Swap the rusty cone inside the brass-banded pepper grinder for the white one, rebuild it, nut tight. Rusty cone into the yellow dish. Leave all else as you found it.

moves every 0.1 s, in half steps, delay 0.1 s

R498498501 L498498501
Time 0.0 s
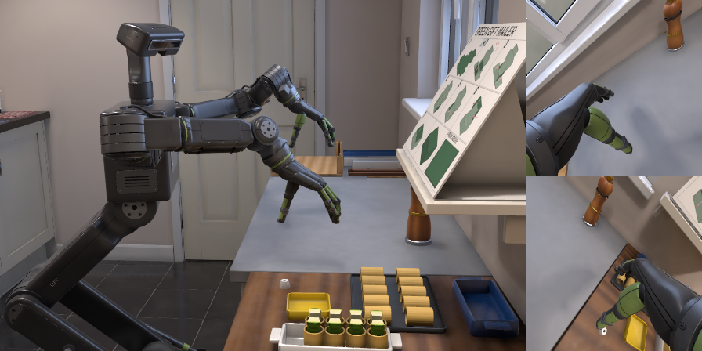C514 R521603575500600501600500504096t515488623i521606624m504606625r487607622l472604602e432547534 L534584695500600500400500496096t515512623i521394624m504394625r487393622l472396602e484560763

hold
Ri501500500r500489501l500498501
Ri502500500m501500500r500458494l502476507
R497496504i502500500m502500500r502437467l506446496
Rm502500500r503449447l507439468
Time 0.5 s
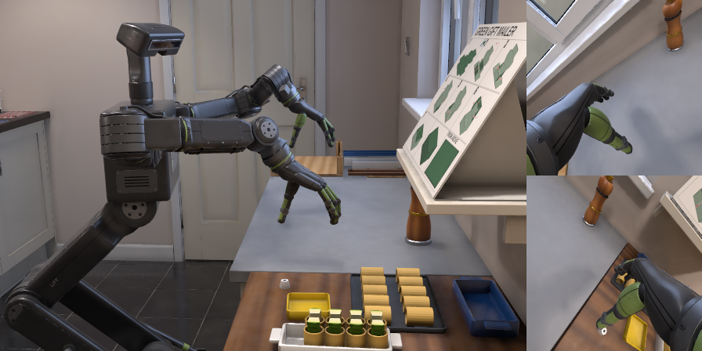C514 R521603574499600501600500504096t515488623i522605624m504606625r487577620l473589608e432547534 L534584695500600500400500496096t515512623i521394624m504394625r487393622l472396602e484560763

Rr502477457l505461455
Rl501488464
Rr500500496l500500486
Rr500500498l501500497
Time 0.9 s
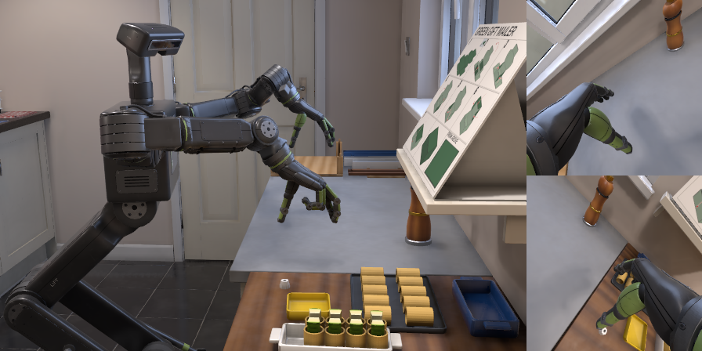C514 R521603575500600501600500504096t515488623i523606624m506606625r490540571l478538564e432547534 L534584695500600500400500496096t515512623i521394624m504394625r487393622l472396602e484560763

R498492501r500500498l501500498 L497494504
R498482501r500500498e500486500 L497484504e498486501
R498468501r500500498e500470500 L496468502e500470500
R498456501r500500498l500501499e500460500 L498456501e500458500
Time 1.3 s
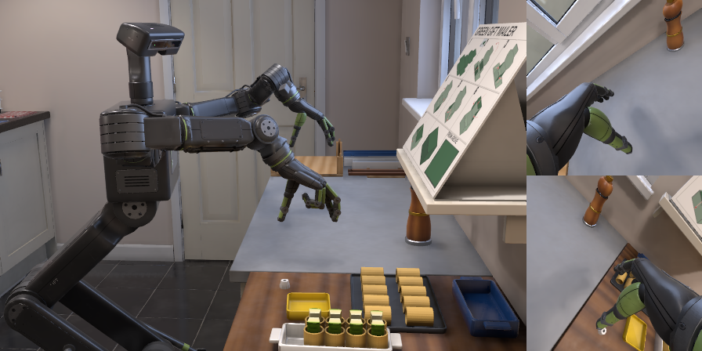C514 R521601575500600501600500504096t515488623i523606624m506606625r490540569l479538561e432544534 L534582696500600500400500496096t515512623i521394624m504394625r487393622l472396602e484556763

R496446502e498456501 L498448501e501454497
R497450504r500500498l500501499e498458501 L498450501e501458497
R498462501r500501499e500464500 L496462502e500466500
R498464501e502466499 L497466504e500466500
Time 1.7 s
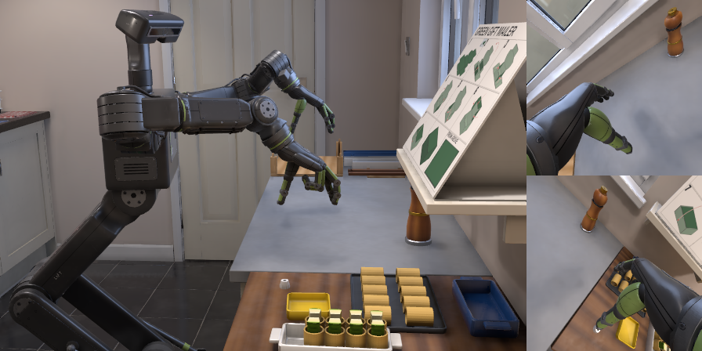C514 R521591575500600501600500504096t515488623i523606624m506606625r490540567l479539560e431535534 L534572695500600500400500496096t515512623i521394624m504394625r487393622l472396602e484547762

R498458501e500460500 L499460503e500462500
R497458504e500460500 L499458503e500462500
R497462504e500462500 L496462502e500462500
R498462501e502464499 L496464502e500464500
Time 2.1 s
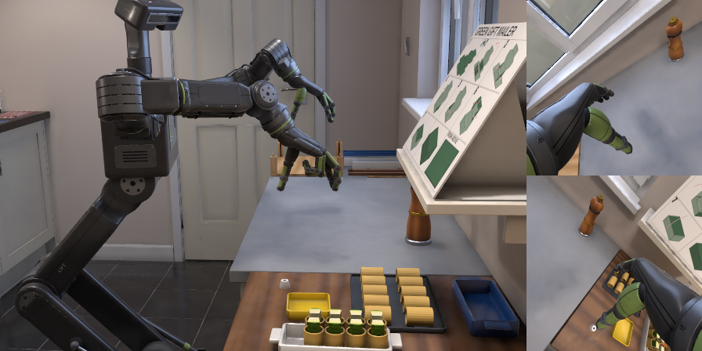C514 R521582575500600501600500504096t515488623i523606624m506606625r490540566l479539560e432527534 L534563695500600500400500496096t515512623i521394624m504394625r487393622l472396602e484539763

R498458501e500460500 L496458502e500460500
R498458501e500462500 L498458501e500462500
R496464502e500464500 L499464503e500466500
R496474502e502468499 L497474504e499470503
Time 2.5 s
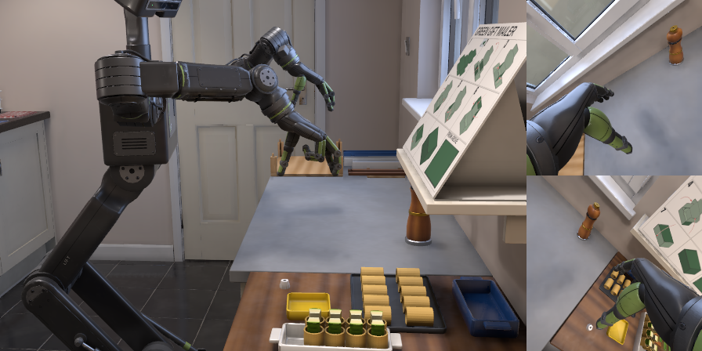C514 R521575574500600501600500504096t515488623i523606624m506606625r490540566l479539560e431519534 L534556695500600500400500496096t515512623i521394624m504394625r487393622l472396602e484531763

R496486502
hold
hold
hold
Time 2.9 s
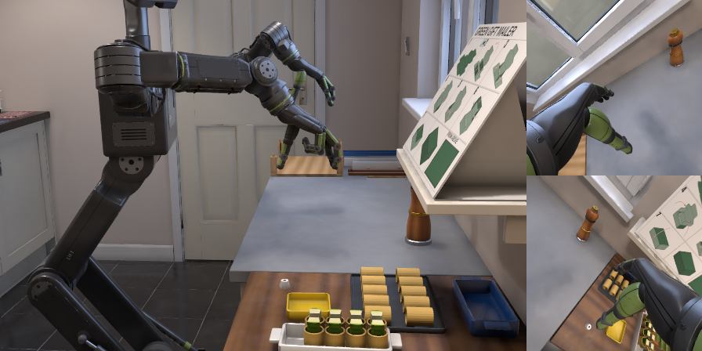C514 R521573575499600501600500504096t515488623i523606624m506606625r490540566l479539560e431517534 L534554696500600500400500496096t515512623i521394624m504394625r487393622l472396602e484529763

hold
hold
B500500494
L498498501 B500499483
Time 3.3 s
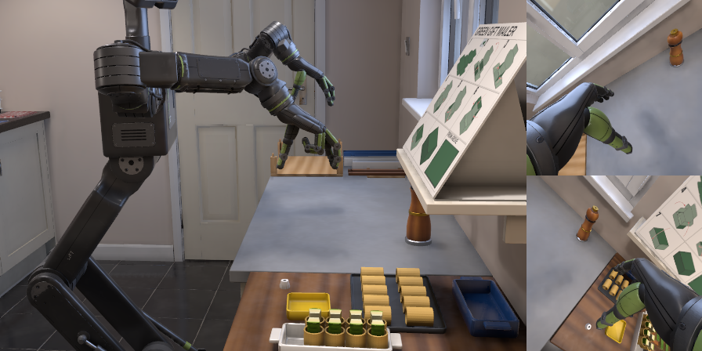C514 R521572574500600501600500504096t515488623i523606624m506606625r490540566l479539560e431517534 L534554695500600500400500497096t515512623i521394624m504394625r487393622l472396602e485529763

B501498470
B501497459
B501496450
B501496441
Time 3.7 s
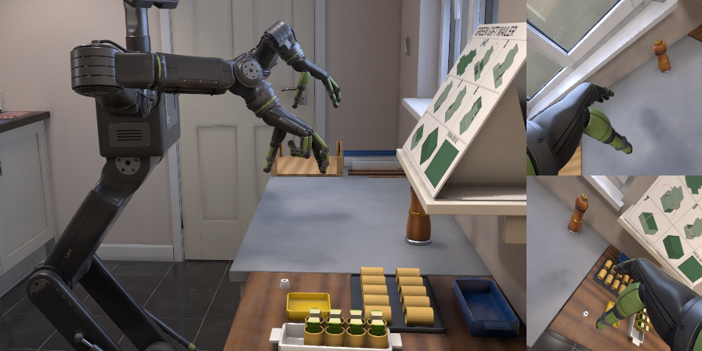C514 R510572561500600501600501492096t515488623i523606624m506606625r490540566l479539560e416517531 L537554679500600500400500508096t515512623i521394624m504394625r487393622l472396602e496529752

B502496433
B502495428
B501495424
B501495423
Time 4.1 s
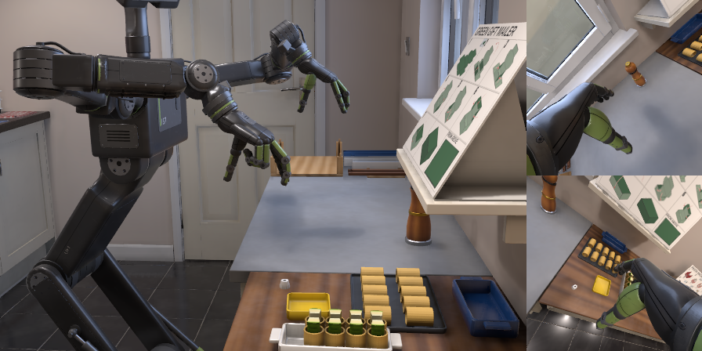C514 R487572540500600501596500471096t515488623i523606624m506606625r490540566l479539560e388517531 L538554650500600500404500529096t515512623i521394624m504394625r487393622l472396602e513529730

B502495422
B502495425
B501495429
B501496435
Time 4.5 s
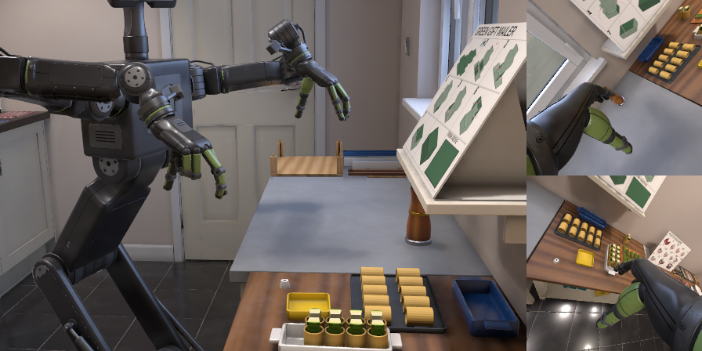C514 R457572524500600501587500450096t515488623i523606624m506606625r490540566l479539560e359517537 L532554619500600500413500550096t515512623i521394624m504394625r487393622l472396602e526529703

B501496443
B501497453
B501497463
B501498474
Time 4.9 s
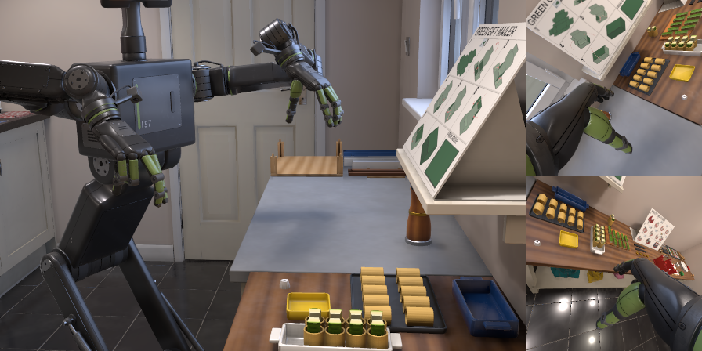C514 R436572517500600501579500438096t515488623i523606624m506606625r490540566l479539560e341517545 L524553600500600500422500562096t515512623i521394624m504394625r487393622l472396602e531529684

B500499486
hold
hold
hold
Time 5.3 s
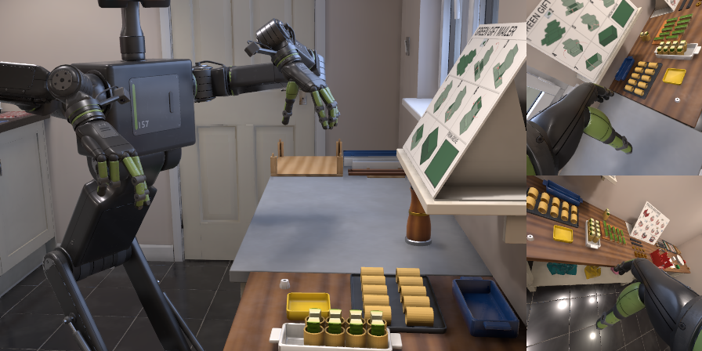C514 R432572516500600501577500436096t515488623i523606624m506606625r490540566l479539560e338517546 L523554597500600500423500564096t515512623i521394624m504394625r487393622l472396602e531529681

hold
hold
L509506511494496501500t500495501i500505501m500506500r500506500l500504502
L519514522488492502500t500489501i500512501m500512500r500512500l500509505
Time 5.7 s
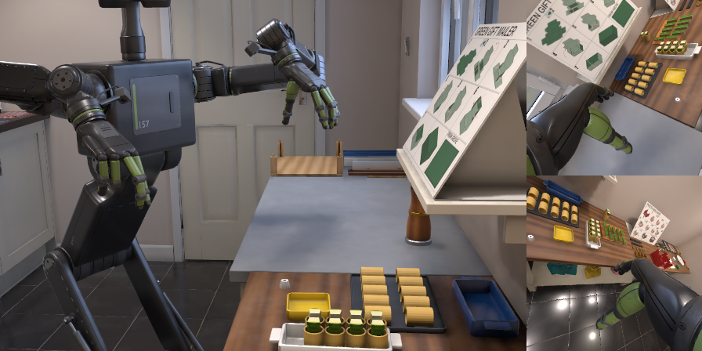C514 R432572516500600501577500436096t515488623i523606624m506606625r490540566l479539560e338517546 L524554598500600499423500563096t515511623i521396625m504395625r488395622l472397603e532530682

L531522535480488502500t500492501i500507501m500512500r500512500
L538530543474484503500t500494500i500504500m500505500r500505500
L542536548470482503500t500496500i500501500r500502500
L545538548470482503500t500487501i500508501m500502500
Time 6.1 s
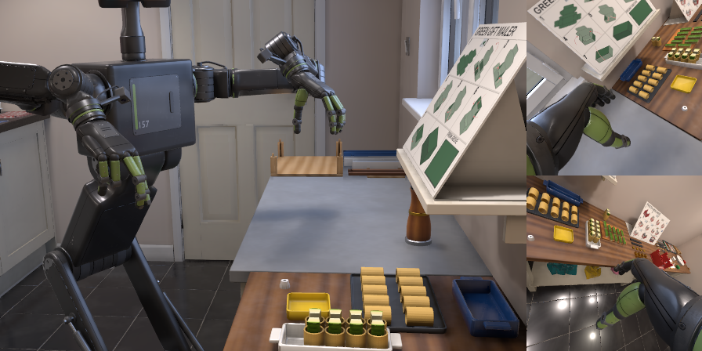C514 R433572516500600501577500436096t515488623i523606624m506606625r490540566l479539560e338517546 L531561605498598481416509554081t515501624i521405626m504405625r488405622l472405607e532538698

L545536548471480505500t500496500i500501500m500502500
L543536549469480506500t500502500i500500499m500501500
L544538547468480504500i500498499
L544540547470480503500e468518584
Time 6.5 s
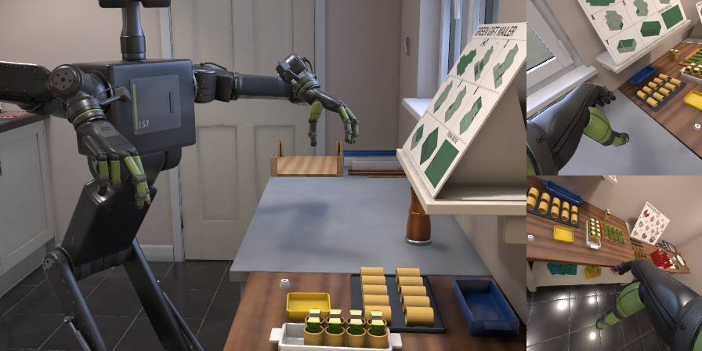C514 R433572516500600501577500436096t515488623i523606624m506606625r490540566l479539560e338517546 L541569614499591459409516538077t515498625i521407625m504407625r488406622l472405607e528546718

L544540547470480503500e466510576
L545540548468480504500
L542540548468482504500
L542538548470482503500
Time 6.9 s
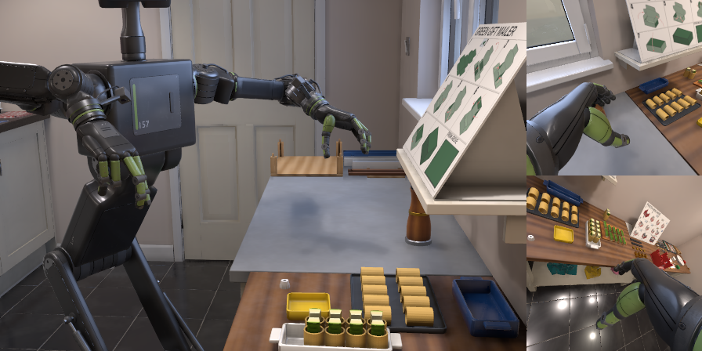C514 R433572516500600501577500436096t515488623i523606624m506606625r490540566l479539560e339517546 L551577623503579439404520520078t515500625i521407625m504407625r488406622l472405607e521548733

L544538547470480503500
L543538545470480503500
L541540546468480504500
L541540546468480504500
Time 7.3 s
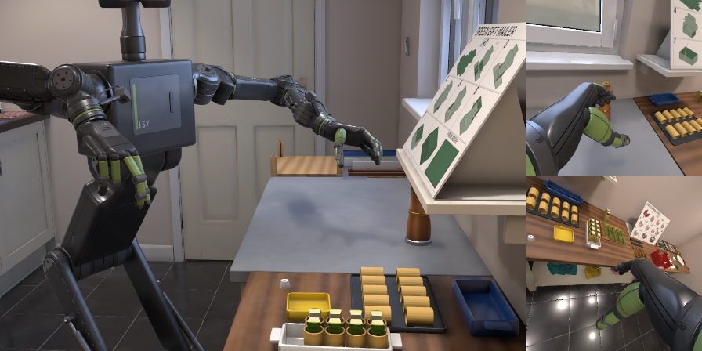C514 R433572516500600501577500436096t515488623i523606624m506606625r490540566l479539560e339517546 L560586632511564424402519502078t515500625i521407625m504407625r488406622l472405607e515548742

L543538545468480504500
L539536542470480503500
L531528535476484502500
L522520524482490501500
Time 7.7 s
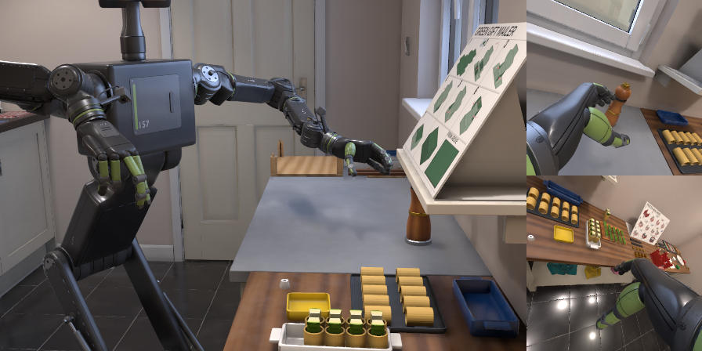C514 R433572516500600501577500436096t515488623i523606624m506606625r490540566l479539560e339517546 L569593640519548415402515486078t515500625i521407625m504407625r488406622l472405607e512551744

L520516519485490502500e487532505
L517518518485490502500e476556506
L523526529481488503500e459580509
L531534540475484505500e443604504
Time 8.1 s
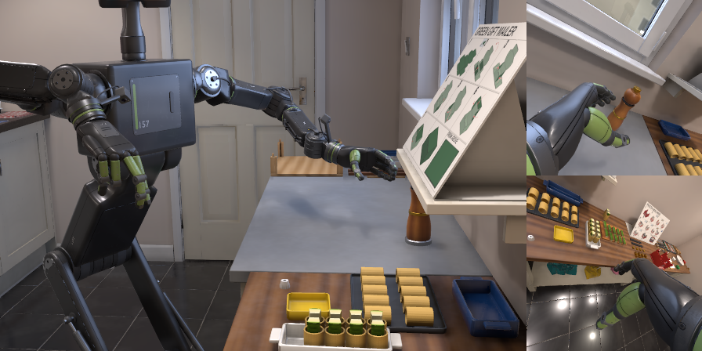C514 R433572516500600501577500436096t515488623i523606624m506606625r490540566l479539560e339517546 L573597643524538411403511478078t515500625i521407625m504407625r488406622l472405607e507562746

L537540546472480504500e432618489
L537542539471480502500e432620471
L533542523476482502500e440608453
L531544506483488502500e456590442
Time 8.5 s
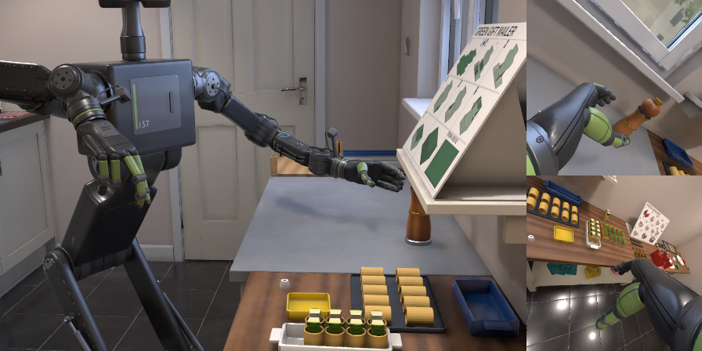C514 R433572516500600501577500436096t515488623i523606624m506606625r490540566l479539560e339517546 L582606650536521409407502464078t515500625i521407625m504407625r488406622l472405607e493586741

L530546484489494501500e469578428
L529556461e479574409
L522554453e485562407
L515542457501498502500e491542425
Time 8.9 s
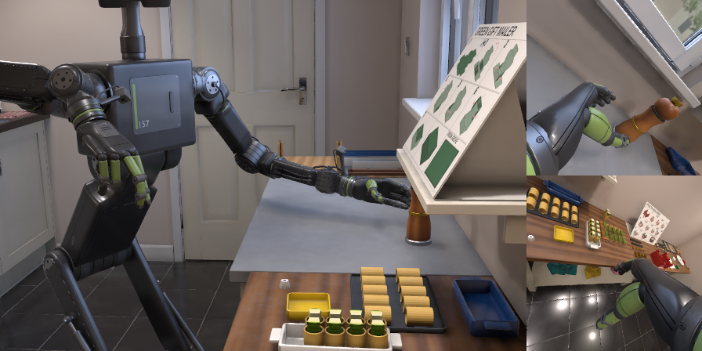C514 R433572516500600501577500436096t515488623i523606624m506606625r490540566l479539560e339517546 L588617644538517409408500462078t515500625i521407625m504407625r488406622l472405607e488601723

L509522475e495522453
L502506492
L501500502500500500500
L499498503
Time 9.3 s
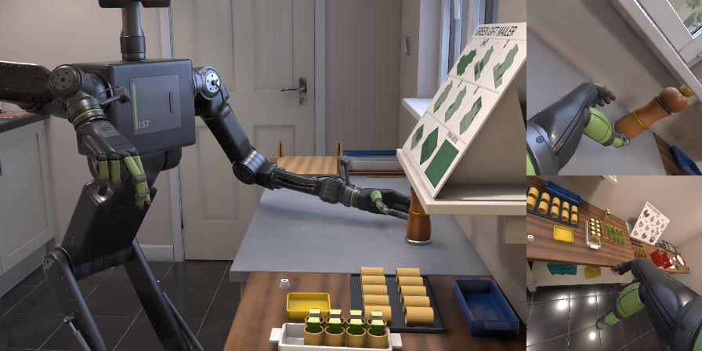C514 R433572516500600501577500436096t515488623i523606624m506606625r490540566l479539560e339517546 L589620640538518409408500461078t515500625i521407625m504407625r488406622l472405607e487604716

hold
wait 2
L499496503
hold
hold
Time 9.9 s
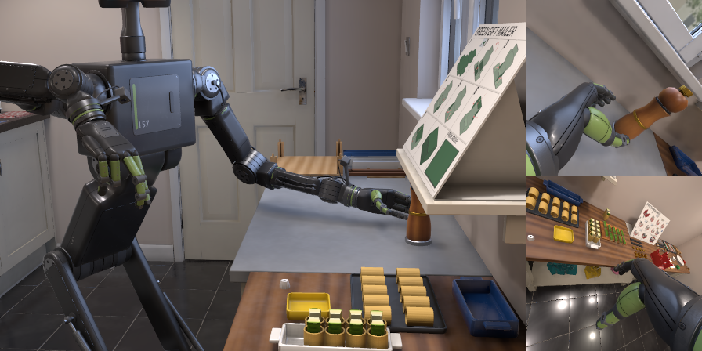C514 R433572516500600501577500436096t515488623i523606624m506606625r490540566l479539560e339517546 L589619641538518409408500461078t515500625i521407625m504407625r488406622l472405607e487604717

hold
L504502482
L511508462
L519512444
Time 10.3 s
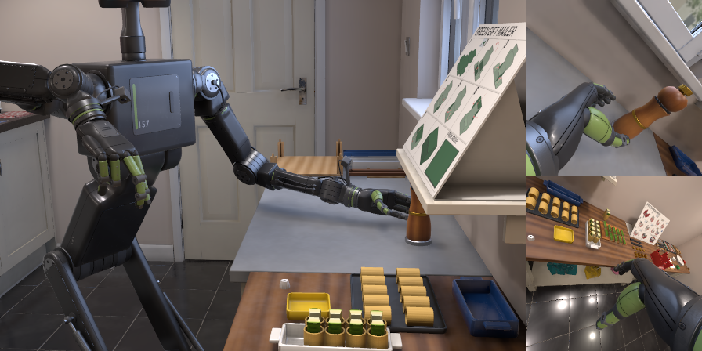C514 R432572516500600501577500436096t515488623i523606624m506606625r490540566l479539560e339517546 L591620637538517409408500461078t515500625i521407625m504407625r488406622l472405607e488605712

L522512433
L522508436
L520506445
L520502453
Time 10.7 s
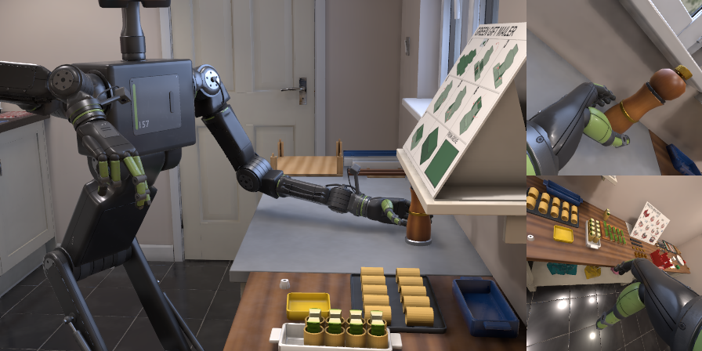C514 R433572516500600501577500436096t515488623i523606624m506606625r490540566l479539560e339517546 L596623623539517409408500461078t515500625i521407625m504407625r488406622l472405607e491606696

L517500456
L514500467
L510500476t500495500i500507500m500506500r500506500l501504502
L508498482t500489500i500511500m500511500r500511500l501510502
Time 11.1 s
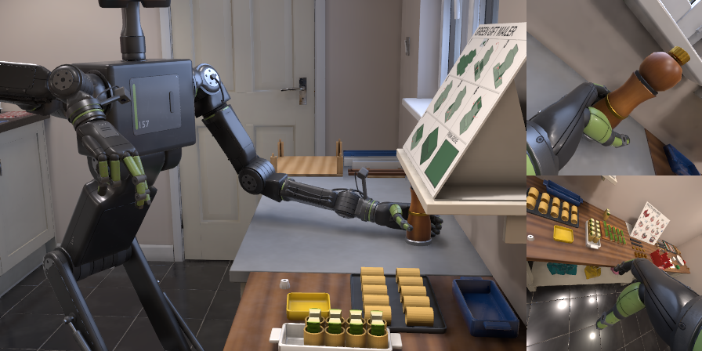C514 R433572516500600501577500436096t515488623i523606624m506606625r490540566l479539560e339517546 L599623615539517409408501461076t515499625i521408625m504408625r488407622l472405607e493605685

L506498483t500497500i500503500m500501500r500506500l500506502
L502498487498502501500t500485499i500507500m500504499r500506500l500502501
Lt501473496i500515499m500507499
Lt502464493i500520498m500512499l499499500
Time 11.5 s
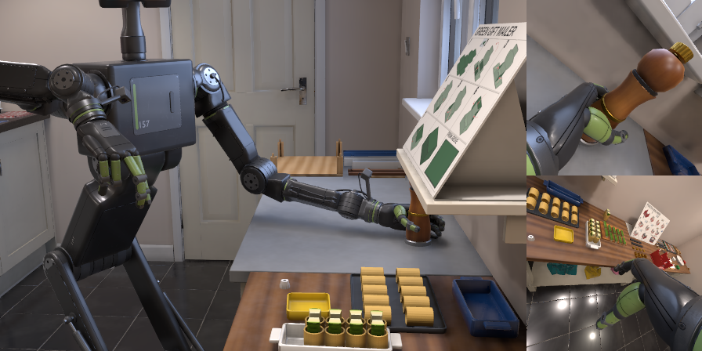C514 R433572516500600501577500436096t515488623i523606624m506606625r490540566l479539560e339517546 L600623613538517409408501461048t515481624i521420625m504416625r488416622l473411609e494604683

Lt502474493i500517497m500513499r500509500
Lt501480494i499511498m500509499
Lt500481493i499510498m500509498r500507500
Lt500479493i500511498m500510499r500510500l501504501
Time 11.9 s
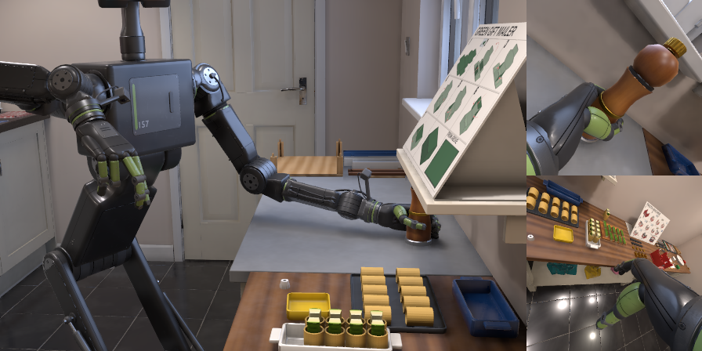C514 R432572516500600501577500436096t515488623i523606624m506606625r490540566l479539560e338517546 L600623612538518409408501461020t518467621i520435623m504429623r488425622l472407608e494604682

L499500503
Ll501506502
Lt501478492r500505499l500506502
hold
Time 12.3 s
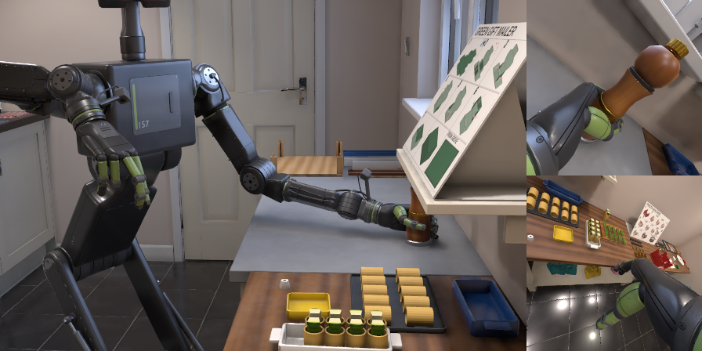C514 R432572516500600501577500436096t515488623i523606624m506606625r490540566l479539560e339517546 L600623612538518409408501461016t517468621i521437623m504437623r488432622l473408608e494604682

Li499507499l500505502
L500496504
L500480504
L494464506l501504501
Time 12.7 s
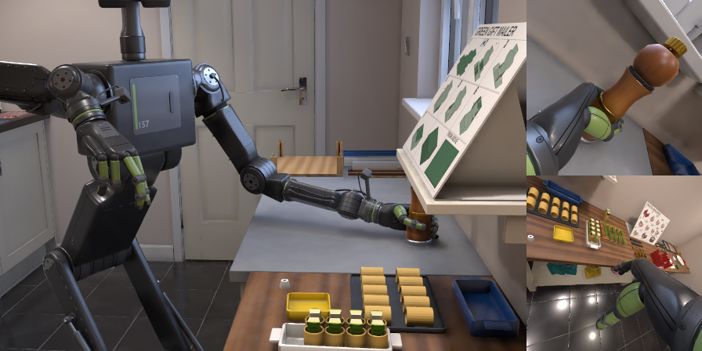C514 R433572516500600501577500436096t515488623i523606624m506606625r490540566l479539560e339517546 L600623613538518409408500461017t517468622i520436623m504437623r487433621l472409609e495604684

L472458511497504499500
L442466516499510498500
L416482521502512499500
L402488525502514499500
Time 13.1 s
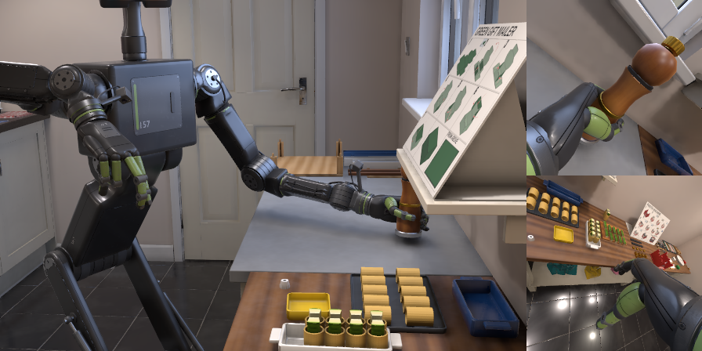C514 R433572516500600501577500436096t515488623i523606624m506606625r490540566l479539560e338517546 L588617616534517407406500466017t518469622i520436623m504437623r487434621l471409609e492605700

L395492526500516500500
L396492527500516500500e457500583
L396492527501518497500e454494578
L395492526501518497500t499477492l503503501e450492571
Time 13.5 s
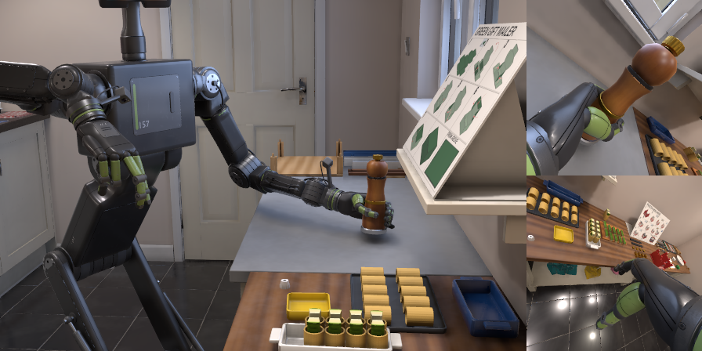C514 R433572516500600501577501436096t515488623i523606624m506606625r490540566l479539560e338517546 L565617622522517404403500477017t518469622i520436623m504437623r487434621l471409609e481606718

L395492526502516499500e446492564
L396494527502516499500e442490560
L400494526499516498500e441486555
L406494524501514497500t499477492l502502501
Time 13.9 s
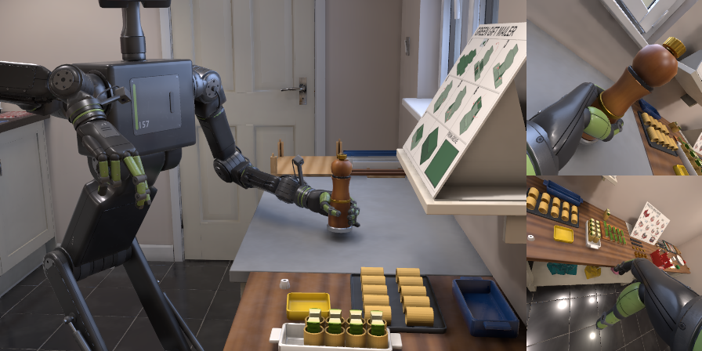C514 R433572516500600501577500436096t515488623i523606624m506606625r490540566l479539560e339517546 L542617627511517402401500489017t517469622i520436623m504437623r487433621l472409608e468605731

L425494521502512499500
L449494515502510499500
L476494506
hold
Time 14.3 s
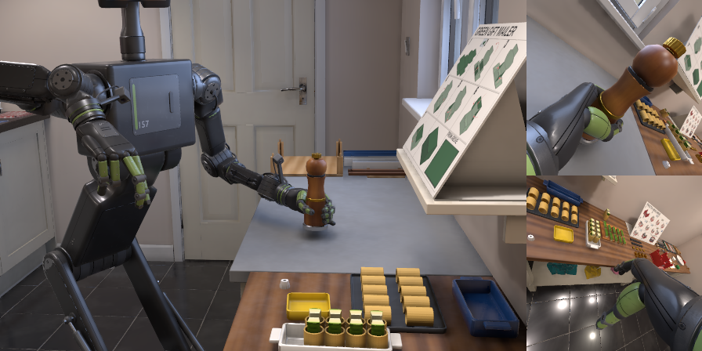C514 R432572516500600501577500436096t515488623i523606624m506606625r490540566l479539560e339517546 L530617630505517402400500495017t516469622i520436623m504437623r487433621l472408608e460603737

L501496502
hold
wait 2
L498496501
L499496498 B500500501
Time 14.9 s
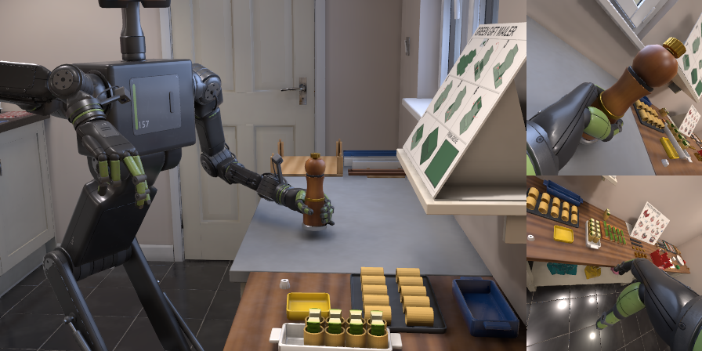C514 R432572516500600501577500436096t515488623i523606624m506606625r490540566l479539560e339517546 L530617630505517402400500495017t516469622i520436623m504437623r487433621l472408608e460603737

L497496495 B500500503
L498496492503502501500 B500500505
L497496490503504501500 B500500507
L499496489502504499500 B500501508
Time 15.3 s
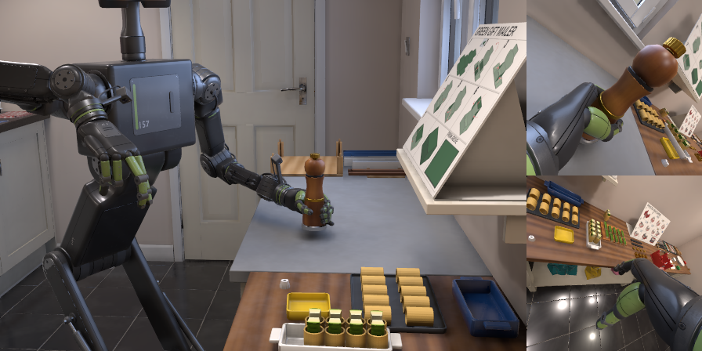C514 R434572516500600501578500437096t515488623i523606624m506606625r490540566l479539560e340517545 L530617630505518402400500495017t516469622i520436623m504437623r487433621l472408608e460603737

L497496486502504499500 B500501510
L497496481502504499500 B500500511
L496496480502506499500 B500500512
L494496476503506501500 B499501513
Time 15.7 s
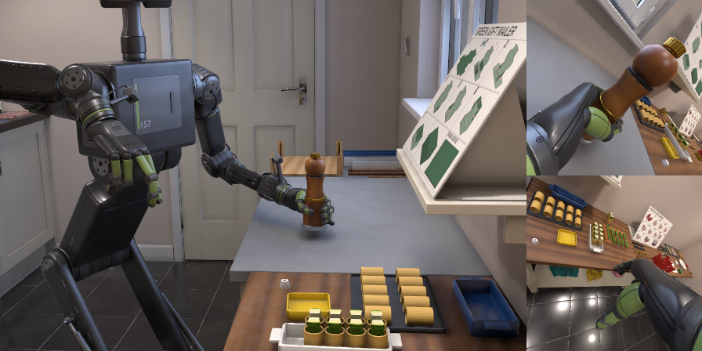C514 R438572518500600501580500439096t515488623i523606624m506606625r490540566l479539560e344517543 L530617630505517402400500495017t516469622i520436623m504437623r487433621l472408608e460604737

L494496476503506501500 B499501515
L494496473502506499500 B500500517
L493494472502508499500 B500500518
L493494467503508501500 B500501519
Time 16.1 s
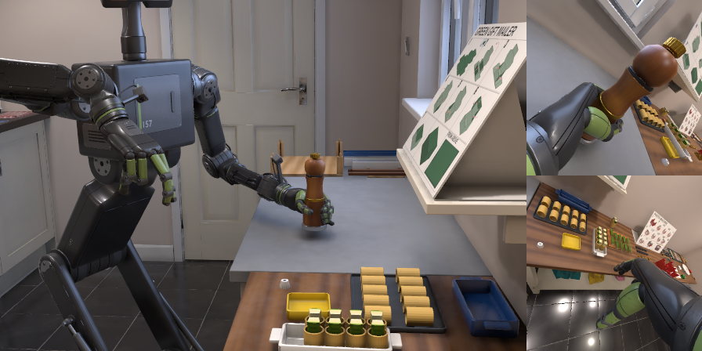C514 R445572519500600501582500443096t515488623i523606624m506606625r490540566l479539560e350517540 L530617630505518402400500495017t516469622i520436623m504437623r487433621l472408608e461604737

L493496467503508501500 B500501520
L492496465500508500500 B500501520
L492496465500508500500t501477492i501507499l501503501 B499501521
L489494463502510499500 B499501522
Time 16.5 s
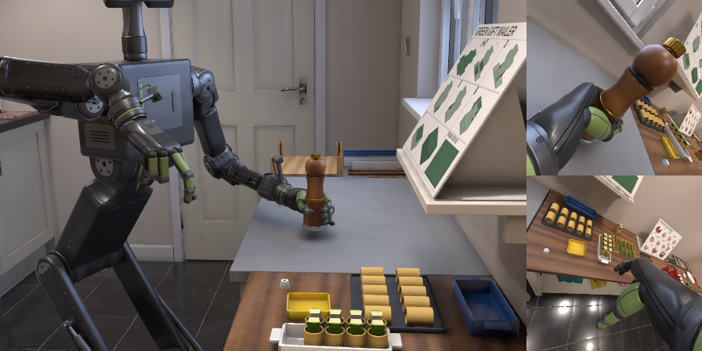C514 R453572522500600501586500448096t515488623i523606624m506606625r490540566l479539560e357517537 L530617629505517402400500495017t516469622i520436623m504437623r487433621l472408608e462605738

L489494463502510499500e534498488 B500501523
L490494462502510499500e534498488 B500501523
L491496459503510501500e535498485 B500501524
L491496459503510501500e535498485 B499501525
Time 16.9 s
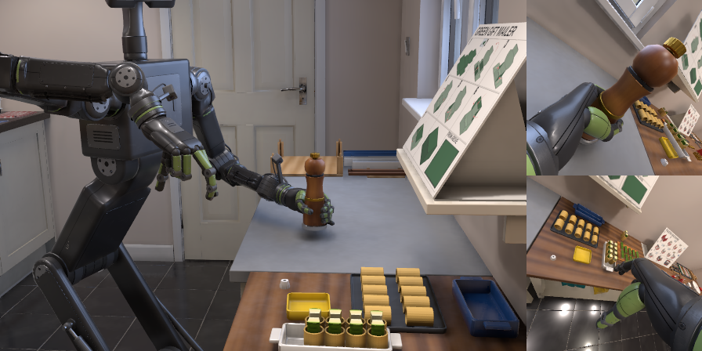C514 R463572526500600501589500454096t515488623i523606624m506606625r490540566l479539560e366517534 L530617630504517402400500496017t516469622i521436624m504437623r487433621l472408608e462606738

L489494460502510499500e535498485 B499501525
L489494460502510499500e535496485 B500501524
L488494458502510499500e534496483 B500501524
L490496457503510501500e534496483 B500501525
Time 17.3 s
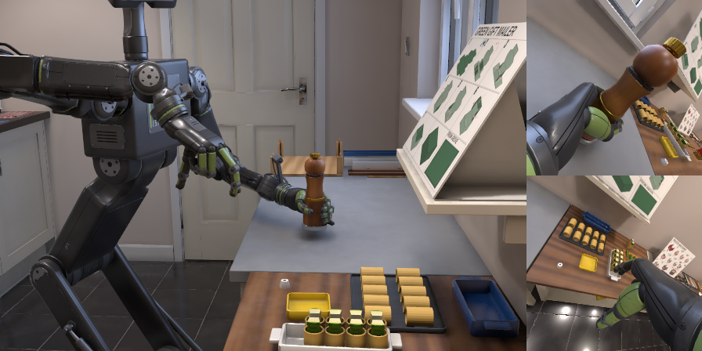C514 R472572530500600501592500461096t515488623i523606624m506606625r490540566l479539560e375517532 L530617630504517402400500496017t516469622i521436624m504437623r487433621l472408608e462606738

L489496460503510501500e532496484 B499501525
L490494462502510499500e532496484 B499501524
L489492460502510499500e532496484 B500501523
L490494462502510499500e532496484 B500501523
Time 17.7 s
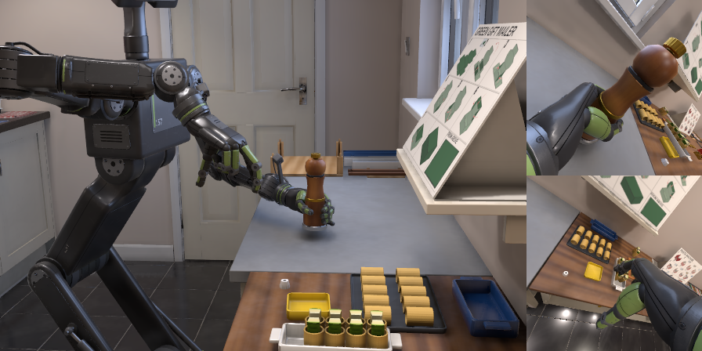C514 R482572536500600501595500468096t515488623i523606624m506606625r490540566l479539560e385517530 L530617630504518402400500496017t516469622i521436624m504437623r487433621l472408608e462606738

L491496464502508499500e530496484 B500501523
L490496465501508502500e528494485 B499500522
L490494465501508502500e528494485 B500500521
L491494466502508499500e526494486 B500501520
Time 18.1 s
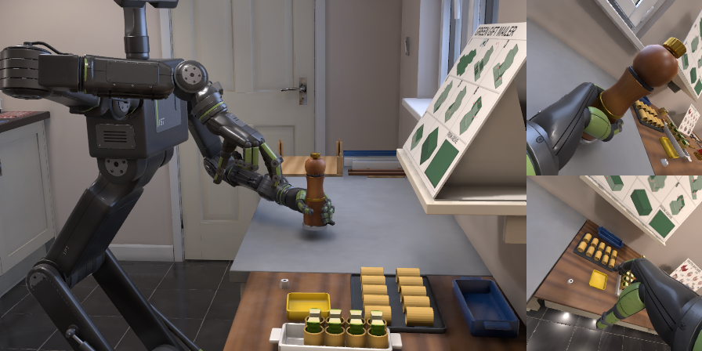C514 R490572541500600501597501474096t515488623i523606624m506606625r490540566l479539560e393517529 L530617629504518402400499495017t516469622i521436624m504437623r487433621l472408608e462606737

L492494468502508499500e527496487 B500501519
L493494472502508499500e525494488 B499501518
L491494475502508499500e524494489 B500501517
L492494477502506499500e521494488 B500501516
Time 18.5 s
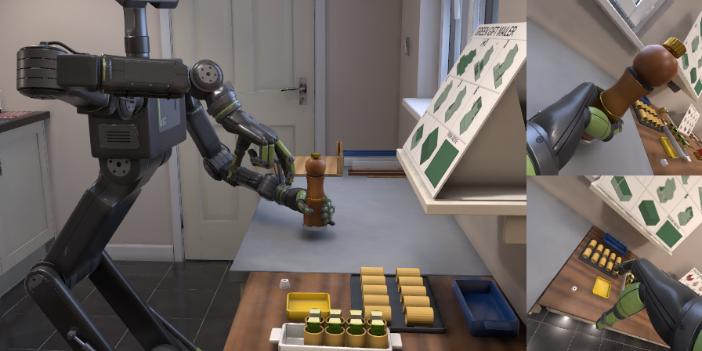C514 R497572546500600501598501480096t515488623i523606624m506606625r490540566l479539560e401517528 L530617629504517402400500496017t516469622i521436624m504437623r487433621l472408608e461605737

L492496477503506501500e519494489 B500500515
L495494478503506501500e519494489 B499500513
L494494481502506499500e518494492 B500500511
L494496485502504499500e518496495 B500501510
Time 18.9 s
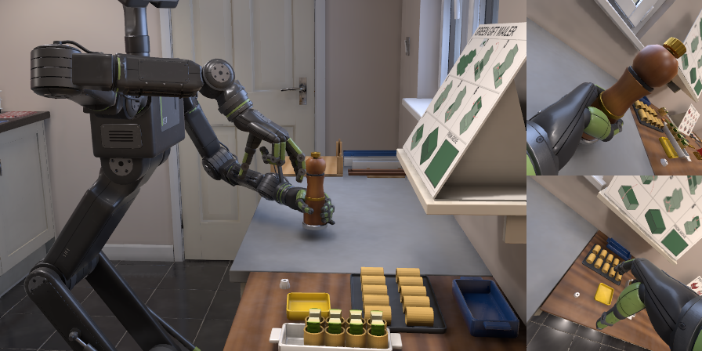C514 R502572550500600501599501485096t515488623i523606624m506606625r490540566l479539560e406517528 L530617629504518402400500496017t516469622i521436624m504437623r487433621l472408608e461605737

L496494489e516496496 B500501509
L497496490502502499500e514496497 B500500507
L496494493e511494496 B500500506
L497494495501502502500e509494500 B500500504
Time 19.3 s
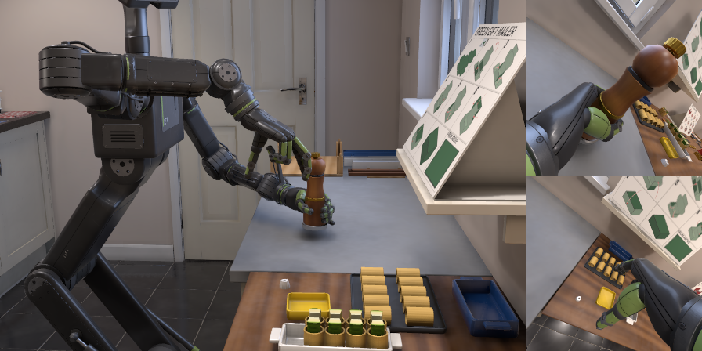C514 R504572553500600501599500487096t515488623i523606624m506606625r490540566l479539560e409517528 L530617630505518402400501495017t516469622i521436624m504437623r487433621l472408608e461605737

L496494497e507496501
Le508496502
hold
L500496504502500499500
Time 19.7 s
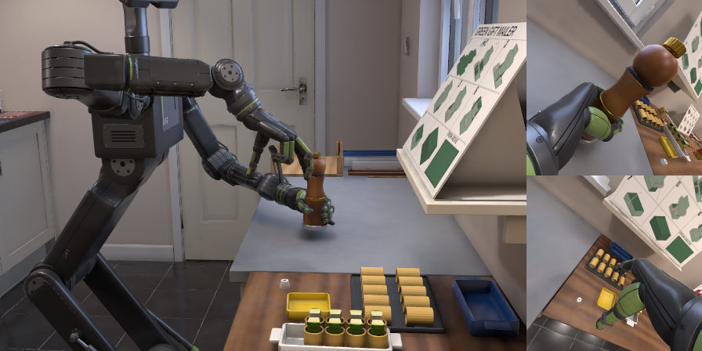C514 R505572553500600501599500487096t515488623i523606624m506606625r490540566l479539560e409517528 L530617629504517402400500495017t516469622i521436624m504437623r487433621l472408608e461605737

L499496503
hold
hold
hold
Rt500508501i500489501m500492500 L498506505
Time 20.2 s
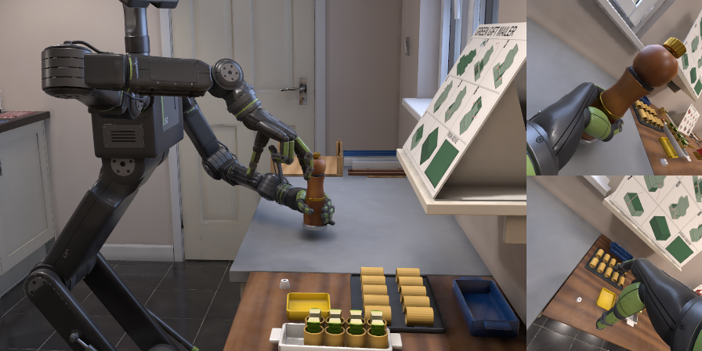C514 R505572553500600501599500487096t515488623i523606624m506606625r490540566l479539560e409517528 L530617629504517402400500495017t516469622i521436624m504437623r487433621l472408608e461605737

Rt500512501i500485501m500488500 L498518508
Rt500513501i501487500m500488500 L498514508
Rt500512500i501489500m500488500
Rt500513500i500488500m500488500
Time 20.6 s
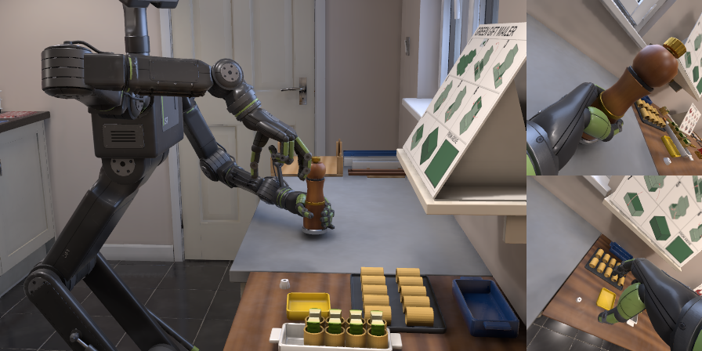C514 R505572553500600501599500487076t515501624i524590625m506594625r490540566l479539560e409517528 L530620630504517402400500495017t516469622i521436624m504437623r487433621l472408608e459606736

Rt500513500i500487500m500488500
Rt500512500i500488500m500488500
Rt500511500i500493500m500488500
R496496505t500509500i500495500m500493500
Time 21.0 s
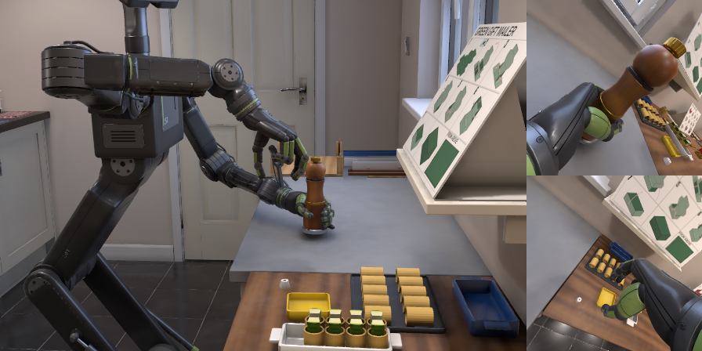C514 R505572553500600501599500487046t515516624i524575625m506579625r490540566l479539560e409517528 L530620630504517402400500495017t516469622i521436624m504437623r487433621l472408608e459606736

R496494505t500502500i500496500m500495500
Rt500503500m500497500
Rt500504499i500497499m500497499r500500499l500500499
Rt500502500i500499500m500498500
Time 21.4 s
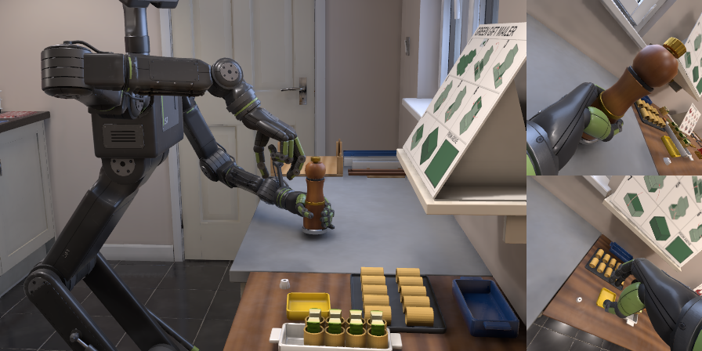C514 R505572553500600501599500487034t515522624i524570625m506571625r490540566l479539560e409517528 L530620630504517402400500495017t516469622i521436624m504437623r487433621l472408608e459606736

Rt500505499i500498499m500497499
Rt500501500i500501500m501500500 L496498502t500481494i500506499m500499500r500501500l502502501
Rt500499500m500501500l500500501 L496502502t500484496i500504500m500498501
Ri500502501 L498504501t500486496i500502500m500497500r500501500l502501500
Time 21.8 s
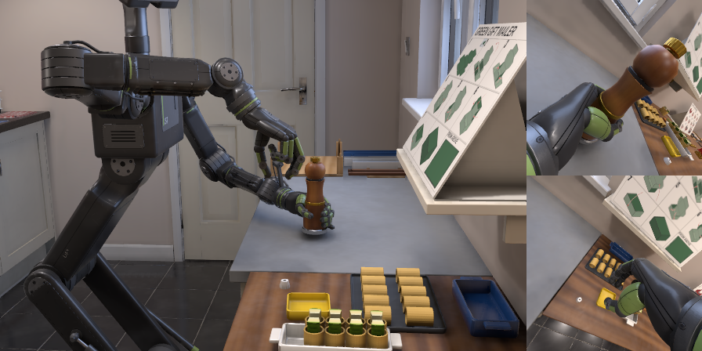C514 R505572553500600501599500487029t515525624i524569625m506570625r490540566l478539559e409516528 L530621630504518402400500495018t516469622i521435624m504436623r487433622l473408608e458606736

L499504503t501488497m500497501r500501500l501503501
Rl501500500 L499504503t501488497
L496506502t502489498i500503500l501504501
L496506502t502490498m500499500l501503501
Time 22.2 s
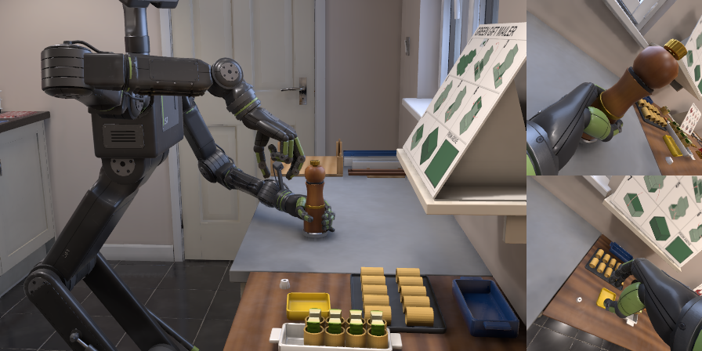C514 R505572553500600501599500487032t515523624i524571626m506571625r490540566l479539560e409516528 L530623630504517402400500495021t515470622i521434624m504434624r487432622l473408608e457607735

L496506502
L499506503
L499506503
L499506503l500502501
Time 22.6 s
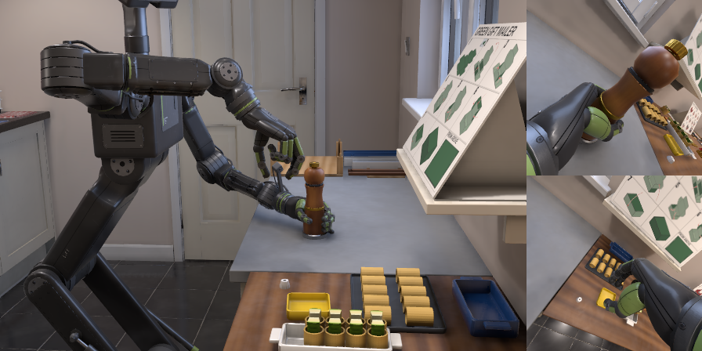C514 R504572553500600501599500487032t515523624i524571626m506571625r490540566l479539560e409516528 L530624630504518402400501496023t516470622i521433625m504433624r488432622l473408608e457608734

Lt501490497r499500500
hold
Li500503499l499500500
Lt500490498i500502500r501503499
hold
R499498503502502499500
R498498501504506500500
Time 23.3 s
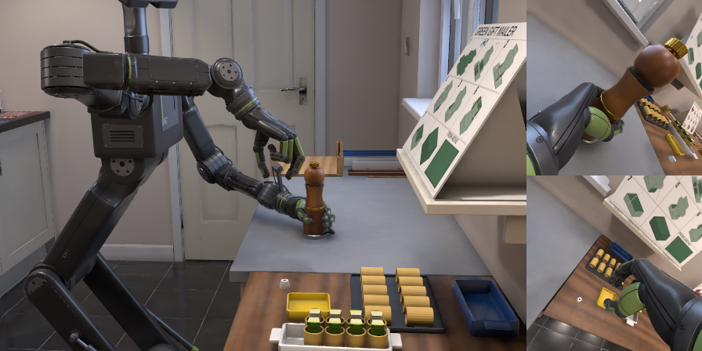C514 R504572553500600501599500487032t515523624i524571626m506571625r490540566l479539560e409517528 L530624630505519402400501496023t517471622i521433625m504433624r488433621l473407608e457607734

R497498499509510500500
R499500498513516499500
R499500498518520499500
R501502497522526502500e496510497
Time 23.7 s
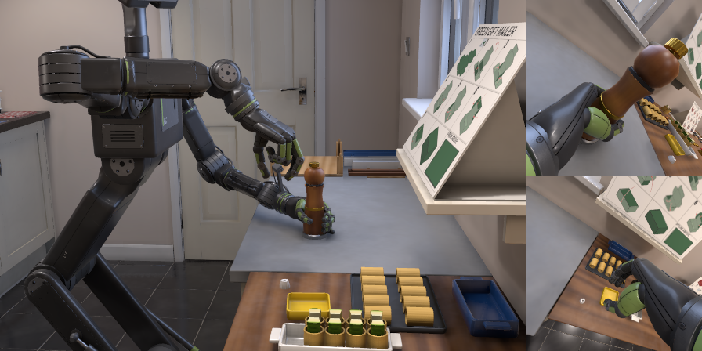C514 R504572553501599511597502476032t515523624i524571626m506571625r490540566l479539560e408520527 L530624630505519402400501496023t517471622i521432625m504433624r488433621l473407608e457607734

R501502497526530502500 Lr500501500l500501500
R501502497530534501500e494520497
R504504498535538501500
R506504499538540502500 Li500503499l500502501
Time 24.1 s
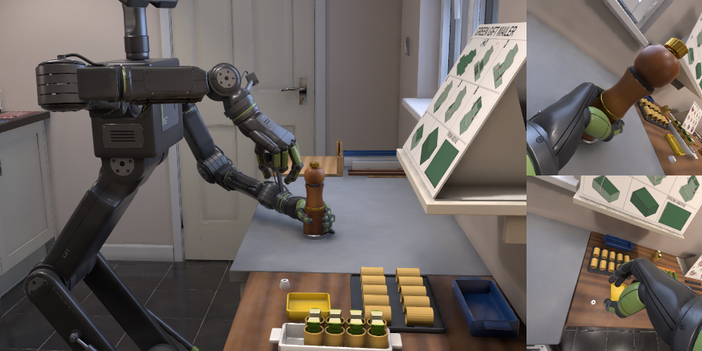C514 R505573553505594532588511454032t515523624i524571626m506571625r490540566l479539560e407524527 L530624630505519402400501496023t517471622i521433625m504433624r488433621l473407608e457607734

R507506501540544503500e498530496
R509506500543548504500e498534496
R510508501547550506500e503540496 Ll500501500
R515508506550550509500
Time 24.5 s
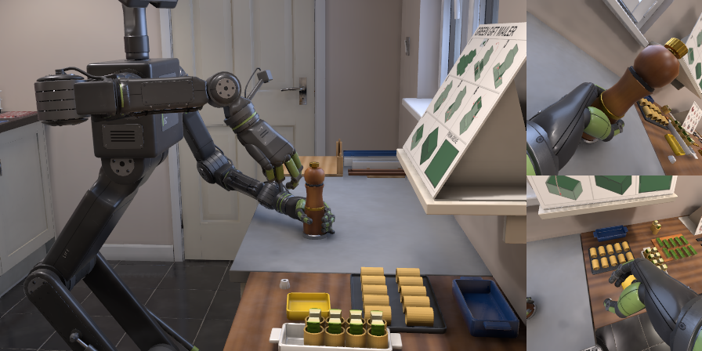C514 R508575553519580557567532433032t515523624i524571626m506571625r490540566l479539560e407531526 L530624630505519402400501496022t517471622i521434624m504433624r488433621l473407608e457607734

R517510506552552512500
R519510510555554513500 Ll499502501
R521510513556556515500e516540500
R523512517557556521500e523538501
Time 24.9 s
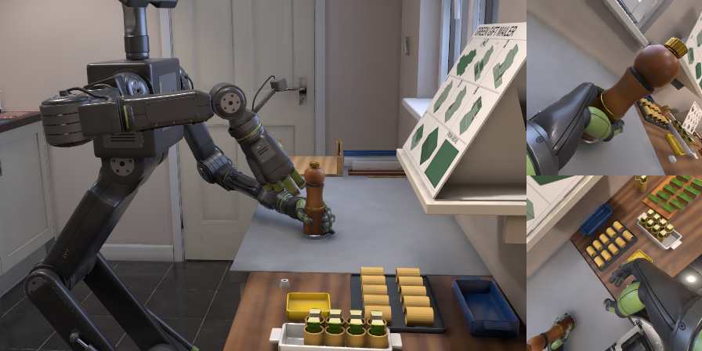C514 R513576556540555574534566433032t515523624i524571626m506571625r490540566l479539560e409540526 L530624630505519402400501496022t517471622i521434624m504433624r488433621l473408608e457607734

R528512521558554523500e531540503 Ll500501500
R530514525557554525500e532540505
R531516531558552530500e538536507
R529514536558550534500e543532508 L497502504l500502501
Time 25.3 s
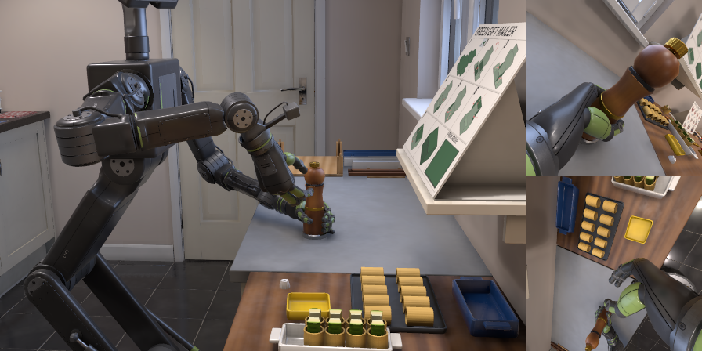C514 R520579561561532572497592462032t515523624i524571626m506571625r490540566l479539560e416549527 L530624630505519402400501496023t517471622i521434624m504433624r488433621l473407608e457607734

R529512541555548538500e544532510
R531512547550548541500e548530512
R529510553547546545500e553520514 Ll499501500
R525508557545542548500e556514515 Lt500489497
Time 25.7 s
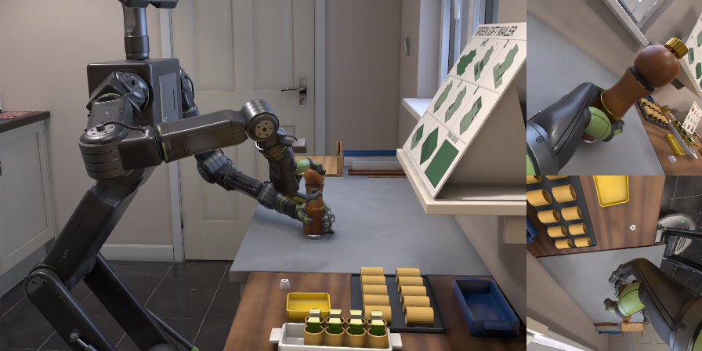C514 R529582571578528557459590513032t515523624i524571626m506571625r490540566l479539560e427555529 L530624630504519402400501496022t517471622i521434624m504433624r488433621l473407608e457607734

R523504558541540550500e557510516
R520502562537538550500e561504519 Ll500503501
R517498564531536552500e560502522
R511494565527534553500e561498523 Lt499490498
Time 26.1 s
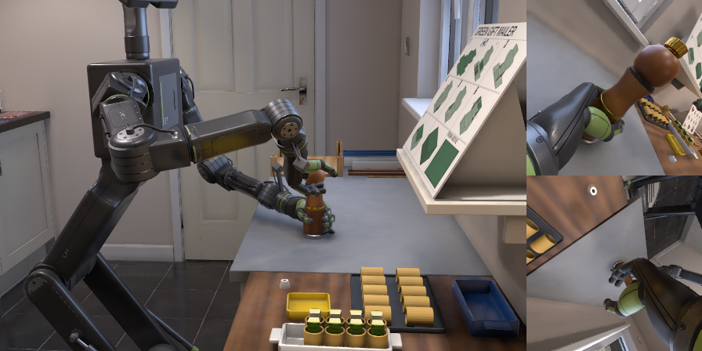C514 R533583582579542546439566544032t515523624i524571626m506571625r490540566l479539560e440556533 L530624630505519402400501496022t518470622i521434624m504433624r488433621l473408608e457607734

R506490565523532554500e558488523
R504488562517530555500e556482524
R501484559511530553500e556480526
R498482558508530552500e551478527
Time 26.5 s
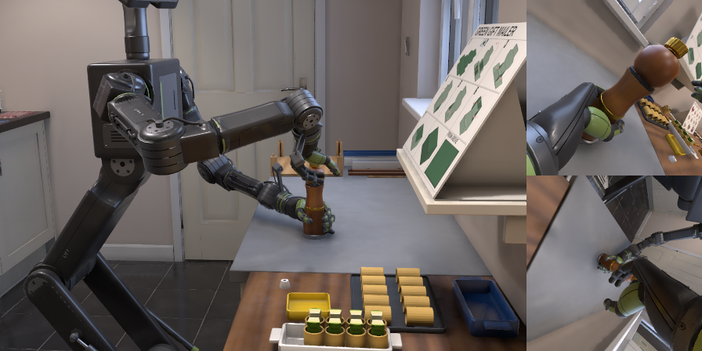C514 R534582594566566536432532567032t515523624i524571626m506571625r490540566l479539560e453553538 L530624630505519402400501496023t518471623i521434624m504433624r488433621l473408608e457607734

R496480555505528550500e549474528
R493478550501526547500e544470526
R491476546497526545500e542468527
R489476543494526542500e538470527 Lt499489497
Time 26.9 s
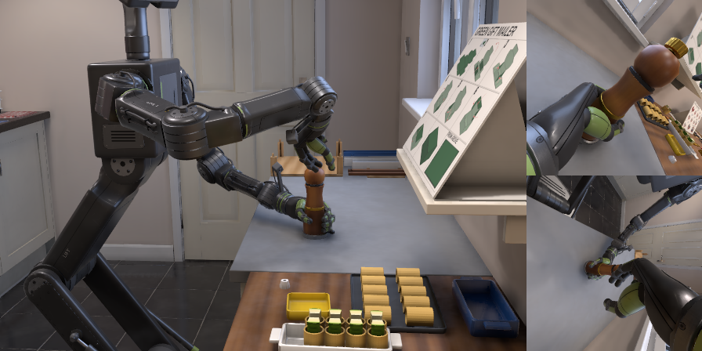C514 R533579605545586526441507580032t515523624i524571626m506571625r490540566l479539560e463546544 L530624630505519402400501496023t518471623i521434624m504433624r488433621l473408608e457607734

R489474538492526539500e536472528
R489474534492524534500e529466523
R490476531491522530500e526468522 L498500501
R490476528490522528500e524474523
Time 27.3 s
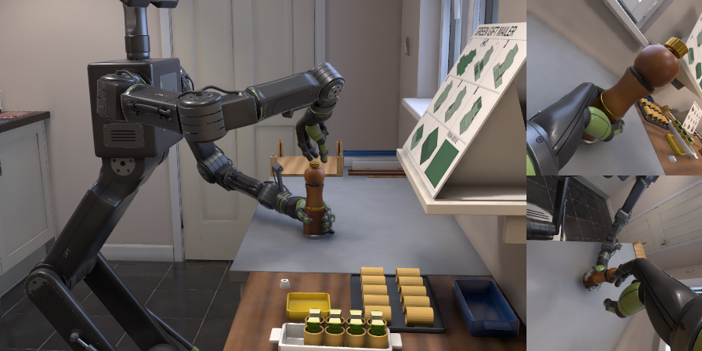C514 R530574611524596514455498589032t515523624i524571626m506571625r490540566l479539560e469540549 L530624630505519402400501496022t518471622i521434624m504433624r488433621l473408608e457607734

R490478524489520526500e523474521
R491478521489518522500e518474520
R494482517492516518500e514476517
R494484515493514516500
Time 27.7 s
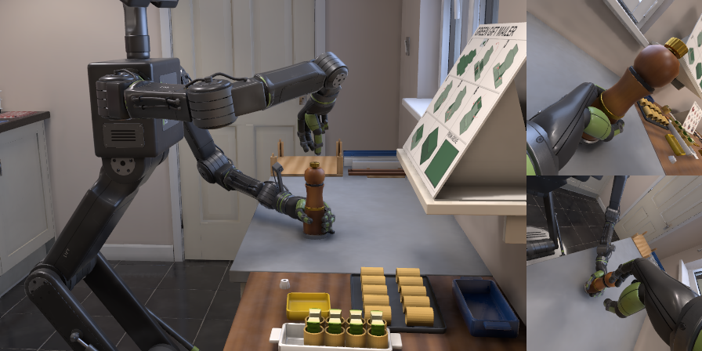C514 R528570615508600505469498595032t515523624i524571626m506571625r490540566l479539560e473534553 L530624630505519402400501496022t518471622i521434624m504433624r488433621l473408608e457607734

R493486513493512513500
R494486510493508508500
R497490506496506505500
R497494504499504503500
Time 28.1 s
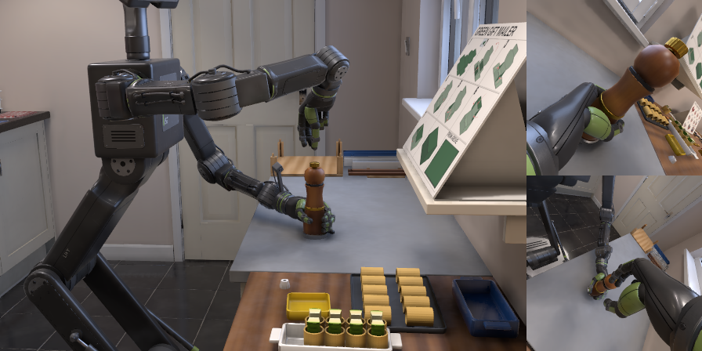C514 R527568617501600500475500597032t515523624i524571626m506571625r490540566l479539560e475531555 L530624630505519402400501495022t518471622i521434624m504433624r488433621l473408608e457607734

hold
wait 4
R498500501
Lt498489497
hold
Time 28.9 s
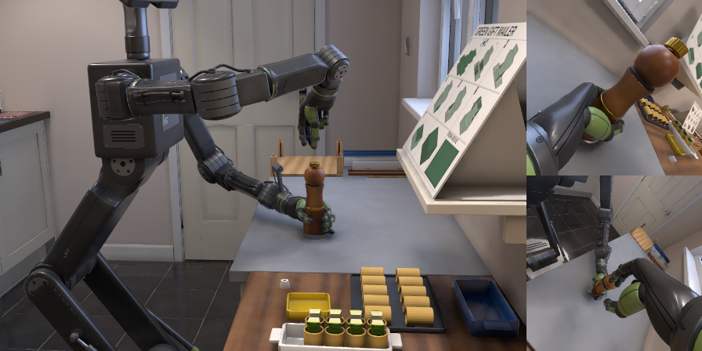C514 R527568617500600500476500597032t515523624i524571626m506571625r490540566l479539560e475532555 L530624630505519402400501495022t518471622i521434624m504433624r488433621l473408608e457607734

hold
R501502518
R503510539
R505518563
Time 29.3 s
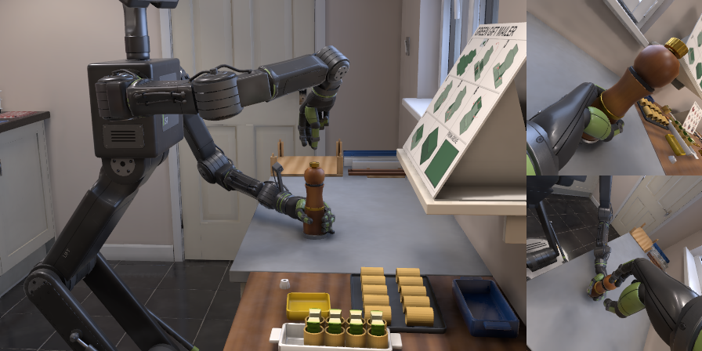C514 R527569621500600500476500597032t515523624i524571626m506571625r490540566l479539560e476532557 L530624630505519402400501495022t517470622i521434624m504433624r488433621l473408608e457607734

R505522579
R505524579
R506526565
R502530537500500500500
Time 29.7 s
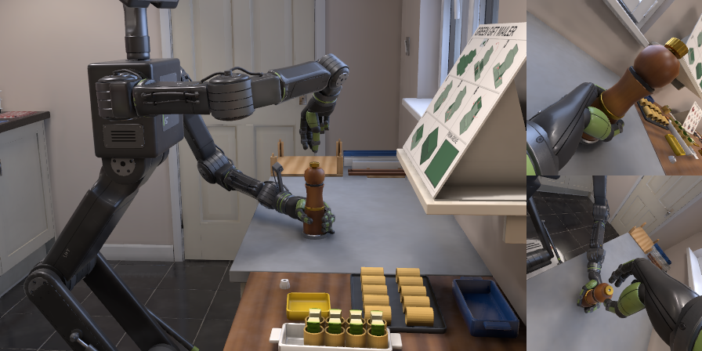C514 R529575636500600500476500597032t515523624i524571626m506571625r490540566l479539560e482534566 L530624630505519402400501495022t517470622i521434624m504433624r488433621l473408608e457607734

R498532513
R498520501
Lt499489498
hold
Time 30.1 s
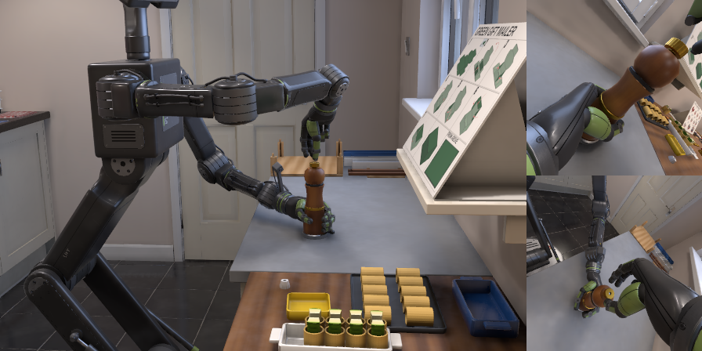C514 R530580638500600500476500597032t515523624i524571626m506571625r490540566l479539560e483536567 L530624630505519402400501495023t517471622i521434624m504433624r488433621l473408608e457607734

hold
R501506506
R505516509
R504524507
R502522504
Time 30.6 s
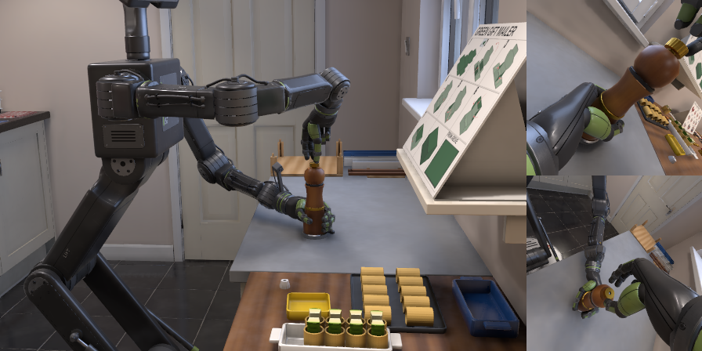C514 R531583639500600500476500597032t515523624i524571626m506571625r490540566l479539560e484538568 L530624630505519402400501496023t517471623i521434624m504433624r488433621l473408608e457607734

R498514501 Lr499500500
hold
hold
Rt500504500i500494500m500496500 Lr500501500
hold
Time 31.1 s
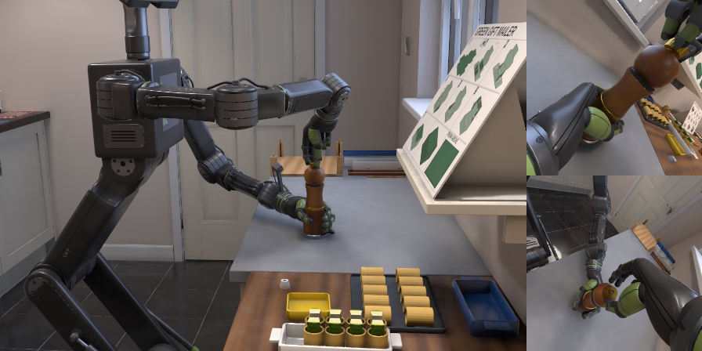C514 R531585639500600500476500597032t515523624i524570626m506571625r490540566l479539560e484539568 L530624630505519402400501496023t517471623i521434624m504433624r487433622l473408608e457607734

Rt500504500i500494499m500496500
Rt500503500i500494499m500496500 Lr500503499
Rt500503500i500495500m500496500
Rt500503500m500496500
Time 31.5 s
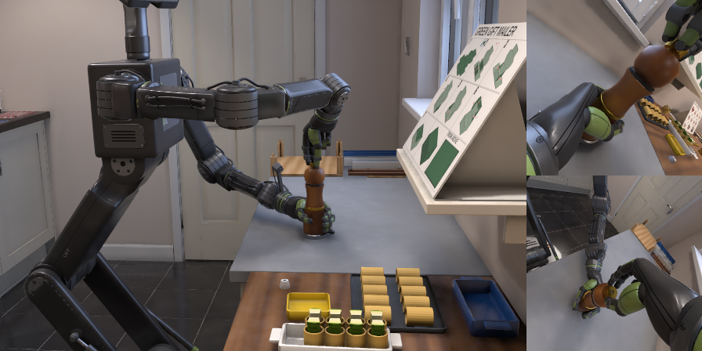C514 R531585639500600500476500597021t515528624i524562625m506565625r490540566l479539560e484539568 L530624630505519402400501496023t517471623i521434624m504433624r487433621l473408608e457607734

Rt500499500i500496500m500495500 Lr500501500
Rt500504499i499499499m500498499
Rt501511497i499496498m500496498r500500497l500500497 Lt499488497
Rt502517495i499495498m500495497 Ll499502501
Rt501515496i499494498m500494497r500500497l501500497
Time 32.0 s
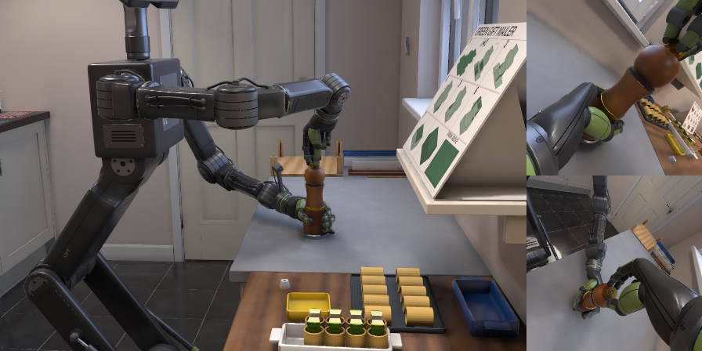C514 R531585639500600500476500597017t515529624i524560625m506563625r490540564l479539558e484539568 L530624630505519402400501496023t517471623i521434624m504433624r487433621l473408608e457607734

Ri499493498m500493497r500500497l501501498
R498498501500492500500l501501498
R498498501500454500500r500500497l500500498
R498498501500412500500l500500498
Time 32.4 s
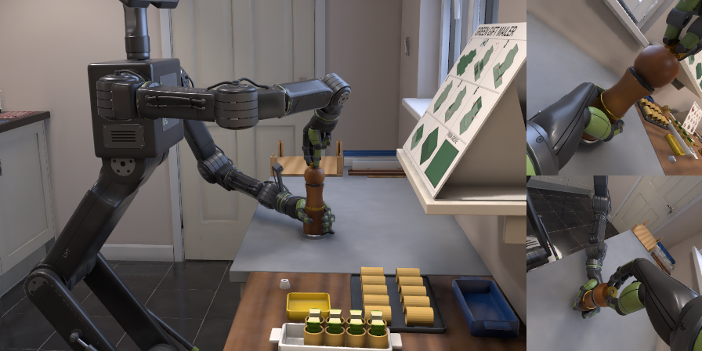C514 R531585639500600500470500595016t515531624i524560625m506563625r490540561l479540555e485539572 L530624630505519402400501495022t517471622i521434624m504433624r487433622l473408608e457607734

R499498503500392500500r500501497l500500498
R497498504500390500500 Ll500502501
R495498503498406501500r500501498l500501498
R495498503498424501500 L496500502
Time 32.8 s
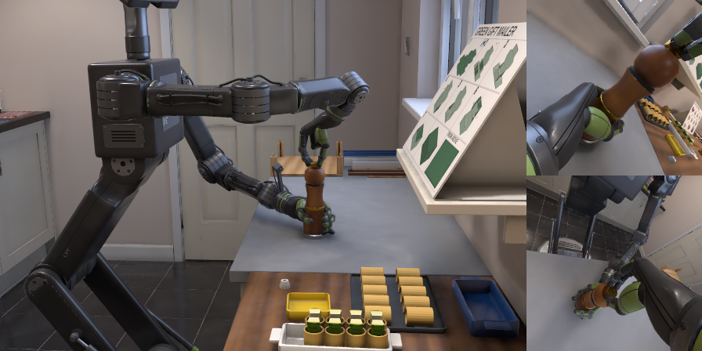C514 R531585639500600501412500548016t516530624i524560625m506563625r490541558l479540553e492538595 L530624630505518402400501495022t517471622i521434624m504433624r487433622l473408608e457607734

R496498500499434498500e504470573 Le500500500
R496498500499434498500r499501499l500501499e497448565 L498500501
R496498500499434498500e496446566
R496496502500432500500e492458564
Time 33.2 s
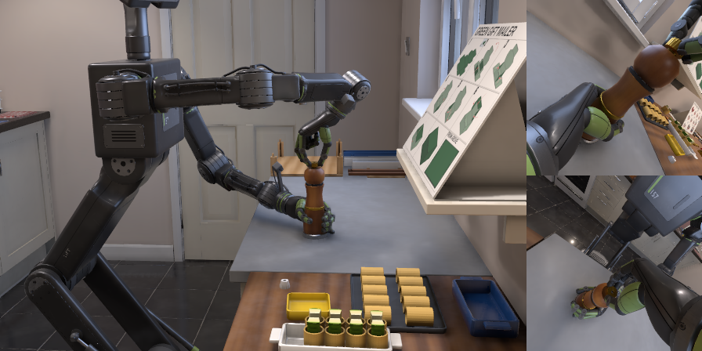C514 R531585639500600500400500500016t516530624i524559625m506563625r490542557l478541551e492529609 L530624630505518402400501495022t517471622i521434624m504433624r487433622l473407608e457607734

R497496499500426500500 Lt500488497
R497498499500410500500
R495498498498394501500e496484500 Ll500503501
R495498498497388499500t498514496m500494498r500501499e501494472
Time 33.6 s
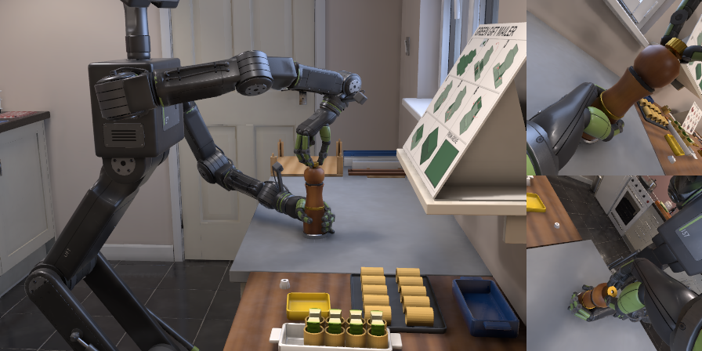C514 R531585639500600501418500443016t517530624i524560625m506563625r490542556l478542551e491523614 L530624631505518402400501496022t517470622i521434624m504433624r487433622l473408608e457607734

R496498497499388498500e505504451
R499498498502388499500e505506443 L499500498
R499496498502386499500
R497496499501386497500
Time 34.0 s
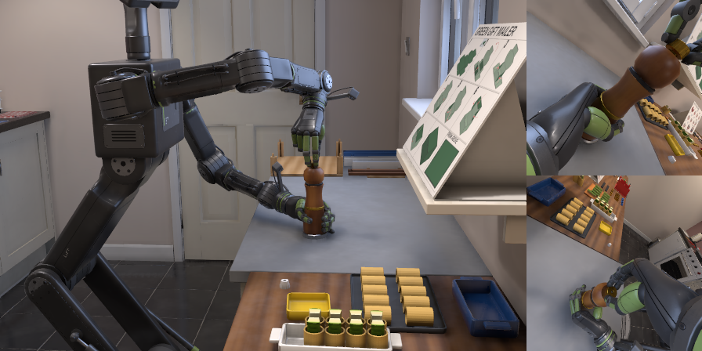C514 R531585639499600500487500401016t516530624i524560625m506563625r490543556l478542551e491522603 L530624631505518402400501495022t517471622i521434624m504433624r487433622l473408608e457608734

R496496500499386498500 L498498501l500503501
R496496500499386498500
R497496499500386500500 Lt499488497
R497496499502386499500
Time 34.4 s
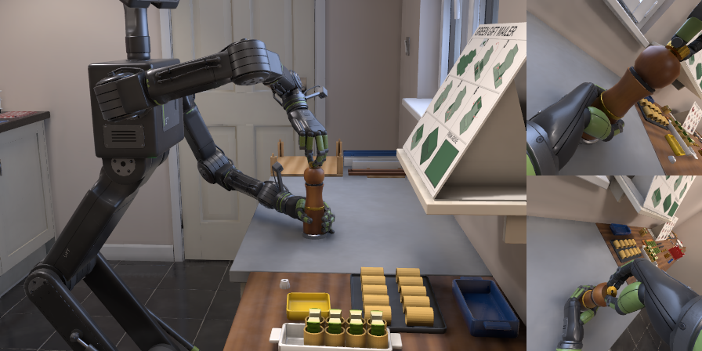C514 R531585640500600499566500425016t516531624i524560625m506563625r490543556l478542551e488516587 L530624631505519402400501495022t517471622i521434624m504433624r487433622l473408608e457608734

R496496497502386499500
R496496497502388499500
R497496499500390500500
R497496499502400499500 L497500499
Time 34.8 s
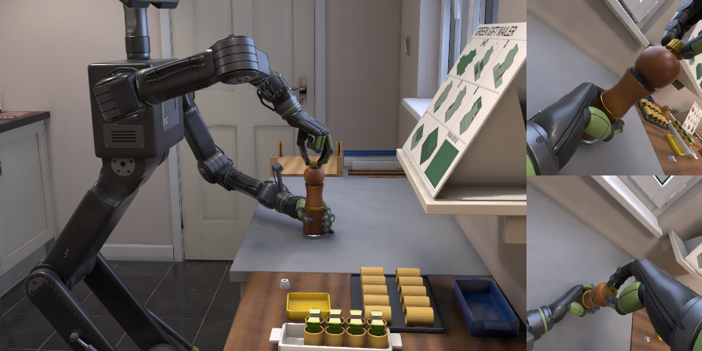C514 R531585640499600499600501508016t516531624i524560625m506563625r490543556l478542551e481516568 L530624631505519402400500495022t517471622i521434624m504433624r487433622l473408608e457607735

R499496498502410499500
R499496498502434499500t499507498i499497499m500496499
R499496498502468499500t500501500i500499500m500499500
Rt500498500i500502500m500502500 L498500501
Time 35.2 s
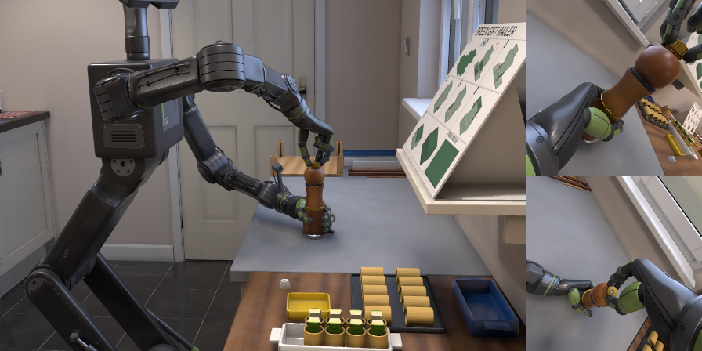C514 R531585639500600499586501552017t516530624i524560625m506563625r490543556l478542551e476519560 L530624630505519402400500495022t517470622i521434624m504433624r487433622l473408608e457607734

R498496501t500496500i500504500m500504500
R498496501502500499500
Rm500502500 Lt498488497
Rt499500500i500503500r500499502l500499502
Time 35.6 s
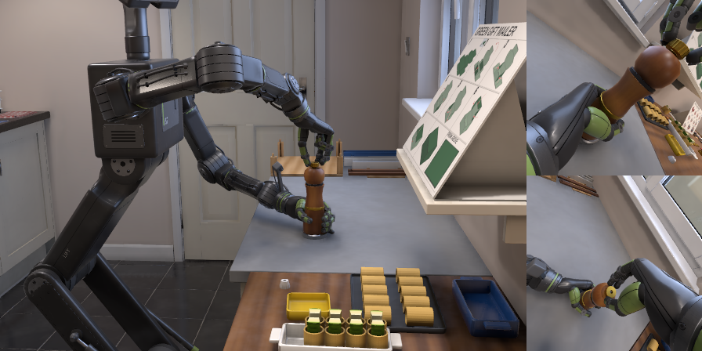C514 R531584639500600500585500553024t516526624i524564625m506567626r490543556l478542551e476519560 L530624631505519402400500495022t517471622i521434624m504433624r487433622l473408608e457607734

Rr500499503l501498503
R496500502500522500500r500498507l501498506e507512505
R496500500500560500500i500501500r500500505l500499503e520530519
R498498501500574500500r500500503l500500502e525528529
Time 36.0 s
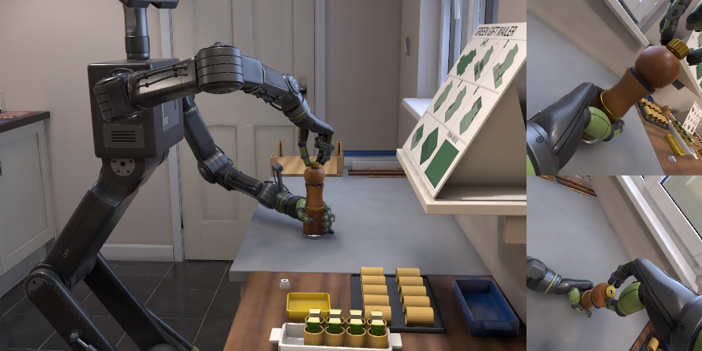C514 R531585639500600500591500542025t515526624i524566625m506567625r490541561l478540555e478522561 L530624631505519402400500495022t517471622i521434624m504433624r487433622l473408608e457607734

R501496502502548499500r500500502l500500502 Ll501503501
Rr500500502
R497498499r500500502
Rr500500502l501500501 Ll500502501
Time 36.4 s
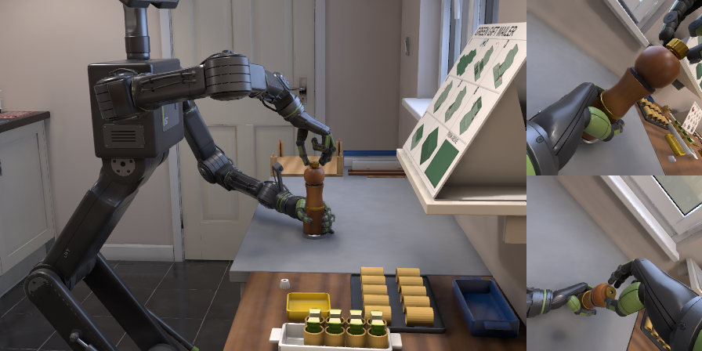C514 R531585639500600501599500514026t515526624i524567625m506567625r490541564l478540558e480523564 L530624631505519402400500495022t517470622i521434624m504433624r487433622l473409608e457607734

Rl501500501
R498498501500502500500
R498498501498532501500r500499501l500500501
R498498501498576501500
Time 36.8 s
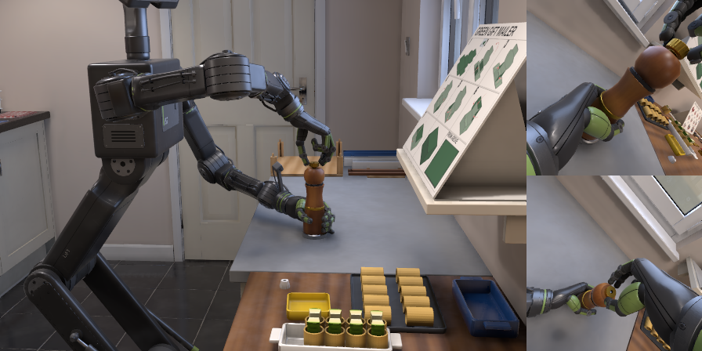C514 R531585639500600501599500511026t515526624i524567625m506567625r490541565l479540559e481523566 L530624631505519402400500495022t517470622i521434624m504433624r487433622l473408608e457607734

R497498504500602500500 L498498501
R497498504500610500500
R496498502500612500500
R496500500498612501500e522490598
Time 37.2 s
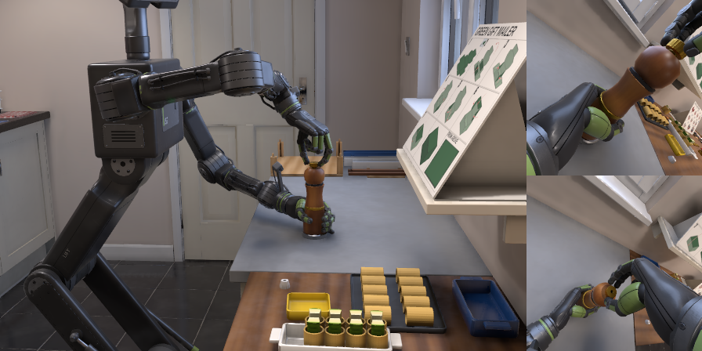C514 R531585639500600501581501441026t515526624i524567625m506567625r490540566l478539559e489523584 L530624631505518402400500495022t517470622i521434624m504433624r487433622l473408608e457607734

R496500500498610501500e510458604
R498496501497610499500
R498494501499610498500e511538565
R496500497501610502500e509540557
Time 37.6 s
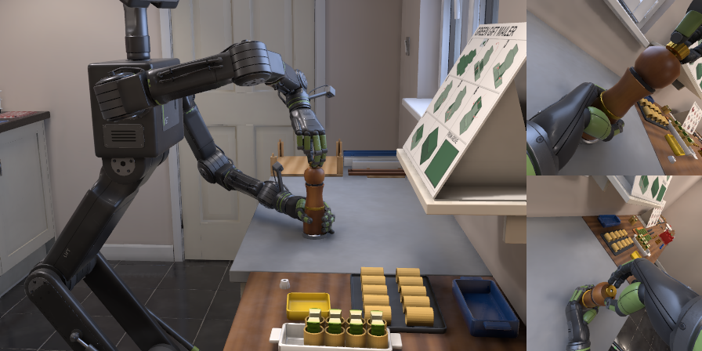C514 R531584640500600500511500401026t515526624i524567625m506567625r490540566l478539559e491522602 L530624631505518402400500495022t517470622i521434624m504433624r487433622l473408608e457607734

R497502495501610502500e501510559
R498498496500610500500e495492557 L497500499
R497496499500610500500e495498549 Lt497488496l501503501
R497496499500610500500e497508531
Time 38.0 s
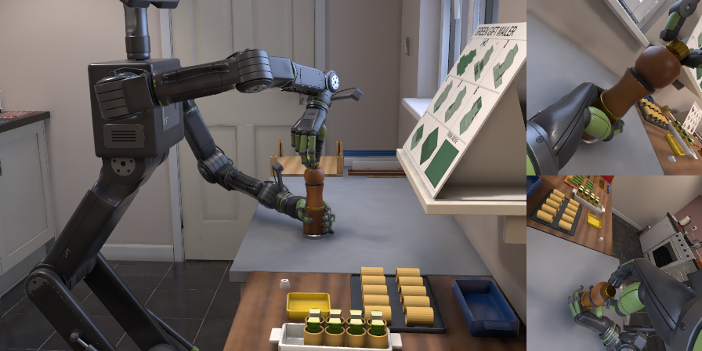C514 R531585639500600500434500425026t515526624i524567625m506567625r490540566l478539559e491523614 L530624631505518402400500495022t517470622i521434624m504433624r487433622l473408608e457607734

R497498499500608500500
R499498498502608499500e510534460 Lr501502500
R498500496502610499500e511536421
R497498495500610500500
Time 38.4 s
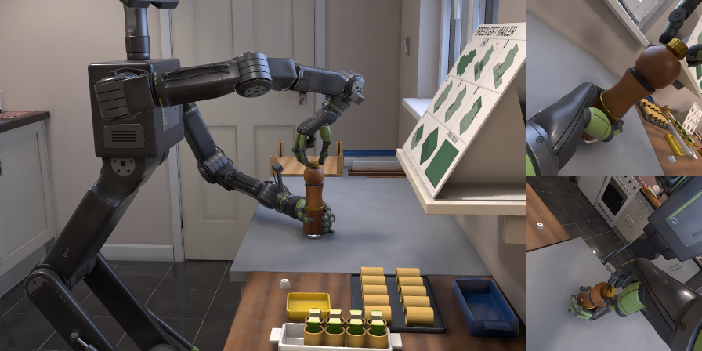C514 R531585640500600500400500507026t515526624i524567625m506567625r490540566l478539559e492528607 L530624631505518402400500495022t517470622i521434624m504433624r488433622l473408608e457607734

R497498495500610500500e494506385 Lt498489497r500501500
R497496499502610499500 L498498501
R497496499502610499500
R497494499501610497500
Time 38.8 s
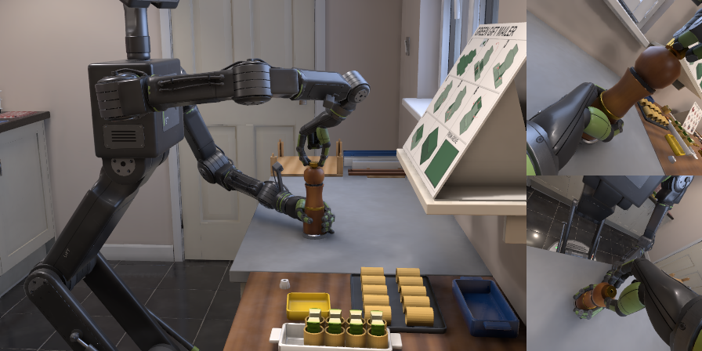C514 R531585639500600499429500571026t515526624i524567625m506567625r490540566l478539559e489528582 L530624631505519402400500495022t517470622i521434624m504433624r488433622l473408608e457607735

R497496499501610497500
R496496502501610497500t500502500i499498500m500498500
R496496502502604499500t500504499m500498499
R495496503504594498500t500501500i500499500m500499500
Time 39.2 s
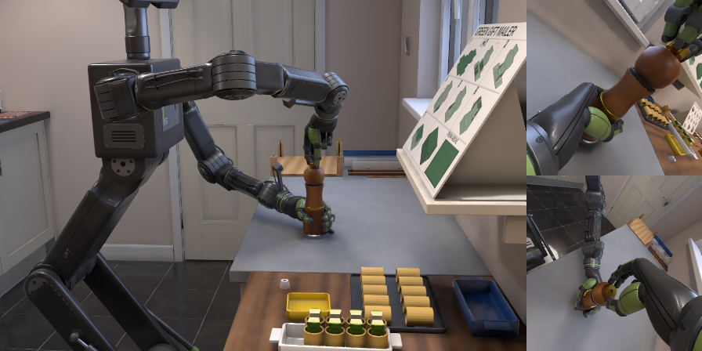C514 R531585639499600499504501600024t515527624i524566625m506566625r490540566l478539559e479518565 L530624631505519402400500495022t517470622i521434624m504433624r488433622l473408608e457607735

R495498503501578497500t500503499i500499499m500498499 Ll500503501
R496496505501544497500t501507499i500497499m500496499r500500497l501500498
R497496504t501511497i499495499m500495498
Rr500500497l501500497 Lt499489497
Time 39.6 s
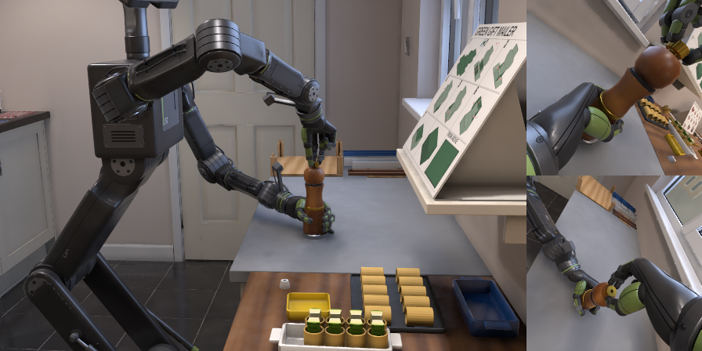C514 R531585639500600500547500588019t515530624i524564625m506564625r490540565l479540558e475507565 L530624631504518402400500496022t517470622i521434624m504433624r488433622l473408608e457607735

Rt501507498i499497499r500500497
Rt501505499m500497500r500500497l501500498
Rt501504500i500498500m500498500r500500497l500500498
Rt501507499i500497500m500497500r500500497l500500498
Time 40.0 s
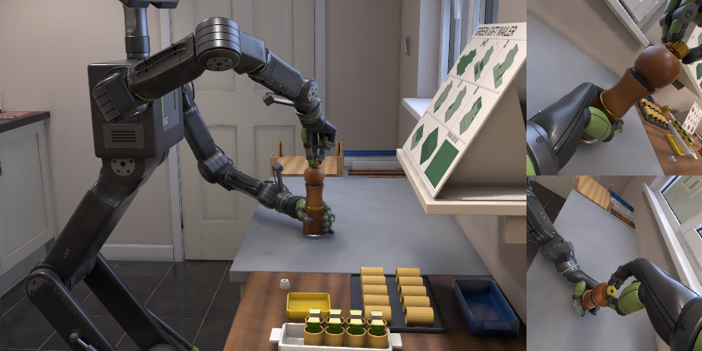C514 R531585639500600500547500588018t515530624i523564625m506563625r490540561l479540556e475507565 L530624631505519402400500495022t517470622i521434624m504433624r488433622l473408608e457607735

Rt501513497i500495499m500495498l500500498
R496498502500490500500t501514495i499494498r500501498l500501498
R496500502500456500500t501515495i499492498m499493497r500501498l500501498
R498500501498422501500
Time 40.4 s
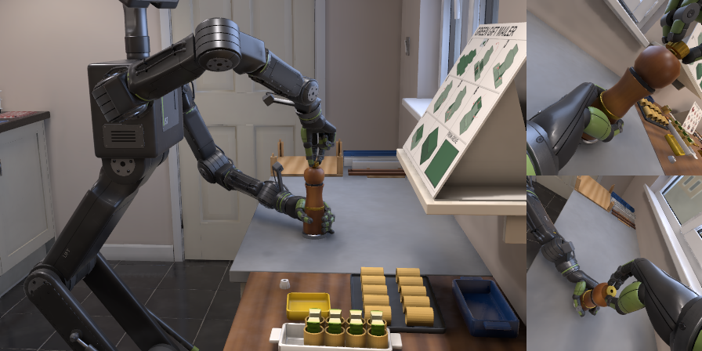C514 R530584639500600500541500591017t515531624i524563625m507563625r490540558l479540553e477512564 L530624631505518402400500495022t517470622i521434624m504433624r488433622l473408608e457607735

R499500498499404503500t501514496r500501499l500501499
R498498501501394502500r500501499l500501499
R496498502500390500500
R496498502500388500500
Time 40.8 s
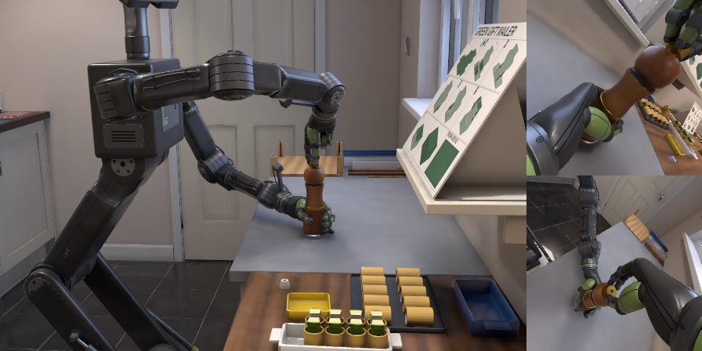C514 R531584639500600500470500595016t516531624i524563625m505563625r490541557l478541551e485527573 L530624631505519402400500495022t517470622i521434624m504433624r488433622l473408608e457607735

R495498503500388500500t500514496r499501499
R495500503500388500500
R495498503497390499500
R495498503497394499500
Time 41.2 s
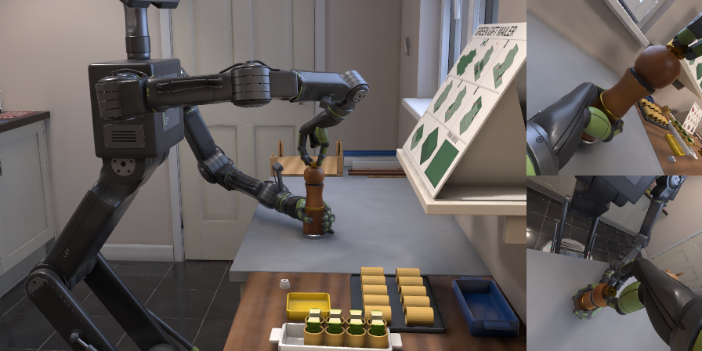C514 R531584639500600502410499543016t516531624i524562625m505562624r490542556l478542551e492531597 L530624631505518402400500495022t517470622i521434624m504433624r488433622l473408608e457607735

R495498503497402499500e499480601
R496498500497412499500e492458584 Li500503499
R497498499497418499500
R498498496499408498500 Lt499489498
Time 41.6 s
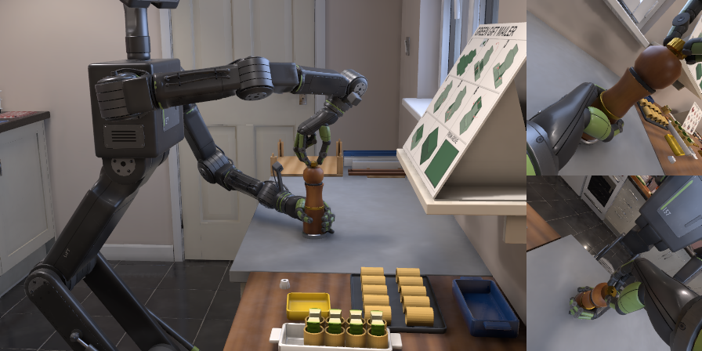C514 R531584640500600501403500475016t516531624i524562625m505562624r490542556l478542551e491525614 L530624631505518402400500495021t517470622i521434624m504433624r488433622l473408608e457607734

R498500496499396498500e497484499 Li500501500
R496500497499390498500e503498473
R497498499499388498500e505506456 L499500498
R499498498498388496500t498515496m501495499r500501500e503502448
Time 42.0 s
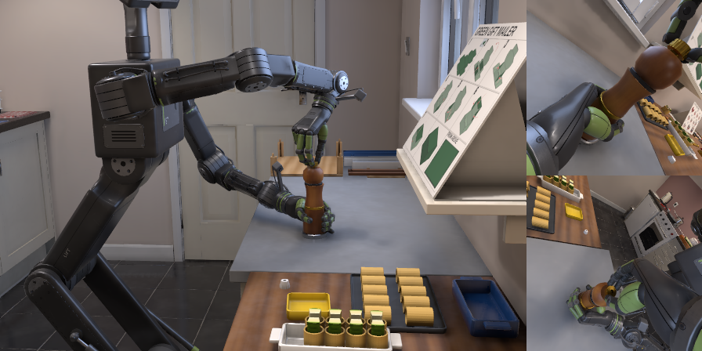C514 R530584640499600501447500415016t516531624i524562625m505562624r490542556l478542551e492523609 L530624631505518402400500495022t517470622i521434624m504433624r488433622l473408608e457607734

R502498499500390496500
R500496500501388497500e490452448 Li500502500
R497498499499388498500 L497498499
R497498499499388498500
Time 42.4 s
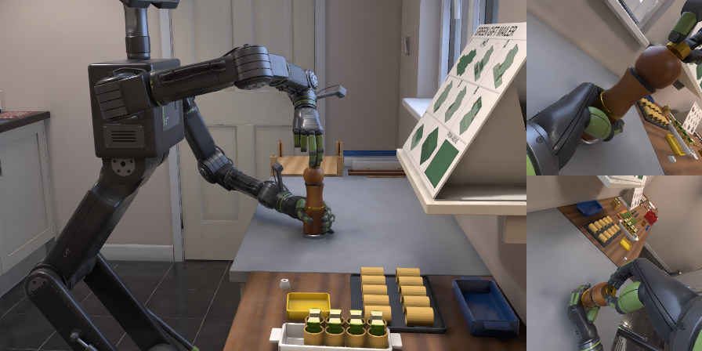C514 R531584640499600500527500404016t515532624i524563625m506563626r490543556l478542551e490516597 L530624631505519402400500495022t517470622i521433624m504433624r488433622l473408608e457607735

R499498498501388497500 Ll501503501
R499498498502388499500m500493497
R499498498500390500500
R499498498500390500500 L499498498
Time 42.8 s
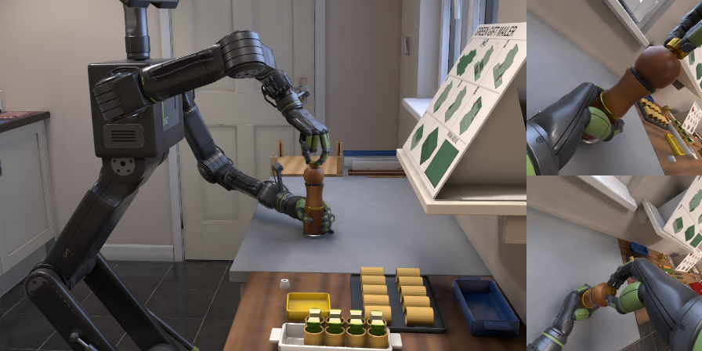C514 R531584640499600500589501454016t514532624i524562625m506563625r490543556l478542551e484513579 L530624631505518402400500495022t517470622i521433624m504433624r488433622l473408608e457607735

R497498499500392500500
R497498499502400499500
R499498498502410499500
R499498498500428500500t500509497i499495498m500495498
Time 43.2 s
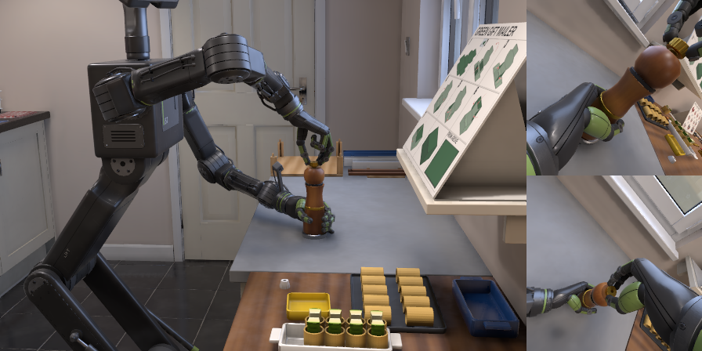C514 R530584640499600500596501529016t514532624i524562625m506563625r490543556l478542551e477516563 L530624631505519402400500495022t517470622i521433624m504433624r488433622l473408608e457607735

R500498500499460498500t500502500i500499500m500499500
R498496501502486499500t500499500i500502500m500502500 L498500501
R498496501t500497500i500504500m500504500
R498498501500500500500t500497500i500504500m500504500
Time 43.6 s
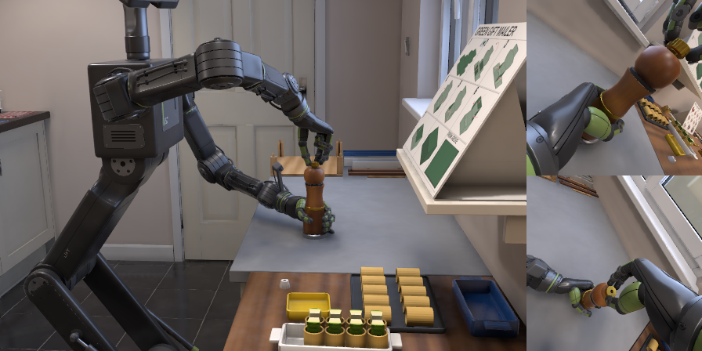C514 R530584639500600500585500553020t515529625i524564625m506564625r490543556l478542551e476517560 L530624631505518402400500495022t517470622i521433624m504433624r488433622l473408608e457607734

hold
Ri500501500r500500501l500500501
Rr500499502l501498503
R498498501500512500500r500498506l501497504
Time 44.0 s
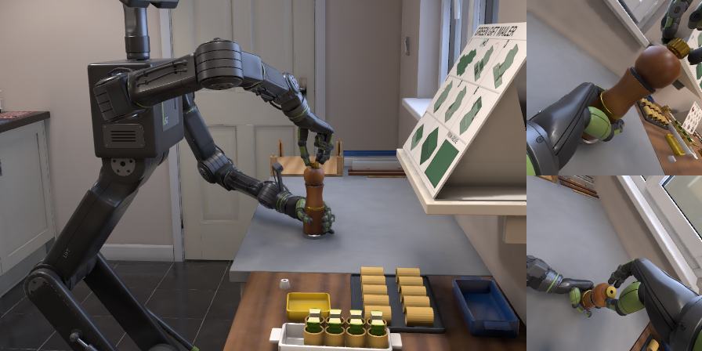C514 R531584639500600500585500553025t514527625i524567625m506568625r490542557l478541552e476517560 L530624631505518402400500495022t517470622i521433624m504433624r488433622l473408608e457607734

R498498501500546500500r500499504l501497504e512500518
R498498501500578500500l500499505
R498498501500596500500r500500502l500501503
R499496503499606498500l500501503
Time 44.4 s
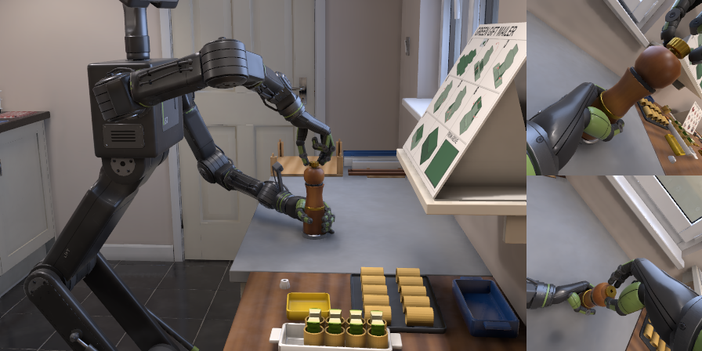C514 R530584639499600500600501506025t514527625i524567625m506568625r490541562l478539558e480516567 L530624631505519402400500495022t517470622i521433624m504433624r488433622l473408608e457607734

R497496504499610498500r500500502
R496498502500610500500r500500502 Ll500503501
R497500499500612500500r500500502
R497500499498612501500 Lt498488497
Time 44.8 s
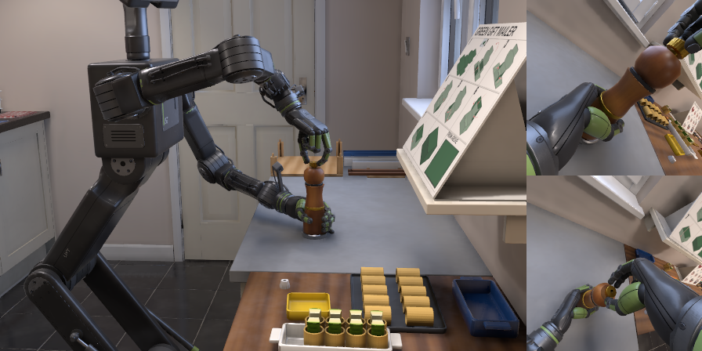C514 R531584639500600501573500431025t514527625i524567625m506568625r490541564l478539559e488516586 L530624631504518402400500496022t517470622i521433624m504433624r488433622l473408608e457607734

R496500500499610503500r500499501e516508592
R496498502500610500500r500499501
R498496501500610500500e513544566
R497500499499610503500e507540558
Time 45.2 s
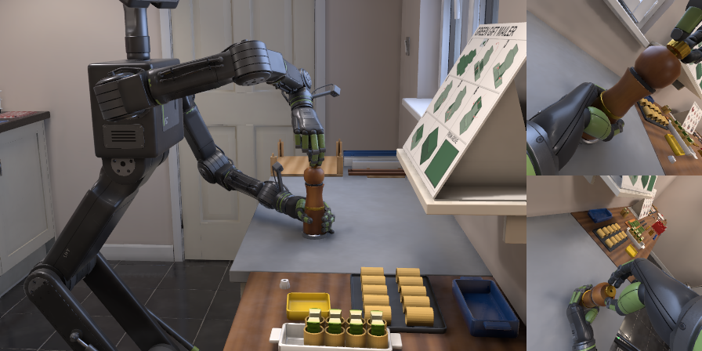C514 R531584640500600500498500400025t514527625i524567625m506568625r490540566l478539559e491521603 L530624631504518402400500496022t517470622i521433624m504433624r488433622l473408608e457607734

R495502496499610503500e501514559
R496498497499608498500e496494555
R497496499499608498500e495498544
R499496498502610499500e500510525
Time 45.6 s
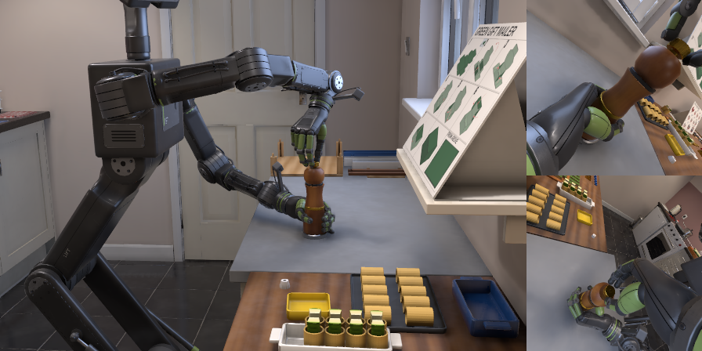C514 R530584640500600499426499433025t514527625i524567625m506568625r490540566l478539559e491522614 L530624631504518402400500495022t517470622i521433624m504433624r488433622l473408608e457607734

R499498498502610499500
R499500498502610499500e510536456
R496500497500610500500e509536422
R497498495500610500500
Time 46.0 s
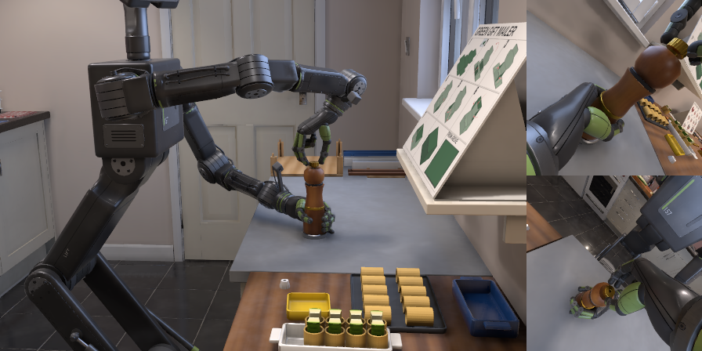C514 R531584640500600500400500509026t514526625i524567625m506568625r490540566l478539559e492528606 L530624631504518402400500496022t517470622i521433624m504433624r488433622l473408608e457607734

R497496495500610500500t501500500e493506383 L497498499
R496496497502608499500
R497496499502610499500
R497496499501610497500
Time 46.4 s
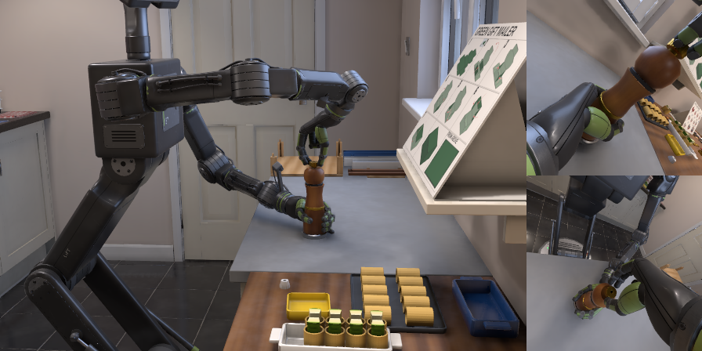C514 R531584639499600499439500579026t515526625i524567625m506568625r490540566l478539559e489528581 L530624631505519402400500495022t517470622i521433624m504433624r488433622l473408608e457607735

R497496499501610497500
R496496502501610497500t500502500i499498500m500498500
R496496502503602496500t500506499m500497499e454432445
R496496502503594496500t500502500i500499500m500498500
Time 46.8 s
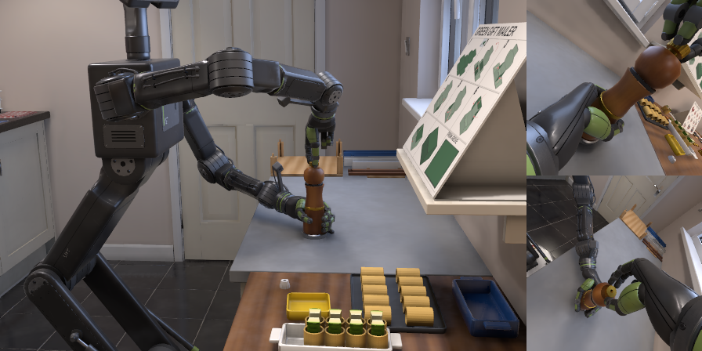C514 R531584639500600499514501599022t515528625i523565625m506566625r490540566l478539559e479517564 L530624631504519402400500495022t517470622i521433624m504433624r488433622l473408608e457607735

R496496502502576499500
R496496505502540499500t500499500
hold
hold
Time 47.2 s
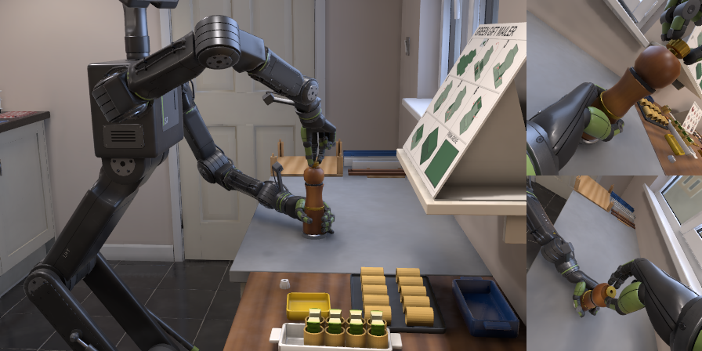C514 R531584639500600500547500588023t515527625i524565625m506565625r490540566l478539559e475506566 L530624631504518402400500496022t517470622i521433624m504433624r488433622l473408608e457607734

hold
hold
R496500502i500496500m500495500
R496502502500494500500
R498502501498462501500i500495500m500494500
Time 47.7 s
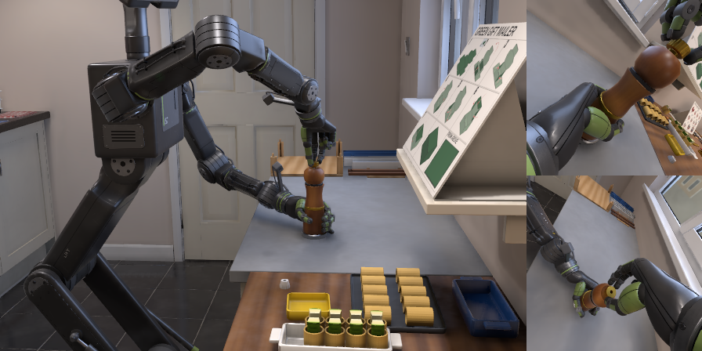C514 R531584640500600500547500588021t515527625i524564625m506563626r490540566l478539559e475506565 L530624631505518402400500495022t517470622i521433624m504433624r488433622l473408608e457607734

R500500500498428501500i500495500m500500499
R499500498501408502500i500495500
R497500499500396500500t500506499i499498499m500497499 Lr499502499l501503501
R496498500500390500500t501512497i498496498m500493498r500501498l501500498
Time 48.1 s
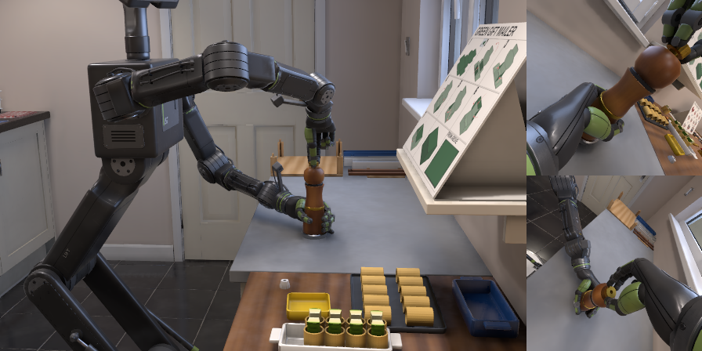C514 R531585640500600500494500600019t515527625i525560626m506562625r490540566l478539559e483524568 L530624630505519402400500495022t517470622i521433624m504433624r488433622l473408608e457607735

R496498502500388500500t501517495i498494497m500490497r500500497
R498498501500388500500l501500497
R498498501500390500500i499493498r500500497
R496496502497392499500r500500497l501500498
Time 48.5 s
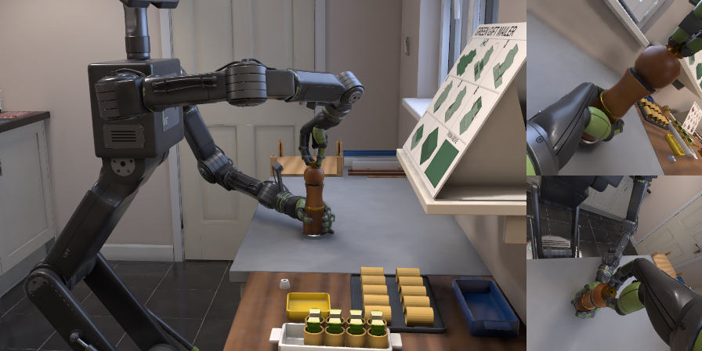C514 R531585639500600501423499564016t516529624i523560625m507561625r490540563l479539557e491530590 L530624631505518402400500495022t517470622i521433624m504433624r487434621l473408608e457607734

R496496502497396499500t499516496l501500498
R496498502497402499500r500500497l500500498e497486602
R496498502497412499500e492468584
R498496501498420496500t499516495r500501497l500500498e491464562
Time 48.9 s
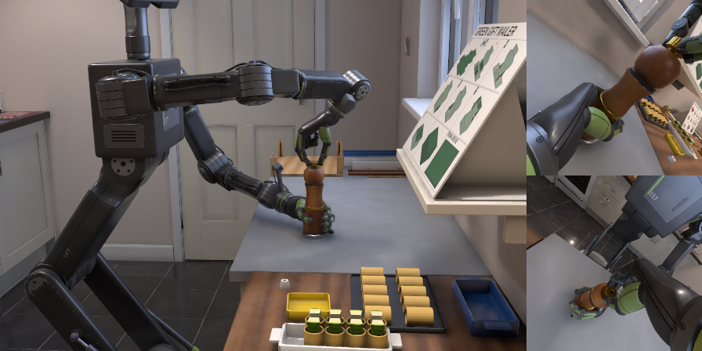C514 R531585640499600501400499495016t516529625i524560625m507560625r490540560l479539554e492527611 L530624631505518402400500495022t517470622i521433624m504433624r487434621l473408608e457607734

R499498498498416496500 L499500498
R498498496499402498500e496482509
R497498499499392498500t498516495r500501499l500501499e499488482 Lr500502500
R499498498499388498500e504496466
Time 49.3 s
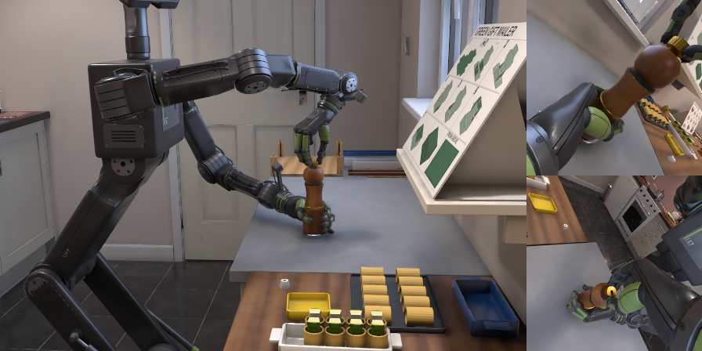C514 R530584640499600501425500434016t516529624i524560625m507561626r490541558l479539553e491523613 L530624631505518402400500495022t517470622i521434624m504433624r487434621l473408608e457607734

R501498497498388496500e504504450
R500496500500388496500r499501499l500501499 L499498498
R501496502500388496500 Lr500501499
R500496500501388497500e486446446
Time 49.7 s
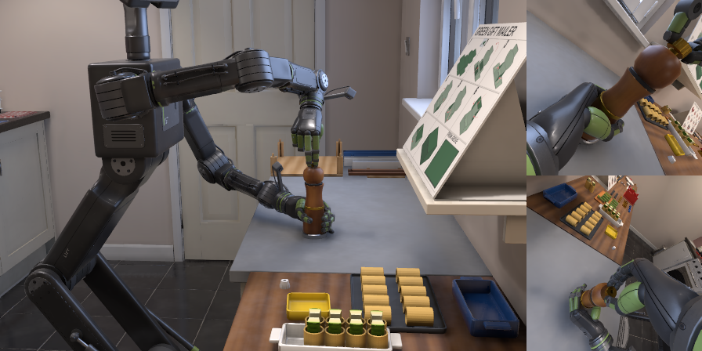C514 R531584640499600500498500400016t516529624i524560625m507561626r490542557l478541552e491520602 L530624631505518402400500495022t517470622i521434624m504433624r487433622l473408608e457607734

R498496501501388497500 Lr500502500
R497496499501388497500e483476420 Lr500501500
R497496499499388498500
R499496498500390500500
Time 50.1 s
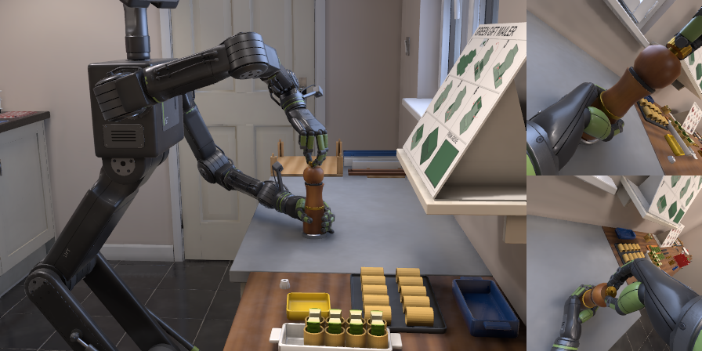C514 R531585640500600500572500431016t515529624i524560625m507561626r490542556l478541551e487513586 L530624631505518402400500495022t517470622i521434624m504433624r487433622l473408608e457607734

R497496499500390500500
R497496499502390499500
R497496499502394499500
R497496499500406500500
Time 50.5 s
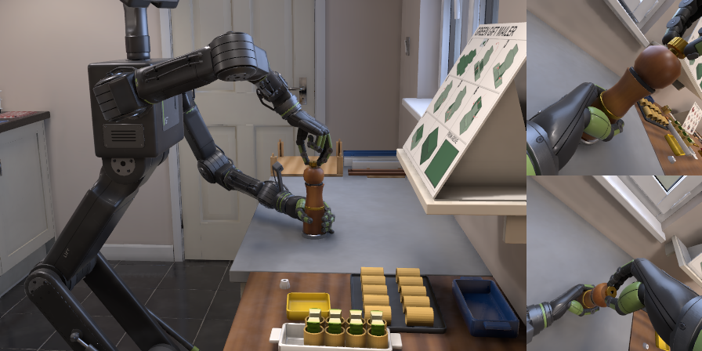C514 R531585640499600500600501505016t515529624i524560625m507561626r490542556l478541551e480515567 L530624631505518402400500495022t517470622i521434624m504433624r487433621l473408608e457607734

R497496499500418500500t499513496i499495498r500501499 L498498501
R498496501502446499500t500505499i500498500m499496499r500501500
R500496500502478499500t500499500i500501500m500501500r500499500 L498500501
Rt500497500i500503500m500503500r500499500
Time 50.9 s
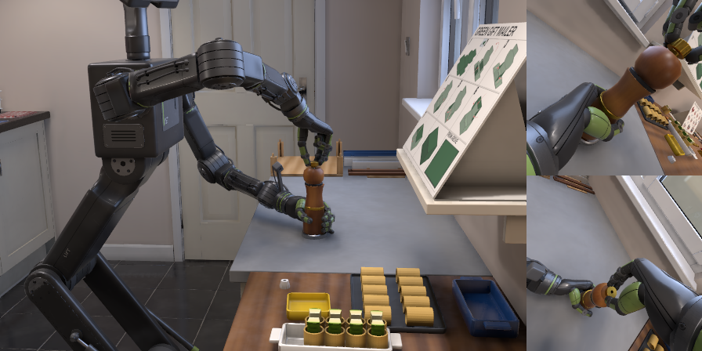C514 R530584640500600500585500552017t515528624i524560626m507561626r490543556l478541551e476517560 L530624630505518402400500495022t517470622i521434624m504433624r487433621l473408608e457607734

R498496501t500496500i500505500m501505500
Ri500504500
Rt500499500i500504500m500504500r500500502l500500501
Rt500501500r500501504l500499503
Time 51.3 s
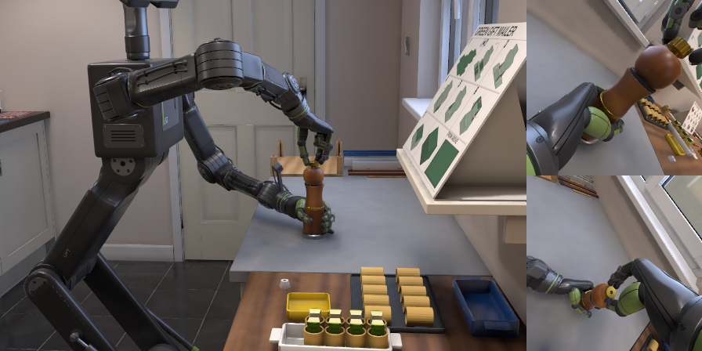C514 R530584640500600500585500553026t515524625i524565625m507566626r490542556l478541551e476517560 L530624630505518402400500495022t517470622i521434624m504433624r487433621l473408608e457607734

R498498501500502500500m499501499r500499504
R498498501500530500500l501498505
R498498501500566500500t500501500r500497504l501500503
R498498501500590500500l500500503
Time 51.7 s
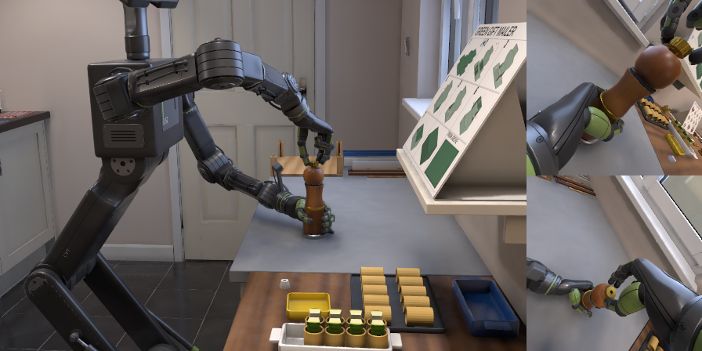C514 R531584639500600500592500539027t515526625i524567625m506568625r490541561l478539556e478516563 L530624630505519402400500495022t517470622i521434624m504433624r487433621l473408608e457607734

R499498503500604500500r500499503l500500502
R499498503500610500500r500500502
R496498502500610500500l501500501
R496498502500610500500r500501501l501500501
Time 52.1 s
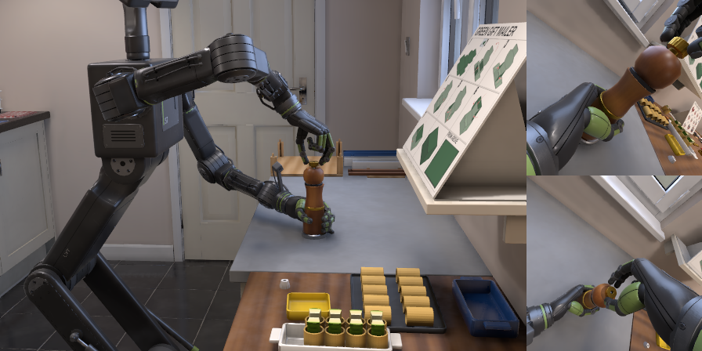C514 R531584640500600501593501464026t515526625i524567625m506568625r490539564l478539558e485514580 L530624630505519402400500495022t517470622i521434624m504433624r487433621l473408608e457607734

R496500500498610501500r500501501
R496500500498612501500r500501501
R496500500498612501500e513514586
R498498501500610500500e511532569
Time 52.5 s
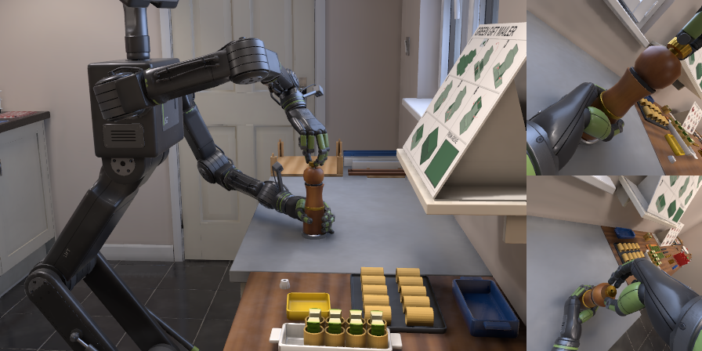C514 R531584640500600500527500404026t515526625i524567625m506568625r490540566l479540559e490518599 L530624631505518402400500495022t517470622i521434624m504433624r487433621l473408608e457607734

R498496501500608500500
R496502497501608502500e504524557
R496500497500610500500e495496557
R499496498499610498500e494496551
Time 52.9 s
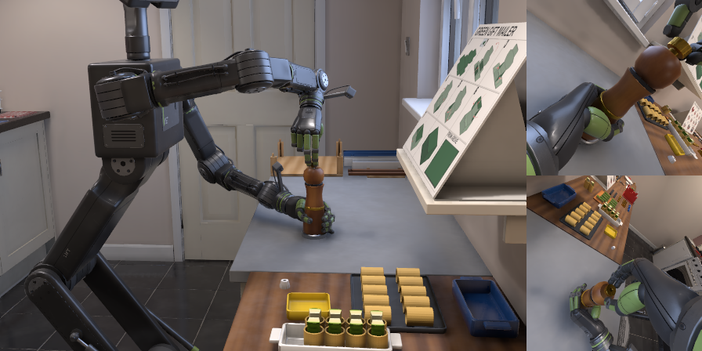C514 R530584640499600500457500410026t515526625i524567625m506568625r490540566l479540559e491522611 L530624631505519402400500495022t517470622i521434624m504433624r487433621l473408608e457607734

R497496499500610500500e497508536
R499498498502610499500
R499498498502608499500
R497500495500610500500e510534435 Lr501502500l500503501
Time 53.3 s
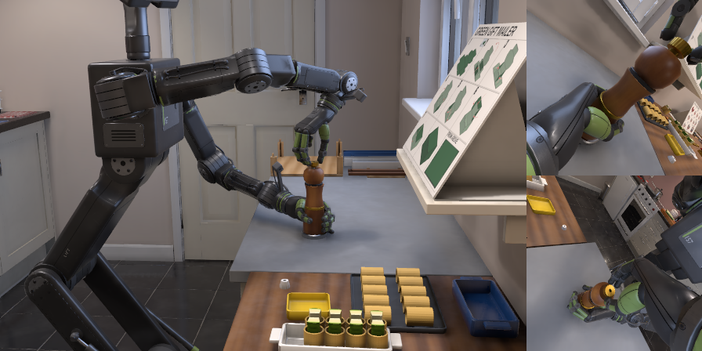C514 R531584640500600500404500471026t515526625i524567625m506568625r490540566l479540559e492526613 L530624631504518402400500496022t517470622i521434624m504433624r487433621l473408608e457607734

R497498495500610500500e506530403
R497498495502610499500
R496496497502610499500
R497496499500610500500e477496380 L498498501
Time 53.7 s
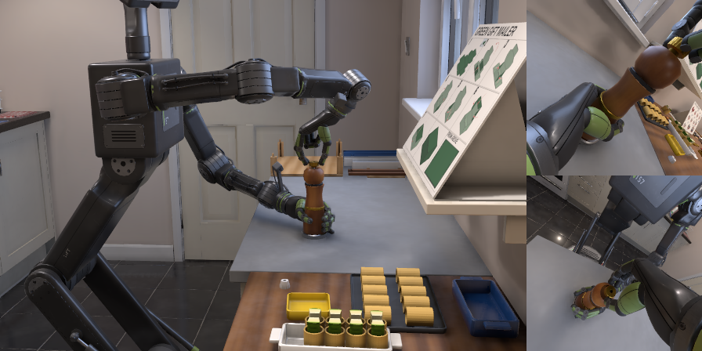C514 R531584640500600500413500550026t515526625i524567625m506568625r490540566l479540559e491528590 L530624631505519402400500495022t517470622i521434624m504433624r488434622l473408608e457607734

R498496501502610499500
R498496501501610497500
R497496499501610497500
R496496502501606497500t500503500i500499500m500499500
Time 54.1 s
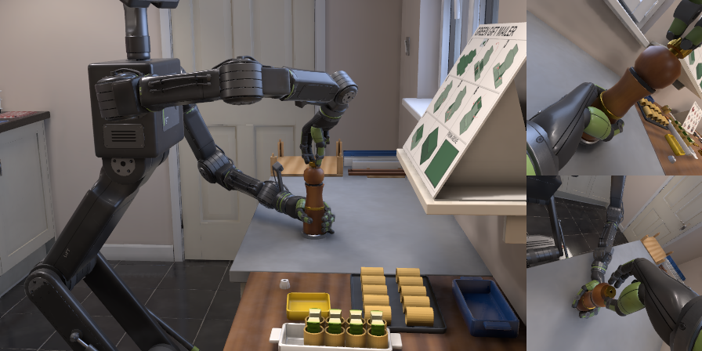C514 R531584640499600499477501597026t515526625i524567625m506568625r490540566l479540559e482524568 L530624631505519402400500495022t517470622i521434624m504433624r488433622l473408608e457607735

R496498502501598497500t500508498i499496499m500497499r500500499l500500499
R496496502501586497500t500503500i500498500m500499500r500500501l500499500
R495496503504554498500t499500500m500499500r500500501
Rt500501500l500500501
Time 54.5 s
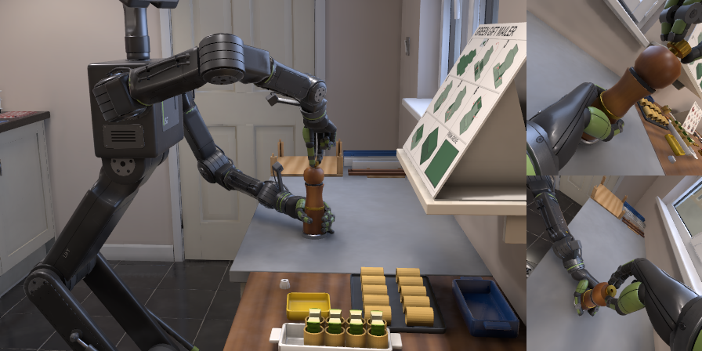C514 R531584639500600499544500590021t515529624i524565625m506566625r490540566l479539559e475509564 L530624631505519402400500495022t517470622i521434624m504433624r488433622l473408608e457607735

R498500501500504500500t501506498i500498499m500498499r500501498l500501499
Rt501500500i500501500m500500501r500501500l500500501 L499498498
Ri500501500
Rt500498501r500500501
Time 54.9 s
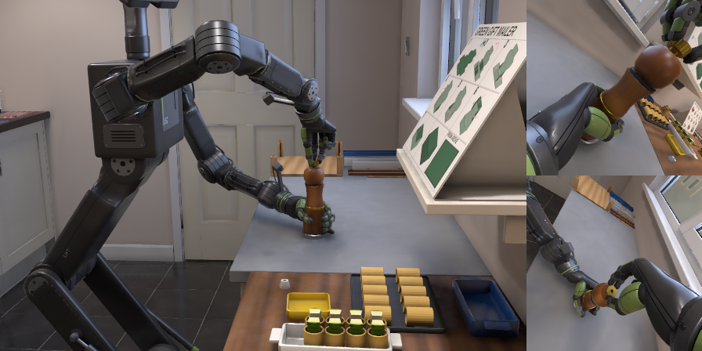C514 R531584639500600500547500588022t515528624i524565625m506566626r490541566l478539560e475508564 L530624631505519402400500495022t517470622i521434624m504433624r488434622l473408608e457607735

Rt500499500
Ri500496500m500494499
hold
Rt500501500i500496500m500494500 L498500501
Rt500501500i500495500m500500499
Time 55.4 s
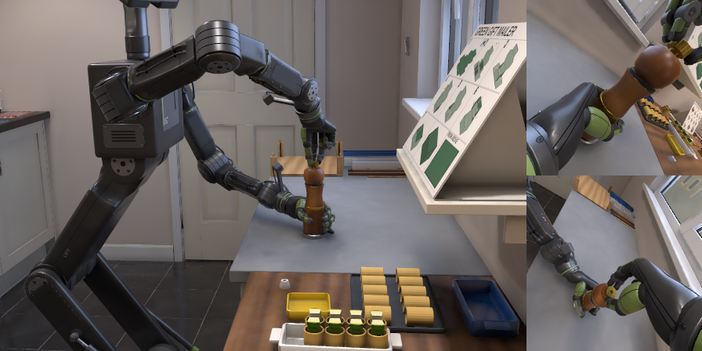C514 R531584640500600500547500588020t515527624i524562625m506562626r490541566l478539560e475508564 L530624631504518402400500495022t517470622i521434624m504433624r488434622l473408608e457607734

Ri500495500m500501499
R497498499t500503500i500499500m500497499
Rt501508498i499498499m500493499r500500498l501500498
Rt501511497i499497498m500492498r500500497
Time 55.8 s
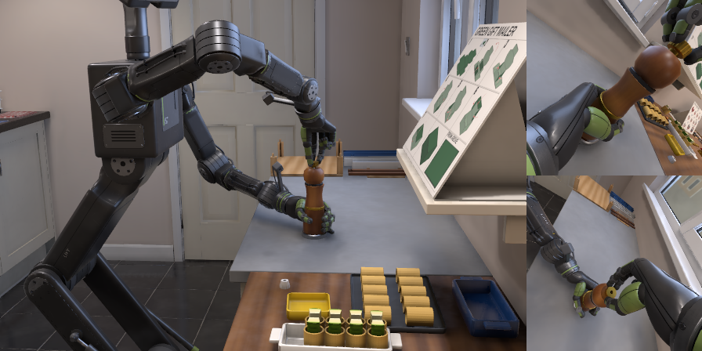C514 R531584640500600500547500588018t515528625i524561626m507562626r490541566l479539560e475508564 L530624631504518402400500496022t517470622i521434624m504433624r488434622l473408608e457607734

R498498501500484500500t501512497i499495498l501500497
R498498501500450500500t501511497r500500497l501500497
R499498498500422500500m499493497r500500497
R499498498500404500500t500512497r500500497l501500497
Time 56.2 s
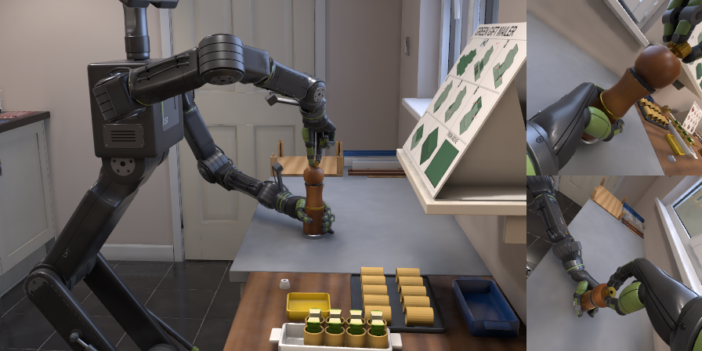C514 R531584640500600500517500599017t516529624i524560625m507561626r490541562l479539556e479519563 L530624631505519402400500495022t517470622i521434624m504433624r488434622l473408608e457607734

R497498499500394500500t499513496i499495498m499492497r500500497
R496498502500390500500t499514496i498494498m500491497l500500498 Lr499501500l501504501
R498498501498388501500t499515496i498493498r500501497l500500498
R498498501497388499500l500501498
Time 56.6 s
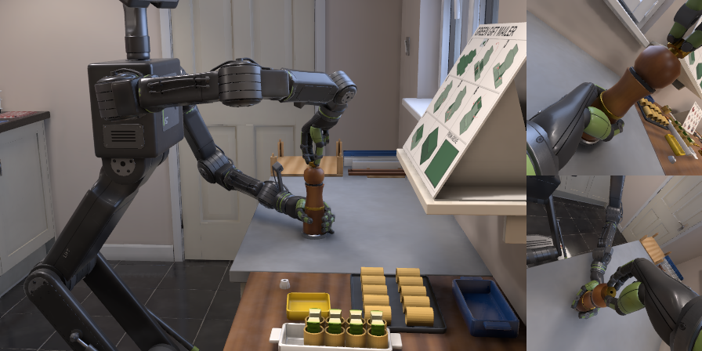C514 R531584640500600501441499581016t516529624i523560625m506561626r491541559l479539553e488529580 L530624631505519402400500495022t518470622i521434624m504433624r487434622l473409608e457607734

R496500502499388498500 Ll501504501
R496500500497392499500r499501498l500501499
R496500500497398499500e507494612 L497498499t497488496l501503501
R498498501497406499500e496474600
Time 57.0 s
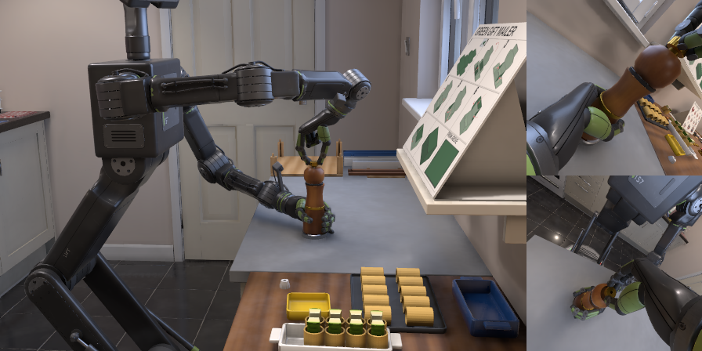C514 R530584640499600501401499514016t516529624i523560625m506561626r490542557l479540552e492530603 L530624631505519402400501496022t518471622i521434624m504433624r487434622l473410609e457607734

R498498501496416497500i499494498r500501499l500501499e493462582 L497500499
R498498501498420496500
R499498498499410498500
R500500496497398499500e494482506 L499500498
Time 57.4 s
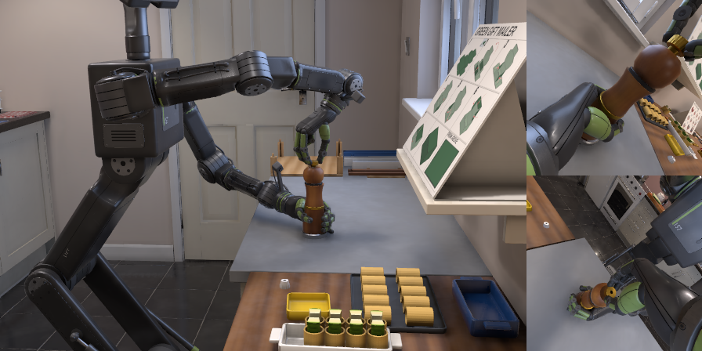C514 R530584640499600501417500445016t516529624i523560625m506561626r490543556l478541551e491524615 L530624631505518402400500495021t518470622i521434624m504433624r487434622l473409609e457607734

R498500496496392497500e500488479
R499500498499390498500t498515495l500501500e503500455
R500500500501388497500e505510443
R502498499500388496500
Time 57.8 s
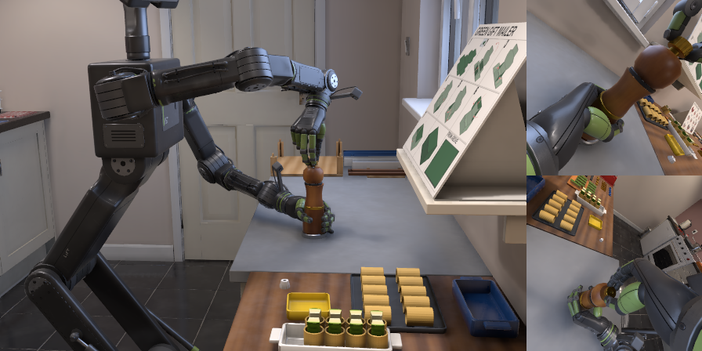C514 R530584640498600500473500404016t516529624i523560625m506561626r490543556l478542551e492523607 L530624631505518402400500495021t518470622i521434624m504433624r487434622l473409609e457607734

R501496502500388496500e492458448
R498498501501386497500
R498498501501388497500
R499498498502388499500
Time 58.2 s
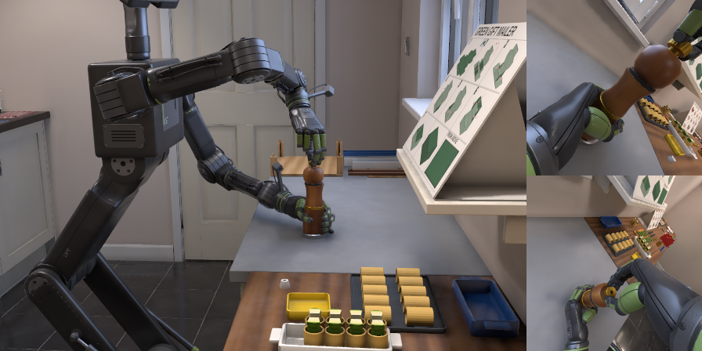C514 R531584640500600500552500415016t516529624i523560625m506561626r490543556l478542551e489515594 L530624631505518402400500495021t518470622i521434624m504433624r487434622l473409609e457607734

R499498498500388500500
R497496499499388498500
R496496502502388499500
R497496499500390500500
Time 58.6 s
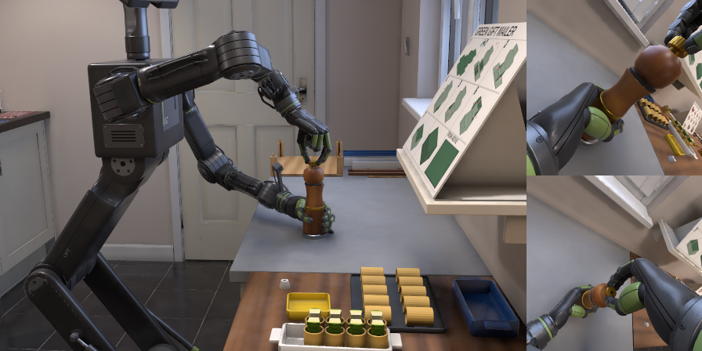C514 R531584640499600500598501482016t515529624i523560625m506561626r490543556l478542551e483513574 L530624631505519402400500495021t517470622i521434624m504433624r487434622l473409609e457607734

R497498499500398500500
R497498499502408499500 Lt497489497
R498496501502426499500t499510498i500496499m500494498 L498498501
R500496500500458500500t500502500i500499500m500498500
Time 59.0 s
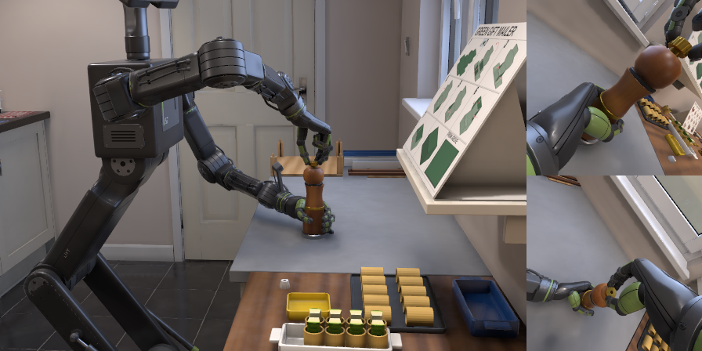C514 R530584640500600500588500547016t515529624i524560625m506561626r490543556l478542551e476517561 L530624630505519402400500495021t517470622i521434624m504433624r487434622l473409609e457607735

Rt500499500i500502500m500502500
Rt500497500i499504500m500504500
Rt500497500i500504500m500504500
Ri500503500m500503500
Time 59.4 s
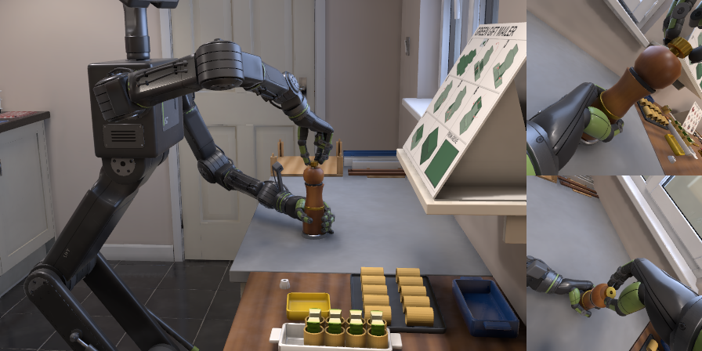C514 R531584640500600500585500553024t515525625i523564625m507565626r490543556l478542551e476517560 L530624630505519402400500495021t517470622i521434624m504433624r487434622l473409609e457607734

Rt500499500i500503500m500504500r500499502l500499501
Rt500501500i500503500m500502499r500499504l500498504
Rl501497504
Rr500499506l501499505 Ll501503501
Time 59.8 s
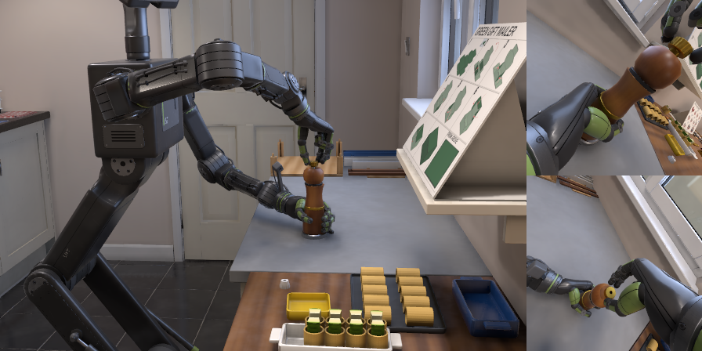C514 R531584640500600500585500553027t515526625i523567625m507568626r490542559l478540554e476517560 L530624630505519402400500495021t517470622i521434624m504433624r487434622l473409609e457607734

R496498502500510500500
R496498502500546500500r500500503l500500503e511500517 Lt497489498
R498498501500578500500r500500502
R498498501502596499500r500500502l500500502
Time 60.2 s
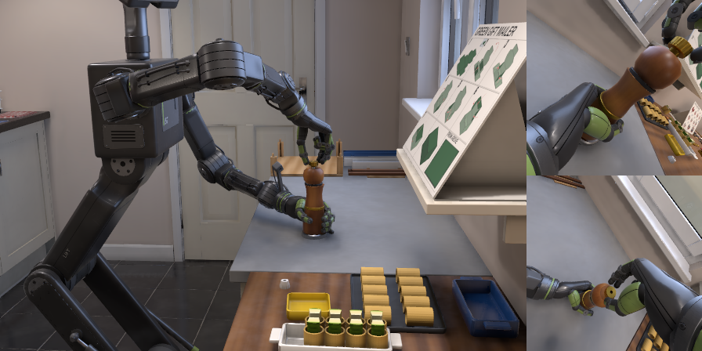C514 R530584640499600500597501524026t515526625i524567625m507568626r490541564l478539558e479517564 L530624630505519402400500495022t517471622i521434624m504433624r487433622l473409609e457607735

R498498501499606498500
R499498503499610498500r500500502l501500501
R499498503500610500500 Ll501503501
R496498500500610500500
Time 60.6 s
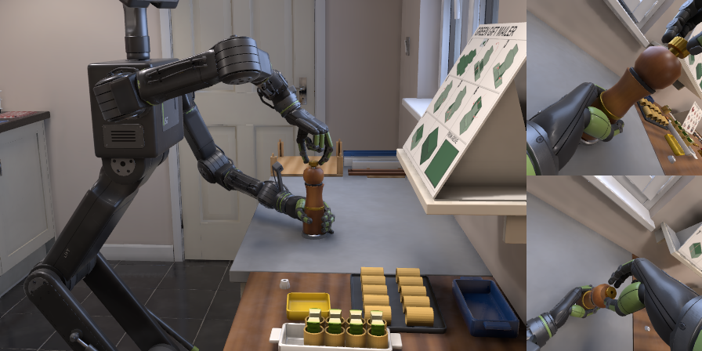C514 R531584640500600501585500448026t515526625i524567625m507568626r490541566l479539559e486516582 L530624631504518402400500495022t517471622i521434624m504433624r487433622l473409609e457607734

R496498500498612501500
R496500500499612503500e516508592
R496500500501610502500
R497496499500610500500e512542564
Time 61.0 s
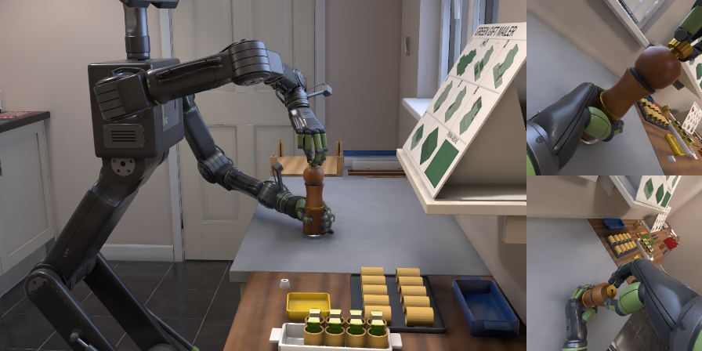C514 R531584640500600501519501402026t515526625i524567625m507568626r490541566l479539559e491519600 L530624631505518402400500495022t517471622i521434624m504433624r487433622l473409609e457607734

R497500499498610501500e507536562
R496502497498608501500e498504563
R497498499500608500500e495494557 Lt498488497
R497496499502610499500e496500543
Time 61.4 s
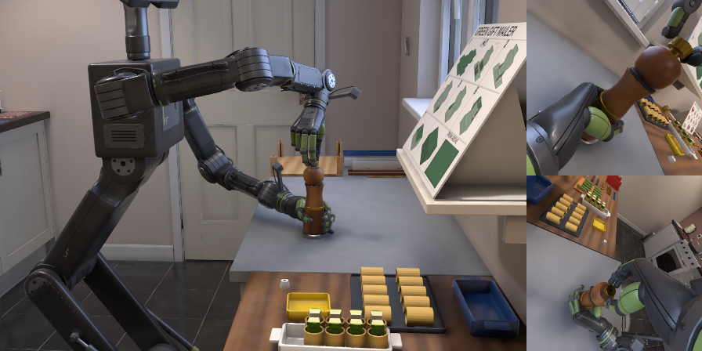C514 R530584640500600500441500419026t515526625i524567625m507568626r490541566l479539559e491522612 L530624631505518402400500495022t517471622i521434624m504433624r487433622l473409609e457607734

R499496498500610500500e497512527
R499496498500608500500
R496500497502608499500e512532455
R497500495502610499500e510534415
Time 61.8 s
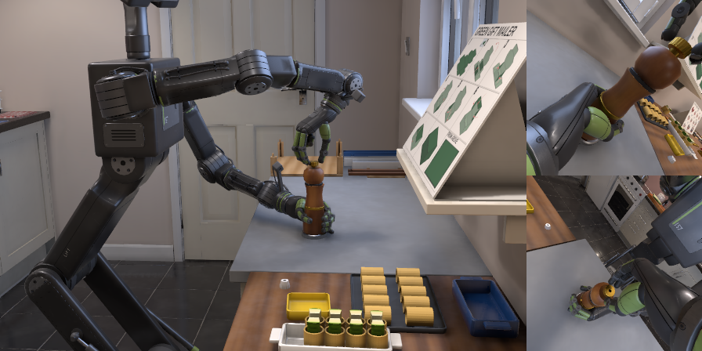C514 R531584640500600500401500488026t515526625i524567625m507568626r490541566l479539559e492526611 L530624631505518402400500495022t517471622i521434624m504433624r487433622l473409609e457607734

R499498494500610500500
R498496496500610500500e494506387
R497496499502610499500
R497496499501610497500
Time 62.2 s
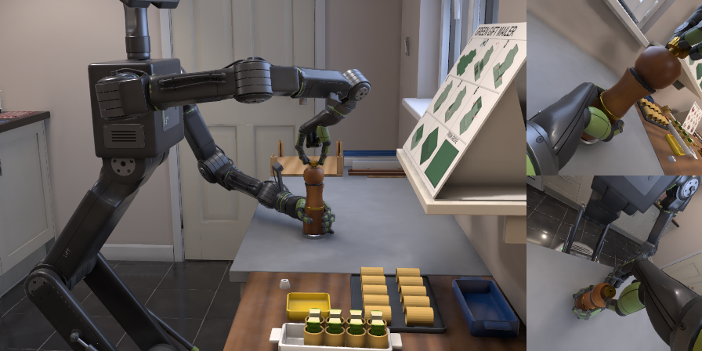C514 R531584640500600499424500565026t515526625i524567625m507568626r490541566l479539559e490528588 L530624631505518402400500495022t517471622i521434624m504433624r487433622l473409609e457607735

R497496499501610497500
R496496500502610499500
R496496500502610499500t500502500i500498500m500498500
R496496502501604497500t500505499m500497499r500500499
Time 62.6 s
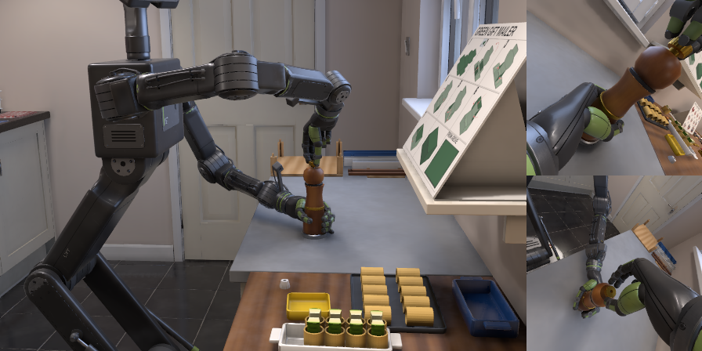C514 R531584639499600499496501600026t515526625i524567625m507567626r490541566l479539559e481521567 L530624631505519402400500495022t517471622i521434624m504433624r487433622l473409609e457607735

R497496504501594497500t500502500m500498500r500499500
R496496502503574496500 Lt499488497
R496496502504540498500
hold
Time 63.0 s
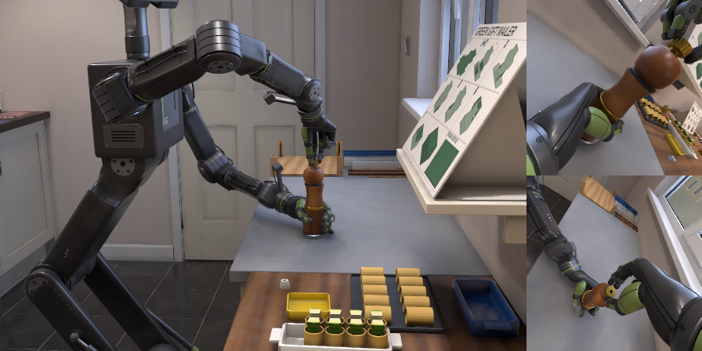C514 R531584640500600500547500588023t515528625i524565625m507565625r490540566l479539559e475506565 L530624631504519402400500496022t517471622i521434624m504433624r487433622l473409609e457607735

Rt500501500
hold
Ri500495500m500495500
R496500502 Lr501501499
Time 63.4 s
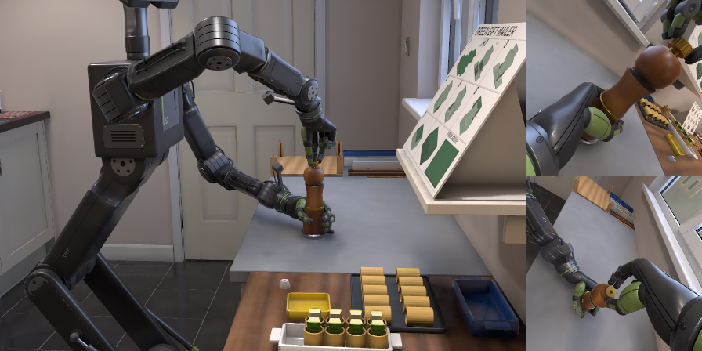C514 R531584639500600501547499588022t515528625i524564625m507564626r490540566l479539559e475506565 L530624631505519402400500495022t517471622i521434624m504433624r487433622l473409609e457607735

R496500502498486501500i500495500m500494500
R498500501498452501500t500503499i500499499m500499499
R499500498500420500500t501510498i500497499m500497499r500501499
R496500497500402500500t501516496i499494498m500495497r500500497l500500497 Ll500503501
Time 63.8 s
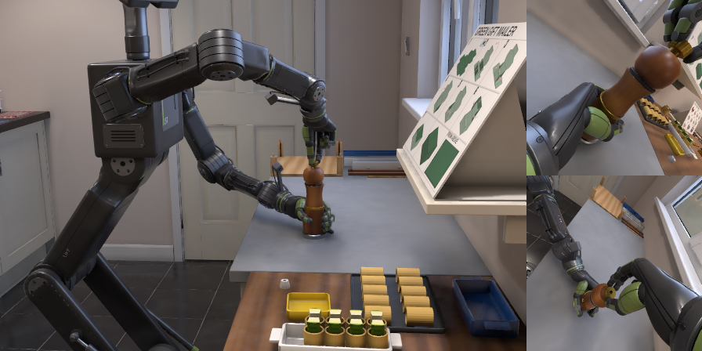C514 R531584640500600500517500599018t515528625i524562625m506561625r490540566l479539559e478517564 L530624631505518402400500495022t517470622i521434624m504433624r488434621l473409608e457607734

R497500499500394500500t501517495i499492498m499493497
R496500502500390500500i498491497r500500497
R496500502500388500500i498490497m499492497r500500497l501501498
R496500502500388500500m500492497r500500497l501501498
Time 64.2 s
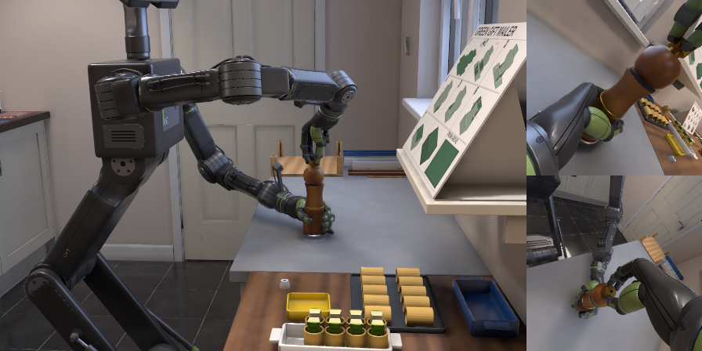C514 R531584640500600501441499581016t516530624i524562625m505561625r490540562l479540556e488528580 L530624630505519402400500495022t517470622i521434624m504433624r488434621l473409609e457607735

R496500500497390499500r500500497l501501498 Ll501503501
R496498500497390499500t500516495r500500497l500500498
R496500500497390499500e507494620
R496498502497400499500t499516495r500501497l500500498e495474603
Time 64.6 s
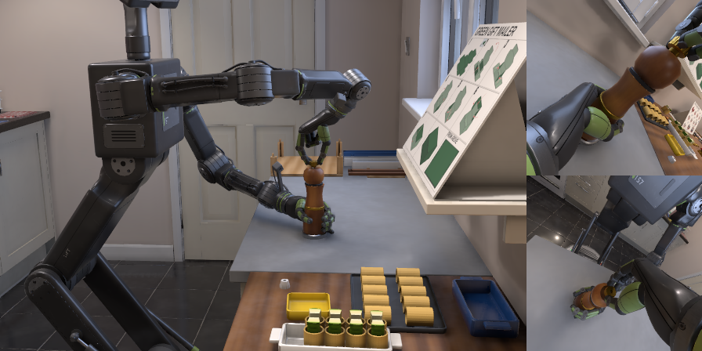C514 R531584640499600501401499512016t516530624i524561625m506560625r491540559l479540553e492530604 L530624631505518402400500495022t517470622i521434624m504433624r488434621l473409608e457607734

R498498501499414498500e490466577
R497498499499420498500
R498500496498410496500i498492497m500494497r499501499l500501499 L499500498
R498500496498396496500e498482496 Lr499500500
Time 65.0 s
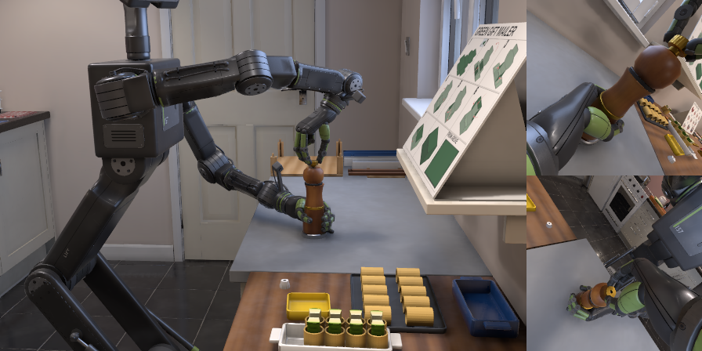C514 R530584640499600501413500450016t516530624i524561625m506560625r490541557l479541552e491523615 L530624631505518402400500495022t517470622i521434624m504433624r488434621l473409608e457607734

R498498496497390499500e502496474 Ll500502501
R499498498499388498500m500494498r500502499e506504458
R501498497501388497500e506506444
R500498500500388496500 Lr500502500l500503501
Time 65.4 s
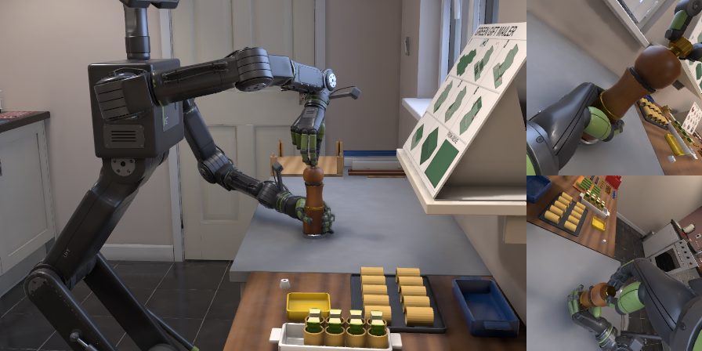C514 R530584640499600500487500401016t516530624i524562625m506561625r490543556l478541551e492523606 L530624631505518402400500495022t517470622i521434624m504433624r487433621l473408608e457607735

R500498500500388496500 Ll501503501
R498496501501388497500t498515495m500493497
R499498498500388500500
R499498498499388498500
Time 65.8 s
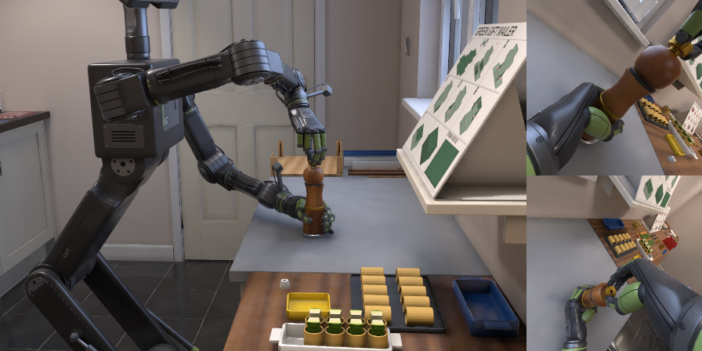C514 R531584640499600500557500418016t514530624i523561625m506561625r490543556l478541551e489516592 L530624631505519402400500495022t517470622i521434624m504433624r487434622l473409608e457607735

R497496499502390499500
R497496499500390500500
R499498498500390500500
R499498498500392500500t502515496e463508413
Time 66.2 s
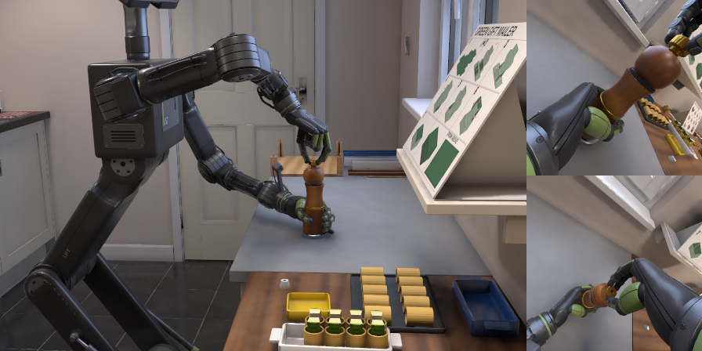C514 R530584640499600500600501496016t513530624i523561625m506561625r490543556l478541551e483515573 L530624631505519402400500495022t517470622i521434624m504433624r487434622l473409608e457607735

R499498498500402500500
R499498498502410499500
R499498498502430499500
R500494500502466499500
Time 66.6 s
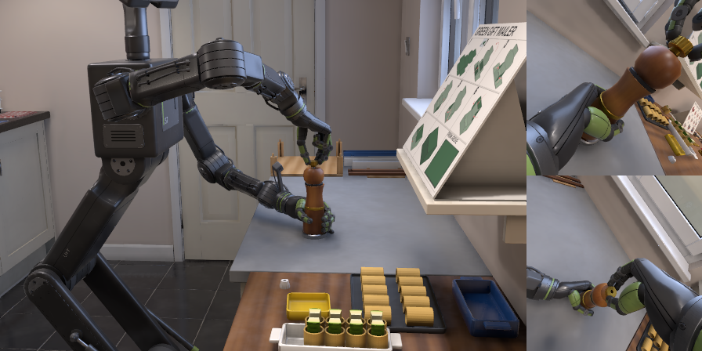C514 R530584640500600500587500549016t514530624i523561625m506561625r490543556l478541551e476517560 L530624631505519402400500495022t517470622i521434624m504433624r487434622l473409608e457607734

R500492500
R498492501500500500500
hold
R498496501
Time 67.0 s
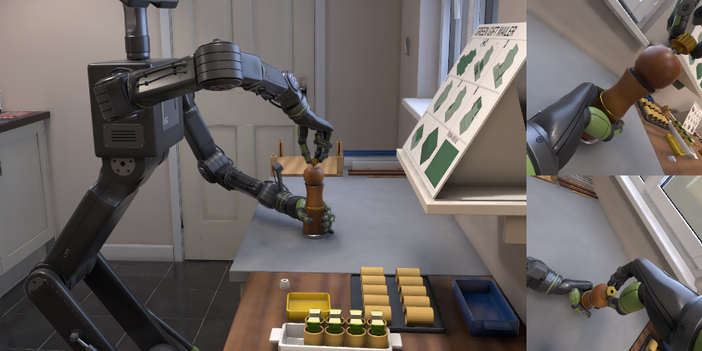C514 R530583640500600500585500553016t514530624i523561625m506561625r490543556l478541551e476517560 L530624631505519402400500495022t517470622i521434624m504433624r487434622l473409608e457607734

hold
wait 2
R498488501 Ll500503501
R499480498 Lt499488496
R502474492t503515496m500491497
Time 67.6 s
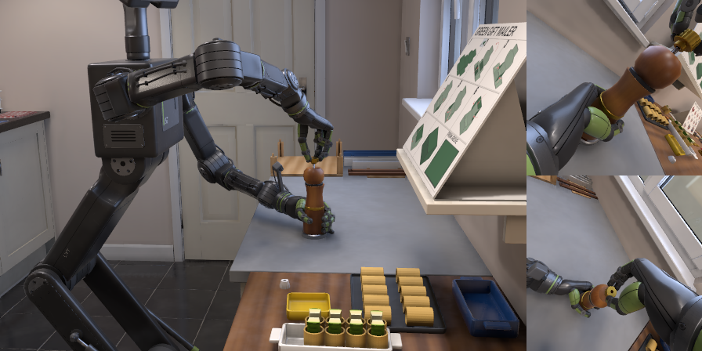C514 R531581640500600500585500553016t514530624i523561625m506561625r490543556l478541551e475516560 L530624631505519402400500495022t517470622i521434624m504433624r487434622l473409609e457607734

R508476482
R521484459
R533494436 L498498501
R541498418e477514467 L497492499500500500500
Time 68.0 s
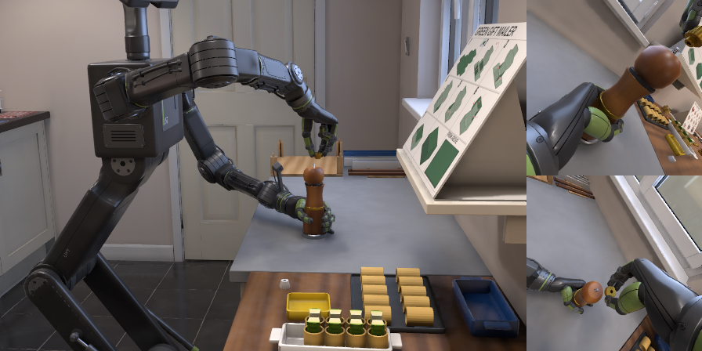C514 R535578631500600500585500552016t516530624i523561625m506560625r490543556l478541551e472517555 L530624631505519402400500495021t517469621i521434624m504433624r487434622l473409608e457607734

R545502411e479516470 L497488499
R545512411e484522475 L497482499499500498500
R542528415498502501500 L498480501501500497500
R536548428500514500500 L498472501501500497500
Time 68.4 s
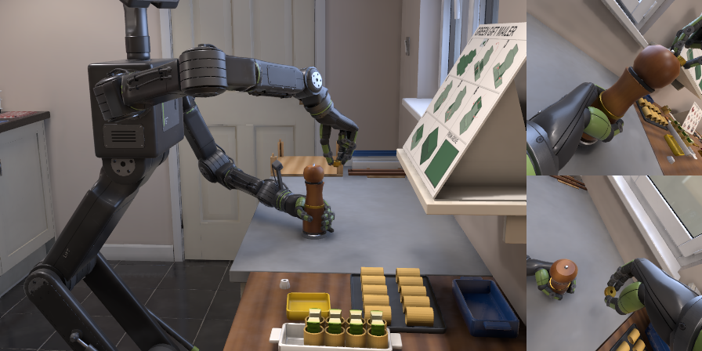C514 R545581612500600500585500552016t516530624i523561625m506560625r490543556l478541551e468521549 L530622630505519402400501495021t517469621i521434624m504433624r487434622l472409609e458607736

R531566440500526500500 L498462501
R523582455499532498500t500516495i499491497m500493496 L498438501
R518588467499532498500 L498416501
R515592473499530498500 L498400501
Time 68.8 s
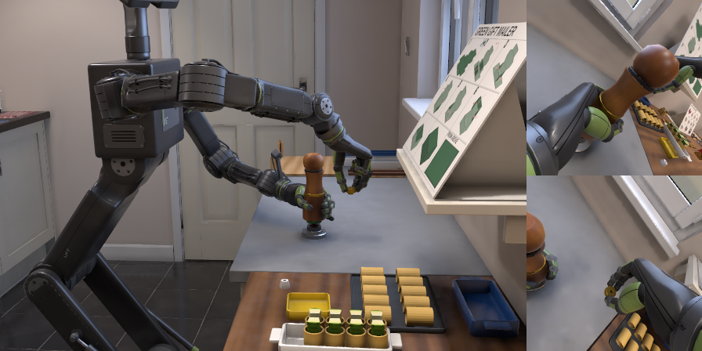C514 R551598601500600500595500533016t515530624i524561625m506560625r490543556l478541551e469529549 L530609630505519402400502495021t517469621i521434624m504433624r487434622l472409609e464602740

R512592475500528500500 L496394502e557452528
R506582483500520500500 L496390502t499489498l502503501e557446525
R503572489499512498500 L496390500e556444519
R501566497 L496392500e555444513
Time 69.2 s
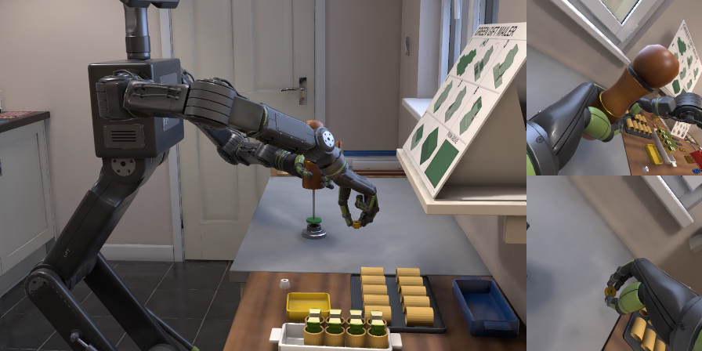C514 R553617596500600500598500518016t515530624i524561625m506561625r490543556l478541551e472537551 L530587630505519402400501495022t517470622i521434624m504433624r487434622l472409609e476591745

R498564501 L496398502e551446510
R498554501 L498418505e540452510
R498540501 L502440512e526460513
R498520501 L509468534e506468531
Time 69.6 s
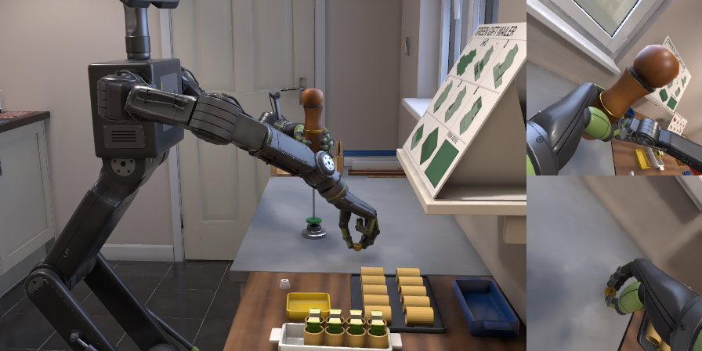C514 R553629596500600500598500517016t515530624i524561625m506561625r490543556l478541551e473544553 L530570631505519402400501495022t517470622i521434624m504433624r487434622l473409609e484581747

R496504502 L517488555e489472550
L519498567e479472557
L520500569e477470558
L520500569e477468554
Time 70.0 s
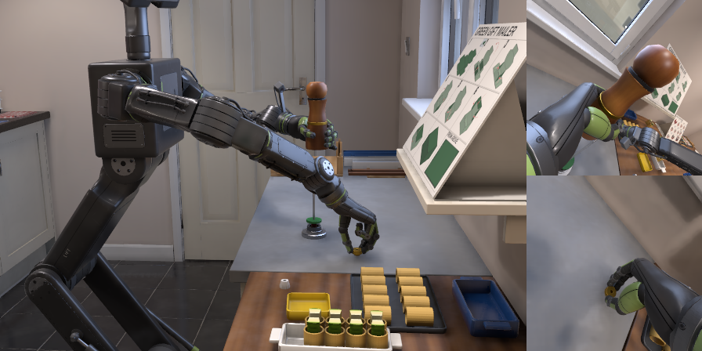C514 R553630596500600500598500517016t515530624i524561625m506561625r490543556l478541551e473545554 L535569644505519402400501495022t517470622i521434624m504433624r487434622l473409609e480575759

L521500566e478466551
L521500566e476464548
L520500565e478464542
L517498555501500497500e480468534
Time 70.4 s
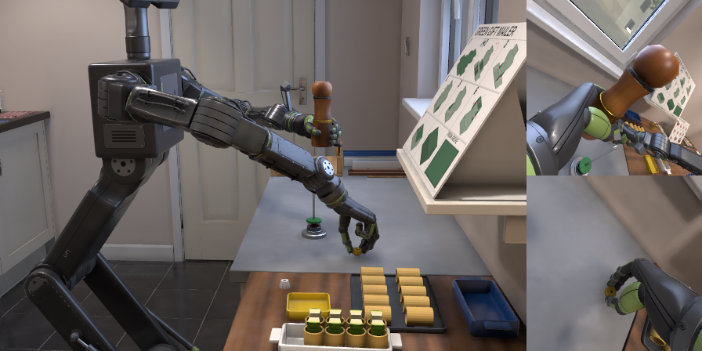C514 R553630596500600500598500517016t515530624i524561625m506561625r490543556l478541551e473545554 L540570659505519402400501495022t517470622i521434624m504433624r487434622l473409609e475568769

L512500542e488474523
L505500522e493484513
L499500507e500494504
Le502498499
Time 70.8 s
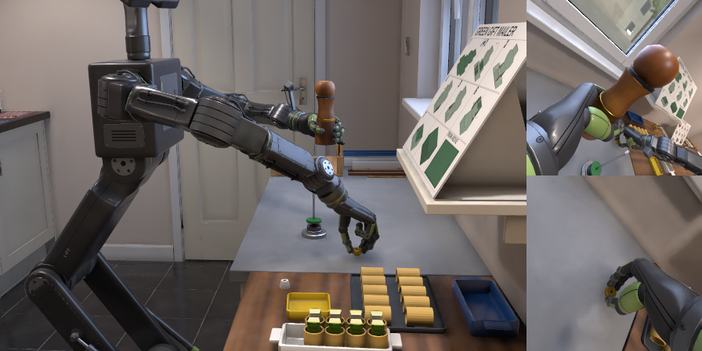C514 R553630597500600500598500517016t515530624i524561625m506561625r490543556l478541551e473545554 L542570664505519402400502495022t517470622i521434624m504433624r487434622l473409609e473565772

hold
hold
R498500501
R498502501
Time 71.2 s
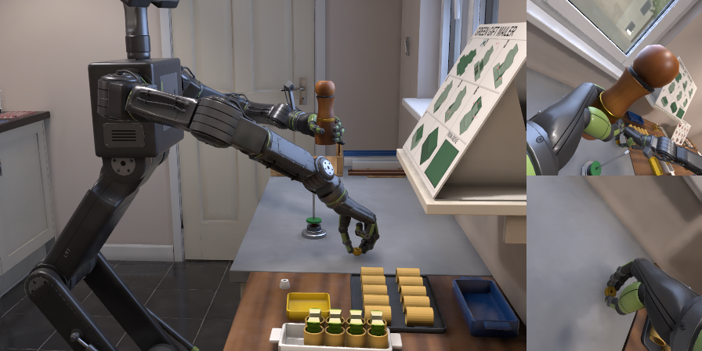C514 R553630596500600500598500517016t515530624i524561625m506561625r490543556l478541551e473545554 L542570664506519402400502495022t517470622i521434624m504433624r487434622l473409609e473565772

R497504499 Ll502502501
R497506499
R497506499
R498508501
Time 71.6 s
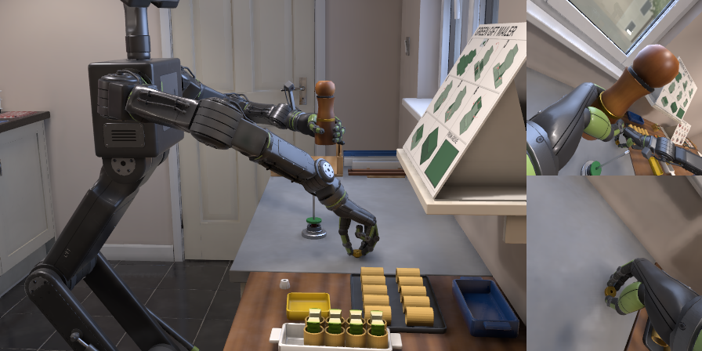C514 R553632596500600500598500518016t515530624i524561625m506561625r490543556l478541551e473546554 L542570664506519402400502495022t517470622i521434624m504433624r487434622l473409609e473565772

R498508501
R497496499 L497496499502500499500
hold
hold
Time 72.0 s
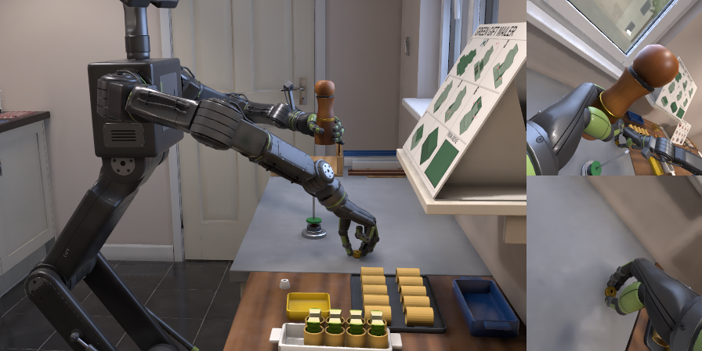C514 R553632597500600500598500517016t514530624i524560625m506560625r490543556l478541551e473546554 L542570664506519402400502495022t517470622i521434624m504433624r487434622l473409609e473565772

hold
hold
hold
Rt501511497i498494498m500495498
Rt500502500i500499500m500499500
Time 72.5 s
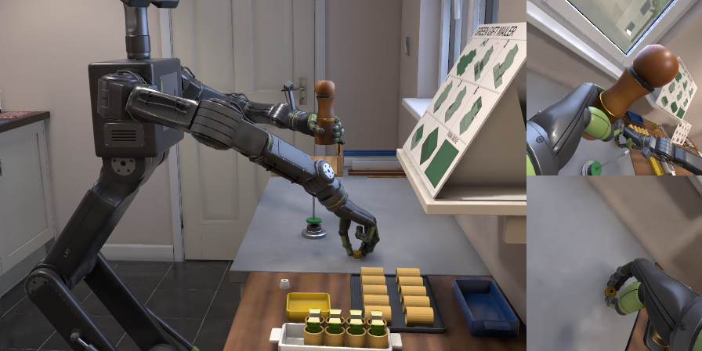C514 R553632597500600500598500517016t514530624i524560625m506560625r490543556l478541551e473546554 L542570664506519402400503495022t517470622i521434624m504433624r487434622l473409609e473565772

Rt500498500i500502500m500502500
Rt500497500i500503500m500504500
Rt500494500i500507500m500508500r500499501l500500501
Rt500494500i500508500m500508500r500498504l500499502
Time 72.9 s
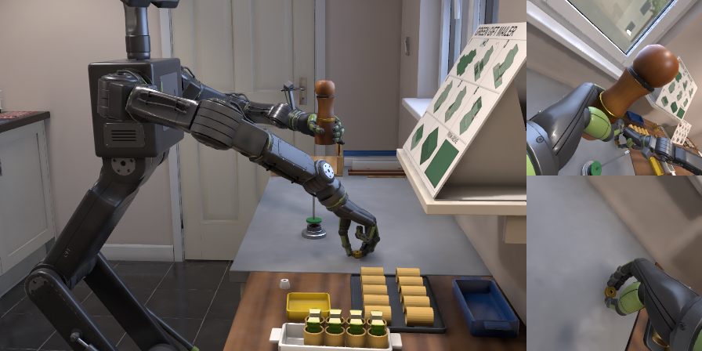C514 R553632596500600500598500517022t514527624i524563625m506564625r490543556l478541551e473546554 L542570664506519402400503495022t517470622i521434624m504433624r487434622l473409609e473565772

Rt501497500i500506500r500499503l500498505
Rr500499506l500499503
Rr500499505
Rr500500504l500500502
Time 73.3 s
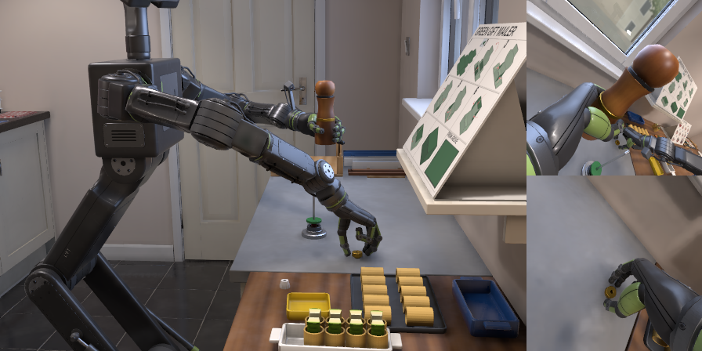C514 R553632596500600500598500517033t515523624i524570625m506571625r490541561l478540555e473546554 L542570664506519402400502495022t517470622i521434624m504433624r487434622l473409609e473565772

R497492499r500500502 Lt498488497l502502501
R498474501r500500502
R498456501l501500502
R498450501
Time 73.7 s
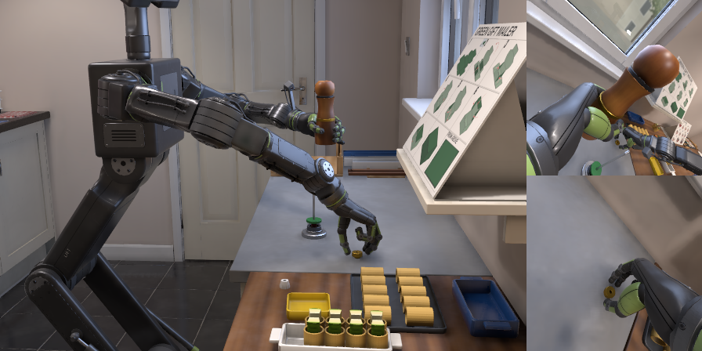C514 R553628597500600500598500517033t515523624i524570625m506571625r490541565l478540557e473544553 L542570664506519402400502495022t516470622i521433624m504433624r487434622l473409609e473565772

R498458501r500500501
R498476501l500500501
Rl500499501
hold
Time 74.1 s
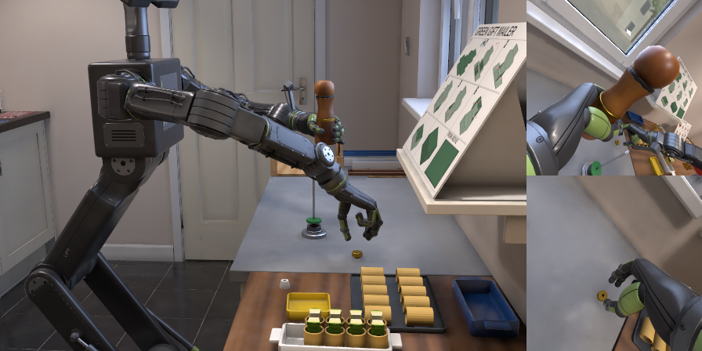C514 R553622597500600500598500517033t515523624i524570625m506571625r490541566l479539559e472541552 L542570664506519402400503495022t516470622i521433624m504433624r487434622l473410609e473565772

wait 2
Rt500495501i499507502m500494497
Rt499483502i496519503m499482484
Rt500472500i496529500m500473464
Rt500471497i493527496m500482461
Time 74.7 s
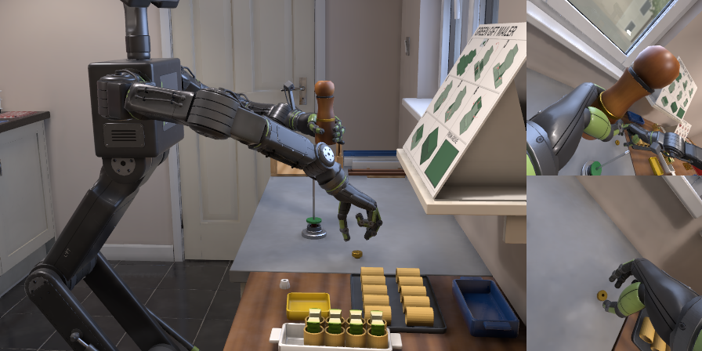C514 R553622597500600500598500517043t514512626i522584628m505557614r490541566l479539559e472541552 L542570664506519402400503495022t516470622i521433624m504433624r487434622l473410609e473565772

Ri494516496m501493469
Lt501489497r501502499l500503501
Rm501499493
hold
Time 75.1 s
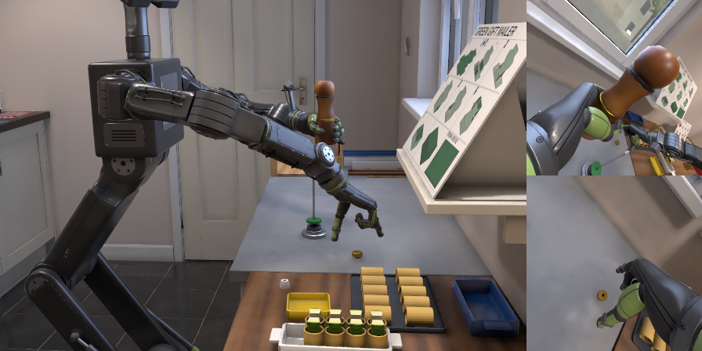C514 R553622597500600500598500517071t515489623i515605624m506544577r490541566l479539559e472541552 L542570664506519402400503495022t516470622i521433624m504433624r488434621l473410609e473565772

hold
hold
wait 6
R488494507504504500500t500508502i500495502 Lt500489497l502502500
R478492514512506500500t500518502i500488502
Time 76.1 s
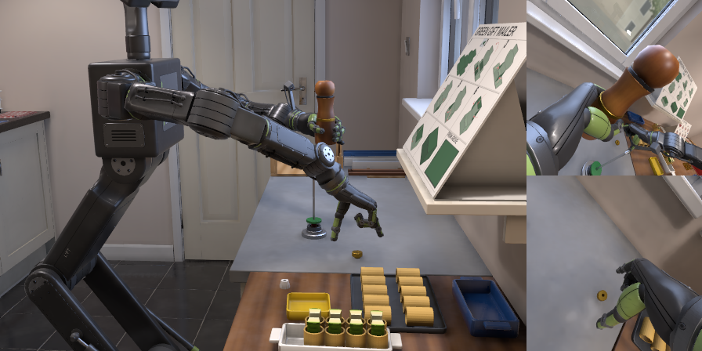C514 R553622597500600500599500517071t515488623i515605624m506543575r490541566l479539559e472541552 L542570664506519402400502495021t517470622i521433624m504433624r488434621l473410609e473565772

R465492524519510501500i500488501
R455490530523514501500t500512500i500489500
R449490535528516501500t500510499i500491499 Lt501489497l500502501
R447490536529518502500t500505500i500490500
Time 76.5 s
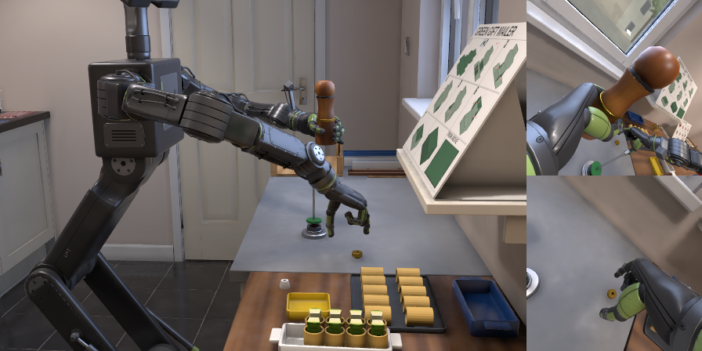C514 R545620603501599515600498508045t515507625i515590626m506543575r490541566l479539559e466543546 L542570664506519402400503495021t516469622i521433624m504433624r488434621l474411609e473565772

R445490537529518502500t500505500i500496500
R445490537530516500500t500501500 L498496501r500501500l500501500
R451492536528516501500t500505500i500496500m500500499r500500499
R458494535526516502500t500501500i500497500r500499500
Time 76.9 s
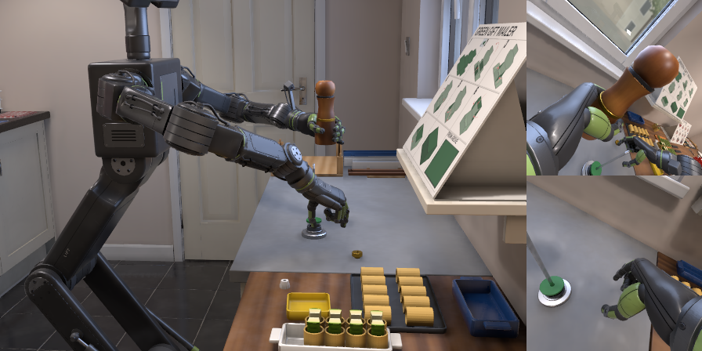C514 R533618613504592538600499493035t515513624i515583626m507543575r490541566l479539559e459549541 L542570664506519402400502495021t517469622i521433624m504433624r488434621l474411609e473565772

R470500533519512501500t500504500i500494500r500500499
R482504533512506500500t501499500i499500500r500500501
R490512544i500501500
R495518553t500498500
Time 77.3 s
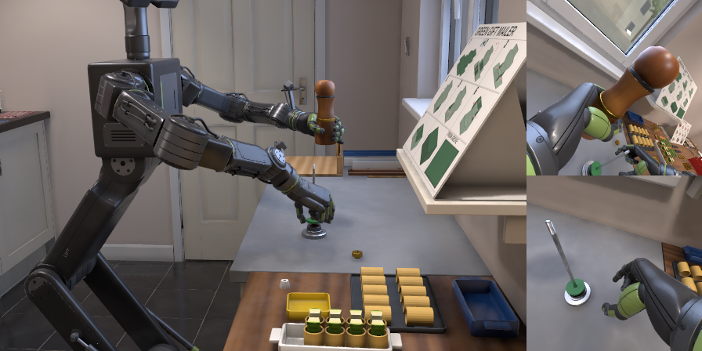C514 R529618620506588547599500488032t515514624i515579626m507543574r490540566l479539559e458555542 L542570664506519402400502495021t517469621i521433624m504433624r488434621l474411609e473565772

R500518550 Lt502490498i500504500l499502501
R502514537e522516524
R501506518e515504515
R497500504 Ll501500500
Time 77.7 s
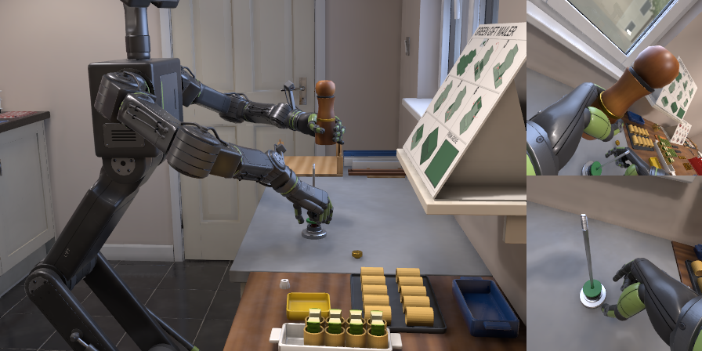C514 R530622630505588546599500488034t515513624i515581626m507543574r490540566l479539559e463559547 L542570664506519402400502495022t517470622i521433625m504433624r488434621l473412609e473565772

R497498499
hold
R497498504
R499500514
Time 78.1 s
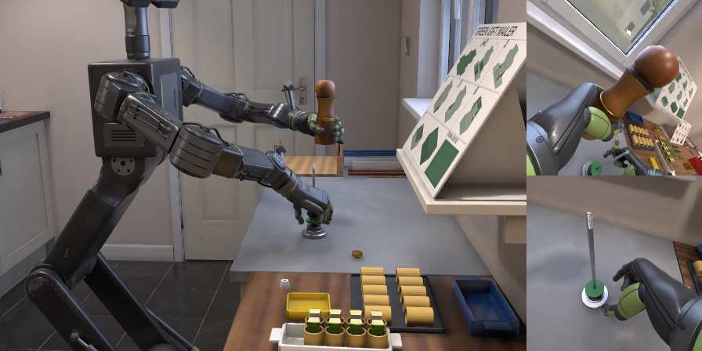C514 R530622630506588546599500488034t515513624i515581626m507543574r490540566l479539559e463559548 L542570664506519402400503495022t518470622i521433625m504433624r488435621l474411609e473565772

R500502525
R499504530
R498504533
R499502528
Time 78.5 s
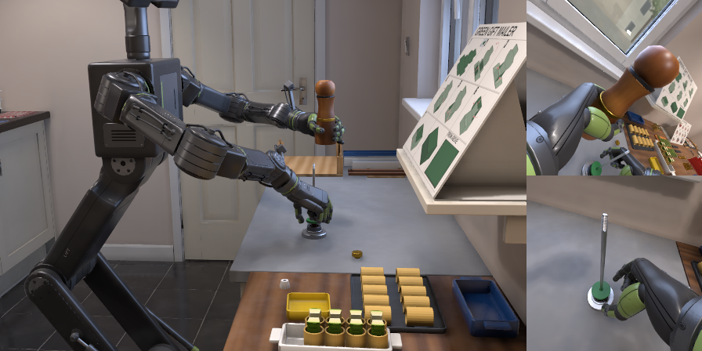C514 R530623635505588546599500488034t515513624i515581626m507543574r490540566l479539559e466561552 L542570664506519402400502495022t518470622i521433625m504433624r488435621l474411609e473565772

R501500522 Lr499500500l499501500
hold
R497498504
hold
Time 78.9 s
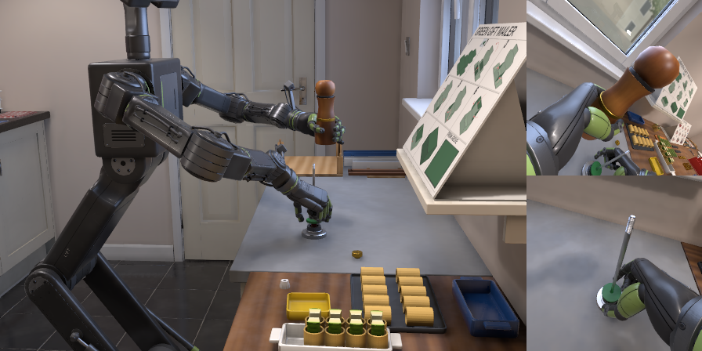C514 R530624639505588546599500488034t515513624i515581626m507543574r490540566l479539559e468562554 L542570664506519402400502495022t517470622i521433625m504433624r487434621l473411609e473565772

Rt500505500i500495500
hold
Rt500505500i500495500
Rt500504500i500495500
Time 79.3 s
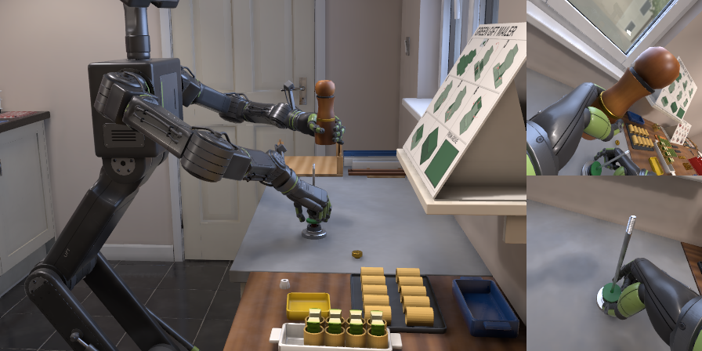C514 R530624639505588546599500488027t515517624i515576626m507543574r490540566l479539559e468563554 L542570664506519402400502495022t517469622i521433625m504433624r487434621l473411609e473565772

Rt500504500i500494500
Rt500504500i500494500 Ll501501500
Rt500501499i500497499r500500499
Rt500506499i500493499m500500498r500500498l500501499
Rt500507499i501492498m500500497r500500497l501500497
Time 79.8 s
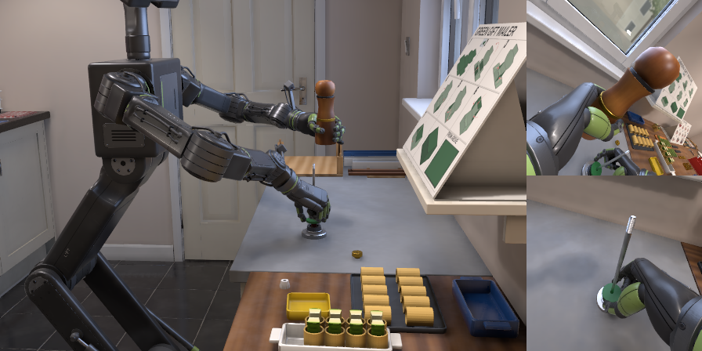C514 R530624639505588546599500488024t515519624i515573626m507543574r490540566l479539559e468563554 L542570664506519402400502495022t517469622i521433625m504433624r487434621l473412609e473565772

Rt500508499m500500497r500500497l501500497
Ri501492498m500500497r500500497l501500497
Rm500500497r500500497l500500498
Rm500500497r500500497l500500498
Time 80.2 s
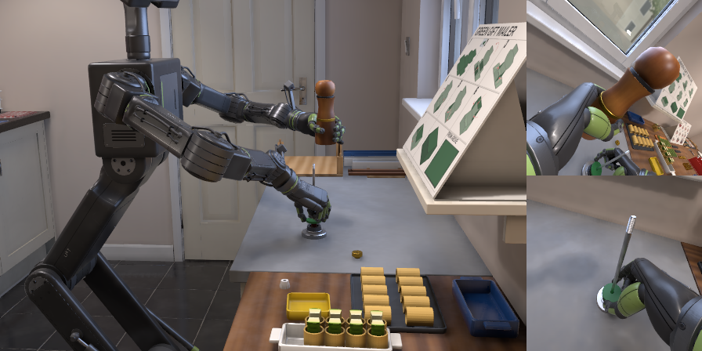C514 R530624639505588546599500488022t515520624i515572625m507543570r490540562l479539556e468563554 L542570664506519402400502495022t517469622i521433625m504433624r487434621l473412609e473565772

Rm500500497r500500497l500500498
hold
Rm500501498r499501498l500501498
hold
hold
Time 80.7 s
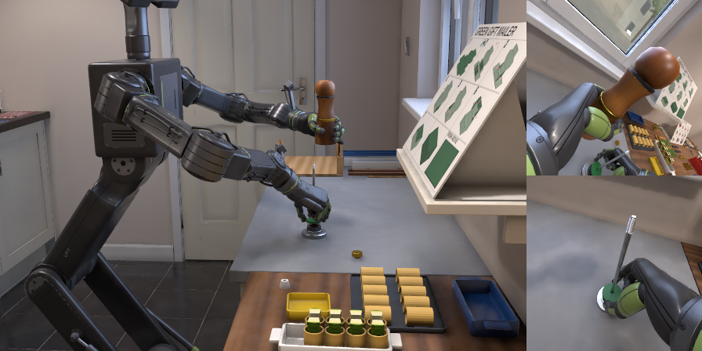C514 R530624639505588546599500488023t515520624i515572625m507544565r490541558l478541552e468563554 L542570664506519402400502495022t517469622i521433625m504433624r487434621l473412609e473565772

Rm500500499r500501499l500501499
hold
R498496496
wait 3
R496492497
R496482497
R496462497
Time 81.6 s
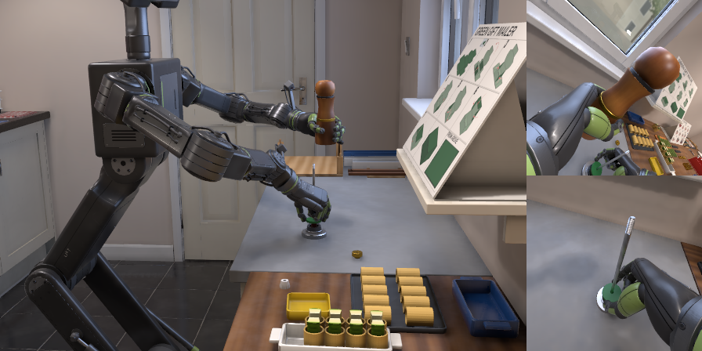C514 R530623639505588546599500488023t515520624i515572625m507544565r490542557l478541552e468562553 L542570664506519402400502495022t517469622i521433625m504433624r487434621l473412609e473565772

R498440496
R499418498
R497402499
R497392499e508438489
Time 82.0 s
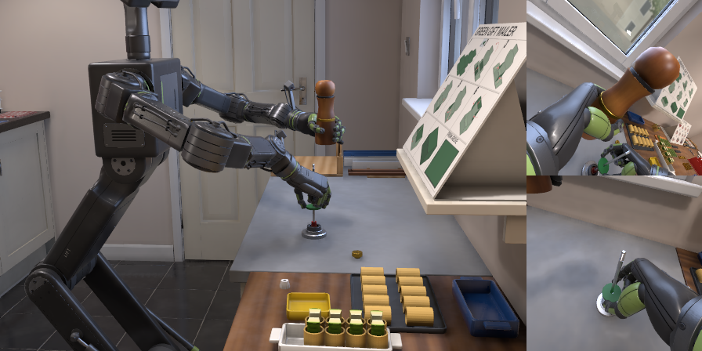C514 R530609639506588546599500488023t515520624i515572625m507544565r490542557l478541552e469553551 L542570664506519402400503495022t517469622i521433625m504433624r487434621l473412609e473565772

R497390499e507436492 Li499505499r500500501l499500500
R497392499e506436494
R497394499e504436495 Lr500502500l499501500
R501400493
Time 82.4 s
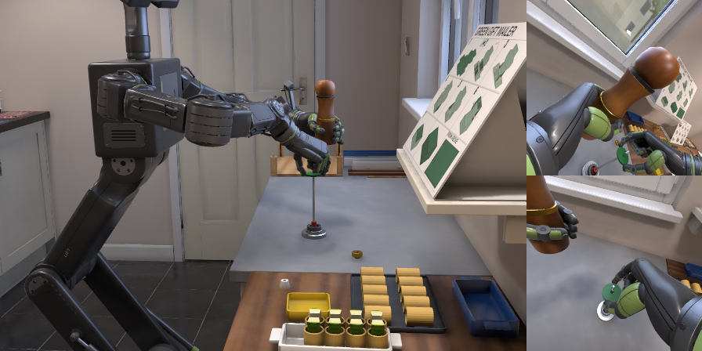C514 R530586639506588546599500488023t515520624i515572625m507544565r490542557l478541552e470539550 L542570664506519402400502495021t517469622i521433624m504433624r487433622l472412609e473565773

R504408482 Lr500500499l500502501
R516436455
R528468430
R536488412 Lr500501500l500501500
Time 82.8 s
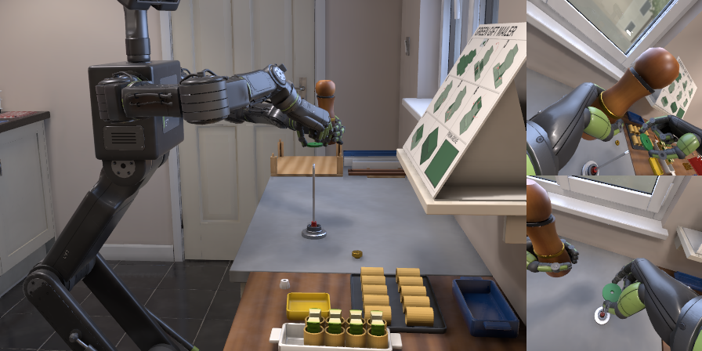C514 R533570632506589546599500488023t515520624i515572625m507544565r490542557l478541552e465533545 L542570665506519402400503495021t517469622i520433624m504433624r487434621l472413609e473565773

R538498404
R537506402e463506470
R536516405e469508476
R535536414e477516483
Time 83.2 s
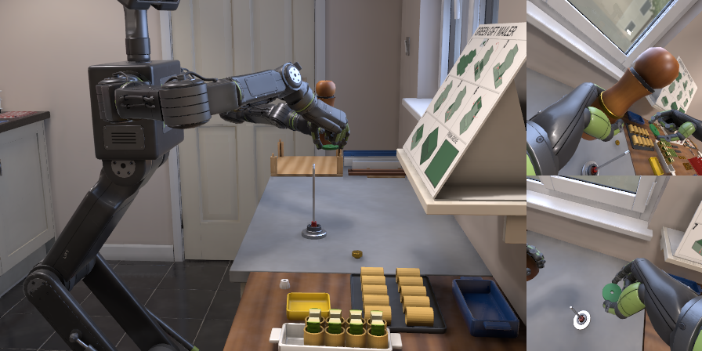C514 R541570612506588546599500488023t515520624i515572625m507544565r490542557l478541552e457534539 L542570664506519402400502495021t517469622i520433624m504433624r487435621l472414609e473564772

R529560425e485526490
R525574434
R523580442
R520584445
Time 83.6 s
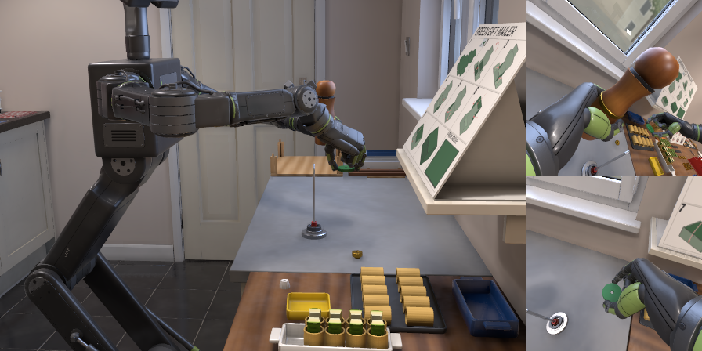C514 R548586594506588547599500488023t515520624i515572625m507544565r490542557l478541552e454540537 L542570664506519402400502495021t517469622i520433624m504433624r487435621l472414609e473565772

R517588452
R513594465
R508598477
R503598489
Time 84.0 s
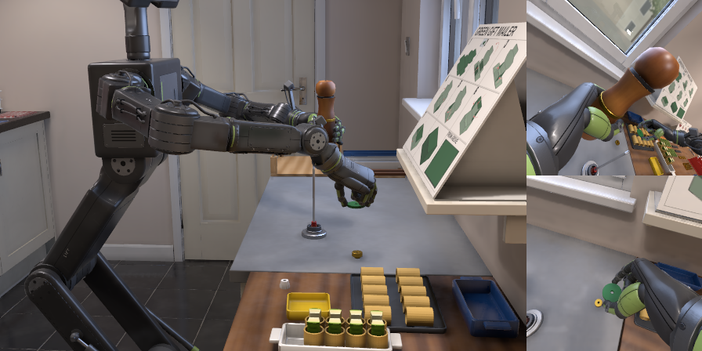C514 R551604587506588547599500488023t515520624i515572625m507544565r490542557l478541552e455549539 L542570664506520402400502495021t517469622i520433624m504433624r487435621l472414609e473565772

R499590498
R496570502
R498546501
R498522501
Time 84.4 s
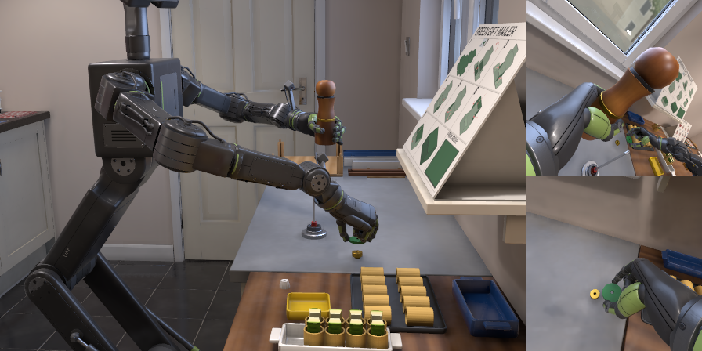C514 R552623586506588547599500488023t515520624i515572625m507544565r490542557l478541552e457556541 L542570664506519402400503495021t517469622i520433624m504433624r487435621l472414609e473565772

hold
hold
hold
hold
hold
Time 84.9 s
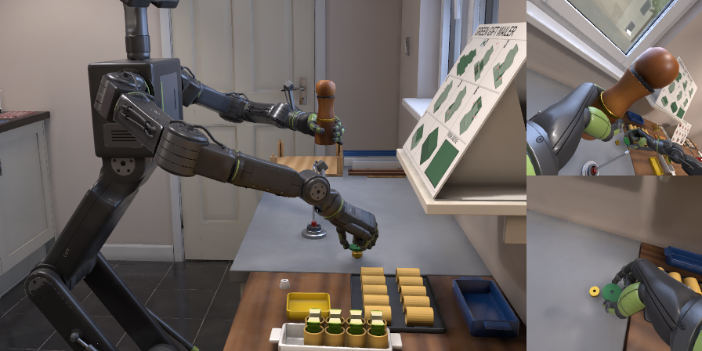C514 R552624586506588546599500487023t515520624i515572625m507544565r490542557l478541552e457557542 L542570664506519402400502495021t517469622i520433624m504433624r487435621l472414609e473565772

R498496501
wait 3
R499500519e510494506
R500504534
R504508544
R504508544
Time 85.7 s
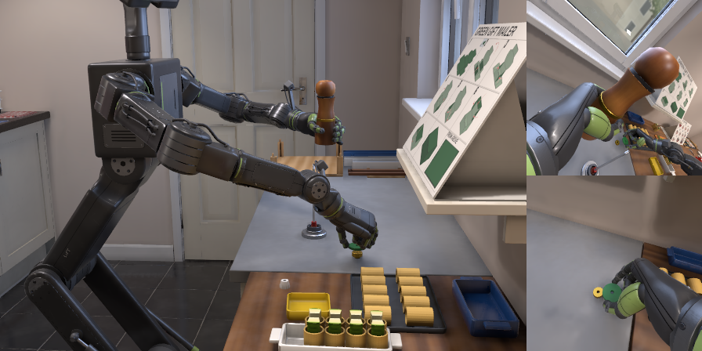C514 R552625590506588546599500488023t515520624i515572625m507544565r490542557l478541552e459556544 L542570664506519402400502495021t517469622i520433624m504433624r487435621l472414609e473565772

R500512534
R499514519
R499514507
R497514504
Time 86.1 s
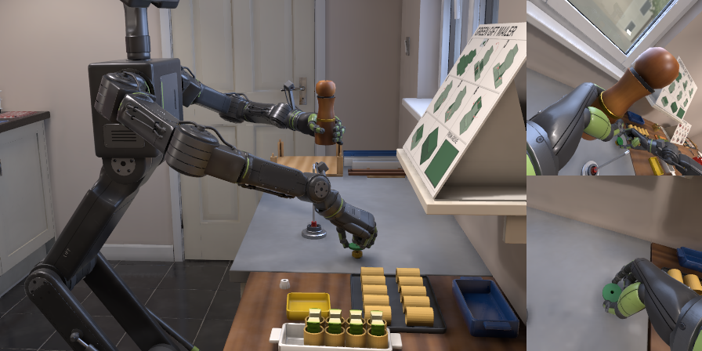C514 R553628596506588546599500488023t515520624i515572625m507544565r490542557l478541552e462559546 L542570664506519402400502495021t517469622i520433624m504433624r487435621l472414609e473565773

Lt500490497i501504499
R497502499
hold
hold
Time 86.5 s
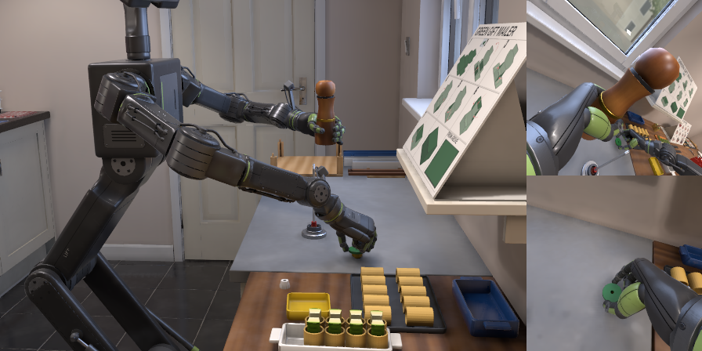C514 R553630597506588546599500488023t515520624i515572625m507544565r490542557l478541552e462559546 L542570664506519402400503495021t516469622i521434624m504433624r487435621l472414609e473565773

Rt501506499i501494499r500501500
Rt500502500i500498500r500501500
Rt500499500i500501500r500499500
Rt500497500i500503500r500499500
Rt500495500i500505500
Rt500494500i500507500m500499504r500500503l501498502
Rt500496500i500505500m500500506r500500504l501498505 Lt502490498
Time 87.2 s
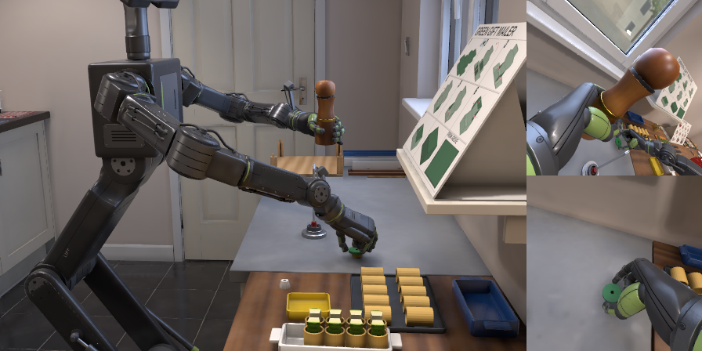C514 R553630597506588546599500488029t515516624i515576625m507544565r490541558l478541552e462559546 L542570664506519402400502495021t516469622i521434624m504433624r487435621l472414609e473565773

Rm500500506r500499503l500499505
Rm500500505r500500502l500500503
Rm500500504r500500502l500500502
Rr500500502
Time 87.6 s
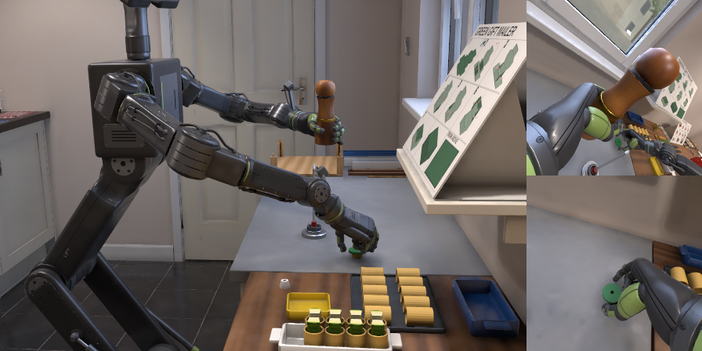C514 R553630596506588546599500488033t515513624i515580625m507543572r490541562l478539557e462559546 L542570664506519402400502495021t516469622i521434624m504433624r487435621l472414609e473565773

Rr500500502l500500502
R497494499r500500502
R497480495r500500502
R494466494
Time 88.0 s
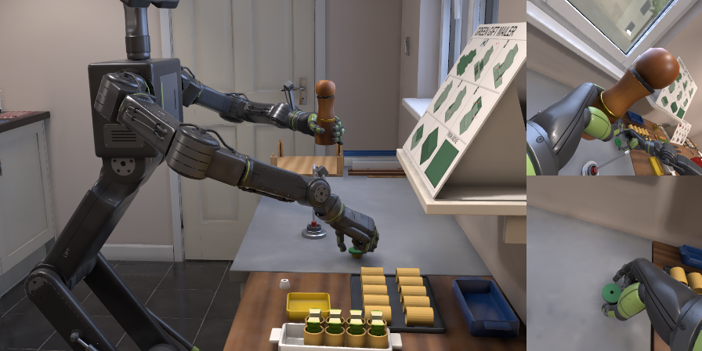C514 R553628596506588546599500488034t515513624i515580625m507544574r490541565l478539559e461559546 L542570664506519402400502495021t516469622i521434624m504433624r487435621l472414609e473565773

R486464508r500499501l501500501
R478470526t500501500i500499500
R465482549t500506500i500495500m500500499r500500499l501500499
R455492571t500501500i500499500m499500500r500500501l500500499
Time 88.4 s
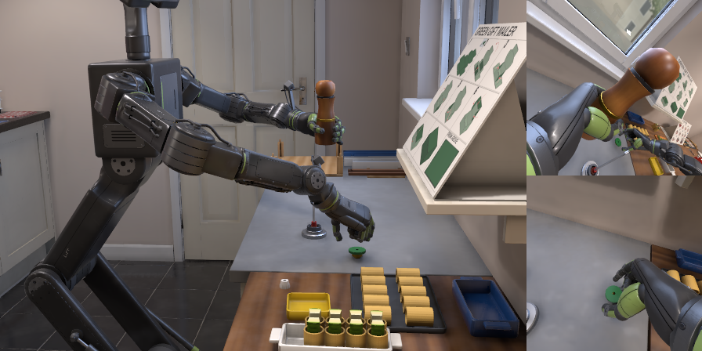C514 R548623603506588546599500488030t515516624i515578625m507544574r490540565l479539559e459557544 L542570664506519402400503495021t516469622i521434624m504433624r487435621l472414609e473565773

R449498581t500505500i500495500m500500499r500501500
R448498584t500499500i500501500m500500501r500500501l500500501
R445498583
R447498582i500502500
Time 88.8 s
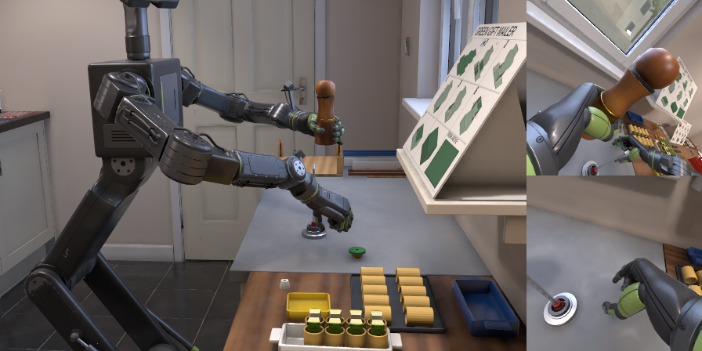C514 R538623619506588546599500488029t515516624i515577625m506544574r490540566l479539559e459563545 L542570664506519402400502495021t516469622i521434624m504433624r487435621l472414609e473565773

R451498577
R456500573
R475506557
R490512540
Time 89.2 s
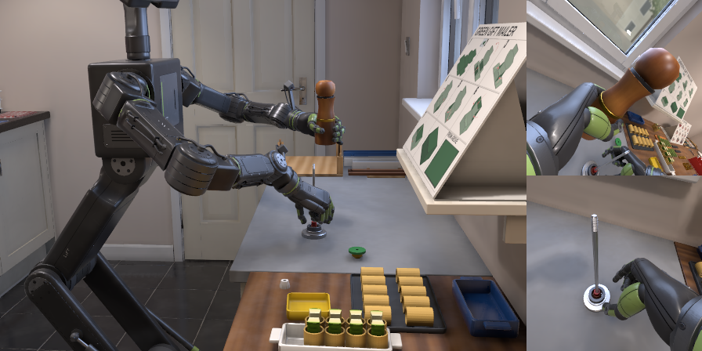C514 R530623634506588546599500488030t515516624i515578625m506544574r490540566l479539560e461569551 L542570664506519402400503495021t516469622i521434624m504433624r487435621l472414609e473565772

R497508520
Lt503490497i499503500
hold
hold
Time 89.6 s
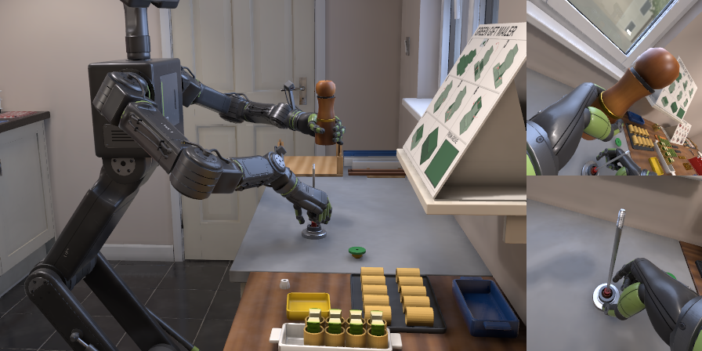C514 R530624637506588546599500488030t515516624i515578625m506544574r490540566l479539560e462571553 L542570664506519402400502495021t517469622i521433624m504433624r487435621l472414609e473565772

hold
R499498498
hold
R498498496
hold
R497498499
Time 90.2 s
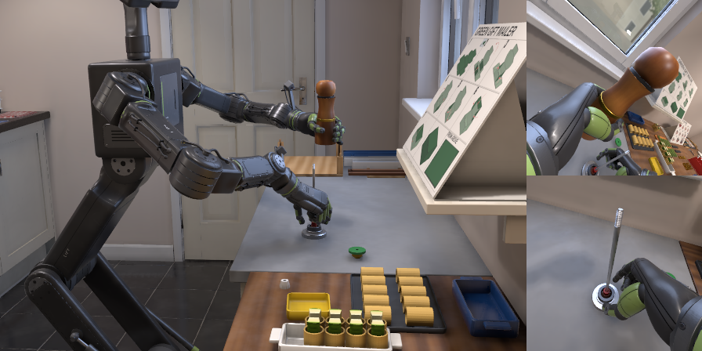C514 R530624637506588546599500488030t515516624i515578625m506544574r490540566l479539560e462571552 L542570664506519402400502495021t518469622i521433624m504433624r487435621l472414609e473565772

Lt501491498l501500500
R498500501
R499504510
R498510517
R499514514
R499514507
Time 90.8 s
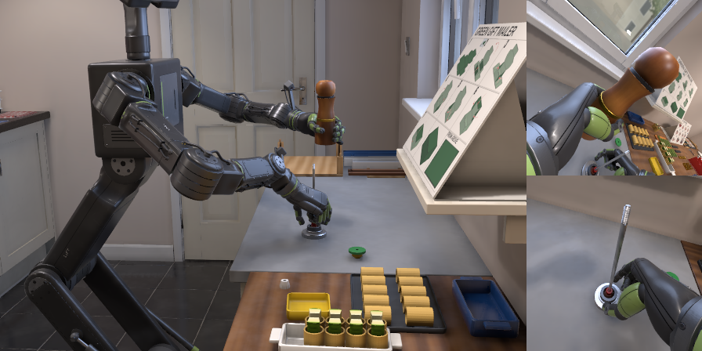C514 R530626639505588546599500488030t515516624i515578625m506544574r490540566l479539560e463573555 L542570664506519402400502495021t517469622i521433624m504433624r487435621l473413609e473565772

R498510501
hold
R497498499
Rt500505500i500495500
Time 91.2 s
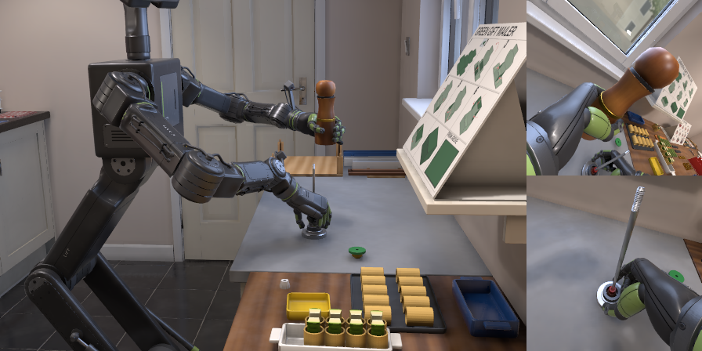C514 R530628639506588546599500488030t515516624i515578625m506544574r490540566l479539560e463574555 L542570664506519402400502495021t517469622i521433624m504433624r487435621l473413609e473565772

hold
Rt500505500
Rt500504500i500496500
Rt500504500i500496500
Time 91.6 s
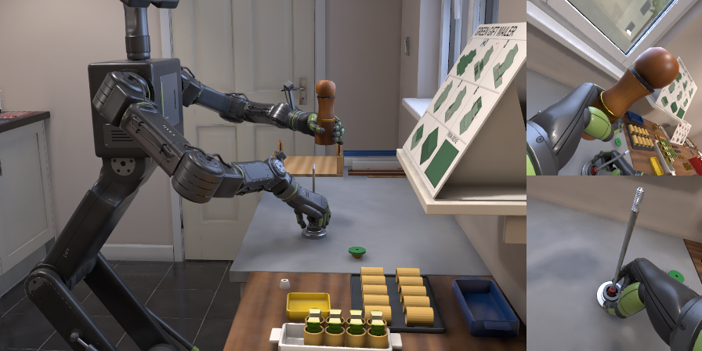C514 R530628639506588546599500488023t515521624i515573625m506544574r490540566l479539560e463574555 L542570664506519402400502495021t517469622i521433624m504433624r487435621l473413609e473565772

Rt500504500i500501500 Lt500491498l499500500
Rt500501500i500499500
Rt500505499i500494499m500500498r500500499l500500499
Rt501506499i501491499m500500497r500500497l500500497
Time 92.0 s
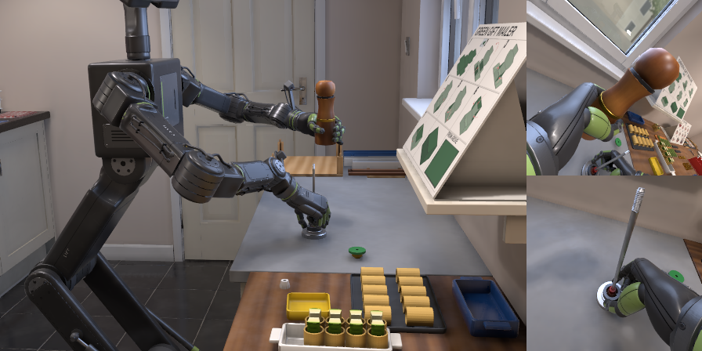C514 R530628640506588546599500488020t515523625i515573625m506544574r490540566l479539560e463574555 L542570664506519402400503495021t516469622i521433624m504433624r487435621l472413609e473565772

Rt501507499i501491499m500500497l501500497
Rm500500497r500500497
Rm500500497r500500497l501501498
Rm500500497l500500498
Rm500500497r500500497l500500498
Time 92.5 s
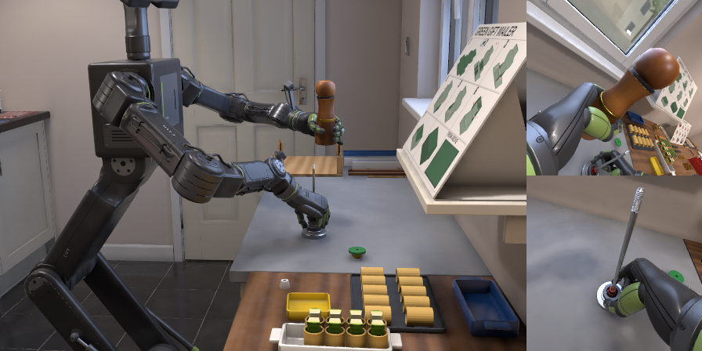C514 R530628639506588546599500488019t515523625i515571626m506544569r490540562l479540556e463574555 L542570664506519402400502495021t516469622i521433624m504433624r487435621l472413609e473565772

Rm500500497r500500497l500500498
hold
Rm500500497r499501498l500501498
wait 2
R497492499m500501500r500502499l500501499
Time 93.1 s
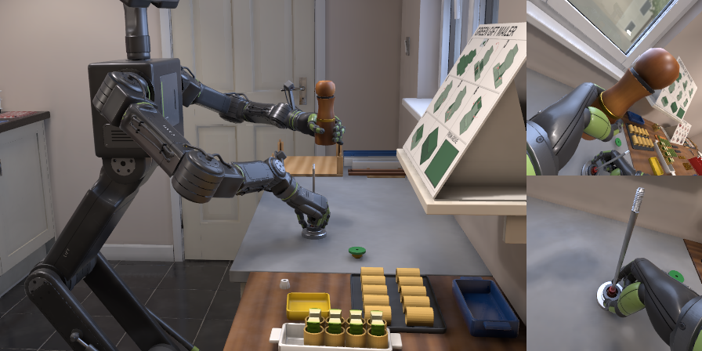C514 R530628639506588546599500488019t515523625i515571626m507544564r490541558l479540552e463574555 L542570664506519402400502495021t516469622i521433624m504433624r487435621l472413609e473565772

R497482499
R499460498
R497442499t499506499i500494499
R497418499t500504499i500495499l500500501
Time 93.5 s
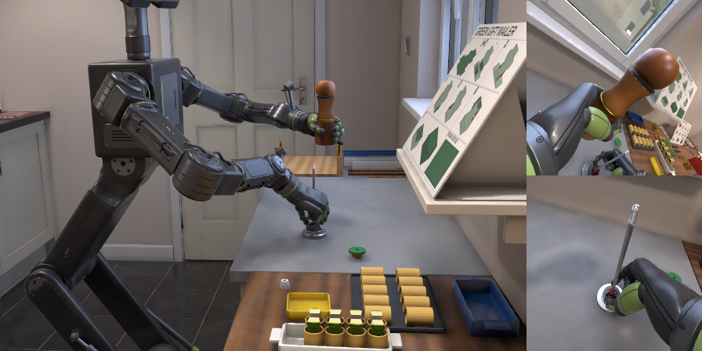C514 R530623639506588546599500488011t516529624i516565625m507545565r490542557l478541552e464570554 L542570664506519402400502495021t516469622i521433624m504433624r487435621l472413609e473565772

R497406499t500504499i500496499 Lt503491498i501504499
R500434500t500501501i500499501m500499510r500498509l501498508
Ri499500501
Rt499501501i499499501
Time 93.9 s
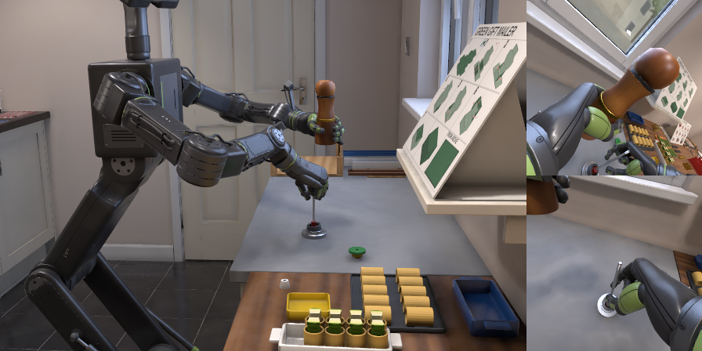C514 R530608640506588546599500488006t516532624i516562625m507544570r490541562l479540556e466564552 L542570664506519402400503495021t517469622i521434624m504433624r487435621l472413609e473565772

R497498499t499503500i500496500 L497496499
Rt500504500 L497494499502500499500
Rt500504500i501495500
Rt500504500i500496500
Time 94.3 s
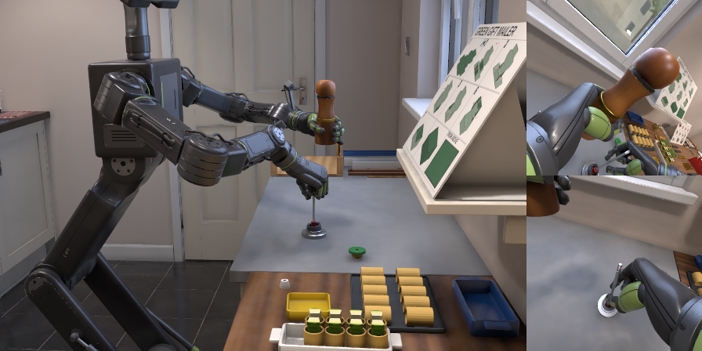C514 R530608640506588546599500488001t515535624i516558625m507544574r490540566l479539560e466564552 L542570664506520402400503495021t517469622i522434624m504433624r487435621l472413609e473564773

Rt500504500i501496500 L497498499
Rt500504500i500499500
Rt500500501i500503500
Rt500482500i499516499
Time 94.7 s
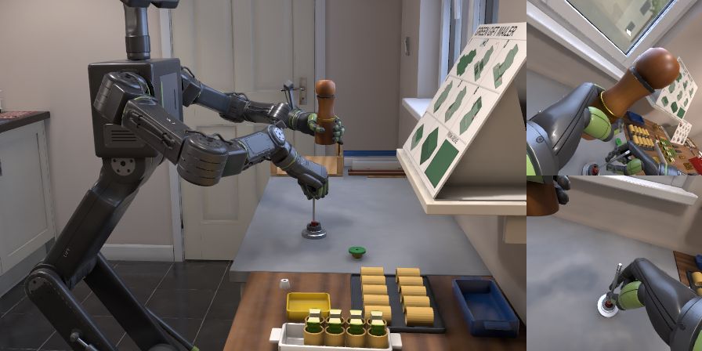C514 R530608640506588546599500488000t515538625i516557626m507544574r490540566l479539560e466564552 L542570665506520402400503495021t517469622i522434624m504433624r487435621l472413609e473564773

Rt500471498i499526498
Rt500478499i499518500
Rt500491499i500508500
Ri500499501
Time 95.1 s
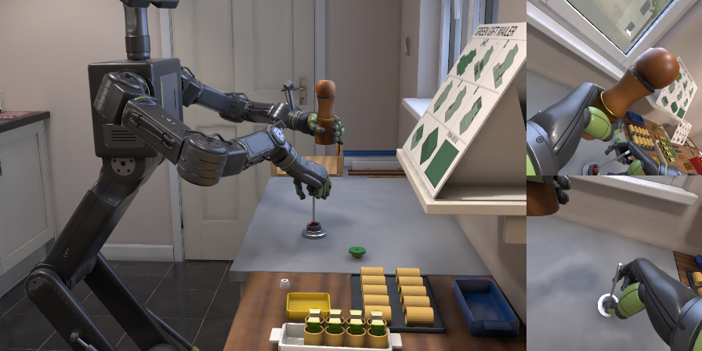C514 R530608640506588546599500488032t515514624i515579625m507544574r490540566l479539560e466564552 L542570664506520402400503495021t517469622i522434624m504433624r487435621l472413609e473564773

Rt500502500
Lt501491498l501501500
hold
R499504498
R498514496
R497522495
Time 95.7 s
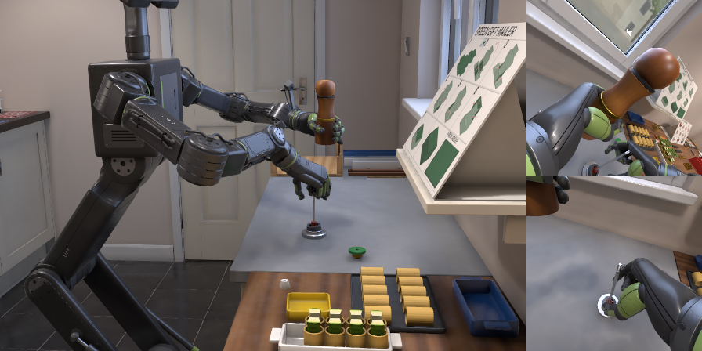C514 R530610639506588546599500488030t515516624i515578626m507544574r490540566l479539560e465565552 L542570664506520402400503495021t517469622i522434624m504433624r487435621l473414609e473564773

R495524496
R495524496
R497524495
R497524495
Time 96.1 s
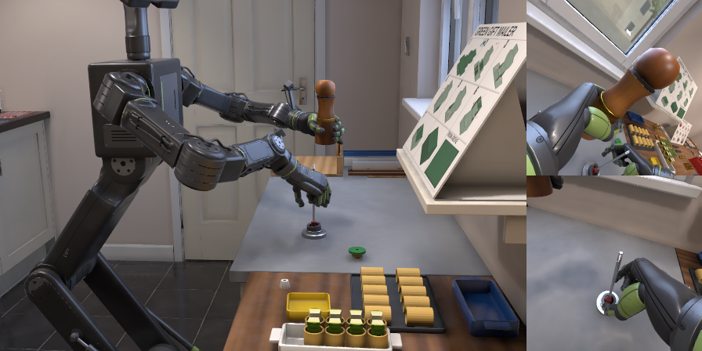C514 R530615639506588546599500488030t515516624i515578626m507544574r490540566l479539560e464567552 L542570664506520402400503495021t517469622i522434624m504433624r487435621l473414609e473564773

R497524495
R497522495
R497522495
R497522495
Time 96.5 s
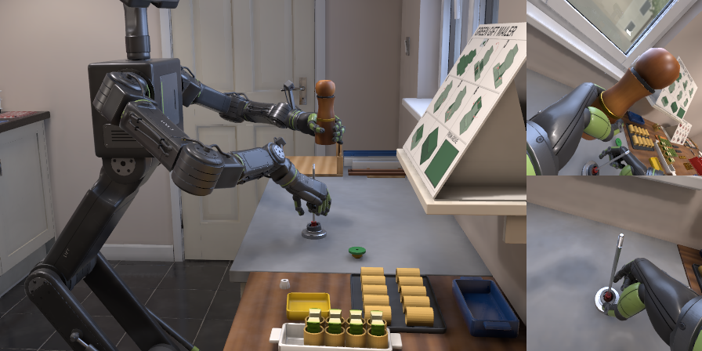C514 R530620638506588546599500488030t515516624i515578626m507544574r490540566l479539560e462570552 L542570664506520402400503495021t517469622i522434624m504433624r487435621l473414609e473564773

R497522495
R498514496
hold
R497498499
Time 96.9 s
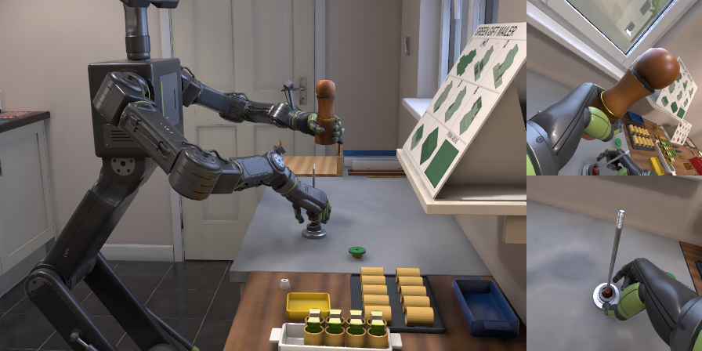C514 R530624637506588546599500488030t515516624i515578626m507544574r490540566l479539560e462571553 L542570664506520402400503495021t517469622i522434624m504433624r487435621l473414609e473564773

hold
hold
R500502504
R501510513
R502516515
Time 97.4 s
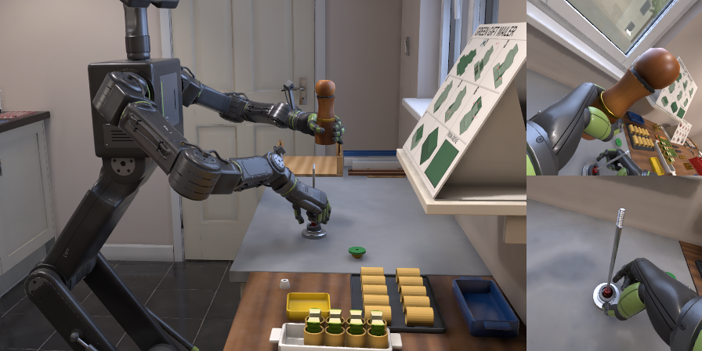C514 R530625638506588546599500488030t515516624i515578626m507544574r490540566l479539560e462572554 L542570664506520402400503495021t517469622i522434624m504433624r487435621l473414609e473564773

R500518509
R498514501
hold
hold
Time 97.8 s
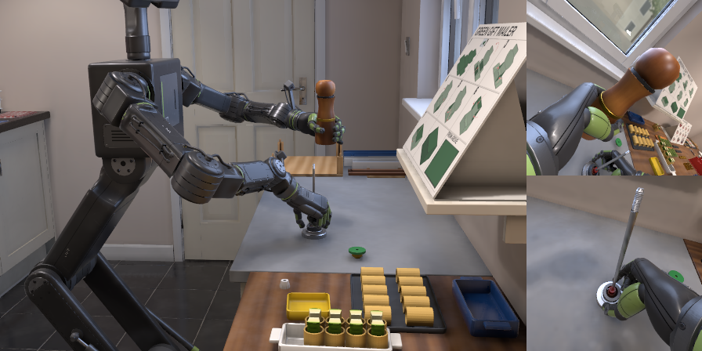C514 R530629639505588546599500488030t515516624i515578626m507544574r490540566l479539560e462574555 L542570665506520402400503495021t517469622i522434624m504433624r487435621l473414609e473564773

Rt500502501i500497500
Rt500505501i500495500
Rt500504500i500495500
Rt500505500i500494500
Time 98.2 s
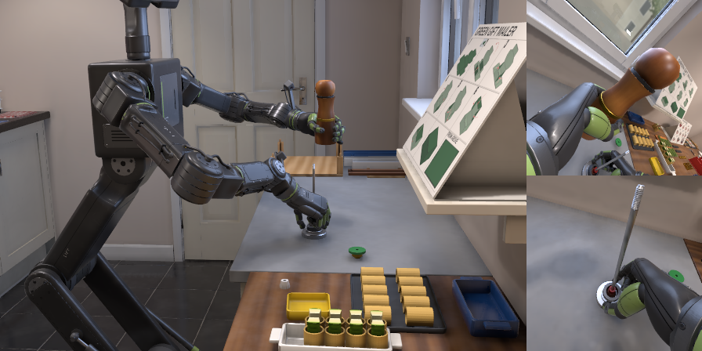C514 R530629639506588546599500488024t515519625i515573626m507544574r490540566l479539560e462574555 L542570664506520402400503495021t517469622i522434624m504433624r487435621l473414609e473564773

Rt500505500i500494500
Ri500499500
Rt500501499i500497499
Rt500505499i501493499m500500499r500500499l500500499
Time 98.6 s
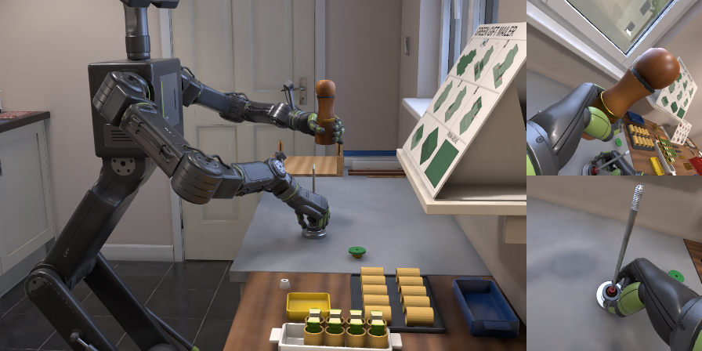C514 R530629639506588546599500488021t515522625i515572626m507544574r490540566l479539560e462574555 L542570664506520402400503495021t517469622i522434624m504433624r487435621l473414609e473564773

Rt500507498i501490498m500500497r500500497l500500497
hold
Rm500500497r500500497l501500497
Rm500500497r500500497l501501498
Rt501507499m500500497l501501498
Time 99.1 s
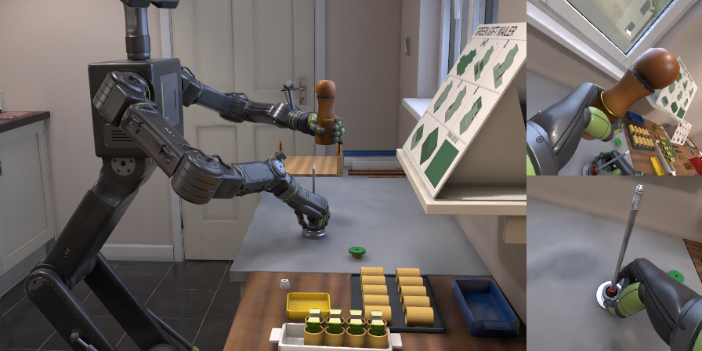C514 R530629639506588546599500488019t515523624i515570626m507544570r490540561l479540556e462574555 L542570664506520402400503495021t517469622i522434624m504433624r487435621l473414609e473564773

Rm500500497r500500497l500500498
hold
Rm500500497r500501498l500500498 Lt502491498i499502500r501501500l499500500
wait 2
R497490499m500501498r499501499l500501499
R497480499 Li500504499l501502500
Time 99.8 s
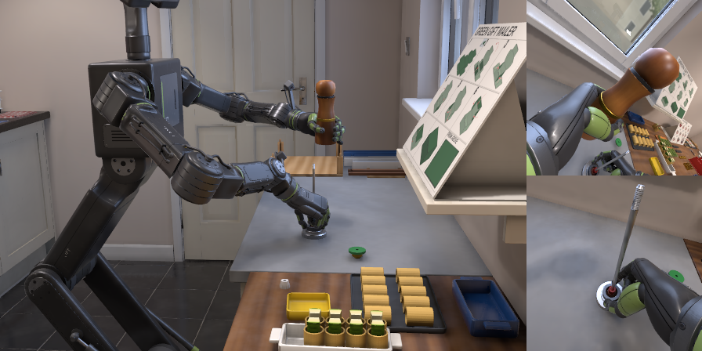C514 R530629639506588546599500488019t515523624i515570626m507544566r490541559l479540553e462574555 L542570664506520402400503495021t517469622i521433624m504433624r488435621l472414609e473564773

R497460499
R497442499
R499418498
R500400500 Li500502500l500501500
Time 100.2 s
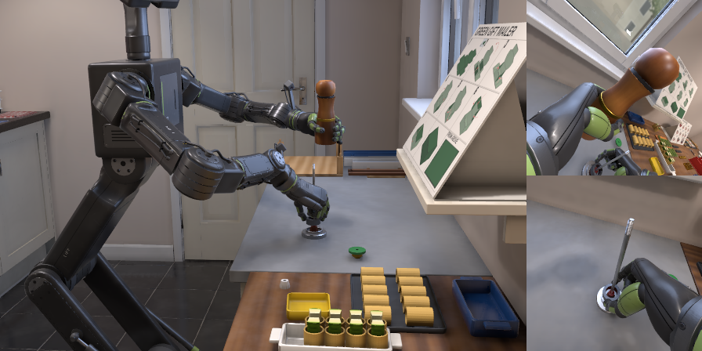C514 R530619639506588546599500488020t515523624i515570625m507545564r490542558l478541552e464569553 L542570664506520402400503495021t517469622i521434624m504433624r488435621l473416609e473564773

R500392500
R497392499
R497392499
R497390499
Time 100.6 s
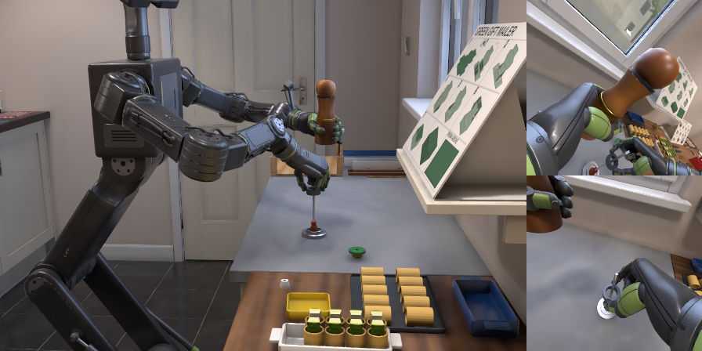C514 R530597639506588546599500488020t515523624i515570625m507545564r490542558l478541552e468558551 L542570664506520402400503495021t517469622i521433624m504433624r488435621l473416609e473564773

R497392499
R498396496
R500410484
R504432461
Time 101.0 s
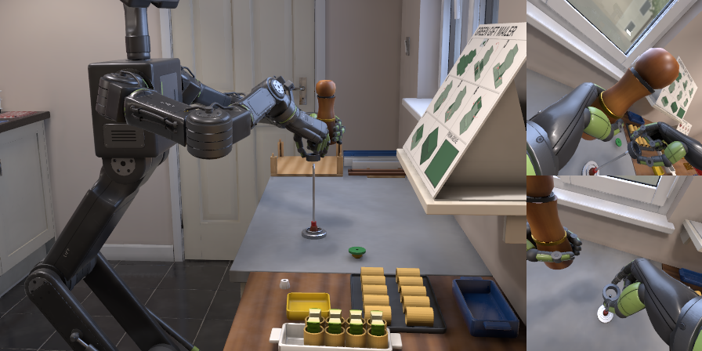C514 R530574639506588546599500488020t515523624i515570625m507545564r490542558l478541552e470546550 L542570664506520402400503495021t517469622i521433624m504433624r488435621l473416609e473564773

R508466432
R511502412
R510544419
R507574439e456522470
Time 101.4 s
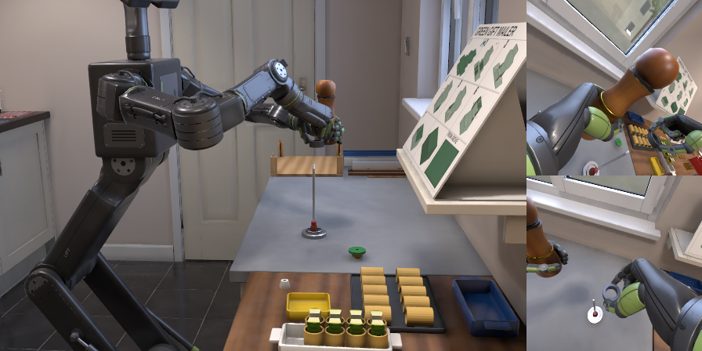C514 R532570624506588546599500488020t515523624i515570625m507545564r490542558l478541552e460546542 L542570664506520402400503495021t517469622i521433624m504433624r488435621l473416609e473564773

R504592457
R503596469
R503600473
R502600474
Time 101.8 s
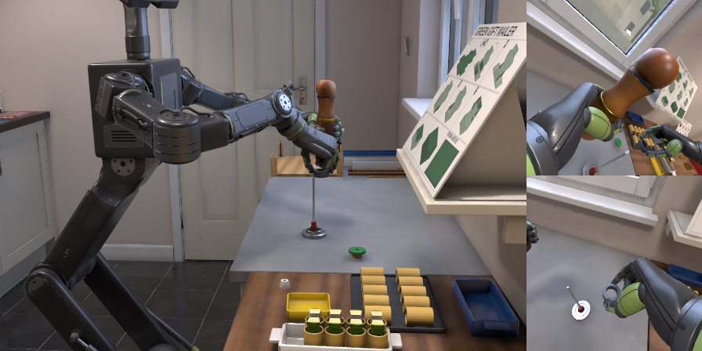C514 R534590615505588547599500488020t515523624i515570625m507545564r490542558l478541552e453553539 L542570664506520402400503495021t517469622i521433624m504433624r488435621l473416609e473564773

R501602477
R500602484
R498600492
R498596496
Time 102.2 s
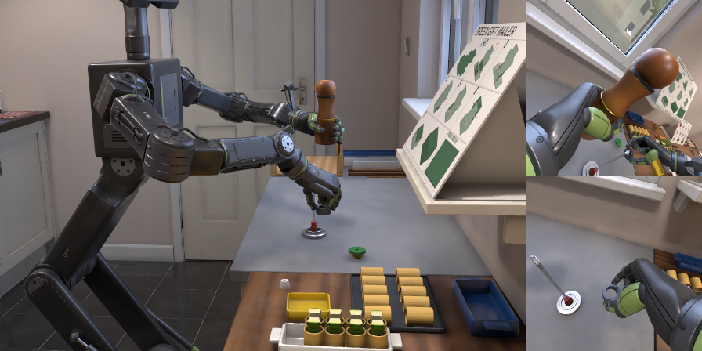C514 R534613611505588547599500488020t515523624i515570625m507545564r490542558l478541552e450562540 L542570664506520402400503495021t517469622i521433624m504433624r488435621l473416609e473564773

R497578499
R496560500
R497538499
R498522501
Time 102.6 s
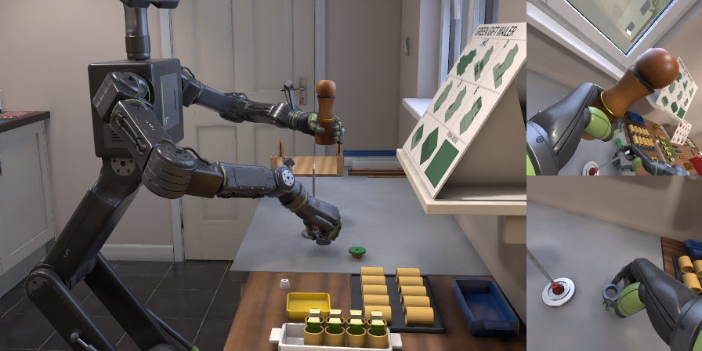C514 R534629611506588547599500488020t515523624i515570625m507545564r490542558l478541552e450569542 L542570664506520402400503495021t517469622i521433624m504433624r488435621l473416609e473564773

R500508500
hold
hold
hold
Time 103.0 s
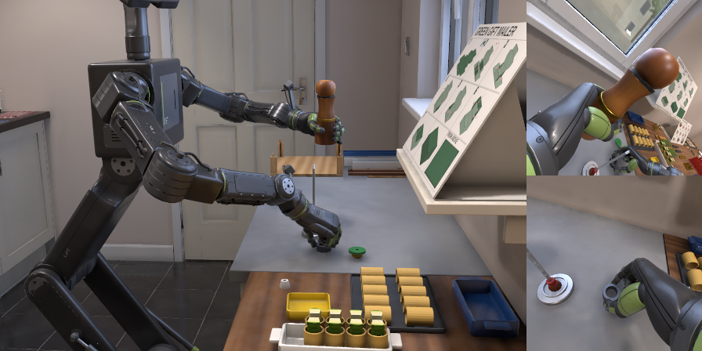C514 R534631611506588547599500488020t515523624i515570625m507545564r490542558l478541552e450569543 L542570664506520402400503495021t517469622i521433624m504433624r488435621l473416609e473564773

Rt501504499i501496499
Rt500501500i500499500
Rt500498500i500502500
Rt500496500i500504500
Rt500493500i500508500m500499503r500500502l500500502
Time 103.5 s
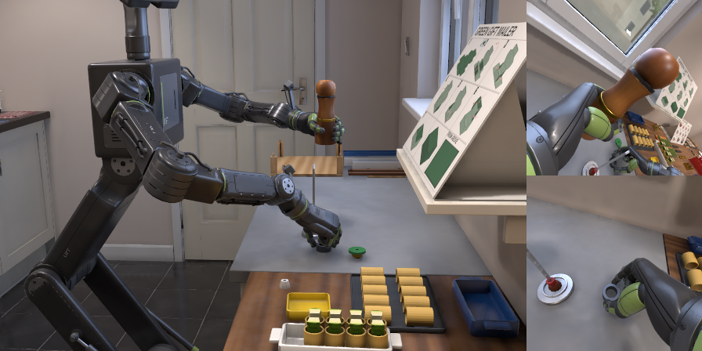C514 R534631611506588547599500488023t515520624i515572625m507545564r490542558l478541552e450569543 L542570664506520402400503495021t517469622i521433624m504433624r488435621l473416609e473564773

Rt500495500m500499505r500499505l500500503
Ri500504500m500499507r500500504l500500503
Rm500500506r500500503l500500503
Rm500500505r500500502l501498503
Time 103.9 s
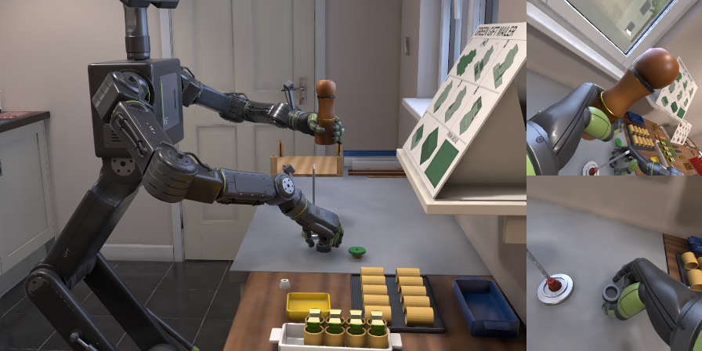C514 R534631611506588547599500488030t515516624i515578626m507544571r490541562l478541556e450569543 L542570664506520402400503495021t517469622i521433624m504433624r488435621l473416609e473564773

Rr500500502l501498503
Rr500500502l501499503
Rr500500502
R497488499
R497470495r500499501
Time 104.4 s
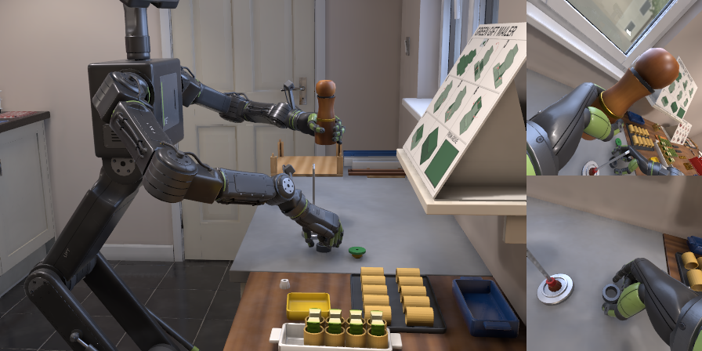C514 R534631611506588547599500488031t515515624i515578626m507544574r490541565l479539560e450569543 L542570664506520402400503495021t517469622i521433624m504433624r488435621l473416609e473564773

R496456500
R493450513
R487460539t500512500i500488500
R484474566
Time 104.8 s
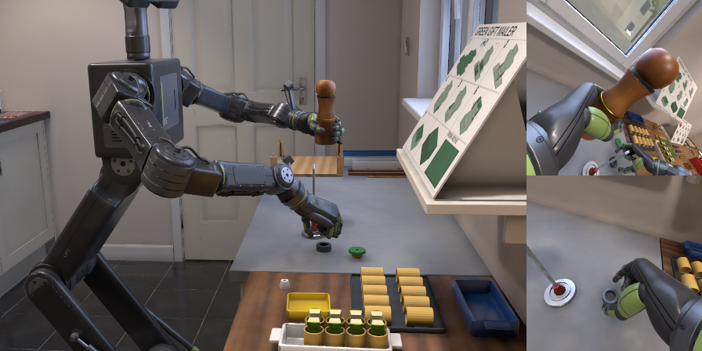C514 R533623612506588546599500488030t515516624i515578626m507544574r490540566l479539560e451566542 L542570664506520402400503495021t517469622i521433624m504433624r488435621l473416609e473564773

R481488586t500511500i500487500
R481492590t500503500e537526541
R483498578t500503500i500496500e534522541
R491506555t500503500
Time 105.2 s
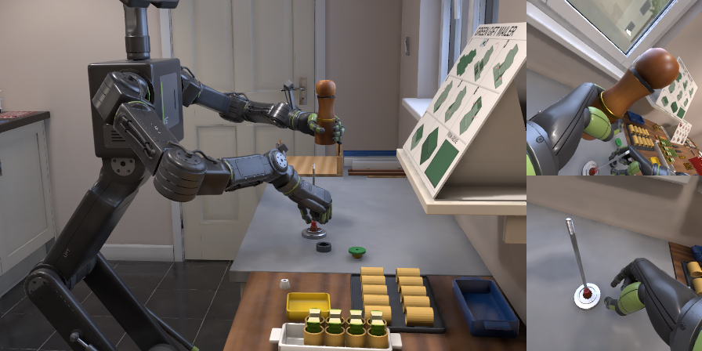C514 R530620630506588546599500488011t515527624i515564626m507544574r490540566l479539560e458572549 L542570664506520402400503495021t517469622i521433624m504433624r488435621l473416609e473564773

R497510531t500500499i500498500
Rt500504499i501494498m499500499r500500499l500500499
Rt500502500i500500499m499500500r501500500l500499500
Ri500502500
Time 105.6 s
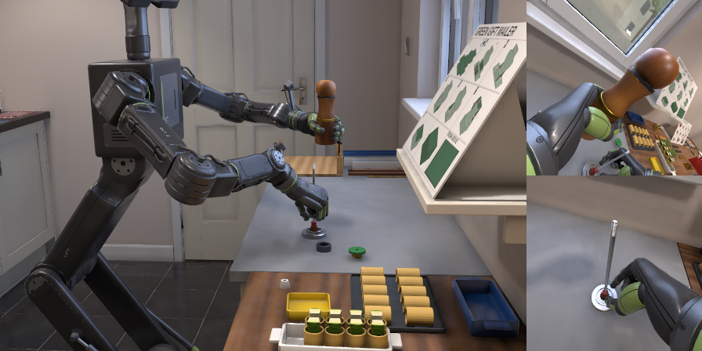C514 R530622636506588546599500488006t515530624i516559625m506544573r490540566l478539559e459574552 L542570664506520402400503495021t517469622i521433624m504433624r488435621l473416609e473564773

Rm500500501r500500501
R498500505
R499506514l500501500
R500512516
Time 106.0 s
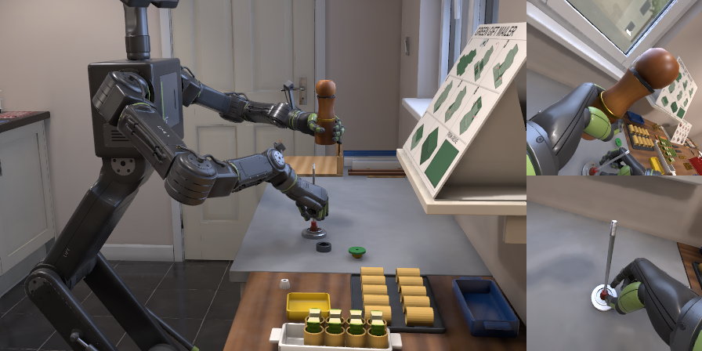C514 R530622637506588547599500488007t515531624i516562625m506544574r490540566l478538560e460575553 L542570664506520402400503495021t517469622i521433624m504433624r488435621l473416609e473564773

R500514512
R499514507
R499514503
R497514499
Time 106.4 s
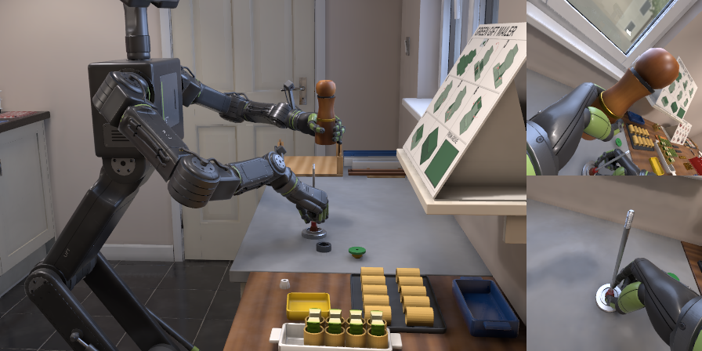C514 R530626639506588546599500488007t515531624i516562625m506544574r490540566l478539560e460577555 L542570665506520402400503495021t517469622i521433624m504433624r488435621l473416609e473564773

R497516499
R498512501 Li501503500r499500500l500501500
hold
hold
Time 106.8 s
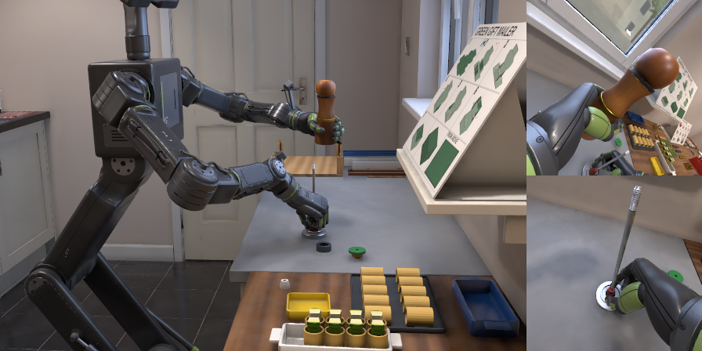C514 R530629639506588546599500488007t515531624i516563625m506544574r490540566l478539560e460578556 L542570664506520402400503495021t517469622i521433624m504433624r488435621l473417609e473564773

Rt500505500i500496500
hold
Rt500501500i500499500
Rt501504498i501495498m500500499r500500499l501500499
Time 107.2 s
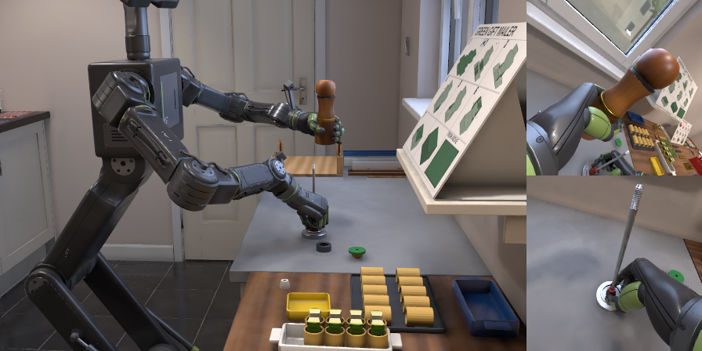C514 R530629639506588546599500488006t515532625i515562626m506544574r490540566l478539560e460578556 L542570664506520402400503495022t517469622i522432624m504433624r487435621l473417609e473564773

Rt501509497i502491497m500500497r500500497l501500497
Rt501511496i502489496
Rt501511497m500500497r500500497l501500497
Rm500500497r500500497l501500498
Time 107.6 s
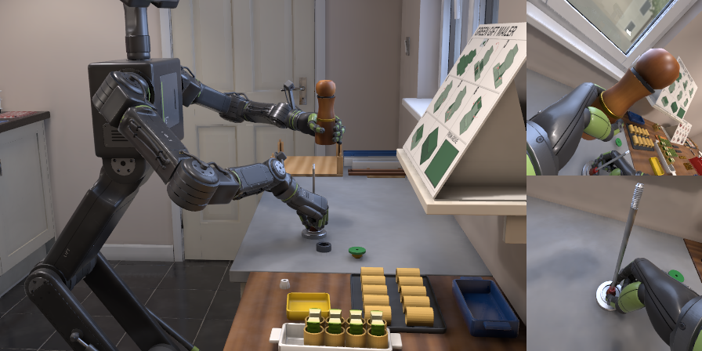C514 R530629639506588546599500488004t515533624i516560625m506544571r490540563l479539557e460578556 L542570664506520402400503495022t517469622i522432624m504433624r487435621l473417609e473564773

Ri501490497m500500497r500500497l501500498
Rm500500497r500500497l500500498
hold
Rm500500497r500501497l500500498
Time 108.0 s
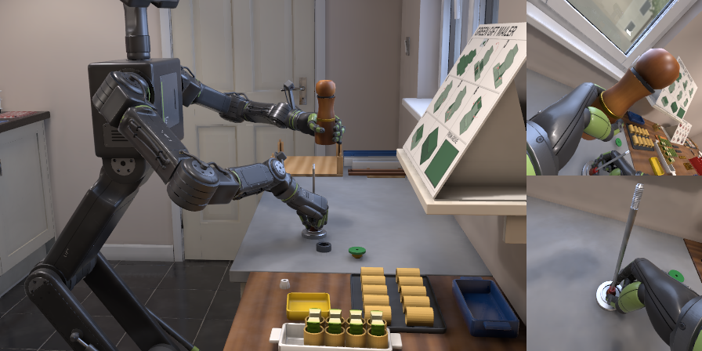C514 R530629639506588546599500488004t515533624i516560625m506544568r490540560l479539554e460578556 L542570664506520402400503495022t517469622i522432624m504433624r487435621l473417609e473564773

hold
R497496499t502510497m500500497r500501497l500501498
R497490499
R499482498m500500497r499501498
R499462498
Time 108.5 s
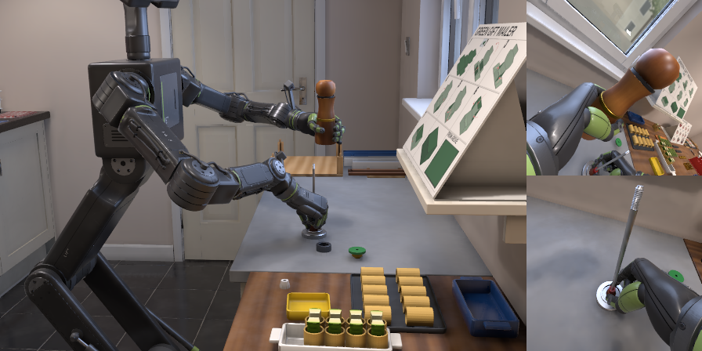C514 R530628639506588546599500488004t515533624i516560625m506544565r490541557l479540552e460577556 L542570664506520402400503495022t517469622i522432624m504433624r487435621l473417609e473564773

R497440499m500501498r500502499l500501499
R497416499
R498398501
R498392501
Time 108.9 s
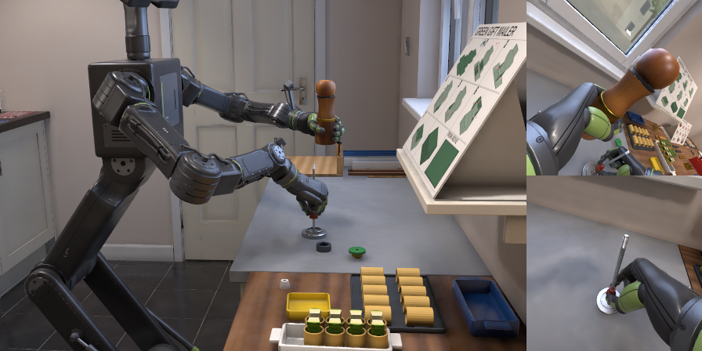C514 R530614639506588546599500488004t515533624i516560625m506545562r490543556l478541551e463570553 L542570664506520402400503495022t517469622i522432624m504433624r487435621l473417609e473564773

R497392499
R499390498
R499390498
R497390499
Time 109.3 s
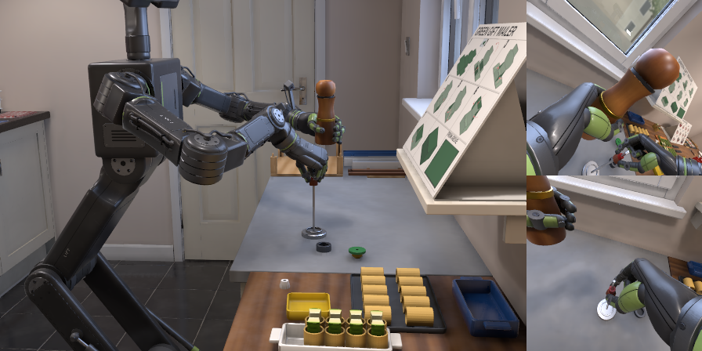C514 R530590639506588546599500488004t515533624i516560625m506545562r490543556l478541551e468559552 L542570664506520402400503495022t517469622i522432624m504433624r487435621l473417609e473564773

R496394497
R488412482
R476436461
R463470433
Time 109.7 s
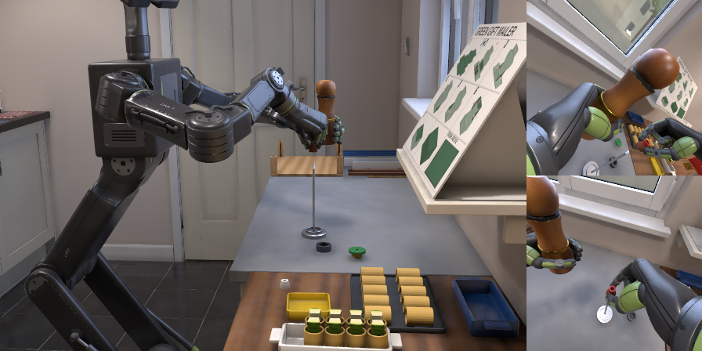C514 R529570637506589546599500488004t515533624i516560625m506545562r490543556l478541551e468549549 L542570665506520402400503495022t517469622i522432624m504433624r487435621l473417609e473564773

R455504418t503510497
R458542425
R467572440
R477590458
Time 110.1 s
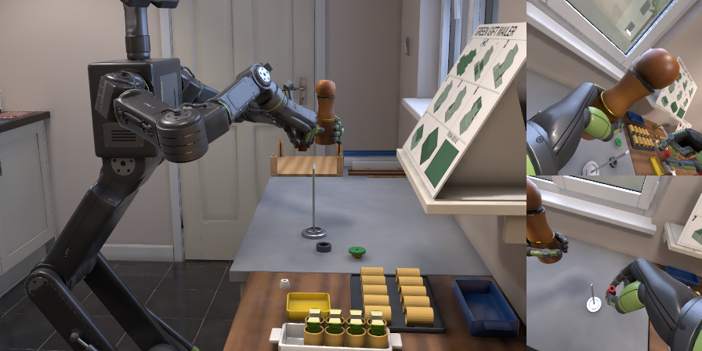C514 R519577620506588546599500488004t516533624i516560625m506545562r490543556l478541551e452552537 L542570664506520402400503495022t517469622i522432624m504433624r487435621l473417609e473564773

R483598468
R483602473
R483602473
R486602478
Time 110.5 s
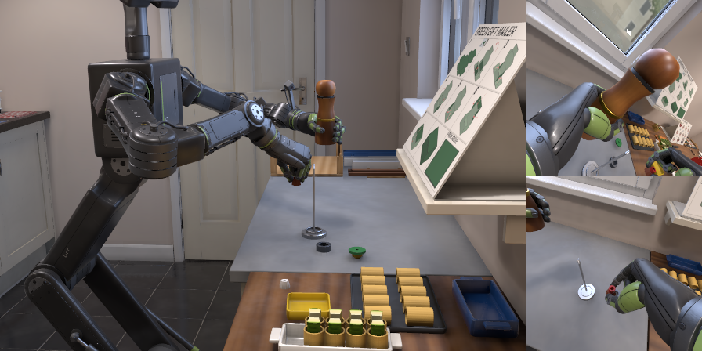C514 R516596614505588547599500488004t516533624i516560625m506545562r490543556l478541551e440558534 L542570664506520402400503495022t517469622i522432624m504433624r487435621l473417609e473564773

R489602483
R492602490
R496598497
R498582501e501532513
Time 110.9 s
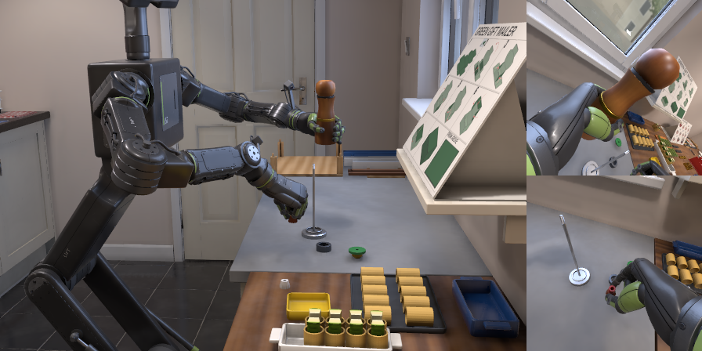C514 R515618611505588547599500488004t516533624i516560625m506545562r490543556l478541551e436566535 L542570664506520402400503495022t517469622i522432624m504433624r487435621l473417609e473564773

R497560499
R497538499
R497524499
hold
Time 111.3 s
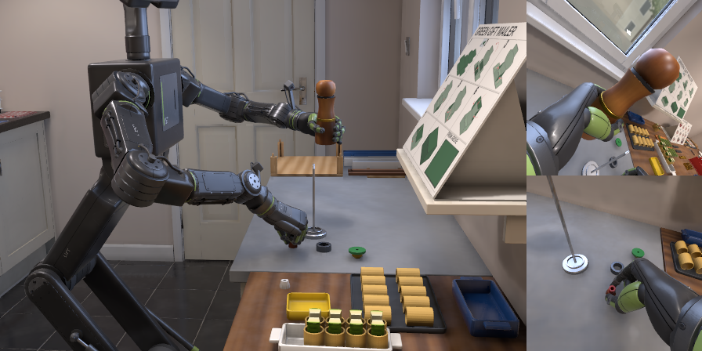C514 R514631611506588547599500488004t516533624i516560625m506545562r490543556l478541551e436570537 L542570664506520402400503495022t517469622i522432624m504433624r487435621l473417609e473564773

hold
hold
R498498501
Rt501508498i501492498
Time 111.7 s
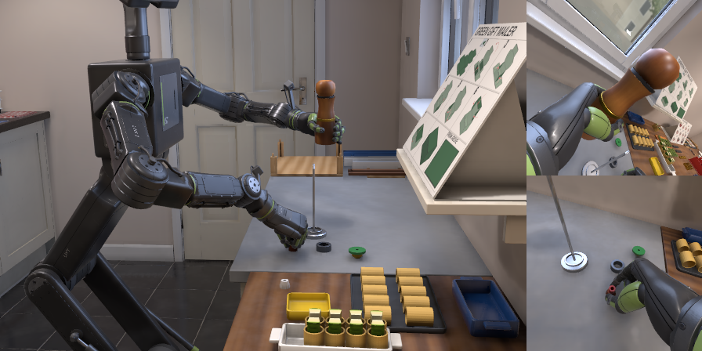C514 R515632611506588547599500488004t516533624i516560625m506545562r490543556l478541551e436570537 L542570664506520402400503495022t517469622i522432624m504433624r487435621l473417609e473564773

Rt500503499i500497499
Rt500499500i500501500 Li499505499r500501499l500501500
Rt500497500i500503500
Rt500496500i500503500
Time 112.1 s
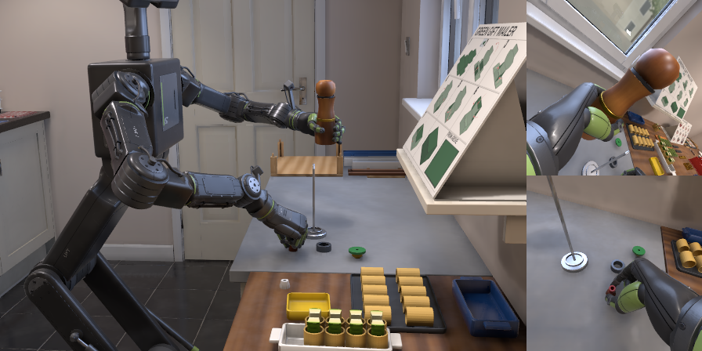C514 R515632611506588547599500488007t516532624i516562625m506545562r490543556l478541551e436571537 L542570664506520402400503495021t517469622i521433624m504433624r487435621l473418609e473564773

hold
Ri500502500m500500502r500499502l500499502
Rt500499500m500499507r500498506l501498505
Rt500499500m500499508r500499504l500499504
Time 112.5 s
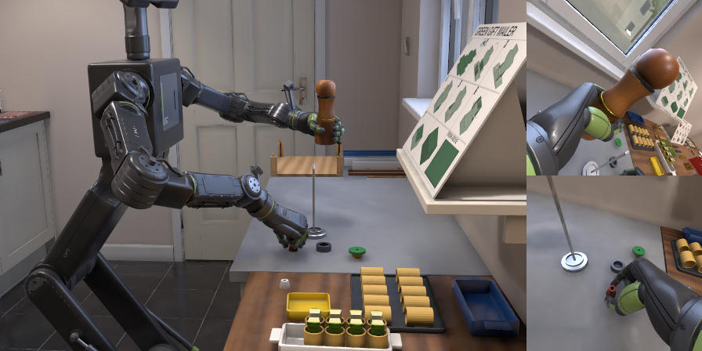C514 R515632611506588547599500488011t515529624i516565625m506545563r490542557l478541552e436571537 L542570664506520402400503495021t517469622i521433624m504433624r487435620l473418609e473564773

R500496500i499501500m500499504r500497504
R500494500m500500502r500498504l500500502
R498478496m500500502
R496460493
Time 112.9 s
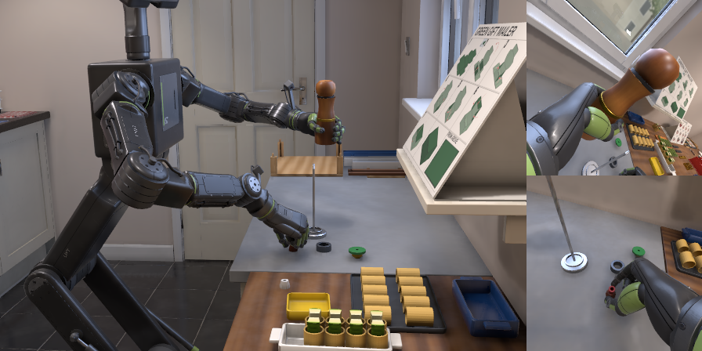C514 R515631611506588547599500488012t515528624i515566625m506544570r491539563l478540556e436570537 L542570664506520402400503495021t517469622i521433624m504433624r487435620l473418609e473564773

R496444489m500500502r500500502l500500502
R496436480t500496501i500503500m500500502
R492440456500502500500m500500502r500501501
R486450430500504500500t500497500m500500502l501499502
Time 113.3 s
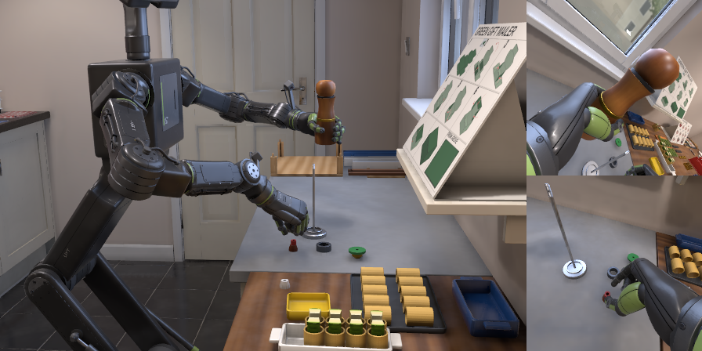C514 R514619607506588547599500488014t515526624i515568625m507544572r491539565l478540558e433561532 L542570664506520402400503495021t517469622i521433624m504433624r487435620l473418609e473564773

R482470409500510500500m500500502
R482488400500514500500
R480498397500516500500
R480498397500516500500
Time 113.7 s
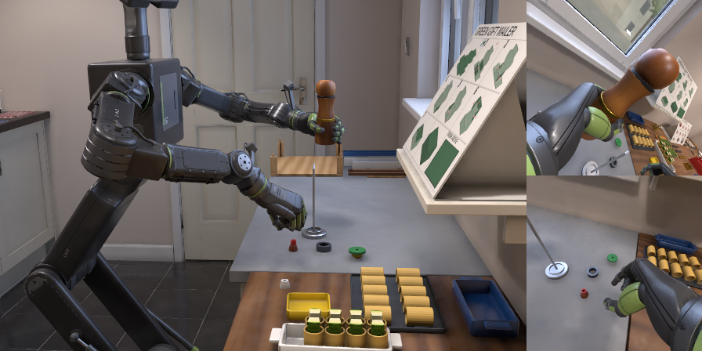C514 R511614588510588546598500479017t515525624i515569625m507544574r491540566l479539560e420550527 L542570664506520402400503495021t517469622i521433624m504433624r487435620l473418609e473564773

R480500397500516500500
R480500397500516500500
R478498398500518500500
R480500401500516500500
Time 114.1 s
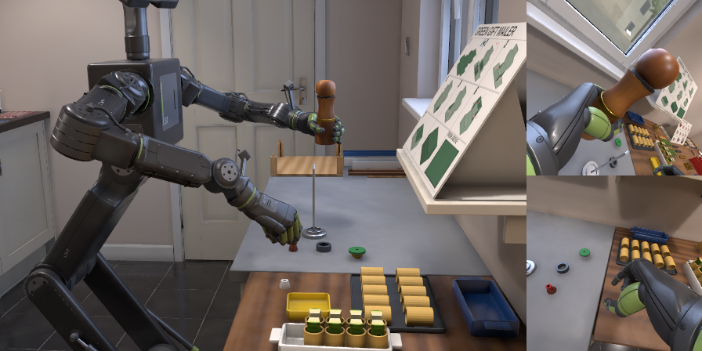C514 R507614565515588544595500467017t515525624i515569625m507544574r491540566l479539560e409541526 L542570664506520402400503495021t517469622i521433624m504433624r487435620l473418609e473564773

R483506416500514500500
R489518435500512500500
R496544468500508500500
R502562499
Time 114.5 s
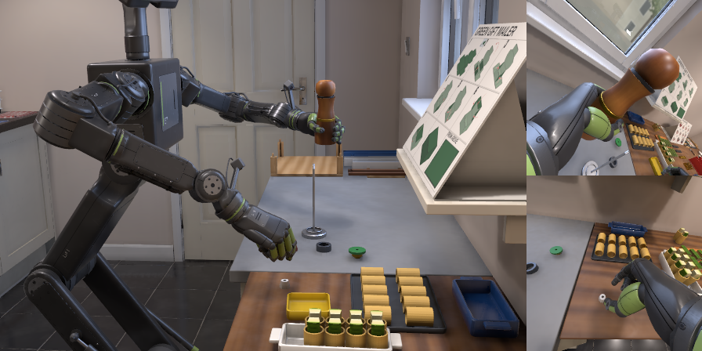C514 R504618548520588543591500458017t515524624i515569625m507544574r491540566l479539560e407539526 L542570664506520402400503495021t517469622i521433624m504433624r487435620l473418609e473564772

R507552521
R512530525
R508512518
hold
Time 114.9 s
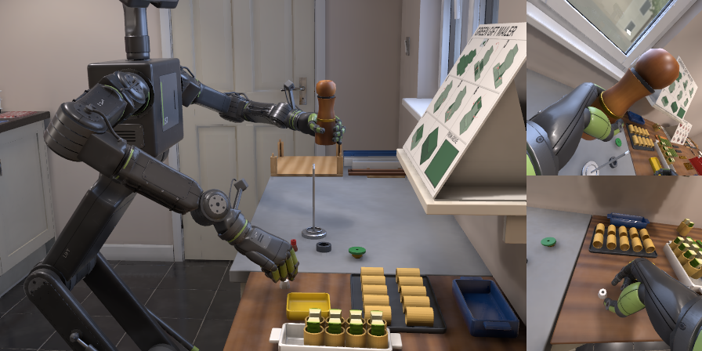C514 R506628552520588543591500458017t515524624i515569625m507544574r491540566l479539560e411545526 L542570664506520402400503495021t517469622i521433624m504433624r487435620l473418609e473564772

hold
hold
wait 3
R497498504
hold
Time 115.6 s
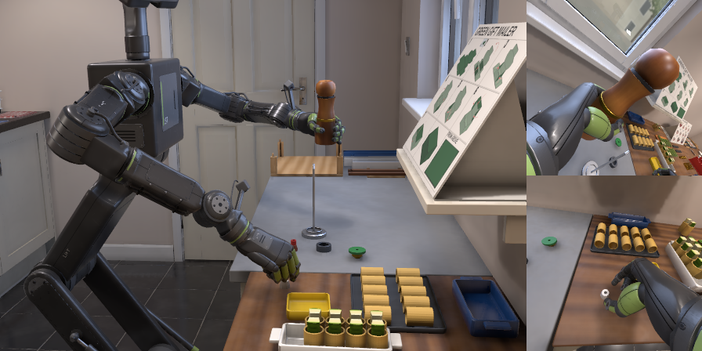C514 R506628552520588543590500457017t515524624i515569625m507544574r491540566l479539560e411545526 L542570664506520402400503495021t517469622i521433624m504433624r487435620l473418609e473564772

hold
hold
R499498503
R499502507 Lt500491498l499501500
R500504509
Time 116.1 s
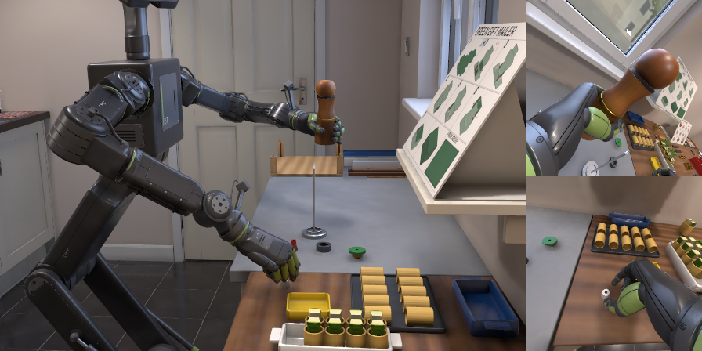C514 R506628552520588543590500457017t515524624i515569625m507544574r491540566l479539560e412546526 L542570664506520402400503495021t517469622i521433624m504433624r487435620l472418609e473564772

R501506511
R502506508
R502506508 Lt502491498l500502500
R502504508
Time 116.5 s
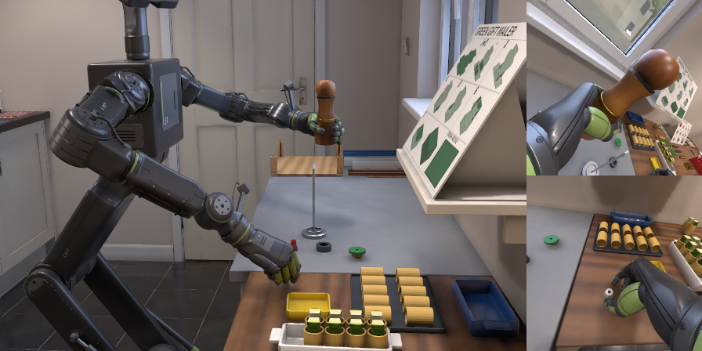C514 R506630554520588543590500457017t515524624i515569625m507544574r491540566l479539560e413547526 L542570664506520402400503495021t516469622i521433624m504433624r487435620l472418609e473564772

R501506506
R499508503
R496510502
R496510502
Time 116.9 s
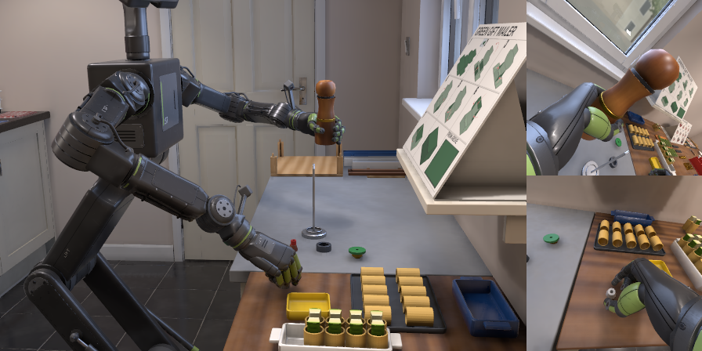C514 R507632555520588543591500457017t515524624i515569625m507544574r491540566l479539560e414549527 L542570664506520402400503495021t516469622i521433624m504433624r487435620l472419609e473564772

R498508501
R498498501 L498496501502500499500
L498496501
hold
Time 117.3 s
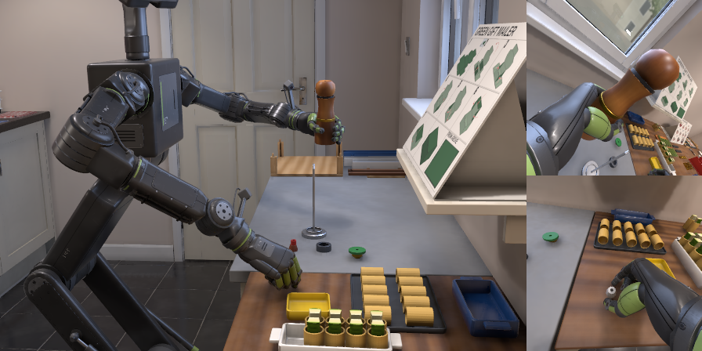C514 R507633555520588543591500458017t516524624i515569625m507544574r491540566l479539560e414549527 L542569664506520402400503495021t516469622i521433624m504433624r487435620l472419609e473564772

hold
Rt499500500
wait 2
R500496500t499500501
R499494498t499503501i500497500
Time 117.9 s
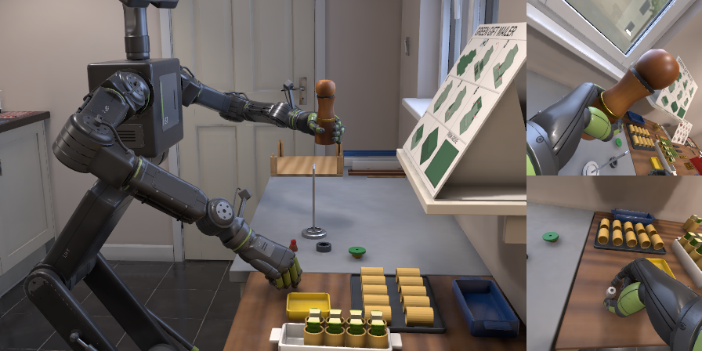C514 R507633555520588543591500457017t515524624i515569625m507544574r491540566l479539560e414549527 L542569664506520402400503495021t516469622i521433624m504433624r487435620l472419609e473564773

Rt500505500i500495500
Rt500507500i500495500
Rt500506500i500495500
Rt500505500i500495500
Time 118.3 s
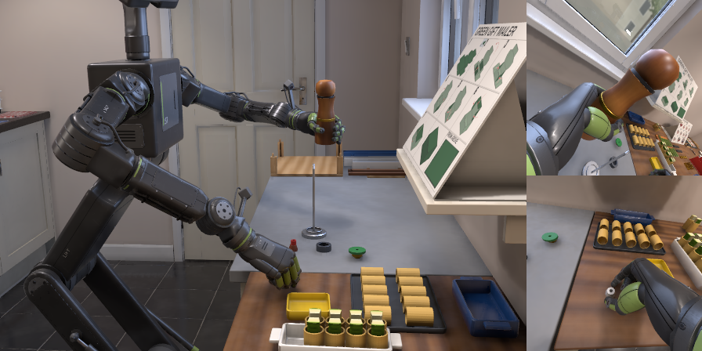C514 R507632555520588543591500457009t515530625i515565626m507544574r491540566l479539560e414549527 L542569664506520402400503495021t516469622i521433624m504433624r487435620l472419609e473564773

Rt500506500i500495500 Lt502490498r500499501l501502500
Rt500502499i500498499
Rt500506498i501495498m500500499l500501499
Rt500508497i501492497m500500497r500500497l500500497
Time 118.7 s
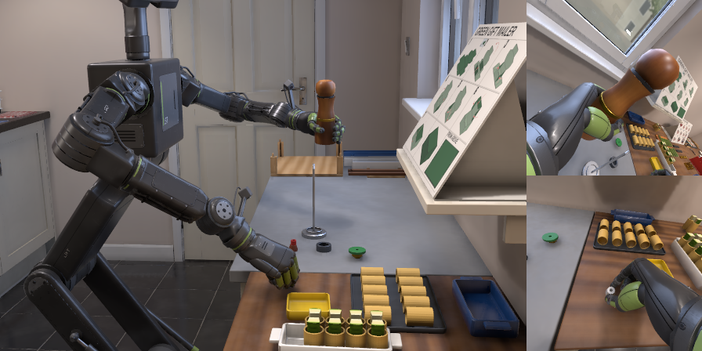C514 R507632555520588543591500457005t515533625i515562625m507544574r491540566l479539560e414549527 L542569664506520402400503495021t517470622i521433624m504433624r487434621l472420609e473564773

Ri501493498
Rt501508498i501492498m500500497r500500497l501500497
Rt501504499i501495499m500500497r499500497l501501497
Rm500500497
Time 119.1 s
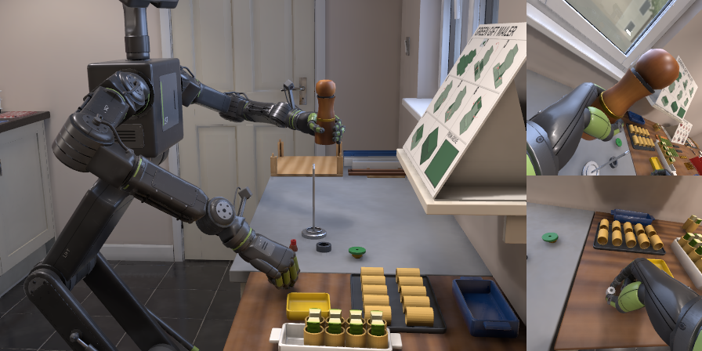C514 R507632555520588543591500457004t515533624i515561625m507544571r490540562l479539556e414549527 L542569664506520402400503495021t517470622i521433624m504433624r487434621l472420609e473564773

Rm500500497r500501498l500501498
Ri500496499m500500497
hold
hold
R498490501
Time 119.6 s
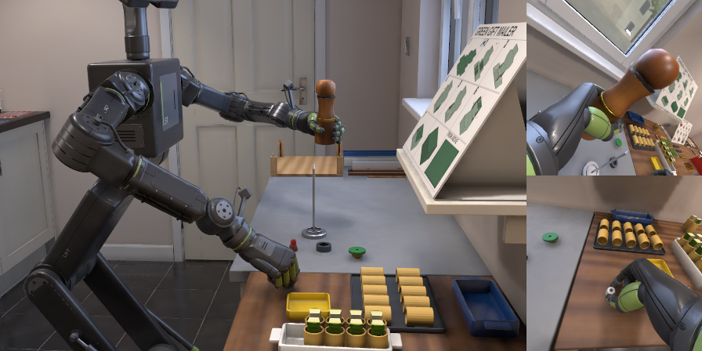C514 R507632555520588543591500457004t515533624i515561625m507544567r491541560l479540554e414549527 L542569664506520402400503495021t517470622i521433624m504433624r487434621l472420609e473564773

R498480501
R498458501 L499498503498500501500
R497436504 L497498504497500499500
R502412512 L497496504497500499500i500505499r500501500l499502501
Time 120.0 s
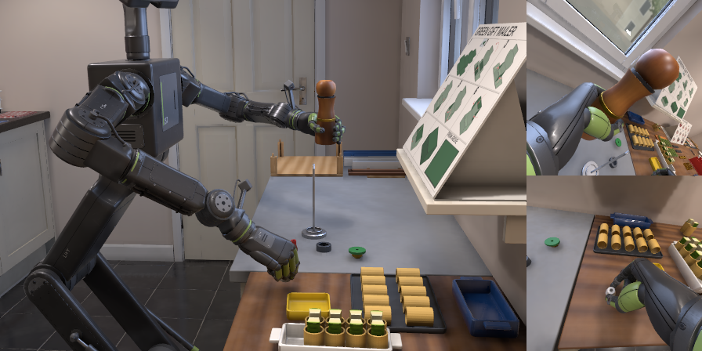C514 R507624555520588543590500457004t515533624i515561625m507544567r491541560l479540554e411544526 L542570664506519402400503495021t517470622i521433624m504433624r487434621l472420609e473565772

R506400527 L497496504497500499500
R513412552500494500500t500506498i501495498 L499498503497500499500
R521430575500488500500t500507498i501494498r499501499 L498498501497500499500t501490497l501500500
R526444593500486500500t500506499i501495499m500500499l500501499 L499498503497500499500
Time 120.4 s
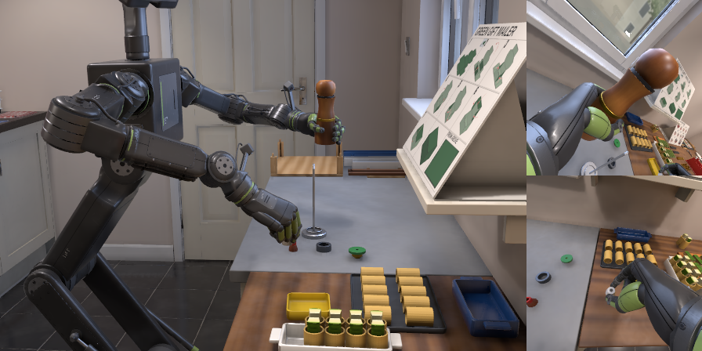C514 R510606565518588543592500461004t515533624i516561625m507544567r490541560l479540554e411541526 L542569664506517402400503495021t517470622i521434624m504433624r487435621l472420609e472566772

R526452597500488500500t501506498i501494498r499501498 L499498503497500499500
R528456601500488500500t501505499i501495499 L498498501497500499500
R528456601500488500500t501506498i501494498 L496496502497500499500
R527456599502488499500t501505499i500496499 L497496504497500499500
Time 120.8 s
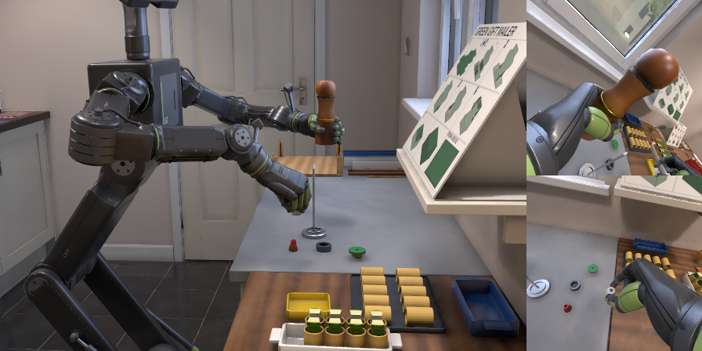C514 R517597586514588545595500470004t515533624i516561625m507544566r490542558l478541553e423549527 L542569664506515401400504495021t517469622i521434624m504433624r487435621l472420609e472568772

R526456600502486499500r500500501l500499500e582528524 L496498502497500499500
R527456602500486500500e589522529 L498498501497500499500
R528456601500488500500m500500501l501499501 L498496501497500499500
R527456599500488500500
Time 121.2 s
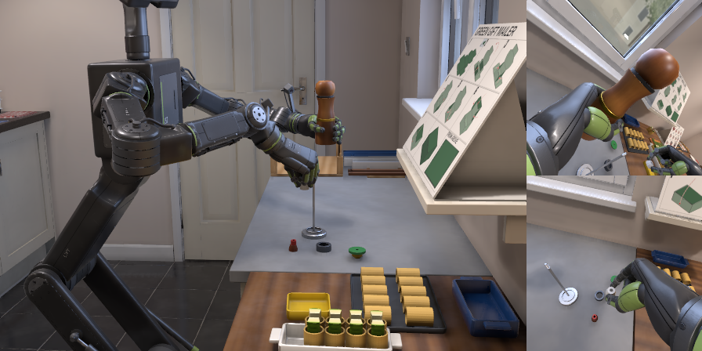C514 R523588607509588546598500479004t515533624i515561625m507544566r490542559l478540553e442555534 L542569664506512401400504495021t517469622i521434624m504433624r487435621l472420609e471570771

R526456597499488498500 L498498501499500498500
R522462598500490500500
R520470594502492499500
R512482576 L496496500
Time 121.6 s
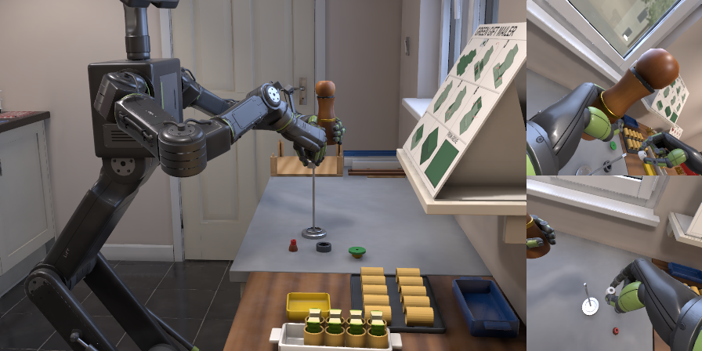C514 R529580628506588547599500487004t515533624i515561625m507544567r490542559l479540554e461557545 L542569665506512401400504495021t517469622i521434624m504433624r487435621l472420609e471571771

R506494552
R500498525
hold
R497498499
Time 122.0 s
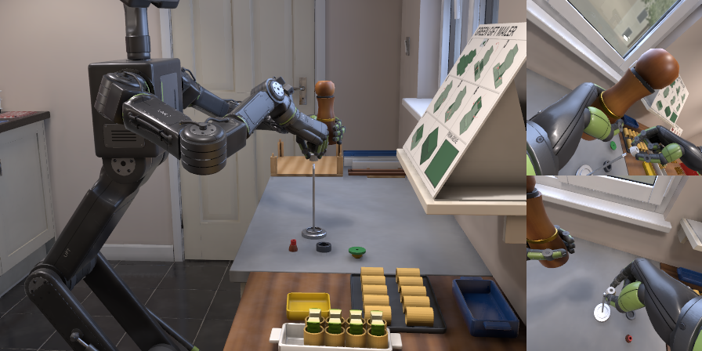C514 R530580635506588547599500488004t515533624i515561625m507544567r490542559l479540554e467558550 L542569665506512401400504495021t517469622i521434624m504433624r487435621l472420609e471571771

hold
hold
R497500504
R498502508
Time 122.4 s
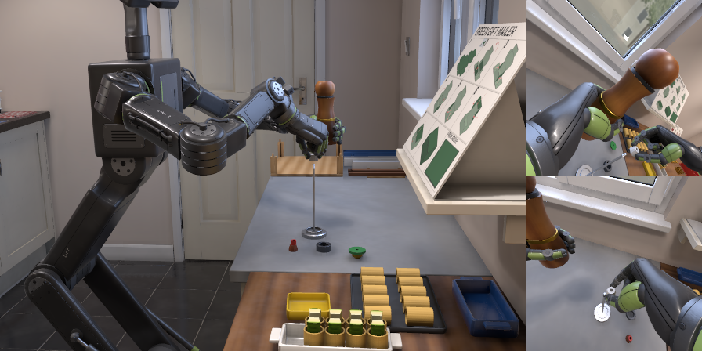C514 R530580636506588547599500488004t515533624i515561625m507544567r490542559l479540554e467558550 L542569665506512401400504495021t517469622i521434624m504433624r487435621l472420609e471571771

R498502508
R498502508
R498504508 Lt500490498i500503500r500499500
R498506508
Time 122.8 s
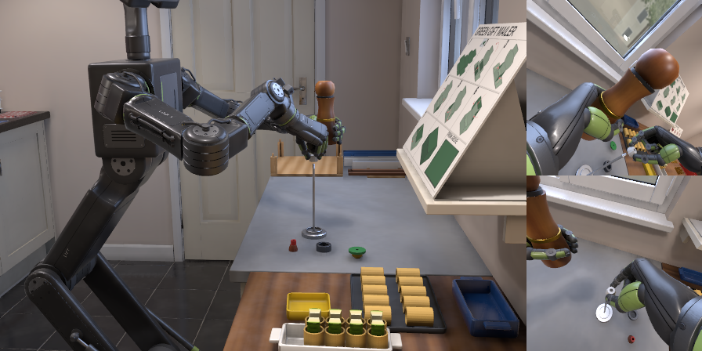C514 R530581638506588547599500488004t515533624i515561625m507544567r490542559l479540554e468559552 L542569665506512401400504495021t517469622i521434624m504433624r487435621l472419609e471571771

R497506506
R497508504
R498510501 Lr500501500
R497510499
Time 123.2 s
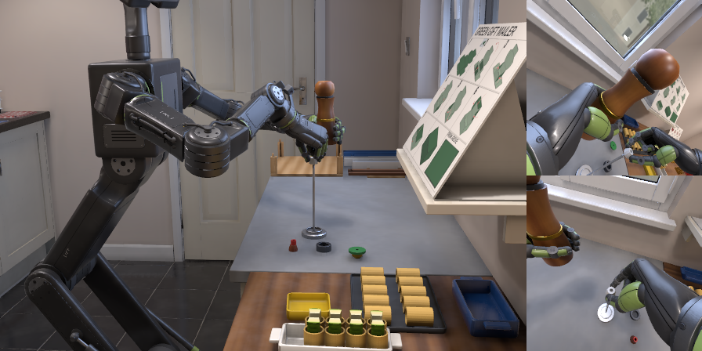C514 R530583639506588547599500488004t515533624i515561625m507544567r490542559l479540554e468560553 L542569665506512401400504495022t516470622i521433624m504433624r487434621l472419609e471571771

R497506499
R497502499
hold
hold
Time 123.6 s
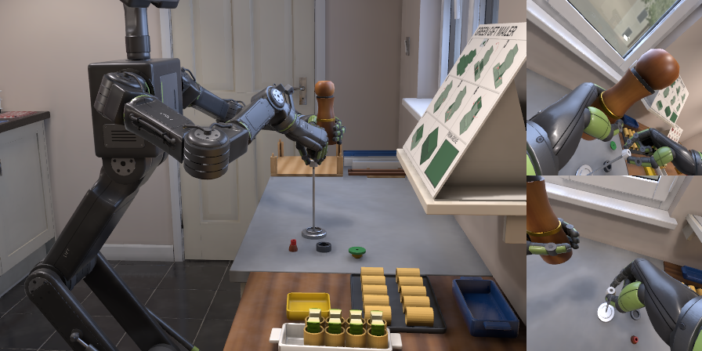C514 R530584639506588547599500488004t515533624i515561625m507544567r490542559l479540554e468561553 L542569665506512401400504495022t516470622i521433624m504433624r487435621l472419609e471571771

hold
hold
hold
R496496497
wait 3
R499520498
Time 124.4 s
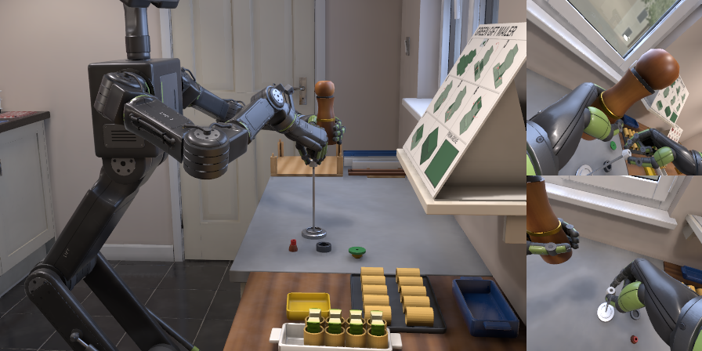C514 R530584639506588547599500488004t515533624i515561625m507544567r490542559l479540554e468560552 L542569665506512401400504495022t516470622i521433624m504433624r487435621l472419609e471571771

R497544499
R497572499
R497590499
R497604499
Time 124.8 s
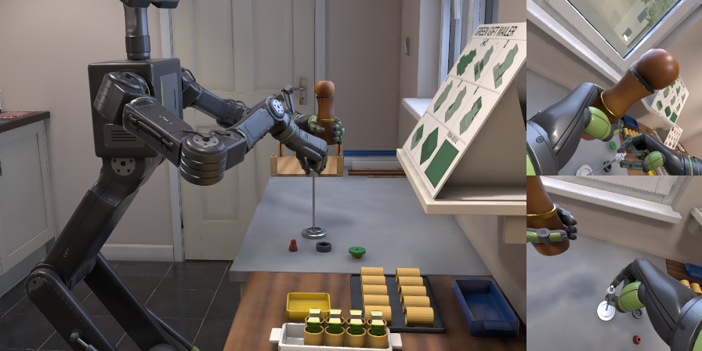C514 R530596639506588547599500488004t515534624i515561625m507544567r490542559l479540554e464567553 L542569665506512401400504495022t516470622i521433624m504433624r487435621l472419609e471571771

R498606501 Lt502490497
R498600501t500505499i501494499
R497588499t500506498i501493498
R497564499t500505498i501494498m500500499r500500499l500501499
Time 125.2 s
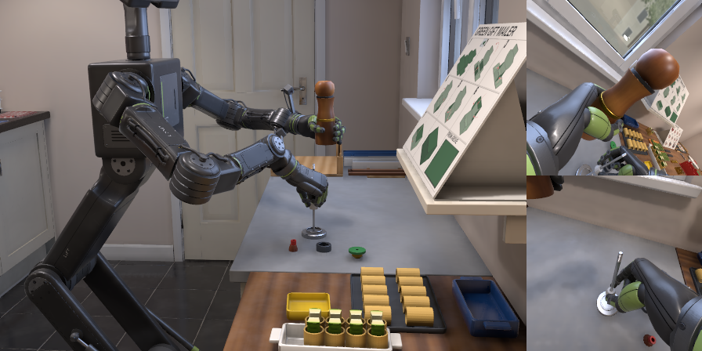C514 R530618639506588547599500488004t515534624i515561625m507544567r490542559l479540554e460577555 L542569665506512401400504495021t517469622i521433624m504433624r487435621l472419609e471571771

R497542499t500504499
R497528499498500501500i500495499
R497520499m499500501l500500501
R497512499r500500501
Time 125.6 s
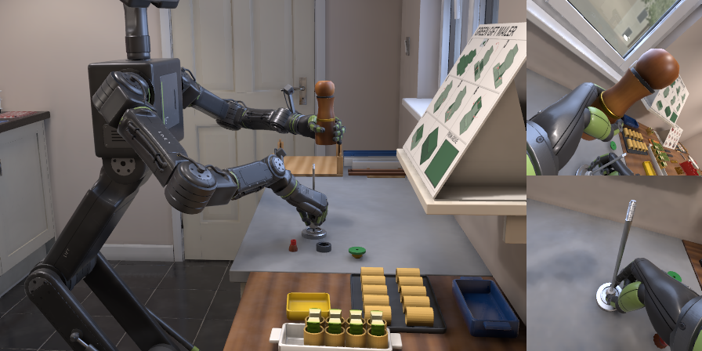C514 R530627639505588547599500488004t515533624i515561625m507544566r490542559l478541553e459580556 L542569665506512401400504495021t517469622i521433624m504433624r487435621l472419609e471571771

hold
hold
hold
R497494499t500502499i500498499
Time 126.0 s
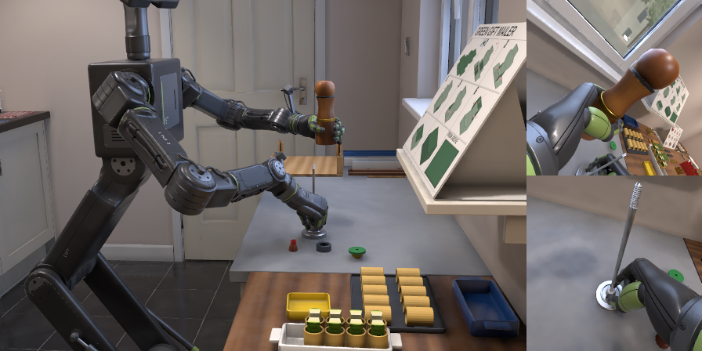C514 R530629639505588546599500488004t515533624i515561626m506544567r490542559l478541554e458580556 L542569665506512401400504495021t517469622i521433624m504433624r487435621l472419609e471571771

Rt500501500i500501500
R499492498t500498500i500502500
R499490498t500496500i500504500
R498480492
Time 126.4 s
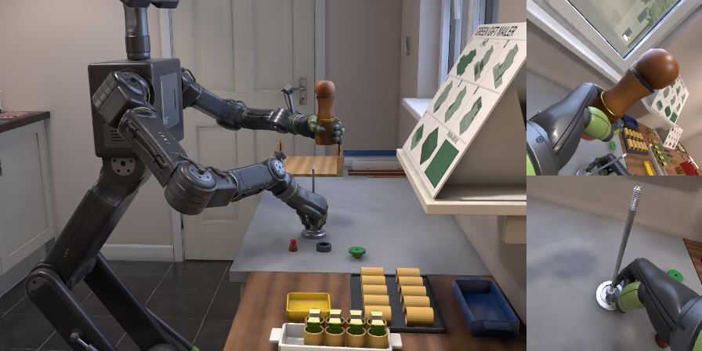C514 R530628639505588546599500488006t514532625i515563626m506544567r490542560l478541554e459580556 L542569665506512401400504495021t517469622i521433624m504433624r487435621l472419609e471571771

R497470481i499502500m500500502r500499501l500499501
R494470460m500499503r500498503l501498503
R488478441m500499504r500499505l501499504
R475488425i500499500m500499504l501499504
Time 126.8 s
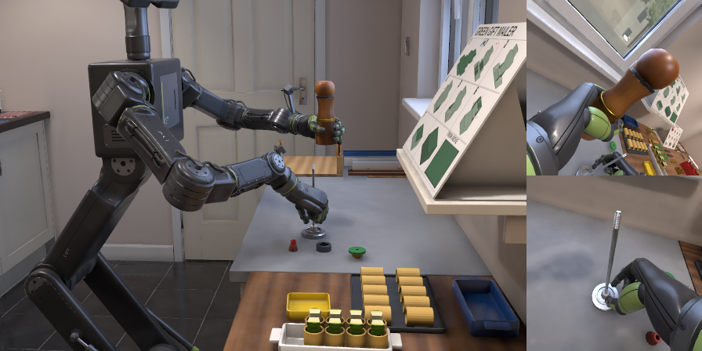C514 R529623633506588546599500488010t514529624i515566626m506543569r490540562l478539556e455575550 L542569665506511401400504495021t517469622i521433624m504433624r487435621l472419609e471571771

R460496419t500498500i500501500m500500502r500500502l500500502
R451500420m500500502r500500502l500500501
R450502427m500501502l500500501
R455502440
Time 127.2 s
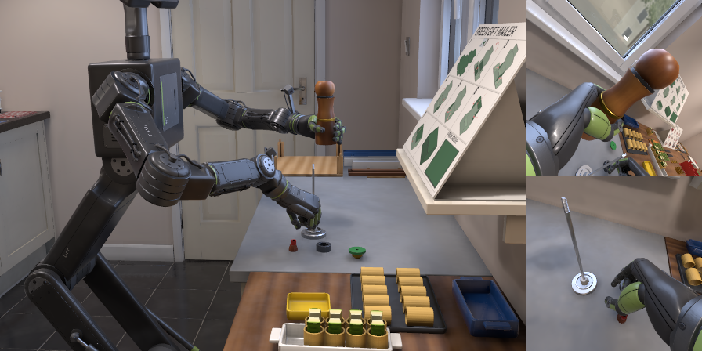C514 R520622616506588546599500488012t514527624i515567626m506543572r490540565l478539559e441568538 L542569665506512401400504495021t517469622i521433624m504433624r487435621l472419609e471571771

R466502455500500500500t501500500m500501502
R480508477i500499500
R491514496
hold
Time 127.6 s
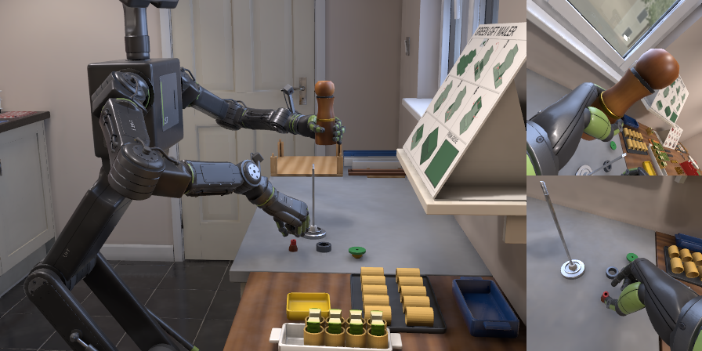C514 R514624608506588547599500487013t515527624i515567626m506544574r490540566l478539560e435566535 L542569664506512401400504495021t517469622i521433624m504433624r487435621l472419609e471571771

hold
R498498501
hold
R498498501
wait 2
R501498502
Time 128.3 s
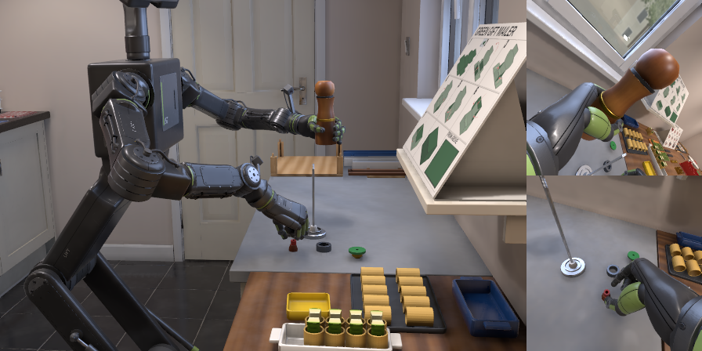C514 R514625609506588547599500488013t515527624i515566626m506544574r490540566l478539560e435566535 L542569664506512401400504495021t517469622i521433624m504433624r487435621l472419609e471571771

hold
hold
hold
R498506508
R499514514
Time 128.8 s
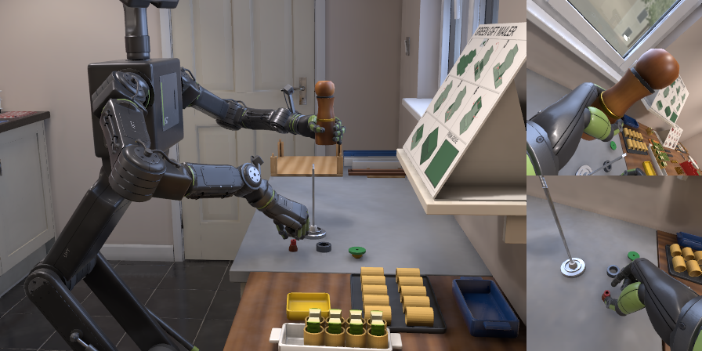C514 R515625610506588546599500488013t515527624i515566626m506544574r490540566l478539560e436567535 L542569664506512401400504495021t517469622i521433624m504433624r487435621l472419609e471571771

R498518513
R498516505
R498510501
hold
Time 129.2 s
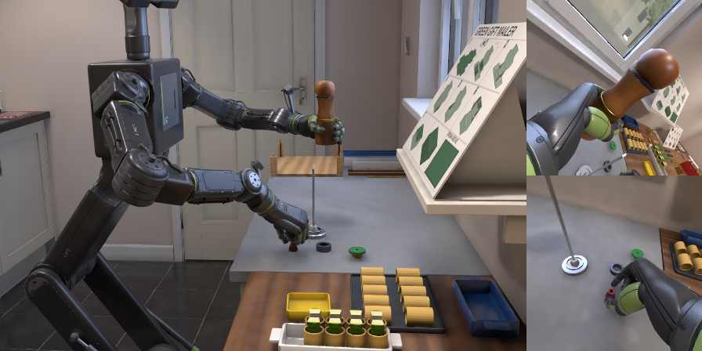C514 R515629611506588547599500488013t515527624i515566626m506544574r490540566l478539560e437569537 L542569665506512401400504495021t517469622i521433624m504433624r487435621l472419609e471571771

hold
Rt500505500i501494500
hold
Rt500505500i501494500
Rt500504500i500494500
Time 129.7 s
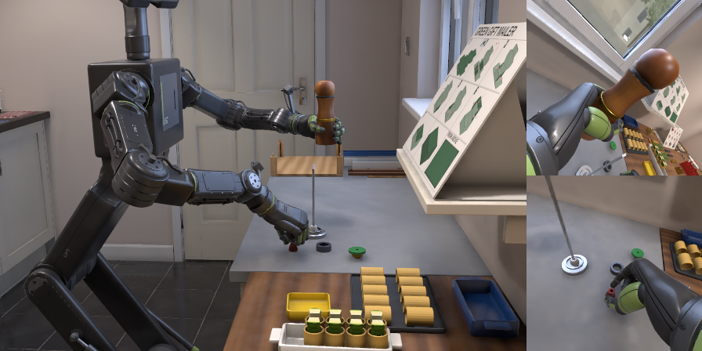C514 R515629611506588547599500488006t515531624i516561626m506544574r490540566l478539560e437569537 L542569665506512401400504495021t517469622i521433624m504433624r487435621l472419609e471571771

Rt500504500i500494500
Rt500504500
Rt500504499i501495498m500500499
Rt501508497i502491496m500500497r500500498l501500498
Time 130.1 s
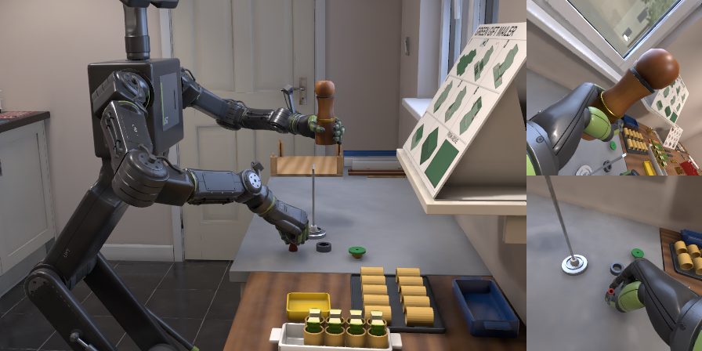C514 R515629611506588547599500488003t515533625i516558627m506544574r490540566l478539560e437569537 L542569665506512401400504495021t517469622i521433624m504433624r487435621l472419609e471571771

Rt501512496i502488495r500500497
Rm500500497l501501497
Rt501512496m500500497r500500497
Rm500500497r500500497l501500497
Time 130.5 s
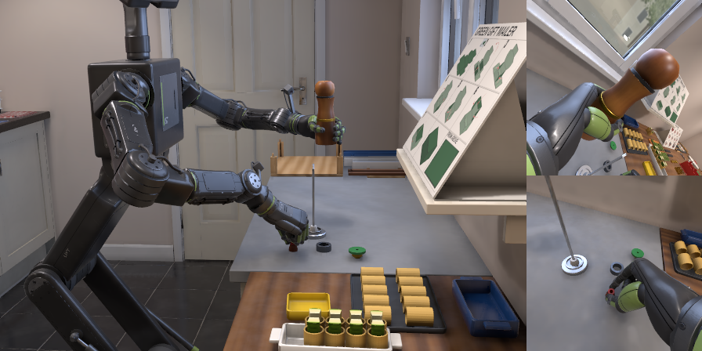C514 R515629611506588547599500488002t515534624i516557625m506544571r490540563l479540557e437569537 L542569665506512401400504495021t517469622i521433624m504433624r487435621l472419609e471571771

Rm500500497l500500498
Rm500500497r500500497l500500498
Rm500500497l500500498
hold
Rm500500497r500501497l500501498
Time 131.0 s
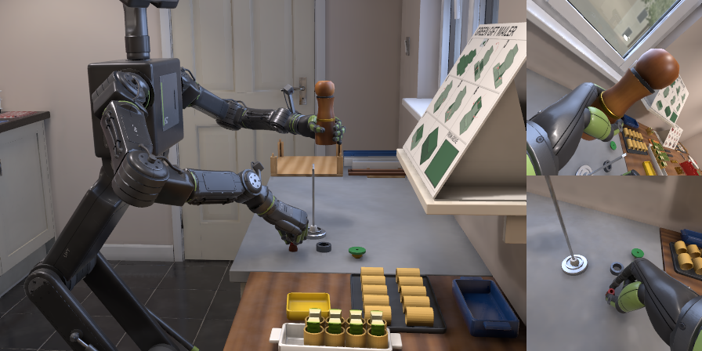C514 R515629611506588547599500488001t515534624i516557625m506544566r490540559l479540553e437569537 L542569665506512401400504495021t517469622i521433624m504433624r487435621l472419609e471571771

hold
R498492501
R497484499m500501498r500501499l500501499
R497468499
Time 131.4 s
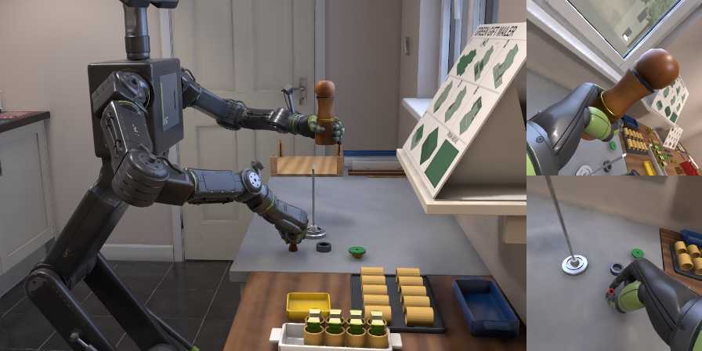C514 R515628611506588546599500488002t515534624i516557625m507545564r490541557l478541552e437569536 L542569665506512401400504495021t517469622i521433624m504433624r487435621l472419609e471571771

R498450501
R501426502r499501499
R503410505
R510404515e525464495
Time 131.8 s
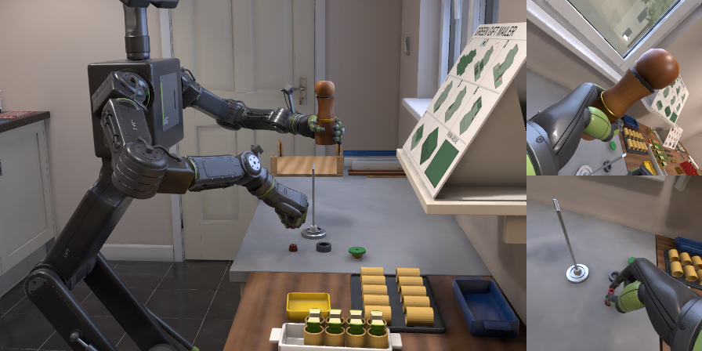C514 R515613612506588546599500487002t515534624i516557625m507545563r490542556l478542551e438563534 L542569664506512401400504495021t517469622i521433624m504433624r487435621l472419609e471571771

R519406526e540472506
R529412536e553482517
R536416544e564482524 Lt501491498i500505499
R538420548e568484531
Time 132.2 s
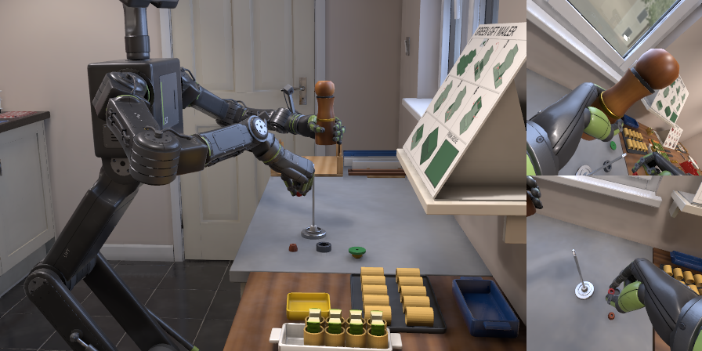C514 R523592620506588546599500488002t515534624i516557625m507545563r490542556l478542551e448558537 L542569664506512401400504495021t517469622i521434624m504433624r487435621l472419609e471571771

R538424548
R531438556
R524456560
R514476554502500499500
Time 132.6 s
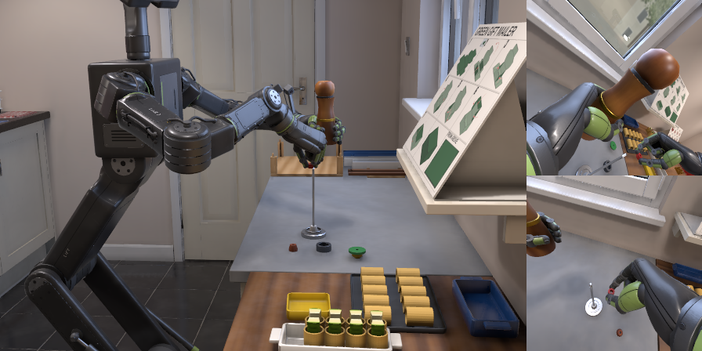C514 R529582630505589546599500488002t515534624i516557625m507545563r490542556l478542551e463555546 L542569665506512401400504495021t517469622i521434624m504433624r487435621l472419609e471571771

R506490540
R500498521
hold
hold
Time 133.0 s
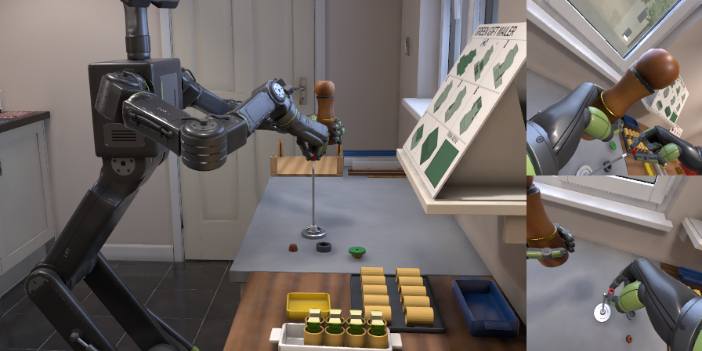C514 R530581636506588547599500488002t515534624i516557625m507545563r490542556l478542551e467556550 L542569665506512401400504495021t517469622i521434624m504433624r487435621l472419609e470571771

hold
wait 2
R496500497
hold
hold
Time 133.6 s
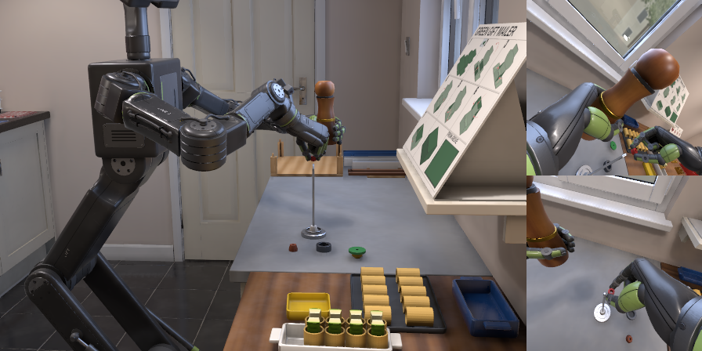C514 R530581635506588547599500488002t515534624i516557625m507545563r490542556l478542551e467556549 L542569665506512401400504495021t517469622i521434624m504433624r487435621l472419609e470571771

hold
R496498502
R497500506
R499500510
R500500512
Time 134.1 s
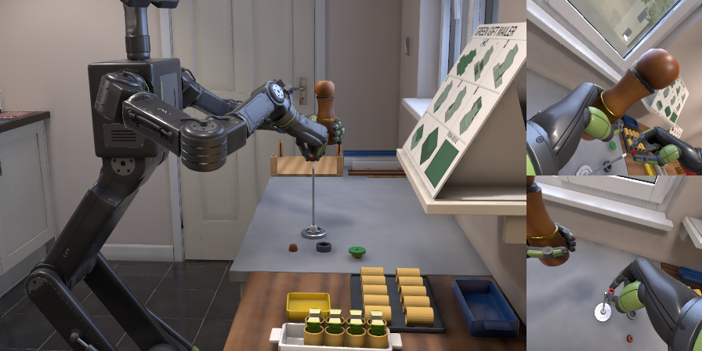C514 R530581637506588547599500488002t515534624i516557625m507545563r490542556l478542551e467556550 L542569665506512401400504495021t517469622i521434624m504433624r487435621l472419609e471571771

R500500512
R498504508
R497506506
R497508504
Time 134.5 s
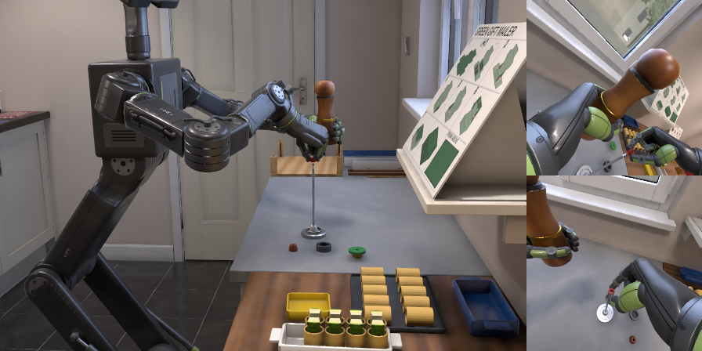C514 R530583639506588547599500488002t515534624i516557625m507545563r490542556l478542551e468557552 L542569665506512401400504495021t517469622i521434624m504433624r487435621l472419609e471571771

R498508501
R498508501
R497508499
hold
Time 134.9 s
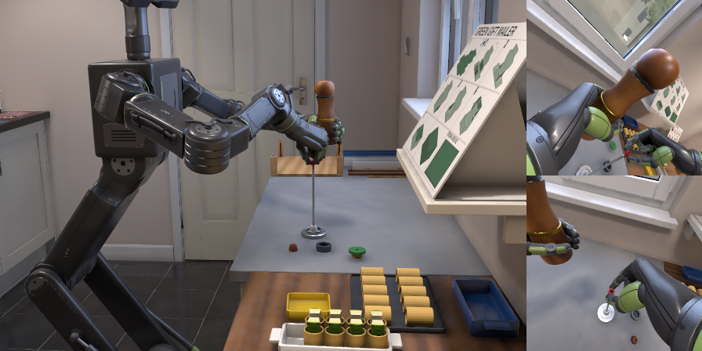C514 R530585639506588547599500488002t515534624i516557625m507545563r490542556l478542551e468558552 L542569665506512401400504495021t517469622i521434624m504433624r487435621l472419609e471571771

R497500499
hold
hold
R497518499
R497540499
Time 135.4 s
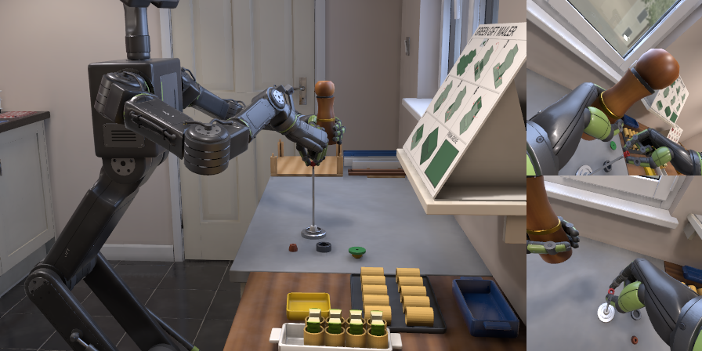C514 R530586639506588547599500488002t515534624i516557625m507545563r490542556l478542551e468559552 L542569665506512401400504495021t517469622i521434624m504433624r487435621l472419609e471571771

R497566499
R498586501
R498598501
R498598501
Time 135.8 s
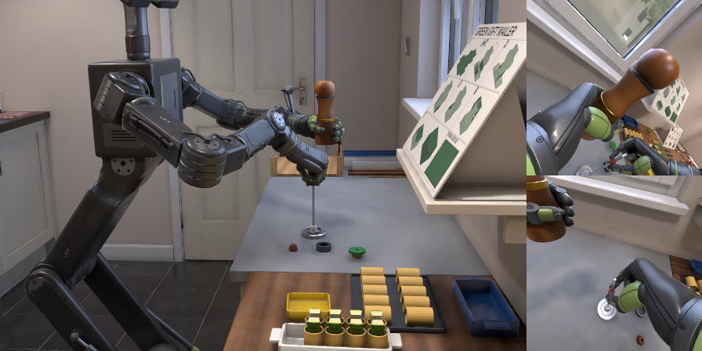C514 R530604639505588547599500488002t515534624i516557625m507545563r490542556l478542551e464568553 L542569665506512401400504495021t517469622i521434624m504433624r487435621l472419609e471571771

R497592499
R497580499
R498558501
R498536501
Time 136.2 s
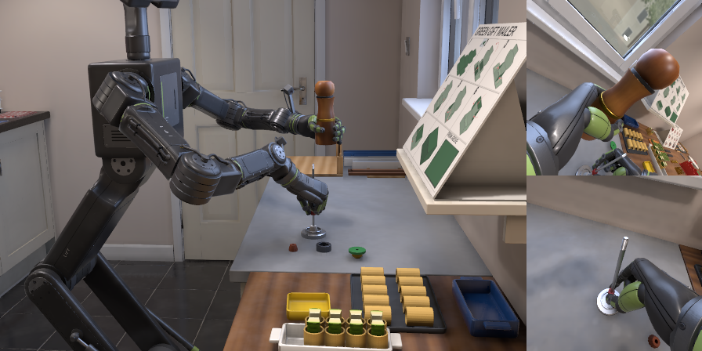C514 R530622640505588547599500488002t515534624i516557625m507545563r490542556l478542551e461575555 L542569665506512401400504495021t517469622i521434624m504433624r487435621l472419609e471571771

R497524499t503512497i502490497r500501500
R497518499
R497510499
hold
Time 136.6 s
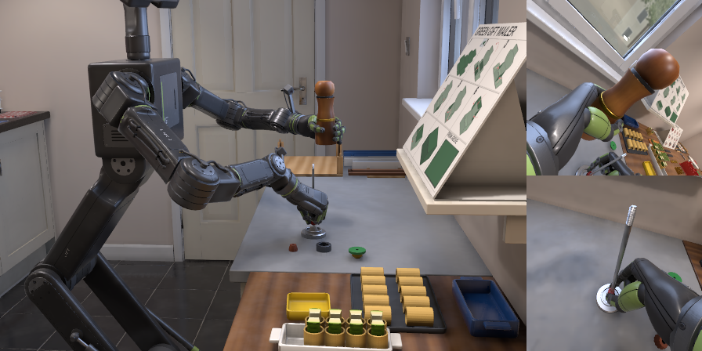C514 R530626640506588547599500488002t516535624i516558626m507545563r490543556l478542551e460577556 L542569665506512401400504495021t517469622i521434624m504433624r487435621l472419609e471571771

Ri501488496
hold
hold
hold
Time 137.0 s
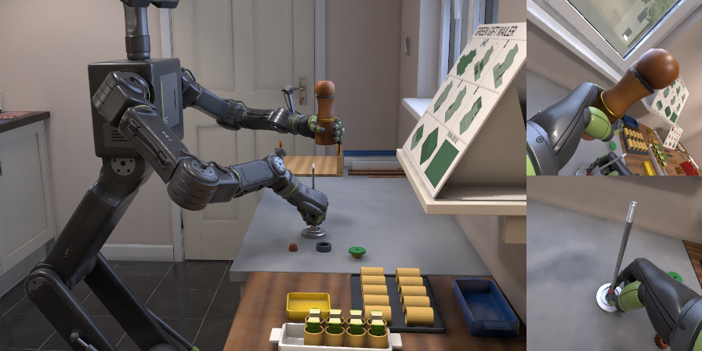C514 R530626640506588547599500488002t516535624i516558626m507545563r490543556l478542551e460578556 L542569665506512401400504495021t517469622i521434624m504433624r487435621l472419609e471571771

hold
R500496500
hold
hold
hold
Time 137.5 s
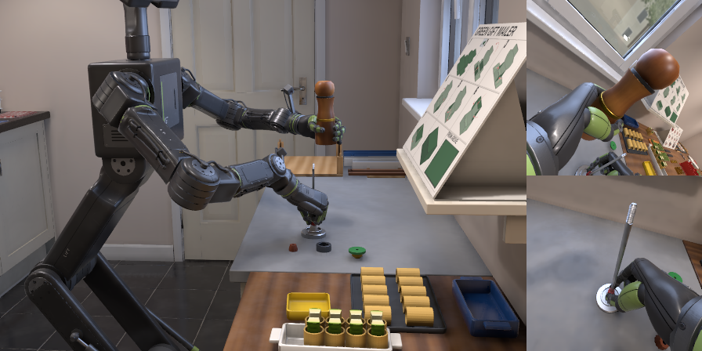C514 R530626640506588547599500488002t516535624i516557626m507545563r490543556l478542551e460577556 L542569665506512401400504495021t517469622i521434624m504433624r487435621l472419609e471571771

Rt500506498i501494498
Rt499500500i500499500
Rt500498500i500502500
Rt500496500i499504500
Rt500492500i499509499m500500502r500499502l500499501
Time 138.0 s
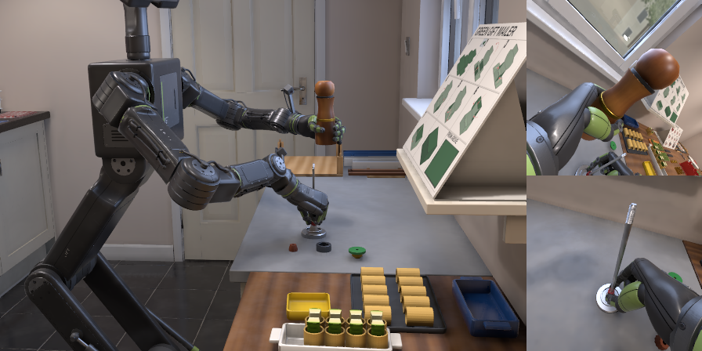C514 R530626640506588547599500488005t515532625i516559626m507545563r490543556l478542551e460577556 L542569665506512401400504495021t517469622i521434624m504433624r487435621l472419609e471571771

Rm500498506r500500504l500500503
Rt500497500i500505500m500499504r500499505l500499503
Ri500501500m500499507r500497505l501498506
Rr500497504
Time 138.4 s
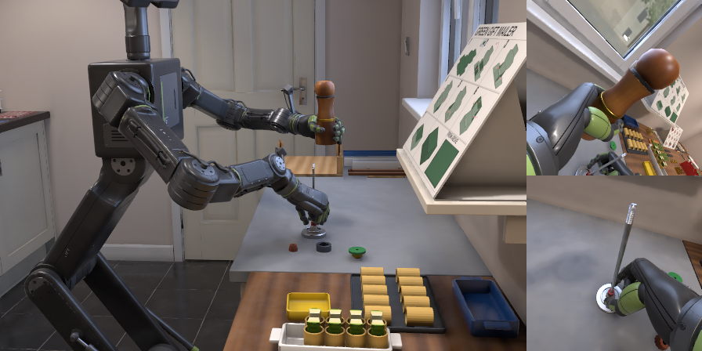C514 R530626640506588547599500488014t515526625i515567626m507544567r490542560l478541554e460577556 L542569665506512401400504495021t517469622i521434624m504433624r487435621l472419609e471571771

R497496499t500501500m500500505r500498503l500500503
R497488495r500500502l500500502
R497474490m500500502r500500502
R496468477 Lt502491498i500503500l501500500
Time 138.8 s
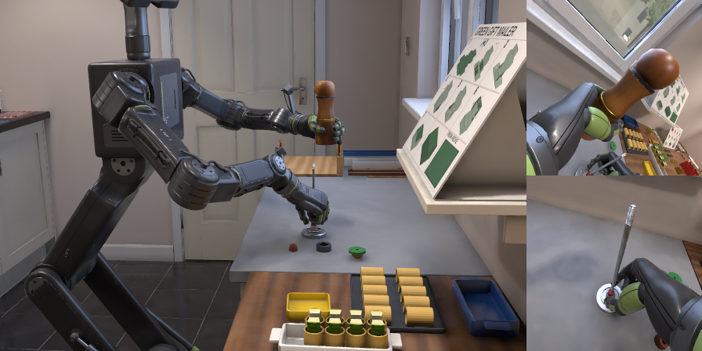C514 R530624639506588547599500488013t515527625i515567625m507544573r490540564l478539559e460576555 L542569665506512401400504495021t517469622i521434624m504433624r487435621l472419609e471571771

R494468460r500501501
R496480438
R500496422l501500500
R509512413500500500500t500489500i500511500
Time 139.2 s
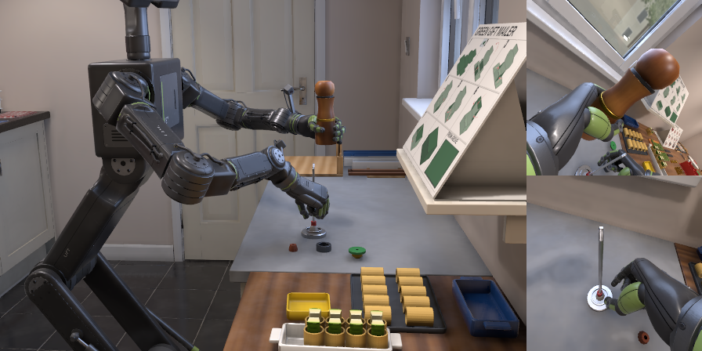C514 R530620629506588547599500488013t515527625i515567625m507543573r490540566l478539559e455571547 L542569665506512401400504495021t517470622i521433624m504433624r487435621l473419609e471571771

R515522412m499500501
R517524422
R514520438t500496500
R507516459
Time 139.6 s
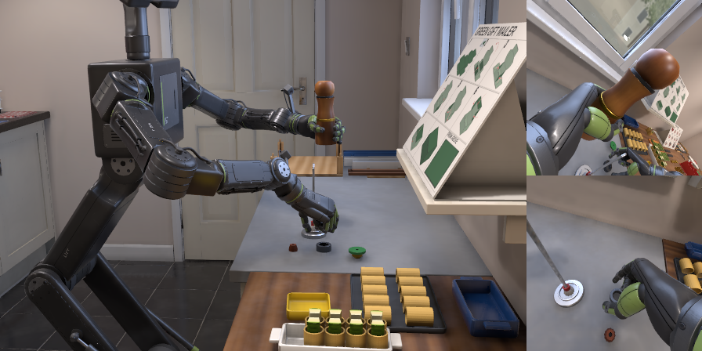C514 R533625610506588547599500488029t515517625i515578625m506543574r490540566l479539559e449566541 L542569665506512401400504495022t517470622i521433624m504433624r487435621l473419609e471571771

R505516484
R502514499
hold
hold
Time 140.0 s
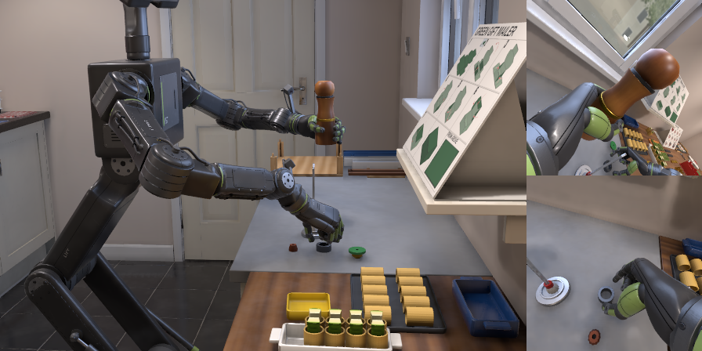C514 R534628608506588547599500488030t515516625i515578625m506543574r490540566l479539559e449567541 L542569665506512401400504495022t517470622i521433624m504433624r487435621l473419609e471571771

hold
R496504509
R497512515
R499516514
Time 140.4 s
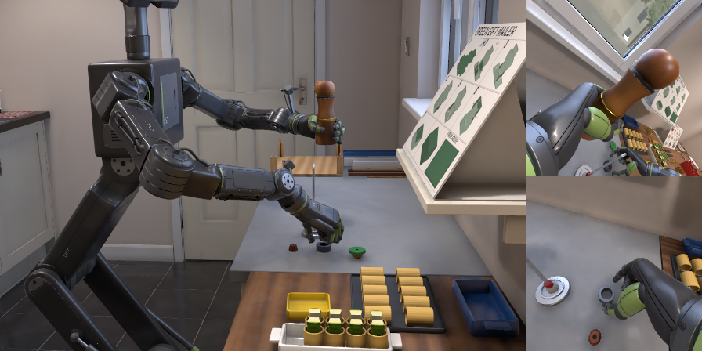C514 R534629609506588547599500488030t515516625i515578625m506543574r490540566l479539559e449568542 L542569664506512401400504495022t517470622i521433624m504433624r487435621l473419609e471571771

R498514508
R496508502
hold
hold
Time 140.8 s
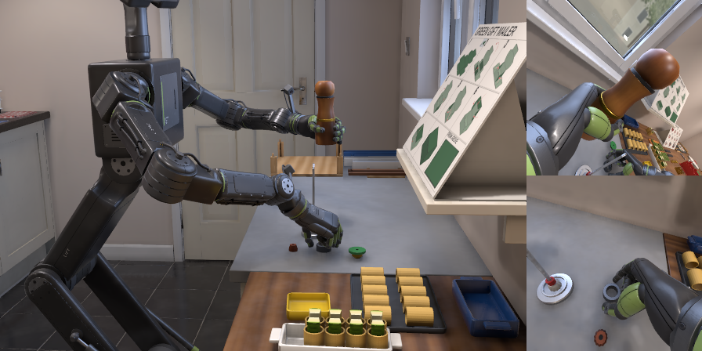C514 R534632611506588547599500488030t515516625i515578625m506543574r490540566l479539559e450570543 L542569665506512401400504495022t517470622i521433624m504433624r487435621l473419609e471571771

Rt500507500i500495500
hold
Ri500495500
Rt500505500i500495500
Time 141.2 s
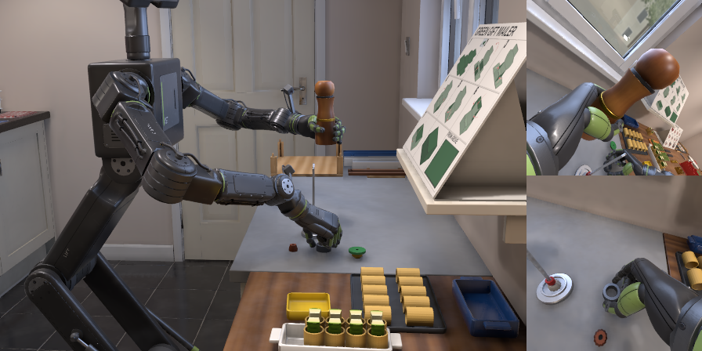C514 R534631611506588547599500488021t515522625i515574625m506543574r490540566l479539559e450570543 L542569665506512401400504495022t517470622i521433624m504433624r487435621l473419609e471571771

Rt500505500i500495500
Rt500500499i500495500
Rt500503499i500496499 Li500505499l499500500
R498498501t500507498i500493498m501500497r500500498l500500498
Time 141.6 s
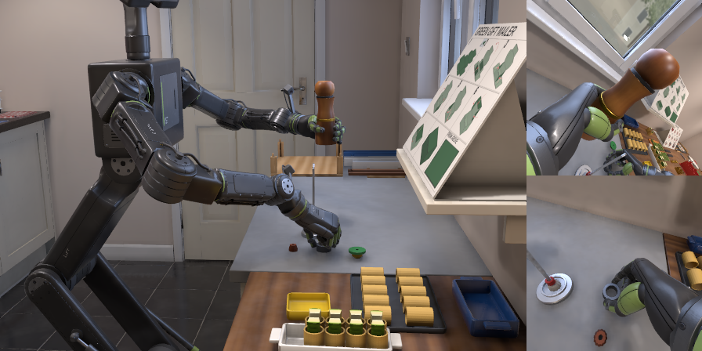C514 R534631611506588547599500488019t515523624i515571625m506543574r490541566l479539559e450570543 L542569665506512401400504495021t517470622i521434624m504433624r487435621l472419609e471571771

Rt501509499r500500497
Rm500500497l501500497
Ri501494499m500500497r500500497
Rm500500497r500500497l501501498
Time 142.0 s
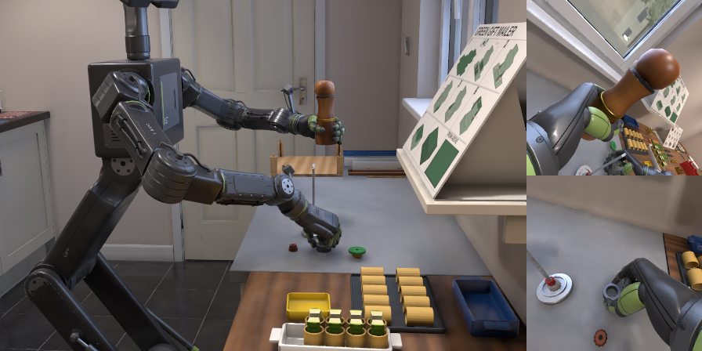C514 R534632611506588547599500488018t515524624i515571625m506543571r490540562l479539556e450570543 L542569665506512401400504495021t517470622i521434624m504433624r487435621l472418609e471571771

Ri501493499m500500497l500500498 Ll501501500
Rm500500497r500500497l500500498
hold
Rm500500497r500501498l500501498
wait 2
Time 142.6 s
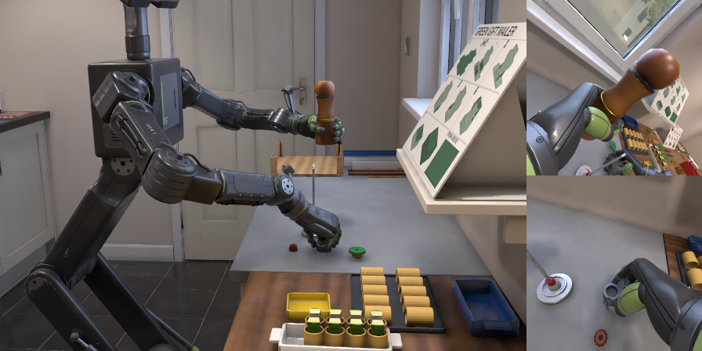C514 R534631611506588547599500488018t515524625i515571625m506543565r490541558l479540553e450570543 L542569665506512401400504495021t517470622i521434624m504433624r487435621l472419609e471571771

R498490501t500506499m500501499r500501499l500501499
R498480501
R499458498
R497434499
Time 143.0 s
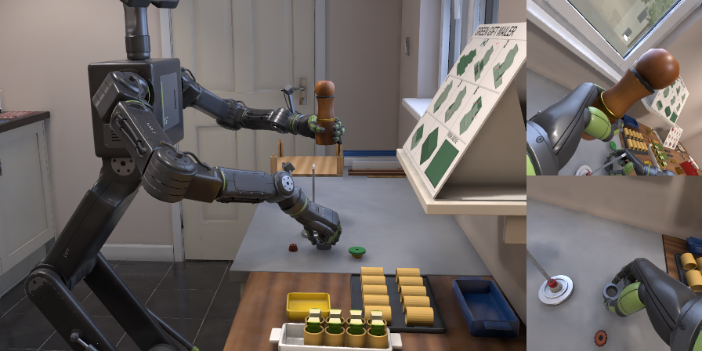C514 R534627611506588547599500487018t515524625i515571625m506544564r490542558l478541552e450568542 L542569665506512401400504495021t517470622i521434624m504433624r487435621l472419609e471571771

R498410501e506454483
R497394504
R497388511
R495390519
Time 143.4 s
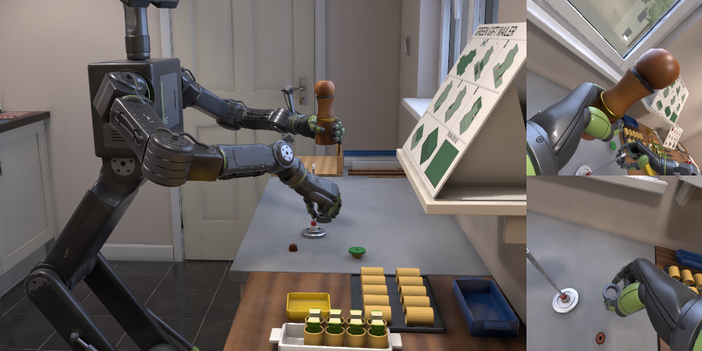C514 R534606612506588547599500487018t515524625i515571625m506544564r490542558l478541552e451558539 L542569664506512401400504495021t517470622i521434624m504433624r487435621l472419609e471571771

R493392529
R493392536
R493394541
R492398543
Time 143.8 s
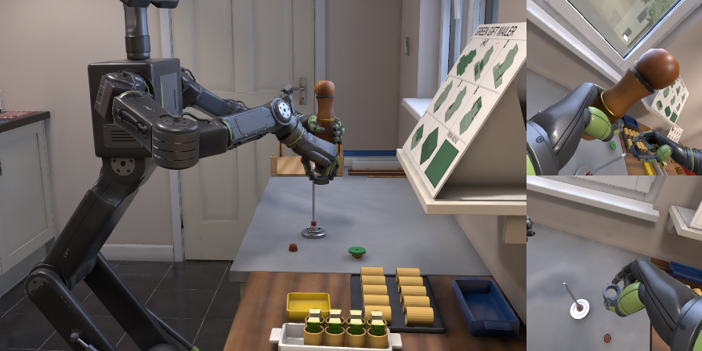C514 R533584619506588547599500487018t515524625i515571625m506544564r490542558l478541552e456551540 L542569665506512401400504495021t517470622i521434624m504433624r487435621l472419609e471571771

R491416553
R488442566
R487470576
R486492574
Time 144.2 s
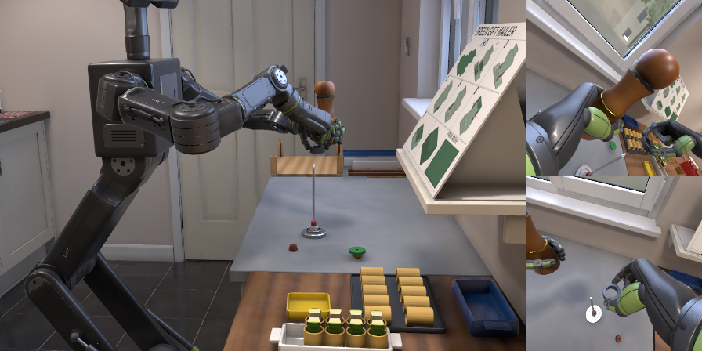C514 R531571632506588546599500488018t515524625i515571625m506544564r490542558l478541552e467546547 L542569665506512401400504495021t517470622i521434624m504433624r487435621l472419609e471571771

R490520551
R494542526
R496556509
R496558502e493528499
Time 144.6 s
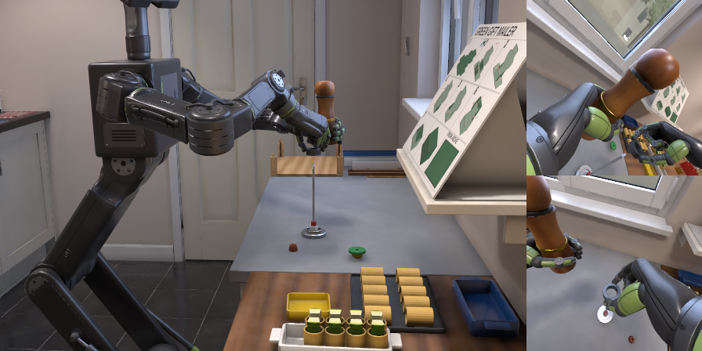C514 R530579640506588546599500488018t515524625i515571625m506544564r490542558l478541552e470550552 L542569665506512401400504495021t517470622i521434624m504433624r487435621l472419609e471571771

R496568497e490530499
R498578496
R499592498
R499602498
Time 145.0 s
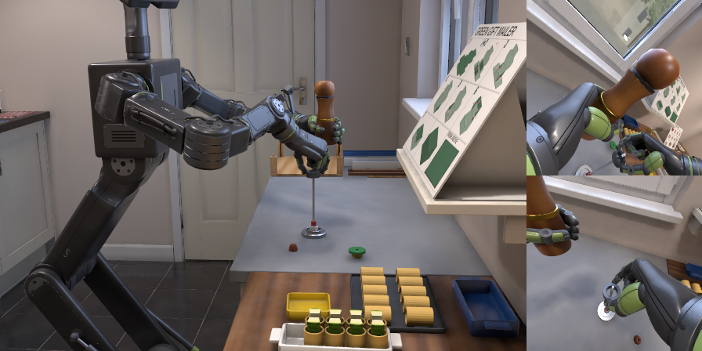C514 R530596640505588547599500488018t515524625i515571625m506544564r490542558l478541552e468559551 L542569665506512401400504495021t517470622i521434624m504433624r487435621l472419609e471571771

R497604499
R497596499
R497578499
R497558499
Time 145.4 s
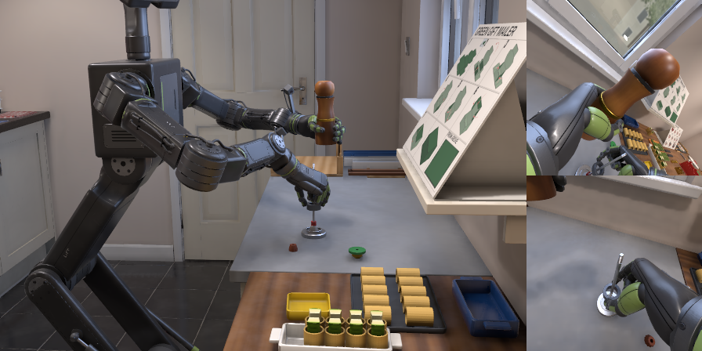C514 R530617640505588547599500488018t515524625i515571625m506544564r490542558l478541552e464569553 L542569665506512401400504495021t517470622i521434624m504433624r487435621l472419609e471571771

R497546499
R497538499
R497520499
R497504499
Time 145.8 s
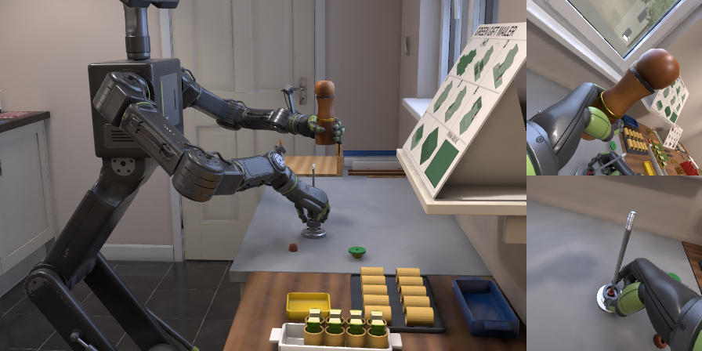C514 R530625640505588547599500488018t515524625i515571625m506544564r490542558l478541552e463573555 L542569665506512401400504495021t517470622i521434624m504433624r487435621l472419609e471571771

hold
hold
R499500498t502507498
R499506498
R497508499
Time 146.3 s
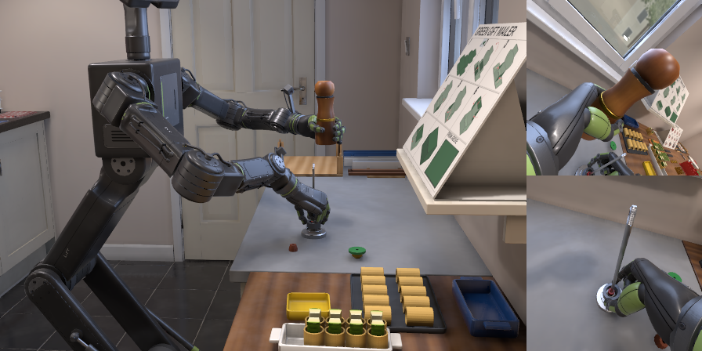C514 R530626640506588547599500488018t515524624i515571625m506544564r490542558l478541552e463574555 L542569665506512401400504495021t517470622i521434624m504433624r487435621l472419609e471571771

R497506499
R497504499
R497502499
R499500503
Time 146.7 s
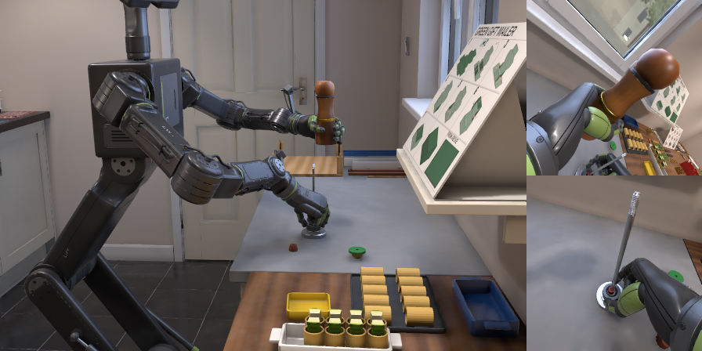C514 R530628640506588547599500488018t516524624i515571625m506544564r490542558l478541552e462574555 L542569665506512401400504495021t517470622i521434624m504433624r487435621l472419609e471571771

Rt500507499
R497498504
R497498504
hold
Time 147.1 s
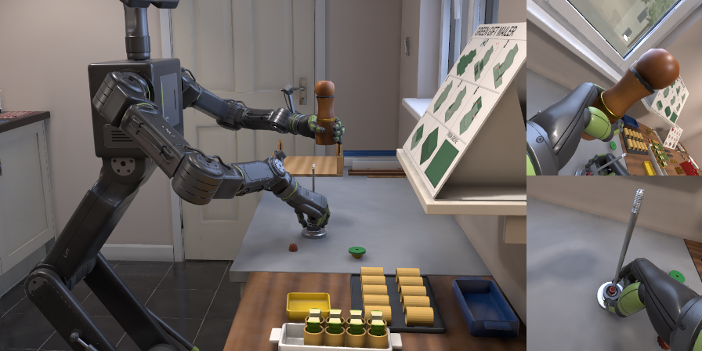C514 R530628640506588547599500488018t515524624i515571625m506544564r490542558l478541552e463575556 L542569665506512401400504495021t517470622i521434624m504433624r487435621l472419609e471571771

R497500499
hold
R498498496
hold
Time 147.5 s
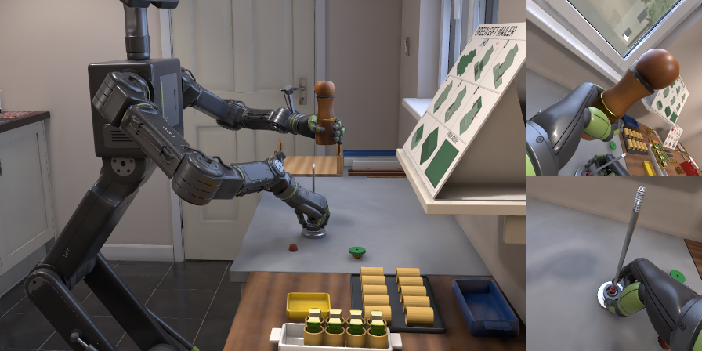C514 R530628640506588547599500488018t515524624i515571625m506544564r490542558l478541552e462575556 L542569665506512401400504495021t517470622i521434624m504433624r487435621l472419609e471571771

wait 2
Rt500503499i500496499
Rt499500500i500499500
Rt500498500i500502500
Rt500496500i500505500
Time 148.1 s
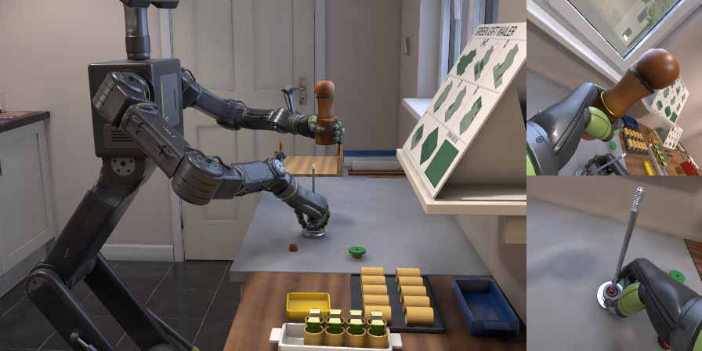C514 R530628640506588547599500488020t514523624i515572625m506544564r490542558l478541552e462575556 L542569665506512401400504495021t517470622i521434624m504433624r487435621l472419609e471571771

Rt501493500i501507500m500499503r500500502l500500502
Ri500505500m500499506r500498503l501498503
Ri500502500m500500506r500499506l501498503
Rm500500506l500499502
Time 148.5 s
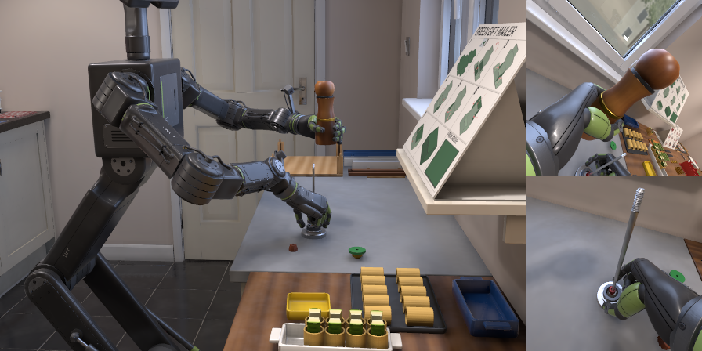C514 R530628640506588547599500488029t515517624i515578625m506543569r490540561l479540555e462575556 L542569665506512401400504495021t517470622i521434624m504433624r487435621l472419609e471571771

Rm500500504r500500504l500500502
Rm500500503l500500502
Rr500500502
Rl500500502
R497488495m500500501
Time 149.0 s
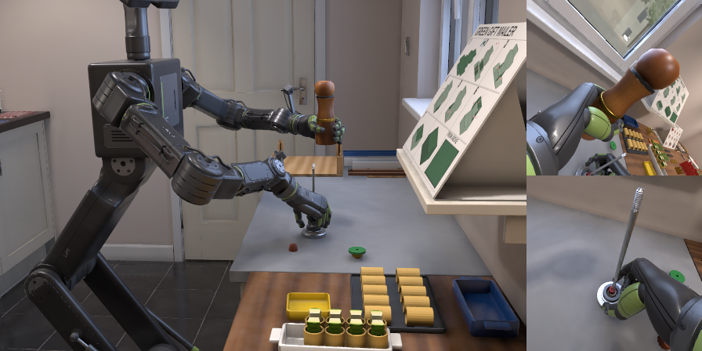C514 R530628640506588547599500488030t515516624i515578625m506544574r490540565l479539557e462575556 L542569665506512401400504495021t517470622i521434624m504433624r487435621l472419609e471571771

R497470486l500500502
R497464465
R496474438
R508486420t500497500i500502500
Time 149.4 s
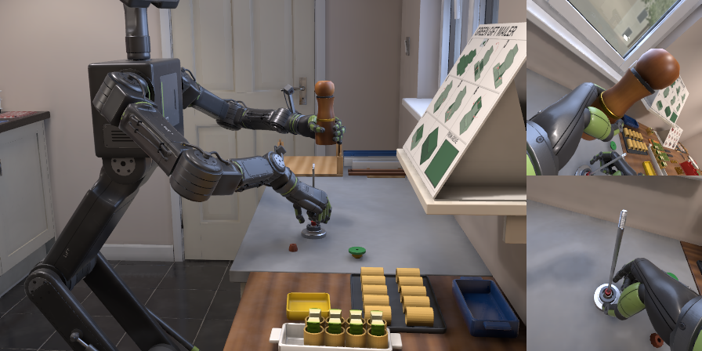C514 R530623635506588547599500488030t515516624i515578625m506543574r490540566l478539559e459570550 L542569665506511401400504495021t517470622i521434624m504433624r487435621l472419609e471571771

R530494410
R546502410i500502500
R555504410
R556504412e508462489
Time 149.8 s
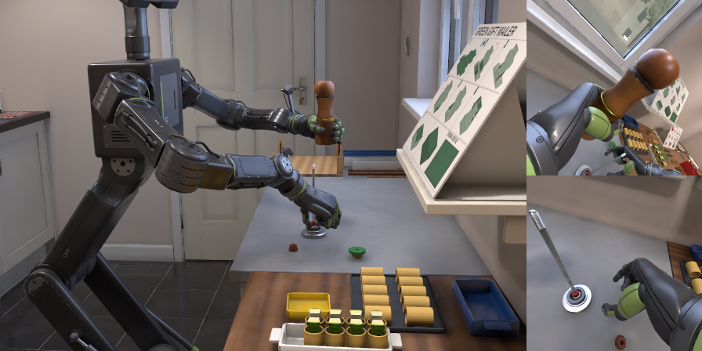C514 R537623616506588547599500488033t515513624i515580625m506543574r490540566l478539559e456563543 L542569665506512401400504495021t517470622i521434624m504433624r487435621l472419609e471571771

R556504412
R551504419
R543502433
R532504455
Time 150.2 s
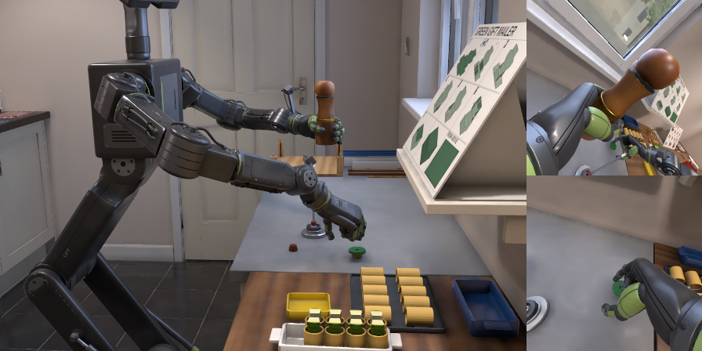C514 R549624598506588547599500487033t515513624i515580625m506543574r490540566l478539559e459557543 L542569664506512401400504495021t517470622i521434624m504433624r487435621l472419609e471571771

R519510480
R505514497
hold
hold
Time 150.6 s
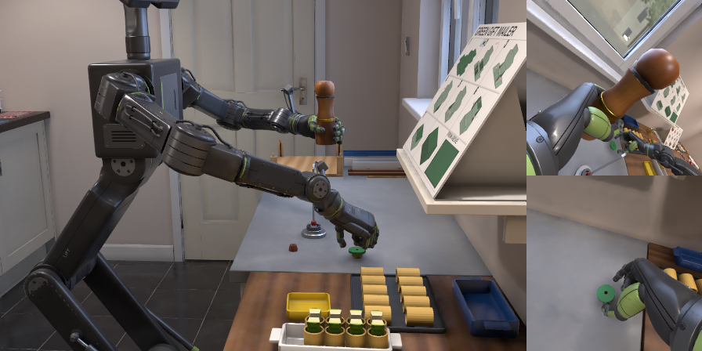C514 R553627593506588547599500487033t515513624i515580625m506544574r490540566l478539559e460557544 L542569665506512401400504495021t517470622i521434624m504433624r487435621l472419609e471571771

hold
hold
R499504510
R501510518
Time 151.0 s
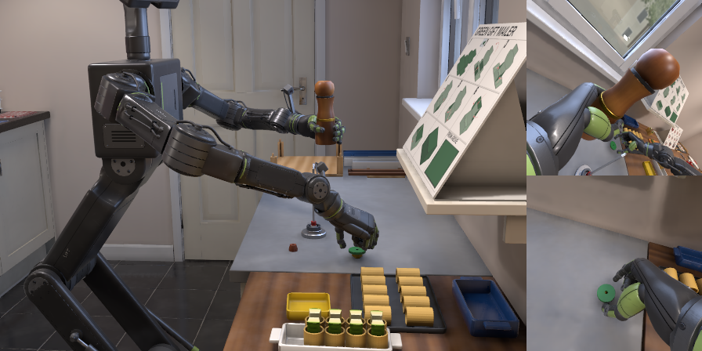C514 R553627593506588547599500487033t515513624i515580625m506544574r490540566l478539559e460558545 L542569665506512401400504495021t517470622i521434624m504433624r487435621l472419609e471571771

R500514516
R498514508
R497508504
R498502501
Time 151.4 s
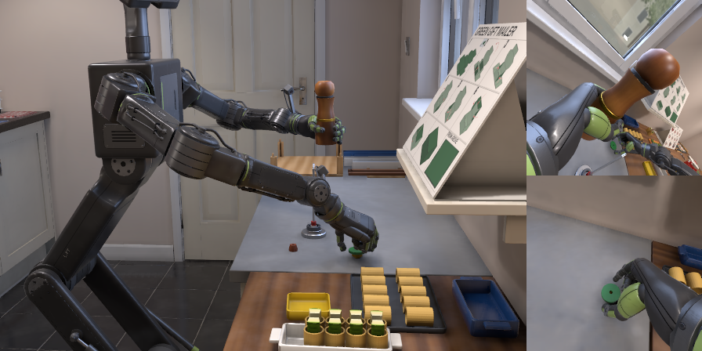C514 R553630596506588547599500487033t515513624i515580625m506544574r490540566l478539559e462559546 L542569665506512401400504495021t517470622i521434624m504433624r487435621l472419609e471571771

hold
Rt500506500i500495500
hold
Ri500495500
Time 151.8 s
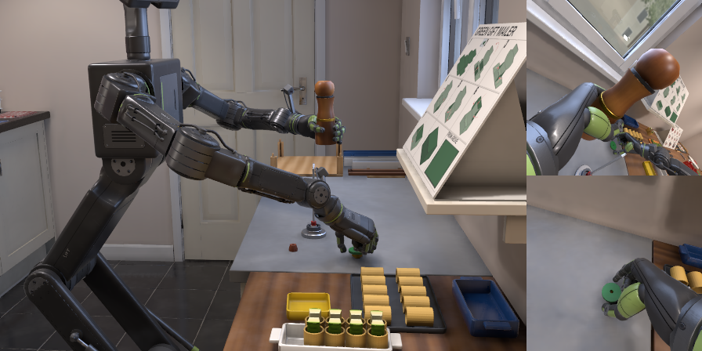C514 R553630596506588547599500487028t515517624i515576625m506543574r490540566l478539559e462559546 L542569665506512401400504495021t517470622i521434624m504433624r487435621l472419609e471571771

Rt500504500i500495500
Rt500504500i500495500
Ri500498500
Ri500497499m500500499
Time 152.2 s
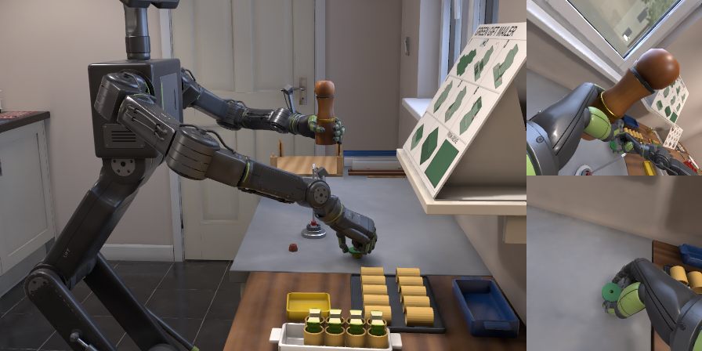C514 R553630596506588547599500487024t515520625i515573626m506543574r490540566l478539559e462559546 L542569665506512401400504495021t517470622i521434624m504433624r487435621l472419609e471571771

Rt500506499i501493499m500500497r500500497l501500498
hold
Rt501507499i501492499m500500497l501500497
Rt501508499m500500497r500500497
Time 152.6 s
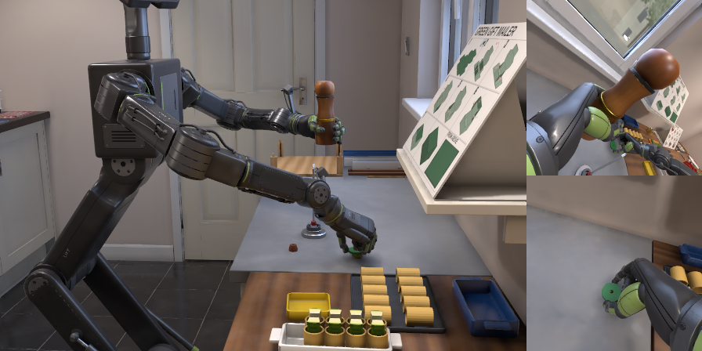C514 R553630596506588547599500487022t515520624i515572625m507544571r490540563l479539557e462559546 L542569665506512401400504495021t517470622i521434624m504433624r487435621l472419609e471571771

Rm500500497l500500498
Rm500500497r500500497l500500498
hold
Rm500500497r500501498l500501498
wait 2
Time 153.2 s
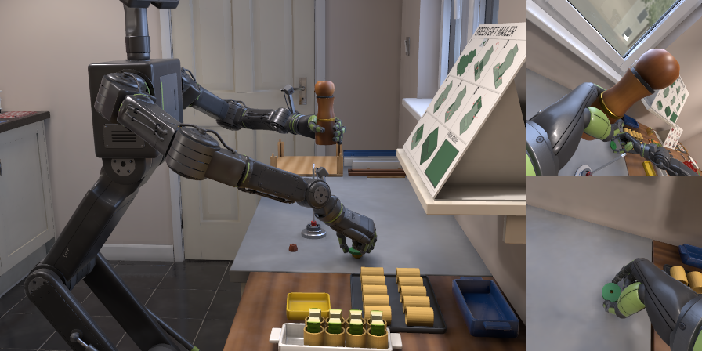C514 R553630596506588547599500487022t515521624i515572625m507544566r491541559l479540553e462559546 L542569665506512401400504495021t517470622i521434624m504433624r487435621l472419609e471571771

Rm500501498r499501498l500501499
hold
R496496502
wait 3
R498492501
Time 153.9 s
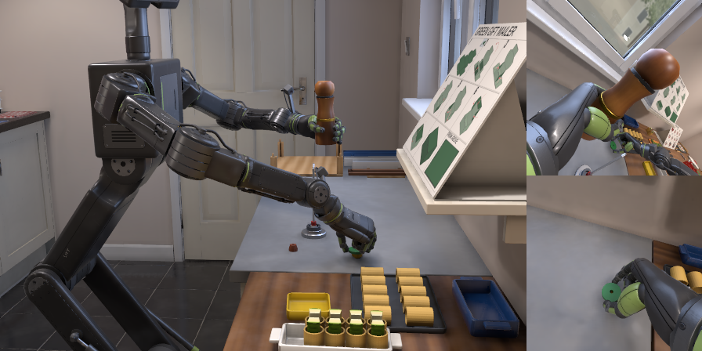C514 R553630596506588547599500487023t515521624i515572625m507545564r490542557l478541553e461559546 L542569665506512401400504495021t517470622i521434624m504433624r487435621l472419609e471571771

R498484501
R497466499
R496450500
R495426503
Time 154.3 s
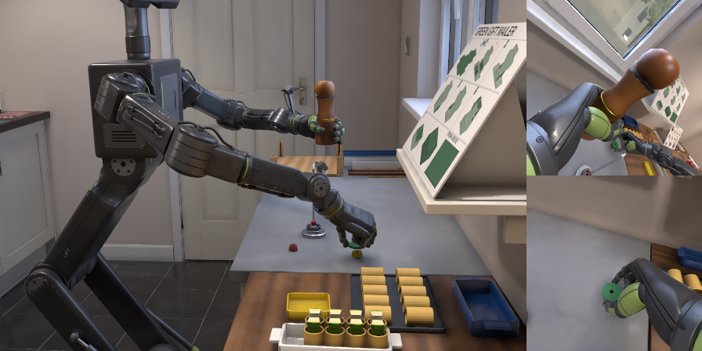C514 R553624596506588547599500487023t515521624i515572625m507545564r490542557l478541553e461557544 L542569665506512401400504495021t517470622i521434624m504433624r487435621l472419609e471571771

R490410508
R482406521 Lt500491498l500502500
R469414535
R455424547
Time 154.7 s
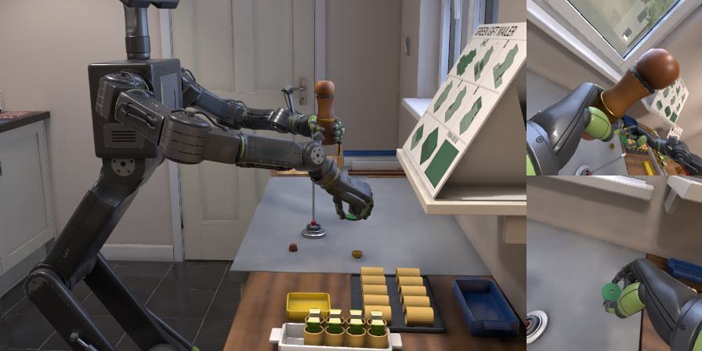C514 R549605600506588547599500487023t515521624i515572625m507545564r490542557l478541553e458549540 L542569665506512401400504495021t516470622i521434624m504433624r487435621l472420609e471571771

R447434557
R444440560
R443440563e501478497
R443442561e509474504
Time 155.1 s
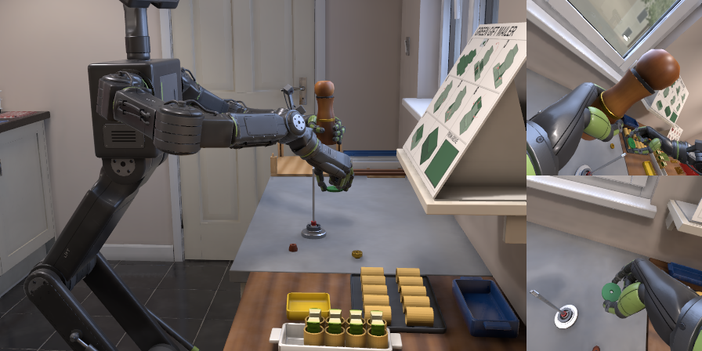C514 R538592613506588547599500487023t515521624i515572625m507545564r490542557l478541553e456545539 L542569665506512401400504495021t516470622i521434624m504433624r487435621l472420609e471571771

R445444562
R456454565
R471466568
R489482559
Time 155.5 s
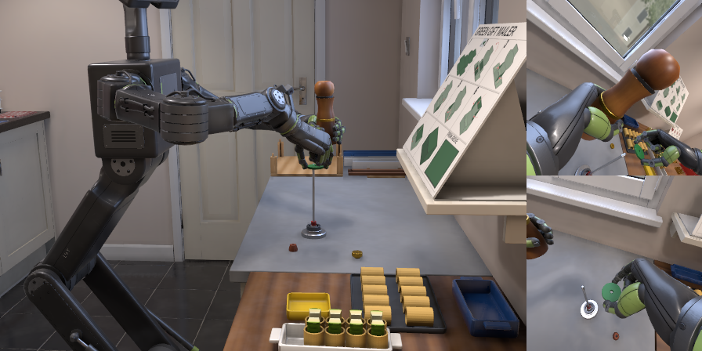C514 R529582627506588546599500487023t515521624i515572625m507545564r490542557l478541553e461541542 L542569665506512401400504495021t516470622i521434624m504433624r487435621l472420609e471571771

R498492542 Lt502490498
R499498523
hold
hold
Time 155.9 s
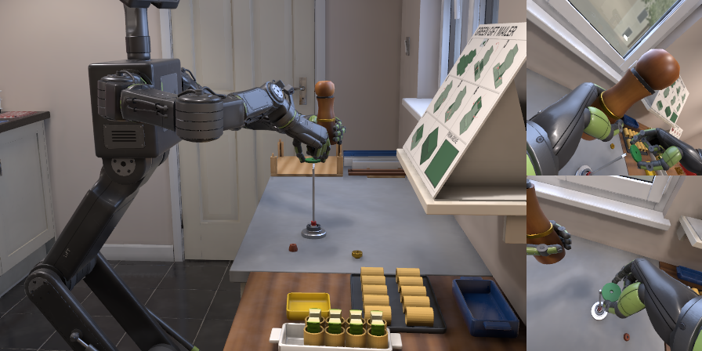C514 R529582633506588546599500487023t515521624i515572625m507545564r490542557l478541553e466541546 L542569665506512401400504495021t516470622i521434624m504433624r487435621l472420609e471571771

hold
Rt502508499r500501500
R499498498
R498498501
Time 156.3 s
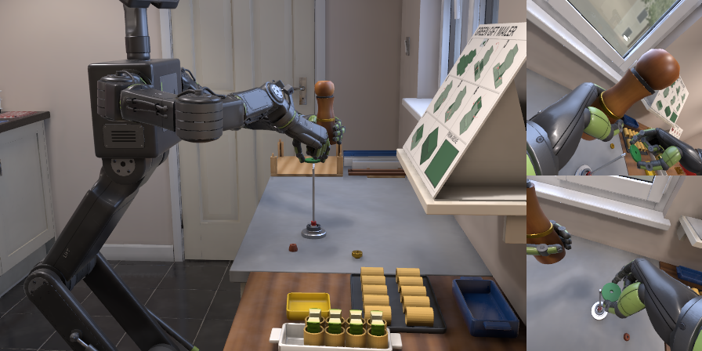C514 R529582633506588547599500488023t516521625i515572625m507545564r490542557l478541553e466541545 L542569665506512401400504495021t516470622i521434624m504433624r487435621l472420609e471571771

R498498505
R499500510
R500500512
R500500512
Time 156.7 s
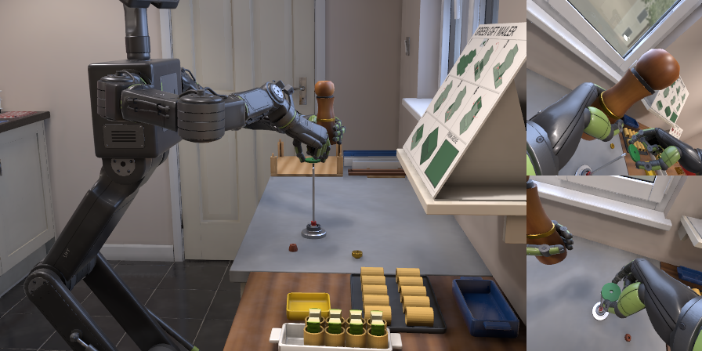C514 R530582635506588546599500488023t516521625i515572625m507545564r490543557l478541553e467542547 L542569665506512401400504495021t516470622i521434624m504433624r487435621l472420609e471571771

R500500512
R499500510
R499500510
R499500510
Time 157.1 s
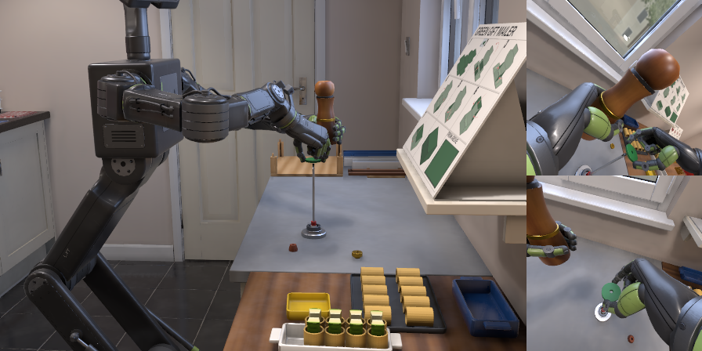C514 R530582637506588547599500488023t516521625i515572625m507545564r490543557l478541553e469542548 L542569665506512401400504495021t516470622i521434624m504433624r487435621l472420609e471571771

R499502510
R499506507
R498508505
R497508504
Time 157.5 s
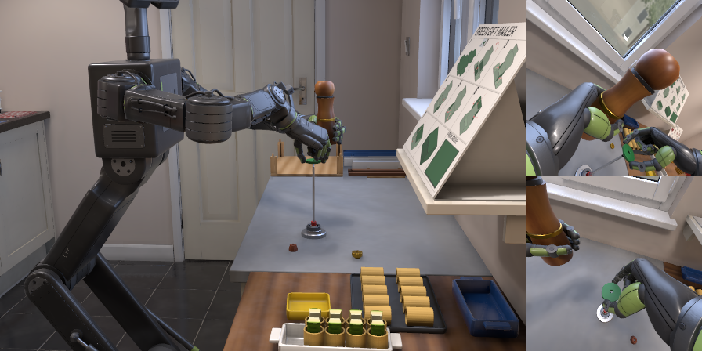C514 R530584639506588546599500488023t516521625i515572625m507545564r490543557l478541553e470543550 L542569665506512401400504495021t516470622i521434624m504433624r487435621l472420609e471571771

R498508501
R497508499
R497506499
Lt503490497l499502501
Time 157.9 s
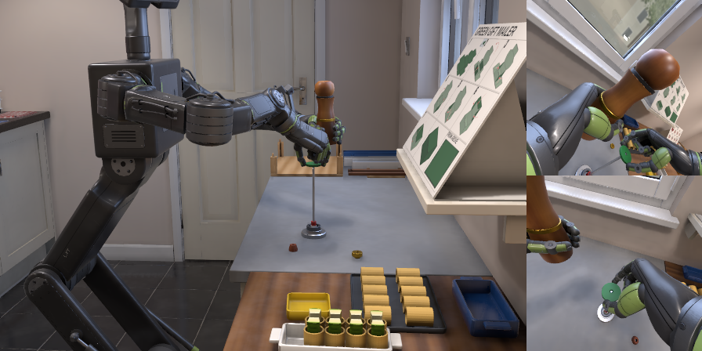C514 R530586640506588546599500488023t516521625i515572625m507545564r490543557l478541553e470544550 L542569665506512401400504495021t516470622i521434624m504433624r487435621l472420609e471571771

hold
Rt500507499 Ll500501500
hold
R497508499
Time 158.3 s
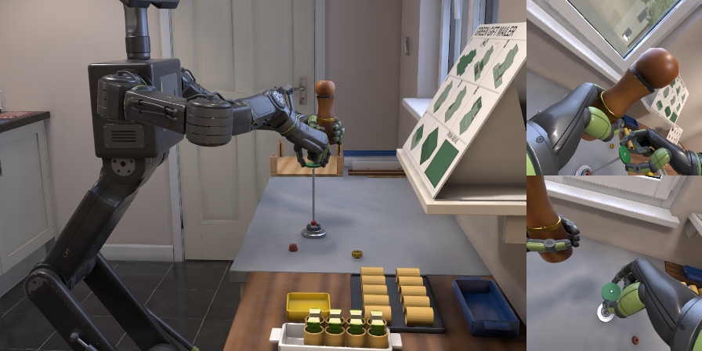C514 R530586640506588546599500488023t516521625i515572625m507545564r490543557l478541553e470544550 L542569665506512401400504495021t518469622i521434624m504433624r487435621l472420609e471571771

R497524499
R497548499
R500570500
R498586501
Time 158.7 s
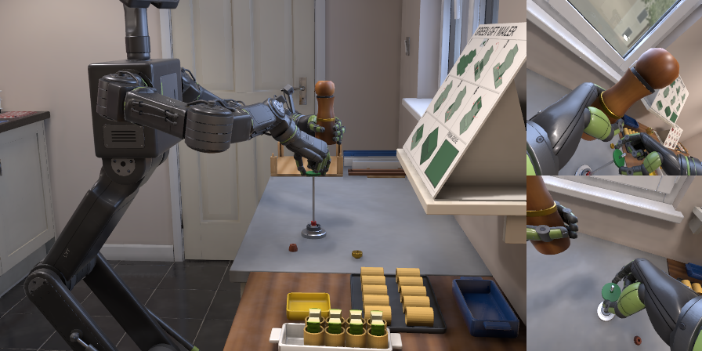C514 R530596640505588546599500488023t516521625i515572625m507545564r490543557l478541553e470550551 L542569665506512401400504495021t518469622i521434624m504433624r487435621l472420609e471571771

R497594499 Lt500491498r500499500l501501500
R497590499
R497578499
R496560500
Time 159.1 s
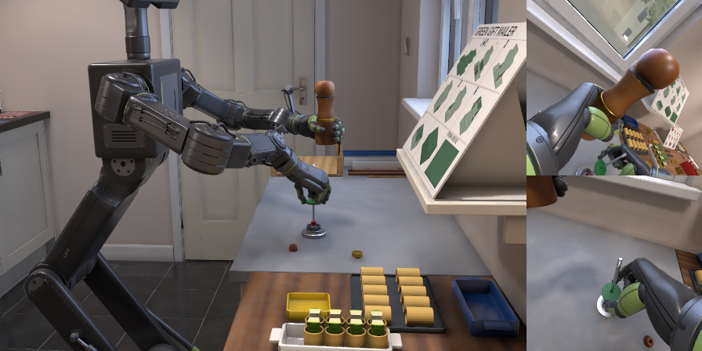C514 R530615640505588547599501488023t515521625i515572625m507545564r490543557l478541553e468561553 L542569665506512401400504495021t517470622i521434624m504433624r487434621l473420609e471571771

R496540500e498518508 Lr500501500
R497524499
R497520499
R497514499
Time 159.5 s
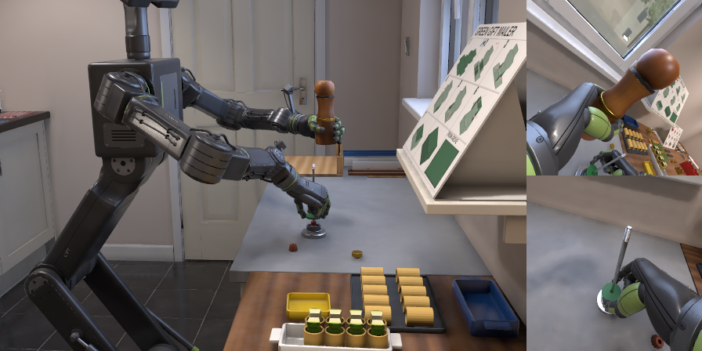C514 R530623640506588547599500488023t515521625i515572625m507545564r490543557l478541553e467564554 L542569665506512401400504495021t517470622i521434624m504433624r487435621l472420609e470571771

R499506498
hold
R497498499
hold
Rt500504499i500496499
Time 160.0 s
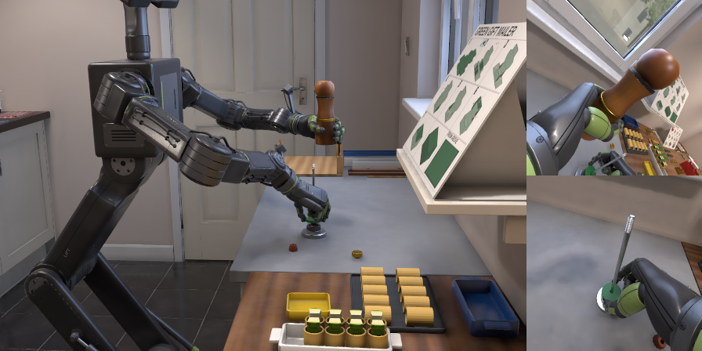C514 R530624640506588547599500488023t515521625i515572625m507545564r490543557l478541553e467565554 L542569665506512401400504495021t517470622i521434624m504433624r487435621l472420609e470571771

Rt500499500i500499500
Rt500498500i500502500
Rt500496500i500504500
Rt500493500i500508500m500499503r500500502l500500501
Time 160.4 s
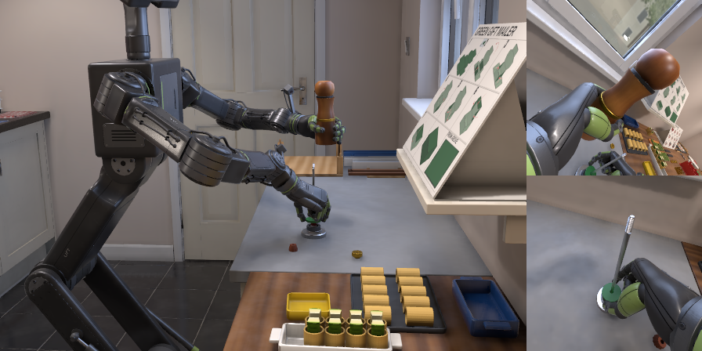C514 R530624640506588547599500488026t515518625i515574625m507545564r490543557l478541553e467565554 L542569665506512401400504495021t517470622i521434624m504433624r487435621l472420609e470571771

Rt500494500i500506500m500499506r500500503
Rt500497500m500499507r500498506l501497503
Rm500500506l501498504
Rm500500504r500500502l500500503
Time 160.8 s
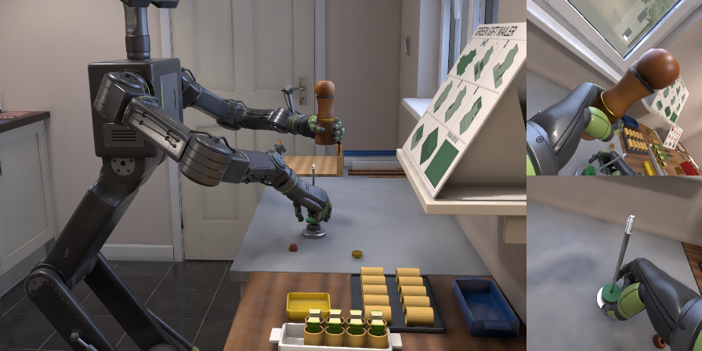C514 R530624640506588547599500488034t515513624i515580625m507543571r490541563l479539556e467565554 L542569665506512401400504495021t517470622i521434624m504433624r487435621l472420609e470571771

Rr500500502l500500503
R499496498m500500502r500500502
Rl501499502
R497488495
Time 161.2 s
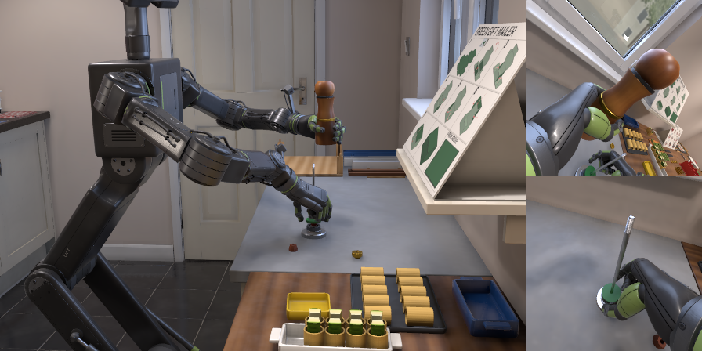C514 R530624640506588547599500488034t515513624i515580625m507543574r490541565l479539559e467565554 L542569665506512401400504495021t517470622i521434624m504433624r487435621l472420609e470571771

R495472487r500499501l500500501
R494466469
R493476447
R492488436
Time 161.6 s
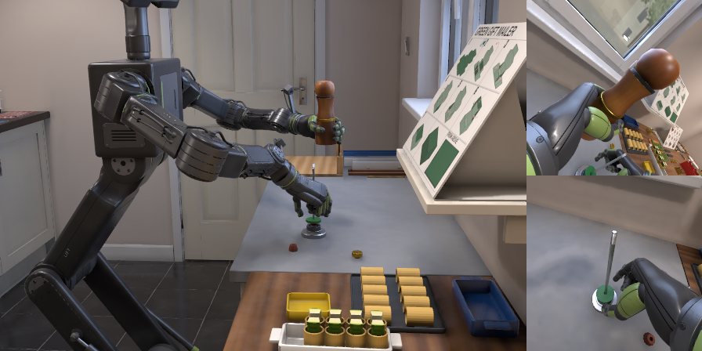C514 R529619633506588546599500487034t515513624i515580625m507543574r490540566l478539560e464560549 L542569665506511401400504495021t517470622i521434624m504433624r487435621l472420609e470571771

R491494443
R493498463
hold
R499498498
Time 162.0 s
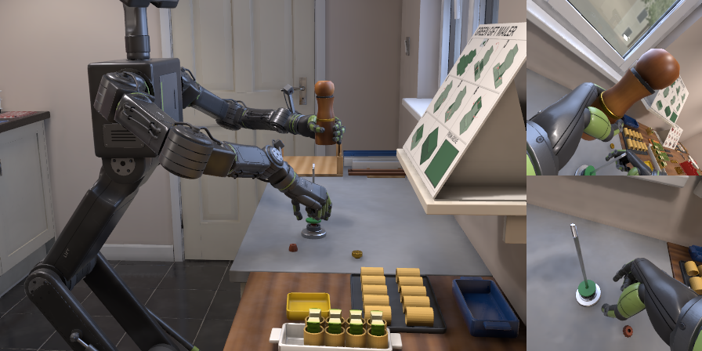C514 R528618625506588547599500488034t515513624i515580625m507543574r490540566l478539560e459558544 L542569664506512401400504495021t517470622i521434624m504433624r487435621l472420609e471571771

hold
hold
R497498499
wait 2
R497500499
hold
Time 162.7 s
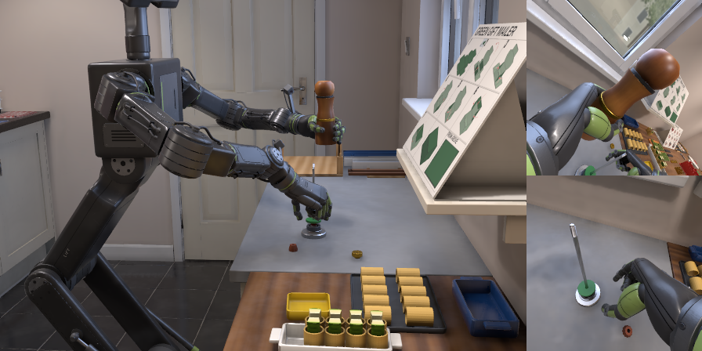C514 R528618625506588547599500488034t515513624i515580625m507543574r490540566l478539560e459558544 L542569665506512401400504495021t517470622i521434624m504433624r487435621l472420609e471571771

hold
Lt502490498r500499500l499501500
hold
Rt500497501i501504501m499500504
Rt500490501i503512501m499505522 Lr500501500l500502501
Rt500481500i505519500m498528543
Rt500479498i506518499m499552544
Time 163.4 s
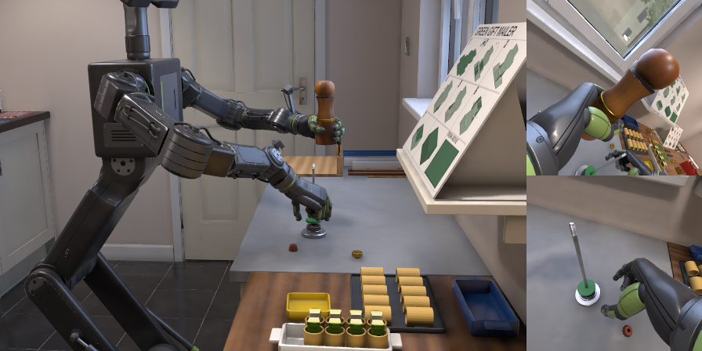C514 R528618625506588547599500488045t515507626i517589626m506545589r490540566l478539560e459558543 L542569665506512401400504495021t517470622i521434624m504433624r487434621l472420609e471571771

Rt500485497i506512498m500551526 Ll501500500
Ri504507498m503537507
Ri502503499m502518500
Rm501508500
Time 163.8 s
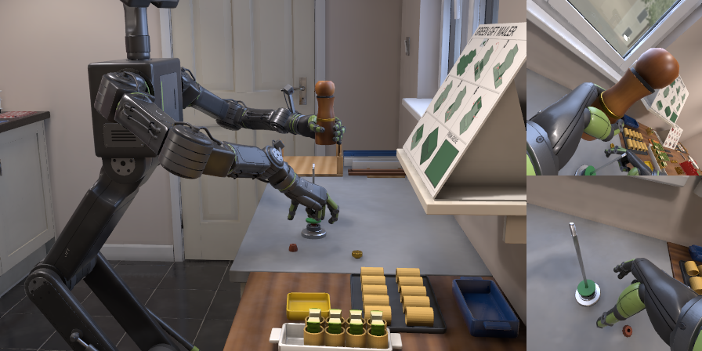C514 R528618625506588547599500488096t515489623i523605624m506601625r490540566l478539560e459558543 L542569665506512401400504495021t518470622i521434624m504433624r487435621l472420609e471571771

hold
hold
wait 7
R509498488493496499500t500517502i500486501m500489500
R522498474486492499500t500518502i500484501m500488500
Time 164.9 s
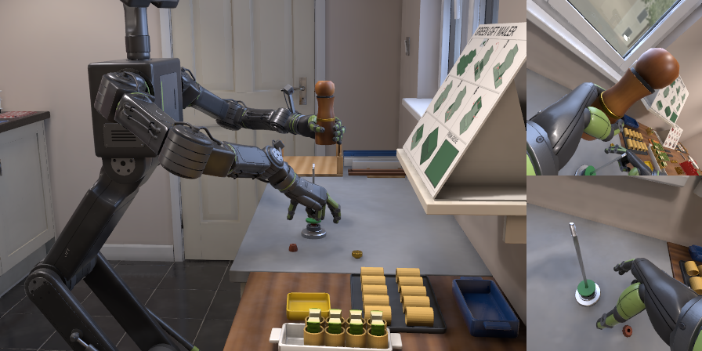C514 R529618624505589545599500489096t515491623i524602625m506604625r490540566l478539560e459557544 L542569665506512401400504495021t518470622i521434624m504433624r487435621l472420609e471571771

R537500459478488498500t500515501i500487500m500488500
R549502448472484499500t500511500i500489500m500488500
R557500441470480499500t500512500i500487500m500488500e530454513
R556500440467480498500t500514500i500487500m500488500e534458520
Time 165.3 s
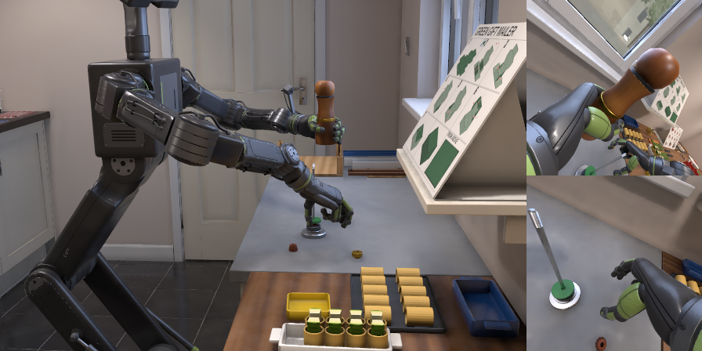C514 R539620612501596528600498501059t515511625i524583625m506587625r490540566l478539560e464550545 L542569665506512401400504495021t518470622i521434624m504433624r487435621l472420609e471571771

R556502440467480498500t500511500i500488500m500488500 Lt500490497r500499500l501500500
R553502443470482499500t500508500i500495500m500488500
R545504453472484499500t500502500i500495500m500495500
R531508465478488498500t500502500m500495500
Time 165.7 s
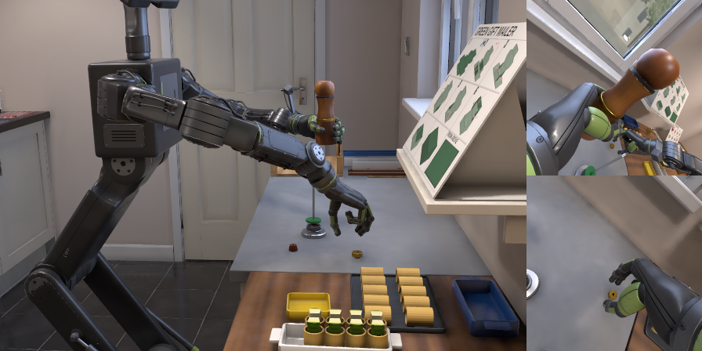C514 R551621599500600505599500514036t515522625i523573625m506573625r490540566l478539560e470544550 L542569665506512401400504495021t517469622i521434624m504433624r487434621l473419609e471571771

R516518480487492498500t500503499i500497499m500498499r500500499l500500499
R504528491t500501500i500499500m500497500r500501500l501500500
R498520496t500504499i500498500m500498499r500500499l501500499
R497506499t500499500i500502500m500501500r500500501l500500501
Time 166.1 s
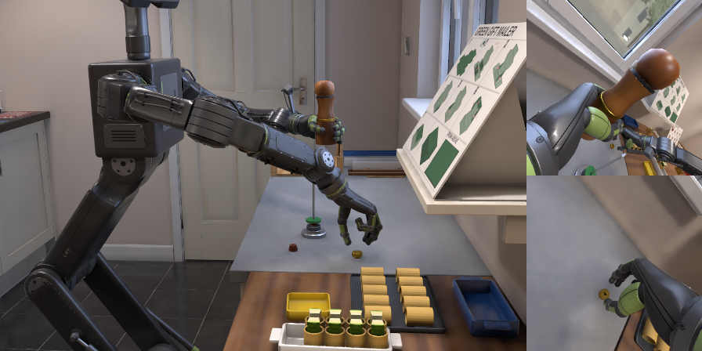C514 R553626596500600500598500518031t515524624i523570625m506570625r490540566l479539559e471546552 L542569665506512401400504495021t517469622i521434624m504433624r487434621l473419609e470571771

Ri500501500m500500501
Rm500500501
Rm500499500
hold
R496504502
R496518505
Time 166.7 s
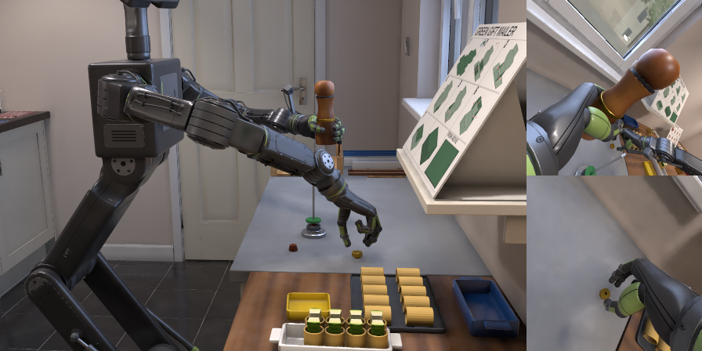C514 R553626596500600500598500518032t515523624i523571625m506570625r490540567l478539560e471546552 L542569665506512401400504495021t517469622i521434624m504433624r487434621l473419609e470571771

R497526506
R497526504
R498518501
R497508499
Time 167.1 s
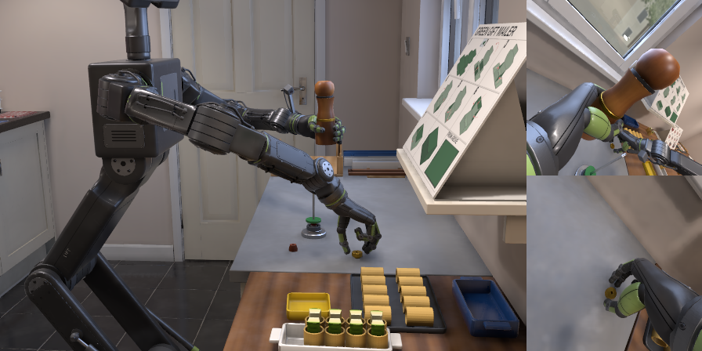C514 R553632597500600500598500518032t515523624i523571625m506570625r490540567l478539560e472549553 L542569665506512401400504495021t517469622i521434624m504433624r487434621l473419609e470571771

hold
hold
Rt500505500i500496500m500495500
hold
Ri500496500m500495500
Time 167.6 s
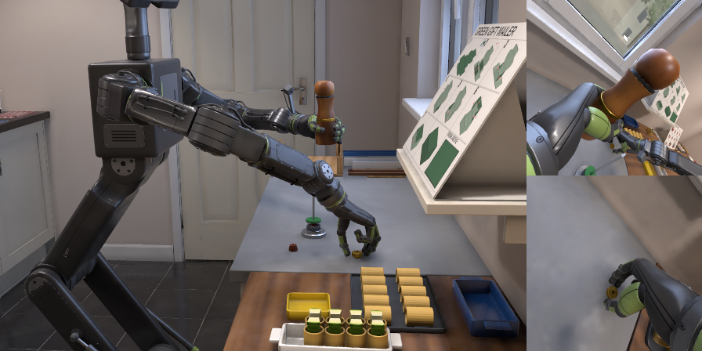C514 R553632597500600500598500518026t515526624i524568625m506567625r490540567l478539560e472549553 L542569665506512401400504495021t517469622i521434624m504433624r487434621l473419609e470571771

Rt500504500i500496500m500495500
Rt500504500i500496500m500495500 Lt502491498r500501500l499501500
Rt500499500i500496500m501500500
Ri500496500m500501500
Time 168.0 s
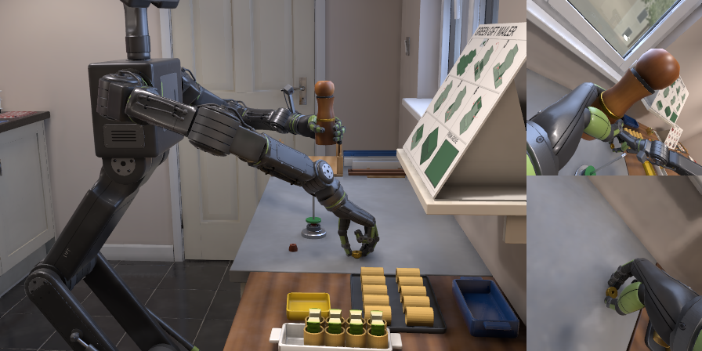C514 R553632597500600500598500518021t515527625i524563625m507564626r490540567l478539560e472549553 L542569665506512401400504495021t517469622i521434624m504433624r487435621l472419609e470571771

Ri500496500
Ri500496500
Ri500495500
Ri500495500
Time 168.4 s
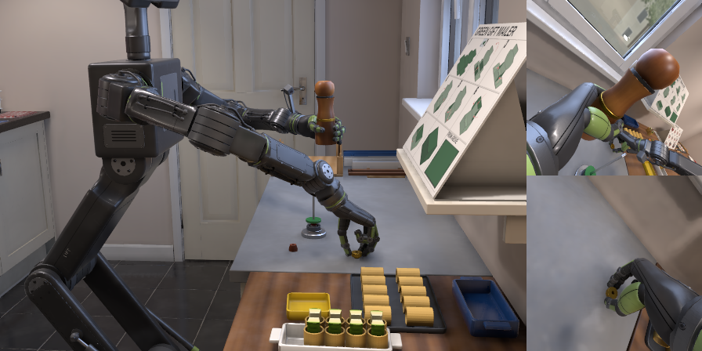C514 R553632597500600500598500518020t515527624i524559625m506565626r490540567l478539560e472549553 L542569665506512401400504495021t517470622i521434624m504433624r487435621l472419609e470571771

Ri500495500
Rt501505499i500499499m500497499r500500499l501500499
Rt501509498i499499498m500495498r500500497l501500497
hold
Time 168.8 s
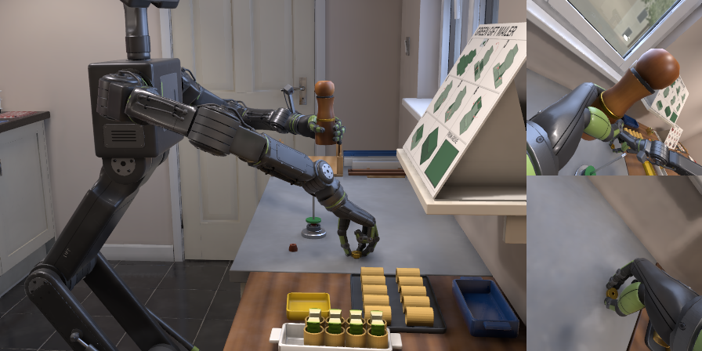C514 R553632597500600500598500518017t515528624i524557625m506563625r490540565l479539559e472549553 L542569665506512401400504495021t517470622i521434624m504433624r487435621l472419609e470571771

Rt500508499i499496499m500496499r500500497l501500497
Rt500509498i499495499m500495499r500500497l501500497
Rt500510497i499494498m500495498r500500497 Ll501501500
Rr500500497l500500498
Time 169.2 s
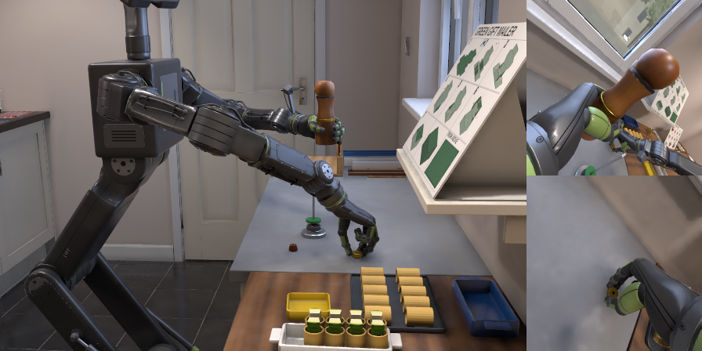C514 R553632597500600500598500518015t515529624i523557625m506563625r490540561l479539555e472549553 L542569665506512401400504495021t517470622i521434624m504433624r487435621l472419609e470571771

Rt501511497i499494498m500494497r500500497l500500498
Rl500500498
Rt501512497r500501497l500501498
Rm499494498
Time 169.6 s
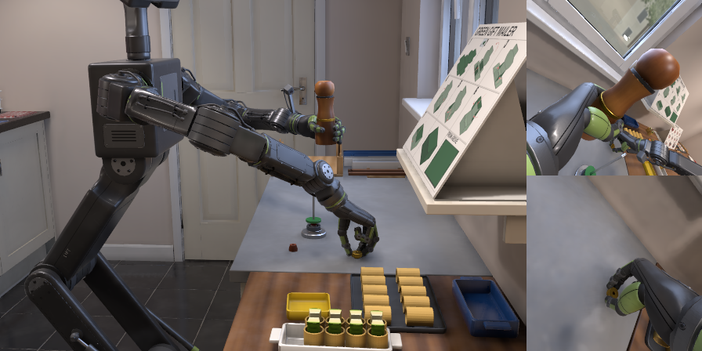C514 R553632597500600500598500518015t515529624i524556625m507562625r490540558l479539553e472549553 L542569665506512401400504495021t517469622i521434624m504433624r487435621l473419609e470571771

Rt501513497l500501499
Rr499501499l500501499
R497494499i499494498m500493498
R497488499m500493497r500501499l500501499
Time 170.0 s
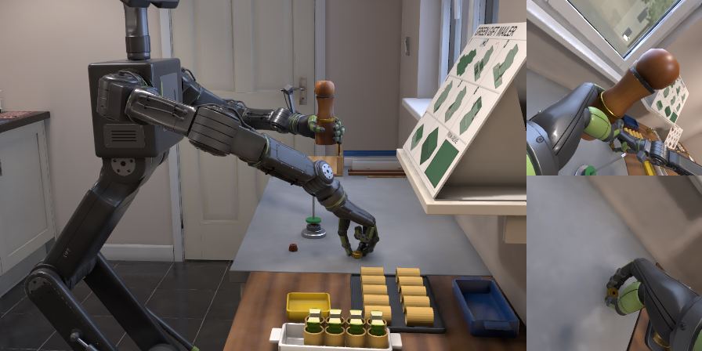C514 R553632597500600500598500518015t515530624i524556625m506562625r490541557l478541551e472549553 L542569665506512401400504495021t517469622i521434624m504433624r487435621l473419609e470571771

R497474499t501513496i499493498m500492497r500502499
R498456501t501514496
R498434501
R498412501
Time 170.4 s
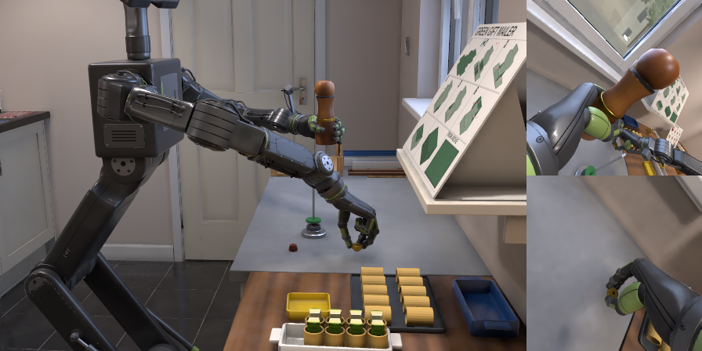C514 R553623597500600500598500518014t515530624i524556625m506562625r490543556l478541551e471545551 L542569665506512401400504495021t517469622i521434624m504433624r487435621l473419609e470571771

R497400499t501515496 L494496494
R498396501e492444490 L489496481e505502497
R497394506 L485496469e509522479
R496396514 L484496463e511530474
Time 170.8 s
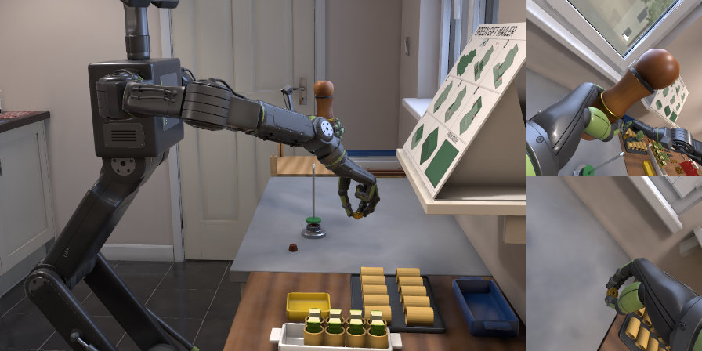C514 R553601598501600500598499518014t515530624i524556625m506562625r490543556l478541551e469533549 L541569661506512401400505495021t517470622i521434624m504433624r487435621l473419609e471573769

R493400524501494502500 L483498461501500502500e513524474
R491402537501482502500 L483494461e513518474
R489406550500472500500 L483496461e513518474
R489412559500468500500 L482496464e513518474
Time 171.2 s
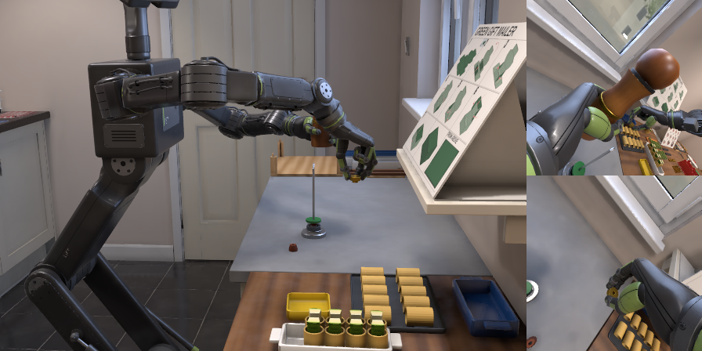C514 R552581605500600500596500529014t515530624i524556625m506562625r490543556l478541551e469524550 L537569653506512401400504495021t517470622i521434624m504433624r487435621l473419609e474578763

R487420560500470500500 L483498466e513516474
R488424561500472500500 L485496469503500501500e512514475
R488436552500476500500 L489496476e508510482
R492452539500482500500 Le505504493
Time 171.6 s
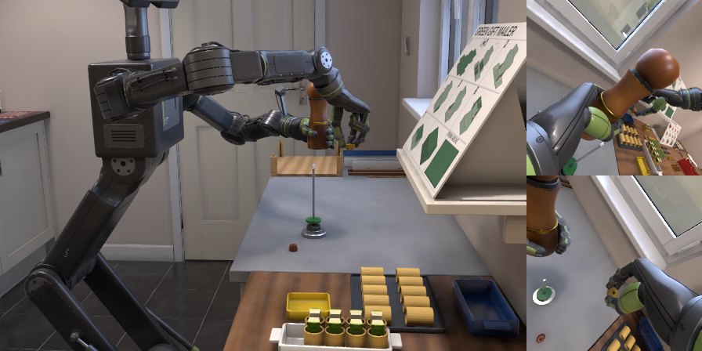C514 R550565618500600500587500548014t515530624i524556625m506562625r490543556l478541551e472518554 L535569646506512401400504495021t517470622i521434624m504433624r487435621l473419609e475582758

R494470522500490500500 L496498497e503498501
R496486509500496500500 Le503496501
Le501498502
Le501498502
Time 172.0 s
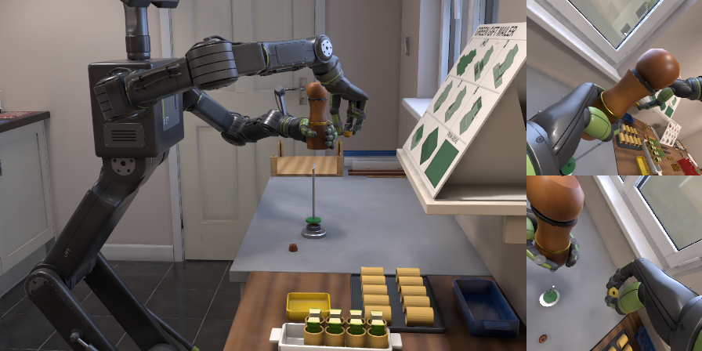C514 R549561621500600500585500553014t515530624i524556625m506562625r490543556l478541551e473517556 L534569646506513401400504495021t517470622i521434624m504433624r487435621l473419609e476582758

Le503498501
Le503498501
Le501498502
L495494491
L491496475
L487498457
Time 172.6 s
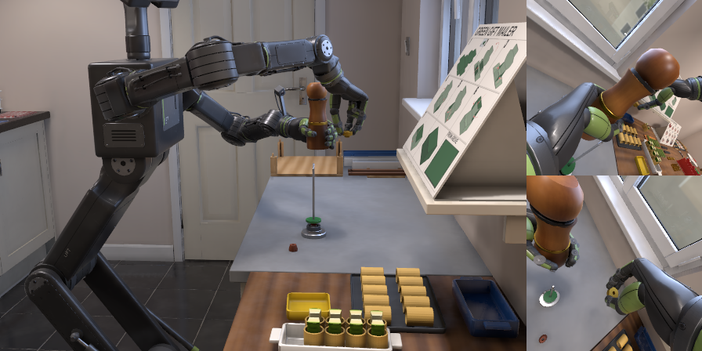C514 R549561621500600500585500552014t515530624i524556625m506562625r490543556l478541551e473517556 L534569645506513401400504495021t517469622i521434624m504433624r487435621l473419609e476583756

L483498445500500500500
L483498445
L486502453
L490516469
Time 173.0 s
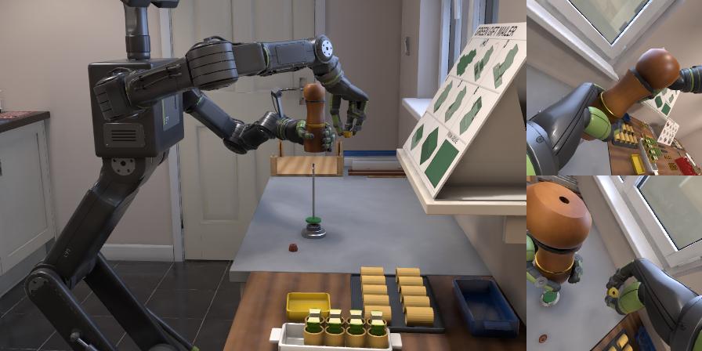C514 R549562620500600500585500552014t515530624i524556625m506562625r490543556l478541551e473517556 L531569634506512401400504495021t517470622i521434624m504433624r487435621l473419609e478589745

L494540489e481526486
L497562499e468532495
L499574503e462534493
L498578501e460536490
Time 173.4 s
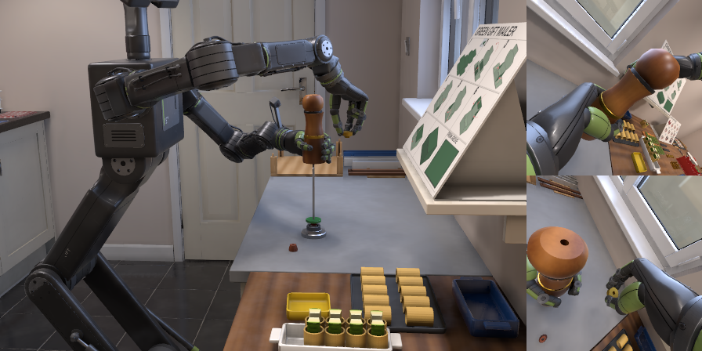C514 R549562621500600500585500552014t515530624i524556625m506562625r490543556l478541551e473517556 L530579631506512401400504495021t517470622i521434624m504433624r487435621l473419609e472595743

L498580501e458534486
L498580501e459532484
L498578501e459530479
L498568501e465526478
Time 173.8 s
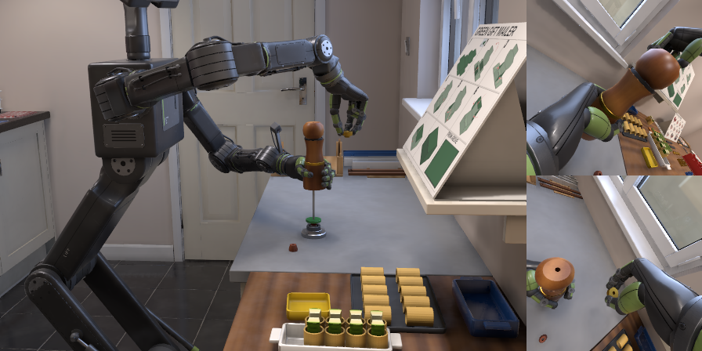C514 R549561620500600500585500552014t515530624i524556625m506562625r490543556l478541551e473517556 L530597631505512401400504495021t517470622i521434624m504433624r487435621l473419609e462603739

L498550501e476520481
L499530503e487512489
L498512501e497504495
Rm500491496 Le502498499
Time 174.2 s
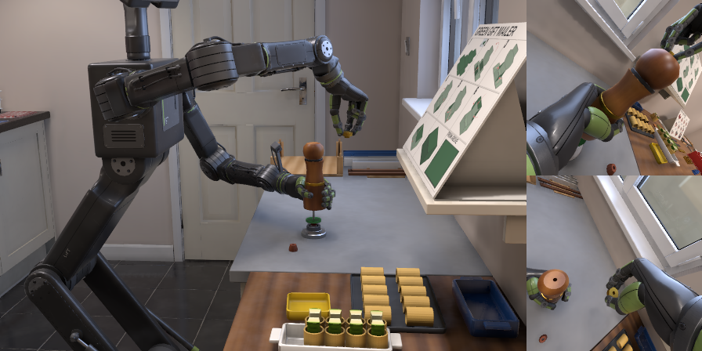C514 R549562620500600500585500552014t515530624i524556625m506562625r490543556l478541551e473517556 L530607631505512401400504495021t517470622i521434624m504433624r487435621l473419609e458606737

Le503498501
Le503498501
Le504498503
Le504498503
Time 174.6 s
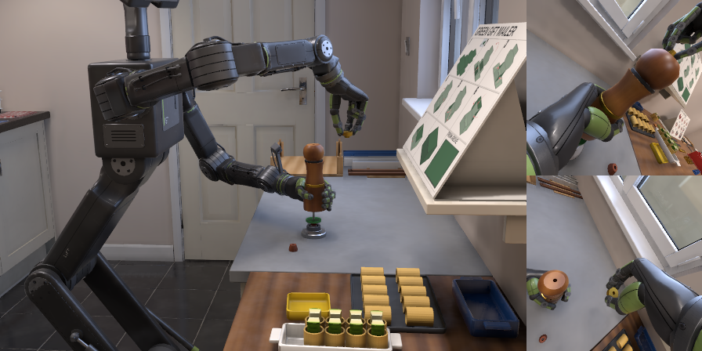C514 R549562620500600500585500552014t515530624i524556625m507562625r490543556l478541551e473517556 L530607631505512401400504495021t517470622i521434624m504433624r487435621l473419609e458606737

L498498501
L496502502
L496508502
L498508501
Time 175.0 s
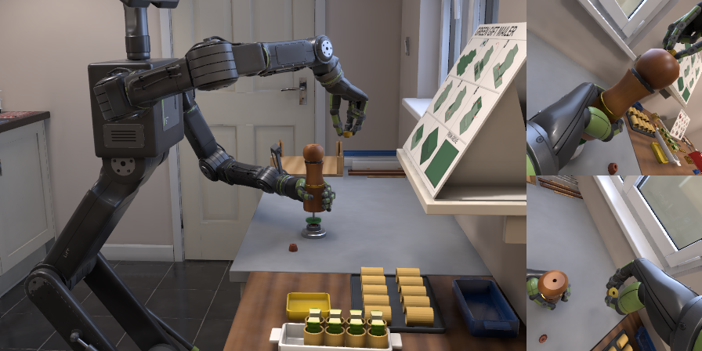C514 R549562620500600500585500552014t515530624i524556625m507562625r490543556l478541551e473517556 L530609631505512401400504495021t517470622i521434624m504433624r487435621l473419609e458606737

L498504501
hold
hold
hold
L498500501
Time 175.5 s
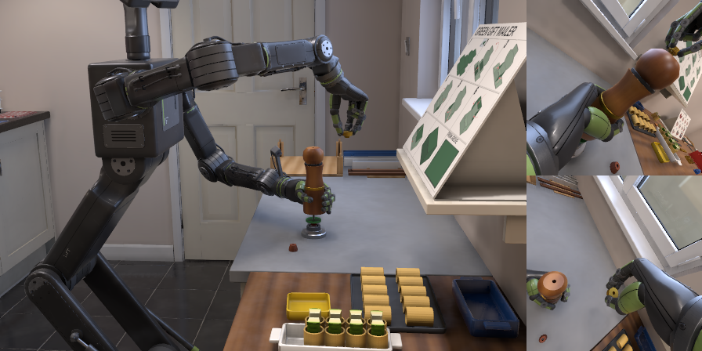C514 R549562620500600500585500552014t515530624i524556625m507562625r490543556l478541551e473517556 L530609631505512401400504495021t517470622i521434624m504433624r487435621l473419609e457607736

L498502501
L498504501
L498502501
L498500501
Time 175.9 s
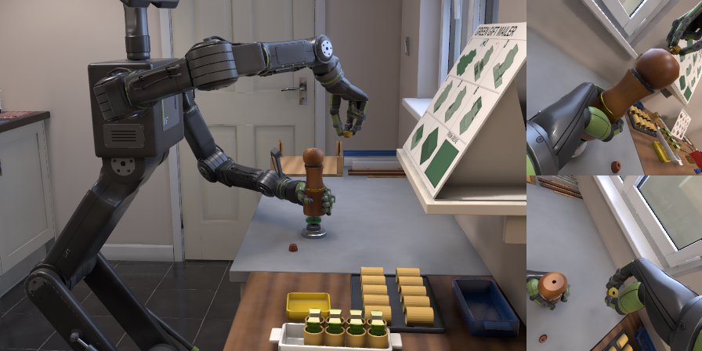C514 R549562620500600500585500552014t515530624i524556625m507562625r490543556l478541551e473517556 L530611631505512401400504495021t517470622i521434624m504433624r487435621l473419609e457607736

hold
hold
L496506500
L494518501
L494528501
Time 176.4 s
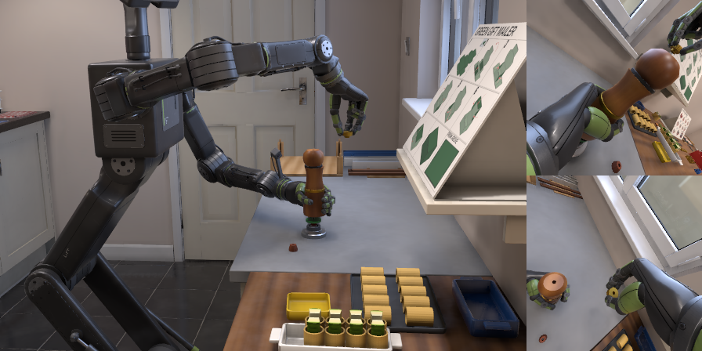C514 R549562620500600500585500552014t515530624i524556625m507562625r490543556l478541551e473517556 L530612631505512401400504495021t517470622i521434624m504433624r487435621l473419609e456608735

L496532502503500501500
L498532501
L498528501
L496518502
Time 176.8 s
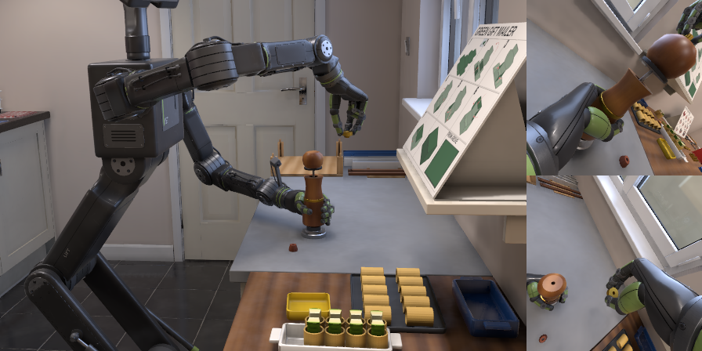C514 R549562620500600500585500552014t515530624i524556625m507562625r490543556l478541551e473517556 L530619631505513401400504495021t517470622i521434624m504433624r487435621l473419609e453609733

hold
hold
hold
L498482501
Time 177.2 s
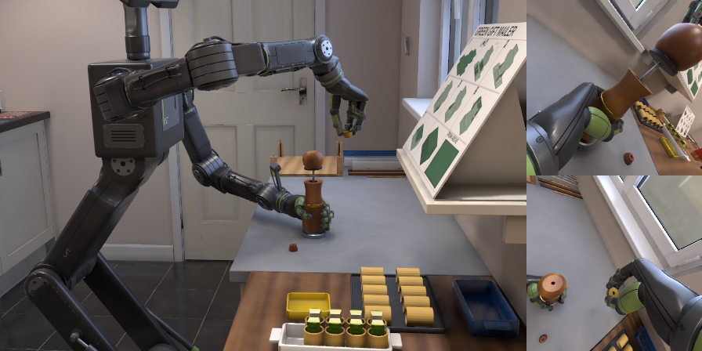C514 R549562620500600500585500552014t515530624i524556625m507562625r490543556l478541551e473517556 L529621631505513401400504495021t517470622i521434624m504433624r487435621l473419609e453609732

L498468501
L498462501
L498464501
L498472501
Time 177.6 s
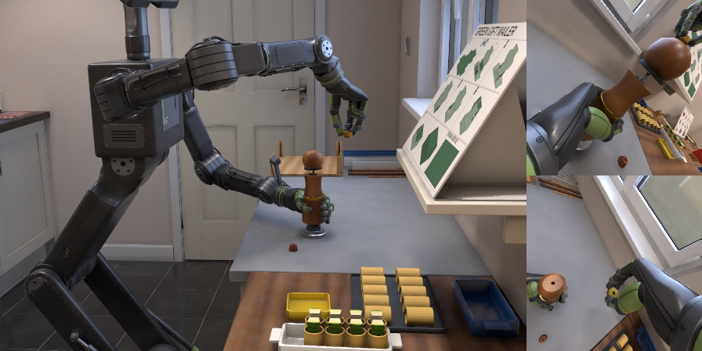C514 R549562620500600500585500552014t515530624i524556625m507562625r490543556l478541551e473517556 L529614631505513401400504495021t517470622i521434624m504433624r487435621l473419609e455608735

L498482501
L498488501
L498488501
hold
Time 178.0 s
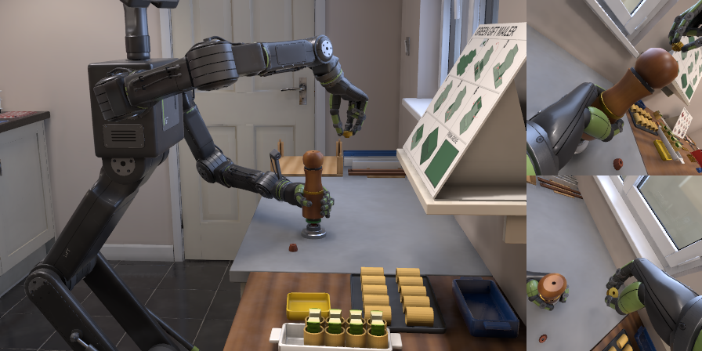C514 R549562620500600500585500552014t515530624i524556625m507562625r490543556l478541551e473517556 L530612631505513401400504495021t517470622i521434624m504433624r487435621l473419609e456607736

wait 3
L500498500
hold
L498500501
L498502501
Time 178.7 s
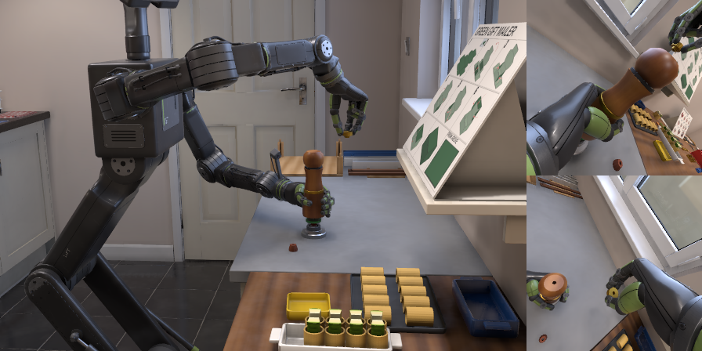C514 R549562620500600500585500552014t515530624i524556625m507562625r490543556l478541551e473517556 L530612631505513401400504495021t517470622i521434624m504433624r487435621l473419609e456607736

L498502501
L498502501
L498504501
hold
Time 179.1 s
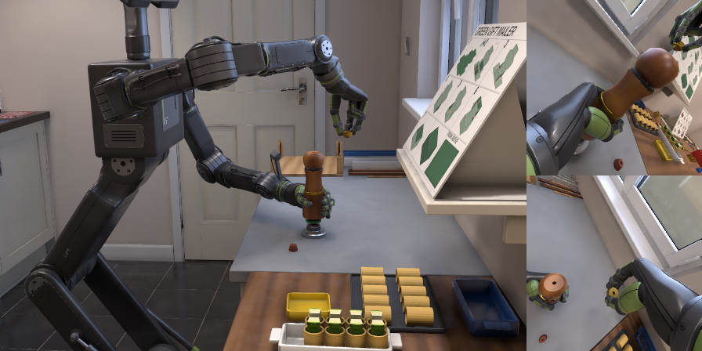C514 R549562620500600500585500552014t515530624i524556625m507562625r490543556l478541551e473517556 L530613631505513401400504495021t517470622i521434624m504433624r487435621l473419609e456608735

L496500502
hold
hold
L498502501
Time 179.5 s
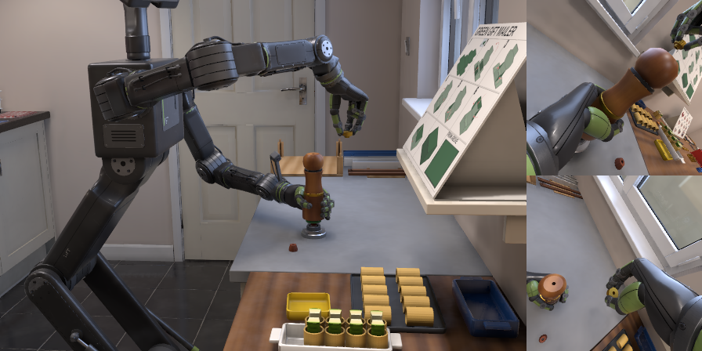C514 R549562620500600500585500552014t515530624i524556625m507562625r490543556l478541551e473517556 L530614631505513401400504495021t517470622i521434624m504433624r487435621l473419609e455608735

L498510501
L498518501
L498520501
L500522500
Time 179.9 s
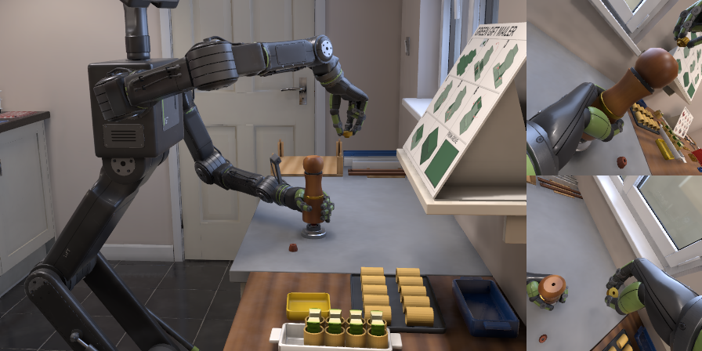C514 R549562620500600500585500552014t515530624i524556625m507562625r490543556l478541551e473517556 L530617631505513401400504495021t517470622i521434624m504433624r487435621l473419609e454609734

L499520498
L498512501
hold
hold
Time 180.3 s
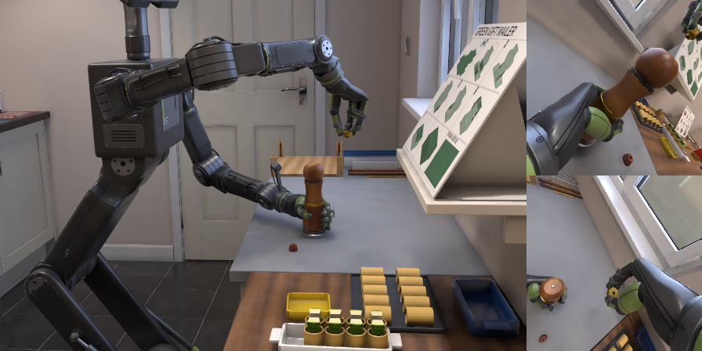C514 R549562620500600500585500552014t515530624i524556625m507562625r490543556l478541551e473517556 L530621631505513401400504495021t517470622i521434624m504433624r487435621l473419609e453609732

L498496501500500500500
L497498499
hold
L496500500
L496500502
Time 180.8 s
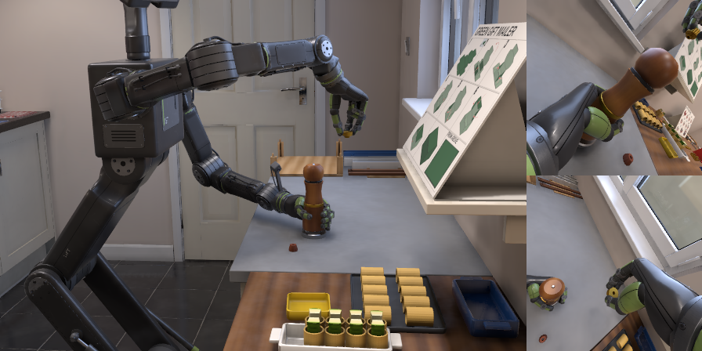C514 R549562620500600500585500552014t515530624i524556625m507562625r490543556l478541551e473517556 L530621631505512401400504495021t517470622i521434624m504433624r487435621l473419609e453609732

L498500501
L498500501
hold
L498500501
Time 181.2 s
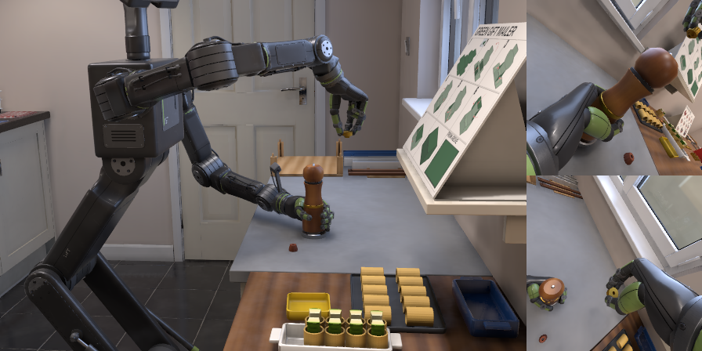C514 R549562620500600500585500552014t515530624i524556625m507562625r490543556l478541551e473517556 L529622631505512401400504495021t517470622i521434624m504433624r487435621l473419609e452610732

L498500501
L498500501
L498500501
hold
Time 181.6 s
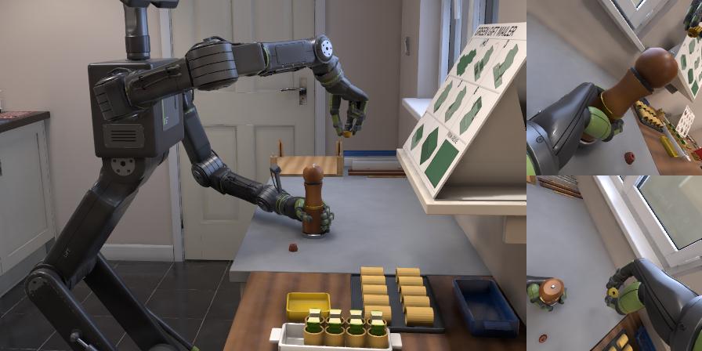C514 R549562620500600500585500552014t515530624i524556625m507562625r490543556l478541551e473517556 L529622631505512401400504495021t517470622i521434624m504433624r487435621l473419609e452610732

hold
hold
R488504511 L498498501
R477514524 L498500501
R464524538
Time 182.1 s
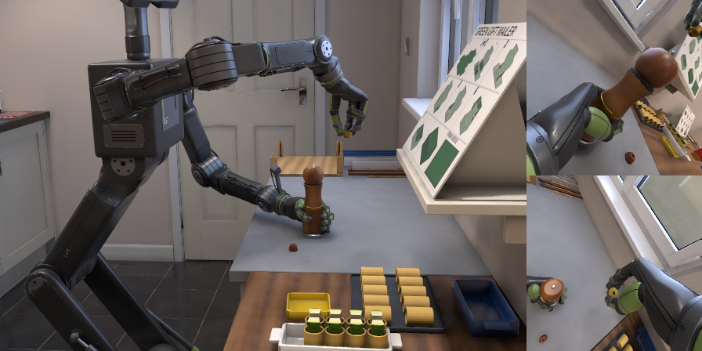C514 R548563622500600500585500552014t515530624i524556625m507562625r490543556l478541551e473517556 L530623631505512401400504495021t517470622i521434624m504433624r487435621l473419609e452610731

R456532549 L498500501
R451536557 L498500501
R450538558 L498500501
R457536547 L498502501
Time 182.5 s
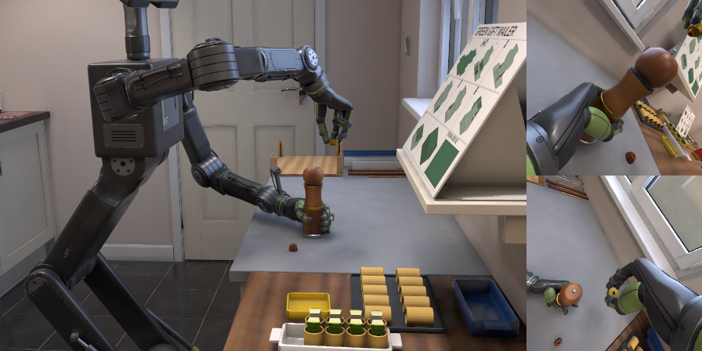C514 R539570633500600500585500553014t515530624i524556625m507562625r490543556l478541551e474517558 L529623631505512401400504495021t517470622i521434624m504433624r487435621l473419609e452610731

R468534534 Lt500491498r500499500l499501500
R479530523
R484524516
R490512508
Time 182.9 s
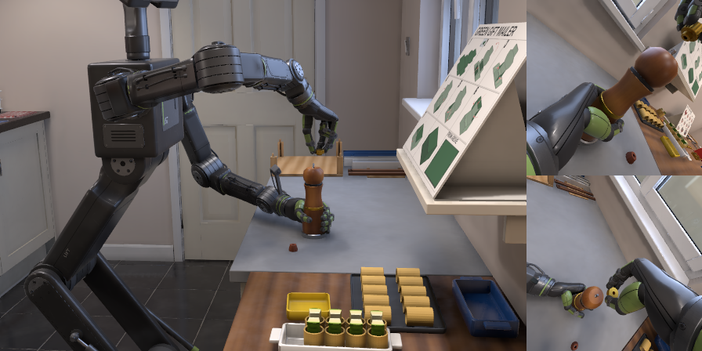C514 R533577639500600500585500552014t515530624i524556625m507562625r490543556l478541551e476520560 L530623631505513401400504495021t517470622i521434624m504433624r487434621l473419609e452610731

Lr500501500l499502501
R498498501
hold
Ll499500500
hold
R496500502
R495502503
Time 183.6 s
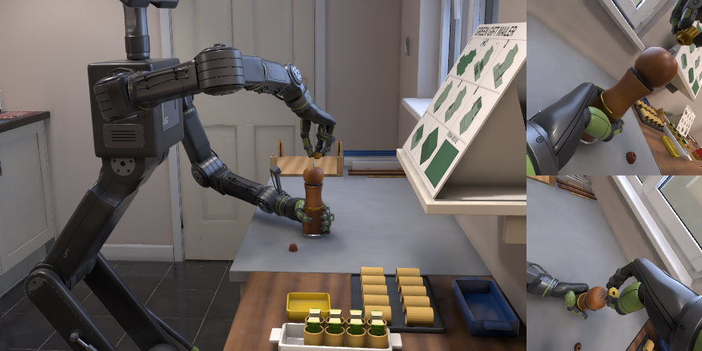C514 R532579640500600500585500552014t515530624i524556625m507562625r490543556l478541551e476520560 L530623631505513401400504495021t517470622i521434624m504433624r487435621l473419609e452610731

R490504503
R490506503t502515496
R491506505
R491508505
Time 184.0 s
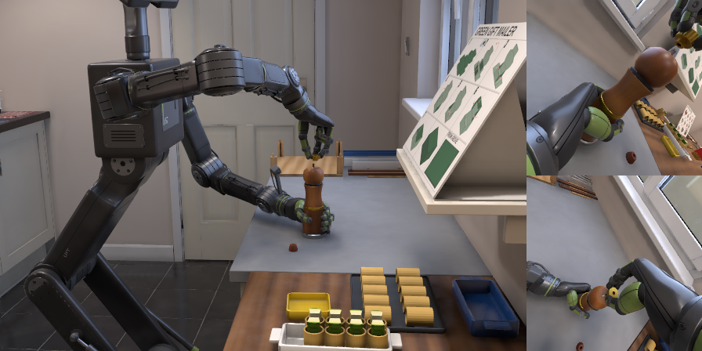C514 R531580641500600500585500552014t516530624i524556625m507562625r490543556l478541551e477521560 L530623631505513401400504495021t517470622i521434624m504433624r487435621l473419609e452610731

R493508504
R495508503
R496508502
R497510499
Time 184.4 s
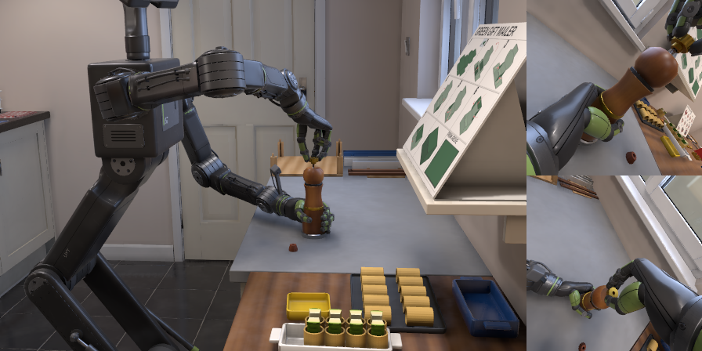C514 R530583641500600500585500552014t516530624i524556625m507562625r490543556l478541551e477522560 L530623631505513401400504495021t517470622i521434624m504433624r487435621l473419609e452610731

R497510499
R498508501
R498504501e501496502
R498498501
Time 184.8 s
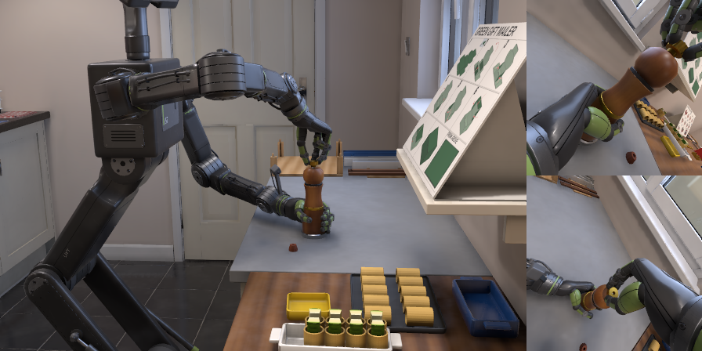C514 R530584641500600500585500553014t516530624i524555625m507562625r490543556l478541551e477522560 L530623631505513401400504495021t517470622i521434624m504433624r487435621l473419609e452610731

hold
hold
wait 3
R498498496e498508496
R497496495500506500500e498516492
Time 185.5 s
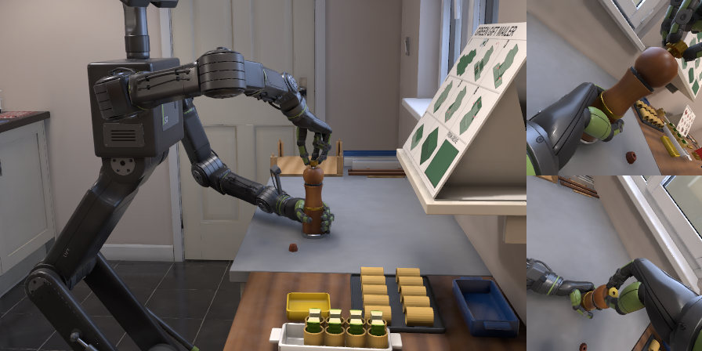C514 R530584641500600500585500553014t516530624i524556625m507562625r490543556l478541551e477522560 L530623631505513401400504495021t517470622i521434624m504433624r487435621l473419609e452610731

R497498495500540500500e508512507
R498498496500576500500
R498498501500596500500t500515495
R497498504500606500500
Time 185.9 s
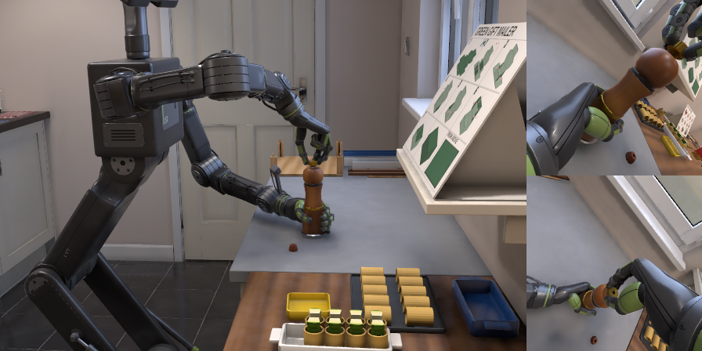C514 R530584640499600500600501509014t516530624i524556625m507562625r490543556l478541551e481523566 L529623631505513401400504495021t517470622i521434624m504433624r487435621l473418609e452609731

R498498501500610500500
R497498499500612500500 L499500503
R496500500500612500500
R494500501498610501500e519484601
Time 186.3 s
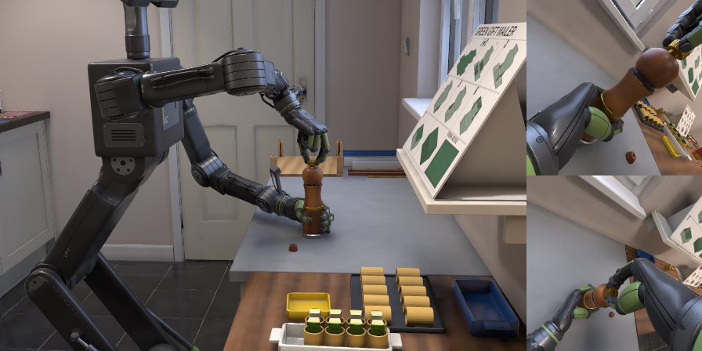C514 R530584641500600501574500433014t515530624i524556625m507563625r490543556l478541551e489523585 L529623631505513401400504495021t517470622i521435624m504433624r487435621l473418609e452610731

R494500501499610503500e507456604
R496498500500610500500
R496498500500610500500e511536565
R497500499501612502500e507538558
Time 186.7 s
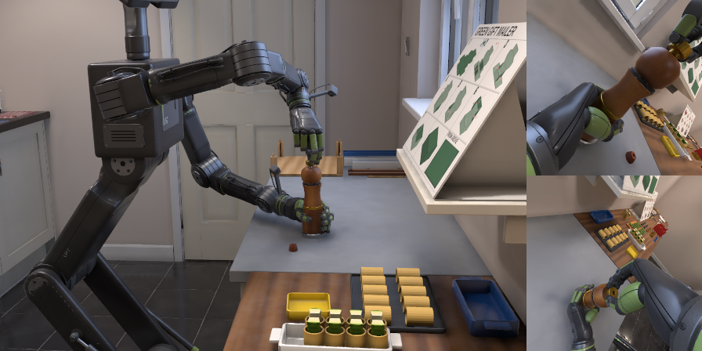C514 R530584641501600500501500400014t515530624i524556625m507563625r490543556l478541551e491522603 L529623631505513401400505495021t517470622i521435624m504433624r487435621l473418609e452610731

R496502497501610502500e502512561
R496502500501608502500e494494556
R496500502502610499500e496502543 L498500501
R496500502502610499500e499512523
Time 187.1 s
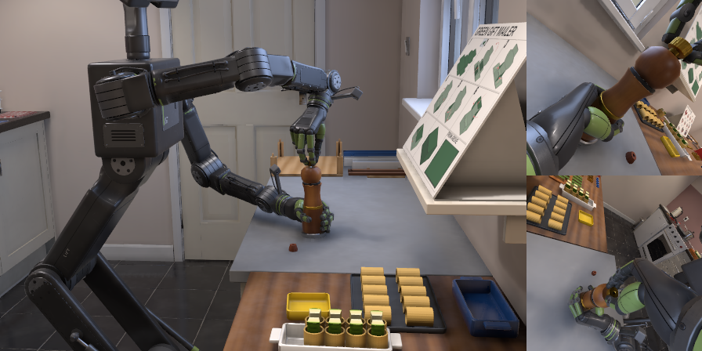C514 R530584641500600499427499431014t515530624i524556625m507563625r490543556l478541551e491523614 L529623631505513401400504495021t517470622i521435624m504433624r487435621l473418609e452610731

R497500499502610499500
R499502498502610499500e508534457 L499500498
R498502496502610499500
R498502496502610499500
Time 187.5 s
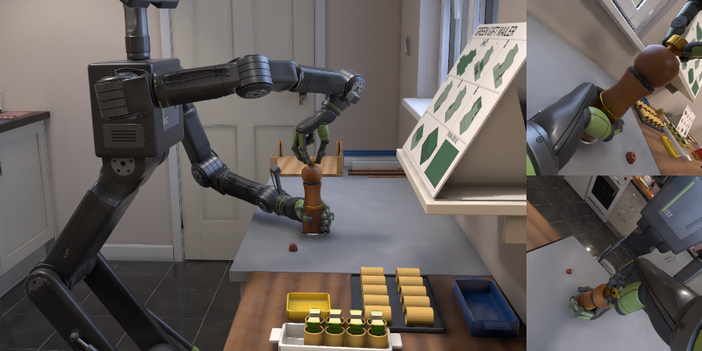C514 R530584641500600499400500506014t515530624i524556625m507562625r490543556l478541551e492527607 L530623631505513401400504495021t517470622i521435624m504433624r487435621l473418609e452610731

R499500498502590499500
R500500500502560499500
R499500503502542499500
R499498503502536499500
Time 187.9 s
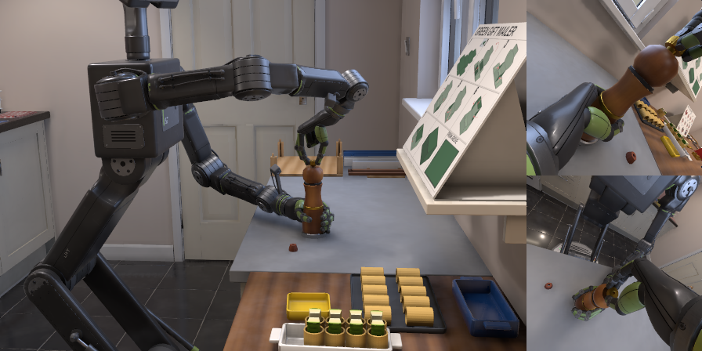C514 R530584641499600500416500555014t515530624i524556625m507562625r490543556l478541551e491526592 L529623631505513401400504495021t518470622i521435624m504433624r487435621l472418609e452610732

R498500501499536498500
R499500498499538498500
R499500498501558497500
R500500500501586497500
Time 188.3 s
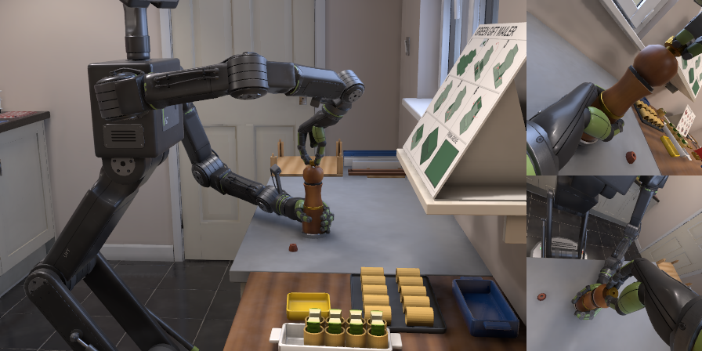C514 R530584641500600499439500579014t515530624i524556625m507562625r490543556l478541551e488524582 L529623631505513401400504495021t518470622i521435624m504433624r487435621l472418609e452610732

R500500500502604499500
R500500500502610499500
R498500501502608499500
R499498503502604499500
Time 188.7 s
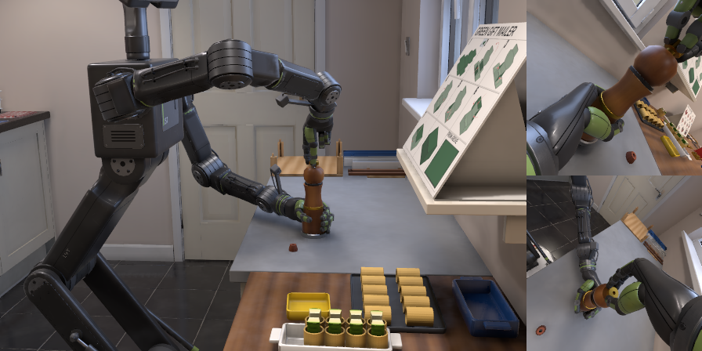C514 R529584640500600499513501599014t515530624i524556625m507562625r490543556l478541551e479513567 L529623631505513401400504495021t517470622i521435624m504433624r487435621l472418609e453610732

R501498502502580499500t501508498i499497499m500495498
R501498502502540499500t500499500i500499500m500499500 L498500501
Rt500498500i500502500m500502500
Rt500496500i500504500m500504500
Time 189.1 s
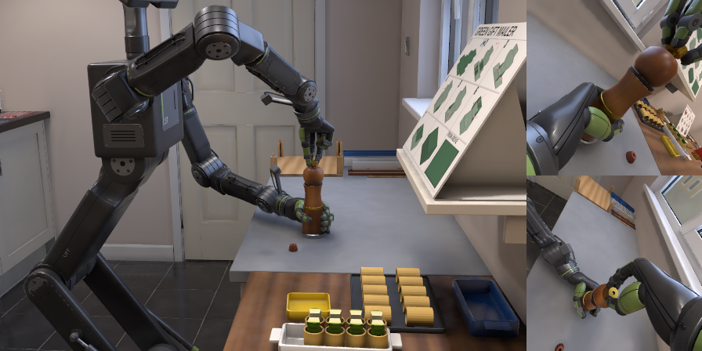C514 R530584641500600500548500588017t515528624i525557626m507563625r490543556l478541551e475501569 L529623631505513401400504495021t517470622i521435624m504433624r487435621l472418609e452610731

Rt500496500i500505500m500505500 Lt499491498r500499500
Rt500497500m500503500
Rt500501500m500501500
Ri500505500m500499500r500499502l500499501
R496498502498476501500i499506500r500498504l500499503
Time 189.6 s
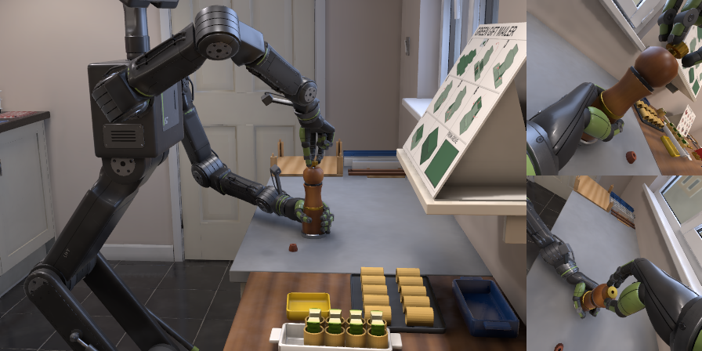C514 R530584640500600500547500588024t515525624i525561626m507568625r490543556l478541551e475501569 L529623631505513401400504495021t517470622i521435624m504433624r487434621l472418609e452610731

R498498501498434501500r500499503
R499500498500406500500m499500500r500499506l501499506
R500498496502394499500l501499504
R498498501500390500500r500499505l501499504
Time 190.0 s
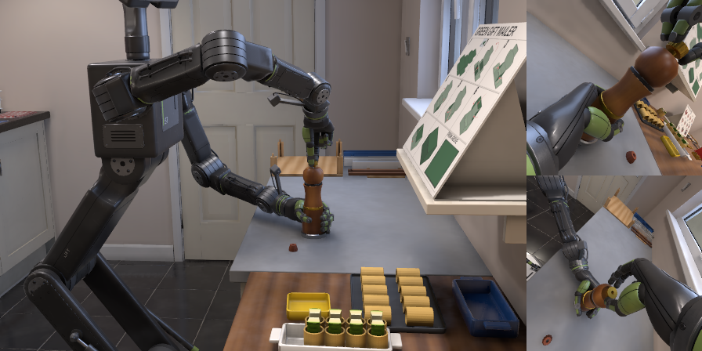C514 R530584640500600500499500600025t515526624i524567626m506567625r490541562l478540556e482519568 L530623631505513401400504495021t517470622i521435624m504433624r487434621l472418609e452610731

R496498505500388500500r500500502
R495498503498388501500r500500502l500500502
R496498502498388501500
R496498502498388501500
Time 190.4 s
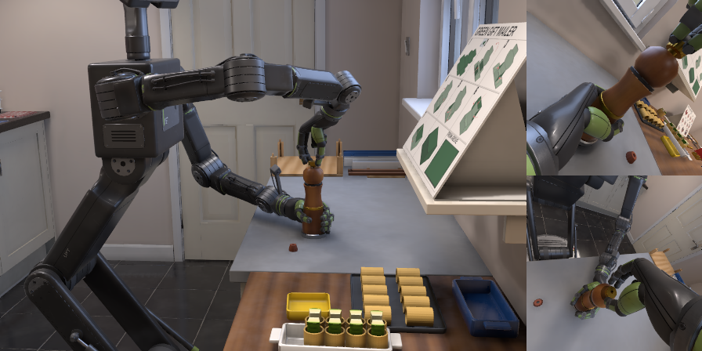C514 R530584640500600500426500567026t515526624i524567626m506567625r490541565l479539559e491528589 L529623631505513401400504495021t517470622i521435624m504433624r487434621l472418609e452610731

R496498502498388501500
R496498500497392499500
R494496501499400498500e495476583
R497496499498404496500e492460564
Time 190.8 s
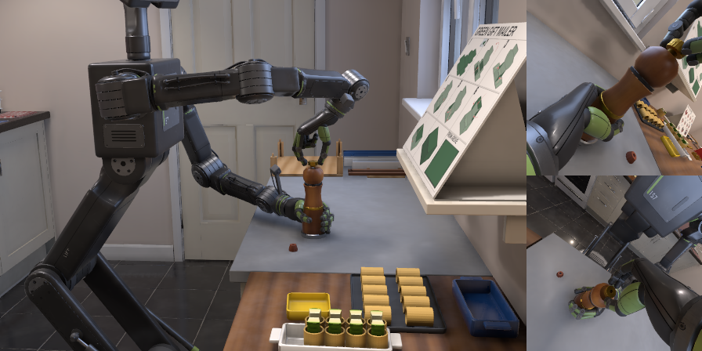C514 R530585641499600501401499484026t515526624i524567626m506567625r490541566l478539559e492528610 L529623631505513401400504495021t517470622i521435624m504433624r487434621l472418609e452610731

R499496498498400496500
R496498497497394499500e497482506
R498498496498390501500e502498478
R499498498500390500500e506506460
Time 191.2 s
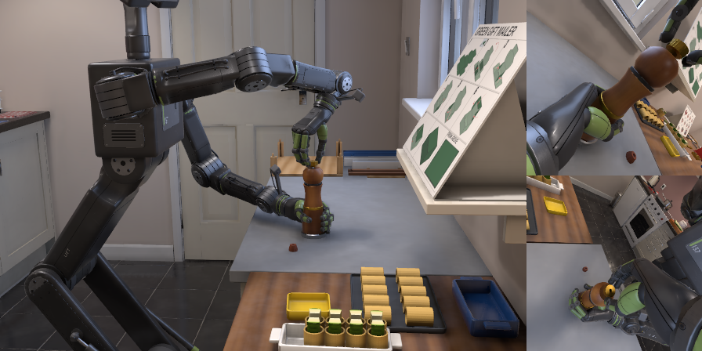C514 R530584641500600500433500426026t515526624i524567626m506567625r490541566l478539559e491523612 L529623631505513401400504495021t517470622i521435624m504433624r487434621l472418609e452610731

R499498498501392497500e506506449
R500496500501392497500
R500496500499390498500e492460448
R499496498499390498500
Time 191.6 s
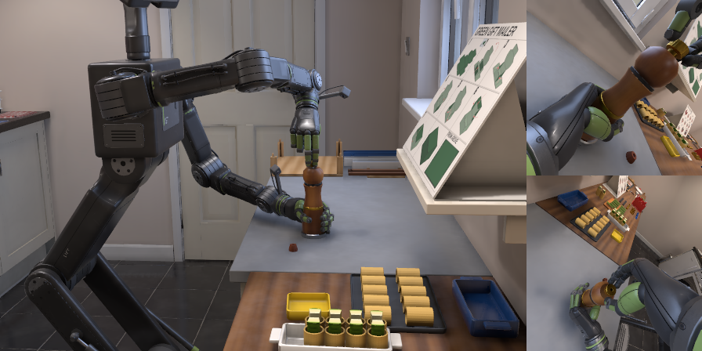C514 R530584641500600500509500400026t515526624i524567626m506567625r490541566l478539559e491519601 L529623631505513401400504495021t517470622i521435624m504433624r487434621l472418609e452610731

R496498497500390500500
R497500499500390500500
R497498499500390500500e478494410
R497498499498392501500
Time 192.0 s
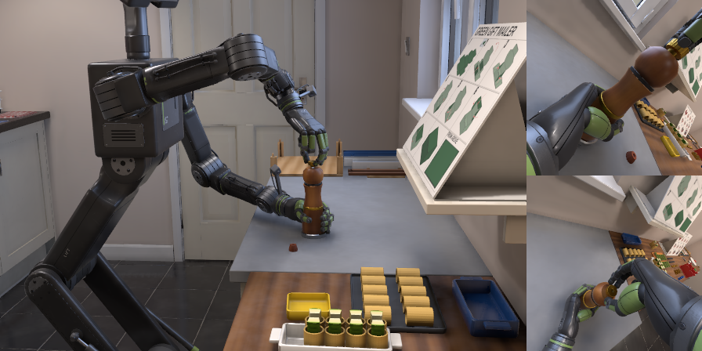C514 R530585641500600500579500439026t515526624i524567626m506567625r490541566l478539559e486514583 L529623631505513401400504495021t517470622i521435624m504433624r487434621l472418609e452610731

R499498498500392500500
R499498498500392500500i500499500
R498498496500400500500t500505499i500496499m500498499
R497498499500410500500t500501500i500499500m501500500e470502446
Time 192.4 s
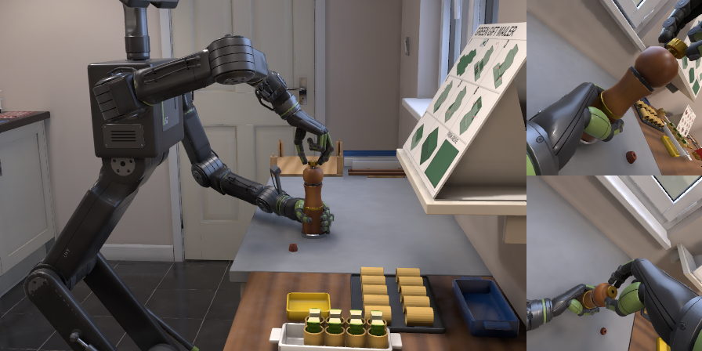C514 R530584641500600500599500515025t515527624i524567626m506567625r490541566l478539559e479516565 L529623631505513401400504495021t517470622i521435624m504433624r487434621l472418609e452610731

R500498500500430500500t500505499i500497499m500497499
R500498500502466499500t501510498i499495499m500495499r500500497l501500497
Rt501513496i499493498m500494498
R498498501500500500500t499498501i500502501m500501501r500500501l500500501
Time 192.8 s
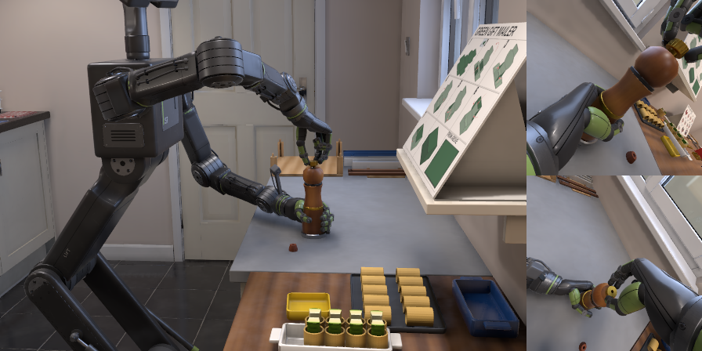C514 R530584640500600500585500553018t516531624i523563625m506564624r490541564l479539558e476516561 L529623631505513401400504495021t517470622i521435624m504433624r487434621l472418609e452610731

Rr500500502l500500502
Rt499496501i501504501m500502501
Ri500502500r500500501
Rt500499500i500501500
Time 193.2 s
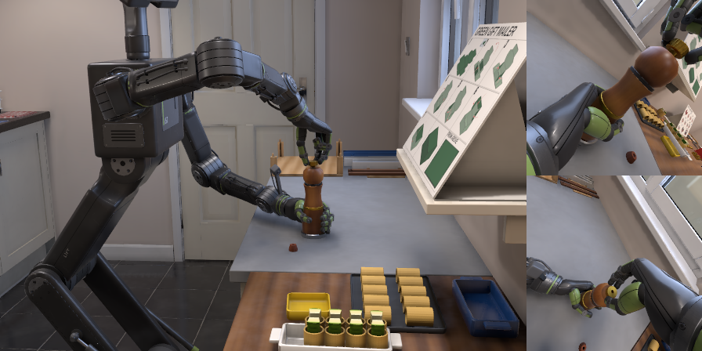C514 R530584641500600500585500553024t515527625i524566626m506566625r490541566l479539559e476516561 L529623631505513401400504495021t517470622i521435624m504433624r487434621l472418609e452610731

R498500501t500501500i500499500m500499500
Rm500499500
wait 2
Rt500506500i500494500m500495500
Lt498491498i500503500r500501500
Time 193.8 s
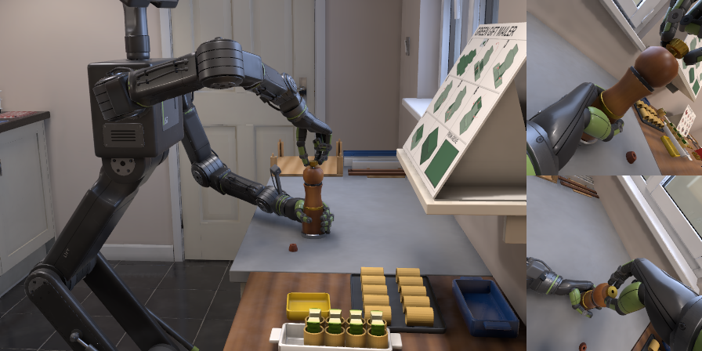C514 R530585641500600500585500553021t515528625i524564626m506564625r490540566l479539559e476516561 L529623631505513401400504495021t517470622i521435624m504433624r487434621l472418609e452610731

Rt500501500i500494500m500495500
Rt500505499i500498499m500498499
R498498501t501511497i499496499m500495498r500500499l500500499
R498498501t501518495i498494498m500493497r500500497l500500497
R498498501500504500500t501520494i498492497m499492496l501500497
R498498501500534500500i499491497m499491496r500500497
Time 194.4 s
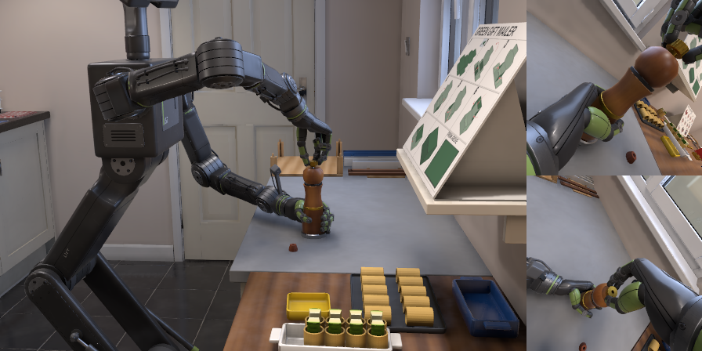C514 R530584641500600500585500552016t515530625i524560626m507563626r490540564l478539557e476516561 L529623631505513401400504495022t517470622i521434625m504433624r487435621l472418609e452610731

R498498501500570500500r500500497l501501498
R499498503500592500500l501501498
R499498503500602500500r500500497l500500498
R498498501502608499500t503518494r500500497l500500498
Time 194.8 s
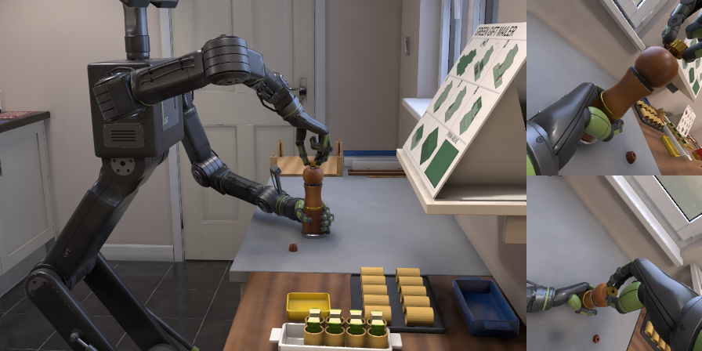C514 R530585641500600500600500502015t514531625i524559625m506563626r490540561l479540555e482514572 L529623631505513401400504495022t517470622i521434625m504433624r487435621l472418609e452610731

R498498501500612500500
R496498502500612500500m500490496r500501497l500501498
R496498500500610500500
R496498500501610502500e518518586
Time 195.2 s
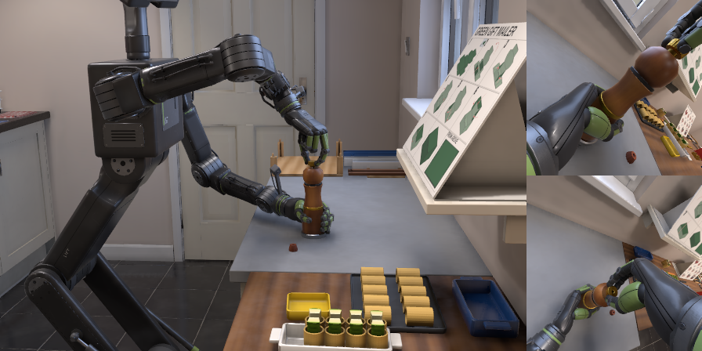C514 R530585641501600500570500428015t515531625i525560626m506563626r490541558l479540552e489516591 L529623631505513401400504495022t517470622i521434624m504433624r487435621l472418609e452610731

R496498500501610502500r499501499l500501499
R496498502500610500500e513546566
R496500500501610502500e510542559
R495500498501610502500e502516558
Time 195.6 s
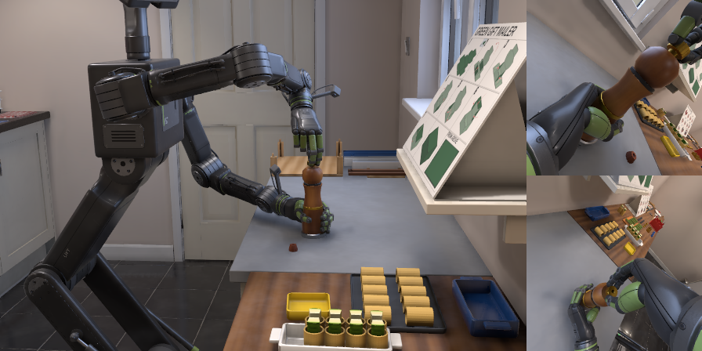C514 R530584641500600500494500400015t515531625i525560626m507563626r490542556l478542551e492523606 L529623631505513401400504495022t517470622i521434624m504433624r487435621l473418609e452610731

R496500500500610500500e495496557
R496500500500610500500e495496549 L500498500
R497500499502608499500r500501499e499508528
R500500500502608499500
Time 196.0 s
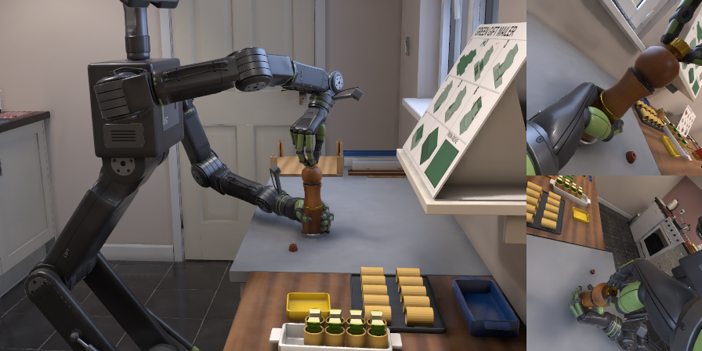C514 R530584641500600499423500436015t515531625i525560626m507563626r490542556l478542551e491523615 L529623631505513401400504495022t516470622i521434624m504433624r487435621l473418609e452610731

R497500499502610499500e510534465
R496500497503610501500e511532430
R498500496503610501500
R498500496500610500500 Lt500490498r500499500
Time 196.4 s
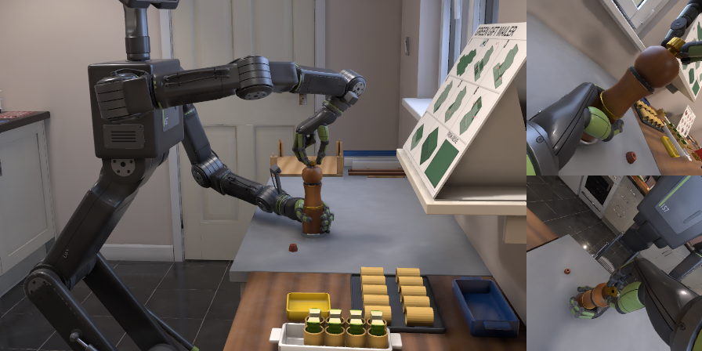C514 R530584641500600500401500513015t515531625i525560626m507563626r490543556l478542551e492528602 L529623631505513401400504495022t516470622i521434624m504433624r487435621l472418609e452610731

R497500499500610500500
R498500501502610499500 L497498499499500498500
R498500501502610499500
R497500499502610499500e459462401
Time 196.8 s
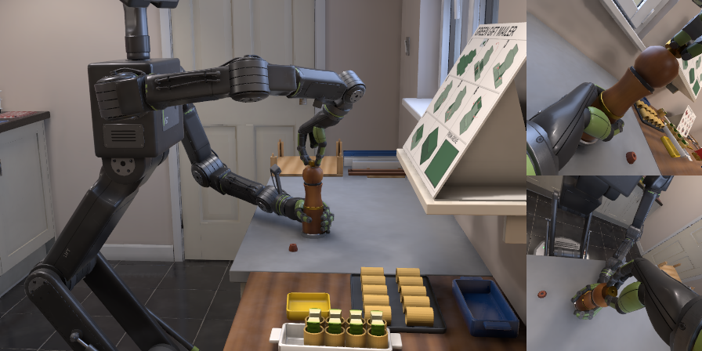C514 R530585641500600499442500581015t515531625i525559625m507562625r490543556l478542551e487525578 L529623631506513401400504495022t517470622i521434624m504433624r487434622l472418609e452610731

R498498501502612499500
R499498503502608499500
R500498504501604497500
R500498504502586499500t502511497i499495498m500494498
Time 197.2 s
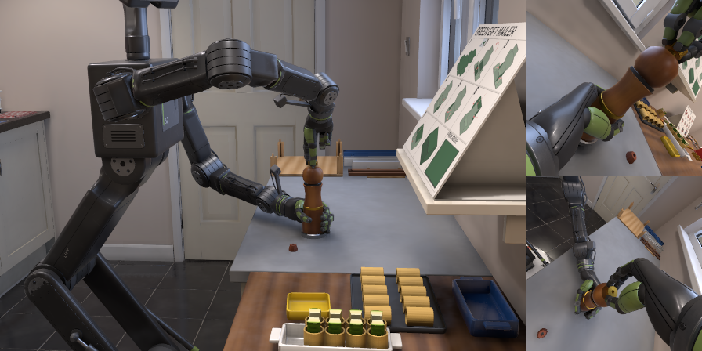C514 R530585640500600500519501598015t515530625i525559625m507562625r490543556l478542551e477509566 L529623631505513401400504495022t517470622i521434624m504433624r487434622l472418609e452610731

R499498503502548499500t500502500i500499500m500499500
Rt500498500i500502500m500502500 L500500500
Rt500497500i500504500m500504500
R498498501t500496500i500508500m500506500r500499501l500499501
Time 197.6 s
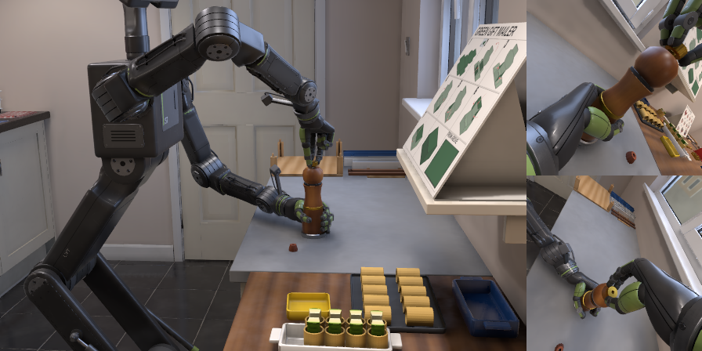C514 R530585641500600500548500588019t515528625i525560625m507564626r490543556l478542551e475502569 L530623631505512401400504495022t517470622i521434624m504433624r487434622l472418609e452610731

Rt500497499m500503500r500497503
Rt500499500i499504500r500498506l501498505
Rl501499504
R498498501500484500500t500501500r500500503l501498504
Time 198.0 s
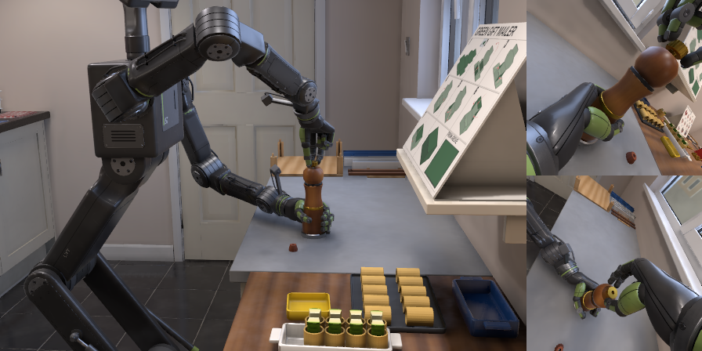C514 R530585641500600500547500588027t515525625i524567625m507568626r490540560l478540554e475502569 L530623631505513401400504495022t517470622i521434624m504433624r487434622l472418609e452610731

R498498501500444500500r500500502l500499504
R499498498498410501500r500500502l500500504
R500500496500394500500r500500502
R498498501501390502500t500501500r500500502
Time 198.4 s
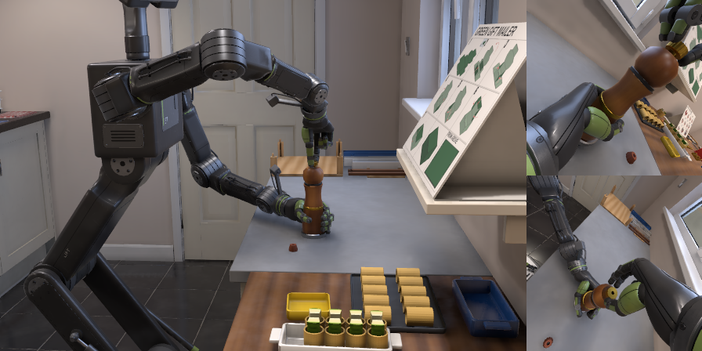C514 R530585641500600499503501600027t515526625i524567625m507567626r490540563l478539559e481519568 L530623631506513401400504495022t517470622i521434624m504433624r487434622l472418609e452610731

R496498502501388502500r500500502
R496498502500388500500r500500502
R496500502500388500500
R496498500497390499500
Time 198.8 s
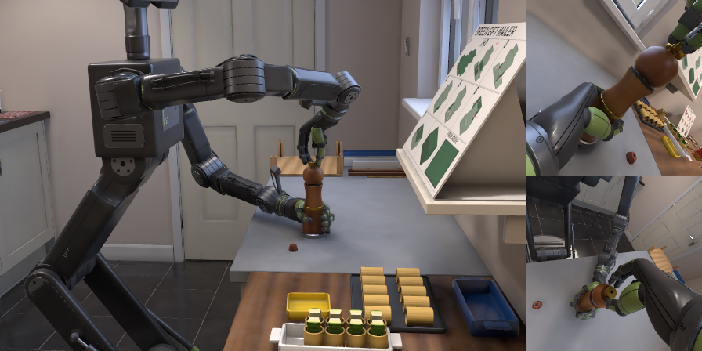C514 R530585641500600501428500570026t515526625i524567625m507567626r490540566l478539560e490528588 L530623631506513401400504495022t517470622i521434624m504433624r487434622l472418609e452610731

R496498500497390499500
R496498500497392499500
R496498502497398499500e493478595
R497496499497402499500e489462575
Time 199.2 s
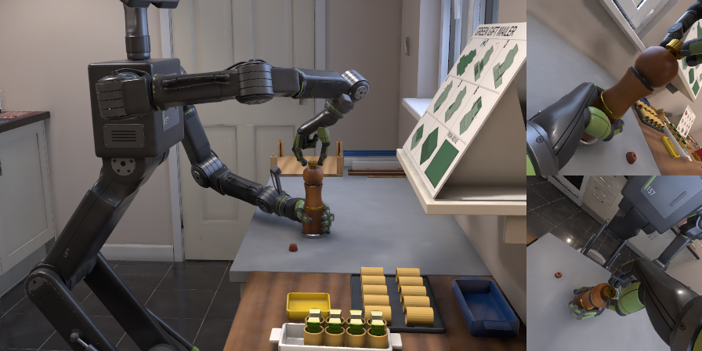C514 R530585641499600501400499497026t515526625i524567625m507567626r490540566l478539560e492528610 L530623631506512401400504495022t517470622i521434624m504433624r487434622l472418609e452610731

R499494498499400498500
R496498497499394498500e497480506
R498498496499390498500e502492478
R500498496500392500500e505506459
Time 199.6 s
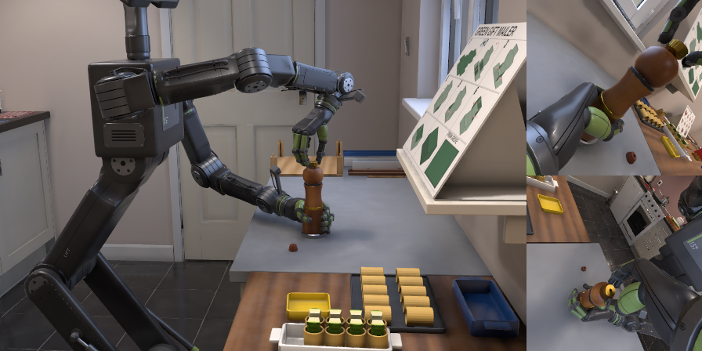C514 R530585641500600500430500428026t515526625i524567625m507567626r490540566l478539560e491523613 L530623631505512401400504495022t517470622i521434624m504433624r487434622l472418609e452610731

R499498498500392500500e506514449
R500496500499390498500
R500496500501390497500e491452450
R499496498499390498500e483438445
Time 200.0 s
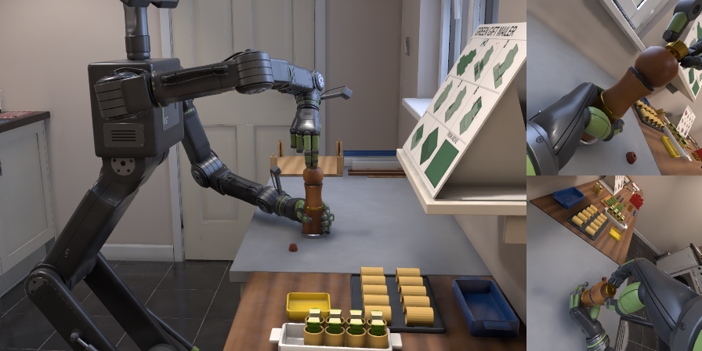C514 R530585641500600500505500400026t515526625i524568625m507567626r490540566l478539560e491519601 L530623631506512401400504495022t517470622i521434624m504433624r487434622l472418609e452610731

R497498499500392500500
R497498499500392500500e484482422
R499498498500392500500
R499498498500390500500
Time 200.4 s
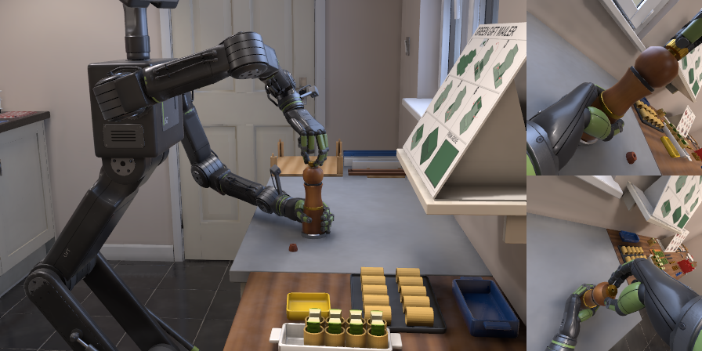C514 R530585641500600500577500436026t515526625i524568625m507567626r490540566l478539560e487513585 L530623631505512401400504495022t517470622i521434624m504433624r487434622l472418609e452610731

R496498497500390500500
R496498497500392500500t500502500i500498500m500498500
R499498498500400500500t500506499m500497499r500500499l500500499
R499500498500410500500t500502500m500498500r500501500l501500500e470502446
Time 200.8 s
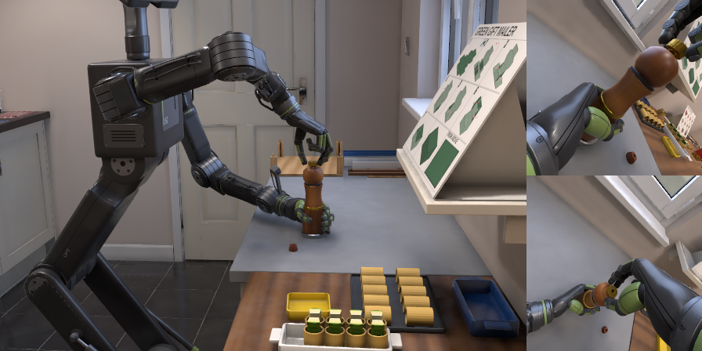C514 R530585641500600500599500511024t515527625i524567625m507566626r490540566l478539560e479515567 L530623631506513401400504495022t517470622i521434624m504433624r487434622l472418609e452610731

R499500498500426500500r500501500
R500498500500458500500r500500501
R500498500501486502500t500499500 Lt498490497i500504499r500501500l500502500
hold
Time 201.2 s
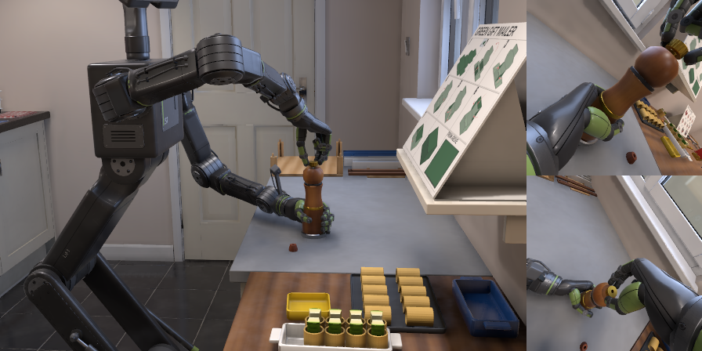C514 R530585641500600499585500553022t515528625i524566625m507565626r490540566l479539560e476515562 L530623631506513401400504495022t517470622i521434624m504433624r487434622l472418609e452610731

hold
Rt500506500i500495500m500494500
hold
Rt500501500i500495500m500499500
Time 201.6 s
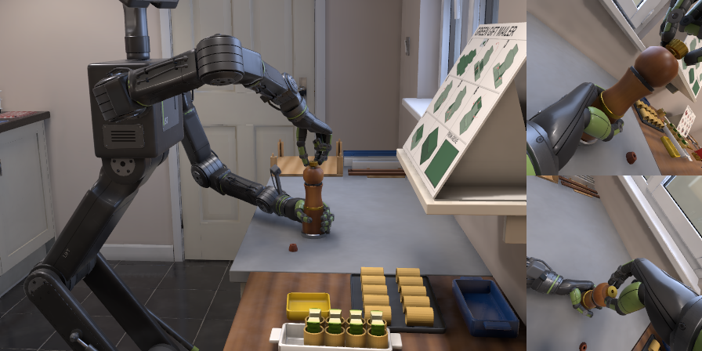C514 R530585641500600500585500553020t515529625i524563626m507564626r490540566l479539560e476515562 L530623631506513401400504495021t517469622i521434624m504433624r487435621l473419609e452610731

Rt500505499i500499500m499497499
R498500501t501511497i499497499m499494498r500500498l500500499
Rt501517495i499494498m499491497r500500497l500500497
R498500501500508500500t501517495
R498500501500542500500t501514496i499495498m500493497r500500497l501500497
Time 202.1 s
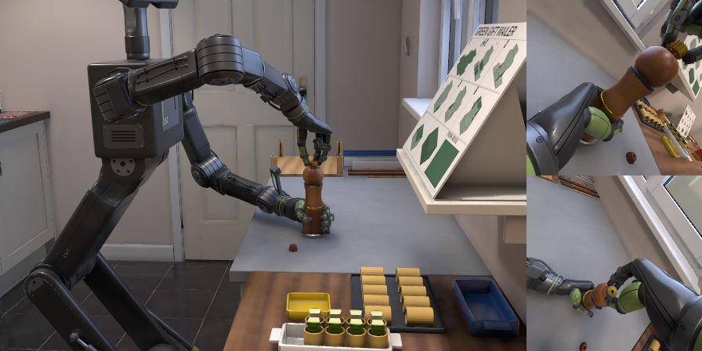C514 R530585641499600500586501551017t515530625i524562626m506563626r490540564l479539557e476515562 L530623631506513401400504495021t517469622i521434624m504433624r487435621l473419609e452610731

R498498501499574498500r500500497e521498534
R498498501499594498500t501515496i499494498m500492497l500500498
R499498503502606499500t501516495i499493498m500491496r500500497l500500498
R499498503502610499500t501517495i499492498m500490496l500500498e536490594
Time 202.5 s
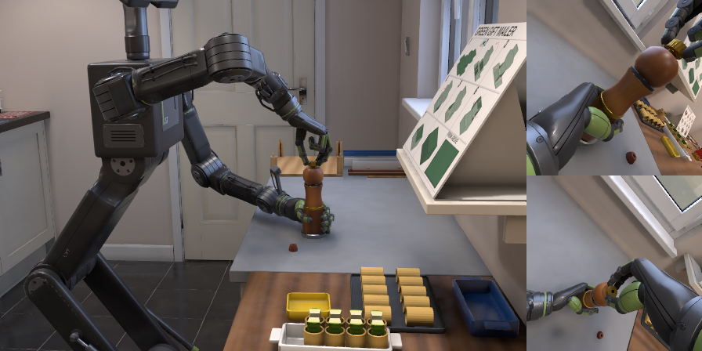C514 R530585641500600500599500488017t515531625i524562625m506563626r490540561l479540555e483514573 L530623631505512401400504495021t517469622i521434624m504433624r487435621l473419609e452610731

R498498501500612500500r500501497l500501498
R497498499498612501500r500501497l500501498
R496500500500610500500t502517495i498494498l500501498
R496500500500588500500
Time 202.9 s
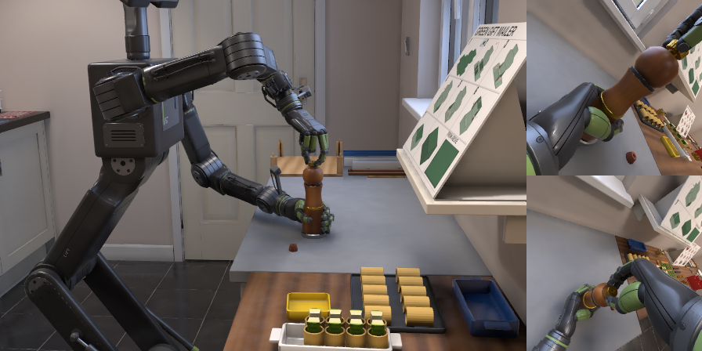C514 R530585641501600500558500419016t514531625i524561625m507563626r490541557l479541552e489515593 L530623631505512401400504495021t517469622i521434624m504433624r487435621l473419609e452610731

R496500500501558502500t503517495r499501499l500501499
R495500498501542502500
R495500498500536500500
R497500499500536500500r500502499e506524519
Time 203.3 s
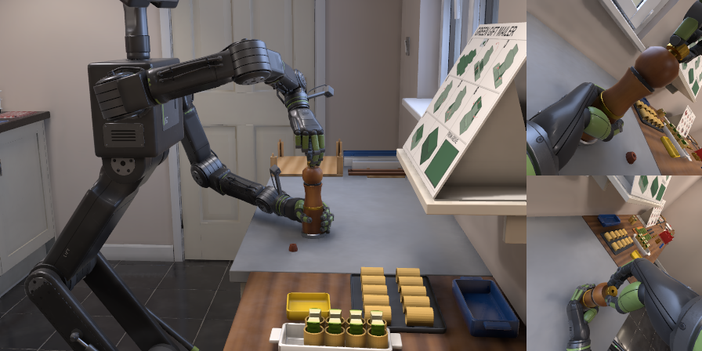C514 R530585641500600500525500403016t515531625i523561625m507563626r490542557l478542551e490518600 L529623631506512401400504495021t517469622i521434624m504433624r487435621l473419609e452610731

R498500501500536500500 L498498501
R497500499501558502500e508540527
R497500499501588502500e505528545
R496502497500604500500e498502554
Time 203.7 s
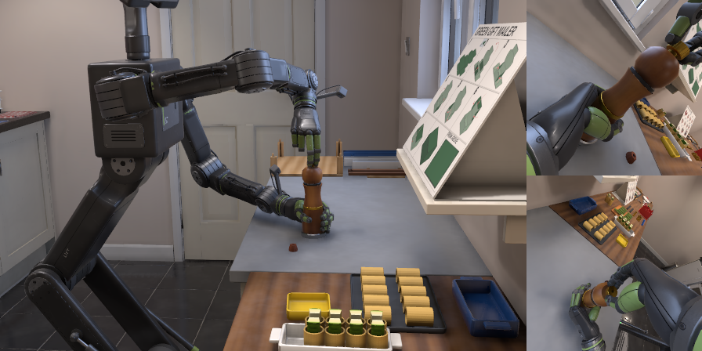C514 R530585641500600500480500402016t515531625i523561625m507563626r490543556l478542551e492524606 L529623631506512401400504495021t516469622i521434624m504433624r487435621l473419609e452610731

R496502500500608500500e494490556
R496500500500610500500e495500544
R498500501502610499500e500512525
R499502498502608499500
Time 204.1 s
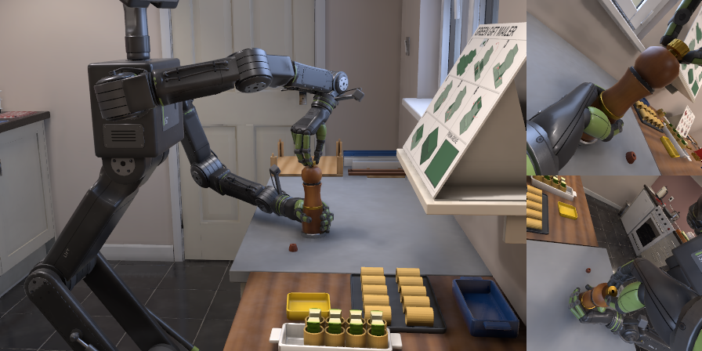C514 R530585641500600500415500448016t516531625i523561625m507563626r490543556l478542551e491524615 L529623631506512401400504495021t516469622i521434624m504433624r487435621l473419609e452610731

R499502498502608499500e508534457
R498502496500610500500
R498502496500610500500t500517495m499490496
R499500498502590499500 Lt500490498r500499500l499502501
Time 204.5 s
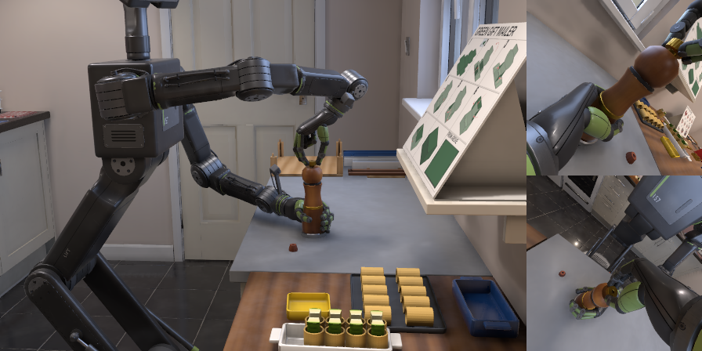C514 R530585641500600499403500526016t516531625i523561625m507563626r490543556l478542551e492528602 L529623631506512401400504495021t517469622i521434624m504433624r487435621l473419609e452610731

R497500499502560499500
R498500501502542499500
R498500501499536498500 Lr500501500l499501500
R498500501499536498500
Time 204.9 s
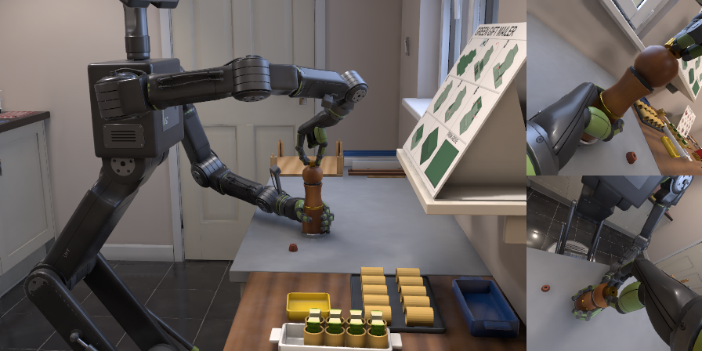C514 R530585641499600500420500560016t515531625i523561625m507563626r490543556l478542551e491526590 L530623631506513401400504495021t517470622i521434624m504433624r487434622l472419609e452610731

R499500498502538499500
R499500498502558499500
R499500498499586498500 Lr500499500l500502500
R497500499499604498500
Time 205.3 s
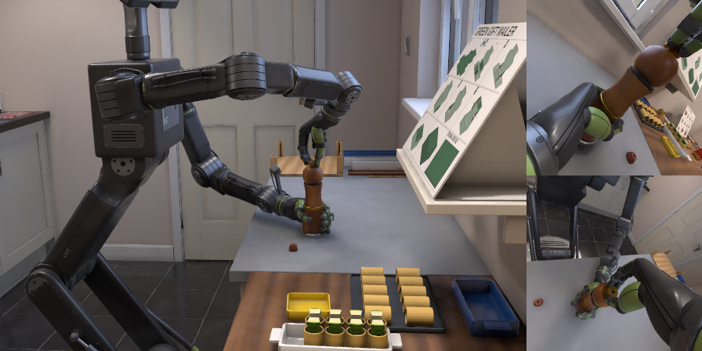C514 R530585641500600499454501589016t515531625i523561625m507563626r490543556l478542551e486523577 L530623631505512401400504495021t517469622i521434624m504433624r487435622l472419609e452610731

R498500501501610497500t501516495i500495498
R499500503502608499500t501515496i500496499m499491497
R500500504502604499500
R501498502502578499500t500507498i499498499m500496498
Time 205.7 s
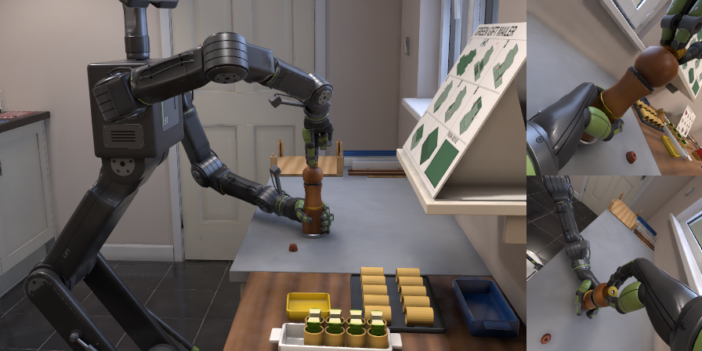C514 R530585641500600499532501595016t515531625i524561625m506563626r490543556l478542551e477508567 L529623631505513401400504495021t517469622i521434624m504433624r487434622l472419609e452610731

R501498502502538499500t500501500i499500500m501500500 L498500501
R501498502t500498500i500502500m501502500
Rt500496500i500504500m500504500 L499500498
Rt500496500i500505500m500505500
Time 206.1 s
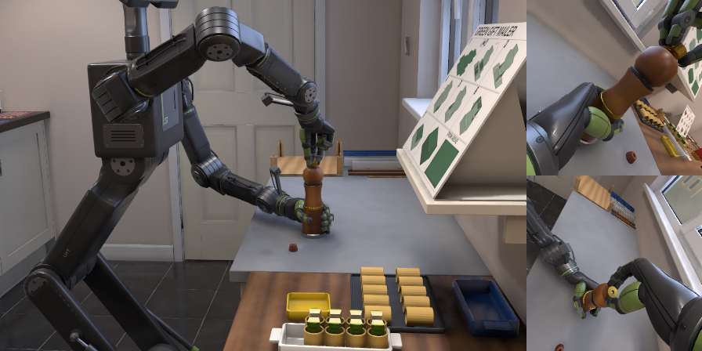C514 R530585641500600500547500588021t515527625i524563625m507565626r490543556l478542551e475502569 L529623631505512401400504495021t517469622i521434624m504433624r487434622l472419609e452610731

Ri500503500
Ri500502500m500501500r500499502l500499501
Rt500500499r500497503l500499504
R498498501500476500500t500501499i500501500r500499505l500499503
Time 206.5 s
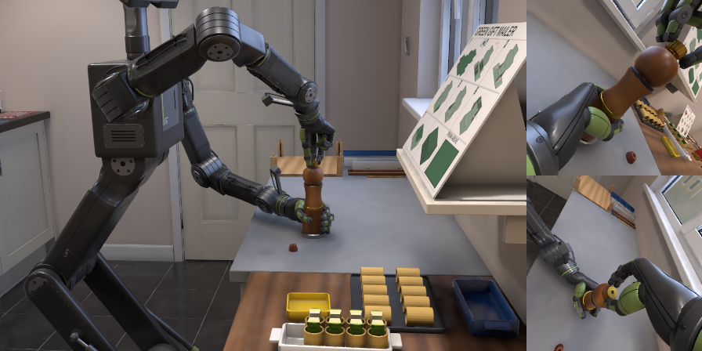C514 R530585641500600500547500588027t515525625i524566625m507568626r490542558l478541553e475502569 L529623631505513401400504495021t517469622i521434624m504433624r487434622l472419609e452610731

R497498499500436500500r500499503l501499505
R498500496500406500500r500500502l500500503
R500500496500394500500t500501500r500500502
R498498501500388500500r500500502l500500502
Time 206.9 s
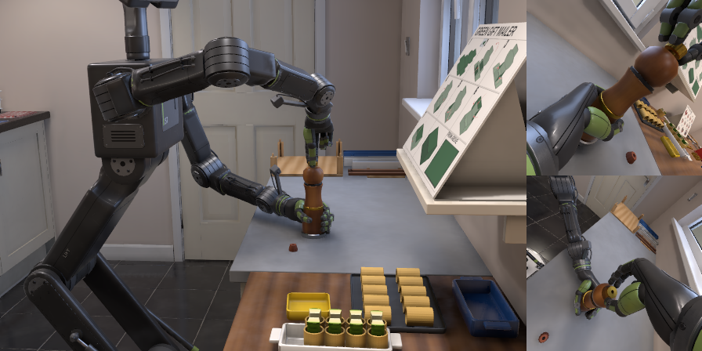C514 R530585640500600500488500599027t515526624i524567625m507568626r490541561l478540557e482520569 L529623631505513401400504495021t517469622i521434624m504433624r487434622l472419609e452610731

R496498502500388500500r500500502
R495498503500388500500r500500502
R496498500498390501500r500500502
R496498500497390499500r500500502l501500501
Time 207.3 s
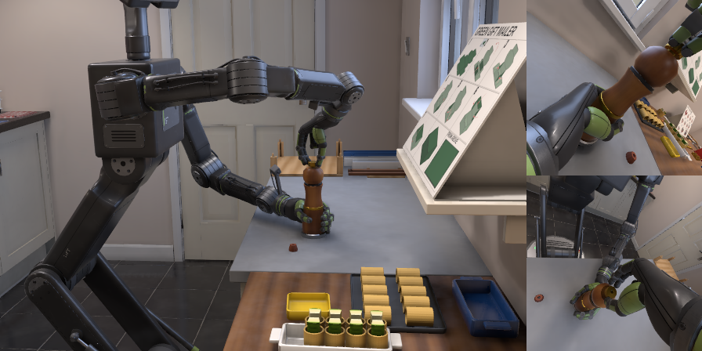C514 R530585641500600501419499559026t515526624i524567625m507568626r490541564l478540558e491528589 L529623631505513401400504495021t517469622i521434624m504433624r487434622l472419609e452610731

R496498500497388499500
R496498500497392499500r500499501l501499501
R496498502497400499500r500499501e493478591 Li500504499r500501500l500503501
R499496498496404497500e489462568
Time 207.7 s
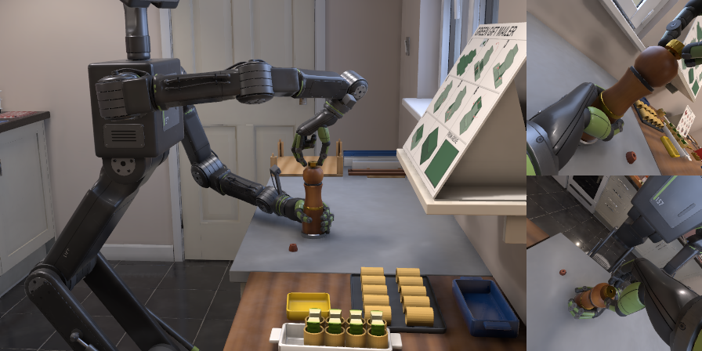C514 R530585641499600501401499484026t515526624i524567625m507568626r490540566l479539560e492528611 L529623631505512401400504495021t517469622i521434624m504433624r487434622l472419609e452610731

R498494496498400496500
R497498495500394500500e497480504 Lr500499500l500501500
R498498496500390500500e503496476
R499498498500390500500e505510456
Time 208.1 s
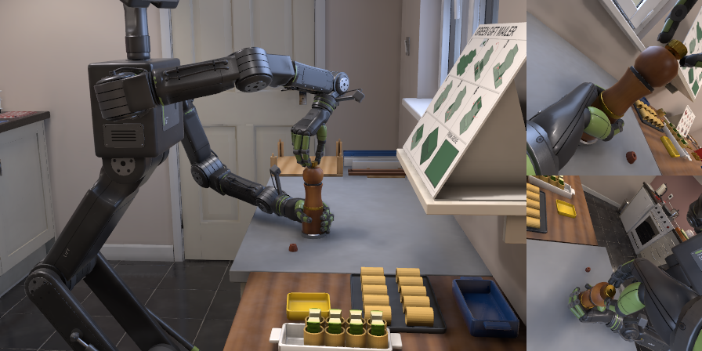C514 R530585641499600500441500419026t515526624i524567625m507568626r490540566l479539560e491523612 L529623631505512401400504495021t517469622i521435624m504433624r487434622l473419609e452610731

R499498498499390498500e505510447
R500496500501390497500 Li500503500r500501500
R500496500501390497500e492456448
R499496498499392498500
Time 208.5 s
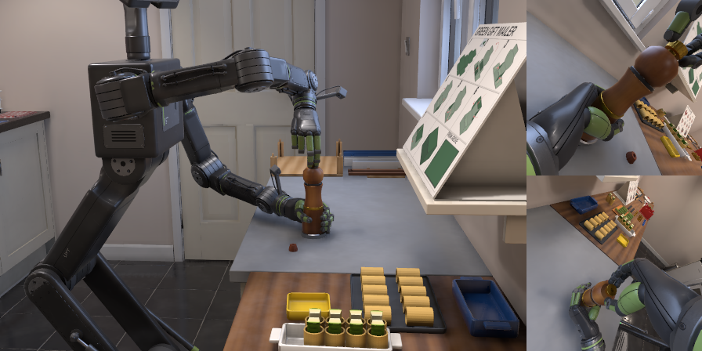C514 R530585641500600501519501402026t515526624i524567625m507568626r490540566l479539560e491520601 L529623631505512401400504495021t517469622i521434624m504433624r488435621l473419609e452610731

R499498498498390501500
R497498499500390500500e483486416
R496498497500392500500
R496498497500392500500
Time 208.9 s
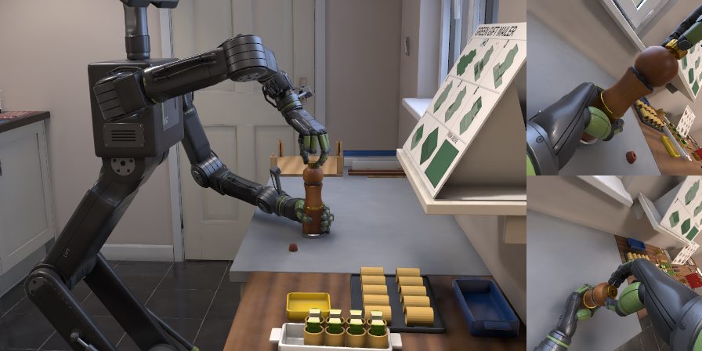C514 R530585641500600500585500447026t515526624i524567625m507568626r490540566l479539560e487515584 L529623631505512401400504495021t517469622i521434624m504433624r488435621l473419609e452610731

R499498498500390500500
R499498498500392500500i500501500m500498499
R499498498500400500500t500505499i500499500m499496499l500500499
R499500498500410500500t500502500i500498500m500498499l500501500e471502447
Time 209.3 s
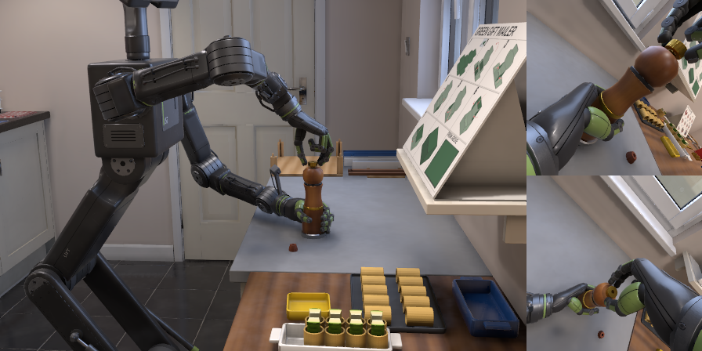C514 R530585641500600499597500524025t515527624i524567625m507566625r490540566l479539560e479517566 L529623631505513401400504495021t517469622i521434624m504433624r488435621l473419609e452610731

R499500498500432500500t501505499m500498499l500500499
R500496500502466499500t501510498i499496499m500496499r500500497l500500498
Rt501512497i499496499m499495499
Rt500508498i500498499m500497499r500500497l501500497
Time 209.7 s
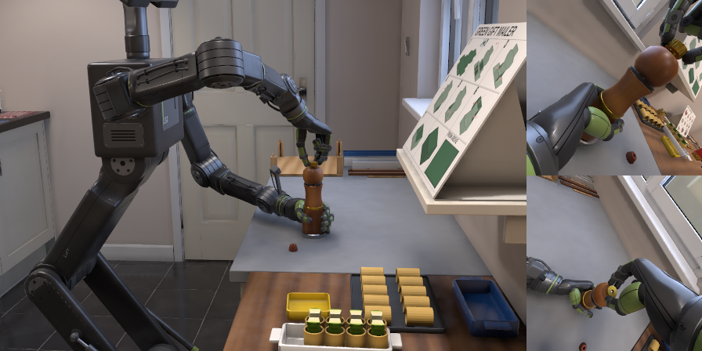C514 R530585641500600500585500553019t515530624i523564625m506564625r490540564l479539558e476516561 L529623631505513401400504495021t517469622i521434624m504433624r488435621l473419609e452610731

Ri500497500m500496499r500500497
Rt501511497i500496499m500495498r500500497l501501498
Rt501514496i499495499m500494498r500500497l501501498
R498500501500516500500t501515496i499495499m500493498r500500497l500500498
R498498501500552500500l500500498
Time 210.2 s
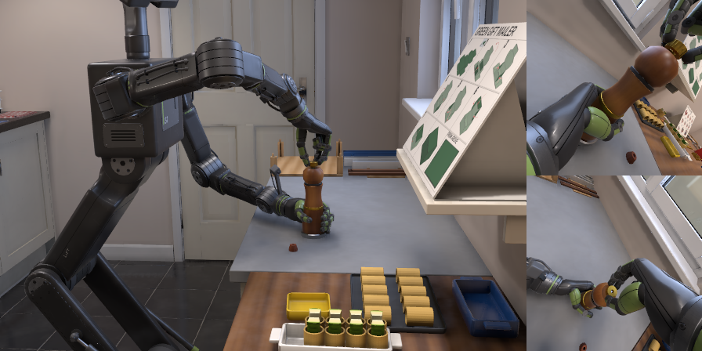C514 R530585641500600500586500551018t515530624i523563625m506563625r490540560l479540555e477516561 L529623631505513401400504495021t517469622i521434624m504433624r488435621l473419609e452610731

R499498503500582500500r500501498l500500498
R499498503500600500500i499494498r500501498l500501498
R499498503500608500500
R499500503500612500500
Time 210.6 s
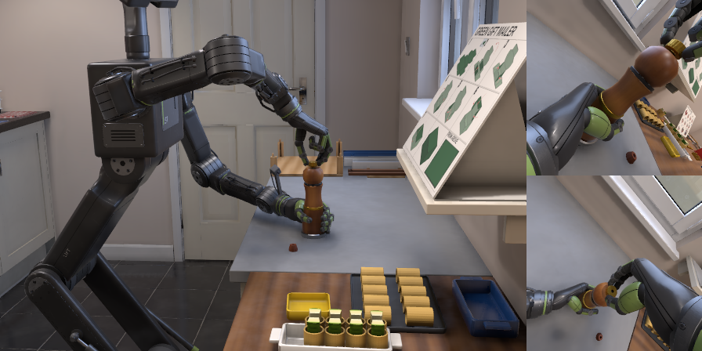C514 R530585641500600500600500492017t515531624i523563625m507563625r490540557l479540552e483515574 L529623631505513401400504495021t517469622i521434624m504433624r488435621l473419609e452610731

R498500501500612500500m499493497r499501499l500501499
R497498499498612501500
R496500500498612501500
R496500500498612501500t503515496r500502499e514514588
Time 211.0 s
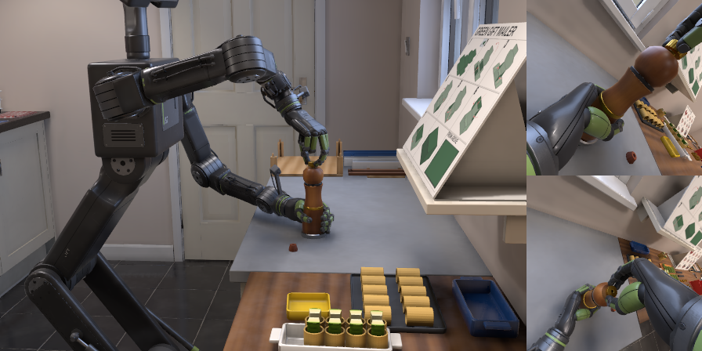C514 R530585641500600501562500421017t515531624i523563625m506563625r490541556l478541551e490517593 L529623631505512401400504495021t517469622i521434624m504433624r488435621l473419609e452610731

R496498500500610500500e513532573
R496498500500610500500
R495500498501608502500t501513496e506532556
R495502498501608502500e500508557
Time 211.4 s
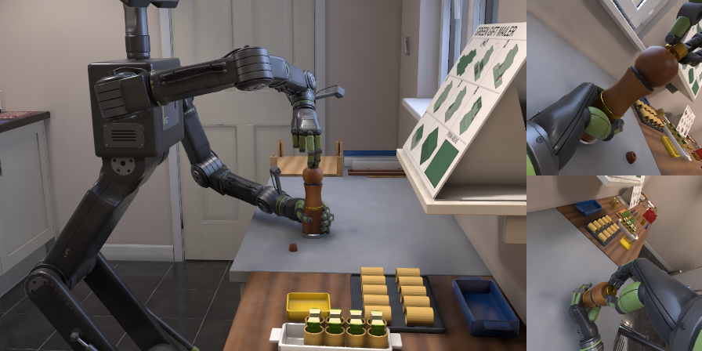C514 R530585641500600500484500401017t517532624i523564625m506563625r490543556l478542551e492524607 L529623631505512401400504495021t517469622i521434624m504433624r488435621l473419609e452610731

R497500499500608500500e495498553
R497500499500610500500e497504540
R497500499500610500500
R497500499502608499500t499513496
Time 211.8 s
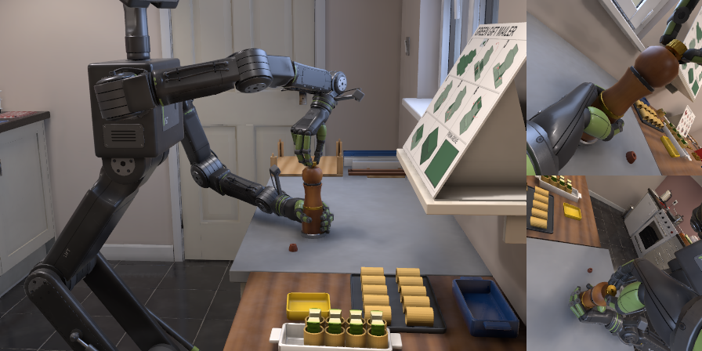C514 R530585641500600500417500445017t517531624i523564625m506562624r490543556l478542551e491525615 L529623631506512401400504495021t517469622i521434624m504433624r488435621l473419609e452610731

R498502496502610499500e509532447
R498502496500610500500
R498500496500610500500
R497500499502610499500 L500498500
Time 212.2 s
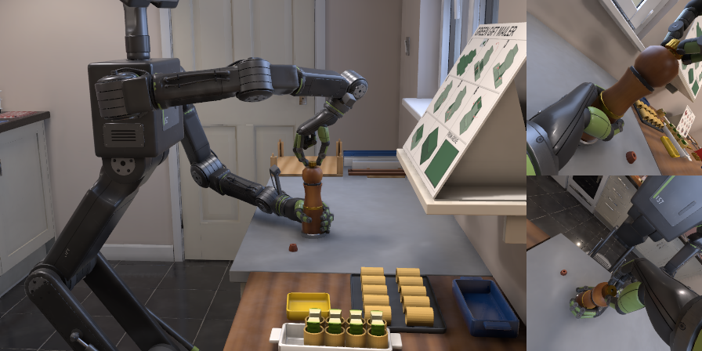C514 R530585641500600499403500523017t516531624i523564625m506562624r490543556l478542551e492528600 L529623631506512401400504495021t517469622i521434624m504433624r488435621l473419609e452610731

R496500500502610499500
R496500500502610499500
R497500499502610499500
R498500501501610497500
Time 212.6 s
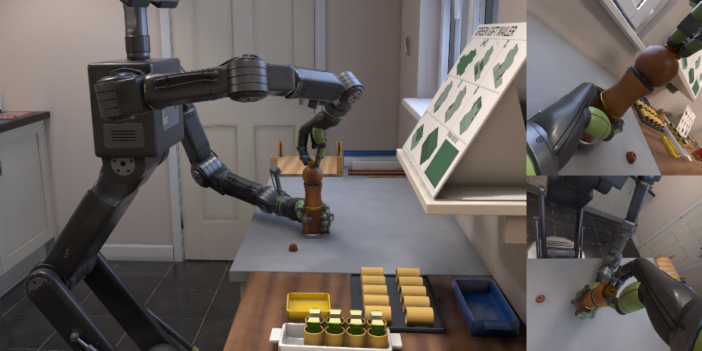C514 R530585641500600499450500587017t515531624i523563625m506562624r490543556l478542551e486524575 L529623631506513401400504495021t517469622i521434624m504433624r488435621l473419609e452610731

R496500502501610497500
R496498502502604499500 Lt498490497r500499500
R497500504502598499500t500513496i500495499m500495498e465400503
R497498504502568499500t500506498i500498499m500498499
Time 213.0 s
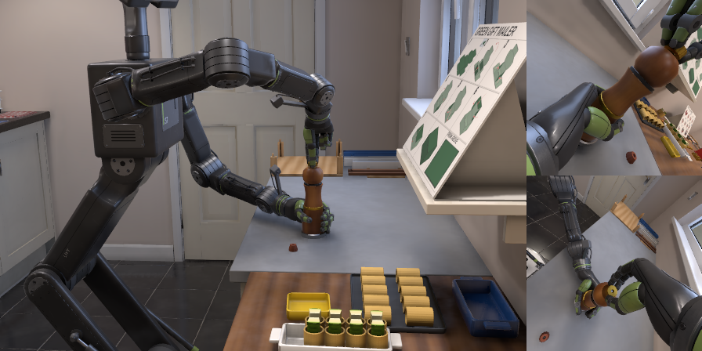C514 R530585640500600500527500596017t514531624i523563625m506562624r490543556l478542551e477508567 L529623631506513401400504495021t517469622i521434624m504433624r488435621l473419609e452610731

R497498504502530499500t501500500i500501500m500501500
Rt501497500i499503500m500502500
R500498500m500502500 L499500498
Ri500501500 L497500499
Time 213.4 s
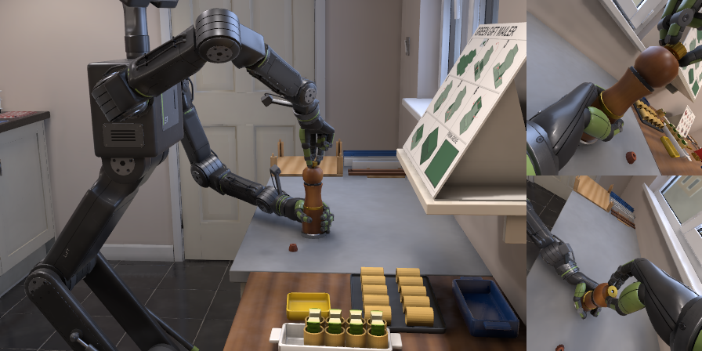C514 R530585641500600501548500588022t514528624i523565625m506564625r490543556l478542551e475503569 L530623631506512401400504495021t517469622i521434624m504433624r488434621l473419609e452610731

R498498501499498498500
R498498501497470499500t501501500
R498498501498430501500
R501498497501404502500
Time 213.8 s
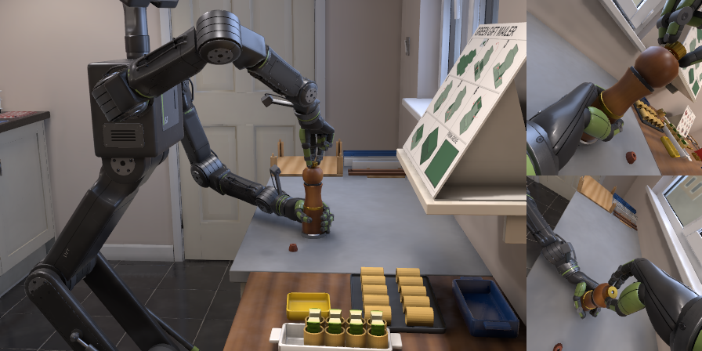C514 R530585641500600499533501594023t515527624i523565625m506565625r490543556l478542551e478512566 L529623631506512401400504495021t517469622i521434624m504433624r488434622l473419609e452610731

R501498497501394502500
R498498501500390500500
R495498503500388500500
R495498503500388500500 L498500501
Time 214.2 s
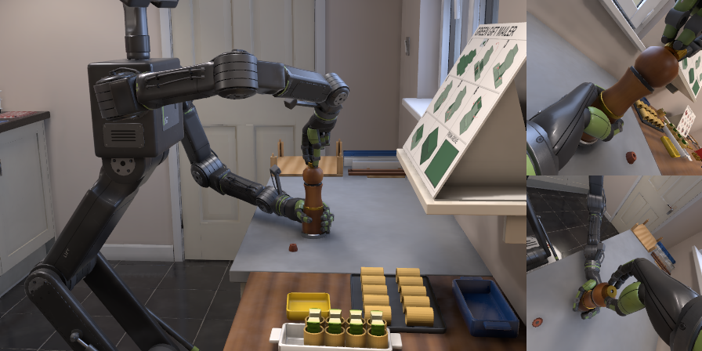C514 R530585641500600500456500590023t515528624i523565625m506565625r490543556l478542551e487526578 L529623631506513401400504495021t517469622i521434624m504433624r488434622l473419609e452610731

R496498502500390500500
R496500500497390499500
R496498502497388499500t499501500
R496498502497392499500e500496607
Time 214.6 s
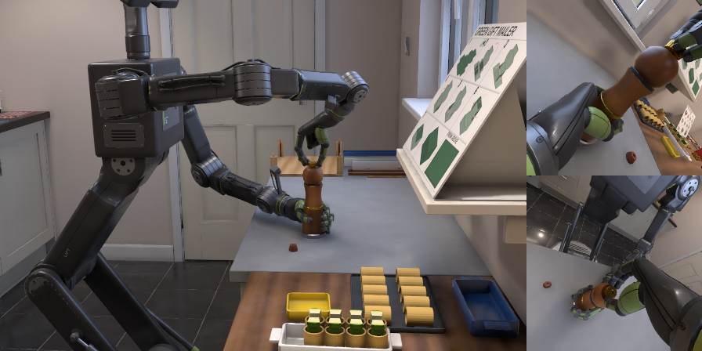C514 R530585641500600501404500530023t516527624i523565625m506565625r490543556l478542551e492530602 L530623631505512401400504495021t517469622i521434624m504433624r488434622l473419609e452610731

R496496502497400499500e490474585
R497496499496404497500e489462563
R498496496497400499500t499502499e491472533
R497498495499394498500t500500499r500500501l500500501e499484498
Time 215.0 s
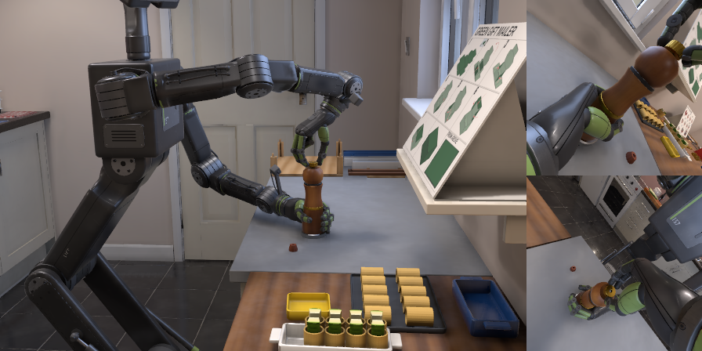C514 R530585641500600500410500457023t515527624i523565625m506565625r490543556l478542551e491524615 L529623631505512401400504495021t517469622i521434624m504433624r488434622l473419609e452610731

R498498496500390500500t500499500e503498473
R499496498500390500500e505504459
R501496497499390498500r500499501l500499501e505508447
R502498499501390497500m500501500r500499502l501499502
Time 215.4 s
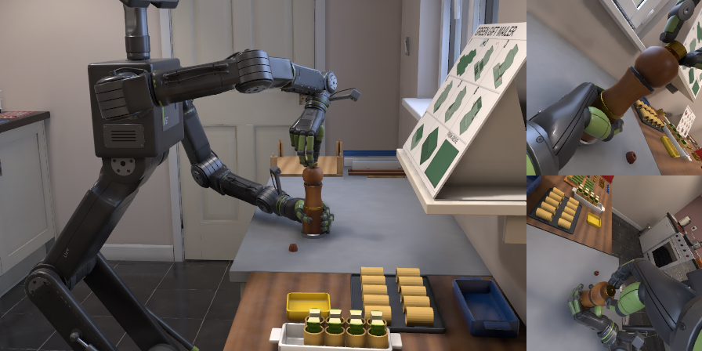C514 R530585641499600500471500404024t515527624i523565625m506565625r490543557l478542552e492524606 L529623631505512401400504495021t517469622i521434624m504433624r488434622l473419609e452610731

R500496500501390497500l500500501e491454446 L497498499
R497496499499390498500l501500501
R497498499498392501500r500500501
R497500499500392500500e483488416
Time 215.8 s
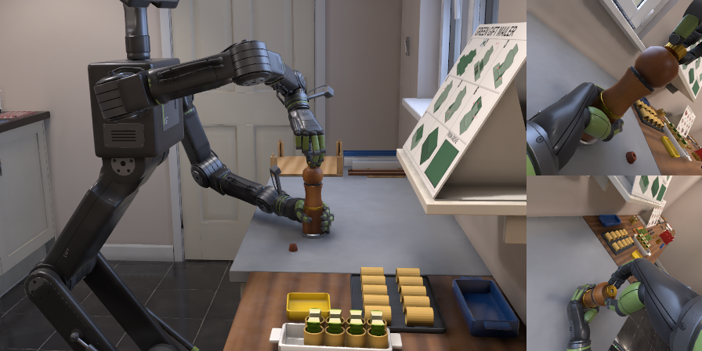C514 R530585641500600500550500414024t515527624i523566625m506566625r490542559l478541553e489516593 L529623631505512401400504495021t517469622i521434624m504433624r488434622l473419609e452610731

R499498498500390500500
R496498497500390500500i500501500r500500502l500499502
R496498497500390500500
R497498499500394500500t500501500i500502501m501501501r500499506l500499506 L498500501
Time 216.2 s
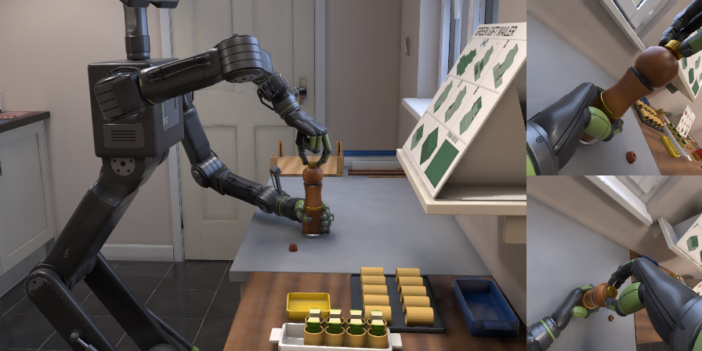C514 R530585641500600500599500488024t515527624i523566625m506566625r490542561l478540555e483515573 L529623631505512401400504495021t517469622i521434624m504433624r488434622l473419609e452610731

R499498498500402500500t501506499i500499500m501499500l501499504
R499500498500410500500t500501500i500501500m500501500r500499504e471498452
R500500500500434500500t501506499i500498499m500497499r500500501
R502496499502470499500t501510497i500496499m500495498r500500497l500500498
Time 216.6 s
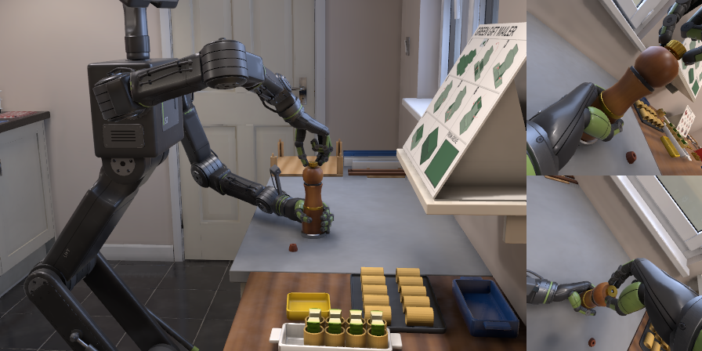C514 R529585641500600499589500546022t515529624i523566625m506567625r490540566l479539559e477516562 L529623631505513401400504495021t517469622i521434624m504433624r488434622l473419609e452610731

Rt501514496i500494499m500493498
Rl501500497
Rt500511497r500500497
Rt500512497i499496499l501501498
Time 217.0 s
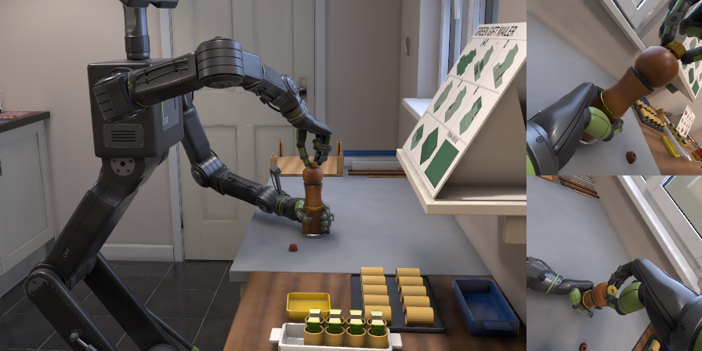C514 R530585641500600500585500553017t516531624i524564625m506564624r490540562l479539556e476516561 L529623631505512401400504495021t517469622i521434624m504433624r488434622l473419609e452610731

Rt501513496r500500497l500500498
R498498501498520501500t501514496i499495499m500494498r500500497l500500498e507506508
R499498503500556500500i499494499l500500498 Lt500490497r500501500
R499498503500584500500t500511497i499495499m500495499r500501497l500501498
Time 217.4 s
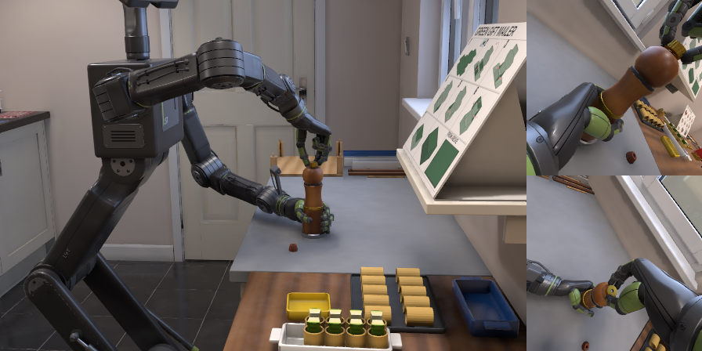C514 R530585641500600500593500536017t516532624i523564625m507564624r491540559l479539553e478517563 L529623631505513401400504495020t517469622i521434624m504433624r488434621l473419609e452610731

R499498503500600500500t500510497i499496499m500496499
R499498503500608500500t501512497m499495499r499501498l500501499
R498498501500610500500t501513496i499495498m499494498r499501499l500501499
R498500501500612500500t502514496
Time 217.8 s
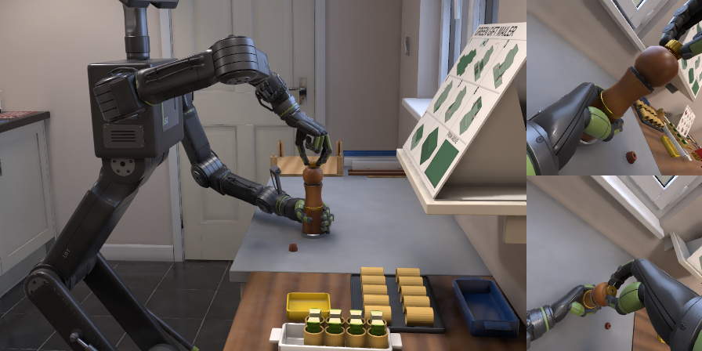C514 R530585641500600501592501461017t515531624i523563625m506563625r490542557l479541552e485515579 L529623631505512401400504495020t518468621i521434624m504433624r488435621l473419609e452610731

R497500499498612501500t502515496i499494499m500493498r500502499l500501499
R496500500498610501500m500494498
R496500500498610501500e513510586
R497500499501610502500e514532575
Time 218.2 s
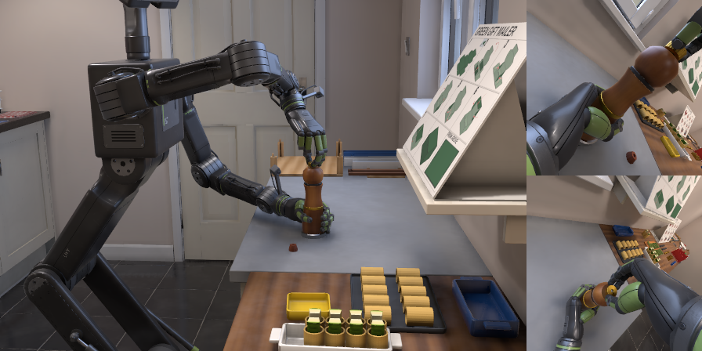C514 R530585641500600500533500406016t516532624i523564625m506563625r490543556l478542551e490518598 L529623631505512401400504495020t518469621i521434624m504433624r488435621l473419609e452610731

R496500497501610502500i499493498
R495502496501610502500e505530554 L499498498
R495502498498610501500e497504561
R496500500500610500500e495496553
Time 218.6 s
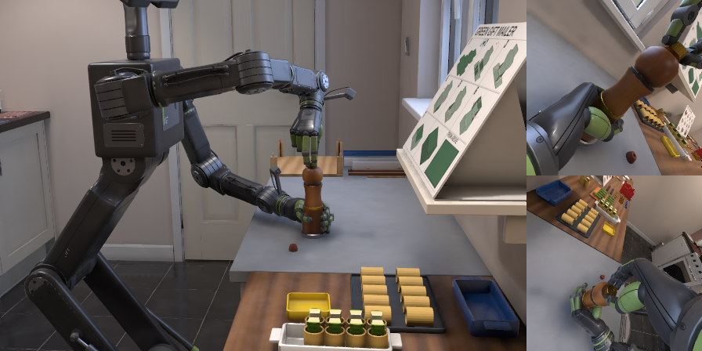C514 R530585641500600500453499412016t516532624i523564625m506563625r490543556l478542551e492524611 L529623631505512401400504495020t517469622i521434624m504433624r488435621l473419609e452610731

R497500499502610499500e497502536
R497502499502610499500
R497502499502610499500 L499500498
R496502497502610499500t500514496e510532444 L499500498
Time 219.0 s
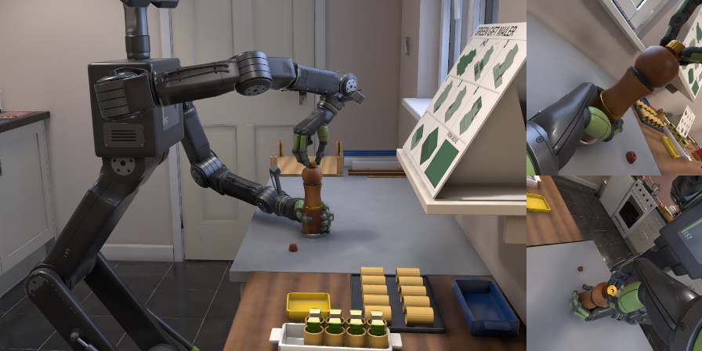C514 R530585641500600500403500474016t516532624i523564625m506563625r490543556l478542551e492526613 L529623631506512401400504495020t517469621i521434624m504433624r488435621l473419609e451610731

R498502496500610500500
R498502496502610499500
R497502499502610499500 L499498498t499491498r500499500
R497500499502610499500
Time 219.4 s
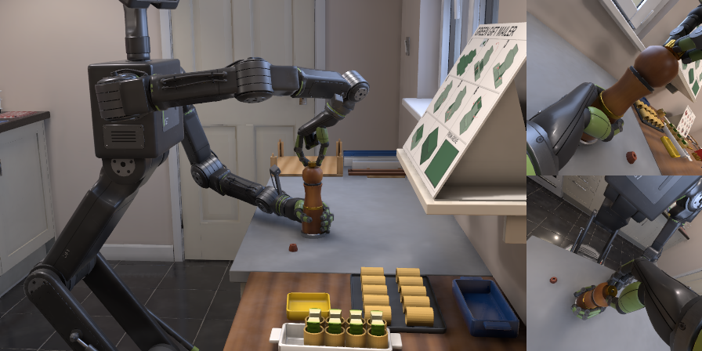C514 R530585641500600499415501553016t513531624i523563625m506563625r490543556l478542551e491528593 L529623631506512401400504495020t517469621i521434624m504433624r488435621l473419609e452610731

R496500502502610499500
R496500502502604499500t506515496
R496498500504578498500
R496498502503552496500
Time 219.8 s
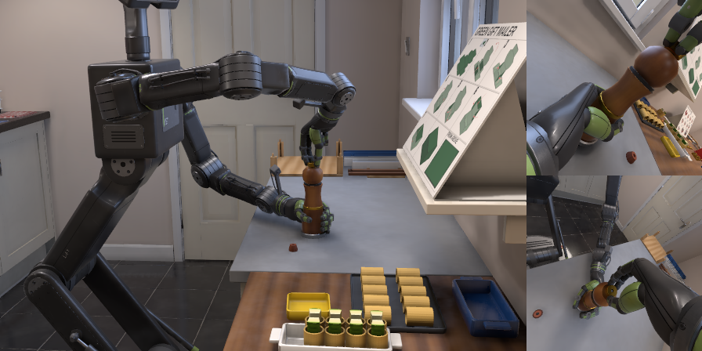C514 R530585640499600500471500596016t511532624i523563625m506563625r490543556l478542551e484523572 L529623631505512401400504495021t517469622i521434624m504433624r488434621l473419609e452610732

R497500504501540497500t508515496
R496500502500536500500
R497500499500536500500
R498500501502536499500
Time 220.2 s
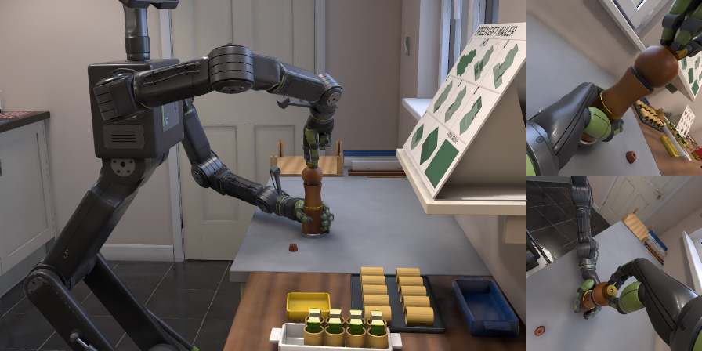C514 R530585641499600500499500600016t512532624i524563625m506563625r490543556l478542551e481518567 L529623631505512401400504495021t517469622i521434624m504433624r488434621l473419609e452610731

R496498502501534497500t509515495i498493498
R496498502499532498500
R499498503500530500500
R499498503500530500500 L499500498
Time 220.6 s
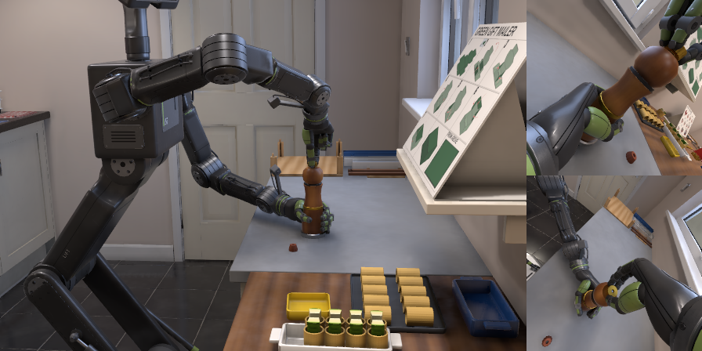C514 R530586641500600500523500597016t515531624i523562625m506563625r490543556l478542551e478513566 L529623631505512401400504495021t517469622i521434624m504433624r488434621l473419609e452610732

R498498501500532500500
R498498501499532498500
R499498503499528498500t504512497i499496499m500496499
R498498501500488500500t501504499i500499499m500498499
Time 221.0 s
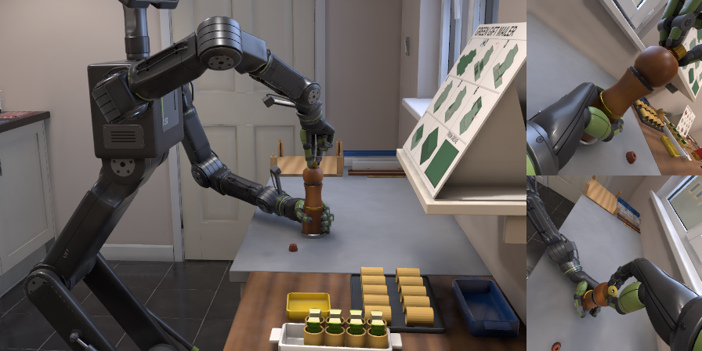C514 R530586641500600500544500590016t515531624i523562625m506563625r490543556l478542551e476504568 L530623631505512401400504495021t517469622i521434624m504433624r488434621l473419609e452610731

Rt500499500i500501500m500501500
Rt501497500i500504500m500503500 L499500498
Rt500497500m500504500
hold
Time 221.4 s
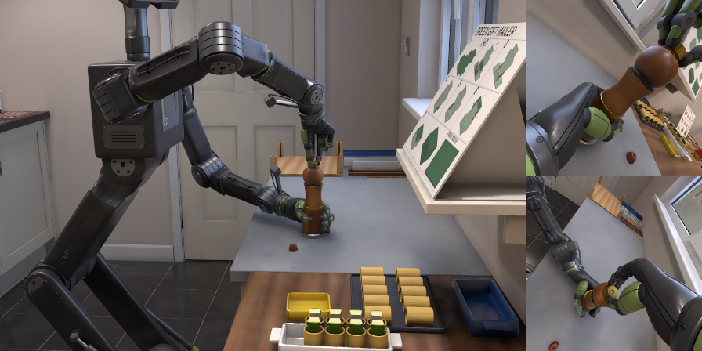C514 R530586641500600500535500594022t515528624i523565625m506566625r490543556l478542551e477509566 L530623631505513401400504495021t517469622i521434624m504433624r488434621l473419609e452610731

Rm500501500
Ri500501500r500498504l500498504
R497498499500478500500l500499503
R499498498500438500500m501500500r500498507l501498506
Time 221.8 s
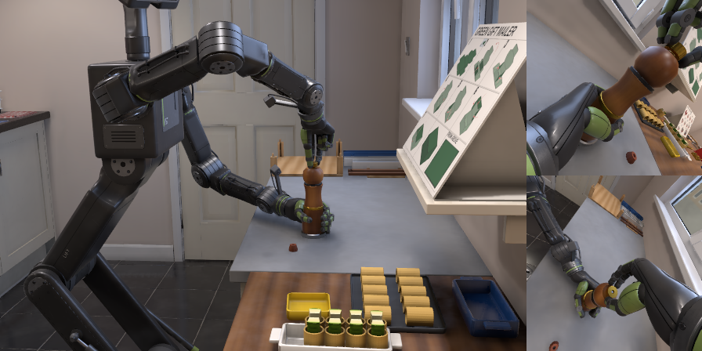C514 R530585641500600500529500596025t515527624i523566625m506567625r490542559l478540554e477511566 L529623631505512401400504495021t517469622i521434624m504433624r488434621l473419609e452610731

R499500498501410502500r500500504
R500498500501400502500i500501500r500500504l500500503
R496498502500398500500r500500502l500500502
R496498502500400500500r500500502l500500502
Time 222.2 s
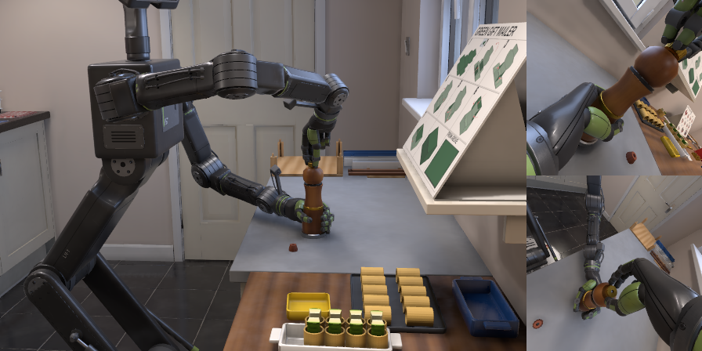C514 R530585641499600500460500592025t515527624i523567625m506567625r490541564l478540558e486525574 L530623631505513401400504495021t517469622i521434624m504433624r488434621l473419609e452610731

R496498500500400500500
R496500500500398500500r500499501
R496500500500398500500r500499501
R497498499499398498500
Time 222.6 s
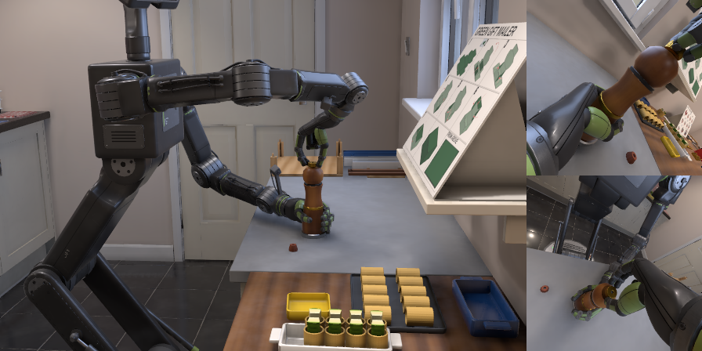C514 R530586641499600501408499540026t515526624i523567625m506567625r490540565l478539559e492530596 L530623631505512401400504495021t517469622i521434624m504433624r488434621l473419609e452610731

R497498499497404499500
R496498500497412499500e495478587
R496496500499416498500e491462567
R498494496498410496500
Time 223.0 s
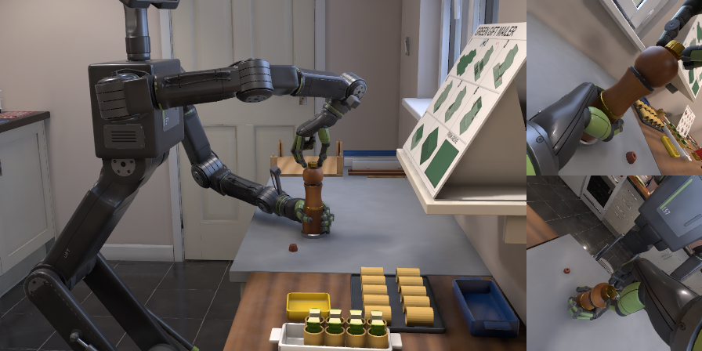C514 R530585641499600501403499474026t515526624i523567625m506567625r490540566l478539559e492526613 L530623631505512401400504495021t517469622i521434624m504433624r488434621l473419609e452611731

R498498496499404498500e494480515
R498498496500400500500e500492488
R498498496500400500500e502498467
R499498498500400500500e505508459
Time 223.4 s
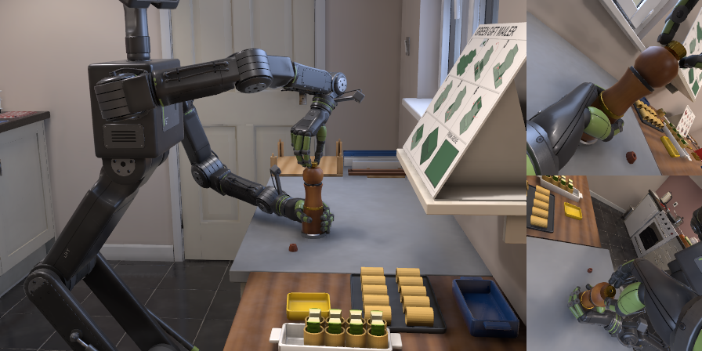C514 R530585641499600500446499416026t515526624i523567625m506567625r490540566l478539559e491523612 L530623631505512401400504495021t517469622i521434624m504433624r488434621l473419609e452610731

R499498498502400499500e506512449
R500498500502400499500
R500496500501400497500e491454455
R499496498501400497500
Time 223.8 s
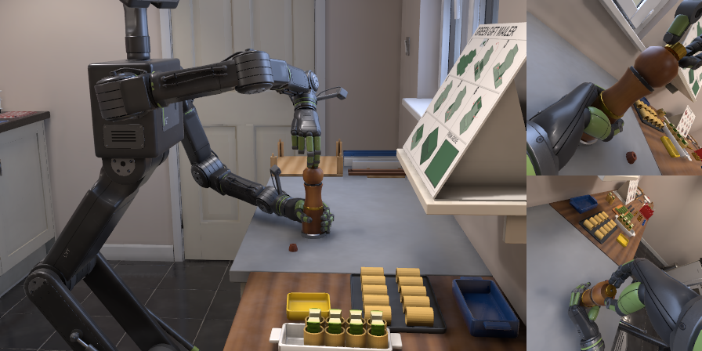C514 R530586641499600500518500402026t515526624i523567625m506567625r490540566l478539559e491520601 L530623631505512401400504495021t517469622i521434624m504433624r488434621l473419609e452610731

R497498499500400500500
R497498499500400500500
R499498498500402500500
R498498496500402500500
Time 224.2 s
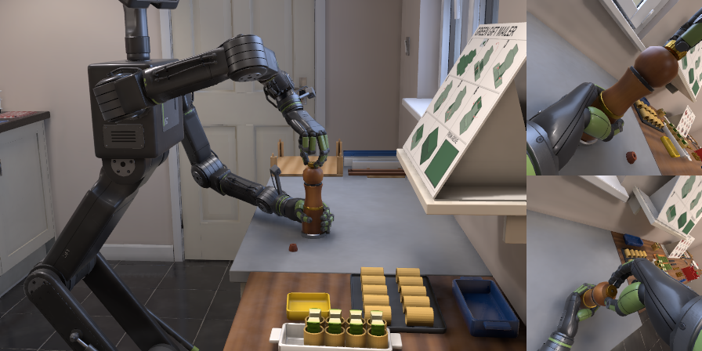C514 R530585641499600500580501440026t515526624i523567625m506567625r490540566l478539559e487514586 L530623631505512401400504495021t517469622i521434624m504433624r488434621l473419609e452610731

R497498499500400500500
R497498499500400500500
R499498498502400499500t500502500i500498501m500499501
R499500498503406501500t501505499i500499500m500499500
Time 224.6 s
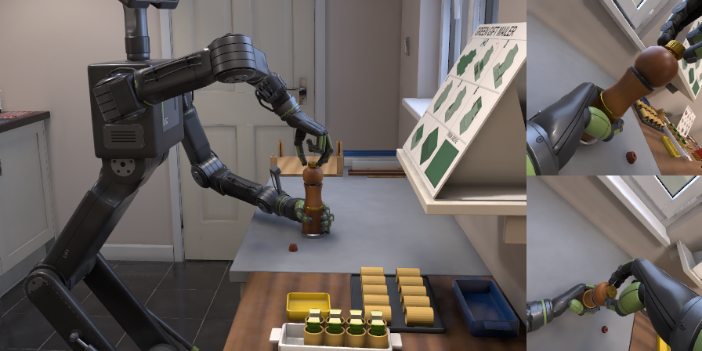C514 R530585641499600500599501511025t515527624i523567625m506567625r490540566l478539559e480515568 L530623631505513401400504495021t517469622i521434624m504433624r488434621l473419609e452610731

R499500498501412502500t500501500i500498500e472506449
R500498500502440499500m500499500
R500496500502474499500
hold
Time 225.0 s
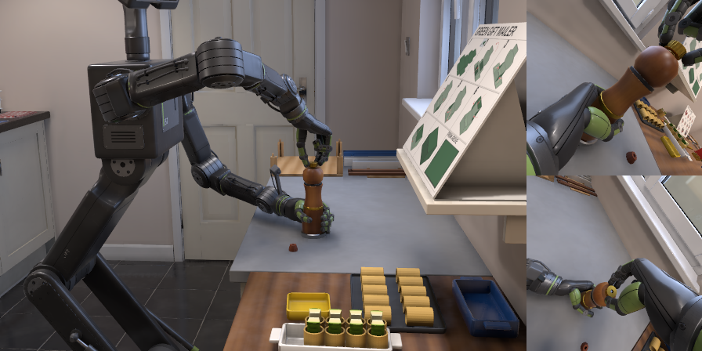C514 R530585641500600500585500553022t515528624i523565625m506566625r490540566l478539559e476516561 L530623631506513401400504495021t517469622i521434624m504433624r488434621l473419609e452610731

hold
R499498503t500502500i500498500m500497500
R499496503500506500500t500505500i500496500m500495500
R498498501500538500500m500495500
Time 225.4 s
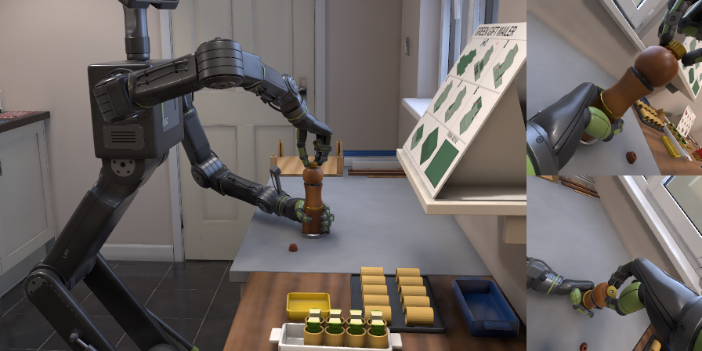C514 R530585641499600500586500552020t515529625i523563625m506564626r490540566l478539559e476516562 L530623631506513401400504495021t517469622i521434624m504433624r488434621l473419609e452611731

R498498501500574500500t500500499i500496500m500500499
R497498504500594500500t501505499i500499500m500497499
R497498504500604500500t502511497i499496498m500494497r500500498l501500499
R498496501498610501500t503517496i499494498m499491497r500500497l501500497
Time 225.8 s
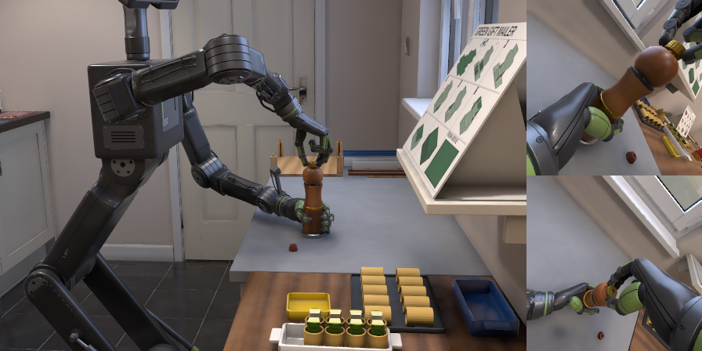C514 R530585641499600501600501490018t514530624i523562625m507564626r490540565l479539559e482514573 L529623631505512401400504495021t517469622i521434624m504433624r488434621l473419609e452611731

R498498501498612501500t502517495i499494498m499490496
R498498501497610499500m499489496r500500497l501500497
R496498500498610501500t506515495r500500497
R497498499500486500500t508515496l500500498
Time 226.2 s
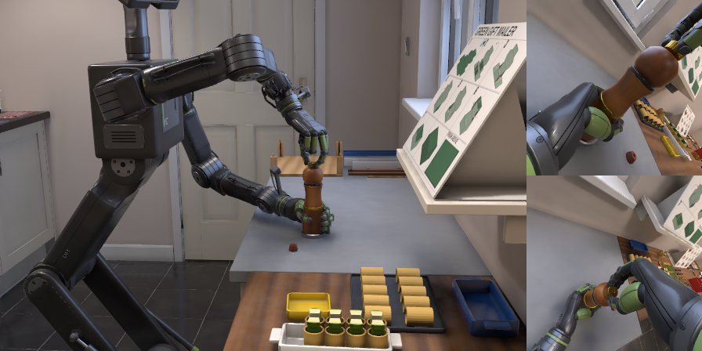C514 R530585641499600501561501420015t511532624i524560625m506565626r490540561l479539556e489516592 L529623631505512401400504495021t517469622i521434624m504433624r488434621l473419609e452610731

Rt509515496m499488495r500500497l500500498
hold
Rt503515496i499494498m500490496r500501497l500501498
hold
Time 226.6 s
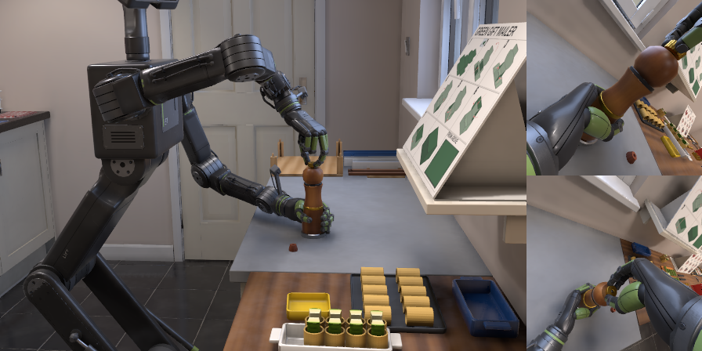C514 R530585641499600501579501439015t516532624i524561625m505563626r491540559l479540553e487515586 L530623631505513401400504495021t518469622i521434624m504433624r488434621l473419609e452610731

hold
Rt502515495r499501499l500501499
hold
hold
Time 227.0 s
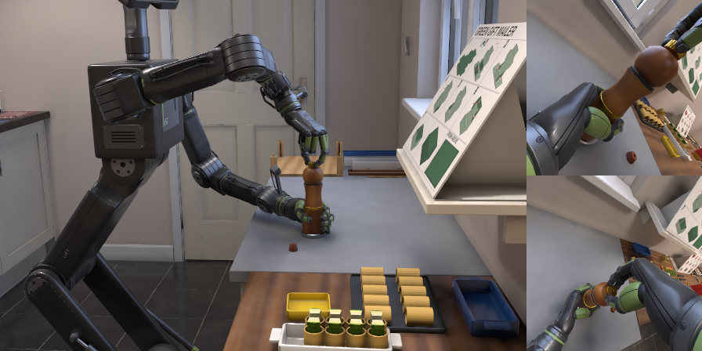C514 R530585641499600501579501439015t516532624i524561625m506563626r490541557l478541552e487515586 L530623631505513401400504495021t518469622i521434624m504433624r488434621l473419609e452610731

R497498499500506500500t501514495i498493498r500501499l500501499
R497500499500542500500 Lt498491498i500504499r500501500
R497500499500584500500
R496500500499606503500
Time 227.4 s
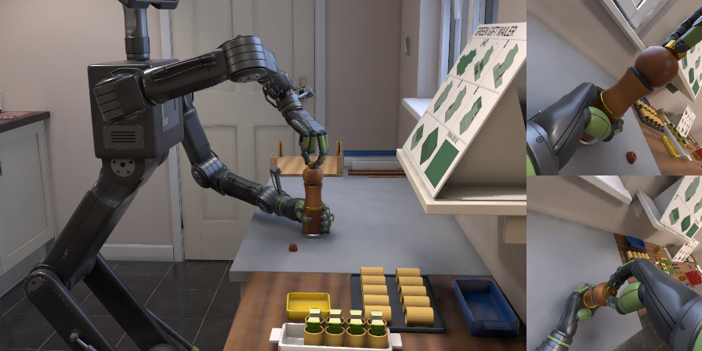C514 R530585641500600501557501418015t511531624i524560625m506564626r490542556l478542551e489517593 L529623631505513401400504495021t517469622i522435624m504433624r488435621l473419609e452610731

R498498501500468500500t507515496i498496499r500501500
Rt510515496m500489495
hold
Rt503515495i499493497m500491496
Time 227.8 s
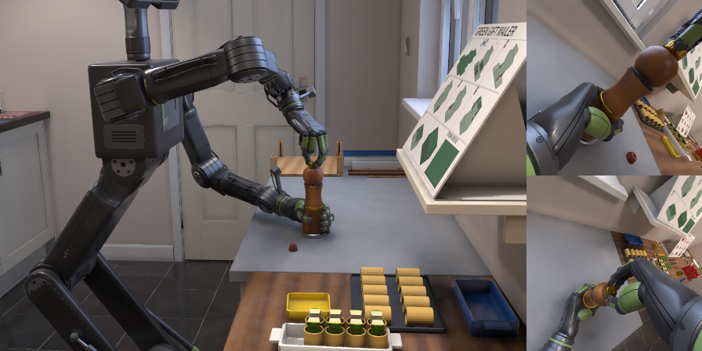C514 R530585641500600501568501426016t516531624i523562625m506563625r490543556l478542551e488516590 L530623631505513401400504495021t517469622i522435624m504433624r488435621l473419609e452610731

hold
hold
hold
R497498499500514500500
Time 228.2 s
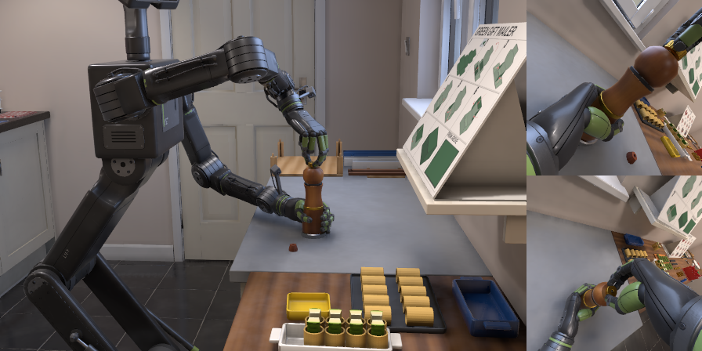C514 R530585641500600501568501426015t516532624i524561625m506563625r490543556l478542551e488516590 L530623631505513401400504495021t517469622i522435624m504433624r488435621l473419609e452610731

R497498499500528500500
R498498501500532500500
R497498499500532500500
R497498499500534500500
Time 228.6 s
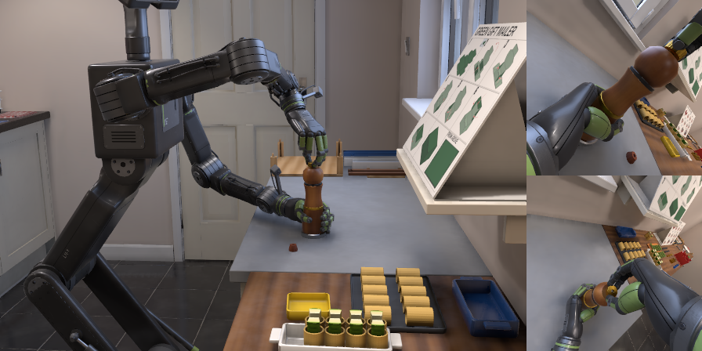C514 R530585641500600501550501414015t513532624i524561624m506564626r490543556l478542551e490517594 L530623631505512401400504495021t517469622i522435624m504433624r488435621l473419609e452610731

R497498499500534500500
R497498499500496500500
Rt508514496m500488495
hold
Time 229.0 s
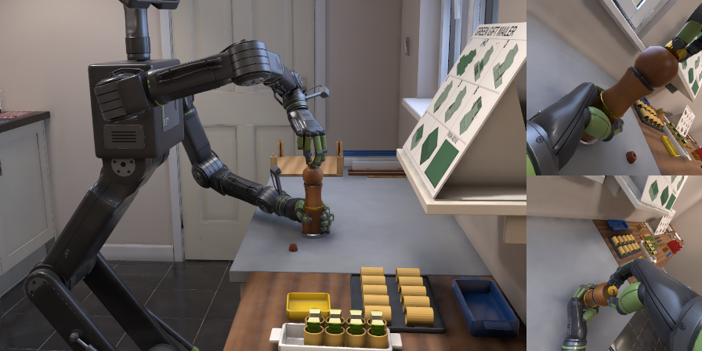C514 R530585641500600501546501411015t512532624i524560624m506564626r490543556l478542551e490518595 L529623631505512401400504495021t517469622i522435624m504433624r488435621l473419609e452610731

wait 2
Rt506512497i498495499m499491497
Rt502505499i499498500m500496499
Rt500499500i500501500m500501500
Rt500497500i500503500m500503500
Rt501495500i500505500m500505500
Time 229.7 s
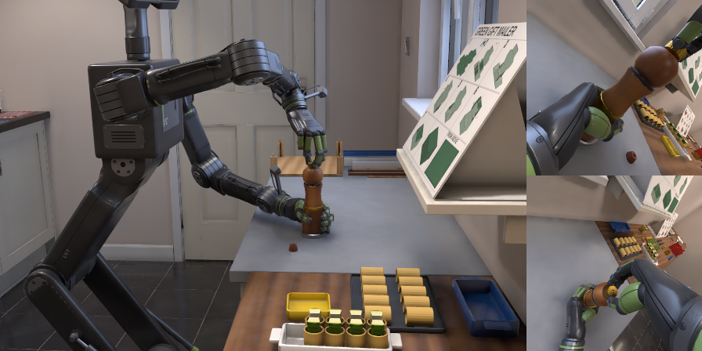C514 R530585641500600501546501411018t512530624i525562625m507565626r490543556l478542551e490518595 L529623631505513401400504495021t517469622i522435624m504433624r488435621l473419609e452610731

Rt502494500i500506500m500505499r500499504l500500502
Rt502496500i499506500m500503499l501498505
Ri499503500r500497504l501497505
R499496498m500499500r500499505l501498505
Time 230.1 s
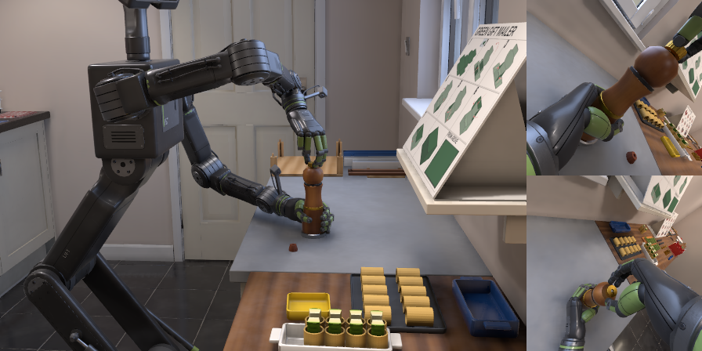C514 R530585641500600501546501411030t514525624i524569625m507570625r490542560l478541554e490518595 L530623631505513401400504495021t517469622i522435624m504433624r488435621l473419609e452610731

R499484498r500499505l500500503
R496470497500494500500r500500504l500500502
R491470484500462500500l500500502
R485478469499426498500r500500501
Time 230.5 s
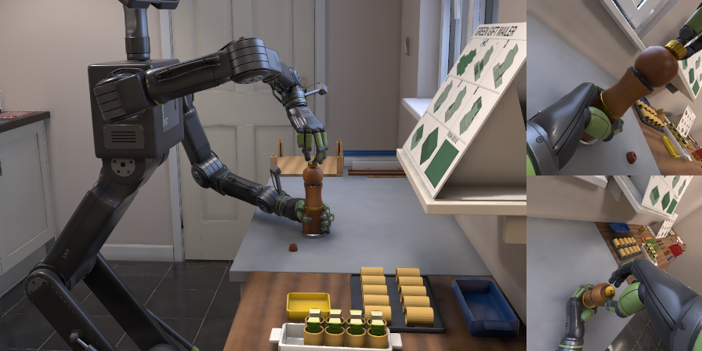C514 R530582641500600501551501414030t514524624i523569625m507569625r490540565l479540558e488514591 L530623631505512401400504495021t517469622i522435624m504433624r488435621l473419609e452611731

R476486452499406498500
R468492442500400500500
R466498434500400500500
R463504429499402498500
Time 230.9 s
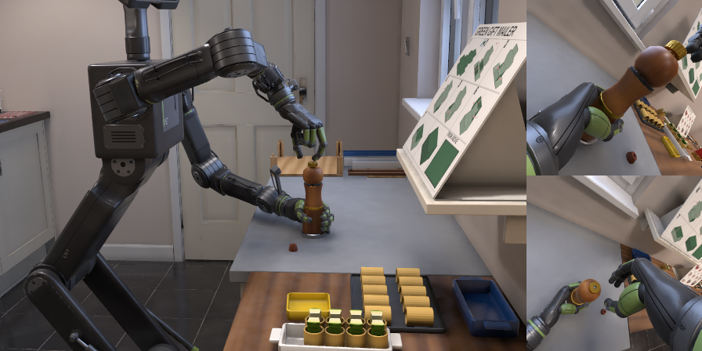C514 R525579630499600501594501466030t514524624i523569625m507569625r490540566l479539559e476513563 L530623631506513401400504495021t517469622i522435624m504433624r488435621l473419609e452610731

R461510430499404498500
R463520433498410501500e400530393
R473548447500442500500e429528434
R482576464500478500500e466536464
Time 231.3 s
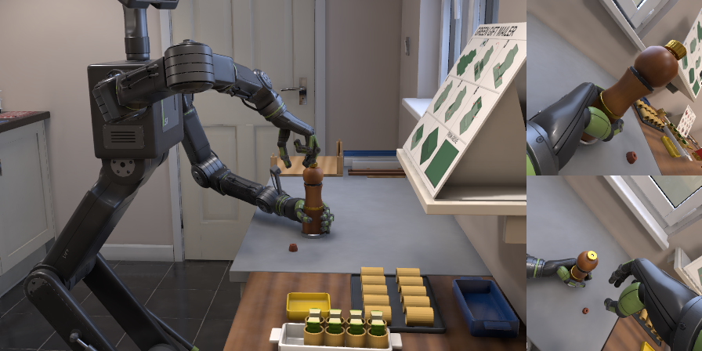C514 R517583616500600500595500532030t514524624i523569625m507569625r490540566l479539559e457519541 L530623631506513401400504495020t517469622i522435624m504433624r488435621l473419609e452610732

R489596483500496500500e500550488
R495600496
R500600500
R498596501
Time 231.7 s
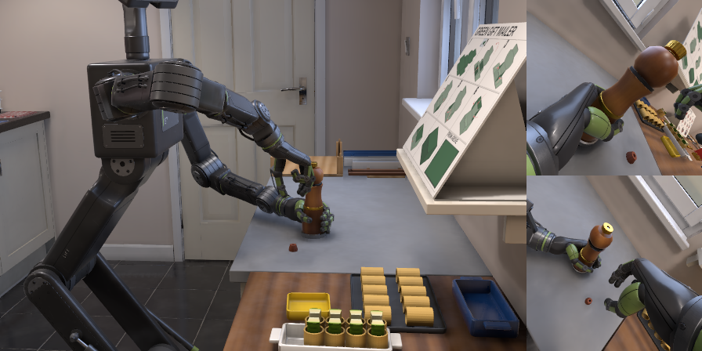C514 R515604612500600500593500537030t514524624i523569625m507569625r490540566l479539559e458531540 L530623631505513401400504495021t517469622i522435624m504433624r488435621l473419609e452610731

R498580501 Lt499490497i500502500r500499500l499501500
R498564501
R498552501
R498542501
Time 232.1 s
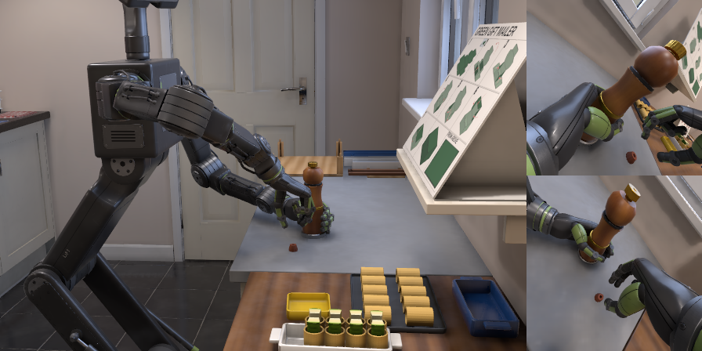C514 R515621612500600500593500536030t514524624i523569625m507569625r490540566l479539559e461541541 L529623631505513401400504495020t517468622i522434624m504433624r488434621l473419609e452610731

R498524501 Lt499491498i500504499r500501500l499502501
hold
hold
Lt499491498i500503500r500499500l500501500
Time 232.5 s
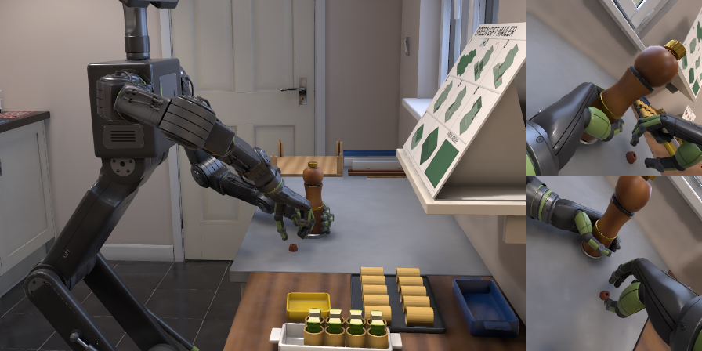C514 R515626612500600500593500536030t514524624i523569625m507569625r490540566l479539559e461543542 L529623631505513401400504495021t517469622i522434624m504433624r488434621l473418609e452610731

hold
hold
R501496502
L498498501
Lr500501500
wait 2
R494512501
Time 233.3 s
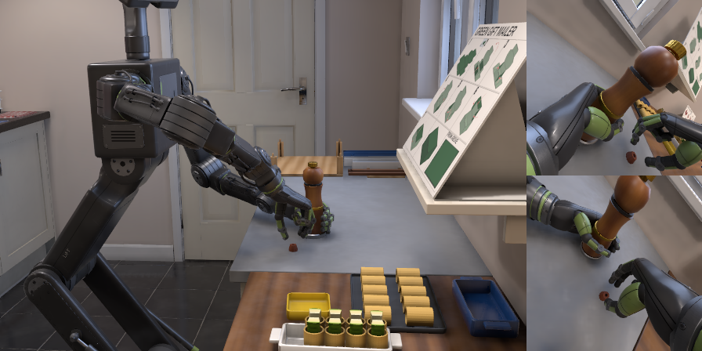C514 R515625612500600500593500536030t514524624i523569625m507569625r490540566l479539559e461543542 L529623631505513401400504495021t517469622i522434624m504433624r488435621l473418609e452610731

R492524502
R494528501
R498522501
R498514501
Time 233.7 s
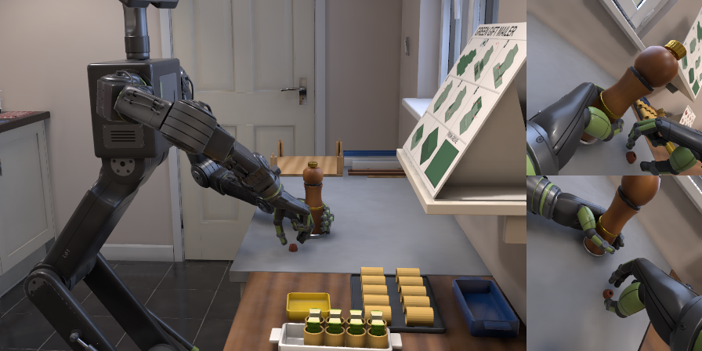C514 R514631612500600500593500536030t514524624i523569625m507569625r490540566l479539559e461547542 L529623631505513401400504495021t517469622i522434624m504433624r488435621l473418609e452610731

hold
hold
Rt501504500i500497500m500495500
hold
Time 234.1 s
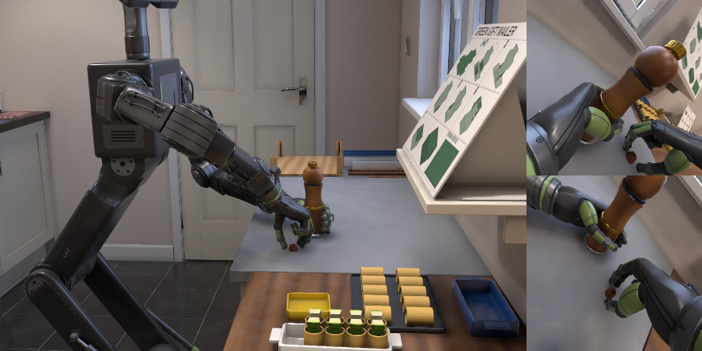C514 R514632612500600500593500536028t514525624i523569625m507568625r490540566l479539559e461547543 L529623631505513401400504495021t517469622i522434624m504433624r488435621l473418609e452610731

Ri500497500m500495500
Rt500503500i500497500m500495500
Ri500497500m500495500
Rt500503500i500497500m500495500
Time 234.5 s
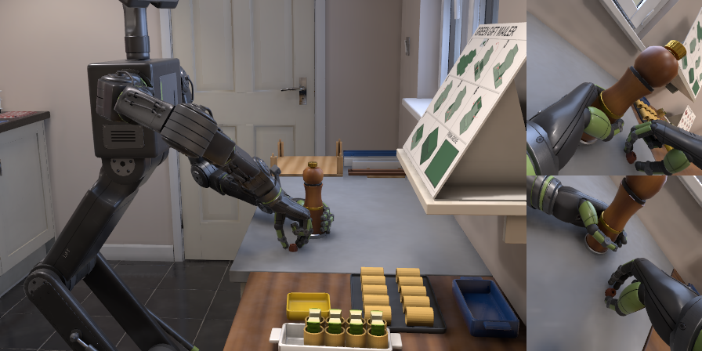C514 R514632612500600500593500536018t515529624i523564625m507561625r490540566l479539559e461547543 L529623631505513401400504495021t517469622i522434624m504433624r488435621l473418609e452610731

Rt500503500i500497500m500495500
Rt500503500i500497500m500497500
Rt500498500i500496500m499500499
Rm499501499 L498500501
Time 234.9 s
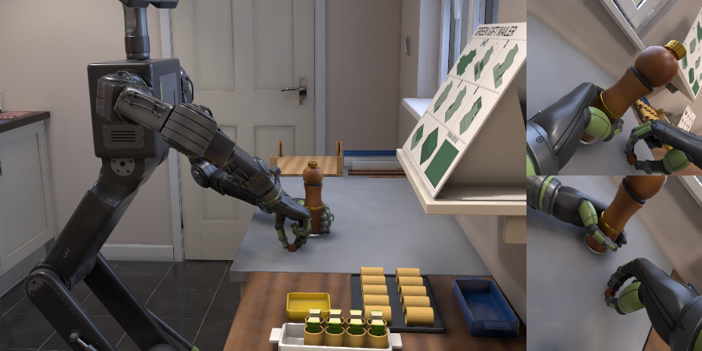C514 R514632612500600500593500536015t515530624i523561625m507559626r490540566l479539559e461547543 L529623631505513401400504495021t517469622i522434624m504433624r488435621l473418609e452610731

Ri500496500
Ri500496500
Ri500496500
Ri500496500
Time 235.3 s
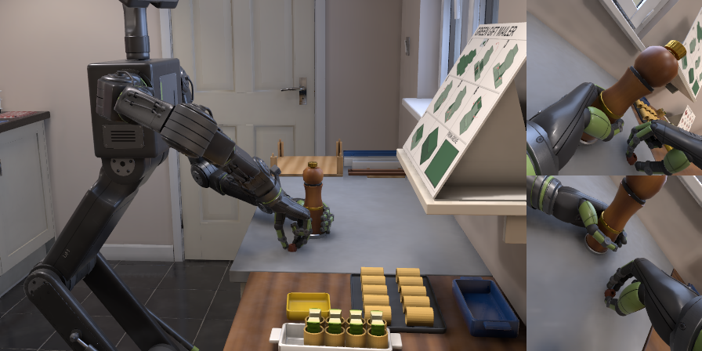C514 R514632612500600500593500536014t515528624i524556625m506560625r490540566l479539559e461547543 L529623631505512401400504495021t517469622i522434624m504433624r488435621l473418609e452610731

Ri500496500
Ri500496500
Rt500504500i500499500m500499500
Rt501509499i499498499m500497499r500500498l500500498
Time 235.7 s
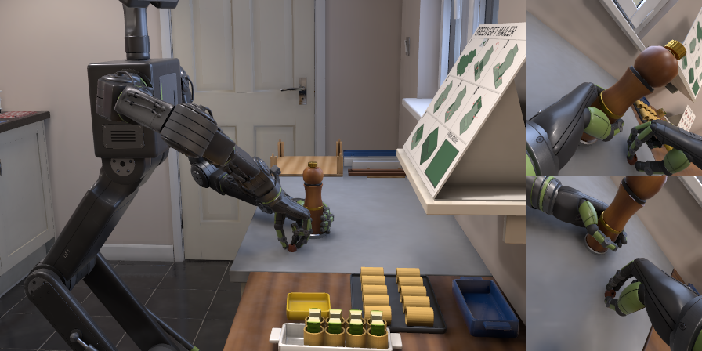C514 R514632612500600500593500536012t515529624i524552625m506560625r490540566l479539559e461547543 L529623631505513401400504495021t517469622i522434624m504433624r488435621l473418609e452610731

Rt501508499r500500497
Rt500505499m500497499l501500497
Rt500505499m500496499r500500497
Rr500500497l501501498
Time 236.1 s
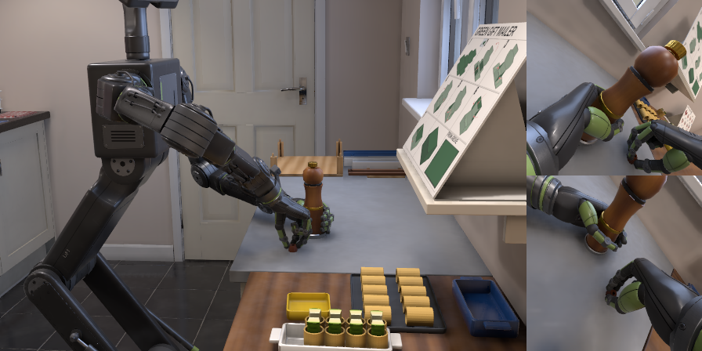C514 R514632612500600500593500536008t516532624i523551625m506559625r490540562l479539557e461547543 L529623631505513401400504495021t517469622i522434624m504433624r488435621l473418609e452610731

Rt500506498i500498499m500494498l500500498
Rr500500497l500500498
Rt500507498i500498499l500500498
Ri500499500r500501498l500501498
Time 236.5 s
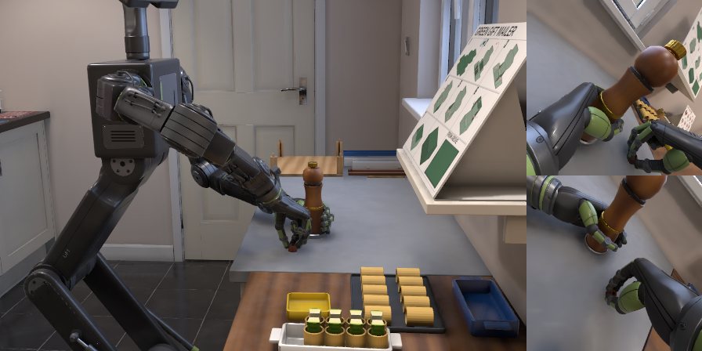C514 R514632612500600500593500536007t516533624i523550624m506558625r490540559l479540554e461547543 L529623631505513401400504495021t517469622i522434624m504433624r488435621l473418609e452610731

Rr500501498l500501498
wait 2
R498492501m500494498r499501499l500501499
R498482501
R498462501e501472497
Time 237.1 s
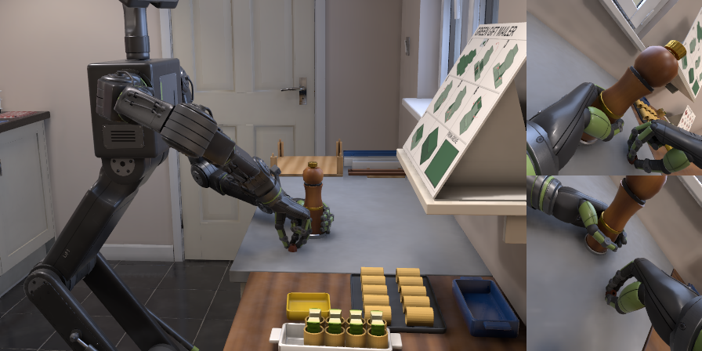C514 R514631612500600500593500536007t516533624i523550624m507559625r490541557l478541552e461546542 L529623631505513401400504495021t517469622i522434624m504433624r488435621l473418609e452610731

R499444498e500456496
R500438484498504501500e484458484
R499442462498510501500e468462474 Le498500496
R503460432500516500500
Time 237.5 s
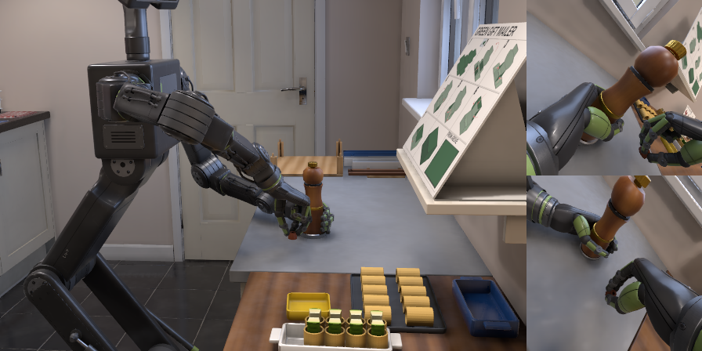C514 R514620610500600500594500534007t516533624i523550624m507559626r490542557l478542551e457538539 L529623631505513401400504495021t517469622i522434624m504433624r488435621l473418609e452610731

R503486407500522500500
R505496397500526500500
R506498394500526500500
R507498396500526500500
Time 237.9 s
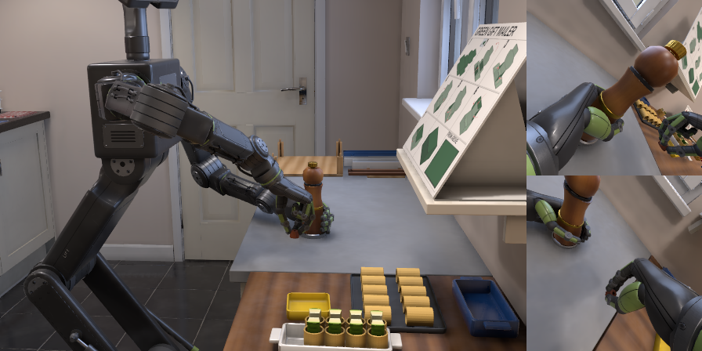C514 R515617590500600500598500518007t516533624i523550624m507559626r490542557l478542551e444536532 L529623631505513401400504495021t517469622i522434624m504433624r488435621l473418609e452610731

R505498397498526501500
R505498397498526501500
R505498397499526498500e459494488 Le499504498
R505496397499526498500
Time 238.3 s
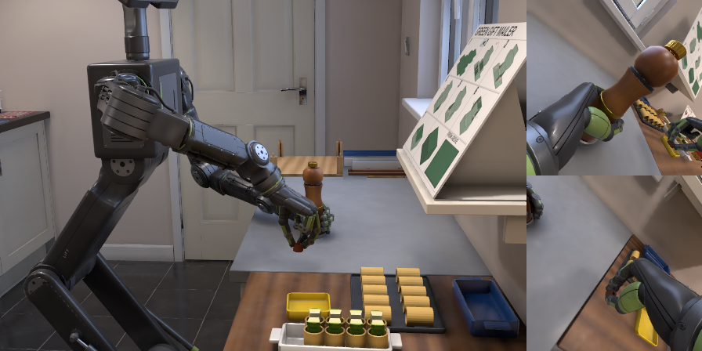C514 R516617567500600500600500498007t516533624i523550624m507559626r490542557l478542551e433536528 L529623631505513401400504495021t517469622i522434624m504433624r488435621l473418609e452610731

R506496399498526501500t499506499m499493497r500501500
R506496399498524501500e473510492
R506498399500524500500
R504498400500526500500
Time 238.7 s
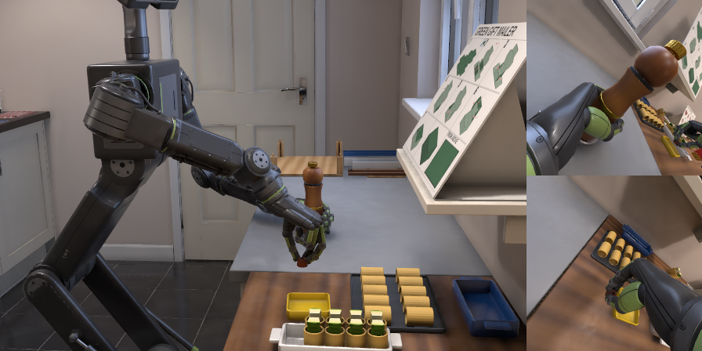C514 R517617544500600500598500480007t515532624i523550624m506558625r490542557l478542551e427537527 L529623631505513401400504495021t517469622i522434624m504433624r488435621l473418609e452611732

R504496409499524498500
R503496430497518499500
R502496453498512501500
R501496477t499505498m500495497
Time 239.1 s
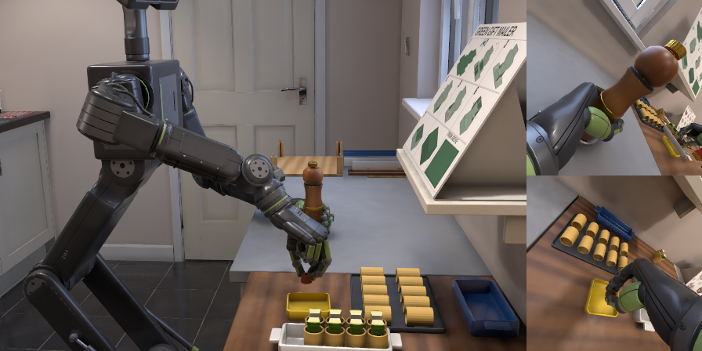C514 R518617526500600500594500465007t515532624i523550624m506558625r490542557l478542551e426537527 L529623631505513401400504495021t517469622i522434624m504433624r488435621l473418609e452611732

Rt499506498m500494497
R499496503499500498500t499505498m500495497 L498498501
Rt500504499m500496498r500500501l501499501
Rr500500502l501499502
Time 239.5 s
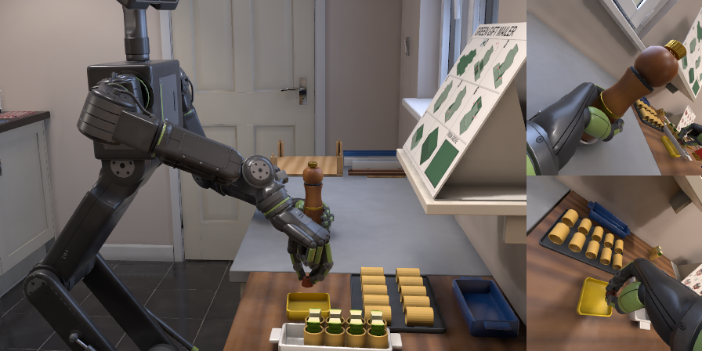C514 R518617524500600500593500463007t515532624i523550624m506558625r490542557l478542551e426537527 L529623631505513401400504495021t517469622i522434624m504433624r488435621l473418609e452611732

hold
Rt500506499m499495498
R493504504t500505499m499496498
R489518509r500499501
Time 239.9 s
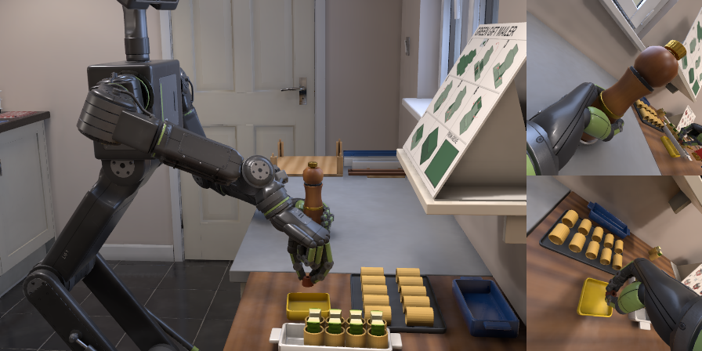C514 R518617524500600500593500464007t515532624i523550624m506558625r490542559l479541553e425538527 L529623631505513401400504495021t517469622i522434624m504433624r488435621l473418609e452611732

R485530510
R487538509
R490540508
R495536503
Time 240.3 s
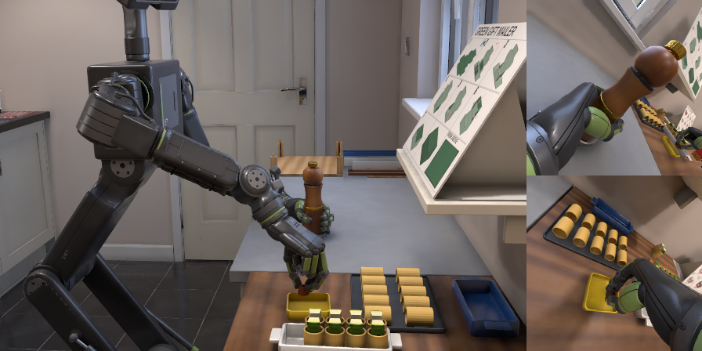C514 R516624526500600500593500464007t515532624i523550624m506558625r490541559l479541553e427540527 L529623631505513401400504495021t517469622i522434624m504433624r488435621l473418609e452611732

R498522501
R499508503
hold
hold
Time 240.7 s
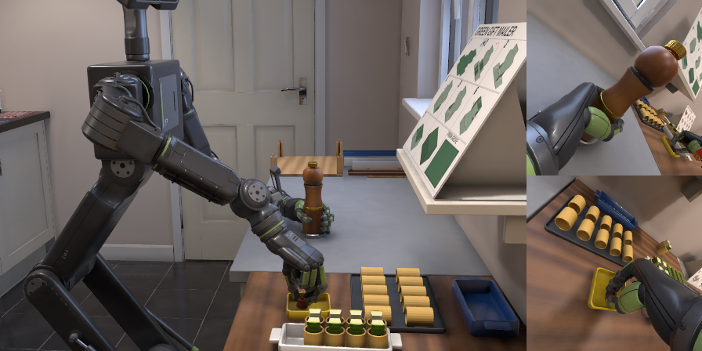C514 R516629526500600500593500464007t515532624i523550624m506558625r490541559l479541553e428540527 L529623631505513401400504495021t517469622i522434624m504433624r488435621l473418609e452611732

hold
R498500501 L499500503
R498504501 Lr500499500l501502500
R498506501
R498506501
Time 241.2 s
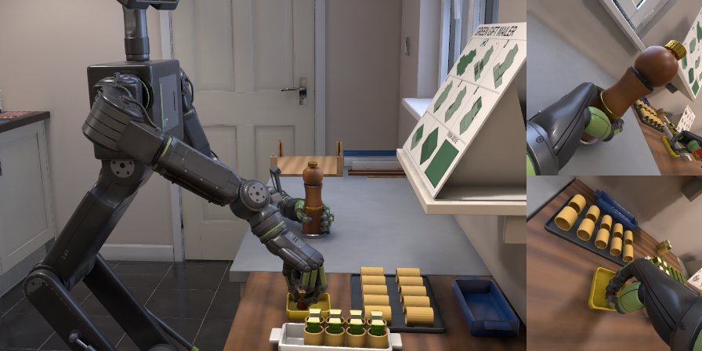C514 R516630526500600500593500464007t515532624i523550624m506558625r490541559l479541553e428541527 L529623631505513401400504495021t517469622i522434624m504433624r488435621l473419609e452611732

R499506503
R499506503
R499496503
hold
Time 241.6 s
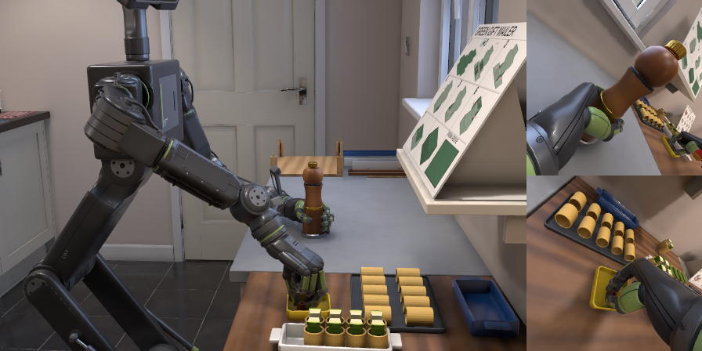C514 R516631526500600500593500463007t515532624i523550624m506558624r490541559l479541553e429541527 L529623631505513401400504495021t517469622i522434624m504433624r488434621l473419609e452611732

hold
R498498501
hold
Rt498505499
Rt498504499m500497499
Rt499502499m500498499 Lt501481493i499509497m500502499r500502499
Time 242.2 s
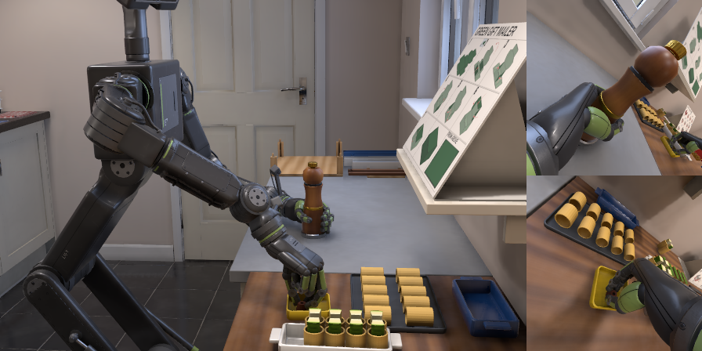C514 R516631526500600500593500464007t515532624i523550624m506558625r490541559l479541553e429541527 L529623631505513401400504495021t517469622i522434624m504433624r488434621l473419609e452611732

Rt501500500m500500499 L498496501t502476491i499512497m500504499l500502501
R499496503t501498500i500503500m500502500 Lt502474490i499514497m500506499r500503499
Rt501496500i500505500m500504500 L499496503
R497482504t500493500i501514501m500508501r500500502l500500502 Lt501476491i500511498r500502500l500502500
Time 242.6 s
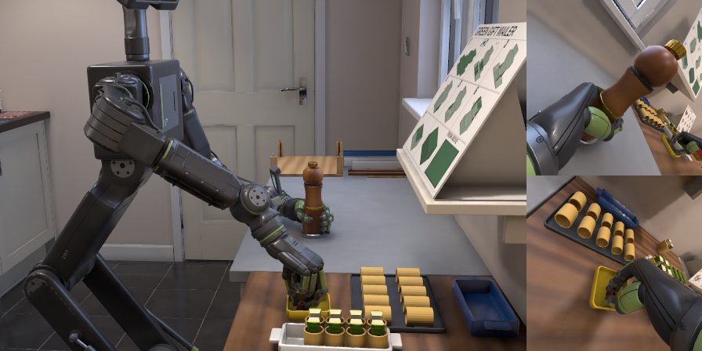C514 R516631526500600500593500464010t515530624i523551624m506560625r490541559l479541553e429541527 L529623631505513401400504495015t518467621i521437623m504438623r488437620l473418609e452611732

R496464502t500496500i501514501r500499504l500499504
R494444501t500499500r500499505 L499490503
R489432504r500499503l501498503 L499478503
R480422504i500502500m501500500r500500502l500499502 L498466501
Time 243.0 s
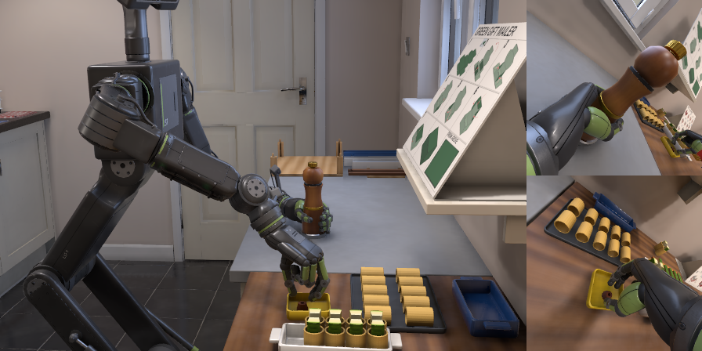C514 R515623526500600500593500463025t515526624i524565625m506567625r490540564l478540557e423539526 L529623631506513401400503495015t517467621i522436624m504439623r488437621l473418609e452611732

R469414506r500500502 L497460499
R466420505l500500501 L496472502i499511497r500503499l500504501
R471440505
R484464504
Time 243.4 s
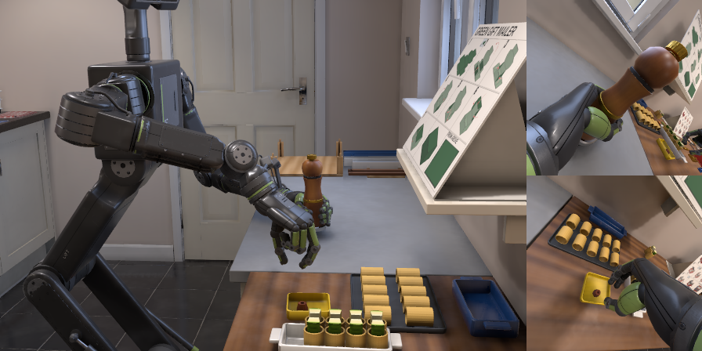C514 R509606527500600500593499464025t515526624i524566625m507567625r490540566l478539559e412538526 L529618631506512401400504495014t516467621i521437623m504439623r488437621l473418609e454610734

Ll500502500
R499496503
L498494501
R496496502 Lt503475490l500503501
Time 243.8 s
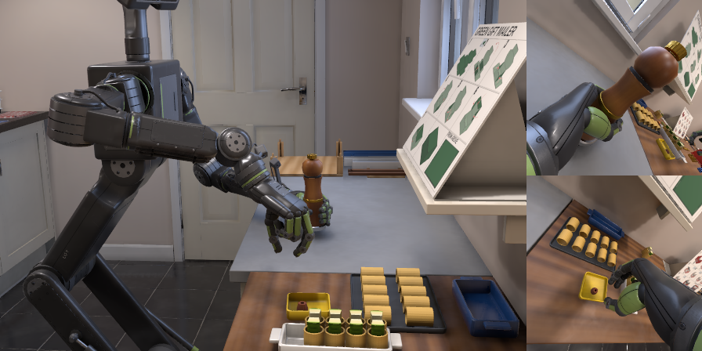C514 R508603527500600500593500464025t515526624i524566625m507567625r490540566l478539559e411538526 L530618631506512401400504495014t516467621i521437623m504439623r487438620l473418609e454610734

hold
hold
hold
L499494503l500502500
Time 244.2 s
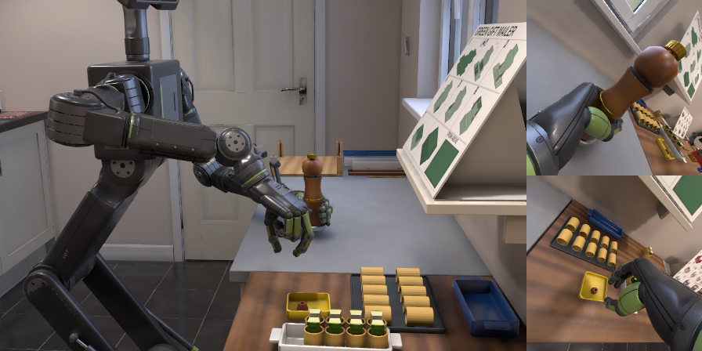C514 R508603527500600500593500464025t515526624i524566625m507567625r490540566l478539559e411538526 L529617631506512401400504495014t517467621i521437623m504439623r487438620l472418609e454610734

L499494507 B500500498
L501494513503498501500 B500500495
L501496518502496499500 B500500491
L501496522502494499500l499503500 B500500488
L501496527503494501500 B500499485
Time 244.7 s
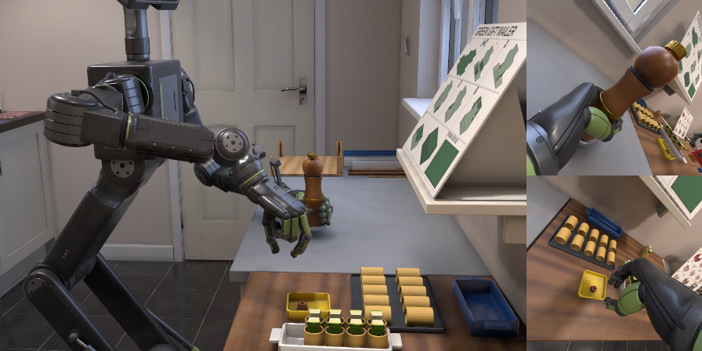C514 R506603525500600500592500462025t515526624i524566625m507567625r490540566l478539559e408538526 L529617631506512401400504495014t517467621i521437623m504439623r487438620l473418609e454610734

L504494532502492499500 B500499483
L504496537500492500500l499504501 B500499481
L505496538500492500500 B500500479
L506496540503492501500 B500500478
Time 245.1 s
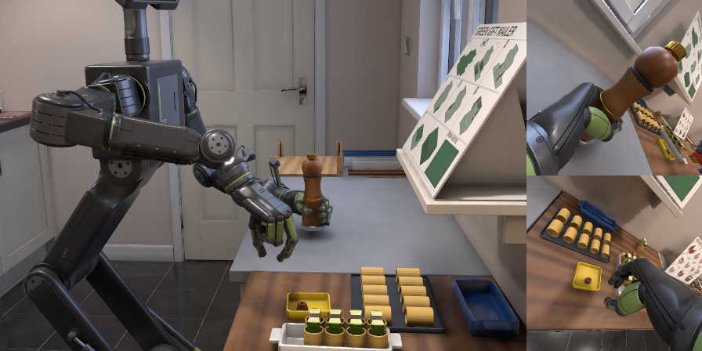C514 R498603520500600500590500457025t515526624i524566625m507567625r490540566l478539559e400538526 L529617631506511401400504494014t517467621i521437623m504439623r487438620l472420609e454611734

L504496541503492501500 B500500478
L504496541502490499500 B501499478
L505496538502490499500t503475491i500509498l500502500 B501499479
L505496534502492499500 B500499480
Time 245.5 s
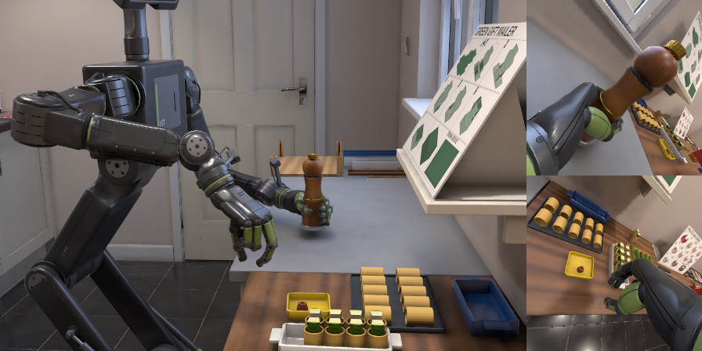C514 R489603514500600500587500451025t515526624i524566625m507567625r490540566l478539559e391538526 L530617631506512401400504494014t517467621i521437623m504439623r487438620l472420609e454611734

L504496532503494501500 B500500482
L500496530501494502500 B500500484
L503496526500494500500 B500500487
L502498520 B500499490
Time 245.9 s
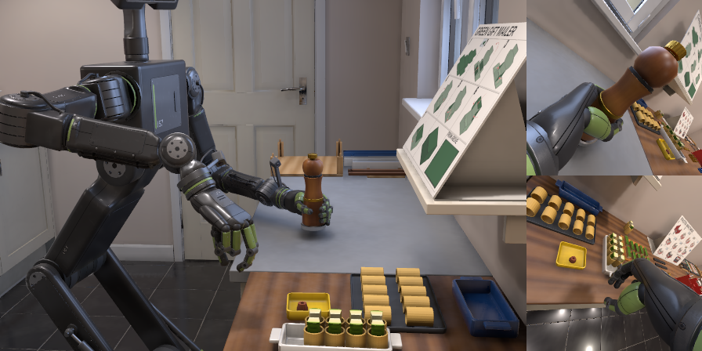C514 R481603510500600500585500447025t515526624i524566625m507567625r490540566l478539559e385538527 L529617631506512401400503495014t517467621i521437623m504439623r487438620l473420609e454611734

L500494512502498499500 B500500493
L498496505
L500496504 B500500499
L500496509 B500499499
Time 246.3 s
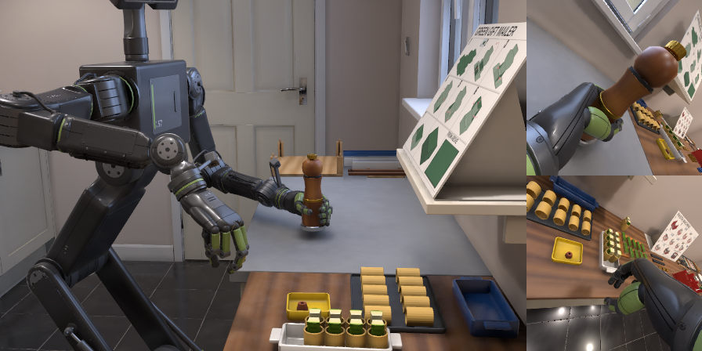C514 R478603509500600500584500445025t515526624i524566625m507567625r490540566l478539559e383538528 L529617631505512401400504495014t517467621i521437623m504439623r487438620l473420609e454611734

L500494509503498501500 B500500497
L500494509 B500500495
L500494512502498499500 B500500494
L502496515502496499500 B500500493
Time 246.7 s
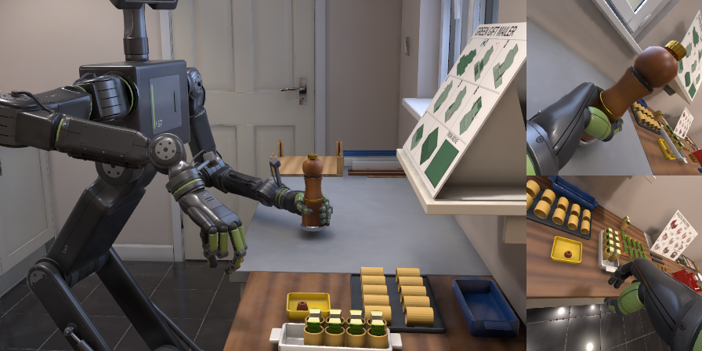C514 R477603508500600500583500444025t515526624i524566625m507567625r490540566l478539559e381538528 L530617631505512401400504495014t517467621i521437623m504439623r487438620l473420609e454611734

L500496516 B500500492
L501496518500496500500 B500500491
L503496521500496500500 B500499490
L501496522503496501500 B500499488
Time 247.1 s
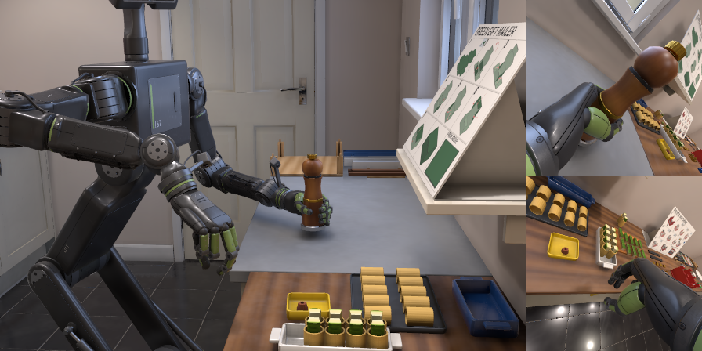C514 R473603506500600500582500442025t515526624i524566625m507567625r490540566l478539559e378538529 L530617631506511401400504494014t517467621i521437623m504439623r487438620l473420609e454611734

L502496524503494501500i500509499r501503499l499503500 B500500487
L503496526502494499500 B500500486
L504496528502494499500 B500500486
L503496530502494499500i500512497r500502500l498503501 B500499485
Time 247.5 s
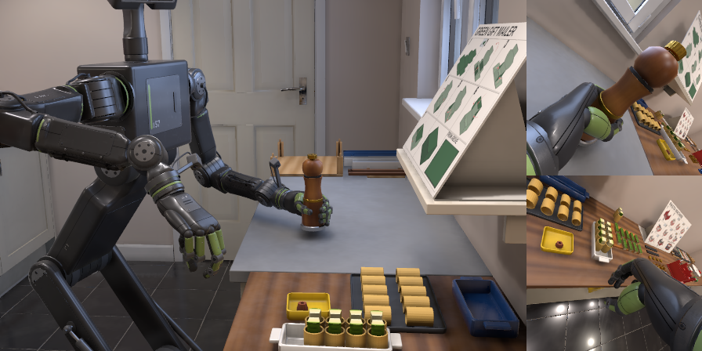C514 R467603504500600500579500439025t515526624i524566625m507567625r490540566l478539559e372538530 L529617631506512401400504495015t517468621i521435624m504439623r488438620l473420609e454611734

L503494530501494502500 B500499484
L503496530503494501500 B500500483
L503496530502494499500 B500500483
L505496534502492499500 B501500483
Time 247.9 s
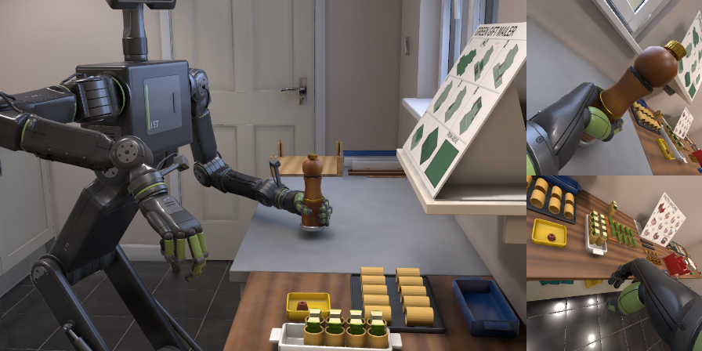C514 R459603501500600500576500435025t515526624i524566625m507567625r490540566l478539559e366538532 L529617631505512401400504495015t517468621i521437624m504439623r488438620l472420609e454610734

L505496534500492500500i499510498r500503499l499502500 B501499483
L504496532500492500500 B500499482
L504496532503492501500 B500499482
L502494533503494501500 B500500482
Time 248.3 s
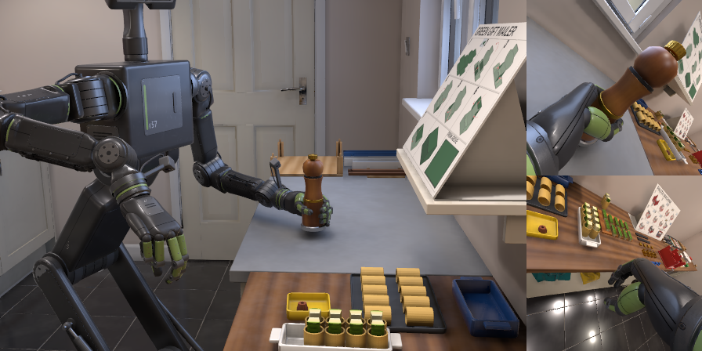C514 R451603498500600500573500431025t515526624i524566625m507567625r490540566l478539559e359538534 L530617631506511401400504494015t517468621i521436624m504439623r488438620l472420609e453610733

L503496535502494499500l499503500 B500500482
L505498534502492499500 B500500482
L504496532502492499500 B500499483
L503496530501494502500 B500499484
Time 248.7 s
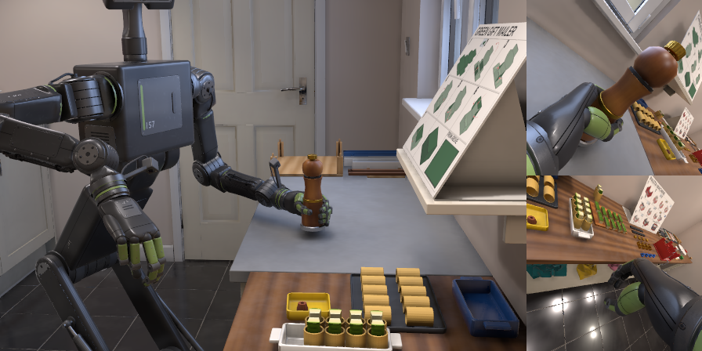C514 R441603496500600500568500427025t515526624i524566625m507567625r490540566l478539559e353538537 L530617631506512401400505494015t517468621i520436624m504439623r488439620l472421609e453609733

L502496529501494502500i500511497l499503501 B500500484
L505496529502494499500 B500500484
L505496529502494499500 B500500485
L504496528503494501500 B500499486
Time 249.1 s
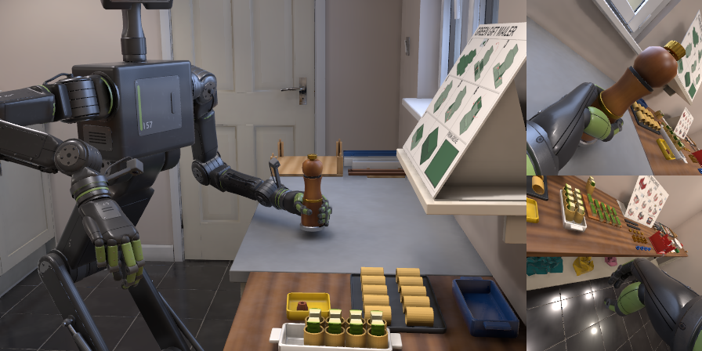C514 R434603495500600500565500424025t515526624i524566625m507567625r490540566l478539559e347538540 L529617631506512401400504495015t517468621i520437623m504439623r488439620l472421609e453608733

L504496523501494502500 B500499487
L503498521 B500500488
L502496520502496499500 B500500490
L504496520502496499500 B500500491
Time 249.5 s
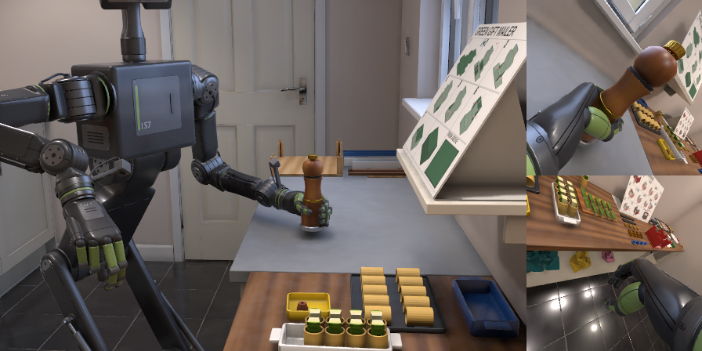C514 R427603494500600500562500422025t515526624i524566625m507567625r490540566l478539559e342538542 L529617631505512401400504495015t517468621i520437623m504439623r488439620l472421609e452608733

L502496517502496499500 B500500492
L501496513t502475491i500509499l500502500 B500500492
L502496512503498501500 B500500494
L501496511 B500500495
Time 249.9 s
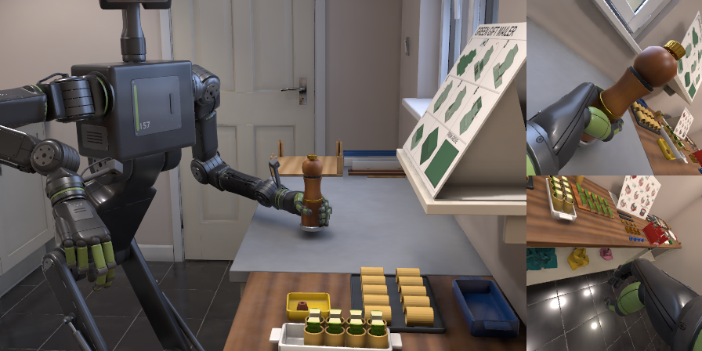C514 R423603494500600500560500420025t515526624i524566625m507567625r490540566l478539559e340538543 L529617631505512401400504495015t517468621i521436624m504439623r488439620l472421609e453607733

Li500512497 B500500497
L500496504500498500500 B500499498
hold
hold
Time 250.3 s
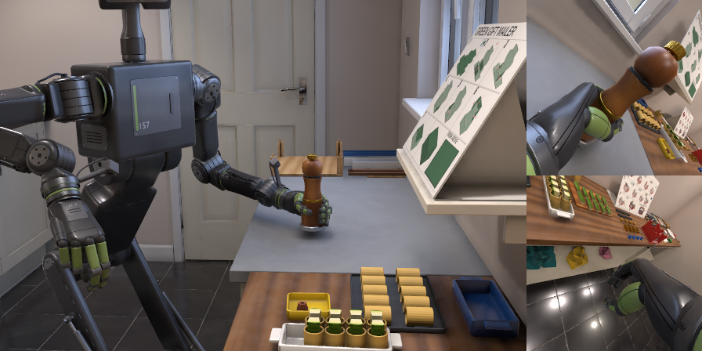C514 R422603493500600500560500420025t515526624i524566625m507567625r490540566l478539559e339538544 L529617631506511401400504494015t517468621i521436624m504439623r488439620l472421609e452607732

hold
hold
L520496498503498501500
L543496490503494501500
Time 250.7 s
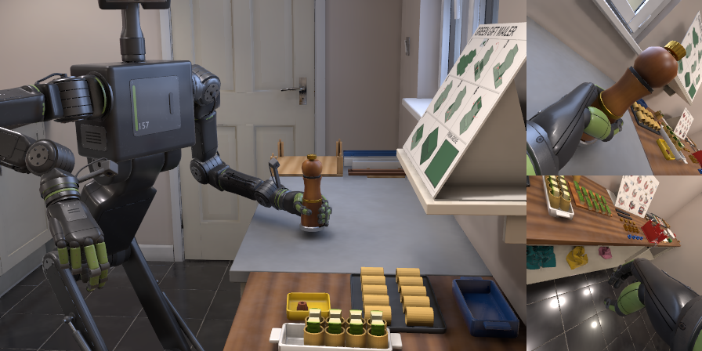C514 R422603493500600500560500420025t515526624i524566625m507567625r490540566l478539559e339538544 L529617631506511401400504494015t517468621i521437624m504439623r488439620l472421609e453608731

L568496483502490499500
L586496478502488499500
L599496477503486501500
L601496476503486501500
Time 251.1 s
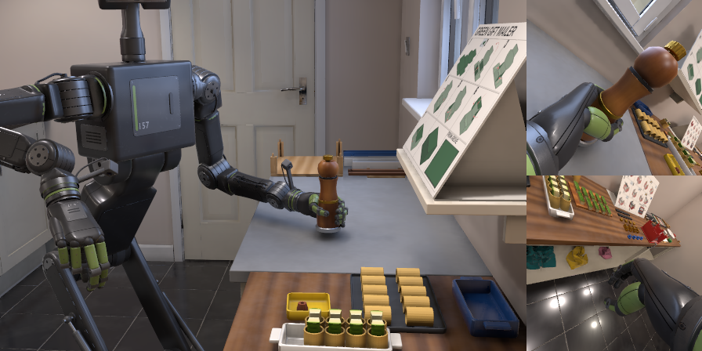C514 R422603493500600500560500420025t515526624i524566625m507567625r490540566l478539559e339538544 L546617626514511402401505487015t517468621i521437624m504439623r488439620l472421609e464611721

L601496476503484501500i500510498l499503500
L600494474503484501500
L600494474503486501500
L600494474503486501500
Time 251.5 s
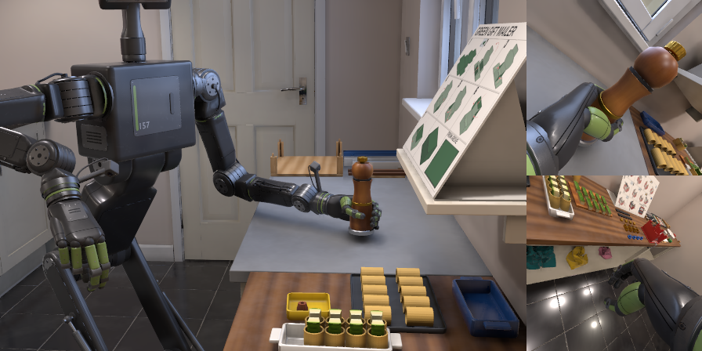C514 R422603493500600500560500420025t515526624i524566625m507567625r490540566l478539559e339538544 L568617620524512404403504476015t517468621i521436624m504439623r488439620l472421609e477612706

L600496474503484501500
L598494475503484501500
L588494477503486501500
L573496480503488501500
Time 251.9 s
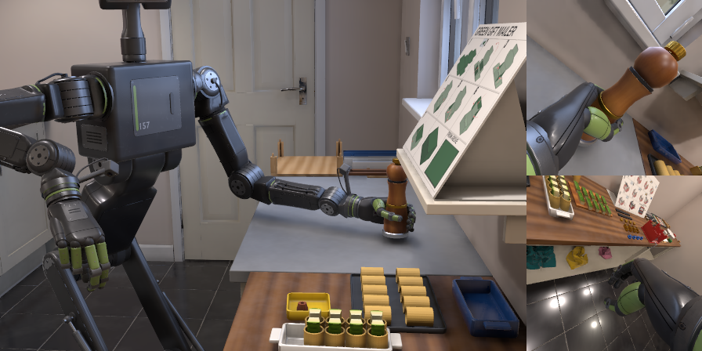C514 R422603493500600500560500420025t515526624i524566625m507567625r490540566l478539559e339538544 L591617614534512407406504466015t517468621i521436624m504439623r488439620l472421609e489608688

L545508487
L520516496503496501500
L504512503
hold
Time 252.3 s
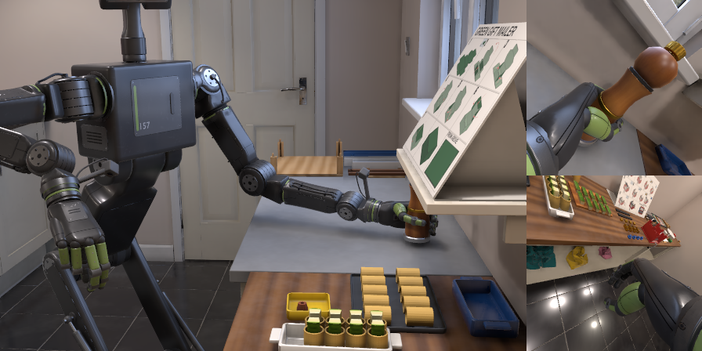C514 R422603493500600500560500420025t515526624i524566625m507567625r490540566l478539559e338538544 L600621611539513409408505462015t516468621i521436624m504439623r488439620l472421609e493605680

L499494503
hold
hold
L499500503501500502500
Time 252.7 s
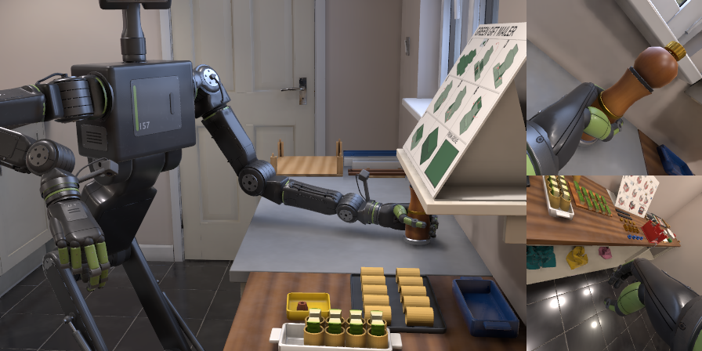C514 R422603493500600500560500420025t515526624i524566625m507567625r490540566l478539559e339538544 L600621611539513409408505461015t517468621i521436624m504439623r488439620l472421609e493605680

L499504503
L498504501
L498502501
L498504501
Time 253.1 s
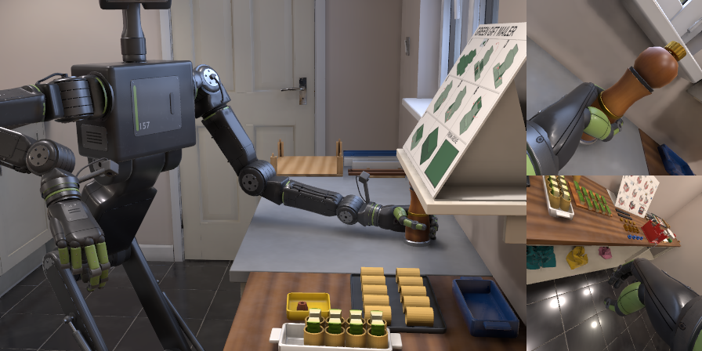C514 R422603493500600500560500420025t515526624i524566625m507567625r490540566l478539559e339538544 L600622611539512409408504461015t517468621i521436624m504439623r488439620l472421609e493604679

L498508501
L499494503
hold
hold
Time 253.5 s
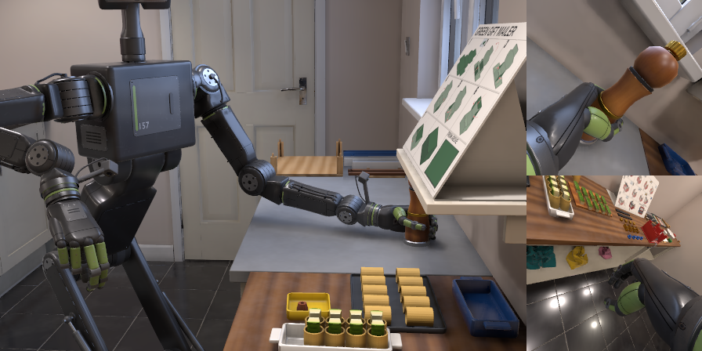C514 R422603493500600500560500420025t515526624i524566625m507567625r490540566l478539559e339538544 L600622611539513409408504461015t517468621i521436624m504439623r488439620l472421609e493604679

Lt502476491l498503501
hold
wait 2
L500498500500500500500t501485496i500506499r500502499l499502500
L500500500t500497500i500501500r500501500l500501500
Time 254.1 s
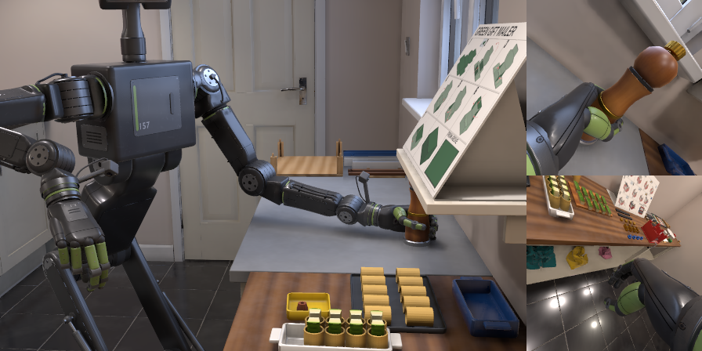C514 R422603493500600500560500420025t515526624i524566625m507567625r490540566l478539559e339538544 L600622611539513409408504461015t517468621i521436624m504439623r488439620l472421609e493604679

Lt500501500i500498500m500498500r500498500l500498500
L499500503t500502499i500496500m500496500r500496500l499496500
Lt500506500i500492500m500489501r500487501l499492500
Lt500524502i500476501m500482503r500479502l499486498
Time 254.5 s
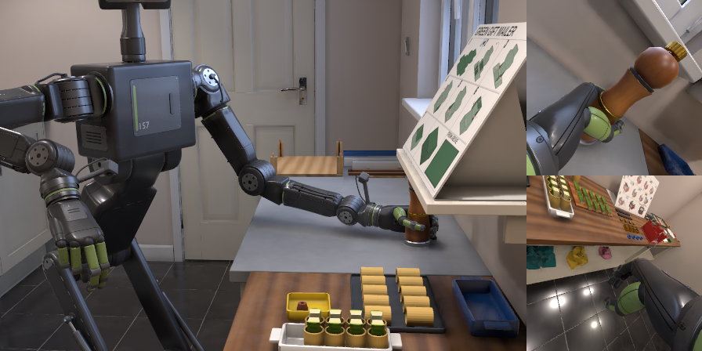C514 R422603493500600500560500420025t515526624i524566625m507567625r490540566l478539559e339538544 L600622611539512409408505461023t516472622i521432624m504436623r488436620l472418609e493604679

Lt499535501i500468500m500475503r500472502l501482495
Lt499525502i500478501m500478502r500479501l501488496
Lt499511500m500483500r500486499l501493497
Ll500501500
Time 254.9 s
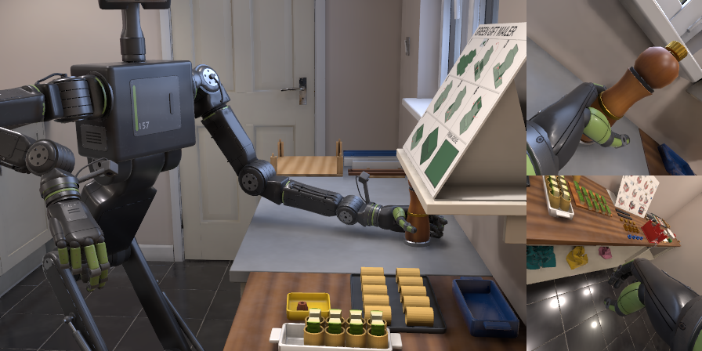C514 R422603493500600500560500420025t515526624i524566625m507567625r490540566l478539559e339538544 L600622611539513409408504461084t515504624i521402625m504409626r487407623l472399604e493604679

Li500501500l500503501
hold
Ll500503502
hold
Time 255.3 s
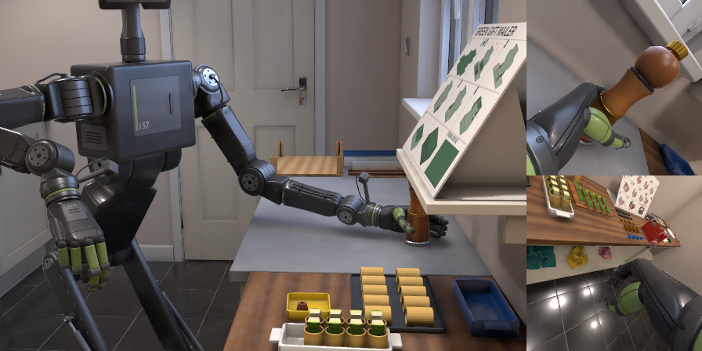C514 R422603493500600500560500420025t515526624i524566625m507567625r490540566l478539559e339538544 L600622611539513409408504461086t515504624i521403625m504403625r487403621l472402605e493604679

Ll500501501
L498498505l500499499
L494496517
L487496535l500498499
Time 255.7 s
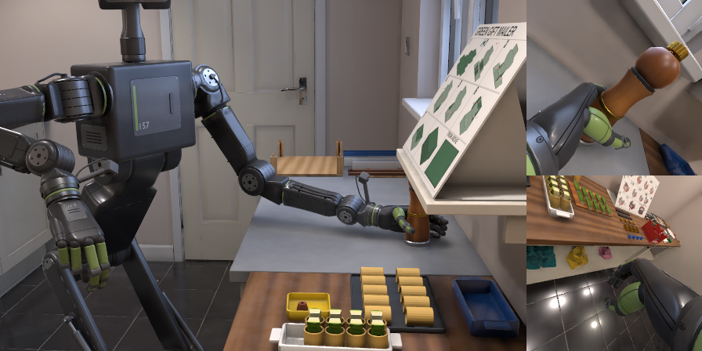C514 R422603493500600500560500420025t515526624i524566625m507567625r490540566l478539559e339538544 L599622613539513409408504461086t515504624i521403625m504403625r487403621l473404607e492605681

L481496549
L476494556l499497499
L476492559
L476490559
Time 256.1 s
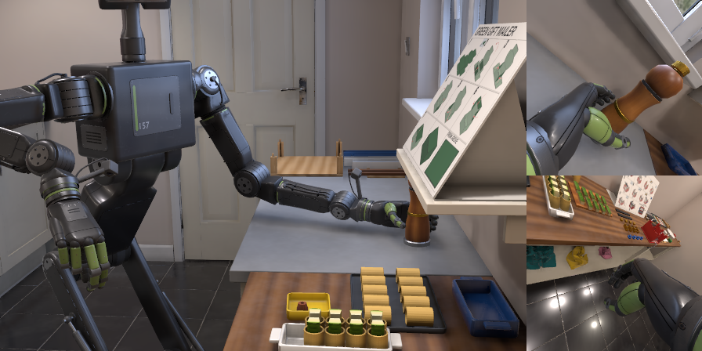C514 R422603493500600500560500420025t515526624i524566625m507567625r490540566l478539559e339538544 L594621624539513409408504461086t515504624i521403625m504403625r487403621l472402606e488609693

L476482564
L472474570
L472468573
L471464568499498498500
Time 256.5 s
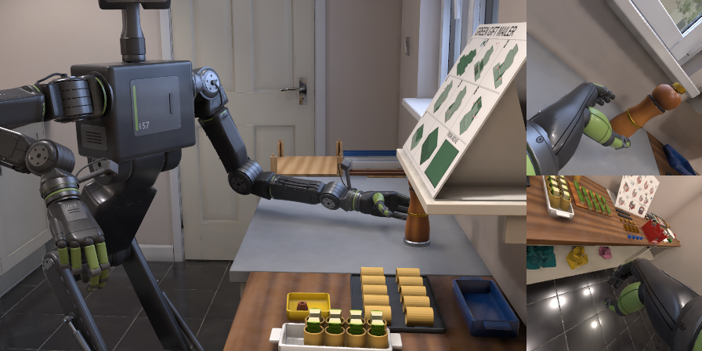C514 R422603493500600500560500420025t515526624i524566625m507567625r490540566l478539559e339538544 L589617638538513409408504462086t515504624i521403625m504403625r487403621l472402606e483610709

L475468555
L484478536
L493488520
hold
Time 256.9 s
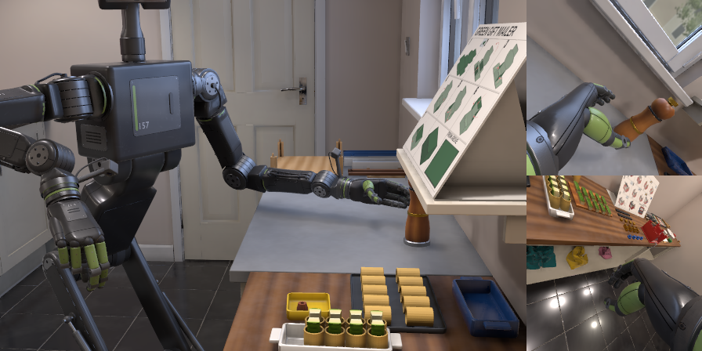C514 R422603493500600500560500420025t515526624i524566625m507567625r490540566l478539559e339538544 L585612646539513409408504461086t515504624i521403625m504403625r487403621l472402606e479609718

hold
hold
hold
hold
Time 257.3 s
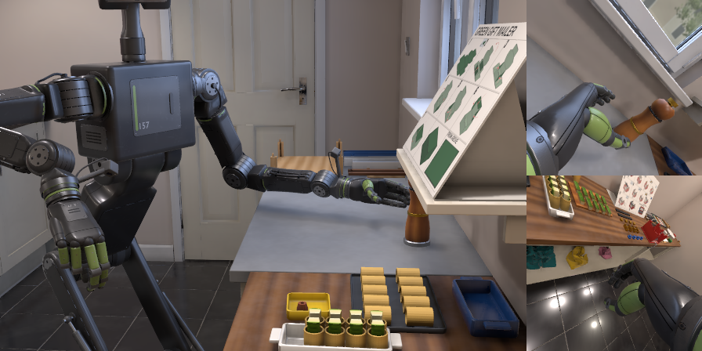C514 R422603493500600500560500420025t515526624i524566625m507567625r490540566l478539559e339538544 L585612646539513409408504461086t515504624i521403625m504403625r487403621l472402606e479609718

hold
hold
hold
hold
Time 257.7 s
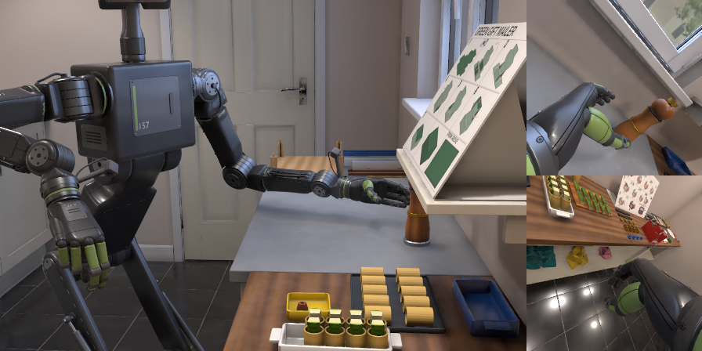C514 R422603493500600500560500420025t515526624i524566625m507567625r490540566l478539559e339538544 L585612646539513409408504461086t515504624i521403625m504403625r487403621l472402606e479609718

done
